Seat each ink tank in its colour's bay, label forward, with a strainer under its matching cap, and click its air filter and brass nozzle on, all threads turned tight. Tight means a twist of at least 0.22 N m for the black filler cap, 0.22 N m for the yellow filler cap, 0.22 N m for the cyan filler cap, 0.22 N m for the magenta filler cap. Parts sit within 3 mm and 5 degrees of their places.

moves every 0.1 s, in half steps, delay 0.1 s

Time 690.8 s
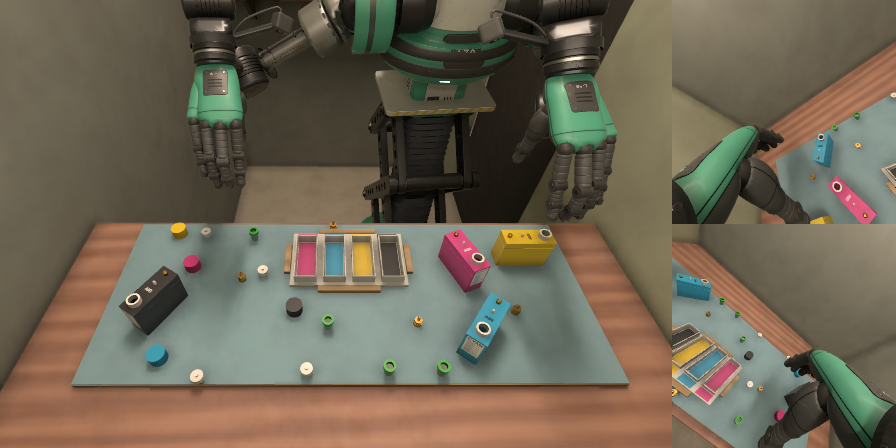C548 R463597372500600500508500400096t515488623i521606624m504606625r487607622l472604602e451605458 L570589346500600500492500600096t515512623i521394624m504394625r487393622l472396602e612601410

hold
L500496500
Re503498504 L499490502e496494504
R500502500e505494507 L499484502e492486507
Re505490512 L501478503e494480508
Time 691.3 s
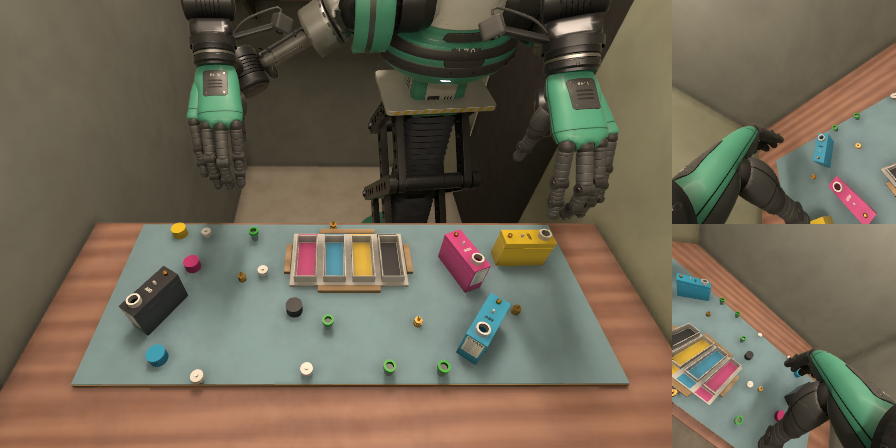C548 R463597372500600500508500400096t515488623i521606624m504606625r487607622l472604602e452605458 L570587346500600500492500600096t515512623i521394624m504394625r487393622l472396602e612600410

Re507488513 L502474501e494474508
Re510486516 L500468500e493468510
Re512482517 L500464500e495462511
Re512480520 L500462500e495460511
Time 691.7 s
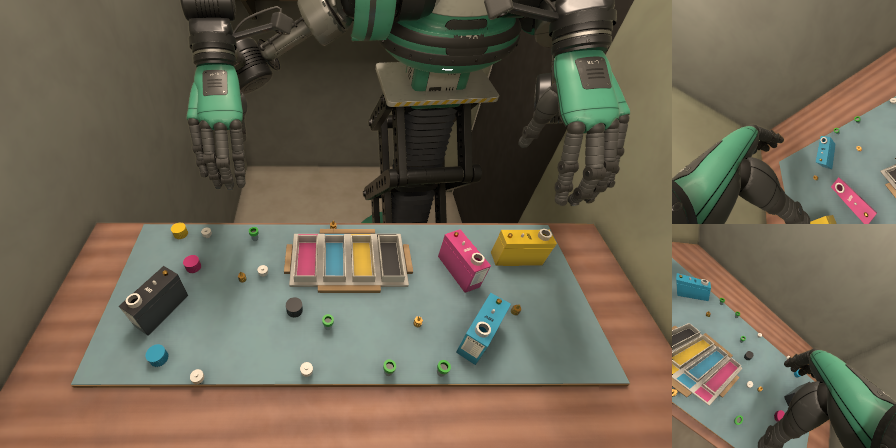C548 R463597372500600500508500400096t515488623i521606624m504606625r487607622l472604602e453602461 L570581346500600500492500600096t515512623i521394624m504394625r487393622l472396602e610594412

Re512478520 L500462500e495460511
Re512478520 L500460500e495460509
R502500501e511478519 L502462501e495460509
Re512476517 L502464501e495462509
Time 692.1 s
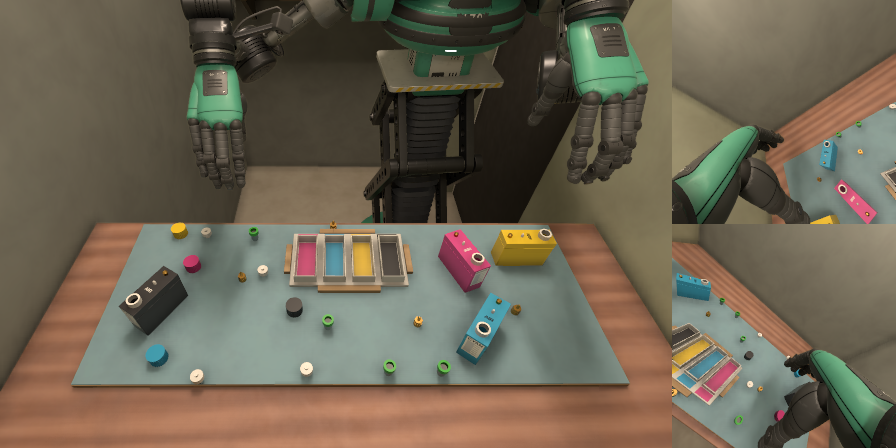C548 R463597372500600500508500400096t515488623i521606624m504606625r487607622l472604602e456596466 L570571346500600500492500600096t515512623i521394624m504394625r487393622l472396602e608583415

Re512478517 L500466500e495464509
Re511480514 L500470500e496468507
Re507484513 L500476500e495474506
R499498502e504486509 L500480500e496480504
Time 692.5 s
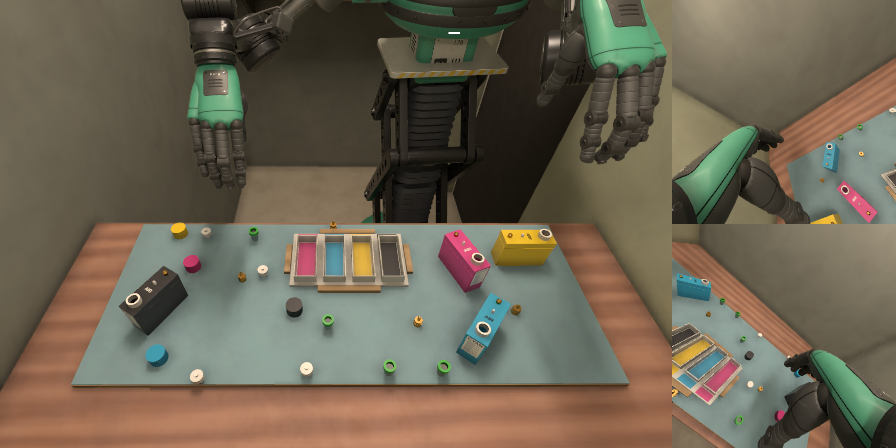C548 R463597372500600500508500400096t515488623i521606624m504606625r487607622l472604602e458591469 L570564346500600500492500600096t515512623i521394624m504394625r487393622l472396602e607576416

Re504492506 L501486498e494486504
Le494494504
L500498500
hold
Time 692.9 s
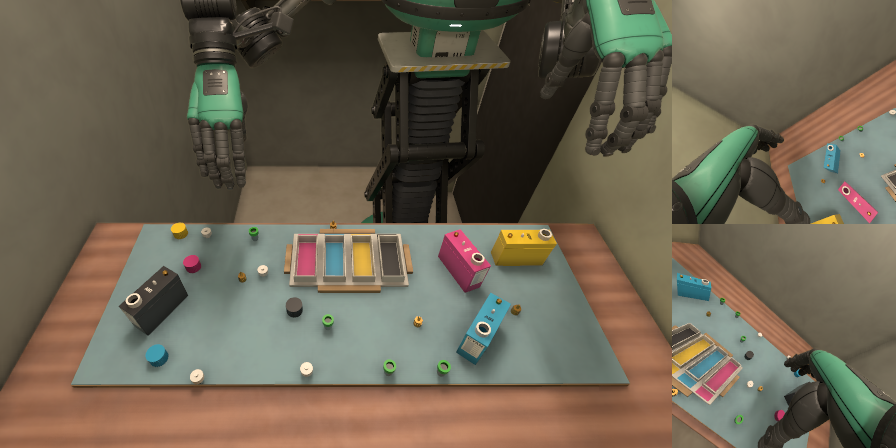C548 R463597372500600500508500400096t515488623i521606624m504606625r487607622l472604602e459590470 L570563346500600500492500600096t515512623i521394624m504394625r487393622l472396602e606574417

hold
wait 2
R503504495
R505516485499502497500e514518485
R513532471500504496500e531534469
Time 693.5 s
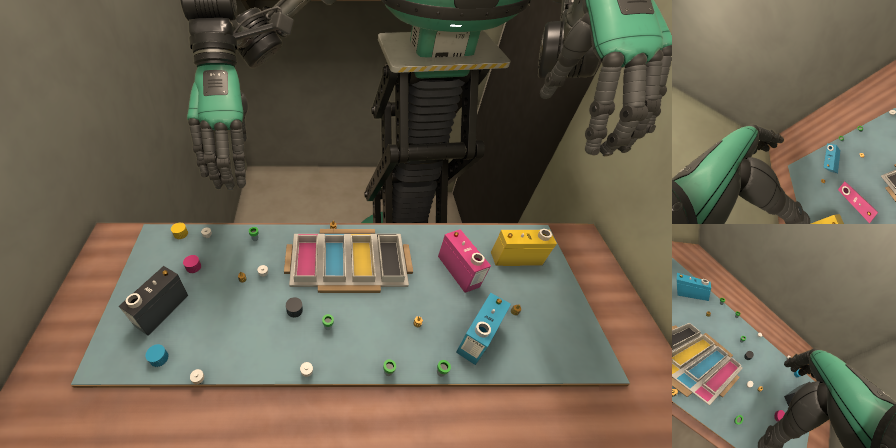C548 R463598372500600500508500400096t515488623i521606624m504606625r487607622l472604602e459590469 L570562346500600500492500600096t515512623i521394624m504394625r487393622l472396602e606574417

R528546454501504494500e546544454
R549550438503502495500e557544439
R571548426502498496500e568542427
R592536419500494500500e576534420
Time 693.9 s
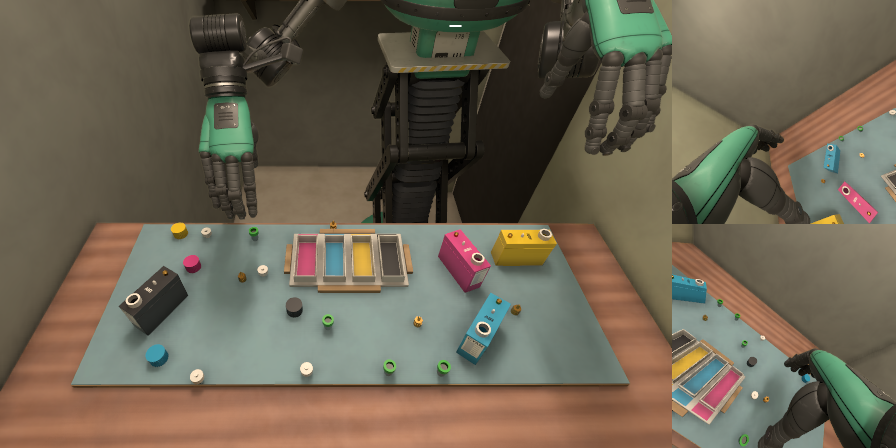C548 R469607363504600501506501400096t515488623i521606624m504606625r487607622l472604602e468598460 L570562346500600500492500600096t515512623i521394624m504394625r487393622l472396602e606574417

R607522417498490504500e577522418
R608504424497488505500e572510424
R595492440495490506500e560502439
R570488459496492504500e543498459
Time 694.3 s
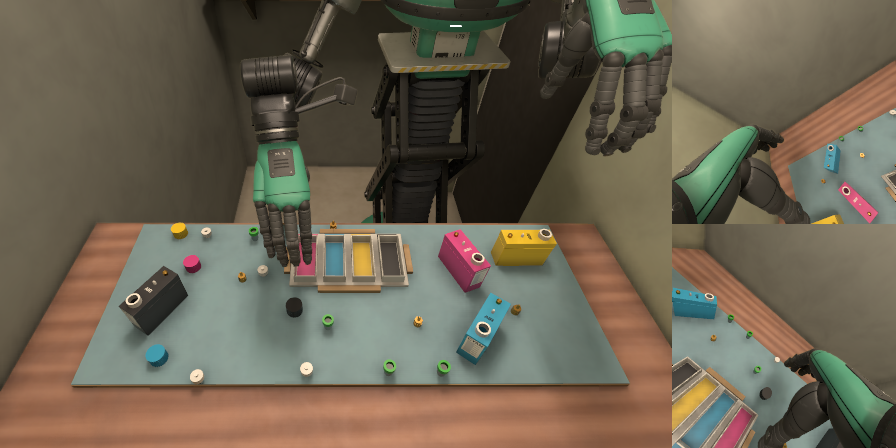C548 R493612344502600502513501401096t515488623i521606624m504606625r487607622l472604602e487603439 L570562346500600500492500600096t515512623i521394624m504394625r487393622l472396602e606574417

R538492479496494503500e522498478
hold
hold
hold
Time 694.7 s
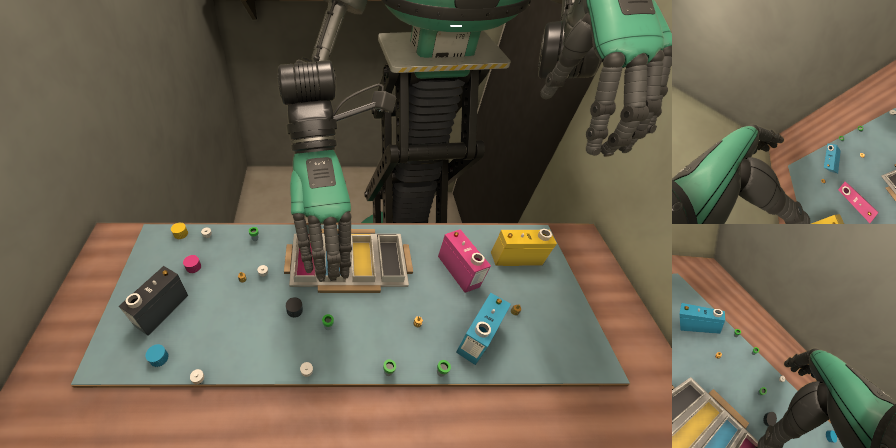C548 R500611339500600500516500401096t515488623i521606624m504606625r487607622l472604602e490603437 L570563346500600500492500600096t515512623i521394624m504394625r487393622l472396602e606574417

hold
B500498500
B501492498
B503483496
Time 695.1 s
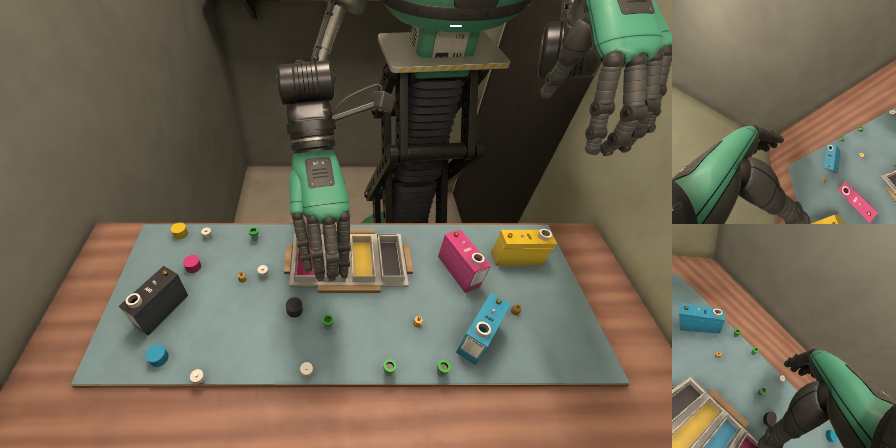C548 R499611340500600500516500401096t515488623i521606624m504606625r487607622l472604602e489603437 L570562346500600500492500600096t515512623i521394624m504394625r487393622l472396602e606574417

B504472493
B505463491
B507455490
B508450489
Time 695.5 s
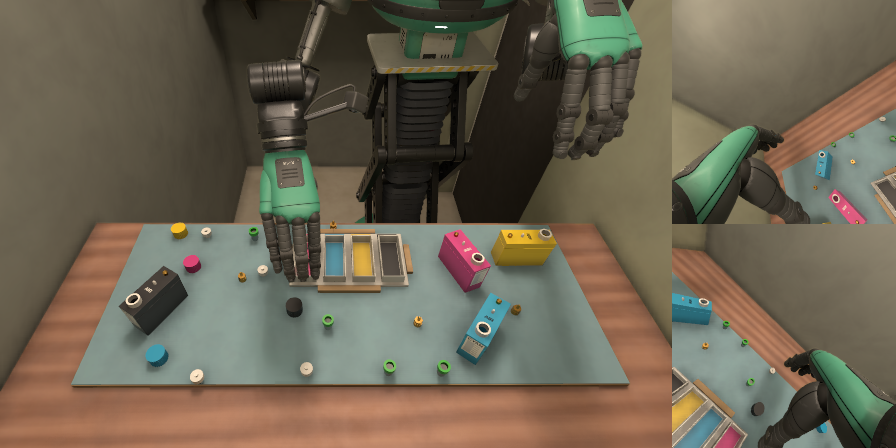C548 R483611338500600500514500401096t515488623i521606624m504606625r487607622l472604602e472603435 L554562343499600500494500600096t515512623i521394624m504394625r487393622l472396602e588574412

B508447487
B507446487
B507446487
B507449488
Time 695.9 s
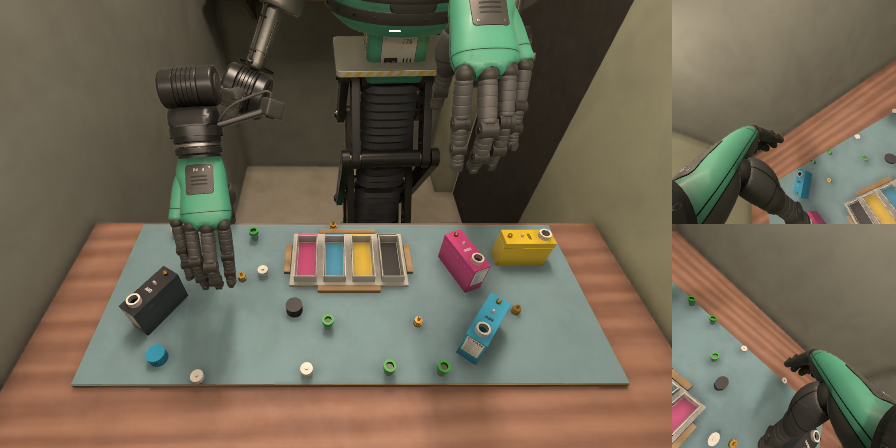C548 R454611336500600500510500401096t515488623i521606624m504606625r487607622l472604602e447603434 L525563338500600500498500600096t515512623i521394624m504394625r487393622l472396602e563574406

B507453489
B506460491
B505468492
B503478494
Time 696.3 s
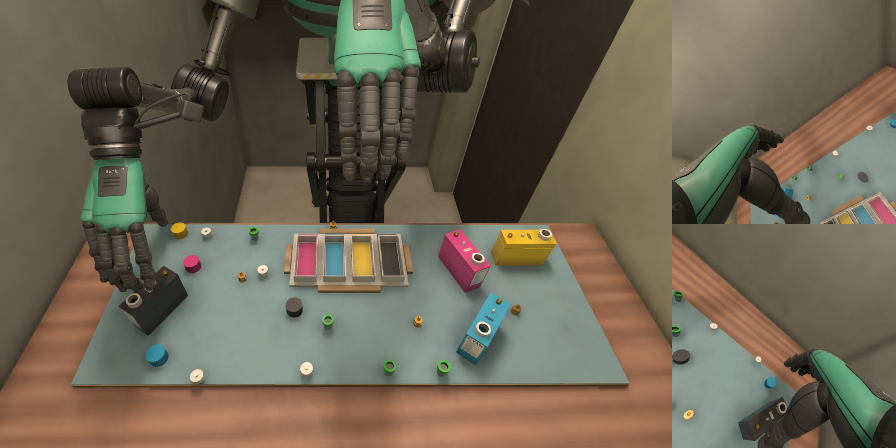C548 R432611336501600500507500400096t515488623i521606624m504606625r487607622l472604602e432603434 L503562336500600500501500600096t515512623i521394624m504394625r487393622l472396602e546574403

B502489497
hold
hold
hold
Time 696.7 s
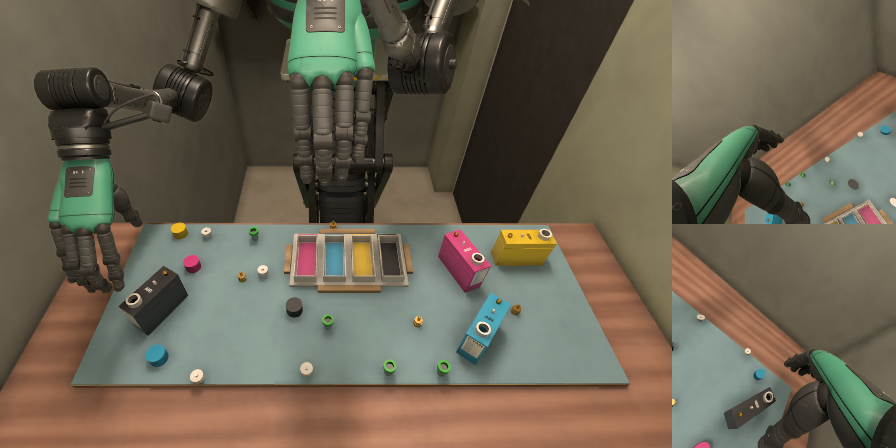C548 R425611336500600500506500400096t515488623i521606624m504606625r487607622l472604602e426603434 L496562335500600500502500600096t515512623i521394624m504394625r487393622l472396602e540574402

hold
hold
hold
Lr500502500
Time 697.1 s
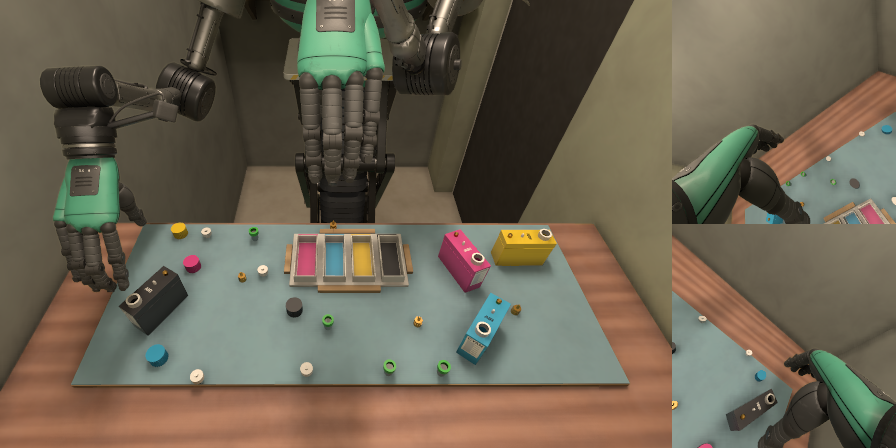C548 R426611336500600500506500400096t515488623i521606624m504606625r487607622l472604602e426603434 L496562335500600500502500600096t515512623i521394624m504394625r487393622l472396602e540574402

Li501500500m501500500r500520501l501508504
Li502500500m502500500r501551487l503537506
Li502500500r502562457l507561486
Lr502541448l506552460
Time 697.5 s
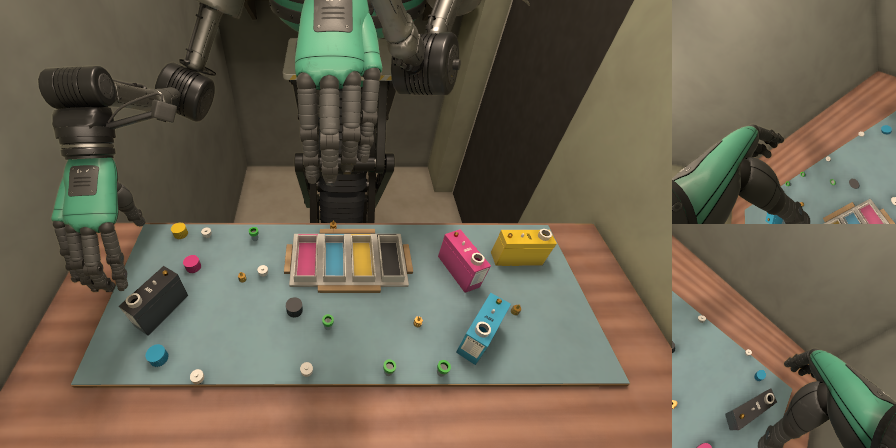C548 R426611336500600500506500400096t515488623i521606624m504606625r487607622l472604602e426603434 L496562335500600500502500600096t515512623i522395624m505394625r488419621l473410608e540574402

Ll505525456
hold
Ll500500492
Lr500500498l500500498
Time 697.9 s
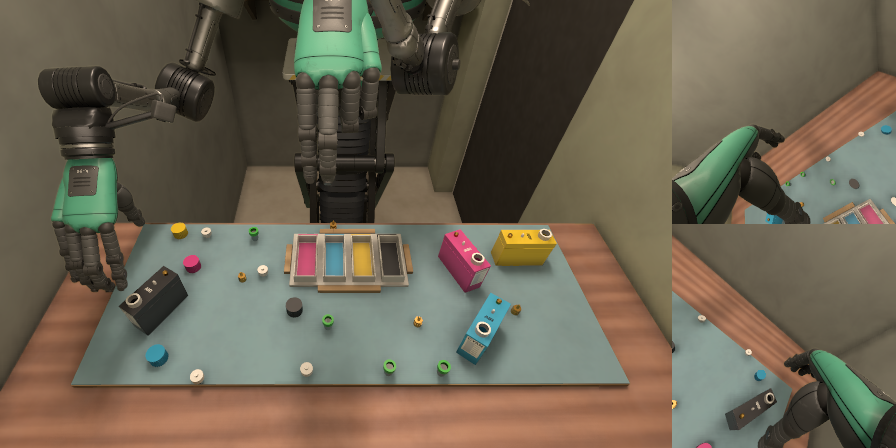C548 R426611336500600500506500400096t515488623i521606624m504606625r487607622l472604602e426603434 L496562335500600500502500600096t515512623i523394624m506394625r490460569l479461564e540574402

Rr500499500 Lr500500498l500500498
Ri501500500m501500500r500480501l501492504 Lr500500498
Ri502500500m502500500r501448487l503463506 Lr500500498l500500498
Ri502500500r502438457l507439486 Ll500500498
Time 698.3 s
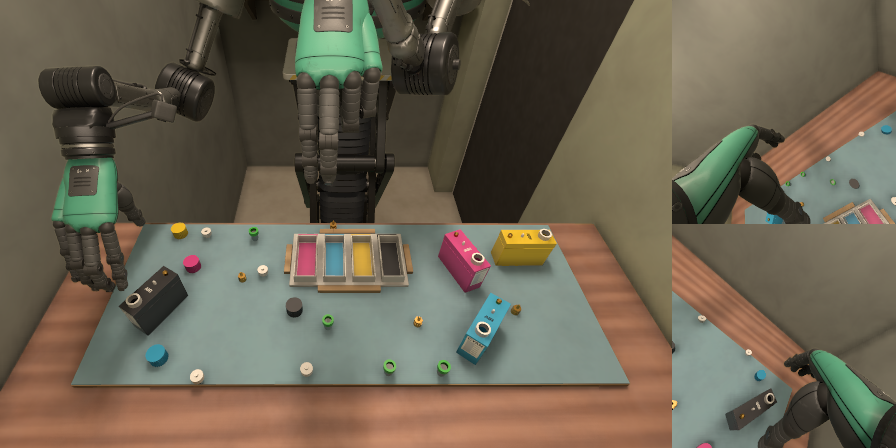C548 R426611336500600500506500400096t515488623i522605624m505606625r488593623l472599605e426603434 L496562335500600500502500600096t515512623i523394624m506394625r490460567l479461562e540574402

Rr502460447l506448460
Rr502487462l504475456
Rr501499488l500497475
Rr500500498l501500492
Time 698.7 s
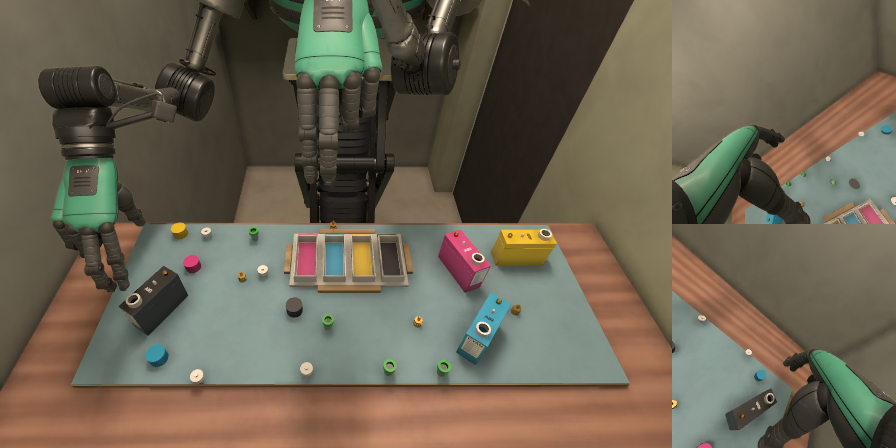C548 R426611336500600500506500400096t515488623i523606624m506606625r490540569l479538567e426603434 L496562335500600500502500600096t515512623i523394624m506394625r490460566l478461560e540574402

R500498500r500500498l501500498 L500498500
R500492500l500500498 L502492501
R500488500502504501500r500500498l500500498 L505488503500504500500e513492491
R500496500502516505500r500500498l500500498 L517494506500520500500e541500485
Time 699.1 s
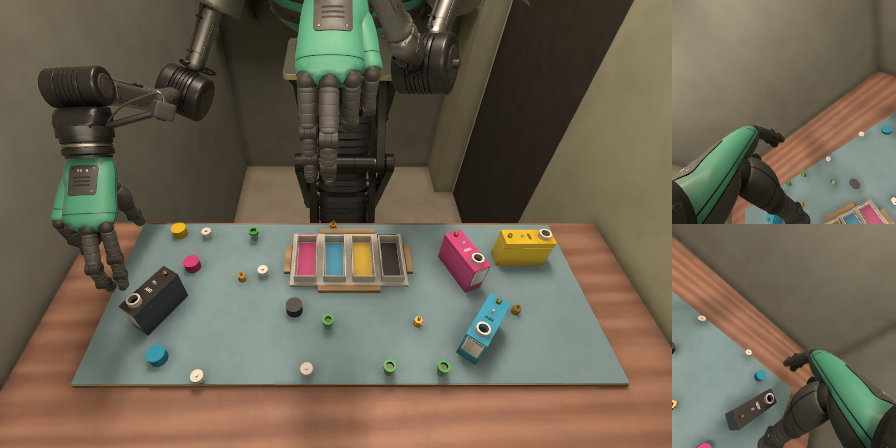C548 R426610336500600500506500400096t515488623i523606624m506606625r490540568l479539563e426603433 L496562335500600500502500600096t515512623i523394624m506394625r490460566l478461560e540574402

R501510498504532509500l500500498 L531506509500538500500e568514485
R499534497507550517500 L551528514500560500500e602530489
R497556496507564521500 L566548520500578500500e633536498
R497570496504560522500 L574560522502588501500e649530510
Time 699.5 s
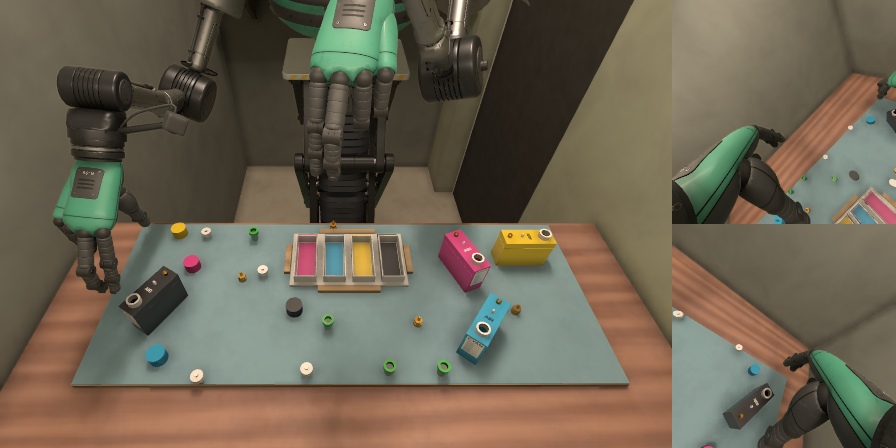C548 R424615336492600505477503403096t515488623i523606624m506606625r490540566l479539560e430604432 L504565338501600499536500593096t515512623i523394624m506394625r490460566l478461560e562578399

R497572496504548520500 L575566524502592501500e641518522
R496556498503530513500 L574570526501592503500e610520531
R497536501499514506500 L572572525501592503500
R497518501 L571576524502592501500
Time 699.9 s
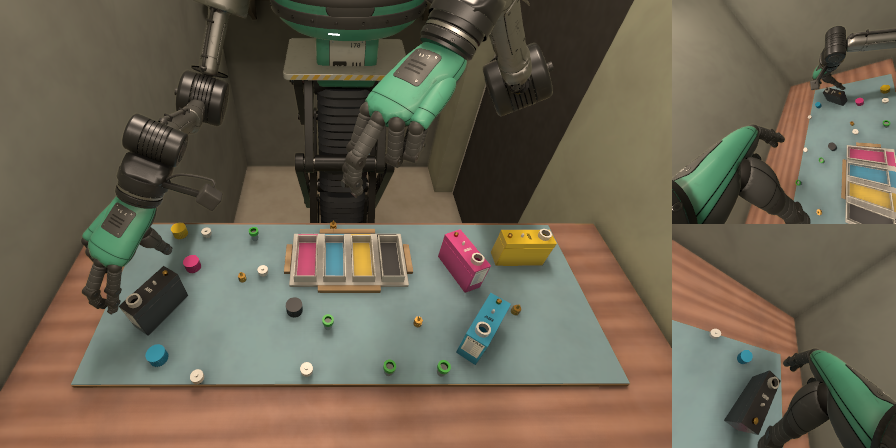C548 R424628335483598511448501415096t515488623i523606624m506606625r490540566l479539560e435606432 L520580343500600499587500550096t515512623i523394624m506394625r490460566l478461560e586583405

L572578525502592501500
L573580524502590501500
L574580522500590500500e542476506
L571580523500590500500e551456497
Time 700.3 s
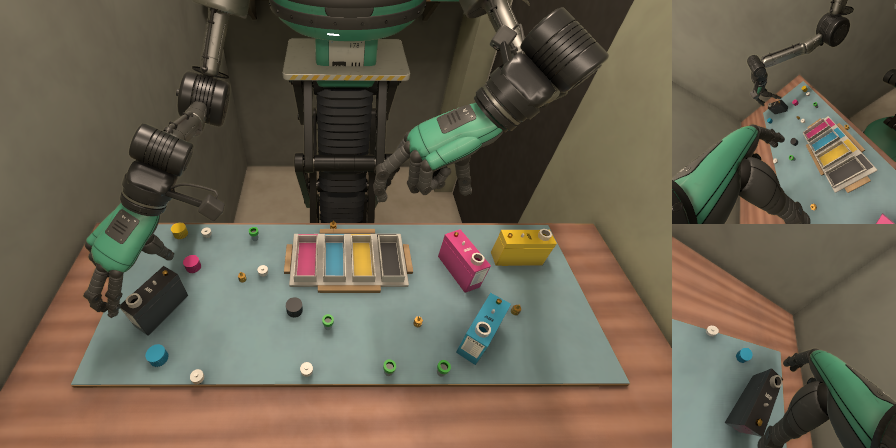C548 R423629335482598511447500415096t515488623i523606624m506606625r490540566l479539560e435606432 L534595348500600500600500493096t515512623i523394624m506394625r490460566l478461560e591584408

L571580523500588500500e543450490
L571582523503586499500e527452487
L568580521501582498500e516456486
L558576518500574500500e508464488
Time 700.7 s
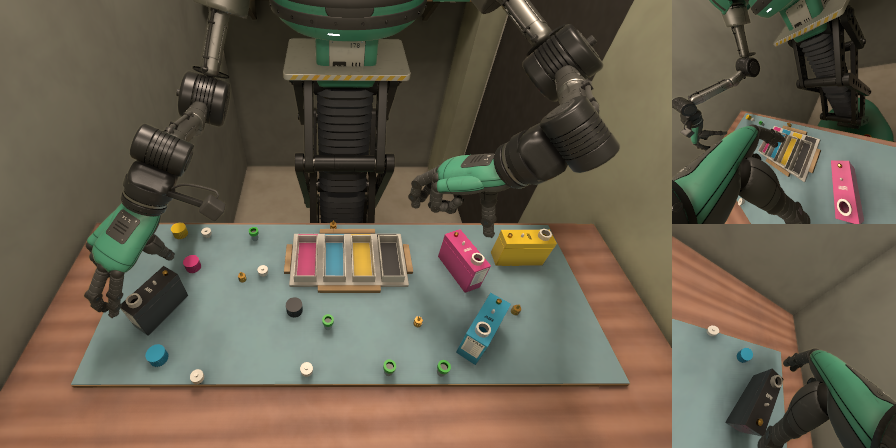C548 R423629335482598511447500415096t515488623i523606624m506606625r490540566l479539560e435606432 L549613353500600500574500432096t515512623i523394624m506394625r490460566l478461560e600575407

L548570515500560500500e500480491
L533552510500538500500e496496496
L515534505500520500500
L505516503
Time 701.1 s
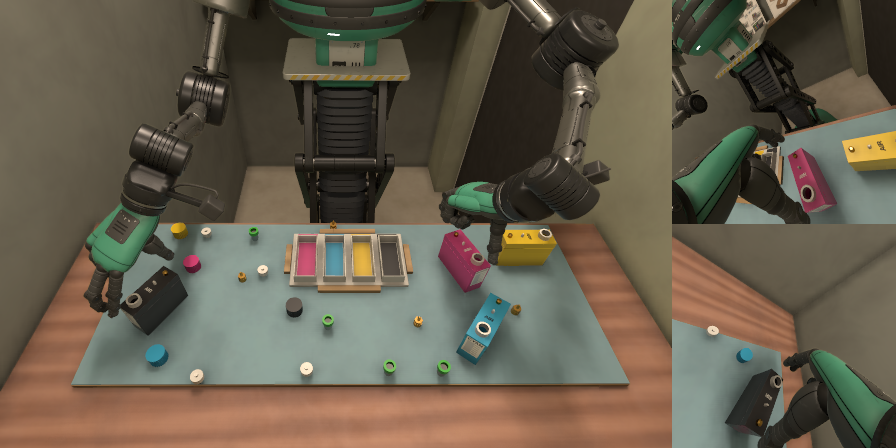C548 R423629335482598511448500415096t515488623i523606624m506606625r490540566l479539560e435606432 L560627356499600500538500407096t515512623i523394624m506394625r490460566l478461560e601570405

L499504502
hold
hold
hold
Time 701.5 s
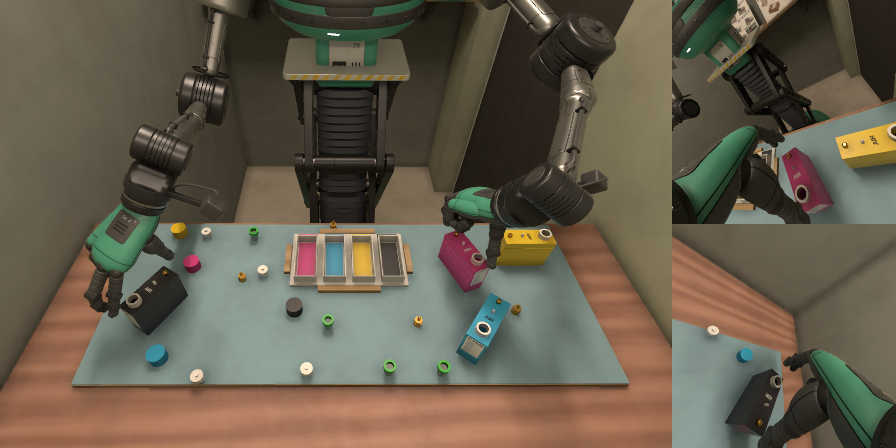C548 R423629335482598511447500415096t515488623i523606624m506606625r490540566l479539560e435606432 L560630356500600500535500406096t515512623i523394624m506394625r490460566l478461560e600571405

hold
hold
R502498501
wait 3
R500510500500502500500 L500508500
R500520500 L500520500
R502530501 L500530500500502500500
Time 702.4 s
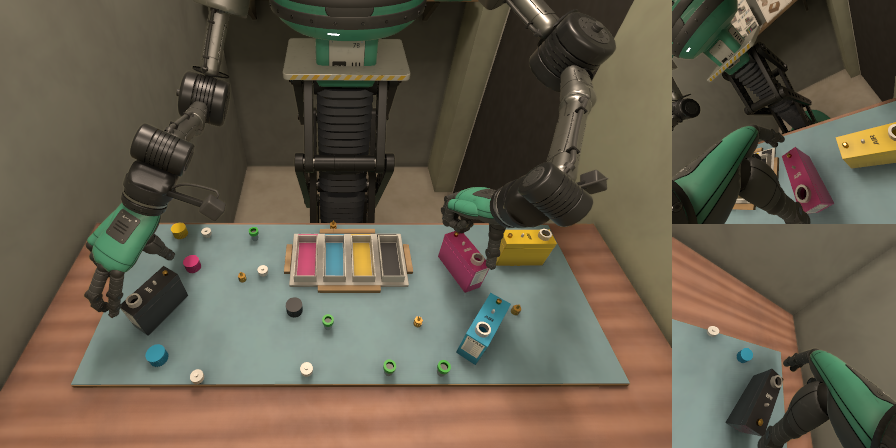C548 R424630335483598511447500415096t515488623i523606624m506606625r490540566l479539560e435606432 L560630356500600500535500406096t515512623i523394624m506394625r490460566l478461560e600571405

R501532498 L500532500
R500528500 L500528500
R500520500 L500522500
R499512502 L500512500
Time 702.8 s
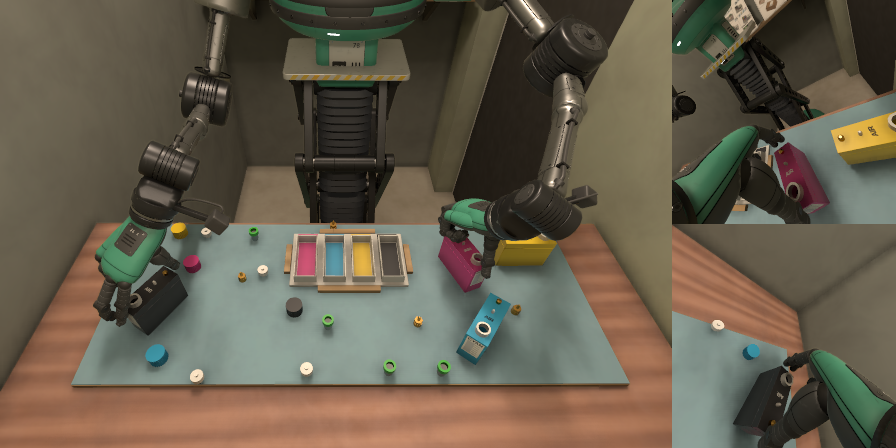C548 R424636335482598511447500415096t515488623i523606624m506606625r490540566l479539560e436607434 L560637356500600500534500406096t515512623i523394624m506394625r490460566l478461560e598573405

hold
hold
R500498500
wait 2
L502498501
hold
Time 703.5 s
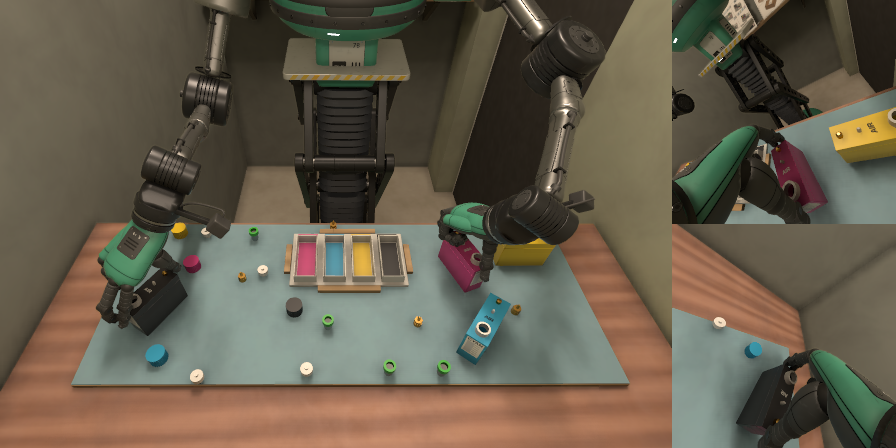C548 R424638335482598511447500415096t515488623i523606624m506606625r490540566l479539560e436607434 L560638356500600500534500406096t515512623i523394624m506394625r490460566l478461560e598574405

hold
hold
L501500498500498500500t500495501i500508501m500506500
Lt500489501m500511500
Lt500492501i500507500m500512500
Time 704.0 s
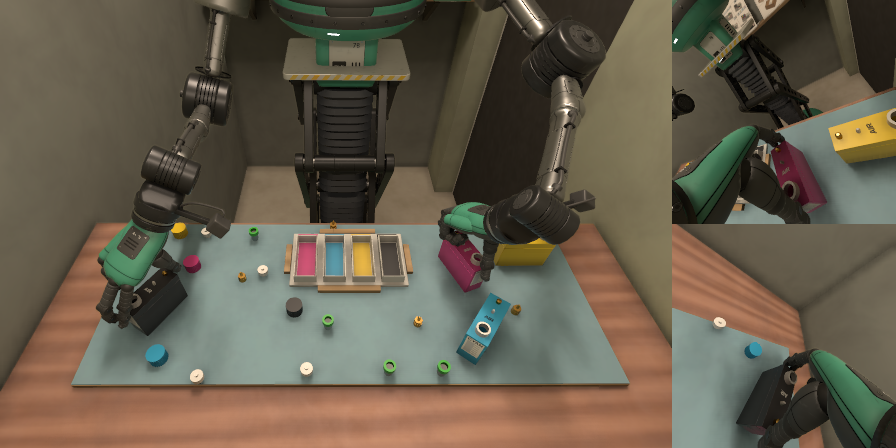C548 R424638335482598511447500415096t515488623i523606624m506606625r490540566l479539560e436607434 L561638356500600500535500406096t515509624i523400625m506397625r490460566l478461560e598574405

Lt500499500i501500500m500505500
L500500500500502500500t500492502i500504501m500502500l501500499
Lt500483503i500507502m500504501r500500497l501500497
Lt500477503i499510502m500507501
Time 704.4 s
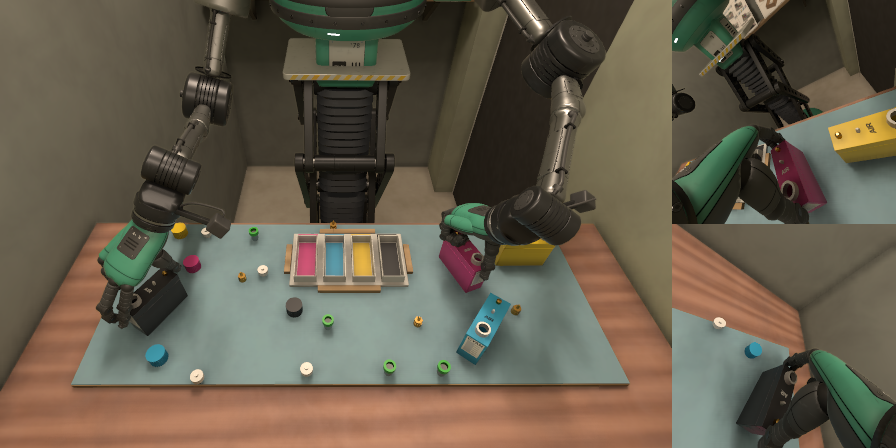C548 R424638335482598511447500415096t515488623i523606624m506606625r490540566l479539560e436607434 L561638356500600500535500406091t515508624i524401625m506402625r490460566l479461560e597574405

Lt500480502m500509500r500500497l501500497
Li499512502m500510500r500500497l501499497
hold
Lr500500497l500500498
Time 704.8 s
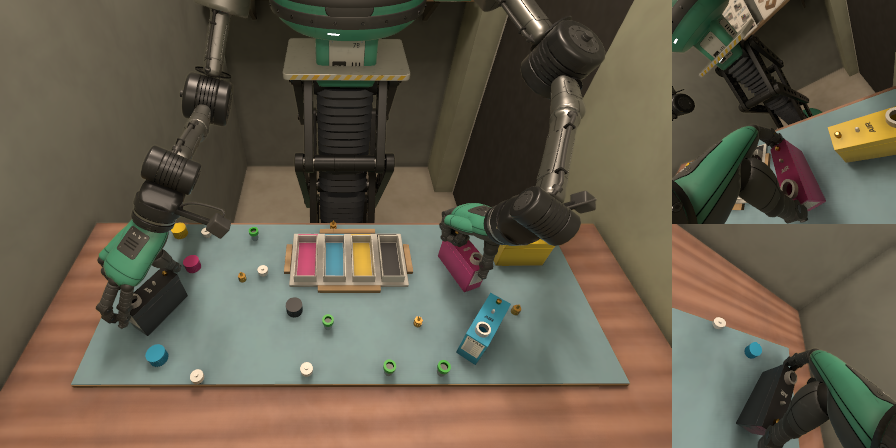C548 R424638335482598511447500415096t515488623i523606624m506606625r490540566l479539560e436607434 L561638356500600500534500406089t515504625i523401625m506401625r490460562l479461556e597574405

L500498500r500499497l500500498
L500490500
L498476499500498500500r500499498l500499498
L491458500500490500500
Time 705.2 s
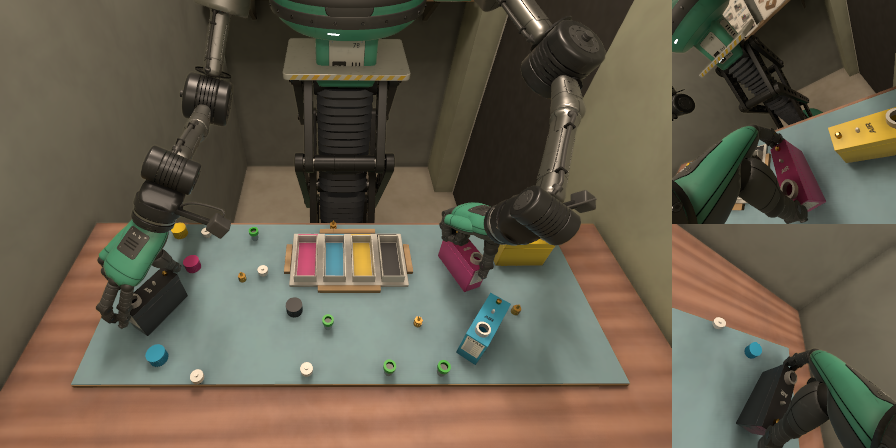C548 R424638335482598511447500415096t515488623i523606624m506606625r490540566l479539560e436607434 L561637356500600500534500406089t515505624i523401625m506401625r490460558l479460553e598573405

L480444504500478500500
L462438505500458500500r500499499l500499499
L441442506500436500500e530494515
L426456505500420500500e533500523
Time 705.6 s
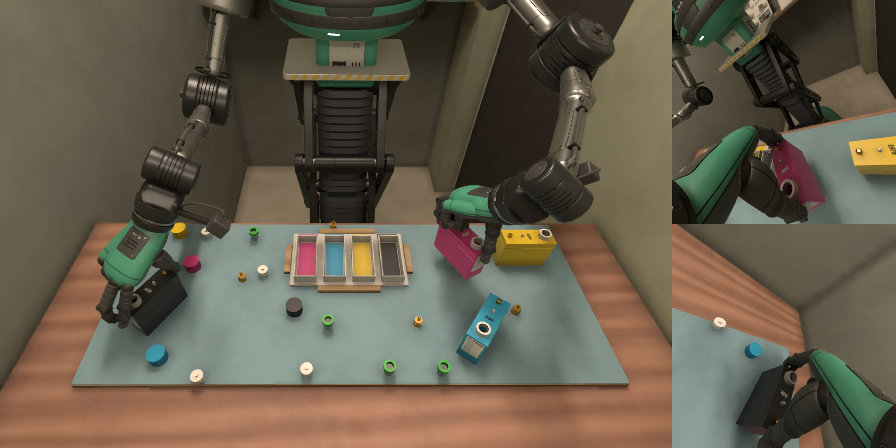C548 R424638335482598511447500415096t515488623i523606624m506606625r490540566l479539560e436607434 L554625356500600500556500417089t515505624i523401625m506401625r490459557l478459552e603571407

L418470508500410500500r499499499l500499499e535508529
L415480509499408502500e533512532
L415488509499408502500e529512531
L416494507499406502500e523508525
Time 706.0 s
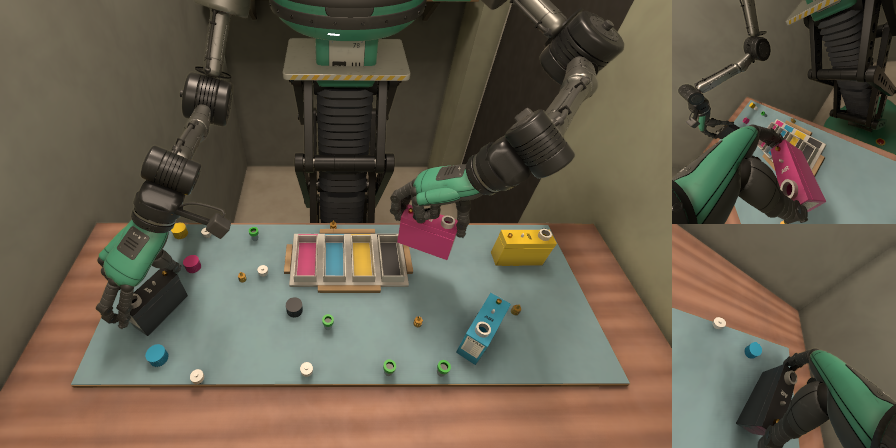C548 R424638335483598511447500415096t515488623i523606624m506606625r490540566l479539560e436607434 L537619358501600500595499469089t515505624i523401625m506401625r490458556l478458551e610573413

L415502509499406502500
L415504509497408501500e494520508
L415508509497412501500e472540502
R500500500 L415510509497410501500e450550493
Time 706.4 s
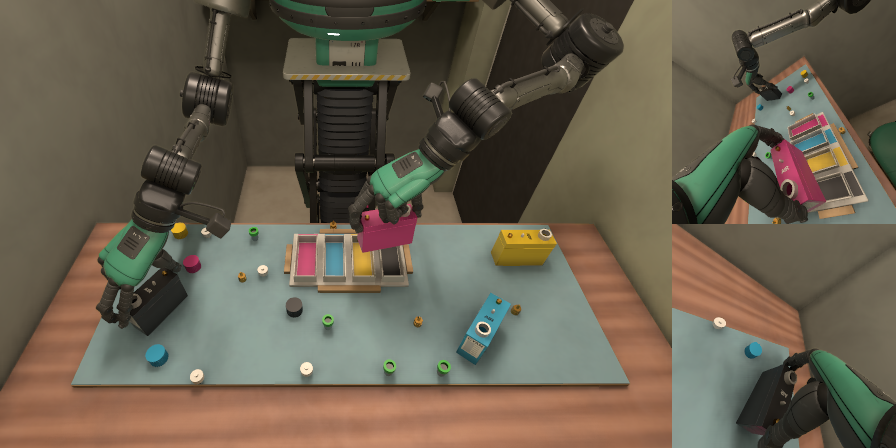C548 R424638335482598511447500415096t515488623i523606624m506606625r490540566l479539560e436607434 L521619360502600501596498529089t515505624i523401625m506401625r490458556l478458551e610575415

L414514506497408501500
L412518505496406500500
L414520506496408500500
L420524507496414500500
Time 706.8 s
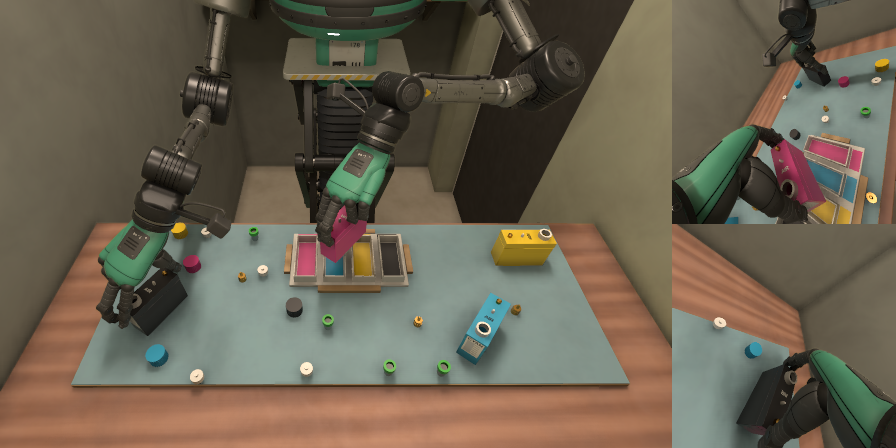C548 R424638335482598511447500415096t515488623i523606624m506606625r490540566l479539560e436607434 L503622361501600502556498582089t515505624i523401625m506401625r490458556l478458551e595586412

L429528507498426499500e384524486
L453528505498450499500e420508491
L479522503498476499500
L495514502498492499500
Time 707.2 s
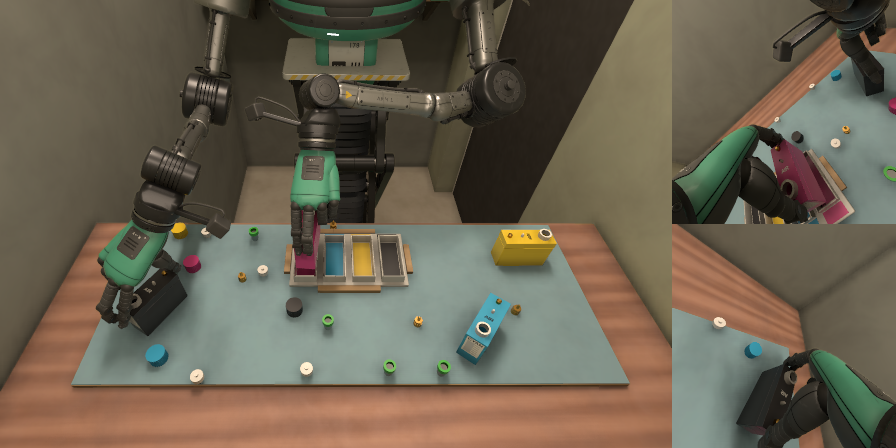C548 R424638335483598511447500415096t515488623i523606624m506606625r490540566l479539560e436607434 L488628362500600501507499600089t515505624i523401625m506401625r490458556l478458551e573592409

L499506502
hold
hold
hold
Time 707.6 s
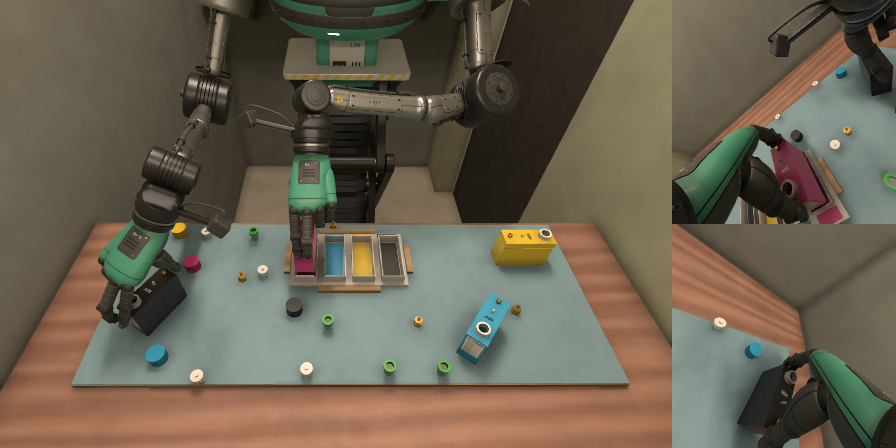C548 R424638335482598511447500415096t515488623i523606624m506606625r490540566l479539560e436607434 L488629362501600500503500600089t515505624i523401625m506401625r490458556l478458551e571593410

L500502500500498500500t502482502i500511501r500499500
L500504500500496500500
L499506502
L500508500
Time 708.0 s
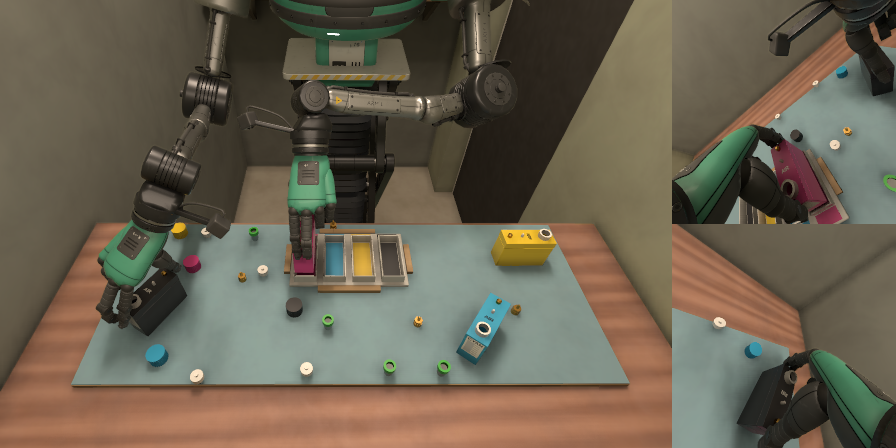C548 R424638335482598511447500415096t515488623i523606624m506606625r490540566l479539560e436607434 L487630362501600500502500600089t516505624i524401625m506401625r490457556l478458551e570593410

L500508500
L500508500
L502510501
L502512501
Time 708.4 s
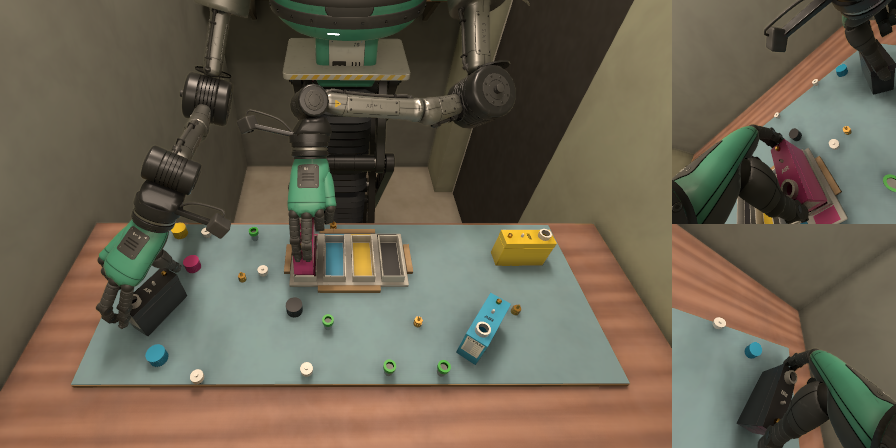C548 R424638335482598511447500415096t515488623i523606624m506606625r490540566l479539560e436607434 L487632362501600500502500600089t516505624i524401625m506401625r490457556l478458551e570594410

L500500500
hold
L498500499
Lt500481502
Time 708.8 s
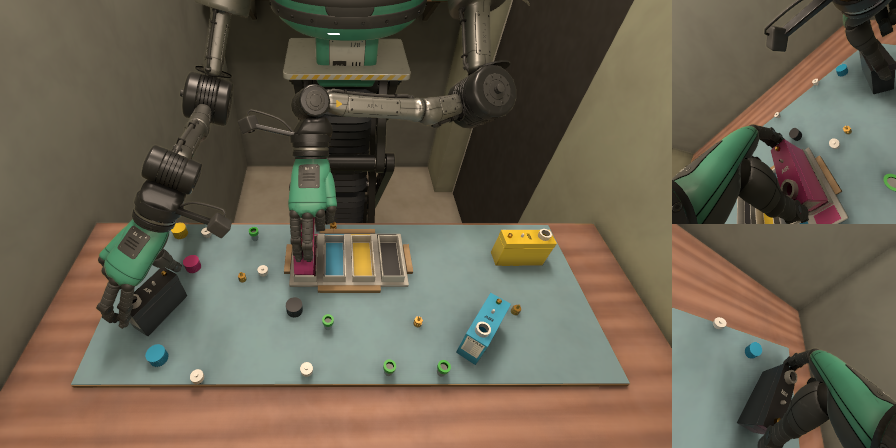C548 R424638335482598511447500415096t515488623i523606624m506606625r490540566l479539560e436607434 L487632362501600500502500600089t516505624i524401625m506401625r490457556l478458551e570594410

hold
hold
L502498501
L502494501
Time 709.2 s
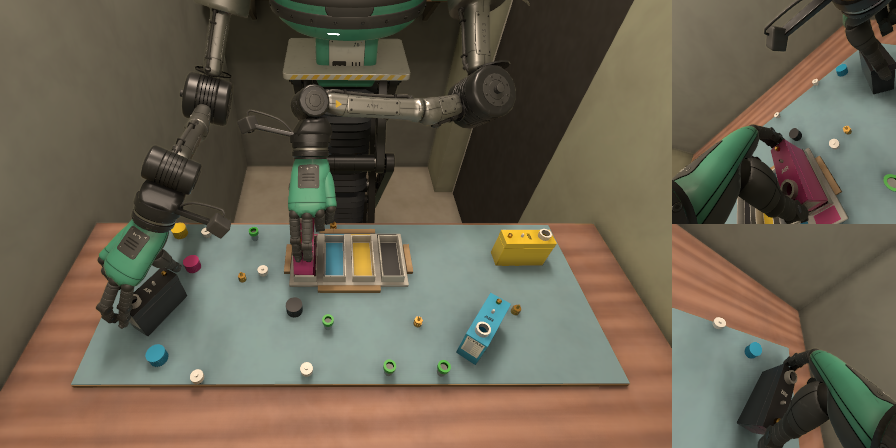C548 R424638335482598511447500415096t515488623i523606624m506606625r490540566l479539560e436607434 L487632362501600500502500600089t515505624i524401625m506401625r490457556l478458551e570594410

hold
hold
hold
L500500500
L497502501500502496500
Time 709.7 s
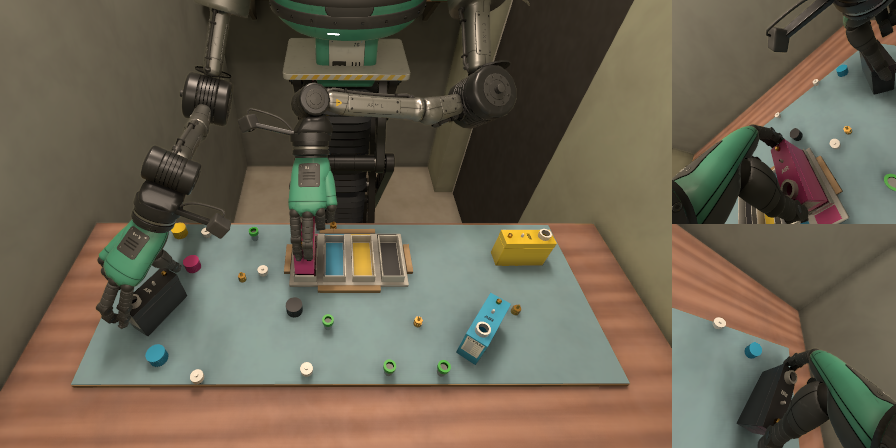C548 R424638335482598511447500415096t515488623i523606624m506606625r490540566l479539560e436607434 L488631362501600500502500600089t516505624i524401625m506401625r490457556l478458551e570594410

L497504501
L500506500
L500508500
L500508500
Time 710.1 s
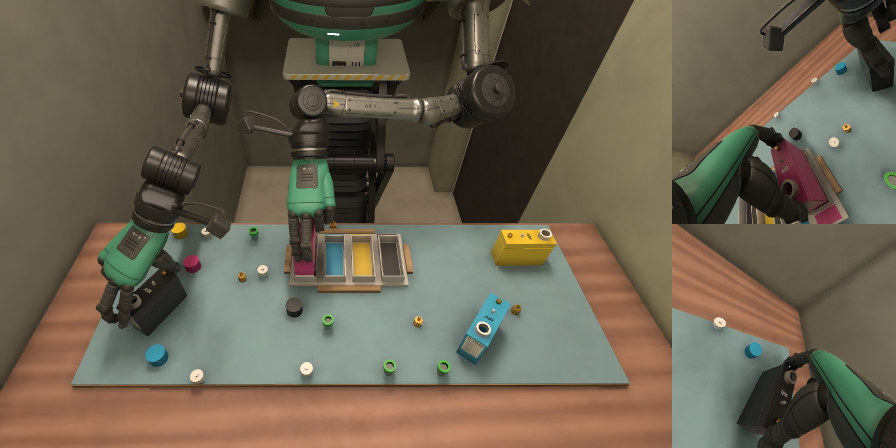C548 R424638335483598511447500415096t515488623i523606624m506606625r490540566l479539560e436607434 L488632362503600500503500600089t516505624i524401625m506401625r490457556l478458551e570593410

L500508500
L500508500
L500508500
L499508502
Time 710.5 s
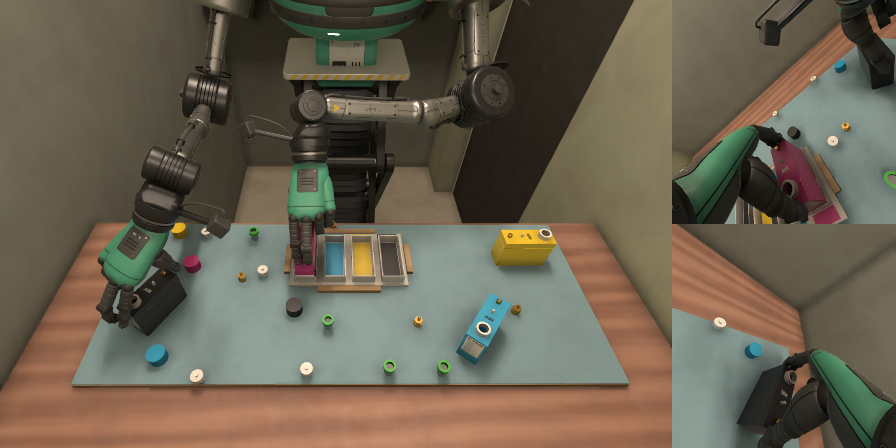C548 R424638335482598511447500415096t515488623i523606624m506606625r490540566l479539560e436607434 L487634362503600500502500600089t516505624i524401625m506401625r490457556l478458551e570594411

L499508502
L502508501t499482502
L502506501
hold
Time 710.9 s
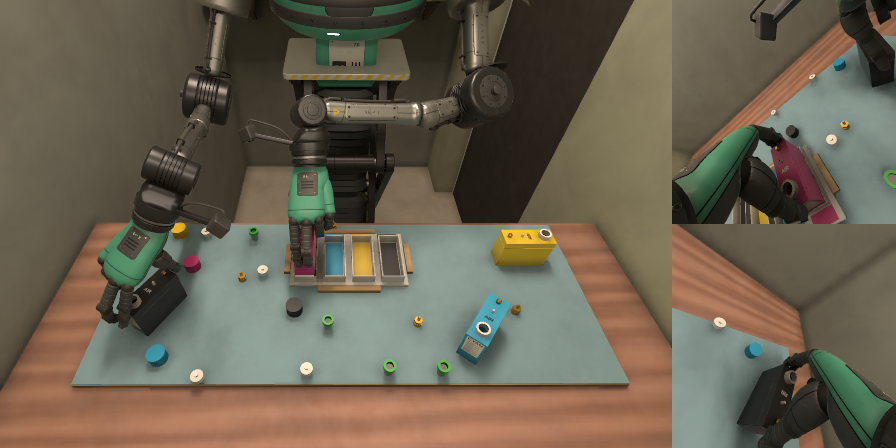C548 R424638335482598511447500415096t515488623i523606624m506606625r490540566l479539560e436607434 L488636362503600500502500600089t515505624i524401625m506401625r490457556l478458551e570595411

hold
hold
Le490518520
L499500502e479538541
Le472546551
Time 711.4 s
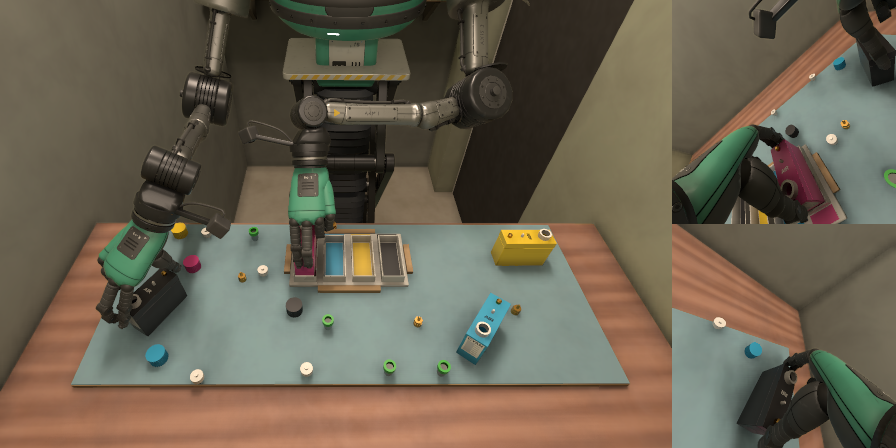C548 R424638335482598511447500415096t515488623i523606624m506606625r490540566l479539560e436607434 L488636362503600500502500600089t515505624i524401625m506401625r490457556l478458551e569596413

Le469544552
L500502500e466538554
L500502500e462534557
L502502501t501482502e469522543
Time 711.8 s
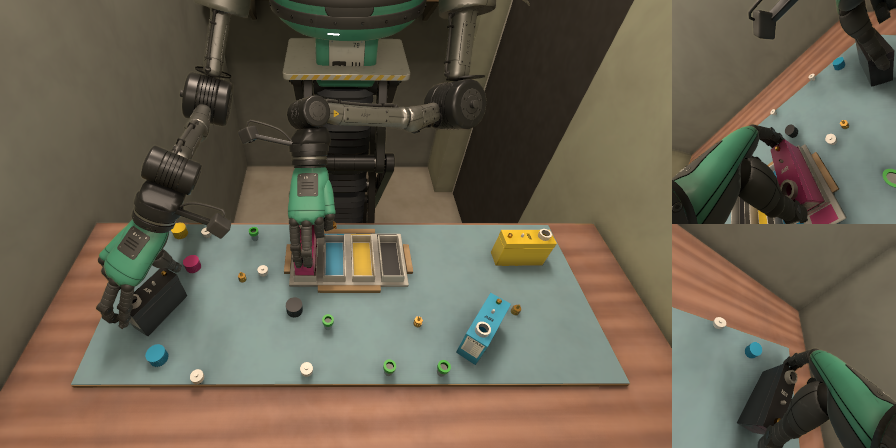C548 R424638335483598511447500415096t515488623i523606624m506606625r490540566l479539560e436607434 L487636362502600500502500600089t514505624i524401625m506401625r490457556l478458551e563605424

Le486510520
L502502501501500498500
hold
hold
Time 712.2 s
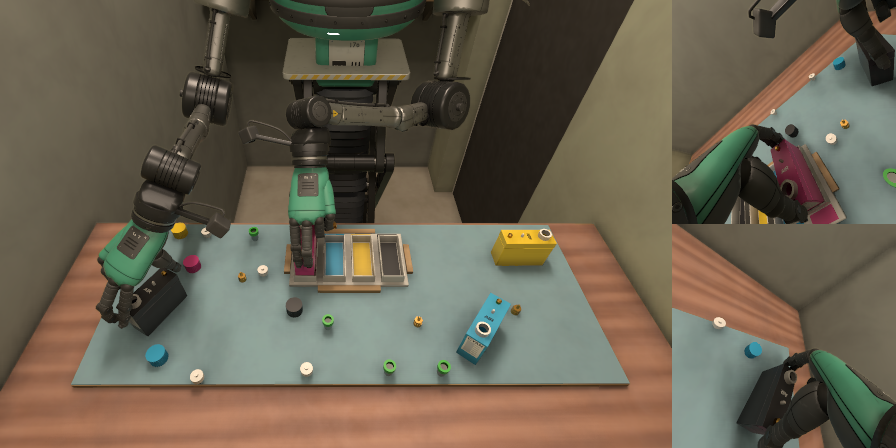C548 R424638335483598511447500415096t515488623i523606624m506606625r490540566l479539560e436607434 L487636362503600500502500600089t515505624i524401625m506401625r490457556l478458551e559608430

R500498500500496500500t500502500i500495501m500498500 L500500500500498500500t501485502i499509502m500508500
R502498501500494500500t500507501i500492501m500493500 L500498500t500494501i500504501m500503500
Rt500512501i500493501m500488500 L500498500500500500500t500501500i500499500m500499500
Rt500506501m500489500 Lt500501500m500499500
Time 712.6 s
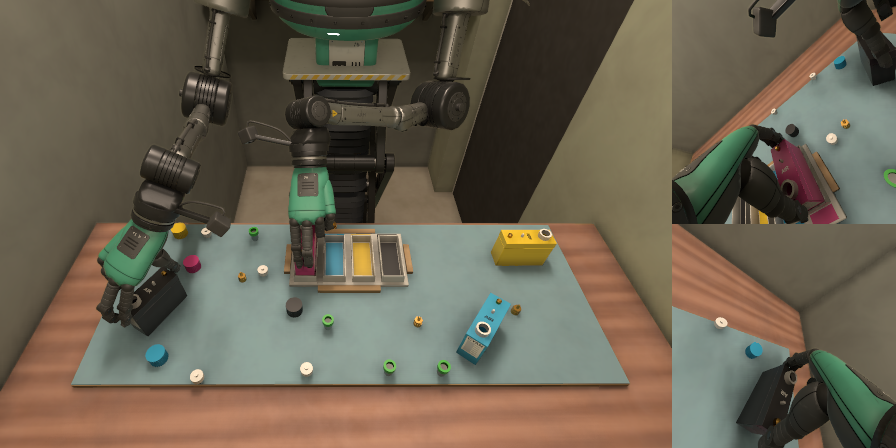C548 R424638335482598510449500414096t515490623i523600625m506604625r490540566l479539560e436607435 L488636362503600500501500600089t515505624i524401625m506401625r490457556l478458551e558608430

Rt500506502i500496501m500501500l500500499 Lt500501500i500499500m500498500
Rt500513504i500493502m500498501r500500497l501500497 Lt500501500i500498500m500498500
Rt500520504i500491502m500496501 L499488502t500503499i500495499m500496500
Rt501518503m500493501r500500497l501501497 L500478500500502500500t500505499i500494499m500495500r500500503l500501501
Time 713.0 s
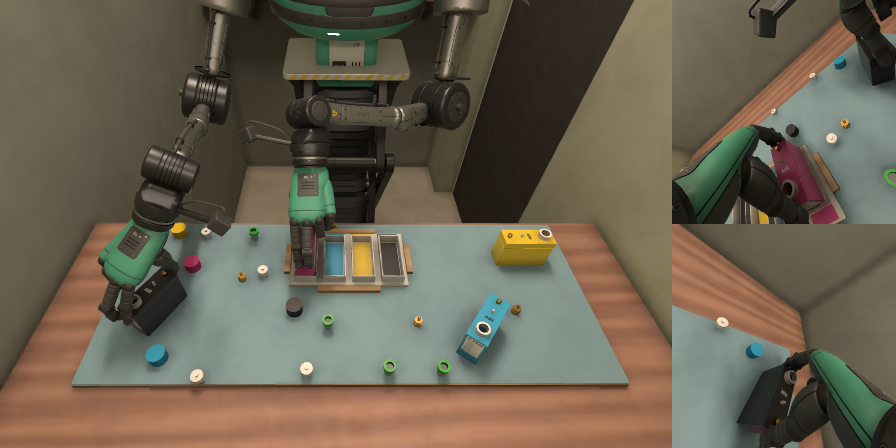C548 R424638335482598510449500414091t514494625i524600625m506600626r490540564l479539558e436607435 L488636362503600500502500600095t515508624i524398625m506398625r490457556l478458551e558608429

Ri499489502r500500497l501500497 L503466499500504500500t500504499i500496499r500501504l501502505
Rt502517502i499488502m500492500r500500497l500500498 L511458501502506501500r500502507l501502504
Rr500500497l500500498 L530458499503518499500i499501500l501502506
R500500500 L552466499504530500500r500500503e568492481
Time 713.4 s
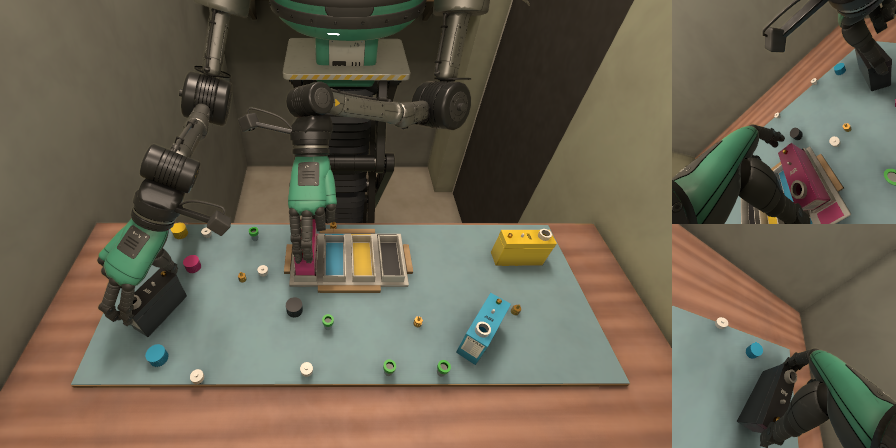C548 R424638335482598511449500414090t515495625i524600625m506600626r490540561l479539555e436607435 L488629362502600500505499600096t515513623i524393624m506394625r490458561l478460554e559608428

R500492500m500493500r500501497l500501498 L571474498506540501500r500500502l500500504e604480472
R504480502 L581478499508546502500r500500502e612476483
R510460503500496500500 L588482499509548505500e606478502
R520444505502488496500r499501499l500501498 L591488501509548505500r500501501
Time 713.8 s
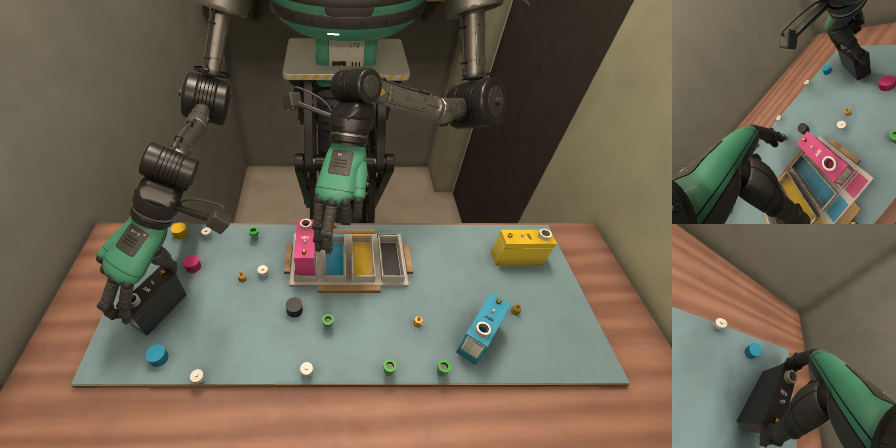C548 R424636335482598510449500414089t515495625i524599626m506599626r490540558l479540553e435607434 L502623362503600504532496595096t515513623i523394624m506394625r490459565l478461559e578604424

R542436510504474493500 L594492500509550505500r500501501
R563434516506460492500 L597494499509550505500
R580442520507446490500r500501499l500501499 L601496499509548505500
R590450521507436486500 L604498499508548506500
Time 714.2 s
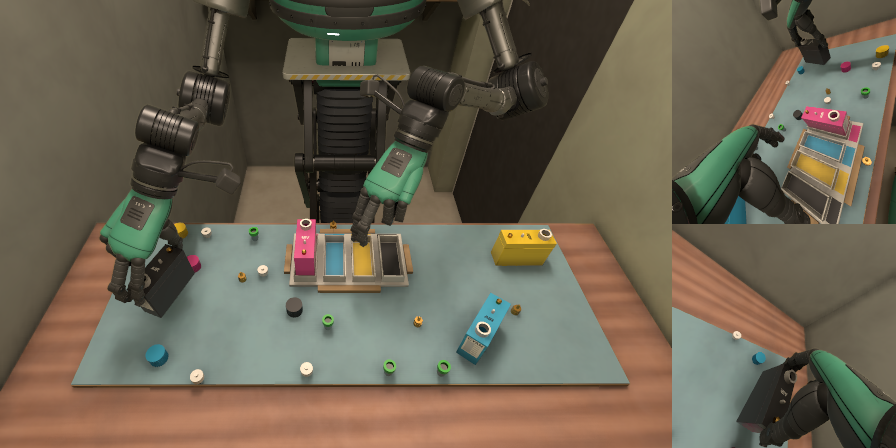C548 R433623337484598510466504406089t516495625i524599626m506599626r490541557l478541551e435606433 L522621363502600509565492576096t515513623i523394624m506394625r490460566l478461560e598599428

R597460525508428484500 L606500499508546506500
R599468525508420484500 L606502499508544506500
R599474525506416483500 L606504499508544506500
R597480525505414482500 L606504499507542508500
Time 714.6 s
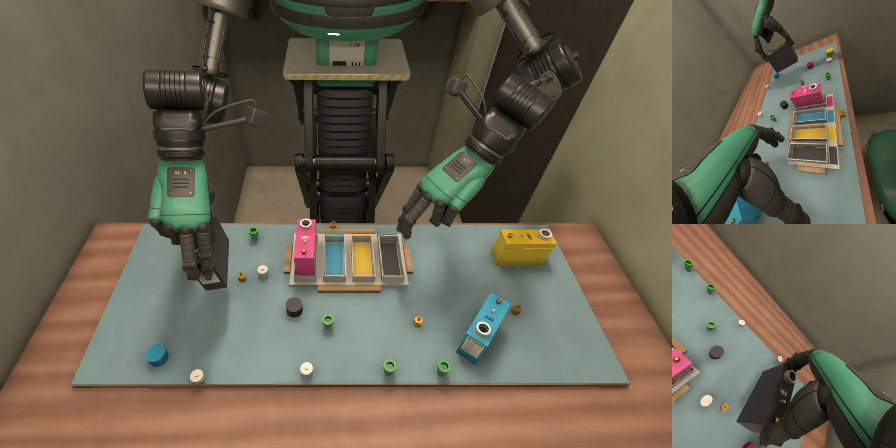C548 R456614343490599508527510404089t516495625i524599626m506599626r490542556l478542551e435605431 L548621363501599514589492545096t515513623i523394624m506394625r490460566l478461560e614589434

R594486523504412484500 L606506499505540507500
R592490522502410483500 L606510499506538505500
R588492522502410483500 L606512499506534505500
R584496520499412484500 L603516500506532505500
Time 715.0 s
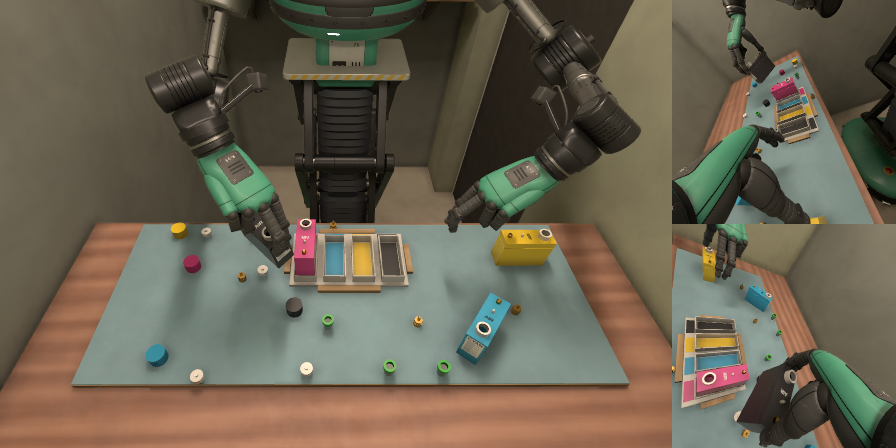C548 R474611347496600506576507435089t516495625i524599626m506599626r490542556l478542551e437603427 L568623363500599517598496520096t515513623i523394624m506394625r490460566l478461560e618586434

R582500519496412485500e513472457 L589518500504528504500
R580502520496412485500e506462452 L573520501503520504500
R575504520496412487500e506454447 L545520500502512501500
R573508519494412486500e515448445 L520518501501506498500
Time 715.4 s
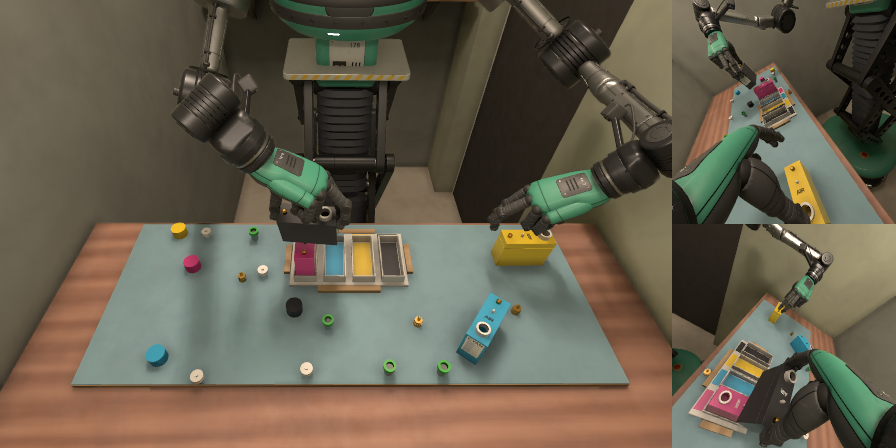C548 R492611352503600504600497496089t516495625i524599626m506599626r490542556l478542551e439597418 L588627363499598520600501501096t515513623i523394624m506394625r490460566l478461560e619583432

R570512517491412487500t500516502r500501500e520442443 L506512501
R568514516491412487500e529432443
R568516516488412487500e541428445 L500500500500500500500
R566520515486414488500e555426449
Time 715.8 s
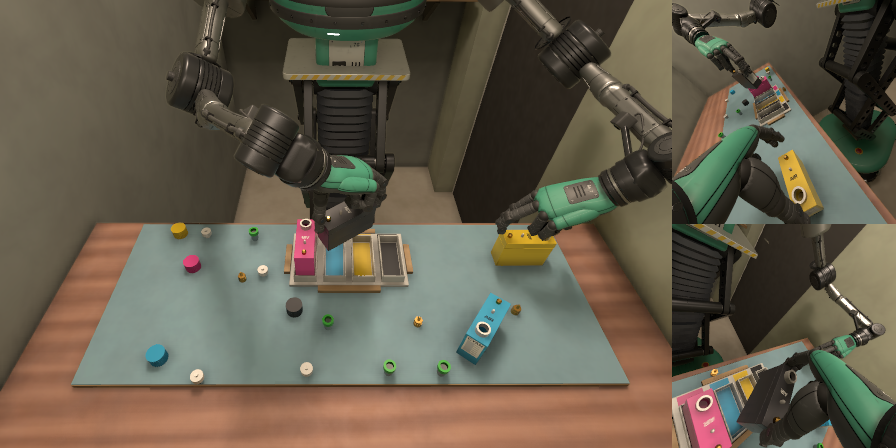C548 R508613356510599502580491559089t515495625i524599626m506599626r490543556l478542551e444585406 L591629363500598521600500498096t515513623i523394624m506394625r490460566l478461560e618582431

R563528516485414490500e570430459
R557534515485418490500e582440474
R547544513487430491500e581458490
R538550510488446494500e572472498
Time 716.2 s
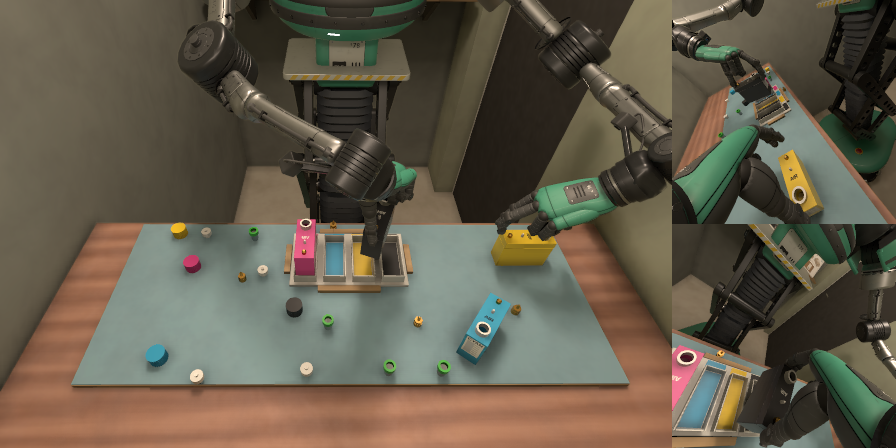C548 R524620359518598500522496597089t515495625i524599626m506599626r490543556l478542551e463568397 L591629363500598521600500498096t515513623i523394624m506394625r490460566l478461560e618582431

R520544505491470495500e545488500
R506530501496488498500e522498505
R500516500e510502503
hold
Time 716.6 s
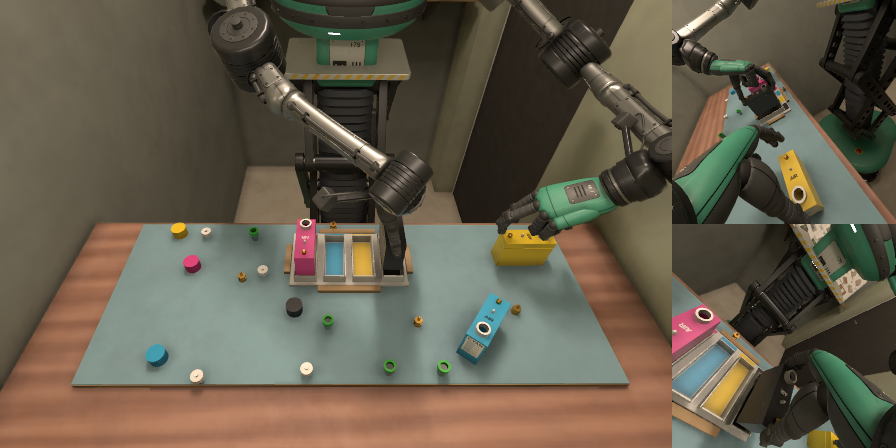C548 R527628360520598500502500600089t515495625i524599626m506599626r490543556l478542551e470567398 L591629363500598521600500498096t515513623i523394624m506394625r490460566l478461560e618583431

hold
hold
hold
hold
hold
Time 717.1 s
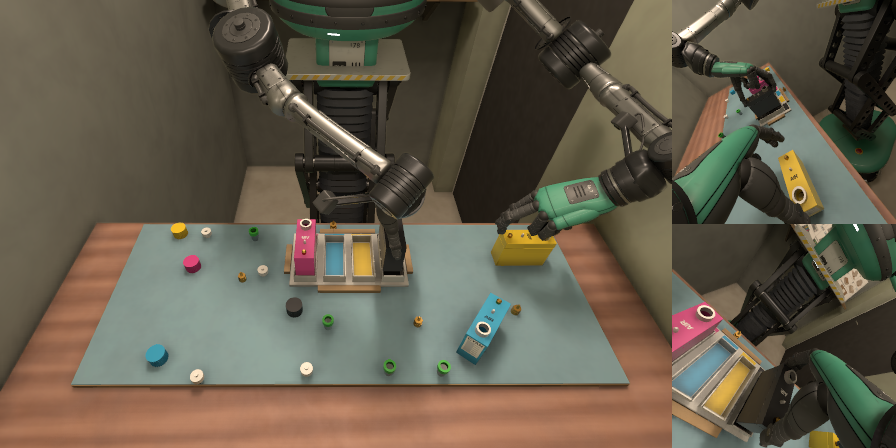C548 R528629360520598500502500600089t515495625i524599626m506599626r490543556l478542551e470567398 L591629363500598521600500498096t515513623i523394624m506394625r490460566l478461560e618583431

hold
L500502500
R503500499 L500506500
R504502500 L497510501
R504502500 L497512501
R503502499499502502500 L500512500
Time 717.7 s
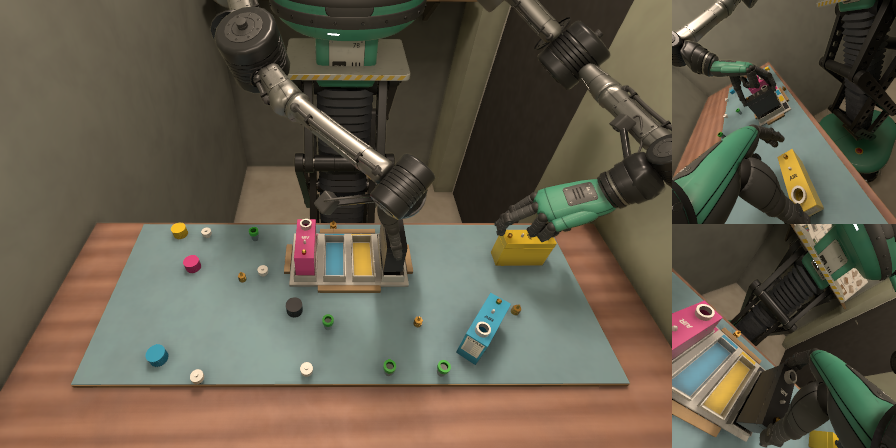C548 R528629360520598500502500600089t515495625i524599626m506599626r490543556l478542551e471567398 L591631363500598521600500498096t515513623i523394624m506394625r490460566l478461560e618583431

L500510500
R500500500 L500510500
R500502500 L500510500
Re503492499 L500510500
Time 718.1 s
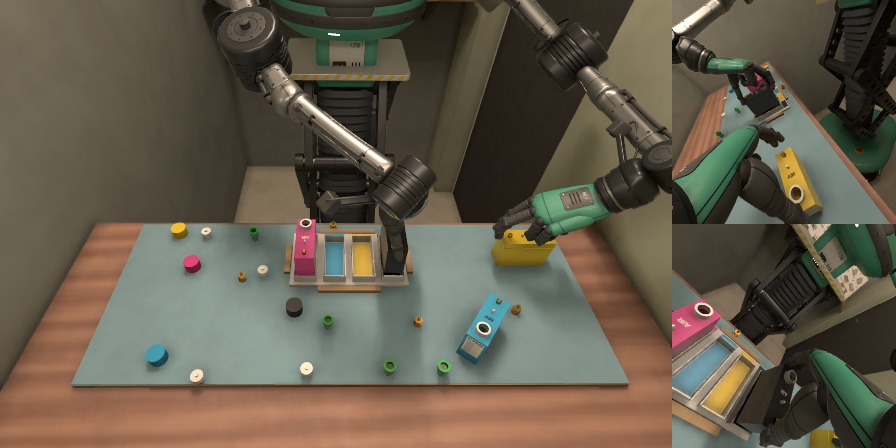C548 R528629360520598499503500600089t515495625i524599626m506599626r490543556l478542551e472567398 L591633363500598521600500498096t515513623i523394624m506394625r490460566l478461560e617584431

R500502500t500515502i499488502 L500512500
R500502500 L500512500
R501504503 L499510502
R499504502 L500510500
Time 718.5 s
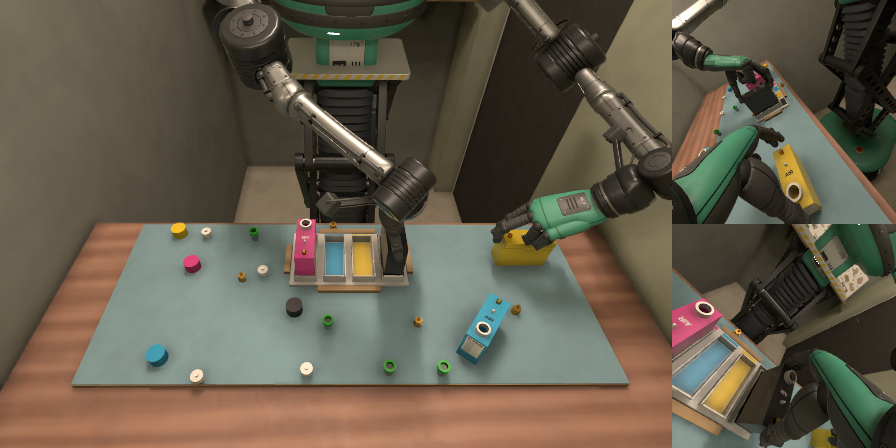C548 R528630360520598499503500600089t515494625i523599626m506599626r490543556l478542551e473566398 L591636362500598521600500498096t515513623i523394624m506394625r490460566l478461560e617584431

R499504502 L500510500
R500506500 L500510500
R500506500
R500508500
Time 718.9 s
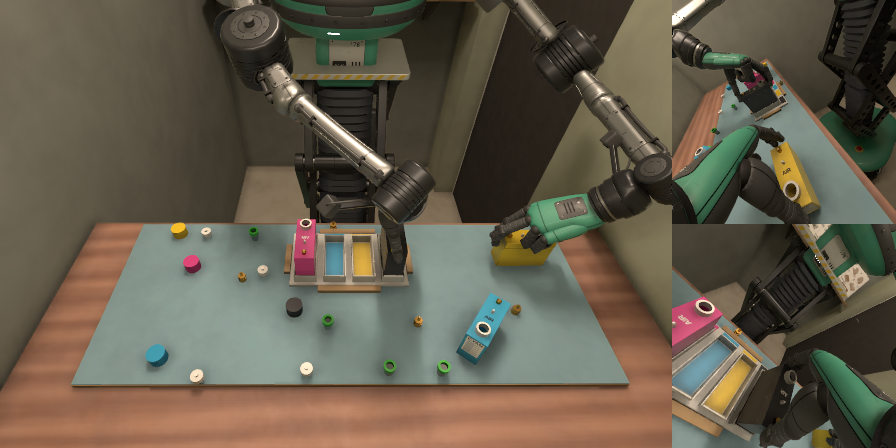C548 R528631360520598499503500600089t515494624i523599626m506599626r490543556l478542551e473566398 L591638363500598521600500498096t515513623i523394624m506394625r490460566l478461560e616585431

R498508499
R500508500
R500508500
R500510500
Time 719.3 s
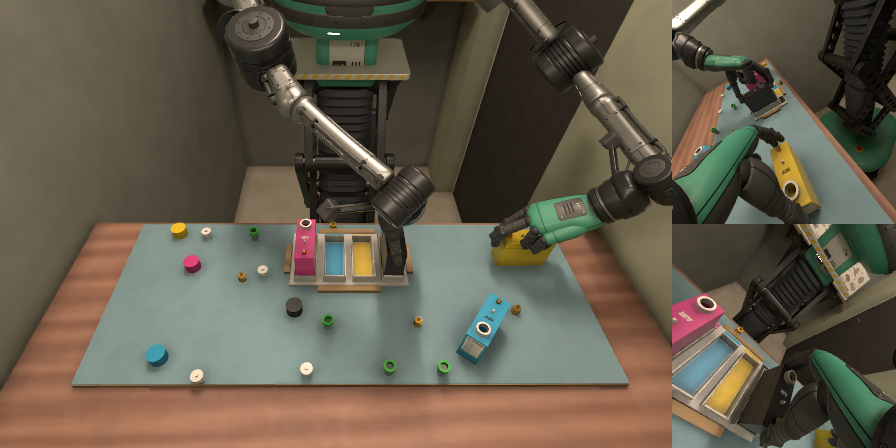C548 R529633360520598499503500600089t515494624i523599626m506599626r490543556l478542551e475567399 L591638363500598521600500498096t515513623i523394624m506394625r490460566l478461560e616585431

R500510500 L500500500
R500508500
R500504500
hold
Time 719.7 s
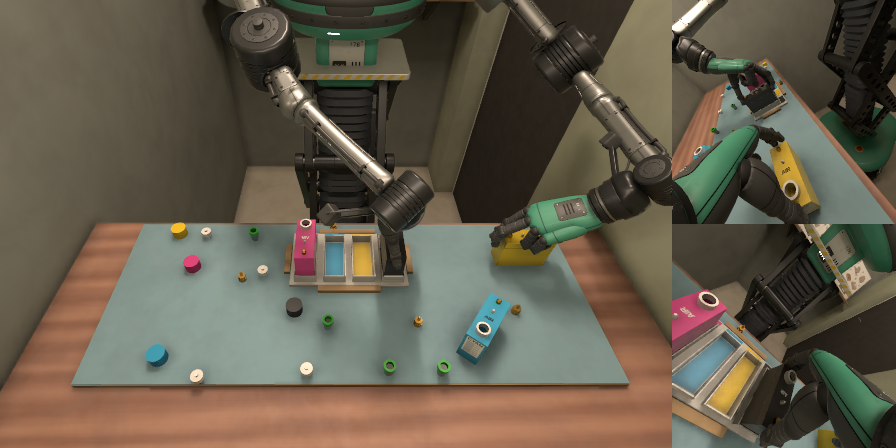C548 R528635360520598499503500600089t515494624i523599626m506599626r490543556l478542551e476567399 L591638363500598521600500498096t515513623i523394624m506394625r490460566l478461560e616585430

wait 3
L497500501
hold
L498498499
hold
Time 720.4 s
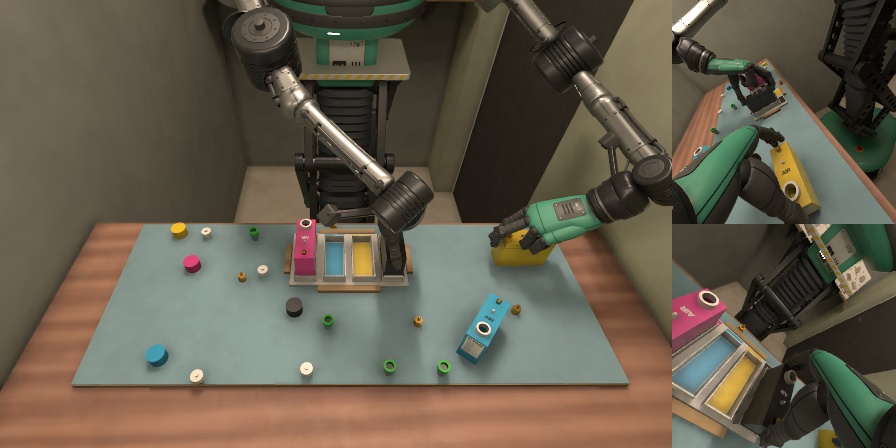C548 R529635360520598499503500600089t515494624i523599626m506599626r490543556l478542551e476567400 L591638363500598520600500498096t515513623i523394624m506394625r490460566l478461560e616585431

hold
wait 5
Rt500511502i499492502m500496501 L502500501500502500500t500492502i500508502m500503500
R500498500500498500500t500503500i500498500m500499500 L504502502t500490502i500510502m500509500
Rt500499500i500501500m500501500 Lt500491501m500512500
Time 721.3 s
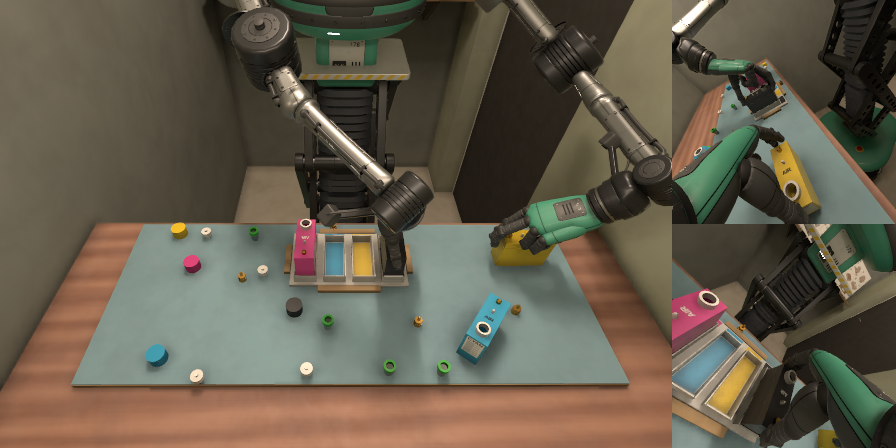C548 R529635360520598499503500600090t515494624i523599626m506599626r490543556l478542551e476567400 L591638362500598520600500497096t515509624i523399625m506396625r490460566l478461560e616585430

R500498500500500500500t500499500i500501500m500501500 L502500501500498500500t500497501i500502501m500500501
Rt500499500i500502500m500502500 Lt500490502i500504501m500499500r500500498l501500498
R500496500t500499500m500503500 Lt500482503i500508502m500503501r500500497
R500488500t500496499i500504499m500505500r500499502l500499501 Lt501481502i499510501m500507500r500500497l501500497
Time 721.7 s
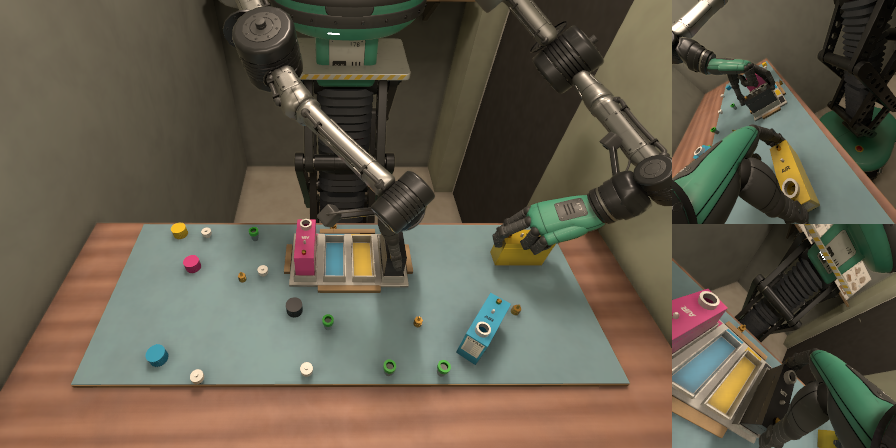C548 R529635360520598499502500600095t515491624i524602625m506601626r490543556l478542551e476567400 L591638363500598520600500498091t515506625i524400625m506399626r490460565l479461559e616585430

R497476501500502500500m500505500l500499503 Lt501482502i499512502m500508500r500500497
R495460502r500498506l501498506 Lr500500497l501500498
R488448501500504500500r500499504l501499504e451478482 Lr500500497l501500498
R472450506504512502500e429476480 Lr500500497l500500498
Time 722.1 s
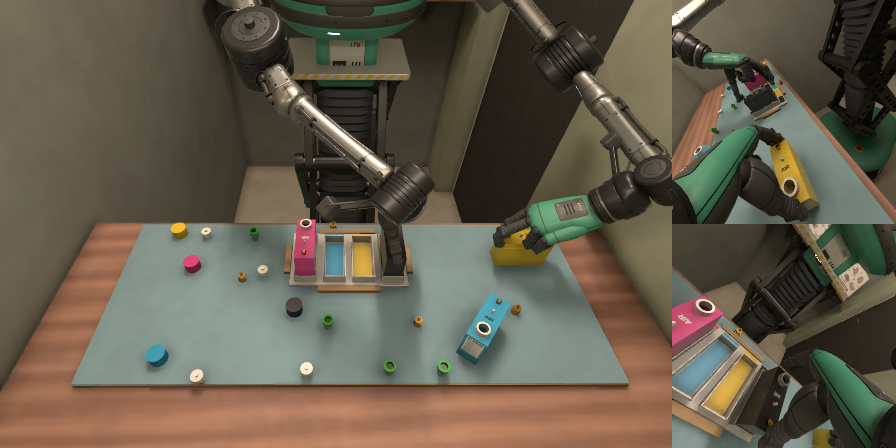C548 R528630360520598499503500600096t515488623i524606624m506606626r490541559l478541554e472566398 L591639363500598520600500498089t515504625i524400625m506400626r490460562l479461556e616585430

R453462512505520503500r500500502l500500502e411488486 L500498500
R436478517506528505500e396502497 L500490500r500499497l500500498
R423488519506532505500r500500502e389506507 L498476499
R419500522508534506500r500500502l500500502 L493458501
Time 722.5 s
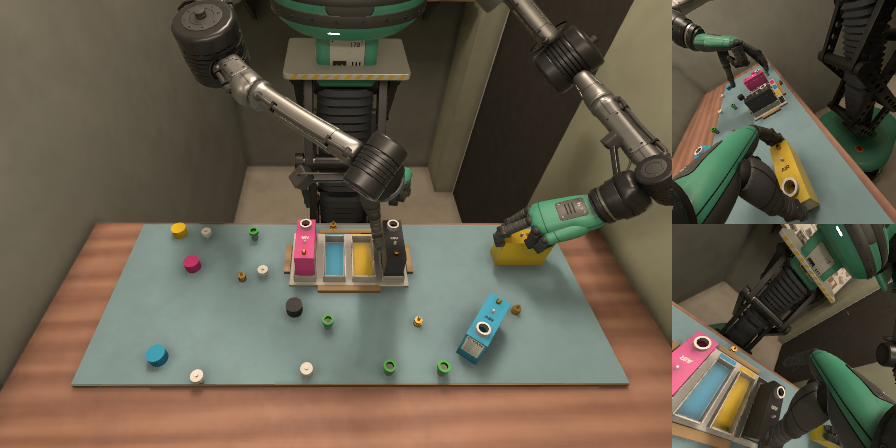C548 R517622362516599499520498598096t515487623i524606624m506606626r490541563l478540557e447564395 L591637362500598521600500498089t515504625i524400625m506400625r490460558l479460553e617584431

R419506522506536505500r500500502 L488440501500496500500r500499499l500499498
R419512522506536505500r500500502 L477424502498490499500
R419516519505536507500l501499501 L460414500498484499500e520482510
R419520519505536507500 L439416501498478499500t501484502r499499499l500499499
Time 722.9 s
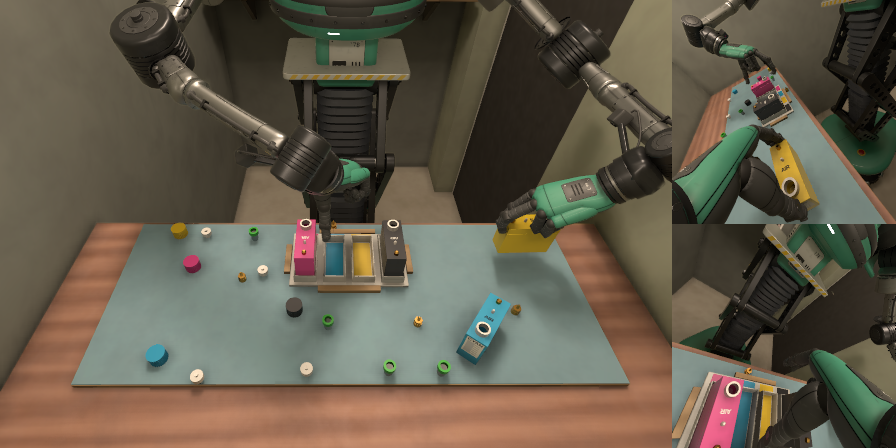C548 R501623366512599499543496590096t515487623i524606624m506606626r490541565l478540559e430566400 L588626362500598520600500501089t515504625i524400625m506400625r490459557l478460551e619582432

R419524519504536506500 L424426500498470499500
R419526519504534506500 L412440501496462500500
R419528522504534506500 L403454501496454500500
R419532522504536506500 L397468500496448500500
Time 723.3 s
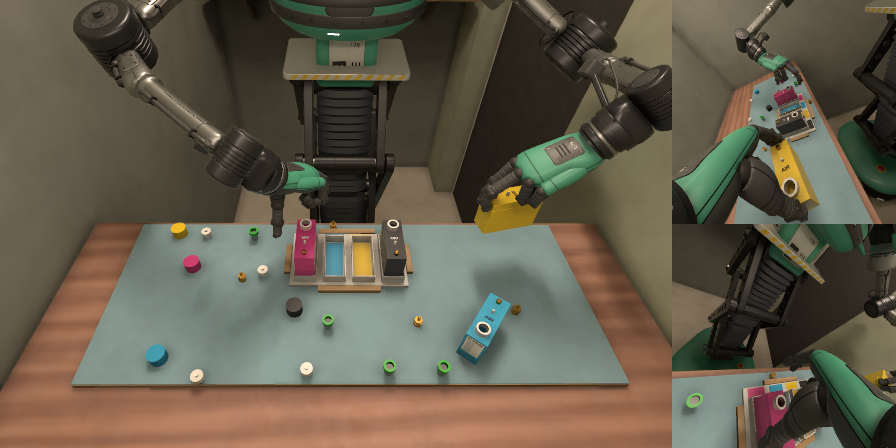C548 R481629371506600499568497573096t515488623i524606624m506606626r490541566l479539560e409567413 L570609362497599517596499527089t515504625i524400625m506400625r490458556l478459551e621581434

R420536520501536507500 L394478501496442500500
R428540518501532507500 L394490501497438501500
R439540514502526505500 L397500500496436503500
R462534510501516503500 L402508500498436504500
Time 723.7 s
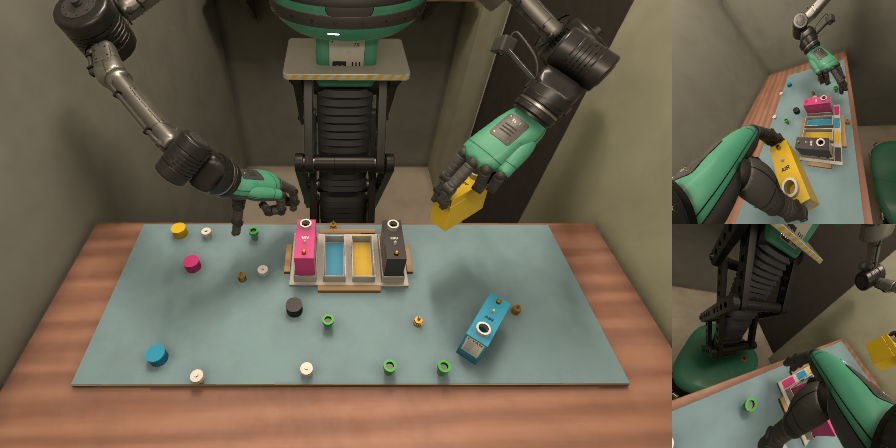C548 R464637375501600499585500553096t515488623i524606624m506606626r490541566l479539560e398567425 L547605362491599512576499565089t515504625i524400625m506400625r490458556l478459551e618585434

R482524504499508502500 L408518501500436504500
R495514502 L413528499500436504500
Re499494497 L418536499500436504500
R500500500500500500500 L424550500502440505500
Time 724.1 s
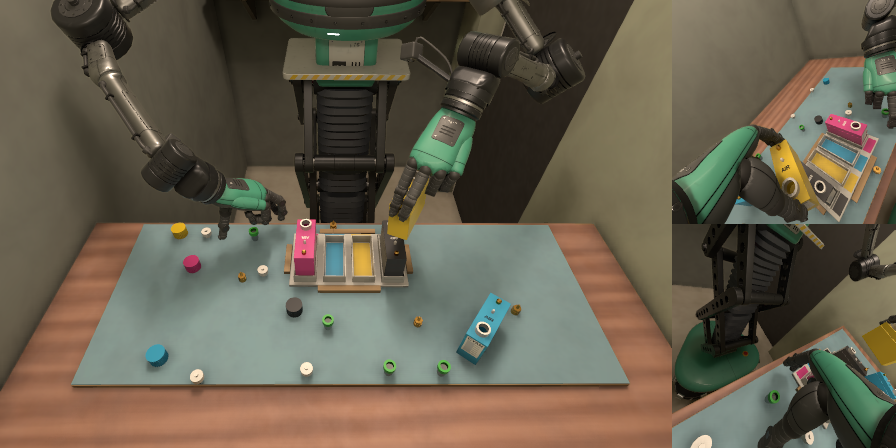C548 R460641376500600499588501548096t515487623i524606624m506606626r490541566l479539560e397568427 L529608362485599507543500590089t515504625i524400625m506400625r490458556l478459551e609592430

L435562501502448505500
L459570502503464504500
L479572503501480503500
L493558501
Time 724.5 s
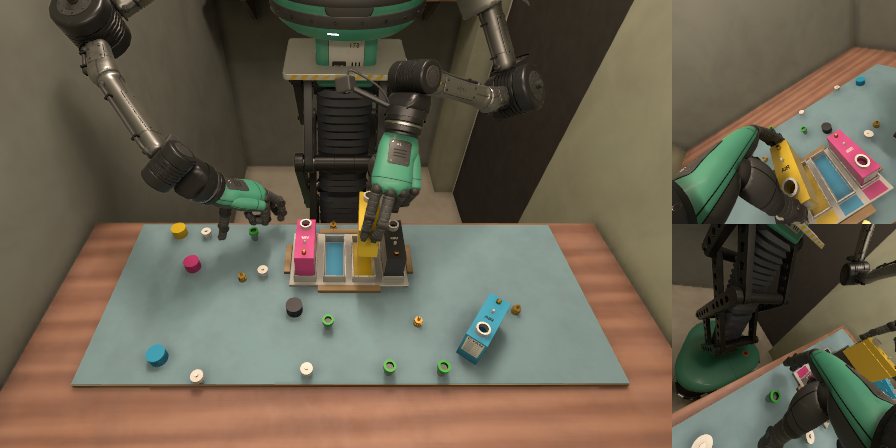C548 R460642376500600499588501548096t515487623i524606624m506606626r490541566l479539560e397567426 L515620362480598502506500600089t515504625i524400625m506400625r490458556l478459551e595602430

L500538500
L502518501
hold
hold
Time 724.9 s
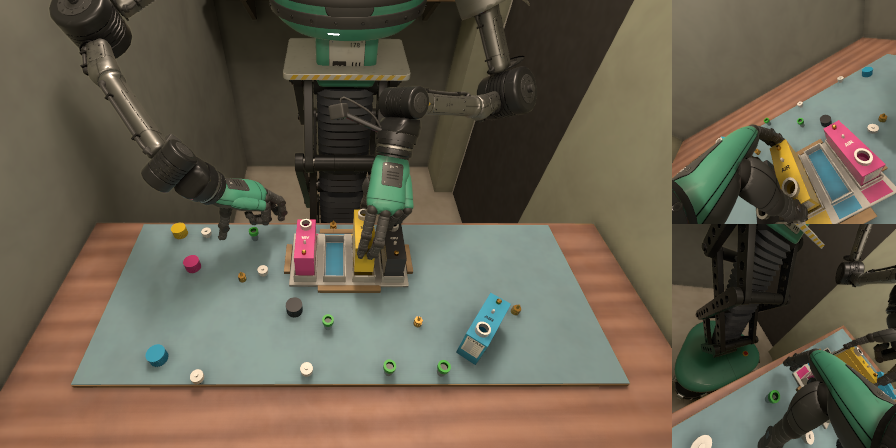C548 R460642376500600499588501548096t515487623i524606624m506606626r490541566l479539560e397567426 L514629362479598501503500600089t515504625i524400625m506400625r490458556l478459551e594604433

Lt502484502m500507501r500499500
hold
Re503518508
Re505538516
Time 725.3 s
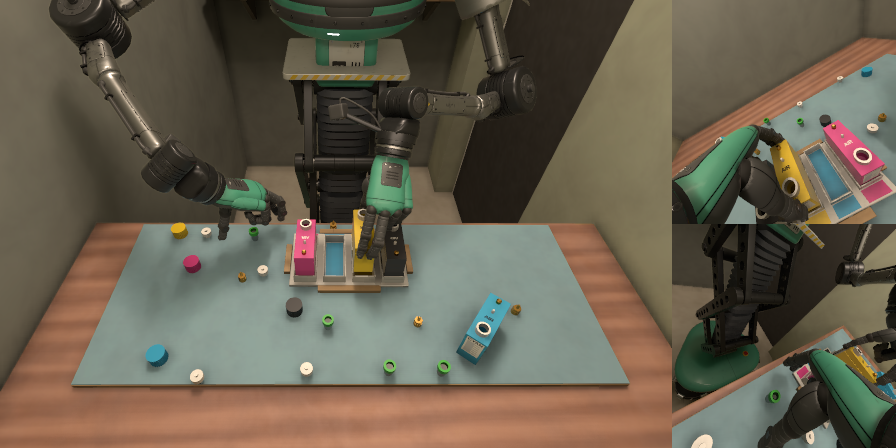C548 R460642376500600499588501548096t515487623i524606624m506606626r490541566l479539560e397567426 L514629362479598501503500600089t516504625i524400625m506400626r490457556l478459551e594604433

R500500500e510548521
Re512546520
R500498500e515544519
R502498501e519548521
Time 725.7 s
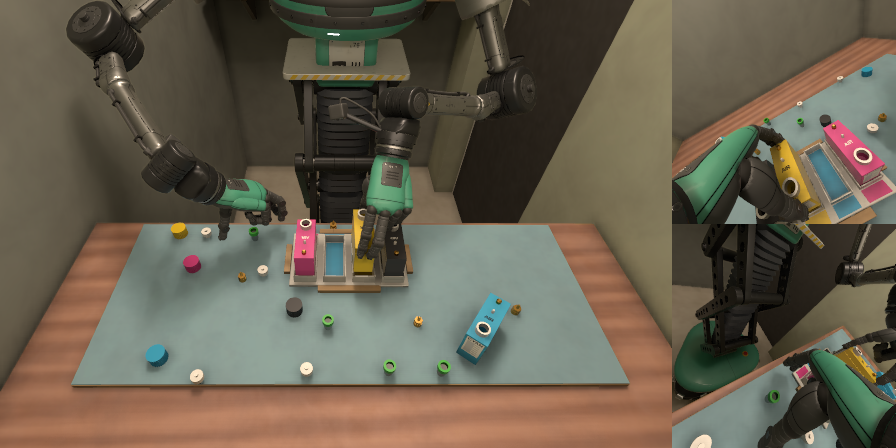C548 R460642376500600499588500548096t515487623i524606624m506606626r490541566l479539560e399576430 L514629362479598501503500600089t516504625i524400625m506400626r490457556l478459551e594604434

Re523552521
Re528552521
R501500498e533552519
Re538552517 Lt500484502
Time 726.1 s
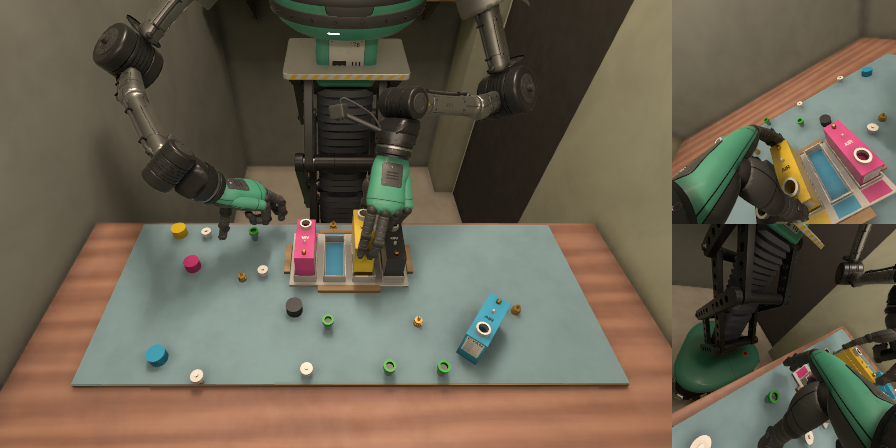C548 R460641376500600499588500548096t515488623i524606624m506606626r490541566l479539560e404587435 L514629362479598501503500600089t516504625i524400625m506400626r490457556l478459551e594604434

Re543552517
Re550552516
R501498498e555550515
Re561546513
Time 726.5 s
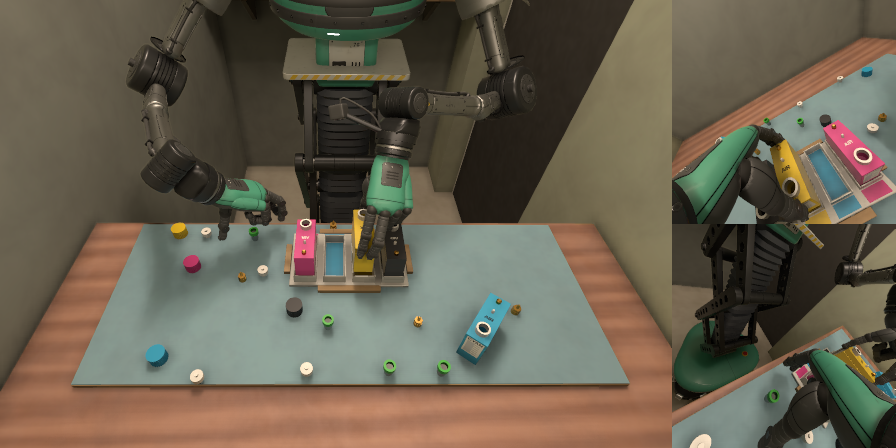C548 R460642376500600500588500548096t515488623i524606624m506606626r490541566l479539560e416601439 L514629362479598501503500600089t516504625i524400625m506400626r490457556l478459551e594604433

Re558538509
hold
hold
hold
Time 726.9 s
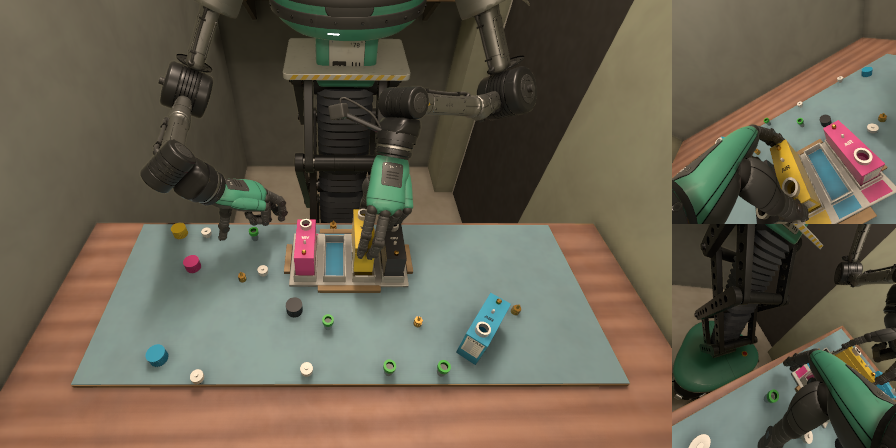C548 R460642376500600500588500548096t515488623i524606624m506606626r490541566l479539560e424605440 L514629362479598501503500600089t516504625i524400625m506400626r490457556l478459551e594604433

L500500500t499484502
L503502499501498503500
L503504499
L502508501
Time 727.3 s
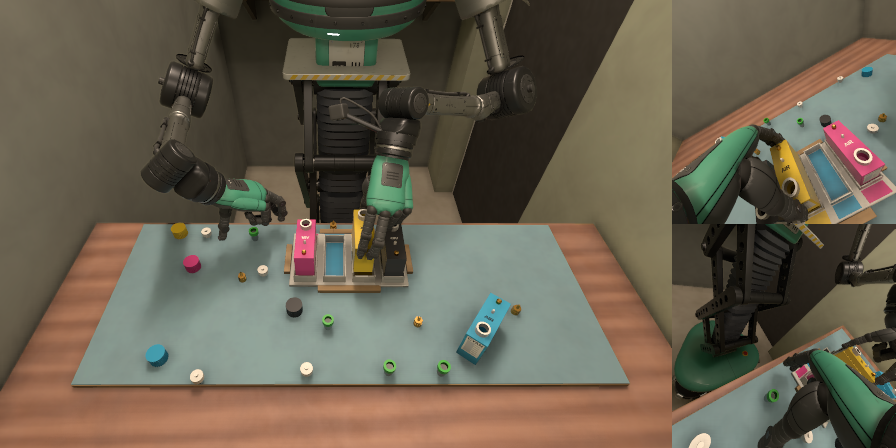C548 R460642376500600500587500548096t515488623i524606624m506606626r490541566l479539560e424605440 L514630362478598501502500600089t515505625i524401625m506400626r490457556l478459551e594604434

L499510502
L500510500
L500508500
L502508501
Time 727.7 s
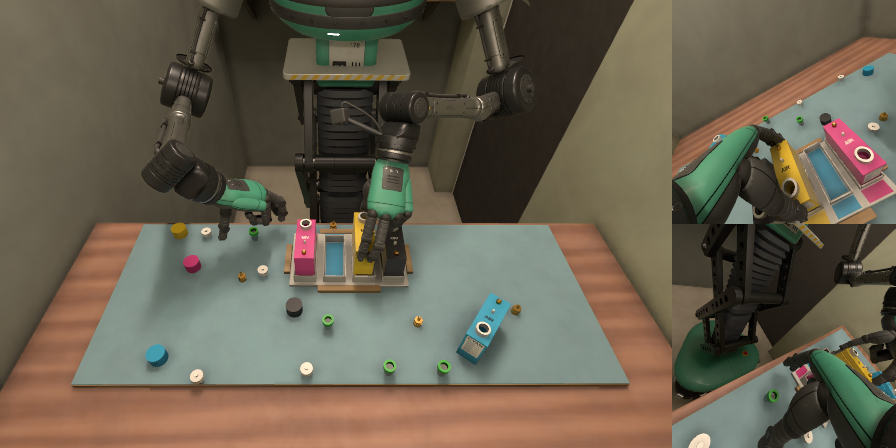C548 R460641376500600500587501548096t515488623i524606624m506606626r490541566l479539560e424605440 L514631362478598501502500600089t515505625i524401625m506400626r490457556l478459551e594605435

L502512501
L500516500
L500498500t502484502
L497498501
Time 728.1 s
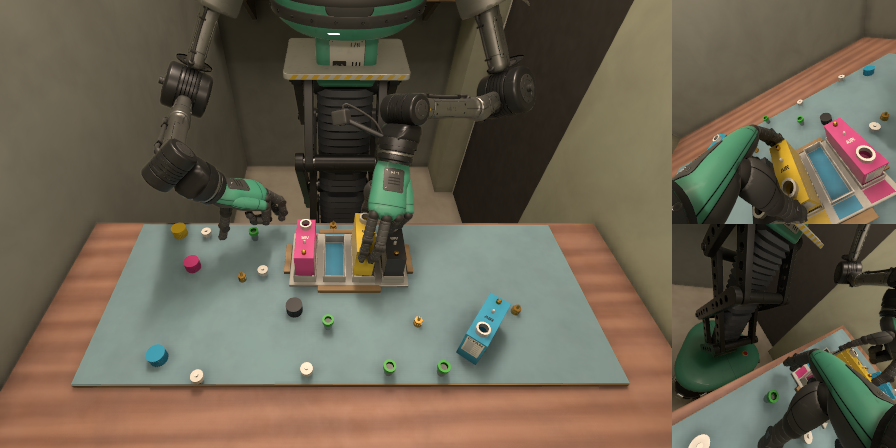C548 R460641376500600499587501548096t515488623i524606624m506606626r490541566l479539560e424605440 L515632362478597500502500600089t514505625i523401625m506400626r490457556l478459551e594605435

hold
hold
hold
hold
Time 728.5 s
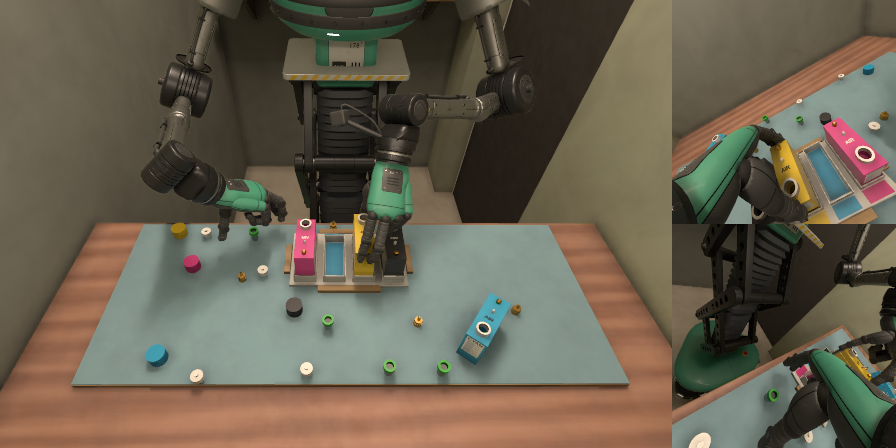C548 R460642376500600500587500548096t515488623i524606624m506606626r490541566l479539560e424605440 L514632361478598501502499600089t515505625i524401625m506401626r490457556l478459551e594605435

hold
L502500501
L502504501
L501506503
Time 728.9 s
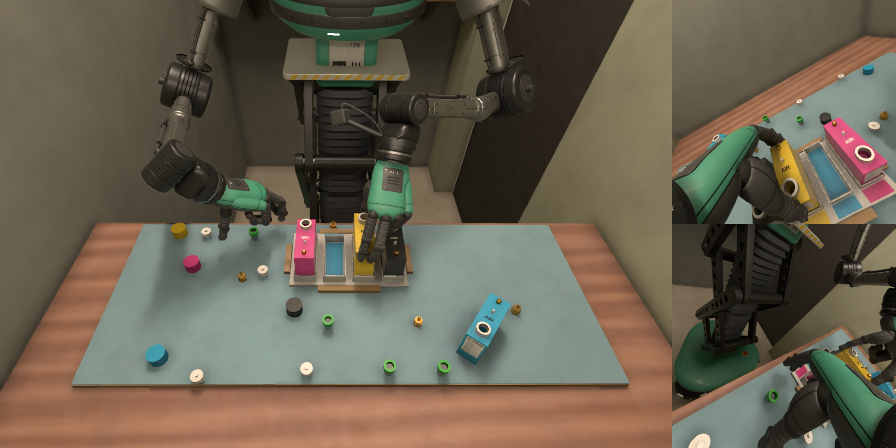C548 R460641376500600500587500548096t515488623i524606624m506606626r490541566l479539560e424605440 L515632362478598501502500600089t515505625i524401625m506401626r490457556l478459551e594605435

L499508502
L500508500
L500508500
L500508500
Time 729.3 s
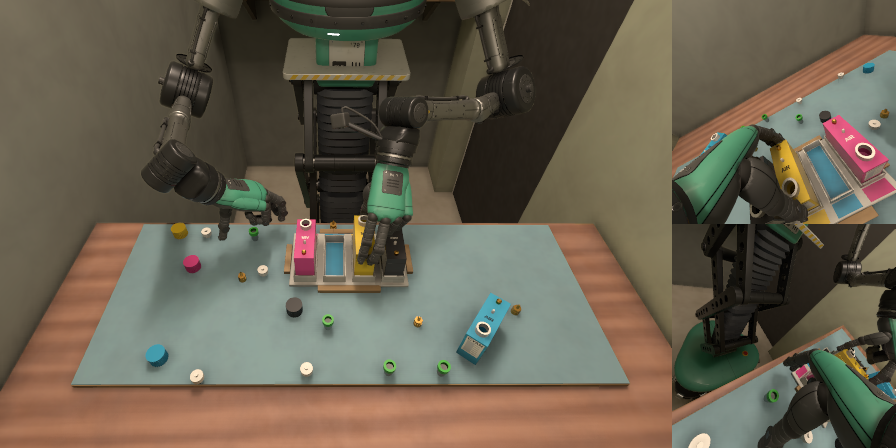C548 R460641376500600500587501548096t515488623i524606624m506606626r490541566l479539560e424605440 L515634362478598501502500600089t515505625i524401625m506400626r490457556l478459551e594605435

L500508500
L499508502
L499506502
hold
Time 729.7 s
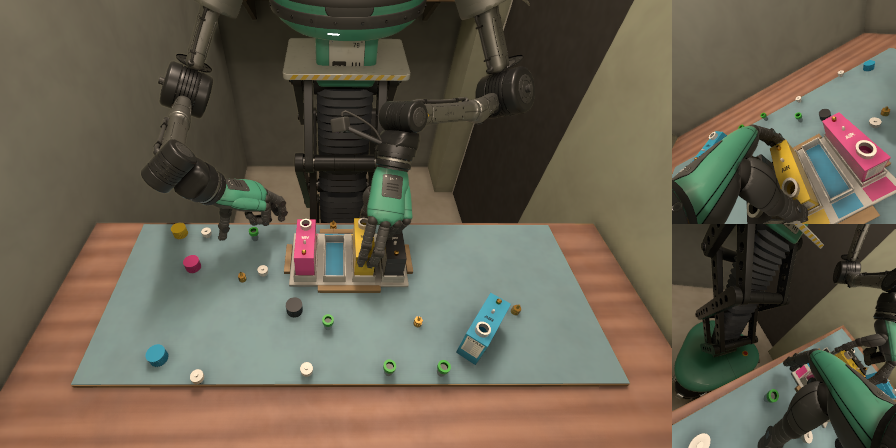C548 R460641376500600500587501548096t515488623i524606624m506606626r490541566l479539560e424605440 L515636362478598501502500600089t515505625i524401625m506400626r490457556l478459551e594605436

hold
Lt502487502i498510502
Lt501494501i499504501m500503500
L500498500t500501500i501500500m500499500
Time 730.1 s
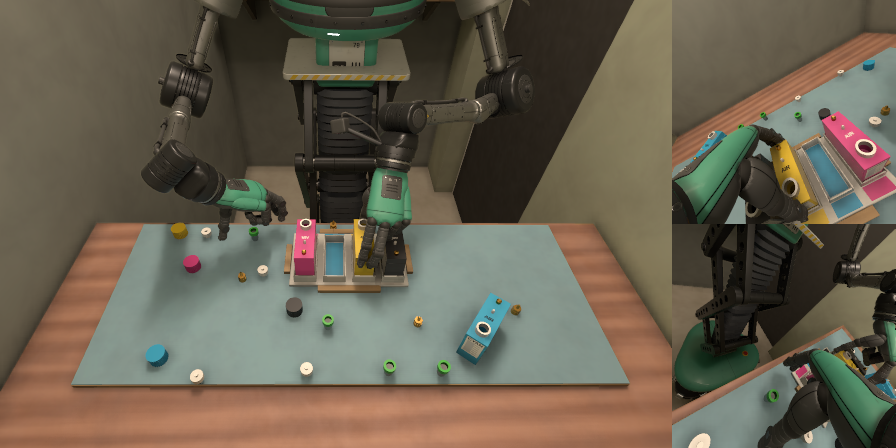C548 R460641376500600500587500548096t515488623i524606624m506606626r490541566l479539560e424605440 L515636362478598501502500600090t515505625i523400625m506400626r490457556l478459551e594605436

Li501499500
Lt500501500i500498500m500498500
L500496500t500501500i500498500m500497500
L500488500t500504499i500496499m500497500
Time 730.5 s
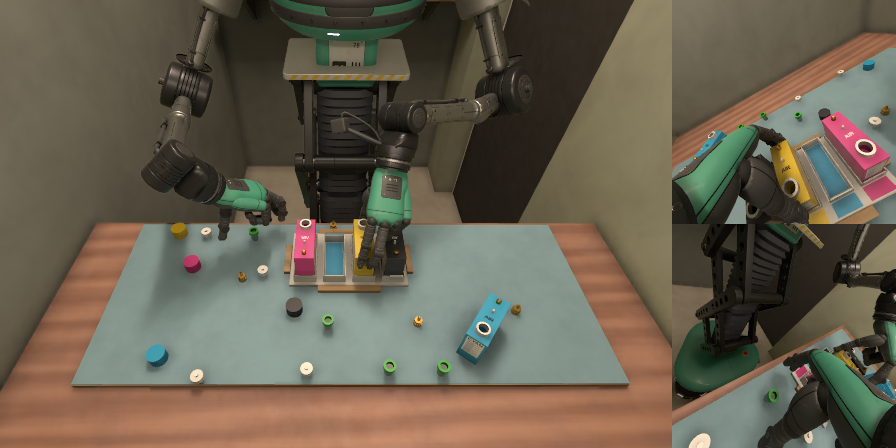C548 R460641376500600500587500548096t515488623i524606624m506606626r490541566l479539560e424605440 L515636362478598501502500600095t515508624i524397625m506398626r490457556l478459551e594605436

L502478501t500504499i500497499m500497500r500502504l500501501
L503466499500502500500m500497499r500501504l501502505
L504456496r500502507l501501504
L518454482496508496500t500501500l501501506
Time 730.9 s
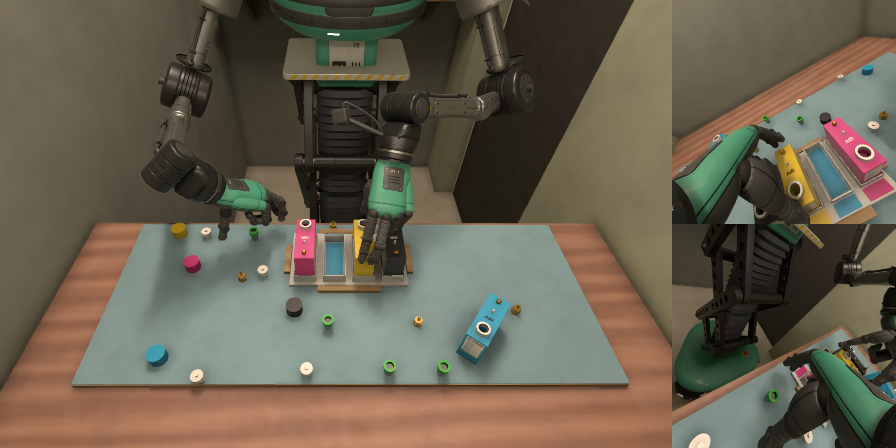C548 R460641376500600500587501548096t515488623i524606624m506606626r490541566l479539560e424605440 L515630362478598501503500600096t515512623i524394624m506395626r490459560l478460554e594605435

L532460471494514490500r500501505
L548468457493520487500r500500502l500500504
L558478447492524485500r500500502l500500502
L563486442490526484500
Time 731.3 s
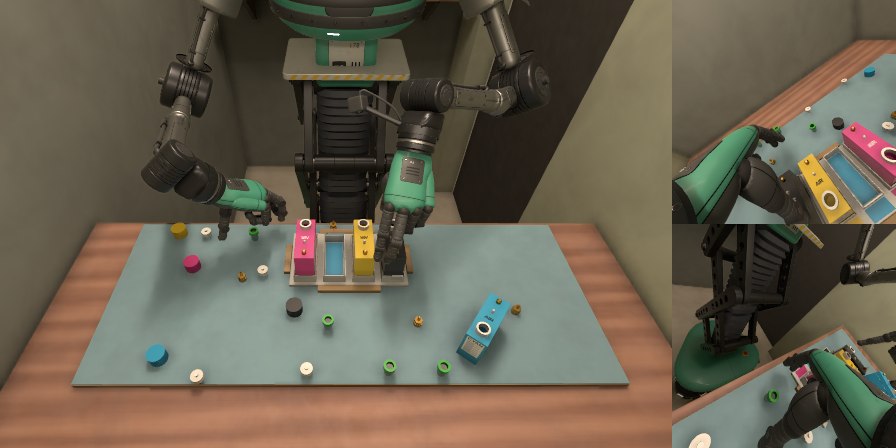C548 R460641376500600499587500548096t515488623i524606624m506606626r490541566l479539560e424605440 L525622353487599498518504598096t515512623i524394624m506394625r490460565l478461559e600598429

L565490443492526485500
L565496443493528483500
L563500442493528483500
L563504442493526483500
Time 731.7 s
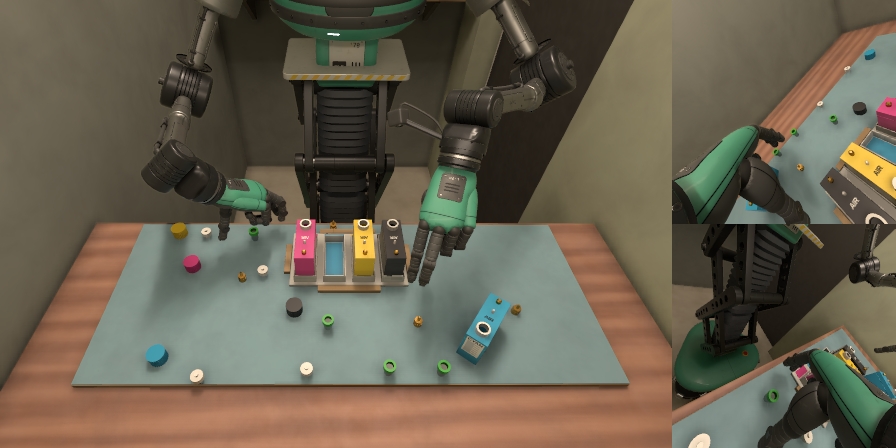C548 R460641376500600499587501548096t515488623i524606624m506606626r490541566l479539560e424605440 L538621341498600494536506593096t515512623i524394624m506394625r490460566l478461559e606593427

L563508442493526483500
L563512442494528481500
L562516444496526482500
L556522452497522483500
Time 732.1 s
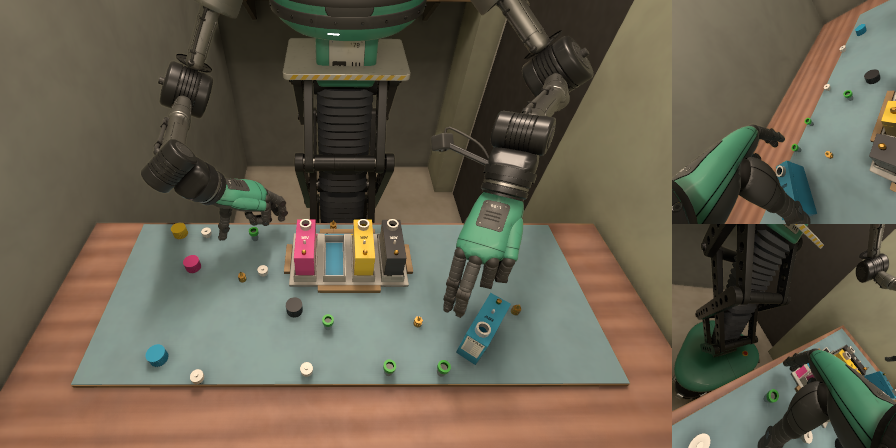C548 R460641376500600499587501548096t515488623i524606624m506606626r490541566l479539560e424605440 L552623328509599489555504584096t515512623i524394624m506394625r490460566l478461559e609587423

L544524462498518486500
L526522475497512492500
L510520489
L503512499
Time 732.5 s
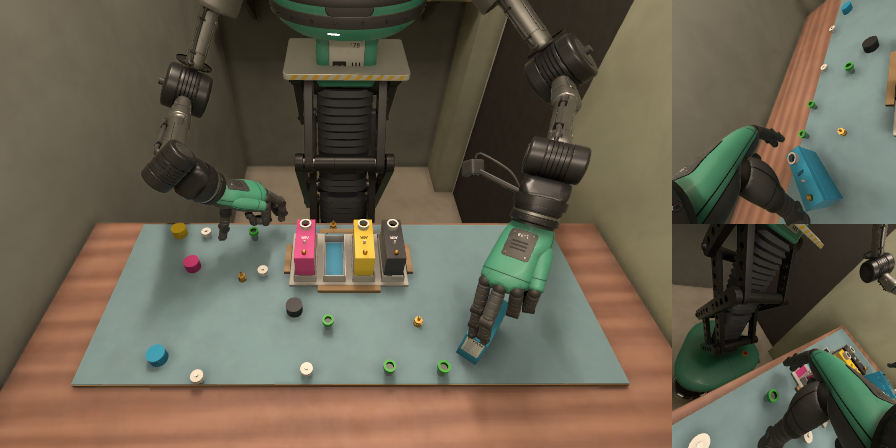C548 R460642376500600500587501548096t515488623i524606624m506606626r490541566l479539560e424605440 L560629321516598487564500577096t515512623i524394624m506394625r490460566l478461559e608584420

hold
hold
L500498500501500498500
hold
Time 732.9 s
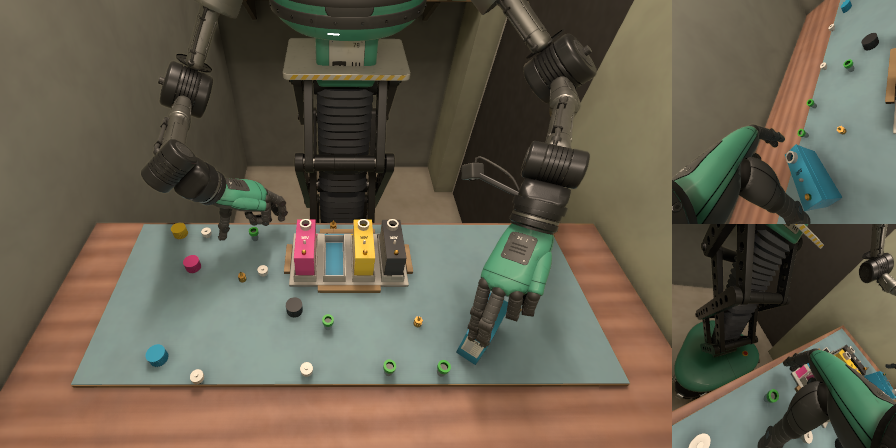C548 R460641376500600500587501548096t515488623i524606624m506606626r490541566l479539560e424605440 L560630321516598487564500577096t515512623i524394624m506394625r490460566l478461559e608585420

hold
R499504502t500503501i500495501m500497500 L498510499
R499510502t500508501i500489501m500492499e488494501 L497522501
R499516502t500512501i500486500m500489499e484492501 L499530502
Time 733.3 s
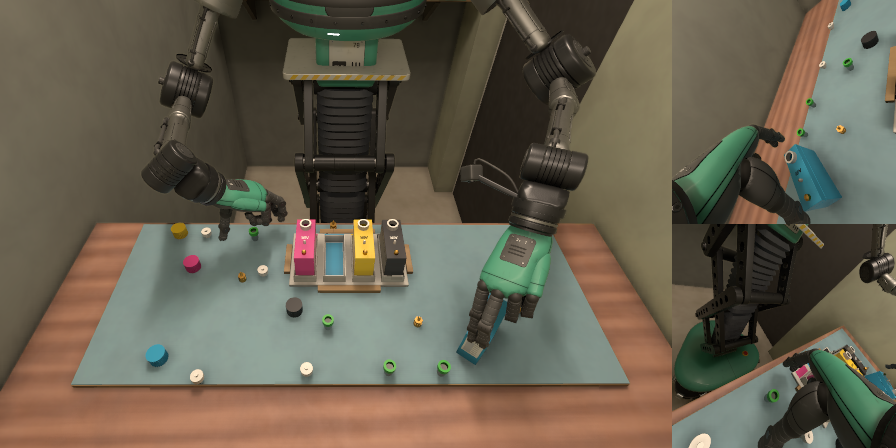C548 R460642376500600500587500548096t515489623i524602625m506605626r490541566l479539560e424605440 L560631321516598487564500577096t515512623i524394624m506394625r490460566l478461559e607585419

R499518502t500511501i500489500m500489500e487494500 L500532500
R499516502502500501500t500512500i500489500m500487500e489494499 L500530500
R500510500t500512500i500487500m500488500e490494497 L500522500
R502504501t500511500i500488500m500488500e494496499 L500510500
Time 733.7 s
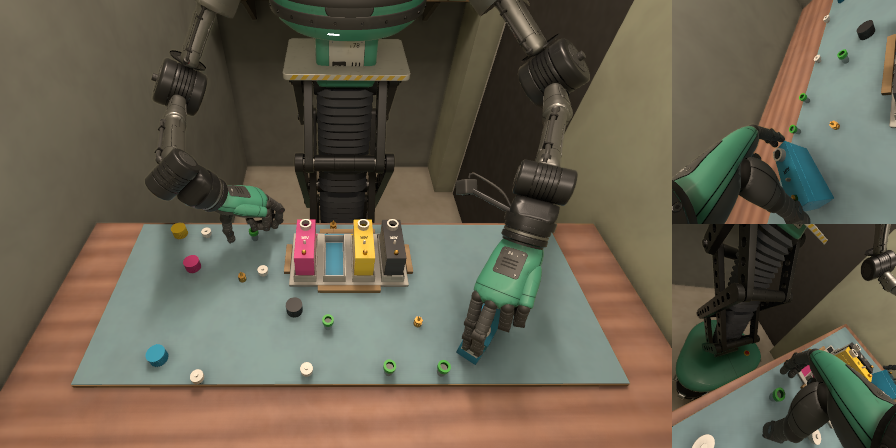C548 R460646376499600500587501549063t515507625i524583625m506587625r490541566l479539560e420603440 L560638321516598487564500577096t515512623i524394624m506394625r490460566l478461559e606587420

Rt500511500i500488500m500488500
Rt500510500i500489500m500488500
Rt500509500i500495500m500489500
Rt500509500i500496500m500495500 L500500500
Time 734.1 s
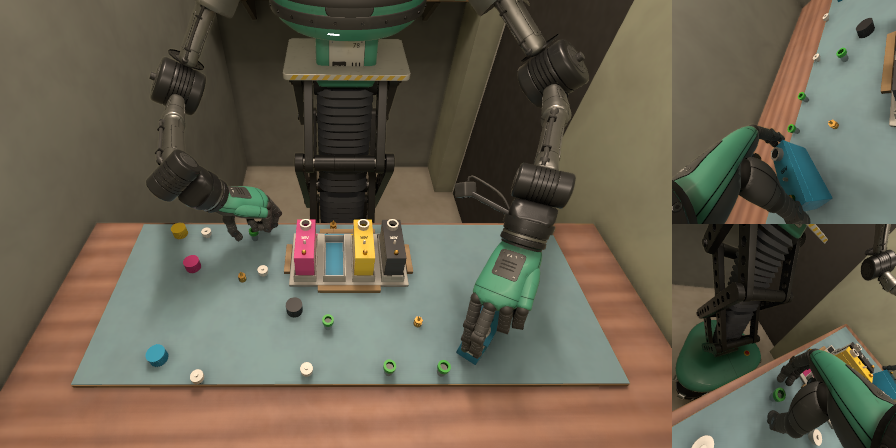C548 R460646376499600500587501548037t515519625i524570625m506572625r490541566l479539560e420603440 L560638321516598487564500577096t515512623i524394624m506394625r490460566l478461559e606587420

R500500500t500504500m500496500
Rt500504500
Rt500504499i500497499m500497499 Lt500494501i500508501m500504500
Rt500502500i500501500m501500500 L501500503499502502500t500489501i500509501m500510500
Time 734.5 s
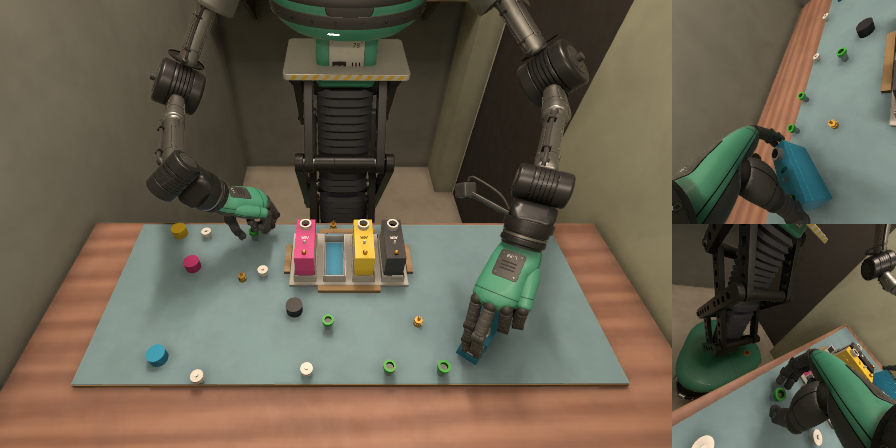C548 R460646376499600500587501549029t515524625i524568625m506568625r490541566l479539560e420603440 L560639321516598487564500577096t515512623i524395624m506394625r490460566l478461559e606587420

Ri500501500 Lt500492501i500507500m500512500
L502500501t501494502i500502501m500500501
Lt501487505i499505502m500501501r500500498l501500498
Rm499500500 Lt501481505i499509503m500506501r500500497
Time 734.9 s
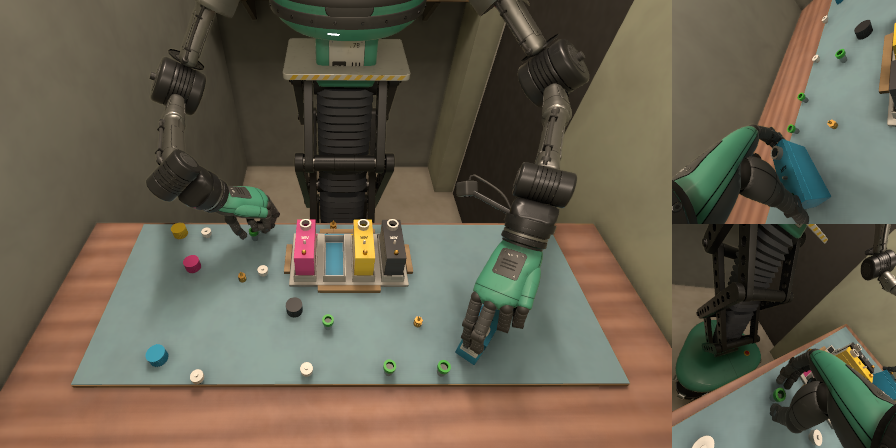C548 R460646376499600500587501549027t515526625i524568625m507568625r490541566l479539560e420603440 L560638321516598487565500576094t515508624i524399625m506399625r490460566l478461559e606587420

Lt500483503i499512502m500509500r500500497l501500497
Li499513502r500500497
Lr500500497l501500497
Lr500500497
Lr500500497l500499498
Lr500499497l500500498
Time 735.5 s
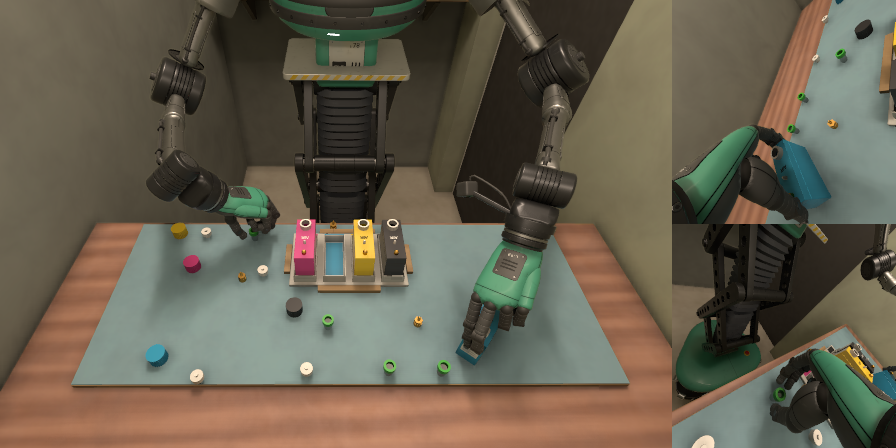C548 R460646376499600500587501549027t515526625i524568625m506568625r490541566l479539560e420603440 L560638321515598486565500576091t515506625i524400625m506400626r490460560l479461554e606587421

L500498500
L500490500r500499498l500499498
L499476502500502500500
L492460507503510499500
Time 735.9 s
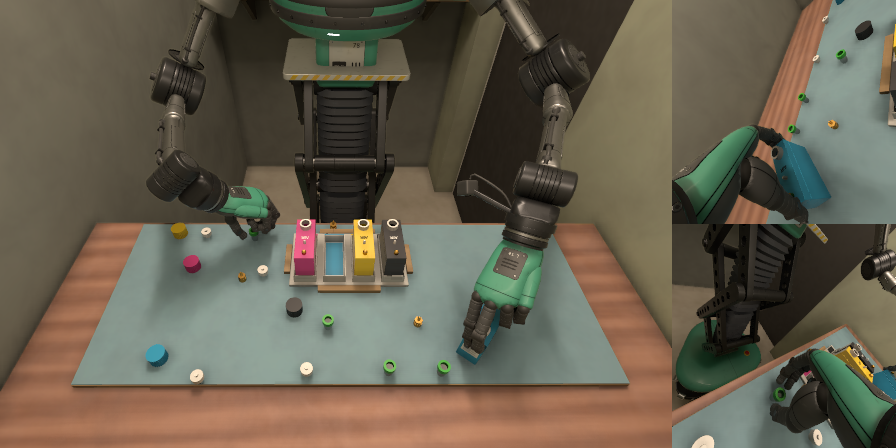C548 R460646376499600500587501549027t515526625i524568625m506568625r490541566l479539560e420603440 L560636321515598486565500576091t515506625i524400625m506400626r490459557l479460552e606587420

L480446512504524500500r500499499l500499499
L463438524508544502500
L448436536513562502500
L437442544514576503500r499499499
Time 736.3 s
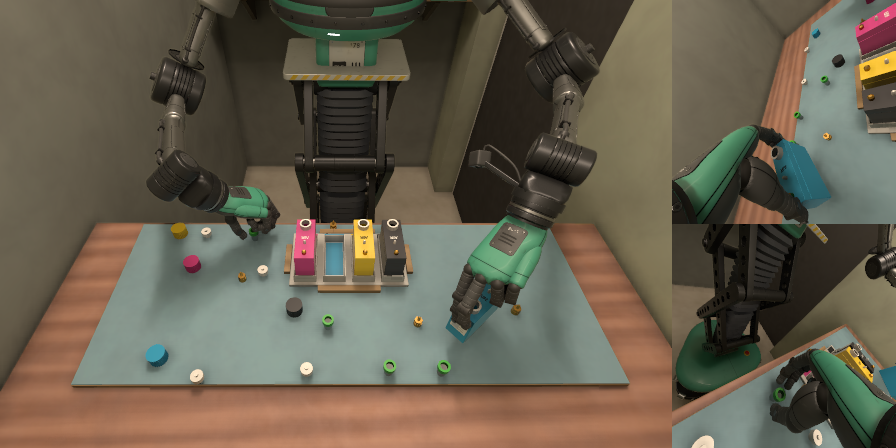C548 R460646376499600500587501549027t515526625i524568625m506568625r490541566l479539560e420603440 L554626325512598487581497558091t515506625i524400625m506400626r490458557l478459551e608583418

L432450546513582505500
L429460547511586505500
L428466549509586505500
L428472549506586505500
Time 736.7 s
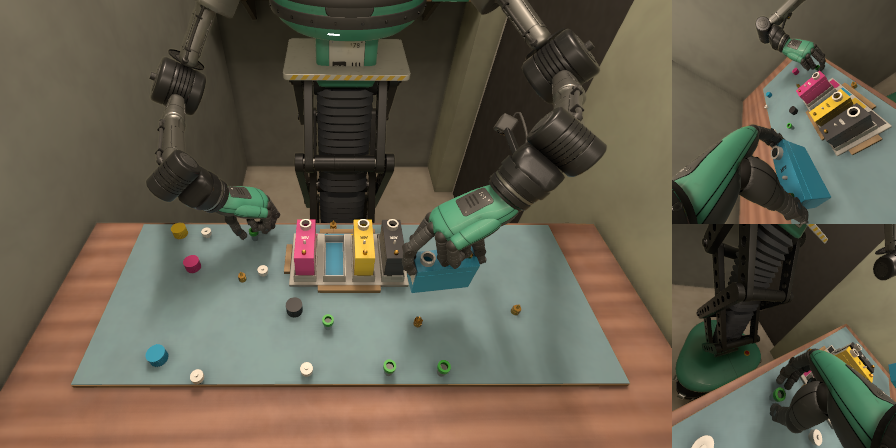C548 R460646376499600500587501549027t515526625i524568625m506568625r490541566l479539560e420603440 L540616335503599490600497500091t515506625i524400625m506400626r490458556l478458551e602579411

L428478549505586507500
L430484550504586506500
L431488548501586507500
L429494547500584509500e429478468
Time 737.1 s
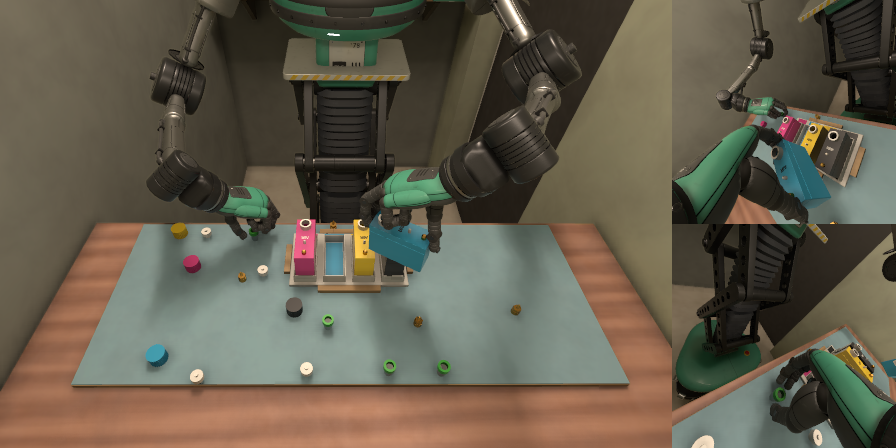C548 R460646376499600500587501549027t515526625i524568625m506568625r490541566l479539560e420603440 L524611346493600494580502440091t515506625i524400625m506400626r490458556l478458551e589576402

L428502549498584508500e430474474
L431512548495584509500e437466477
L437524544493578510500e446462479
L448538536493564510500e455472486
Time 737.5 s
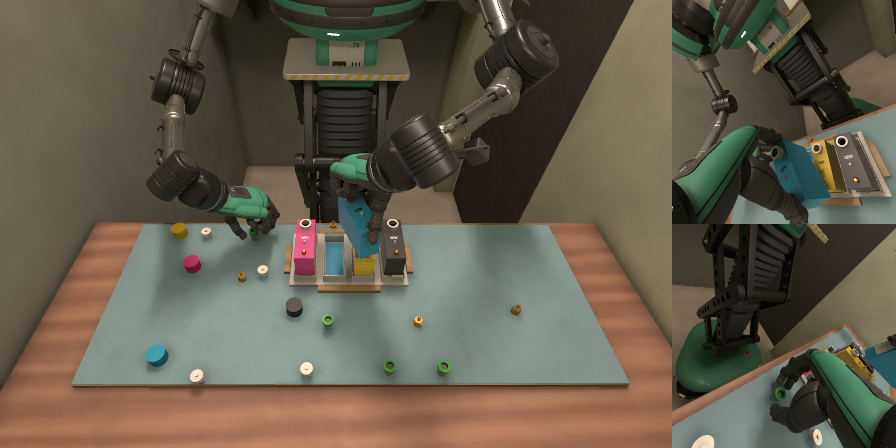C548 R460646376499600500587501549027t515526625i524568625m506568625r490541566l479539560e420603440 L509613356484599499528503404091t515506625i524400625m506400626r490458556l478458551e574571396

L460548527494548508500e461486494
L477558515496528504500e469504500
L489558508498514504500t500485503i500512502r500499500e479514505
L497546505
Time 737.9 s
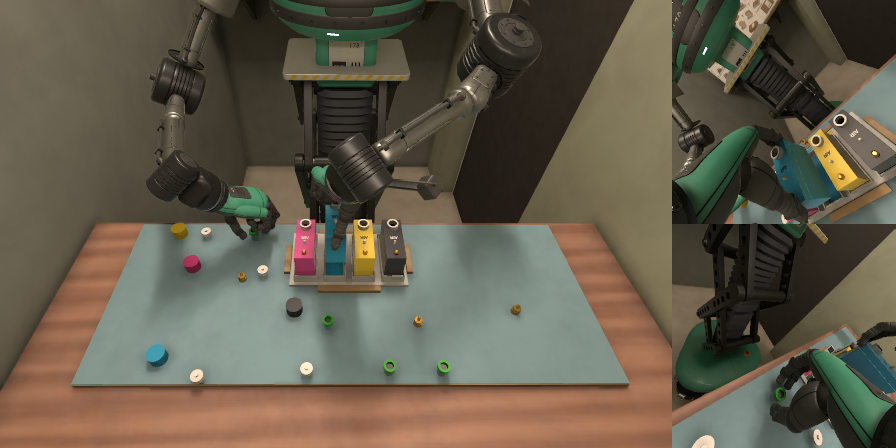C548 R460646376499600500587501549027t515526625i524568625m506568625r490541566l479539560e420603440 L501625362479598501497500400091t515507625i524401625m506401625r490457556l478458551e564568395

L501528503
L500512500
L500502500
hold
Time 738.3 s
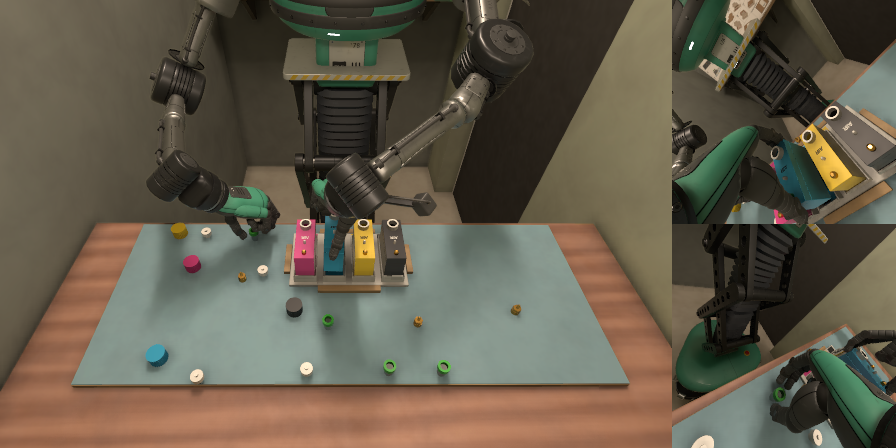C548 R460646376499600500587501549027t515526625i524568625m506568625r490541566l479539560e420603440 L501629362478598501496500400092t514507624i524401625m507401625r490457556l478458551e563570395

hold
L500500500
L500502500
L500504500500498500500
L500506500t502484503i499511502m499506501
L500508500
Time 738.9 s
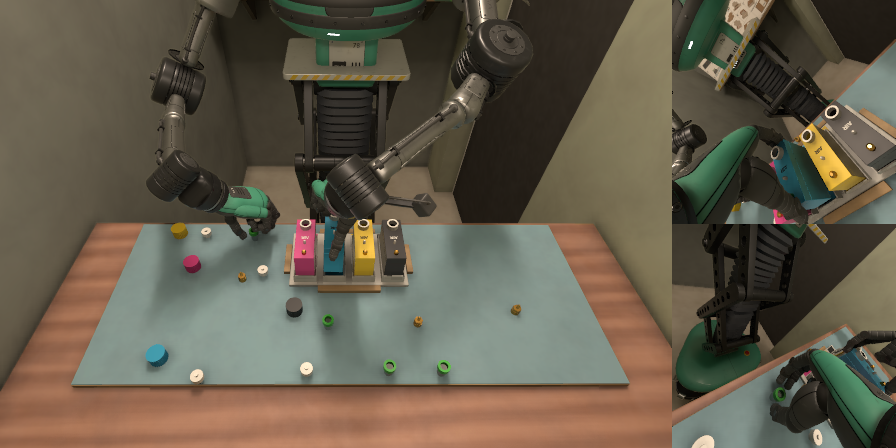C548 R460646376499600500587501549027t515526625i524568625m506568625r490541566l479539560e420603440 L501630362478598501497500400092t514507624i524401625m507401625r490457556l478458551e563570395

L500508500
L500508500
L499510502
L499510502
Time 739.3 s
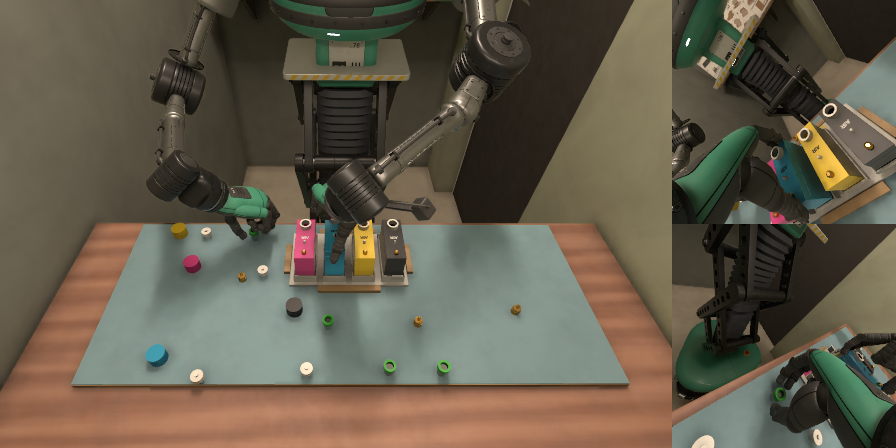C548 R460646376499600500587501549027t515526625i524568625m506568625r490541566l479539560e420603440 L501632362478598501498500400091t516507625i524401625m506401626r490457556l478458551e563571396

L500508500
L500508500
L500510500
L500510500t499485503i499512502
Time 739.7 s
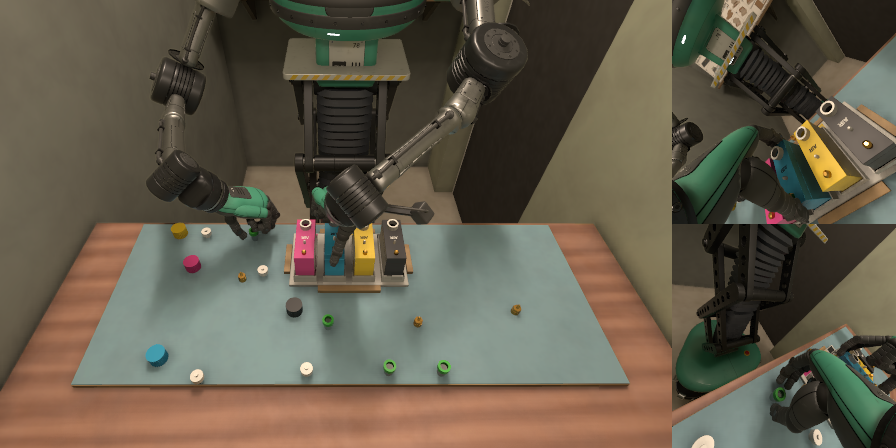C548 R460646376499600500587501549027t515526625i524568625m506568625r490541566l479539560e420603440 L501634362478598501497500400091t516507625i524401625m506401626r490457556l478458551e562571396

L500508500
L500508500
hold
hold
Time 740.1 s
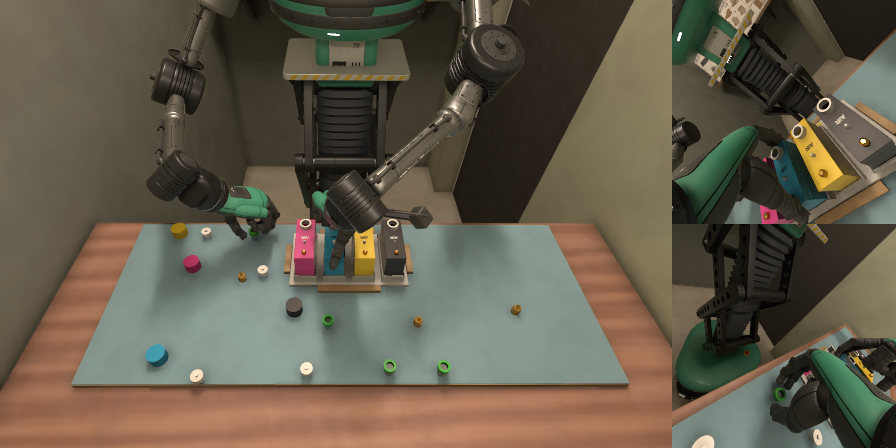C548 R460646376499600500587501549027t515526625i524568625m506568625r490541566l479539560e420603440 L501636362478598501497500400092t515508624i524401626m506401626r490457556l478458551e561572396

Rt500502500i500499500m500499500 Lt500486503i500510502m500505500
R500500500500502500500t500506500i500496500m500495500e488492501 L500498500500498500500t500494502i500504501m500502500
Ri500496500e485488499 Lt500501500i500499500m500499500
R500498500498500499500t500505500i500495500m500495500 L500498500500502500500
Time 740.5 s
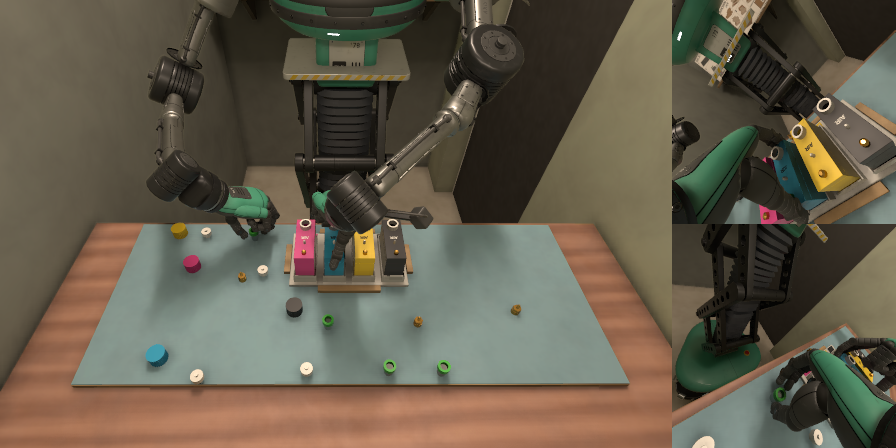C548 R460646376499600500588501548021t515529625i524566625m506565625r490541566l479539560e419603440 L501636362478598501498500400093t514508624i524400626m506401626r490457556l478458551e561572396

Rt500505500i500495500m500495500 Lt500501499i500499500m500498500
R500500500500498500500t500505500i500495500m500495500 L500498500t500502499i500498500m500498500
Rt500501500i500495500m500498500 L500488500i500497499m500496500
R500498500t500504498i500499499m500499499 L500476500500498500500i500497499r500500501l500500501
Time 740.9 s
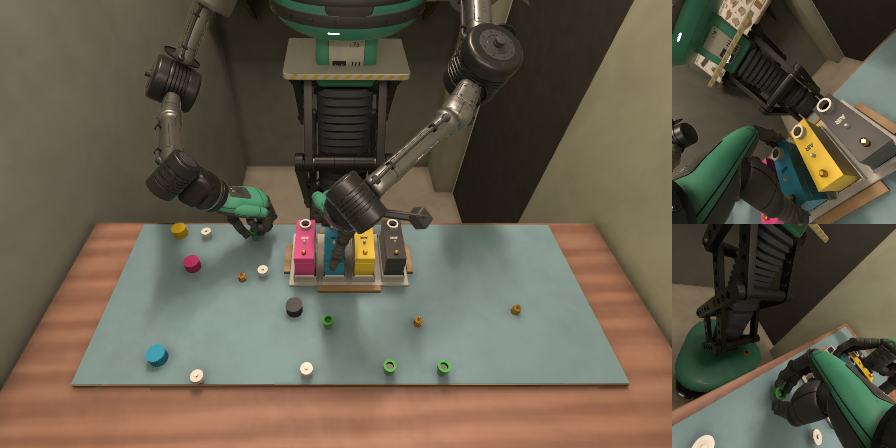C548 R460646376499600500587501549013t515533625i524561626m506561626r490541566l479539560e418602440 L501636362478598501497500400096t515510623i524397625m506398626r490457556l478458551e561572396

R500492500t501509497i499498499m500497498r500500498l500500498 L504464497500496500500i500497499m500497500r500502503l500501504
R500484500t501513496i499497498m500496498r500500497e490494497 L506456492503490499500t500501500m500498499l500501503
R508470497500504500500t501509498l501500497e484488492 L518462478506470496500r500502506l501502505
R518458496500506500500r500500497e484484487 L528472463509448496500l501500503
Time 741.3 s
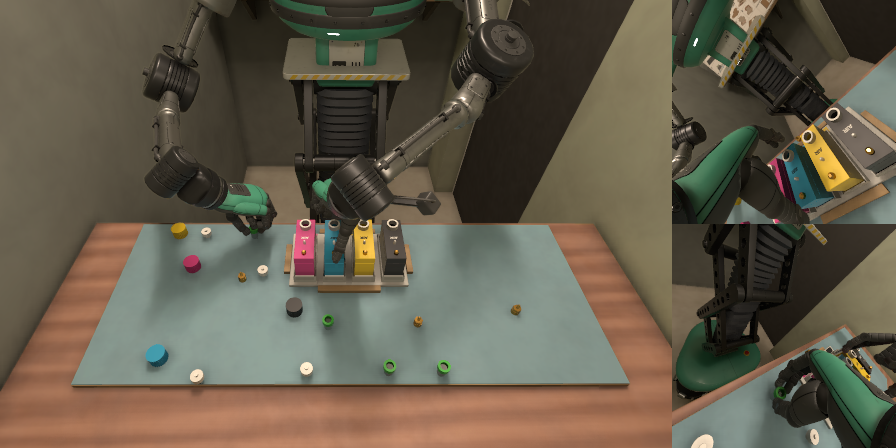C548 R461643376499600500588501548011t515535624i524561625m506561625r490541563l479539558e416600439 L503627359479598501508502400096t514512623i524394624m506395625r490459560l478460555e565569395

R532446489500512500500r500500497l501501497e495488484 L540484448514430494500t501500500m500499500r500500504l500500503
R548440484501518498500r500500497 L547494438516418495500r500500502l500500502
R561438481501522498500r500500497l500500498 L551502434514412494500r500500502
R569440479500524500500t501509497r500500497l500500498 L549506433513410493500r500500502e555504507
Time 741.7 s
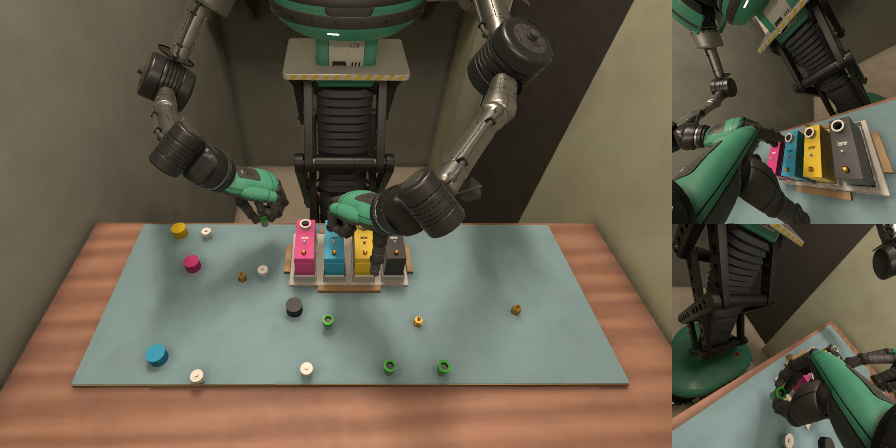C548 R470630373500600500593500537011t515534624i524561625m506561625r490541560l479540554e418599435 L512625347484599501562511423096t515512623i524394624m506394625r490460564l478460558e573570396

R572448478500526500500l500500498 L549510435511410492500l501500501e557504511
R569460479500526500500r499501498l500501498 L549514435510410494500e557508515
R556476483500520500500i499495499m500495498 L549516435508410493500
R539494489498514499500r500501499l500501499 L549518435506410492500l500501501
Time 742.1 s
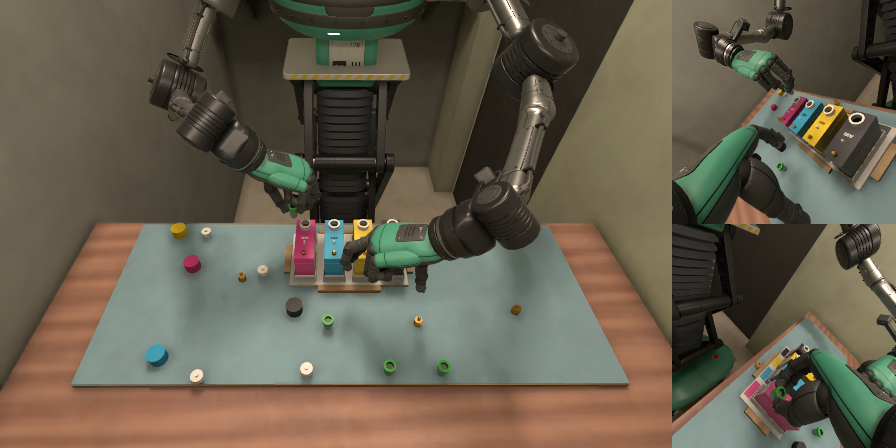C548 R484622369499600501598501521011t515535624i524561625m506561625r490541557l479540552e423600430 L522628334489599501595511472096t515512623i524394624m506394625r490459566l479460559e582571398

R521508493498508499500r500501499l500501499 L547520434505410494500
R507514499t501509497 L547524434504410493500
L547528434502410492500e531496509
R500502500t501510497r500501499 L545530438502412492500
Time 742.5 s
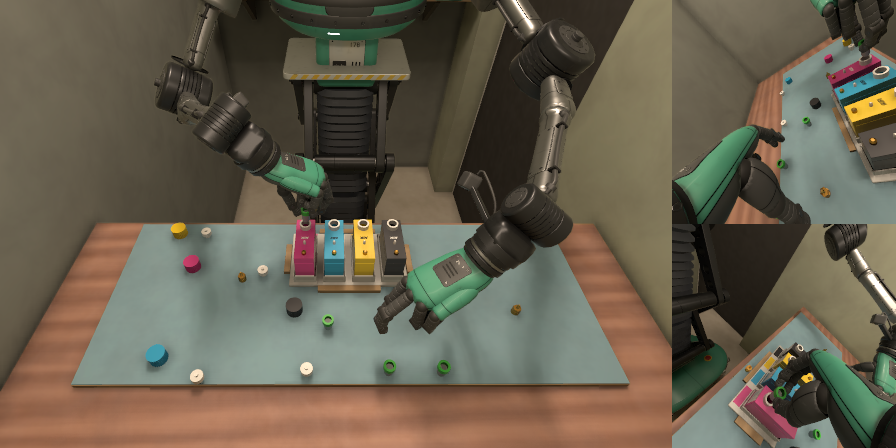C548 R488624368499600500599501516011t515535624i524561625m506561625r490542556l478541551e426600429 L532633320495600501592504539096t515512623i524394624m506394625r490459566l478461560e591572401

R500500500 L542532443499420493500
Ri499494498 L536534451499432493500
Rt502510497m500494498 L521532468498456495500
L508524484497478496500
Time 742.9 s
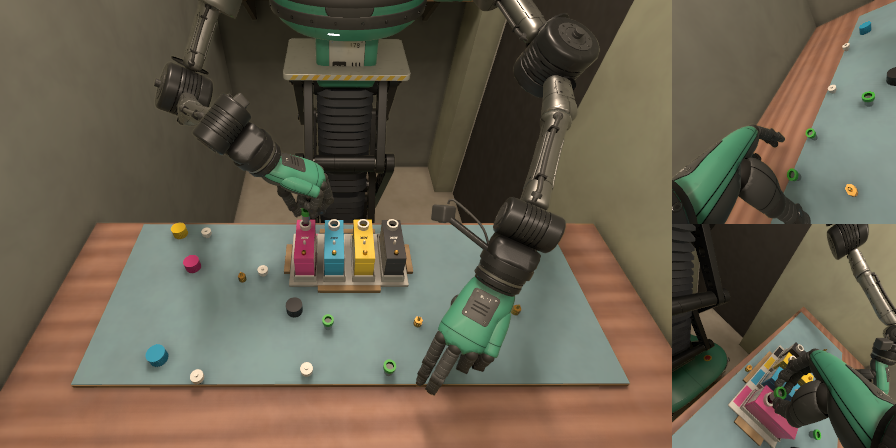C548 R488624368499600500599501516011t515535624i524561625m506561625r490543556l478542551e426601429 L542640308499600501557500582096t515512623i524394624m506394625r490459566l478461560e592571401

L503514495
hold
hold
hold
hold
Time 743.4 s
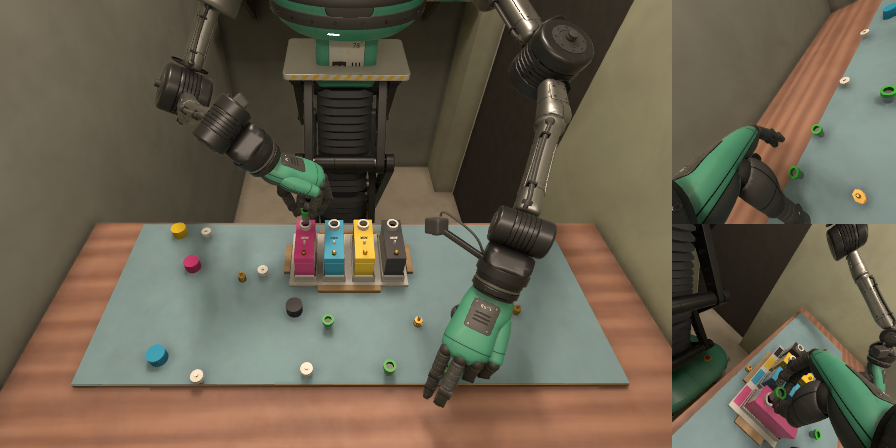C548 R488624368499600500599501516011t515535624i524561625m506560625r490543556l478542551e426601429 L542642307500600500553500585096t515512623i524394624m506394625r490459566l478461560e590572401

Lt500498501i500502501m500501500
R498500499499502497500 L499502502t500489501i500510501m500506500
R496502498499502493500 L499508502t500483501i500515501m500512500
R495504497500500491500 L500510500i500512500m500512500
R496506500 L498510499t499489500i500510500m500512500
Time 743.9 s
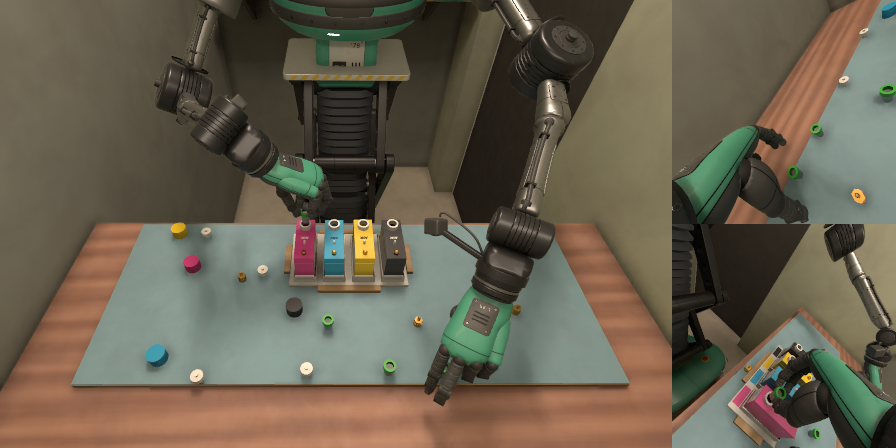C548 R487624367502600499599498515011t515535624i524561625m506560625r490543556l478542551e426601430 L542643307500600500553500585084t516502624i524405626m506400625r490459566l478461560e590572401

R500506500 L498512499t499488500i500512500m500512500
R500506500 L499512502t500486500i500512500m500512500
R500506500 L502510501t500488500i500511500m500512500
R500508500 L502508501t500490500i500512500m500512500
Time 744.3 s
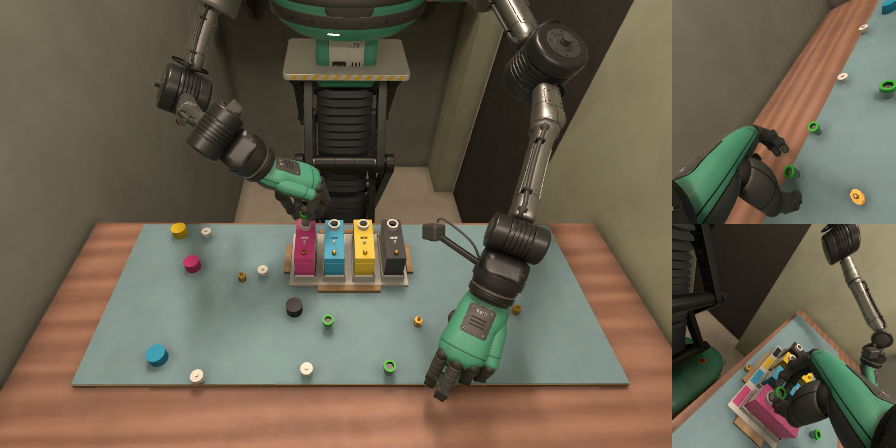C548 R487625367504600500599496516011t515535624i524561625m506560625r490543556l478542551e426602431 L542646307500600500553500585050t515484624i524421625m506418625r490459566l478461560e588574401

R500508500 L500504500t500492500i500505500m500512500
R500508500 Lt500498500i500506500m500505500
R499508502 Lt500498500m500505500
R501508503 Lt500498499i500504499m500502499l501500499
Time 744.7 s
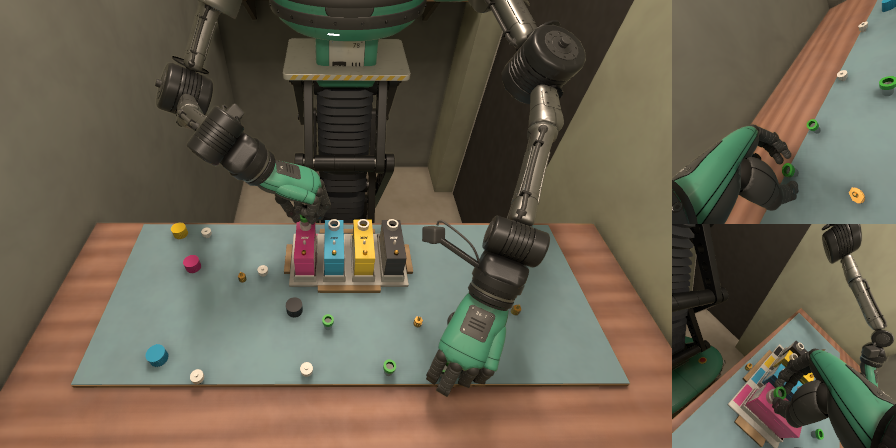C548 R487627367504600500599496515011t515535624i524561625m506560625r490543556l478542551e426602431 L542647307500600500553500585031t515476624i524430626m506429625r490459566l478461560e588574401

R500508500 Lt500501500i500501500m500501500
R500508500 Lt500499500i500501500m500501500
Lt501495499i500503499m500503499r500500499
Lt501500500i500499500m500501500r500501500
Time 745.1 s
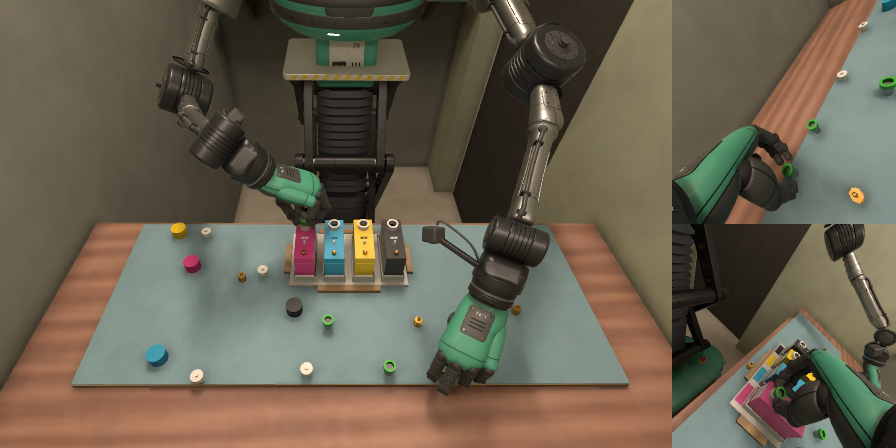C548 R487629367504600500599496516011t515535624i524561625m506560625r490543556l478542551e426602432 L542647307500600500553500585028t515475624i524433625m506432625r490459566l479461559e588574401

Lt500500501i500499500
Lr500500501l500500501
Rt500507498i499496499m500497498 Lt500498500i500503500m500503500
R500498500500498500500t500502500i500499500m500499500 L500498500500498500500t500494499i500504500m500505500
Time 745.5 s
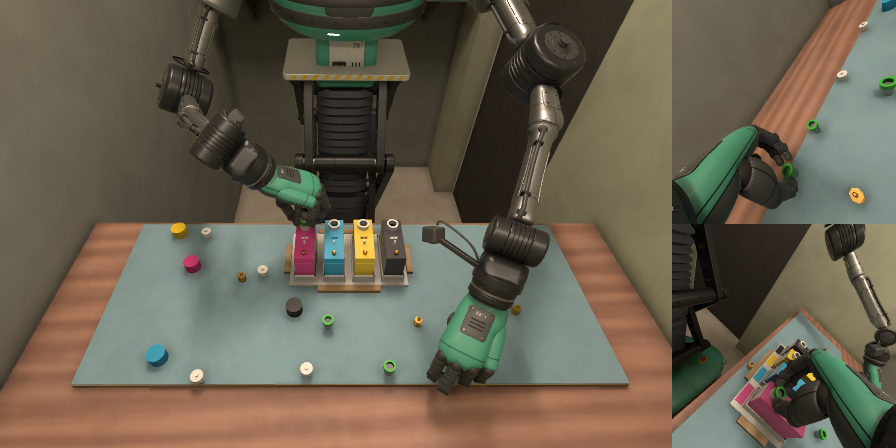C548 R487629367504600500599496516011t515535624i524561625m506560625r490543556l478542551e426602432 L542647307500600500553500585026t515474625i524433625m506433625r490460566l479461560e588574401

Rt500499500i500501500m500501500 Lt500494499i500504500
R500500500500500500500t500499500i500502500m500501500 Lt500496500i500504500m500505500
R500500500t500498500i500502500m500502500 Lt500497500i500504500m500505500
Rt500498500i500503500m500503500 Lt500497500i500504500m500505500
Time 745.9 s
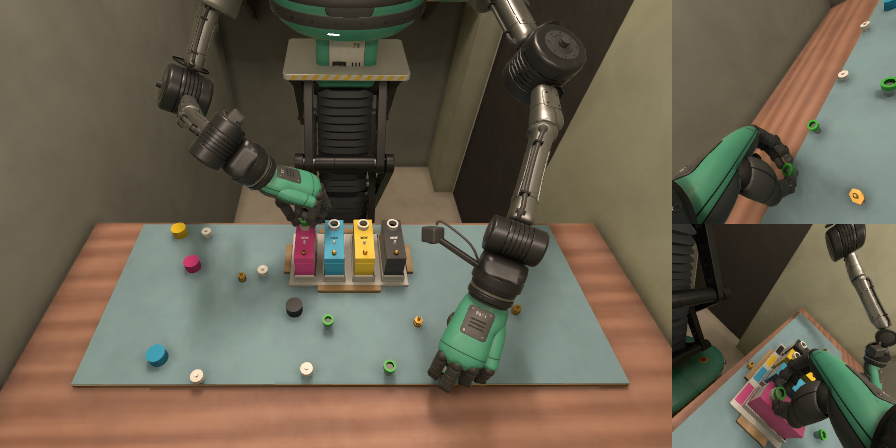C548 R487629367504600500599496516015t515532624i524563625m506562625r490543556l478542551e426602432 L542647307500600500552500585015t515469624i524438625m506439625r490460566l479461560e588574401

R500496500t500493500i500506500m500507500r500499502l500499501 Lt500501500m500505500
R500488500r500497503l501497503 Lt500497499i500501499m500501499r500500499l500500499
R500480500500502500500t500495500r500498506l501498505 L500498500t500492498i499502499m500501498r500500498l500499498
R502472496m500501500r500499504 L499490502t501487496i499503499m500503498r500500497l501500497
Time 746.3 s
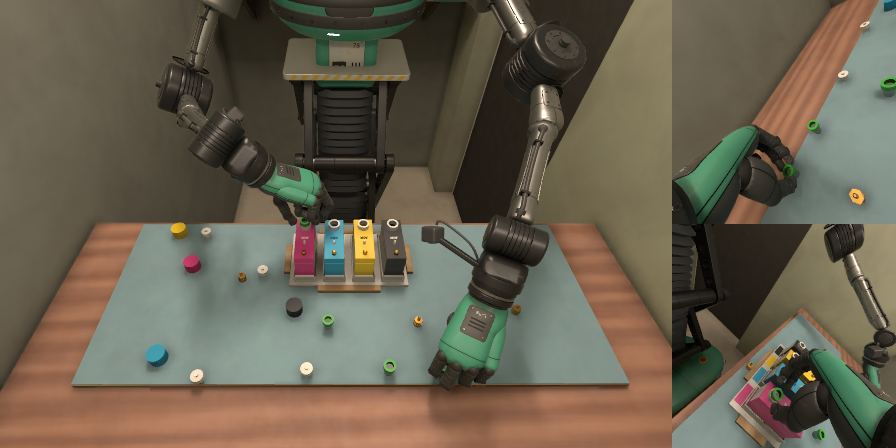C548 R487627367504600500599496516027t515526625i524568625m506569625r490540558l479539553e426602431 L542647307500600500552500585014t515469624i524440625m506442625r490460566l479461559e588574401

R504470488500502500500l500500503 L499478506500504500500t501489497i499504499r500500497l501499497
R508478471502508501500r500500502 L499464515500510500500i499506498m500505498r500500497
R514492449501512503500r500500502l500500502 L494452530500518500500r500500497l501500498e543478508
R519508427501518503500r500500502 L488448555500530500500r500500497l500500498e557476515
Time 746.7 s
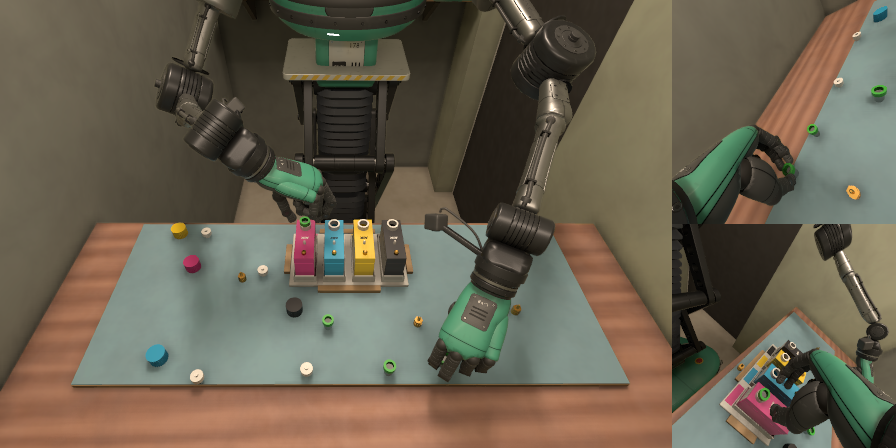C548 R488623363504600500599496511029t515525624i524569625m506569625r490540563l479539557e427600428 L542641309500600500557500582011t516466624i524439625m506441625r490460562l479460556e591572401

R523520415499520502500r500500502l500500502 L483448574502542501500r500500497l500500498
R524530413498522504500r500500502 L481454587502550501500
R522536412498522504500r500500502 L479458595502554501500r500499497l500499498
R521544414499522502500 L477462598502556501500
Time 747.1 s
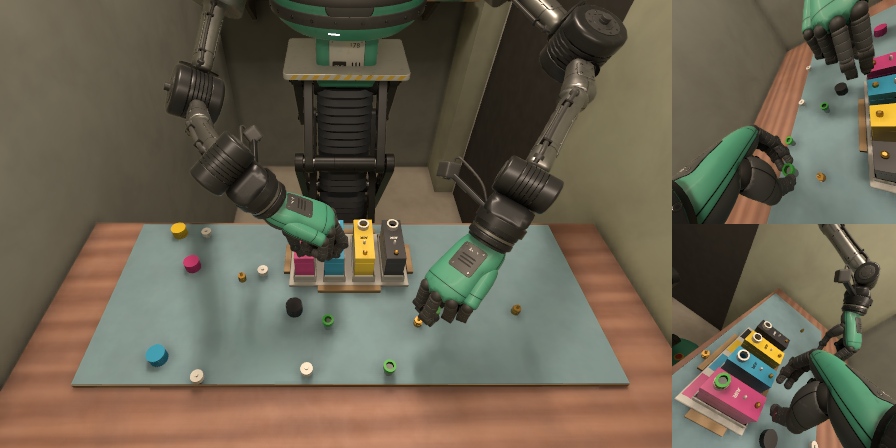C548 R493627344501600501600499496029t515525624i524569625m506569625r490540565l478539559e436596418 L538630325500600499580500561011t516467624i524439625m506441625r490460559l479460554e604568406

R520546420499520502500 L477468598502558501500
R518548433498516504500 L477474598503558499500t500491497r500499499l500499498e527490518
R514544451496512503500 L476478600503558499500
R507534472497508501500 L476480600502558501500
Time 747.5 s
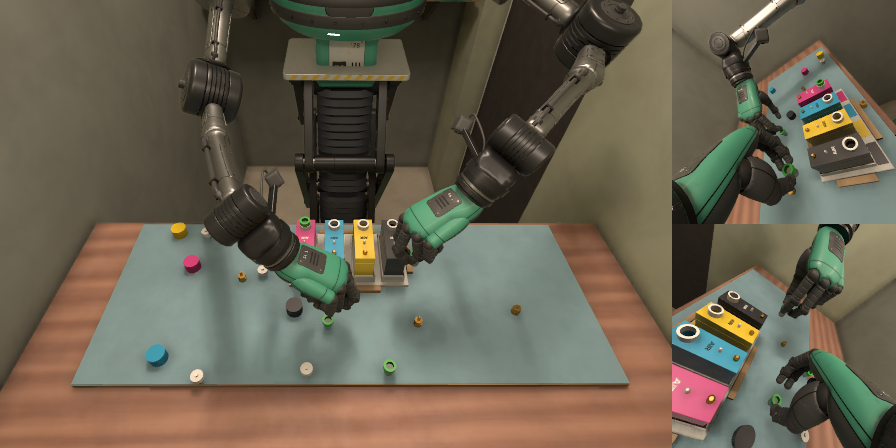C548 R497639328500600501598500482029t515525624i524569625m506569625r490540566l478539559e449588407 L533623349500600499599500517011t516467624i524439625m506441625r490458557l478459551e613566413

R501522489 L479488595502554501500r499499499
R499512497 L482498580503546499500
L485506562503536499500
L491512536502520501500
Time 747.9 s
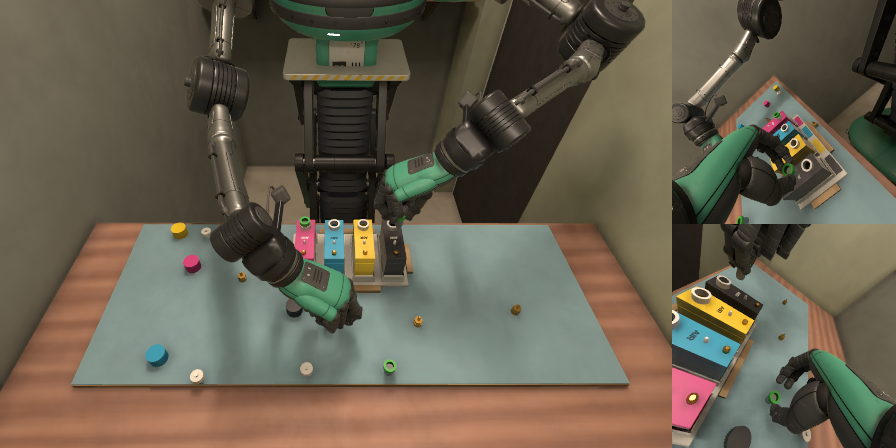C548 R498642326500600501598500481029t515525624i524569625m506569625r490540566l478539559e450587407 L529622365500600499599500486011t516467624i524439625m506441625r490458556l478458551e615567414

L495514513502508501500
hold
L500502500
hold
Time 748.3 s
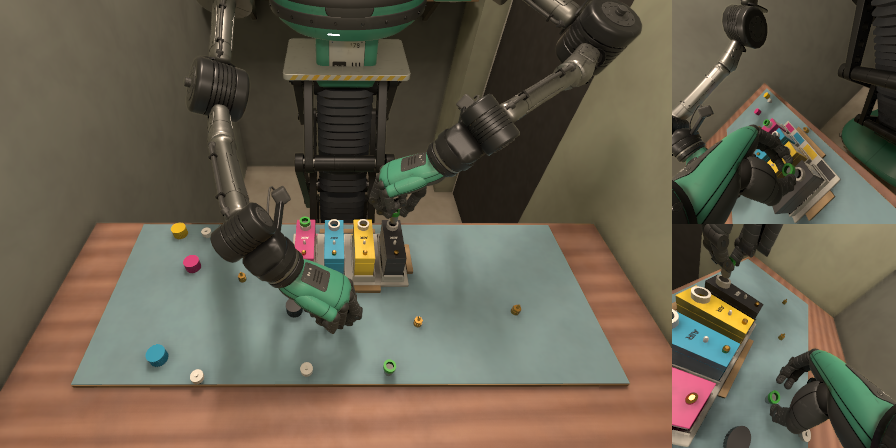C548 R498642326500600501598500481029t515525624i524569625m506569625r490540566l478539559e450588407 L528624368500600500598500480011t516467624i524439625m506441625r490458556l478458551e614568415

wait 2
Rt500501500i500499500m500499500
R500502500 L500502500504500502500
R499508502 L500502500505500503500
R500510500 L500504500505500503500
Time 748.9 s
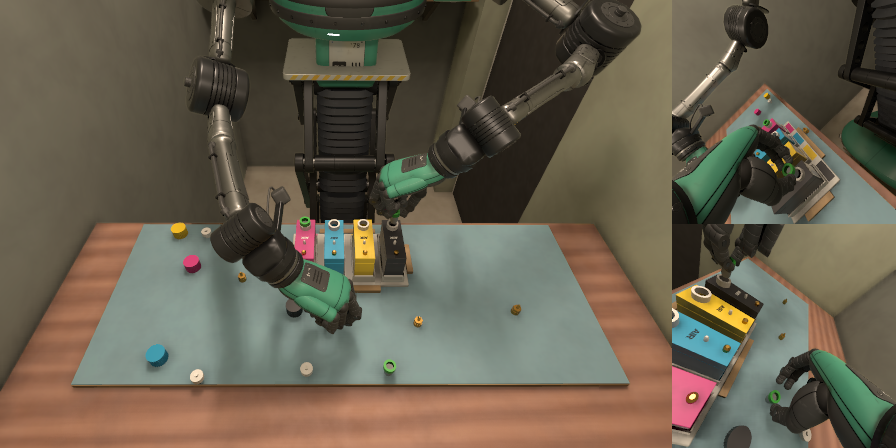C548 R498642326500600501598500481027t515526624i524568625m506568625r490540566l478539559e450588407 L528624368499600502598501480011t516467624i524439625m506441625r490458556l478458551e614568415

R500510500 L501506498
R500510500 L500506500
R499510502 L499506502
R499510502 L499506502
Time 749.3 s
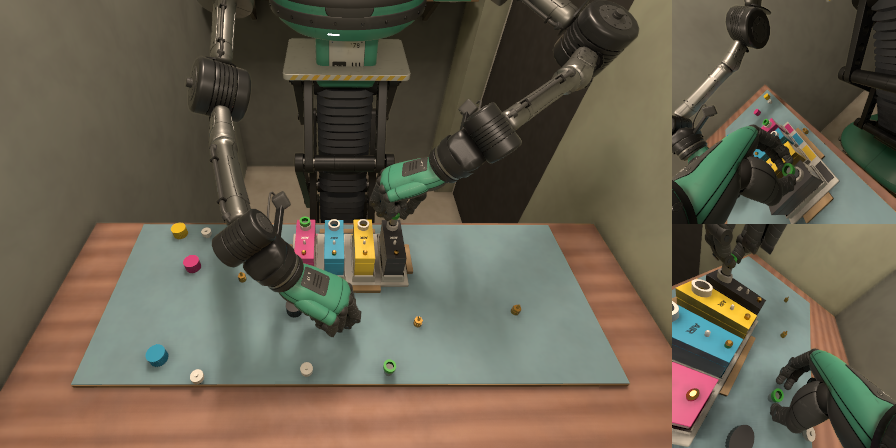C548 R497645326500600501598500481027t515526624i524568625m506568625r490540566l478539559e451588407 L528626368498600503598503480011t516467624i524439625m506441625r490458556l478458551e614569415

R500508500 L500508500
L500508500
L500508500
L500508500
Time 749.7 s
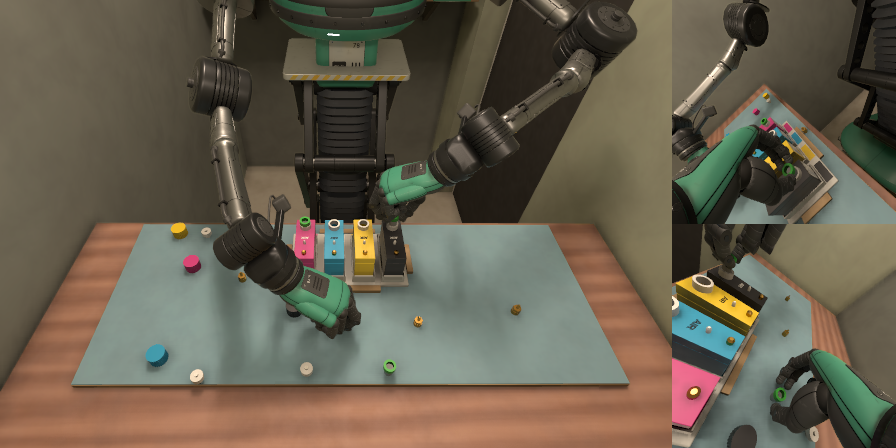C548 R498646326500600501598500481027t515526624i524568625m506568625r490540566l478539559e452588407 L528628368498600503598503480011t516467624i524439625m506441625r490458556l478458551e613570415

L500508500
L500508500
L500508500e499496497
hold
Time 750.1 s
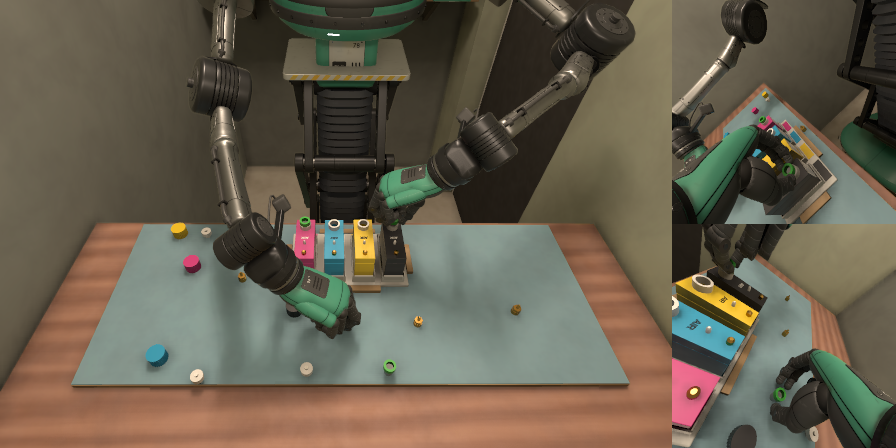C548 R497646326500600501598500481027t515526624i524568625m506568625r490540566l478539559e452588407 L528630368498600504598503480011t516467624i524439625m506441625r490458556l478458551e613570415

hold
hold
Rt500502500i500498500m500498500 Lt500493498i499505499m500503499r500499500
R502500501500498500500t500505500i500495500m500495500 L500498500500498500500t500497500i500502500m500501500
Rt500505500i500495500m500495500 Lt500501500i500499500m500499500r500501500
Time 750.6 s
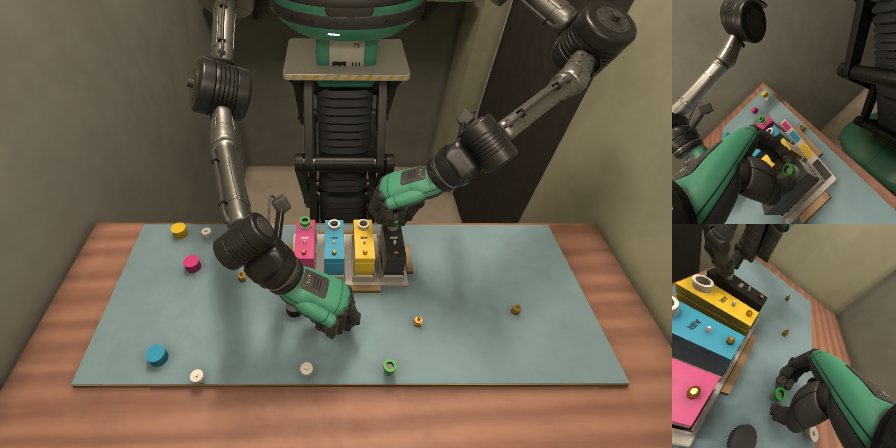C548 R497646326500600501598500481025t515527624i524567625m506567625r490540566l478539559e452588407 L528630368498600503598503480012t515467624i524439625m506441625r490457556l478458551e613570414

R500498500500502500500t500505500i500495500m500495500 L500498500500502500500t500501500m500499500r500501500
Rt500505500i500495500m500495500 Lt500501500i500498500m500498500
Rt500504500i500495500m500495500 Lt500502500i500497500m500498500
Rt500500499i500494500m500497500 L499490502t500505500i500495500m500494500r500500501l500500501
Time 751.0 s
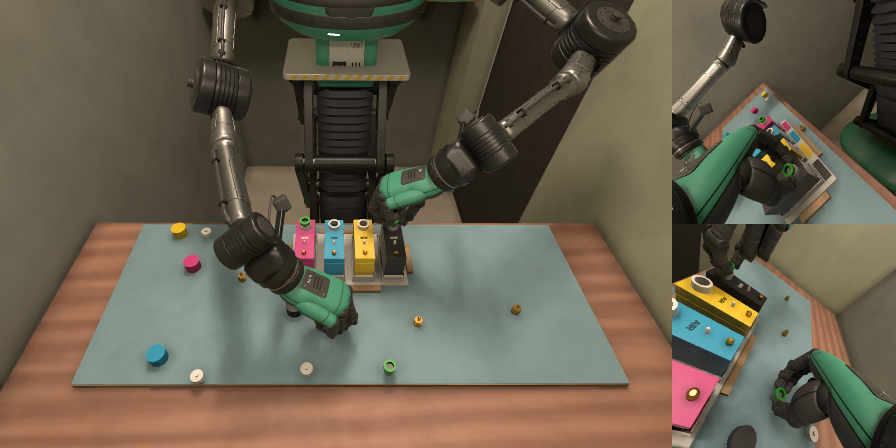C548 R498646326500600501598500481013t515532625i524560626m506560626r490540566l478539559e452588407 L528629368498600504598502479016t515469624i524437625m506439625r490458556l478458551e613570414

Rt500504499i499498499m500498499 L500480500t500505500i500495500m500493500r500500503l500501503
R499492502t501509497i499498498m500497498r500500498l501500499 L500472496501496498500t500504500m500494500r500501503l501503504
R499482502t501514496i499497498m500496498r500500497l501500497 L498470486501490498500i500498500r500501507l501502505
R501466503 L495478462500478500500l500501503
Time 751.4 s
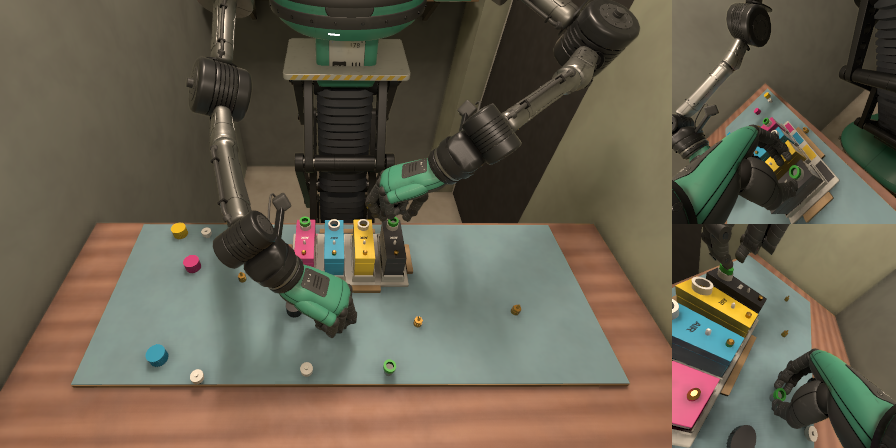C548 R497645326500600501598500481012t515533624i524559625m506560625r490540565l479539559e451588407 L528625368499600504598502482027t515474624i524432625m506432625r490459559l478461554e613568414

R501452507500498500500i499495499m500495498r500500497l501500497 L491490437498464499500t500501500l500500502
R502438519500496500500r500500497 L490502417499452497500r500500502l500500502
R502432537500496500500t500510497i499494498r500500497l501501498 L490512405499444497500r500500502l501500502
R504436558500494500500r500500497l500500498e457522528 L487520402496442498500e466498474
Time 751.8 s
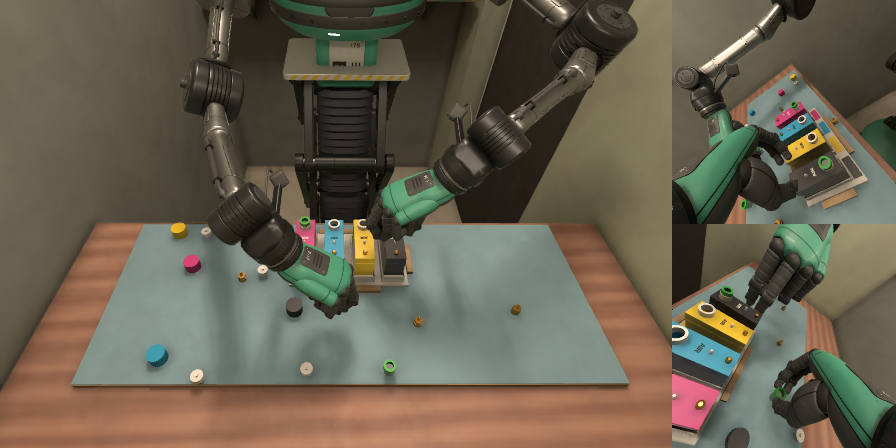C548 R498633329500600500598500482011t515534624i524560626m506560625r491540561l479539555e448589408 L527624353499600504599500511028t515475624i524431625m506431625r490459565l478461558e610568411

R506444577500490500500e454524533 L487524402496442498500l501500502e461496471
R507454589503488499500r500501497l500500498 L488526400496442498500
R509464594503488499500 L488530400496442498500l500500501
R508476596503488499500 L489536402496442498500
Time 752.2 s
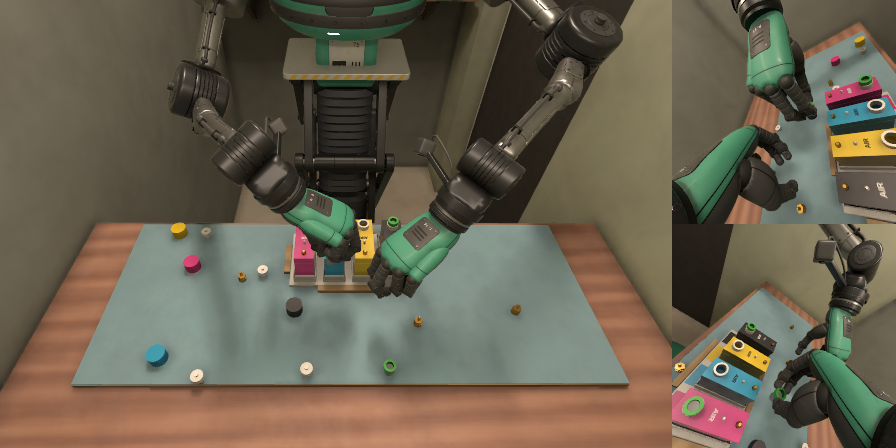C548 R499621348500600499600500490010t515534624i524559625m506560625r491541557l479539552e437596418 L524630328500600502583499556029t515475624i524431625m506431625r490459566l479461560e598568403

R509488594503488499500r499501499l500501499 L490540405496442498500
R507502580502490501500 L490542417496450498500
R505512561502492501500 L490540430496460498500
R503518535r500502499l500501499 L495534457496474498500
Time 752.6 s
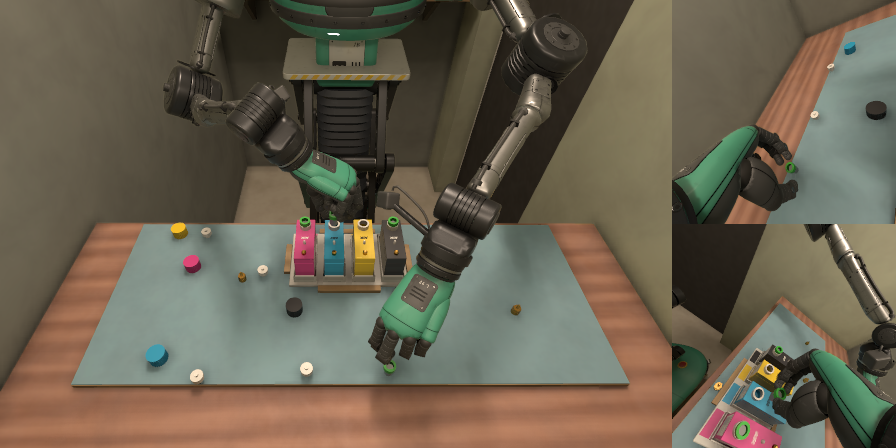C548 R500621365499600499600501497010t515534624i524559625m506560625r490541557l479540552e431601426 L521639310500600502557499582029t515475624i524431625m506431625r490459566l479461560e581571397

R502518514 L498526481496488498500
R503510504 L501516494
R502504501
L502500501
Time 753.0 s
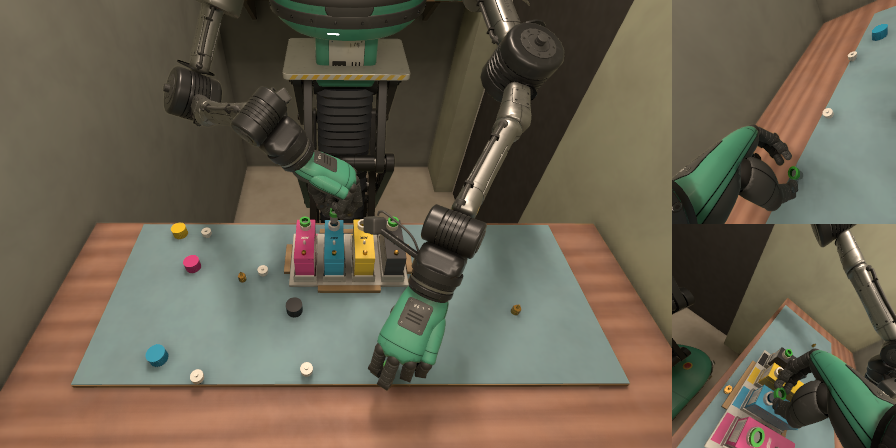C548 R501624367499600500600501498010t515534624i524559625m506560625r490543556l478541551e431602428 L521642308500600501553499585029t515475624i524431625m506431625r490459566l479461560e577572397

hold
hold
hold
R500500500497500496500 L500502500t500498500i500501500m500501500
R497502501495500493500 L500506500t500494499i500503499m500503499r500500498l500499498
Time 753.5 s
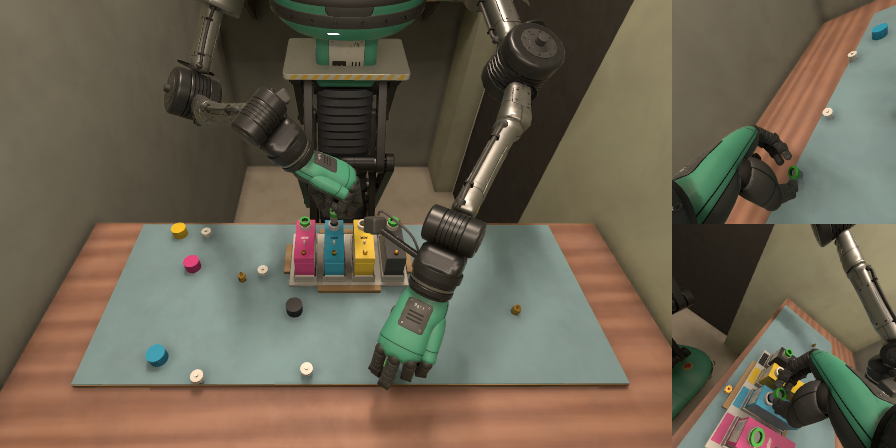C548 R501624367499600500600501498010t515534624i524559625m506560625r490543556l478541551e431602429 L521642308501600500553499585028t515475624i524431625m506431625r490459566l479461560e577572397

R496504503495500493500 L500510500t500499500i500501500m500501500r500501500l501500500
R497504501t501510497m499494497 L500512500t500502500
R500504500499500497500 L499510502t500503501m500499501r500500501l500500501
R500506500 L500510500
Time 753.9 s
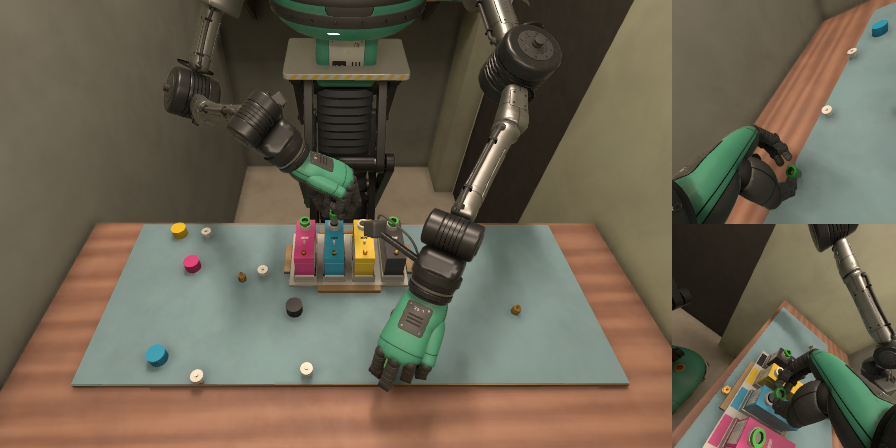C548 R500624367503600497600497498010t515534624i524559625m506560625r490543556l478541551e430603431 L521644308501600500553499585025t515473624i524433625m506433625r490460566l479461559e576573397

R500508500 L500510500
R500508500 L500508500
R500508500 L500504500
R500510500
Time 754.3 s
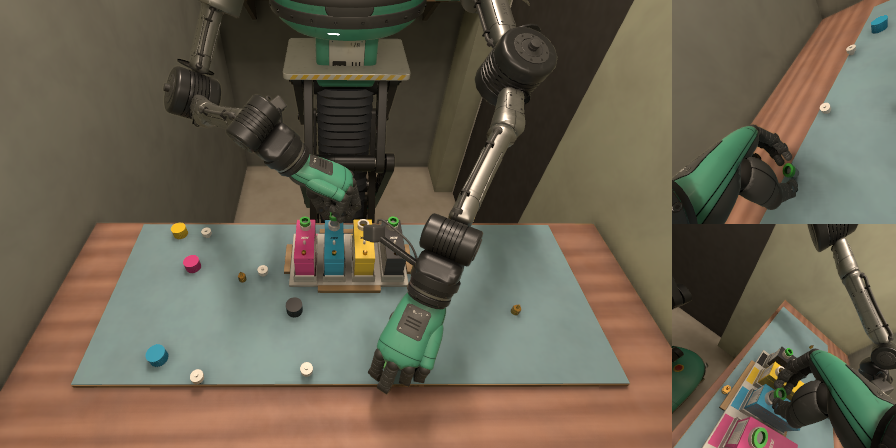C548 R500626367504600497600496498010t515534624i524559625m505559625r490543556l478541551e429603431 L521647308501600500553499585027t515474625i524432625m506432626r490460566l478461560e575574397

R500510500
R502508501
R502508501
R499508502
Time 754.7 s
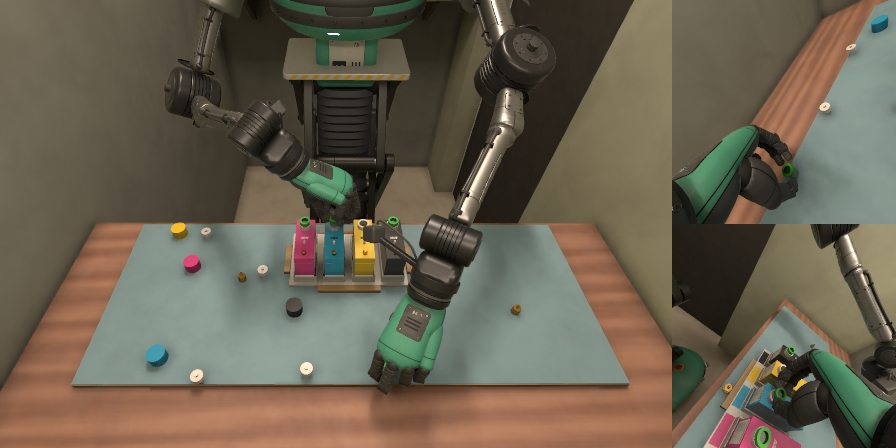C548 R501628367504600497600496498010t515534624i524559625m505559625r490543556l478541551e430604432 L521647308501600500553499585027t515474625i524432625m506432626r490460566l478461560e575574397

hold
R500500500
hold
hold
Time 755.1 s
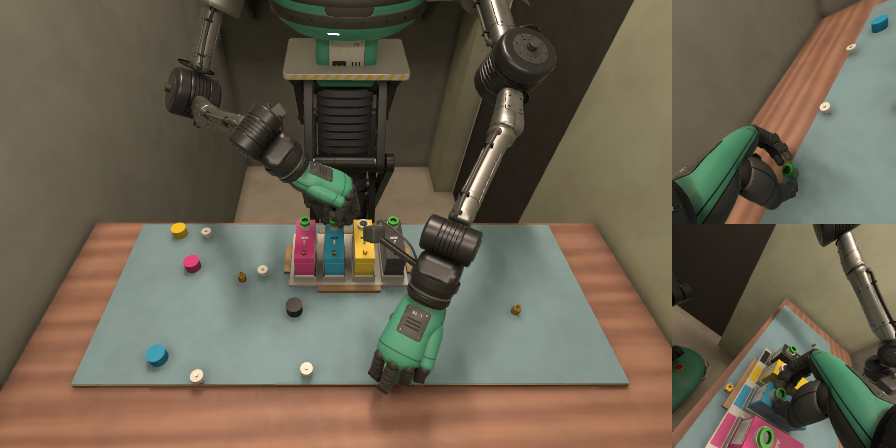C548 R500629367504600497600496498010t515534624i524559625m505559625r490543556l478541551e429604432 L521647308501600500553499585027t515474625i524432625m506432626r490460566l478461560e575574397

R500498500500498500500t500507498i499497499m500497499 Lt500495500i500504500m500505500
Rt500502500i500499500m500499500 L500500500500498500500t500494500i500505500m500506500
Rt500499500i500501500m500501500 Lt500494500i500505500m500506500
R500500500500502500500t500499500i500501500m500501500 Lt500495500i500505500m500506500
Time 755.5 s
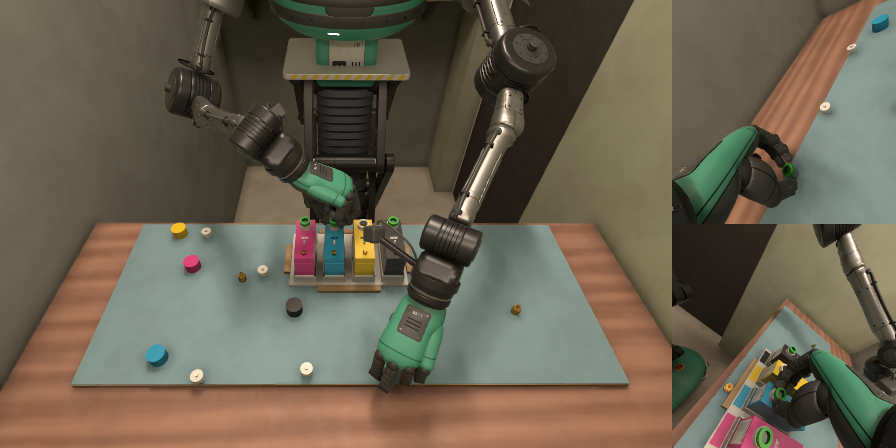C548 R500629367504600497600496499011t515533624i524560625m505560625r490543556l478541551e430604432 L521647307501600500552499585020t515471625i524436625m506436626r490460566l478461560e575574397

Rt500498500i500502500m500502500 L499498502500502500500t500495500i500505500m500506500
R500498500t500498500i500503500m500503500 Lt500500499i500503500m500506500
R500488500t500494500i500507500m500507500r500499502l500499501 Lt500496498m500502498
R499478502t500491500i500510500m500510500r500497503l500498505 L500498500t501491497i499503499m500502498r500500498l501500498
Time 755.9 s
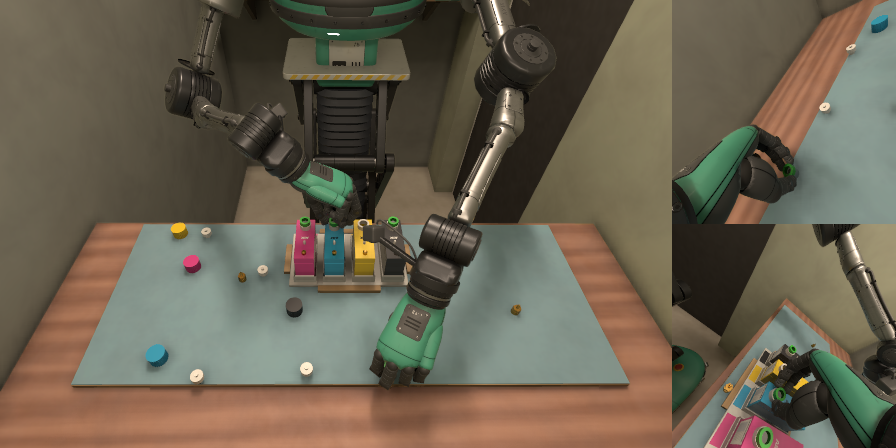C548 R501629367504600497600496498017t515530624i524563625m506563625r490543556l478541551e430604432 L521647308501600500553499585013t515469625i524440626m506442626r490460566l478461560e575574398

R492472503t500492500r500498506 L500492500t501489497r500500497
R478472504502504501500i499505500m501504500r500499504 L499480502m500503499r500500497l501500497
R451480509502510501500l501500502 L500462509500504500500t500492498i499504498r500500497e531480496
R421492514502514501500r500500502l501500502 L498448521500512500500i499505498m499504498r500500497l501500498
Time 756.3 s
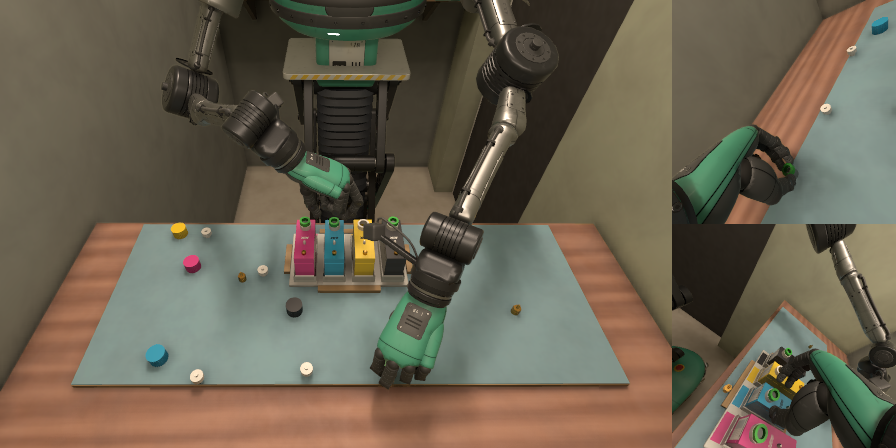C548 R498624367504600497600496497034t515522624i524572625m506572625r490540561l478539555e428603432 L521645308500600500552499585011t515466624i524439626m507441626r490460564l479461557e576573397

R402504518501516503500 L495440545500522500500t500492498m499505498r500500497l500500498
R394510518503516504500r500500502l500500502 L492436565500532500500t501491498r500500497l500500498
R393516518504516502500r500500502l500500502e448488563 L492442583500540500500t501490497i499506498l500500498
R394520518504516502500r500500502e454486564 L492452592502546501500t501489497m500505498r500499497l500499498
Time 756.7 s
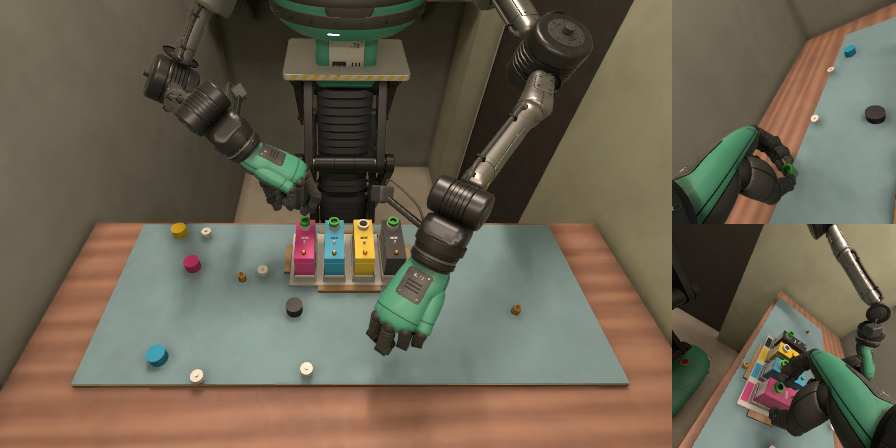C548 R476624371502600498599497484035t515522624i523572625m506572625r490540564l479539558e413601446 L520631319501600499568500574011t515466624i524439625m506441625r490460560l479461554e593568400

R394524518503514504500r500500502e455482562 L491462598502548501500l500499498
R393526518501512503500e460480558 L490468600502550501500
R393528518501512503500 L487476601502552501500r500499499l500499499
R394530518501512503500 L487480601503552499500
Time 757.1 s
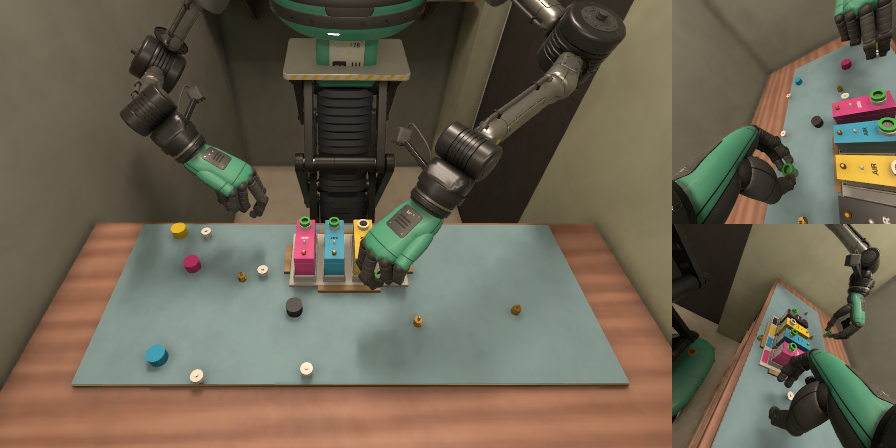C548 R452629375501600499596498474036t515522624i523572625m506572625r490540566l479539559e404596459 L518623340500600499589500545011t515466624i524440625m506441625r490459557l478460552e604566405

R397534518501510503500 L489486602503550499500e527496518
R400536517502508501500 L491494598502548501500t500490497r499499499l500499499e521496515
R410538515502508501500 L491504585502542501500
R424538513501506503500 L493510568503534499500
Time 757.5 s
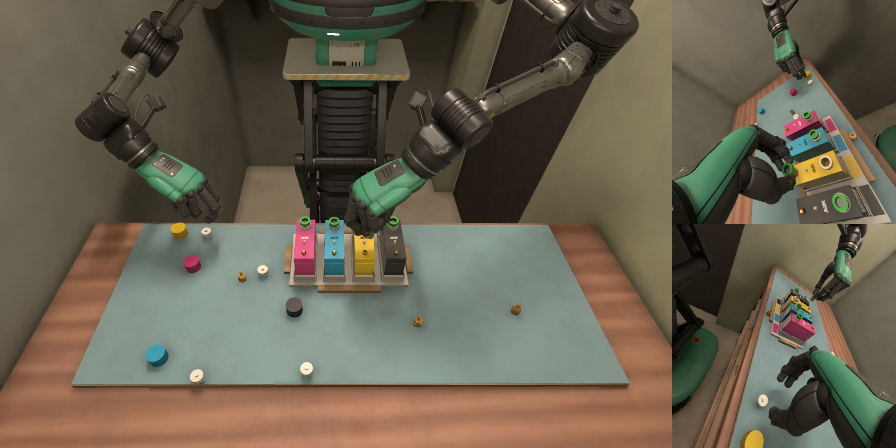C548 R430637379501600499594499466036t515522624i523572625m506572625r490540566l479539559e400593468 L516621361500600499599500511011t515466624i524440625m506441625r490458556l478458551e609566409

R452532507 L494514542503522499500
R479524503 L497516519502510501500
R495514502502500501500 L500512504
hold
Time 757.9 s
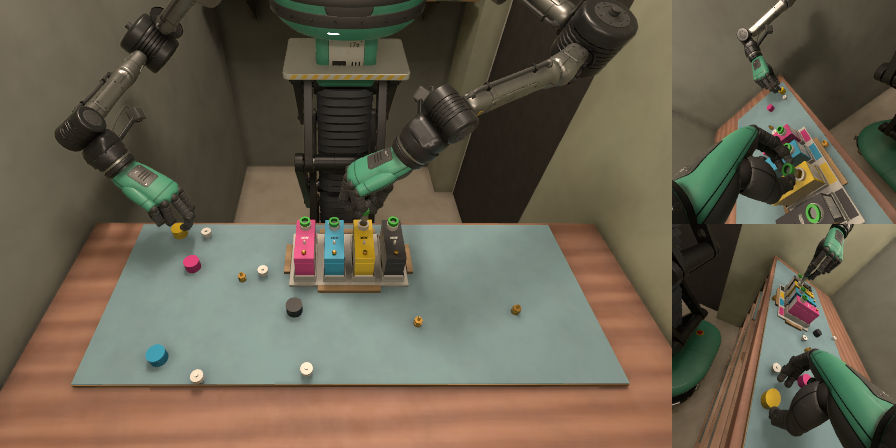C548 R421643380500600499594500465036t515522624i523572625m506572625r490540566l479539559e400593469 L515624369500600500600500497011t515466624i524440625m506441625r490458556l478458551e610567410

L500500500
hold
R500500500
R500504500 L500500500501500503500
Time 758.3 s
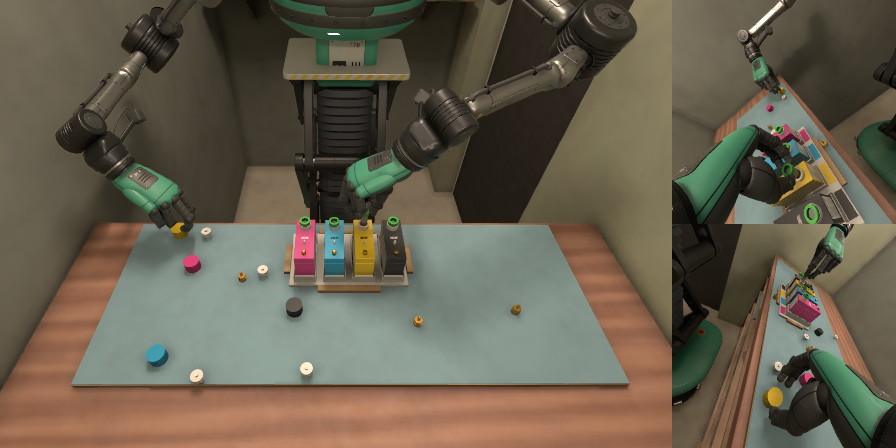C548 R421643381500600500594500465036t515522624i523572625m506572625r490540566l479539559e400593469 L515624369500600500600500497011t515466624i524440625m506441625r490458556l478458551e609567410

R501508498 L501502498502500505500
R501510498 L503504499
R500510500 L503504499501500503500
R500510500 L500504500
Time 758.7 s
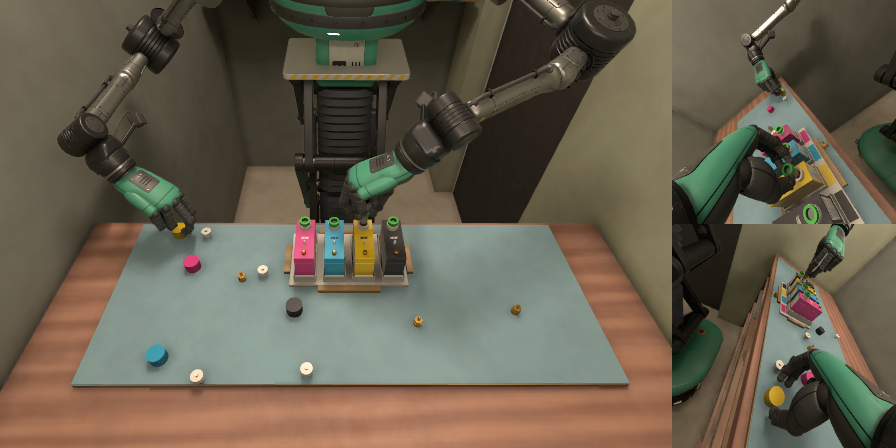C548 R421645380500600500594500465036t515522624i523572625m506572625r490540566l479539559e401593468 L515625369497600501600503497011t515466624i524440625m506441625r490458556l478458551e610568411

R500512500
R500512500 L499504502
R502510501 L500506500
R502510501 L500506500
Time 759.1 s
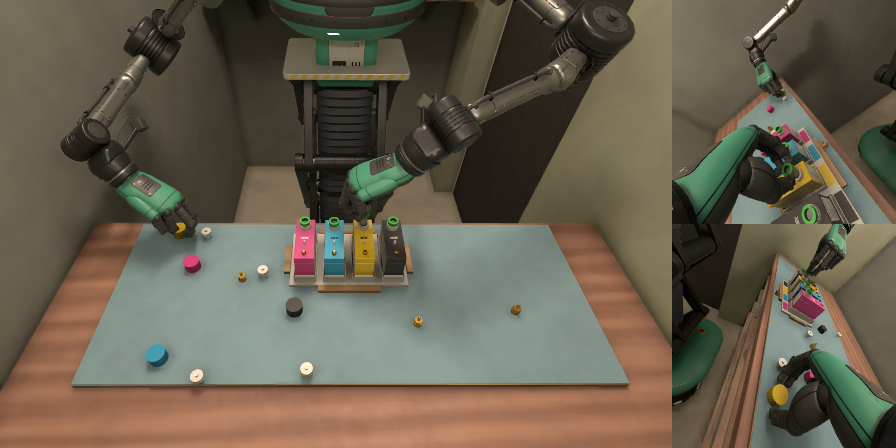C548 R421648380500600500594500465036t515522624i523572625m506572625r490540566l479539559e401594468 L515626369497600501600503497011t515466624i524440625m506441625r490458556l478458551e610569411

R500508500 L500506500
L500508500
L500510500
L500510500
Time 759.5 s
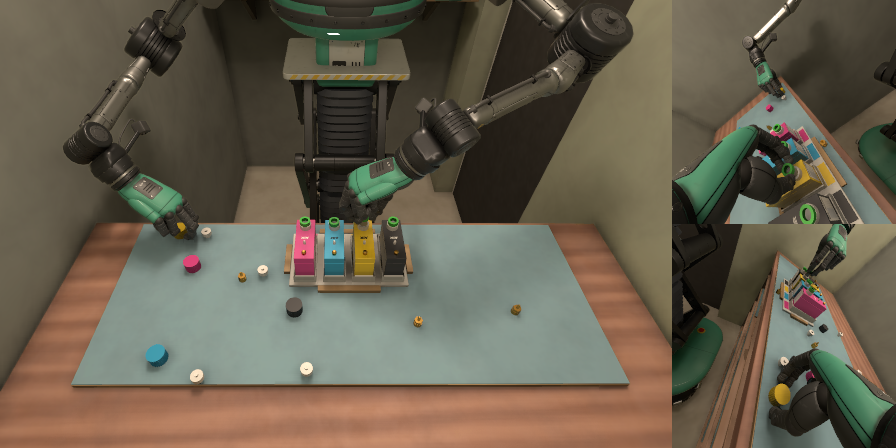C548 R421649380500600500594500465036t515522624i523572625m506572625r490540566l479539559e402594468 L515628369497600501600503497011t515466624i524440625m506441625r490458556l478458551e609569411

L500508500
L500508500
L500506500
hold
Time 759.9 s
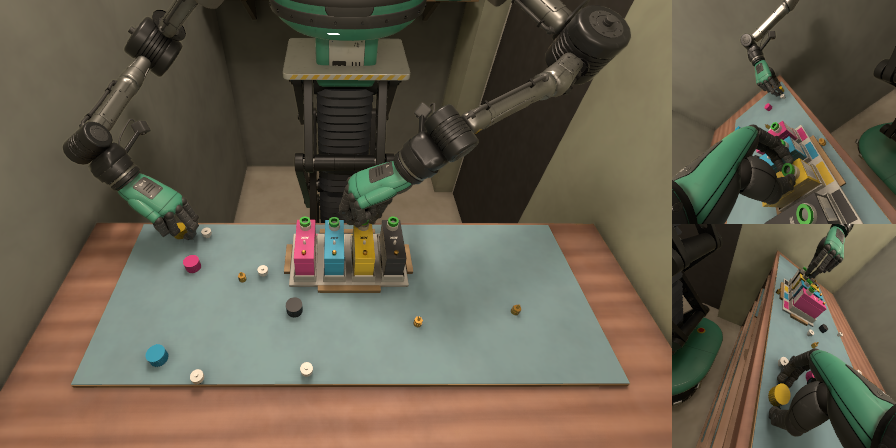C548 R421649380500600500594500465036t515522624i523572625m506572625r490540566l479539559e402594468 L515629369497600501600503497011t515466624i524440625m506441625r490458556l478458551e609570411

L500500500
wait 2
R500500500500502500500t500505500i500495500m500495500 Lt500494499i499503499m500503499
L500498500t500499500i500501500m500501500
Rt500505500i500495500m500495500 Lt500501500i500499500m500499500
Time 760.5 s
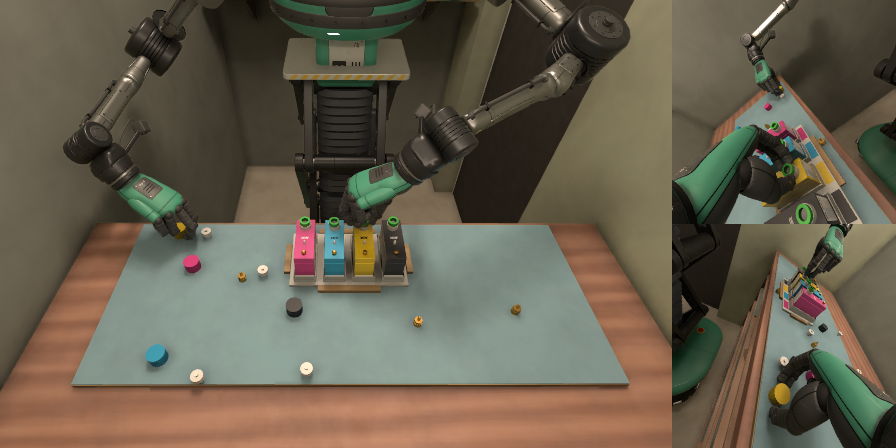C548 R421649380500600500593500464028t515525624i523569625m506568625r490540566l479539559e402594468 L515630369497600501600503497012t515467625i524440625m506441626r490458556l478458551e609570411

Rt500505500i500495500m500495500 Lt500501500i500498500m500498500
Ri500495500m500495500 Lt500501500i500497500m500497500
Rt500501500i500499500m500499500 L500498500t500502500i500497500m500497500
Rt501508498i500498499m500497498r500500499 L500490500t500508500i500493500m500491500r500502502l500501501
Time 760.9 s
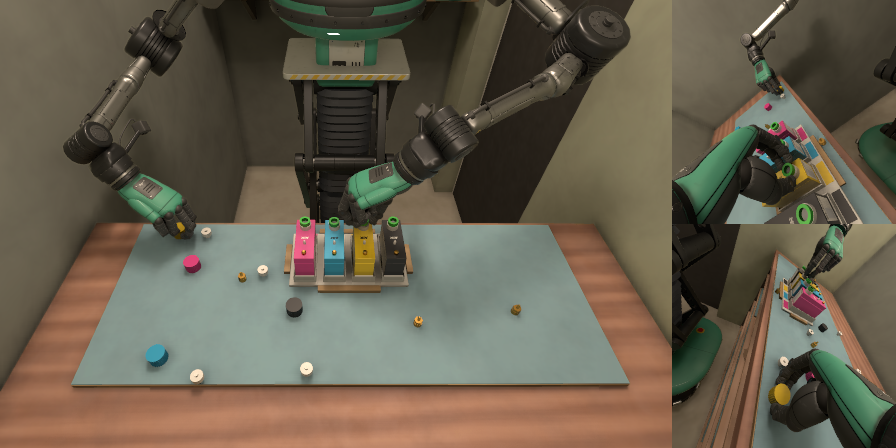C548 R421649380500600500593500464024t515526625i524565626m507565626r490540566l479539559e402594468 L515629369497600501600503497016t515468625i524437625m506439626r490458556l478458551e609570411

Rt501515496i499495498m499495497r500500497l500500497 L500480500t500510500i500492500m500490500r500502506l501502505
R500490500t501518495i499492498m499492497l501500497 L504468497l500501503
R504478502500498500500i499492498r500500497 L512462490500498500500l501501505
R513462500500494500500t501517495i499491498m500491497r500500497l501501498 L529458474500492500500r500500502l501501504
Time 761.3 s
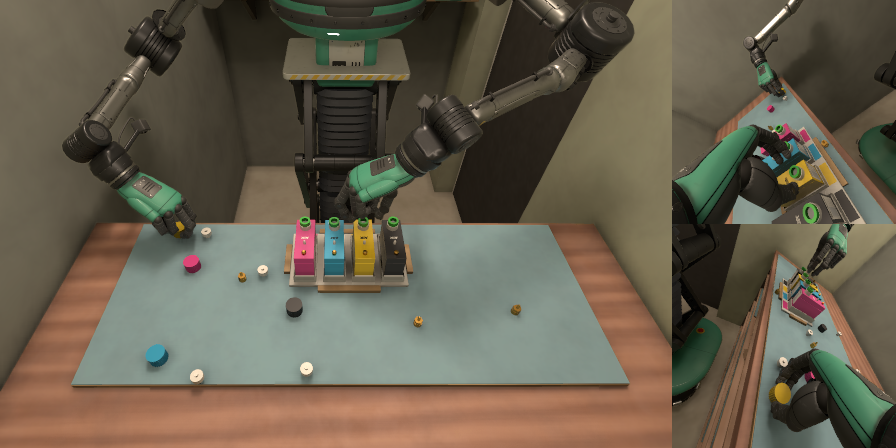C548 R421648380500600500593500464021t515529624i524566625m506565625r490540563l479539557e402594468 L515624368497600501600503497034t515478625i524429625m506429626r490460561l478460555e610569411

R530450495500492500500l501501498 L547458456501486498500i500499500r500500502
R554442491500484500500r500500497l500500498 L558462442499482497500r500500502l500501502e518472505
R577442490500476500500r500500497l500500498 L566470435499482497500r500500502
R592448486500470500500 L571476430501480498500r500500502l500500501
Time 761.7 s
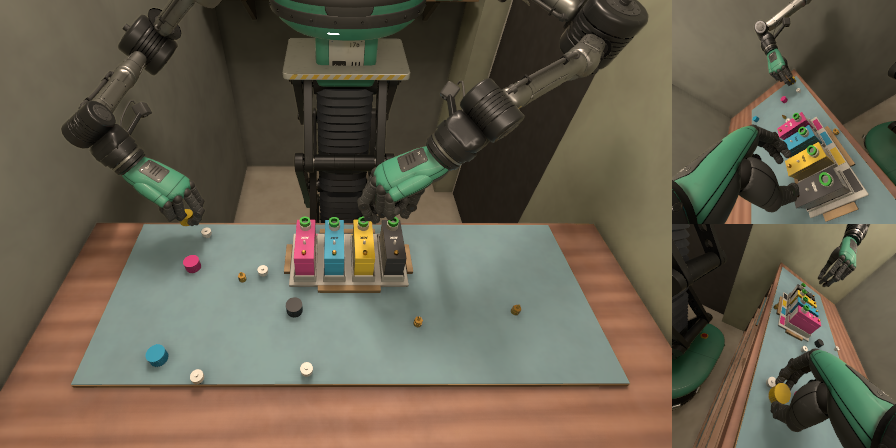C548 R432635379499600500597501476021t515529624i524565625m506564625r491540559l479540554e400592464 L528615356498600500599502510036t515479625i524428625m506428626r490460564l478461559e614563412

R598454484500464500500r500501498l500501498 L574482430501480498500
R602460484501458498500 L571488430499480497500
R602466484501456498500 L567494433499480497500
R604470485501452498500m500492497r499501499l500501499e550518413 L557504444499482497500
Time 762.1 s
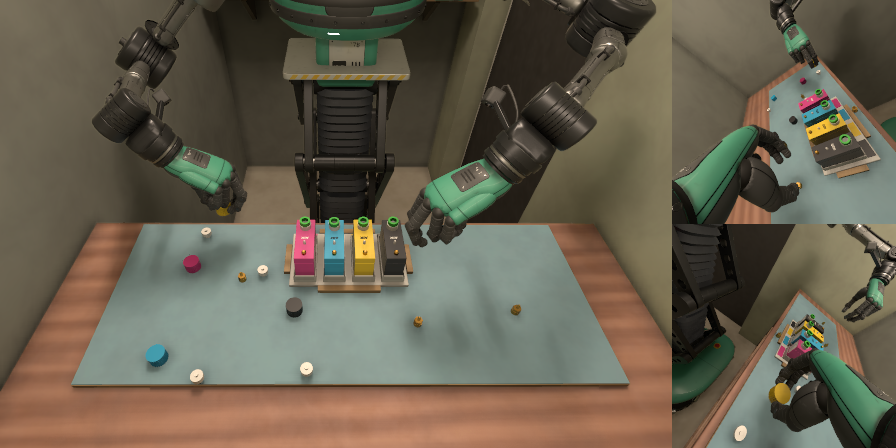C548 R454627376499600500600501506021t515529624i524565626m506564625r491541558l479541552e405594448 L543613341499600501597500525036t515479625i524428625m506428626r490460566l478461559e615561413

R604472485500448500500e561516410 L544512457498488499500
R606476484498444499500e565504407 L525516477498492499500
R606478486499442497500r500501499e558480404 L511516492
R601482486501440498500e550460402 L504510497
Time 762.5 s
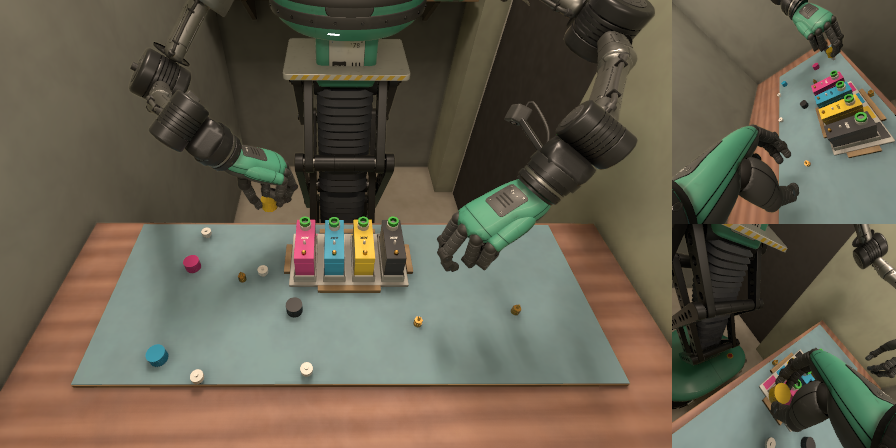C548 R474622373499600500591501541021t515529624i524565626m506564625r490542557l478542551e415596433 L549615335500600500595500531036t515479625i524428625m506428626r490460566l478461559e614562412

R594486487500440500500e552448405 L500504500
R591492488500442500500e560444412
R589494487501442498500e572442420
R584498489501440498500e583444430
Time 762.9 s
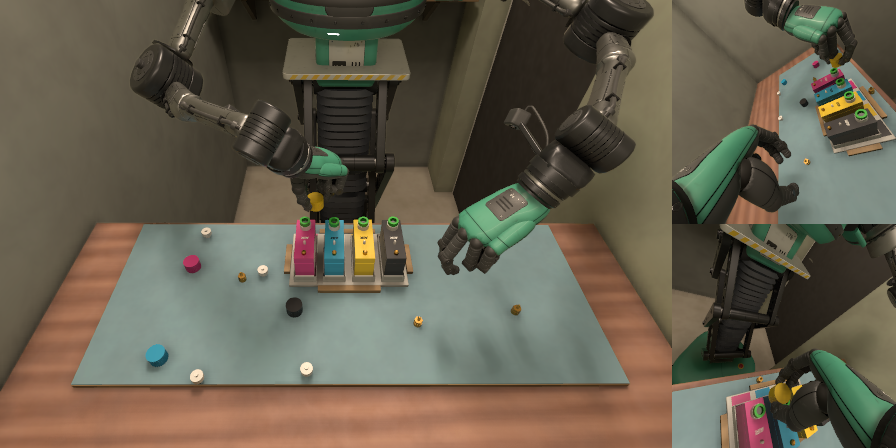C548 R495620370499600500564501577021t515529624i524565626m506564625r490543556l478542551e428586412 L550616335500600500595500531036t515479625i524428625m506428626r490460566l478461559e614562412

R581502490498442499500e590444442
R570510490498448499500e585446456
R555516492498458499500e576452469
R531520496500474500500e550472485
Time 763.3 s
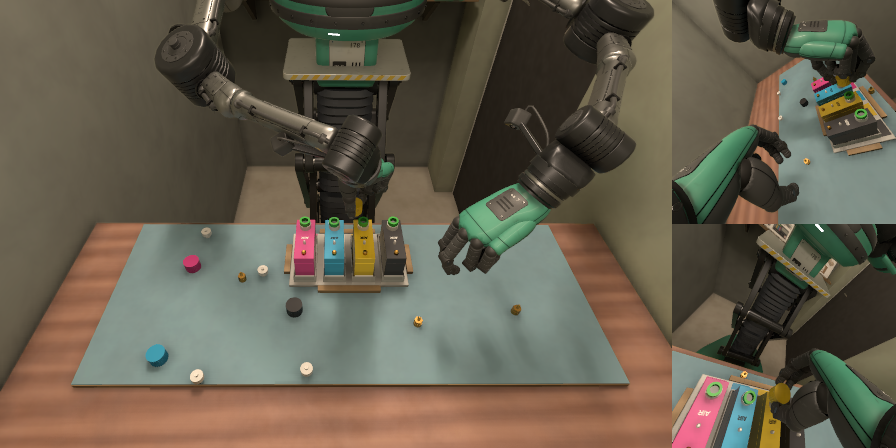C548 R511621367499600500528500596021t515529624i524565626m506564625r490543556l478542551e447573399 L550616335500600500595500531036t515479625i524428625m506428626r490460566l478461559e614562412

R514520498500488500500e525486495
R503514499499496497500
hold
hold
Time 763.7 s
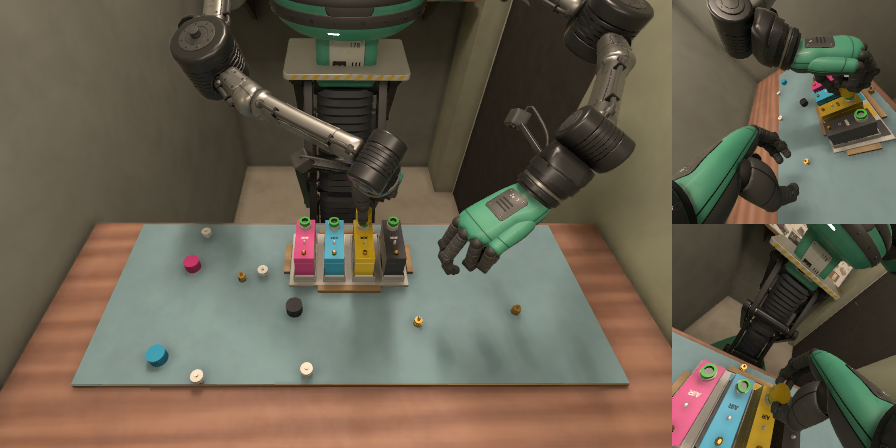C548 R515625367500600500519500598021t515529624i524565626m506564625r490543556l478542551e454569397 L550616335500600500595500531036t515479625i524428625m506428626r490460566l478461559e614562412

hold
hold
Le496514500
Le490536506
Le485550508
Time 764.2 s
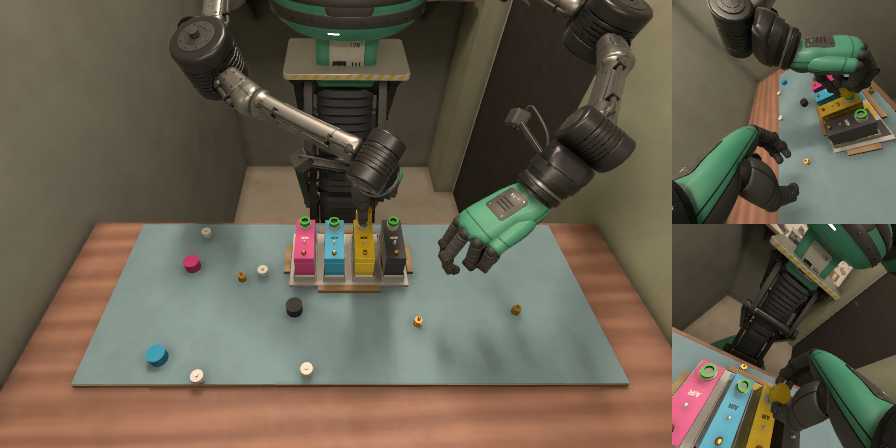C548 R515624367500600500519500598021t515529624i524565626m506564625r490543556l478542551e454569397 L550616335500600500595500531036t515479625i524428625m506428626r490460566l478461559e614563412

Le480552508
Le477552506
Le470550505
L499500502e466552505
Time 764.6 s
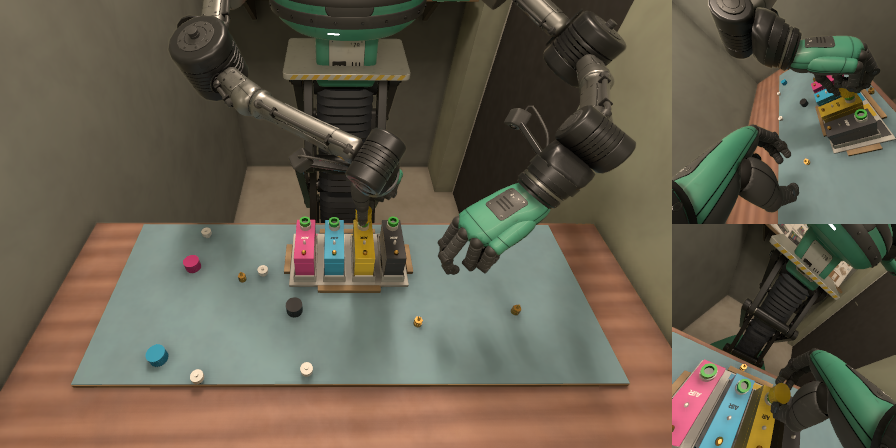C548 R515624367500600500519500598021t515529624i524565626m506564625r490543556l478542551e454569397 L550616335500600500595500531036t515479625i524428625m506428626r490460566l478461559e610574414

L499500502e462550505
Ri498491497 L499502502501500498500e455550504
Le450546502
Le445542502
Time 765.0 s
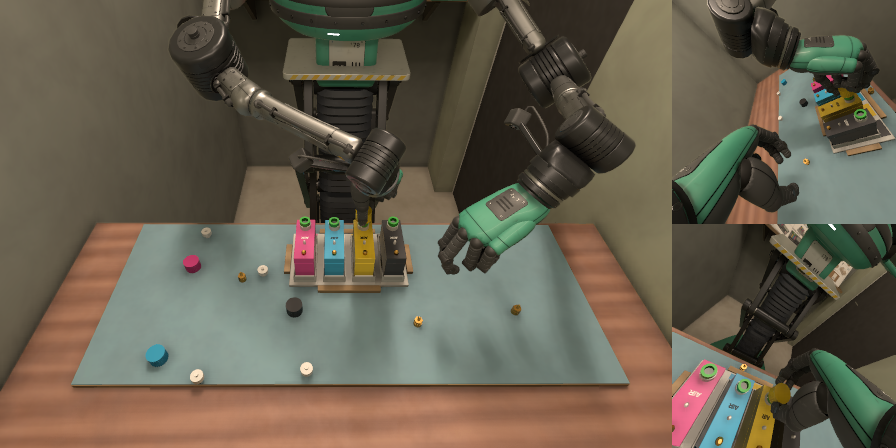C548 R515624367500600500519500598021t515529624i524565625m506564625r490543556l478542551e454569397 L550616335500600500595500532036t515479625i524428625m506428626r490460566l478461559e599588416

L499500502e443538502
L499500502e439534501
Le437528500
hold
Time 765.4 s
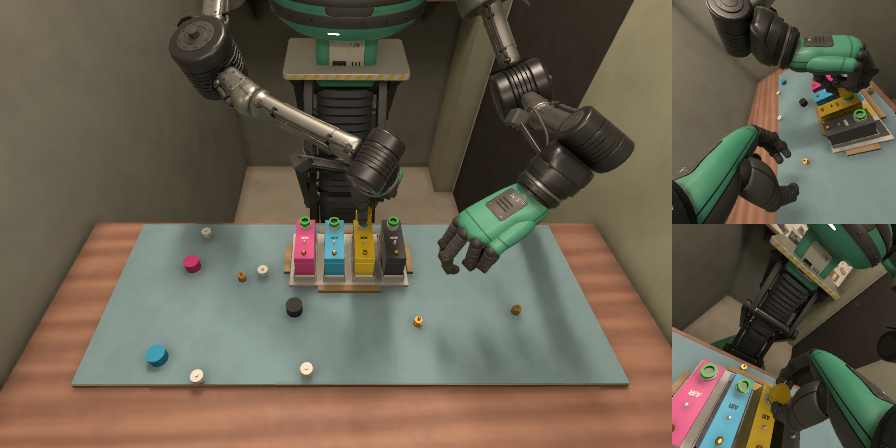C548 R515624367500600500519500598021t515529624i523565625m506564625r490543556l478542551e454569397 L550616335500600500595500532036t515479625i524428625m506428626r490460566l478461559e589594416

Le483504498
hold
hold
hold
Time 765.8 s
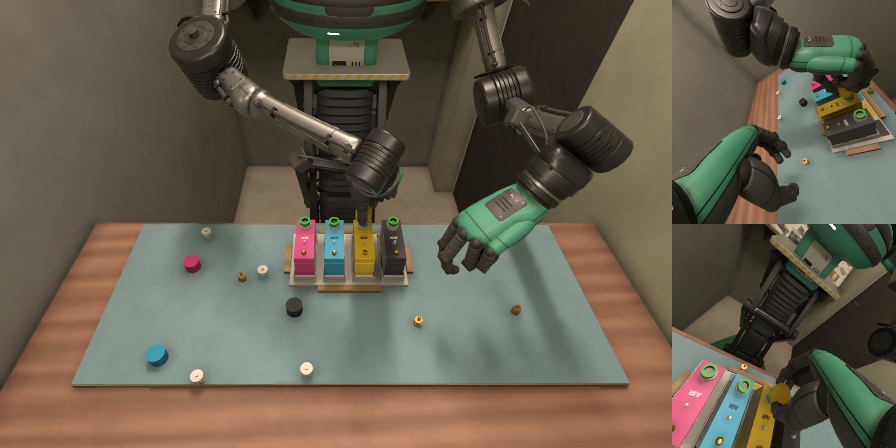C548 R515624367500600500519500598021t515529624i523565625m506564625r490543556l478542551e454569397 L550616335500600500595500532036t515479625i524428625m506428626r490460566l478461559e584596416

hold
R502502501501500503500
R503504499500500504500
R503506499 L500500500502500501500
R500510500
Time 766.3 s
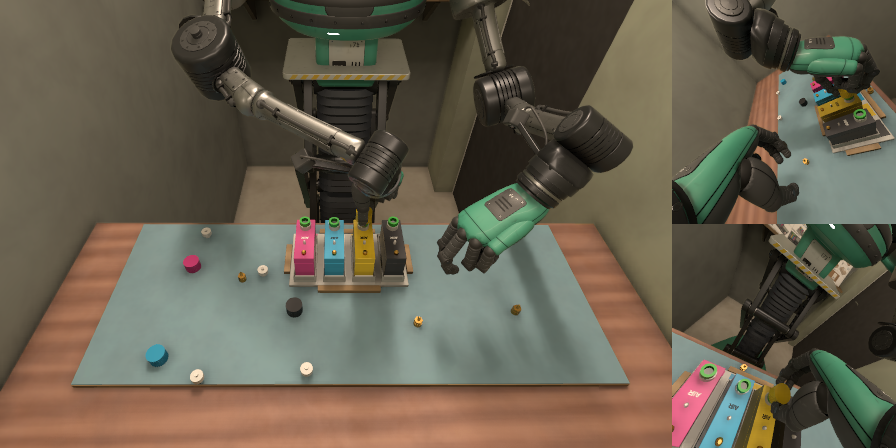C548 R515625367499600500519500598021t515529624i523565625m506564625r490543556l478542551e455569397 L549616335500600500595500532036t515479625i524428625m506428626r490460566l478461559e584596416

R498512499
R500510500
R499510502
R499510502
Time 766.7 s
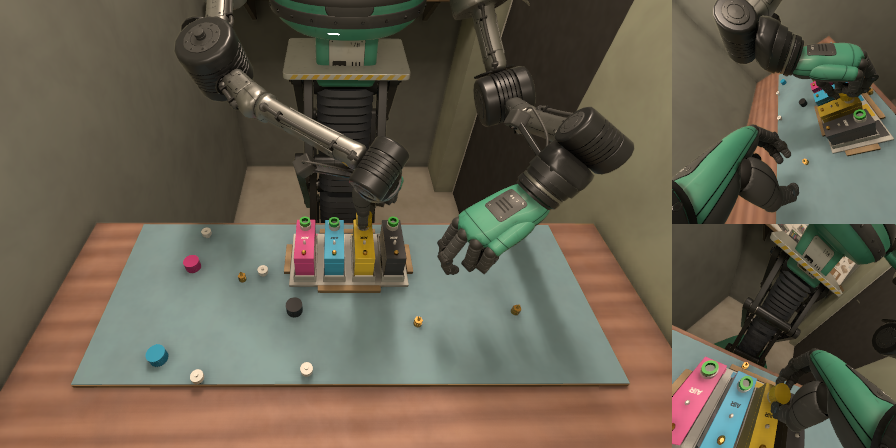C548 R515627367498600500519501598021t515529624i523565625m506564625r490543556l478542551e456570397 L549616335500600500595500532036t515479625i524428625m506428626r490460566l478461559e584596416

hold
hold
hold
R500502500499530497500t501520494i499489497m500491497
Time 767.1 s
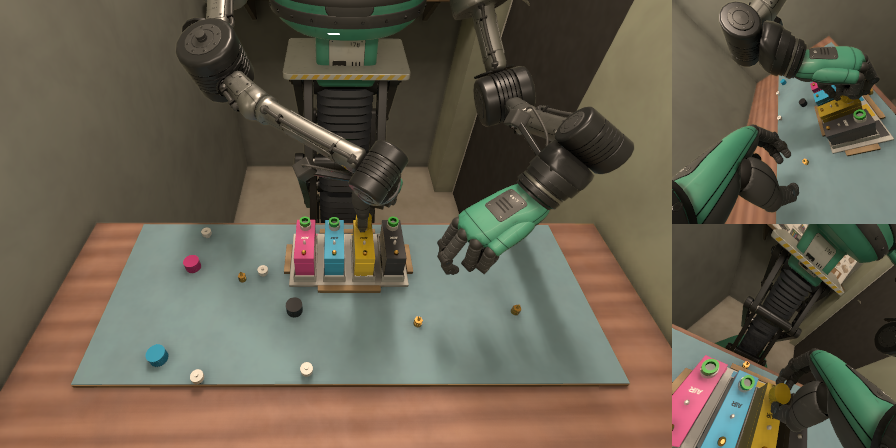C548 R515629367498600500519501598021t515529624i523565625m506564625r490543556l478542551e456570397 L550616335500600500595500532036t515479625i524428625m506428626r490460566l478461559e584596416

R499504502499562497500t502527490i498486495m500488495
R497502501499584497500
R497502501499598497500t503528489m499487495e404528530
R497502501501604498500
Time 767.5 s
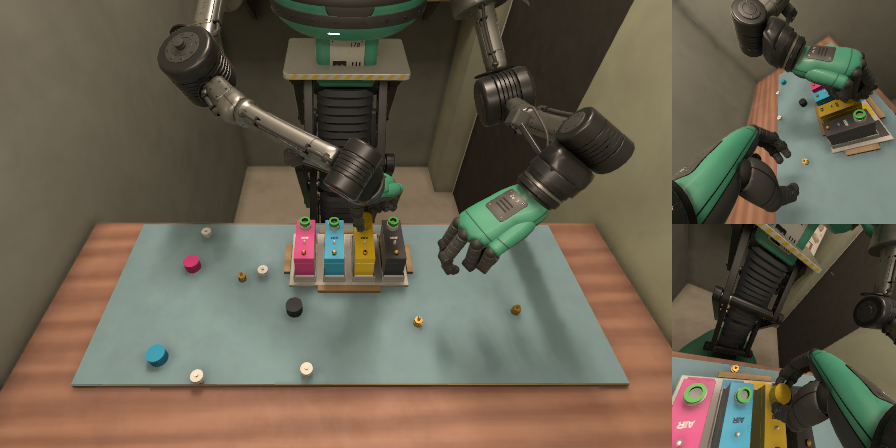C548 R515629367499600499563501578020t514529624i524564625m507565625r490543556l478542551e439576402 L549616335500600500595500532036t515479625i524428625m506428626r490460566l478461559e584596416

R497502501500604500500
R499502502500604500500t504527490 L502500501
R499502502498604499500
R499502502498602499500
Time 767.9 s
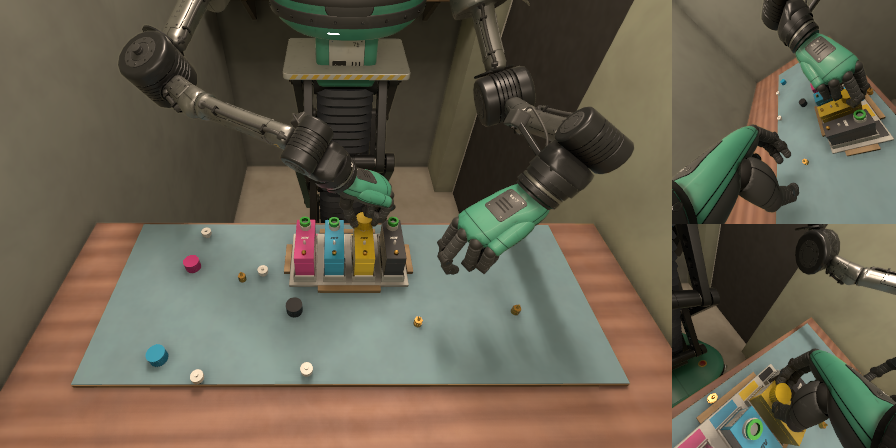C548 R514629367499600500599501512020t514530624i524565625m506565625r490543556l478542551e422579411 L550616335500600500595500532036t515479625i524428625m506428626r490460566l478461559e584596416

R499502502501600498500e469526540
R501502503501602498500
R502502501499604502500
R502502501497604501500
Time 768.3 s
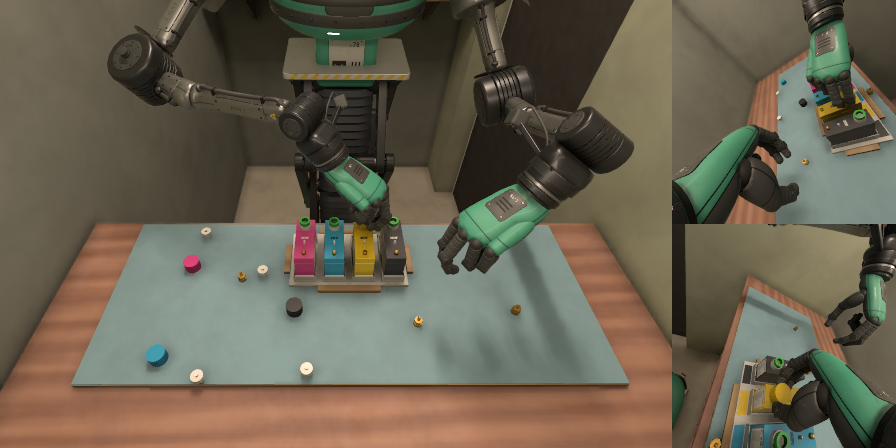C548 R514629367500600501580501440020t514530624i523565625m506565625r490543556l478542551e419586418 L550616335500600500595500532036t515479625i524428625m506428626r490460566l478461559e584596416

R501500498497606501500
R501500498499606502500
R501502498499604502500
R500502500499594502500
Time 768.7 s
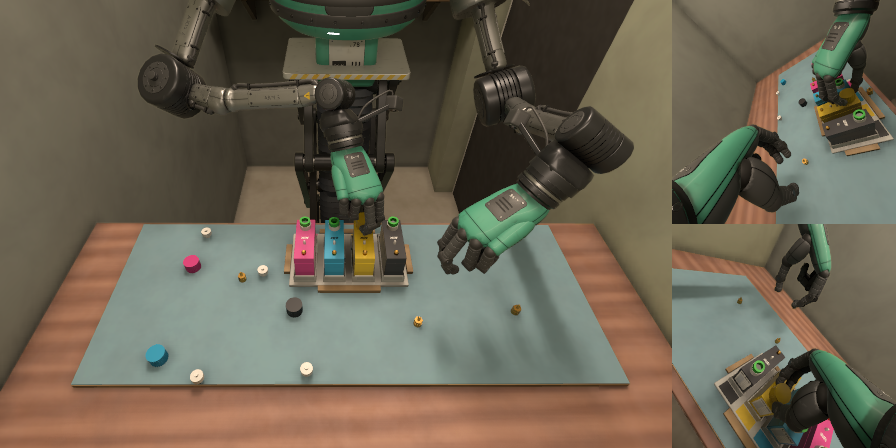C548 R514630367500600500524500403020t514530624i523565625m506565625r490543556l478542551e428594420 L550616335500600500595500532036t515479625i524428625m506428626r490460566l478461559e584596416

R500500500499582502500e579522495
R500500500501550503500
R500500500501518503500
hold
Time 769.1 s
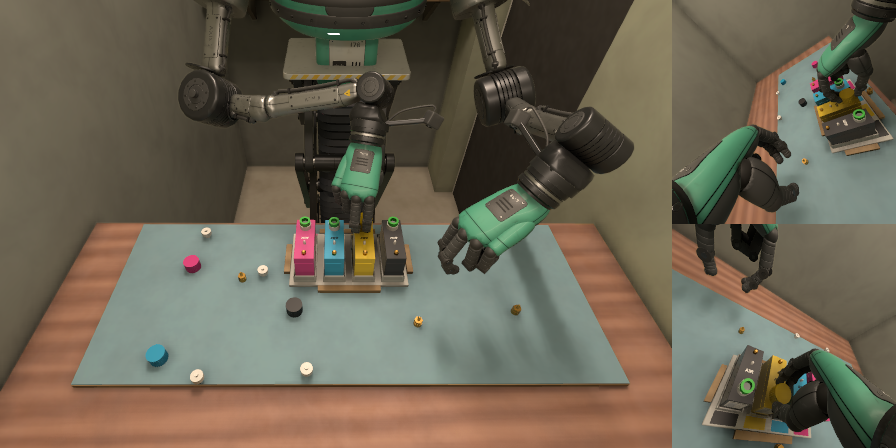C548 R515630367500600500468500405020t514530624i523565625m506565625r490543556l478542551e443599419 L550616335500600500595500532036t515479625i524428625m506428626r490460566l478461559e584596416

Rt505527489i498485495
hold
hold
hold
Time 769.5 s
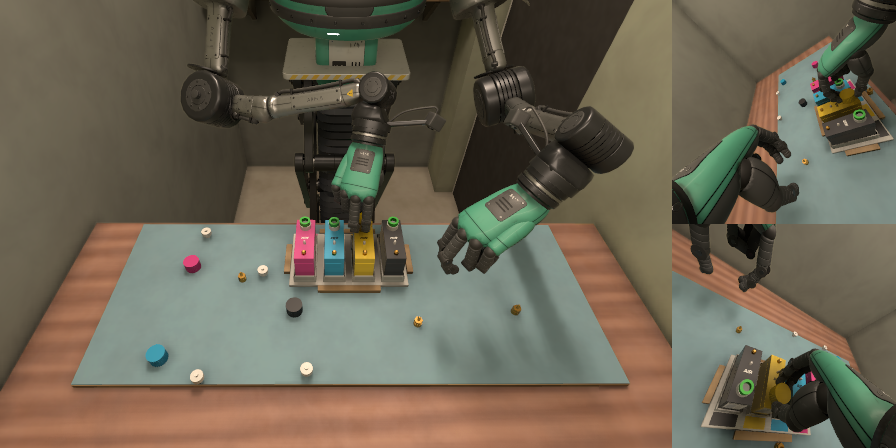C548 R514630367500600500467500406020t515529624i524565625m506564625r490543556l478542551e444599419 L550616335500600500595500532036t515479625i524428625m506428626r490460566l478461559e584596416

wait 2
Rt502515496i498492498m500492498
Rt500501500i500499500m500499500
R498500499500498500500t500499500i500501500m500501500
R499500502500492500500t500499500i500501500m500502500
R499500502500470500500t500499500i500502500m500502500
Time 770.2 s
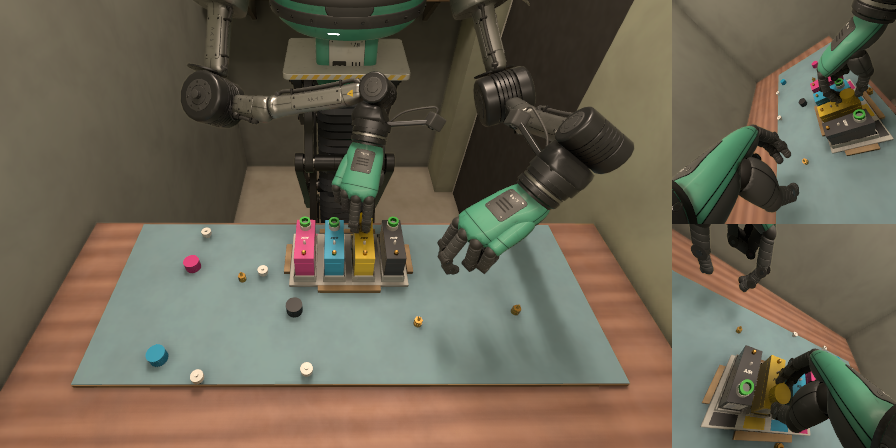C548 R514630367499600500468499405023t515527624i524566625m506565626r490543556l478542551e444599419 L550616335500600500595500532036t515479625i524428625m506428626r490460566l478461559e584596416

R500498500500444500500t500498500i500502500m500503500
R498498499500420500500t500495500i500505500m500505500r500498502l500499501
R498500499501404498500t500496500i500503500r500498506l500499503
R497500501501398498500t500498500l500499503e419454497
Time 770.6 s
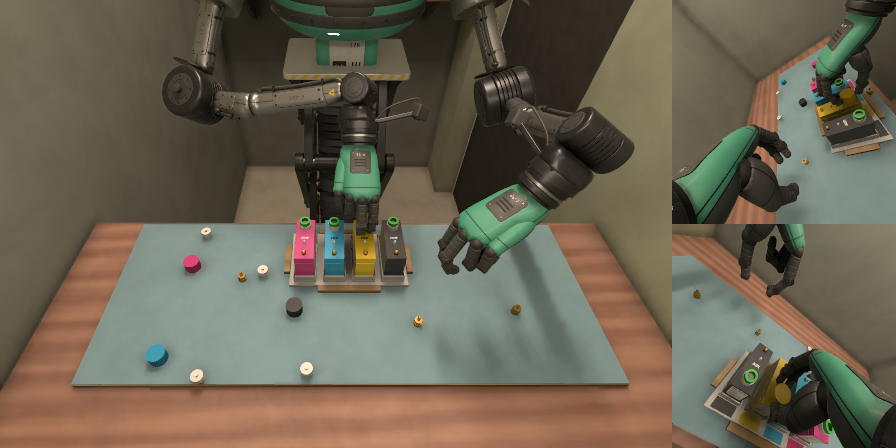C548 R514630367499600500515500401031t515524624i524570625m506570626r490541557l478541552e429595420 L550616335500600500595500532036t515479625i524428625m506428626r490460566l478461559e584596416

R499496502501396498500l501499506
R500496500501396498500r500500502l500499503
R501494498501396498500r500500502l500500503
R499492497501396498500r500500502l500500502
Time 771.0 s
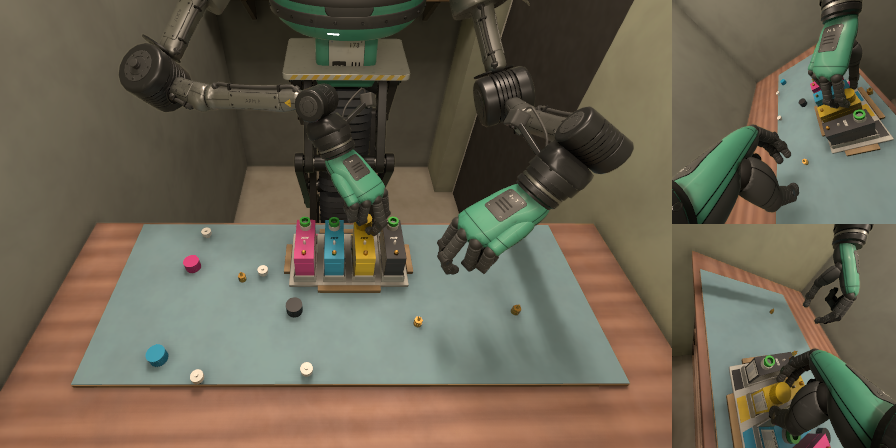C548 R514630367498600500574501433033t515523624i524571625m506571626r490540562l478540557e419587418 L550616335500600500595500532036t515479625i524428625m506428626r490460566l478461559e584596416

R499490497501396498500r500500502
R501494498501396498500r500500502
R503496499501396498500
R503498499501396498500r500500501l501499501
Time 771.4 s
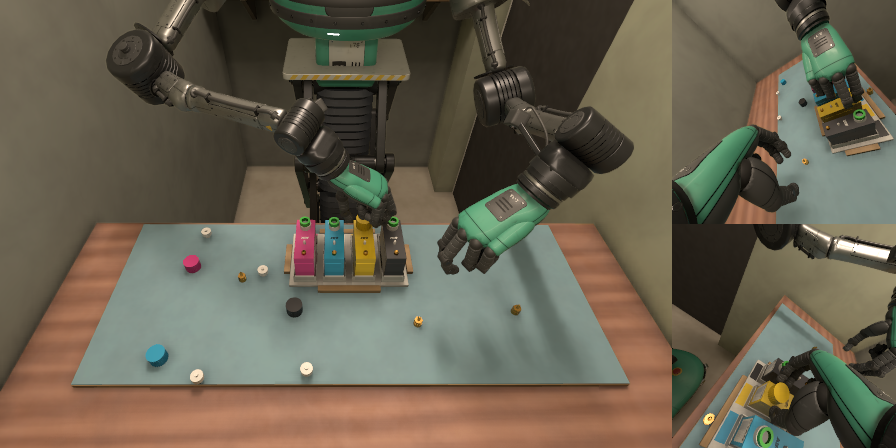C548 R514628367498600499600502504033t515523624i524571625m506571626r490540565l478540559e422579410 L550616335500600500595500532036t515479625i524428625m506428626r490460566l478461559e584596416

R503500499501396498500
R502504501502396501500
R502504501502398501500
R500504500500406500500
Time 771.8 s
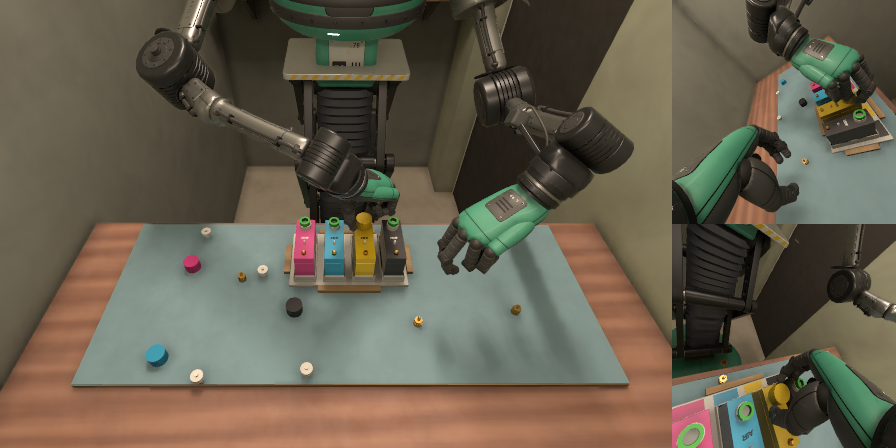C548 R514629367500600499569500573033t515523624i524571625m506571626r490540566l479539560e439577402 L550616335500600500595500532036t515479625i524428625m506428626r490460566l478461559e584596416

R500502500499422502500
R500500500499454502500
R500500500499484502500
hold
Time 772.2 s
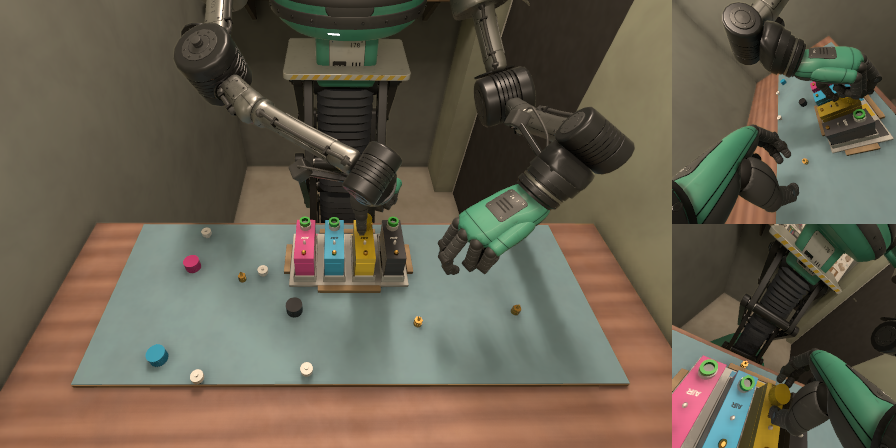C548 R515629367501600500520500598033t515523624i524571625m506571626r490540566l479539560e455572398 L550616335500600500595500532036t515479625i524428625m506428626r490460566l478461559e584596416

hold
Rt500503500i500497500m500496500
R499502502500502500500t500505500i500495500m500494500
R499502502500504500500t500505500i500495500m500494500
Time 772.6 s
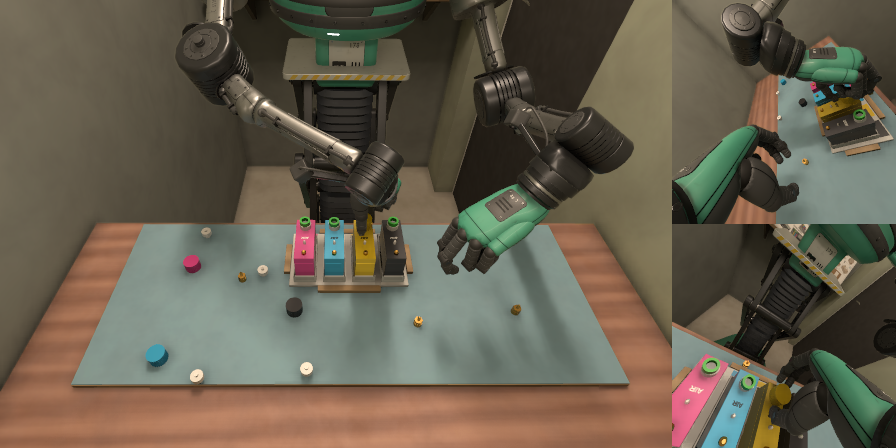C548 R515629367500600500519500598032t515523624i524570625m506570626r490540566l479539560e455572398 L550616335500600500595500532036t515479625i524428625m506428626r490460566l478461559e584596416

R500500500500508500500t500505500i500495500m500494500
R500500500500530500500t500499500i500495500m500499499e474504503
R500502500500556500500t500499500i500497500
R498504499500580500500t501512497i499496498m500493497r500500499l500500499
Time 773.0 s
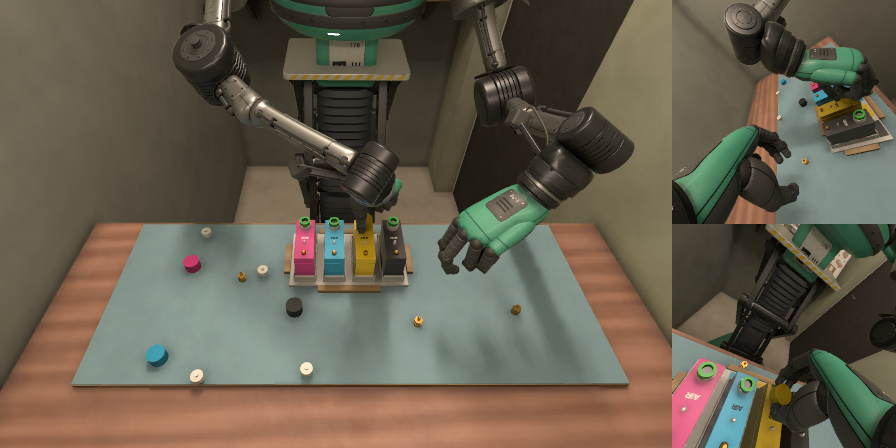C548 R515629367500600500535500594024t515526625i524564626m506566626r490540566l479539560e449574399 L550616335500600500595500532036t515479625i524428625m506428626r490460566l478461559e584596416

R497502501500596500500t503523493i498492497m500488496r500500497l500500497
R497500501500602500500t503529489i498487495m499485494l501500497e403524536
R498502499498604499500t503527490m499485494r500500497
R500500500498604499500r500500497l501501497
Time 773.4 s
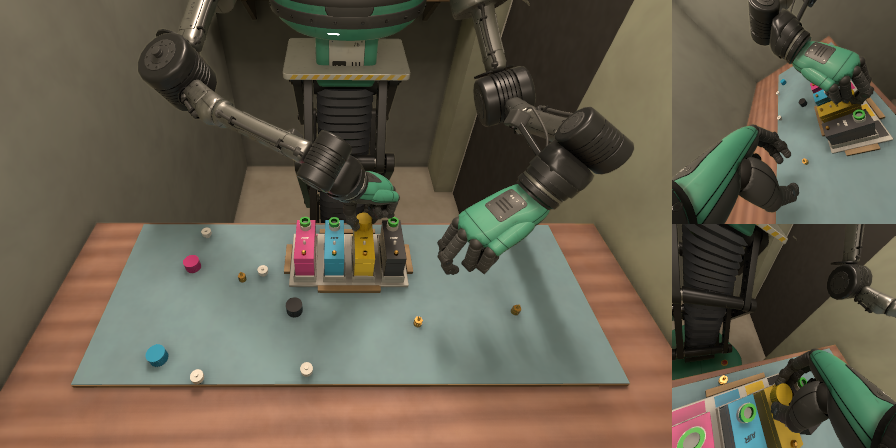C548 R514630367499600500582501557020t515529624i524563625m506565625r490540563l479539557e435578404 L550616335500600500595500532036t515479625i524428625m506428626r490460566l478461559e584596416

R499500502498604499500
R499500502498602499500i497487496r500500497l500500498
R500500500501600498500r500500497l500500498
R500502500501598498500
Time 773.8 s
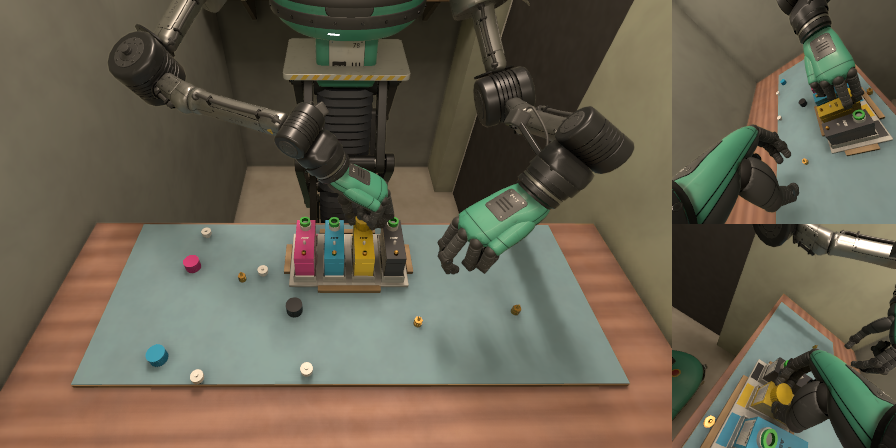C548 R514630367499600500596501474020t515529624i524563625m506565625r490540560l479539554e418582414 L550616335500600500595500532036t515479625i524428625m506428626r490460566l478461559e584596416

R500502500498598499500
R500500500499602502500r500501498l500501499
R500500500499604502500
R502502501499604502500
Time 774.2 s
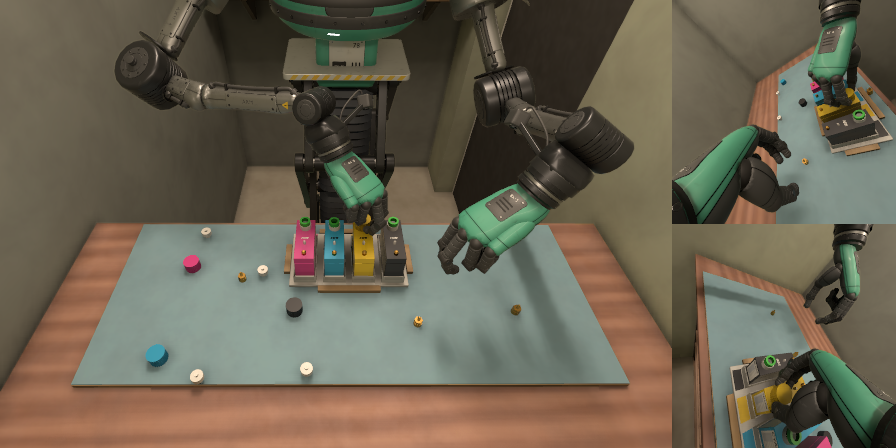C548 R514630367500600500553500415020t515529624i524563625m506565625r491541557l479540552e423591419 L550616335500600500595500532036t515479625i524428625m506428626r490460566l478461559e584596416

R502502501499604502500r499501499l500501499e582540497
R500500500501596503500
R500500500501584503500
R501500503501554503500r500502499
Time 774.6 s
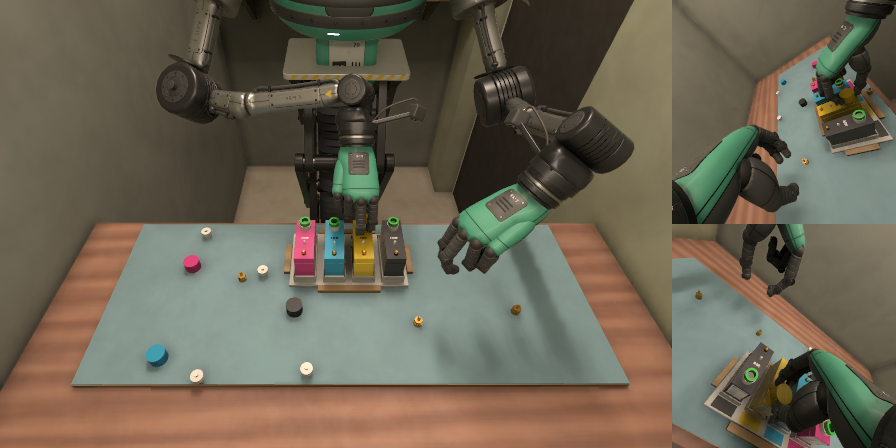C548 R514630367500600499490499400020t515529624i524563625m506565625r490541556l478541551e436597418 L550616335500600500595500532036t515479625i524428625m506428626r490460566l478461559e584596416

hold
Rt502521493i498490497m500487495
R499500502500500500500t502518494i498491497m500489495
hold
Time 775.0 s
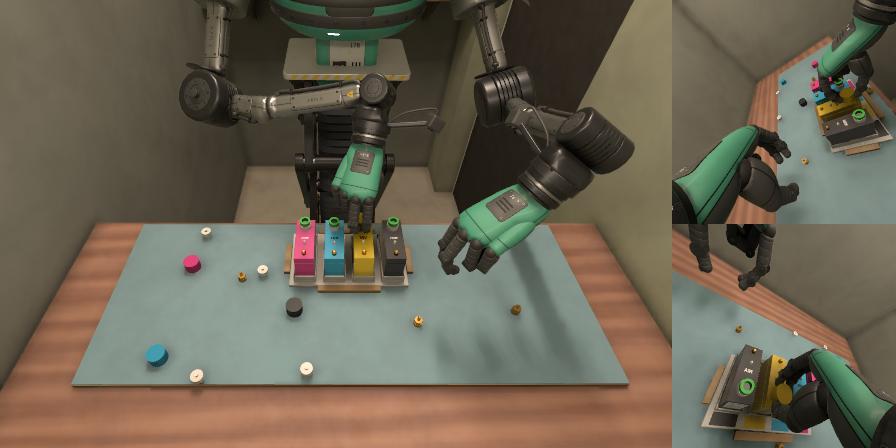C548 R514630367499600499467499406020t515529624i524563625m506565625r490543556l478541551e443599419 L550616335500600500595500532036t515479625i524428625m506428626r490460566l478461559e584596416

Rt502517495i498492497m500490496
R500500500t501508498i499496499m500495498
R500498500502498501500t500501500i500501500m500501500
Rt500499500
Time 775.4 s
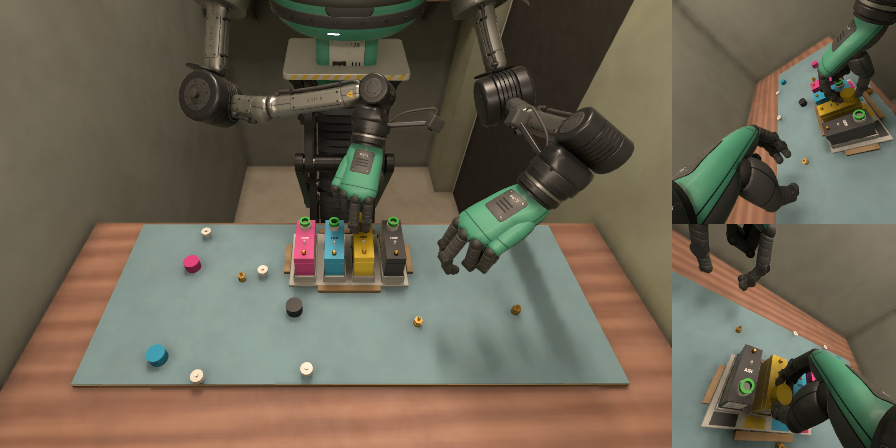C548 R514630367500600499467499406021t515528624i524563625m506565625r490543556l478541551e443599419 L550616335500600500595500532036t515479625i524428625m506428626r490460566l478461559e584596416

R500498500500496500500t500499500i500502500m500502500
R500498500500478500500t500498500i500502500m500502500
R500498500500452500500t500497500i500504500m500504500e450484497
R497498501500426500500t500496500i500505500m500504500r500498504l500499502
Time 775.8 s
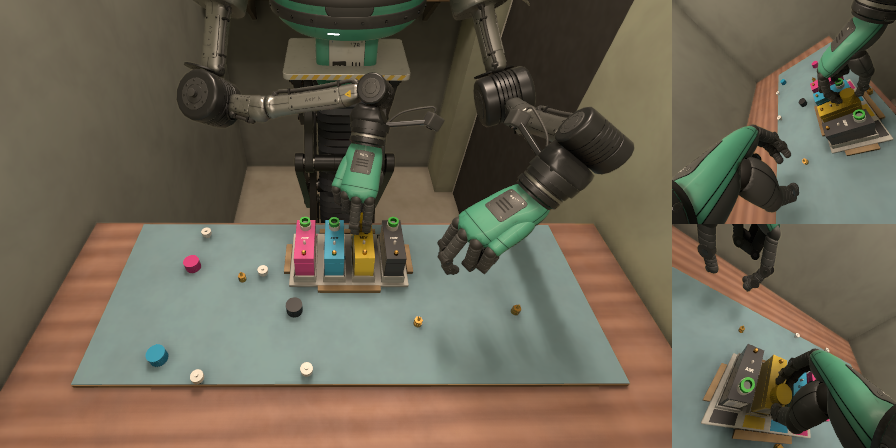C548 R515630367499600500479500402027t514526624i524566625m506568625r490543556l478541551e438597418 L550616335500600500595500532036t515479625i524428625m506428626r490460566l478461559e584596416

R497500501500408500500m500502500l500498505
R497500501501398498500t501499500r500498507l500499504
R499498502501396498500r500500504e427448494
R500494500501396498500r500500504l501500502
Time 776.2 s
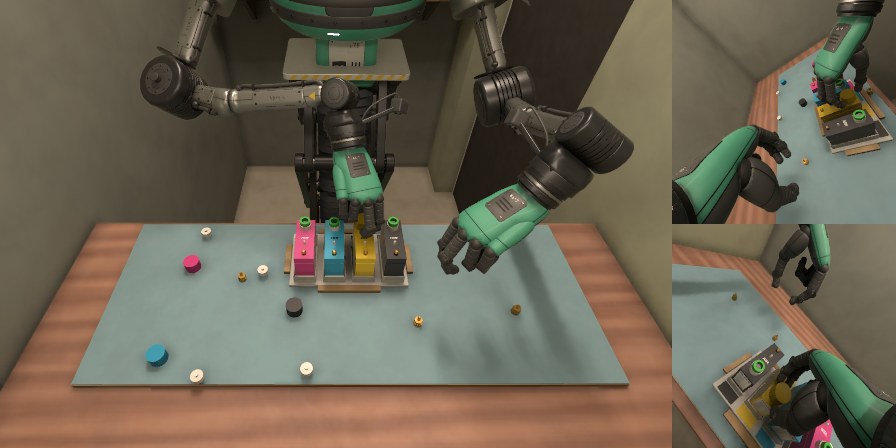C548 R514630367498600500546501411033t515523624i524571625m506571625r490541562l478540555e422589418 L549616335500600500595500532036t515479625i524428625m506428626r490460566l478461559e584596416

R499492497501396498500r500500502
R499490497501398498500r500500502l500500502
R499490497501400498500r500500502l500500502
R501492498502400496500
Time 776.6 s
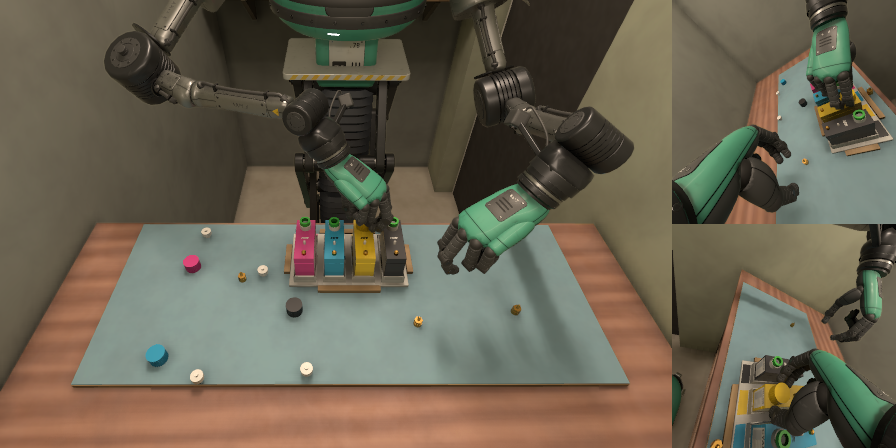C548 R514629367498600499595502468033t515523624i524571625m506571625r490541565l478540558e419579412 L550616335500600500595500532036t515479625i524428625m506428626r490460566l478461559e584596416

R501496498502396496500r500499501
R501498498501396498500l500499501
R503498499500396500500
R503502499500396500500
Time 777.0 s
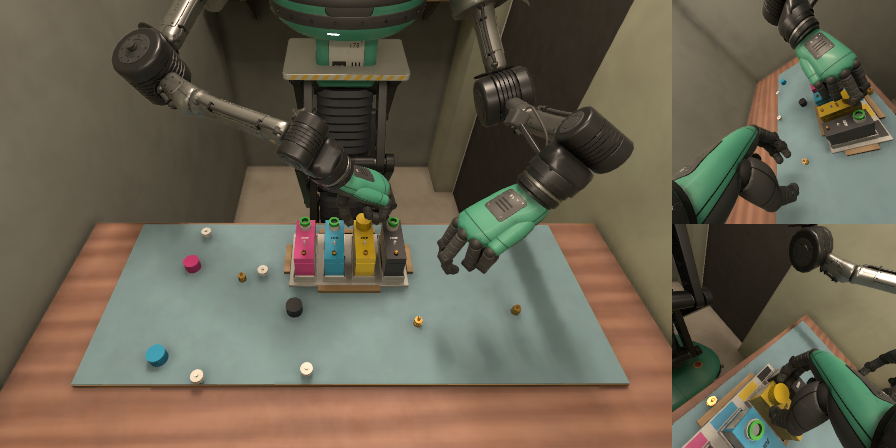C548 R514628367500600499590501543033t515523624i524571625m506571625r490540566l478539559e432577404 L550616335500600500595500532036t515479625i524428625m506428626r490460566l478461559e584596416

R502506501502396501500l501500500
R502506501502402501500
R500504500499414502500
R500502500499442502500
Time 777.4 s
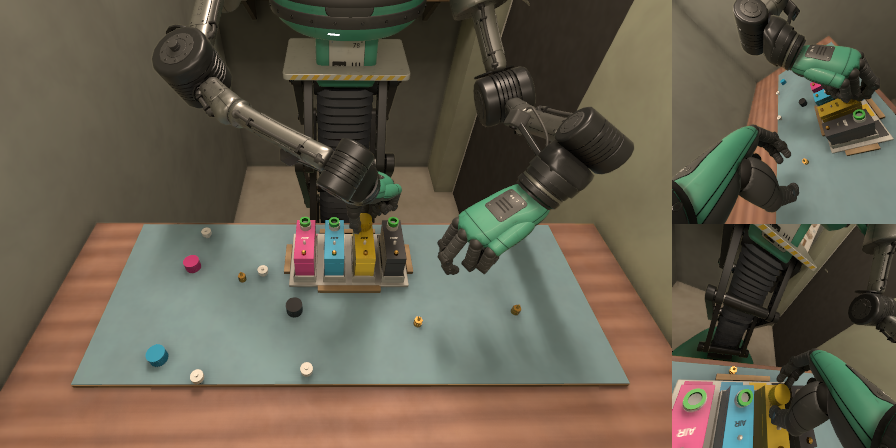C548 R515629367501600500537500593033t515523624i524571625m506571625r490540566l479539559e452573398 L550616335500600500595500532036t515479625i524428625m506428626r490460566l478461559e584596416

R500500500499474502500
hold
R497500501
hold
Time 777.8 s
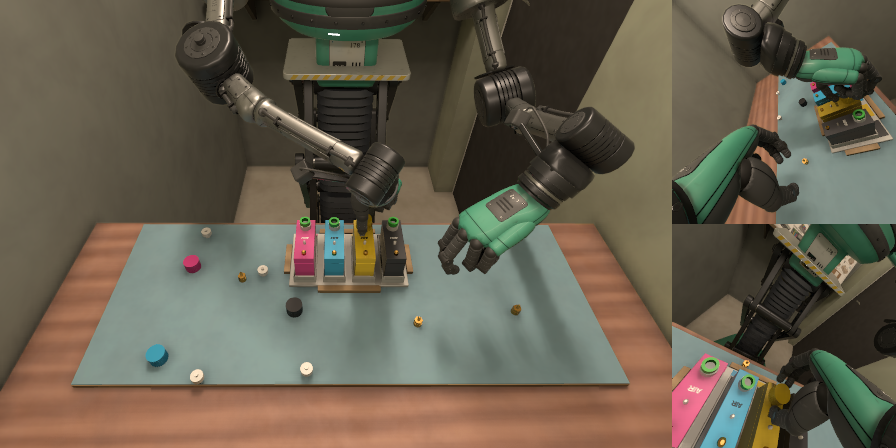C548 R515629367500600500519500598033t515523624i524571625m506571625r490540566l479539559e455572398 L550616335500600500595500532036t515479625i524428625m506428626r490460566l478461559e584596416

Rm500499500
Rt500505500i500496500m500495500
R500502500500502500500m500495500
Ri500496500m500495500
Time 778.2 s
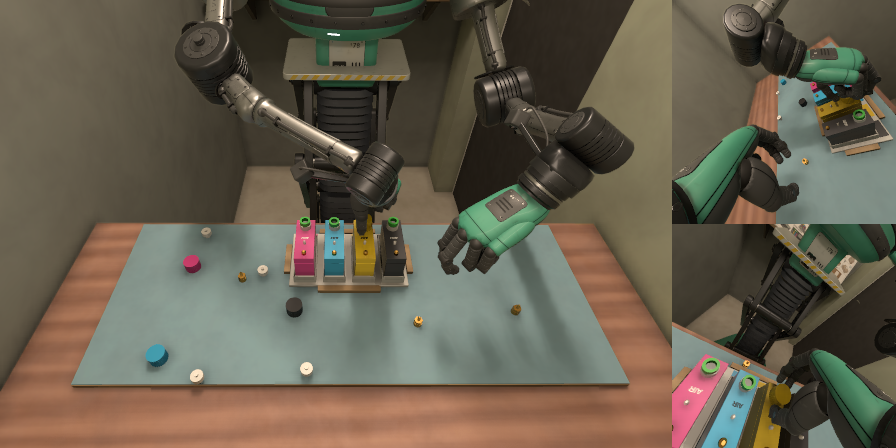C548 R515630367500600500519500598028t515525624i524569625m506568625r490540566l479539559e455572398 L550616335500600500595500532036t515479625i524428625m506428626r490460566l478461559e584596416

R500500500500504500500t500504500i500495500m500495500
R500500500500520500500t500499500m500500499
R500502500500544500500i500495500m500500499e459508506
R497504501500570500500t501507498i499498499m500495498
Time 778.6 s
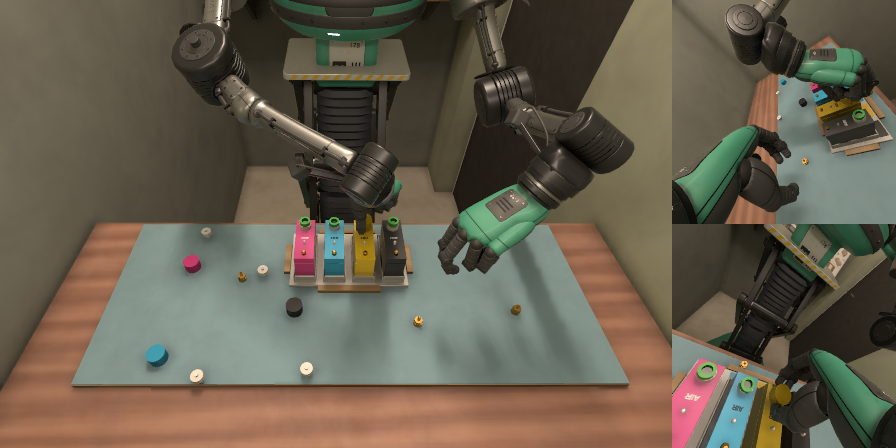C548 R515630367500600500536501593025t515526624i524564626m506566625r490540566l479539559e451573398 L550616335500600500595500532036t515479625i524428625m506428626r490460566l478461559e584596416

R497502501500590500500t502518495i498493498m500490497r500500498l500500498
R498502499500600500500t503528491i498489496m499486495r500500497
R498502499499602497500t503528490i498487495m499485494r500500497l501500497e404518539
R497500501499604497500r500500497
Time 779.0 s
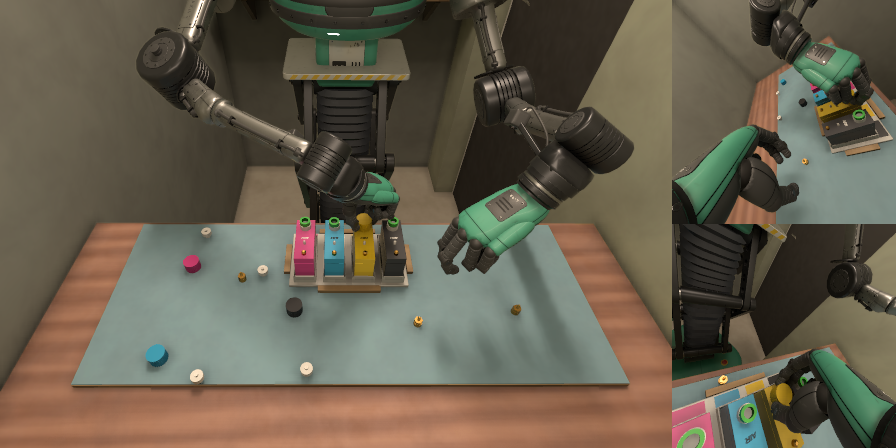C548 R514630367499600500588501548020t515529624i524563625m506565625r490540563l479539557e432578405 L550616335500600500595500532036t515479625i524428625m506428626r490460566l478461559e584596416

R499500502500604500500r500500497l501501497
R500502500500602500500i498487496r500500497
R502502501498600499500r500500497l500500498e461524541
R500500500498592499500r500500497l500500498e482538540
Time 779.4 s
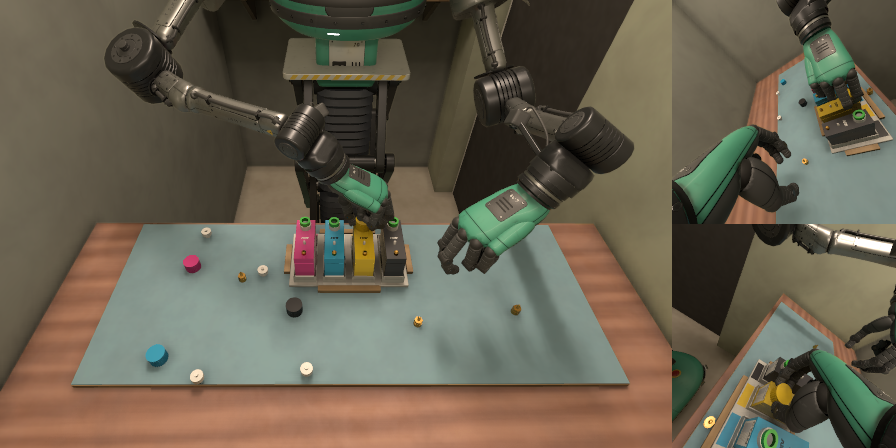C548 R514630367499600500596501474020t515529624i524563625m506565625r490540560l479540554e419581413 L550616335500600500595500532036t515479625i524428625m506428626r490460566l478461559e584596416

R500500500498584499500
R500500500500576500500
R500500500500570500500r500501499l500501499
R500500500500566500500
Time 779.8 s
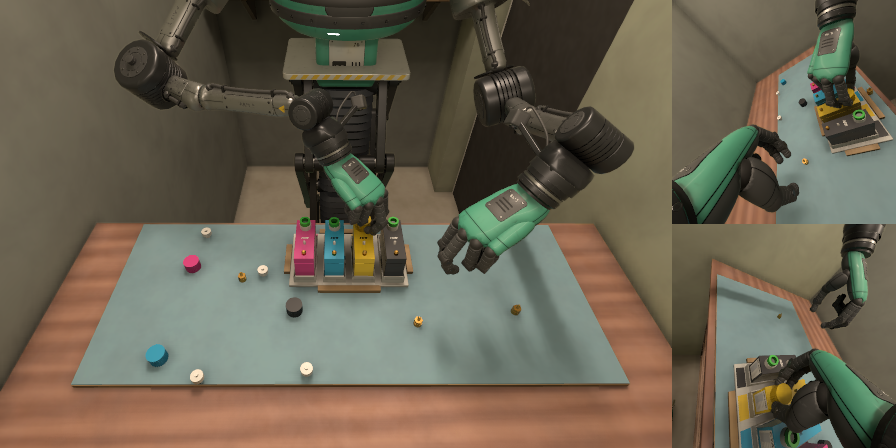C548 R514630367500600500571500429020t515529624i524563625m506565625r491540558l479540553e419586418 L550616335500600500595500532036t515479625i524428625m506428626r490460566l478461559e584596416

R500500500499566502500
R502500501499566502500r499501499l500501499
R502500501500566500500
R502500501500564500500e552522495
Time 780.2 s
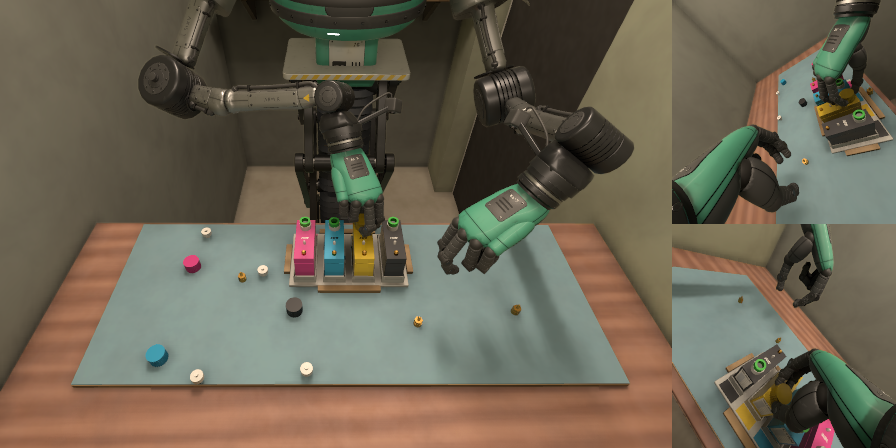C548 R514631367500600499529499404020t515529624i524563625m506565625r490541557l478541551e426594420 L550616335500600500595500532036t515479625i524428625m506428626r490460566l478461559e584596416

R500500500501564503500m500485494r500501499
R500500500501564503500
R502502501500560500500
R502500501500544500500
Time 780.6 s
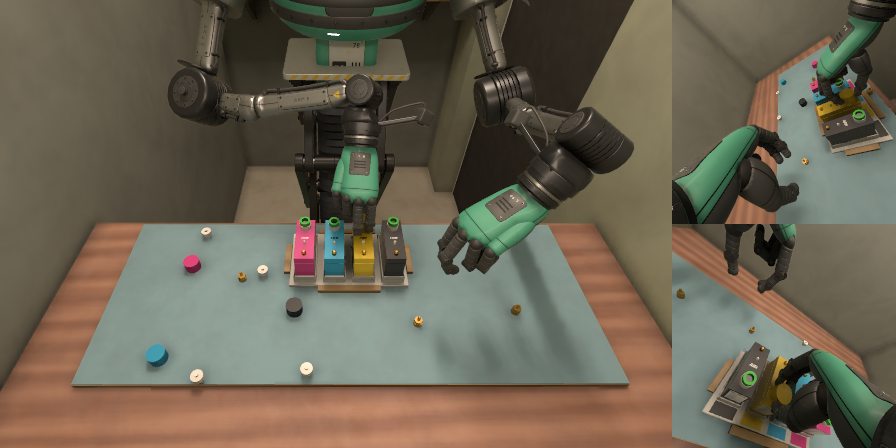C548 R514631367500600499476500403020t515529624i524563625m506565625r490542556l478542551e441600420 L550616335500600500595500532036t515479625i524428625m506428626r490460566l478461559e584596416

R500500500501520503500
hold
R499500502500500500500
R499500502
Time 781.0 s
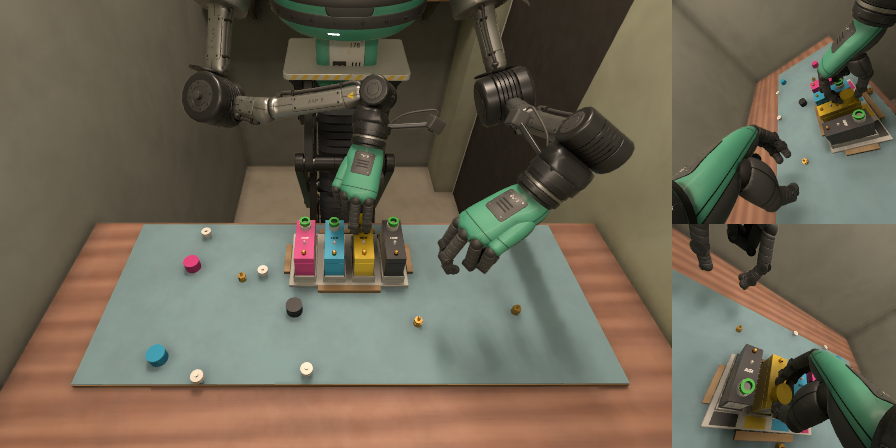C548 R514631367499600500467499406020t515529624i524563625m506565625r490542556l478542551e444600420 L550616335500600500595500532036t515479625i524428625m506428626r490460566l478461559e584596416

hold
R500500500t501515496i498493498m500491497r500501500
Rt500501500i500499500m500499500r500500499
R500498500500498500500t500499500i500501500m500501500r500499500
R499498502500496500500t500499500i500502500m500502500r500499500
R499500502500484500500t500499500i500502500m500502500
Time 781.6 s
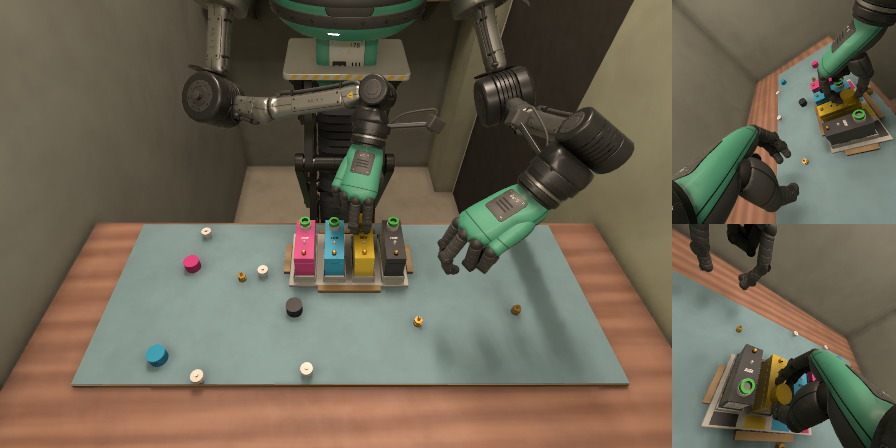C548 R514631367500600500468500405023t515527624i525564625m506566626r490542556l478542551e444600420 L550616335500600500595500532036t515479625i524428625m506428626r490460566l478461559e584596416

R500498500500460500500t500498500i500502500m500502500r500501500
R500498500500434500500t500496500i500505500m500504500r500500503l500499502e435476496
R498498499500414500500r500499503l500498505
R497498501500400500500i499503500r500499507l500499504
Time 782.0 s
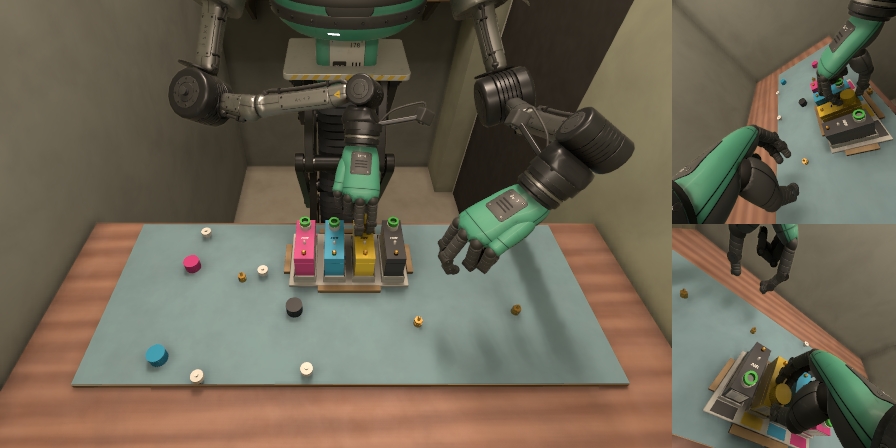C548 R515630367499600500496500400029t515525624i525568625m506569626r490542557l478541551e436598420 L550616335500600500595500532036t515479625i524428625m506428626r490460566l478461559e584596416

R497500501501396498500
R500496500501396498500r500499503l500500502
R499492497501396498500r500500502
R499488497501396498500r500500502
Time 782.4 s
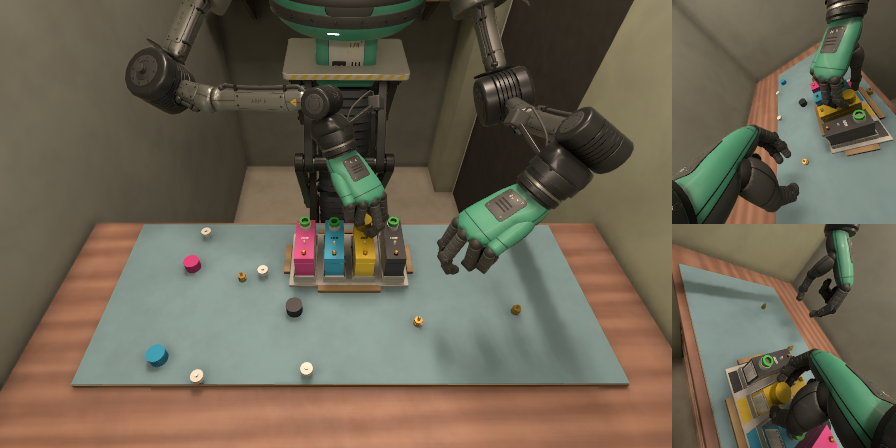C548 R514630367498600500573501431033t515523624i524571625m506571626r490540563l478540556e419586417 L549616335500600500595500532036t515479625i524428625m506428626r490460566l478461559e584596416

R499488497501396498500l501500502
R501490498501396498500r500500502
R501494498501396498500
R501496498501396498500l500500501
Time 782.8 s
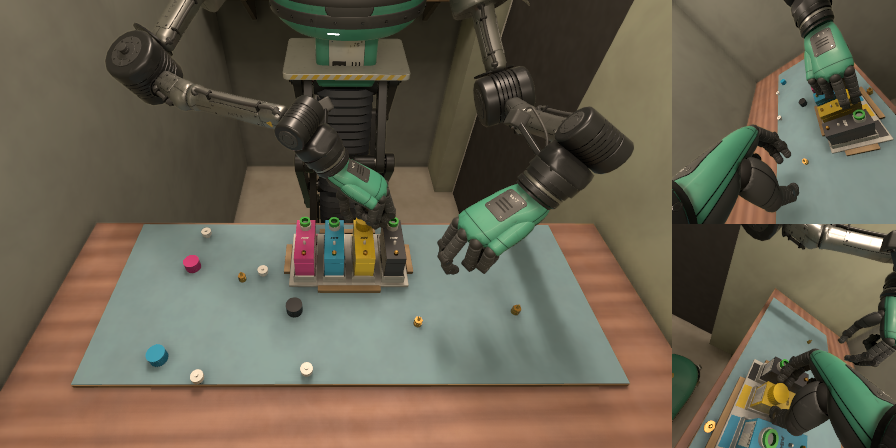C548 R514628367498600499600502492033t515523624i524571625m506571626r490540566l479540558e421580412 L550616335500600500595500532036t515479625i524428625m506428626r490460566l478461559e584596416

R503498499503396499500l500499501
R503502499503396499500
R502508501500396500500
R502508501500400500500
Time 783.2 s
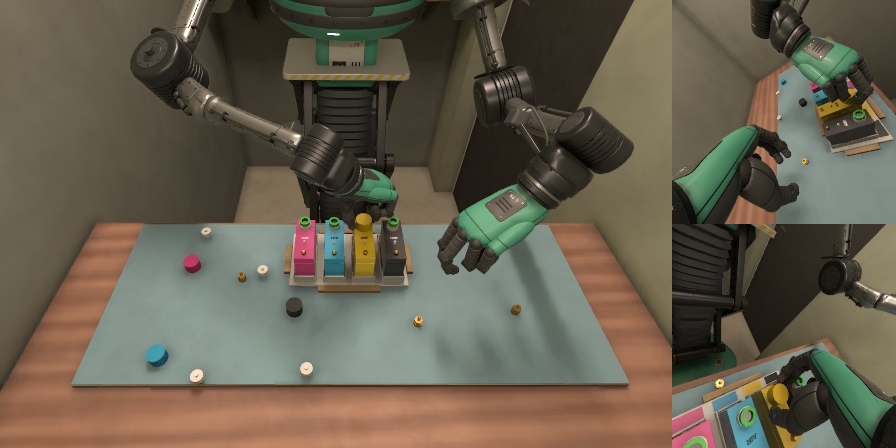C548 R514629366500600500570500571033t515523624i524571625m506571626r490540566l479539559e441576401 L550616335500600500595500532036t515479625i524428625m506428626r490460566l478461559e584596416

R502506501501410503500
R500504500501434503500
R500500500499468502500
hold
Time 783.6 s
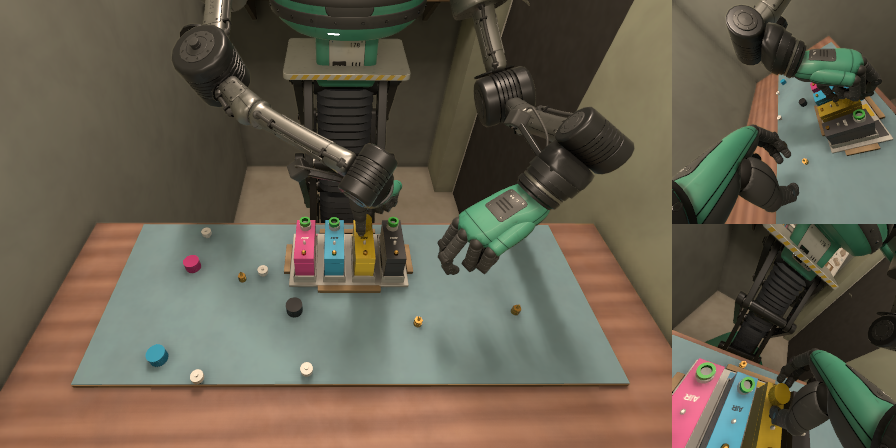C548 R515630367500600500523500597033t515523624i524571625m506571626r490540566l479539559e454573398 L550616335500600500595500532036t515479625i524428625m506428626r490460566l478461559e584596416

R497500501
hold
Rt500505500i500495500m500494499
hold
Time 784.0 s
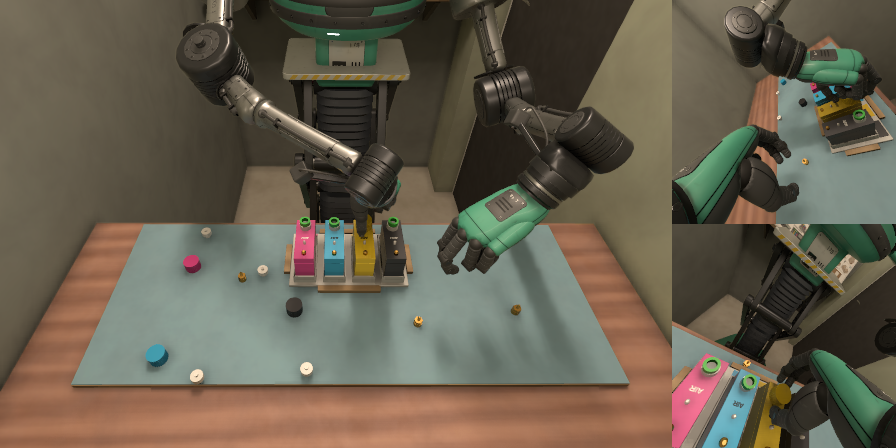C548 R514630367500600500519500598033t515523624i524571625m506571626r490540566l479539559e455573398 L549616335500600500595500532036t515479625i524428625m506428626r490460566l478461559e584596416

R500502500500502500500t500505500i500495500m500494500
R499502502500504500500t500504500i500495500m500495500
R499500502500512500500t500499500i500495500m500501500e487498498
R500502500500530500500t501504499i500498499m500498499
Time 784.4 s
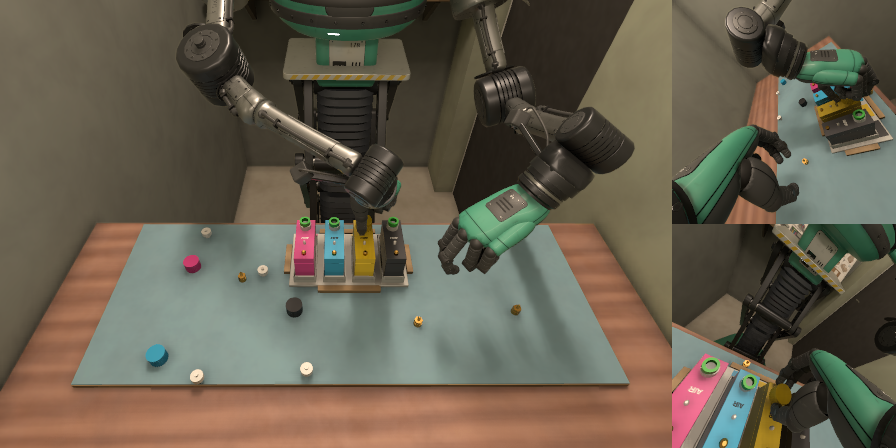C548 R515630367500600500521500598024t515527625i524565626m506565626r490540566l479539559e455573398 L550616335500600500595500532036t515479625i524428625m506428626r490460566l478461559e584596416

R500502500500548500500t502516496i499495498m500493497r500500498l500500498
R498502499500562500500t503525492i498491497m500488496r500500497l501500497
R497502501500568500500t504529490i498487496m499486495
R499500502500568500500t504527490r500500497l501501497e433516522
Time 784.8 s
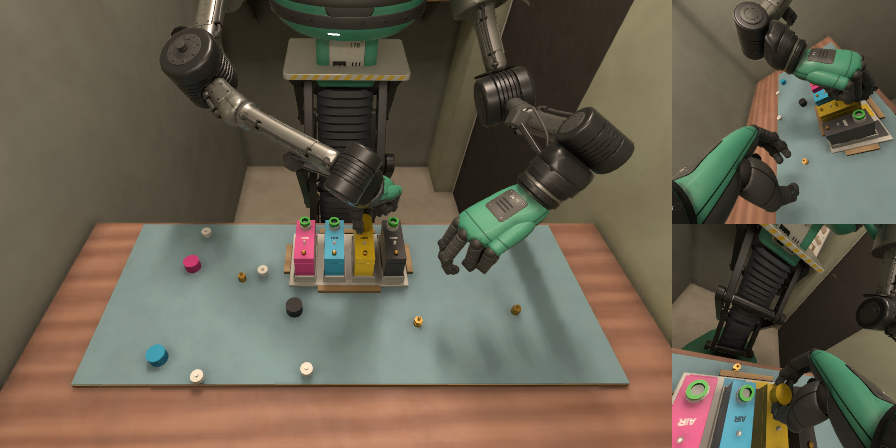C548 R515630367499600500551501586021t514529624i524564625m506565625r490540565l479539558e446575400 L550616335500600500595500532036t515479625i524428625m506428626r490460566l478461559e584596416

R499502502500568500500m499486494r500500497
R499502502501568498500r500500497l500500498
R497502501499570497500r500500497l500500498
R497502501498570499500
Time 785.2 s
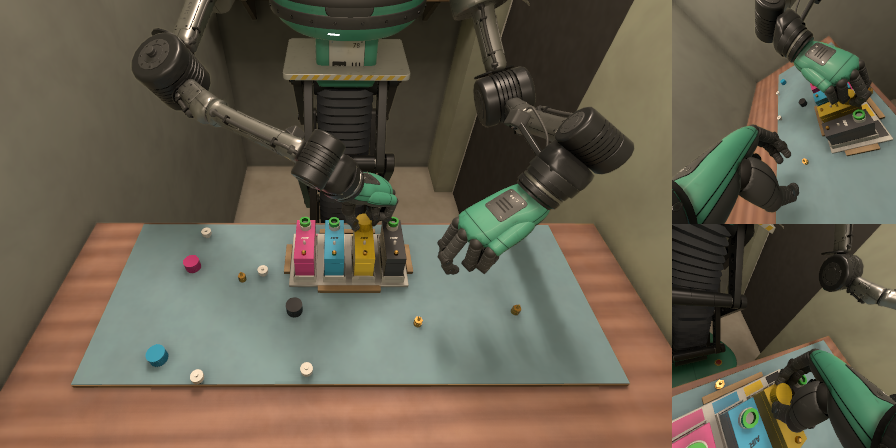C548 R514631367500600500590500544020t514529624i524564625m505565625r491540561l479540554e429580407 L550616335500600500595500532036t515479625i524428625m506428626r490460566l478461559e584596416

R500502500500568500500r500500497l500501498
R500502500500568500500
R500500500500480500500t508526491m500485494r499501498
Rt510526490l500501499
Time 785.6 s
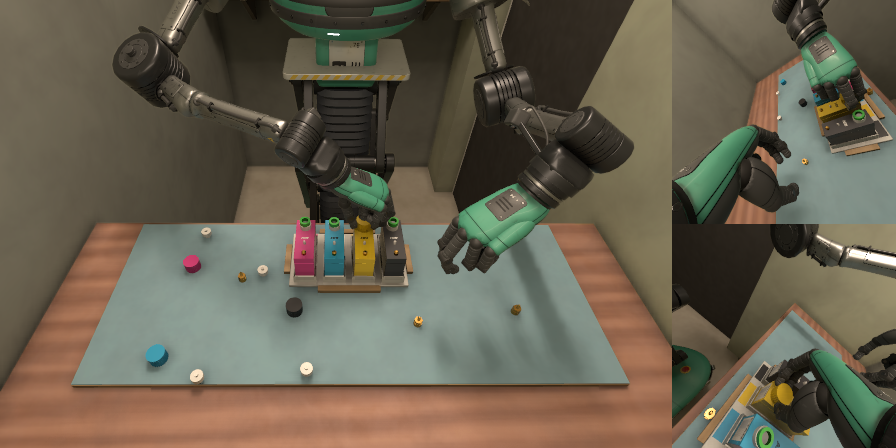C548 R514631367500600500600500501020t510530624i524563625m506566625r491540558l479540552e422581411 L550616335500600500595500532036t515479625i524428625m506428626r490460566l478461559e584596416

hold
Rr500501499l500501499
hold
R497500501500504500500
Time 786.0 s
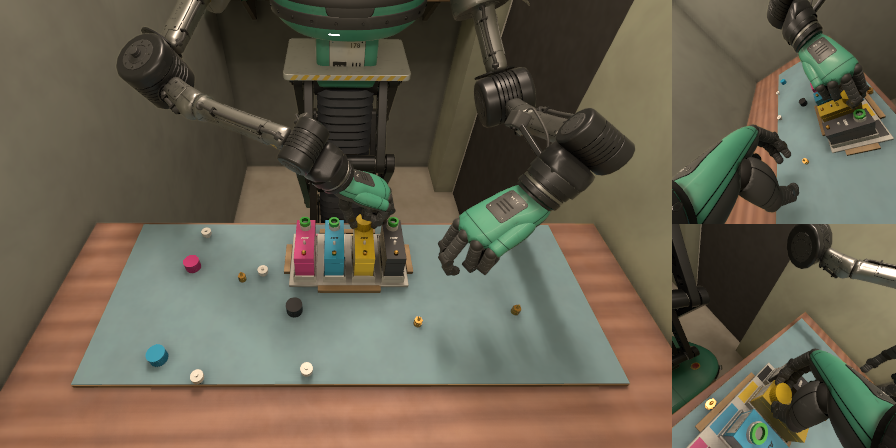C548 R515631367500600500598500522020t515529624i524564625m506565625r490541557l478541551e426580409 L550616334500600501595500532036t515479625i524428625m506428626r490460566l478461559e584596416

R497500501498512499500i497487495r500502499
R499502502497520501500
R500504500499524502500
R498504499500524500500
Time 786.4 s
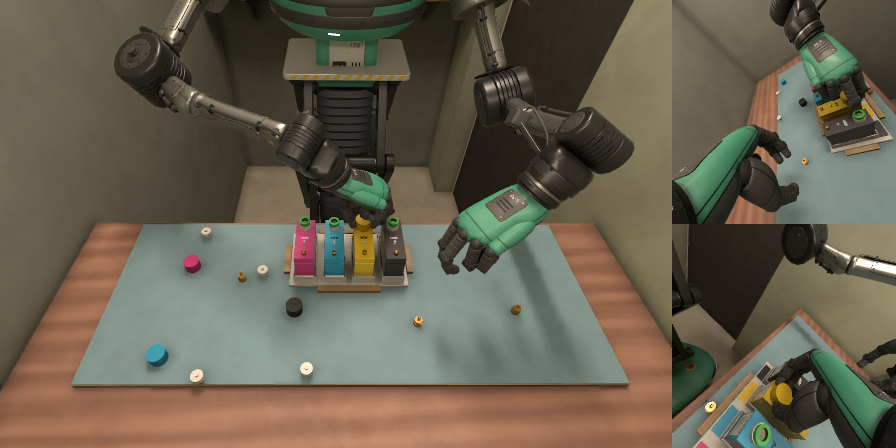C548 R514631367500600499599500514020t514529624i524563625m506565625r490543556l478542551e424580410 L550616335500600500595500532036t515479625i524428625m506428626r490460566l478461559e584596416

R498504499500524500500
R498504499500522500500
R496504498500516500500t511527490i498488496
R496504498500512500500
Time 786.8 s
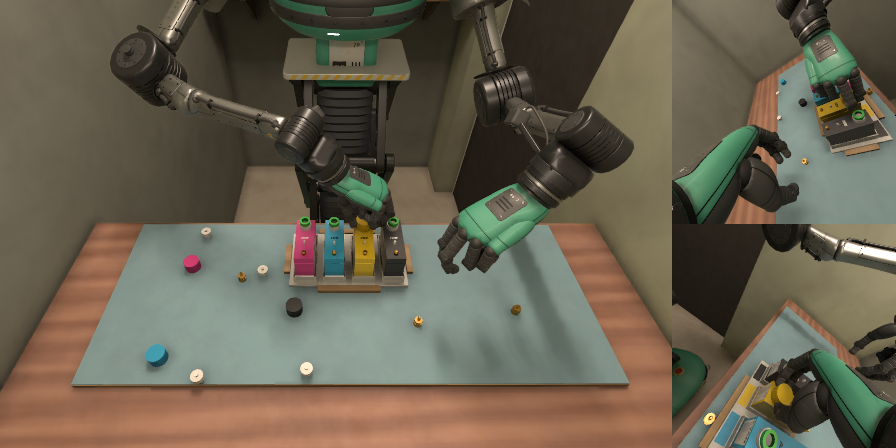C548 R514631367500600499600500496020t510530623i524563625m507566625r490543556l478542551e421581412 L550616335500600500595500532036t515479625i524428625m506428626r490460566l478461559e584596416

R499504497500510500500
R498504499500508500500
R496504498500508500500t513527490m499484493
R496504498501510503500
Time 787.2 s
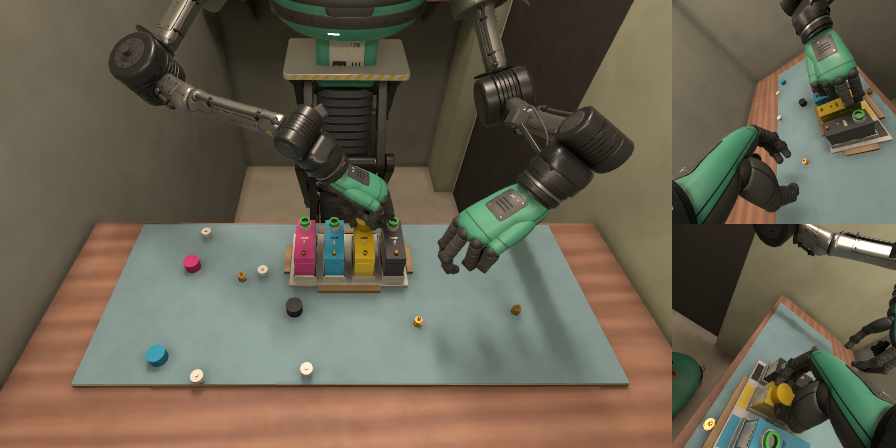C548 R514631367501600499600499491020t511530624i525563625m507566625r490543556l478542551e420581413 L550616335500600500595500532036t515479625i524428625m506428626r490460566l478461559e584596416

R498504499501510503500
R498504499500510500500
R496504498500510500500
R496504498500510500500t513527490
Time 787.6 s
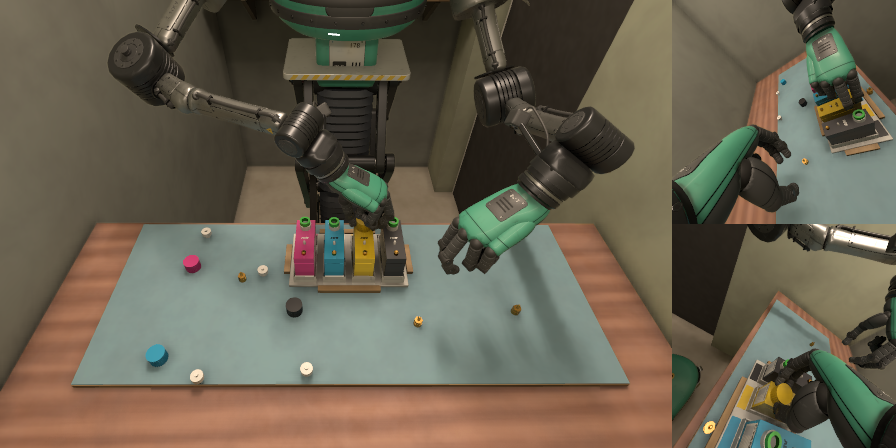C548 R515631367500600499599500485020t512529624i525563625m507566625r490543556l478542551e420582413 L550616335500600500595500532036t515479625i524428625m506428626r490460566l478461559e584596416

R500500500500500500500
hold
Rt514527489m498484493
hold
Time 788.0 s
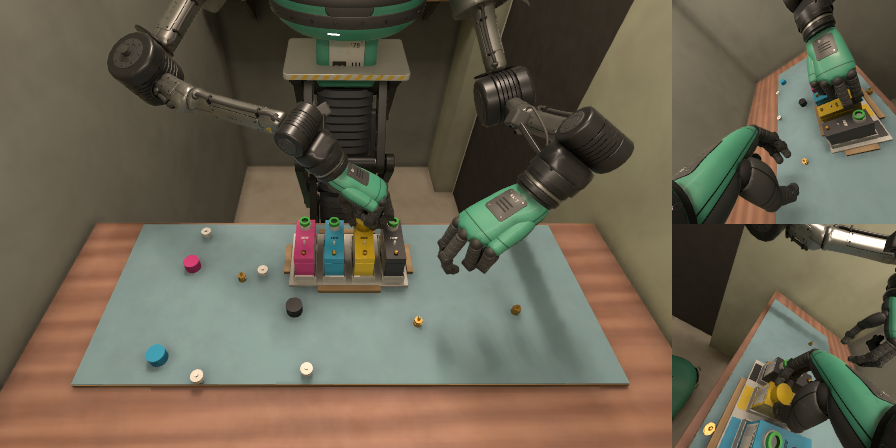C548 R515631367500600499599499484020t512529624i525563625m507566625r490543556l478542551e420582414 L550616335500600500595500532036t515479625i524428625m506428626r490460566l478461559e584596416

hold
R498500499500500500500t512524492i497489497m499486495
R498498499t505510498i499495499m500494498
Rt499500500i501500500m501500500
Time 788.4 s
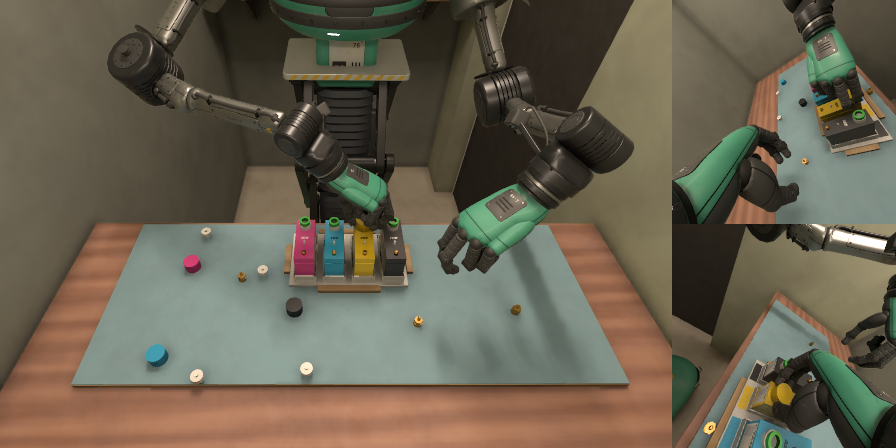C548 R514631367500600499599500485020t513529624i524563625m505566625r490543556l478542551e420582413 L550616335500600500595500532036t515479625i524428625m506428626r490460566l478461559e584596416

R501498498500504500500t500499500i500501500m500501500
R500488500t501499500i500502500m500502500
R500478500t502498500i499503500m500502500
R496468498t502495500i500505500m500504500
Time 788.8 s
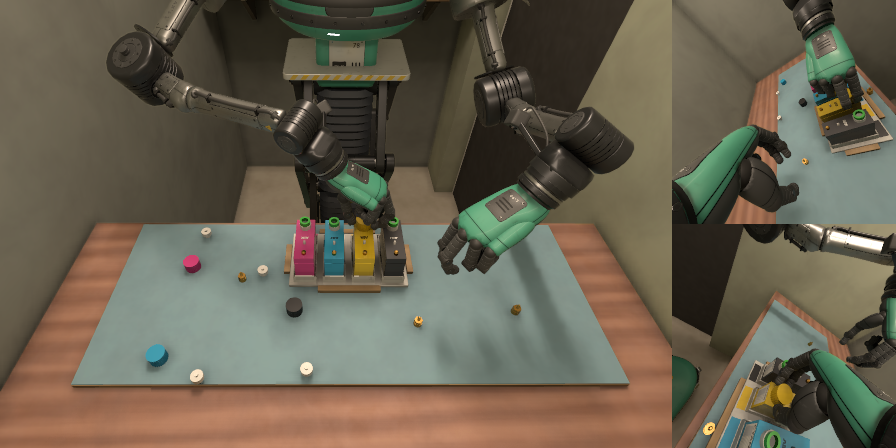C548 R514629367500600499599500484025t512527624i525565625m506569626r490543556l478542551e419581413 L550616335500600500595500532036t515479625i524428625m506428626r490460566l478461559e584596416

R491466495500504500500t502493500i499507500m500506499r500499502l500499501
R469472482500512500500t502495500m500504499r500498506l501498505
R446484466500522500500r500498505l500498504
R425494453500528500500r500497504l501498504
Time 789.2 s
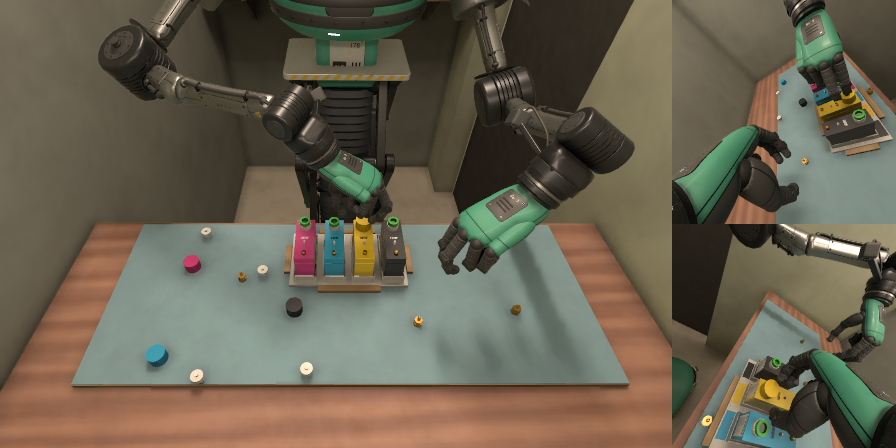C548 R510623364500600499597499478037t514520624i524572625m506574625r490541560l479540554e417579413 L550616335500600500595500532036t515479625i524428625m506428626r490460566l478461559e584596416

R413504447502532501500i500501500r500498503l501498503
R407508444502534501500r500499503
R406512442500532500500l500500502
R408514442500532500500r500500502
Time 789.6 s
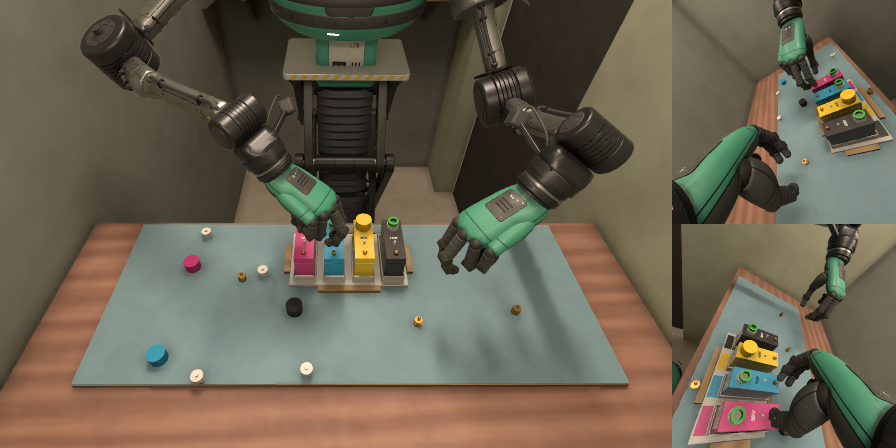C548 R491624352500600500589500455038t515520624i524573625m506574625r490539564l479538558e409576419 L550616335500600500595500532036t515479625i524428625m506428626r490460566l478461559e584596416

R408516442500532500500r500501501e477486515
R407518444499530502500r500501501l500501501
R408520442499528502500r500501501
R410520443500526500500
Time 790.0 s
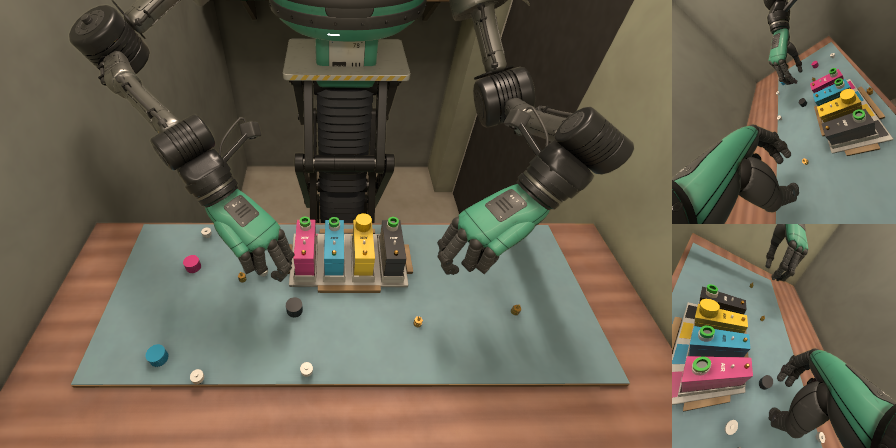C548 R470627340500600500577500436038t515520624i524573625m506574625r490540565l479539559e403574423 L550616335500600500595500532036t515479625i524428625m506428626r490460566l478461559e584596416

R409522445500526500500
R409524445499526502500
R410526443499524502500
R412528444499522502500
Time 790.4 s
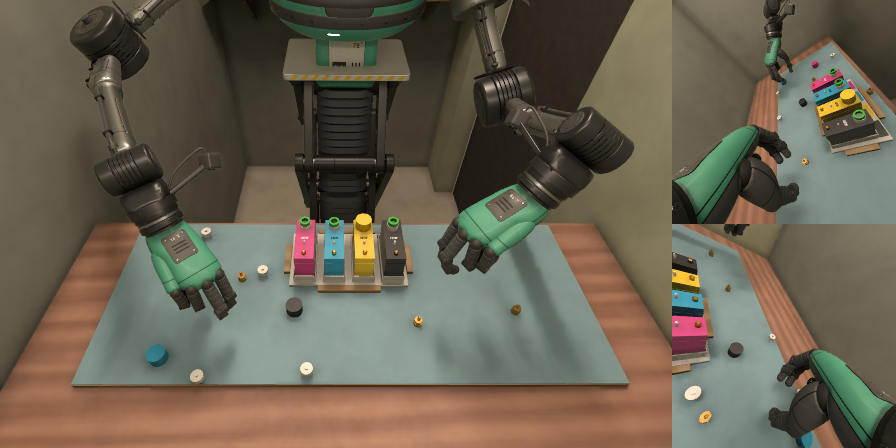C548 R450632328500600500563500422038t515520624i524573625m506574625r490540566l479539559e403574423 L550616335500600500595500532036t515479625i524428625m506428626r490460566l478461559e584596416

R415530446499520502500
R423530452499518502500
R436530459499516502500
R460528473497510501500
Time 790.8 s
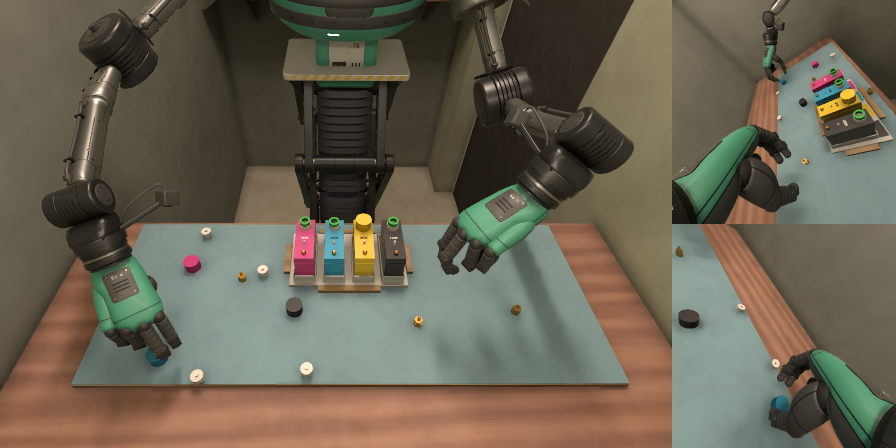C548 R432639317500600501550501414038t515520624i524573625m506574625r490540566l479539559e408576419 L550616335500600500595500532036t515479625i524428625m506428626r490460566l478461559e584596416

R483522489
R496512498
hold
hold
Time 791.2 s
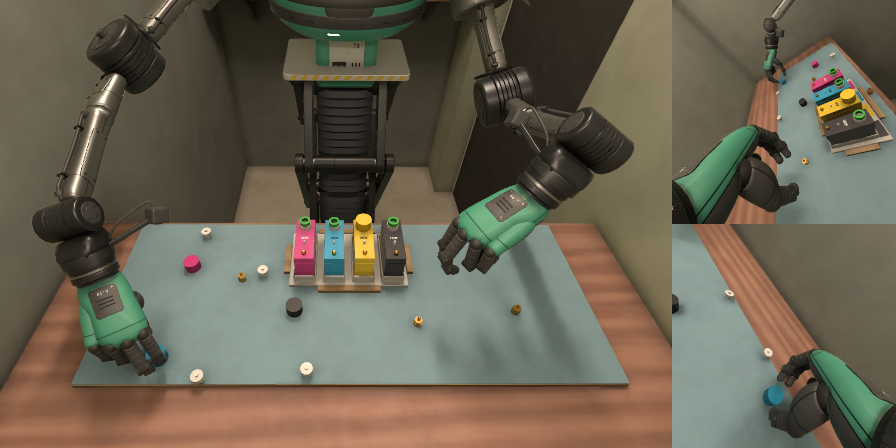C548 R429643314500600500548500412038t515520624i524573625m506574625r490540566l479539559e412577416 L550616335500600500595500532036t515479625i524428625m506428626r490460566l478461559e584596416

hold
R500500500
R500504500t500502500i500499500
R501510498t501511498i499495499m500496499r500500499l500500499
R502516496t500503500i500499500m500499500r499500500l501500500
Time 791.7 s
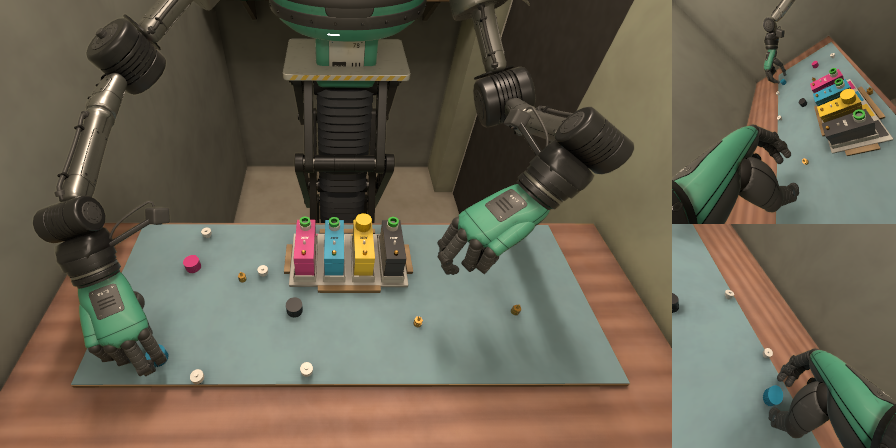C548 R429643314500600499548500412038t515520624i524573625m506574625r490540566l479539559e412577416 L550616335500600500595500532036t515479625i524428625m506428626r490460566l478461559e584596416

R502520496t501511498i499495499m500494499r500500498l501500499
R501520498t500495501i500502501m500501501r500500501l500500501
R502516501
R499510502t499492502l500500501
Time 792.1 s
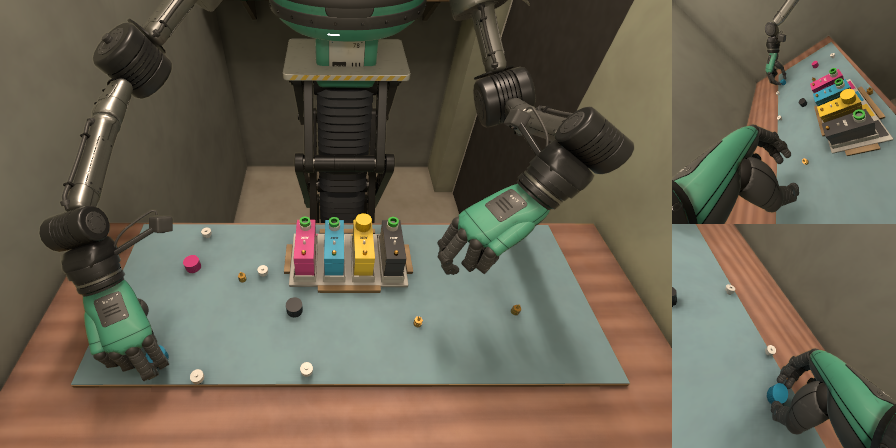C548 R429647313500600500548500412026t516529623i523569625m506570624r490540565l479539559e415578415 L550616335500600500595500532036t515479625i524428625m506428626r490460566l478461559e584596416

R498504499t500497501
R500500500t500499500
hold
hold
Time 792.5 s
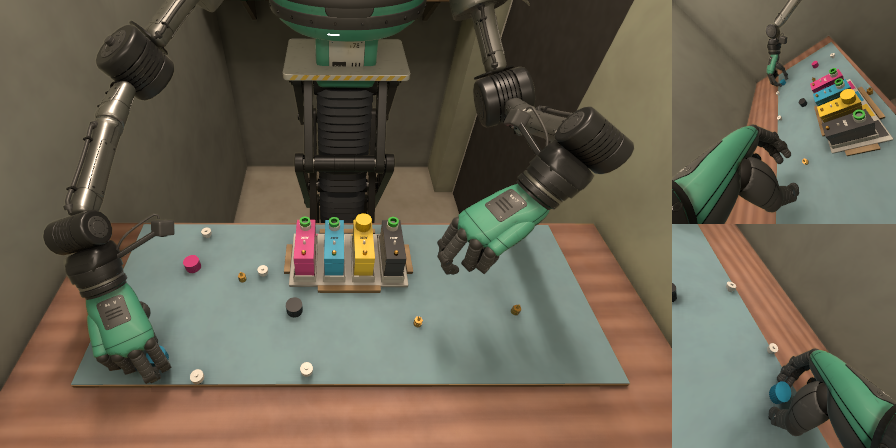C548 R429649314500600499548500412036t515521625i524572626m506572625r490540566l479539560e415579414 L550616335500600500595500532036t515479625i524428625m506428626r490460566l478461559e584596416

hold
R501500498t500503500i500496500m500497500
R504500497500498500500t500505500i500494500m500495500
Ri500494500m500495500
R501498498500500500500t500504500i500494500m500495500
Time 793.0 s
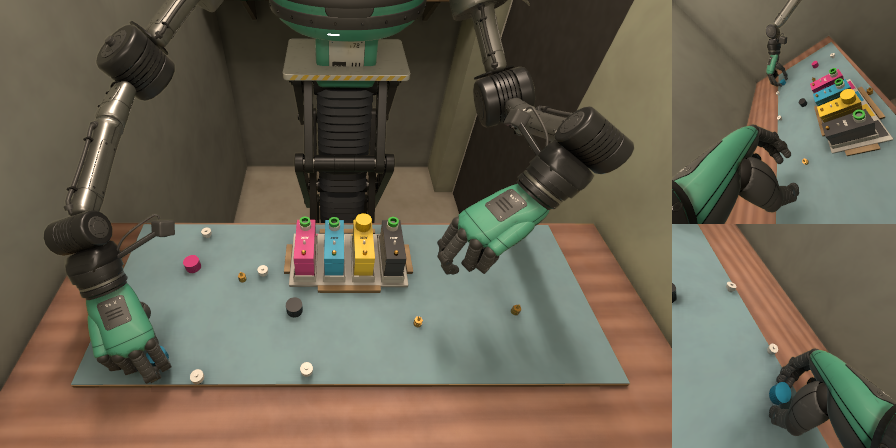C548 R429649313500600499548500413030t515524624i524569626m506570625r490540566l479539560e416579414 L550616335500600500595500532036t515479625i524428625m506428626r490460566l478461559e584596416

Rt500504500i500494500m500495500
Rt500499500i500499500m500495500
Rt500503499i500497499m500499499
Rt501511497i499494498m500497498r500500498l500500498
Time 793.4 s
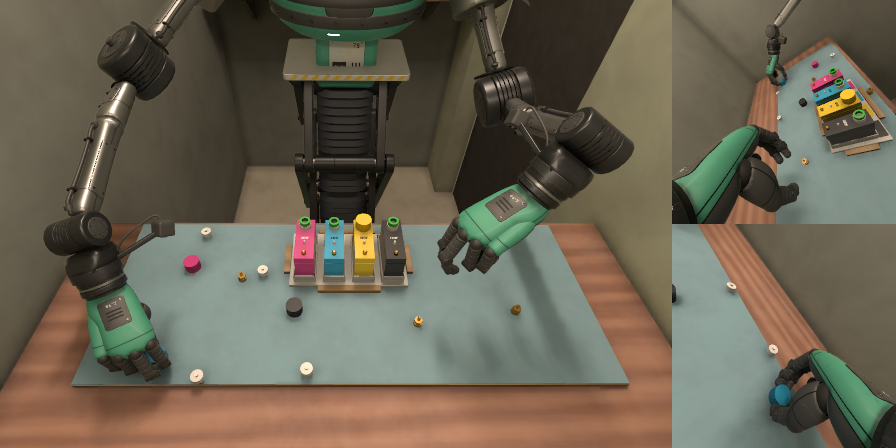C548 R429649313500600500548500413024t515525625i524564626m506565626r490540566l479539560e416579414 L550616335500600500595500532036t515479625i524428625m506428626r490460566l478461559e584596416

R500490500t501518496i499492498m500495498r500500497l501500497
R503478504m500494498r500500497
R511460510500492500500i499491497r500500497l501501497e475482510
R524448519500482500500t502515496m500492497r500500497
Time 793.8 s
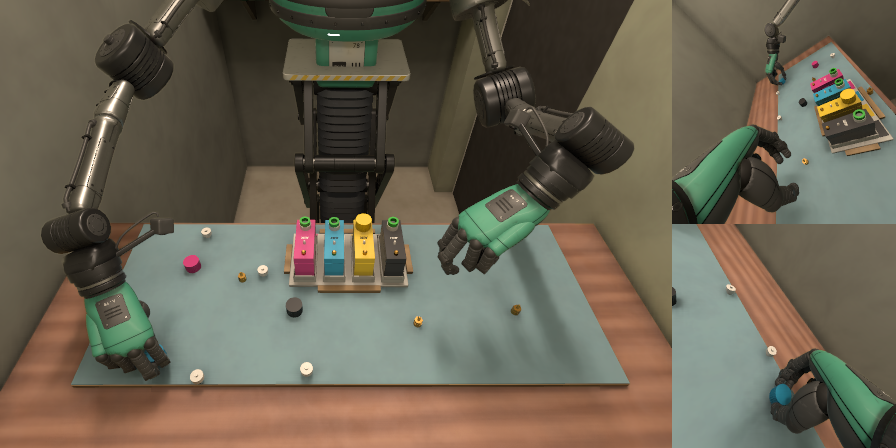C548 R430646314500600500549500413022t515528624i524564626m506565625r490540563l479539557e413577415 L550616335500600500595500532036t515479625i524428625m506428626r490460566l478461559e584596416

R545442534500468500500t502516496i498490497r500500497l500500498
R564446550503452499500t502517495r500500497l500500498
R576450558503440499500m499492497l500500498
R584456560501434498500r500501497l500501498
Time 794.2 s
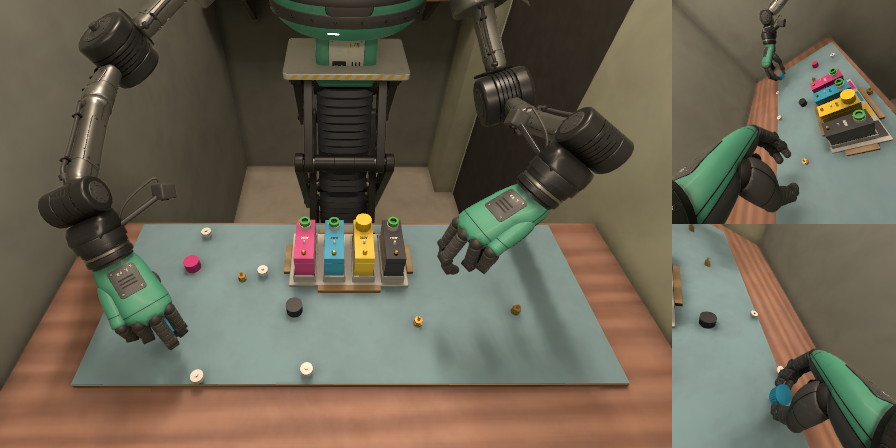C548 R441634322499600500572500430021t515527624i524563626m507565625r490540560l479540554e408574418 L550616335500600500595500532036t515479625i524428625m506428626r490460566l478461559e584596416

R587464564501428498500
R586470566503424499500
R588474565503420499500r499501499l500501499e524494474
R590476566501414498500
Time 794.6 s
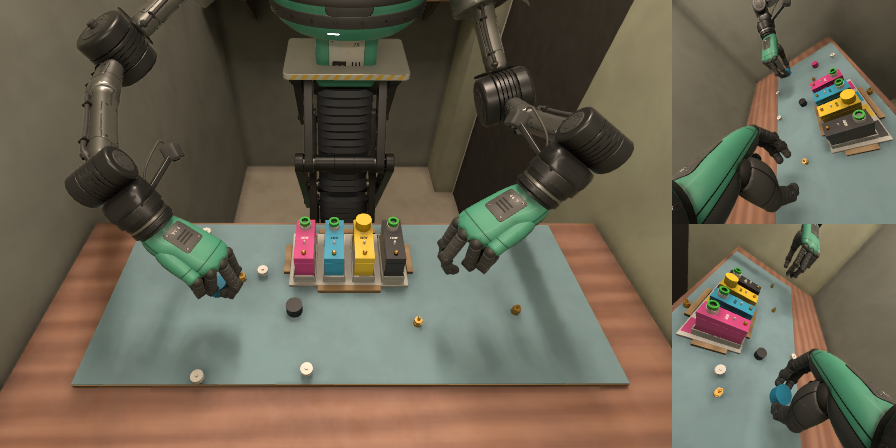C548 R459626336499600500597501477021t515528624i524563626m506565625r490541557l479541552e410574416 L550616335500600500595500532036t515479625i524428625m506428626r490460566l478461559e584596416

R588478565501412498500
R588482565503410499500t503517495r500501499
R587486564502408501500
R584490560500408500500
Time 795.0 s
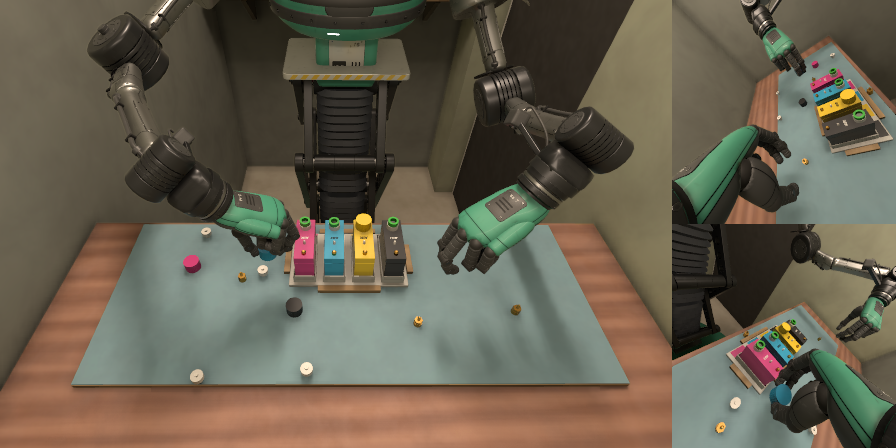C548 R476623348500600499594501534021t515528624i524563626m506565625r490542557l478541552e417574410 L550616335500600500595500532036t515479625i524428625m506428626r490460566l478461559e584596416

R580494558503410499500e574492459
R577496557503412499500e577490463
R567502549500420500500e573494470
R555508541500434500500e561490477
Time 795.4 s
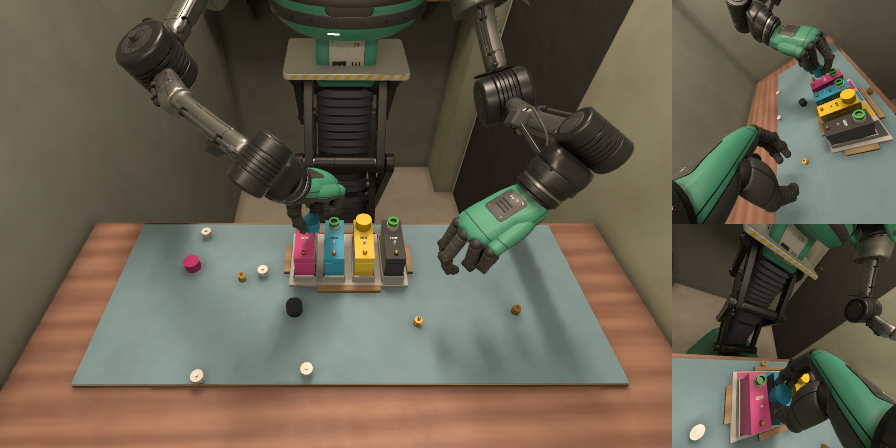C548 R495621362500600499546501589021t516528624i524563626m506565625r490542556l478542551e436573401 L550616335500600500595500532036t515479625i524428625m506428626r490460566l478461559e584596416

R534512526502458501500e541488485
R514514512502480501500t501517495r500501499l500500499e522490491
R504510504
R502504501500498500500t500511497i499493498m500495498
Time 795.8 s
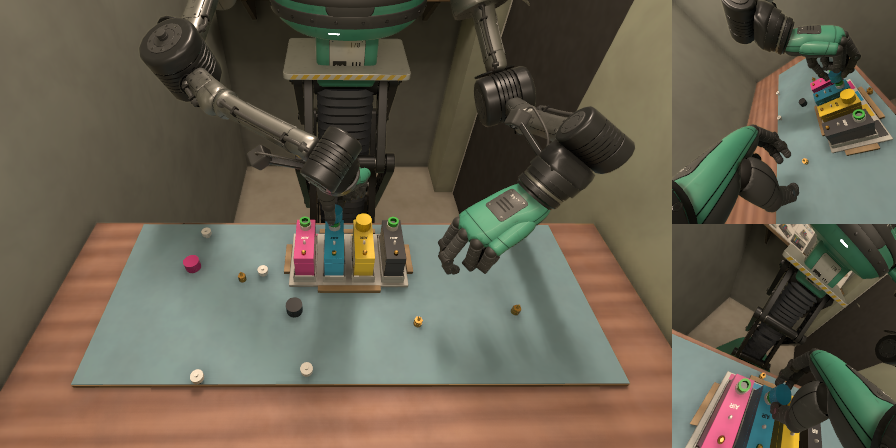C548 R501624367499600500520500598021t516528624i524563626m506565625r490543556l478542551e442571399 L550616335500600500595500532036t515479625i524428625m506428626r490460566l478461559e584596416

R500500500
hold
Rt501512497
R500500500501500498500
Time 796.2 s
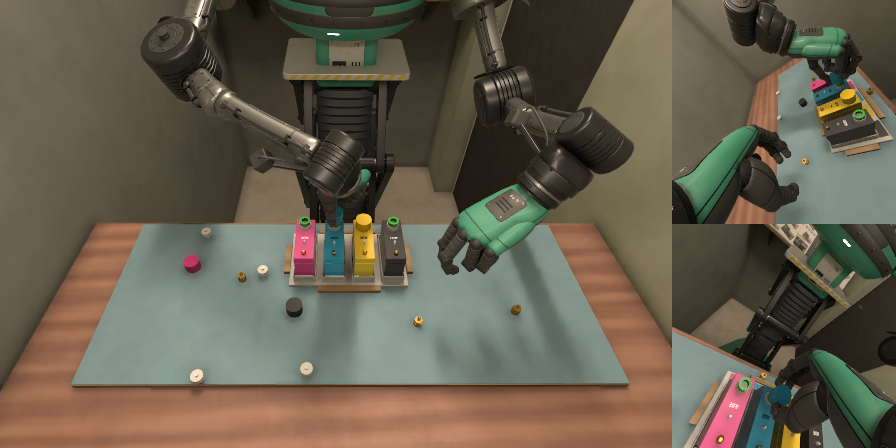C548 R501625367499600500519500598022t515527624i524563626m506565625r490543555l478542550e442571399 L550616335500600500595500532036t515479625i524428625m506428626r490460566l478461559e584596416

R497504501503500499500
R497506501
R499508502
R502508501
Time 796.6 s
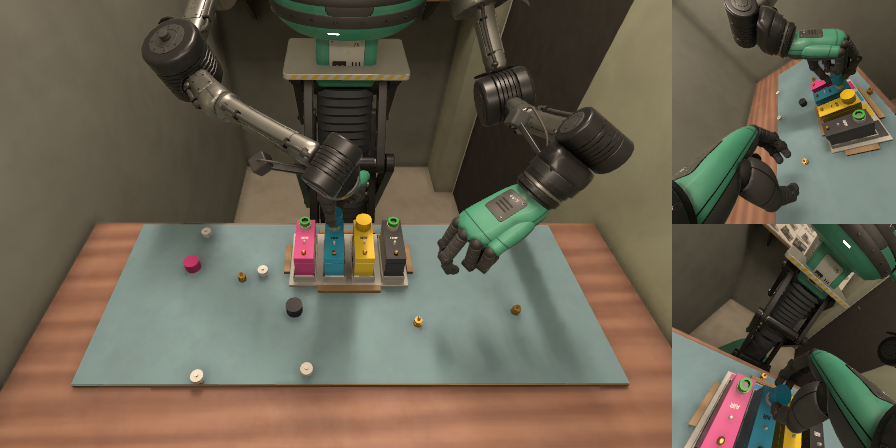C548 R501625367500600501519499598022t515527624i524563626m506565625r490543555l478542550e443571399 L550616335500600500595500532036t515479625i524428625m506428626r490460566l478461559e584596416

R502508501
R500508500
R500508500
R500508500
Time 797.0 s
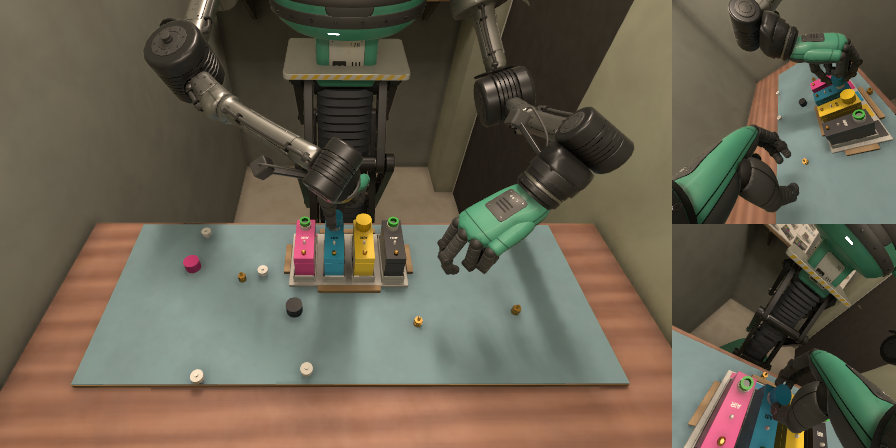C548 R501627367500600501519499598022t515527624i524563626m506565625r490543555l478542550e443572399 L550616335500600500595500532036t515479625i524428625m506428626r490460566l478461559e584596416

R500508500
R500500500
Rt501514496i498492498m500494498
hold
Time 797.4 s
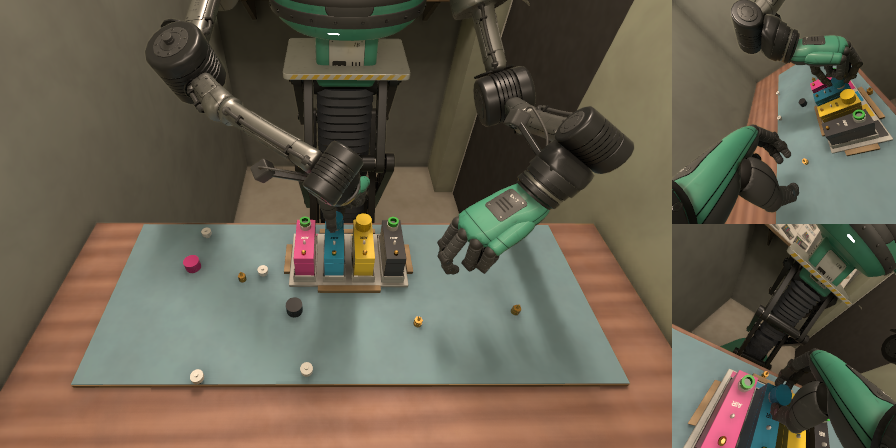C548 R501628367500600501519499598022t515527624i524563626m506565625r490543555l478542550e443572399 L550616335500600500595500532036t515479625i524428625m506428626r490460566l478461559e584596416

hold
hold
hold
R500500500500506500500t502513497
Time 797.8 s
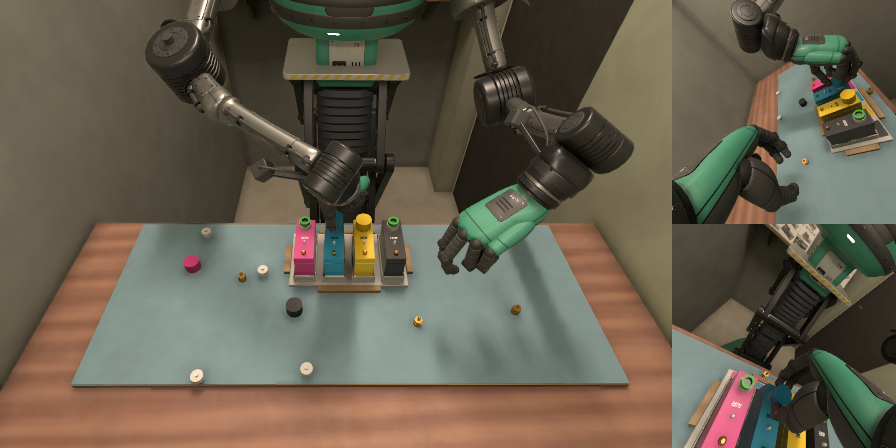C548 R501628367500600501519499598022t515527624i524563626m506565625r490543555l478542550e443572399 L550616335500600500595500532036t515479625i524428625m506428626r490460566l478461559e584596416

R500504500500530500500t502518495i499490497m500492497
R499508502497560501500t502520494i498489496
R499508502497584501500t502521493i498489496m500491496
R497508501498598499500t503524492i498488496m500490496
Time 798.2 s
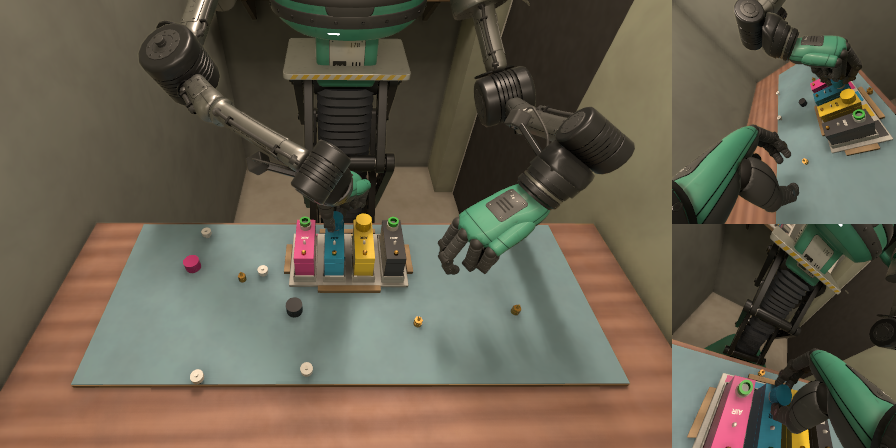C548 R501628367499600500541500591021t514527624i524562625m506564625r490543555l478542550e438574401 L550616335500600500595500532036t515479625i524428625m506428626r490460566l478461559e584596416

R497508501498602499500t504527491i498487496m500488496e412518550
R498506499500604500500t505528490m499488495e415510553
R500504500500606500500i497486495m499487495
R498502499498606499500
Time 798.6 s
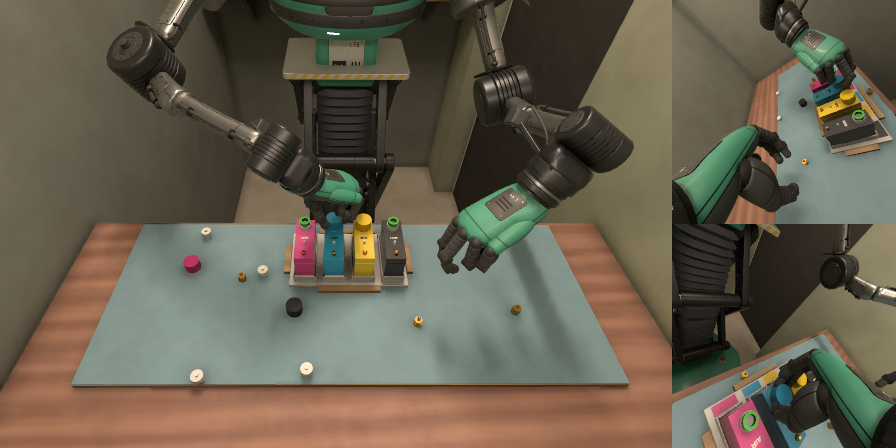C548 R501629367499600500592501540021t514528624i524563626m507565625r490543555l478542550e420578411 L550616335500600500595500532036t515479625i524428625m506428626r490460566l478461559e584596416

R498502499498602499500
R500502500498600499500e466518545
R500502500500600500500e486534540
R500502500500600500500
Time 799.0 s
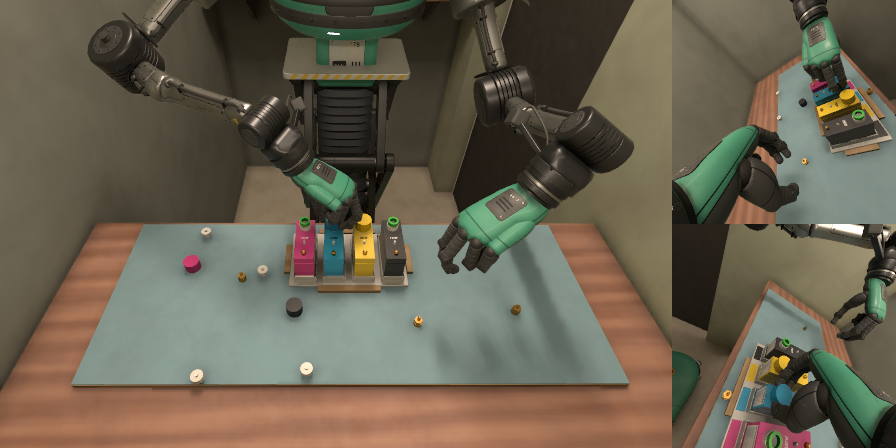C548 R501629367499600500594501465020t515528624i524563626m506565625r490543555l478542550e409580421 L550616335500600500595500532036t515479625i524428625m506428626r490460566l478461559e584596416

R500502500500600500500
R500502500500602500500
R500502500499604502500
R500502500499604502500
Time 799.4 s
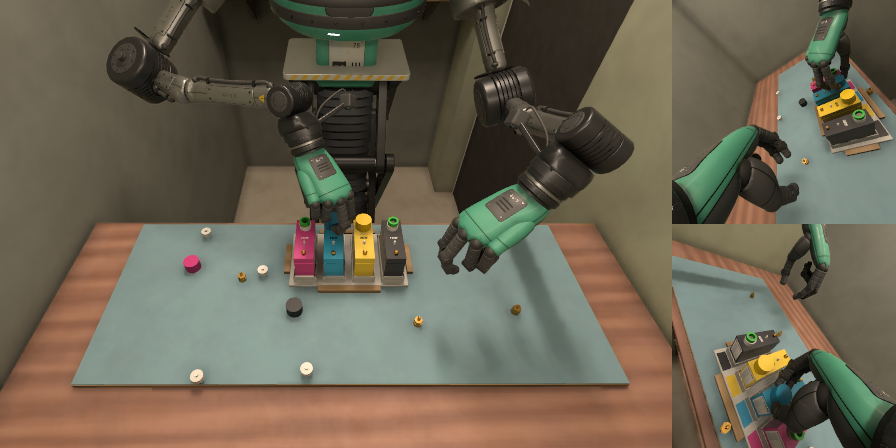C548 R501630367500600500545500410020t515528624i524563625m506565625r490543555l478542550e413589426 L550616335500600500595500532036t515479625i524428625m506428626r490460566l478461559e584596416

R502500501499596502500
R502500501501584503500
R501500503501554503500
R501500503501522503500
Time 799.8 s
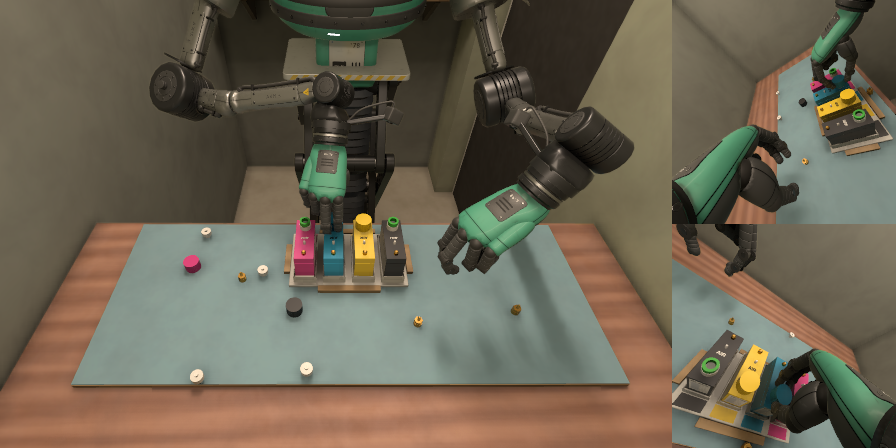C548 R501630367501600499471499404020t515528624i524563625m506565625r490543555l478542550e432601425 L550616335500600500595500532036t515479625i524428625m506428626r490460566l478461559e584596416

R499500502t503521493i498488496m500489496
Rt502519494i498489496m500491496
hold
hold
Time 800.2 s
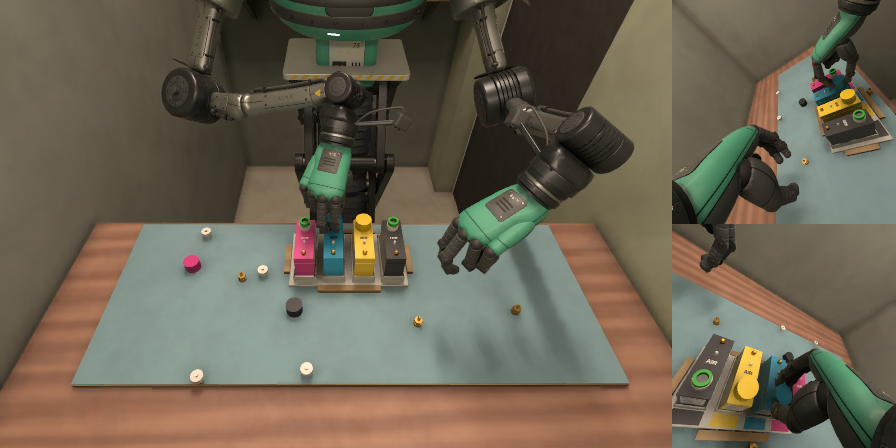C548 R501630367500600499466499406021t515528624i524563625m506565625r490543555l478542550e433601425 L550616335500600500595500532036t515479625i524428625m506428626r490460566l478461559e584596416

Rt501512497i499493498m500494498
R500500500502498501500t500502500i500499500m500499500
R500500500500496500500t500499500i500501500m500501500e494494495
R499500502500492500500t500499500i500502500m500502500e488492496
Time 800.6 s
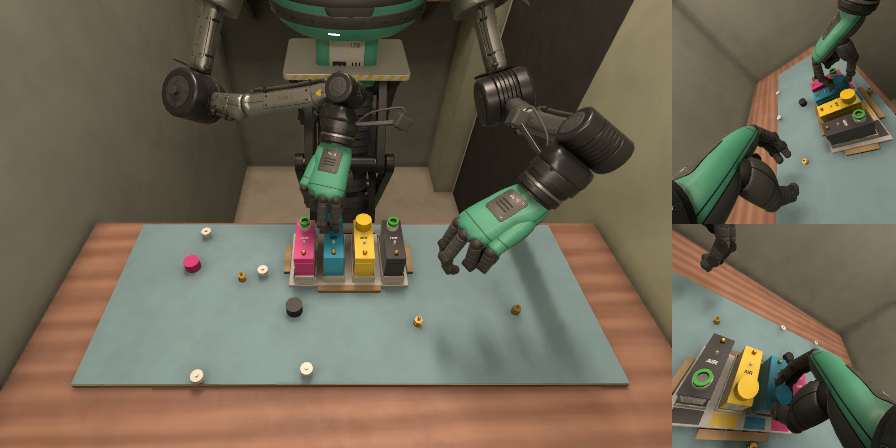C548 R501630367499600500467500406022t515527624i524563626m506565625r490543555l478542550e433601425 L550616335500600500595500532036t515479625i524428625m506428626r490460566l478461559e584596416

R499498502500470500500t500499500i500502500m500502500
R500498500500444500500t500498500i500502500m500503500
R500500500501420498500t500496500i499506500m500505500r500498502l500499502
R497498501501404498500t500497500i500505500m500503500r500499503l500499503
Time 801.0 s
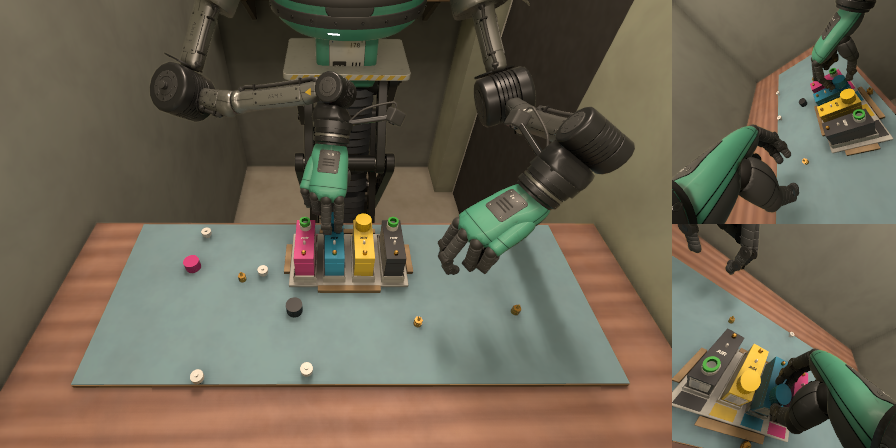C548 R501630367499600500497500400028t515525624i524567626m506568625r490543555l478541551e422596425 L550616335500600500595500532036t515479625i524428625m506428626r490460566l478461559e584596416

R497498501501398498500r500498507l501498506e424444504
R500498500501396498500l501500504
R500496500501396498500r500499503l501500502
R499492497499396497500r500500502l500500502
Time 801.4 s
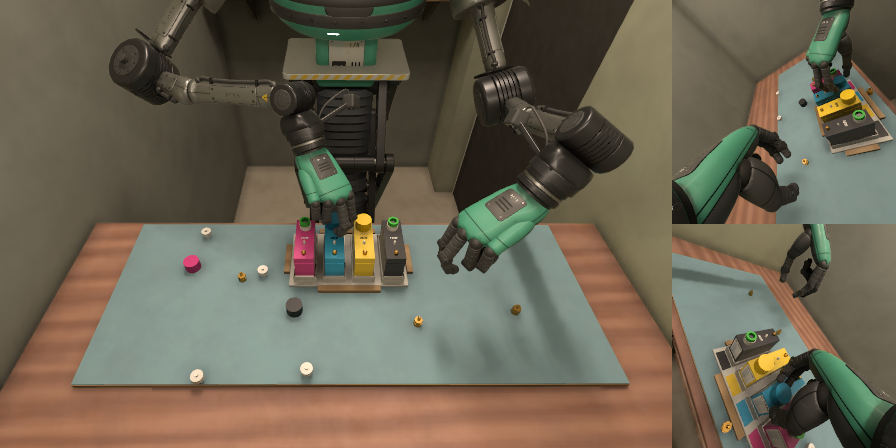C548 R501630367498600500559501419034t515522624i524571626m506571625r490541562l478540556e412587425 L549616335500600500595500532036t515479625i524428625m506428626r490460566l478461559e584596416

R499490497499396497500t500501500r500500502
R499490497502396496500r500500502
R501494498502396496500r500500502l500500502
R501498498501396498500r500500502
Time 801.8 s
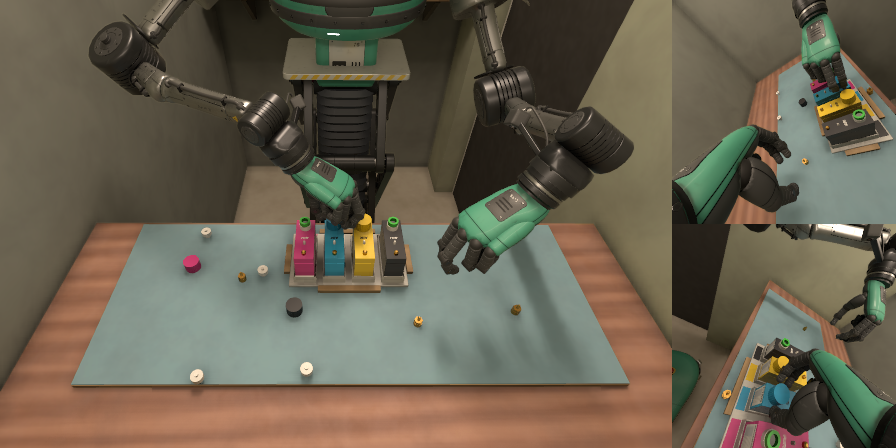C548 R501628367498600500599502484033t515523624i524571626m506571625r490541564l478540558e411579419 L550616335500600500595500532036t515479625i524428625m506428626r490460566l478461559e584596416

R503498499501394498500l501500501
R503500499501394498500
R503502499500396500500
R502504501501398503500
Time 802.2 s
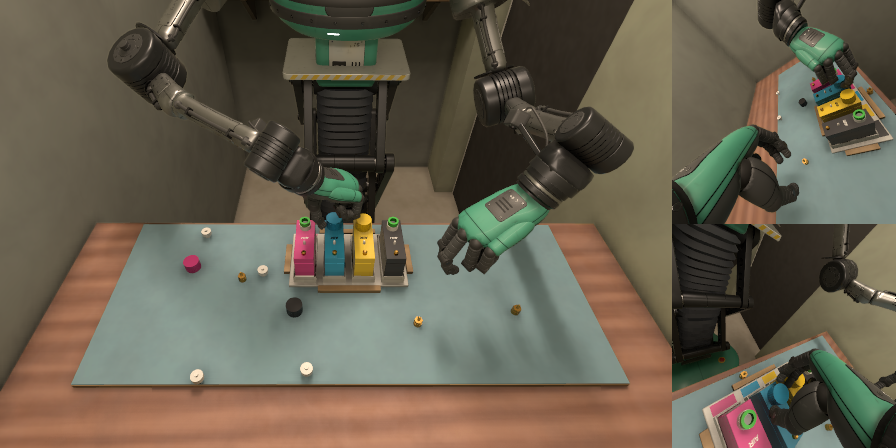C548 R501628367501600499575500566033t515523624i524571626m506571625r490541566l479540559e429577406 L550616335500600500595500532036t515479625i524428625m506428626r490460566l478461559e584596416

R502504501501408503500
R502502501502422501500
R500500500500454500500
R500498500499484502500
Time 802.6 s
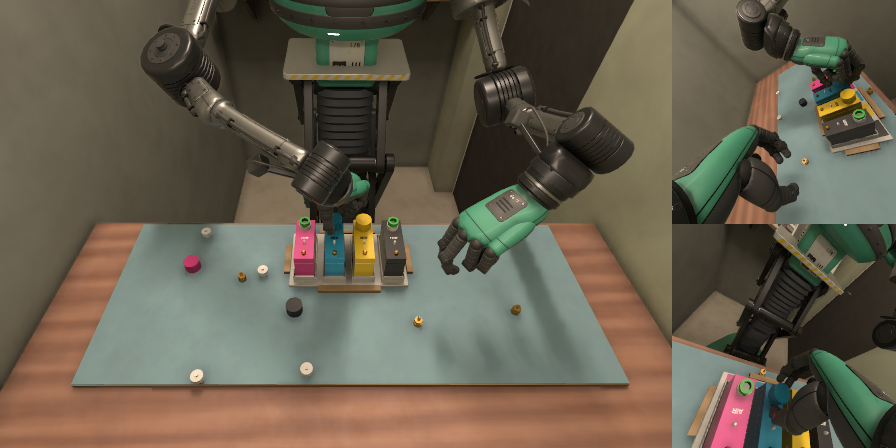C548 R501629367500600500526500596033t515523624i524571626m506571625r490541566l479540559e442574400 L550616335500600500595500532036t515479625i524428625m506428626r490460566l478461559e584596416

hold
hold
R500502500500502500500t500503500i500496500m500497500
R500502500t500505500i500493500m500495500
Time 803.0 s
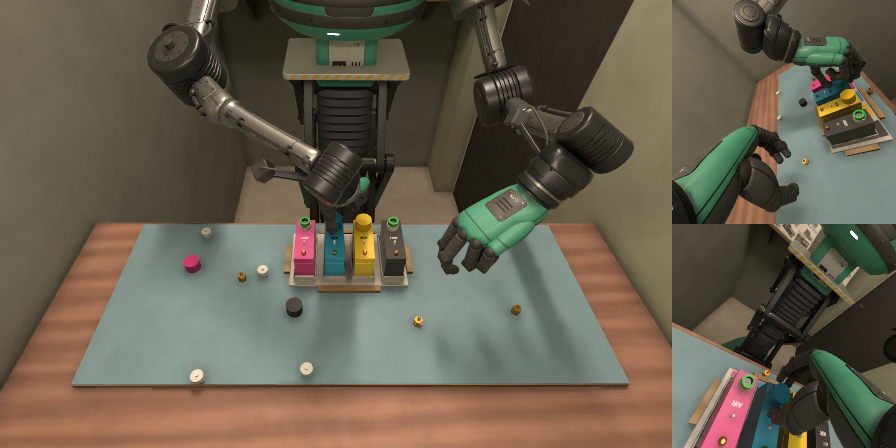C548 R501629367500600500519500598033t515523624i524571626m506571625r490541566l479540559e443574400 L550616335500600500595500532036t515479625i524428625m506428626r490460566l478461559e584596416

R497502501500504500500t500505500m500495500
R499500502500508500500t500505500i500493500m500495500
R500500500500530500500t500499500i500498499m500495500e477502506
R500502500500556500500t501506498i499495498m500498499
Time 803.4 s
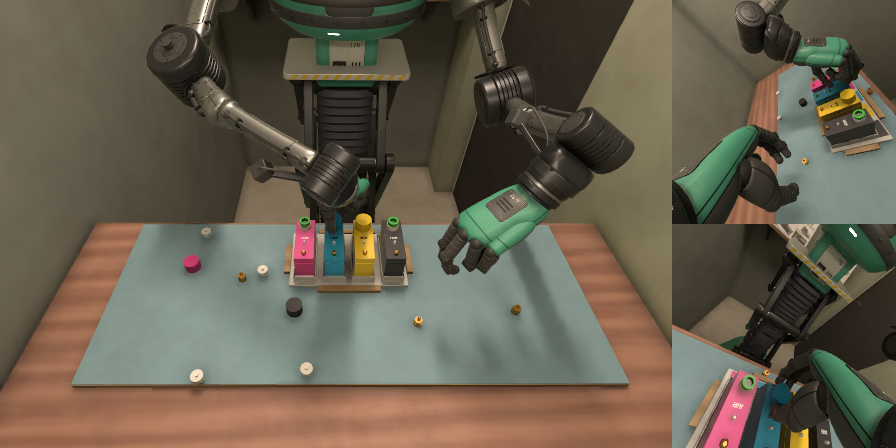C548 R501629367500600500523500597024t515527625i524566626m506566625r490541566l479540559e442574400 L550616335500600500595500532036t515479625i524428625m506428626r490460566l478461559e584596416

R497504501500580500500t502518495i498491497m499494497r500500498l500500498
R497502501500596500500t503528491i498486496m499489495r500500497
R497502501500604500500t504529490i498485496m499488495l500500497e413518548
R497502501500604500500i497485495m500487495r500500497
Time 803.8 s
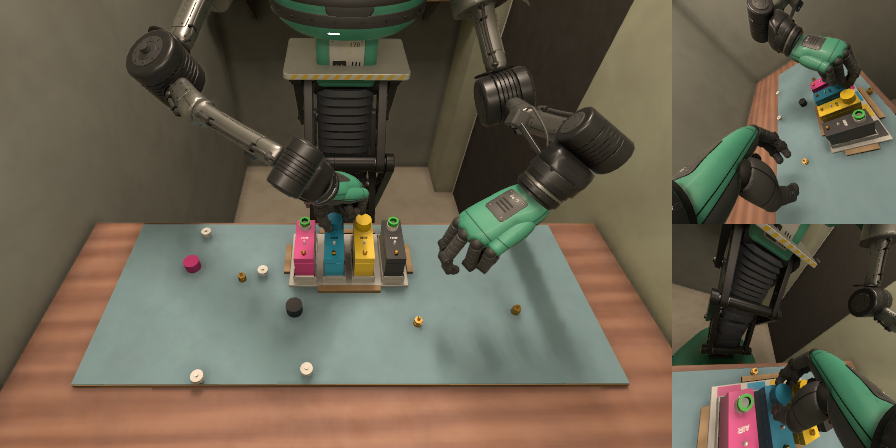C548 R501630367499600500570501571021t514528624i524564625m506565625r490541564l479540558e430578406 L550616335500600500595500532036t515479625i524428625m506428626r490460566l478461559e584596416

R499502502498604499500r500500497l501501498
R499502502498604499500i497484495r500500497l501501498
R499502502498604499500r500500497l500501498
R499502502500602500500
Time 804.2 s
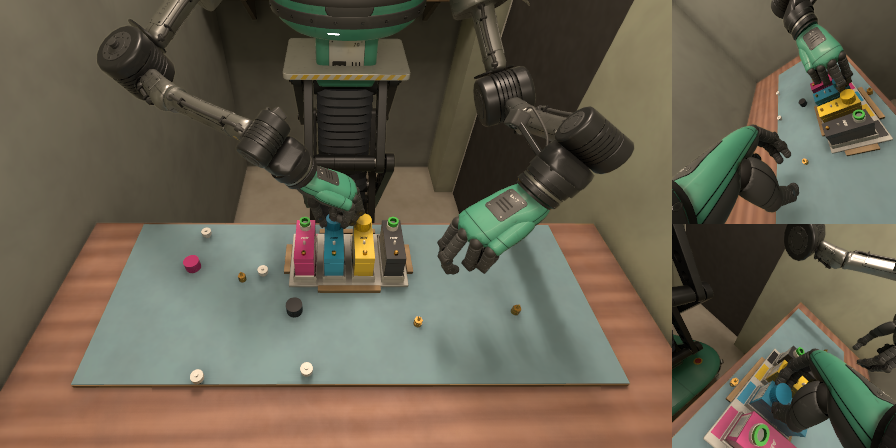C548 R501630367499600500600501502020t514529624i524564626m506564625r490540561l479540555e414580417 L550616335500600500595500532036t515479625i524428625m506428626r490460566l478461559e584596416

R501502503501600498500r500501497l500500498
R501502503498598499500
R502502501497600501500l500501498
R502502501499604502500r499501499
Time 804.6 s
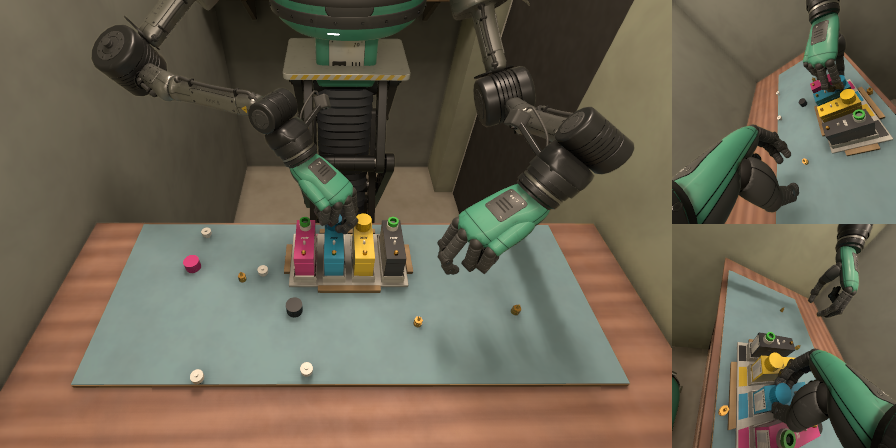C548 R501630367499600500568501427020t514529624i525564626m506564625r490541557l479541552e410586425 L550616335500600500595500532036t515479625i524428625m506428626r490460566l478461559e584596416

R500502500500606500500
R501502498499604502500
R503500499499596502500t505528489r500501499e583542486
R502500501499584502500
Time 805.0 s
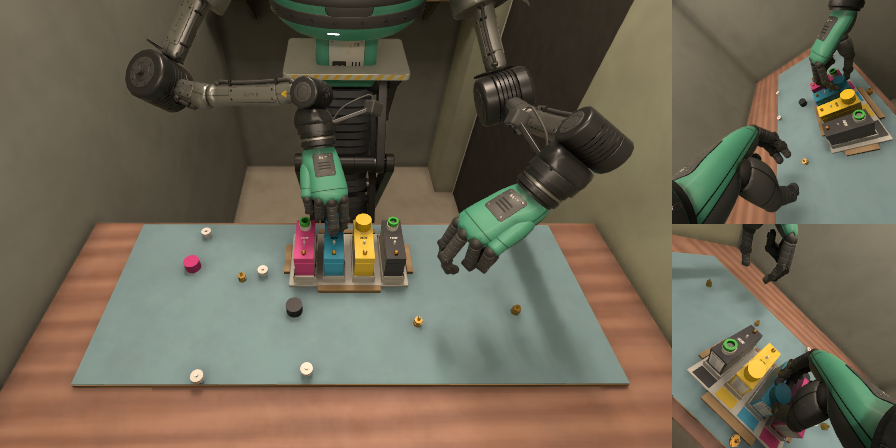C548 R501630367500600500508500400020t514529624i525563626m506564625r490542557l478542551e421595425 L550616335500600500595500532036t515479625i524428625m506428626r490460566l478461559e584596416

R499502502499554502500
R499502502499522502500
hold
R500500500
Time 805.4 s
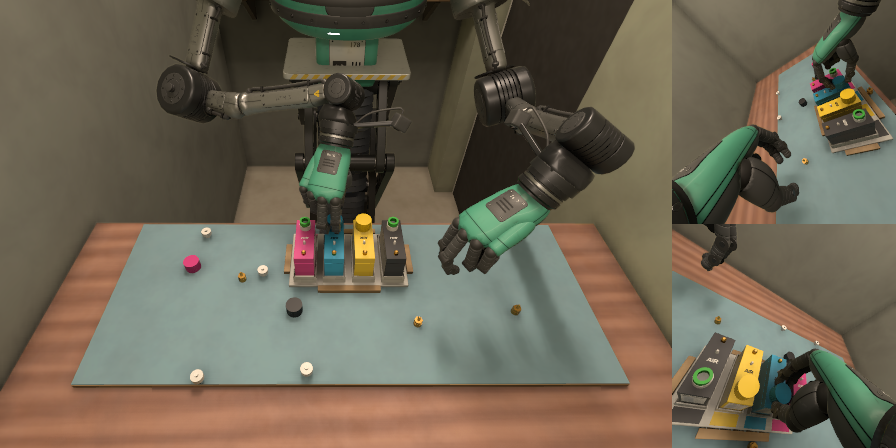C548 R501630367500600499467499406020t515529624i525564626m506564625r490543556l478542551e431599424 L550616335500600500595500532036t515479625i524428625m506428626r490460566l478461559e584596416

R500500500502500501500t504524491i497486495m499489495
Rt501510497i499494498m500495498
R500498500500498500500t500499500i500501500m500501500
hold
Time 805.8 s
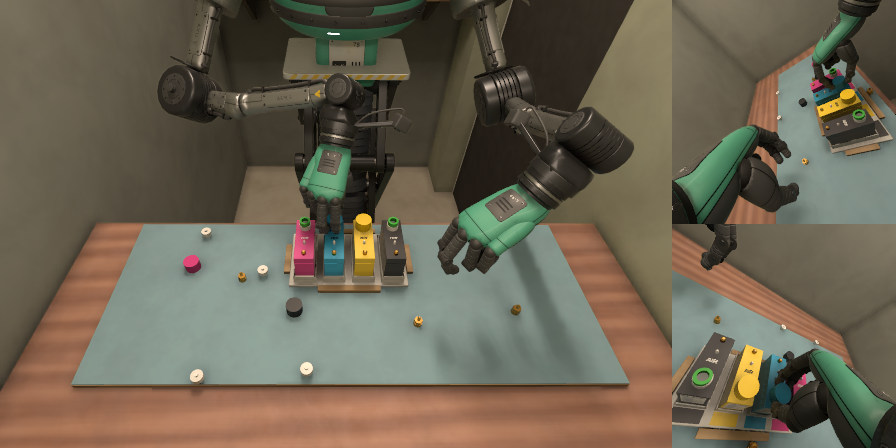C548 R501630367500600500467500406021t515528624i525564626m506564625r490543556l478542551e432599424 L550616335500600500595500532036t515479625i524428625m506428626r490460566l478461559e584596416

R500498500500496500500t500499500i500502500m500502500
R500498500500476500500t500499500i500502500m500502500
R500498500500448500500t500496500i500505500m500505500r500500501
R499498502500424500500t500496500i499505500m500505500r500498503l500500503
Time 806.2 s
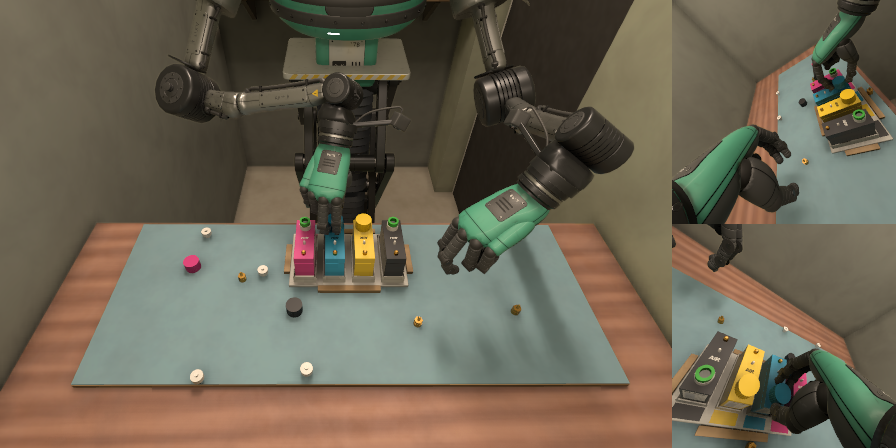C548 R501630367499600500475500403026t515526624i525567626m506567625r490543556l478542551e430598424 L550616335500600500595500532036t515479625i524428625m506428626r490460566l478461559e584596416

R497500501500406500500t500497500m500503500r500498506l501498505e418452508
R497500501501398498500t500499500i499501499r500499504l501497504
R497498501501396498500l500498504
R500494500501398498500r500500502l500499503
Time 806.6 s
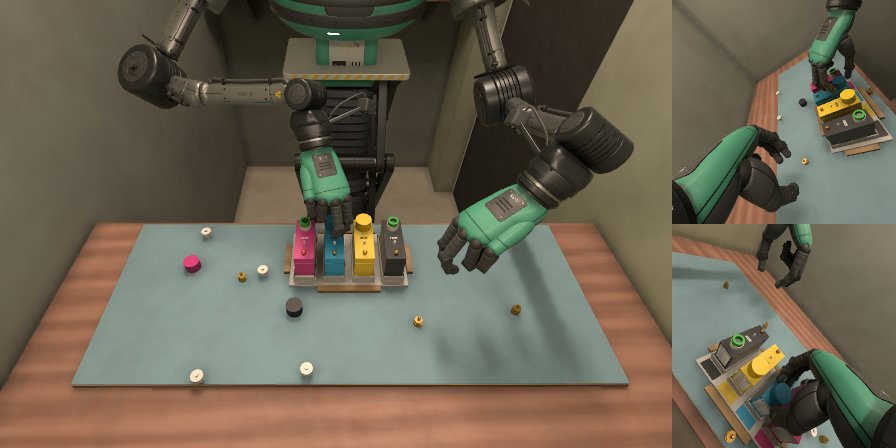C548 R501630367498600500539500408034t515523624i524571626m506571625r490541561l479540556e414589425 L550616335500600500595500532036t515479625i524428625m506428626r490460566l478461559e584596416

R501492498501400498500l500500502
R499490497501402498500r500500502l501500502
R499490497501402498500r500500502
R499492497502400496500r500500502
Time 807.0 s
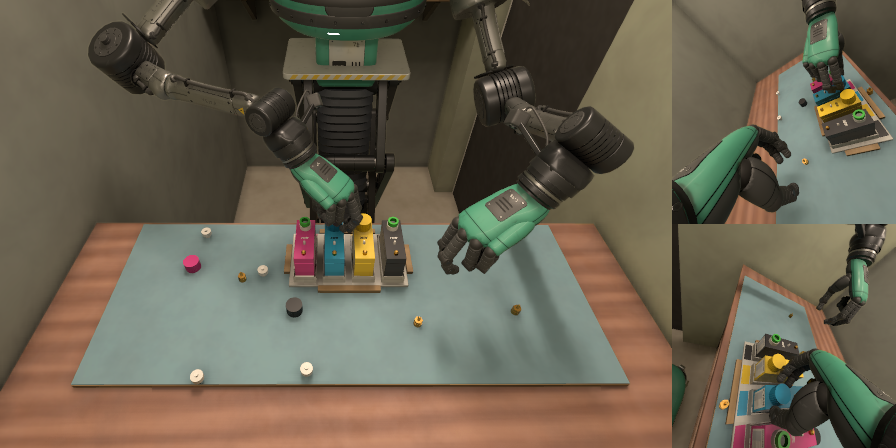C548 R501629367498600500591502459034t515522624i524571625m506571625r490541563l478539559e409580421 L550616335500600500595500532036t515479625i524428625m506428626r490460566l478461559e584596416

R501496498501396498500r500500502
R503498499501394498500
R502502501503396499500
R502504501502396501500
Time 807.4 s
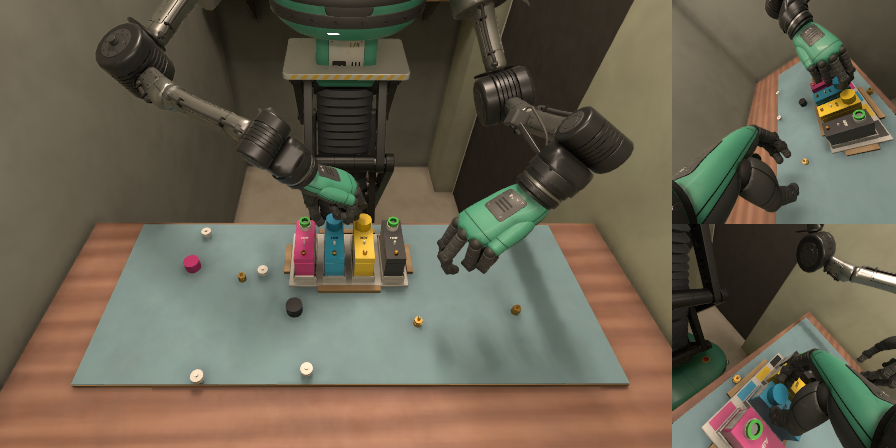C548 R501628367500600499590500543034t515522624i524571625m506571625r490541566l479539560e423577409 L550616335500600500595500532036t515479625i524428625m506428626r490460566l478461559e584596416

R502506501500396500500
R502506501500402500500
R500504500501414503500
R500502500501442503500
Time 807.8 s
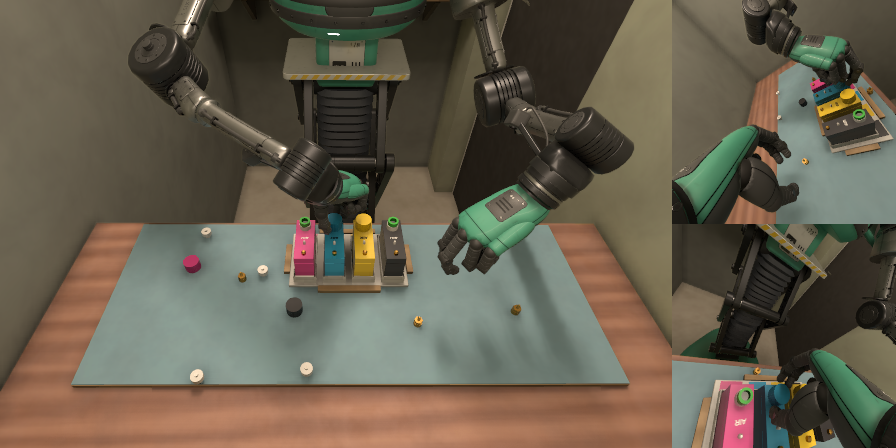C548 R501629367501600500545500589034t515522624i524571625m506571625r490541566l479539560e436575402 L550616335500600500595500532036t515479625i524428625m506428626r490460566l478461559e584596416

R500500500499474502500
hold
hold
hold
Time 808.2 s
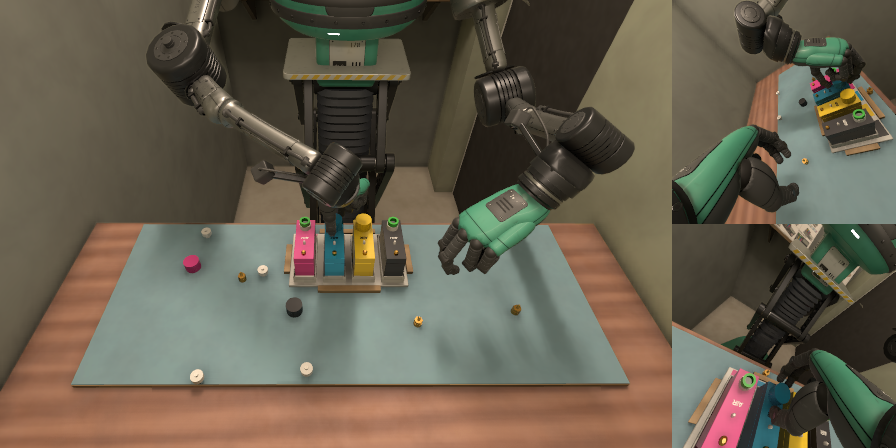C548 R501629367500600500519500598034t515522624i524571625m506571625r490541566l479539560e443573400 L550616335500600500595500532036t515479625i524428625m506428626r490460566l478461559e584596416

Rt500505500i500496500m500495500
R502502501500502500500
R499502502500504500500t500505500i500496500m500495500
R499500502500508500500t500504500i500496500m500495500e492496498
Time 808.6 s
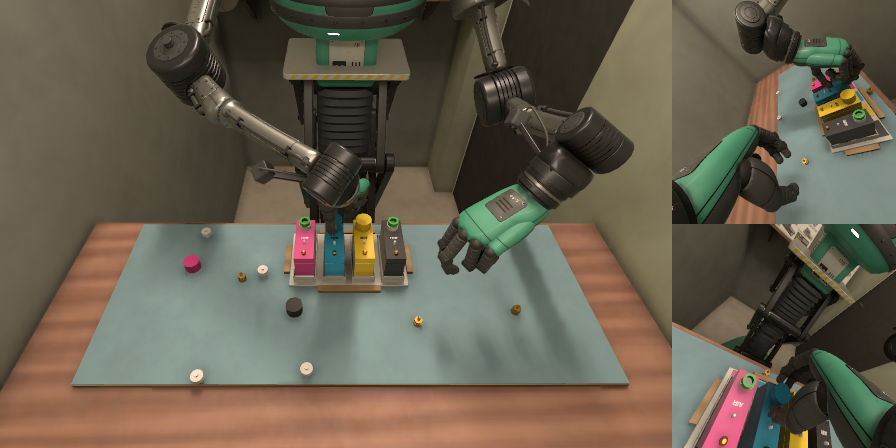C548 R501630367500600500520500598027t515526624i524568625m506567625r490541566l479539560e443574400 L550616335500600500595500532036t515479625i524428625m506428626r490460566l478461559e584596416

R499500502500530500500t500499500i500496500m500495500
R498502499500556500500t500501500i499500500m500499500
R497502501500580500500t502512497i499497499m500496498r500500499l500500499
R497502501500590500500t503523493i499492498m500491496r500500497l500500497
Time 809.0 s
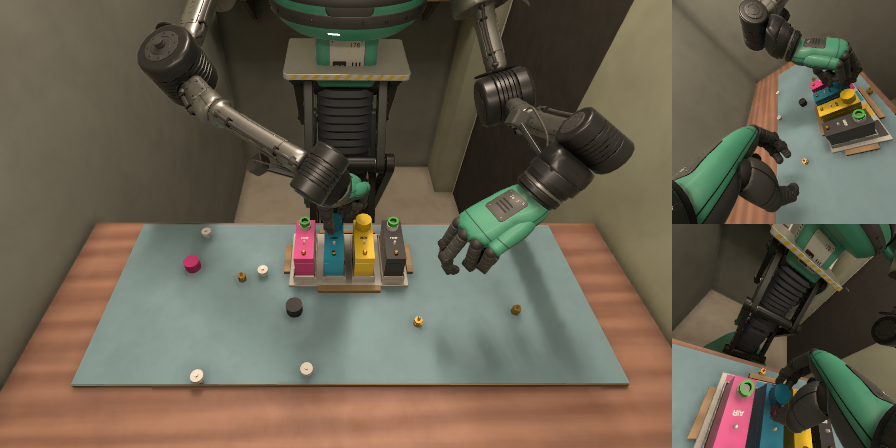C548 R501630367500600500542500591024t514526625i524566625m506564626r490541566l479539560e438575401 L550616335500600500595500532036t515479625i524428625m506428626r490460566l478461559e584596416

R497502501501574498500t504529489i499487496m500487494e438514534
R498500499501550498500t503527490r500500497l501500497
R500500500500538500500t503527490i498486496m499486494r500500497l501501497
R502500501500534500500
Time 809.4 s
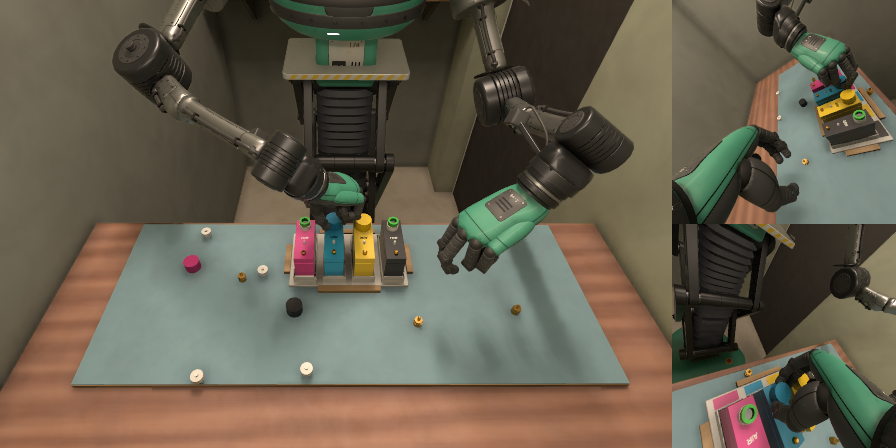C548 R501630367500600500582500557020t515530624i525565625m507565625r490541563l479539557e425578408 L549616335500600500595500532036t515479625i524428625m506428626r490460566l478461559e584596416

R499500502500534500500i497487496r500500497l500500498
R499500502500538500500t504527490l500500498
R499502502500562500500r500501497l500500498
R500502500499588502500
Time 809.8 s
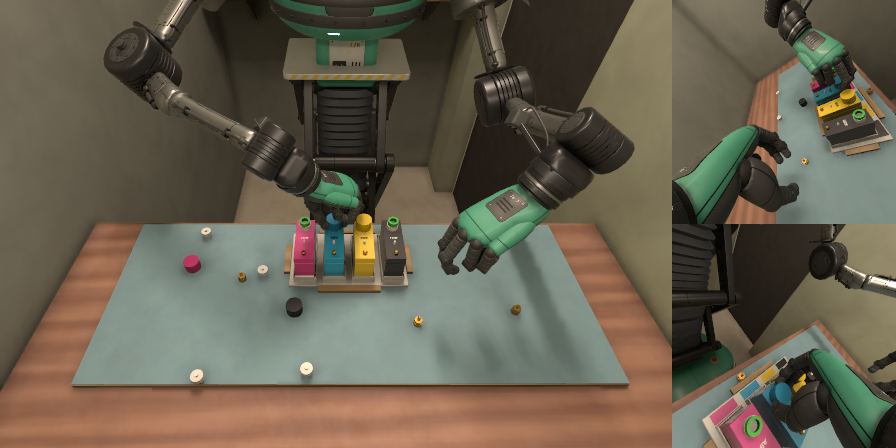C548 R501630367499600500596500527020t514529624i524565625m506564625r490540559l479540553e416579414 L550616335500600500595500532036t515479625i524428625m506428626r490460566l478461559e584596416

R499502502497600501500
R499502502498600499500r499501498l500501499e464514545
R499502502500598500500
R502502501500598500500e504540531
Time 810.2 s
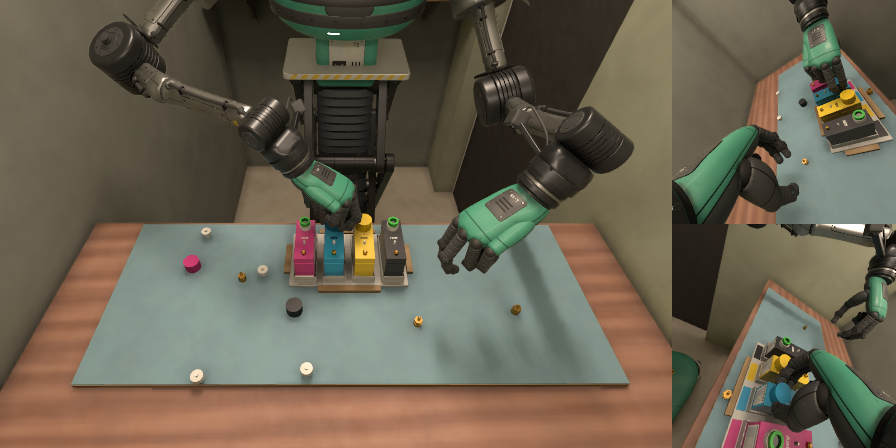C548 R501630367499600500594501465020t515529624i524565625m506564625r490542557l479540552e409581421 L550616335500600500595500532036t515479625i524428625m506428626r490460566l478461559e584596416

R502502501500602500500r500501499l500501499
R502500501499604502500
R500500500499604502500
R501500498499604502500
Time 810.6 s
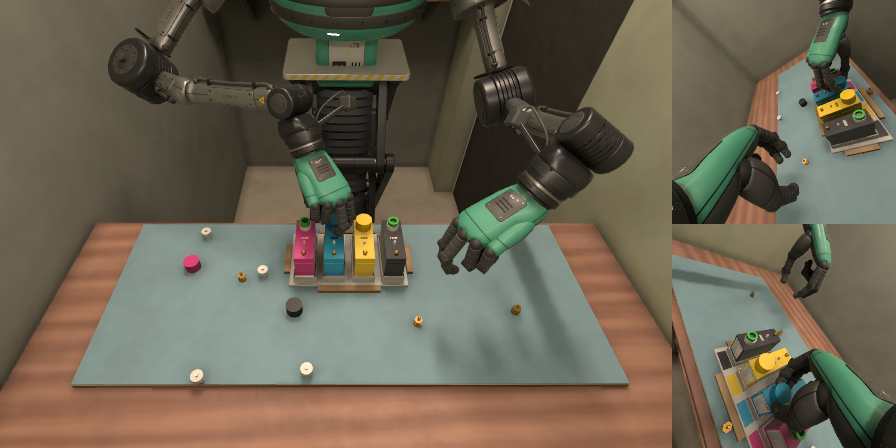C548 R501631367500600500544500410020t515529624i524565625m506564625r490543556l478542551e413590426 L550616335500600500595500532036t515479625i524428625m506428626r490460566l478461559e584596416

R501500498499596502500
R502500501501584503500e581532487
R501502503501554503500
R500500500500522504500
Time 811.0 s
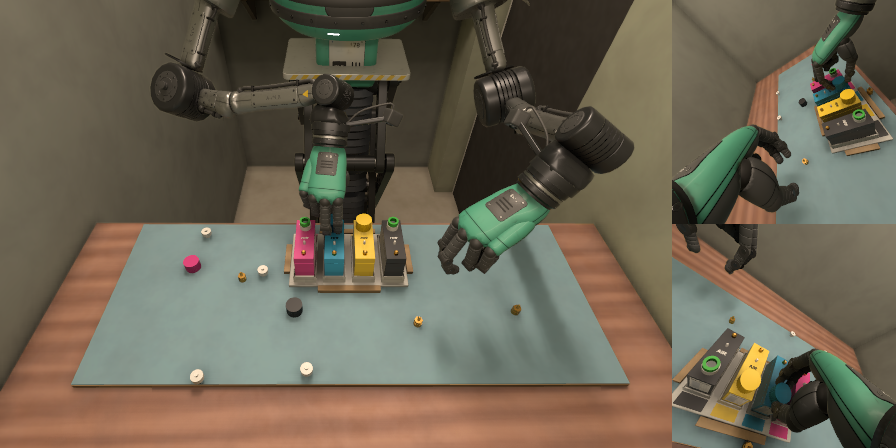C548 R501631367501600500471500404020t515529624i524565625m506564625r490543556l478542551e432600425 L550616335500600500595500532036t515479625i524428625m506428626r490460566l478461559e584596416

hold
hold
R500500500500498500500t503524492i498489496m500489495
R500498500t501510498i499495499m500495499
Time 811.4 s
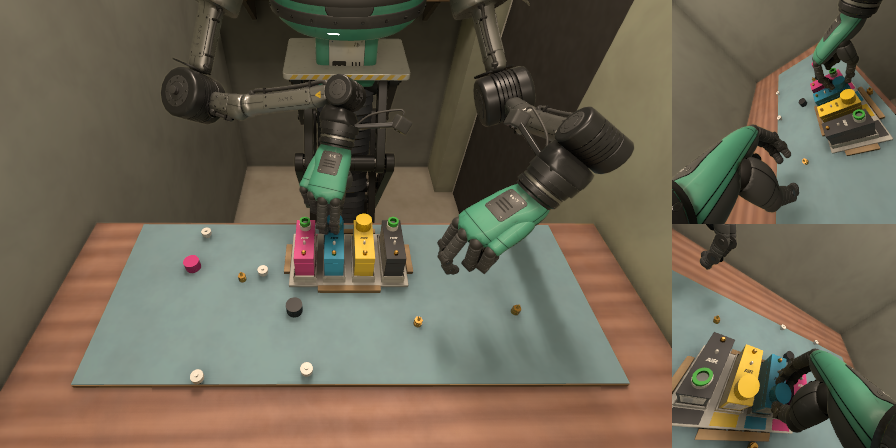C548 R501631367499600500467499406020t515529624i524565625m506564625r490543556l478542551e433601425 L550616335500600500595500532036t515479625i524428625m506428626r490460566l478461559e584596416

R500498500502498501500t500499500i500501500m500501500
R500498500502492501500t500499500i500501500
R500498500500466500500t500499500i500502500m500502500
R499498502500438500500t500499500i500502500m500502500
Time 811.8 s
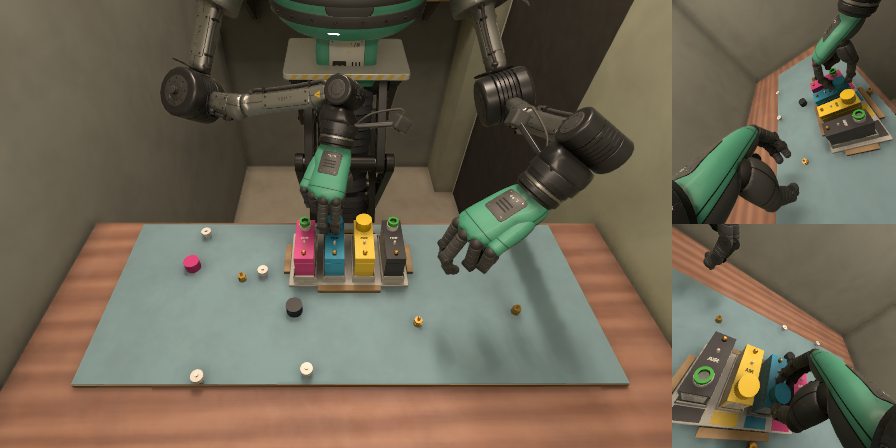C548 R501630367499600500470500405024t515527624i524566625m506566625r490543556l478542551e432600425 L550616335500600500595500532036t515479625i524428625m506428626r490460566l478461559e584596416

R499500502500416500500t499496500i500504500m500505500
R497500501501400498500t499495500m500505500r500499502l500499501e416448507
R497498501501394498500t500497500m500503500r500498506l501498505
R498496499501394498500r500499504l500499504
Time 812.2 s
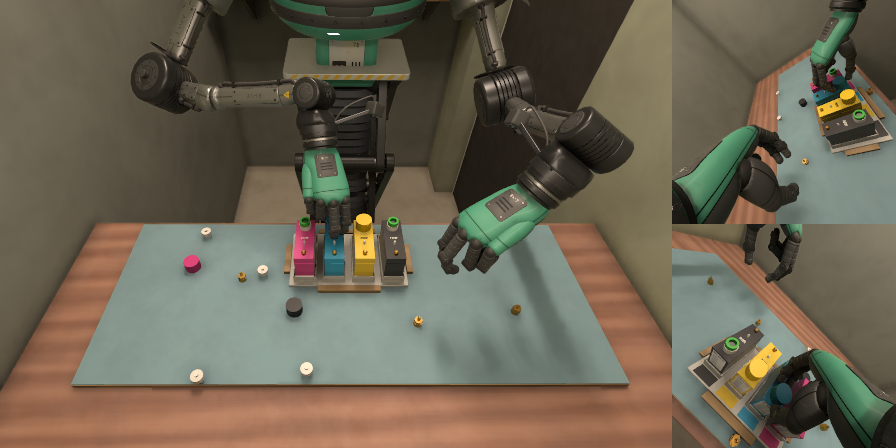C548 R501631367498600500528501404031t515524625i524570625m506570625r490542556l478541551e417593426 L550616335500600500595500532036t515479625i524428625m506428626r490460566l478461559e584596416

R500494500501396498500r500499507l501499506
R499490497502398496500
R499492497502398496500r500499505l501499504
R501496498499400497500r500500502l500500502
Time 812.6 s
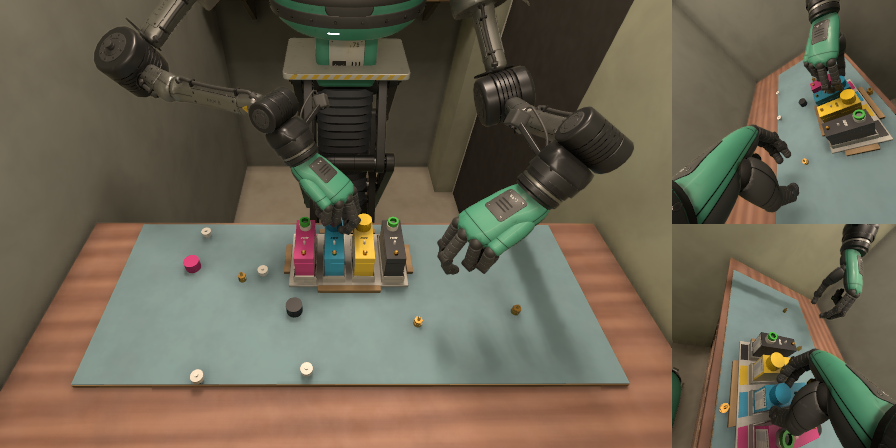C548 R501630367498600500587502451033t515522624i524571625m506571625r490540564l479539558e409582423 L550616335500600500595500532036t515479625i524428625m506428626r490460566l478461559e584596416

R501502498501404498500
R501506498501414498500
R502504501501444498500
R502500501501478498500
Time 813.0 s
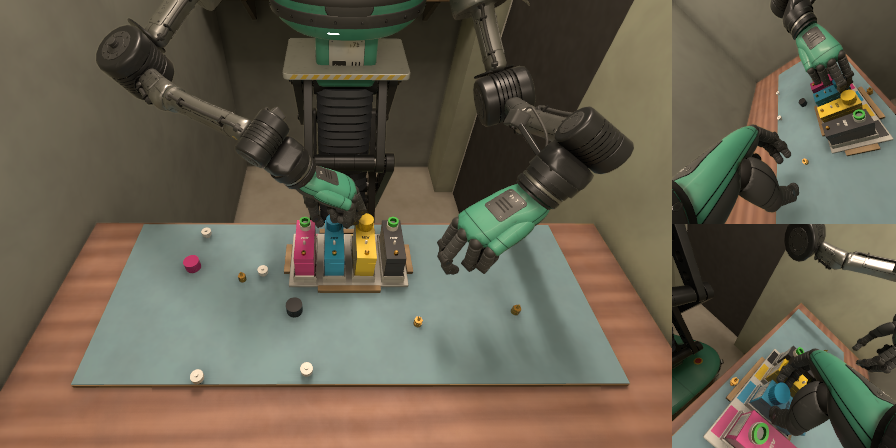C548 R501630367500600500597500524033t515522624i524571625m506571625r490540566l478539559e418580414 L550616335500600500595500532036t515479625i524428625m506428626r490460566l478461559e584596416

hold
Rm501501500
Rt500502500i500498500m500498500
R500502500t500505500i500495500m500495500
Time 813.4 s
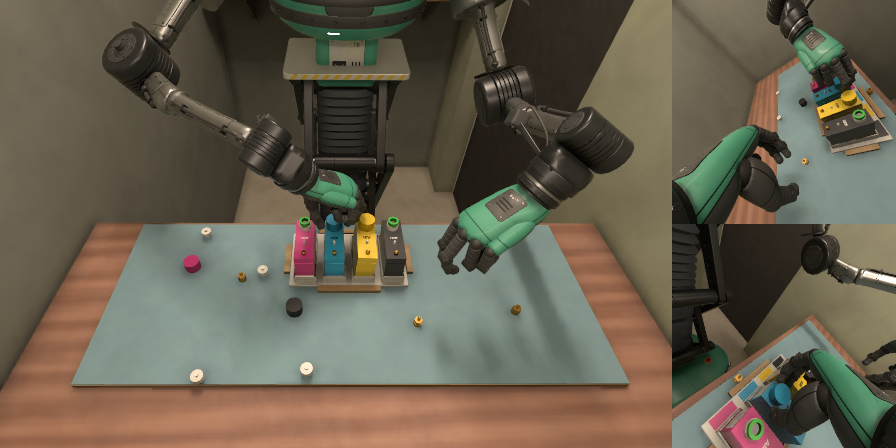C548 R501630367500600500596500529033t515523624i524571625m506571625r490540566l478539559e418580413 L550616335500600500595500532036t515479625i524428625m506428626r490460566l478461559e584596416

R500502500499502502500t500505500i500495500
Rt500505500i500495500m500495500
R499500502500504500500t500505500i500495500m500495500
R499502502500524500500t500503499i500498499m500499499
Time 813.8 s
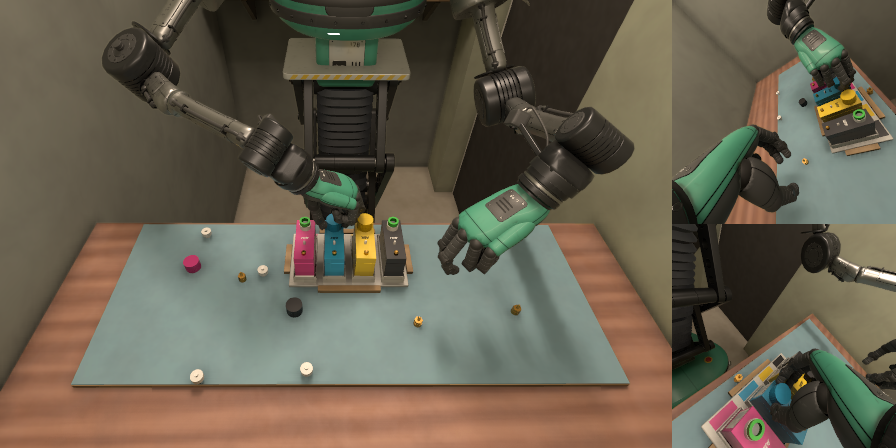C548 R501630367499600500596501528024t515527625i524566626m506566625r490540566l478539559e418580413 L550616335500600500595500532036t515479625i524428625m506428626r490460566l478461559e584596416

R500502500500546500500t501514496i499494498m500495497r500500498l501500499
R499502502500560500500t503524491i498490496m500490495r500500497l501500497
R499502502500564500500t504528490i498487496m499487495r500500497
R499500502500564500500r500500497l501500497
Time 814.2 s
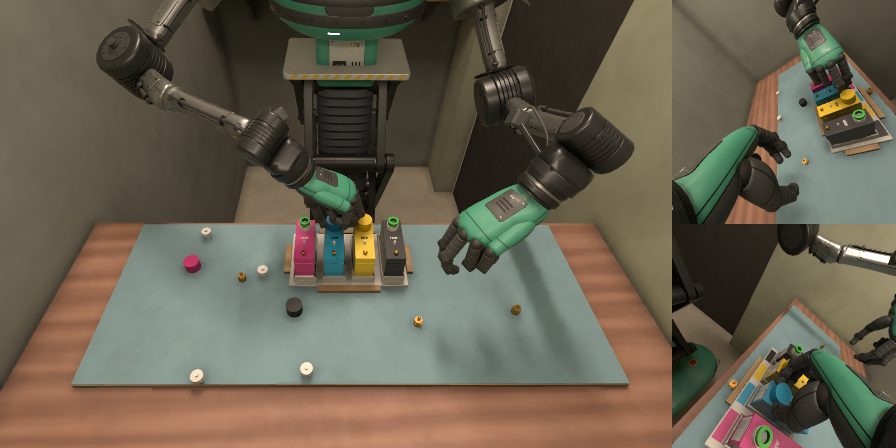C548 R501631367499600500600501499021t514529624i524565625m506565625r490540564l479539558e413580418 L550616335500600500595500532036t515479625i524428625m506428626r490460566l478461559e584596416

R500500500500566500500i497486496m499486495r500500497
R502500501500566500500r500500497l500500498
R500500500500566500500m500487495r500500497l500500498
R500500500500566500500
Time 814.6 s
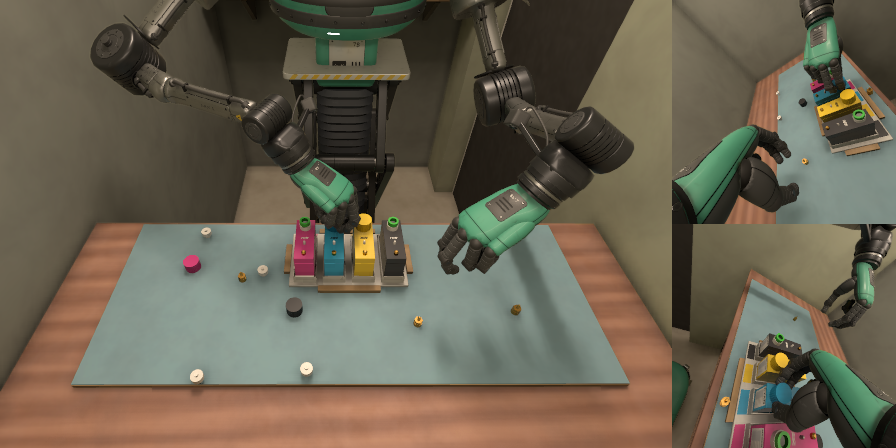C548 R501631367499600500585501447020t514529624i523565625m505564625r490540560l479539555e409583424 L550616335500600500595500532036t515479625i524428625m506428626r490460566l478461559e584596416

R500500500500566500500r500501497l500501498
R500500500500566500500
R500500500499566502500
R503500499499566502500r500501499l500501499e538532495
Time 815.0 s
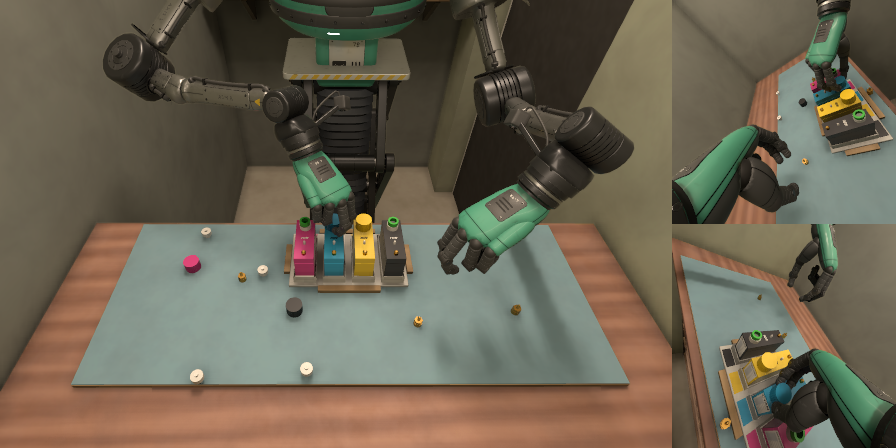C548 R501631367500600500554500416020t514529624i523565625m506564625r490541557l479540553e411588426 L550616335500600500595500532036t515479625i524428625m506428626r490460566l478461559e584596416

R503500499499566502500
R500502500500566500500
R500500500500498500500t508527490r499501499l500501499
hold
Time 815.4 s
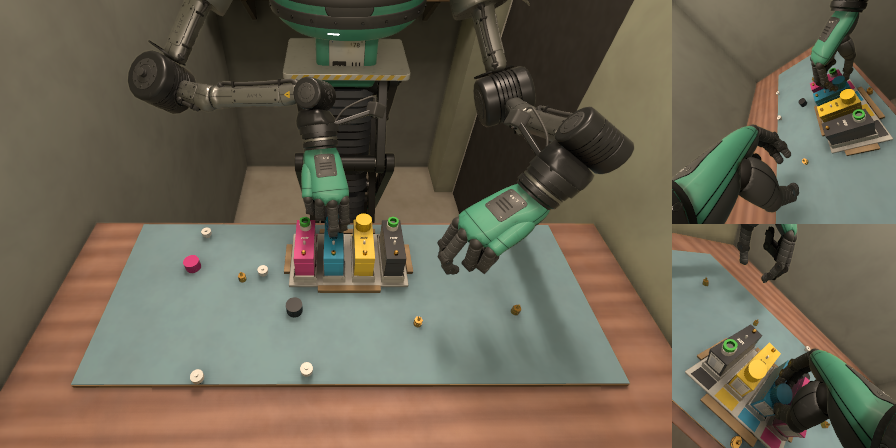C548 R501631367500600500508500400020t510530624i523564625m506565625r490542557l478541552e419594426 L550616335500600500595500532036t515479625i524428625m506428626r490460566l478461559e584596416

hold
hold
hold
R500500500500508500500
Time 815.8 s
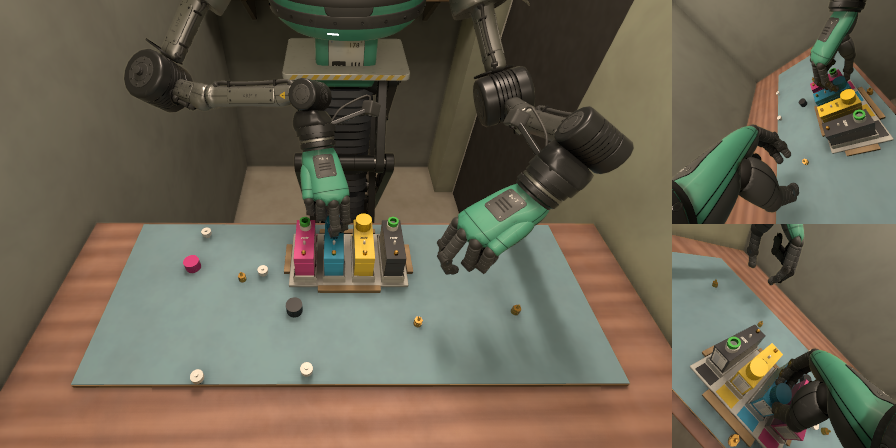C548 R501631367500600499521500402020t514529624i523564625m506564625r490542556l478542551e418593426 L549616335500600500595500532036t515479625i524428625m506428626r490460566l478461559e584596416

R498502499500518500500
R498502499500524500500
R498504499502524501500
R498504499502524501500
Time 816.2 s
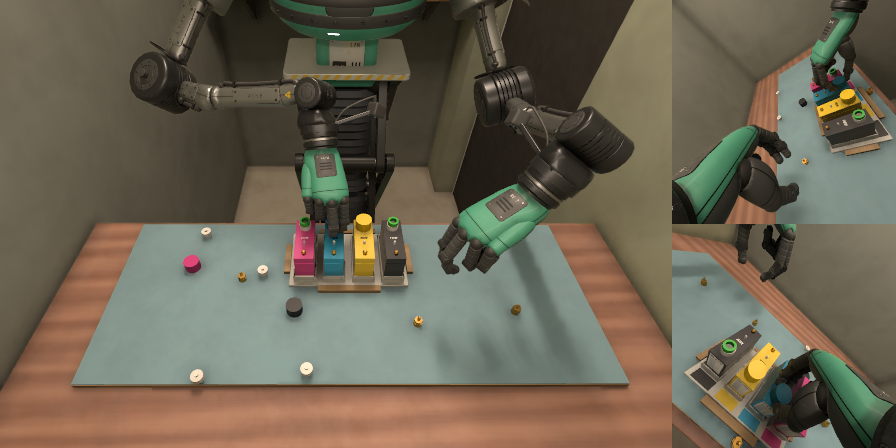C548 R501631367500600499511499401020t512529624i524564625m506565625r490542556l478542551e420595426 L550616335500600500595500532036t515479625i524428625m506428626r490460566l478461559e584596416

R500504500499524502500t509527490r500501500
R498504499499518502500
R498504499502512501500
R498504499502510501500e505500494
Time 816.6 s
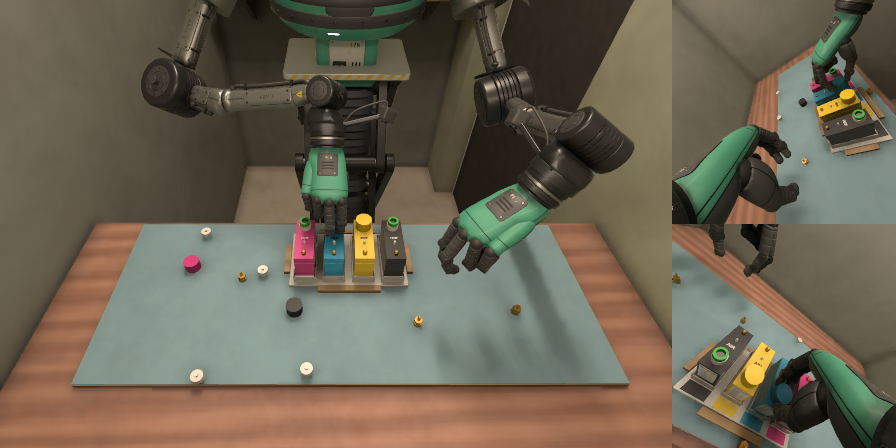C548 R501631367499600499495499400020t512529624i524564625m506565625r490543556l478542551e425597425 L550616335500600500595500532036t515479625i524428625m506428626r490460566l478461559e584596416

R498504499500508500500t511527490
R498504499500508500500
R497504501502510501500
R497504501502510501500
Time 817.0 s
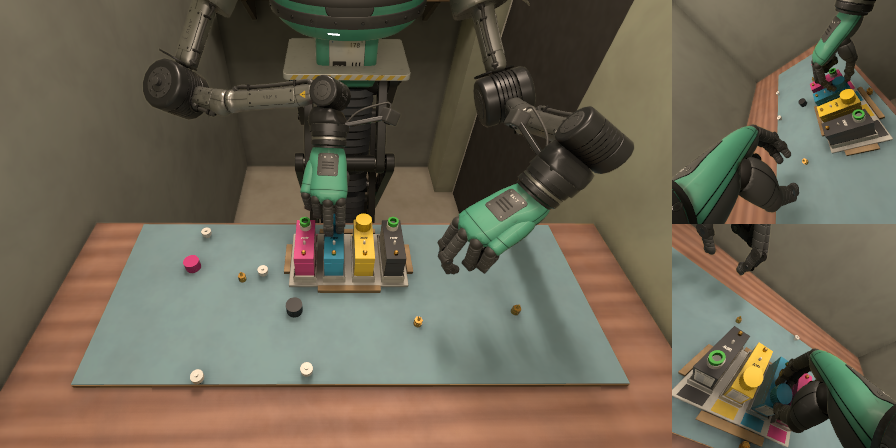C548 R501631367500600499489499401020t511529624i524564625m506565625r490543556l478542551e426597425 L550616335500600500595500532036t515479625i524428625m506428626r490460566l478461559e584596416

R498504499500508500500t513528490m499486494
R497504501500510500500
R500500500500500500500
hold
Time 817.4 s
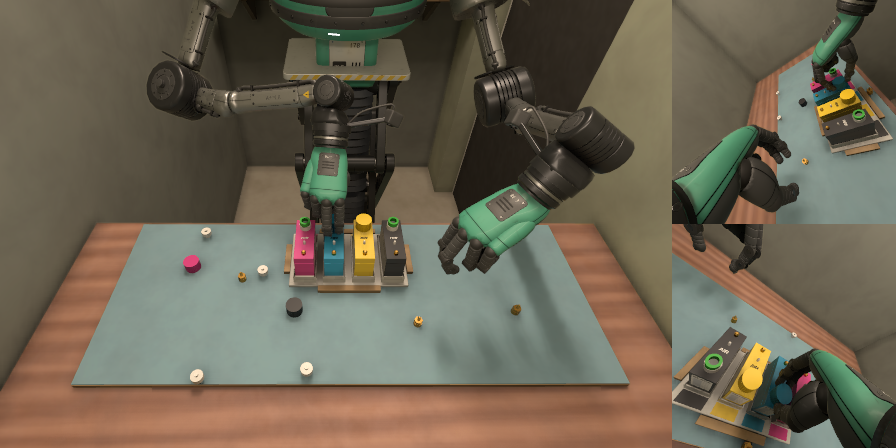C548 R501631367500600499484499401020t511529624i524564625m506565625r490543556l478542551e427598425 L550616335500600500595500532036t515479625i524428625m506428626r490460566l478461559e584596416

Rt514528489i498487495
hold
hold
Rt515528489
R498500499500508500500
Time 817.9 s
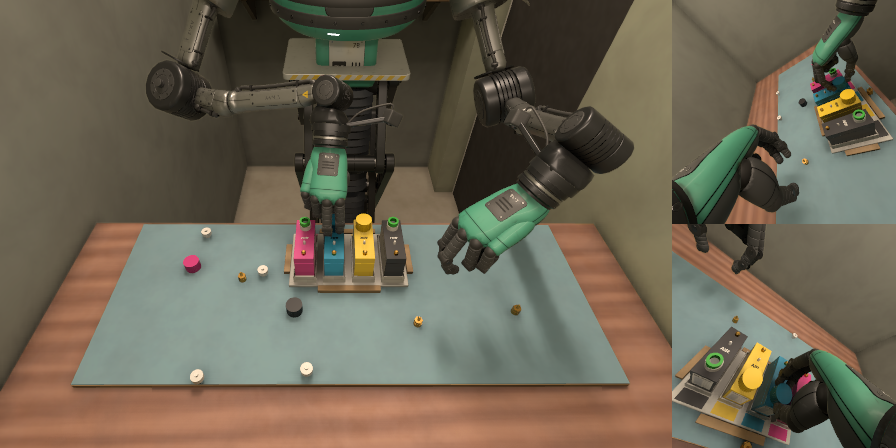C548 R501631367500600499487499401020t511529624i524564625m505565625r490543556l478542551e427598425 L550616335500600500595500532036t515479625i524428625m506428626r490460566l478461559e584596416

R497500501500514500500
R500502500500518500500
R500502500502518501500
R500500500500496500500
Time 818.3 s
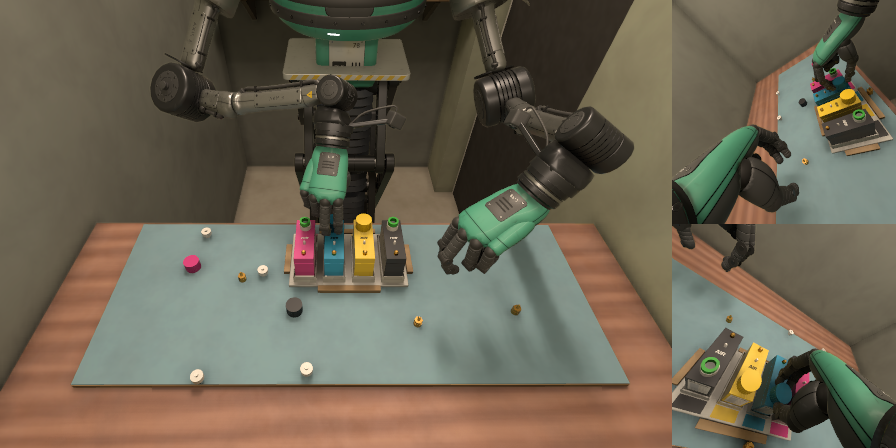C548 R501631367500600500477500403020t512529624i525564625m505565625r490543556l478542551e429599424 L550616335500600500595500532036t515479625i524428625m506428626r490460566l478461559e584596416

Rt516528489i496486495
hold
hold
hold
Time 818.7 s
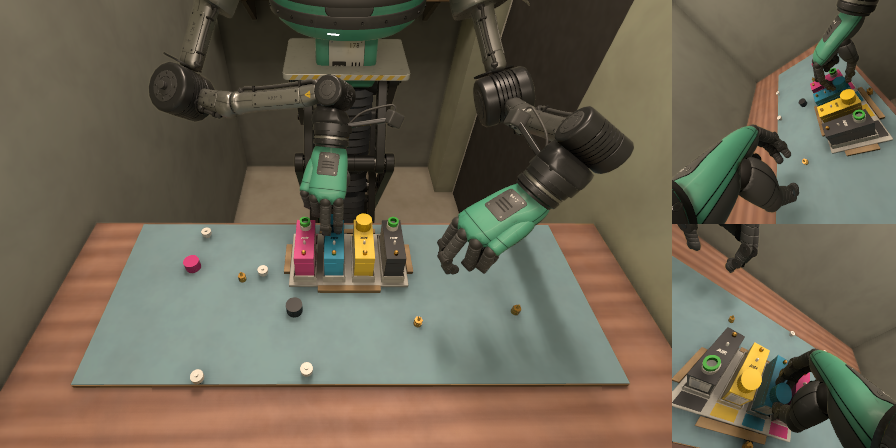C548 R501631367500600499482499402021t514529624i523564625m505565625r490543556l478542551e428599425 L550616335500600500595500532036t515479625i524428625m506428626r490460566l478461559e584596416

hold
Re518524522
R500498500e536546545
R500498500e546550555
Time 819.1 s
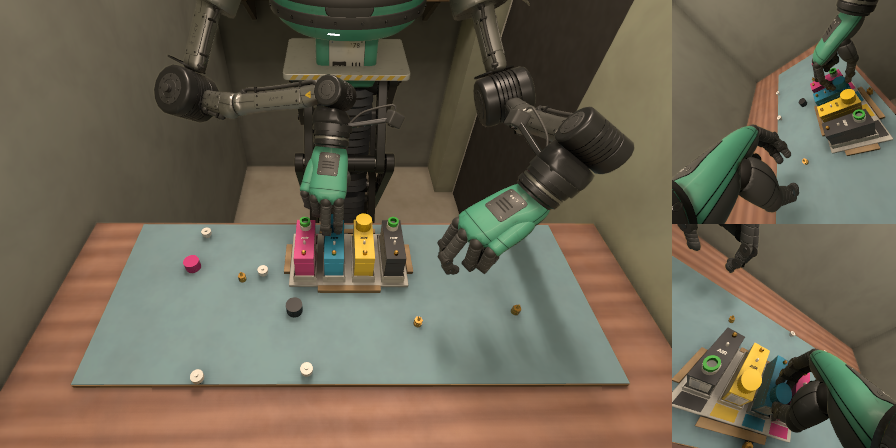C548 R501631367500600500482500402021t514529624i523564625m505565625r490543556l478542551e431603429 L550616335500600500595500532036t515479625i524428625m506428626r490460566l478461559e584596416

Re552546557
Re557542560
R501498498e561538560
R499498497497504501500e566532560
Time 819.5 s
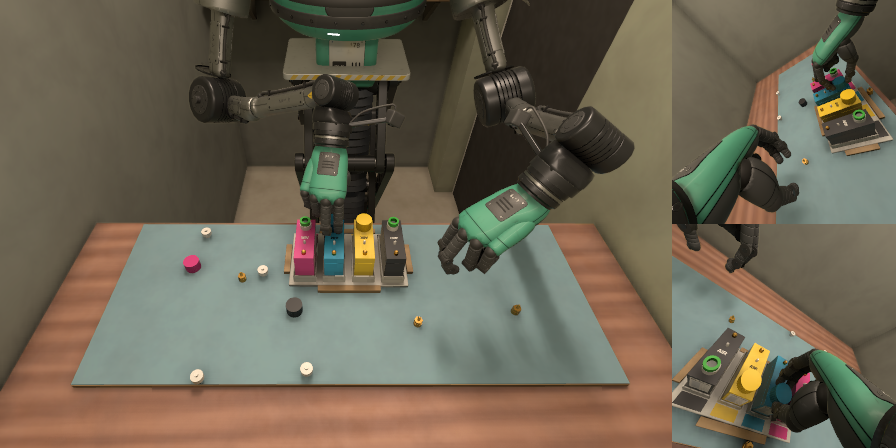C548 R501631367500600500482500402021t514529624i523564625m505565625r490543556l478542551e440610439 L550616335500600500595500532036t515479625i524428625m506428626r490460566l478461559e584596416

Re564524555
R498500499
hold
hold
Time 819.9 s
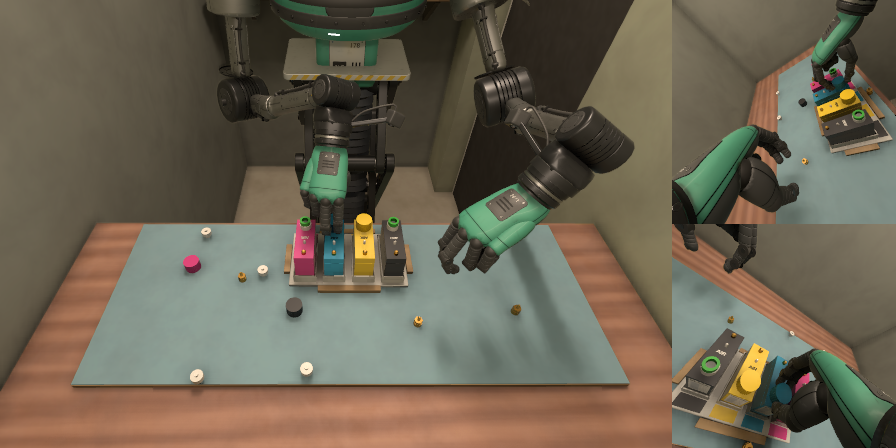C548 R501631367499600499482499402021t514529624i523564625m505565625r490543556l478542551e451615449 L550616335500600500595500532036t515479625i524428625m506428626r490460566l478461559e584596416

Rt511523492i498488497m500489496
R500498500500500500500t504509498i499496499m500496499e492498494
R500498500500502500500t500499500i500501500m500501500e486496488
R501498498t501499500e487494487
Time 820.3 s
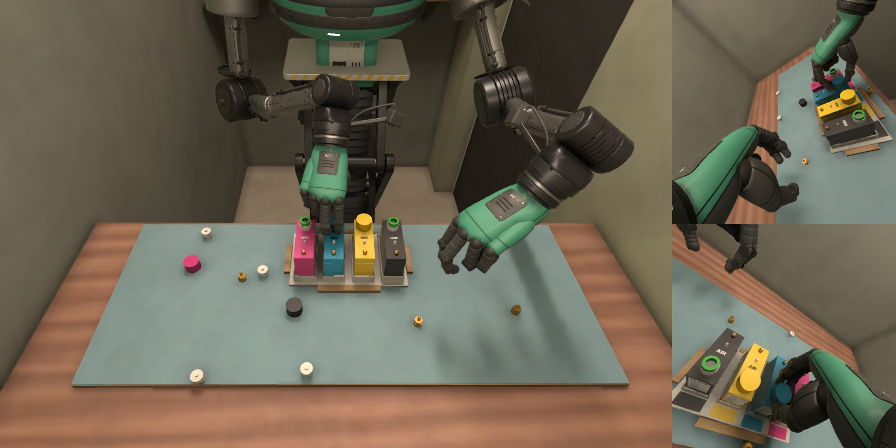C548 R501631367499600499482499402022t513528624i524565625m505566626r490543556l478542551e450615449 L550616335500600500595500532036t515479625i524428625m506428626r490460566l478461559e584596416

R500488500t502499500i500502500m500501500e488494483
R499478502t502498500i500502500m500502500e491494482
R497468501t502494500i500505500m500505500r500500501l500500501e496496482
R494466499500496500500t502493500i500507500m500507500r500497503l501498503
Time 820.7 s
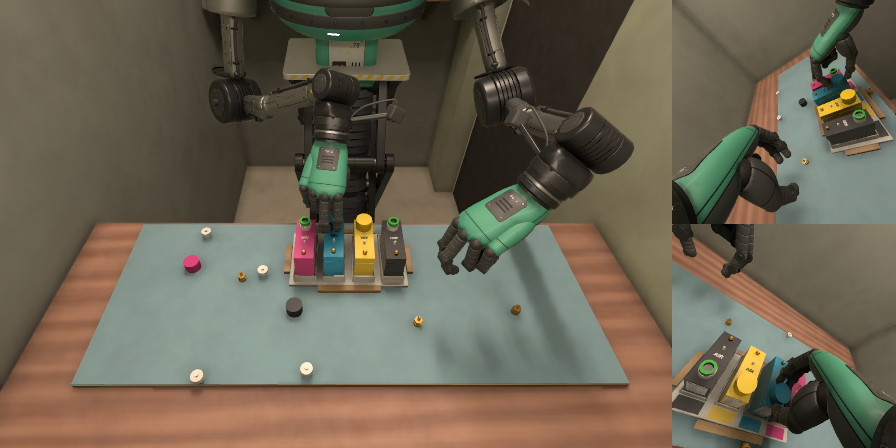C548 R501628367499600499481499402027t514525624i524568625m505568625r490543556l478542551e448614445 L550616335500600500595500532036t515479625i524428625m506428626r490460566l478461559e584596416

R475474496500482500500t501495500i500505500m501505500r500497504l501497504
R451484495500470500500t501498500r500500505l500499503
R429498493502460501500r500500504l500500502
R416506493502452501500t500501500l500500502
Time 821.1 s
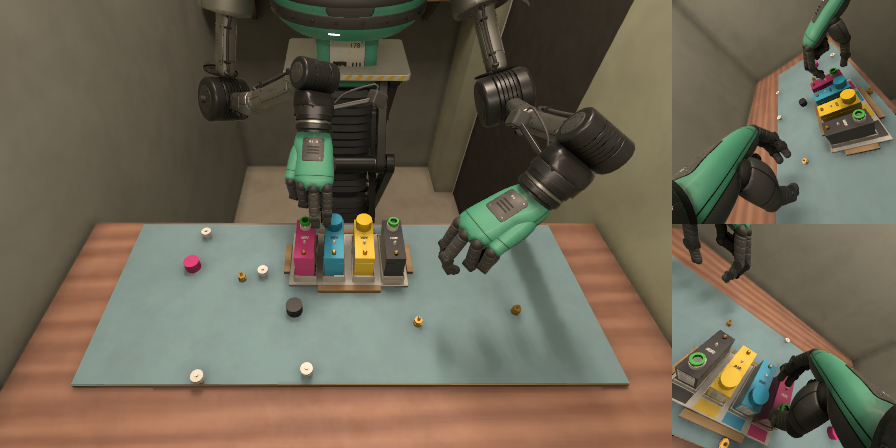C548 R494623366499600499497499400039t515520624i524573625m506573625r490541561l478540555e442613444 L550616335500600500595500532036t515479625i524428625m506428626r490460566l478461559e584596416

R408512492501448498500r500500502
R404516490501446498500r500500502l500500502
R402522491500446500500r500500502l501500502
R399526492500448500500r500500502
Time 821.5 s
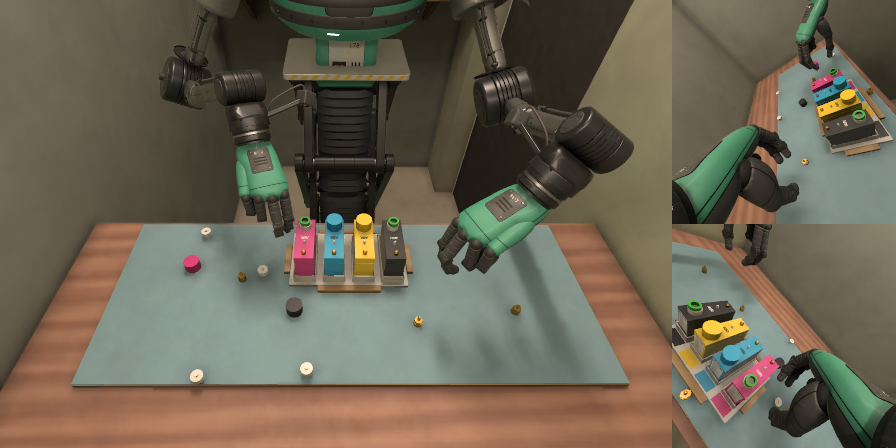C548 R473626364499600500536500407038t515521624i524573625m506573625r490541564l478540557e420607451 L550616335500600500595500532036t515479625i524428625m506428626r490460566l478461559e584596416

R397528491501450498500l501500501
R397532491501452498500l500500501
R400536490500454500500r500499501
R403538489500456500500
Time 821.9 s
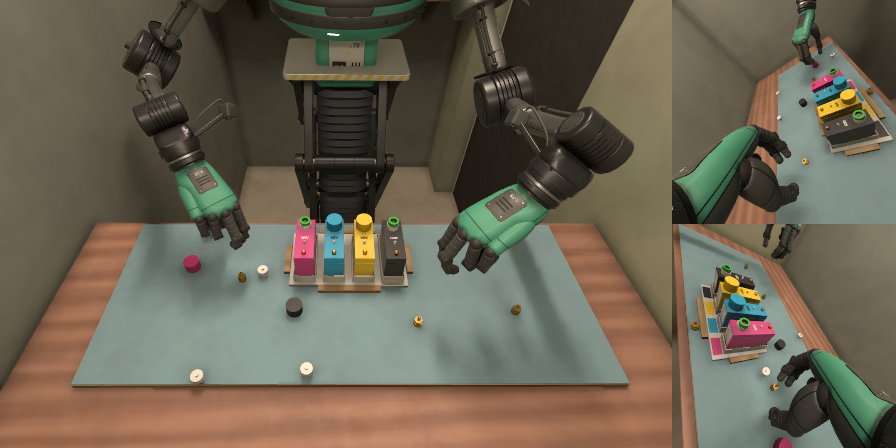C548 R448633362499600500570501429038t515521624i524573625m506573625r490541566l478540559e402594455 L550616335500600500595500532036t515479625i524428625m506428626r490460566l478461559e584596416

R415538491500462500500
R431538494500470500500l501499501
R456534498500482500500
R480526499500492500500
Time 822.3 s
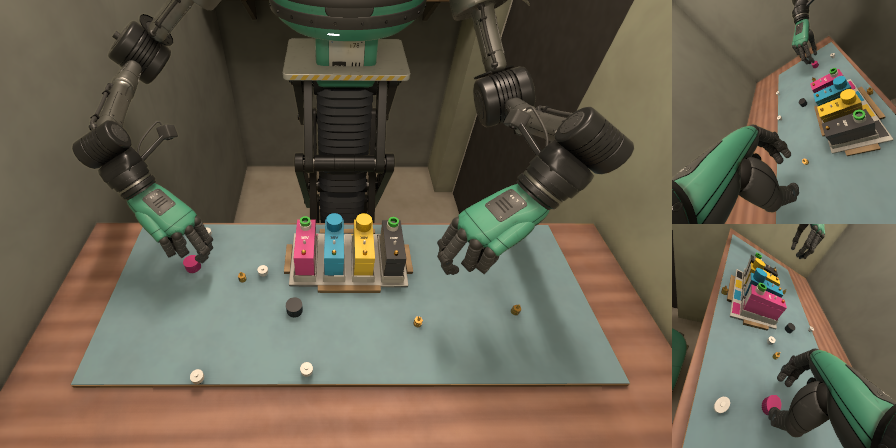C548 R433641360500600500584500446038t515521624i524573625m506573625r490540566l479539560e400591453 L550616335500600500595500532036t515479625i524428625m506428626r490460566l478461559e584596416

R496514500
hold
hold
hold
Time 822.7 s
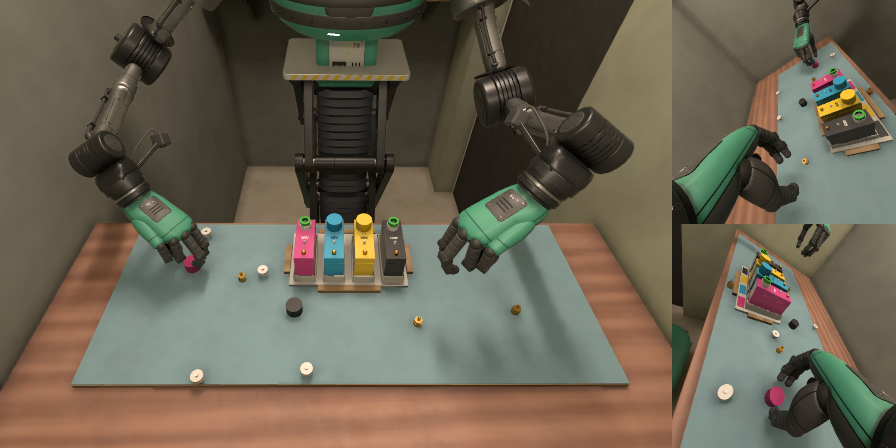C548 R432643360500600500585500447038t515521624i524573625m506573625r490540566l479539560e401592453 L550616335500600500595500532036t515479625i524428625m506428626r490460566l478461559e584596416

hold
R501506498t500501500i500499500m500499500
R500514496500498500500
R500520496
R501522498
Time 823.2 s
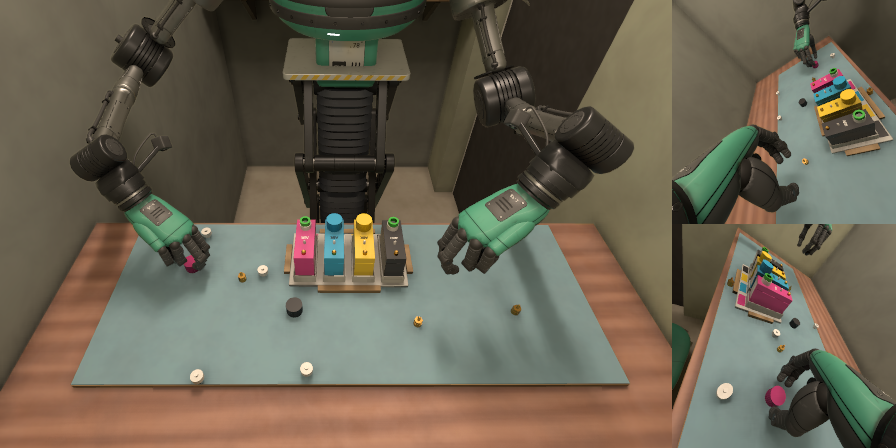C548 R432646359500600500585500448036t515521624i524572625m506573625r490540566l479539560e402593452 L550616335500600500595500532036t515479625i524428625m506428626r490460566l478461559e584596416

R500518500
R500514500
hold
R500502500
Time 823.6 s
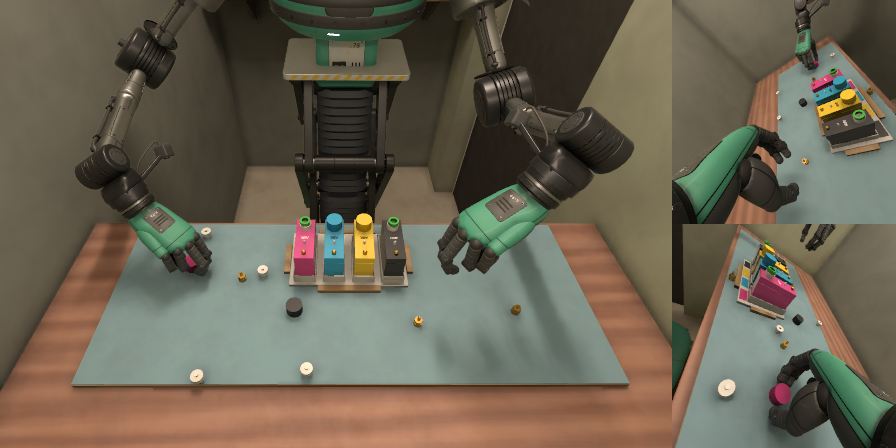C548 R432649359500600500585500448036t515521624i524572625m506572625r490540566l479539560e403594452 L550616335500600500595500532036t515479625i524428625m506428626r490460566l478461559e584596416

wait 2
Rt500502500i500497500m500497500
R500500500500498500500t500505500i500495500m500495500
Ri500495500m500495500
R500498500500502500500t500504500i500495500m500495500
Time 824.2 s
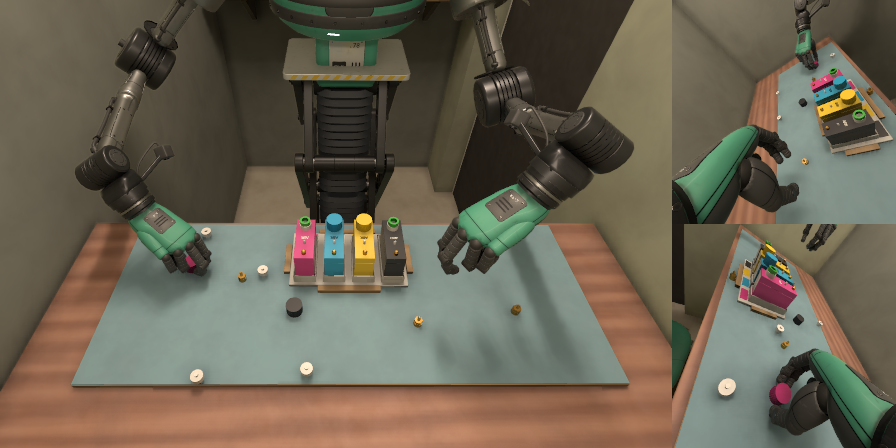C548 R432649359500600500586500449029t515524624i524569625m506569625r490540566l479539560e403594451 L550616335500600500595500532036t515479625i524428625m506428626r490460566l478461559e584596416

R500498500t500504500i500495500m500495500
Rt500504500i500495500m500495500
Rt500501500i500499500m500499500
R502498501t500507498i499498499m500497498r500501499l500500499
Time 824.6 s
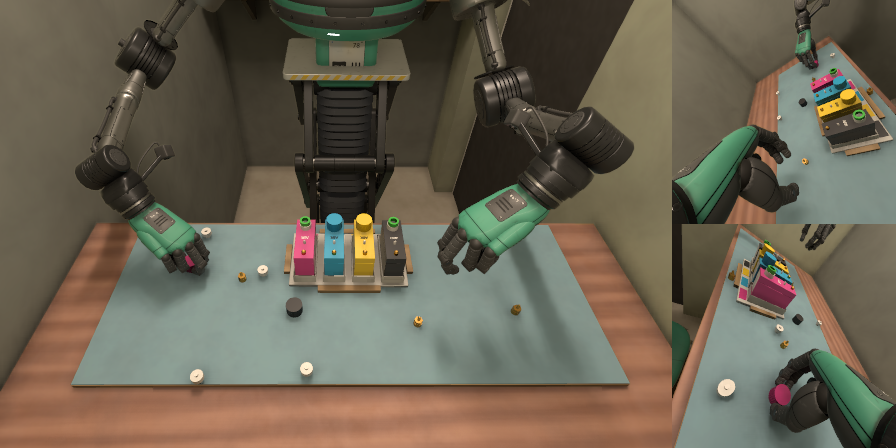C548 R432649359500600500585500448024t515526625i524564626m506565626r490540566l479539560e403594452 L550616335500600500595500532036t515479625i524428625m506428626r490460566l478461559e584596416

R502490501t501514496i499495498m500494497r500500497l500500497
R502480501500498500500t501518494i499492497m500492496l501500497
R513464502500490500500t501517495r500500497
R528452503500478500500i499491498m499491497r500500497l501501497
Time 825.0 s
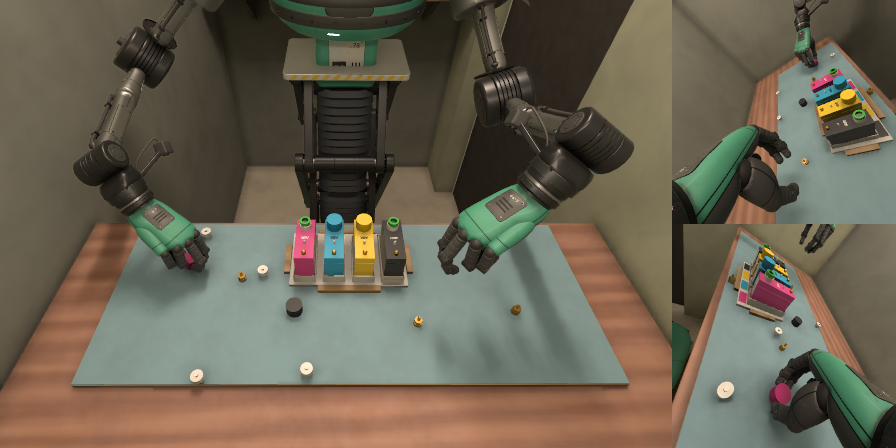C548 R433646359500600500586500449021t515528624i524564625m507565625r490540564l479539557e402593452 L550616335500600500595500532036t515479625i524428625m506428626r490460566l478461559e584596416

R550444507500458500500r500500497
R573440510500442500500r500500497l500500498
R588444513500428500500r500500497l500500498
R592452513500418500500
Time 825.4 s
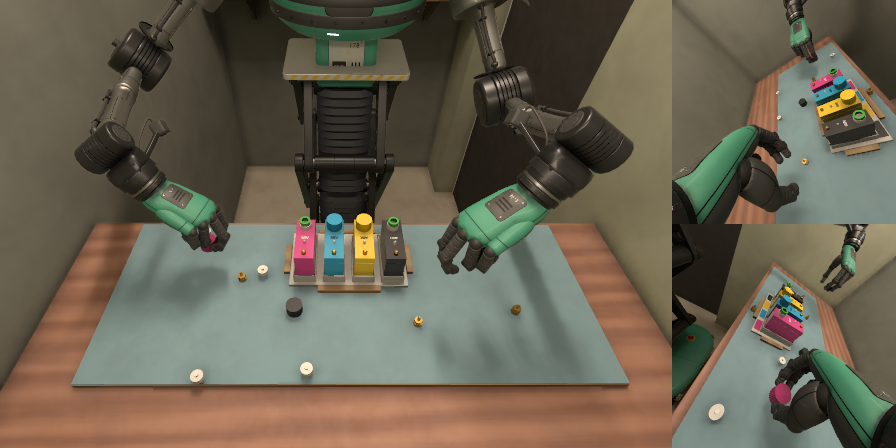C548 R448633361499600499599500489021t515528624i524564625m506564625r490540560l479539554e404591441 L550616335500600500595500532036t515479625i524428625m506428626r490460566l478461559e584596416

R592460513500412500500
R590464512502410501500r500501498l500501498
R589468511503410499500e560480412
R586474512501412498500e549458413
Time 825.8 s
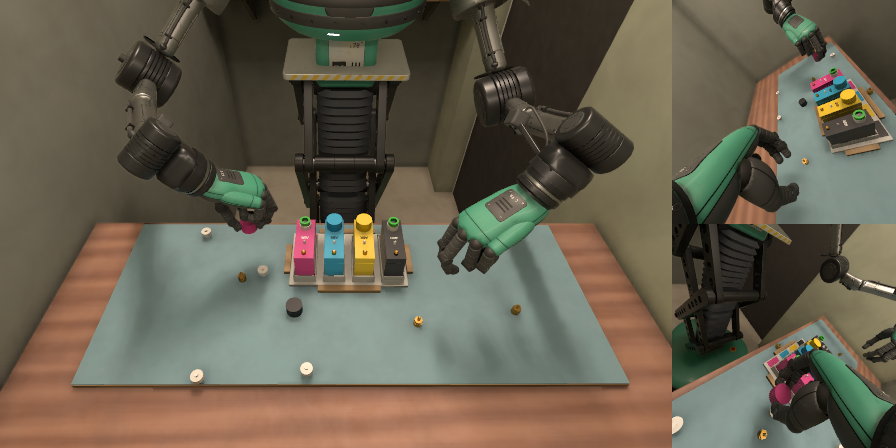C548 R468625364500600499585501553021t515528624i524564625m506564625r490540557l479540552e416589422 L550616335500600500595500532036t515479625i524428625m506428626r490460566l478461559e584596416

R580482511500412500500r499501499l500501499e545440415
R573486510500414500500e551436421
R563494509500426500500e553440435
R549504509502442501500t502517495r500502499e547450452
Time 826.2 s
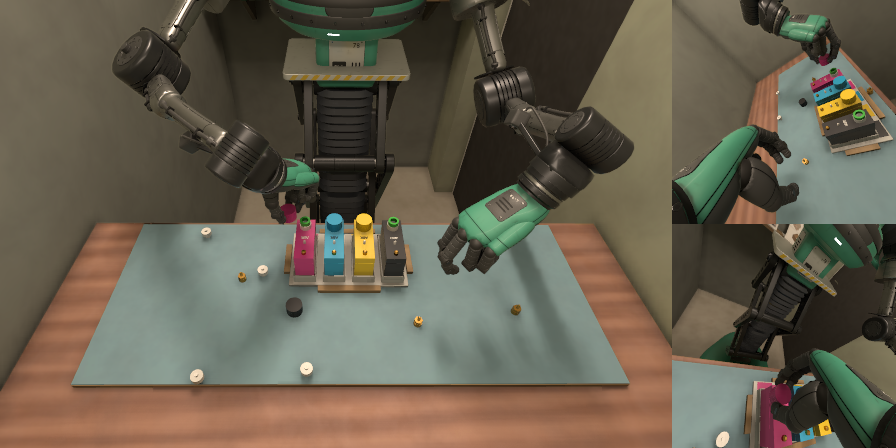C548 R484622366500600499537501593021t515528624i524564625m506564625r490541557l478541551e427576406 L550616335500600500595500532036t515479625i524428625m506428626r490460566l478461559e584596416

R529510505500464500500e531468471
R512514504500482500500e515488488
R504510502e504496496
hold
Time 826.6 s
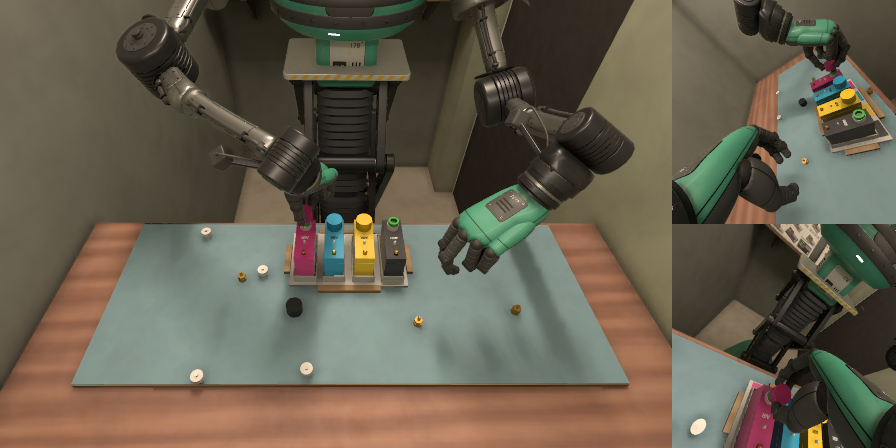C548 R488624367499600499520501598021t515528624i524564625m506564625r490543556l478541551e431572402 L550616335500600500595500532036t515479625i524428625m506428626r490460566l478461559e584596416

hold
hold
hold
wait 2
R499502502504500502500
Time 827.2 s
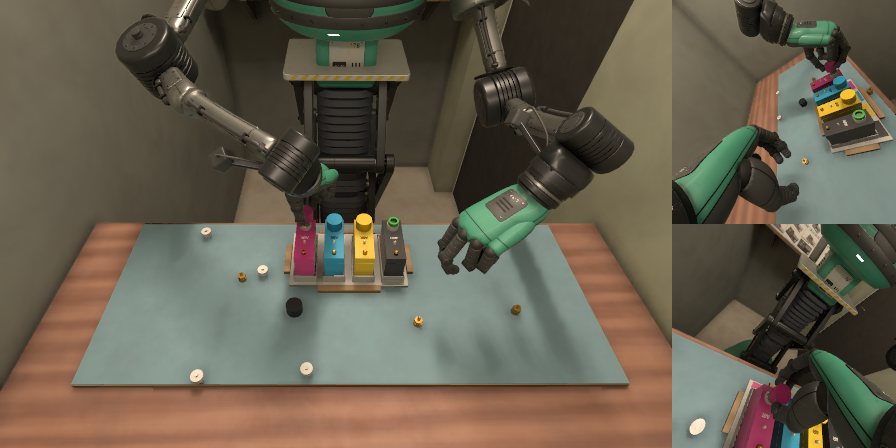C548 R488624367499600499520501598021t515528624i524564625m506564625r490543556l478541551e431572402 L550616335500600500595500532036t515479625i524428625m506428626r490460566l478461559e584596416

R501506503503500504500e508492493
R502508501e504486493
R500506500e500490496
R500508500
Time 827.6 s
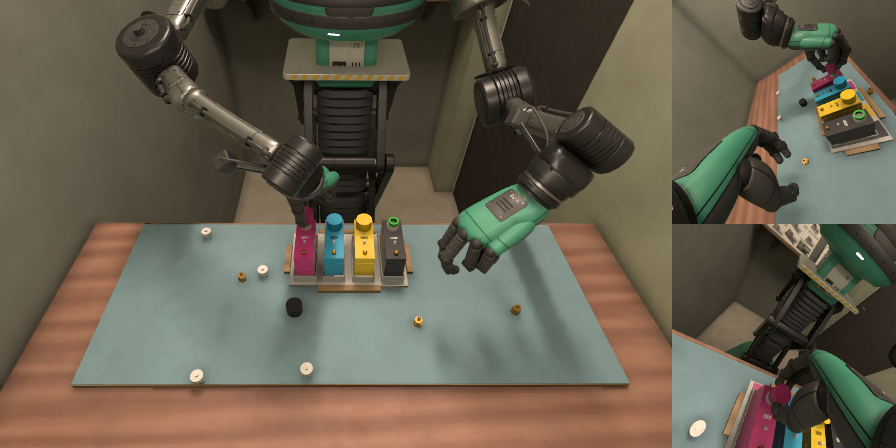C548 R488626367498600501520500598021t515528624i524564625m506564625r490543556l478541551e432570401 L550616335500600500595500532036t515479625i524428625m506428626r490460566l478461559e584596416

R498508499
R500508500
R500508500i498491497
R499508502
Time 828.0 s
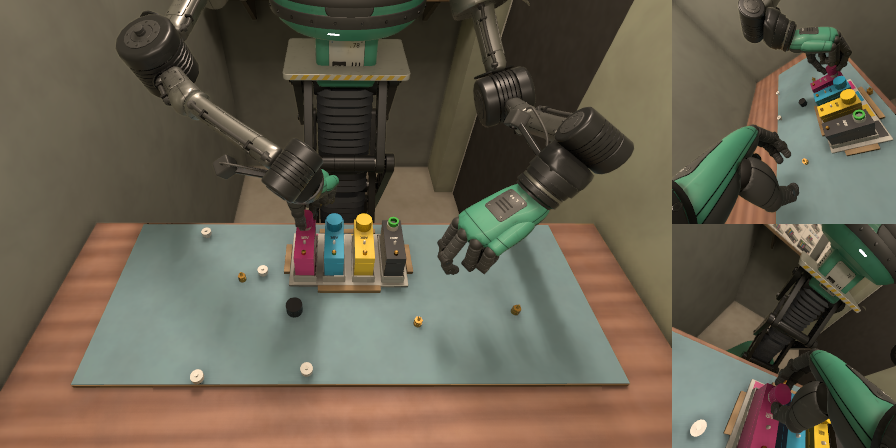C548 R488628367498600501520500598021t515528624i524564625m506564625r490543556l478541551e432571401 L550616335500600500595500532036t515479625i524428625m506428626r490460566l478461559e584596416

R499506502
R500498500
hold
hold
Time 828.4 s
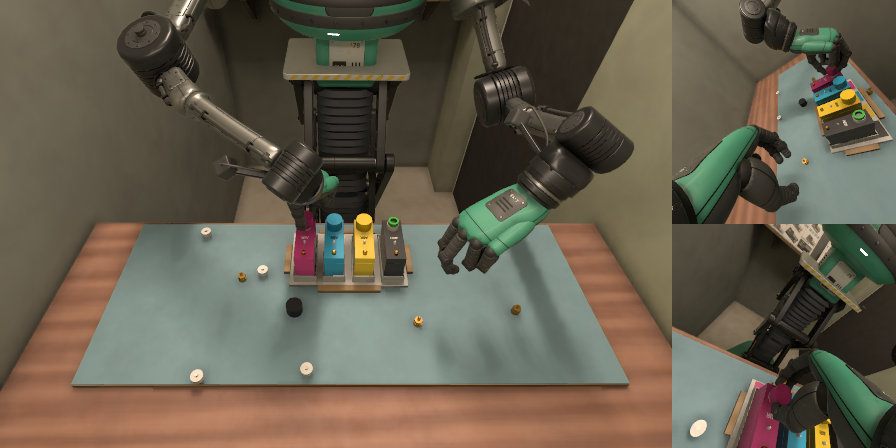C548 R488628367498600501520500598021t515528624i524563625m506564625r490543556l478541551e432571401 L550616335500600500595500532036t515479625i524428625m506428626r490460566l478461559e584596416

hold
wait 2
R499504502501530498500t503520494i498490496m500491496
R498508504499562497500t503526491i498486495m500488495
R496508503496584498500t504527490m500487495
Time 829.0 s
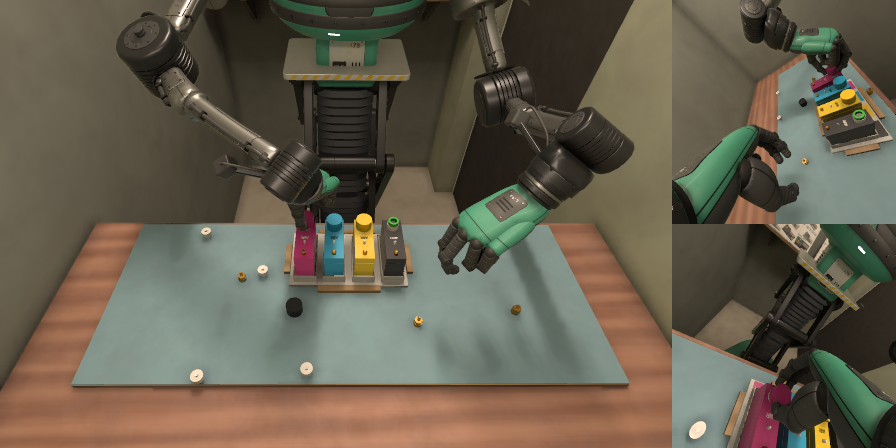C548 R488628367499600501535499594020t515528624i523563625m506564625r490543556l478541551e428572404 L550616335500600500595500532036t515479625i524428625m506428626r490460566l478461559e584596416

R496508503498596499500t504528490m500488495e421514550
R497508501500604500500e420508556
R499506502500606500500e422504561
R499502502498604499500
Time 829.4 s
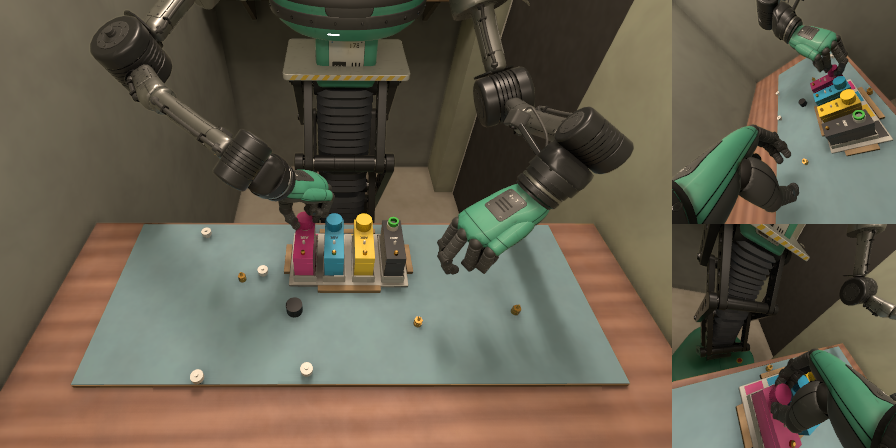C548 R488629367499600500583501556020t515528624i524563625m506564625r490543556l478541551e415574412 L549616335500600500595500532036t515479625i524428625m506428626r490460566l478461559e584596416

R499502502498604499500
R499502502500602500500
R499502502501600498500e465506552
R501502503498600499500e485542555
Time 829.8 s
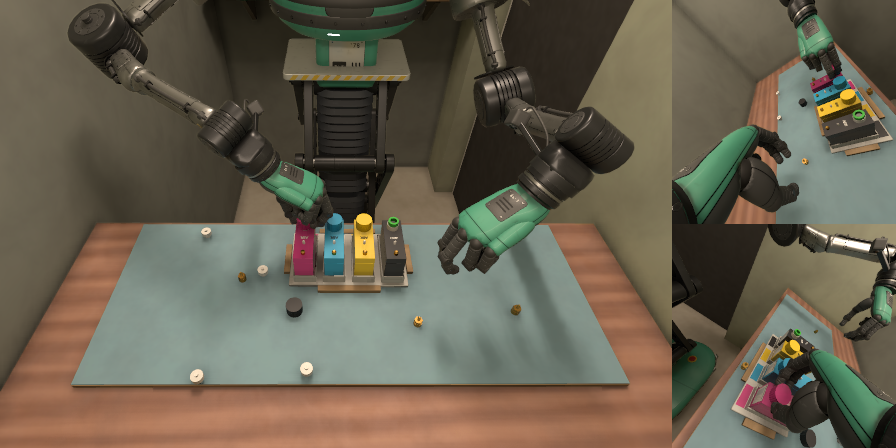C548 R487629367498600500598502483020t515528624i524563625m506564625r490543556l478541551e402573424 L550616335500600500595500532036t515479625i524428625m506428626r490460566l478461559e584596416

R501502503497604501500e506562550
R500502500500606500500
R500500500500606500500
R502500501499606502500
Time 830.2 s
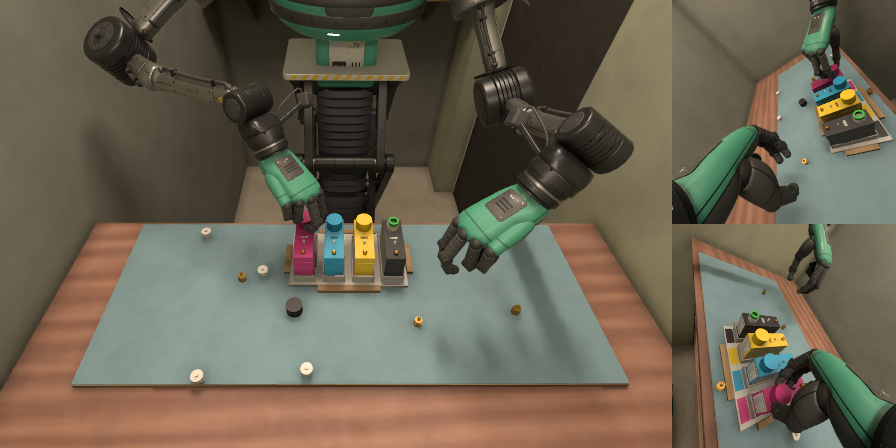C548 R487630368500600501551501414020t515528624i524563625m506564625r490543556l478541551e404586433 L550616335500600500595500532036t515479625i524428625m506428626r490460566l478461559e584596416

R503500499499604502500
R502500501499594502500
R502500501498582504500
R502500501499550502500
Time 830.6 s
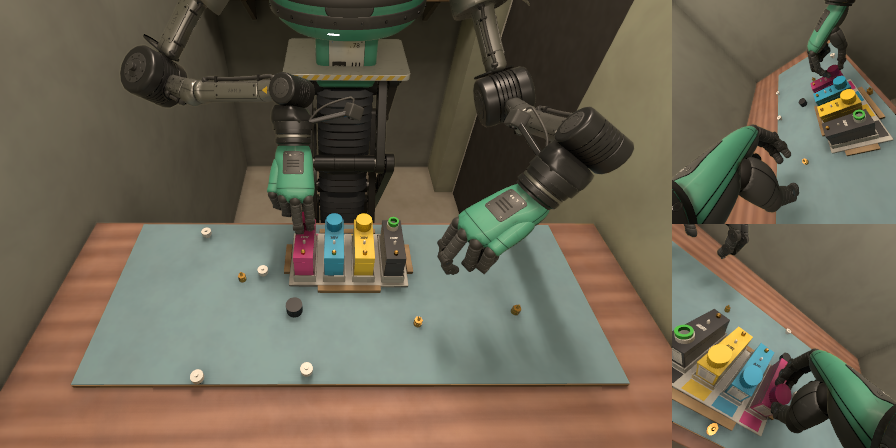C548 R487630368500600501489501401020t515528624i524563625m506564625r490543556l478541551e415595432 L550616335500600500595500532036t515479625i524428625m506428626r490460566l478461559e584596416

R499500502499520502500
hold
hold
R500498500502498501500t503522492i498489496m500490496
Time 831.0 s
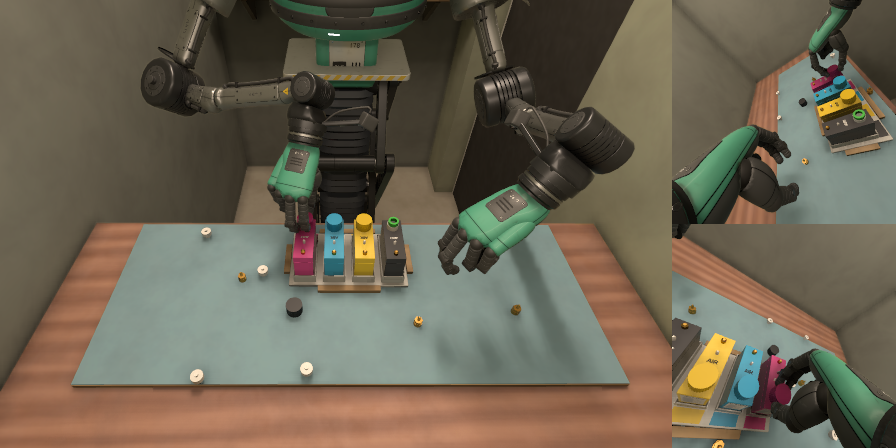C548 R487630368500600500467500406020t515528624i524563625m506564625r490543556l478541551e421599431 L550616335500600500595500532036t515479625i524428625m506428626r490460566l478461559e584596416

Rt501509498i499496499m500496499
R502498501500498500500t500499500i500501500m500501500
R502498501500492500500t500499500i500501500
R499498502500470500500t500499500i500502500m500501500
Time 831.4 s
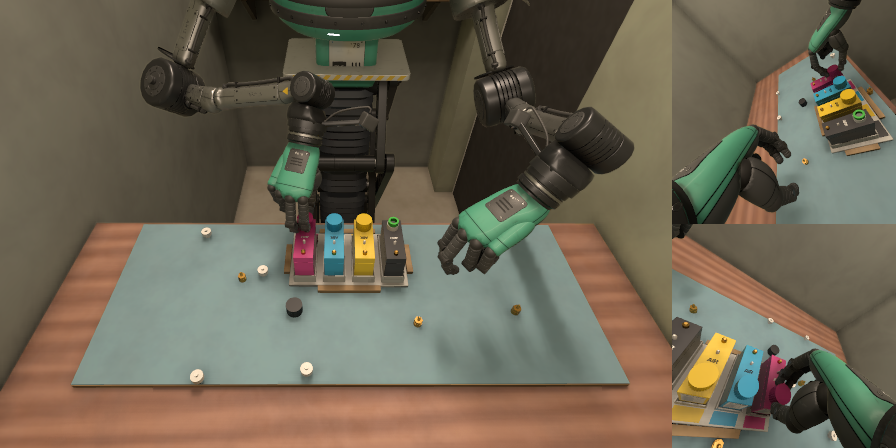C548 R488630368499600500468500405022t515527624i524564625m506565625r490543556l478541551e421599430 L550616335500600500595500532036t515479625i524428625m506428626r490460566l478461559e584596416

R497498501500444500500t500498500i500502500m500502500
R497500501501420498500t499496500i500504500m500505500r500500501l500500501e427452515
R500500500501404498500i500505500m500505500r500498504l500499503
R500498500501396498500i499505500r500499503l501497504
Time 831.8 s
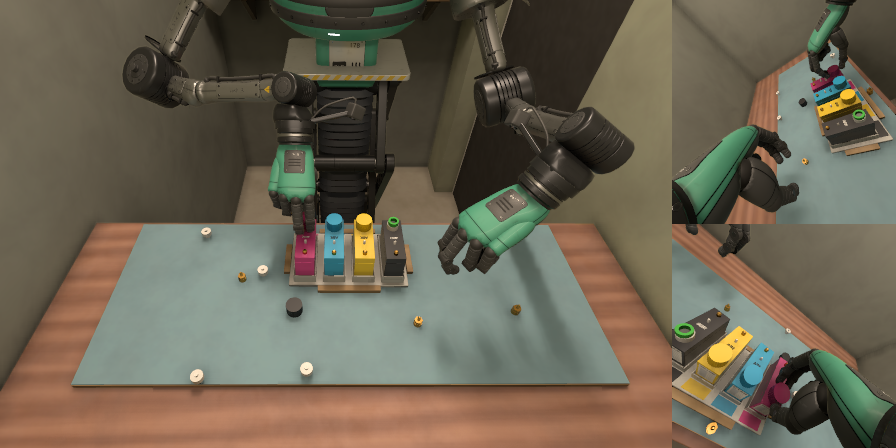C548 R487630368498600501515501401030t515524624i524569625m506569625r490543557l478541551e408590433 L550616335500600500595500532036t515479625i524428625m506428626r490460566l478461559e584596416

R500498500499396497500m500501500r500498506l501498505
R498496499500398496500t500501500i499500500
R498492499502400496500t500501500i500499500r500500504
R499490497501402498500r500500502l500500502
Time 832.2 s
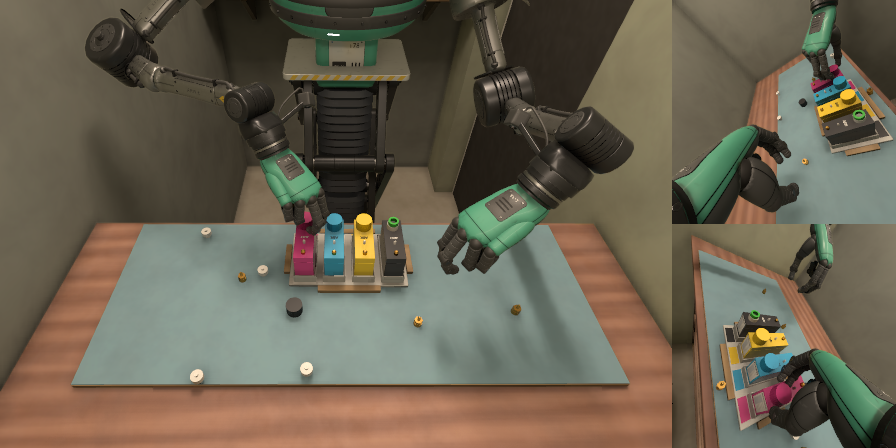C548 R487630368498600500574502432034t515522624i523572625m506571625r490540562l479539556e401581432 L550616335500600500595500532036t515479625i524428625m506428626r490460566l478461559e584596416

R502492496499402497500r500500502
R501494498501398498500r500500502l500500502
R501498498501396498500
R503500499501396498500r500500501
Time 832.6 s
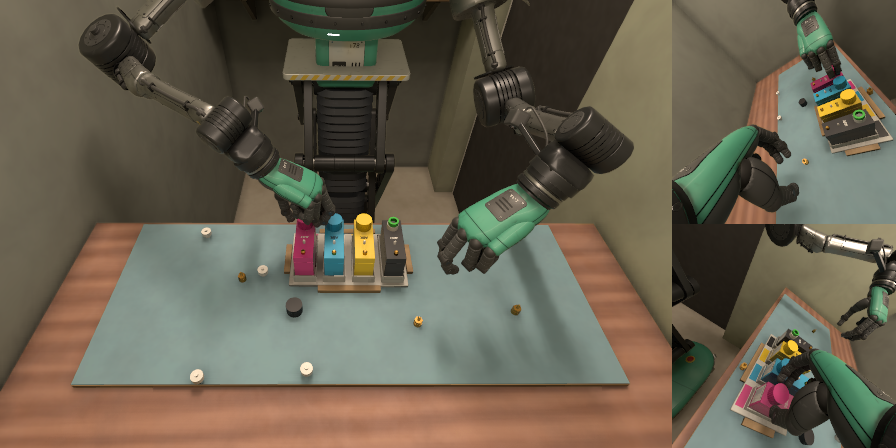C548 R487628367499600500600501510033t515523624i524571625m506571625r490541565l478539559e409579421 L550616335500600500595500532036t515479625i524428625m506428626r490460566l478461559e584596416

R502500501503396499500
R500502500502396501500
R500504500500396500500
R503504499500404500500
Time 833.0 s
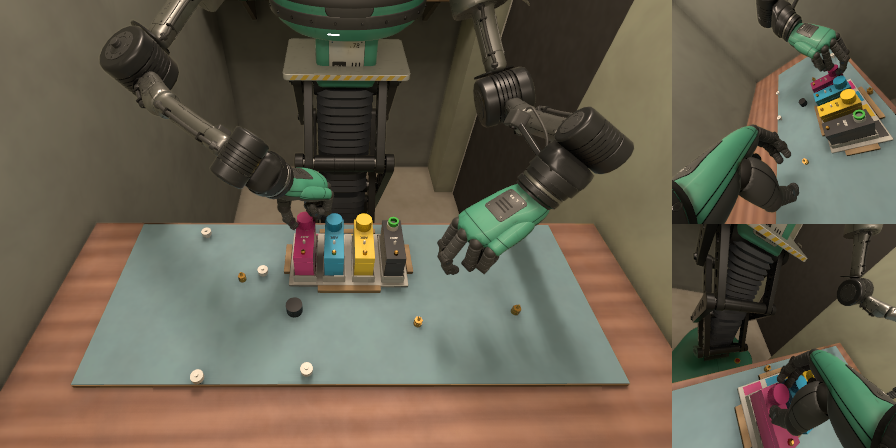C548 R487628367500600500571500570033t515523624i524571625m506571625r490540566l478539559e420578411 L550616335500600500595500532036t515479625i524428625m506428626r490460566l478461559e584596416

R502502501499418502500e558474460
R500502500501448503500
R498500499
hold
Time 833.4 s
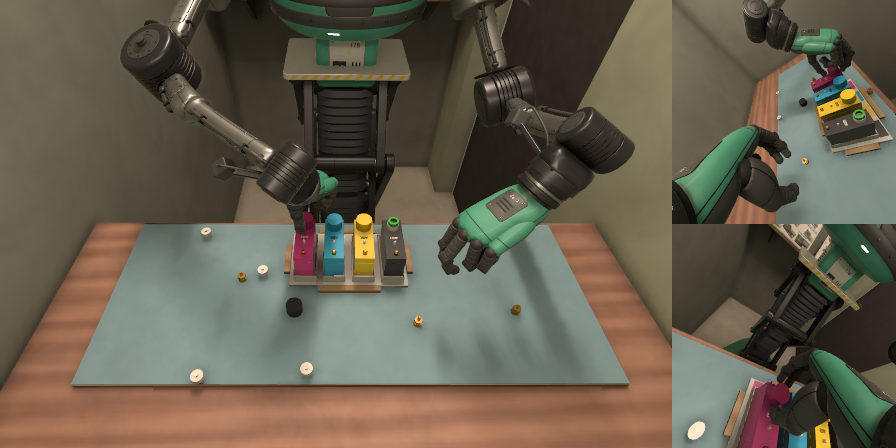C548 R488629367500600500521500598033t515523624i524571625m506571625r490540566l478539559e432574403 L550616335500600500595500532036t515479625i524428625m506428626r490460566l478461559e584596416

hold
Rt500501500i500499500m500498500
R500502500t500505500i500496500m500495500
R500502500498502499500i500496500m500495500
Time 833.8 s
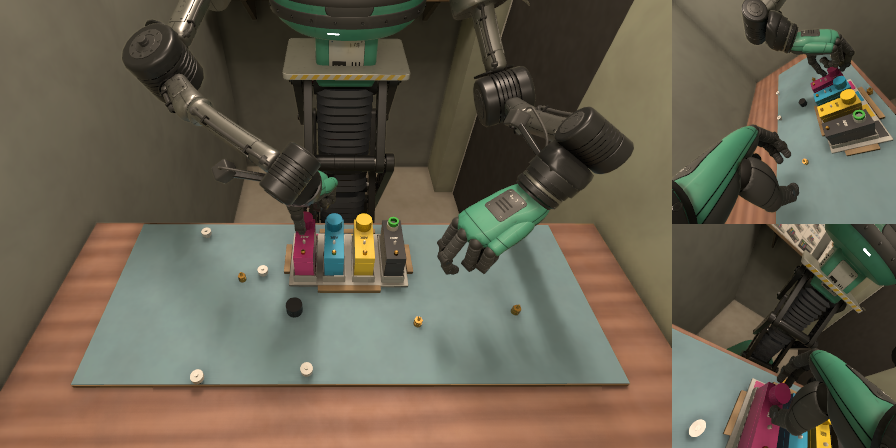C548 R488629367500600501520499598032t515523624i524571625m506571625r490540566l478539559e433574403 L550616335500600500595500532036t515479625i524428625m506428626r490460566l478461559e584596416

R500500500500508500500t500504500i500496500m500495500
R500500500500530500500t500501500i500496500m500495500
R499502502500556500500t500499500i500496500m500499500e459506520
R497502501500580500500t501505499i500499500m500497499
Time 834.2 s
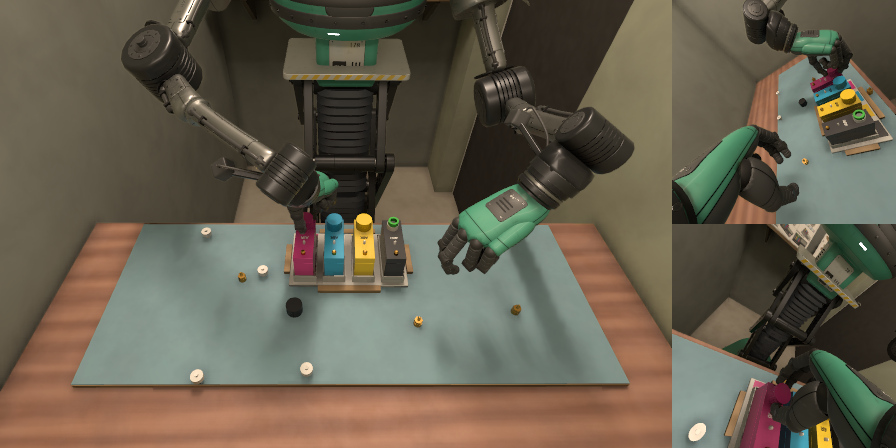C548 R488629367500600500530500596024t515527625i524566625m507566626r490540566l478539559e431575404 L550616335500600500595500532036t515479625i524428625m506428626r490460566l478461559e584596416

R497502501500596500500t502517496i499495499m499493497r500500498l501500499
R497502501500604500500t503526491i498490496m499487494r500500497l501500497
R497502501500604500500t504528490i498488496m499486494
R499500502500604500500i498487496m500485494r500500497l501500497e428498562
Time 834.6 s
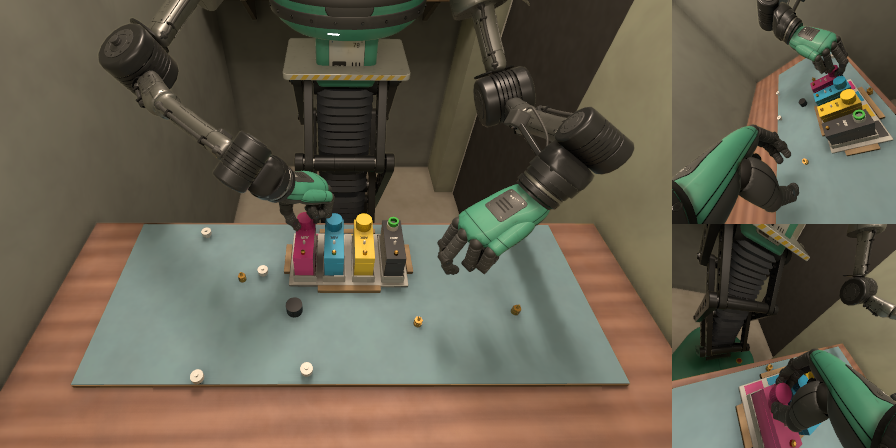C548 R487630367499600501588500548020t515530624i524565625m506565625r490540564l479539557e413578416 L550616335500600500595500532036t515479625i524428625m506428626r490460566l478461559e584596416

R499500502497604501500r500500497
R501500503497602501500l501501498
R501500503498600499500t503527490r500500497l500500498e463504551
R502502501499600497500e486536554
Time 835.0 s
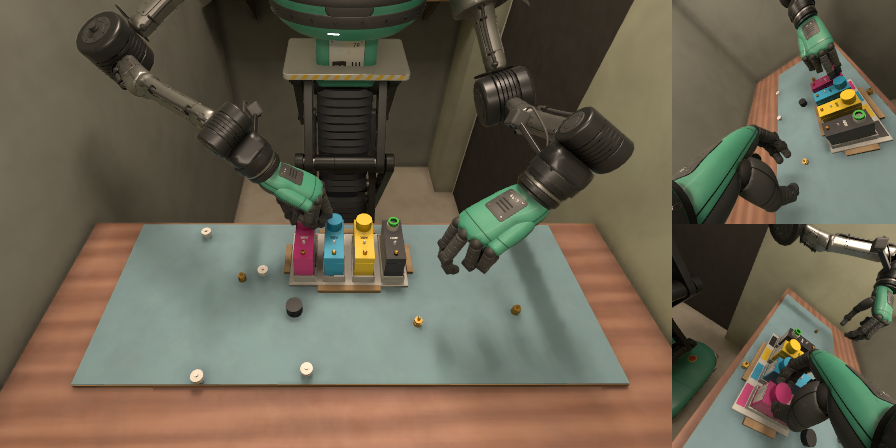C548 R487630367498600500597502474020t515529624i524565625m507565625r490540561l480539554e401577428 L550616335500600500595500532036t515479625i524428625m506428626r490460566l478461559e584596416

R502502501500602500500r500501497l500500498
R502500501499606502500e521550529
R502500501499606502500
R503500499499606502500r499501498l500501499
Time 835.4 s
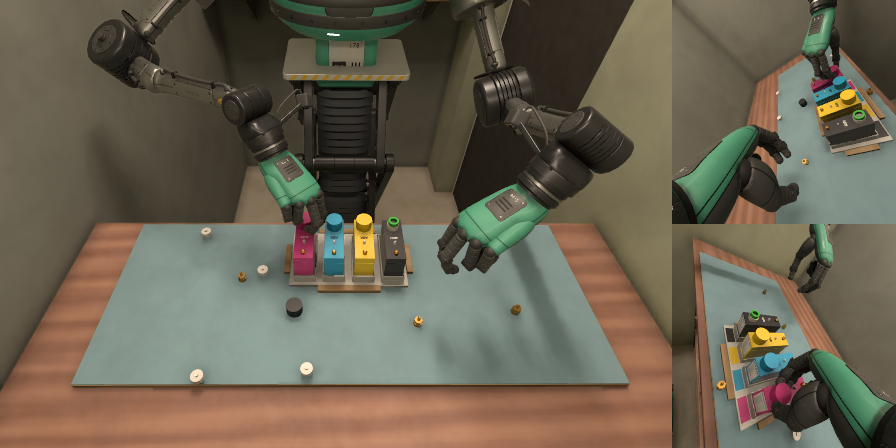C548 R487630368499600501560501420020t514529624i524564625m507565625r490541558l479539552e403585434 L550616335500600500595500532036t515479625i524428625m506428626r490460566l478461559e584596416

R501500498499604502500
R500500500499594502500
R502500501499580502500t504527490r500502499l500501500
R502500501499550502500
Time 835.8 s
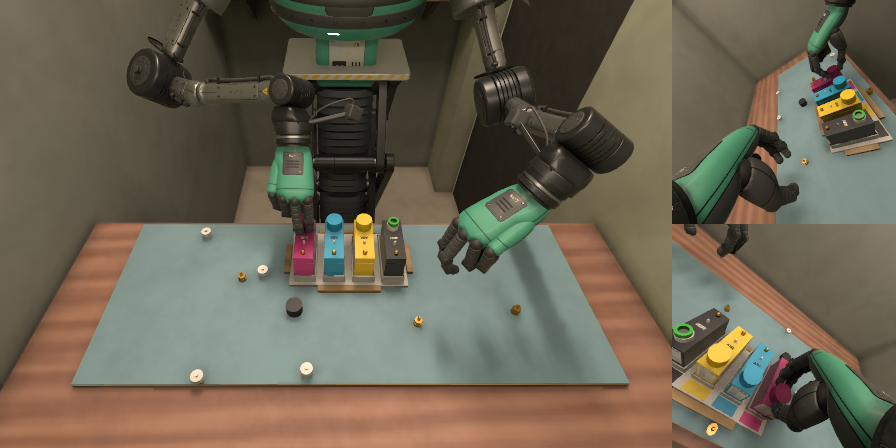C548 R487630368500600500489500401020t514529624i524564625m507565625r490542556l479540551e416598434 L550616335500600500595500532036t515479625i524428625m506428626r490460566l478461559e584596416

R500500500501520503500
hold
hold
R500498500t503522493i499490497m499488496
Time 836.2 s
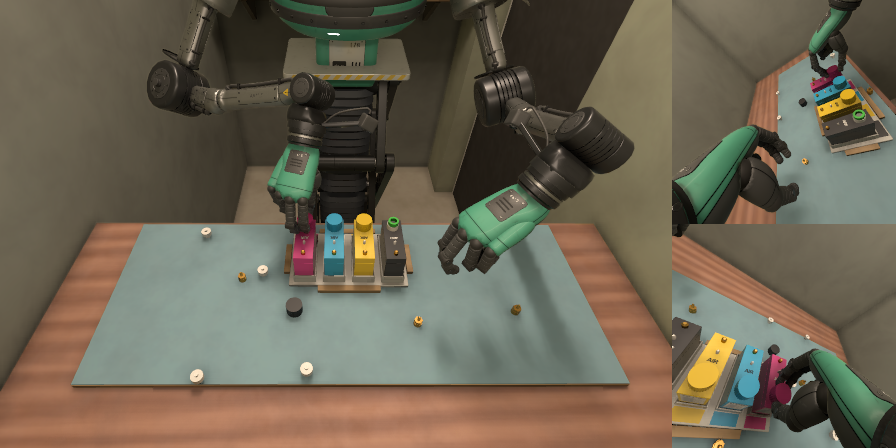C548 R487630368500600500467500406020t515529624i524564625m507565625r490543556l478541551e423601433 L550616335500600500595500532036t515479625i524428625m506428626r490460566l478461559e584596416

R500498500500498500500t501509498i499496499m500495499
R502498501500496500500t500499500i500501500m500501500
R499498502500492500500t500499500
R499498502500470500500t500499500i500502500m500502500
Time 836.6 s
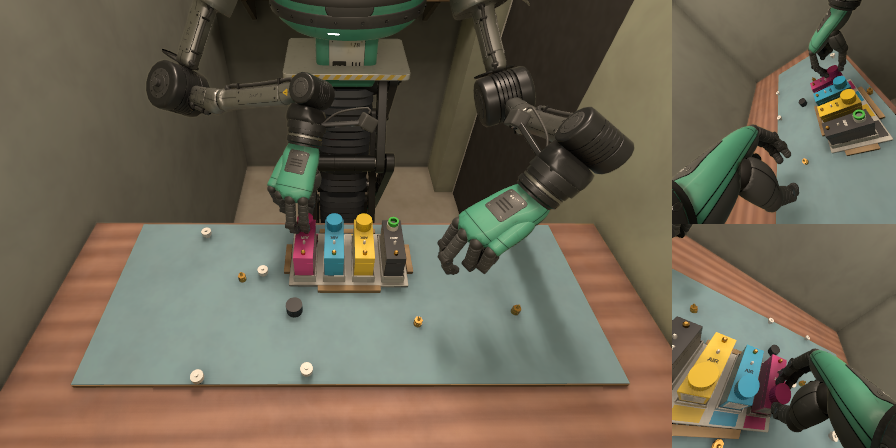C548 R488630368499600500468500405022t515528625i524565625m507565626r490543556l478541551e423601433 L550616335500600500595500532036t515479625i524428625m506428626r490460566l478461559e584596416

R500498500500444500500t500498500i500502500m500502500e445470506
R498498499500420500500t500495500i500505500m500505500r500499501l500500501
R498498499501404498500m500505500r500498503
R499498502501398498500t500498500i500502500r500497504l501498505
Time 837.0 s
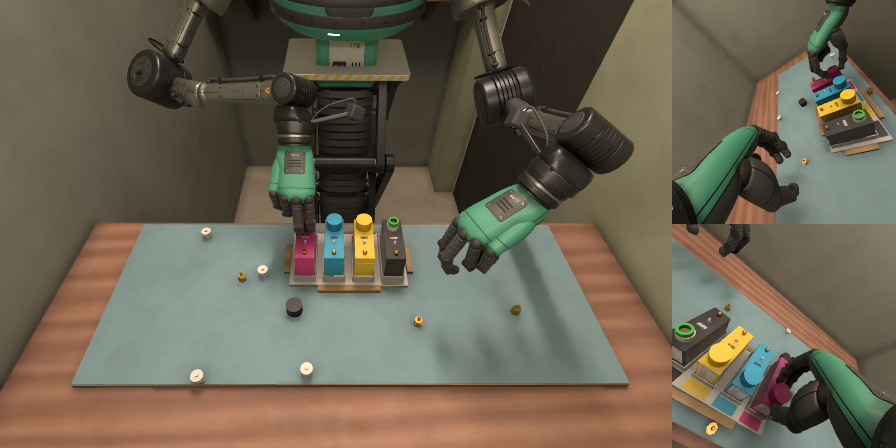C548 R487630368498600500506501400029t515525625i524569625m507568626r490543556l478541551e413595434 L550616335500600500595500532036t515479625i524428625m506428626r490460566l478461559e584597416

R499498502499396497500m500501500r500498506l500499503
R498496499499396497500r500499504
R499492497501398498500l501499503
R499490497502396496500r500500502
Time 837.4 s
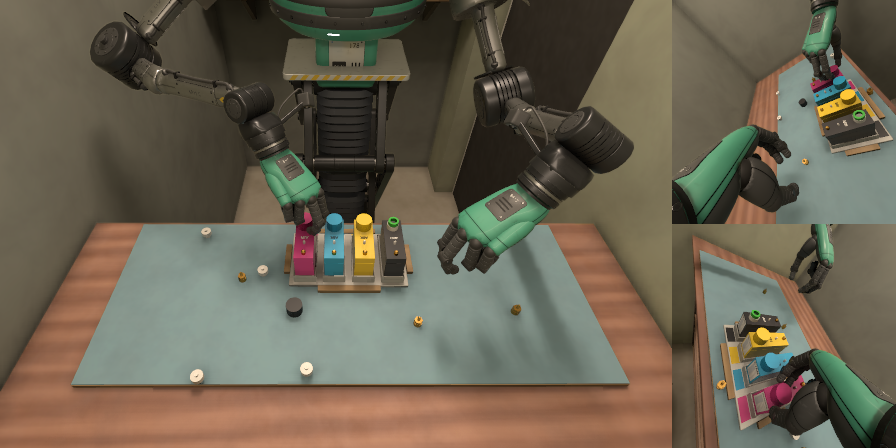C548 R487630368498600500574501433033t515523625i524571625m507572626r490540562l478540555e402583433 L550616335500600500595500532036t515479625i524428625m506428626r490460566l478461559e584596416

R499490497502396496500r500500502l501499503
R501494498501396498500r500500502l500500502
R503496499501396498500r500500502
R503498499501396498500
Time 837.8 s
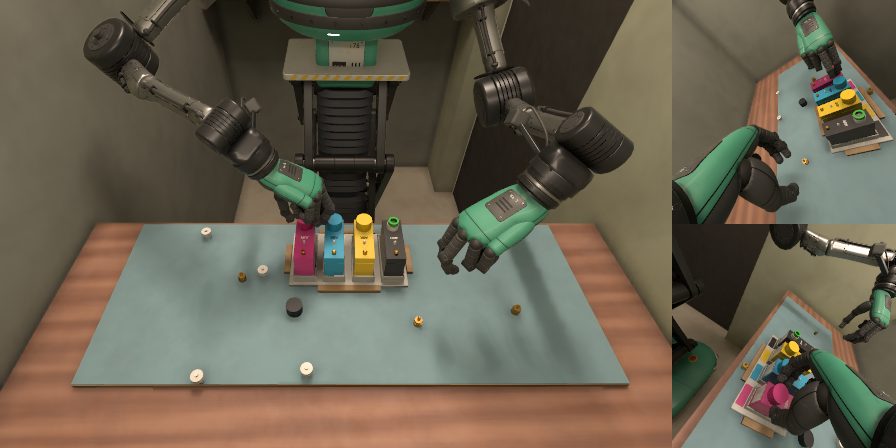C548 R487628367499600499600501504033t515523625i524571625m507572626r490540564l479539558e407580424 L550616335500600500595500532036t515479625i524428625m506428626r490460566l478461559e584596416

R502502501502394501500
R502506501502394501500
R503508499502398501500
R502506501502408501500e568478454
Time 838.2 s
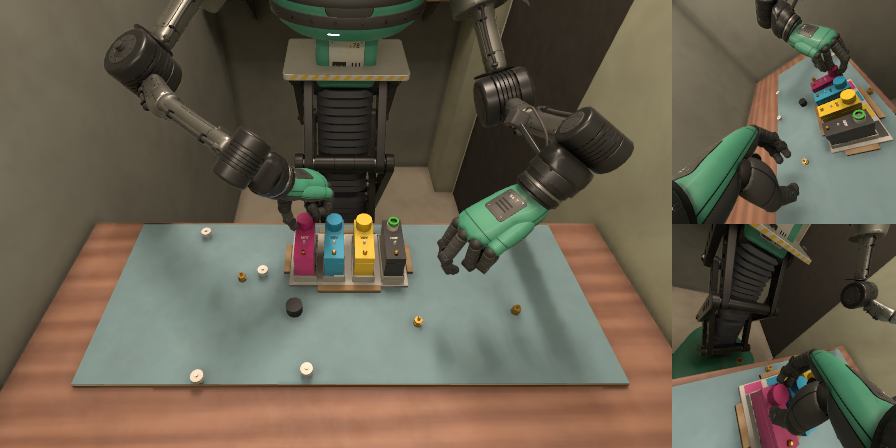C548 R487629367500600500568500573033t515523625i524571625m507572626r490540566l479539559e422579411 L550616335500600500595500532036t515479625i524428625m506428626r490460566l478461559e584596416

R500502500499422502500e549464460
R498500499499454502500
hold
hold
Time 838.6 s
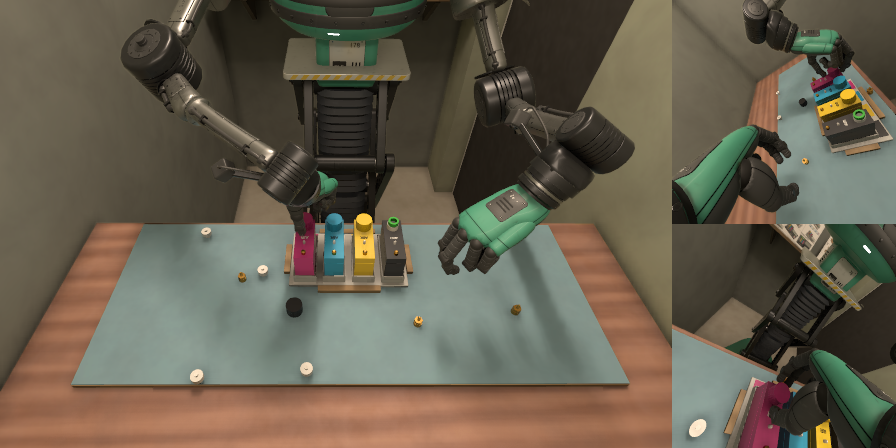C548 R488629367500600500520500598033t515523625i524571625m507572626r490540566l479539559e432574403 L550616335500600500595500532036t515479625i524428625m506428626r490460566l478461559e584596416

hold
Rt500504500i500497500m500496500
R502502501500502500500t500506500i500495500m500494500
Ri500495500m500494500
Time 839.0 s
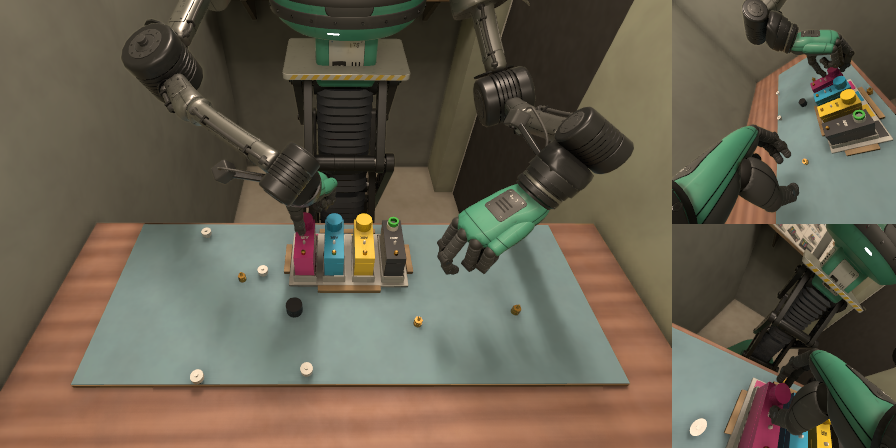C548 R488629367500600500520500598032t515524625i524570625m507571626r490540566l479539559e432574403 L550616335500600500595500532036t515479625i524428625m506428626r490460566l478461559e584596416

R499500502500508500500t500505500i500495500m500494499
R499500502500530500500t500500499i499500500
R498502499500556500500t501511497i499496499m499495498r500500499e461508520
R498502499500580500500t503522493i498491497m499491496r500500497l501501498
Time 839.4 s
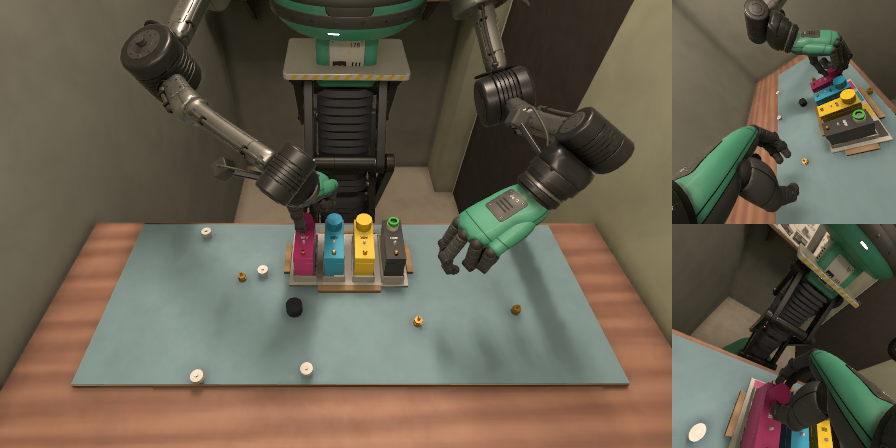C548 R488630367500600500535500594024t514527625i524566626m507565626r490540566l479539559e428575405 L550616335500600500595500532036t515479625i524428625m506428626r490460566l478461559e584596416

R497502501500596500500t504529489i498486495m499487494
R499502502500602500500r500500497l501500497
R499500502500604500500t503527490m500487495r500500497l500500498e422504561
R499500502500604500500l500500498
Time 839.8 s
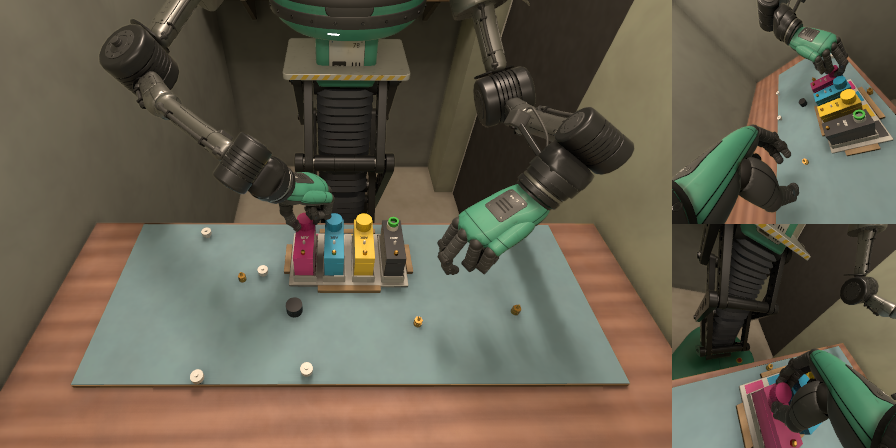C548 R488630367499600500587501548020t515530624i523565625m506564625r490540562l479539556e413578416 L550616335500600500595500532036t515479625i524428625m506428626r490460566l478461559e584596416

R499502502498604499500r500500497l500500498
R499502502498602499500
R501500503500600500500t504527490r500501497l500501498
R503500504500600500500e485532553
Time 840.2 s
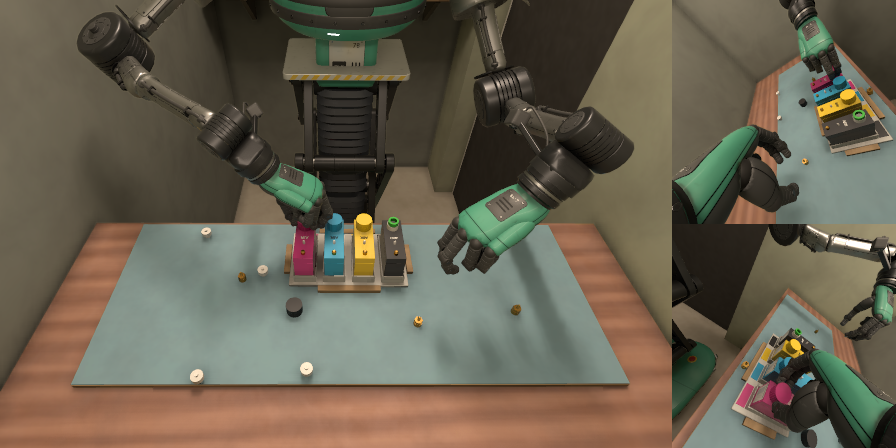C548 R487630367499600500597501474020t514530624i524565625m507565625r490540559l479540554e401577428 L550616335500600500595500532036t515479625i524428625m506428626r490460566l478461559e584596416

R502502501497604501500m499486494r500501498l500501498e504554549
R502502501497606501500
R502500501499606502500
R501500498499604502500r499501499l500501499
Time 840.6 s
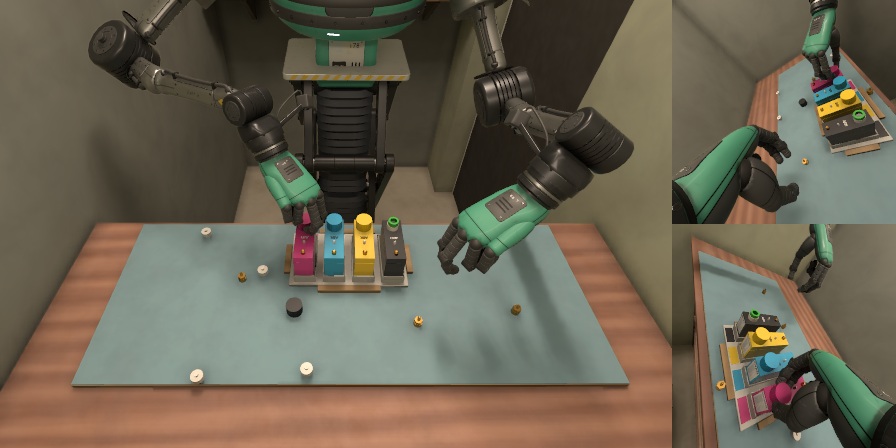C548 R487631368499600500551501414020t514530624i524565625m506564625r490541557l478541552e405588435 L550616335500600500595500532036t515479625i524428625m506428626r490460566l478461559e584596416

R501500498499604502500
R502500501499596502500
R502500501499582502500r500502499
R500500500499550502500
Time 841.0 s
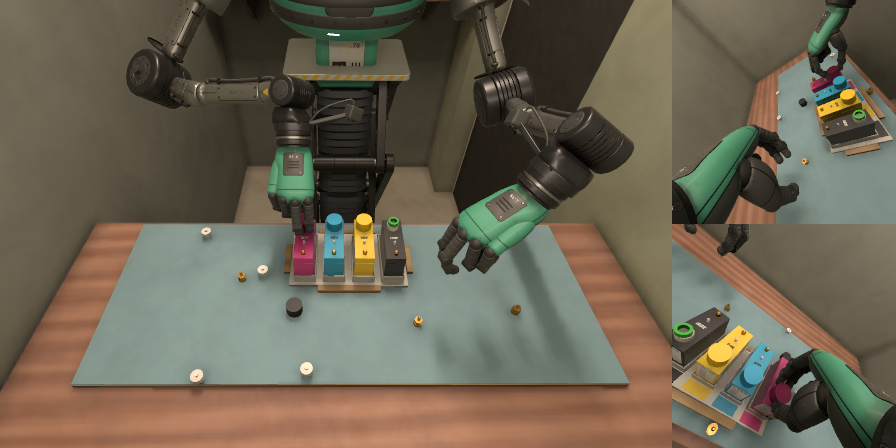C548 R487631368500600500489500401020t514529624i524565625m506564625r490542556l478542551e416598434 L550616335500600500595500532036t515479625i524428625m506428626r490460566l478461559e584596416

hold
R500500500
hold
Rt503522493i499489497m500489496
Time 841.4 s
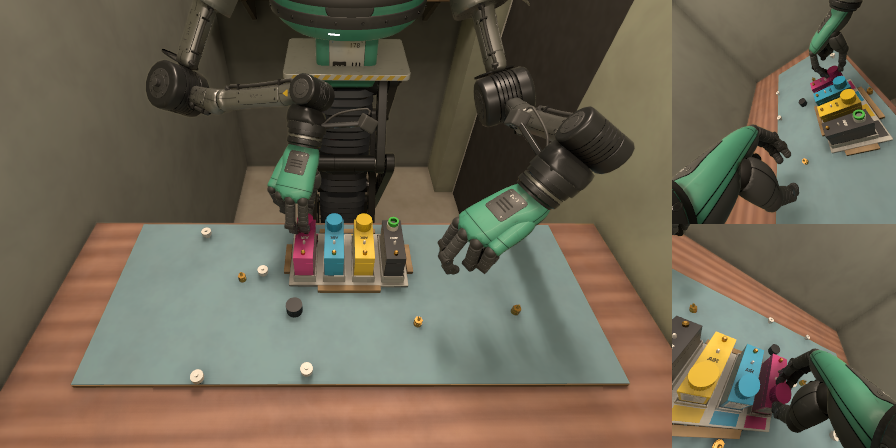C548 R487631368500600500467500405020t514529624i524565625m506564625r490543556l478542551e423601433 L550616335500600500595500532036t515479625i524428625m506428626r490460566l478461559e584596416

R500498500t501509498i499496499m500496499
Rt500499500i500501500m500501500
R500498500500498500500t500499500
R500498500500494500500t500499500i500502500m500502500
R500498500500472500500t500499500i500502500m500502500
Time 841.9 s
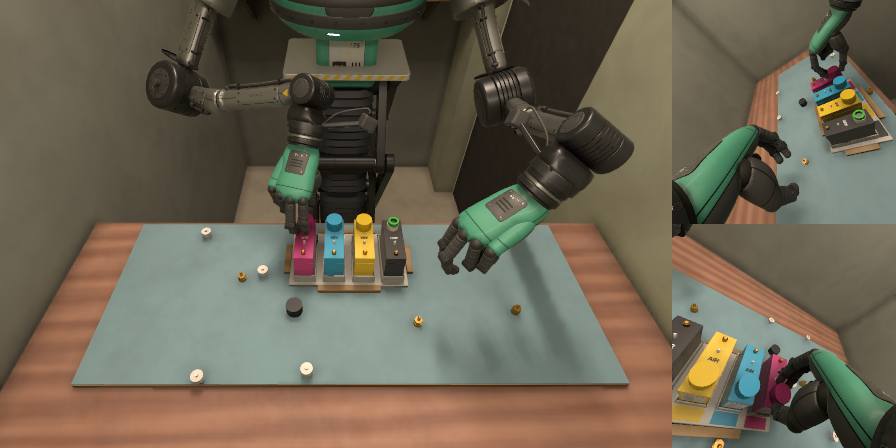C548 R487630368499600500469500405025t514527624i524567625m506566625r490543556l478542551e422601433 L550616335500600500595500532036t515479625i524428625m506428626r490460566l478461559e584596416

R500498500500446500500t500496500i500504500m500505500r500499501l500500501
R497498501500424500500t500495500i500504500r500498504l501498503e429454511
R497498501501408498500t500497500i500502500r500499503l500499503
R497500501501400498500r500498506l501498505
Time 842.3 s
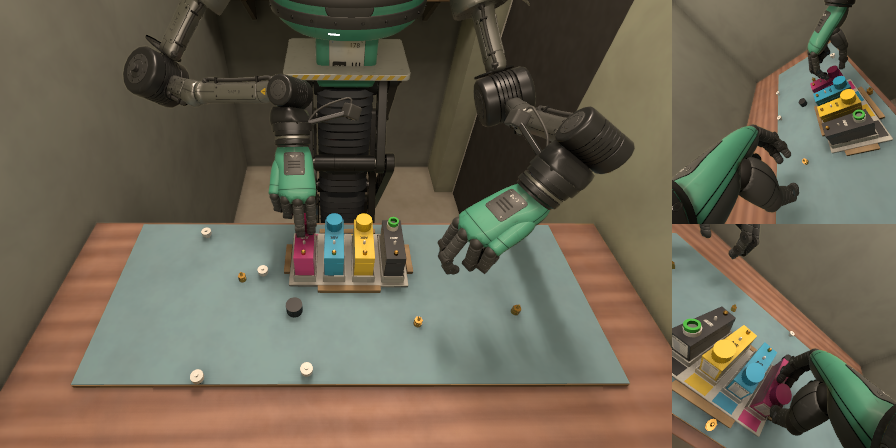C548 R487630368498600501522501402033t514523624i524571625m506571625r490542559l478540554e409592435 L550616335500600500595500532036t515479625i524428625m506428626r490460566l478461559e584596416

R500498500501398498500r500499504l500499503
R500494500501398498500r500500504l500500503
R499490497499398497500r500500502l500500502
R499490497500400496500r500500502
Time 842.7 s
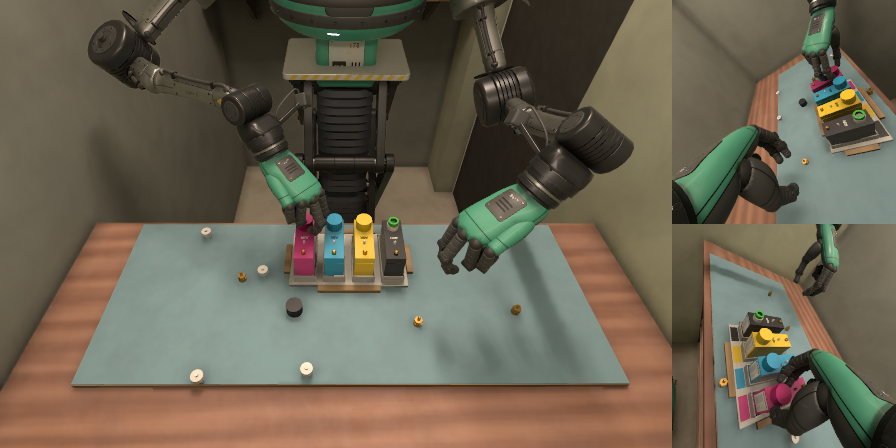C548 R487629368498600500583502445033t514523624i524571625m506571626r490541564l478540558e402581432 L550616335500600500595500532036t515479625i524428625m506428626r490460566l478461559e584596416

R499490497502400496500r500500502l501500501
R501496498501398498500r500500502l501500501
R501504498501398498500
R502508501503408499500
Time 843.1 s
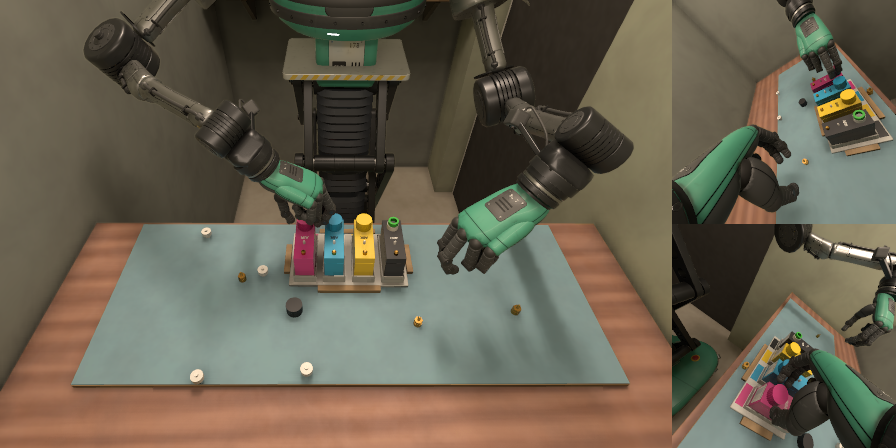C548 R487629367499600499600501507033t514523624i524571625m506571625r490541566l479539559e406580425 L550616335500600500595500532036t515479625i524428625m506428626r490460566l478461559e584596416

R501508503502420501500
R500510504502450501500
hold
R499502502499496502500
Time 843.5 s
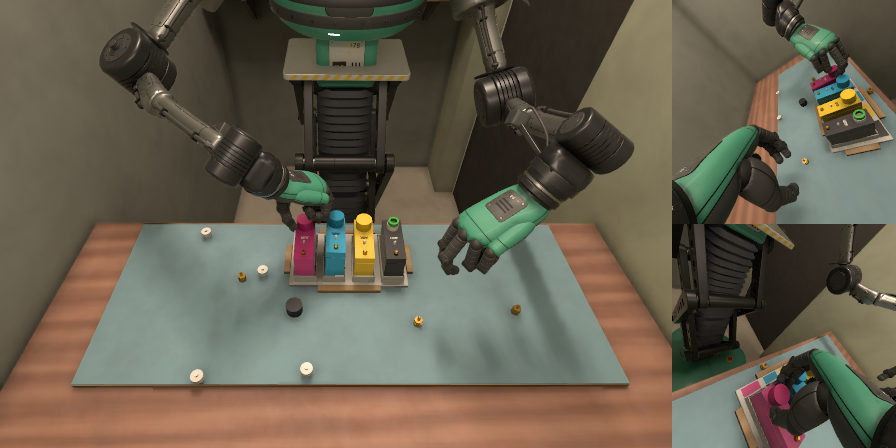C548 R488630367500600501585499552033t514523624i524571625m506571625r490541566l479539559e416581415 L550616335500600500595500532036t515479625i524428625m506428626r490460566l478461559e584596416

R500500500
hold
Rt501502500i500499500m500498500
R500500500500502500500t501505500i500496500m500495500
R500500500500504500500m500495500
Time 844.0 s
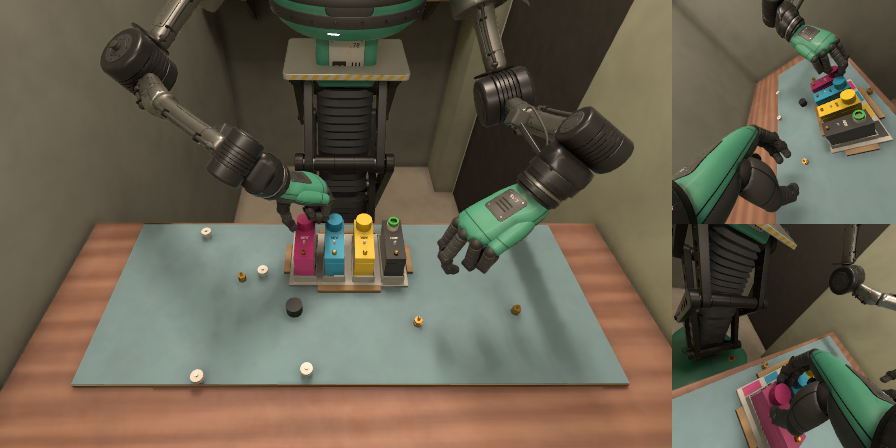C548 R488630367500600500585500553031t515524624i524570625m506570625r490541566l479539559e416580415 L550616335500600500595500532036t515479625i524428625m506428626r490460566l478461559e584596416

Rt500505500i500496500m500495500
R499500502500506500500t500504500i500496500m500495500
R499502502500526500500t500501500i499500500m500499500
R500504500499552502500t501510497i499496499m500495498r500500499
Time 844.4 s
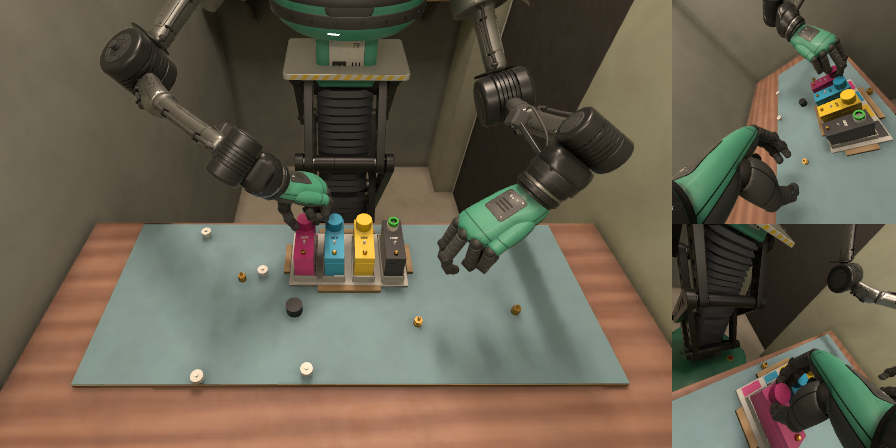C548 R488630367500600500587500550024t515527625i524566625m506565626r490541566l479539559e416581415 L550616335500600500595500532036t515479625i524428625m506428626r490460566l478461559e584596416

R499502502499570502500t502521493i499492497m500491495r500500497l500500497
R497502501500576500500t503528489i499487496m500487494
R499502502501574498500t503527490r500500497
R500500500500568500500i498487496m499486494r500500497l501501498
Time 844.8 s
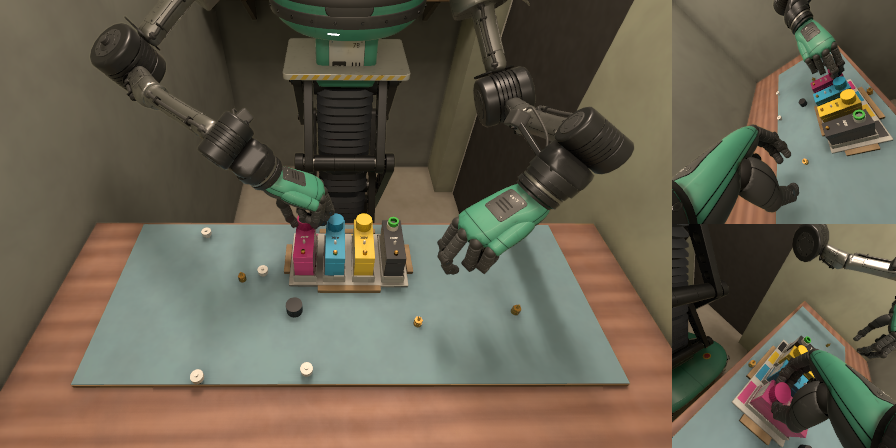C548 R487631367499600500600501506021t514529624i524566625m506565625r490541563l479539557e408581424 L550616335500600500595500532036t515479625i524428625m506428626r490460566l478461559e584596416

R502500501500564500500t504526491m499486495l501501498
R501500503498564499500r500500497l501501498
R501500503498564499500t505526490l500500498
R502500501500564500500r500501497l500500498
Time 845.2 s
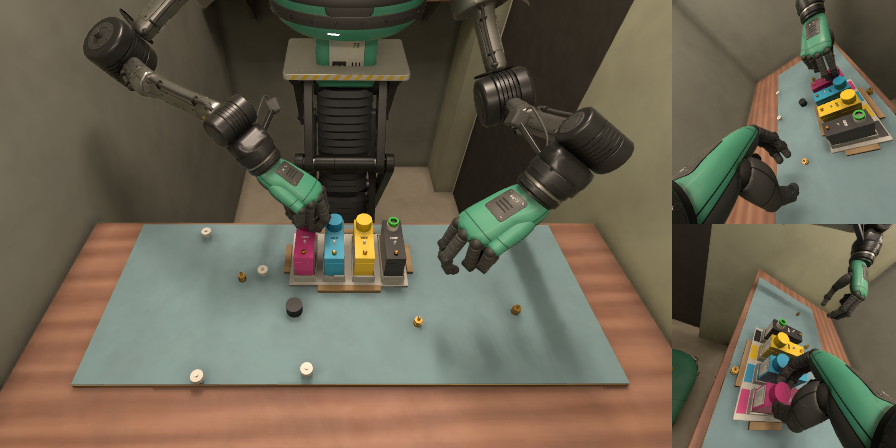C548 R487631367499600500588500452020t514530624i524565625m506564625r490541560l479541554e401582432 L550616335500600500595500532036t515479625i524428625m506428626r490460566l478461559e584596416

R500502500500564500500
R502502501499564502500r500501498l500501498e509520509
R502500501501564503500
R502500501500564500500r499501498
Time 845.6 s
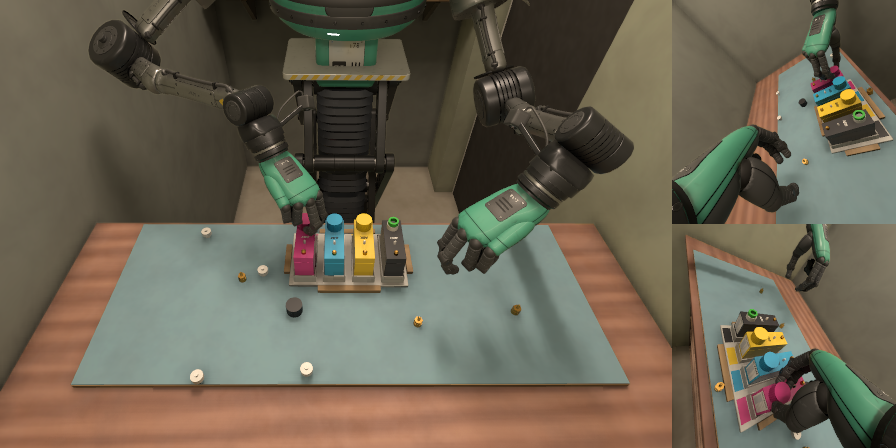C548 R487631367499600500560500420020t515530624i524566625m506564625r490541558l479541552e402584434 L550616335500600500595500532036t515479625i524428625m506428626r490460566l478461559e584596416

R500502500500564500500
R500502500501564503500
R501500498501564503500t508526490r500501500
R500500500500476500500
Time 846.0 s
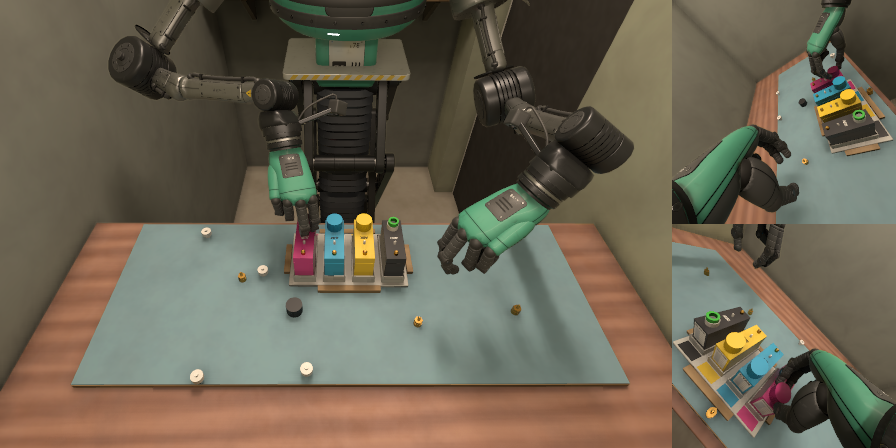C548 R487631368500600500518500402020t511530624i524565625m506565625r490542556l478541551e409592435 L550616335500600500595500532036t515479625i524428625m506428626r490460566l478461559e584596416

Rt511527490m499485493
hold
hold
Rt507527490i497487496m499487494
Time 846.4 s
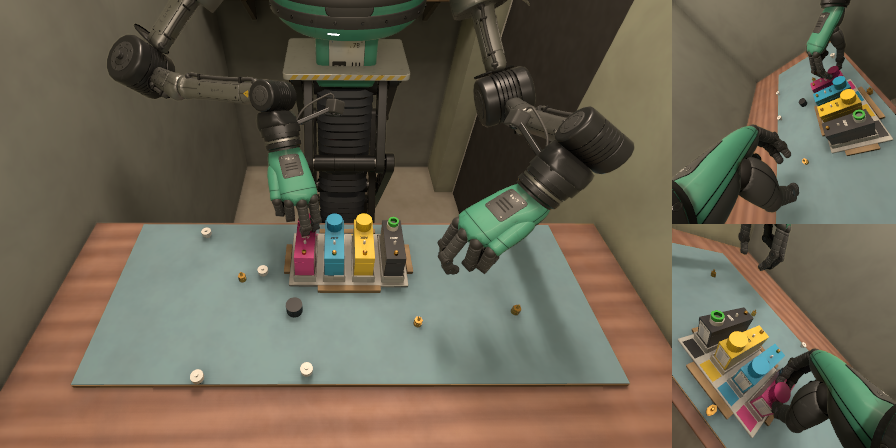C548 R487631367500600500528500404020t515529624i525565625m506564625r490543556l478541551e407591435 L549616335500600500595500532036t515479625i524428625m506428626r490460566l478461559e584596416

R502500501500504500500
R502502501500514500500
R502502501500520500500
R500504500500524500500
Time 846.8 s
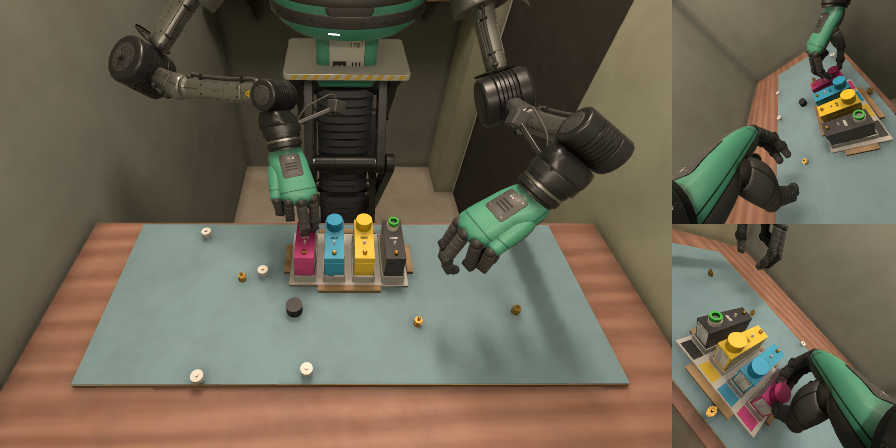C548 R488631368500600500522499402020t514529624i524565625m506564625r490543556l478541551e409592435 L550616335500600500595500532036t515479625i524428625m506428626r490460566l478461559e584596416

R501504498502524501500
R501504498502524501500
R501504498499524502500e517510493
R500504500499526502500t511527490
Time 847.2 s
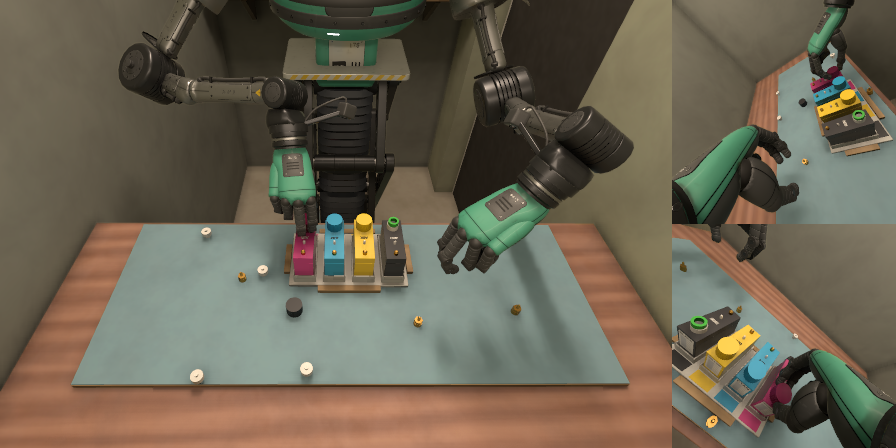C548 R488631368500600500507500400020t512529624i524564625m506565625r490543556l478541551e412595435 L550616335500600500595500532036t515479625i524428625m506428626r490460566l478461559e584596416

R500504500502526501500
R500504500502524501500
R500504500500524500500
R500504500500526500500
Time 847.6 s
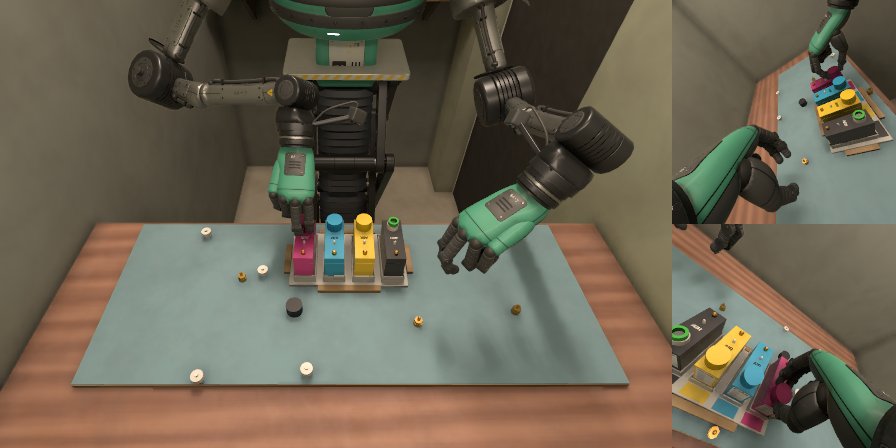C548 R488631368500600499488499401020t511530624i524564625m506565625r490543556l478541551e417598433 L550616335500600500595500532036t515479625i524428625m506428626r490460566l478461559e584596416

R498504499502522501500t514527490
R498504499502516501500
R500500500500500500500t517527490m499485494
hold
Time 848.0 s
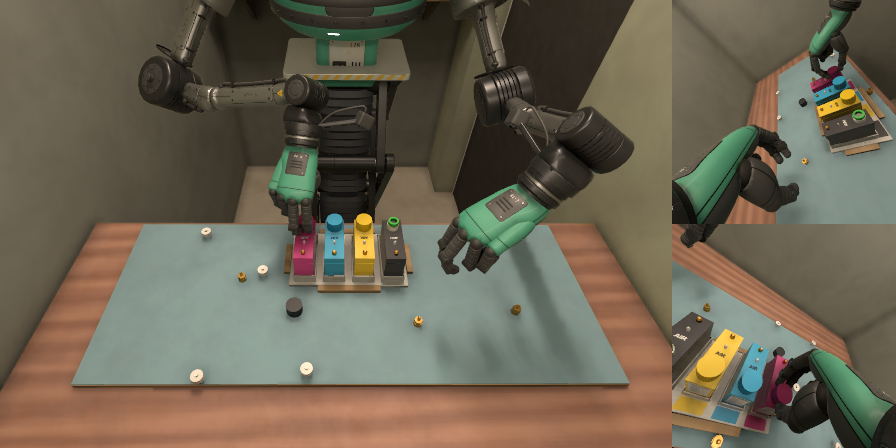C548 R488631368500600500476500403019t509530623i524563624m506565625r490543556l478541551e419599433 L550616335500600500595500532036t515479625i524428625m506428626r490460566l478461559e584596416

hold
Rt518528489
hold
hold
Re512514511
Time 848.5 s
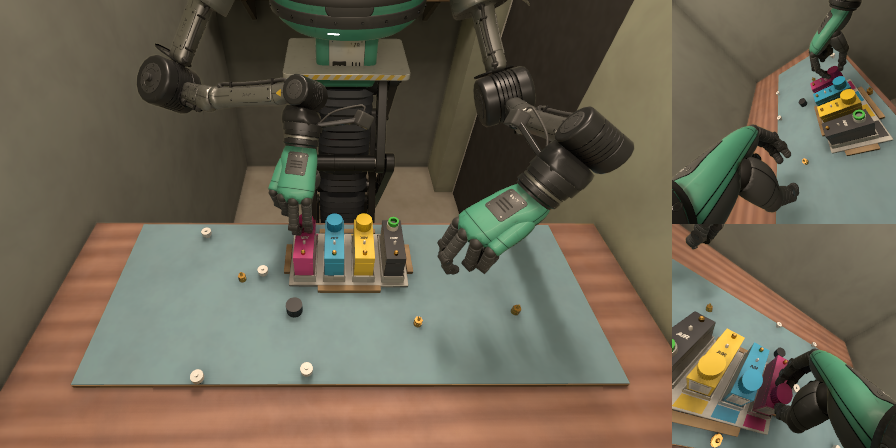C548 R488631368500600499479499402019t510530623i524563625m505565625r490543556l478541551e419599433 L550616335500600500595500532036t515479625i524428625m506428626r490460566l478461559e584596416

R501500498e533536532
Re547550548
Re556550553
R500498500e562546554
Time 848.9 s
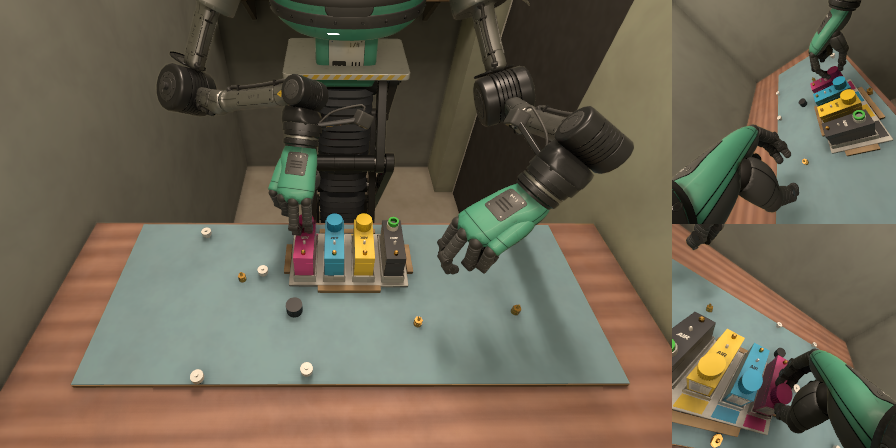C548 R488631368500600500479500402019t510530623i524563624m505565625r490543556l478541551e424605439 L550616335500600500595500532036t515479625i524428625m506428626r490460566l478461559e584596416

Re569540555
R501498498e574534553
R499498497e579528553
Re559518539
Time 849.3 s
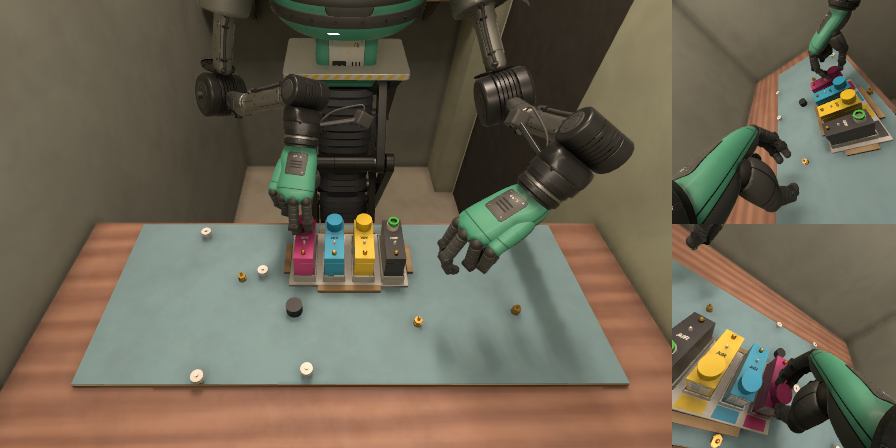C548 R488631368500600500480500402019t510530623i524563625m505565625r490543556l478541551e439614451 L550616335500600500595500532036t515479625i524428625m506428626r490460566l478461559e584596416

hold
R500500500
hold
Rt519528489i497488496
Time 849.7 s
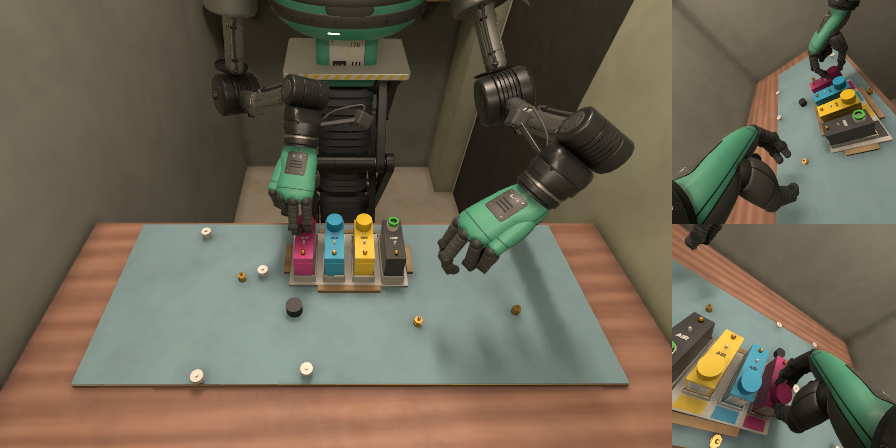C548 R488631368500600500480500402019t510530623i524563625m505565625r490543556l478541551e446616455 L550616335500600500595500532036t515479625i524428625m506428626r490460566l478461559e584596416

Rt514523492i498490497m500488495
Rt506509498i499496499m500495498 L500492500
Rt500499500i500501500m500501500e489498495 L496482500
Re483498489 L479482501500498500500
R498498499t502499500i500502500m500501500 L460488500500494500500
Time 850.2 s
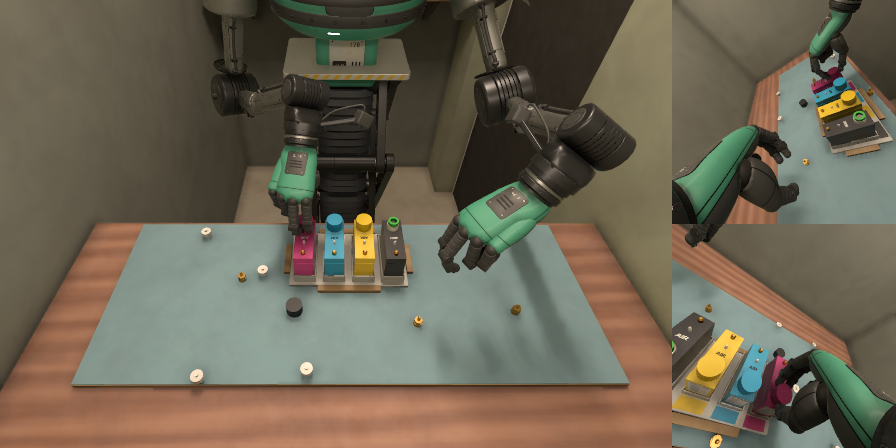C548 R488631368500600500479500402021t508528624i524564625m506566625r490543556l478541551e445615455 L549615335500600500595500532036t515479625i524428625m506428626r490460566l478461559e584596415

R497490501t502498500i500503500m500502500e492498489 L435504501500490500500
R499478502t503494500i500506500m500505500r500500501l500500501 L412516501500486500500e478510504
R497468501t504493500i500508500m500506499r500499502l500500503 L401526501500484500500e487506504
R496464500500494500500t504495501i500505501m500504500r500498506l500499503 L400534503498484499500e487504500
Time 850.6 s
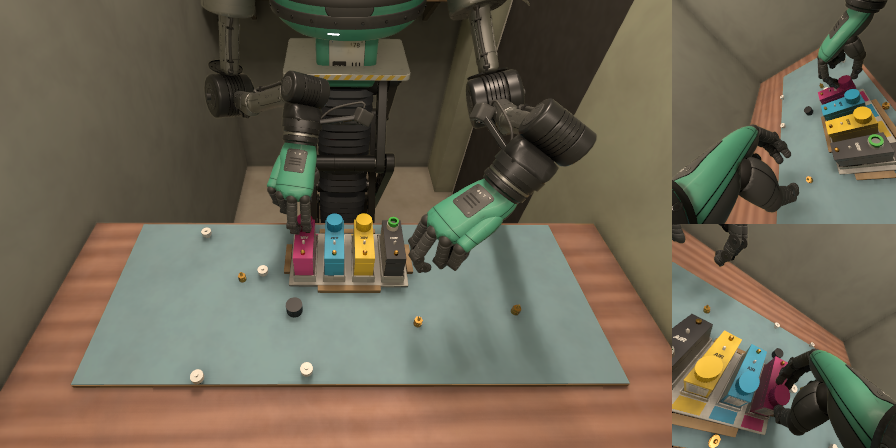C548 R488628368500600500478500402031t510524624i524569625m506570625r490543557l478541552e443615452 L533616335500600501592500540036t515479625i524428625m506428626r490460566l478461559e578597415

R480472504500478500500m501502500r500499504l501498505 L400538503497486501500e488500496
R462484510500462500500t502500500i500501500l500499503 L399542501499486502500e492492489
R439498514500442500500t501500500r500498503l500500503 L399542501499484502500e490486484
R422510517500426500500t501500500r500498503l500500502 L401546501499484502500e483484480
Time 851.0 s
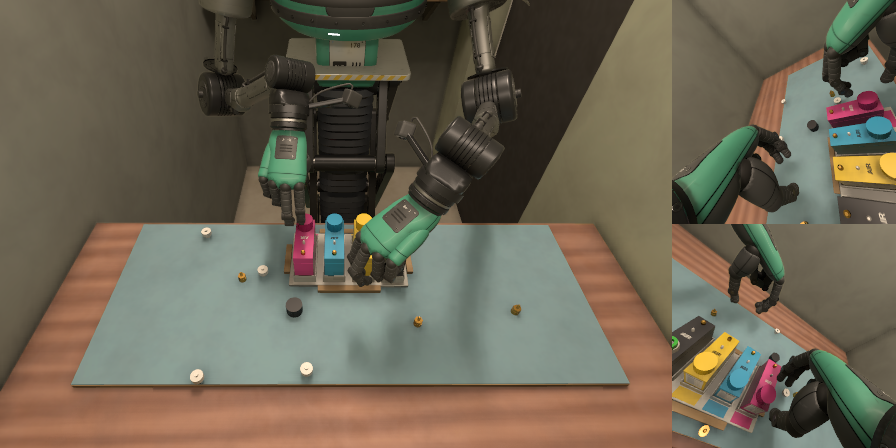C548 R483623369500600500494500400038t514520624i524573625m506573625r490541561l478540556e437614452 L514623335500600500588500548036t515479625i524428625m506428626r490460566l478461559e576597414

R413518521500418500500r500499503 L405550501499486502500e464492486
R410522522500418500500l500500501e390438545 L410554501497486501500e445500494
R407528520501418498500r500501501e408436536 L419552501497486501500
R404534521501418498500r500501501l501500501e426438523 L432550502500488500500
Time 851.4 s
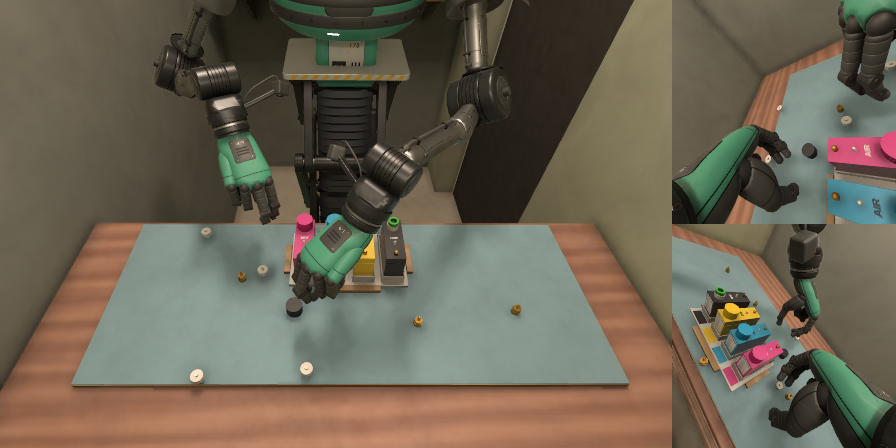C548 R466626373499600500550500413038t515520624i524573625m507573625r490540565l478540558e412604462 L493634336500600500582500557036t515479625i524428625m506428626r490460566l478461559e569595411

R404540521500422500500e445448511 L457542501
R407544520500428500500r500500501 L480528499497498501500
R419546518501438498500l500499501 L496516500
R435544514501450498500
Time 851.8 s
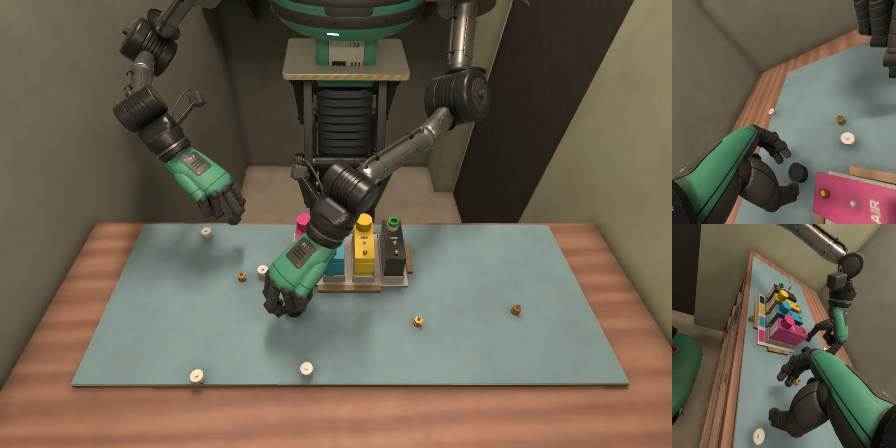C548 R445635377499600499590501455038t515520624i524573625m507573625r490540566l479540559e400592465 L483642336500600500579500562036t515479625i524428625m506428626r490460566l478461559e560595411

R460536509502470501500
R481528506501486503500
R495514502
R499506502500498500500
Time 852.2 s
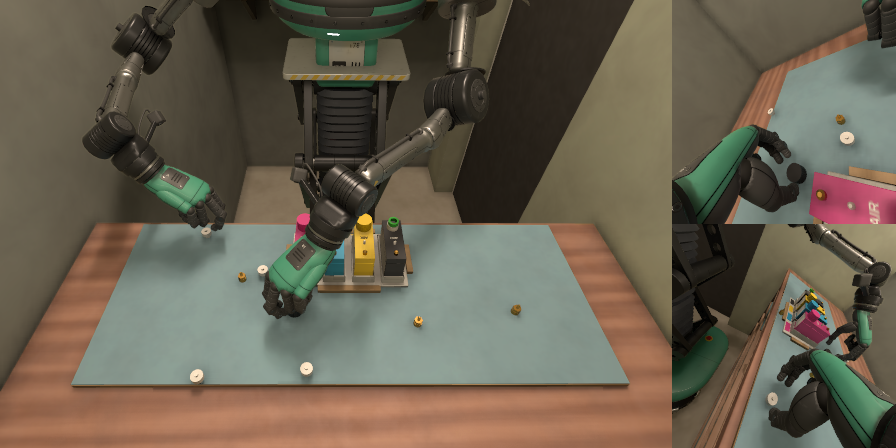C548 R435643379499600500598501480038t515520624i524573625m507573625r490540566l479539560e399591463 L483643336500600500579501562036t515479625i524428625m506428626r490460566l478461559e560595412

L500500500
hold
Rt500502500i499499500m500498500
R501504498t500505500i499496500m500495500 L500506500
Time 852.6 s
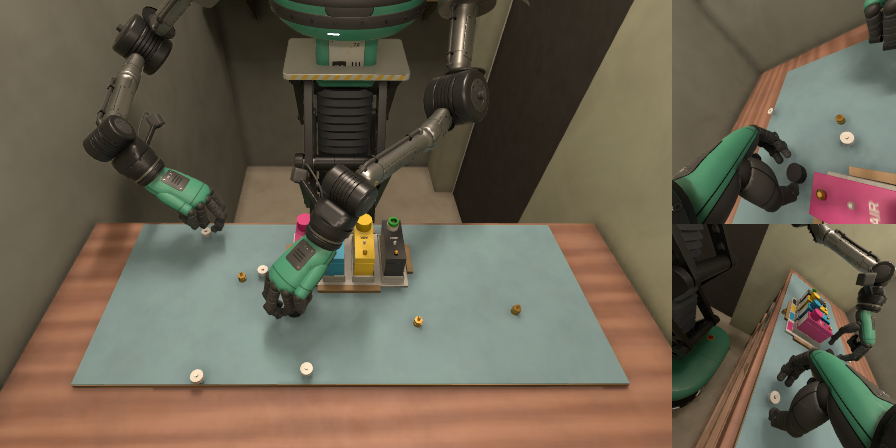C548 R435643379500600500598500480037t515521624i524573625m507573625r490540566l479539560e399591463 L483643336500600499579501562036t515479625i524428625m506428626r490460566l478461559e560595412

R501512498 L499512502
R501518498t501500500i500499500m499500500 L499520502
R500520500t501506499i500498500m500497499r500500499l500500499 L499524502
R500518500t500501500i500499500m500499500r499500500 L501522503
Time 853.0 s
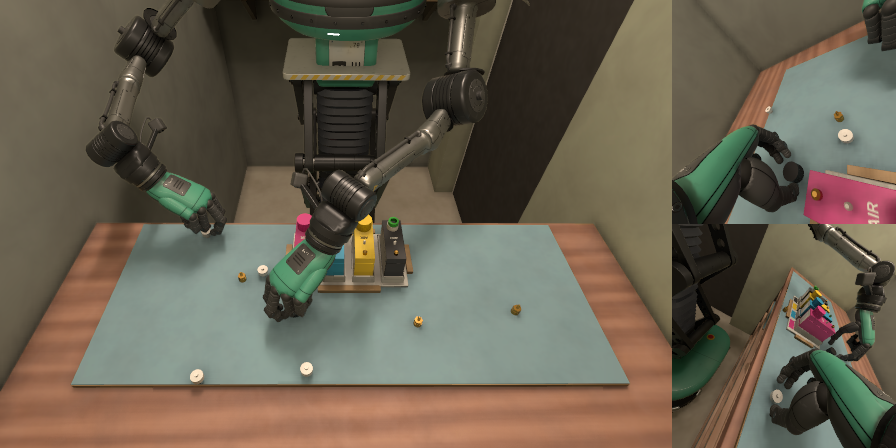C548 R435646379500600500598500480031t515524624i523570625m506570625r490540566l479539560e399592462 L483647336500600499579500562036t515479625i524428625m506428626r490460566l478461559e559595412

R500514500t500505499i500498500m500497499r500500499 L502516501
R500508500t501514497i499493499m500493498r500500497l501501498 L500508500
Rt500498500i501500500m500501500r500500501l501500500
Rm500503501r500500501l500500501
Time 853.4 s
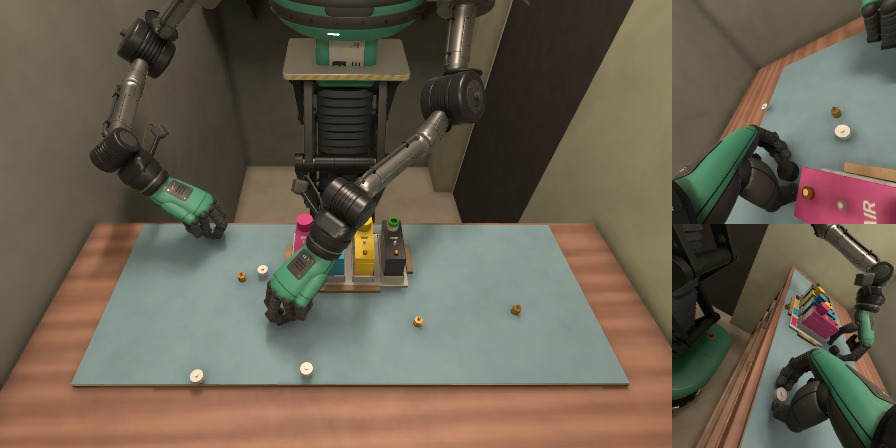C548 R435649379500600500598500480016t516534623i523565625m506564624r490540564l479539558e400593462 L483649336500600500579501562036t515479625i524428625m506428626r490460566l478461559e559596413

Rt499491502i501503501
hold
Rt500499500 Lt500497500i500502500m500503500
L502500501502498501500t500494500i500505500m500506500
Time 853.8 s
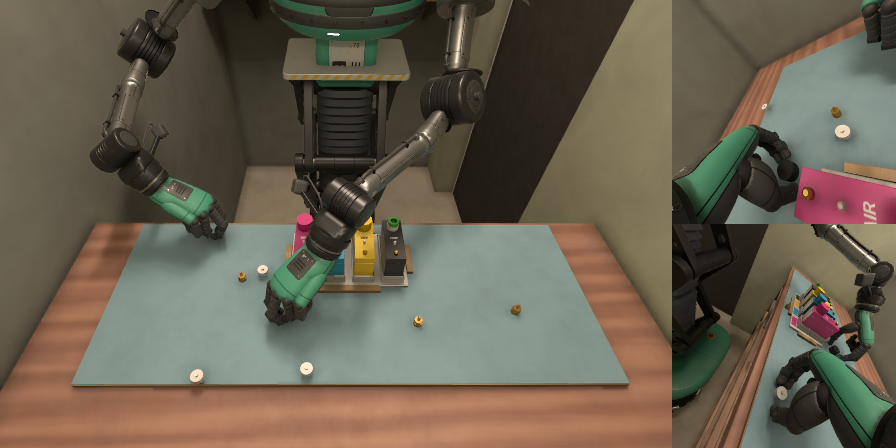C548 R435649379500600500598500480029t515525624i524568626m506568625r490540566l478539560e400593462 L483649336500600499579501562036t515479625i524428625m506428626r490460566l478461559e559596413

Li500505500
L500500500t500495500i500505500m500506500
Lt500495500i500505500m500506500
Lt500500499i500505500m500501499
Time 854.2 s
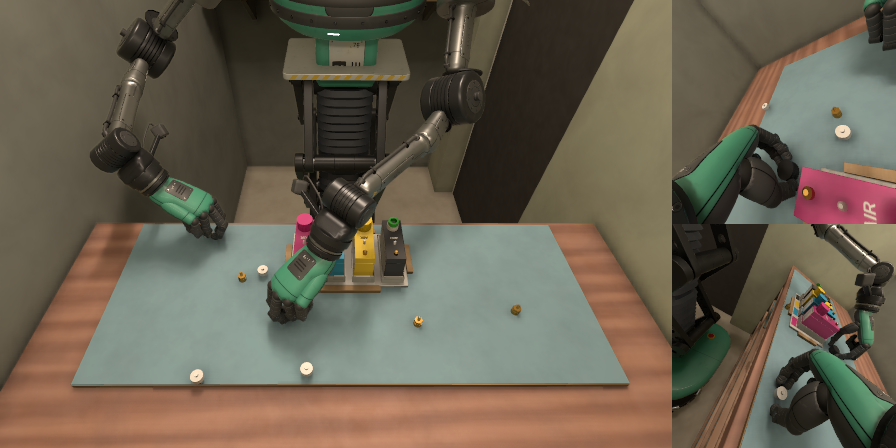C548 R435649379500600500598500480028t515525624i524568626m506568625r490540566l478539560e400593462 L483650336499600500578500563024t515473625i524434626m506435626r490460566l478461559e558596413

Lt500498500i500501500m500502499
Lt501491498i499502499m500505498
L500498500t502485496i499504498m500507497r500500497l501500497
L500492500t501485496i499506498
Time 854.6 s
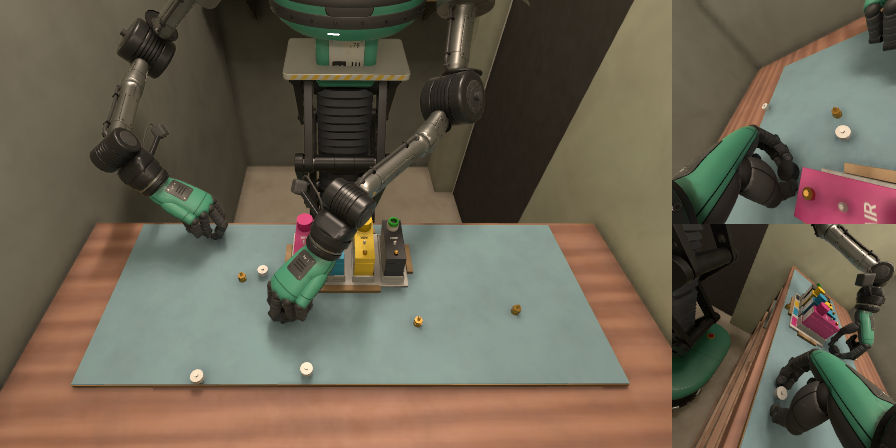C548 R435649379500600500598500480028t515525624i524568626m506568625r490540566l478539560e400593462 L483650336499600500578500563023t515473625i524435625m506436626r490460566l478461559e558596413

L502482501m500507497r500500497
L505466503m500508498r500500497l501499497
L506450505500496500500
L520434514501484498500i499507498r500500497
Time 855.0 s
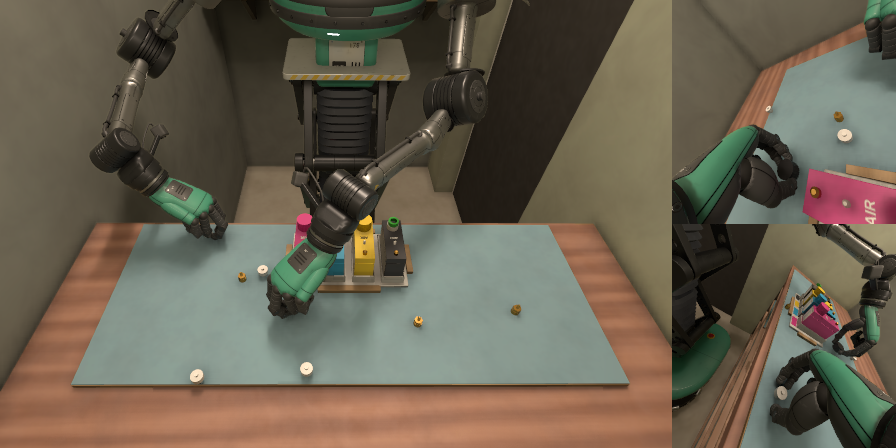C548 R435649379500600500598500480028t515525624i524568626m506568625r490540566l478539560e400593462 L483642336499600500577501563021t515472624i524435625m506436626r490460561l479460555e561596412

L535426524501472498500m500508497r500499497l500500498
L552428535500460500500t501485496i499508498m500509496l500500498e560512515
L564436546500452500500t501483495r500499498l500500498e567512518
L571450554501444498500t501482495i498508498m499510496r500499498l500499498
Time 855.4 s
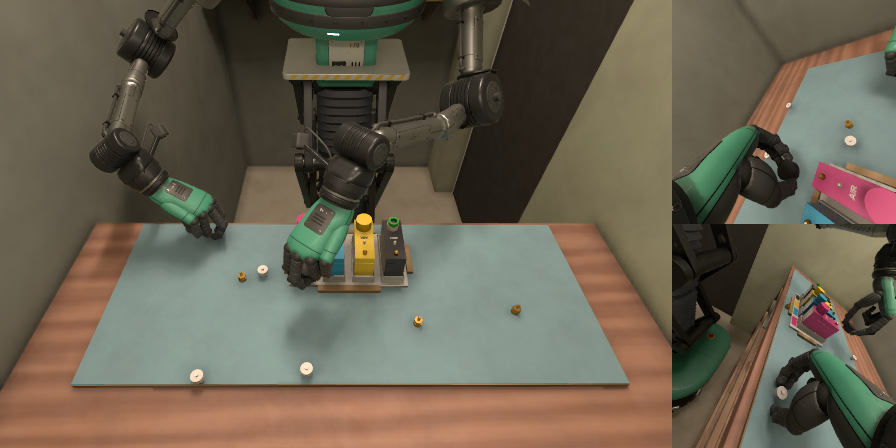C548 R435649379500600500598500480028t515525624i524568626m506568625r490540566l478539560e400593462 L494627344499600500557501582021t515472624i524436625m506436626r490459558l479460553e573599416

L577462557503440499500e532532548
L579472558503438499500r500499499l500499499
L579480558501438498500
L579490558501438498500
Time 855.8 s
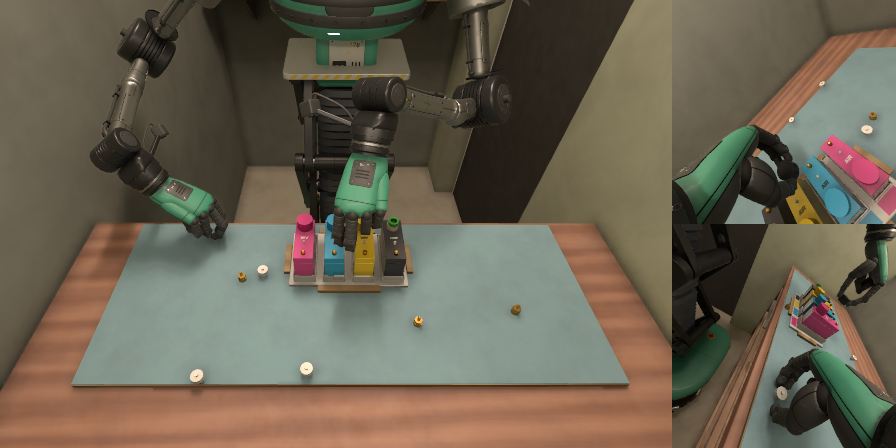C548 R435649379500600500598500480028t515525624i524568626m506568625r490540566l478539560e400593462 L511621356499600500515500599021t515472624i523435625m505436626r490458556l478459551e579605426

L579498556501438498500r499499499
L570508551503444499500
L557516542504454497500
L536520527502472496500
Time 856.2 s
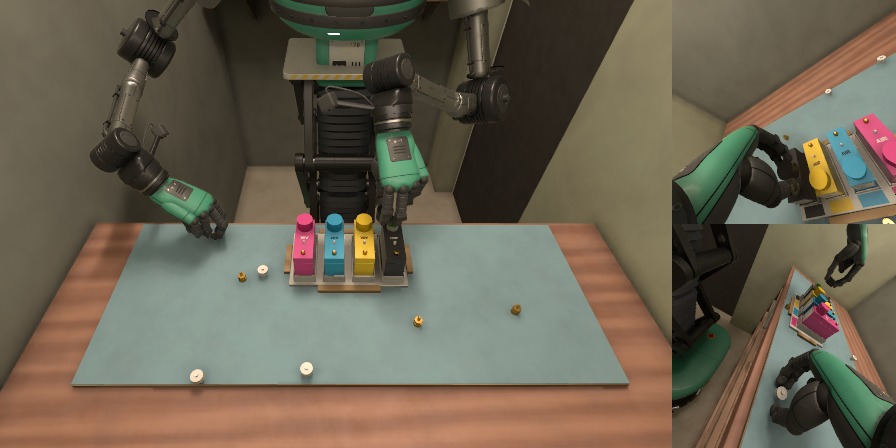C548 R435649379500600500598500480028t515525624i524568626m506568625r490540566l478539560e400593462 L524621366498600500478500598021t515472624i523435625m505436626r490457556l478459551e582609434

L516520513501486498500
L505514503
L502506501
hold
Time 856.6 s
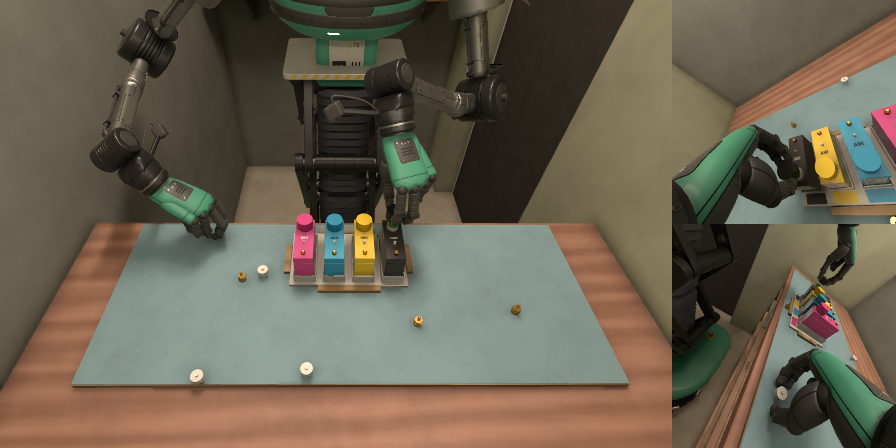C548 R435649379500600500598500480028t515525624i524568626m506568625r490540566l478539560e400593462 L528625368499600501468499595021t515472624i523435625m505436626r489457556l478459551e584610439

hold
L500500500
L501502498
L501504498
L500506500
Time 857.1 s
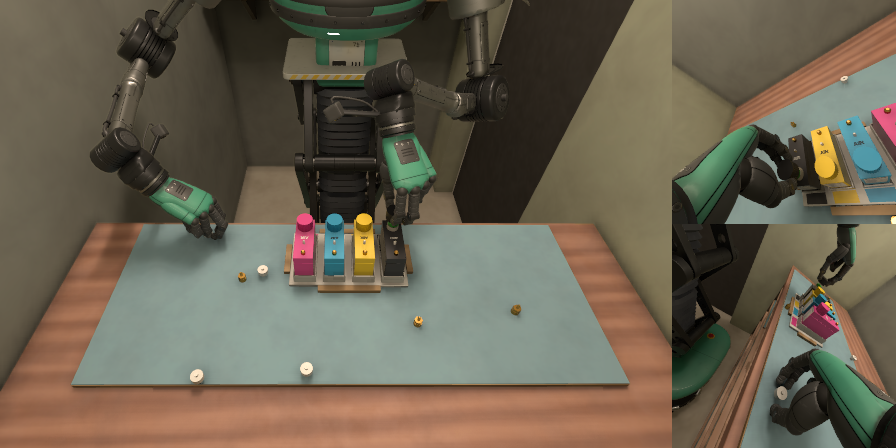C548 R435649379500600500598500480028t515525624i524568626m506568625r490540566l478539560e400593462 L528625368499600501468499595021t515472624i523435625m505436626r489457556l478459551e584610439

L500508500
L500508500
L500508500
L500508500
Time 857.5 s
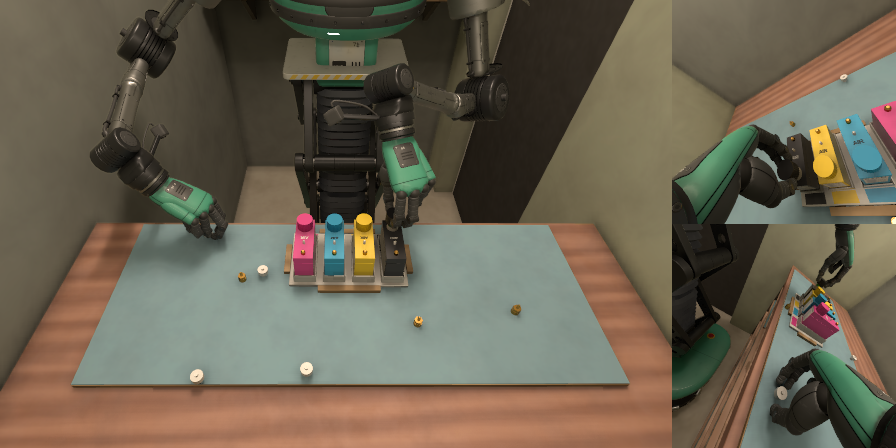C548 R435649379500600500598500480028t515525624i524568626m506568625r490540566l478539560e400593462 L528627368500600501468499595021t515472624i523435625m505436626r489457556l478459551e584610439

L500508500
L500508500
L500508500
L502506501
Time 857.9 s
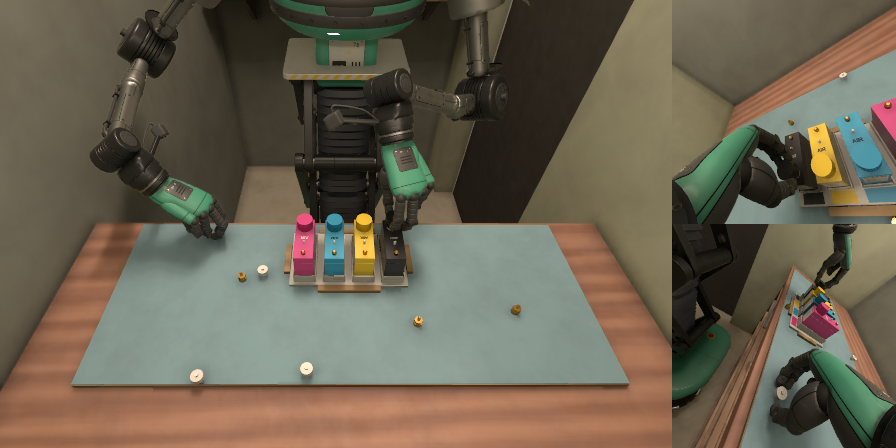C548 R435649379500600500598500480028t515525624i524568626m506568625r490540566l478539560e400593462 L528629368499600501468499595021t515472624i523435625m505436626r489457556l478459551e584611440

L500500500
L500498500t500482495m501508497
hold
hold
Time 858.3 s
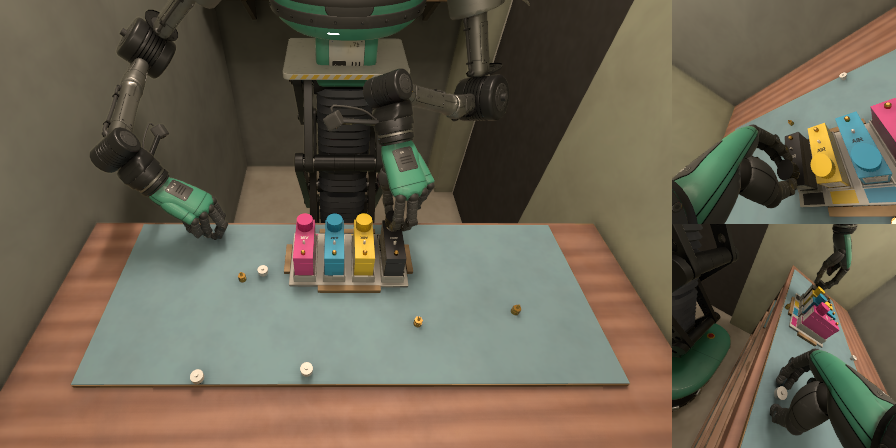C548 R435649379500600500598500480028t515525624i524568626m506568625r490540566l478539560e400593462 L528629368500600501468499595021t514472624i523436625m506436626r489457556l478459551e584611440

hold
hold
L501504503500530500500
L501508503500562500500t503475491i499512496m499513495
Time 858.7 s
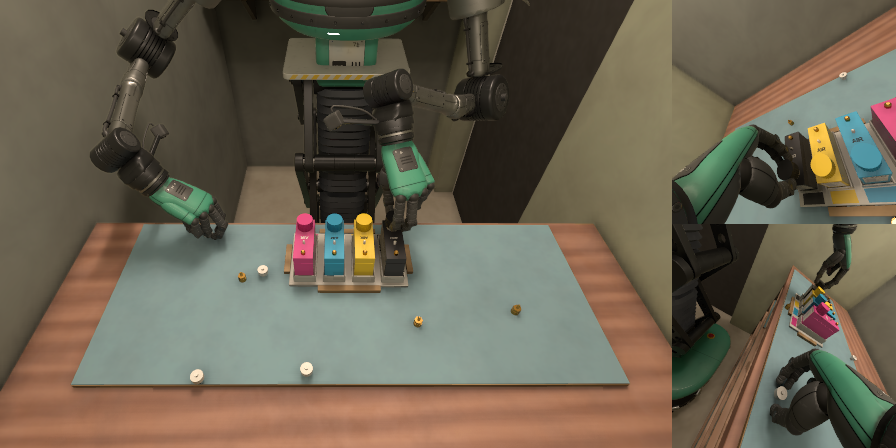C548 R435649379500600500598500480028t515525624i524568626m506568625r490540566l478539560e400593462 L528629368500600501477499597021t513472624i524436625m507436626r489457556l478459551e587610441

L504504502500584500500t504472490i498513496m499515494
L504500502499598502500
L502500501499604502500i498513496
L500502500500604500500
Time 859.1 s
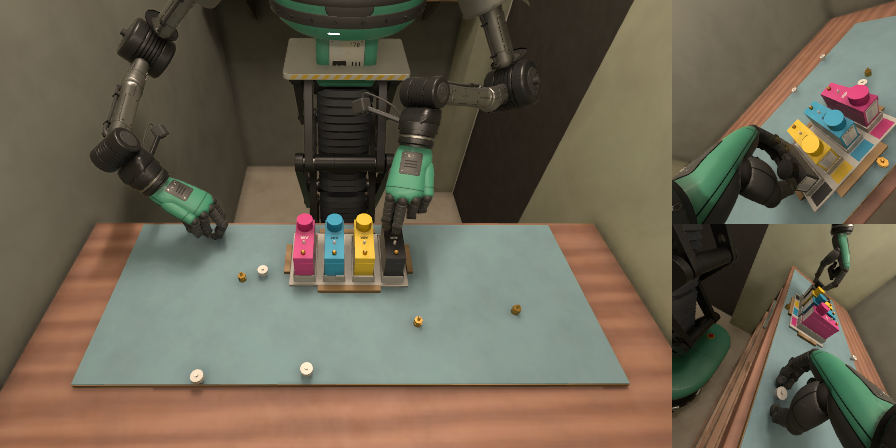C548 R435649379500600500598500480028t515525624i524568626m506568625r490540566l478539560e400593462 L528630369500600500544500590020t514471624i524436625m506436626r489457556l478459551e604602441

L500502500502604501500t503472489i498514495
L502500501501604503500
L503500499501604503500
L501502498502606501500
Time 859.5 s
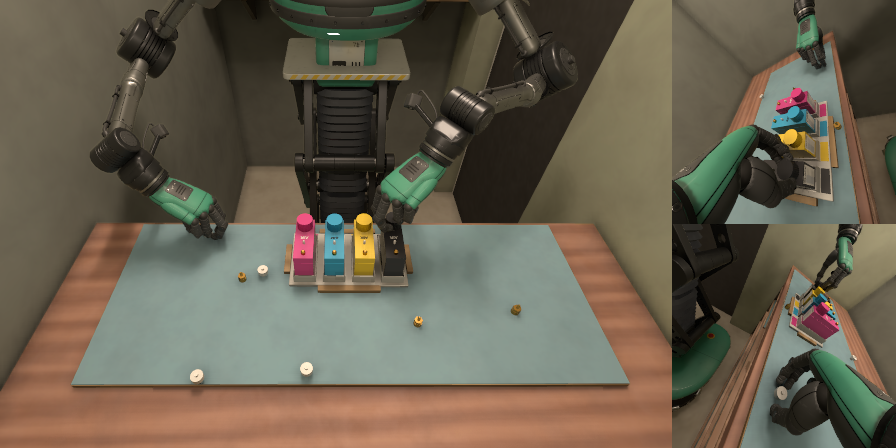C548 R435649379500600500598500480028t515525624i524568626m506568625r490540566l478539560e400593462 L528630369500600500590500543020t514471624i525436625m506436626r489457556l478459551e611594435

L500502500502606501500
L500500500502604501500
L498500499502604501500
L498500499500604500500
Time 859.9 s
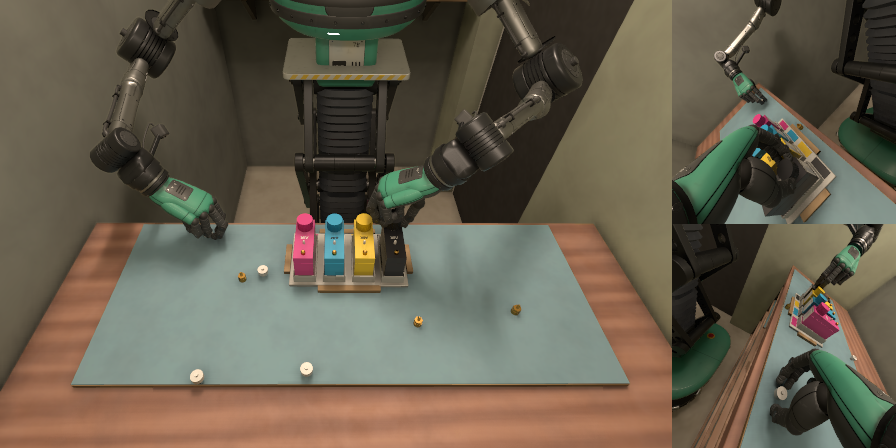C548 R435649379499600500598501480028t515525624i524568626m506568625r490540566l478539560e400593462 L528630368500600500590500457020t514471624i525436625m506436626r489457556l478459551e601589418

L500500500500604500500
L497500501500602500500e436466441
L497500501500592500500t505472490e451448442
L498500499500576500500e467440450
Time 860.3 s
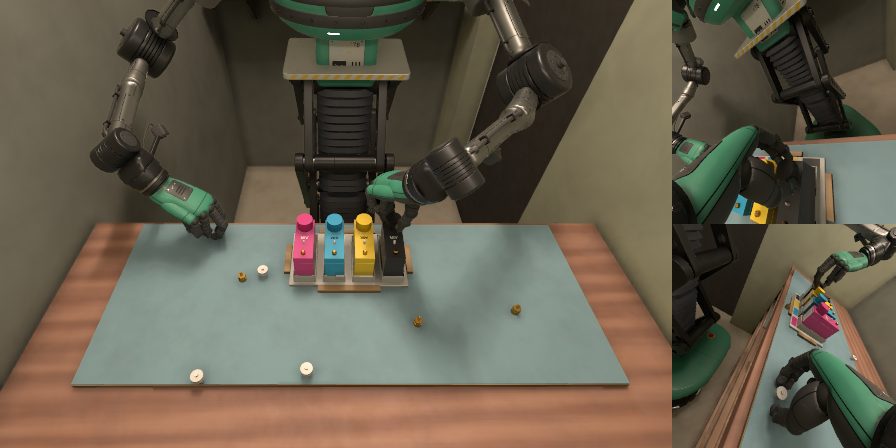C548 R435649379499600500598501480028t515525624i524568626m506568625r490540566l478539560e400592462 L528630368499600500537501407020t514471624i525436625m506436626r489457556l478459551e589581405

L501500498500544500500
L500500500500516500500
L502500501
Lt502479493i498510497m499510496
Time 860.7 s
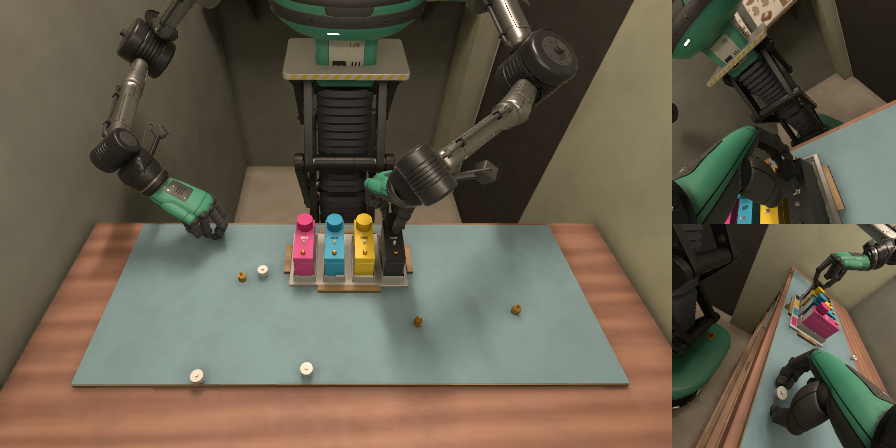C548 R435649379500600500598500480028t515525624i524568626m506568625r490540566l478539560e400593462 L528630368499600501518501402020t516471624i525436625m506437626r489457556l478459551e586576402

Lt501480493
hold
Lt501489497i499505498m500505498e504492497
L500498500500498500500t501500500i500501500m501500500
L500498500500496500500t500501500i500499500m501499500e506488496
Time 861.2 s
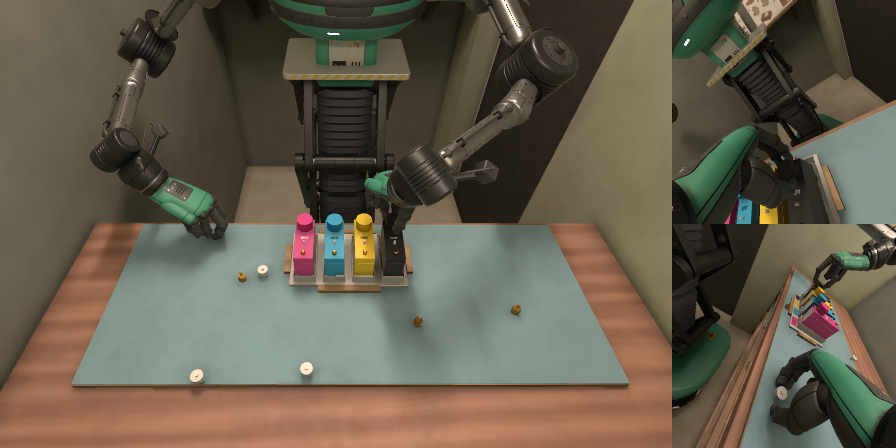C548 R435649379500600500598500480028t515525624i524568626m506568625r490540566l478539560e400593462 L528630368499600501518501402021t515472624i525436625m506437626r489457556l478459551e586576401

Lt500501500i500498500m500499500e506488496
L500498500500484500500t500501500i500498500m500498500
L500496500500458500500t500502500i500497500m500497500
L502494501500430500500t500504500i500495500m500494500r500500503l500500502
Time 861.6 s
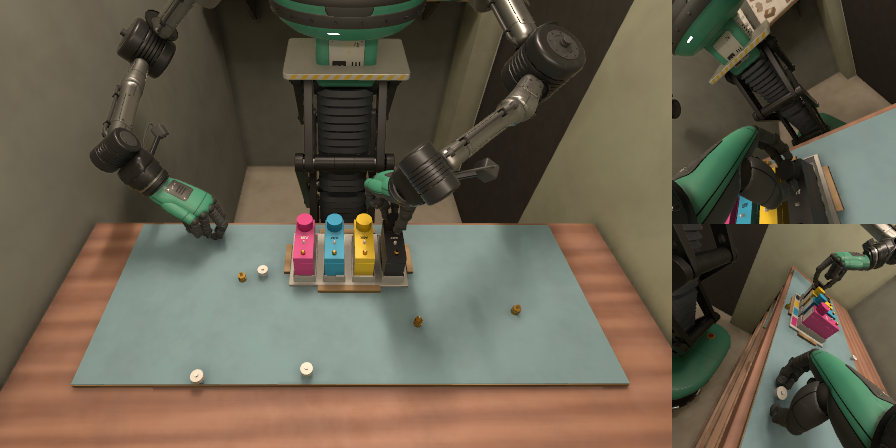C548 R435649379500600500598500480028t515525624i524568626m506568625r490540566l478539560e400593462 L528630368499600501524501403025t516474625i525433625m506434626r489457556l478459551e588574401

L502492501500410500500i499497500r500501504l500501503
L502494501499400502500t500502500m500497499r500502507l501502506
L502496501499398502500
L502498501500396500500r500499503l500500503
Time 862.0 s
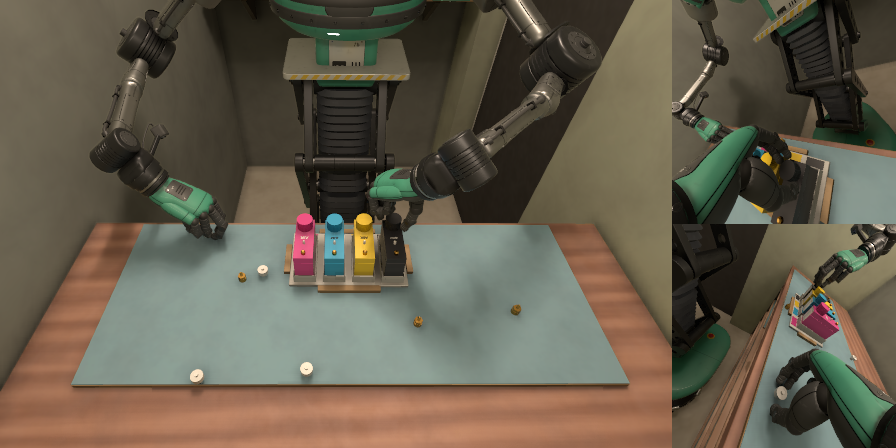C548 R435649379500600500598500480028t515525624i524568626m506568625r490540566l478539560e400593462 L528629368500600500582500443034t515478625i524430625m506429625r490459562l478460556e605578413

L499498502500396500500r500500502l500500502
L499500502499398502500r500500502
L499502502499400502500t500499500
L498504504499400502500l501500501e527516549
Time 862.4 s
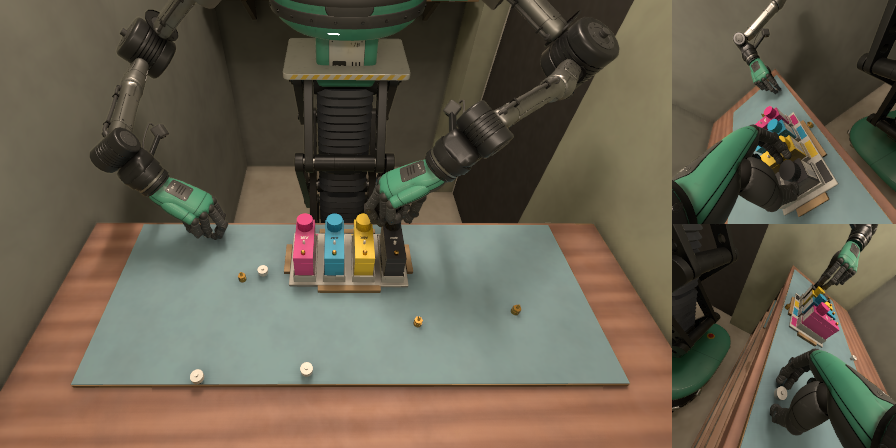C548 R435649379500600500598500480028t515525624i524568626m506568625r490540566l478539560e400593462 L528629368500600501599499516034t515478625i524430625m506429625r490459565l478461558e617577424

L499506502497398501500r500501501e506538546
L500506500498398499500
L498502499498396499500
L498498499498396499500
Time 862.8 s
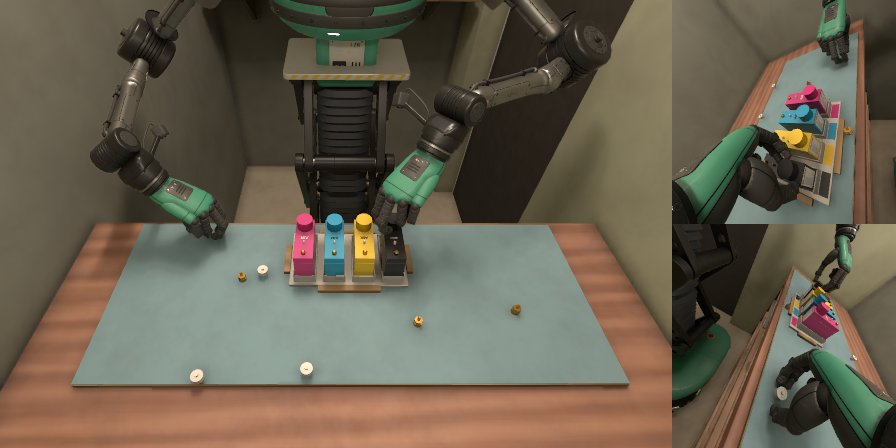C548 R435649379500600500598500480028t515525624i524568626m506568625r490540566l478539560e400593462 L528630369500600501561499579033t515477625i524430625m506429625r490460566l479461559e616586431

L498498499498396499500
L500500500499400497500
L500500500499410497500
L499500502499434497500
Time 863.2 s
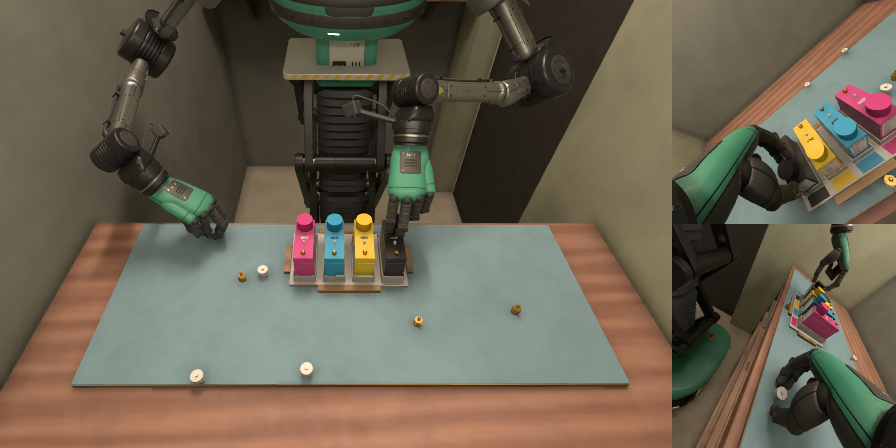C548 R435649379499600500598500480028t515525624i524568626m506568625r490540566l478539560e400593462 L528630369499600501498499600033t515477625i524430625m506429625r490460566l479461559e605596431

L499500502501466498500
hold
hold
hold
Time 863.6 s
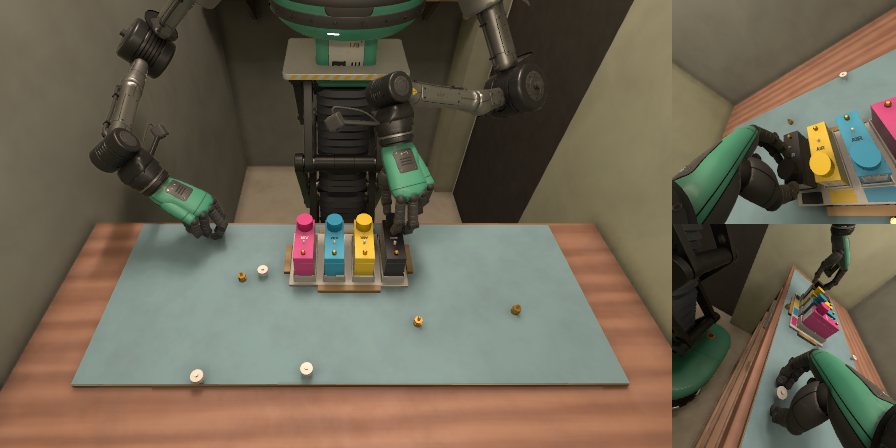C548 R435649379500600500598500480028t515525624i524568626m506568625r490540566l478539560e400593462 L528630369499600500468499595033t515477625i524430625m506429625r490460566l479461559e596601429

hold
L498500499501502498500t500495500i500505500m500504500
hold
L500500500500502500500t499495500i500505500m500504500
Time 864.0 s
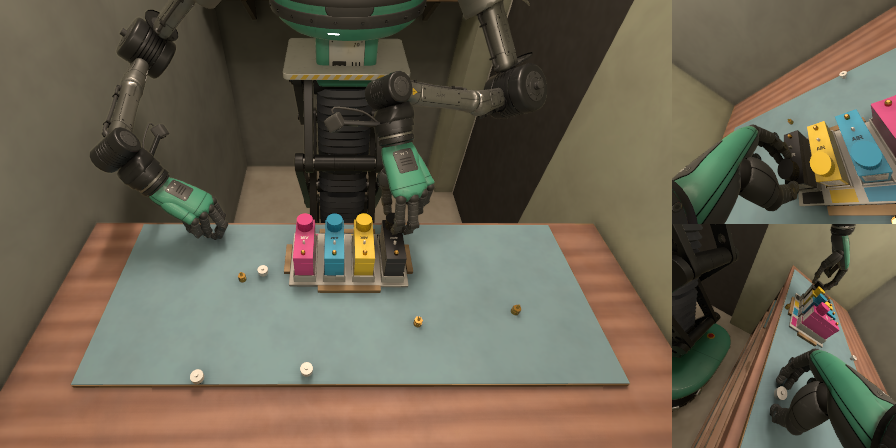C548 R435649379500600500598500480028t515525624i524568626m506568625r490540566l478539560e400593462 L528630369500600501469499595031t516476625i524431625m506429625r490460566l479461559e596601429

L500500500500508500500t499495500i500505500m500504500
L502502501500530500500t499500500i499500500m500504500e534482504
L502502501500556500500t500501500i500499500m500502501
L502502501500580500500t501488497i499506499m500503499r500500499
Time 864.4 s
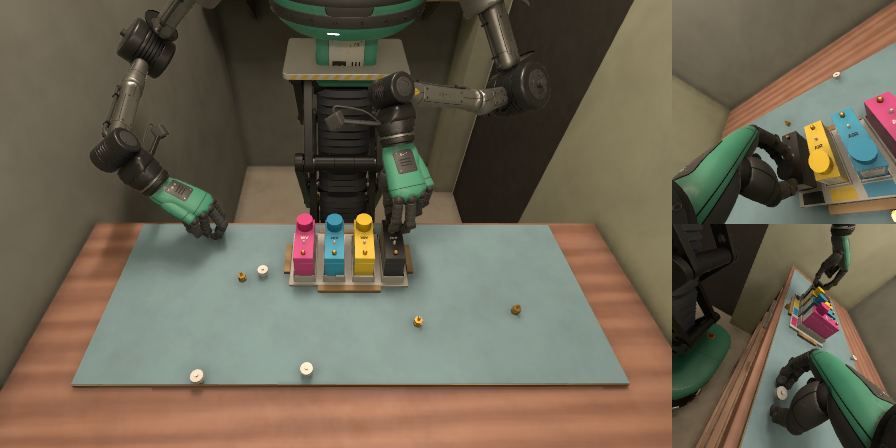C548 R435649379500600500598500480028t515525624i524568626m506568625r490540566l478539560e400593462 L528630368500600501484499599024t515473625i524434626m506434625r490460566l479461559e602597430

L502502501499596502500t502477493i499512497m500508497r500500497l500500497
L502502501501604503500t502470488i498515495m499512494
L500502500502604501500t502472489i498515495r500500497l501500497
L500502500502602501500i497516495m500513495r500500497l501499498
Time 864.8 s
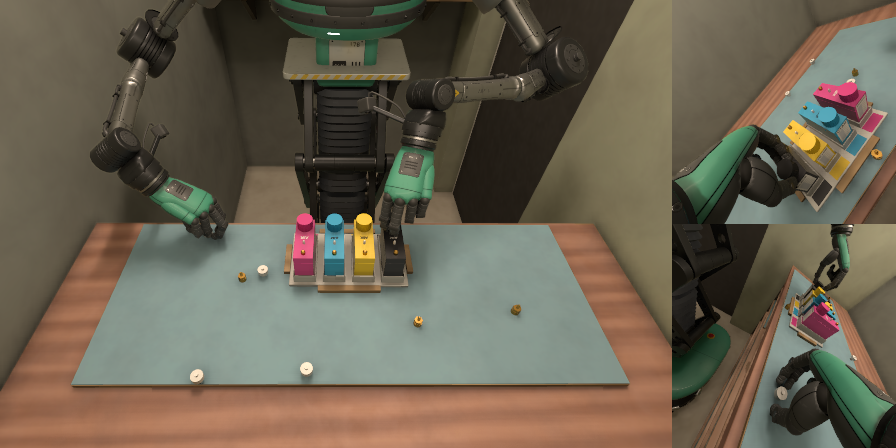C548 R435649379500600500598500480028t515525624i524568626m506568625r490540566l478539560e400593462 L528630369501600501553499585020t516470624i524435626m506435625r490460563l478461557e616586431

L501500498501600503500t502472490l501499498
L501500498501598503500r500500497l500500498
L501502498499598502500l500500498
L501502498499602502500t502472489r500499497l500500498
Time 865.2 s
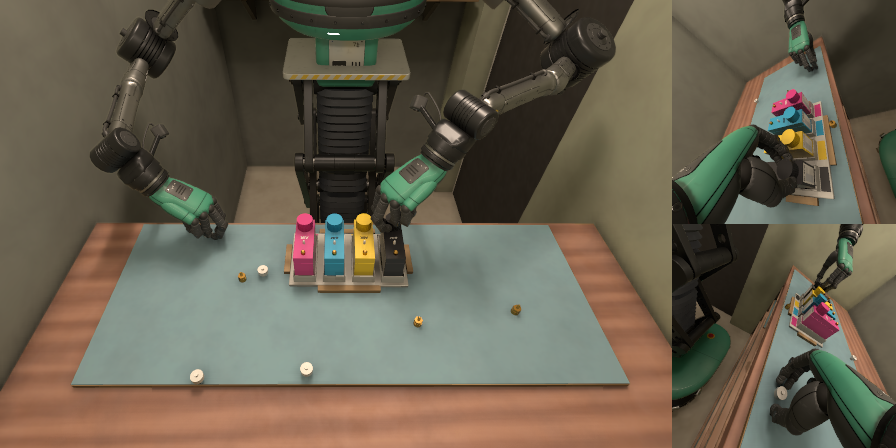C548 R435649379500600500598500480028t515525624i524568626m506568625r490540566l478539560e400593462 L528630369501600500593499536020t516470624i524435626m506435625r490460560l479460554e617580427

L500502500502604501500
L498502499502604501500r500499498l500499498
L498502499502604501500
L497502501501604498500
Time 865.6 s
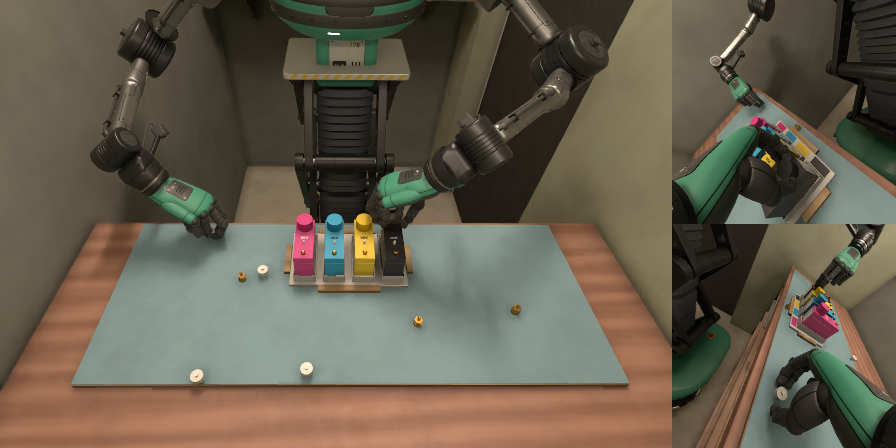C548 R435649379499600500598501480028t515525624i524568626m506568625r490540566l478539560e400593462 L528631368499600500592501461020t515470624i524435626m506435625r490459557l478460552e607580416

L497502501499604497500r500499499l500499499
L497500501501596498500
L497500501501582498500e440472459
L500502500501552498500m499513494r500498499
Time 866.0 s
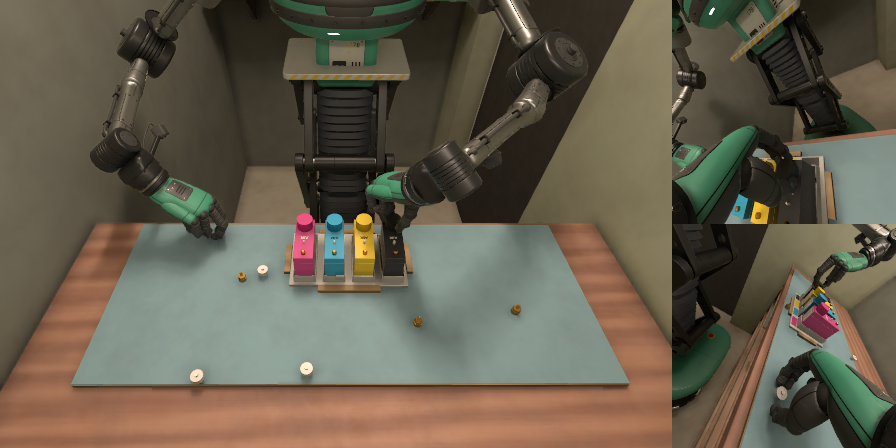C548 R435649379499600500598501480028t515525624i524568626m506568625r490540566l478539560e400593462 L528631368499600500541501409020t515470624i524435626m506435625r490458556l478458551e591578404

L500502500499522497500
hold
L500500500500500500500
hold
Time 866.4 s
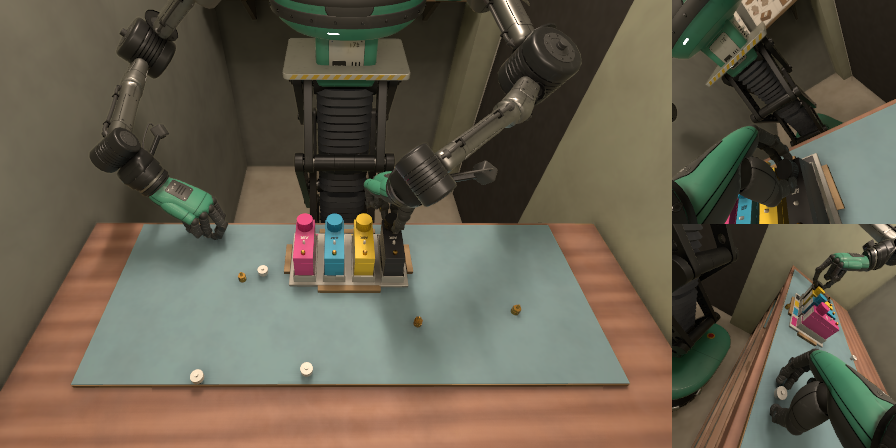C548 R435649379499600500598500480028t515525624i524568626m506568625r490540566l478539560e400593462 L528631368500600500518500402020t515470624i524435626m505435625r490457555l478458550e586575401

Lt501476492i498514496m500511496
Lt500490497i499506498m500505498
L500498500500498500500t500501500i500499500m500499500
L500498500500496500500t500501500
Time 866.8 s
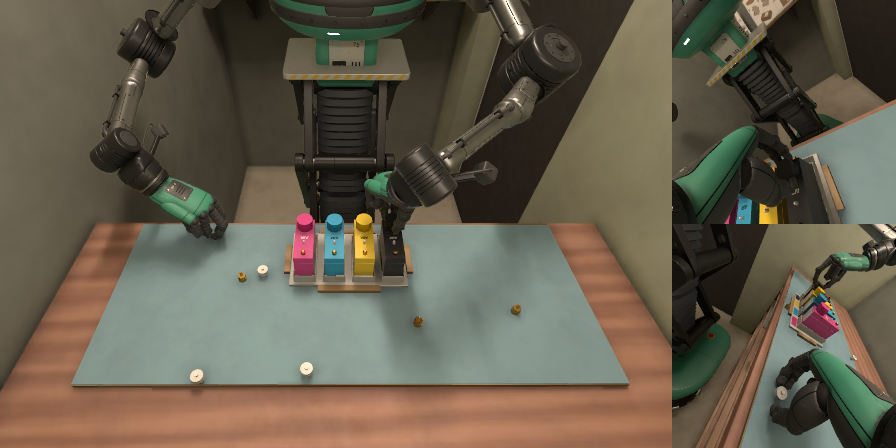C548 R435649379500600500598500480028t515525624i524568626m506568625r490540566l478539560e400593462 L528630368499600501518501402022t515472624i524434626m505435625r490457555l478458550e587575401

L500498500500494500500t500501500i500498500m500498500
L502498501500476500500t500501500i500498500m500498500
L502496501500450500500t500504500i500496500m500496500
L502492501500424500500t500505500i500496500m500495500r500501502l500501501e559508530
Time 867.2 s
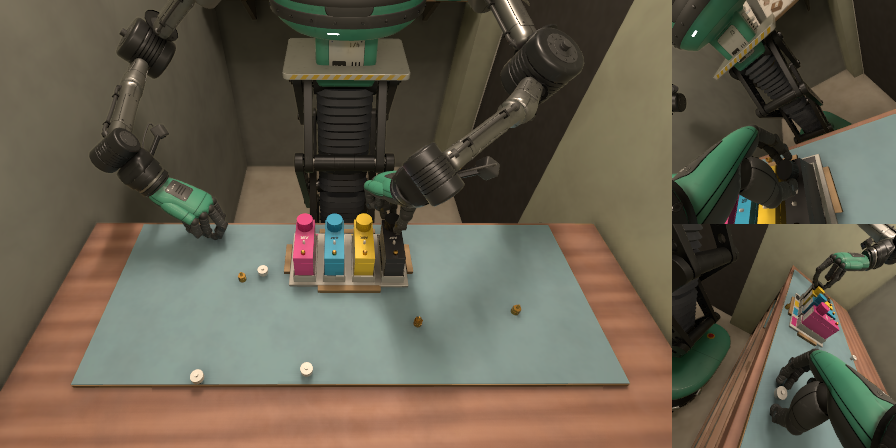C548 R435649379500600500598500480028t515525624i524568626m506568625r490540566l478539560e400593462 L528630368499600500532501405026t515473625i524432626m505432625r490457555l478458550e588575402

L502490501500408500500m501497500r500501505l500501504e575508542
L502492501500400500500m501500500r500502508l501502507e580508554
L501496503499396502500r500502506e579506560
L501498503499396502500i500501500r499500503l500500502
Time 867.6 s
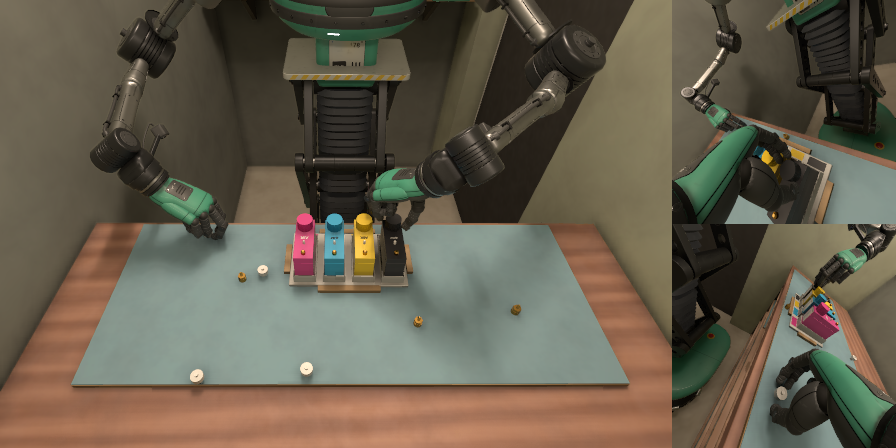C548 R435649379500600500598500480028t515525624i524568626m506568625r490540566l478539560e400593462 L528629368500600500585500447034t515478625i524429626m506429625r490459562l478460556e602577410

L501500503499396502500t500499500r500500502l500500502
L500500500500398500500r500500502l501501502
L499504502500400500500
L498508504497402501500r500501501e521520547
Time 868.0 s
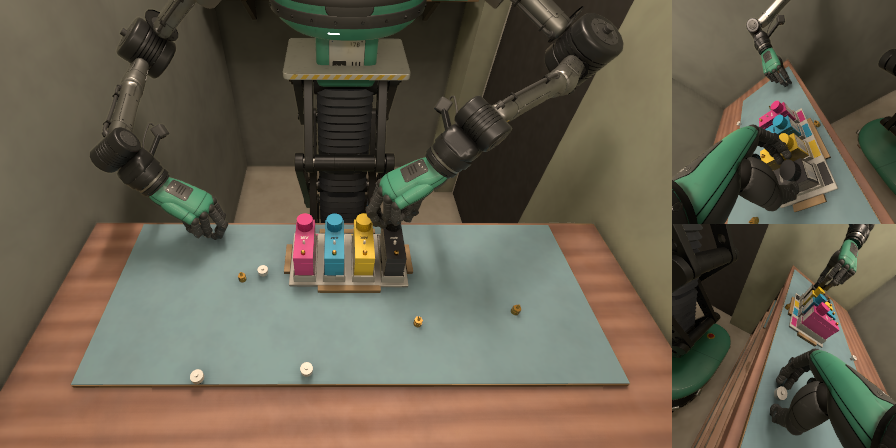C548 R435649379500600500598500480028t515525624i524568626m506568625r490540566l478539560e400593462 L528629368501600501598499522033t515477625i524430626m506429625r490459565l479461559e616577422

L498508504497402501500r500501501l500500501e503538539
L499506502500400500500e486544527
L498502499500398500500
L499498497498396499500
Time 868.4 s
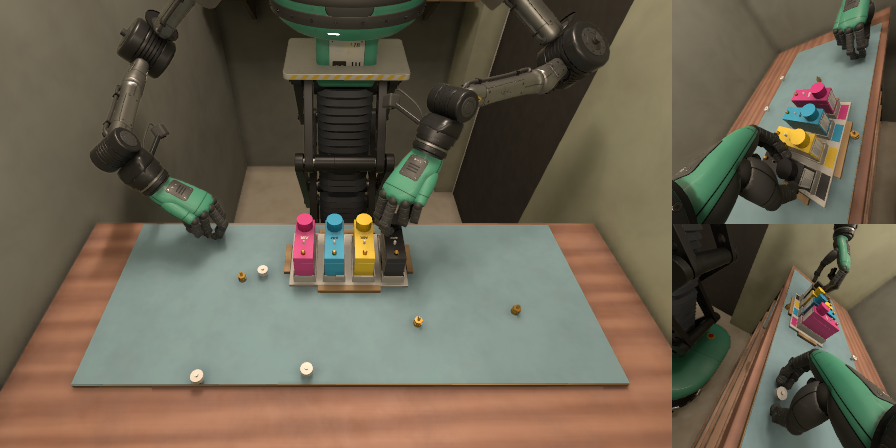C548 R435649379500600500598500480028t515525624i524568626m506568625r490540566l478539560e400593462 L528630369500600502557499582032t515477625i524430626m506429625r490460566l479461560e618583430

L498500499498394499500
L498500499499402497500
L497500501499414497500
L499500502499440497500
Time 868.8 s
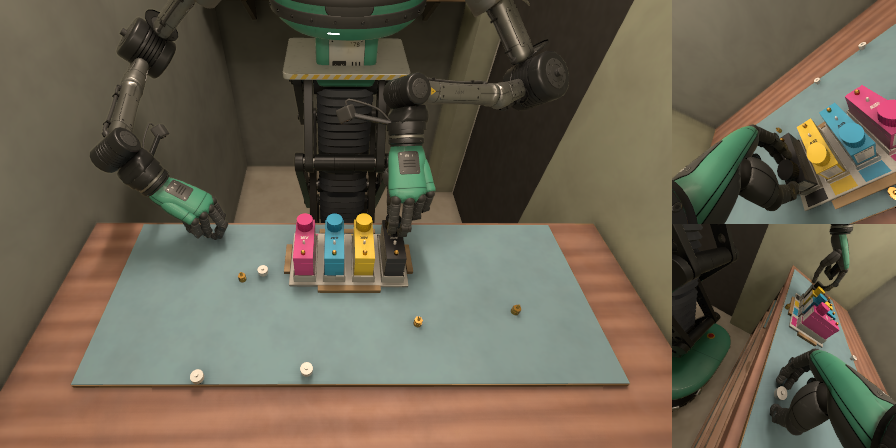C548 R435649379499600500598500480028t515525624i524568626m506568625r490540566l478539560e400592462 L528630368499600501487499599032t515477625i524430626m506429625r490460566l479461560e604596430

hold
L502500501502494496500
hold
hold
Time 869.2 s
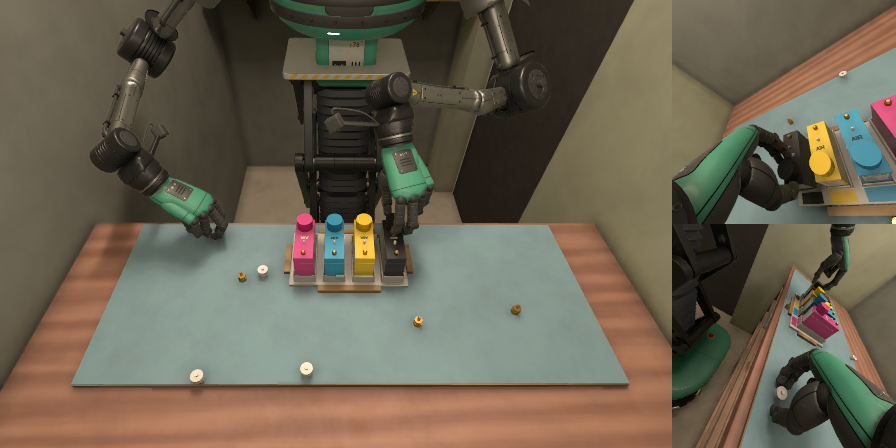C548 R435649379500600500598500480028t515525624i524568626m506568625r490540566l478539560e400592462 L528630369500600501468499595032t515477625i524430626m506429625r490460566l479461560e596600428

Lt500499500i500502500
Lt500494500i500507500m500505500
L500502500500502500500
L500502500500504500500t500495500i500507499m500505500
L500500500500508500500t500500499i500501499m500505500e513492497
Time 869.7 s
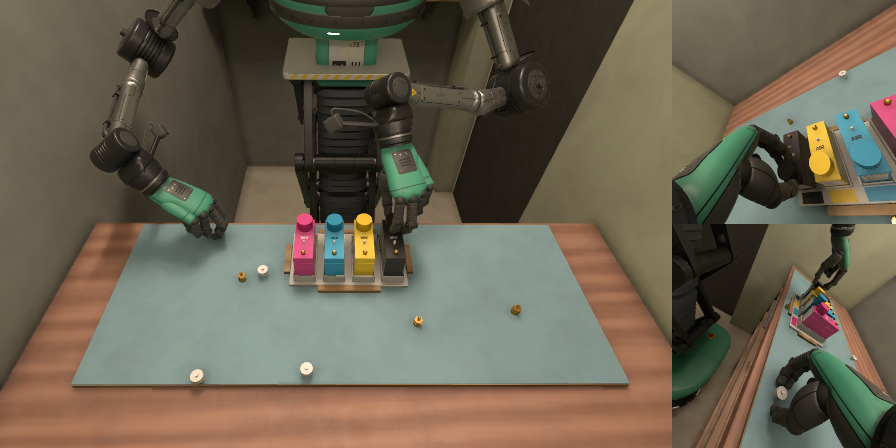C548 R435649379500600500598500480028t515525624i524568626m506568625r490540566l478539560e400592462 L528630368500600501469499595025t515473625i524434626m506433625r490460566l479461560e596600428

L500502500500530500500t500494498i499505498m500502499
L500502500500556500500t501483495i498510497m500506497r500499498l500500498
L502502501500580500500t502474492i498514496m499509496r500500497l501500497
L500500500500494500500t503471489i498516495m499512495r500500497
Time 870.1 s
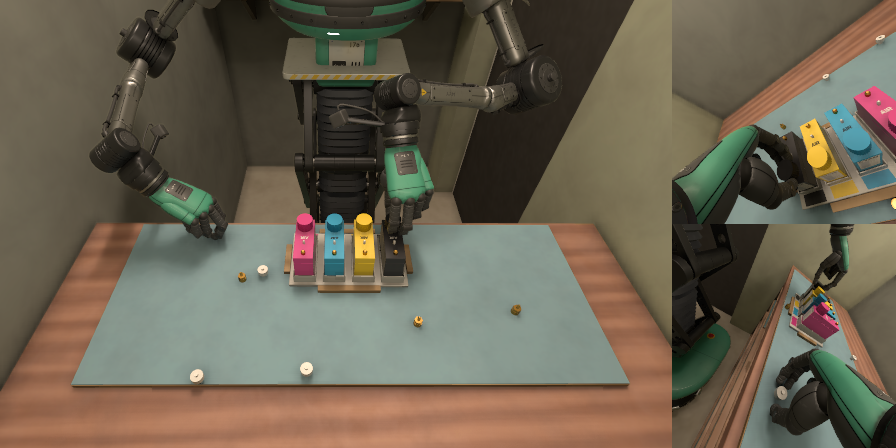C548 R435649379500600500598500480028t515525624i524568626m506568625r490540566l478539560e400593462 L528631368501600501491499600022t515472624i524436625m506435625r490460566l479461559e603596429

Lt503472490r500500497l501499497
Lr500500497
L500500500r500500497l500500498
Lr500500497l500500498
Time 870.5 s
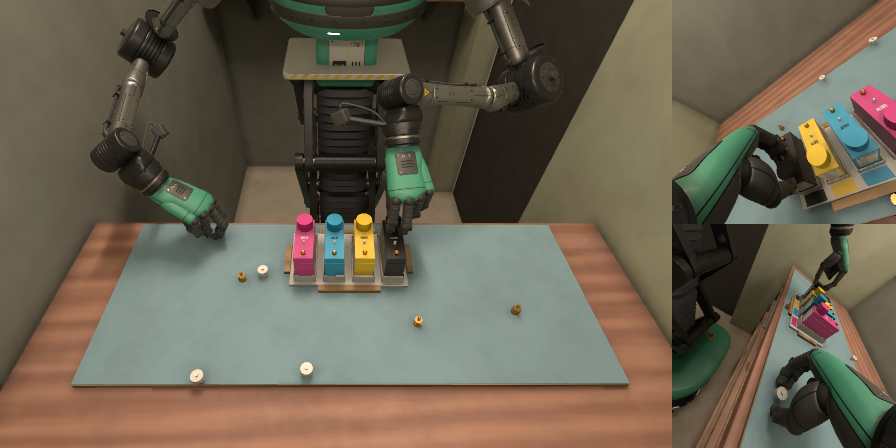C548 R435649379500600500598500480028t515525624i524568626m506568625r490540566l478539560e400593462 L528631368501600501489499599020t515471624i525437625m506436625r490460561l479460555e602597429

Lt503475491i497514496m500510496l500500498
L502500501500508500500t502481494i497511497m500508497r500499497l500499498
L502502501499516502500l500499498
L502502501501522503500
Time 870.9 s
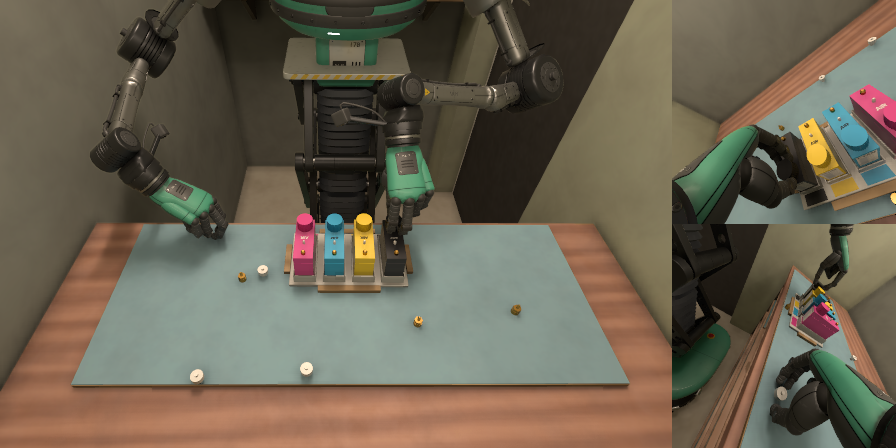C548 R435649379499600500598500480028t515525624i524568626m506568625r490540566l478539560e400592462 L528631368501600501491500600020t515471624i524436626m506436625r491460558l479460553e602597429

L502504501502524501500t502478493i498513496m500509497r499499499l500499499
L502504501500522500500t503475491i498515495m500510496l500499499e522482500
L502504501500522500500t503472489i498516494m500512495r499499499
L500504500500524500500r500499499
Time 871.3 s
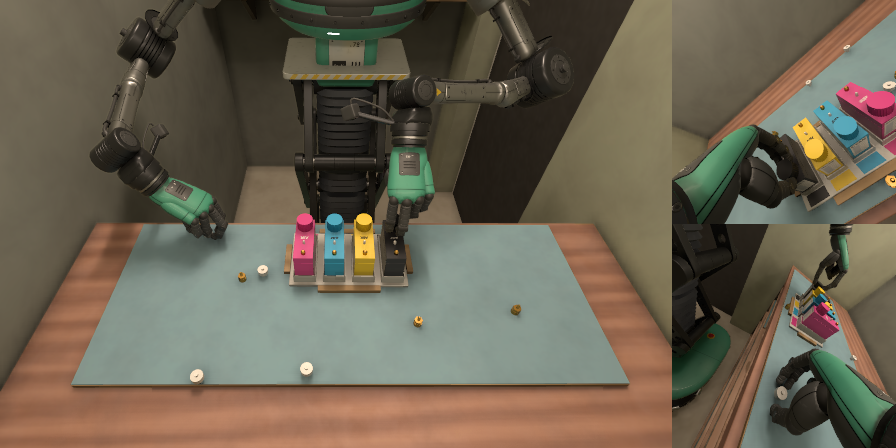C548 R435649379500600500598500480028t515525624i524568626m506568625r490540566l478539560e400592462 L528631369500600500507500600020t515471624i524436626m506436625r490458557l478458551e607594430

L500504500500524500500t503473490
L502504501500524500500i497515495
L502504501502524501500
L500504500502522501500
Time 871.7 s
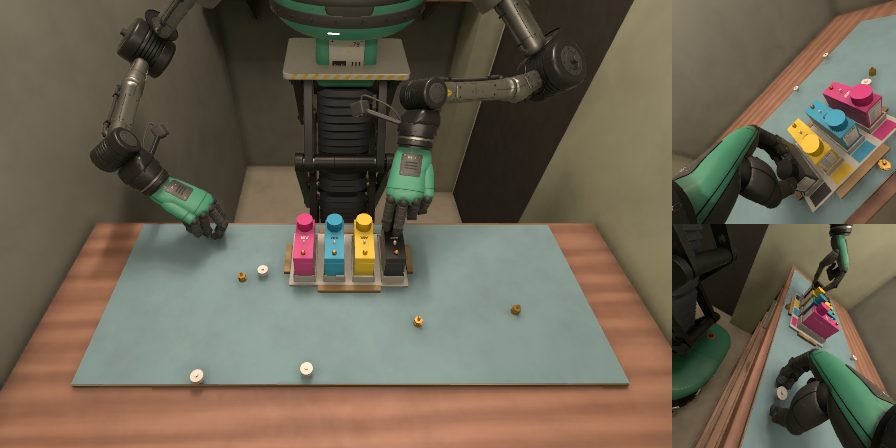C548 R435649379500600500598500480028t515525624i524568626m506568625r490540566l478539560e400593462 L528631369500600500525500597020t515471624i525436625m506436625r490458556l478458551e611591431

L500504500500522500500
L502504501500524500500
L502504501500524500500
L500504500500524500500
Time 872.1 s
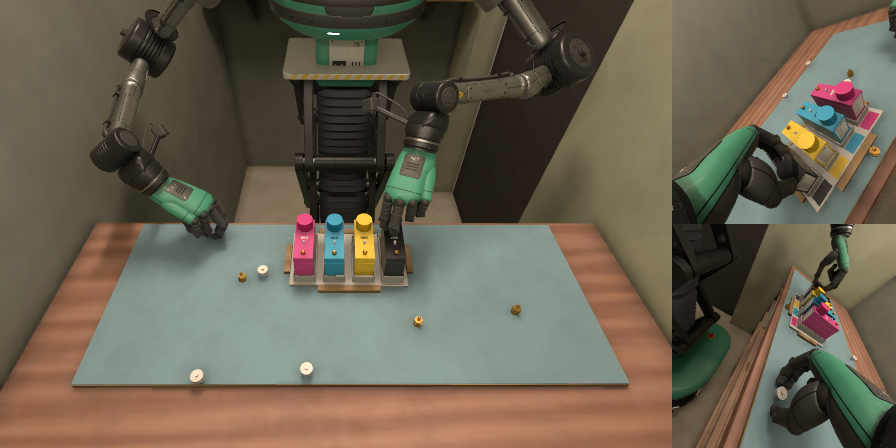C548 R435649379500600500598500480028t515525624i524568626m506568625r490540566l478539560e400593462 L528631369500600500541500591020t515471624i525436625m506436625r490458556l478458551e614588431

L500504500500522500500
L500504500500514500500
L500504500503506499500
hold
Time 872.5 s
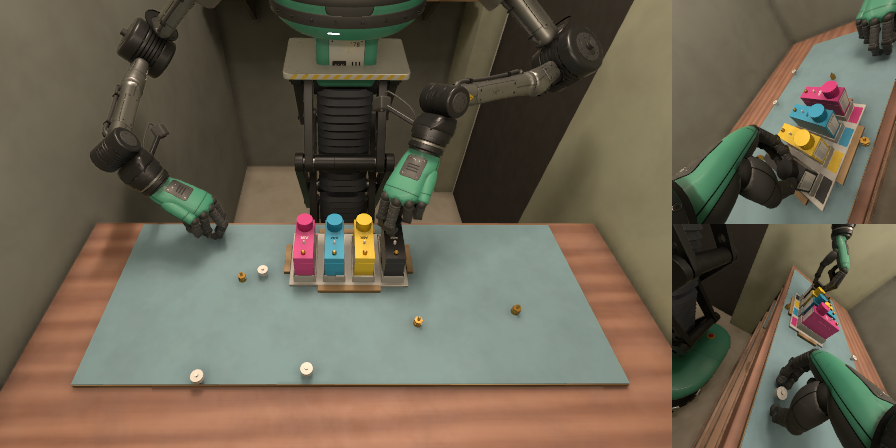C548 R435649379500600500598500480028t515525624i524568626m506568625r490540566l478539560e400593462 L528631369500600500554500584020t515471624i525436625m506436624r490458556l478458551e616585431

L500504500500500500500
hold
hold
L500502500500530500500
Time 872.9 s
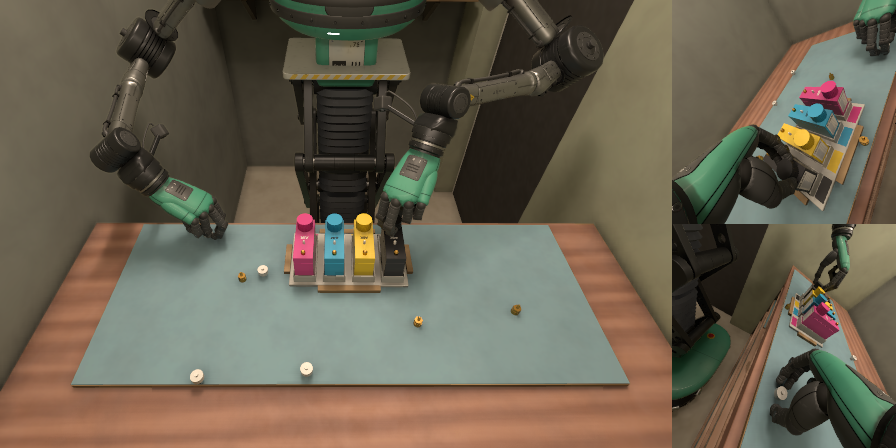C548 R435649379500600500598500480028t515525624i524568626m506568625r490540566l478539560e400593462 L528631369500600500555500584020t515471624i525436625m506436624r490458556l478458551e616585431

L502500501501562498500
L502500501503582499500
L501502498502592501500
L501502498499596502500
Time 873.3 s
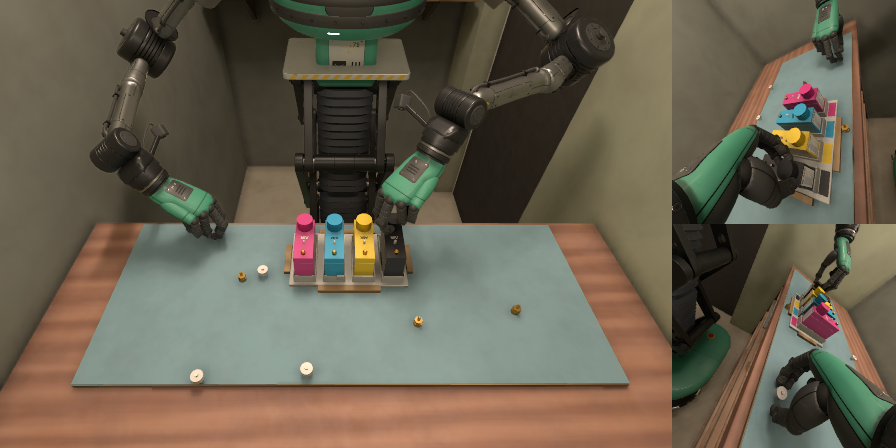C548 R435649379500600500598500480028t515525624i524568626m506568625r490540566l478539560e400593462 L528631369501600501587499550020t515471624i525436626m506436624r490458556l478458551e618579427

L501502498499598502500
L501502498502598501500
L500500500502600501500
L498500499500600500500
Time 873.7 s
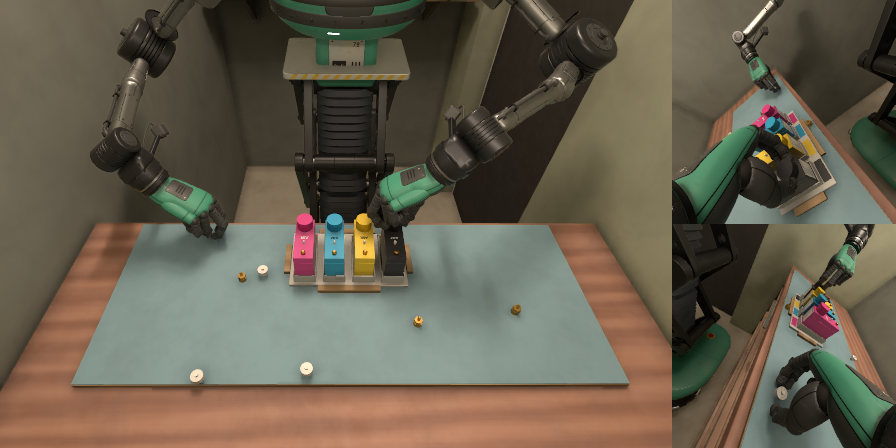C548 R435649379499600500598500480028t515525624i524568626m506568625r490540566l478539560e400593462 L529631368500600500598500479020t515471624i525436626m506436624r490458556l478458551e609579417

L498502499500598500500
L500502500500598500500
L500500500501598498500
L498500499499588497500
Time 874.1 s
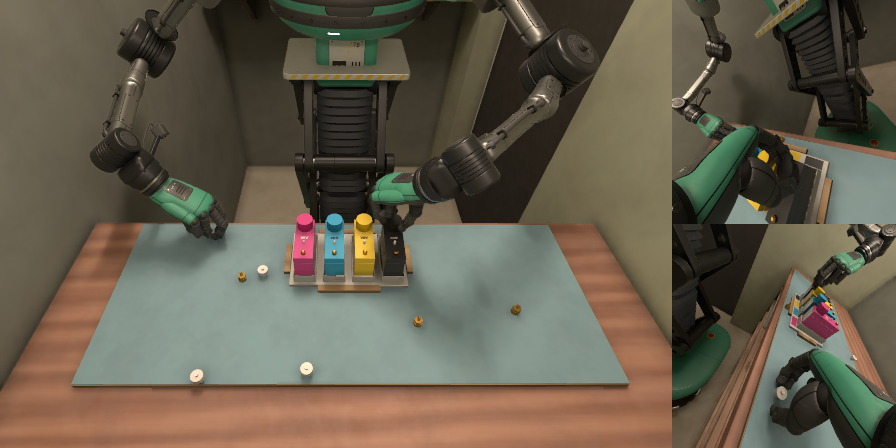C548 R435649379499600500598501480028t515525624i524568626m506568625r490540566l478539560e400592462 L529631368498600500566501424020t515471624i525436625m506436624r490458556l478458551e598578408

L498500499500574500500
L500500500500544500500
Le491490491
Lt502476491i497515495m500510496r500499500
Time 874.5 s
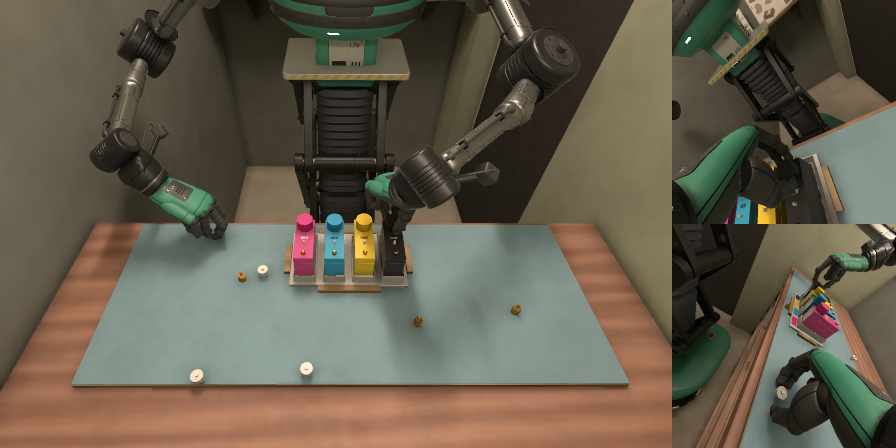C548 R435649379500600500598500480028t515525624i524568626m506568625r490540566l478539560e400593462 L528631368499600501519501402020t515471624i525436626m506436625r490458556l478458551e587576401

Lt501481494i497512496m500507497
Lt501485496i498509497m500505498
Lt500495499i500503499m500502499
L500498500500498500500t501500500i501500500m499500500r500501500
Lt500501500i500499500m500499500
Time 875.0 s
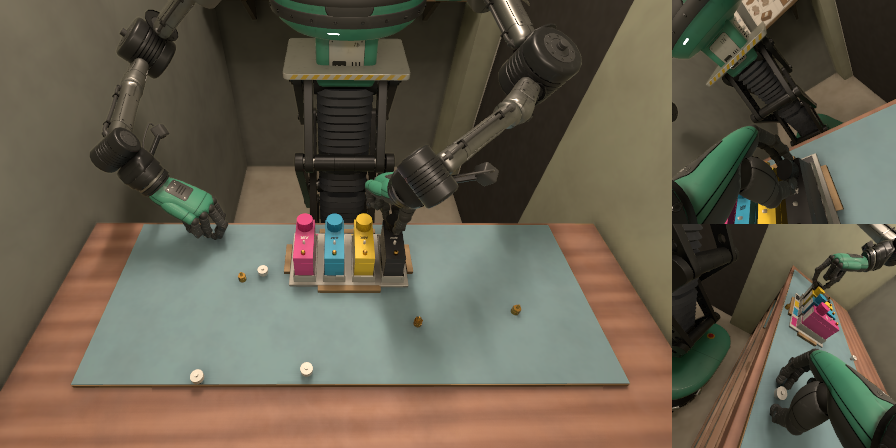C548 R435649379500600500598500480028t515525624i524568626m506568625r490540566l478539560e400593462 L528631368499600501518501402022t515472624i525435626m506435625r490457556l478458551e587575401

L500498500500492500500t500501500i500498500m500498500
L500496500500466500500t500502500i500498500m500498500
L500494500500438500500t500504500i500494500m500495500r500500501l500501501
L502490501500414500500i499495500r500501502
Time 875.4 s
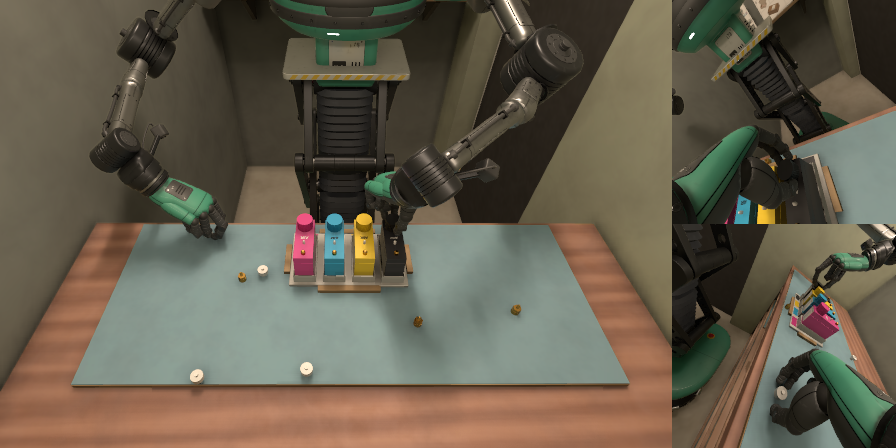C548 R435649379500600500598500480028t515525624i524568626m506568625r490540566l478539560e400593462 L528631368499600500530501404026t515474624i525433626m506433625r490458556l478458551e589576402

L502488501500398500500i499497500r500501506l501502505
L504492502500392500500m500500501r500501504l501501504e585506558
L501496503500392500500e582500564
L501498503499392502500i500501500m500501500r500500502l501501503
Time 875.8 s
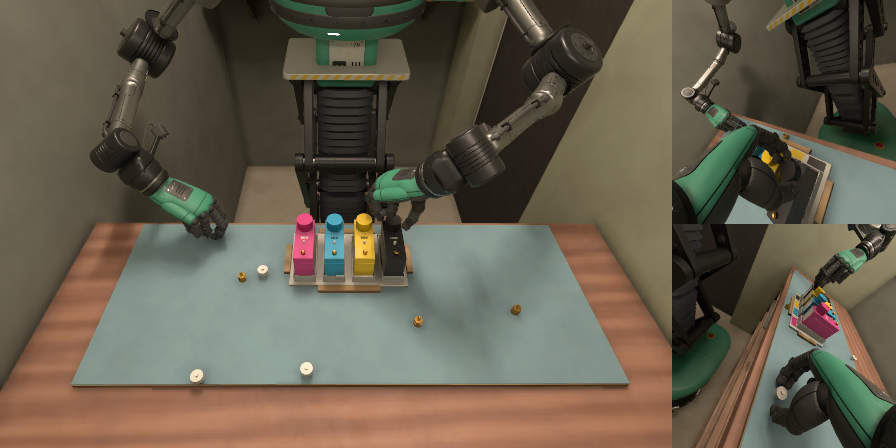C548 R435649379500600500598500480028t515525624i524568626m506568625r490540566l478539560e400593462 L529629368500600500585500447034t515477624i524429626m506429625r490459561l479460555e604578412

L499500502499390502500
L499504502499390502500r500500502e546504559
L498510504499392502500r500500502l500500502e518540563
L498510504498392499500e489570562
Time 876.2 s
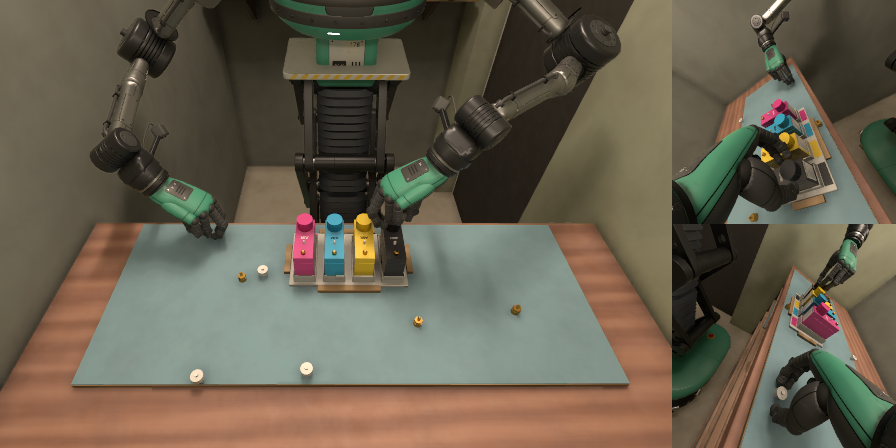C548 R435649379500600500598500480028t515525624i524568626m506568625r490540566l478539560e400592462 L529629369500600501593500536033t515477624i524429626m506430625r490459563l479461558e618581429

L499508502498392499500r500500502e472570546
L500502500498400499500
L498500499498416499500
L499500497498448499500
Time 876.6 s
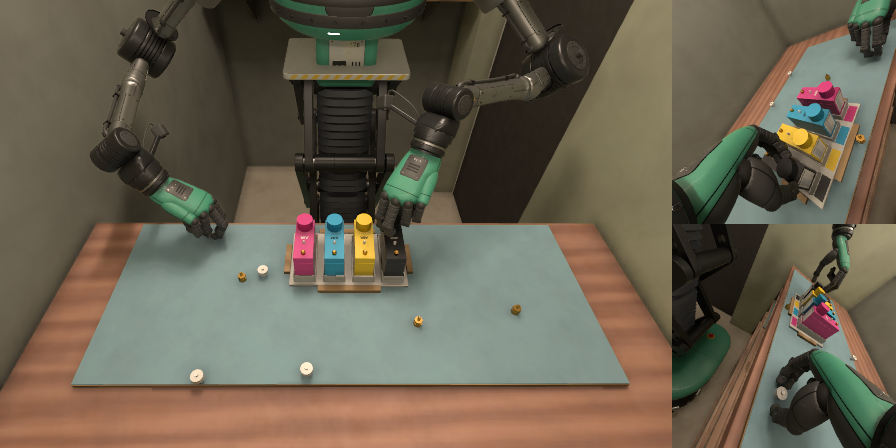C548 R435649379500600500598500480028t515525624i524568626m506568625r490540566l478539560e400593462 L528631369499600501543499590033t515477624i524429626m506430625r490459565l479461559e611594435

hold
hold
hold
hold
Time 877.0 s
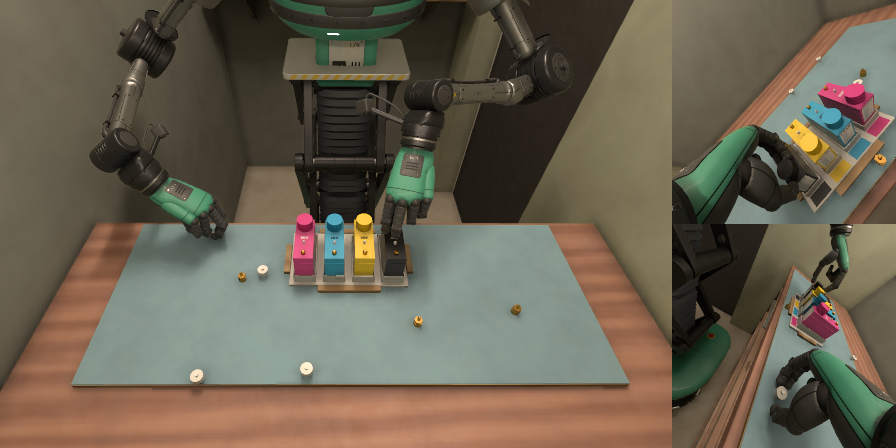C548 R435649379500600500598500480028t515525624i524568626m506568625r490540566l478539560e400593462 L528631369499600501529500596033t515477624i524430626m506430625r490459566l479461559e609596436

hold
Lt500495500i500506500m500505500
L500500500500502500500
L500500500500504500500t500495500i500507500m500505500
L500500500500508500500t500495500m500505500
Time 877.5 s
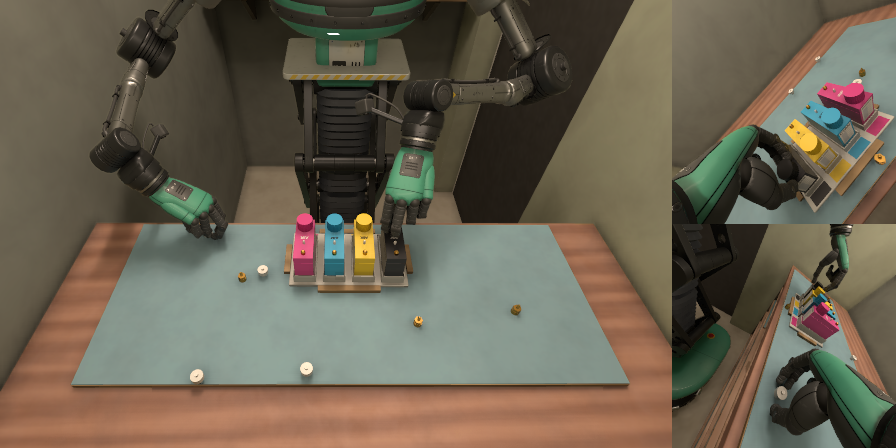C548 R435649379500600500598500480028t515525624i524568626m506568625r490540566l478539560e400593462 L528631369499600501530500595025t515474624i524434626m506433625r490459566l479461559e609596435

L500500500500532500500t500495499i499504499m500502499
L500502500500558500500t501484495i498509497m500506497r500500498l500499498
L502504501500582500500t502474490i498513495m500511495r500500497l500500497
L502502501500594500500t502472490i498515495m500512495l501500497
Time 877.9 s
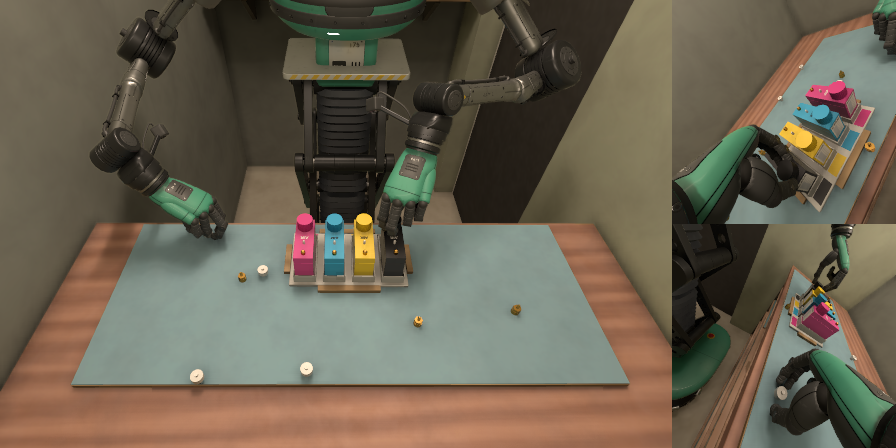C548 R435649379500600500598500480028t515525624i524568626m506568625r490540566l478539560e400593462 L528631369500600501551500586022t516472625i524436626m506435625r490459565l479461559e613592435

L503500499500586500500t502473490i498516495m500513495r500500497l501500497
L501500498502574501500r500500497
L500500500502570501500i497515495m499513495l500500498
L500500500499568502500r499500497l500500498
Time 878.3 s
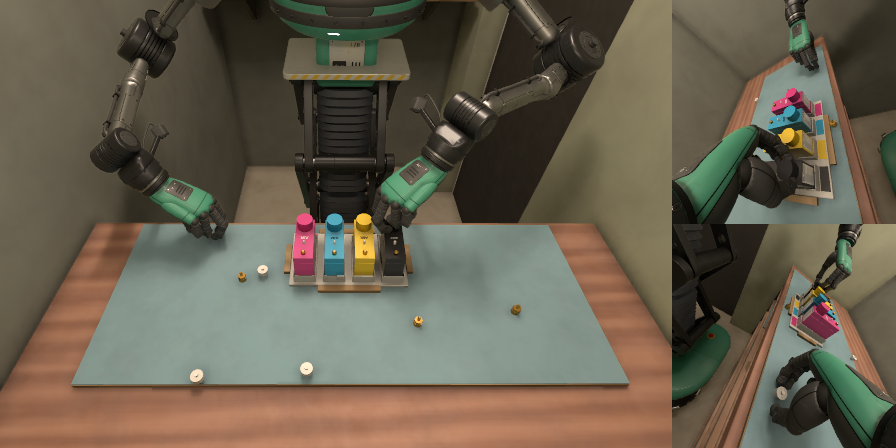C548 R435649379500600500598500480028t515525624i524568626m506568625r490540566l478539560e400593462 L528631368500600501594500533020t516471624i525436626m507436625r491459561l479461555e615584428

L500500500499568502500
L500500500500564500500r500499497l500499498
L500500500500550500500
L500500500500494500500t496473490m500510496r500499498
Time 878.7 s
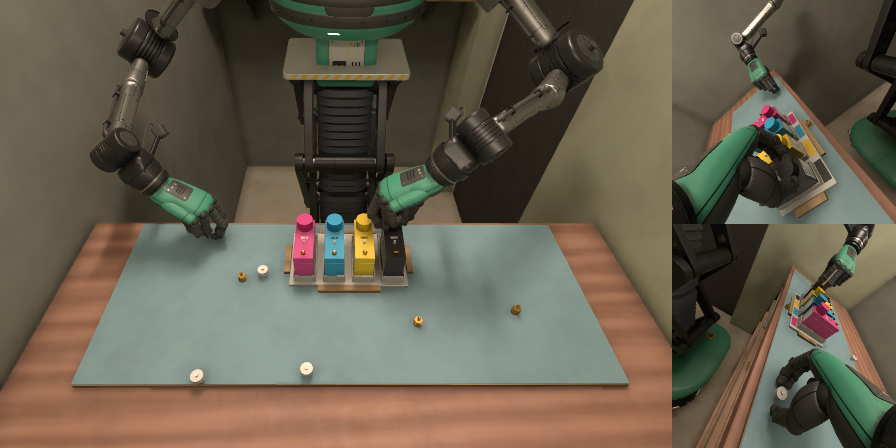C548 R435649379499600500598500480028t515525624i524568626m506568625r490540566l478539560e400593462 L528631368499600500600501491020t520471624i524436626m505437625r490459558l479460553e611584422

Lr499499499l500499499
hold
hold
hold
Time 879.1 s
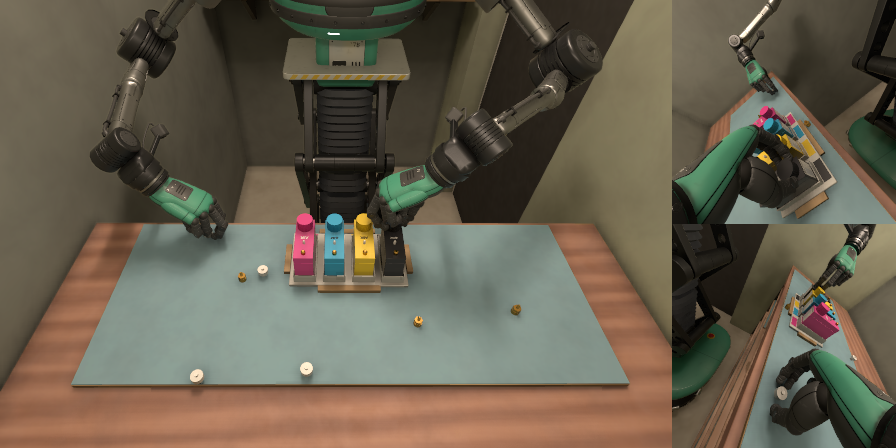C548 R435649379499600500598500480028t515525624i524568626m506568625r490540566l478539560e400593462 L528631368499600500600501493020t518471624i524436626m505437625r490458556l478459551e611584423

L498500499500510500500
L498502499500520500500
L500502500501524498500t497473490r500499499l500499500
L500504500501524498500
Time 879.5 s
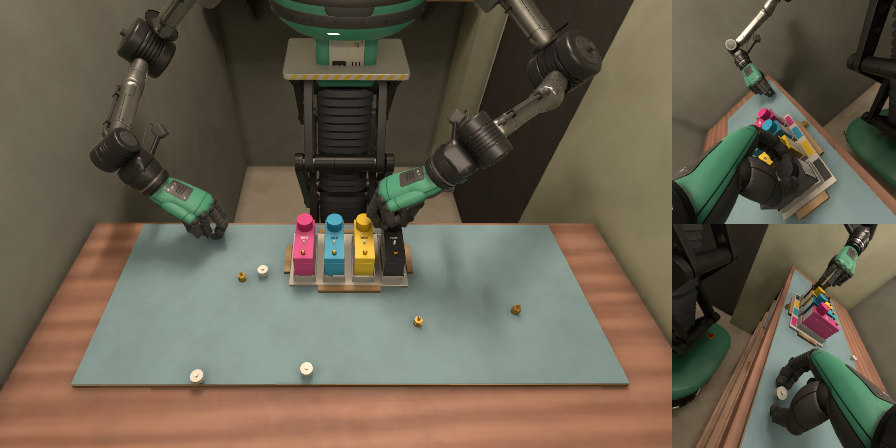C548 R435649379500600500598500480028t515525624i524568626m506568625r490540566l478539560e400593462 L528631368499600500599501487020t518471624i524436626m505437625r490458556l478459551e610584422

L498504499500524500500
L499504502500524500500t494473489
L501504503500520500500
L500500500500500500500t491473489m501509496
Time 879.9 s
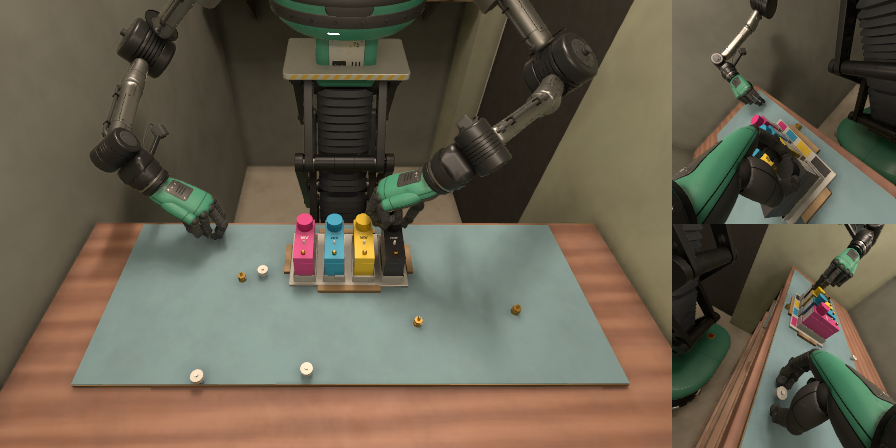C548 R435649379500600500598500480028t515525624i524568626m506568625r490540566l478539560e400593462 L528631368499600500595501470019t521471624i524436626m505438624r490457556l478458551e607584419

hold
Lt489473489i498517494
hold
hold
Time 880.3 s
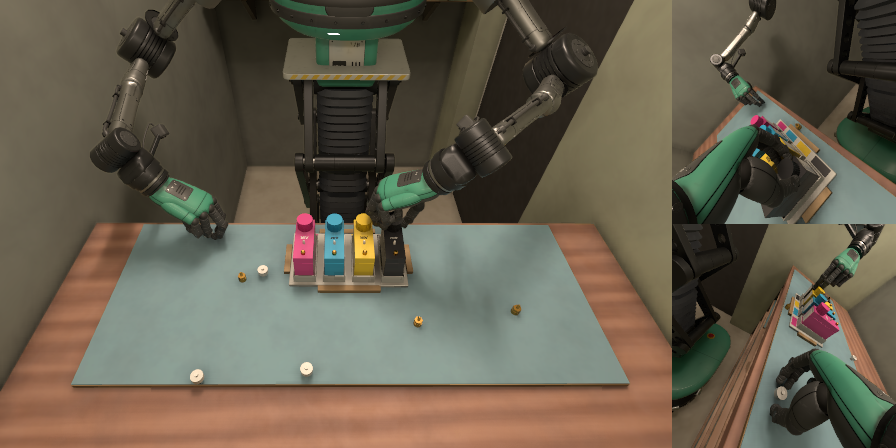C548 R435649379500600500598500480028t515525624i524568626m506568625r490540566l478539560e400593462 L528631368499600500596501471019t521471624i524435626m505438625r490457556l478458551e607584419

Ri500499500 Lt491474490i498516495
Rt500504501i500494500m500496501 Lt494488496i499508498m501504498
R503500499500498500500 L500498500500500500500t500501500i499500500m499500500
Rt500504500i500494500m500495500 L500498500500502500500i500499500m500499500
R503500499500500500500t500506500i500494500m500494500 L500498500t499501500i500498500m500498500
R500498500500502500500i500494500m500494500 L500488500t499501500i500498500m500497500
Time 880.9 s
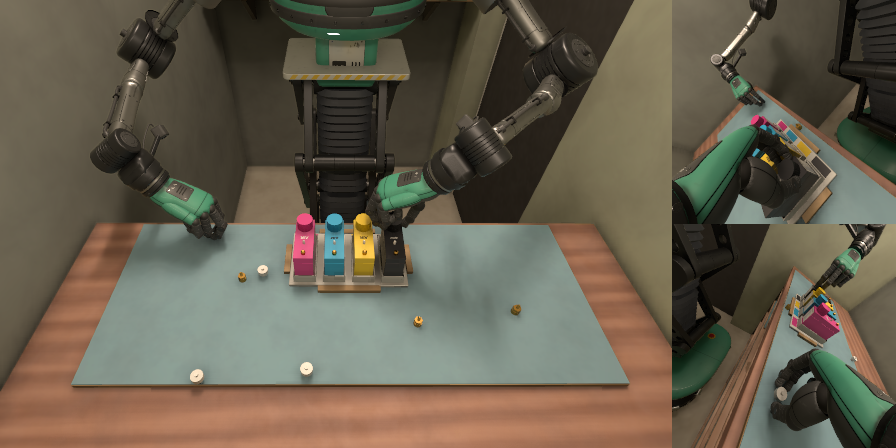C548 R435649379499600500598501481018t515529625i524561626m506564626r490540566l478539560e400593462 L528631368499600500596501471023t522473624i524434626m505437625r490457556l478458551e607584419

R500498500t500505500i500494500m500494500 L500476500t498503500i500497500m500496500
Rt500503499i499498499m500498499 L501458498500498500500t496508500i500493499m500490500r500501502l500500502
Rt501509497i499496498m500497498r500500499l501500499 L505444494500490500500t495506500i500495499m501492500r500502506l501502505
R500490500t501514496i498494498m500495497r500500497l501500497 L514440480500474500500r500501504l501503505
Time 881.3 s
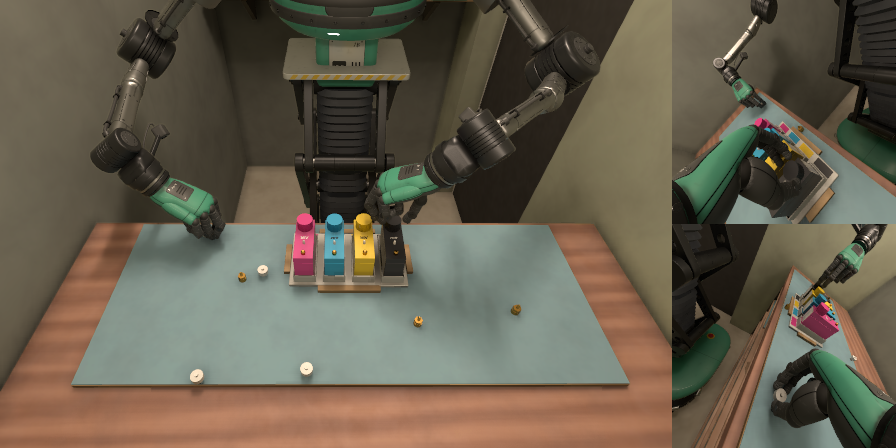C548 R436649379499600500598500480013t515531625i524558626m506560626r490540566l478539560e400593462 L528626368499600500596501471031t520476624i524430626m505432625r490457556l478458552e607583418

R503478499t501516495i498493498m500493497 L523444467500458500500t497501500l501502505
R513464496i498492497r500500497l501500497 L530454459500446500500t498500500r500502503l500500502
R529452488m499492497r500500497l501500498 L531468455500440500500r500502504l500500502
R551444479t502515495i499492497l501500498 L529488461500448500500l500500502
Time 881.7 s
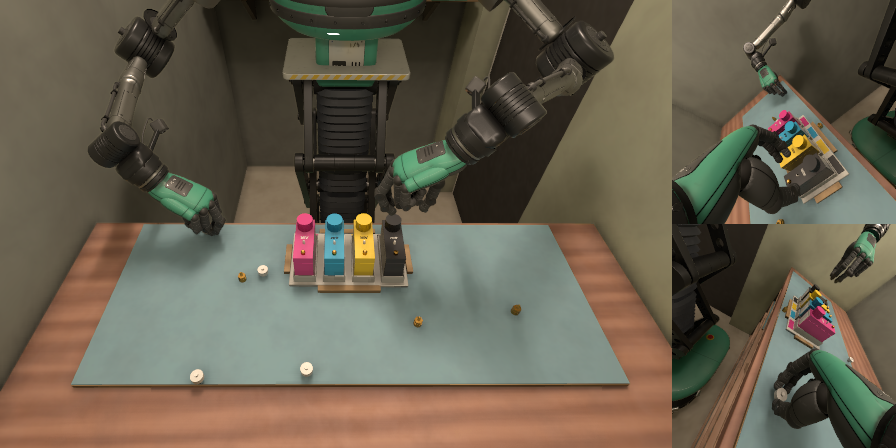C548 R437645378500600500598500480011t515533624i524558626m507560626r490540563l479539557e400592462 L533614361500600500600500499038t516480624i524427625m506427625r490459561l478461557e612578419

R571442471r500500497l500500498 L522504471500462500500r500500502
R585448465 L511516483500478500500l501500501
R591454461r500501497l500500498 L505520491500490500500r500499501
R592460459 Lr500499501
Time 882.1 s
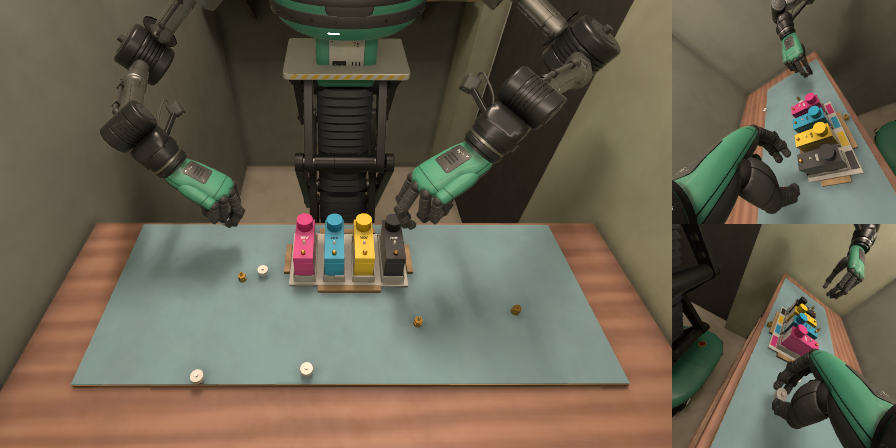C548 R451633373499600500598501480011t515533624i524557626m506560626r490540559l479539554e402593453 L537614355500600500596500529038t515480624i524427625m506427625r490461565l478461559e615578422

R595466458 L502504501
R597474459r499501499l500501499 L501500503
R596480461
R585490465
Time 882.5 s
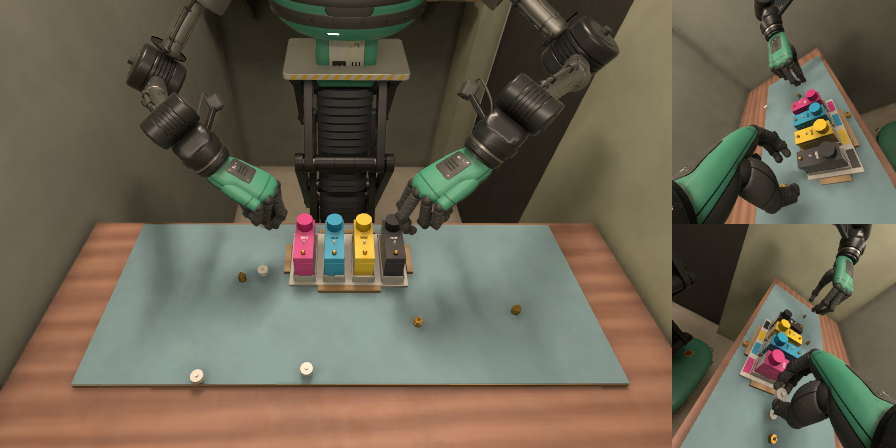C548 R472626363499600500598501480011t515533624i524557626m506560626r490541557l479540552e413597438 L537616354500600500595500530038t515480624i524427625m506427625r490460566l479461559e615578422

R568500472r500501499l500501499
R539510484
R514516494
R503510499r500502499l500501499
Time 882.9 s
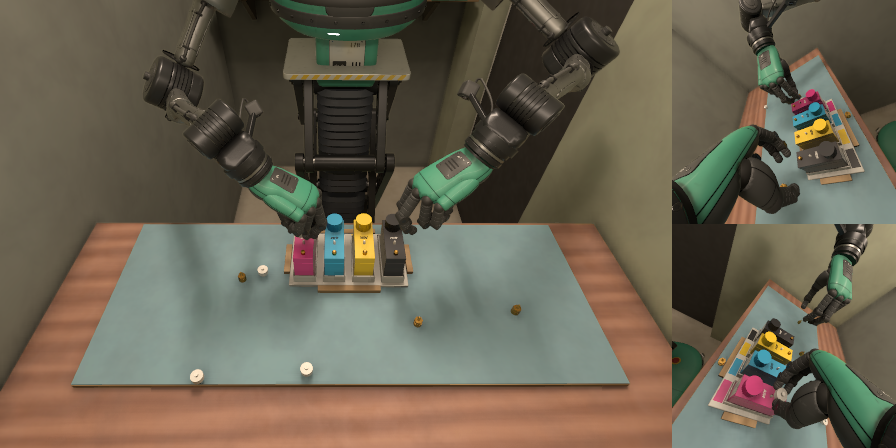C548 R487626357499600501598501480011t515533624i524557626m506560626r490542556l478541551e423598429 L538616354500600500595500530038t515480624i524427625m506427625r490460566l479461559e615578422

hold
L500500500
hold
hold
hold
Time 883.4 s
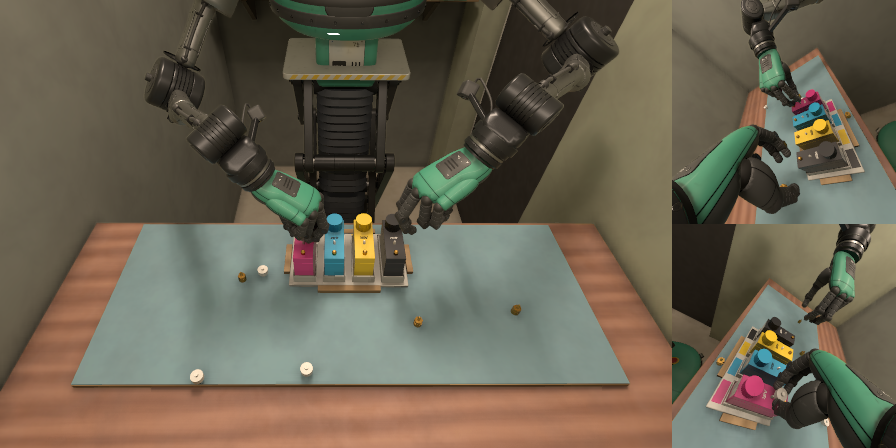C548 R487627357500600500598500480011t515533624i524557626m506560626r490543556l478542550e423598429 L537616354500600500595500530038t515480624i524427625m506427625r490460566l479461559e615578422

R499502502
R501504503498500499500
R501504503496500498500
R501506503
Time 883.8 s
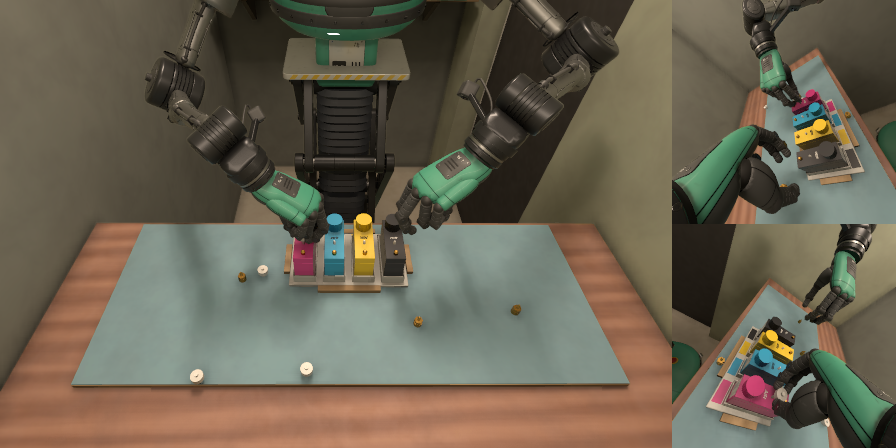C548 R487627357500600499598500480011t515533624i524557626m506560626r490543556l478542550e423599429 L537616354500600500595500530038t515480624i524427625m506427625r490460566l479461559e615578422

R500508500
R500508500
R500506500
R500508500
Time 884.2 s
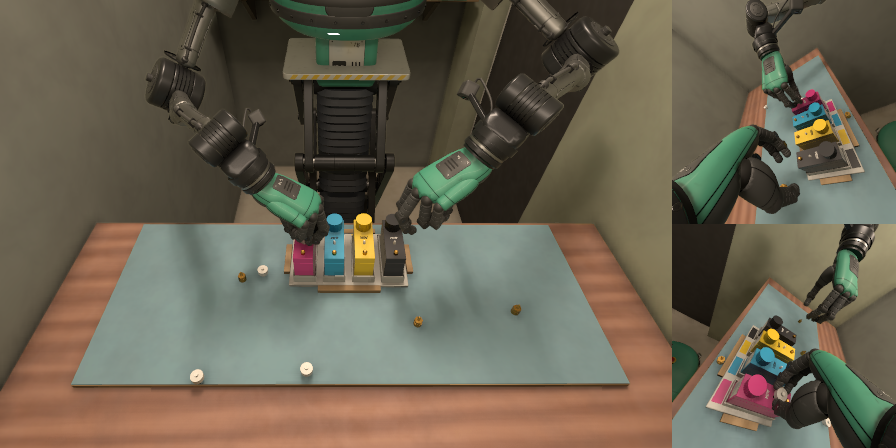C548 R487629357500600499598499480011t515533624i524557626m506560626r490543556l478542550e422599430 L537616354500600500595500530038t515480624i524427625m506427625r490460566l479461559e615578422

R500506500
hold
R500500500
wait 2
R500500500500498500500t501507498i499496499m500496498
Rt500501500i500499500m500499500
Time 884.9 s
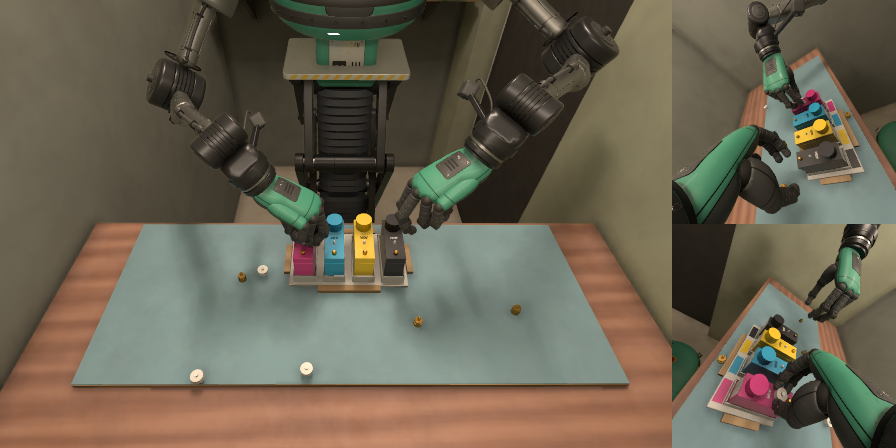C548 R487630358500600499598499480011t515533624i524557626m506560626r490543556l478542550e422599431 L537616354500600500595500530038t515480624i524427625m506427625r490460566l479461559e615578422

Rt500499500i500501500m500501500
Rt500499500i500502500m500502500
R498500499500502500500t500498500i500502500m500503500
R500498500t500498500i500503500m500503500
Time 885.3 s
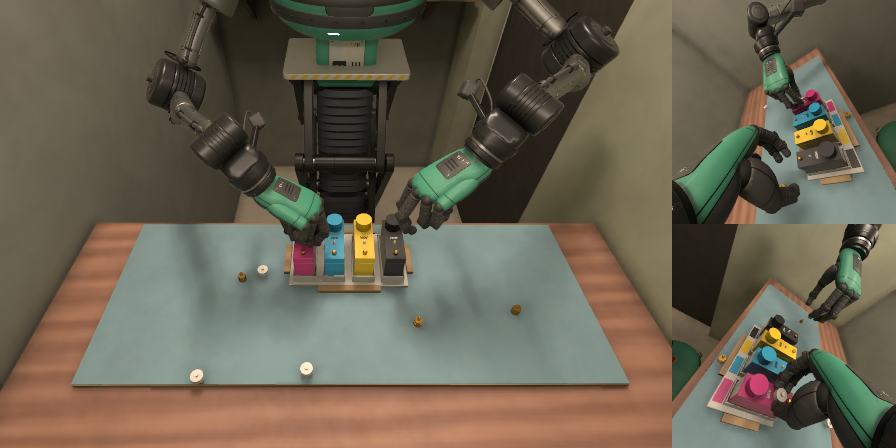C548 R487630357500600499598499481015t515530625i525559626m506562626r490543556l478542550e422599431 L537616354500600500595500530038t515480624i524427625m506427625r490460566l479461559e615578422

R500492500t500497500i500504500m500503500
R500488500t500499500m500503500r500499501l500500501
R500484500i499503500m500501500r500498504l501498504
R500484500r500499503l501498506
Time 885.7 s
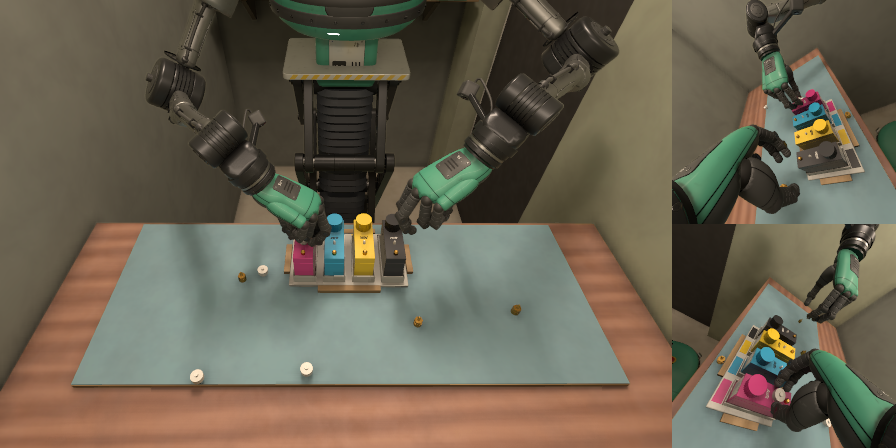C548 R487629357500600499598499480021t515528625i525563626m506565626r490543556l478542551e422599430 L537616354500600500595500530038t515480624i524427625m506427625r490460566l479461559e615578422

R500490500r500498506l500499503
Rr500499504l501498503
Rr500500504l501499503
Rr500500502l501499504
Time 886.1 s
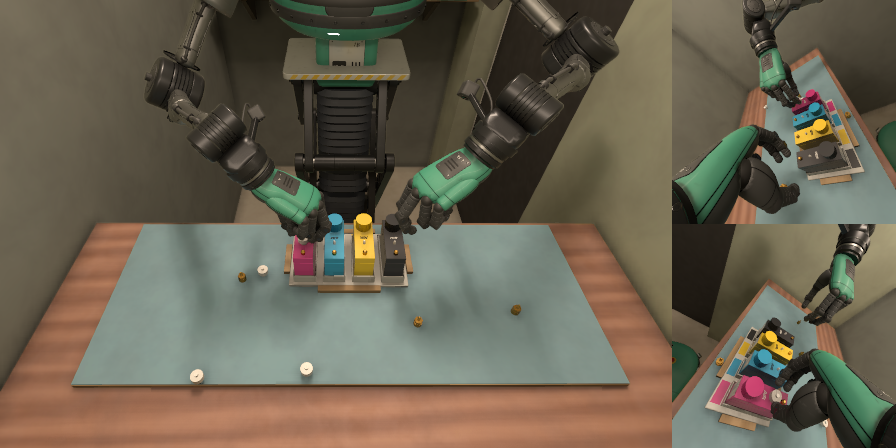C548 R487627357500600499598499480022t515528625i524565626m506565626r490541562l478539556e422599430 L537616354500600500595500530038t515480624i524427625m506427625r490460566l479461559e615578422

Rt500504500i500496500m500496500r500499503
R500500500502498501500t500506500i500493500m500494500
R501500498504498502500t500506500m500494500
Rt500505499i500493499m500494499
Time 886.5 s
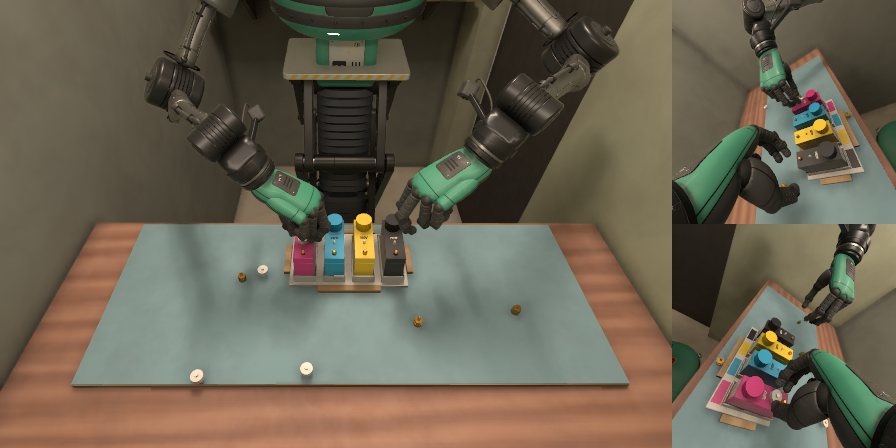C548 R487627357500600500598500481013t515533625i524560626m506561626r490540566l479539560e423598429 L537616354500600500595500530038t515480624i524427625m506427625r490460566l479461559e615578422

Rt500505499i500493499m500494499
R500502500t500504500i500494500m500494500
R500504500i500495500m500495500
R500508500t500503501i500497500m500496500
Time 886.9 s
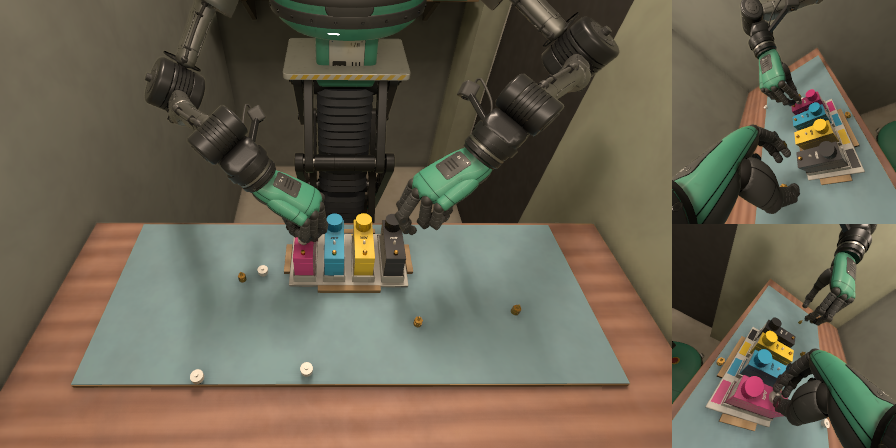C548 R487627357500600500598500481000t515538624i524553626m506553625r490540566l479539560e423598429 L537616354500600500595500530038t515480624i524427625m506427625r490460566l479461559e615578422

R498512499t500504499i499497499m500499499
R497516501t501507497i499496498m500499499r500501499l500501499
R497522501t501509497i498494498m500497499r500501498l500501498
R498524499t501509497i498493498
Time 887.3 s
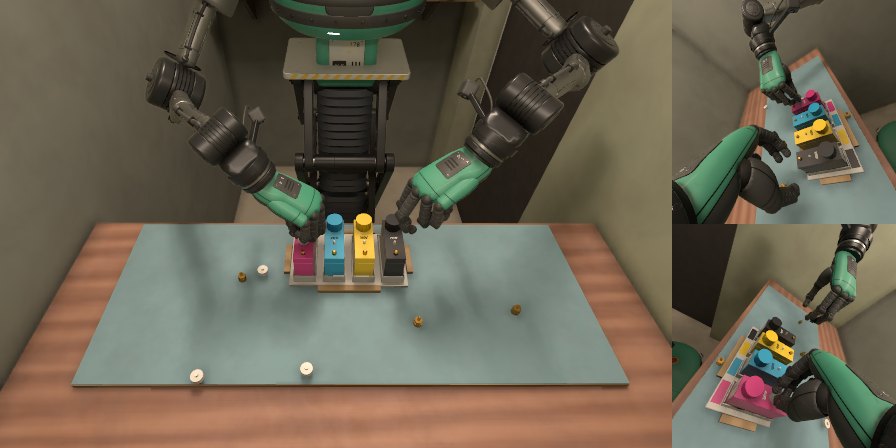C548 R487628357500600500598500481000t515539624i524552626m506550624r490540565l479539559e423599429 L537616355500600500595500530038t515480624i524427625m506427625r490460566l479461559e615578422

R498528499t501510497m500497499r500500497l500500498
R497532501
R497534501
Rm500498500l501501499
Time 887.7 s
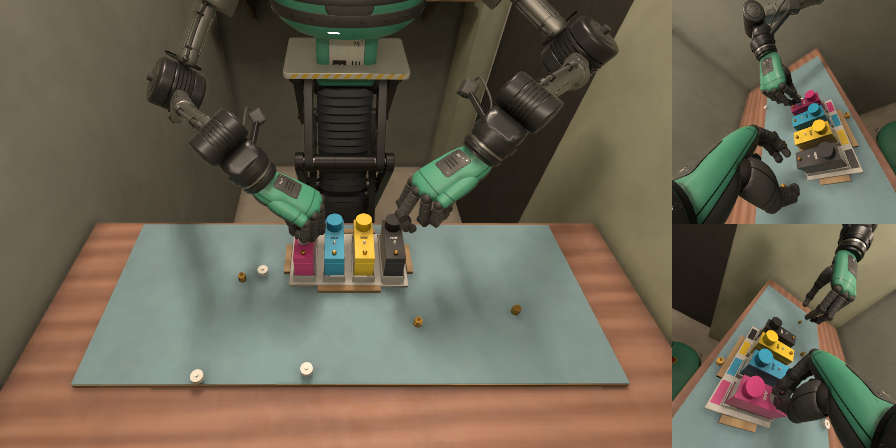C548 R487628357500600499598499481000t515539624i524550626m506548623r490541562l479540556e423599429 L537616355500600500595500530038t515480624i524427625m506427625r490460566l479461559e615578422

R498534499
Rt501512497i498494498r500501499l500500499
hold
R496532500t501509497i499496498 L498500495t500498500i500502500m500502500
R498516499t500503499i500498500m500499500 L498492495t500495500i500504500m500504500
R501498498t500499500i500501500m500501500r500499501 L496484494500496500500i500504500
R501488498t500498500m500502500 L480480495500488500500t500499500i499500500m501500500
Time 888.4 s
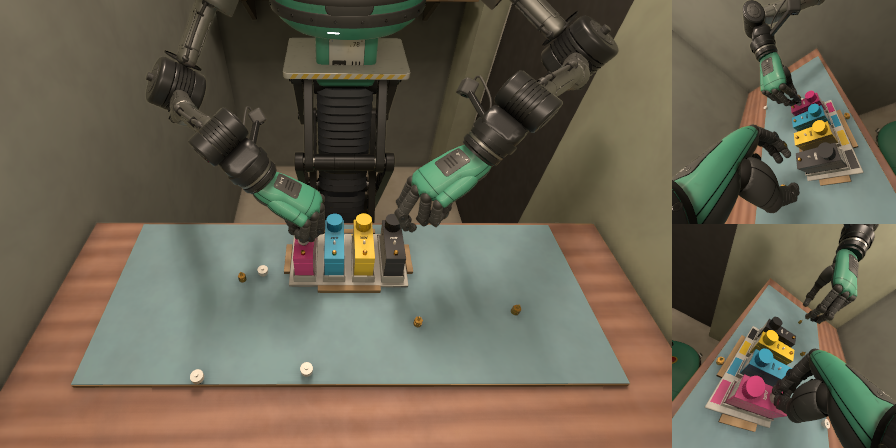C548 R487628357500600500598500481000t515538624i524550626m506548624r490541561l478540556e423599429 L537615355500600500595500531032t515477624i524430625m506429625r490460566l479461559e615578422

R501478498t500498500i500502500m500502500 L458478499500480500500t500494499i499502500m500502500r500500499l500500499
R497466501500502500500t500497500i500504500m500505500l501500501 L430484505500468500500t499500500i499500500m501500500r500500501l500501500
R492460498500504500500t500492500i500514501m500512501r500500502l501500502 L410496506500456500500t500495499i500503499m500503499r500500499l500500499
R475460487500512500500t500487500i500518501m500517502 L399506505500450500500t500502500i501501500m500501500r500500501l500500501
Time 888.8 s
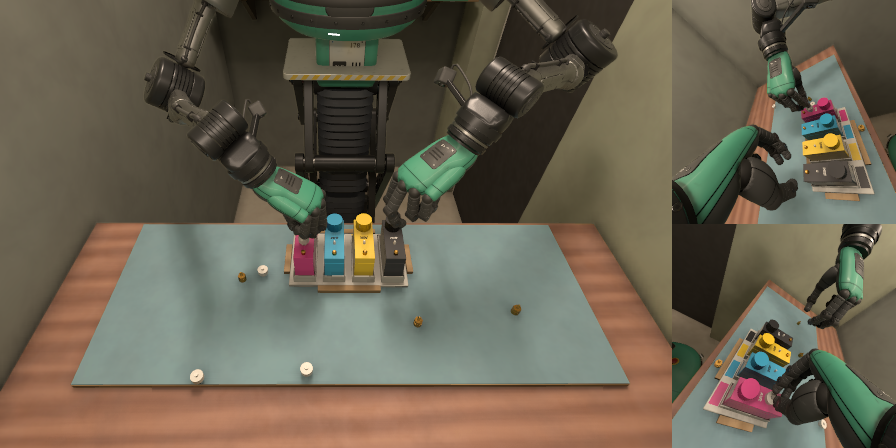C548 R487622357499600500598501480002t515535624i524553626m506552624r490540562l479540556e422597427 L526611355500600500587500548028t515474624i523431625m506431625r490460566l479461559e609580417

R455462473500520500500i500514500m500515502r500500502l500500502 L395512503500448500500t500498500r500500499l501500500e429524462
R438468462500528500500t500494500i500506499r500500502l500500502 L396520501498448499500t500493499i500503500m500503500r500499498l501500498
R428474457500532500500t500499500 L396526501498448499500t501487497i499506499m500506498r500500497
R421478456500534500500 L397530504499450502500t500504501i500499501m500499501r500500501l500500501
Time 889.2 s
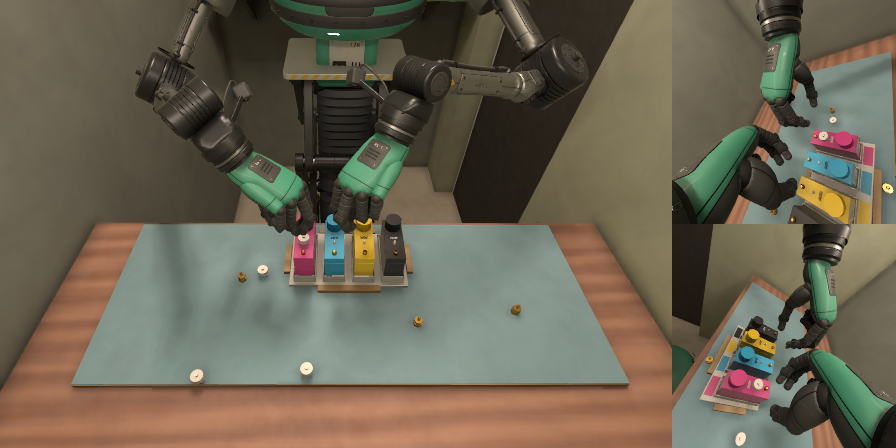C548 R479615352499600500594501467030t515524624i524569626m506568626r490540564l479540558e419595427 L507614355501600501567499575024t515471624i524433625m506432625r490460565l479461559e597584411

R418482454500534500500r500500501e485490504 L401536506499450502500i500497501m500497501
R417488451499534502500 L405544506498452499500
R417492451499534502500 L409552503499454497500
R415496451497534501500 L415562504500458500500
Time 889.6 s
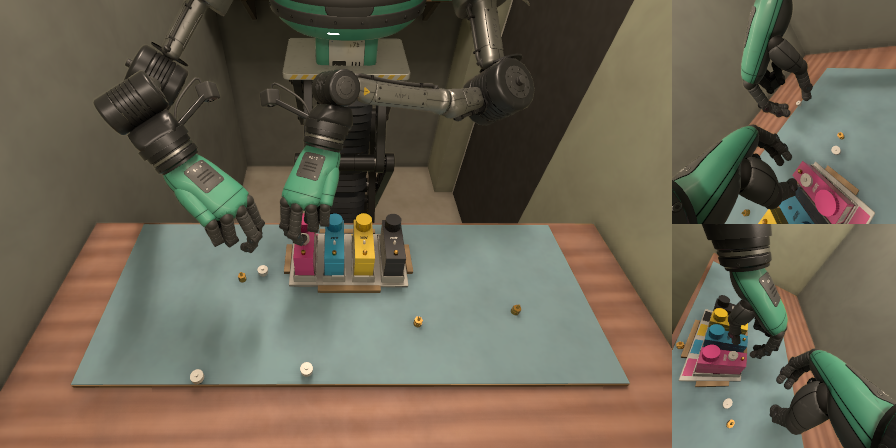C548 R459611340500600500581501441030t515524624i524569625m506569626r490540566l479540559e415591427 L483623356500600501531499595027t515474624i523432626m506432625r490460566l479461560e567591408

R417502451500532500500 L424570504500462500500e404500508
R429510458500528500500 L445574503498472499500e432484497
R446514469499522502500 L466570501498482499500e456480494
R469518482499512502500 L487554500500490500500e478488495
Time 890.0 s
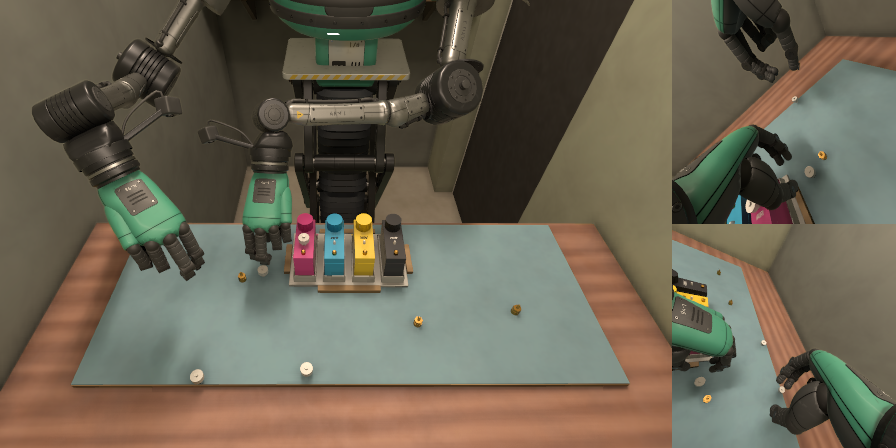C548 R442612331500600501565500424030t515524625i524569625m506569626r490540566l479540559e413589426 L468637356501600500507500600028t515475625i523432626m506432625r490460566l479461560e551589408

R488516492499506502500 L496532500e492494498
R500510500 L500516500e500498500
L502504501
hold
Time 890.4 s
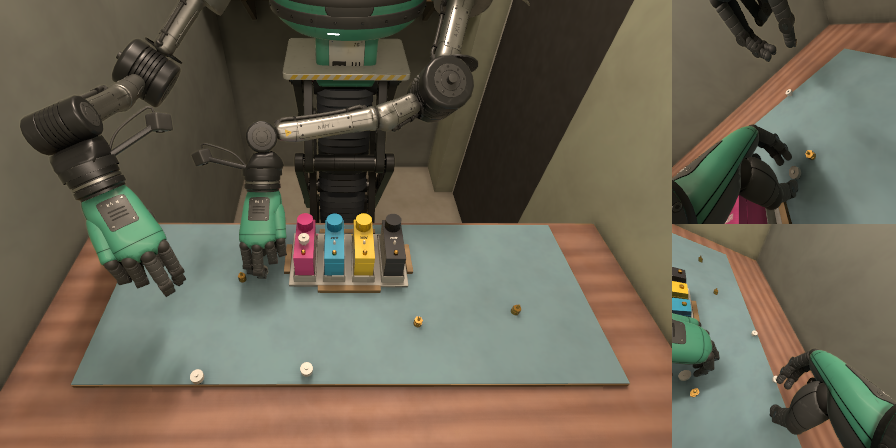C548 R439615329500600500562500422030t515524625i524569625m506569626r490540566l479540559e413589426 L467644356501600500504500600028t515475625i523432626m506432625r490460566l479461560e549588408

R500500500
L500502500
L500506500
L500512500e500494496
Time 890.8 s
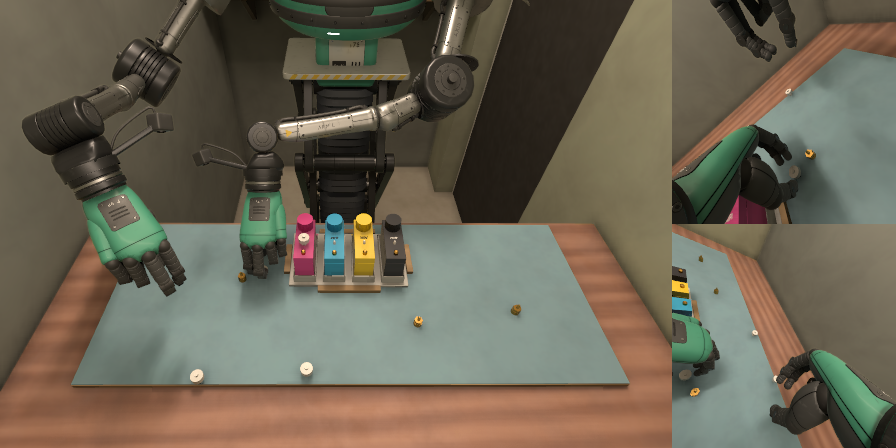C548 R439615329499600500562500422030t515524625i524569625m506569626r490540566l479540559e413589426 L467644356501600500504500600028t515475625i523432626m506432625r490460566l479461560e550588408

L500518500e499492493
L503520499e500494496
L500520500e497500501
L501514498e497502501
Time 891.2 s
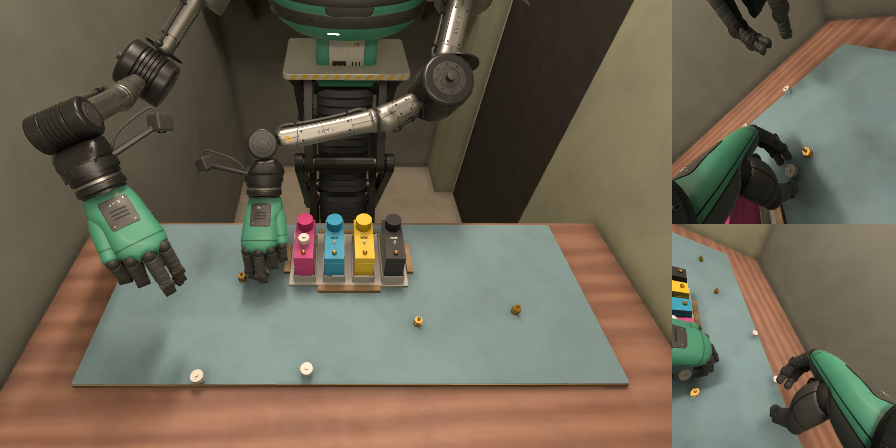C548 R439615329499600500562500422030t515524625i524569625m506569626r490540566l479540559e413589426 L467648356501600500504500600028t515475625i523432626m506432625r490460566l479461560e549587407

Le499502502
hold
L499500502
hold
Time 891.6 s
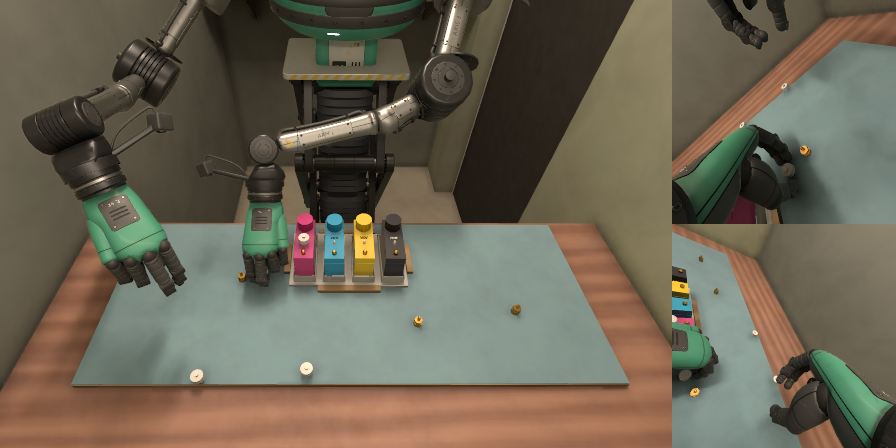C548 R439615329499600500562500422030t515524625i524569625m506569626r490540566l479540559e413589426 L467649356501600500504500600028t515475625i523432626m506432625r490460566l479461560e549587407

hold
L500498500
Rt500501500i500499500m500499500 L500498500499498502500t500494500i500506500m500505500
hold
Lt500494500i500506500m500505500
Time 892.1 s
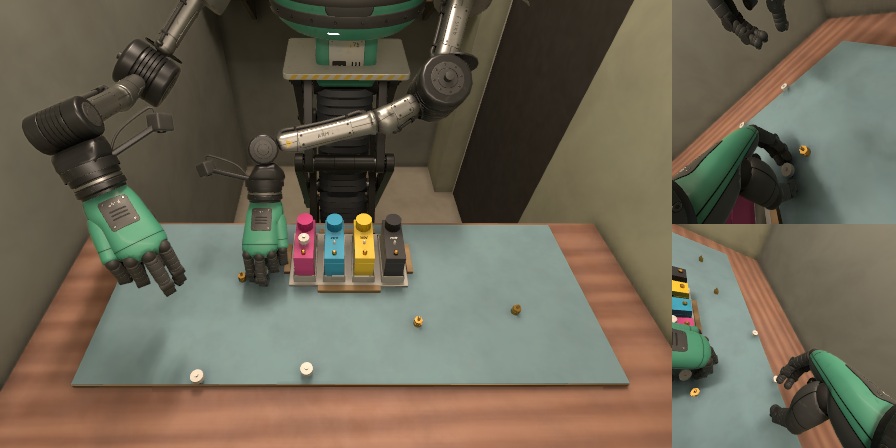C548 R439615329499600500562500422029t515525625i524569625m506569626r490540566l479540559e413589426 L467649356500600500503500600026t515474625i523433626m506433625r490460566l479461560e549588407

Lt500495500i500506500m500505500
R500494500 Lt500495500i500506500m500505500
R500486500 Lt500500499i500501500m500505500
R503484495500502500500 Lt500495498i500503498m500501499
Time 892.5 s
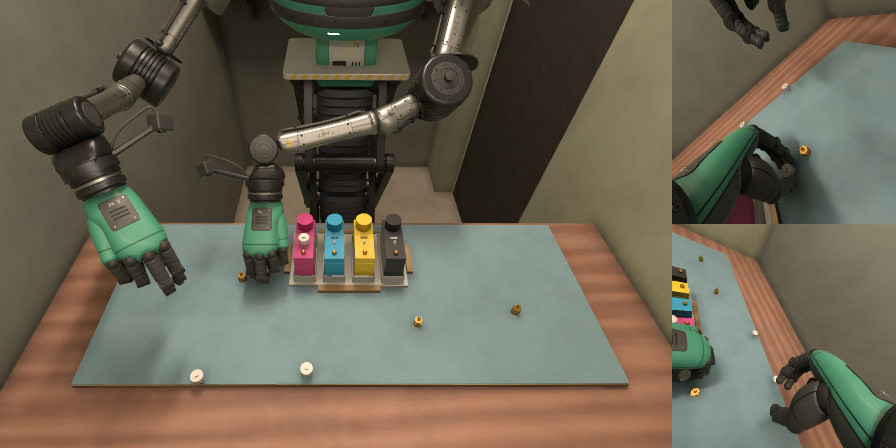C548 R439615329499600500562500422028t515525624i524568625m506568626r490540566l479540559e413589426 L467649356500600500503500600014t515468625i524440626m506439626r490460566l479461560e549588407

R505486487500504500500 Lt501489497i499505498m500502498r500500498l500500498
R508502475500510500500 L501496498t501485496i499507498m500504498r500500497l501500497
R512524459500516500500 L501486498m500505498r500500497e503488490
R517546448500520500500 L503472499500502500500i498508497r500500497l501499497e508476479
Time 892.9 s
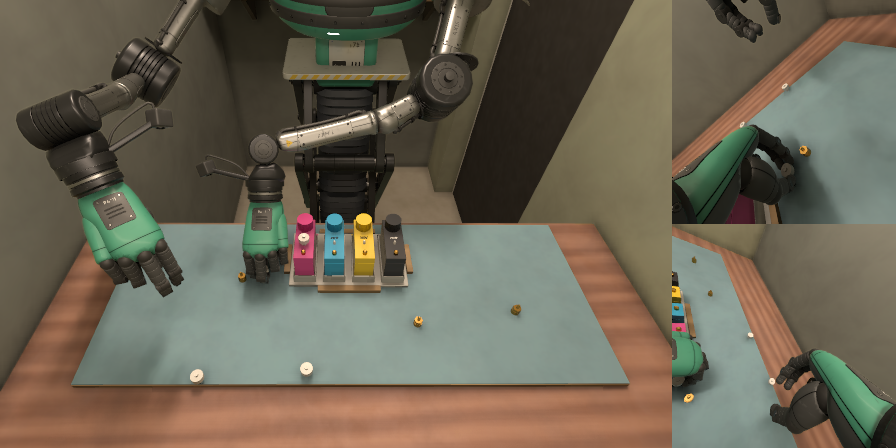C548 R440613326499600500559500419028t515525624i524568625m506568626r490540566l479540559e415588423 L467649356500600500503500600012t515467624i524440626m507439625r490460564l479461558e549588407

R521562441498524499500 L504456500500504500500t502488496m499506497r500500497e516474477
R521574441498526499500 L513438502500510500500t502487496r500500497l500500498e530476477
R519580445499524502500 L523422503501518498500r500500497l500500498e548476475
R515576452499522502500 L541416503501530498500t502486496m500506498l500500498e573472474
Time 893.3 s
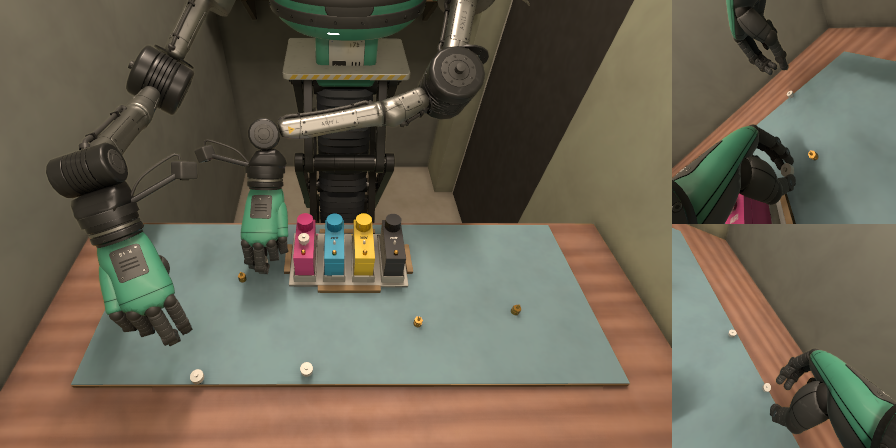C548 R445628312501600501543501410028t515525624i524568625m506568626r490540566l479540559e427588415 L469638356500600500508500600012t515467624i524441625m506440625r490460560l479460555e556581401

R513570462497518501500 L558422505500542500500r500499497l500499498e598472478
R508554475497512501500 L572434507502552501500l500499498e614480492
R505538489 L581452507502558501500
R502520496 L581472507500560500500i499508497r499499499l500499499
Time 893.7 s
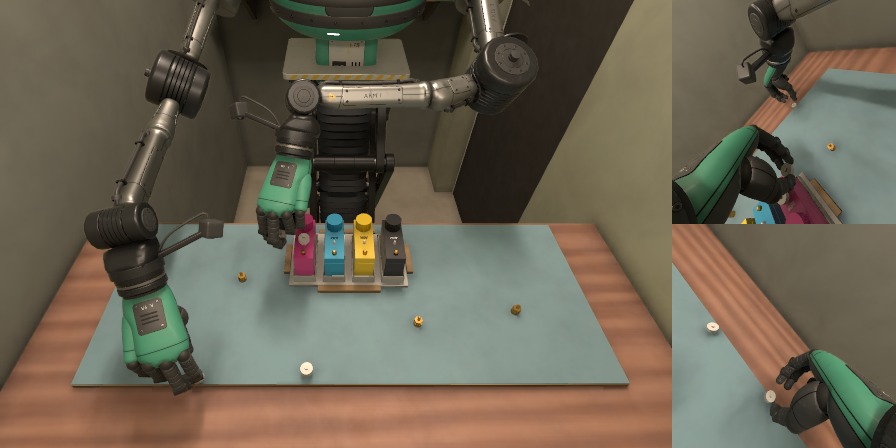C548 R447641305500600501533501406028t515525624i524568625m506568626r490540566l479540559e433587411 L480624357500600500535500594012t515467624i524441625m506440625r490459557l479459552e573577399

L580490507500560500500
L569508506503552499500
L552522504502540501500r500498499
L533530501500524500500
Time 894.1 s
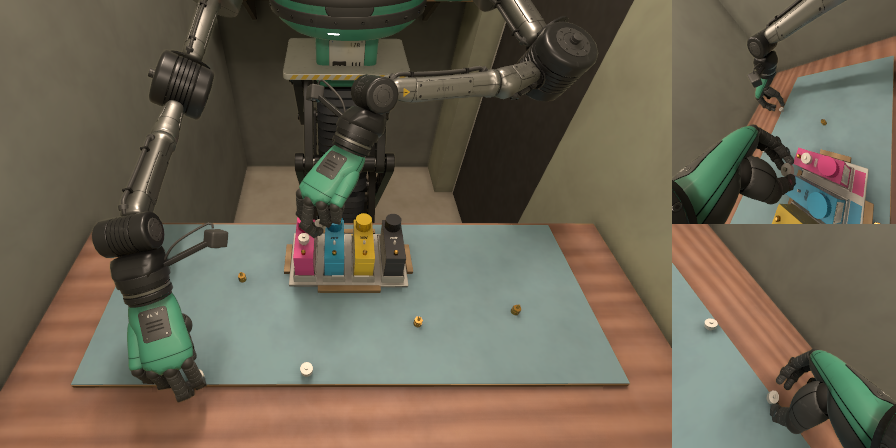C548 R447643305500600500532500405028t515525624i524568625m506568626r490540566l479540559e434587410 L498622359500600500573500568011t515467624i524441625m506440625r490458556l478458551e597573405

L516530499500512500500
L504522500
L502510501
hold
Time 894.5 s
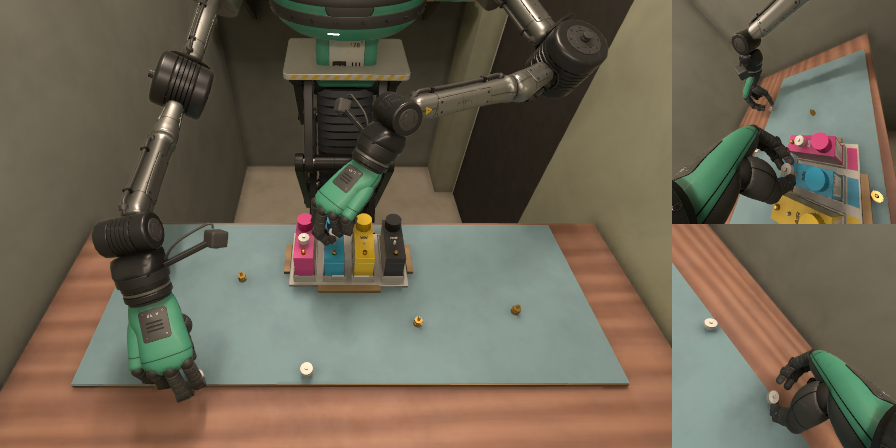C548 R447643305500600500532500405028t515525624i524568625m506568626r490540566l479540559e434587410 L501627359500600500579500562011t515467624i524441625m506440625r490457556l478458551e599574406

hold
hold
R500502500
R500508500 L499502502
R500510500 L499502502498500499500
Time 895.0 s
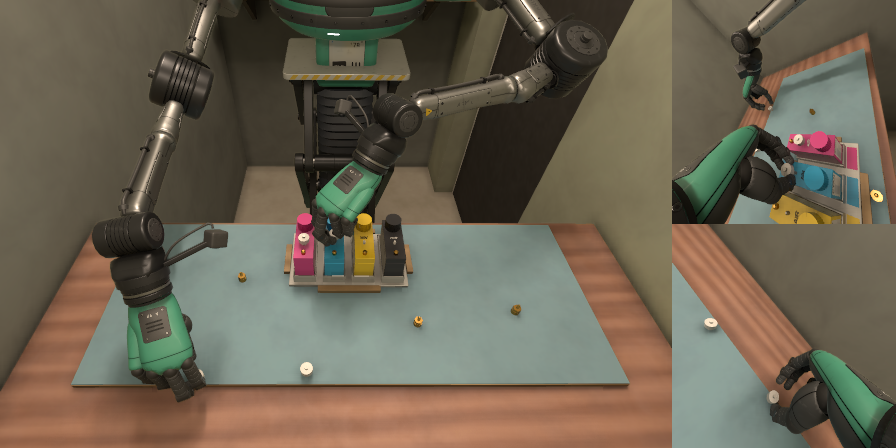C548 R447643305500600500532500405028t515525624i524568625m506568626r490540566l479540559e434587410 L501628359500600500579500562011t515467624i524441625m506440625r490457556l478458551e599574406

R502510501 L499502502
R502510501 L499502502
R500512500 L500504500
R500510500 L500504500
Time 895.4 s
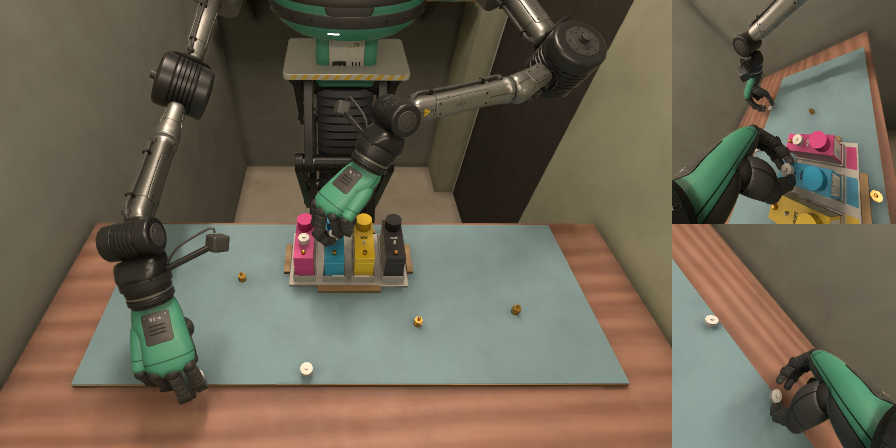C548 R447646305500600500532500405028t515525624i524568625m506568626r490540566l479540559e435587410 L501628359500600499579500562011t515467624i524441625m506440625r490457556l478458551e599574406

R500510500 L500504500
R499510502 L500506500
R500508500 L500506500
R500504500 L500506500
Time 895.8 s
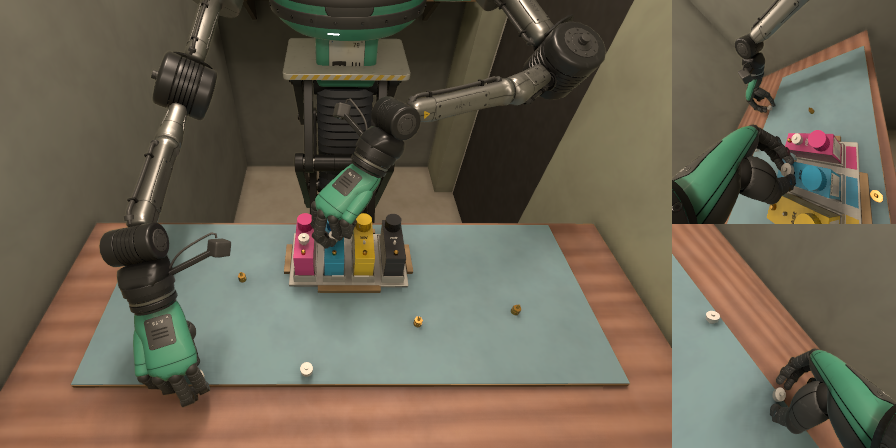C548 R447648305500600501532500405028t515525624i524568625m506568626r490540566l479540559e436587410 L501629359500600499579500562011t515467624i524441625m506440625r490457556l478458551e599575406

L502506501
hold
hold
R500500500 Lt502487496i498507498
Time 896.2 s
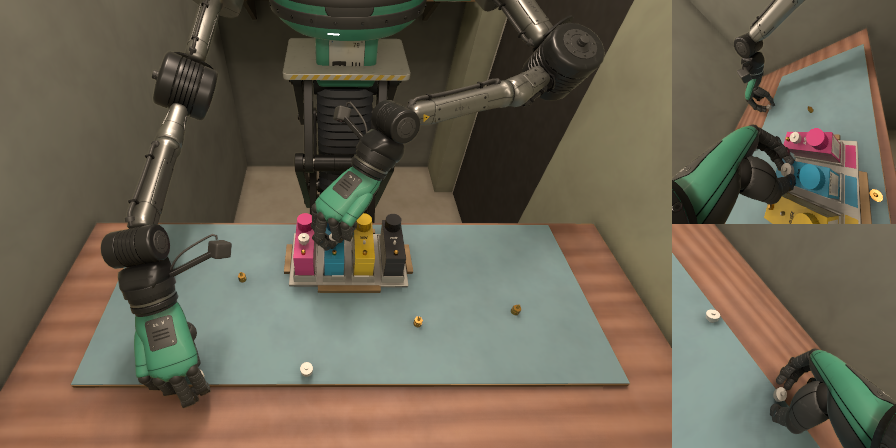C548 R447649305500600500532500405028t515525624i524568625m506568626r490540566l479540559e436587410 L501631359500600499579500562011t515466624i524441625m506440625r490457556l478458551e599575407

L500500500500498500500t501494498i499503499m500503499
Lt500501500i501500500m500499500
L500498500500502500500i500499500
Lt500501500i500498500m500498500
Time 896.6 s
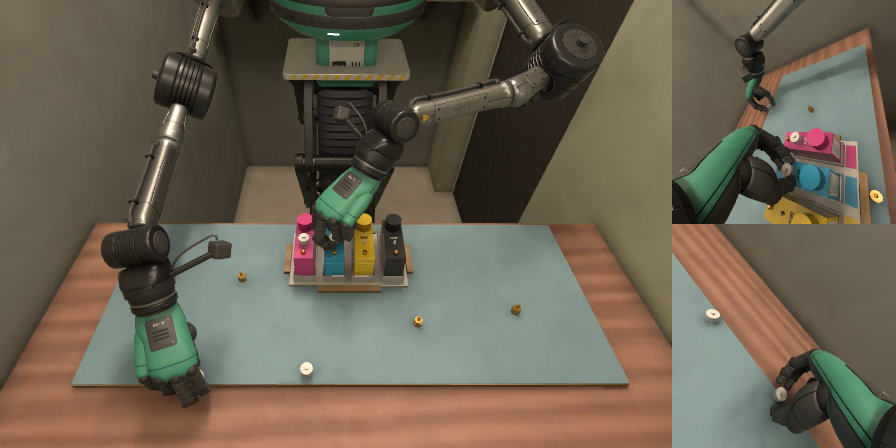C548 R447649305500600500532500405028t515525624i524568625m506568626r490540566l479540559e436587410 L501631359500600499578500562014t515468624i525440626m506439625r490457556l478458551e599576407

Lt500502500i500498500m500498500
L500494500t500503500i500497500m500497500
L500488500
L500484500m500499500r500502504l500501501
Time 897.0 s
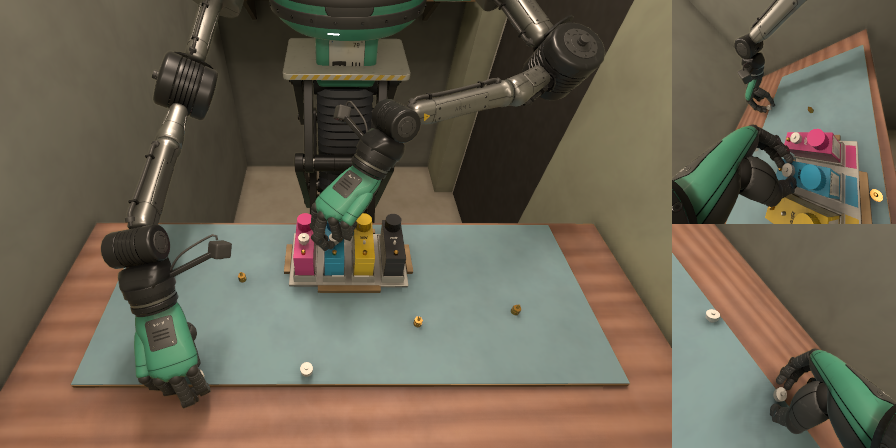C548 R447649305500600500532500405028t515525624i524568625m506568626r490540566l479540559e436587410 L501629359500600499579500562020t515471624i524436626m506435625r490457556l478458551e599575407

L499484502i499499500r500501503l501502505
L499490502r500502507l500501504
Lr500500504l500501503
Lr500500504l500500502
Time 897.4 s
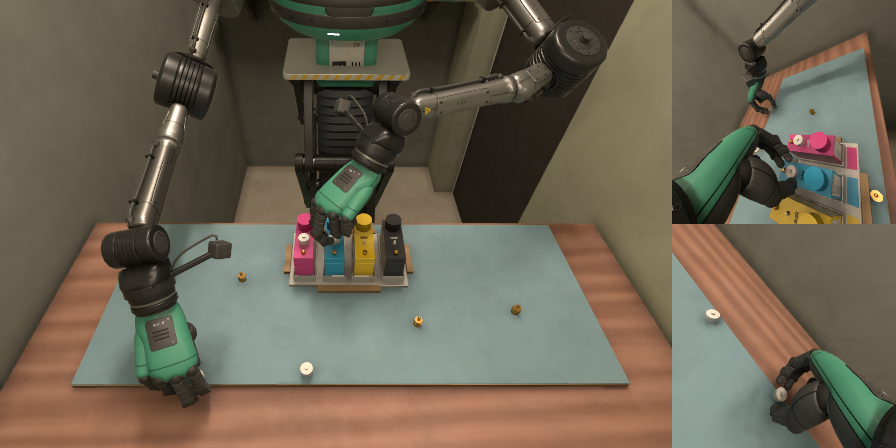C548 R447649305500600500532500405028t515525624i524568625m506568626r490540566l479540559e436587410 L501627359500600499579500562021t515471624i524435626m506435625r490459561l478460555e599574406

Lr500500502
Lt500497500i500504500m500503500r500501503l501501504
L501498498502498501500t500495500i500506500m500505500
L500498496t500495500i500506500m500505500
Lt500495500i500506500m500505500
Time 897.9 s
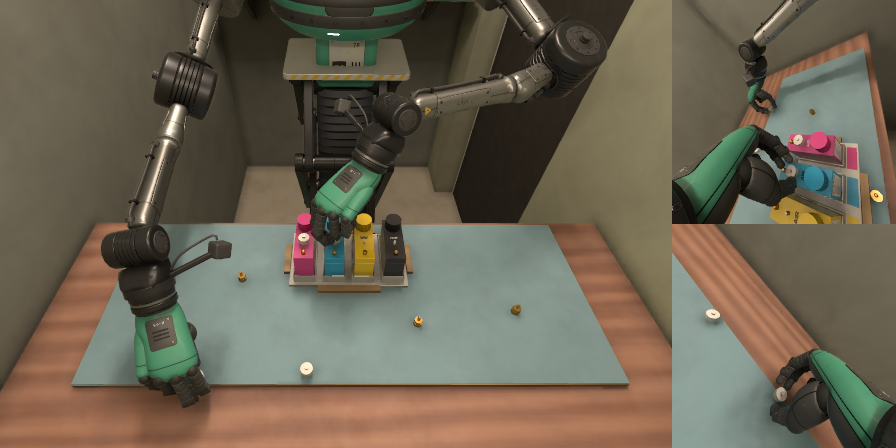C548 R447649305500600500532500405028t515525624i524568625m506568626r490540566l479540559e436587410 L501627359500600500578500562014t515468624i524440626m506439625r490460566l479461560e599574406

L500500500t500495500i500506500m500505500
L500502500t500495500i500506500m500505500
L500506500t500495500i500506500m500505500
L499508502t500495500m500505500
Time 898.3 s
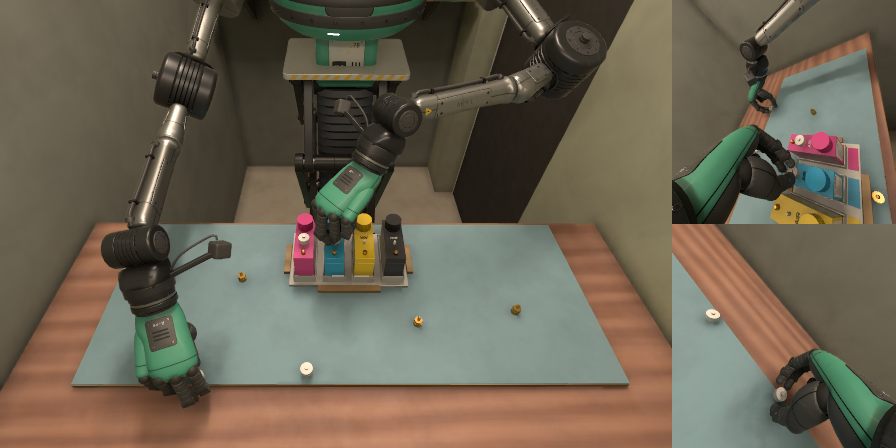C548 R447649305500600500532500405028t515525624i524568625m506568626r490540566l479540559e436587410 L501628359500600500578500562001t515462625i524447626m506445625r490460566l479461560e599574406

L501512503t500499500m500501500
L502518501t501493497i499505498m500501499r500500499l500499499
L502522501r500500498l500499498
L502526501i499504498r500500497
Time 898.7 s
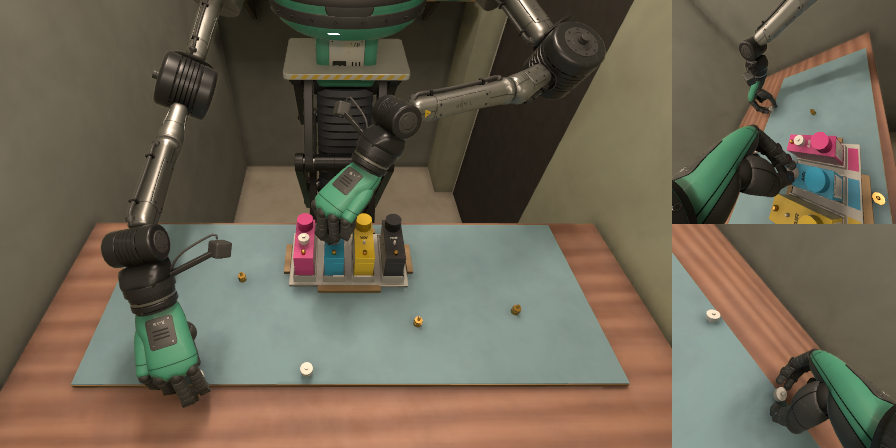C548 R447649305500600500532500405028t515525624i524568625m506568626r490540566l479540559e436587410 L501628359499600499578501562000t515461625i524449626m506449624r490460566l479461560e599575406

L504530502t502491497i498505498m500501500l500500498
L504534500
L504534500t502489497i498506498m500502500r500499498l501500498
L504536500t502487496m500502499
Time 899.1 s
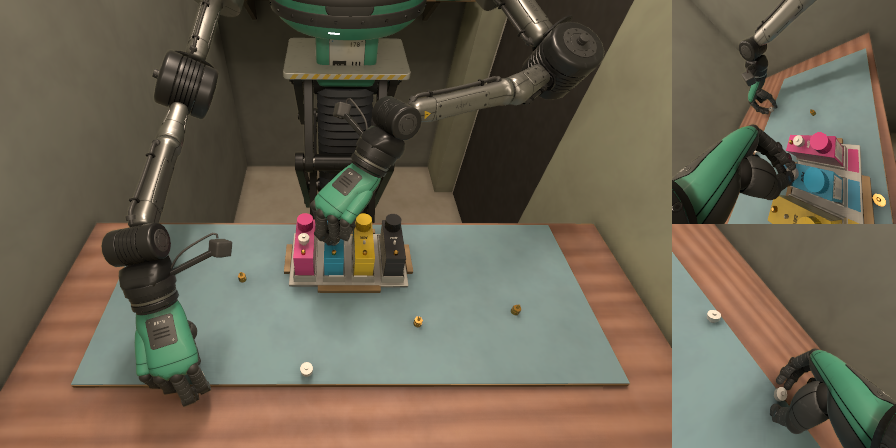C548 R447649305500600500532500405028t515525624i524568625m506568626r490540566l479540559e436587410 L500629359499600499578502562000t514462624i524449625m506450623r490460563l478461557e599575406

hold
Lt503485495i498507497m500502499r500500499l500499499
hold
Rt500503500i500497500m500496500 L504532500t503484495m500502499r500500499l500500499
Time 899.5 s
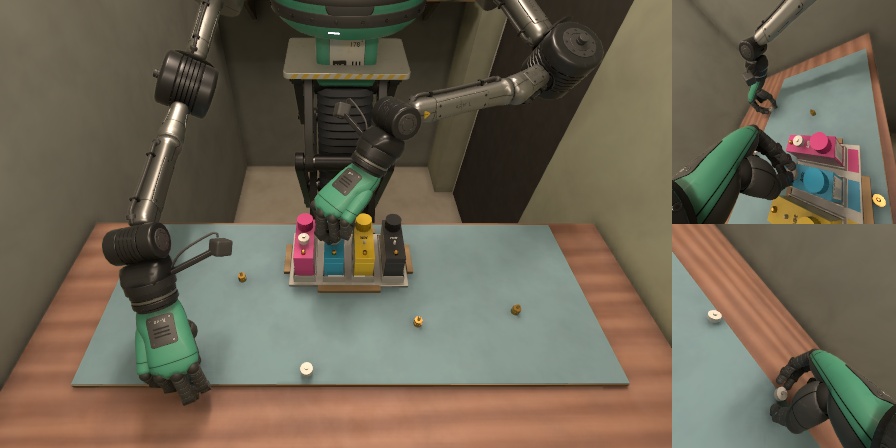C548 R447649306500600500532500405028t515525624i524568625m506568626r490540566l479540559e436587410 L500629359499600499578502562000t513461624i523450626m506451623r490459561l479460555e598575406

Rt500505500i500495500m500494500 L502516501t503491497i499502499m500497500r499500500l500501500e499496497
Rt500505500i500495500m500494500 L498498499t502504500i500491500m500487502r500500502l500500502
Rt500505500i500495500m500494499 L498486499t502514500i501485500m501482502r500501505l500500503
Rt500504500i500495500m500494499 L498476499t501517501i501487499m500484502
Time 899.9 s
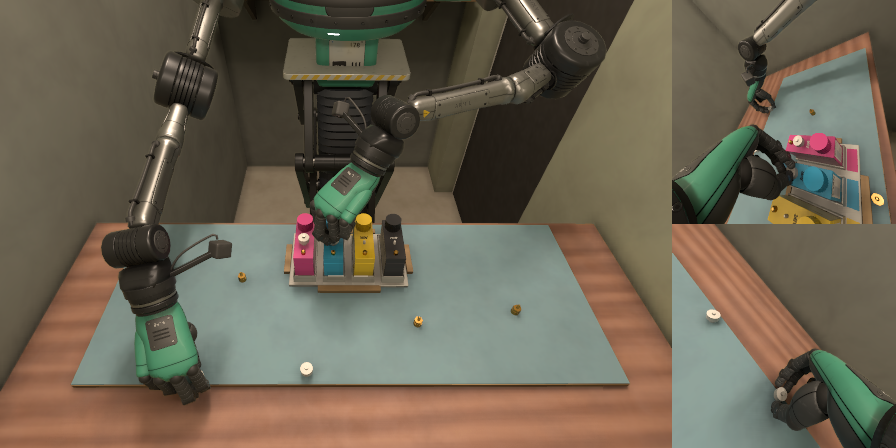C548 R447649305500600501532500405016t515531625i524562625m506561626r490540566l479540559e436587410 L500627359500600500578500562009t515465624i524442625m506439625r490459563l478460557e598574406

Rt500505500i500495500m500494500 L502468501500502500500t500512501i500488500r500500502l500500502
Rt500500499i500494500m501500500 L510466498t500504500i499494500r500500501
Rt500505499i500498500m500498499 L531474491500502500500
R500498500t501511497i499497498m500496497r500500498l500500499 L556486483500504500500l501501501
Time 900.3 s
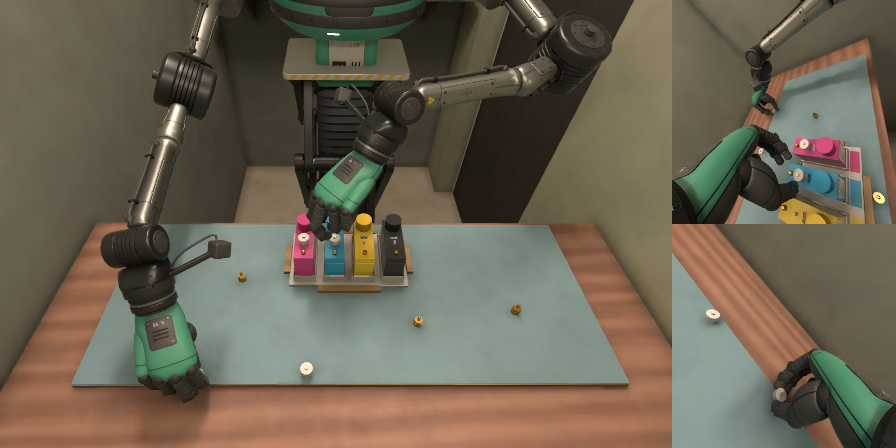C548 R447649305500600500532500405014t515530625i524559626m507559626r490540566l479540559e436587410 L503621358500600500579500561030t515475624i523431625m506430626r490460566l478460559e601571406

R500492500t501514496i499497498m499495497r500500497l500500497 L580498475500506500500
R502482501t501512497i499496498 L596506470500508500500
R510466507i499494498m500494498r500500497l501500498 L601514468500508500500
R521456515500496500500r499500497l501501498 L600518470500506500500
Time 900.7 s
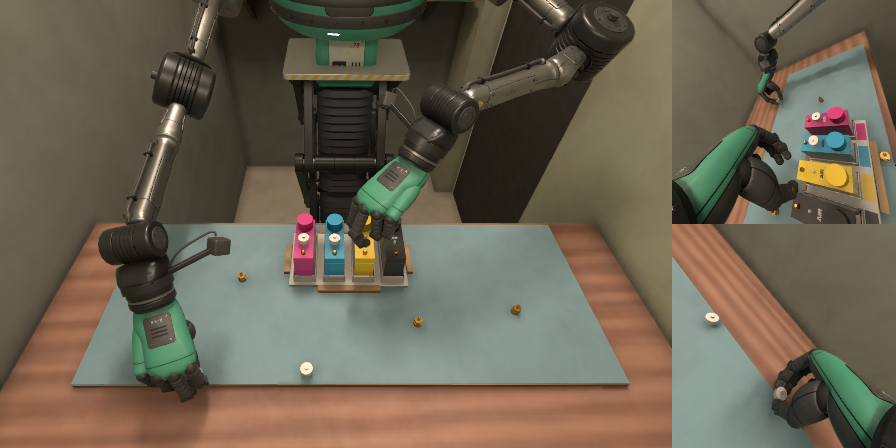C548 R447646305500600500532500405012t515533624i524560625m506559625r491540563l479540557e435588410 L520622353500600500582500558030t515475624i523430625m506430626r490460566l479461559e610569411

R540450527500492500500l501501498 L600520470501506498500e538484531
R557450538500490500500t501512496i498493498m499493497r500500497l500500498 L600522470501506498500
R570456547500486500500t501514496m499492497l500500498 L598524469500506500500
R579460551500484500500t502516495i498492497r500501497l500500498 L600528470500506500500
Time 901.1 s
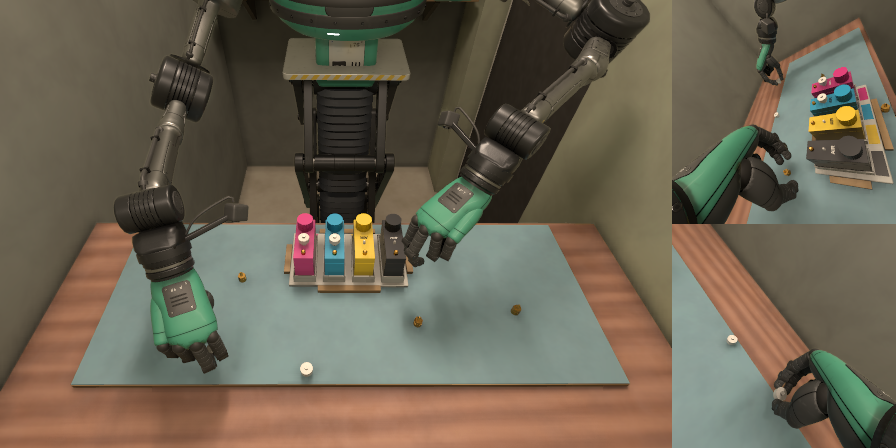C548 R457636311500600500538500407012t515533624i524559625m506559625r490540560l479540554e432592415 L541626346500600500584500554030t515475624i523430625m506430626r490460566l479461559e618566418

R583466553503484499500l500501498 L600530470500506500500
R583472553503484499500l500501498 L598532469500506500500
R585478554501484498500r500501498 L596534470500506500500
R585480554501484498500 L591536470
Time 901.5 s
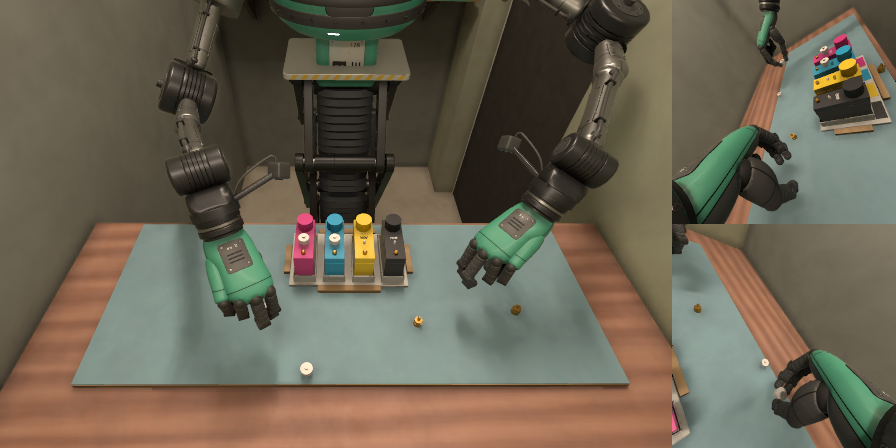C548 R477628324500600499550500413011t515533625i524559625m506558626r490541557l478541551e432597421 L565634338499600500587501550030t515475624i523430625m506430626r490460566l479461559e621567422

R585482554503484499500 L582538474499504497500
R587484555502484501500t501515495r499502499 L566536480499504497500e488508489
R587488555500484500500 L542532488
R587490555501484498500 L519522494
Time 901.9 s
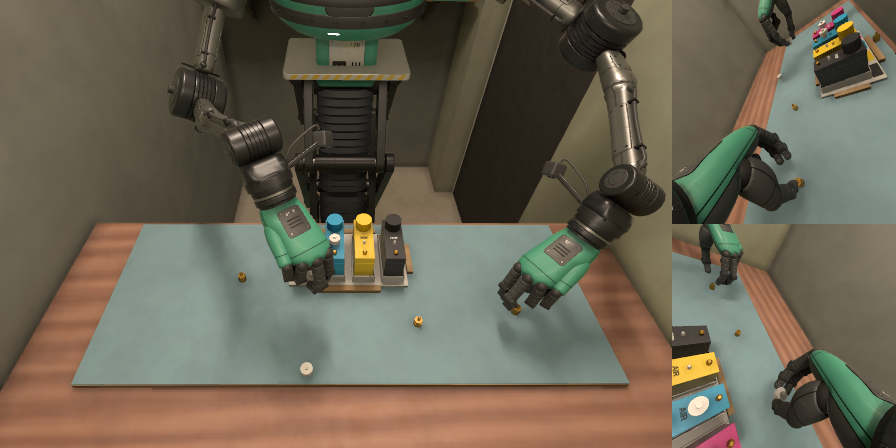C548 R493625335499600500559500419011t515533624i524559625m506558626r490543556l478541551e435599422 L579641334500600500588500548030t515475624i523430625m506430626r490460566l479461559e619569421

R587492555501484498500t501513496i499493498m500493497 L504512500
R584492556500484500500t501511497i499494498m500494497
R584496556500484500500e526504497
R585500554500484500500e515494488 L500500500
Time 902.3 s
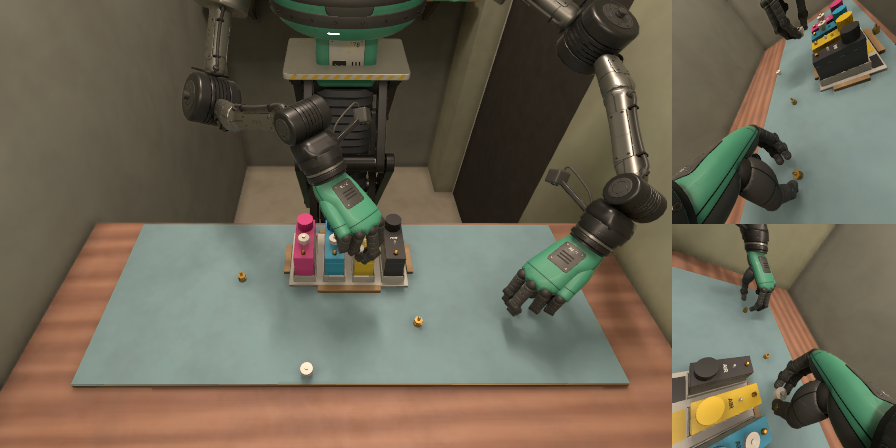C548 R515624348499600500569500428011t515532625i524559625m506558625r490543556l478541551e443602423 L580643333500600500588500548030t515475624i523430625m506430626r490460566l479461559e618570421

R573506546502486501500e513494488
R555510537501488498500e510494489
R533514523t501513496e499494493
R513516509e494494495
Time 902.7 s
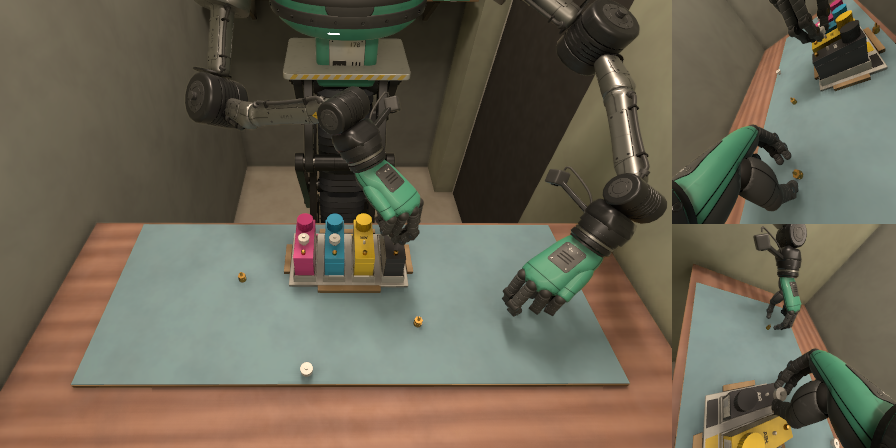C548 R527625356499600500575500433012t515532625i524559625m506558625r490543556l478541551e444601421 L581644333500600500588500548030t515475624i523430625m506430626r490460566l479461559e618571421

R504510502
Rt500511497
hold
R500500500500498500500
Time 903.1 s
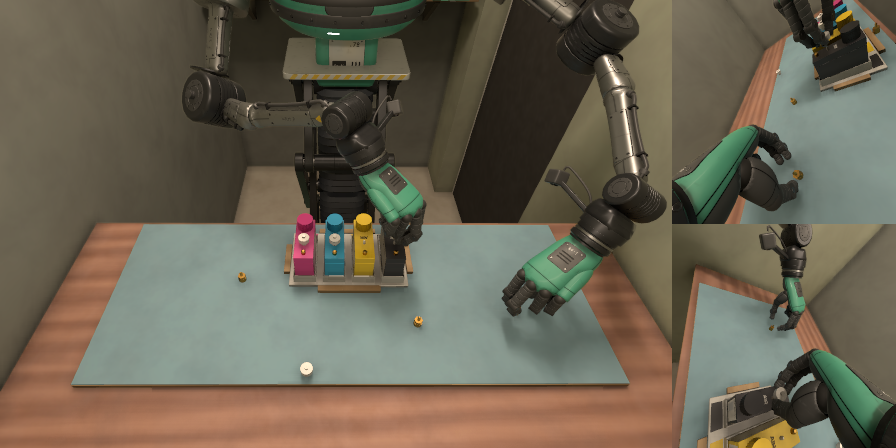C548 R528627357500600500575500433012t515532625i524559625m506558625r490543556l478541551e444600420 L580643333500600500588500548030t515475624i523430625m506430626r490460566l479461559e618570421

Ri499495499m500495498
hold
hold
Lt500504501i500495501m500504498
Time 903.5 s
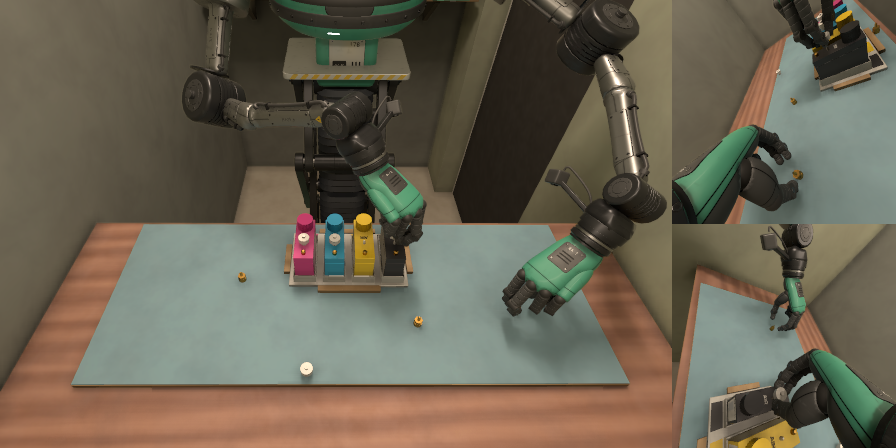C548 R528627357500600500575500434012t515532625i524559626m506559625r490543556l478541551e444600420 L580643333500600500588500548030t515475624i523430625m506430626r490460566l479461559e618570421

Lt500515502i498483502m499517486
Lt500527501i496472501m499524469
Lt500530498i495472498m500520460
Lt500522497i494482496m501507469
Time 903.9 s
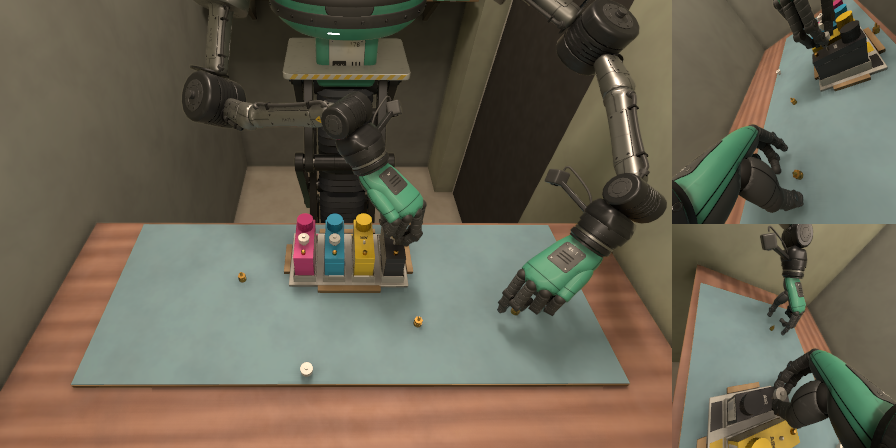C548 R528627357500600500575500434012t515532625i524559626m506559625r490543556l478541551e444600420 L580643333500600500588500548051t515496626i521406627m505453602r490460566l479461559e618570421

Lm501501481
hold
Lm500501496
hold
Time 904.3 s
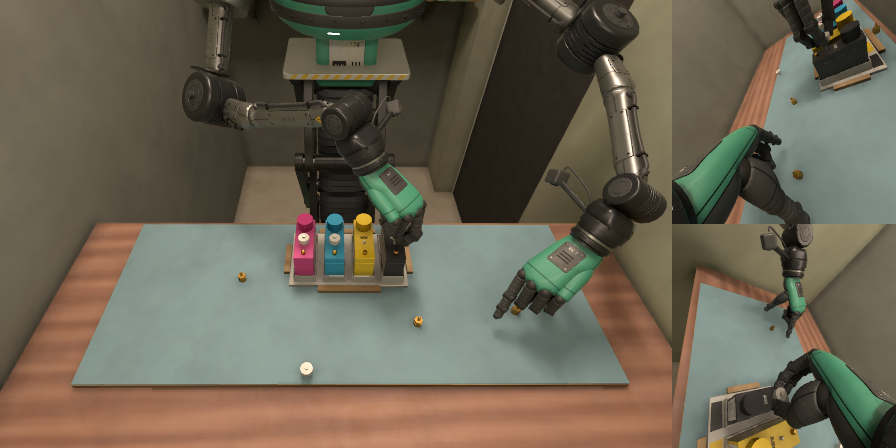C548 R528627357500600500575500434012t515532625i524559626m506559625r490543556l478541551e444600420 L580643333500600500588500548071t515512623i516395624m506456575r490460566l479461559e618570421

L500498500500502500500m500500499e496516504
Le489532508
L499502502e486538511
Le484538510
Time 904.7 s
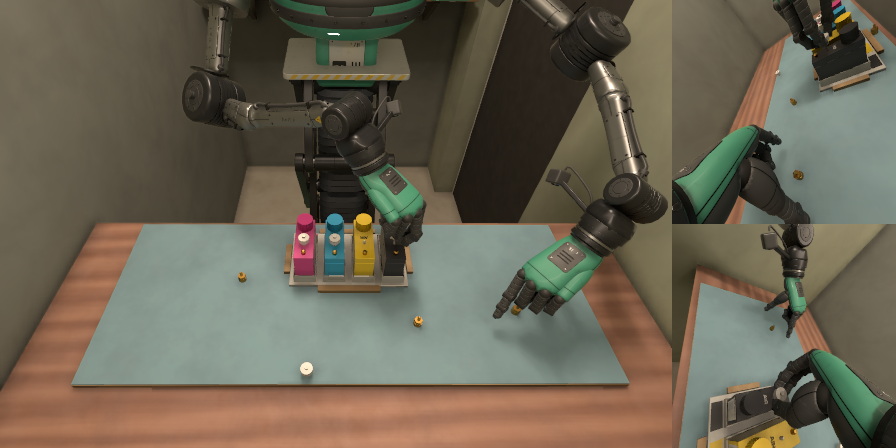C548 R528627357500600500575500434012t515532625i524559626m506559625r490543556l478541551e444600420 L580643333500600500588500547072t515512623i516395624m506456574r490460566l479461559e616576422

Le481540511
Le478540509
Le474540507
Le470540507
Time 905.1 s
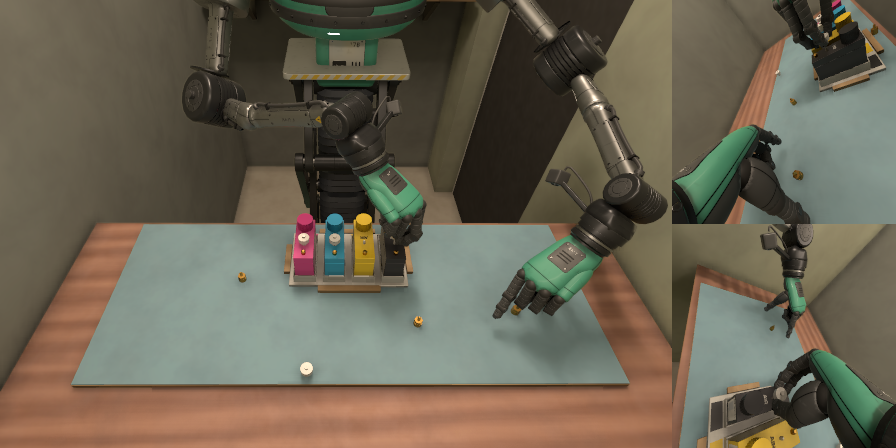C548 R528627357500600500575500434012t515532625i524559626m506559625r490543556l478541551e444600420 L580643333500600500588500547072t515512623i516395624m506456574r490460566l479461559e613582424

Le466540505
L500500500e462538503
Le457536501
L499500502e453532499
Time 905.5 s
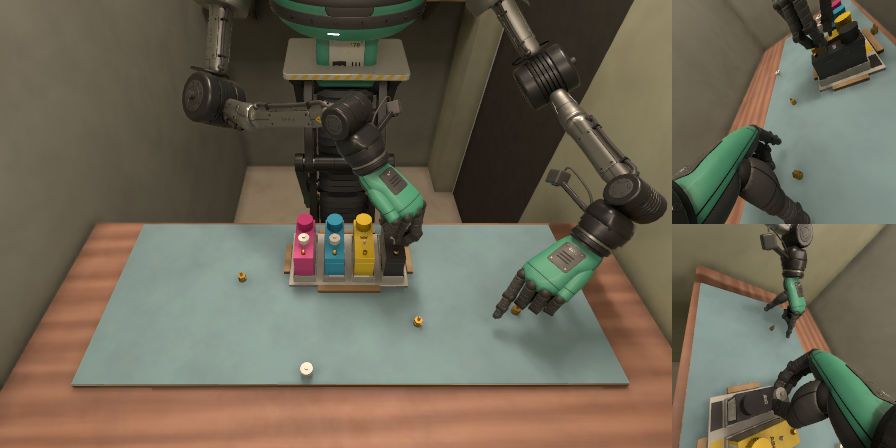C548 R528627357500600500575500434012t515532625i524559626m506559625r490543556l478541551e444600420 L580643333500600499588500547072t515512623i516395624m506456574r490460566l479461559e603593425

Le452530498
R499500502 Le450526493
Le446524491
R500498500 L500500500
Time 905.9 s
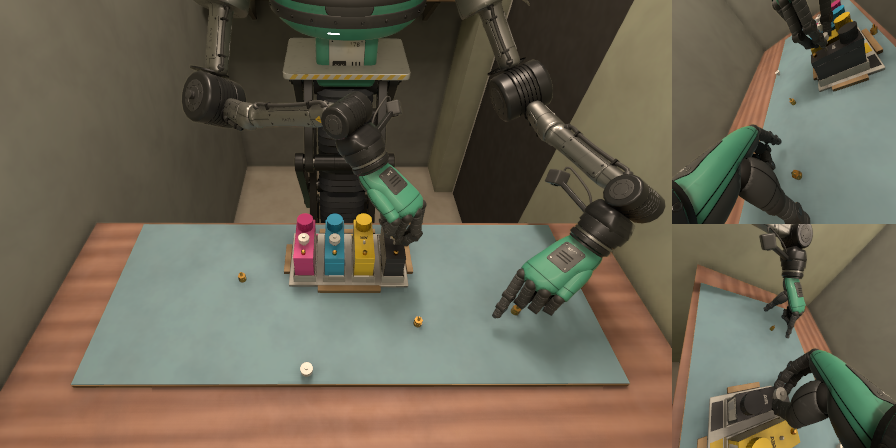C548 R528627357500600500575500434012t515532625i524559626m506559625r490543556l478541551e443600420 L581643333500600499588501547072t515512623i516395624m506456574r490460566l479461559e595598424

L499500502503500499500e484504496
hold
Rt502511497i499494498 L500498500500500500500
hold
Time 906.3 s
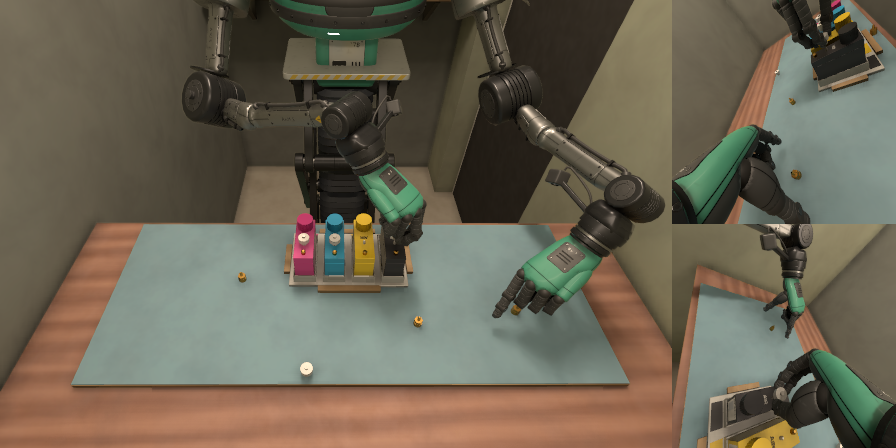C548 R528627357500600500575500434012t515532625i524559626m506559625r490543556l478541551e443600420 L581643333500600500588500547072t515512623i516395624m506456574r490460566l479461559e590599423

hold
R500502500
R500504500
R500506500
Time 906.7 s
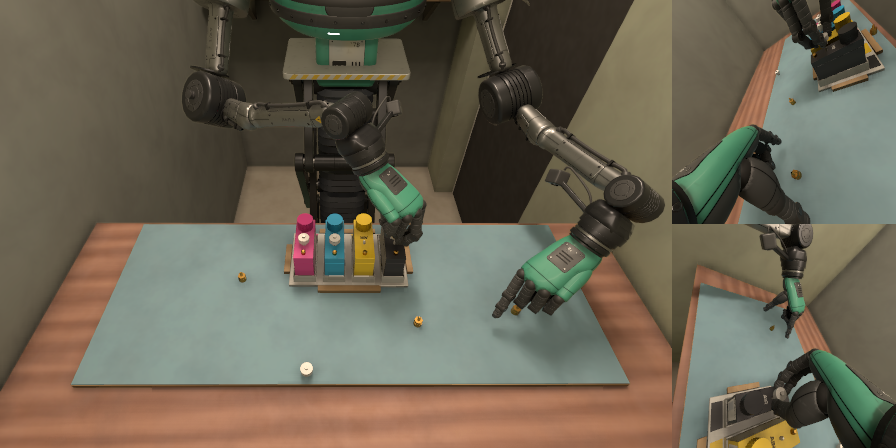C548 R528628357500600500575500434012t516532625i524559626m506559625r490543556l478541551e444600420 L580643333500600500588500547072t515512623i516395624m506456574r490460566l479461559e590599423

R500506500
R500506500
R500506500
R500506500
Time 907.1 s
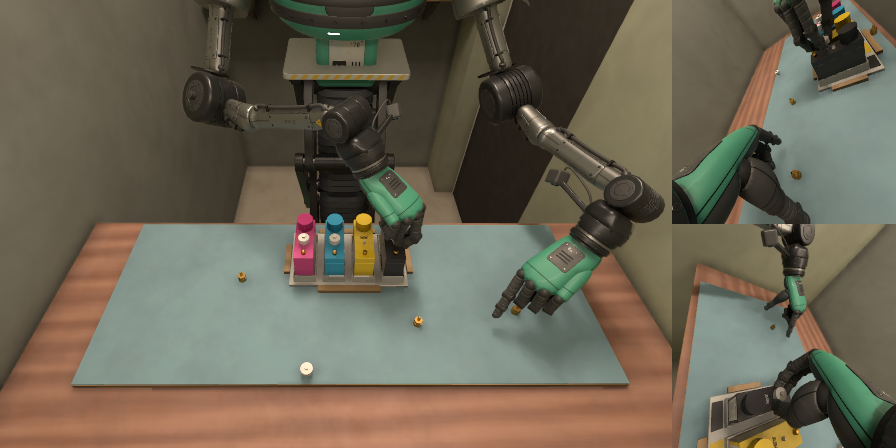C548 R528629356500600500575500434012t516532625i524559626m506559625r490543556l478541551e444601421 L580643333500600500588500547072t515512623i516395624m506456574r490460566l479461559e590599423

R500506500
hold
hold
hold
Rt500506499i499497499m500497499
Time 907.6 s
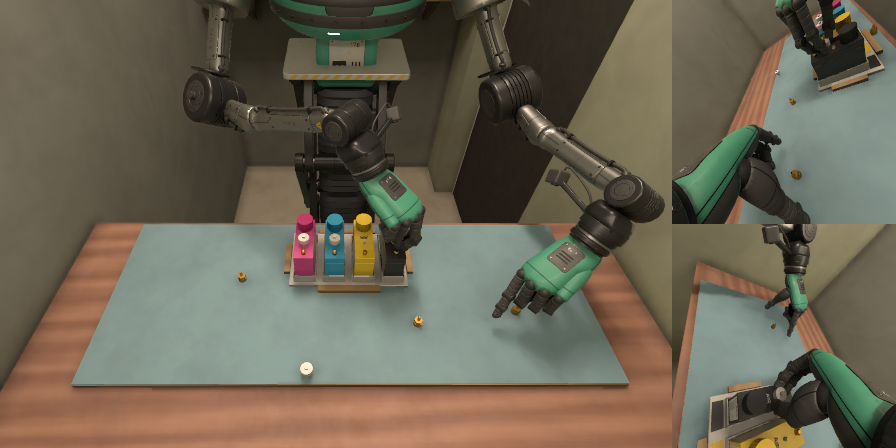C548 R528630356500600500575500434012t516532625i524559626m506559625r490543556l478541551e444601421 L581643333500600500588500547072t515512623i516395624m506456574r490460566l479461559e590599423

Rt501500500i500499500m500499500
Rt500499500i500501500m500501500
Rt500499500i500502500m500502500
Rt500498500i500503500m500503500
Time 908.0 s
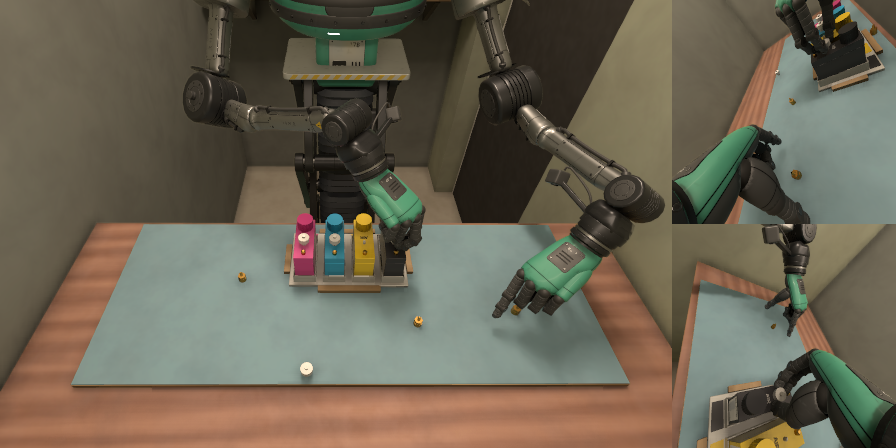C548 R528630356500600500575500434015t516530625i524561626m507560626r490543556l478541551e444601421 L581643333500600500588500547072t515512623i516395624m506456574r490460566l479461559e590599423

Rt500498500i500503500m500503500
R500494500t500497500i500504500m500504500
R500488500t500499500r500498504l500500503
R500484500l500499503
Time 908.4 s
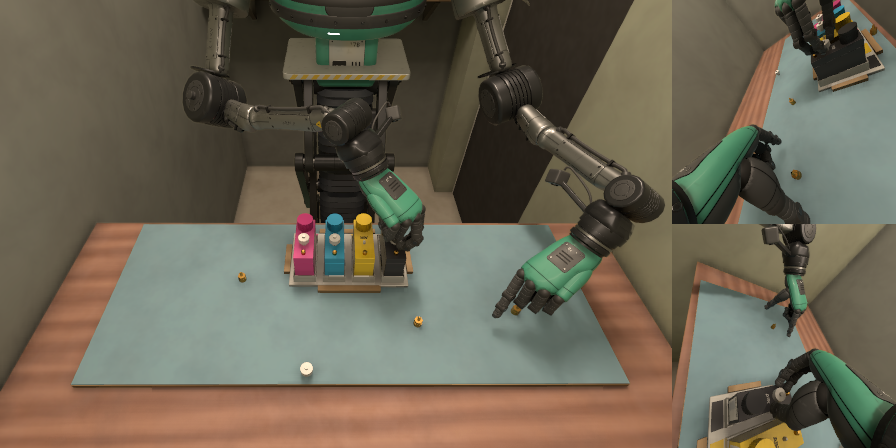C548 R528629356500600500575500434022t515528625i524565626m507564626r490543556l478541552e444601421 L580643333500600500588500547072t515512623i516395624m506456574r490460566l479461559e590599423

R499484502r500498507l501498506
R499490502t500501499r500500504
Rr500500504l500500503
Ri500499500l500500502
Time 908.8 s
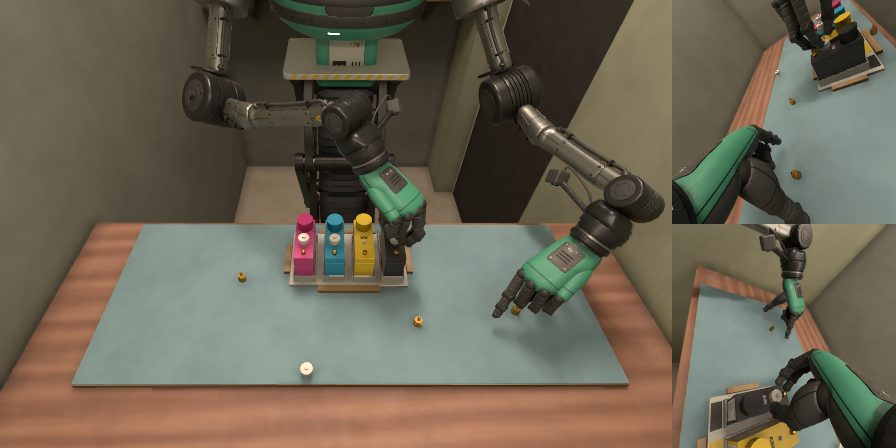C548 R528627357500600500575500434021t516529624i524566626m507565626r490541563l478540558e444600420 L580643333500600500588500547072t515512623i516395624m506456574r490460566l479461559e590599423

Rr500500502
Rt499502500i500495499m500496499r500499502l501499502
R501500498500502500500t499504500i500493499m500494499
Rm500494500
R500498500t500504500i500496500m500495500
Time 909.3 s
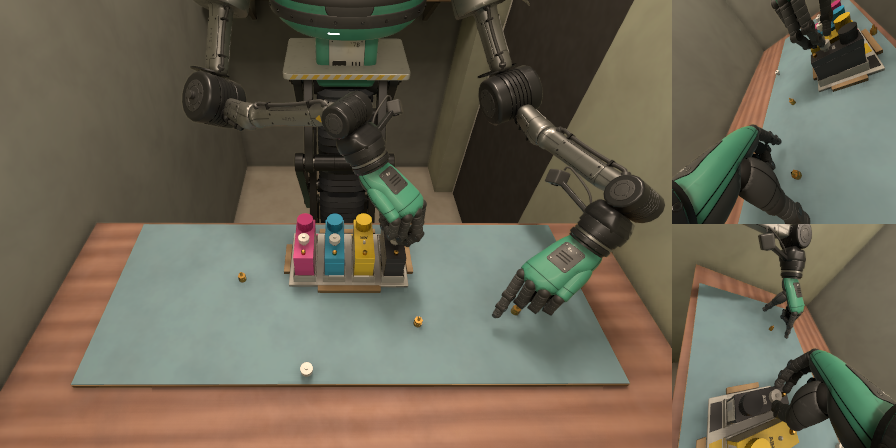C548 R528627356500600500575500433012t515532624i524559625m507560625r490540566l479539560e444600420 L580643333500600500588500547072t515512623i516395624m506456574r490460566l479461559e590599423

Rt500504500i500496500m500495500
R500502500500498500500i500496500m500495500
R500506500t500504500i499495500m500495500
R500508500t500504500i499496500m500495500
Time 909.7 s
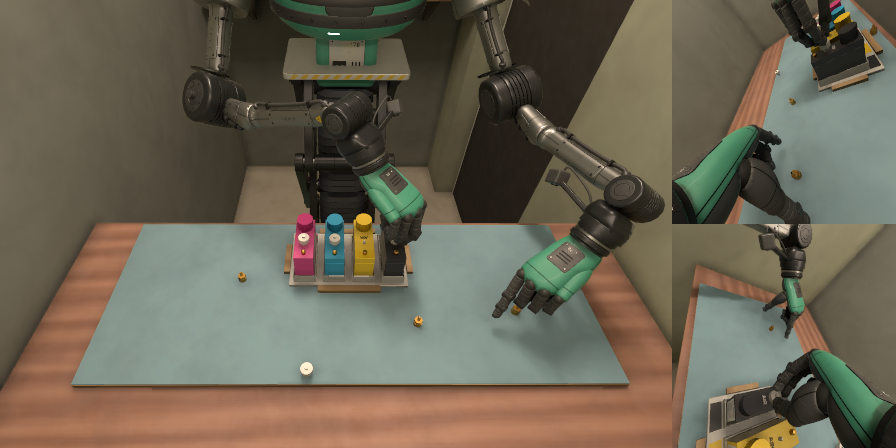C548 R528627356500600500575500434003t515536624i524554625m507553625r490540566l479539560e444600420 L580643333500600500588500547072t515512623i516395624m506456574r490460566l479461559e590599423

R499512502t500504500i500496500
R499516502t500501500i500498500m500501500
R497522501t501507498i499497499m500499499r500500499l500501499
R496526503r500500498l500501498
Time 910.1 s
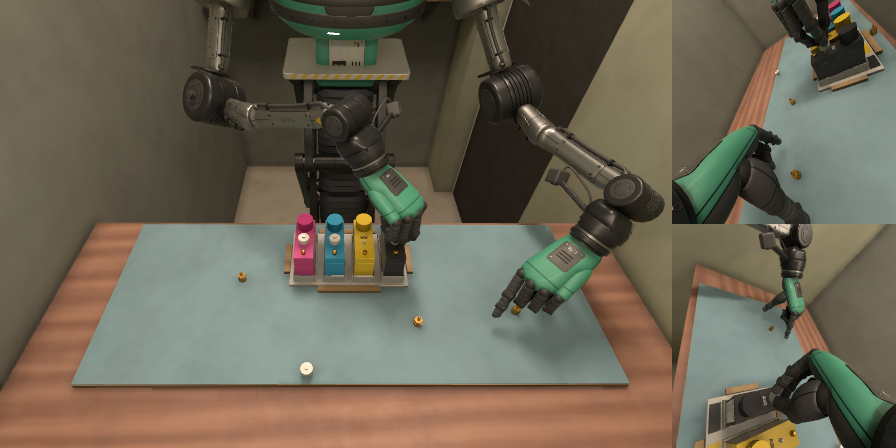C548 R528628356500600499575499434000t515537625i524551625m506550624r490540566l479539560e444600420 L580643334500600500588500547072t515512623i516395624m506456574r490460566l479461559e590599423

R497530501t501508498i499497499m500497500
R497532501t501508498r500501498l501500498
R497534501t501509497i499496498r500501498 L500502496
R496536503
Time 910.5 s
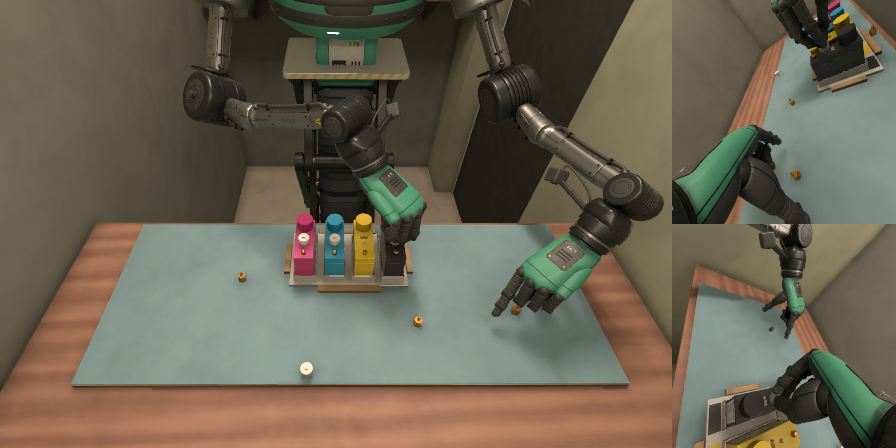C548 R528628356501600498575498434000t514538624i523551625m506548624r490541563l479540557e444600421 L580643334500600500588500547072t515512623i516395624m506456574r490460566l479461559e590599423

Rt502510497m499498500r500500498l500500498
Rt502511497i499495499
Rt502513496i499494498m500497499
R496532500t502510497i499496498m500498499
R498516499t500503499i500499499m500499500
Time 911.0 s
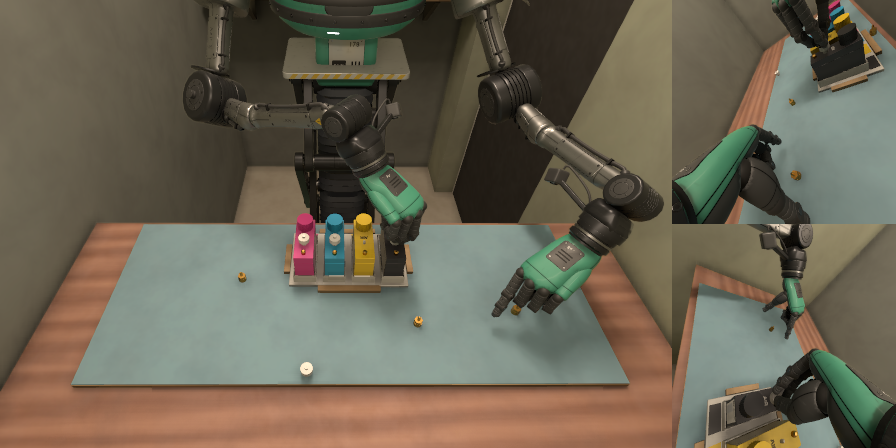C548 R528628356501600498575498434000t514538624i523551625m506547623r490541561l479540555e444601421 L580643334500600500588500547072t515512623i516395624m506456574r490460566l479461559e590599423

R500498500t500499500i500501500m500501500r500500501l500500501
R501486498t500498500i500501500m500502500
R501476498t500497500i500502500m500503500
R498466499500502500500t500495500i500507500m500509501r500500501
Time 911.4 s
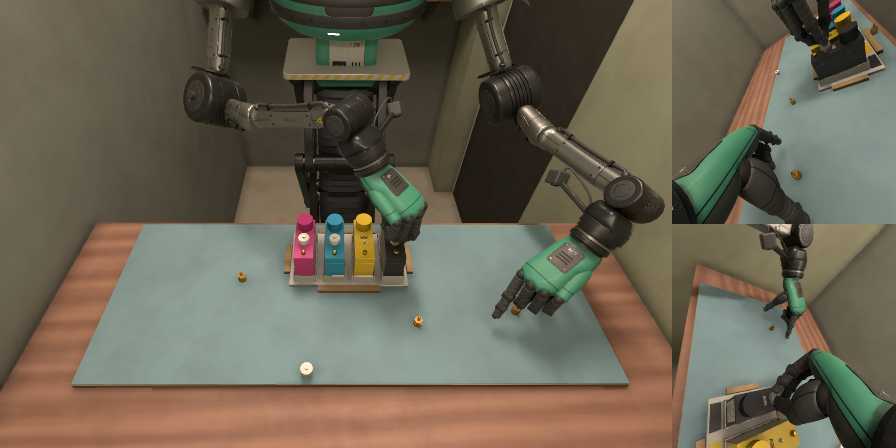C548 R528627356499600500575500434000t514537624i524552625m506548623r490541562l478540556e444600420 L580644333500600500588500547072t515512623i516395624m506456574r490460566l479461559e590599423

R492464494t500490500i500512500m500515501r500500502l500500502
R478474473500508500500t501488500i500515500m500517501
R462490452500514500500t501492500m500512501r500500502
R447506433500520500500t501497500r500500502l501500501
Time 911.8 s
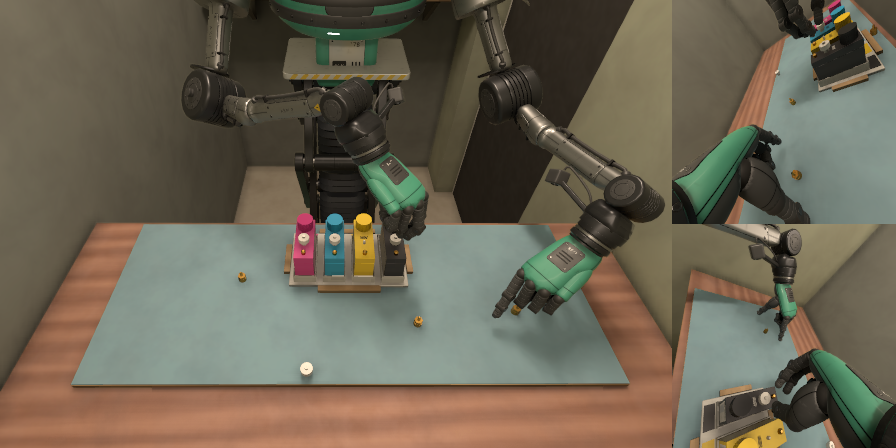C548 R525620352500600500572500431025t515526624i524566625m506565624r490541564l478540558e444597417 L580643333500600500588500547072t515512623i516395624m506456574r490460566l479461559e590599423

R437518421500524500500l501500501
R432526417500526500500
R432530417500526500500r500500501l500500501
R434534417497526501500
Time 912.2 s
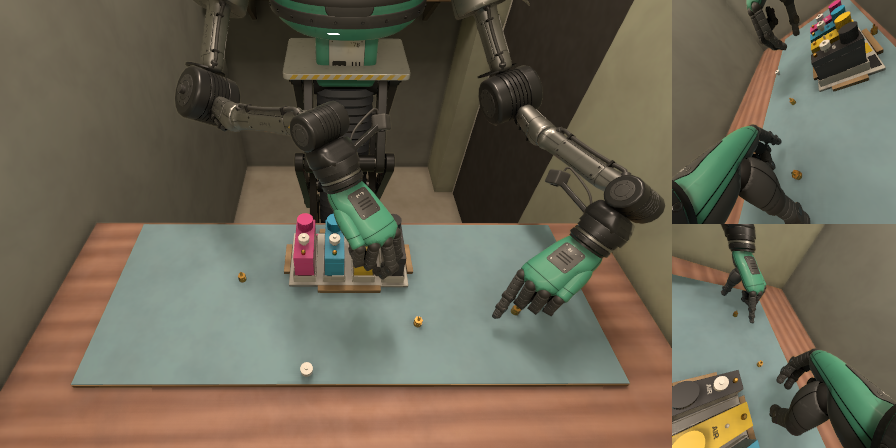C548 R511624335500600501559501419030t515524624i524569625m506569625r490541565l479539559e442595415 L580643333500600500588500547072t515512623i516395624m506456574r490460566l479461559e590599423

R436540418497526501500
R437544421498524499500
R439544422497524501500
R445546432499522502500
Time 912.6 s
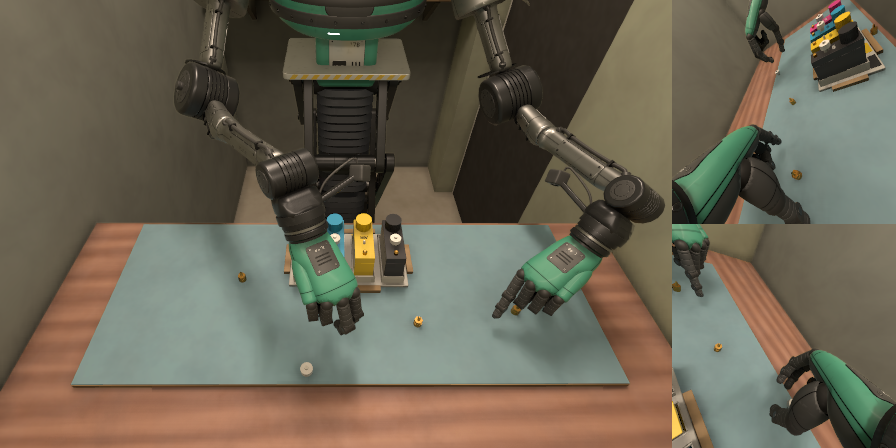C548 R497633317500600501543501410030t515524624i524569625m506569625r490541566l478539560e445591411 L580643333500600500588500547072t515512623i516395624m506456574r490460566l479461559e590599423

R455546443499518502500
R473538464497510501500
R488526483497504501500
R497514496
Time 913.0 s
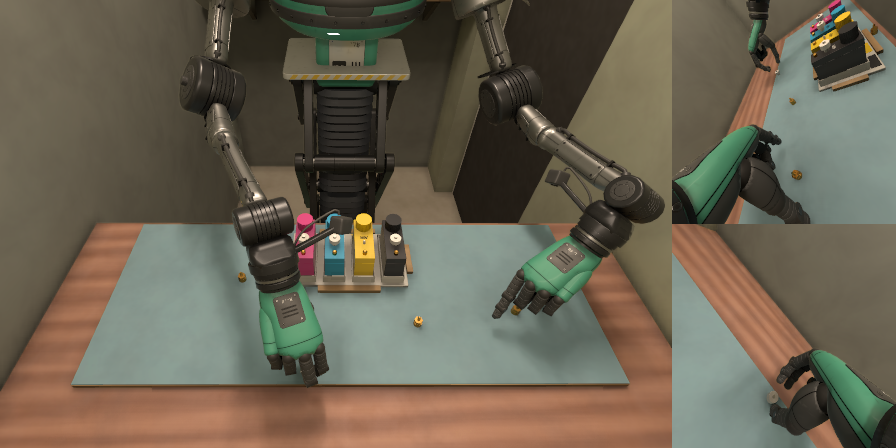C548 R489641307500600501533501406030t515524624i524569625m506569625r490541566l478539560e448588408 L580643333500600500588500547072t515512623i516395624m506456574r490460566l479461559e590599423

hold
hold
R500500500
R500502500t500501500i500499500 Lt500493501i500502501
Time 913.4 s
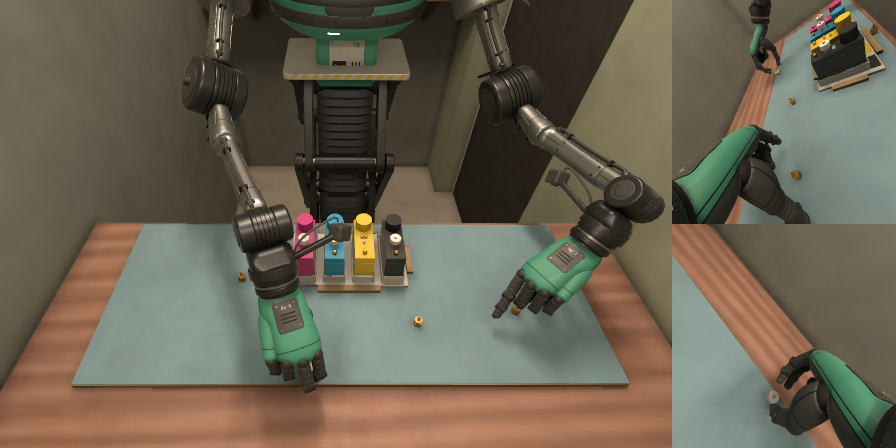C548 R489643307500600500532500405030t515524624i524569625m506569625r490541566l478539560e449588407 L580643333500600500588500547072t515512623i516395624m506456574r490460566l479461559e590599423

R500506500t500505500m500498500r500500499 L500504500t500488501i500508501
R500512500t500501500m500499500r500499500 L501510498t500485501i500511502
R500520500t500506499i500498500m500497499r500500499l501500499 L501514498t500488500i500512500
R502522501t500498500i500500501m500501500r500500501l501500500 L501514498t500488500i500512500
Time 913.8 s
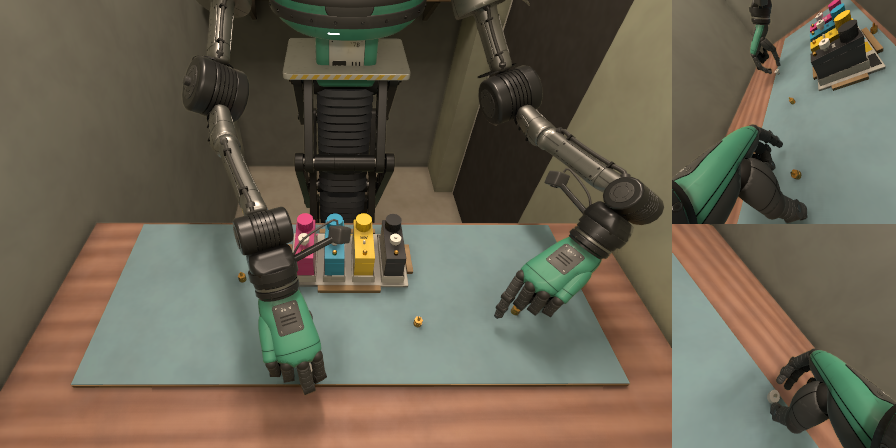C548 R489645307499600500532500405026t515527624i524569625m506568625r490540566l478539560e450588407 L581644333500600500588500547056t515500624i516403625m506456574r490460566l479461559e590599423

R501518503 L500512500498500499500t500486500i500511500
R499514502i500501500 L500510500t500486500i500512500
Lt500488500i500512500
Lt500491500i500512500
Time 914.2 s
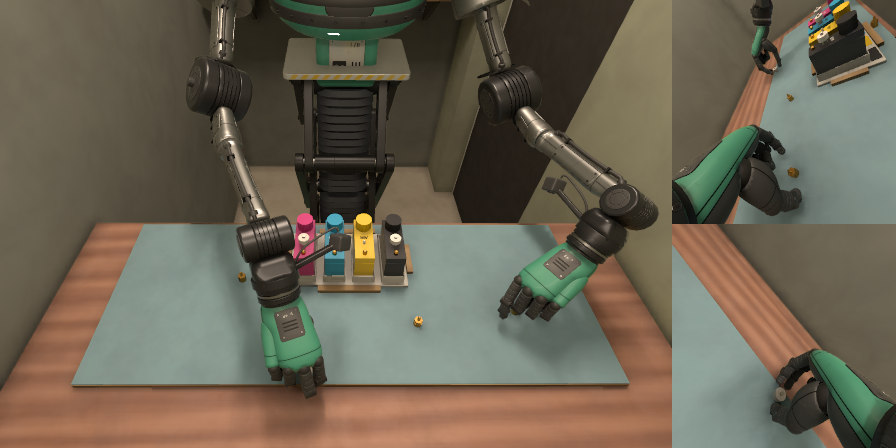C548 R489649307499600500532500405028t515526624i524568626m506568625r490540566l479539560e451588408 L581648333500600500588500547029t515482625i516420625m506456574r490460566l479461559e590599423

R500500500 Lt500492500i500512500
Lt500492500i500511500
Rt500502500i500498500m500498500 Lt500497499i500505499
Rt500504500i500495500m500496500 L499500502t500499500i499502500
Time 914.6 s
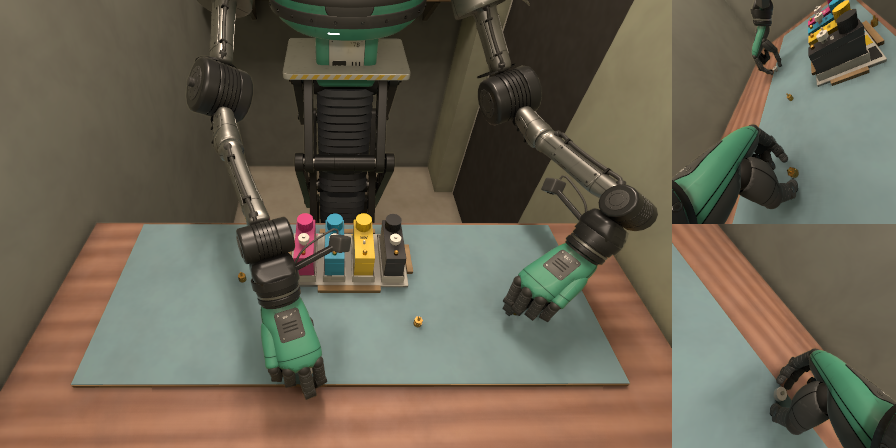C548 R489649307499600500532500405028t515525624i524569625m506568625r490540567l479539560e451588408 L581647333500600499588500547014t515473625i516433626m506456574r490460566l479461559e590599423

Rt500504500m500496500 Lt500499500i500502500
Rt500504500i500495500m500496500 Lt500494499i500507499m500500499r500500499l500500499
Rt500503500i500495500m500496500 Lt500498500i500502500m500500501r500500501l500500501
Rt500503500i500495500m500496500 Lt500496499i500504499m500500499r500499500l500500499
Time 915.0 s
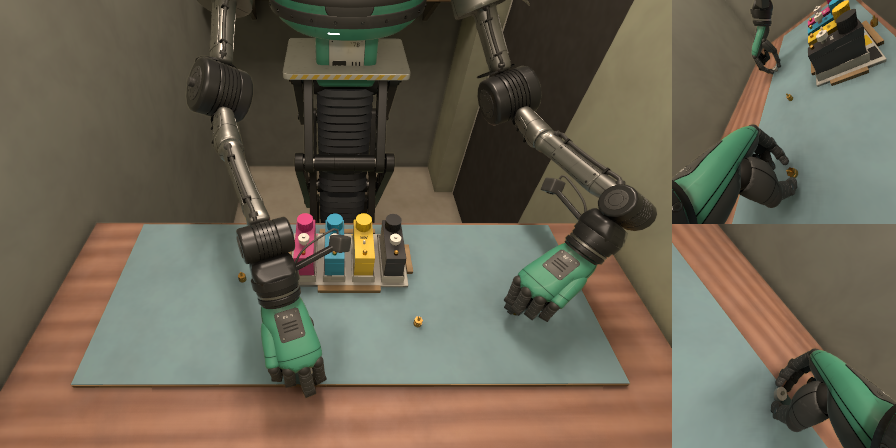C548 R489649307499600500532500405019t515530624i524564625m506564625r490540567l479539560e451588408 L581648333500600499588500547008t515470624i516437625m506456574r490460566l479461559e590600423

Rt500503500i500495500m500496500 Lt500501501i500498501m500500501r500500501l500500501
Rt500499500i500499500m500495500
R500498500t500501500i500498500m500499500
R500490500t500508498i499496499m500498499r500500498l500500499
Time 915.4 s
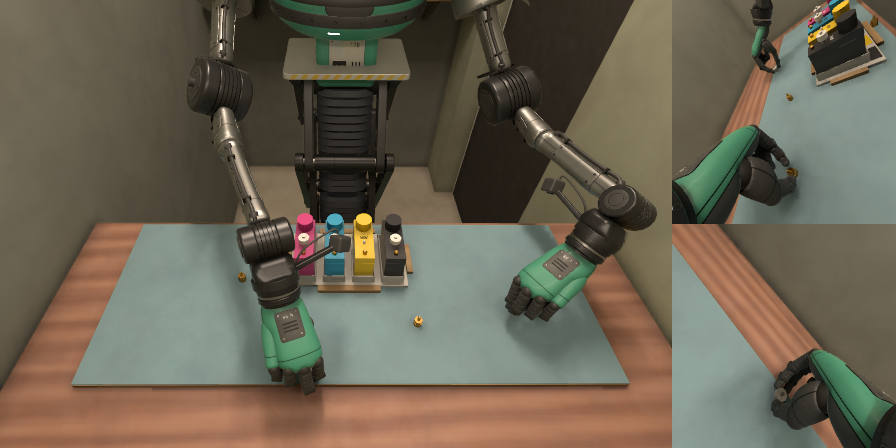C548 R489649307500600500532500405014t515530625i524559626m506559626r490540567l479539560e451588408 L581648333500600499588500547007t515469625i516438626m506456575r490460567l479461560e590600423

R501480503t501513497i499494498m500498498r500500497l500500497
R505466512500498500500t501511497i499495498m500497498r500500497
R512452526501492498500t501511497i499494498m500495498r500500497l501500497
R525442548501486498500r500500497
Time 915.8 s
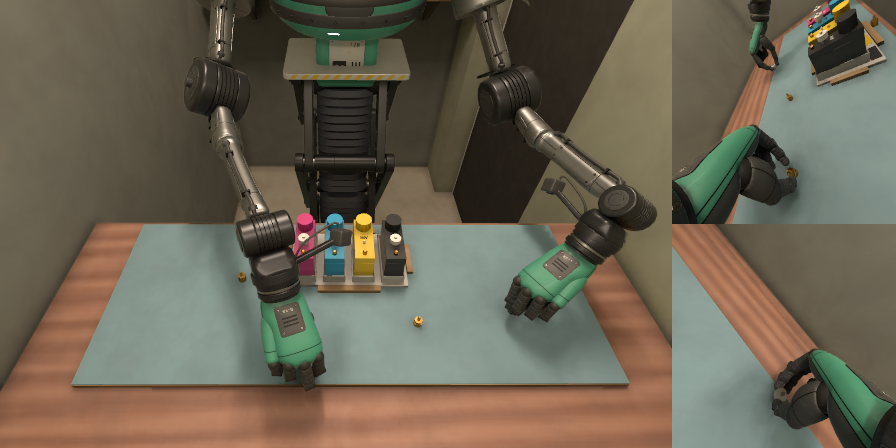C548 R490644309500600500534500406012t515532624i524559626m506560625r490540563l479540557e447590409 L581648333500600500588500547008t515469625i516437626m506456575r490460567l479461560e590600423

R533442568500480500500t501511497i499493498m500494498r500500497l501500498e455520527
R541448583500476500500t501513496i499492497m499493497r500500497l500500498
R544454590503472499500t502514495i498492497l500500498
R547462593503472499500r500501497l500500498
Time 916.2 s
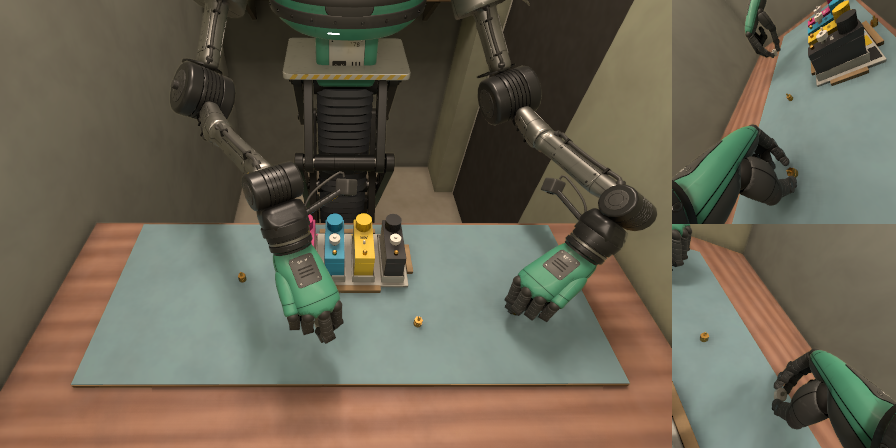C548 R496633321500600499545499411011t515532624i524558626m506560625r490540560l479540555e440594414 L581647333500600500588500547008t515469625i516437626m506456575r490460567l479461560e590599423

R549466594502472501500t502514496l500501498
R550474597502470501500
R548480596503470499500r499501498l500501499
R542490586503474499500
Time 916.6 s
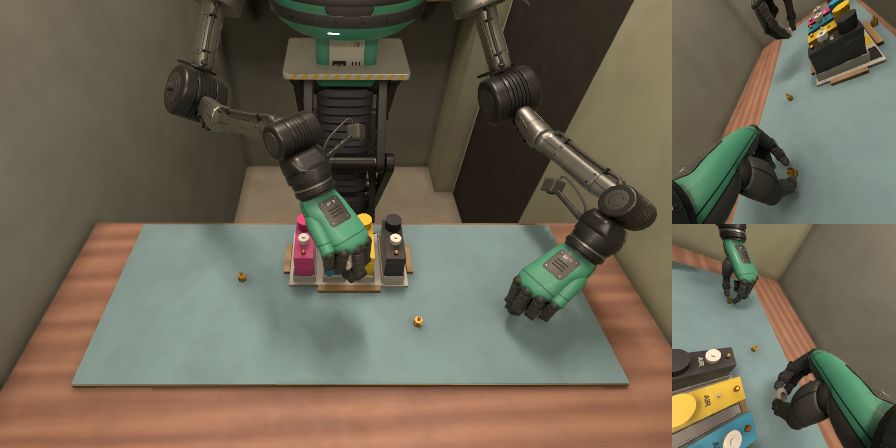C548 R506626341499600499563500423011t515533624i523558625m506559625r490541558l479540552e435598420 L581648333500600500588500547008t515469625i516437626m506456575r490460567l479461560e590599423

R536500570503478499500
R523510543502486501500r500502499l500501499
R511516519500494500500
R502510505
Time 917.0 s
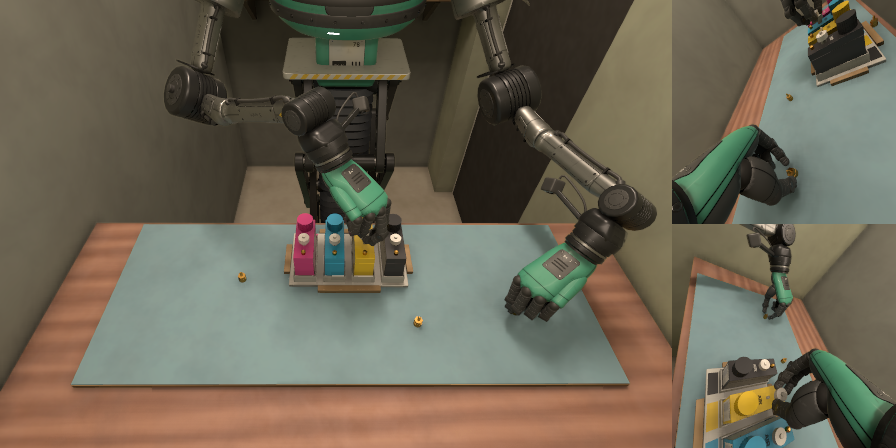C548 R514626357499600500575501434011t515533624i523558625m506559625r490542556l478542551e434600424 L581647333500600499588500547008t515469625i516437626m506456575r490460567l479461560e590599423

R499504502
R500500500
hold
hold
R500502500
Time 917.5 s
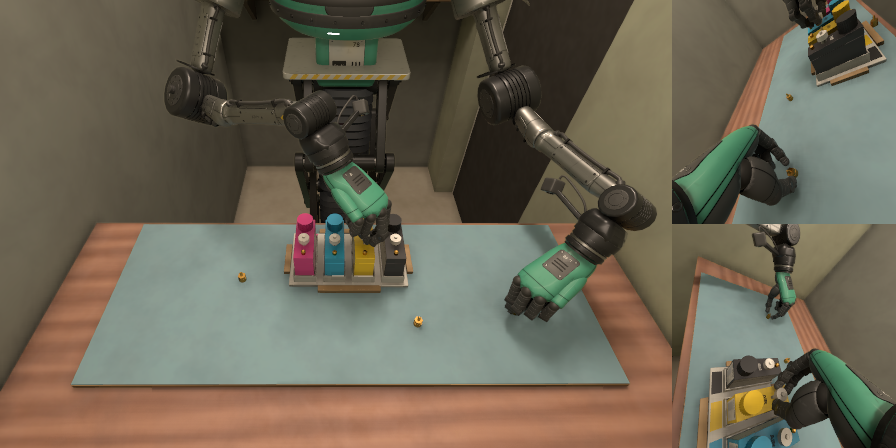C548 R514627357499600500575500434011t515533624i523558625m506559625r490543556l478542551e433601425 L581648333500600499588500547008t515469625i516437626m506456575r490460567l479461560e590599423

R502504501502500501500
R502506501
R500506500
R500506500
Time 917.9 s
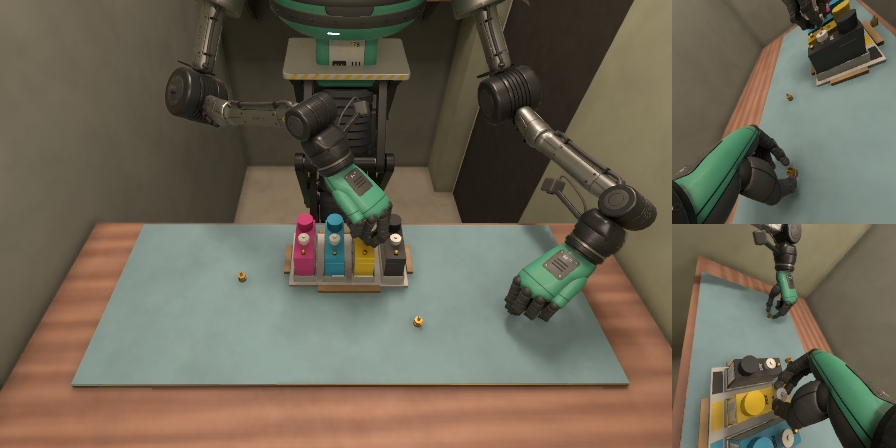C548 R514628357499600500575501434011t515533624i523558625m506559625r490543556l478542551e434601425 L581648333500600499588500547008t515469625i516437626m506456575r490460567l479461560e590599423

R500506500
R500508500
R499508502
hold
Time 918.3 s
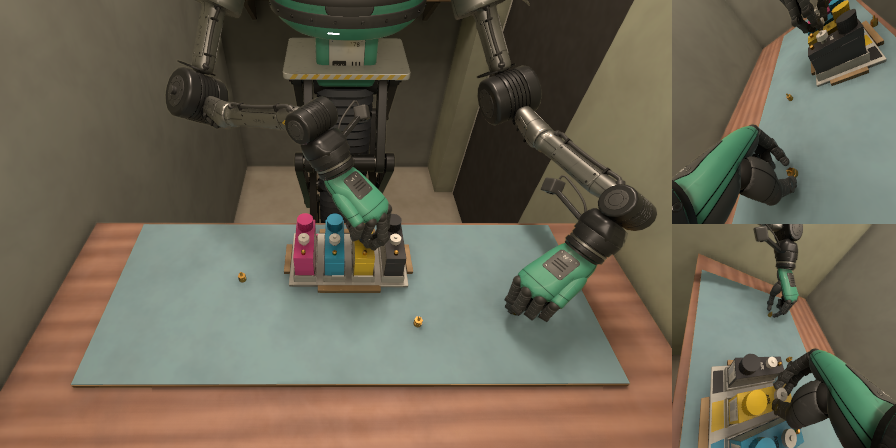C548 R514630357499600501575501434011t515533624i523558625m506559625r490543556l478542551e434601425 L581648333500600499588500547008t515469625i516437626m506456575r490460567l479461560e590599423

R500500500
hold
hold
R500498500500498500500t501512497i499494498m500495498
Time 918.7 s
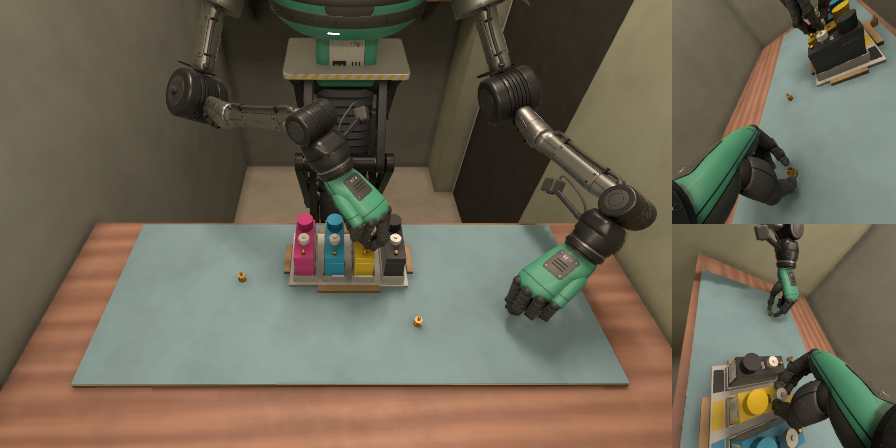C548 R514630357499600501575501434011t515533624i523558625m506559625r490543556l478542551e434601425 L581648333500600499588500547008t515469625i516437626m506456575r490460567l479461560e590599423

Rt500504499i500498499m500498499
Rt500499500i500501500m500501500
R499500502500502500500t500499500i500501500
Rt500499500i500502500m500502500
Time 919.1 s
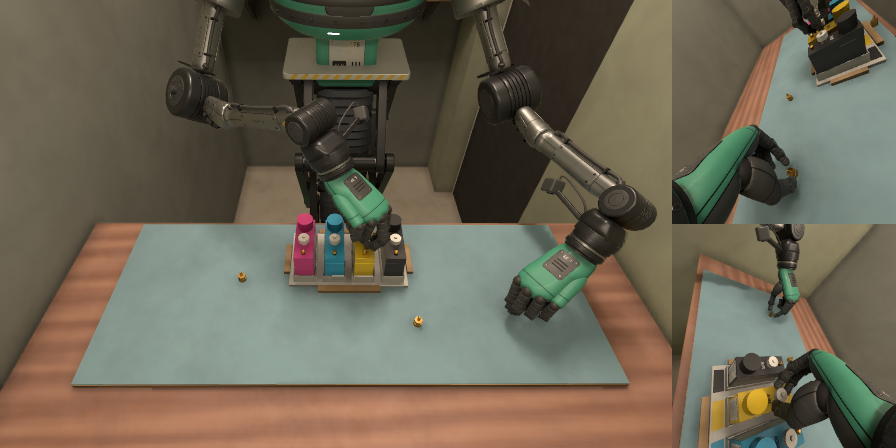C548 R514630357499600501575501434014t515531625i524560626m506561625r490543556l478542551e434601425 L581648333500600499588500547008t515469625i516437626m506456575r490460567l479461560e590599423

Rt500498500i500502500m500502500
R500494500t500497500i500503500m500503500
R500486500
R500482500t500499500i500503500r500499502l500499501
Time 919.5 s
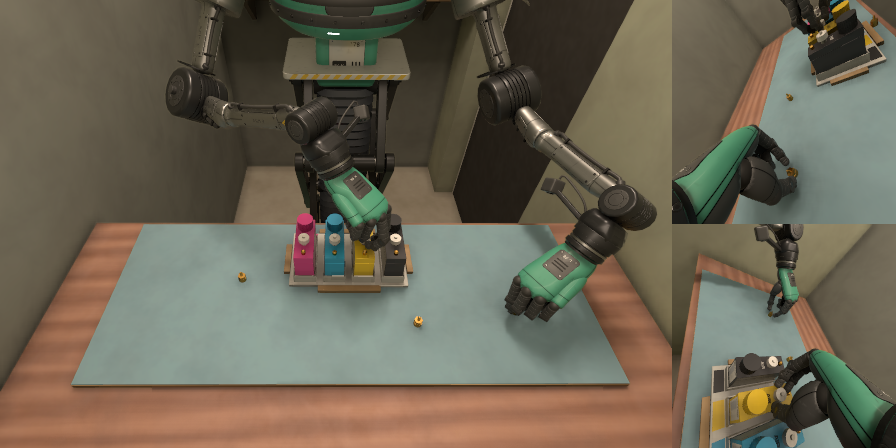C548 R514629357499600500575501434020t515528625i524563626m506564625r490543556l478542551e434601425 L581648333500600499588500547008t515469625i516437626m506456575r490460567l479461560e590599423

R500486500r500498506l501498505
R500492500t500501500m501501500r500498505l500498504
R500496500i500501500r500498504l501499506
Rr500498503
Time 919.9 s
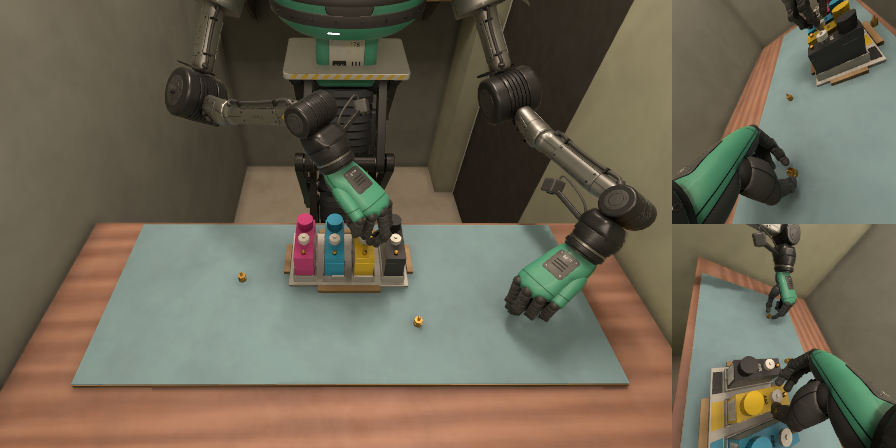C548 R514627357499600500575501434021t515529625i524565626m506565625r490541561l478540556e434600424 L581648333500600499588500547008t515469625i516437626m506456575r490460567l479461560e590599423

Rr500499503l501500504
Rt500504500i500497500m500497500r500501504
R500500500500498500500t500506500i500494500m500495500r500501503
R499500497498498499500
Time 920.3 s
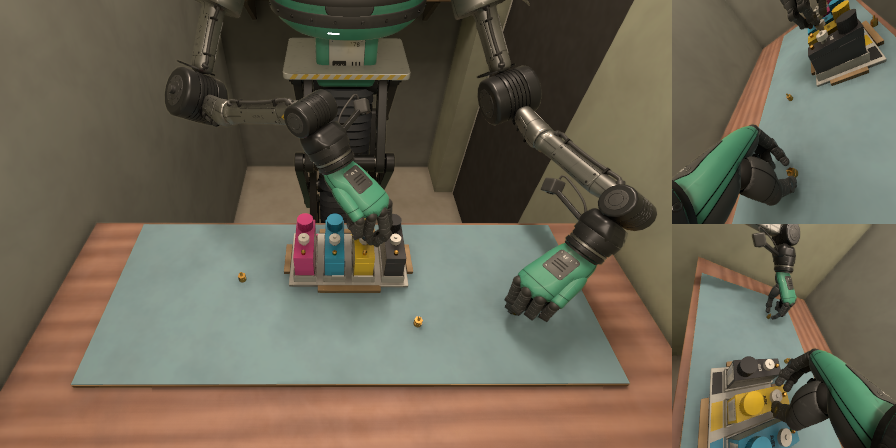C548 R514627357499600501575501434018t515531625i524563626m507563625r490540565l479540560e434600424 L581648333500600499588500547008t515469625i516437626m506456575r490460567l479461560e590599423

Rt500505500i500494500m500495500
R498500499500502500500t500505500i500494500m500495500
R500502500t500505500i500494500m500495500
R500504500t500505500i500494500m500495500
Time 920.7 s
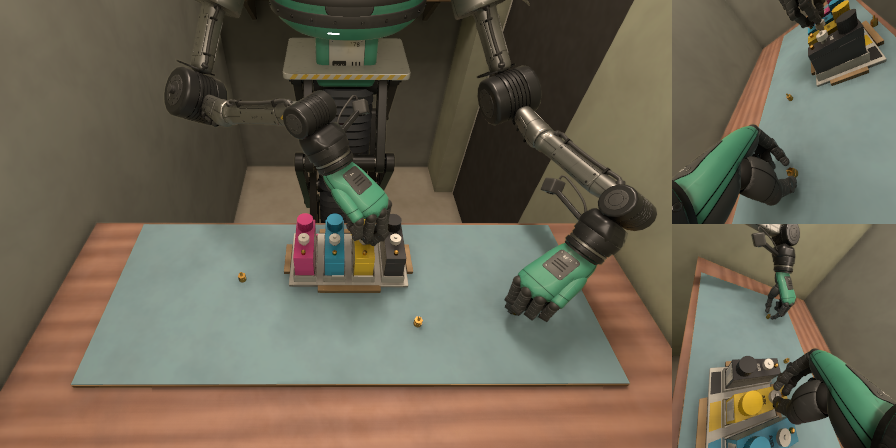C548 R514627356499600500575500434003t515538625i524555626m507556625r490540566l479540560e434600424 L581648333500600499588500547008t515469625i516437626m506456575r490460567l479461560e590599423

R500508500t500505500m500495500
R499512502t501505498i499496498m500498499
R499518502t501508497i499496498m499498499r500500498l500500499
R499522502r500500497l500500498
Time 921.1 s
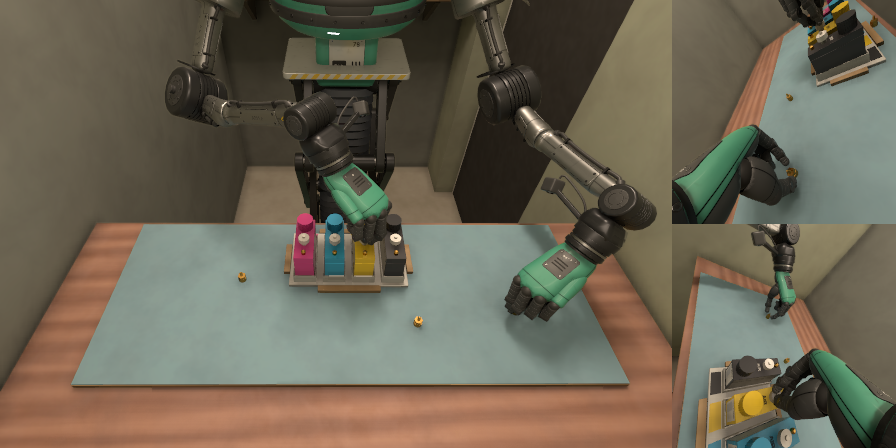C548 R514628356500600499575500434000t514540624i524552626m506552624r490540566l479540560e434601425 L581647333500600499588500547008t515469625i516437626m506456575r490460567l479461560e590599423

R499526502
R497530501t502507498l500500498
R497532501
R497534501
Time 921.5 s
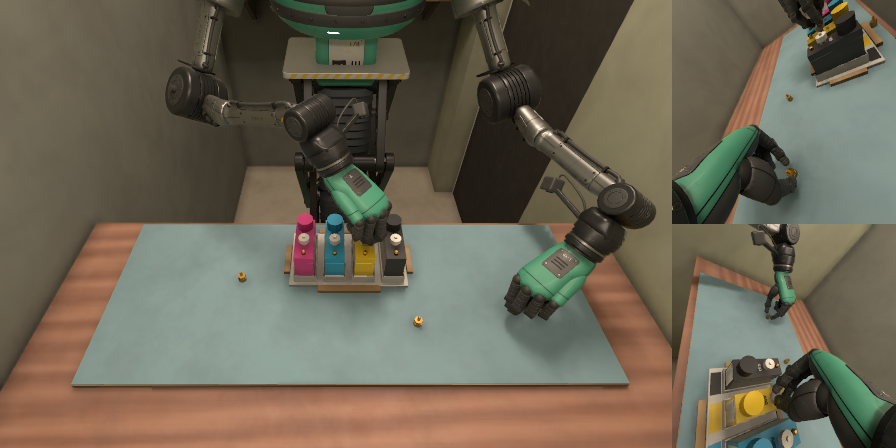C548 R514628356501600498575499434000t514539624i524552625m506551624r490540563l479540557e434601425 L580647333500600499588500547008t515469625i516437626m506456575r490460567l479461560e590599423

R497536501
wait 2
R500516500504498502500t501504499i499498499 L501502494500498500500t500493500i500506500
R500498500t500499500i500499500
R501486498i500501500m500501500 Lt500493500i501507500
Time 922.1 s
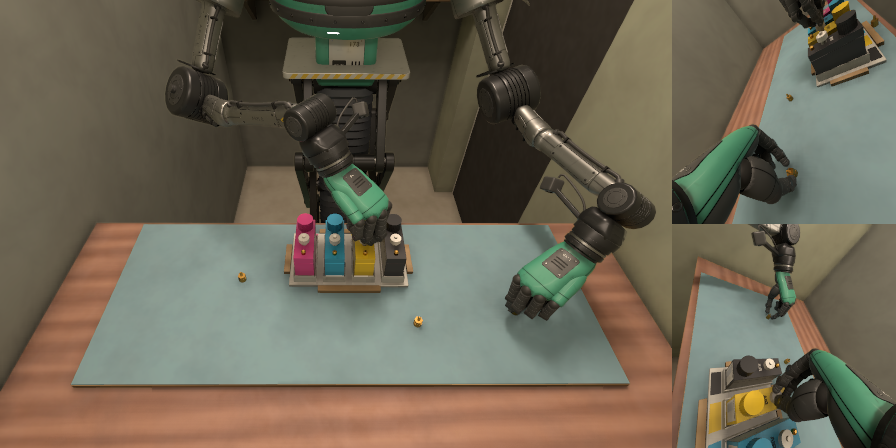C548 R514628356500600499575499434000t514539624i524552625m506551624r490540563l479540557e434601425 L580647333500600499588500548003t515466625i516440626m506456575r490460567l479461560e590600423

R500476500t500498500i500502500m500502500 L500500500t500494500i501507500
R497462501t500496500i500506500m500505500r500500501l500500501 L501498503500502500500t499494499i500502499
R490454502t501491500i500511500m500511501r500500502 Lt500496498i501505498m500500499r500500499l500500499
R470462496500498500500t501487500i500515500m500516501l500500502 Lt501492497i502509497m500500497r500500497l500500498
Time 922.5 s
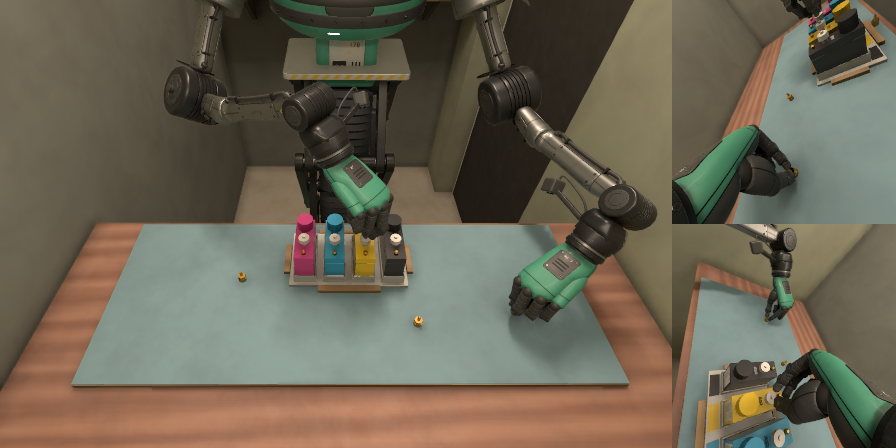C548 R514622356500600500576500434004t514536624i524556625m506555624r490540564l478540557e434600423 L581647333500600499588500547000t515461625i516444626m506456575r490460567l479461560e590600423

R447478494502496501500m501512501 Lt501493497l501500497
R423494493500494500500r500500501 L498500499i501509497m500500497r500500497
R403508492500492500500 Lm500500497r500500497l501499497
R396520492500490500500m500501500 Lt501492498m500500497r500500497
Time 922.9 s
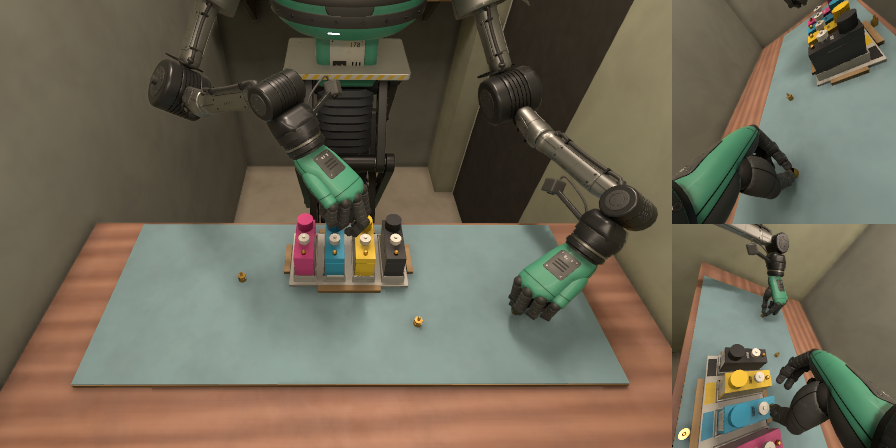C548 R498618355500600500578500438029t515525624i524569625m506569625r490540566l478540559e423596426 L581648333500600499588500547000t515462624i516446626m506456571r490460563l479461556e590599423

R397530491500490500500 L499498502i501507498m500500497r500500497l500500498
R400538490502492501500 L500490500t502492498m500500497r500500497l500500498
R402542491502492501500 L497480501
R405550493500492500500 L483468507i501508497m500500497r500499498l500499498
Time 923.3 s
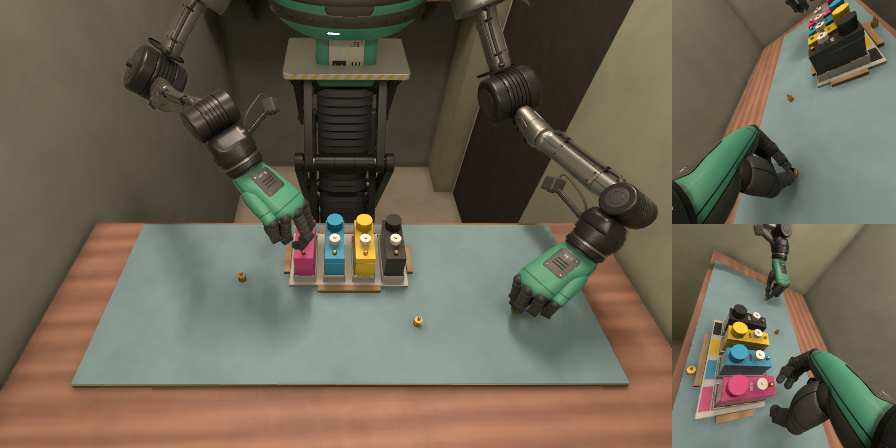C548 R479625353500600500582500443030t515524624i524569625m506569625r490540566l478540559e414594432 L580646333500600499588500547000t515461625i516446626m506456567r490460559l479460554e590599423

R410556493500492500500 L464458513
R422558494500494500500 L440450521499500502500
R442556495500494500500 L423450528m500499499r499498499l500499499
R466546496 L414452533
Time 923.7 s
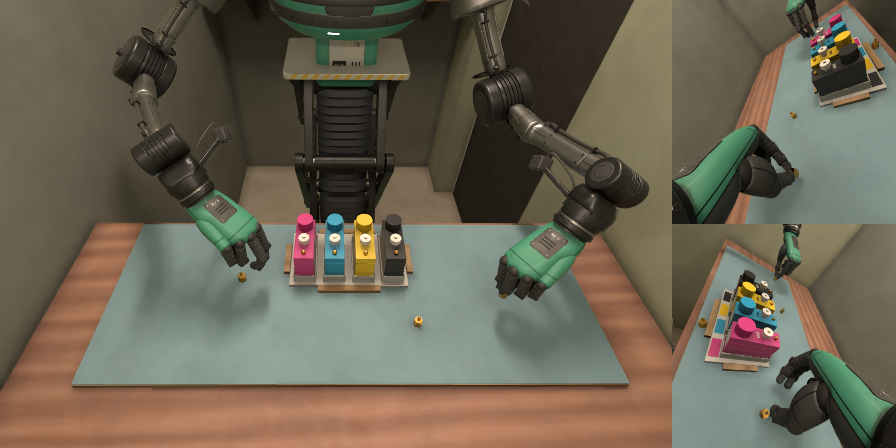C548 R460637352500600500585500447030t515524624i524569625m506569625r490540566l478540559e407592439 L571637336500600499588501547000t515461625i516446626m506456565r491459558l479459552e588602426

R487532500 L408456532501500503500
R497516501 L407462534
L404466535501500503500
L402468534499500502500e481512511
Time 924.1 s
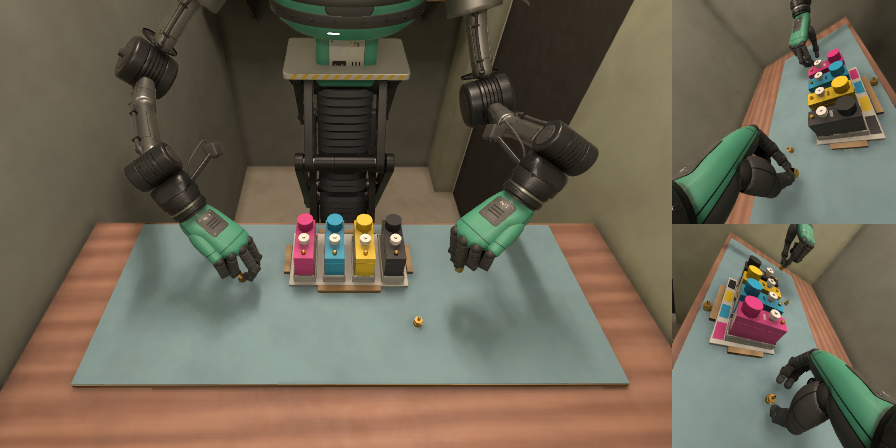C548 R457643351500600500586500448030t515524624i524569625m506569625r490540566l478540559e407593440 L551627344499600499588502548000t515461625i516446626m506455564r490458557l478459552e583607430

L404474535499500502500e488508510
L418486530e499504506
L435496523e502502505
L461508514501500503500e499504506
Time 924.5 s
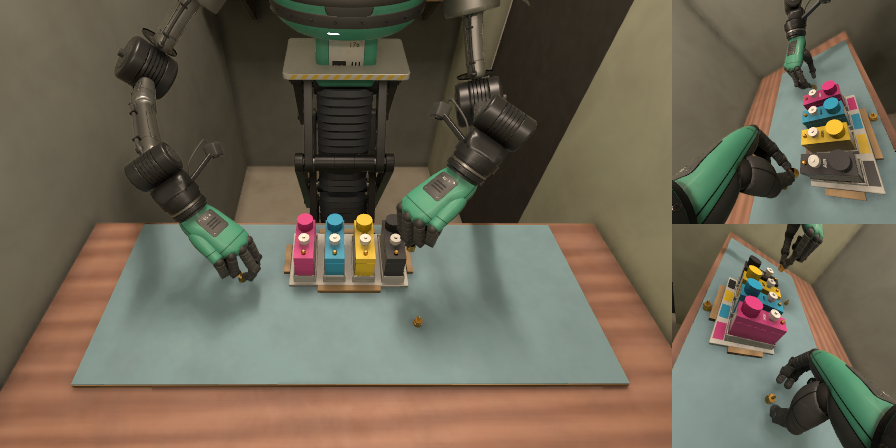C548 R457643351500600500586500448030t515524624i524569625m506569625r490540566l478540559e407593440 L530623351498600498588502548000t515461625i516446626m506455564r490458557l478459552e580608432

L484512505
L496510503
hold
hold
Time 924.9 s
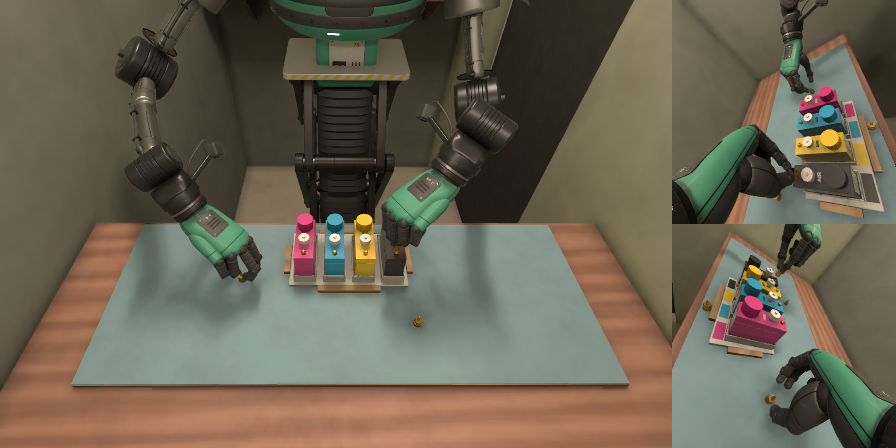C548 R457643351500600500586500448030t515524624i524569625m506569625r490540566l478540559e407593440 L528625352497600498588503548000t515461625i516446626m506455564r490458557l478459552e579609433

L500500500
hold
Rt500496501i499506501m500496498
Rt500485502i497517502m499483486
Rt500473501i496528501m499477470
Rt501470498i495528498m500481460
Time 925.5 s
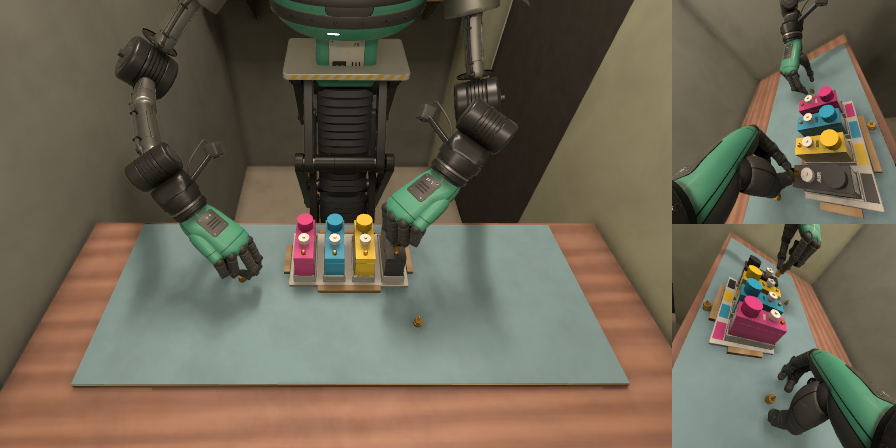C548 R457643351500600500586500448040t515515626i522582628m506557616r490540566l478540559e407593440 L528625352497600498588503548000t515461625i516446626m506455564r490458557l478459552e579609433

Rt501479496i494518496m501493469
Ri495508497m501500482
Rm500499492
Rm500499496
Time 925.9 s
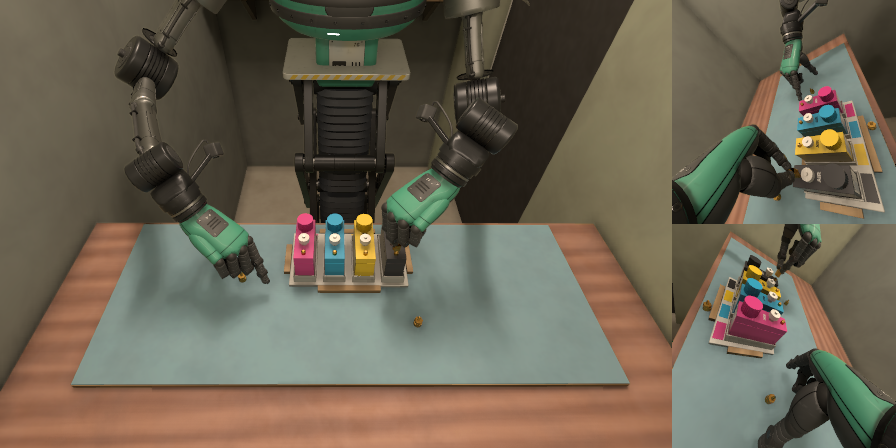C548 R457643351500600500586500448070t516489623i515604624m506545576r490540566l478540559e407593440 L528625352497600498588503548000t515461625i516446626m506455564r490458557l478459552e579609433

Rt500507501i500498501
R500504500t500513501i500493501 L500502500501500498500
R500510500t500517501i500488501 L499502497503500495500
R500512500t500514500i500487500 L499504497
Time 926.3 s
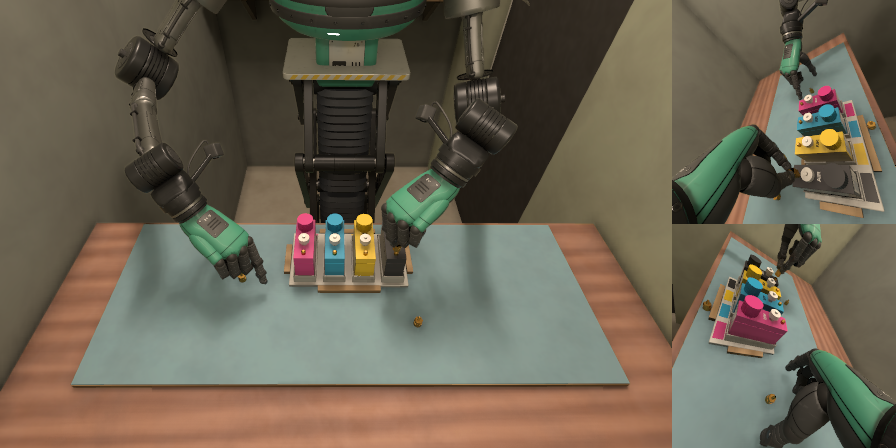C548 R457644351500600500586500448054t516501624i515596626m506544575r490540566l478540559e407593440 L528625352499600499588501548000t515461625i516446626m506455564r490458557l478459552e579609433

R500510500t500514500i500489500 L498506499
R499510502t500514500i500489500 L499506502
R499510502t500514500i500488500 L499504502
R502510501t500511500i500489500
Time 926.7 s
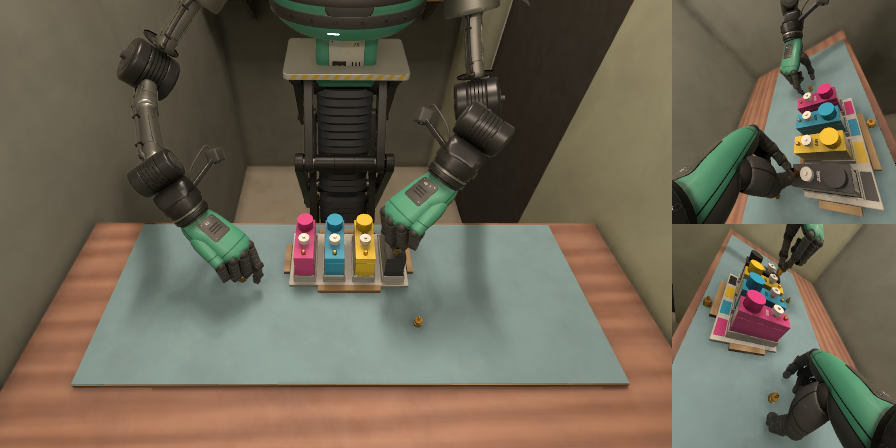C548 R457646351500600500586500448029t516518624i515580626m506544575r490540566l478540559e408594440 L527626352500600499588501548000t515461625i516446626m506455564r490458557l478459552e579609433

R500508500t500508500i500488500
Rt500508500i500487500
Rt500499500i500497500
Rt500505499i500493498m500500498r500500498l501500499
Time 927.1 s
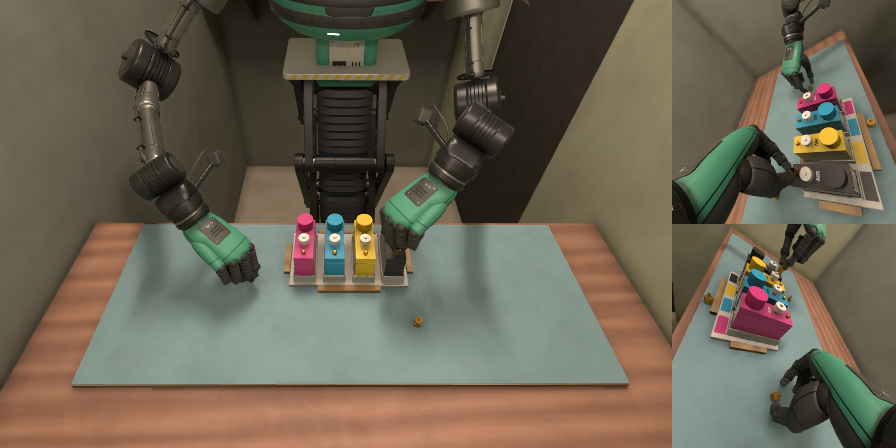C548 R457647351500600500586500448013t515527624i515567626m506544575r490540566l478540559e408594440 L527627352500600499588501548000t515461625i516446626m506455564r490458557l478459552e579609433

Rt500502500i500496500m500500499r500500501l501499501
Rm500499500r500500501
Rt500499500i500501500m500500501l500500501 L502504501
Rt500505499i501495498m500500499r500500499l500500499 L502508501
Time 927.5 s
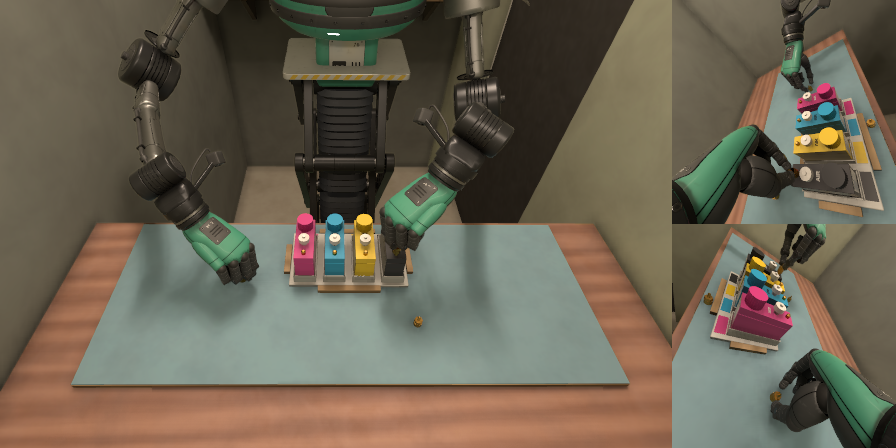C548 R457647351500600500586500448010t515529624i515564626m506543574r490540566l479539560e408594440 L527627352499600499588501548000t515461625i516446626m506455564r490458557l478459552e579609433

Rt499500500i500498500m500500501r499500500l500501500 L502512501
Rt500503499i500495499m500500499r500500499l500500499 L501518503
Rt500504499i500495499m500500497r500500497l500500497 L501524503
Rt500500501i499502501m500500501r500500501l500500501 L502528501
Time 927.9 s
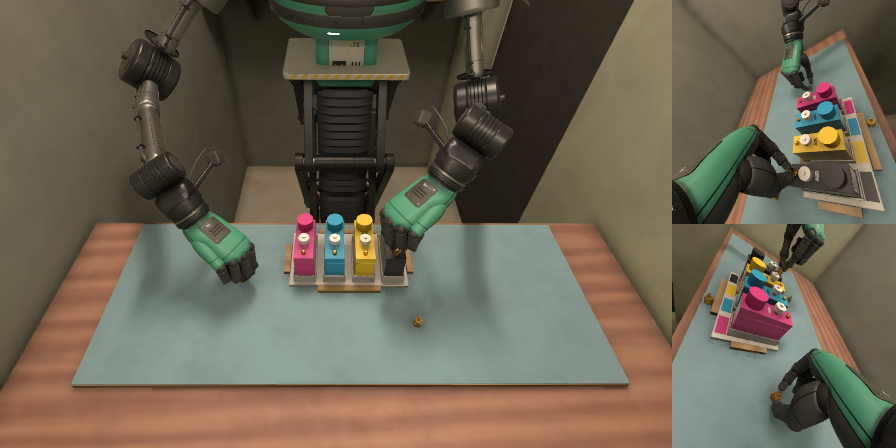C548 R457647351500600500586500448005t515531623i516559624m506543573r490540565l479539559e408594440 L527628352499600499588502548000t515461625i516446626m506455564r490458557l478459552e579609433

R501502498i499505501m500500502r500500501l500500501 L504532502
L504534502
Rt500499500 L502538501
L503536499
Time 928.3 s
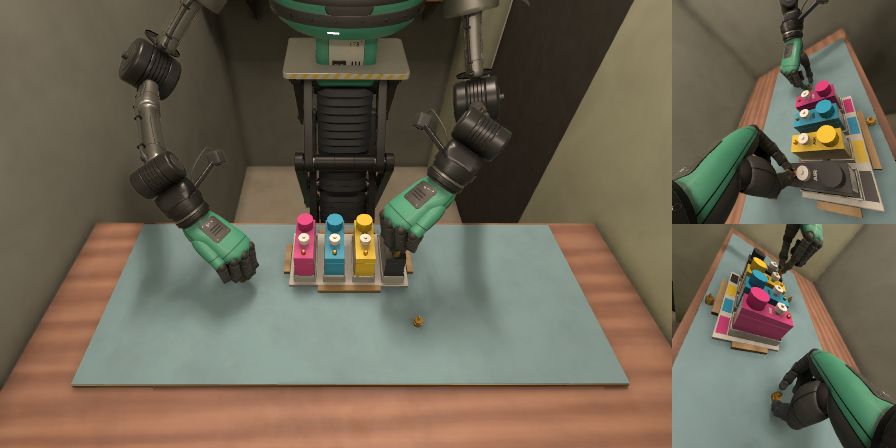C548 R457647352500600500586500448007t515531625i515563625m506544575r490540566l478539559e408594440 L527629352499600498588502548000t515462625i516447625m506455564r490458557l478459552e579609434

hold
hold
hold
Rt500505500i500496500 L502516501t501495499i501503499
R500500496500502500500 L500500500t500499500i500501500
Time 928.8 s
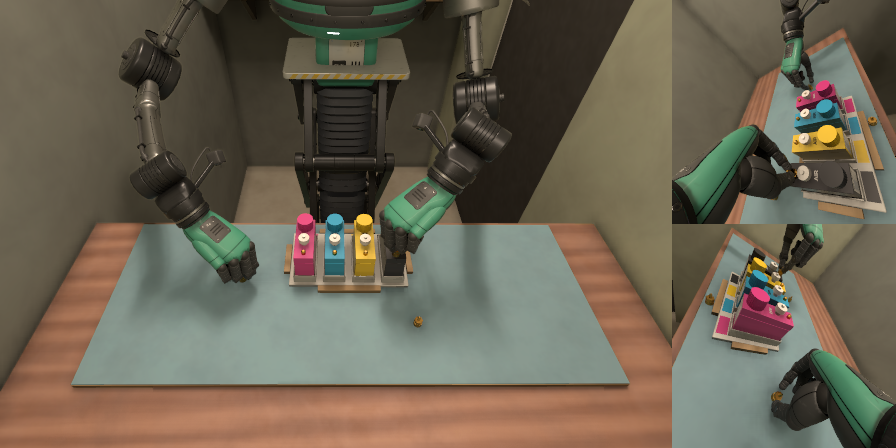C548 R457647352500600500586500448006t515531624i515562625m506544575r490540566l478539559e408594440 L527629352499600498588502548000t515462625i516447625m506455564r490458557l478459552e579609434

R502500496t500505500 L498498499t500501500i500499500
R501500498500498500500t500504500i501496500 L498496499t500502500i500499500
Rt500504500i501496500 L499488502t500502500i500498500
Rt500504500i501496500 L501480503t500503500i499497500
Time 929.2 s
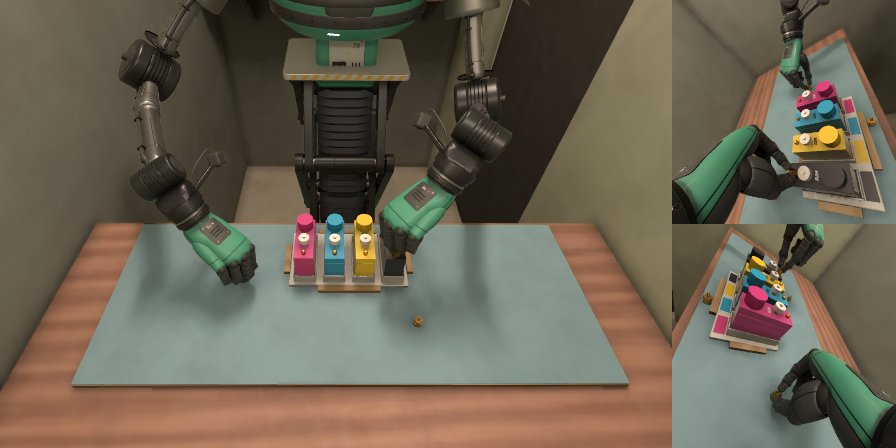C548 R457647351500600500586500448000t515537624i516558625m506544575r490540566l478539559e408594440 L527628351500600500588501548000t515464625i516445625m506455564r490458557l478459552e579609433

Rt500505500i500495500 L501472498t500507500i499492500m500501503r500500502l500501502
Rt500505500i500495500 L502470492t500506499i499492500m500501505l501502503
Rt500503499i500497499 L508478479m500499504r500502506l501502504
Rt501507497i501495497m500500499r500500499 L513496466t500501500m500499504l501502503
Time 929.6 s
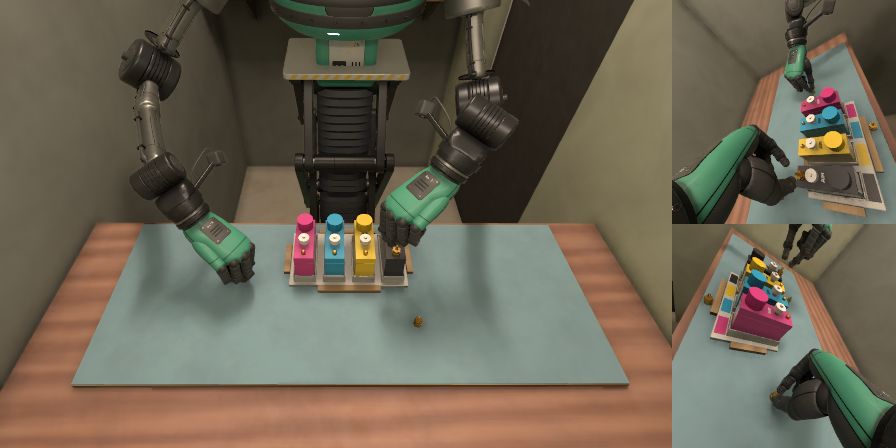C548 R457647351500600500586500449000t515538625i516555626m506544575r490540566l478539559e408594440 L527622351499600499588501548008t515470624i516438625m506456568r490458559l479460554e579608431

Rt501509497i501493497m500500497r500500497l501500497 L519518449m500500502r500500503l501501503
R500500500t501509497 L523538436i500499500m500500502r500500502l500500502
R500492500i501492498m500500497r500500497 L527552433m500500502r500500502l500500502
R502484501m500500497r500500497l500500498 L525560437r500500502e505474467
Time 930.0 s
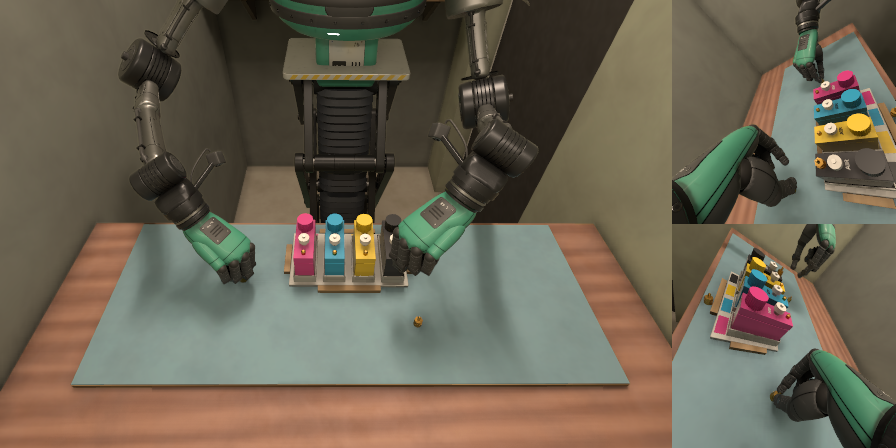C548 R457647351500600500586500448000t515540624i516556626m506544571r490540563l479539557e408594440 L533629337500600500588500548010t515471625i516436625m507455571r490459564l479461558e579603423

R509470500m500500497l500500498 L520562447m500500502r500500502l500500501e505476471
R518456500m500500497r500500497l500501498 L517556462498500499500l500499501
R535446502 L510544480m500501501
R551438501m500500497r500501498l500501498 L504528493
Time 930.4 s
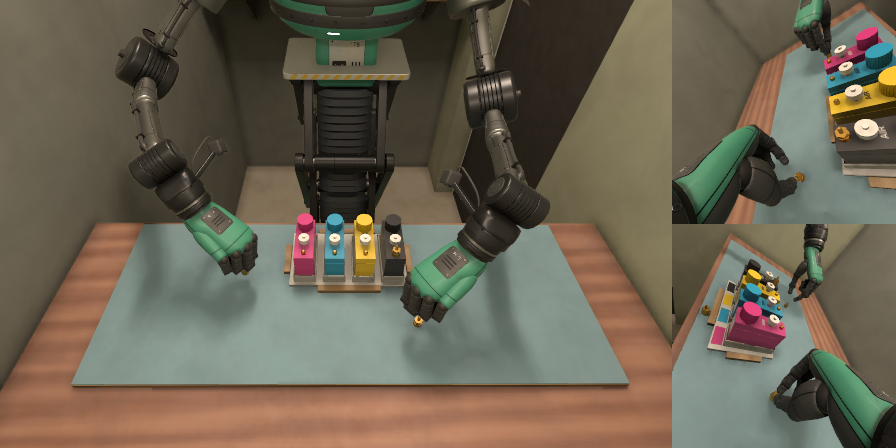C548 R462638351500600500586500448000t515540624i516555626m506544568r490540559l479540554e408593438 L536641328500600500588500547010t515471625i516436625m507456573r490459566l478461559e578599418

R566438502499500497500 Lm500501501
R575442502 L500504500
R578450501499500497500t500507498m500501498r499501499l500501499 L500500500
R574460499
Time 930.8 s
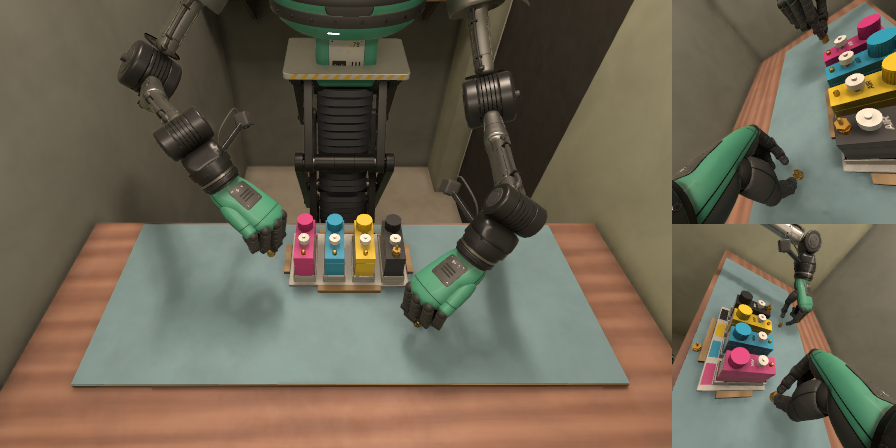C548 R475627351501600499586499448000t515540624i516555626m506544566r490541558l478541553e411593434 L536643328500600500588500547010t515471625i516436625m507457574r490459566l478461560e578599418

R560478501
R544494502498500499500
R523508503
R509512500
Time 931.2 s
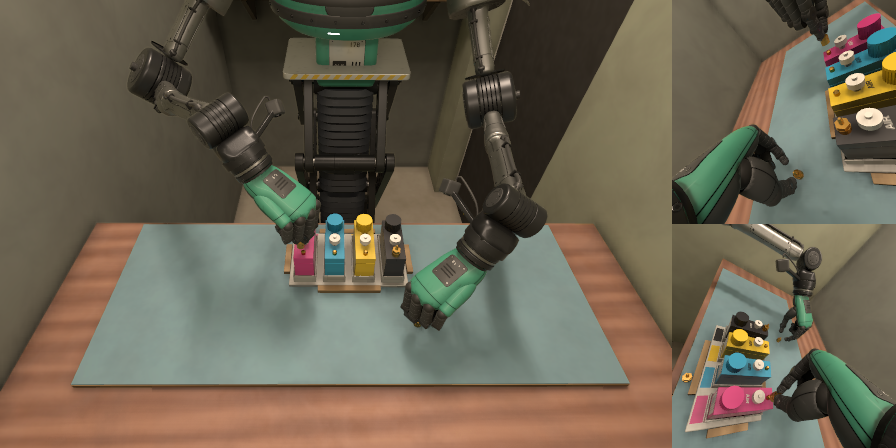C548 R487623352502600499586498448000t515539625i516555626m506545564r490541558l478542552e416594429 L536643328500600500588500547010t515471625i516436625m507457574r490459566l478461560e578599418

R502510501
hold
hold
hold
R500500500 L500502500t501499500i500501500
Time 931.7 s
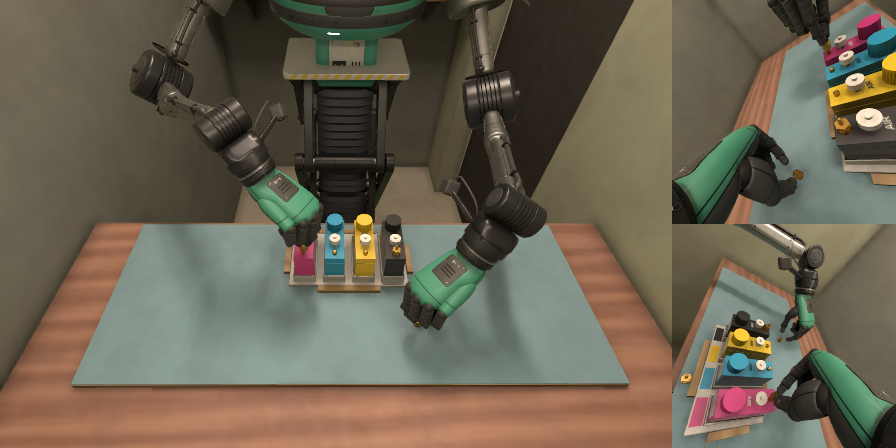C548 R487625352502600498586498448000t515539625i516555626m506545564r490541558l478542552e417595429 L536643328500600500588500547010t515471625i516436625m507457574r490459566l478461560e578599418

R501502498503500504500 L499508502
R501504498 L499510502
R499502497501500503500 L500512500
R498504499 L500512500
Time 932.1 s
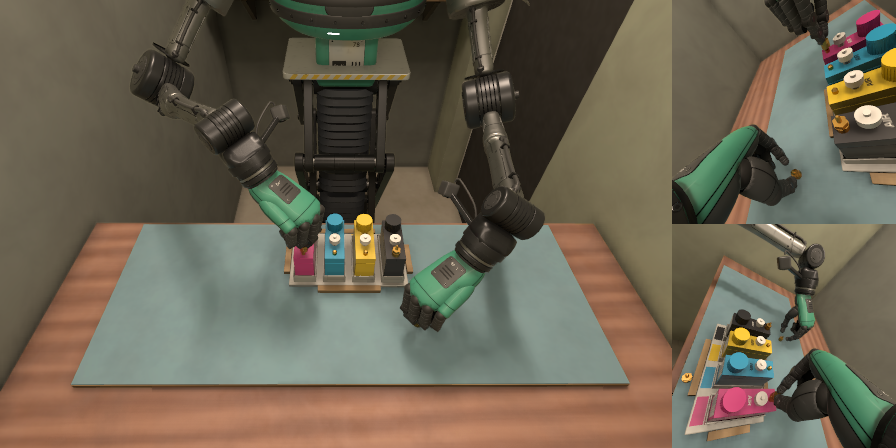C548 R487626351500600500586500448000t515539625i516555626m506545564r490541558l478542552e418595429 L536644328500600500588500547008t515470625i516437625m507457574r490459566l478461560e578599418

R500504500 L500510500
L500510500
L500508500
L502506501
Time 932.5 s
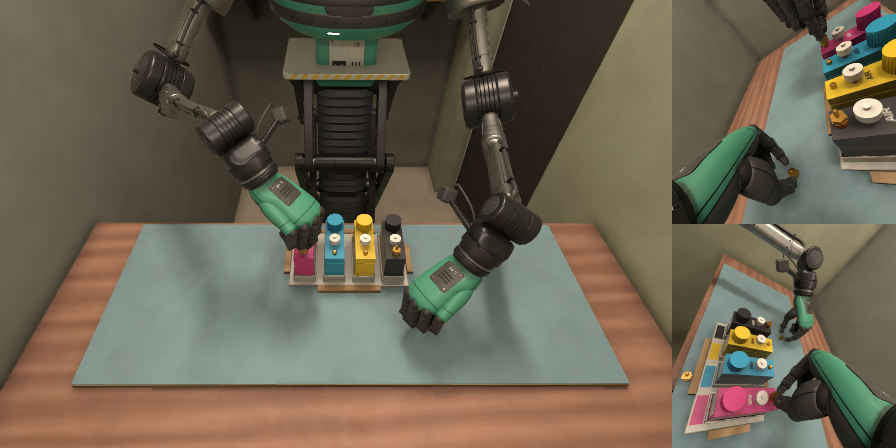C548 R487626351500600500586500448000t515539625i516555626m506545564r490541558l478542552e418595428 L536647328500600499588500547008t515470625i516437625m507457574r490459566l478461560e577600418

hold
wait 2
R500502500
R500506500
R499512502
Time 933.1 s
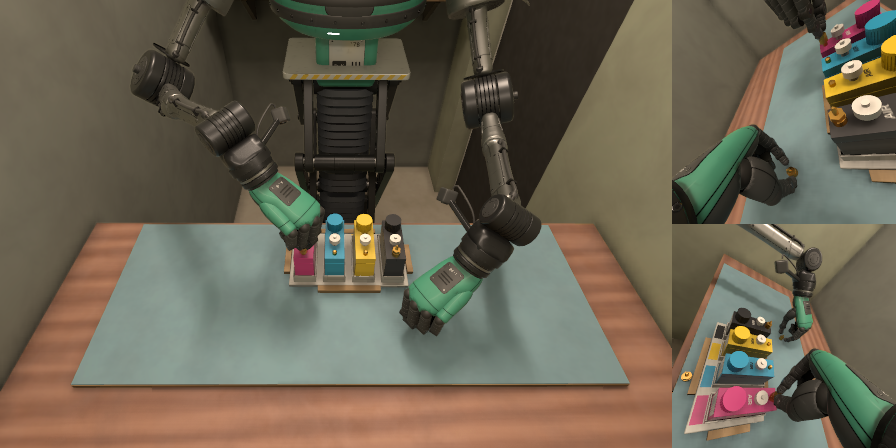C548 R487626351500600500586500448000t515539625i516555626m506545564r490541558l478542552e418595428 L536648328500600500588500547008t515470625i516437625m507457574r490459566l478461560e578600418

R499516502
R499520502
R499526502t502508497r500501500 L498500499
R499530502
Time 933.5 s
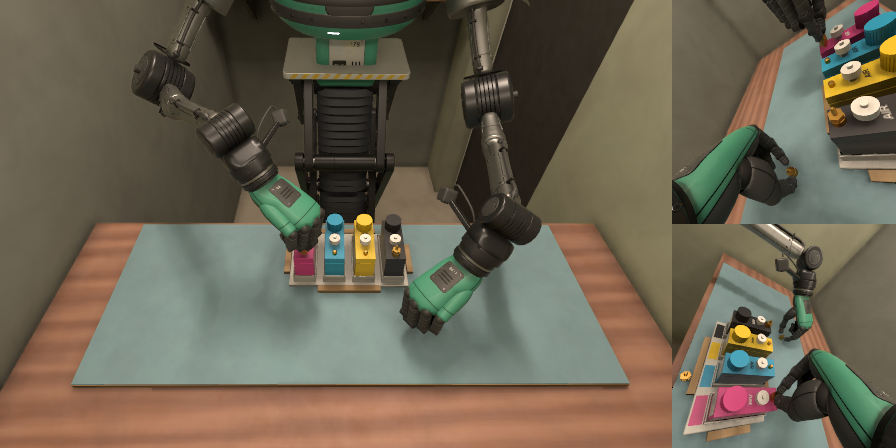C548 R487627351500600499585499448000t514540624i516555626m506545564r490541558l478542552e418595429 L536647328500600499588500547008t515470625i516437625m507457574r490459566l478461560e577600418

R499534502
R498536504
R500538504
hold
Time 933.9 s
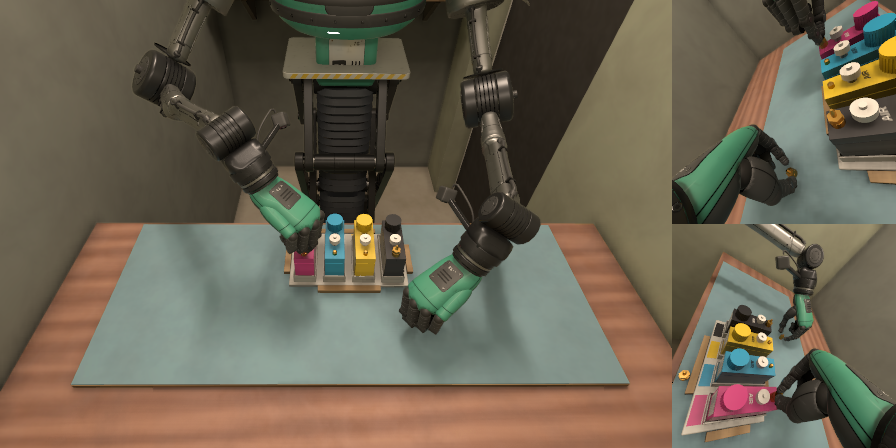C548 R487629351500600498586499448000t514539624i516554625m506545564r490542558l478542552e418596429 L536647329500600499588500547008t515470625i516437625m507457574r490459566l478461560e577600418

hold
hold
R499516502t501505499i501497499 Lt500494500i500505500
R500500500505498503500t500501500i500501500 L500502496500502500500
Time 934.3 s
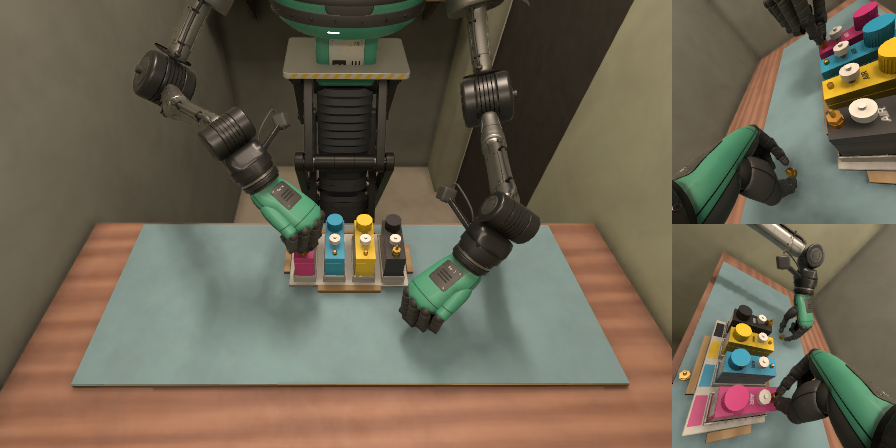C548 R487629351501600498585498448000t514538624i516553625m506545564r490542558l478542552e418596429 L536647329500600499588501547008t515470625i516437625m507457574r490459566l478461560e577600418

R501496498t500499500 Lt499494500i500505500
R500496500500502500500t500498500i500501500 L500498500500498500500t500494499i501505500
R501488503t500497500i500502500 L501498503500498500500t500494499i501505500
R501476503500500500500t500497500i499503500 Lt500500499i501506500
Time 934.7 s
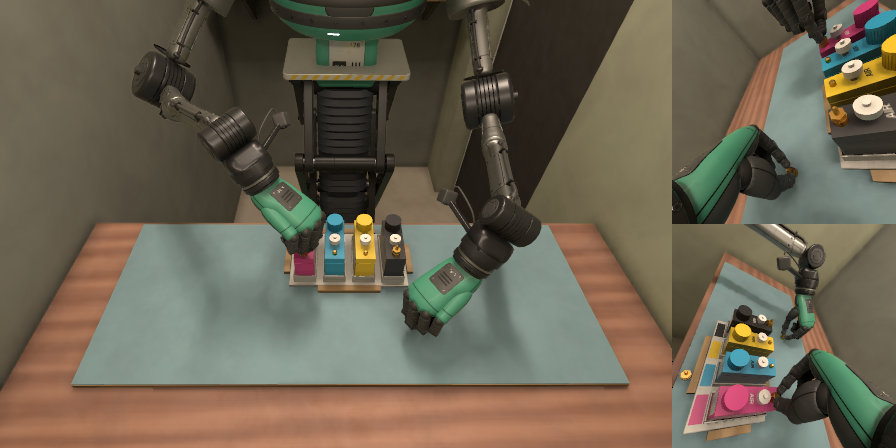C548 R487628351499600500585500448000t514536625i517555625m506545564r490542558l478542552e418595429 L536647328500600499588500548000t515462625i516443626m507457574r490459566l478461560e578600418

R502466505500494500500t500494500i498508500m500500502r500499502l500499502 L500500500t500500499
R505462512500486500500t501495500i499508500m500497504r500497503l501497503 Lt500495499i500505498m500500499r500500499l501500499
R512466530500468500500m500498505r500499506l501498503 Lt501490497i501506497m500500497r500500497l501500497
R520474548500450500500m500500503r500500505l500500502
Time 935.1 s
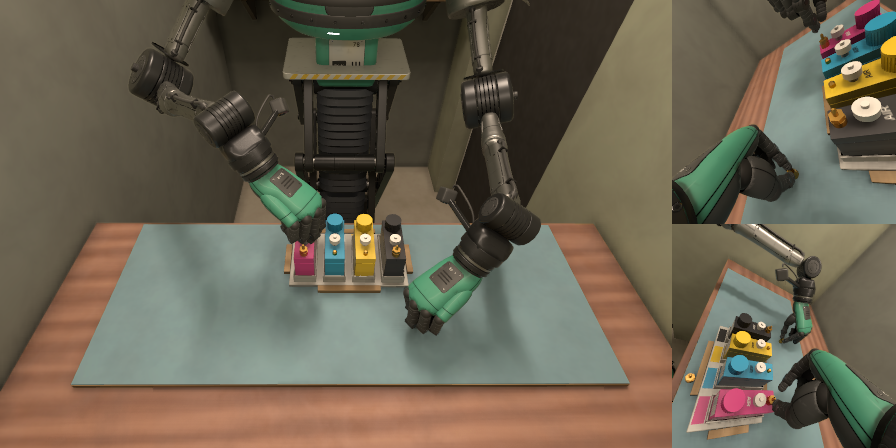C548 R488621353500600499589500455007t514530625i515562625m507543567r490540560l478539554e417593427 L536647328500600499588500547000t515463624i516446626m507457574r490459566l479461559e578600418

R527488565502434501500m500500502l500500502 Li501507498m500500497r500500497l500500497
R532502574502422501500m500500502r500500502 L500498500t501492498m500500497r500500497l500500498
R535520578503418499500m500500502r500500502l501500502 L500492500t501493498i501508497m500500497r500500497l500500498
R533536577503422499500m500500502 L499484502m500500497r500500497l501499498
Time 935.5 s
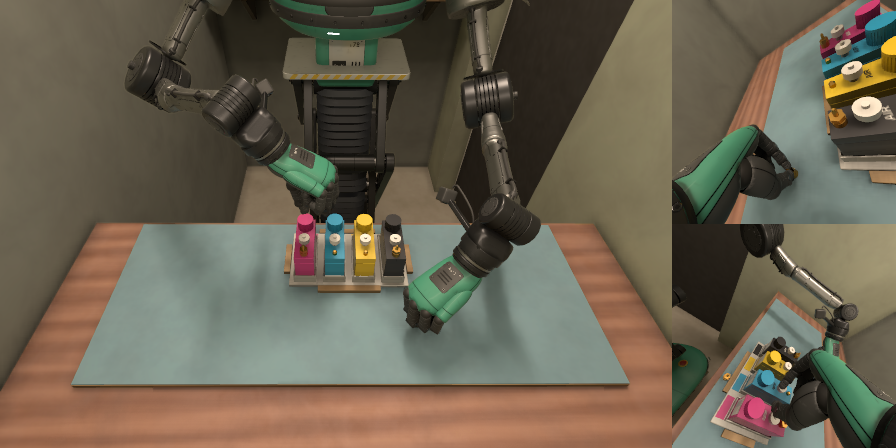C548 R493619365499600499600501497009t515530625i515564625m507543570r490540564l478539557e418592425 L536647328500600499588500547000t515460624i516445626m507457570r490460562l479461556e578600418

R528556568501430498500m500500502l500500502 L494470508
R523570556501442498500m500500502 L485456517m500500497r500499498l500499498
R515574541502460501500m500500502 L474444529
R510572525502476501500m500501502l501500501 L461440541499500502500
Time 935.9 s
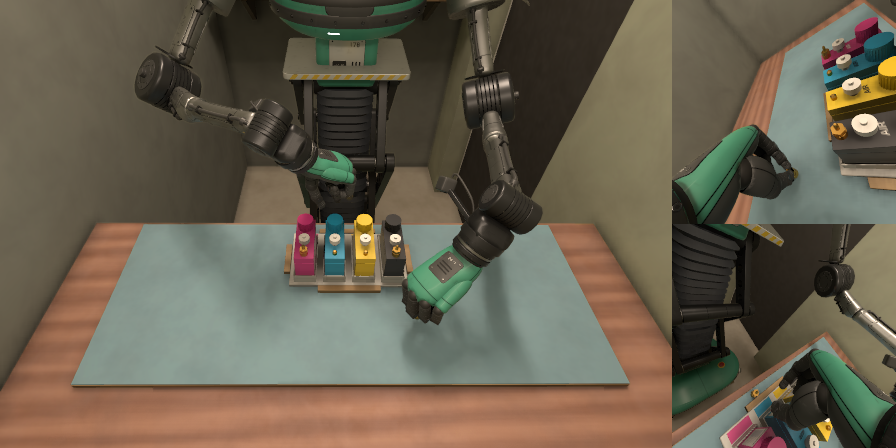C548 R499630380500600499588500547009t515530625i515564625m507543573r490540566l478539559e423595424 L534641330500600499588500547000t515461624i516445625m507456567r490459559l479459553e578600419

R505554512500488500500 L452440552m500499499r500499499
R503534504 L446444558501500503500
R499516502 L444452562501500503500
R499504502 L445462560
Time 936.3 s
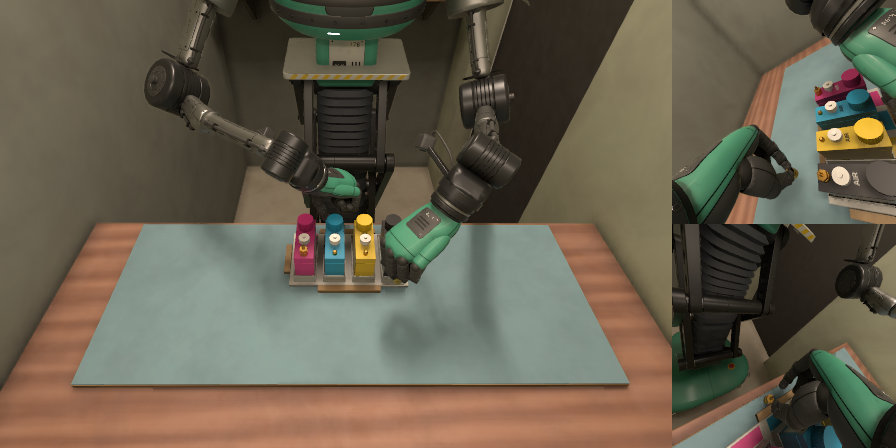C548 R501643383500600500582500557009t515530625i515564625m507544574r490540566l479539560e426597425 L523627342498600498588502548000t515461624i516445625m507455565r490458558l479459552e578605425

L455478549499500502500
L469494536e502508514
L483508521
L493512505
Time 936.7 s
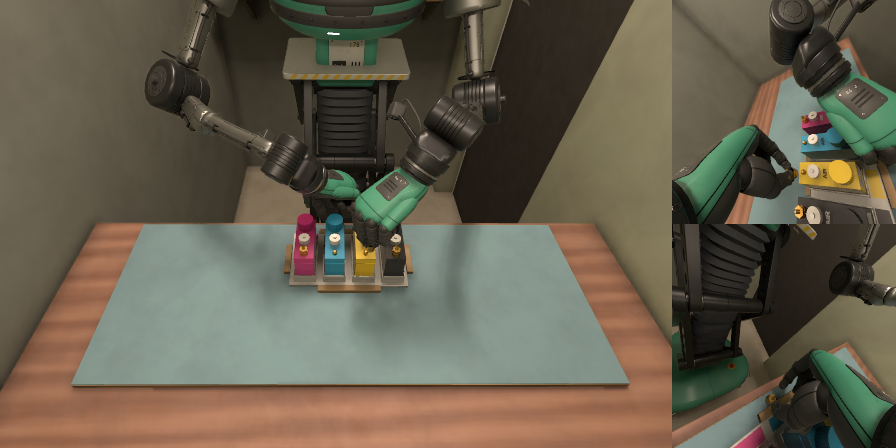C548 R501643383500600500582500557009t515530625i515564625m507544574r490540566l479539560e425597425 L515623351498600498588503548000t515461624i516445625m507455565r490458558l479459552e578607428

L497510501
hold
hold
hold
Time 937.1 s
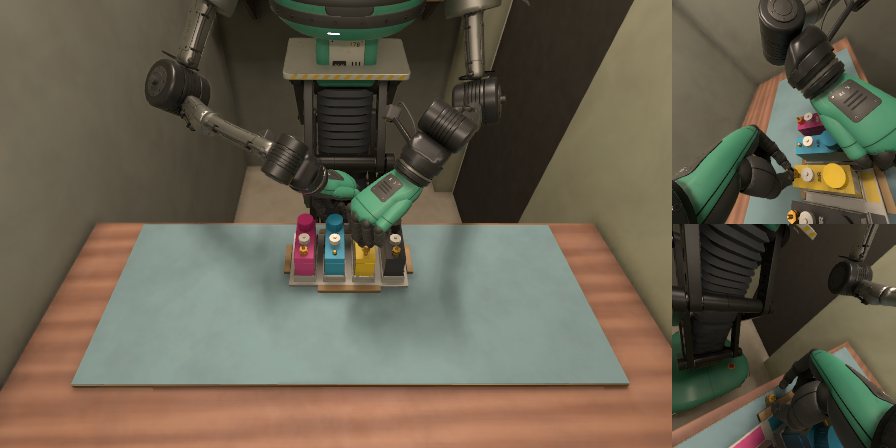C548 R501643383500600500582500557009t515530625i515564625m507544574r490540566l479539560e425597425 L514625352497600498588503548000t515461624i516445625m507455565r490458558l479459552e578607429

R500502500t500501500i500499500
R500508500 L500502500504500497500
R500510500 L498504499504500496500
R498510499 L498504499
R498512499 L500504500
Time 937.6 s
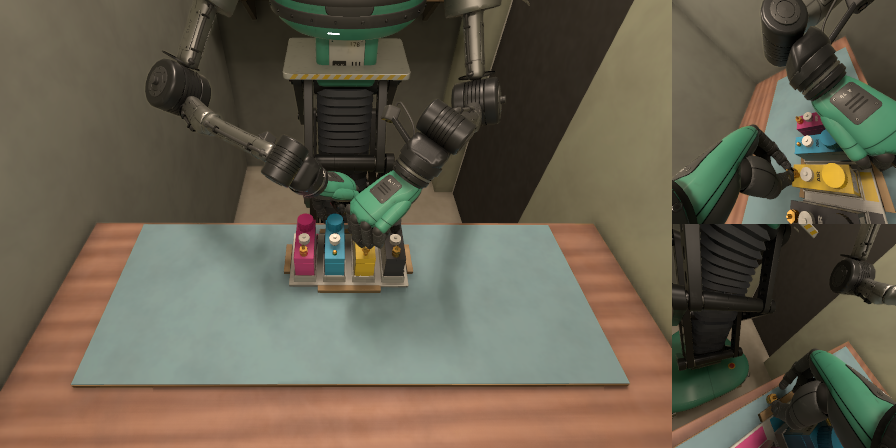C548 R501644383499600500582500557008t515531625i516563625m507544574r490540566l479539560e426598425 L514626352499600500588501548000t515461624i516445625m507455565r490458558l479459552e577607428

R500512500 L500504500
R502510501
R502508501
R500506500 L500500500
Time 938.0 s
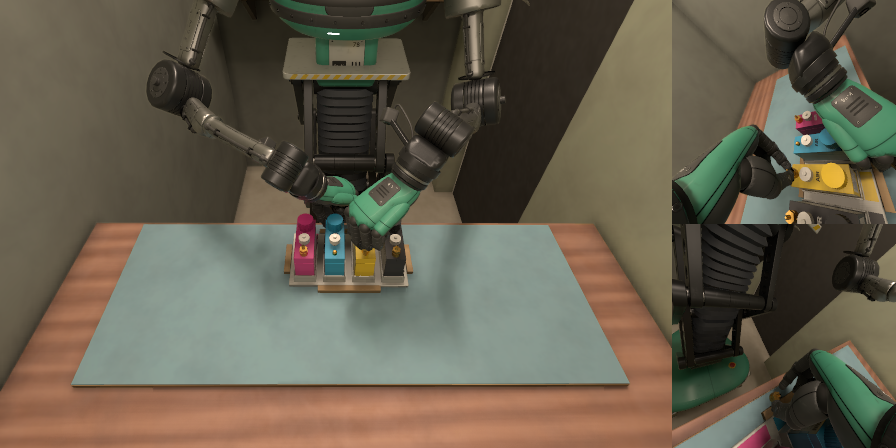C548 R501647383499600500582500557008t515531625i516563625m507544574r490540566l479539560e426598426 L514626352499600500588501548000t515461624i516445625m507455565r490458558l479459552e577607428

hold
hold
hold
L502502501
L502506501
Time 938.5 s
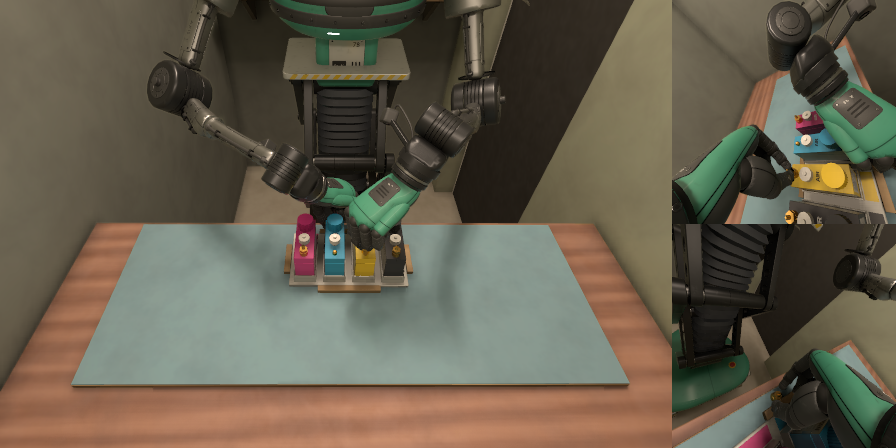C548 R501647383500600500582500557008t515531625i516563625m507544574r490540566l479539560e426598426 L514627352499600500588501548000t515461624i516445625m507455565r490458558l479459552e577607428

L500510500
L500516500
L502520501
L502524501
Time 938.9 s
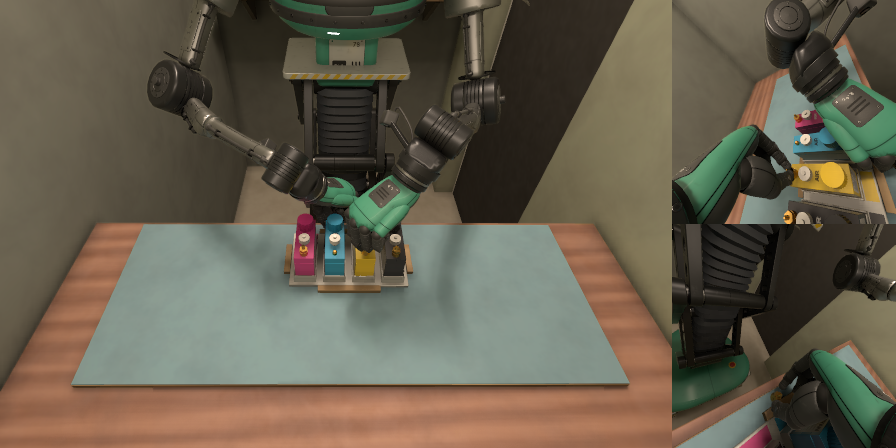C548 R501647383500600500582501557008t515531625i516563625m507544574r490540566l479539560e426598426 L514628352499600499588501548000t515460624i516445625m507455565r490458558l479459552e577607429

L502530501
L502534501
L502536501
L502534501
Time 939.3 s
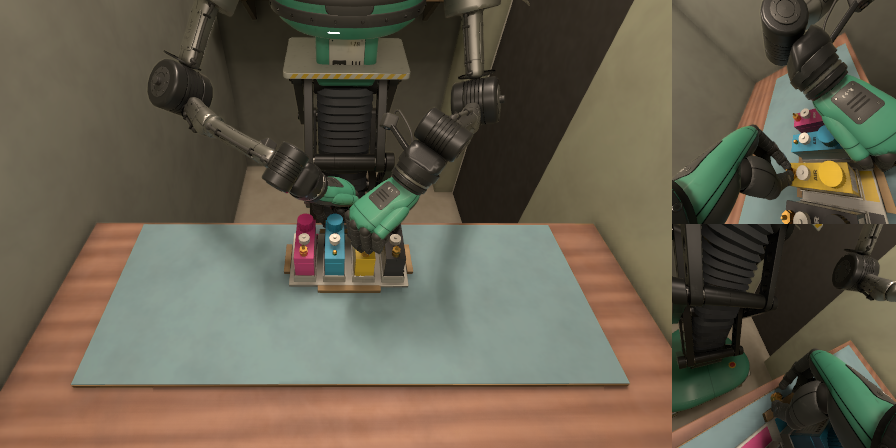C548 R501647384499600500582501557008t515531625i516563625m507544574r490540566l479539560e426598426 L514629352499600498588502548000t515461624i516446625m507455565r490458558l479459552e577607429

L502536501
R500500496
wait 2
Rt500505500i500496500 L502516501t501496499i501503499
R500500496500502500500 L500500500t500499500i500499500
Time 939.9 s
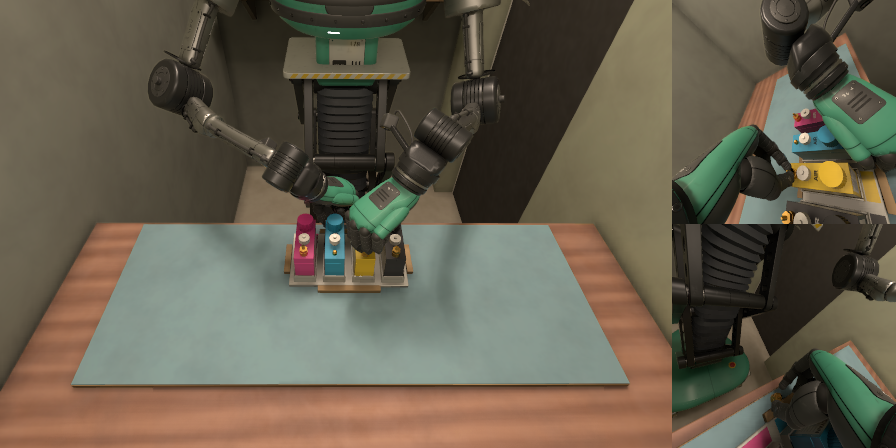C548 R501647384499600500582501557008t515531625i516563625m507544574r490540566l479539560e426598426 L514629352498600498588502548000t515462624i516447625m507455565r490458558l479459552e577607430

Rt500505500i500495500 L498496499t500501500
R500500500500498500500t500505500i501495500 Lt500502500i500499500
Rt500505500i501495500 L499488502t500503500i500498500
Rt500505500i501495500 L501478503t500503500i499497500
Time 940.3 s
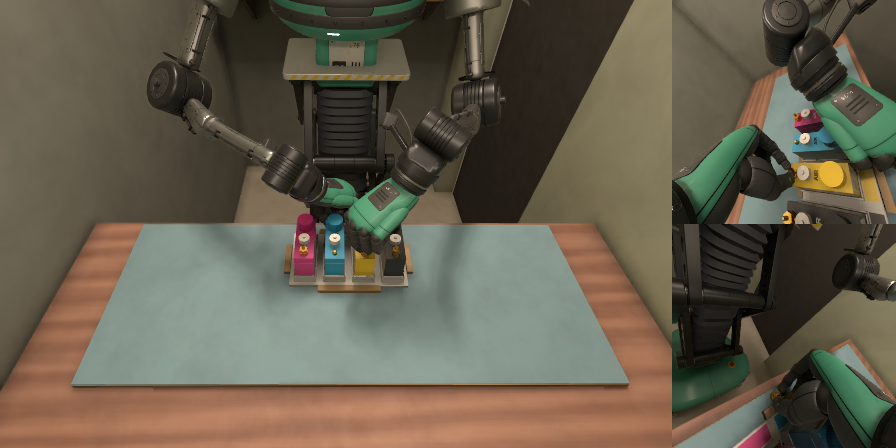C548 R501647383500600500582501557000t515537625i516557626m507544574r490540566l479539560e426598426 L514628352500600500588500548000t515464624i517445625m507455565r490458558l479459552e577607429

Rt500506500i501494500 L504466500t500508500i499491500m500501503r500500502l500500502
Rt500504499i500497499 L514458498t501513500i499485500m500501505r500500504
Rt501508497i501493497m500500498r500500498l500500498 L537454498t500517500i499482500m500500504l500501505
Rt501509496i501492496m500500497r500500497 L559456498t500518500i499481500m499499504r500500503
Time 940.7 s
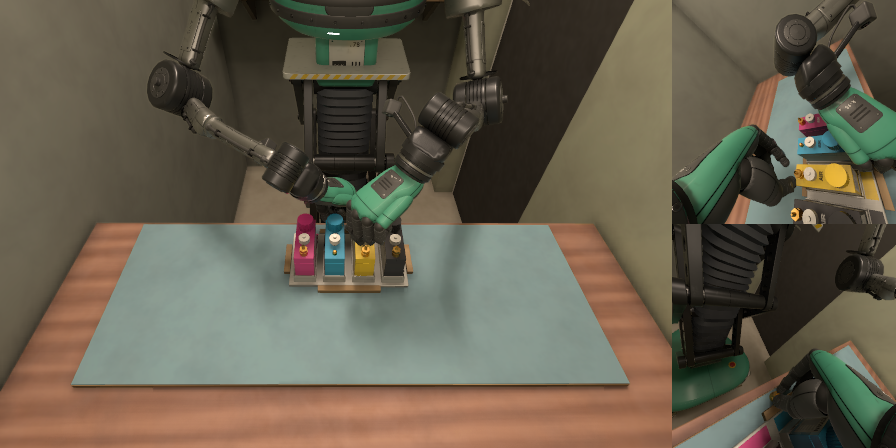C548 R501647383500600500582501557000t515539626i516555627m507544574r490540566l479539560e426598426 L515622352499600500588501548010t515472624i516436625m507456568r490458560l478459554e578606427

Rt501510497i501491497m500500497l501500497 L581462499t500518500i500482500m499500505l500501504
R500498500m500500497r500500497 L592468499t500518500i500482500r500500502
R500490500m500500497r500500497l501500498 L597478499t500517500i500483500e543494513
R500480500m500500497r500500497l500500498 L593488498r500500502l501500501e539494515
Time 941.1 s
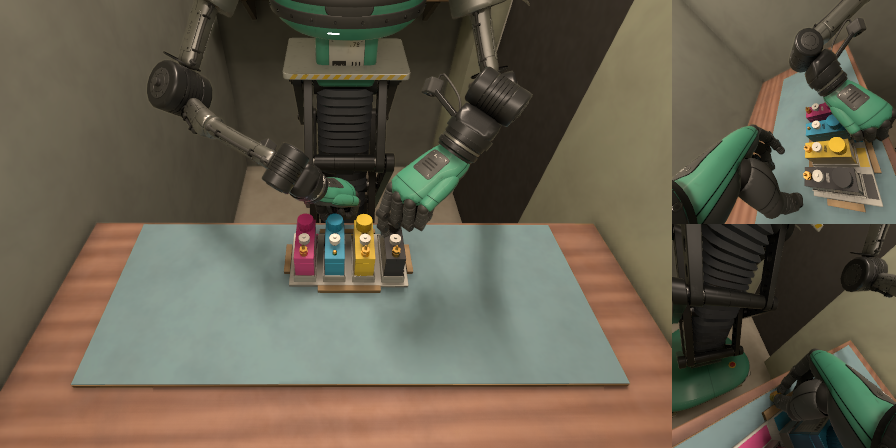C548 R501647383500600500582501557000t515540625i516555626m507544571r490540563l479539557e426598426 L531613352499600500588501548045t515494625i515412625m506456573r490458563l478461559e587604427

R500464500 L576502500r500501501e532496516
R500446496500502500500m500500497r500501497l500501498 L556512499
R498428490500504500500 L531518500r500501501
R498416481501506498500 L513518500
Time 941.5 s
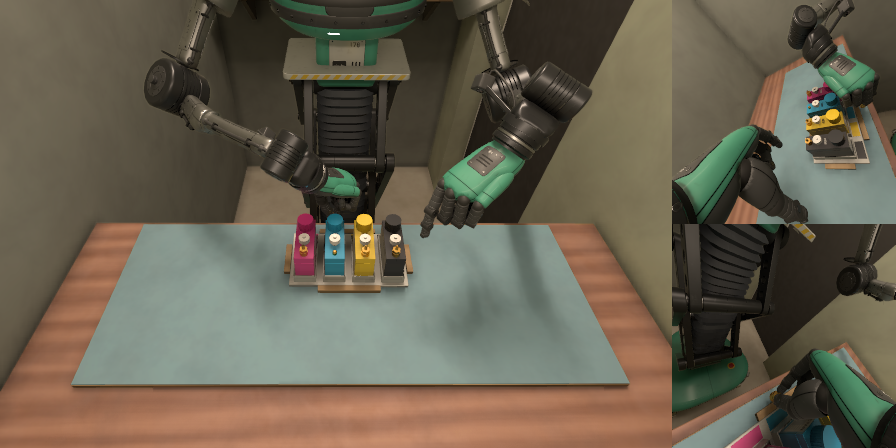C548 R501640383500600499582501557000t515540625i516555626m507544568r490540560l479540554e425597425 L548613352499600500588501548062t515506625i515401625m506456574r490459565l479461560e594603431

R498414468503508499500m500501498r500501499l500501499
R501420453503510499500 L500504500
R501440440501514498500
R501462431501516498500
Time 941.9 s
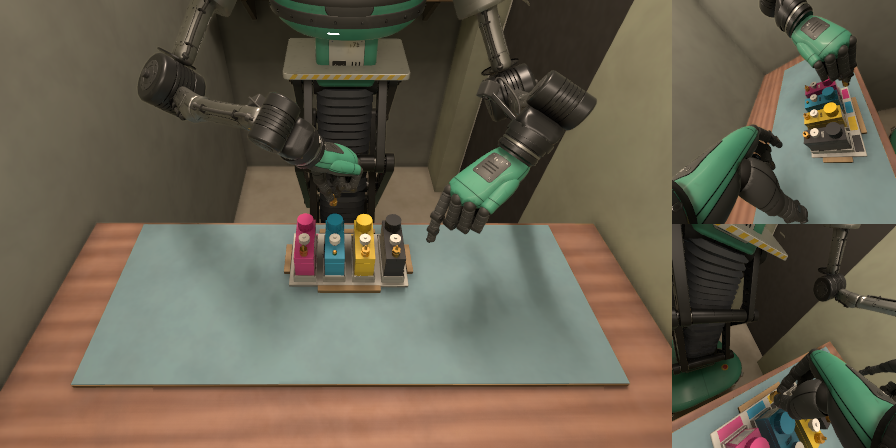C548 R501621376500600500585499552000t515540625i516555626m507545565r490542558l478541553e426592418 L550616352499600500588501548062t515506625i515401625m506456574r490459566l479461560e595603432

R500484424501520498500
R500504420501520498500
R499524426500518500500
R499538439498516499500
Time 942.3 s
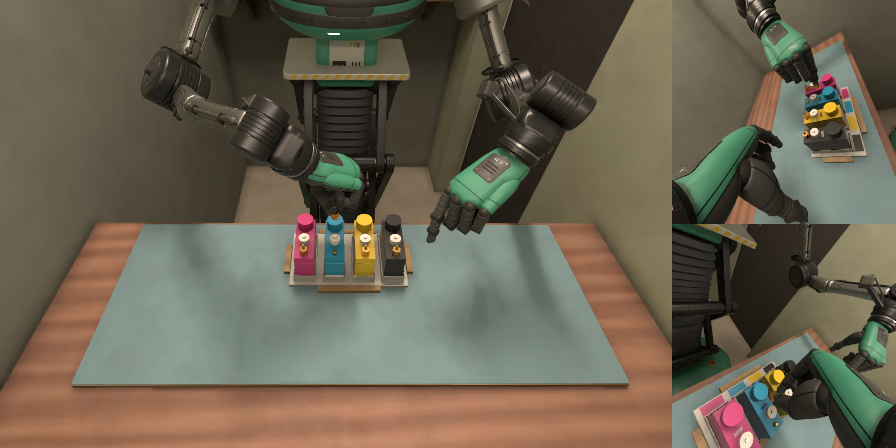C548 R501618358502600502592497538000t515540625i516555626m507545565r490542558l478541553e433587410 L550616352500600500588500548062t515506625i515401625m506456574r490459566l479461560e595603432

R500536464498510499500
R500528487
R499516497
hold
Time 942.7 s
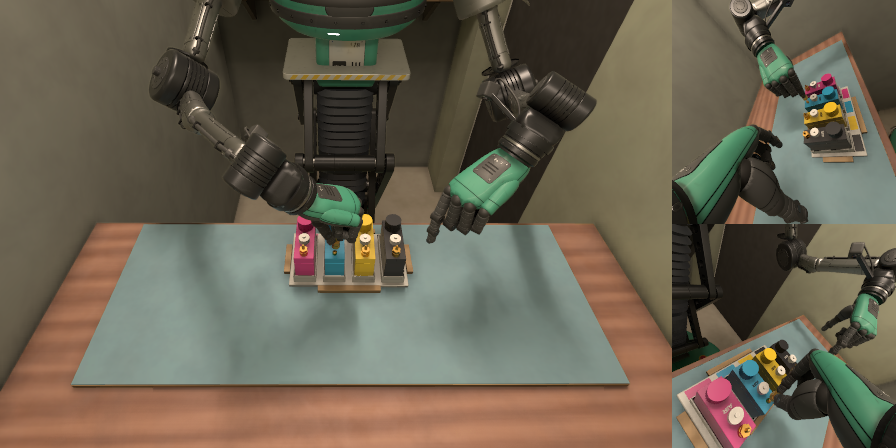C548 R501624351503600502595497532000t515540625i516555626m507545565r490542558l478541553e436587410 L550616352499600500588500548062t515506625i515401625m506456574r490459566l479461560e595603432

hold
hold
hold
R500502500498500504500
R500504500497500505500
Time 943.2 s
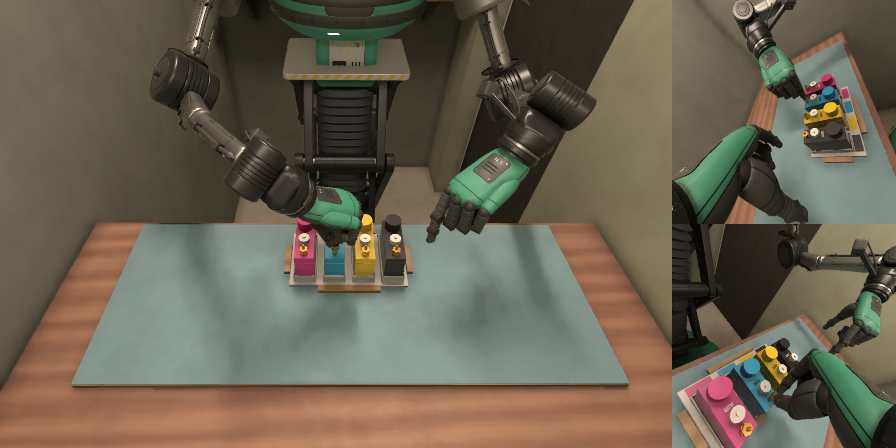C548 R501625351503600501595497533000t515540625i516555626m507545565r490542558l478541553e436587410 L550616352499600500588501548062t515506625i515401625m506456574r490459566l479461560e594603432

R500504500
R500504500
R500504500
hold
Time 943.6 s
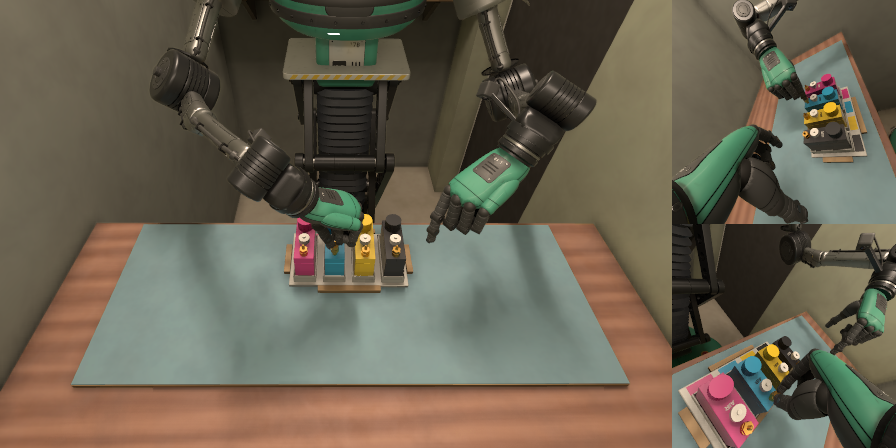C548 R501626351500600500595500533000t515540625i516555626m507545565r490542558l478541553e436587410 L550616352499600500588501548062t515506625i515401625m506456574r490459566l479461560e594603432

hold
hold
R500502500
R500506500
R500510500
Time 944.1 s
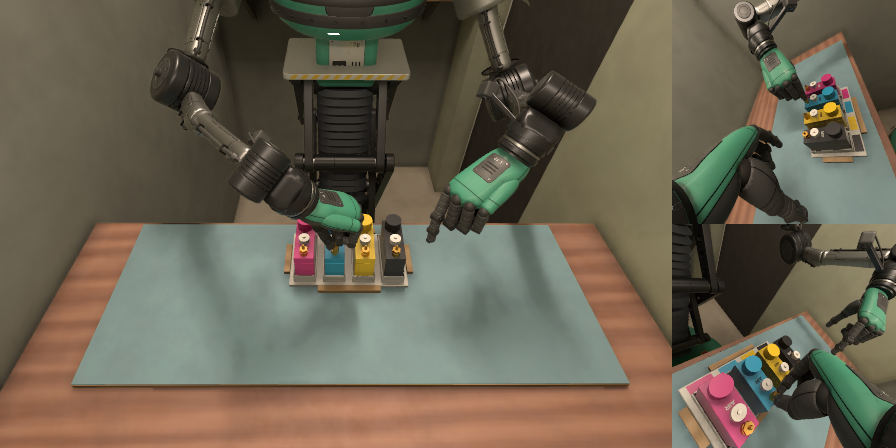C548 R501626351500600500595500533000t515540625i516555626m507545565r490542558l478541553e436587410 L550616352499600500588501548062t515506625i515401625m506456574r490459566l479461560e594603432

R501516503
R501520503
R499524502
R499530502
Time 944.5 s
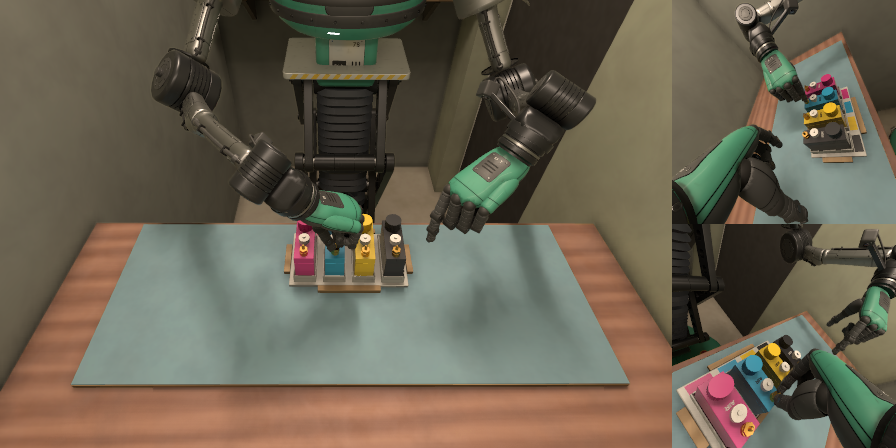C548 R501627351501600499595500533000t514540625i516555626m507545565r490542558l478541553e436587410 L550616352499600500588501548062t515506625i515401625m506456574r490459566l479461560e594603432

R499534502
R499536502
R499534502
R497534501503500504500
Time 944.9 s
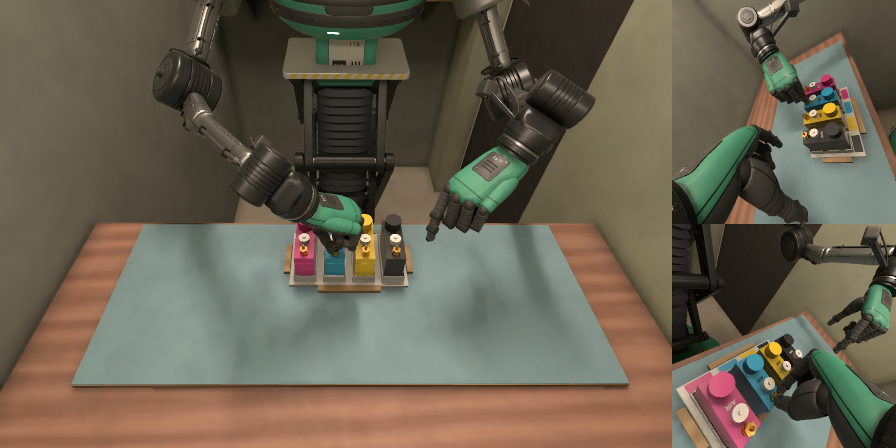C548 R501628351501600499595499533000t514539625i516554625m507545565r490542558l478541553e436588410 L550615352499600500588501548062t515506625i515401625m506456574r490459566l479461560e594603432

hold
hold
R500516500t501505499i501496499
R500500500t500501500i500501500
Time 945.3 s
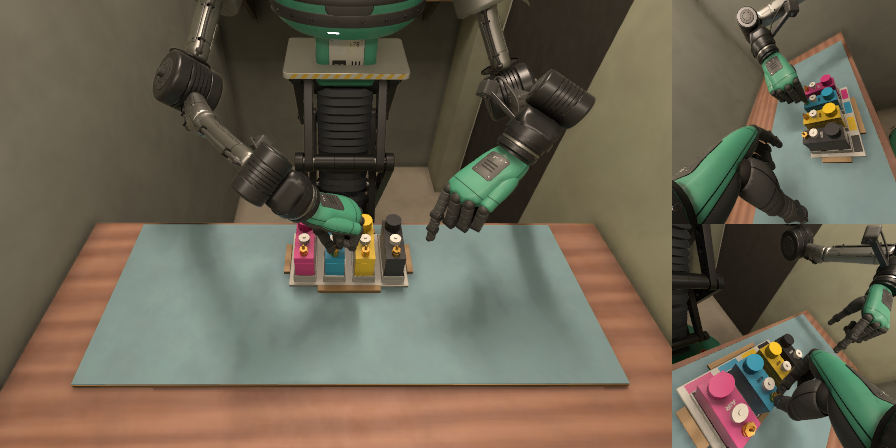C548 R501628351500600499595500533000t514539625i516554625m507545565r490542558l478541553e437588410 L550616352499600500588501548062t515506625i515401625m506456574r490459566l479461560e594603432

R500496500t500499500
R500496500t500498500i500502500
R501486503t500497500i500502500
R499474502t500497500i500502500
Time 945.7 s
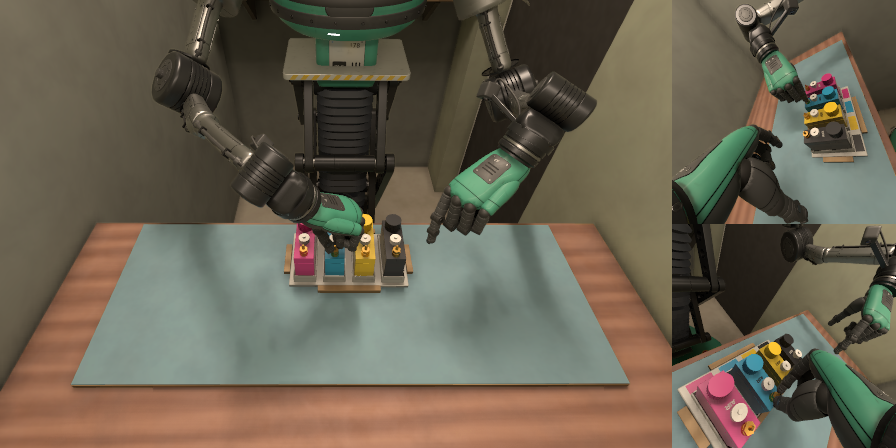C548 R501627351500600500595500533000t514536625i516556626m507545565r490542558l478541553e436587410 L550616351499600500588501548062t515506625i515401625m506456574r490459566l479461560e595603432

R493464501500504500500t500492500i498508500m500500502r500500502l500499502
R482456500500508500500t501488499i499513500m500501504l500499504
R455454500500518500500t501485499i499517500m500499506r500497504
R432456502500528500500t501484499i500518500m499500504r500497504l500500503
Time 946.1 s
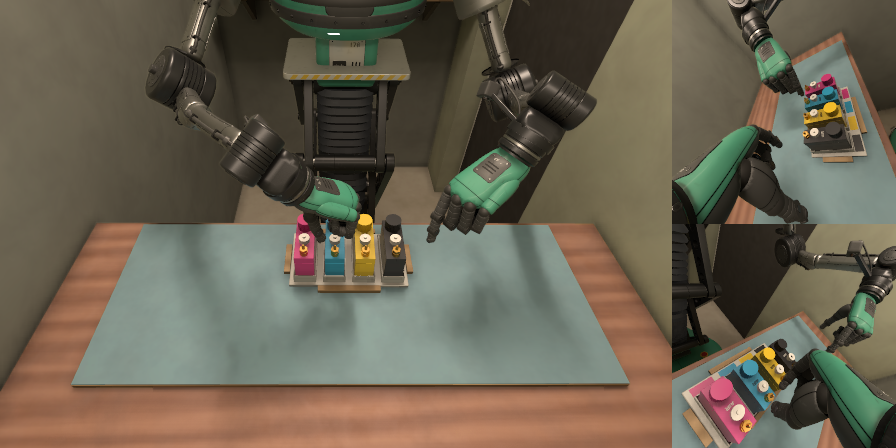C548 R497618351500600500597501526017t515525625i515569626m507545569r490541561l478540556e431586411 L550616351499600500588501548062t515506625i515401625m506456574r490459566l479461560e595603432

R418464503500534500500t500483500i500518500r500498503
R413472503501536498500t500483500i500517500m500499504r500500502l500500502
R411482502503536499500t500482500i500517500
R416492502502534501500t500485500i500513500r500501502l501499502
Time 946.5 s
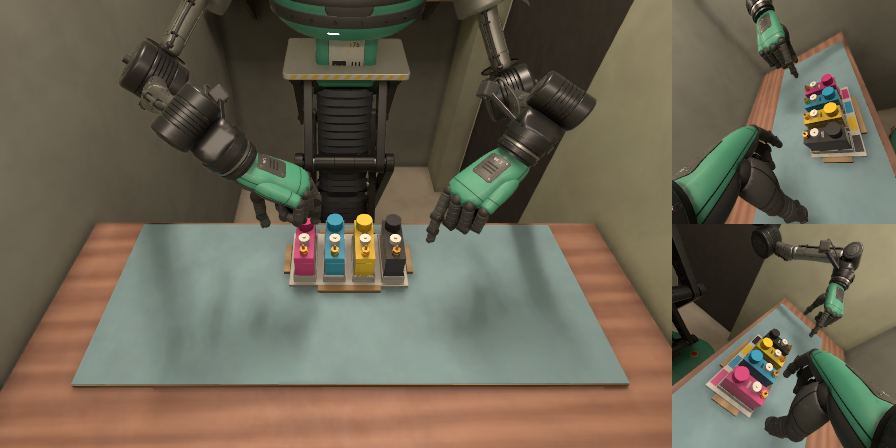C548 R478612352500600500600500499050t515503625i515592626m506544574r490539564l478540558e417586419 L550616352499600500588501548062t515506625i515401625m506456574r490459566l479461560e594603432

R428502502500530500500
R444512501500524500500
R466518501500514500500
R487518500499506502500
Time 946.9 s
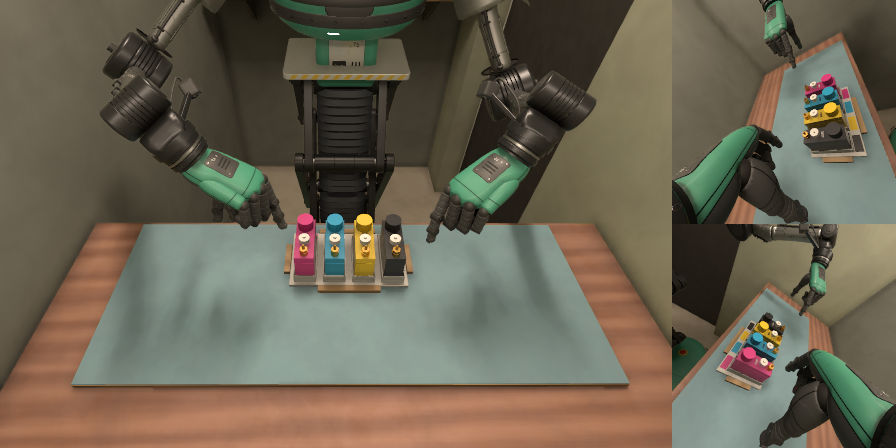C548 R466613352500600500598500482063t515494625i515599626m507543574r490540565l479539560e410586426 L550616352499600500588501548062t515506625i515401625m506456574r490459566l479461560e594603432

R496512500
hold
hold
hold
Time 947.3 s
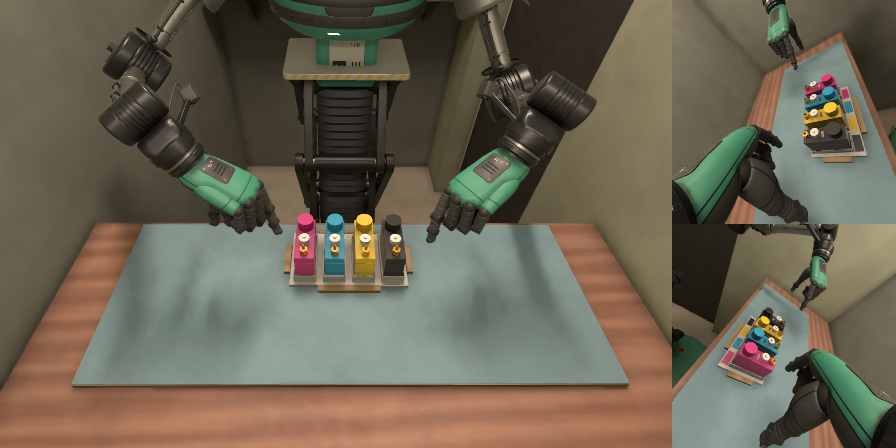C548 R465615352500600499598500481063t515494625i515599626m507543574r490540566l479539560e409587428 L550616352499600500588501548062t515506625i515401625m506456574r490459566l479461560e595603432

hold
hold
hold
hold
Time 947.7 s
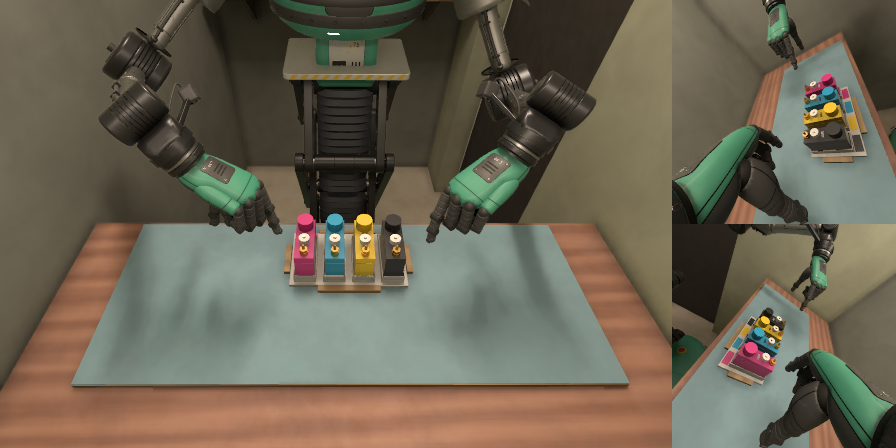C548 R465615352500600499598500481063t515494625i515599626m507543574r490540566l479539560e409587428 L550616352499600500588501548062t515506625i515401625m506456574r490459566l479461560e594603432

hold
hold
hold
hold
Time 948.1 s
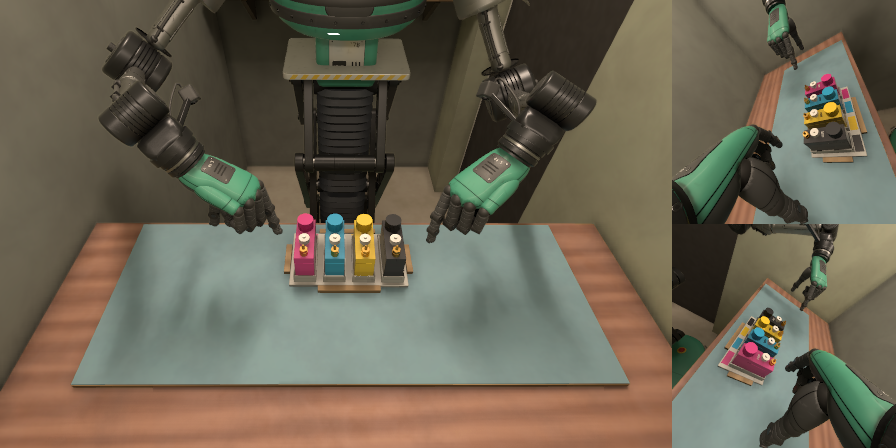C548 R465615352500600499598500481063t515494625i515599626m507543574r490540566l479539560e409587428 L550616352499600500588501548062t515506625i515401625m506456574r490459566l479461560e594603432

done
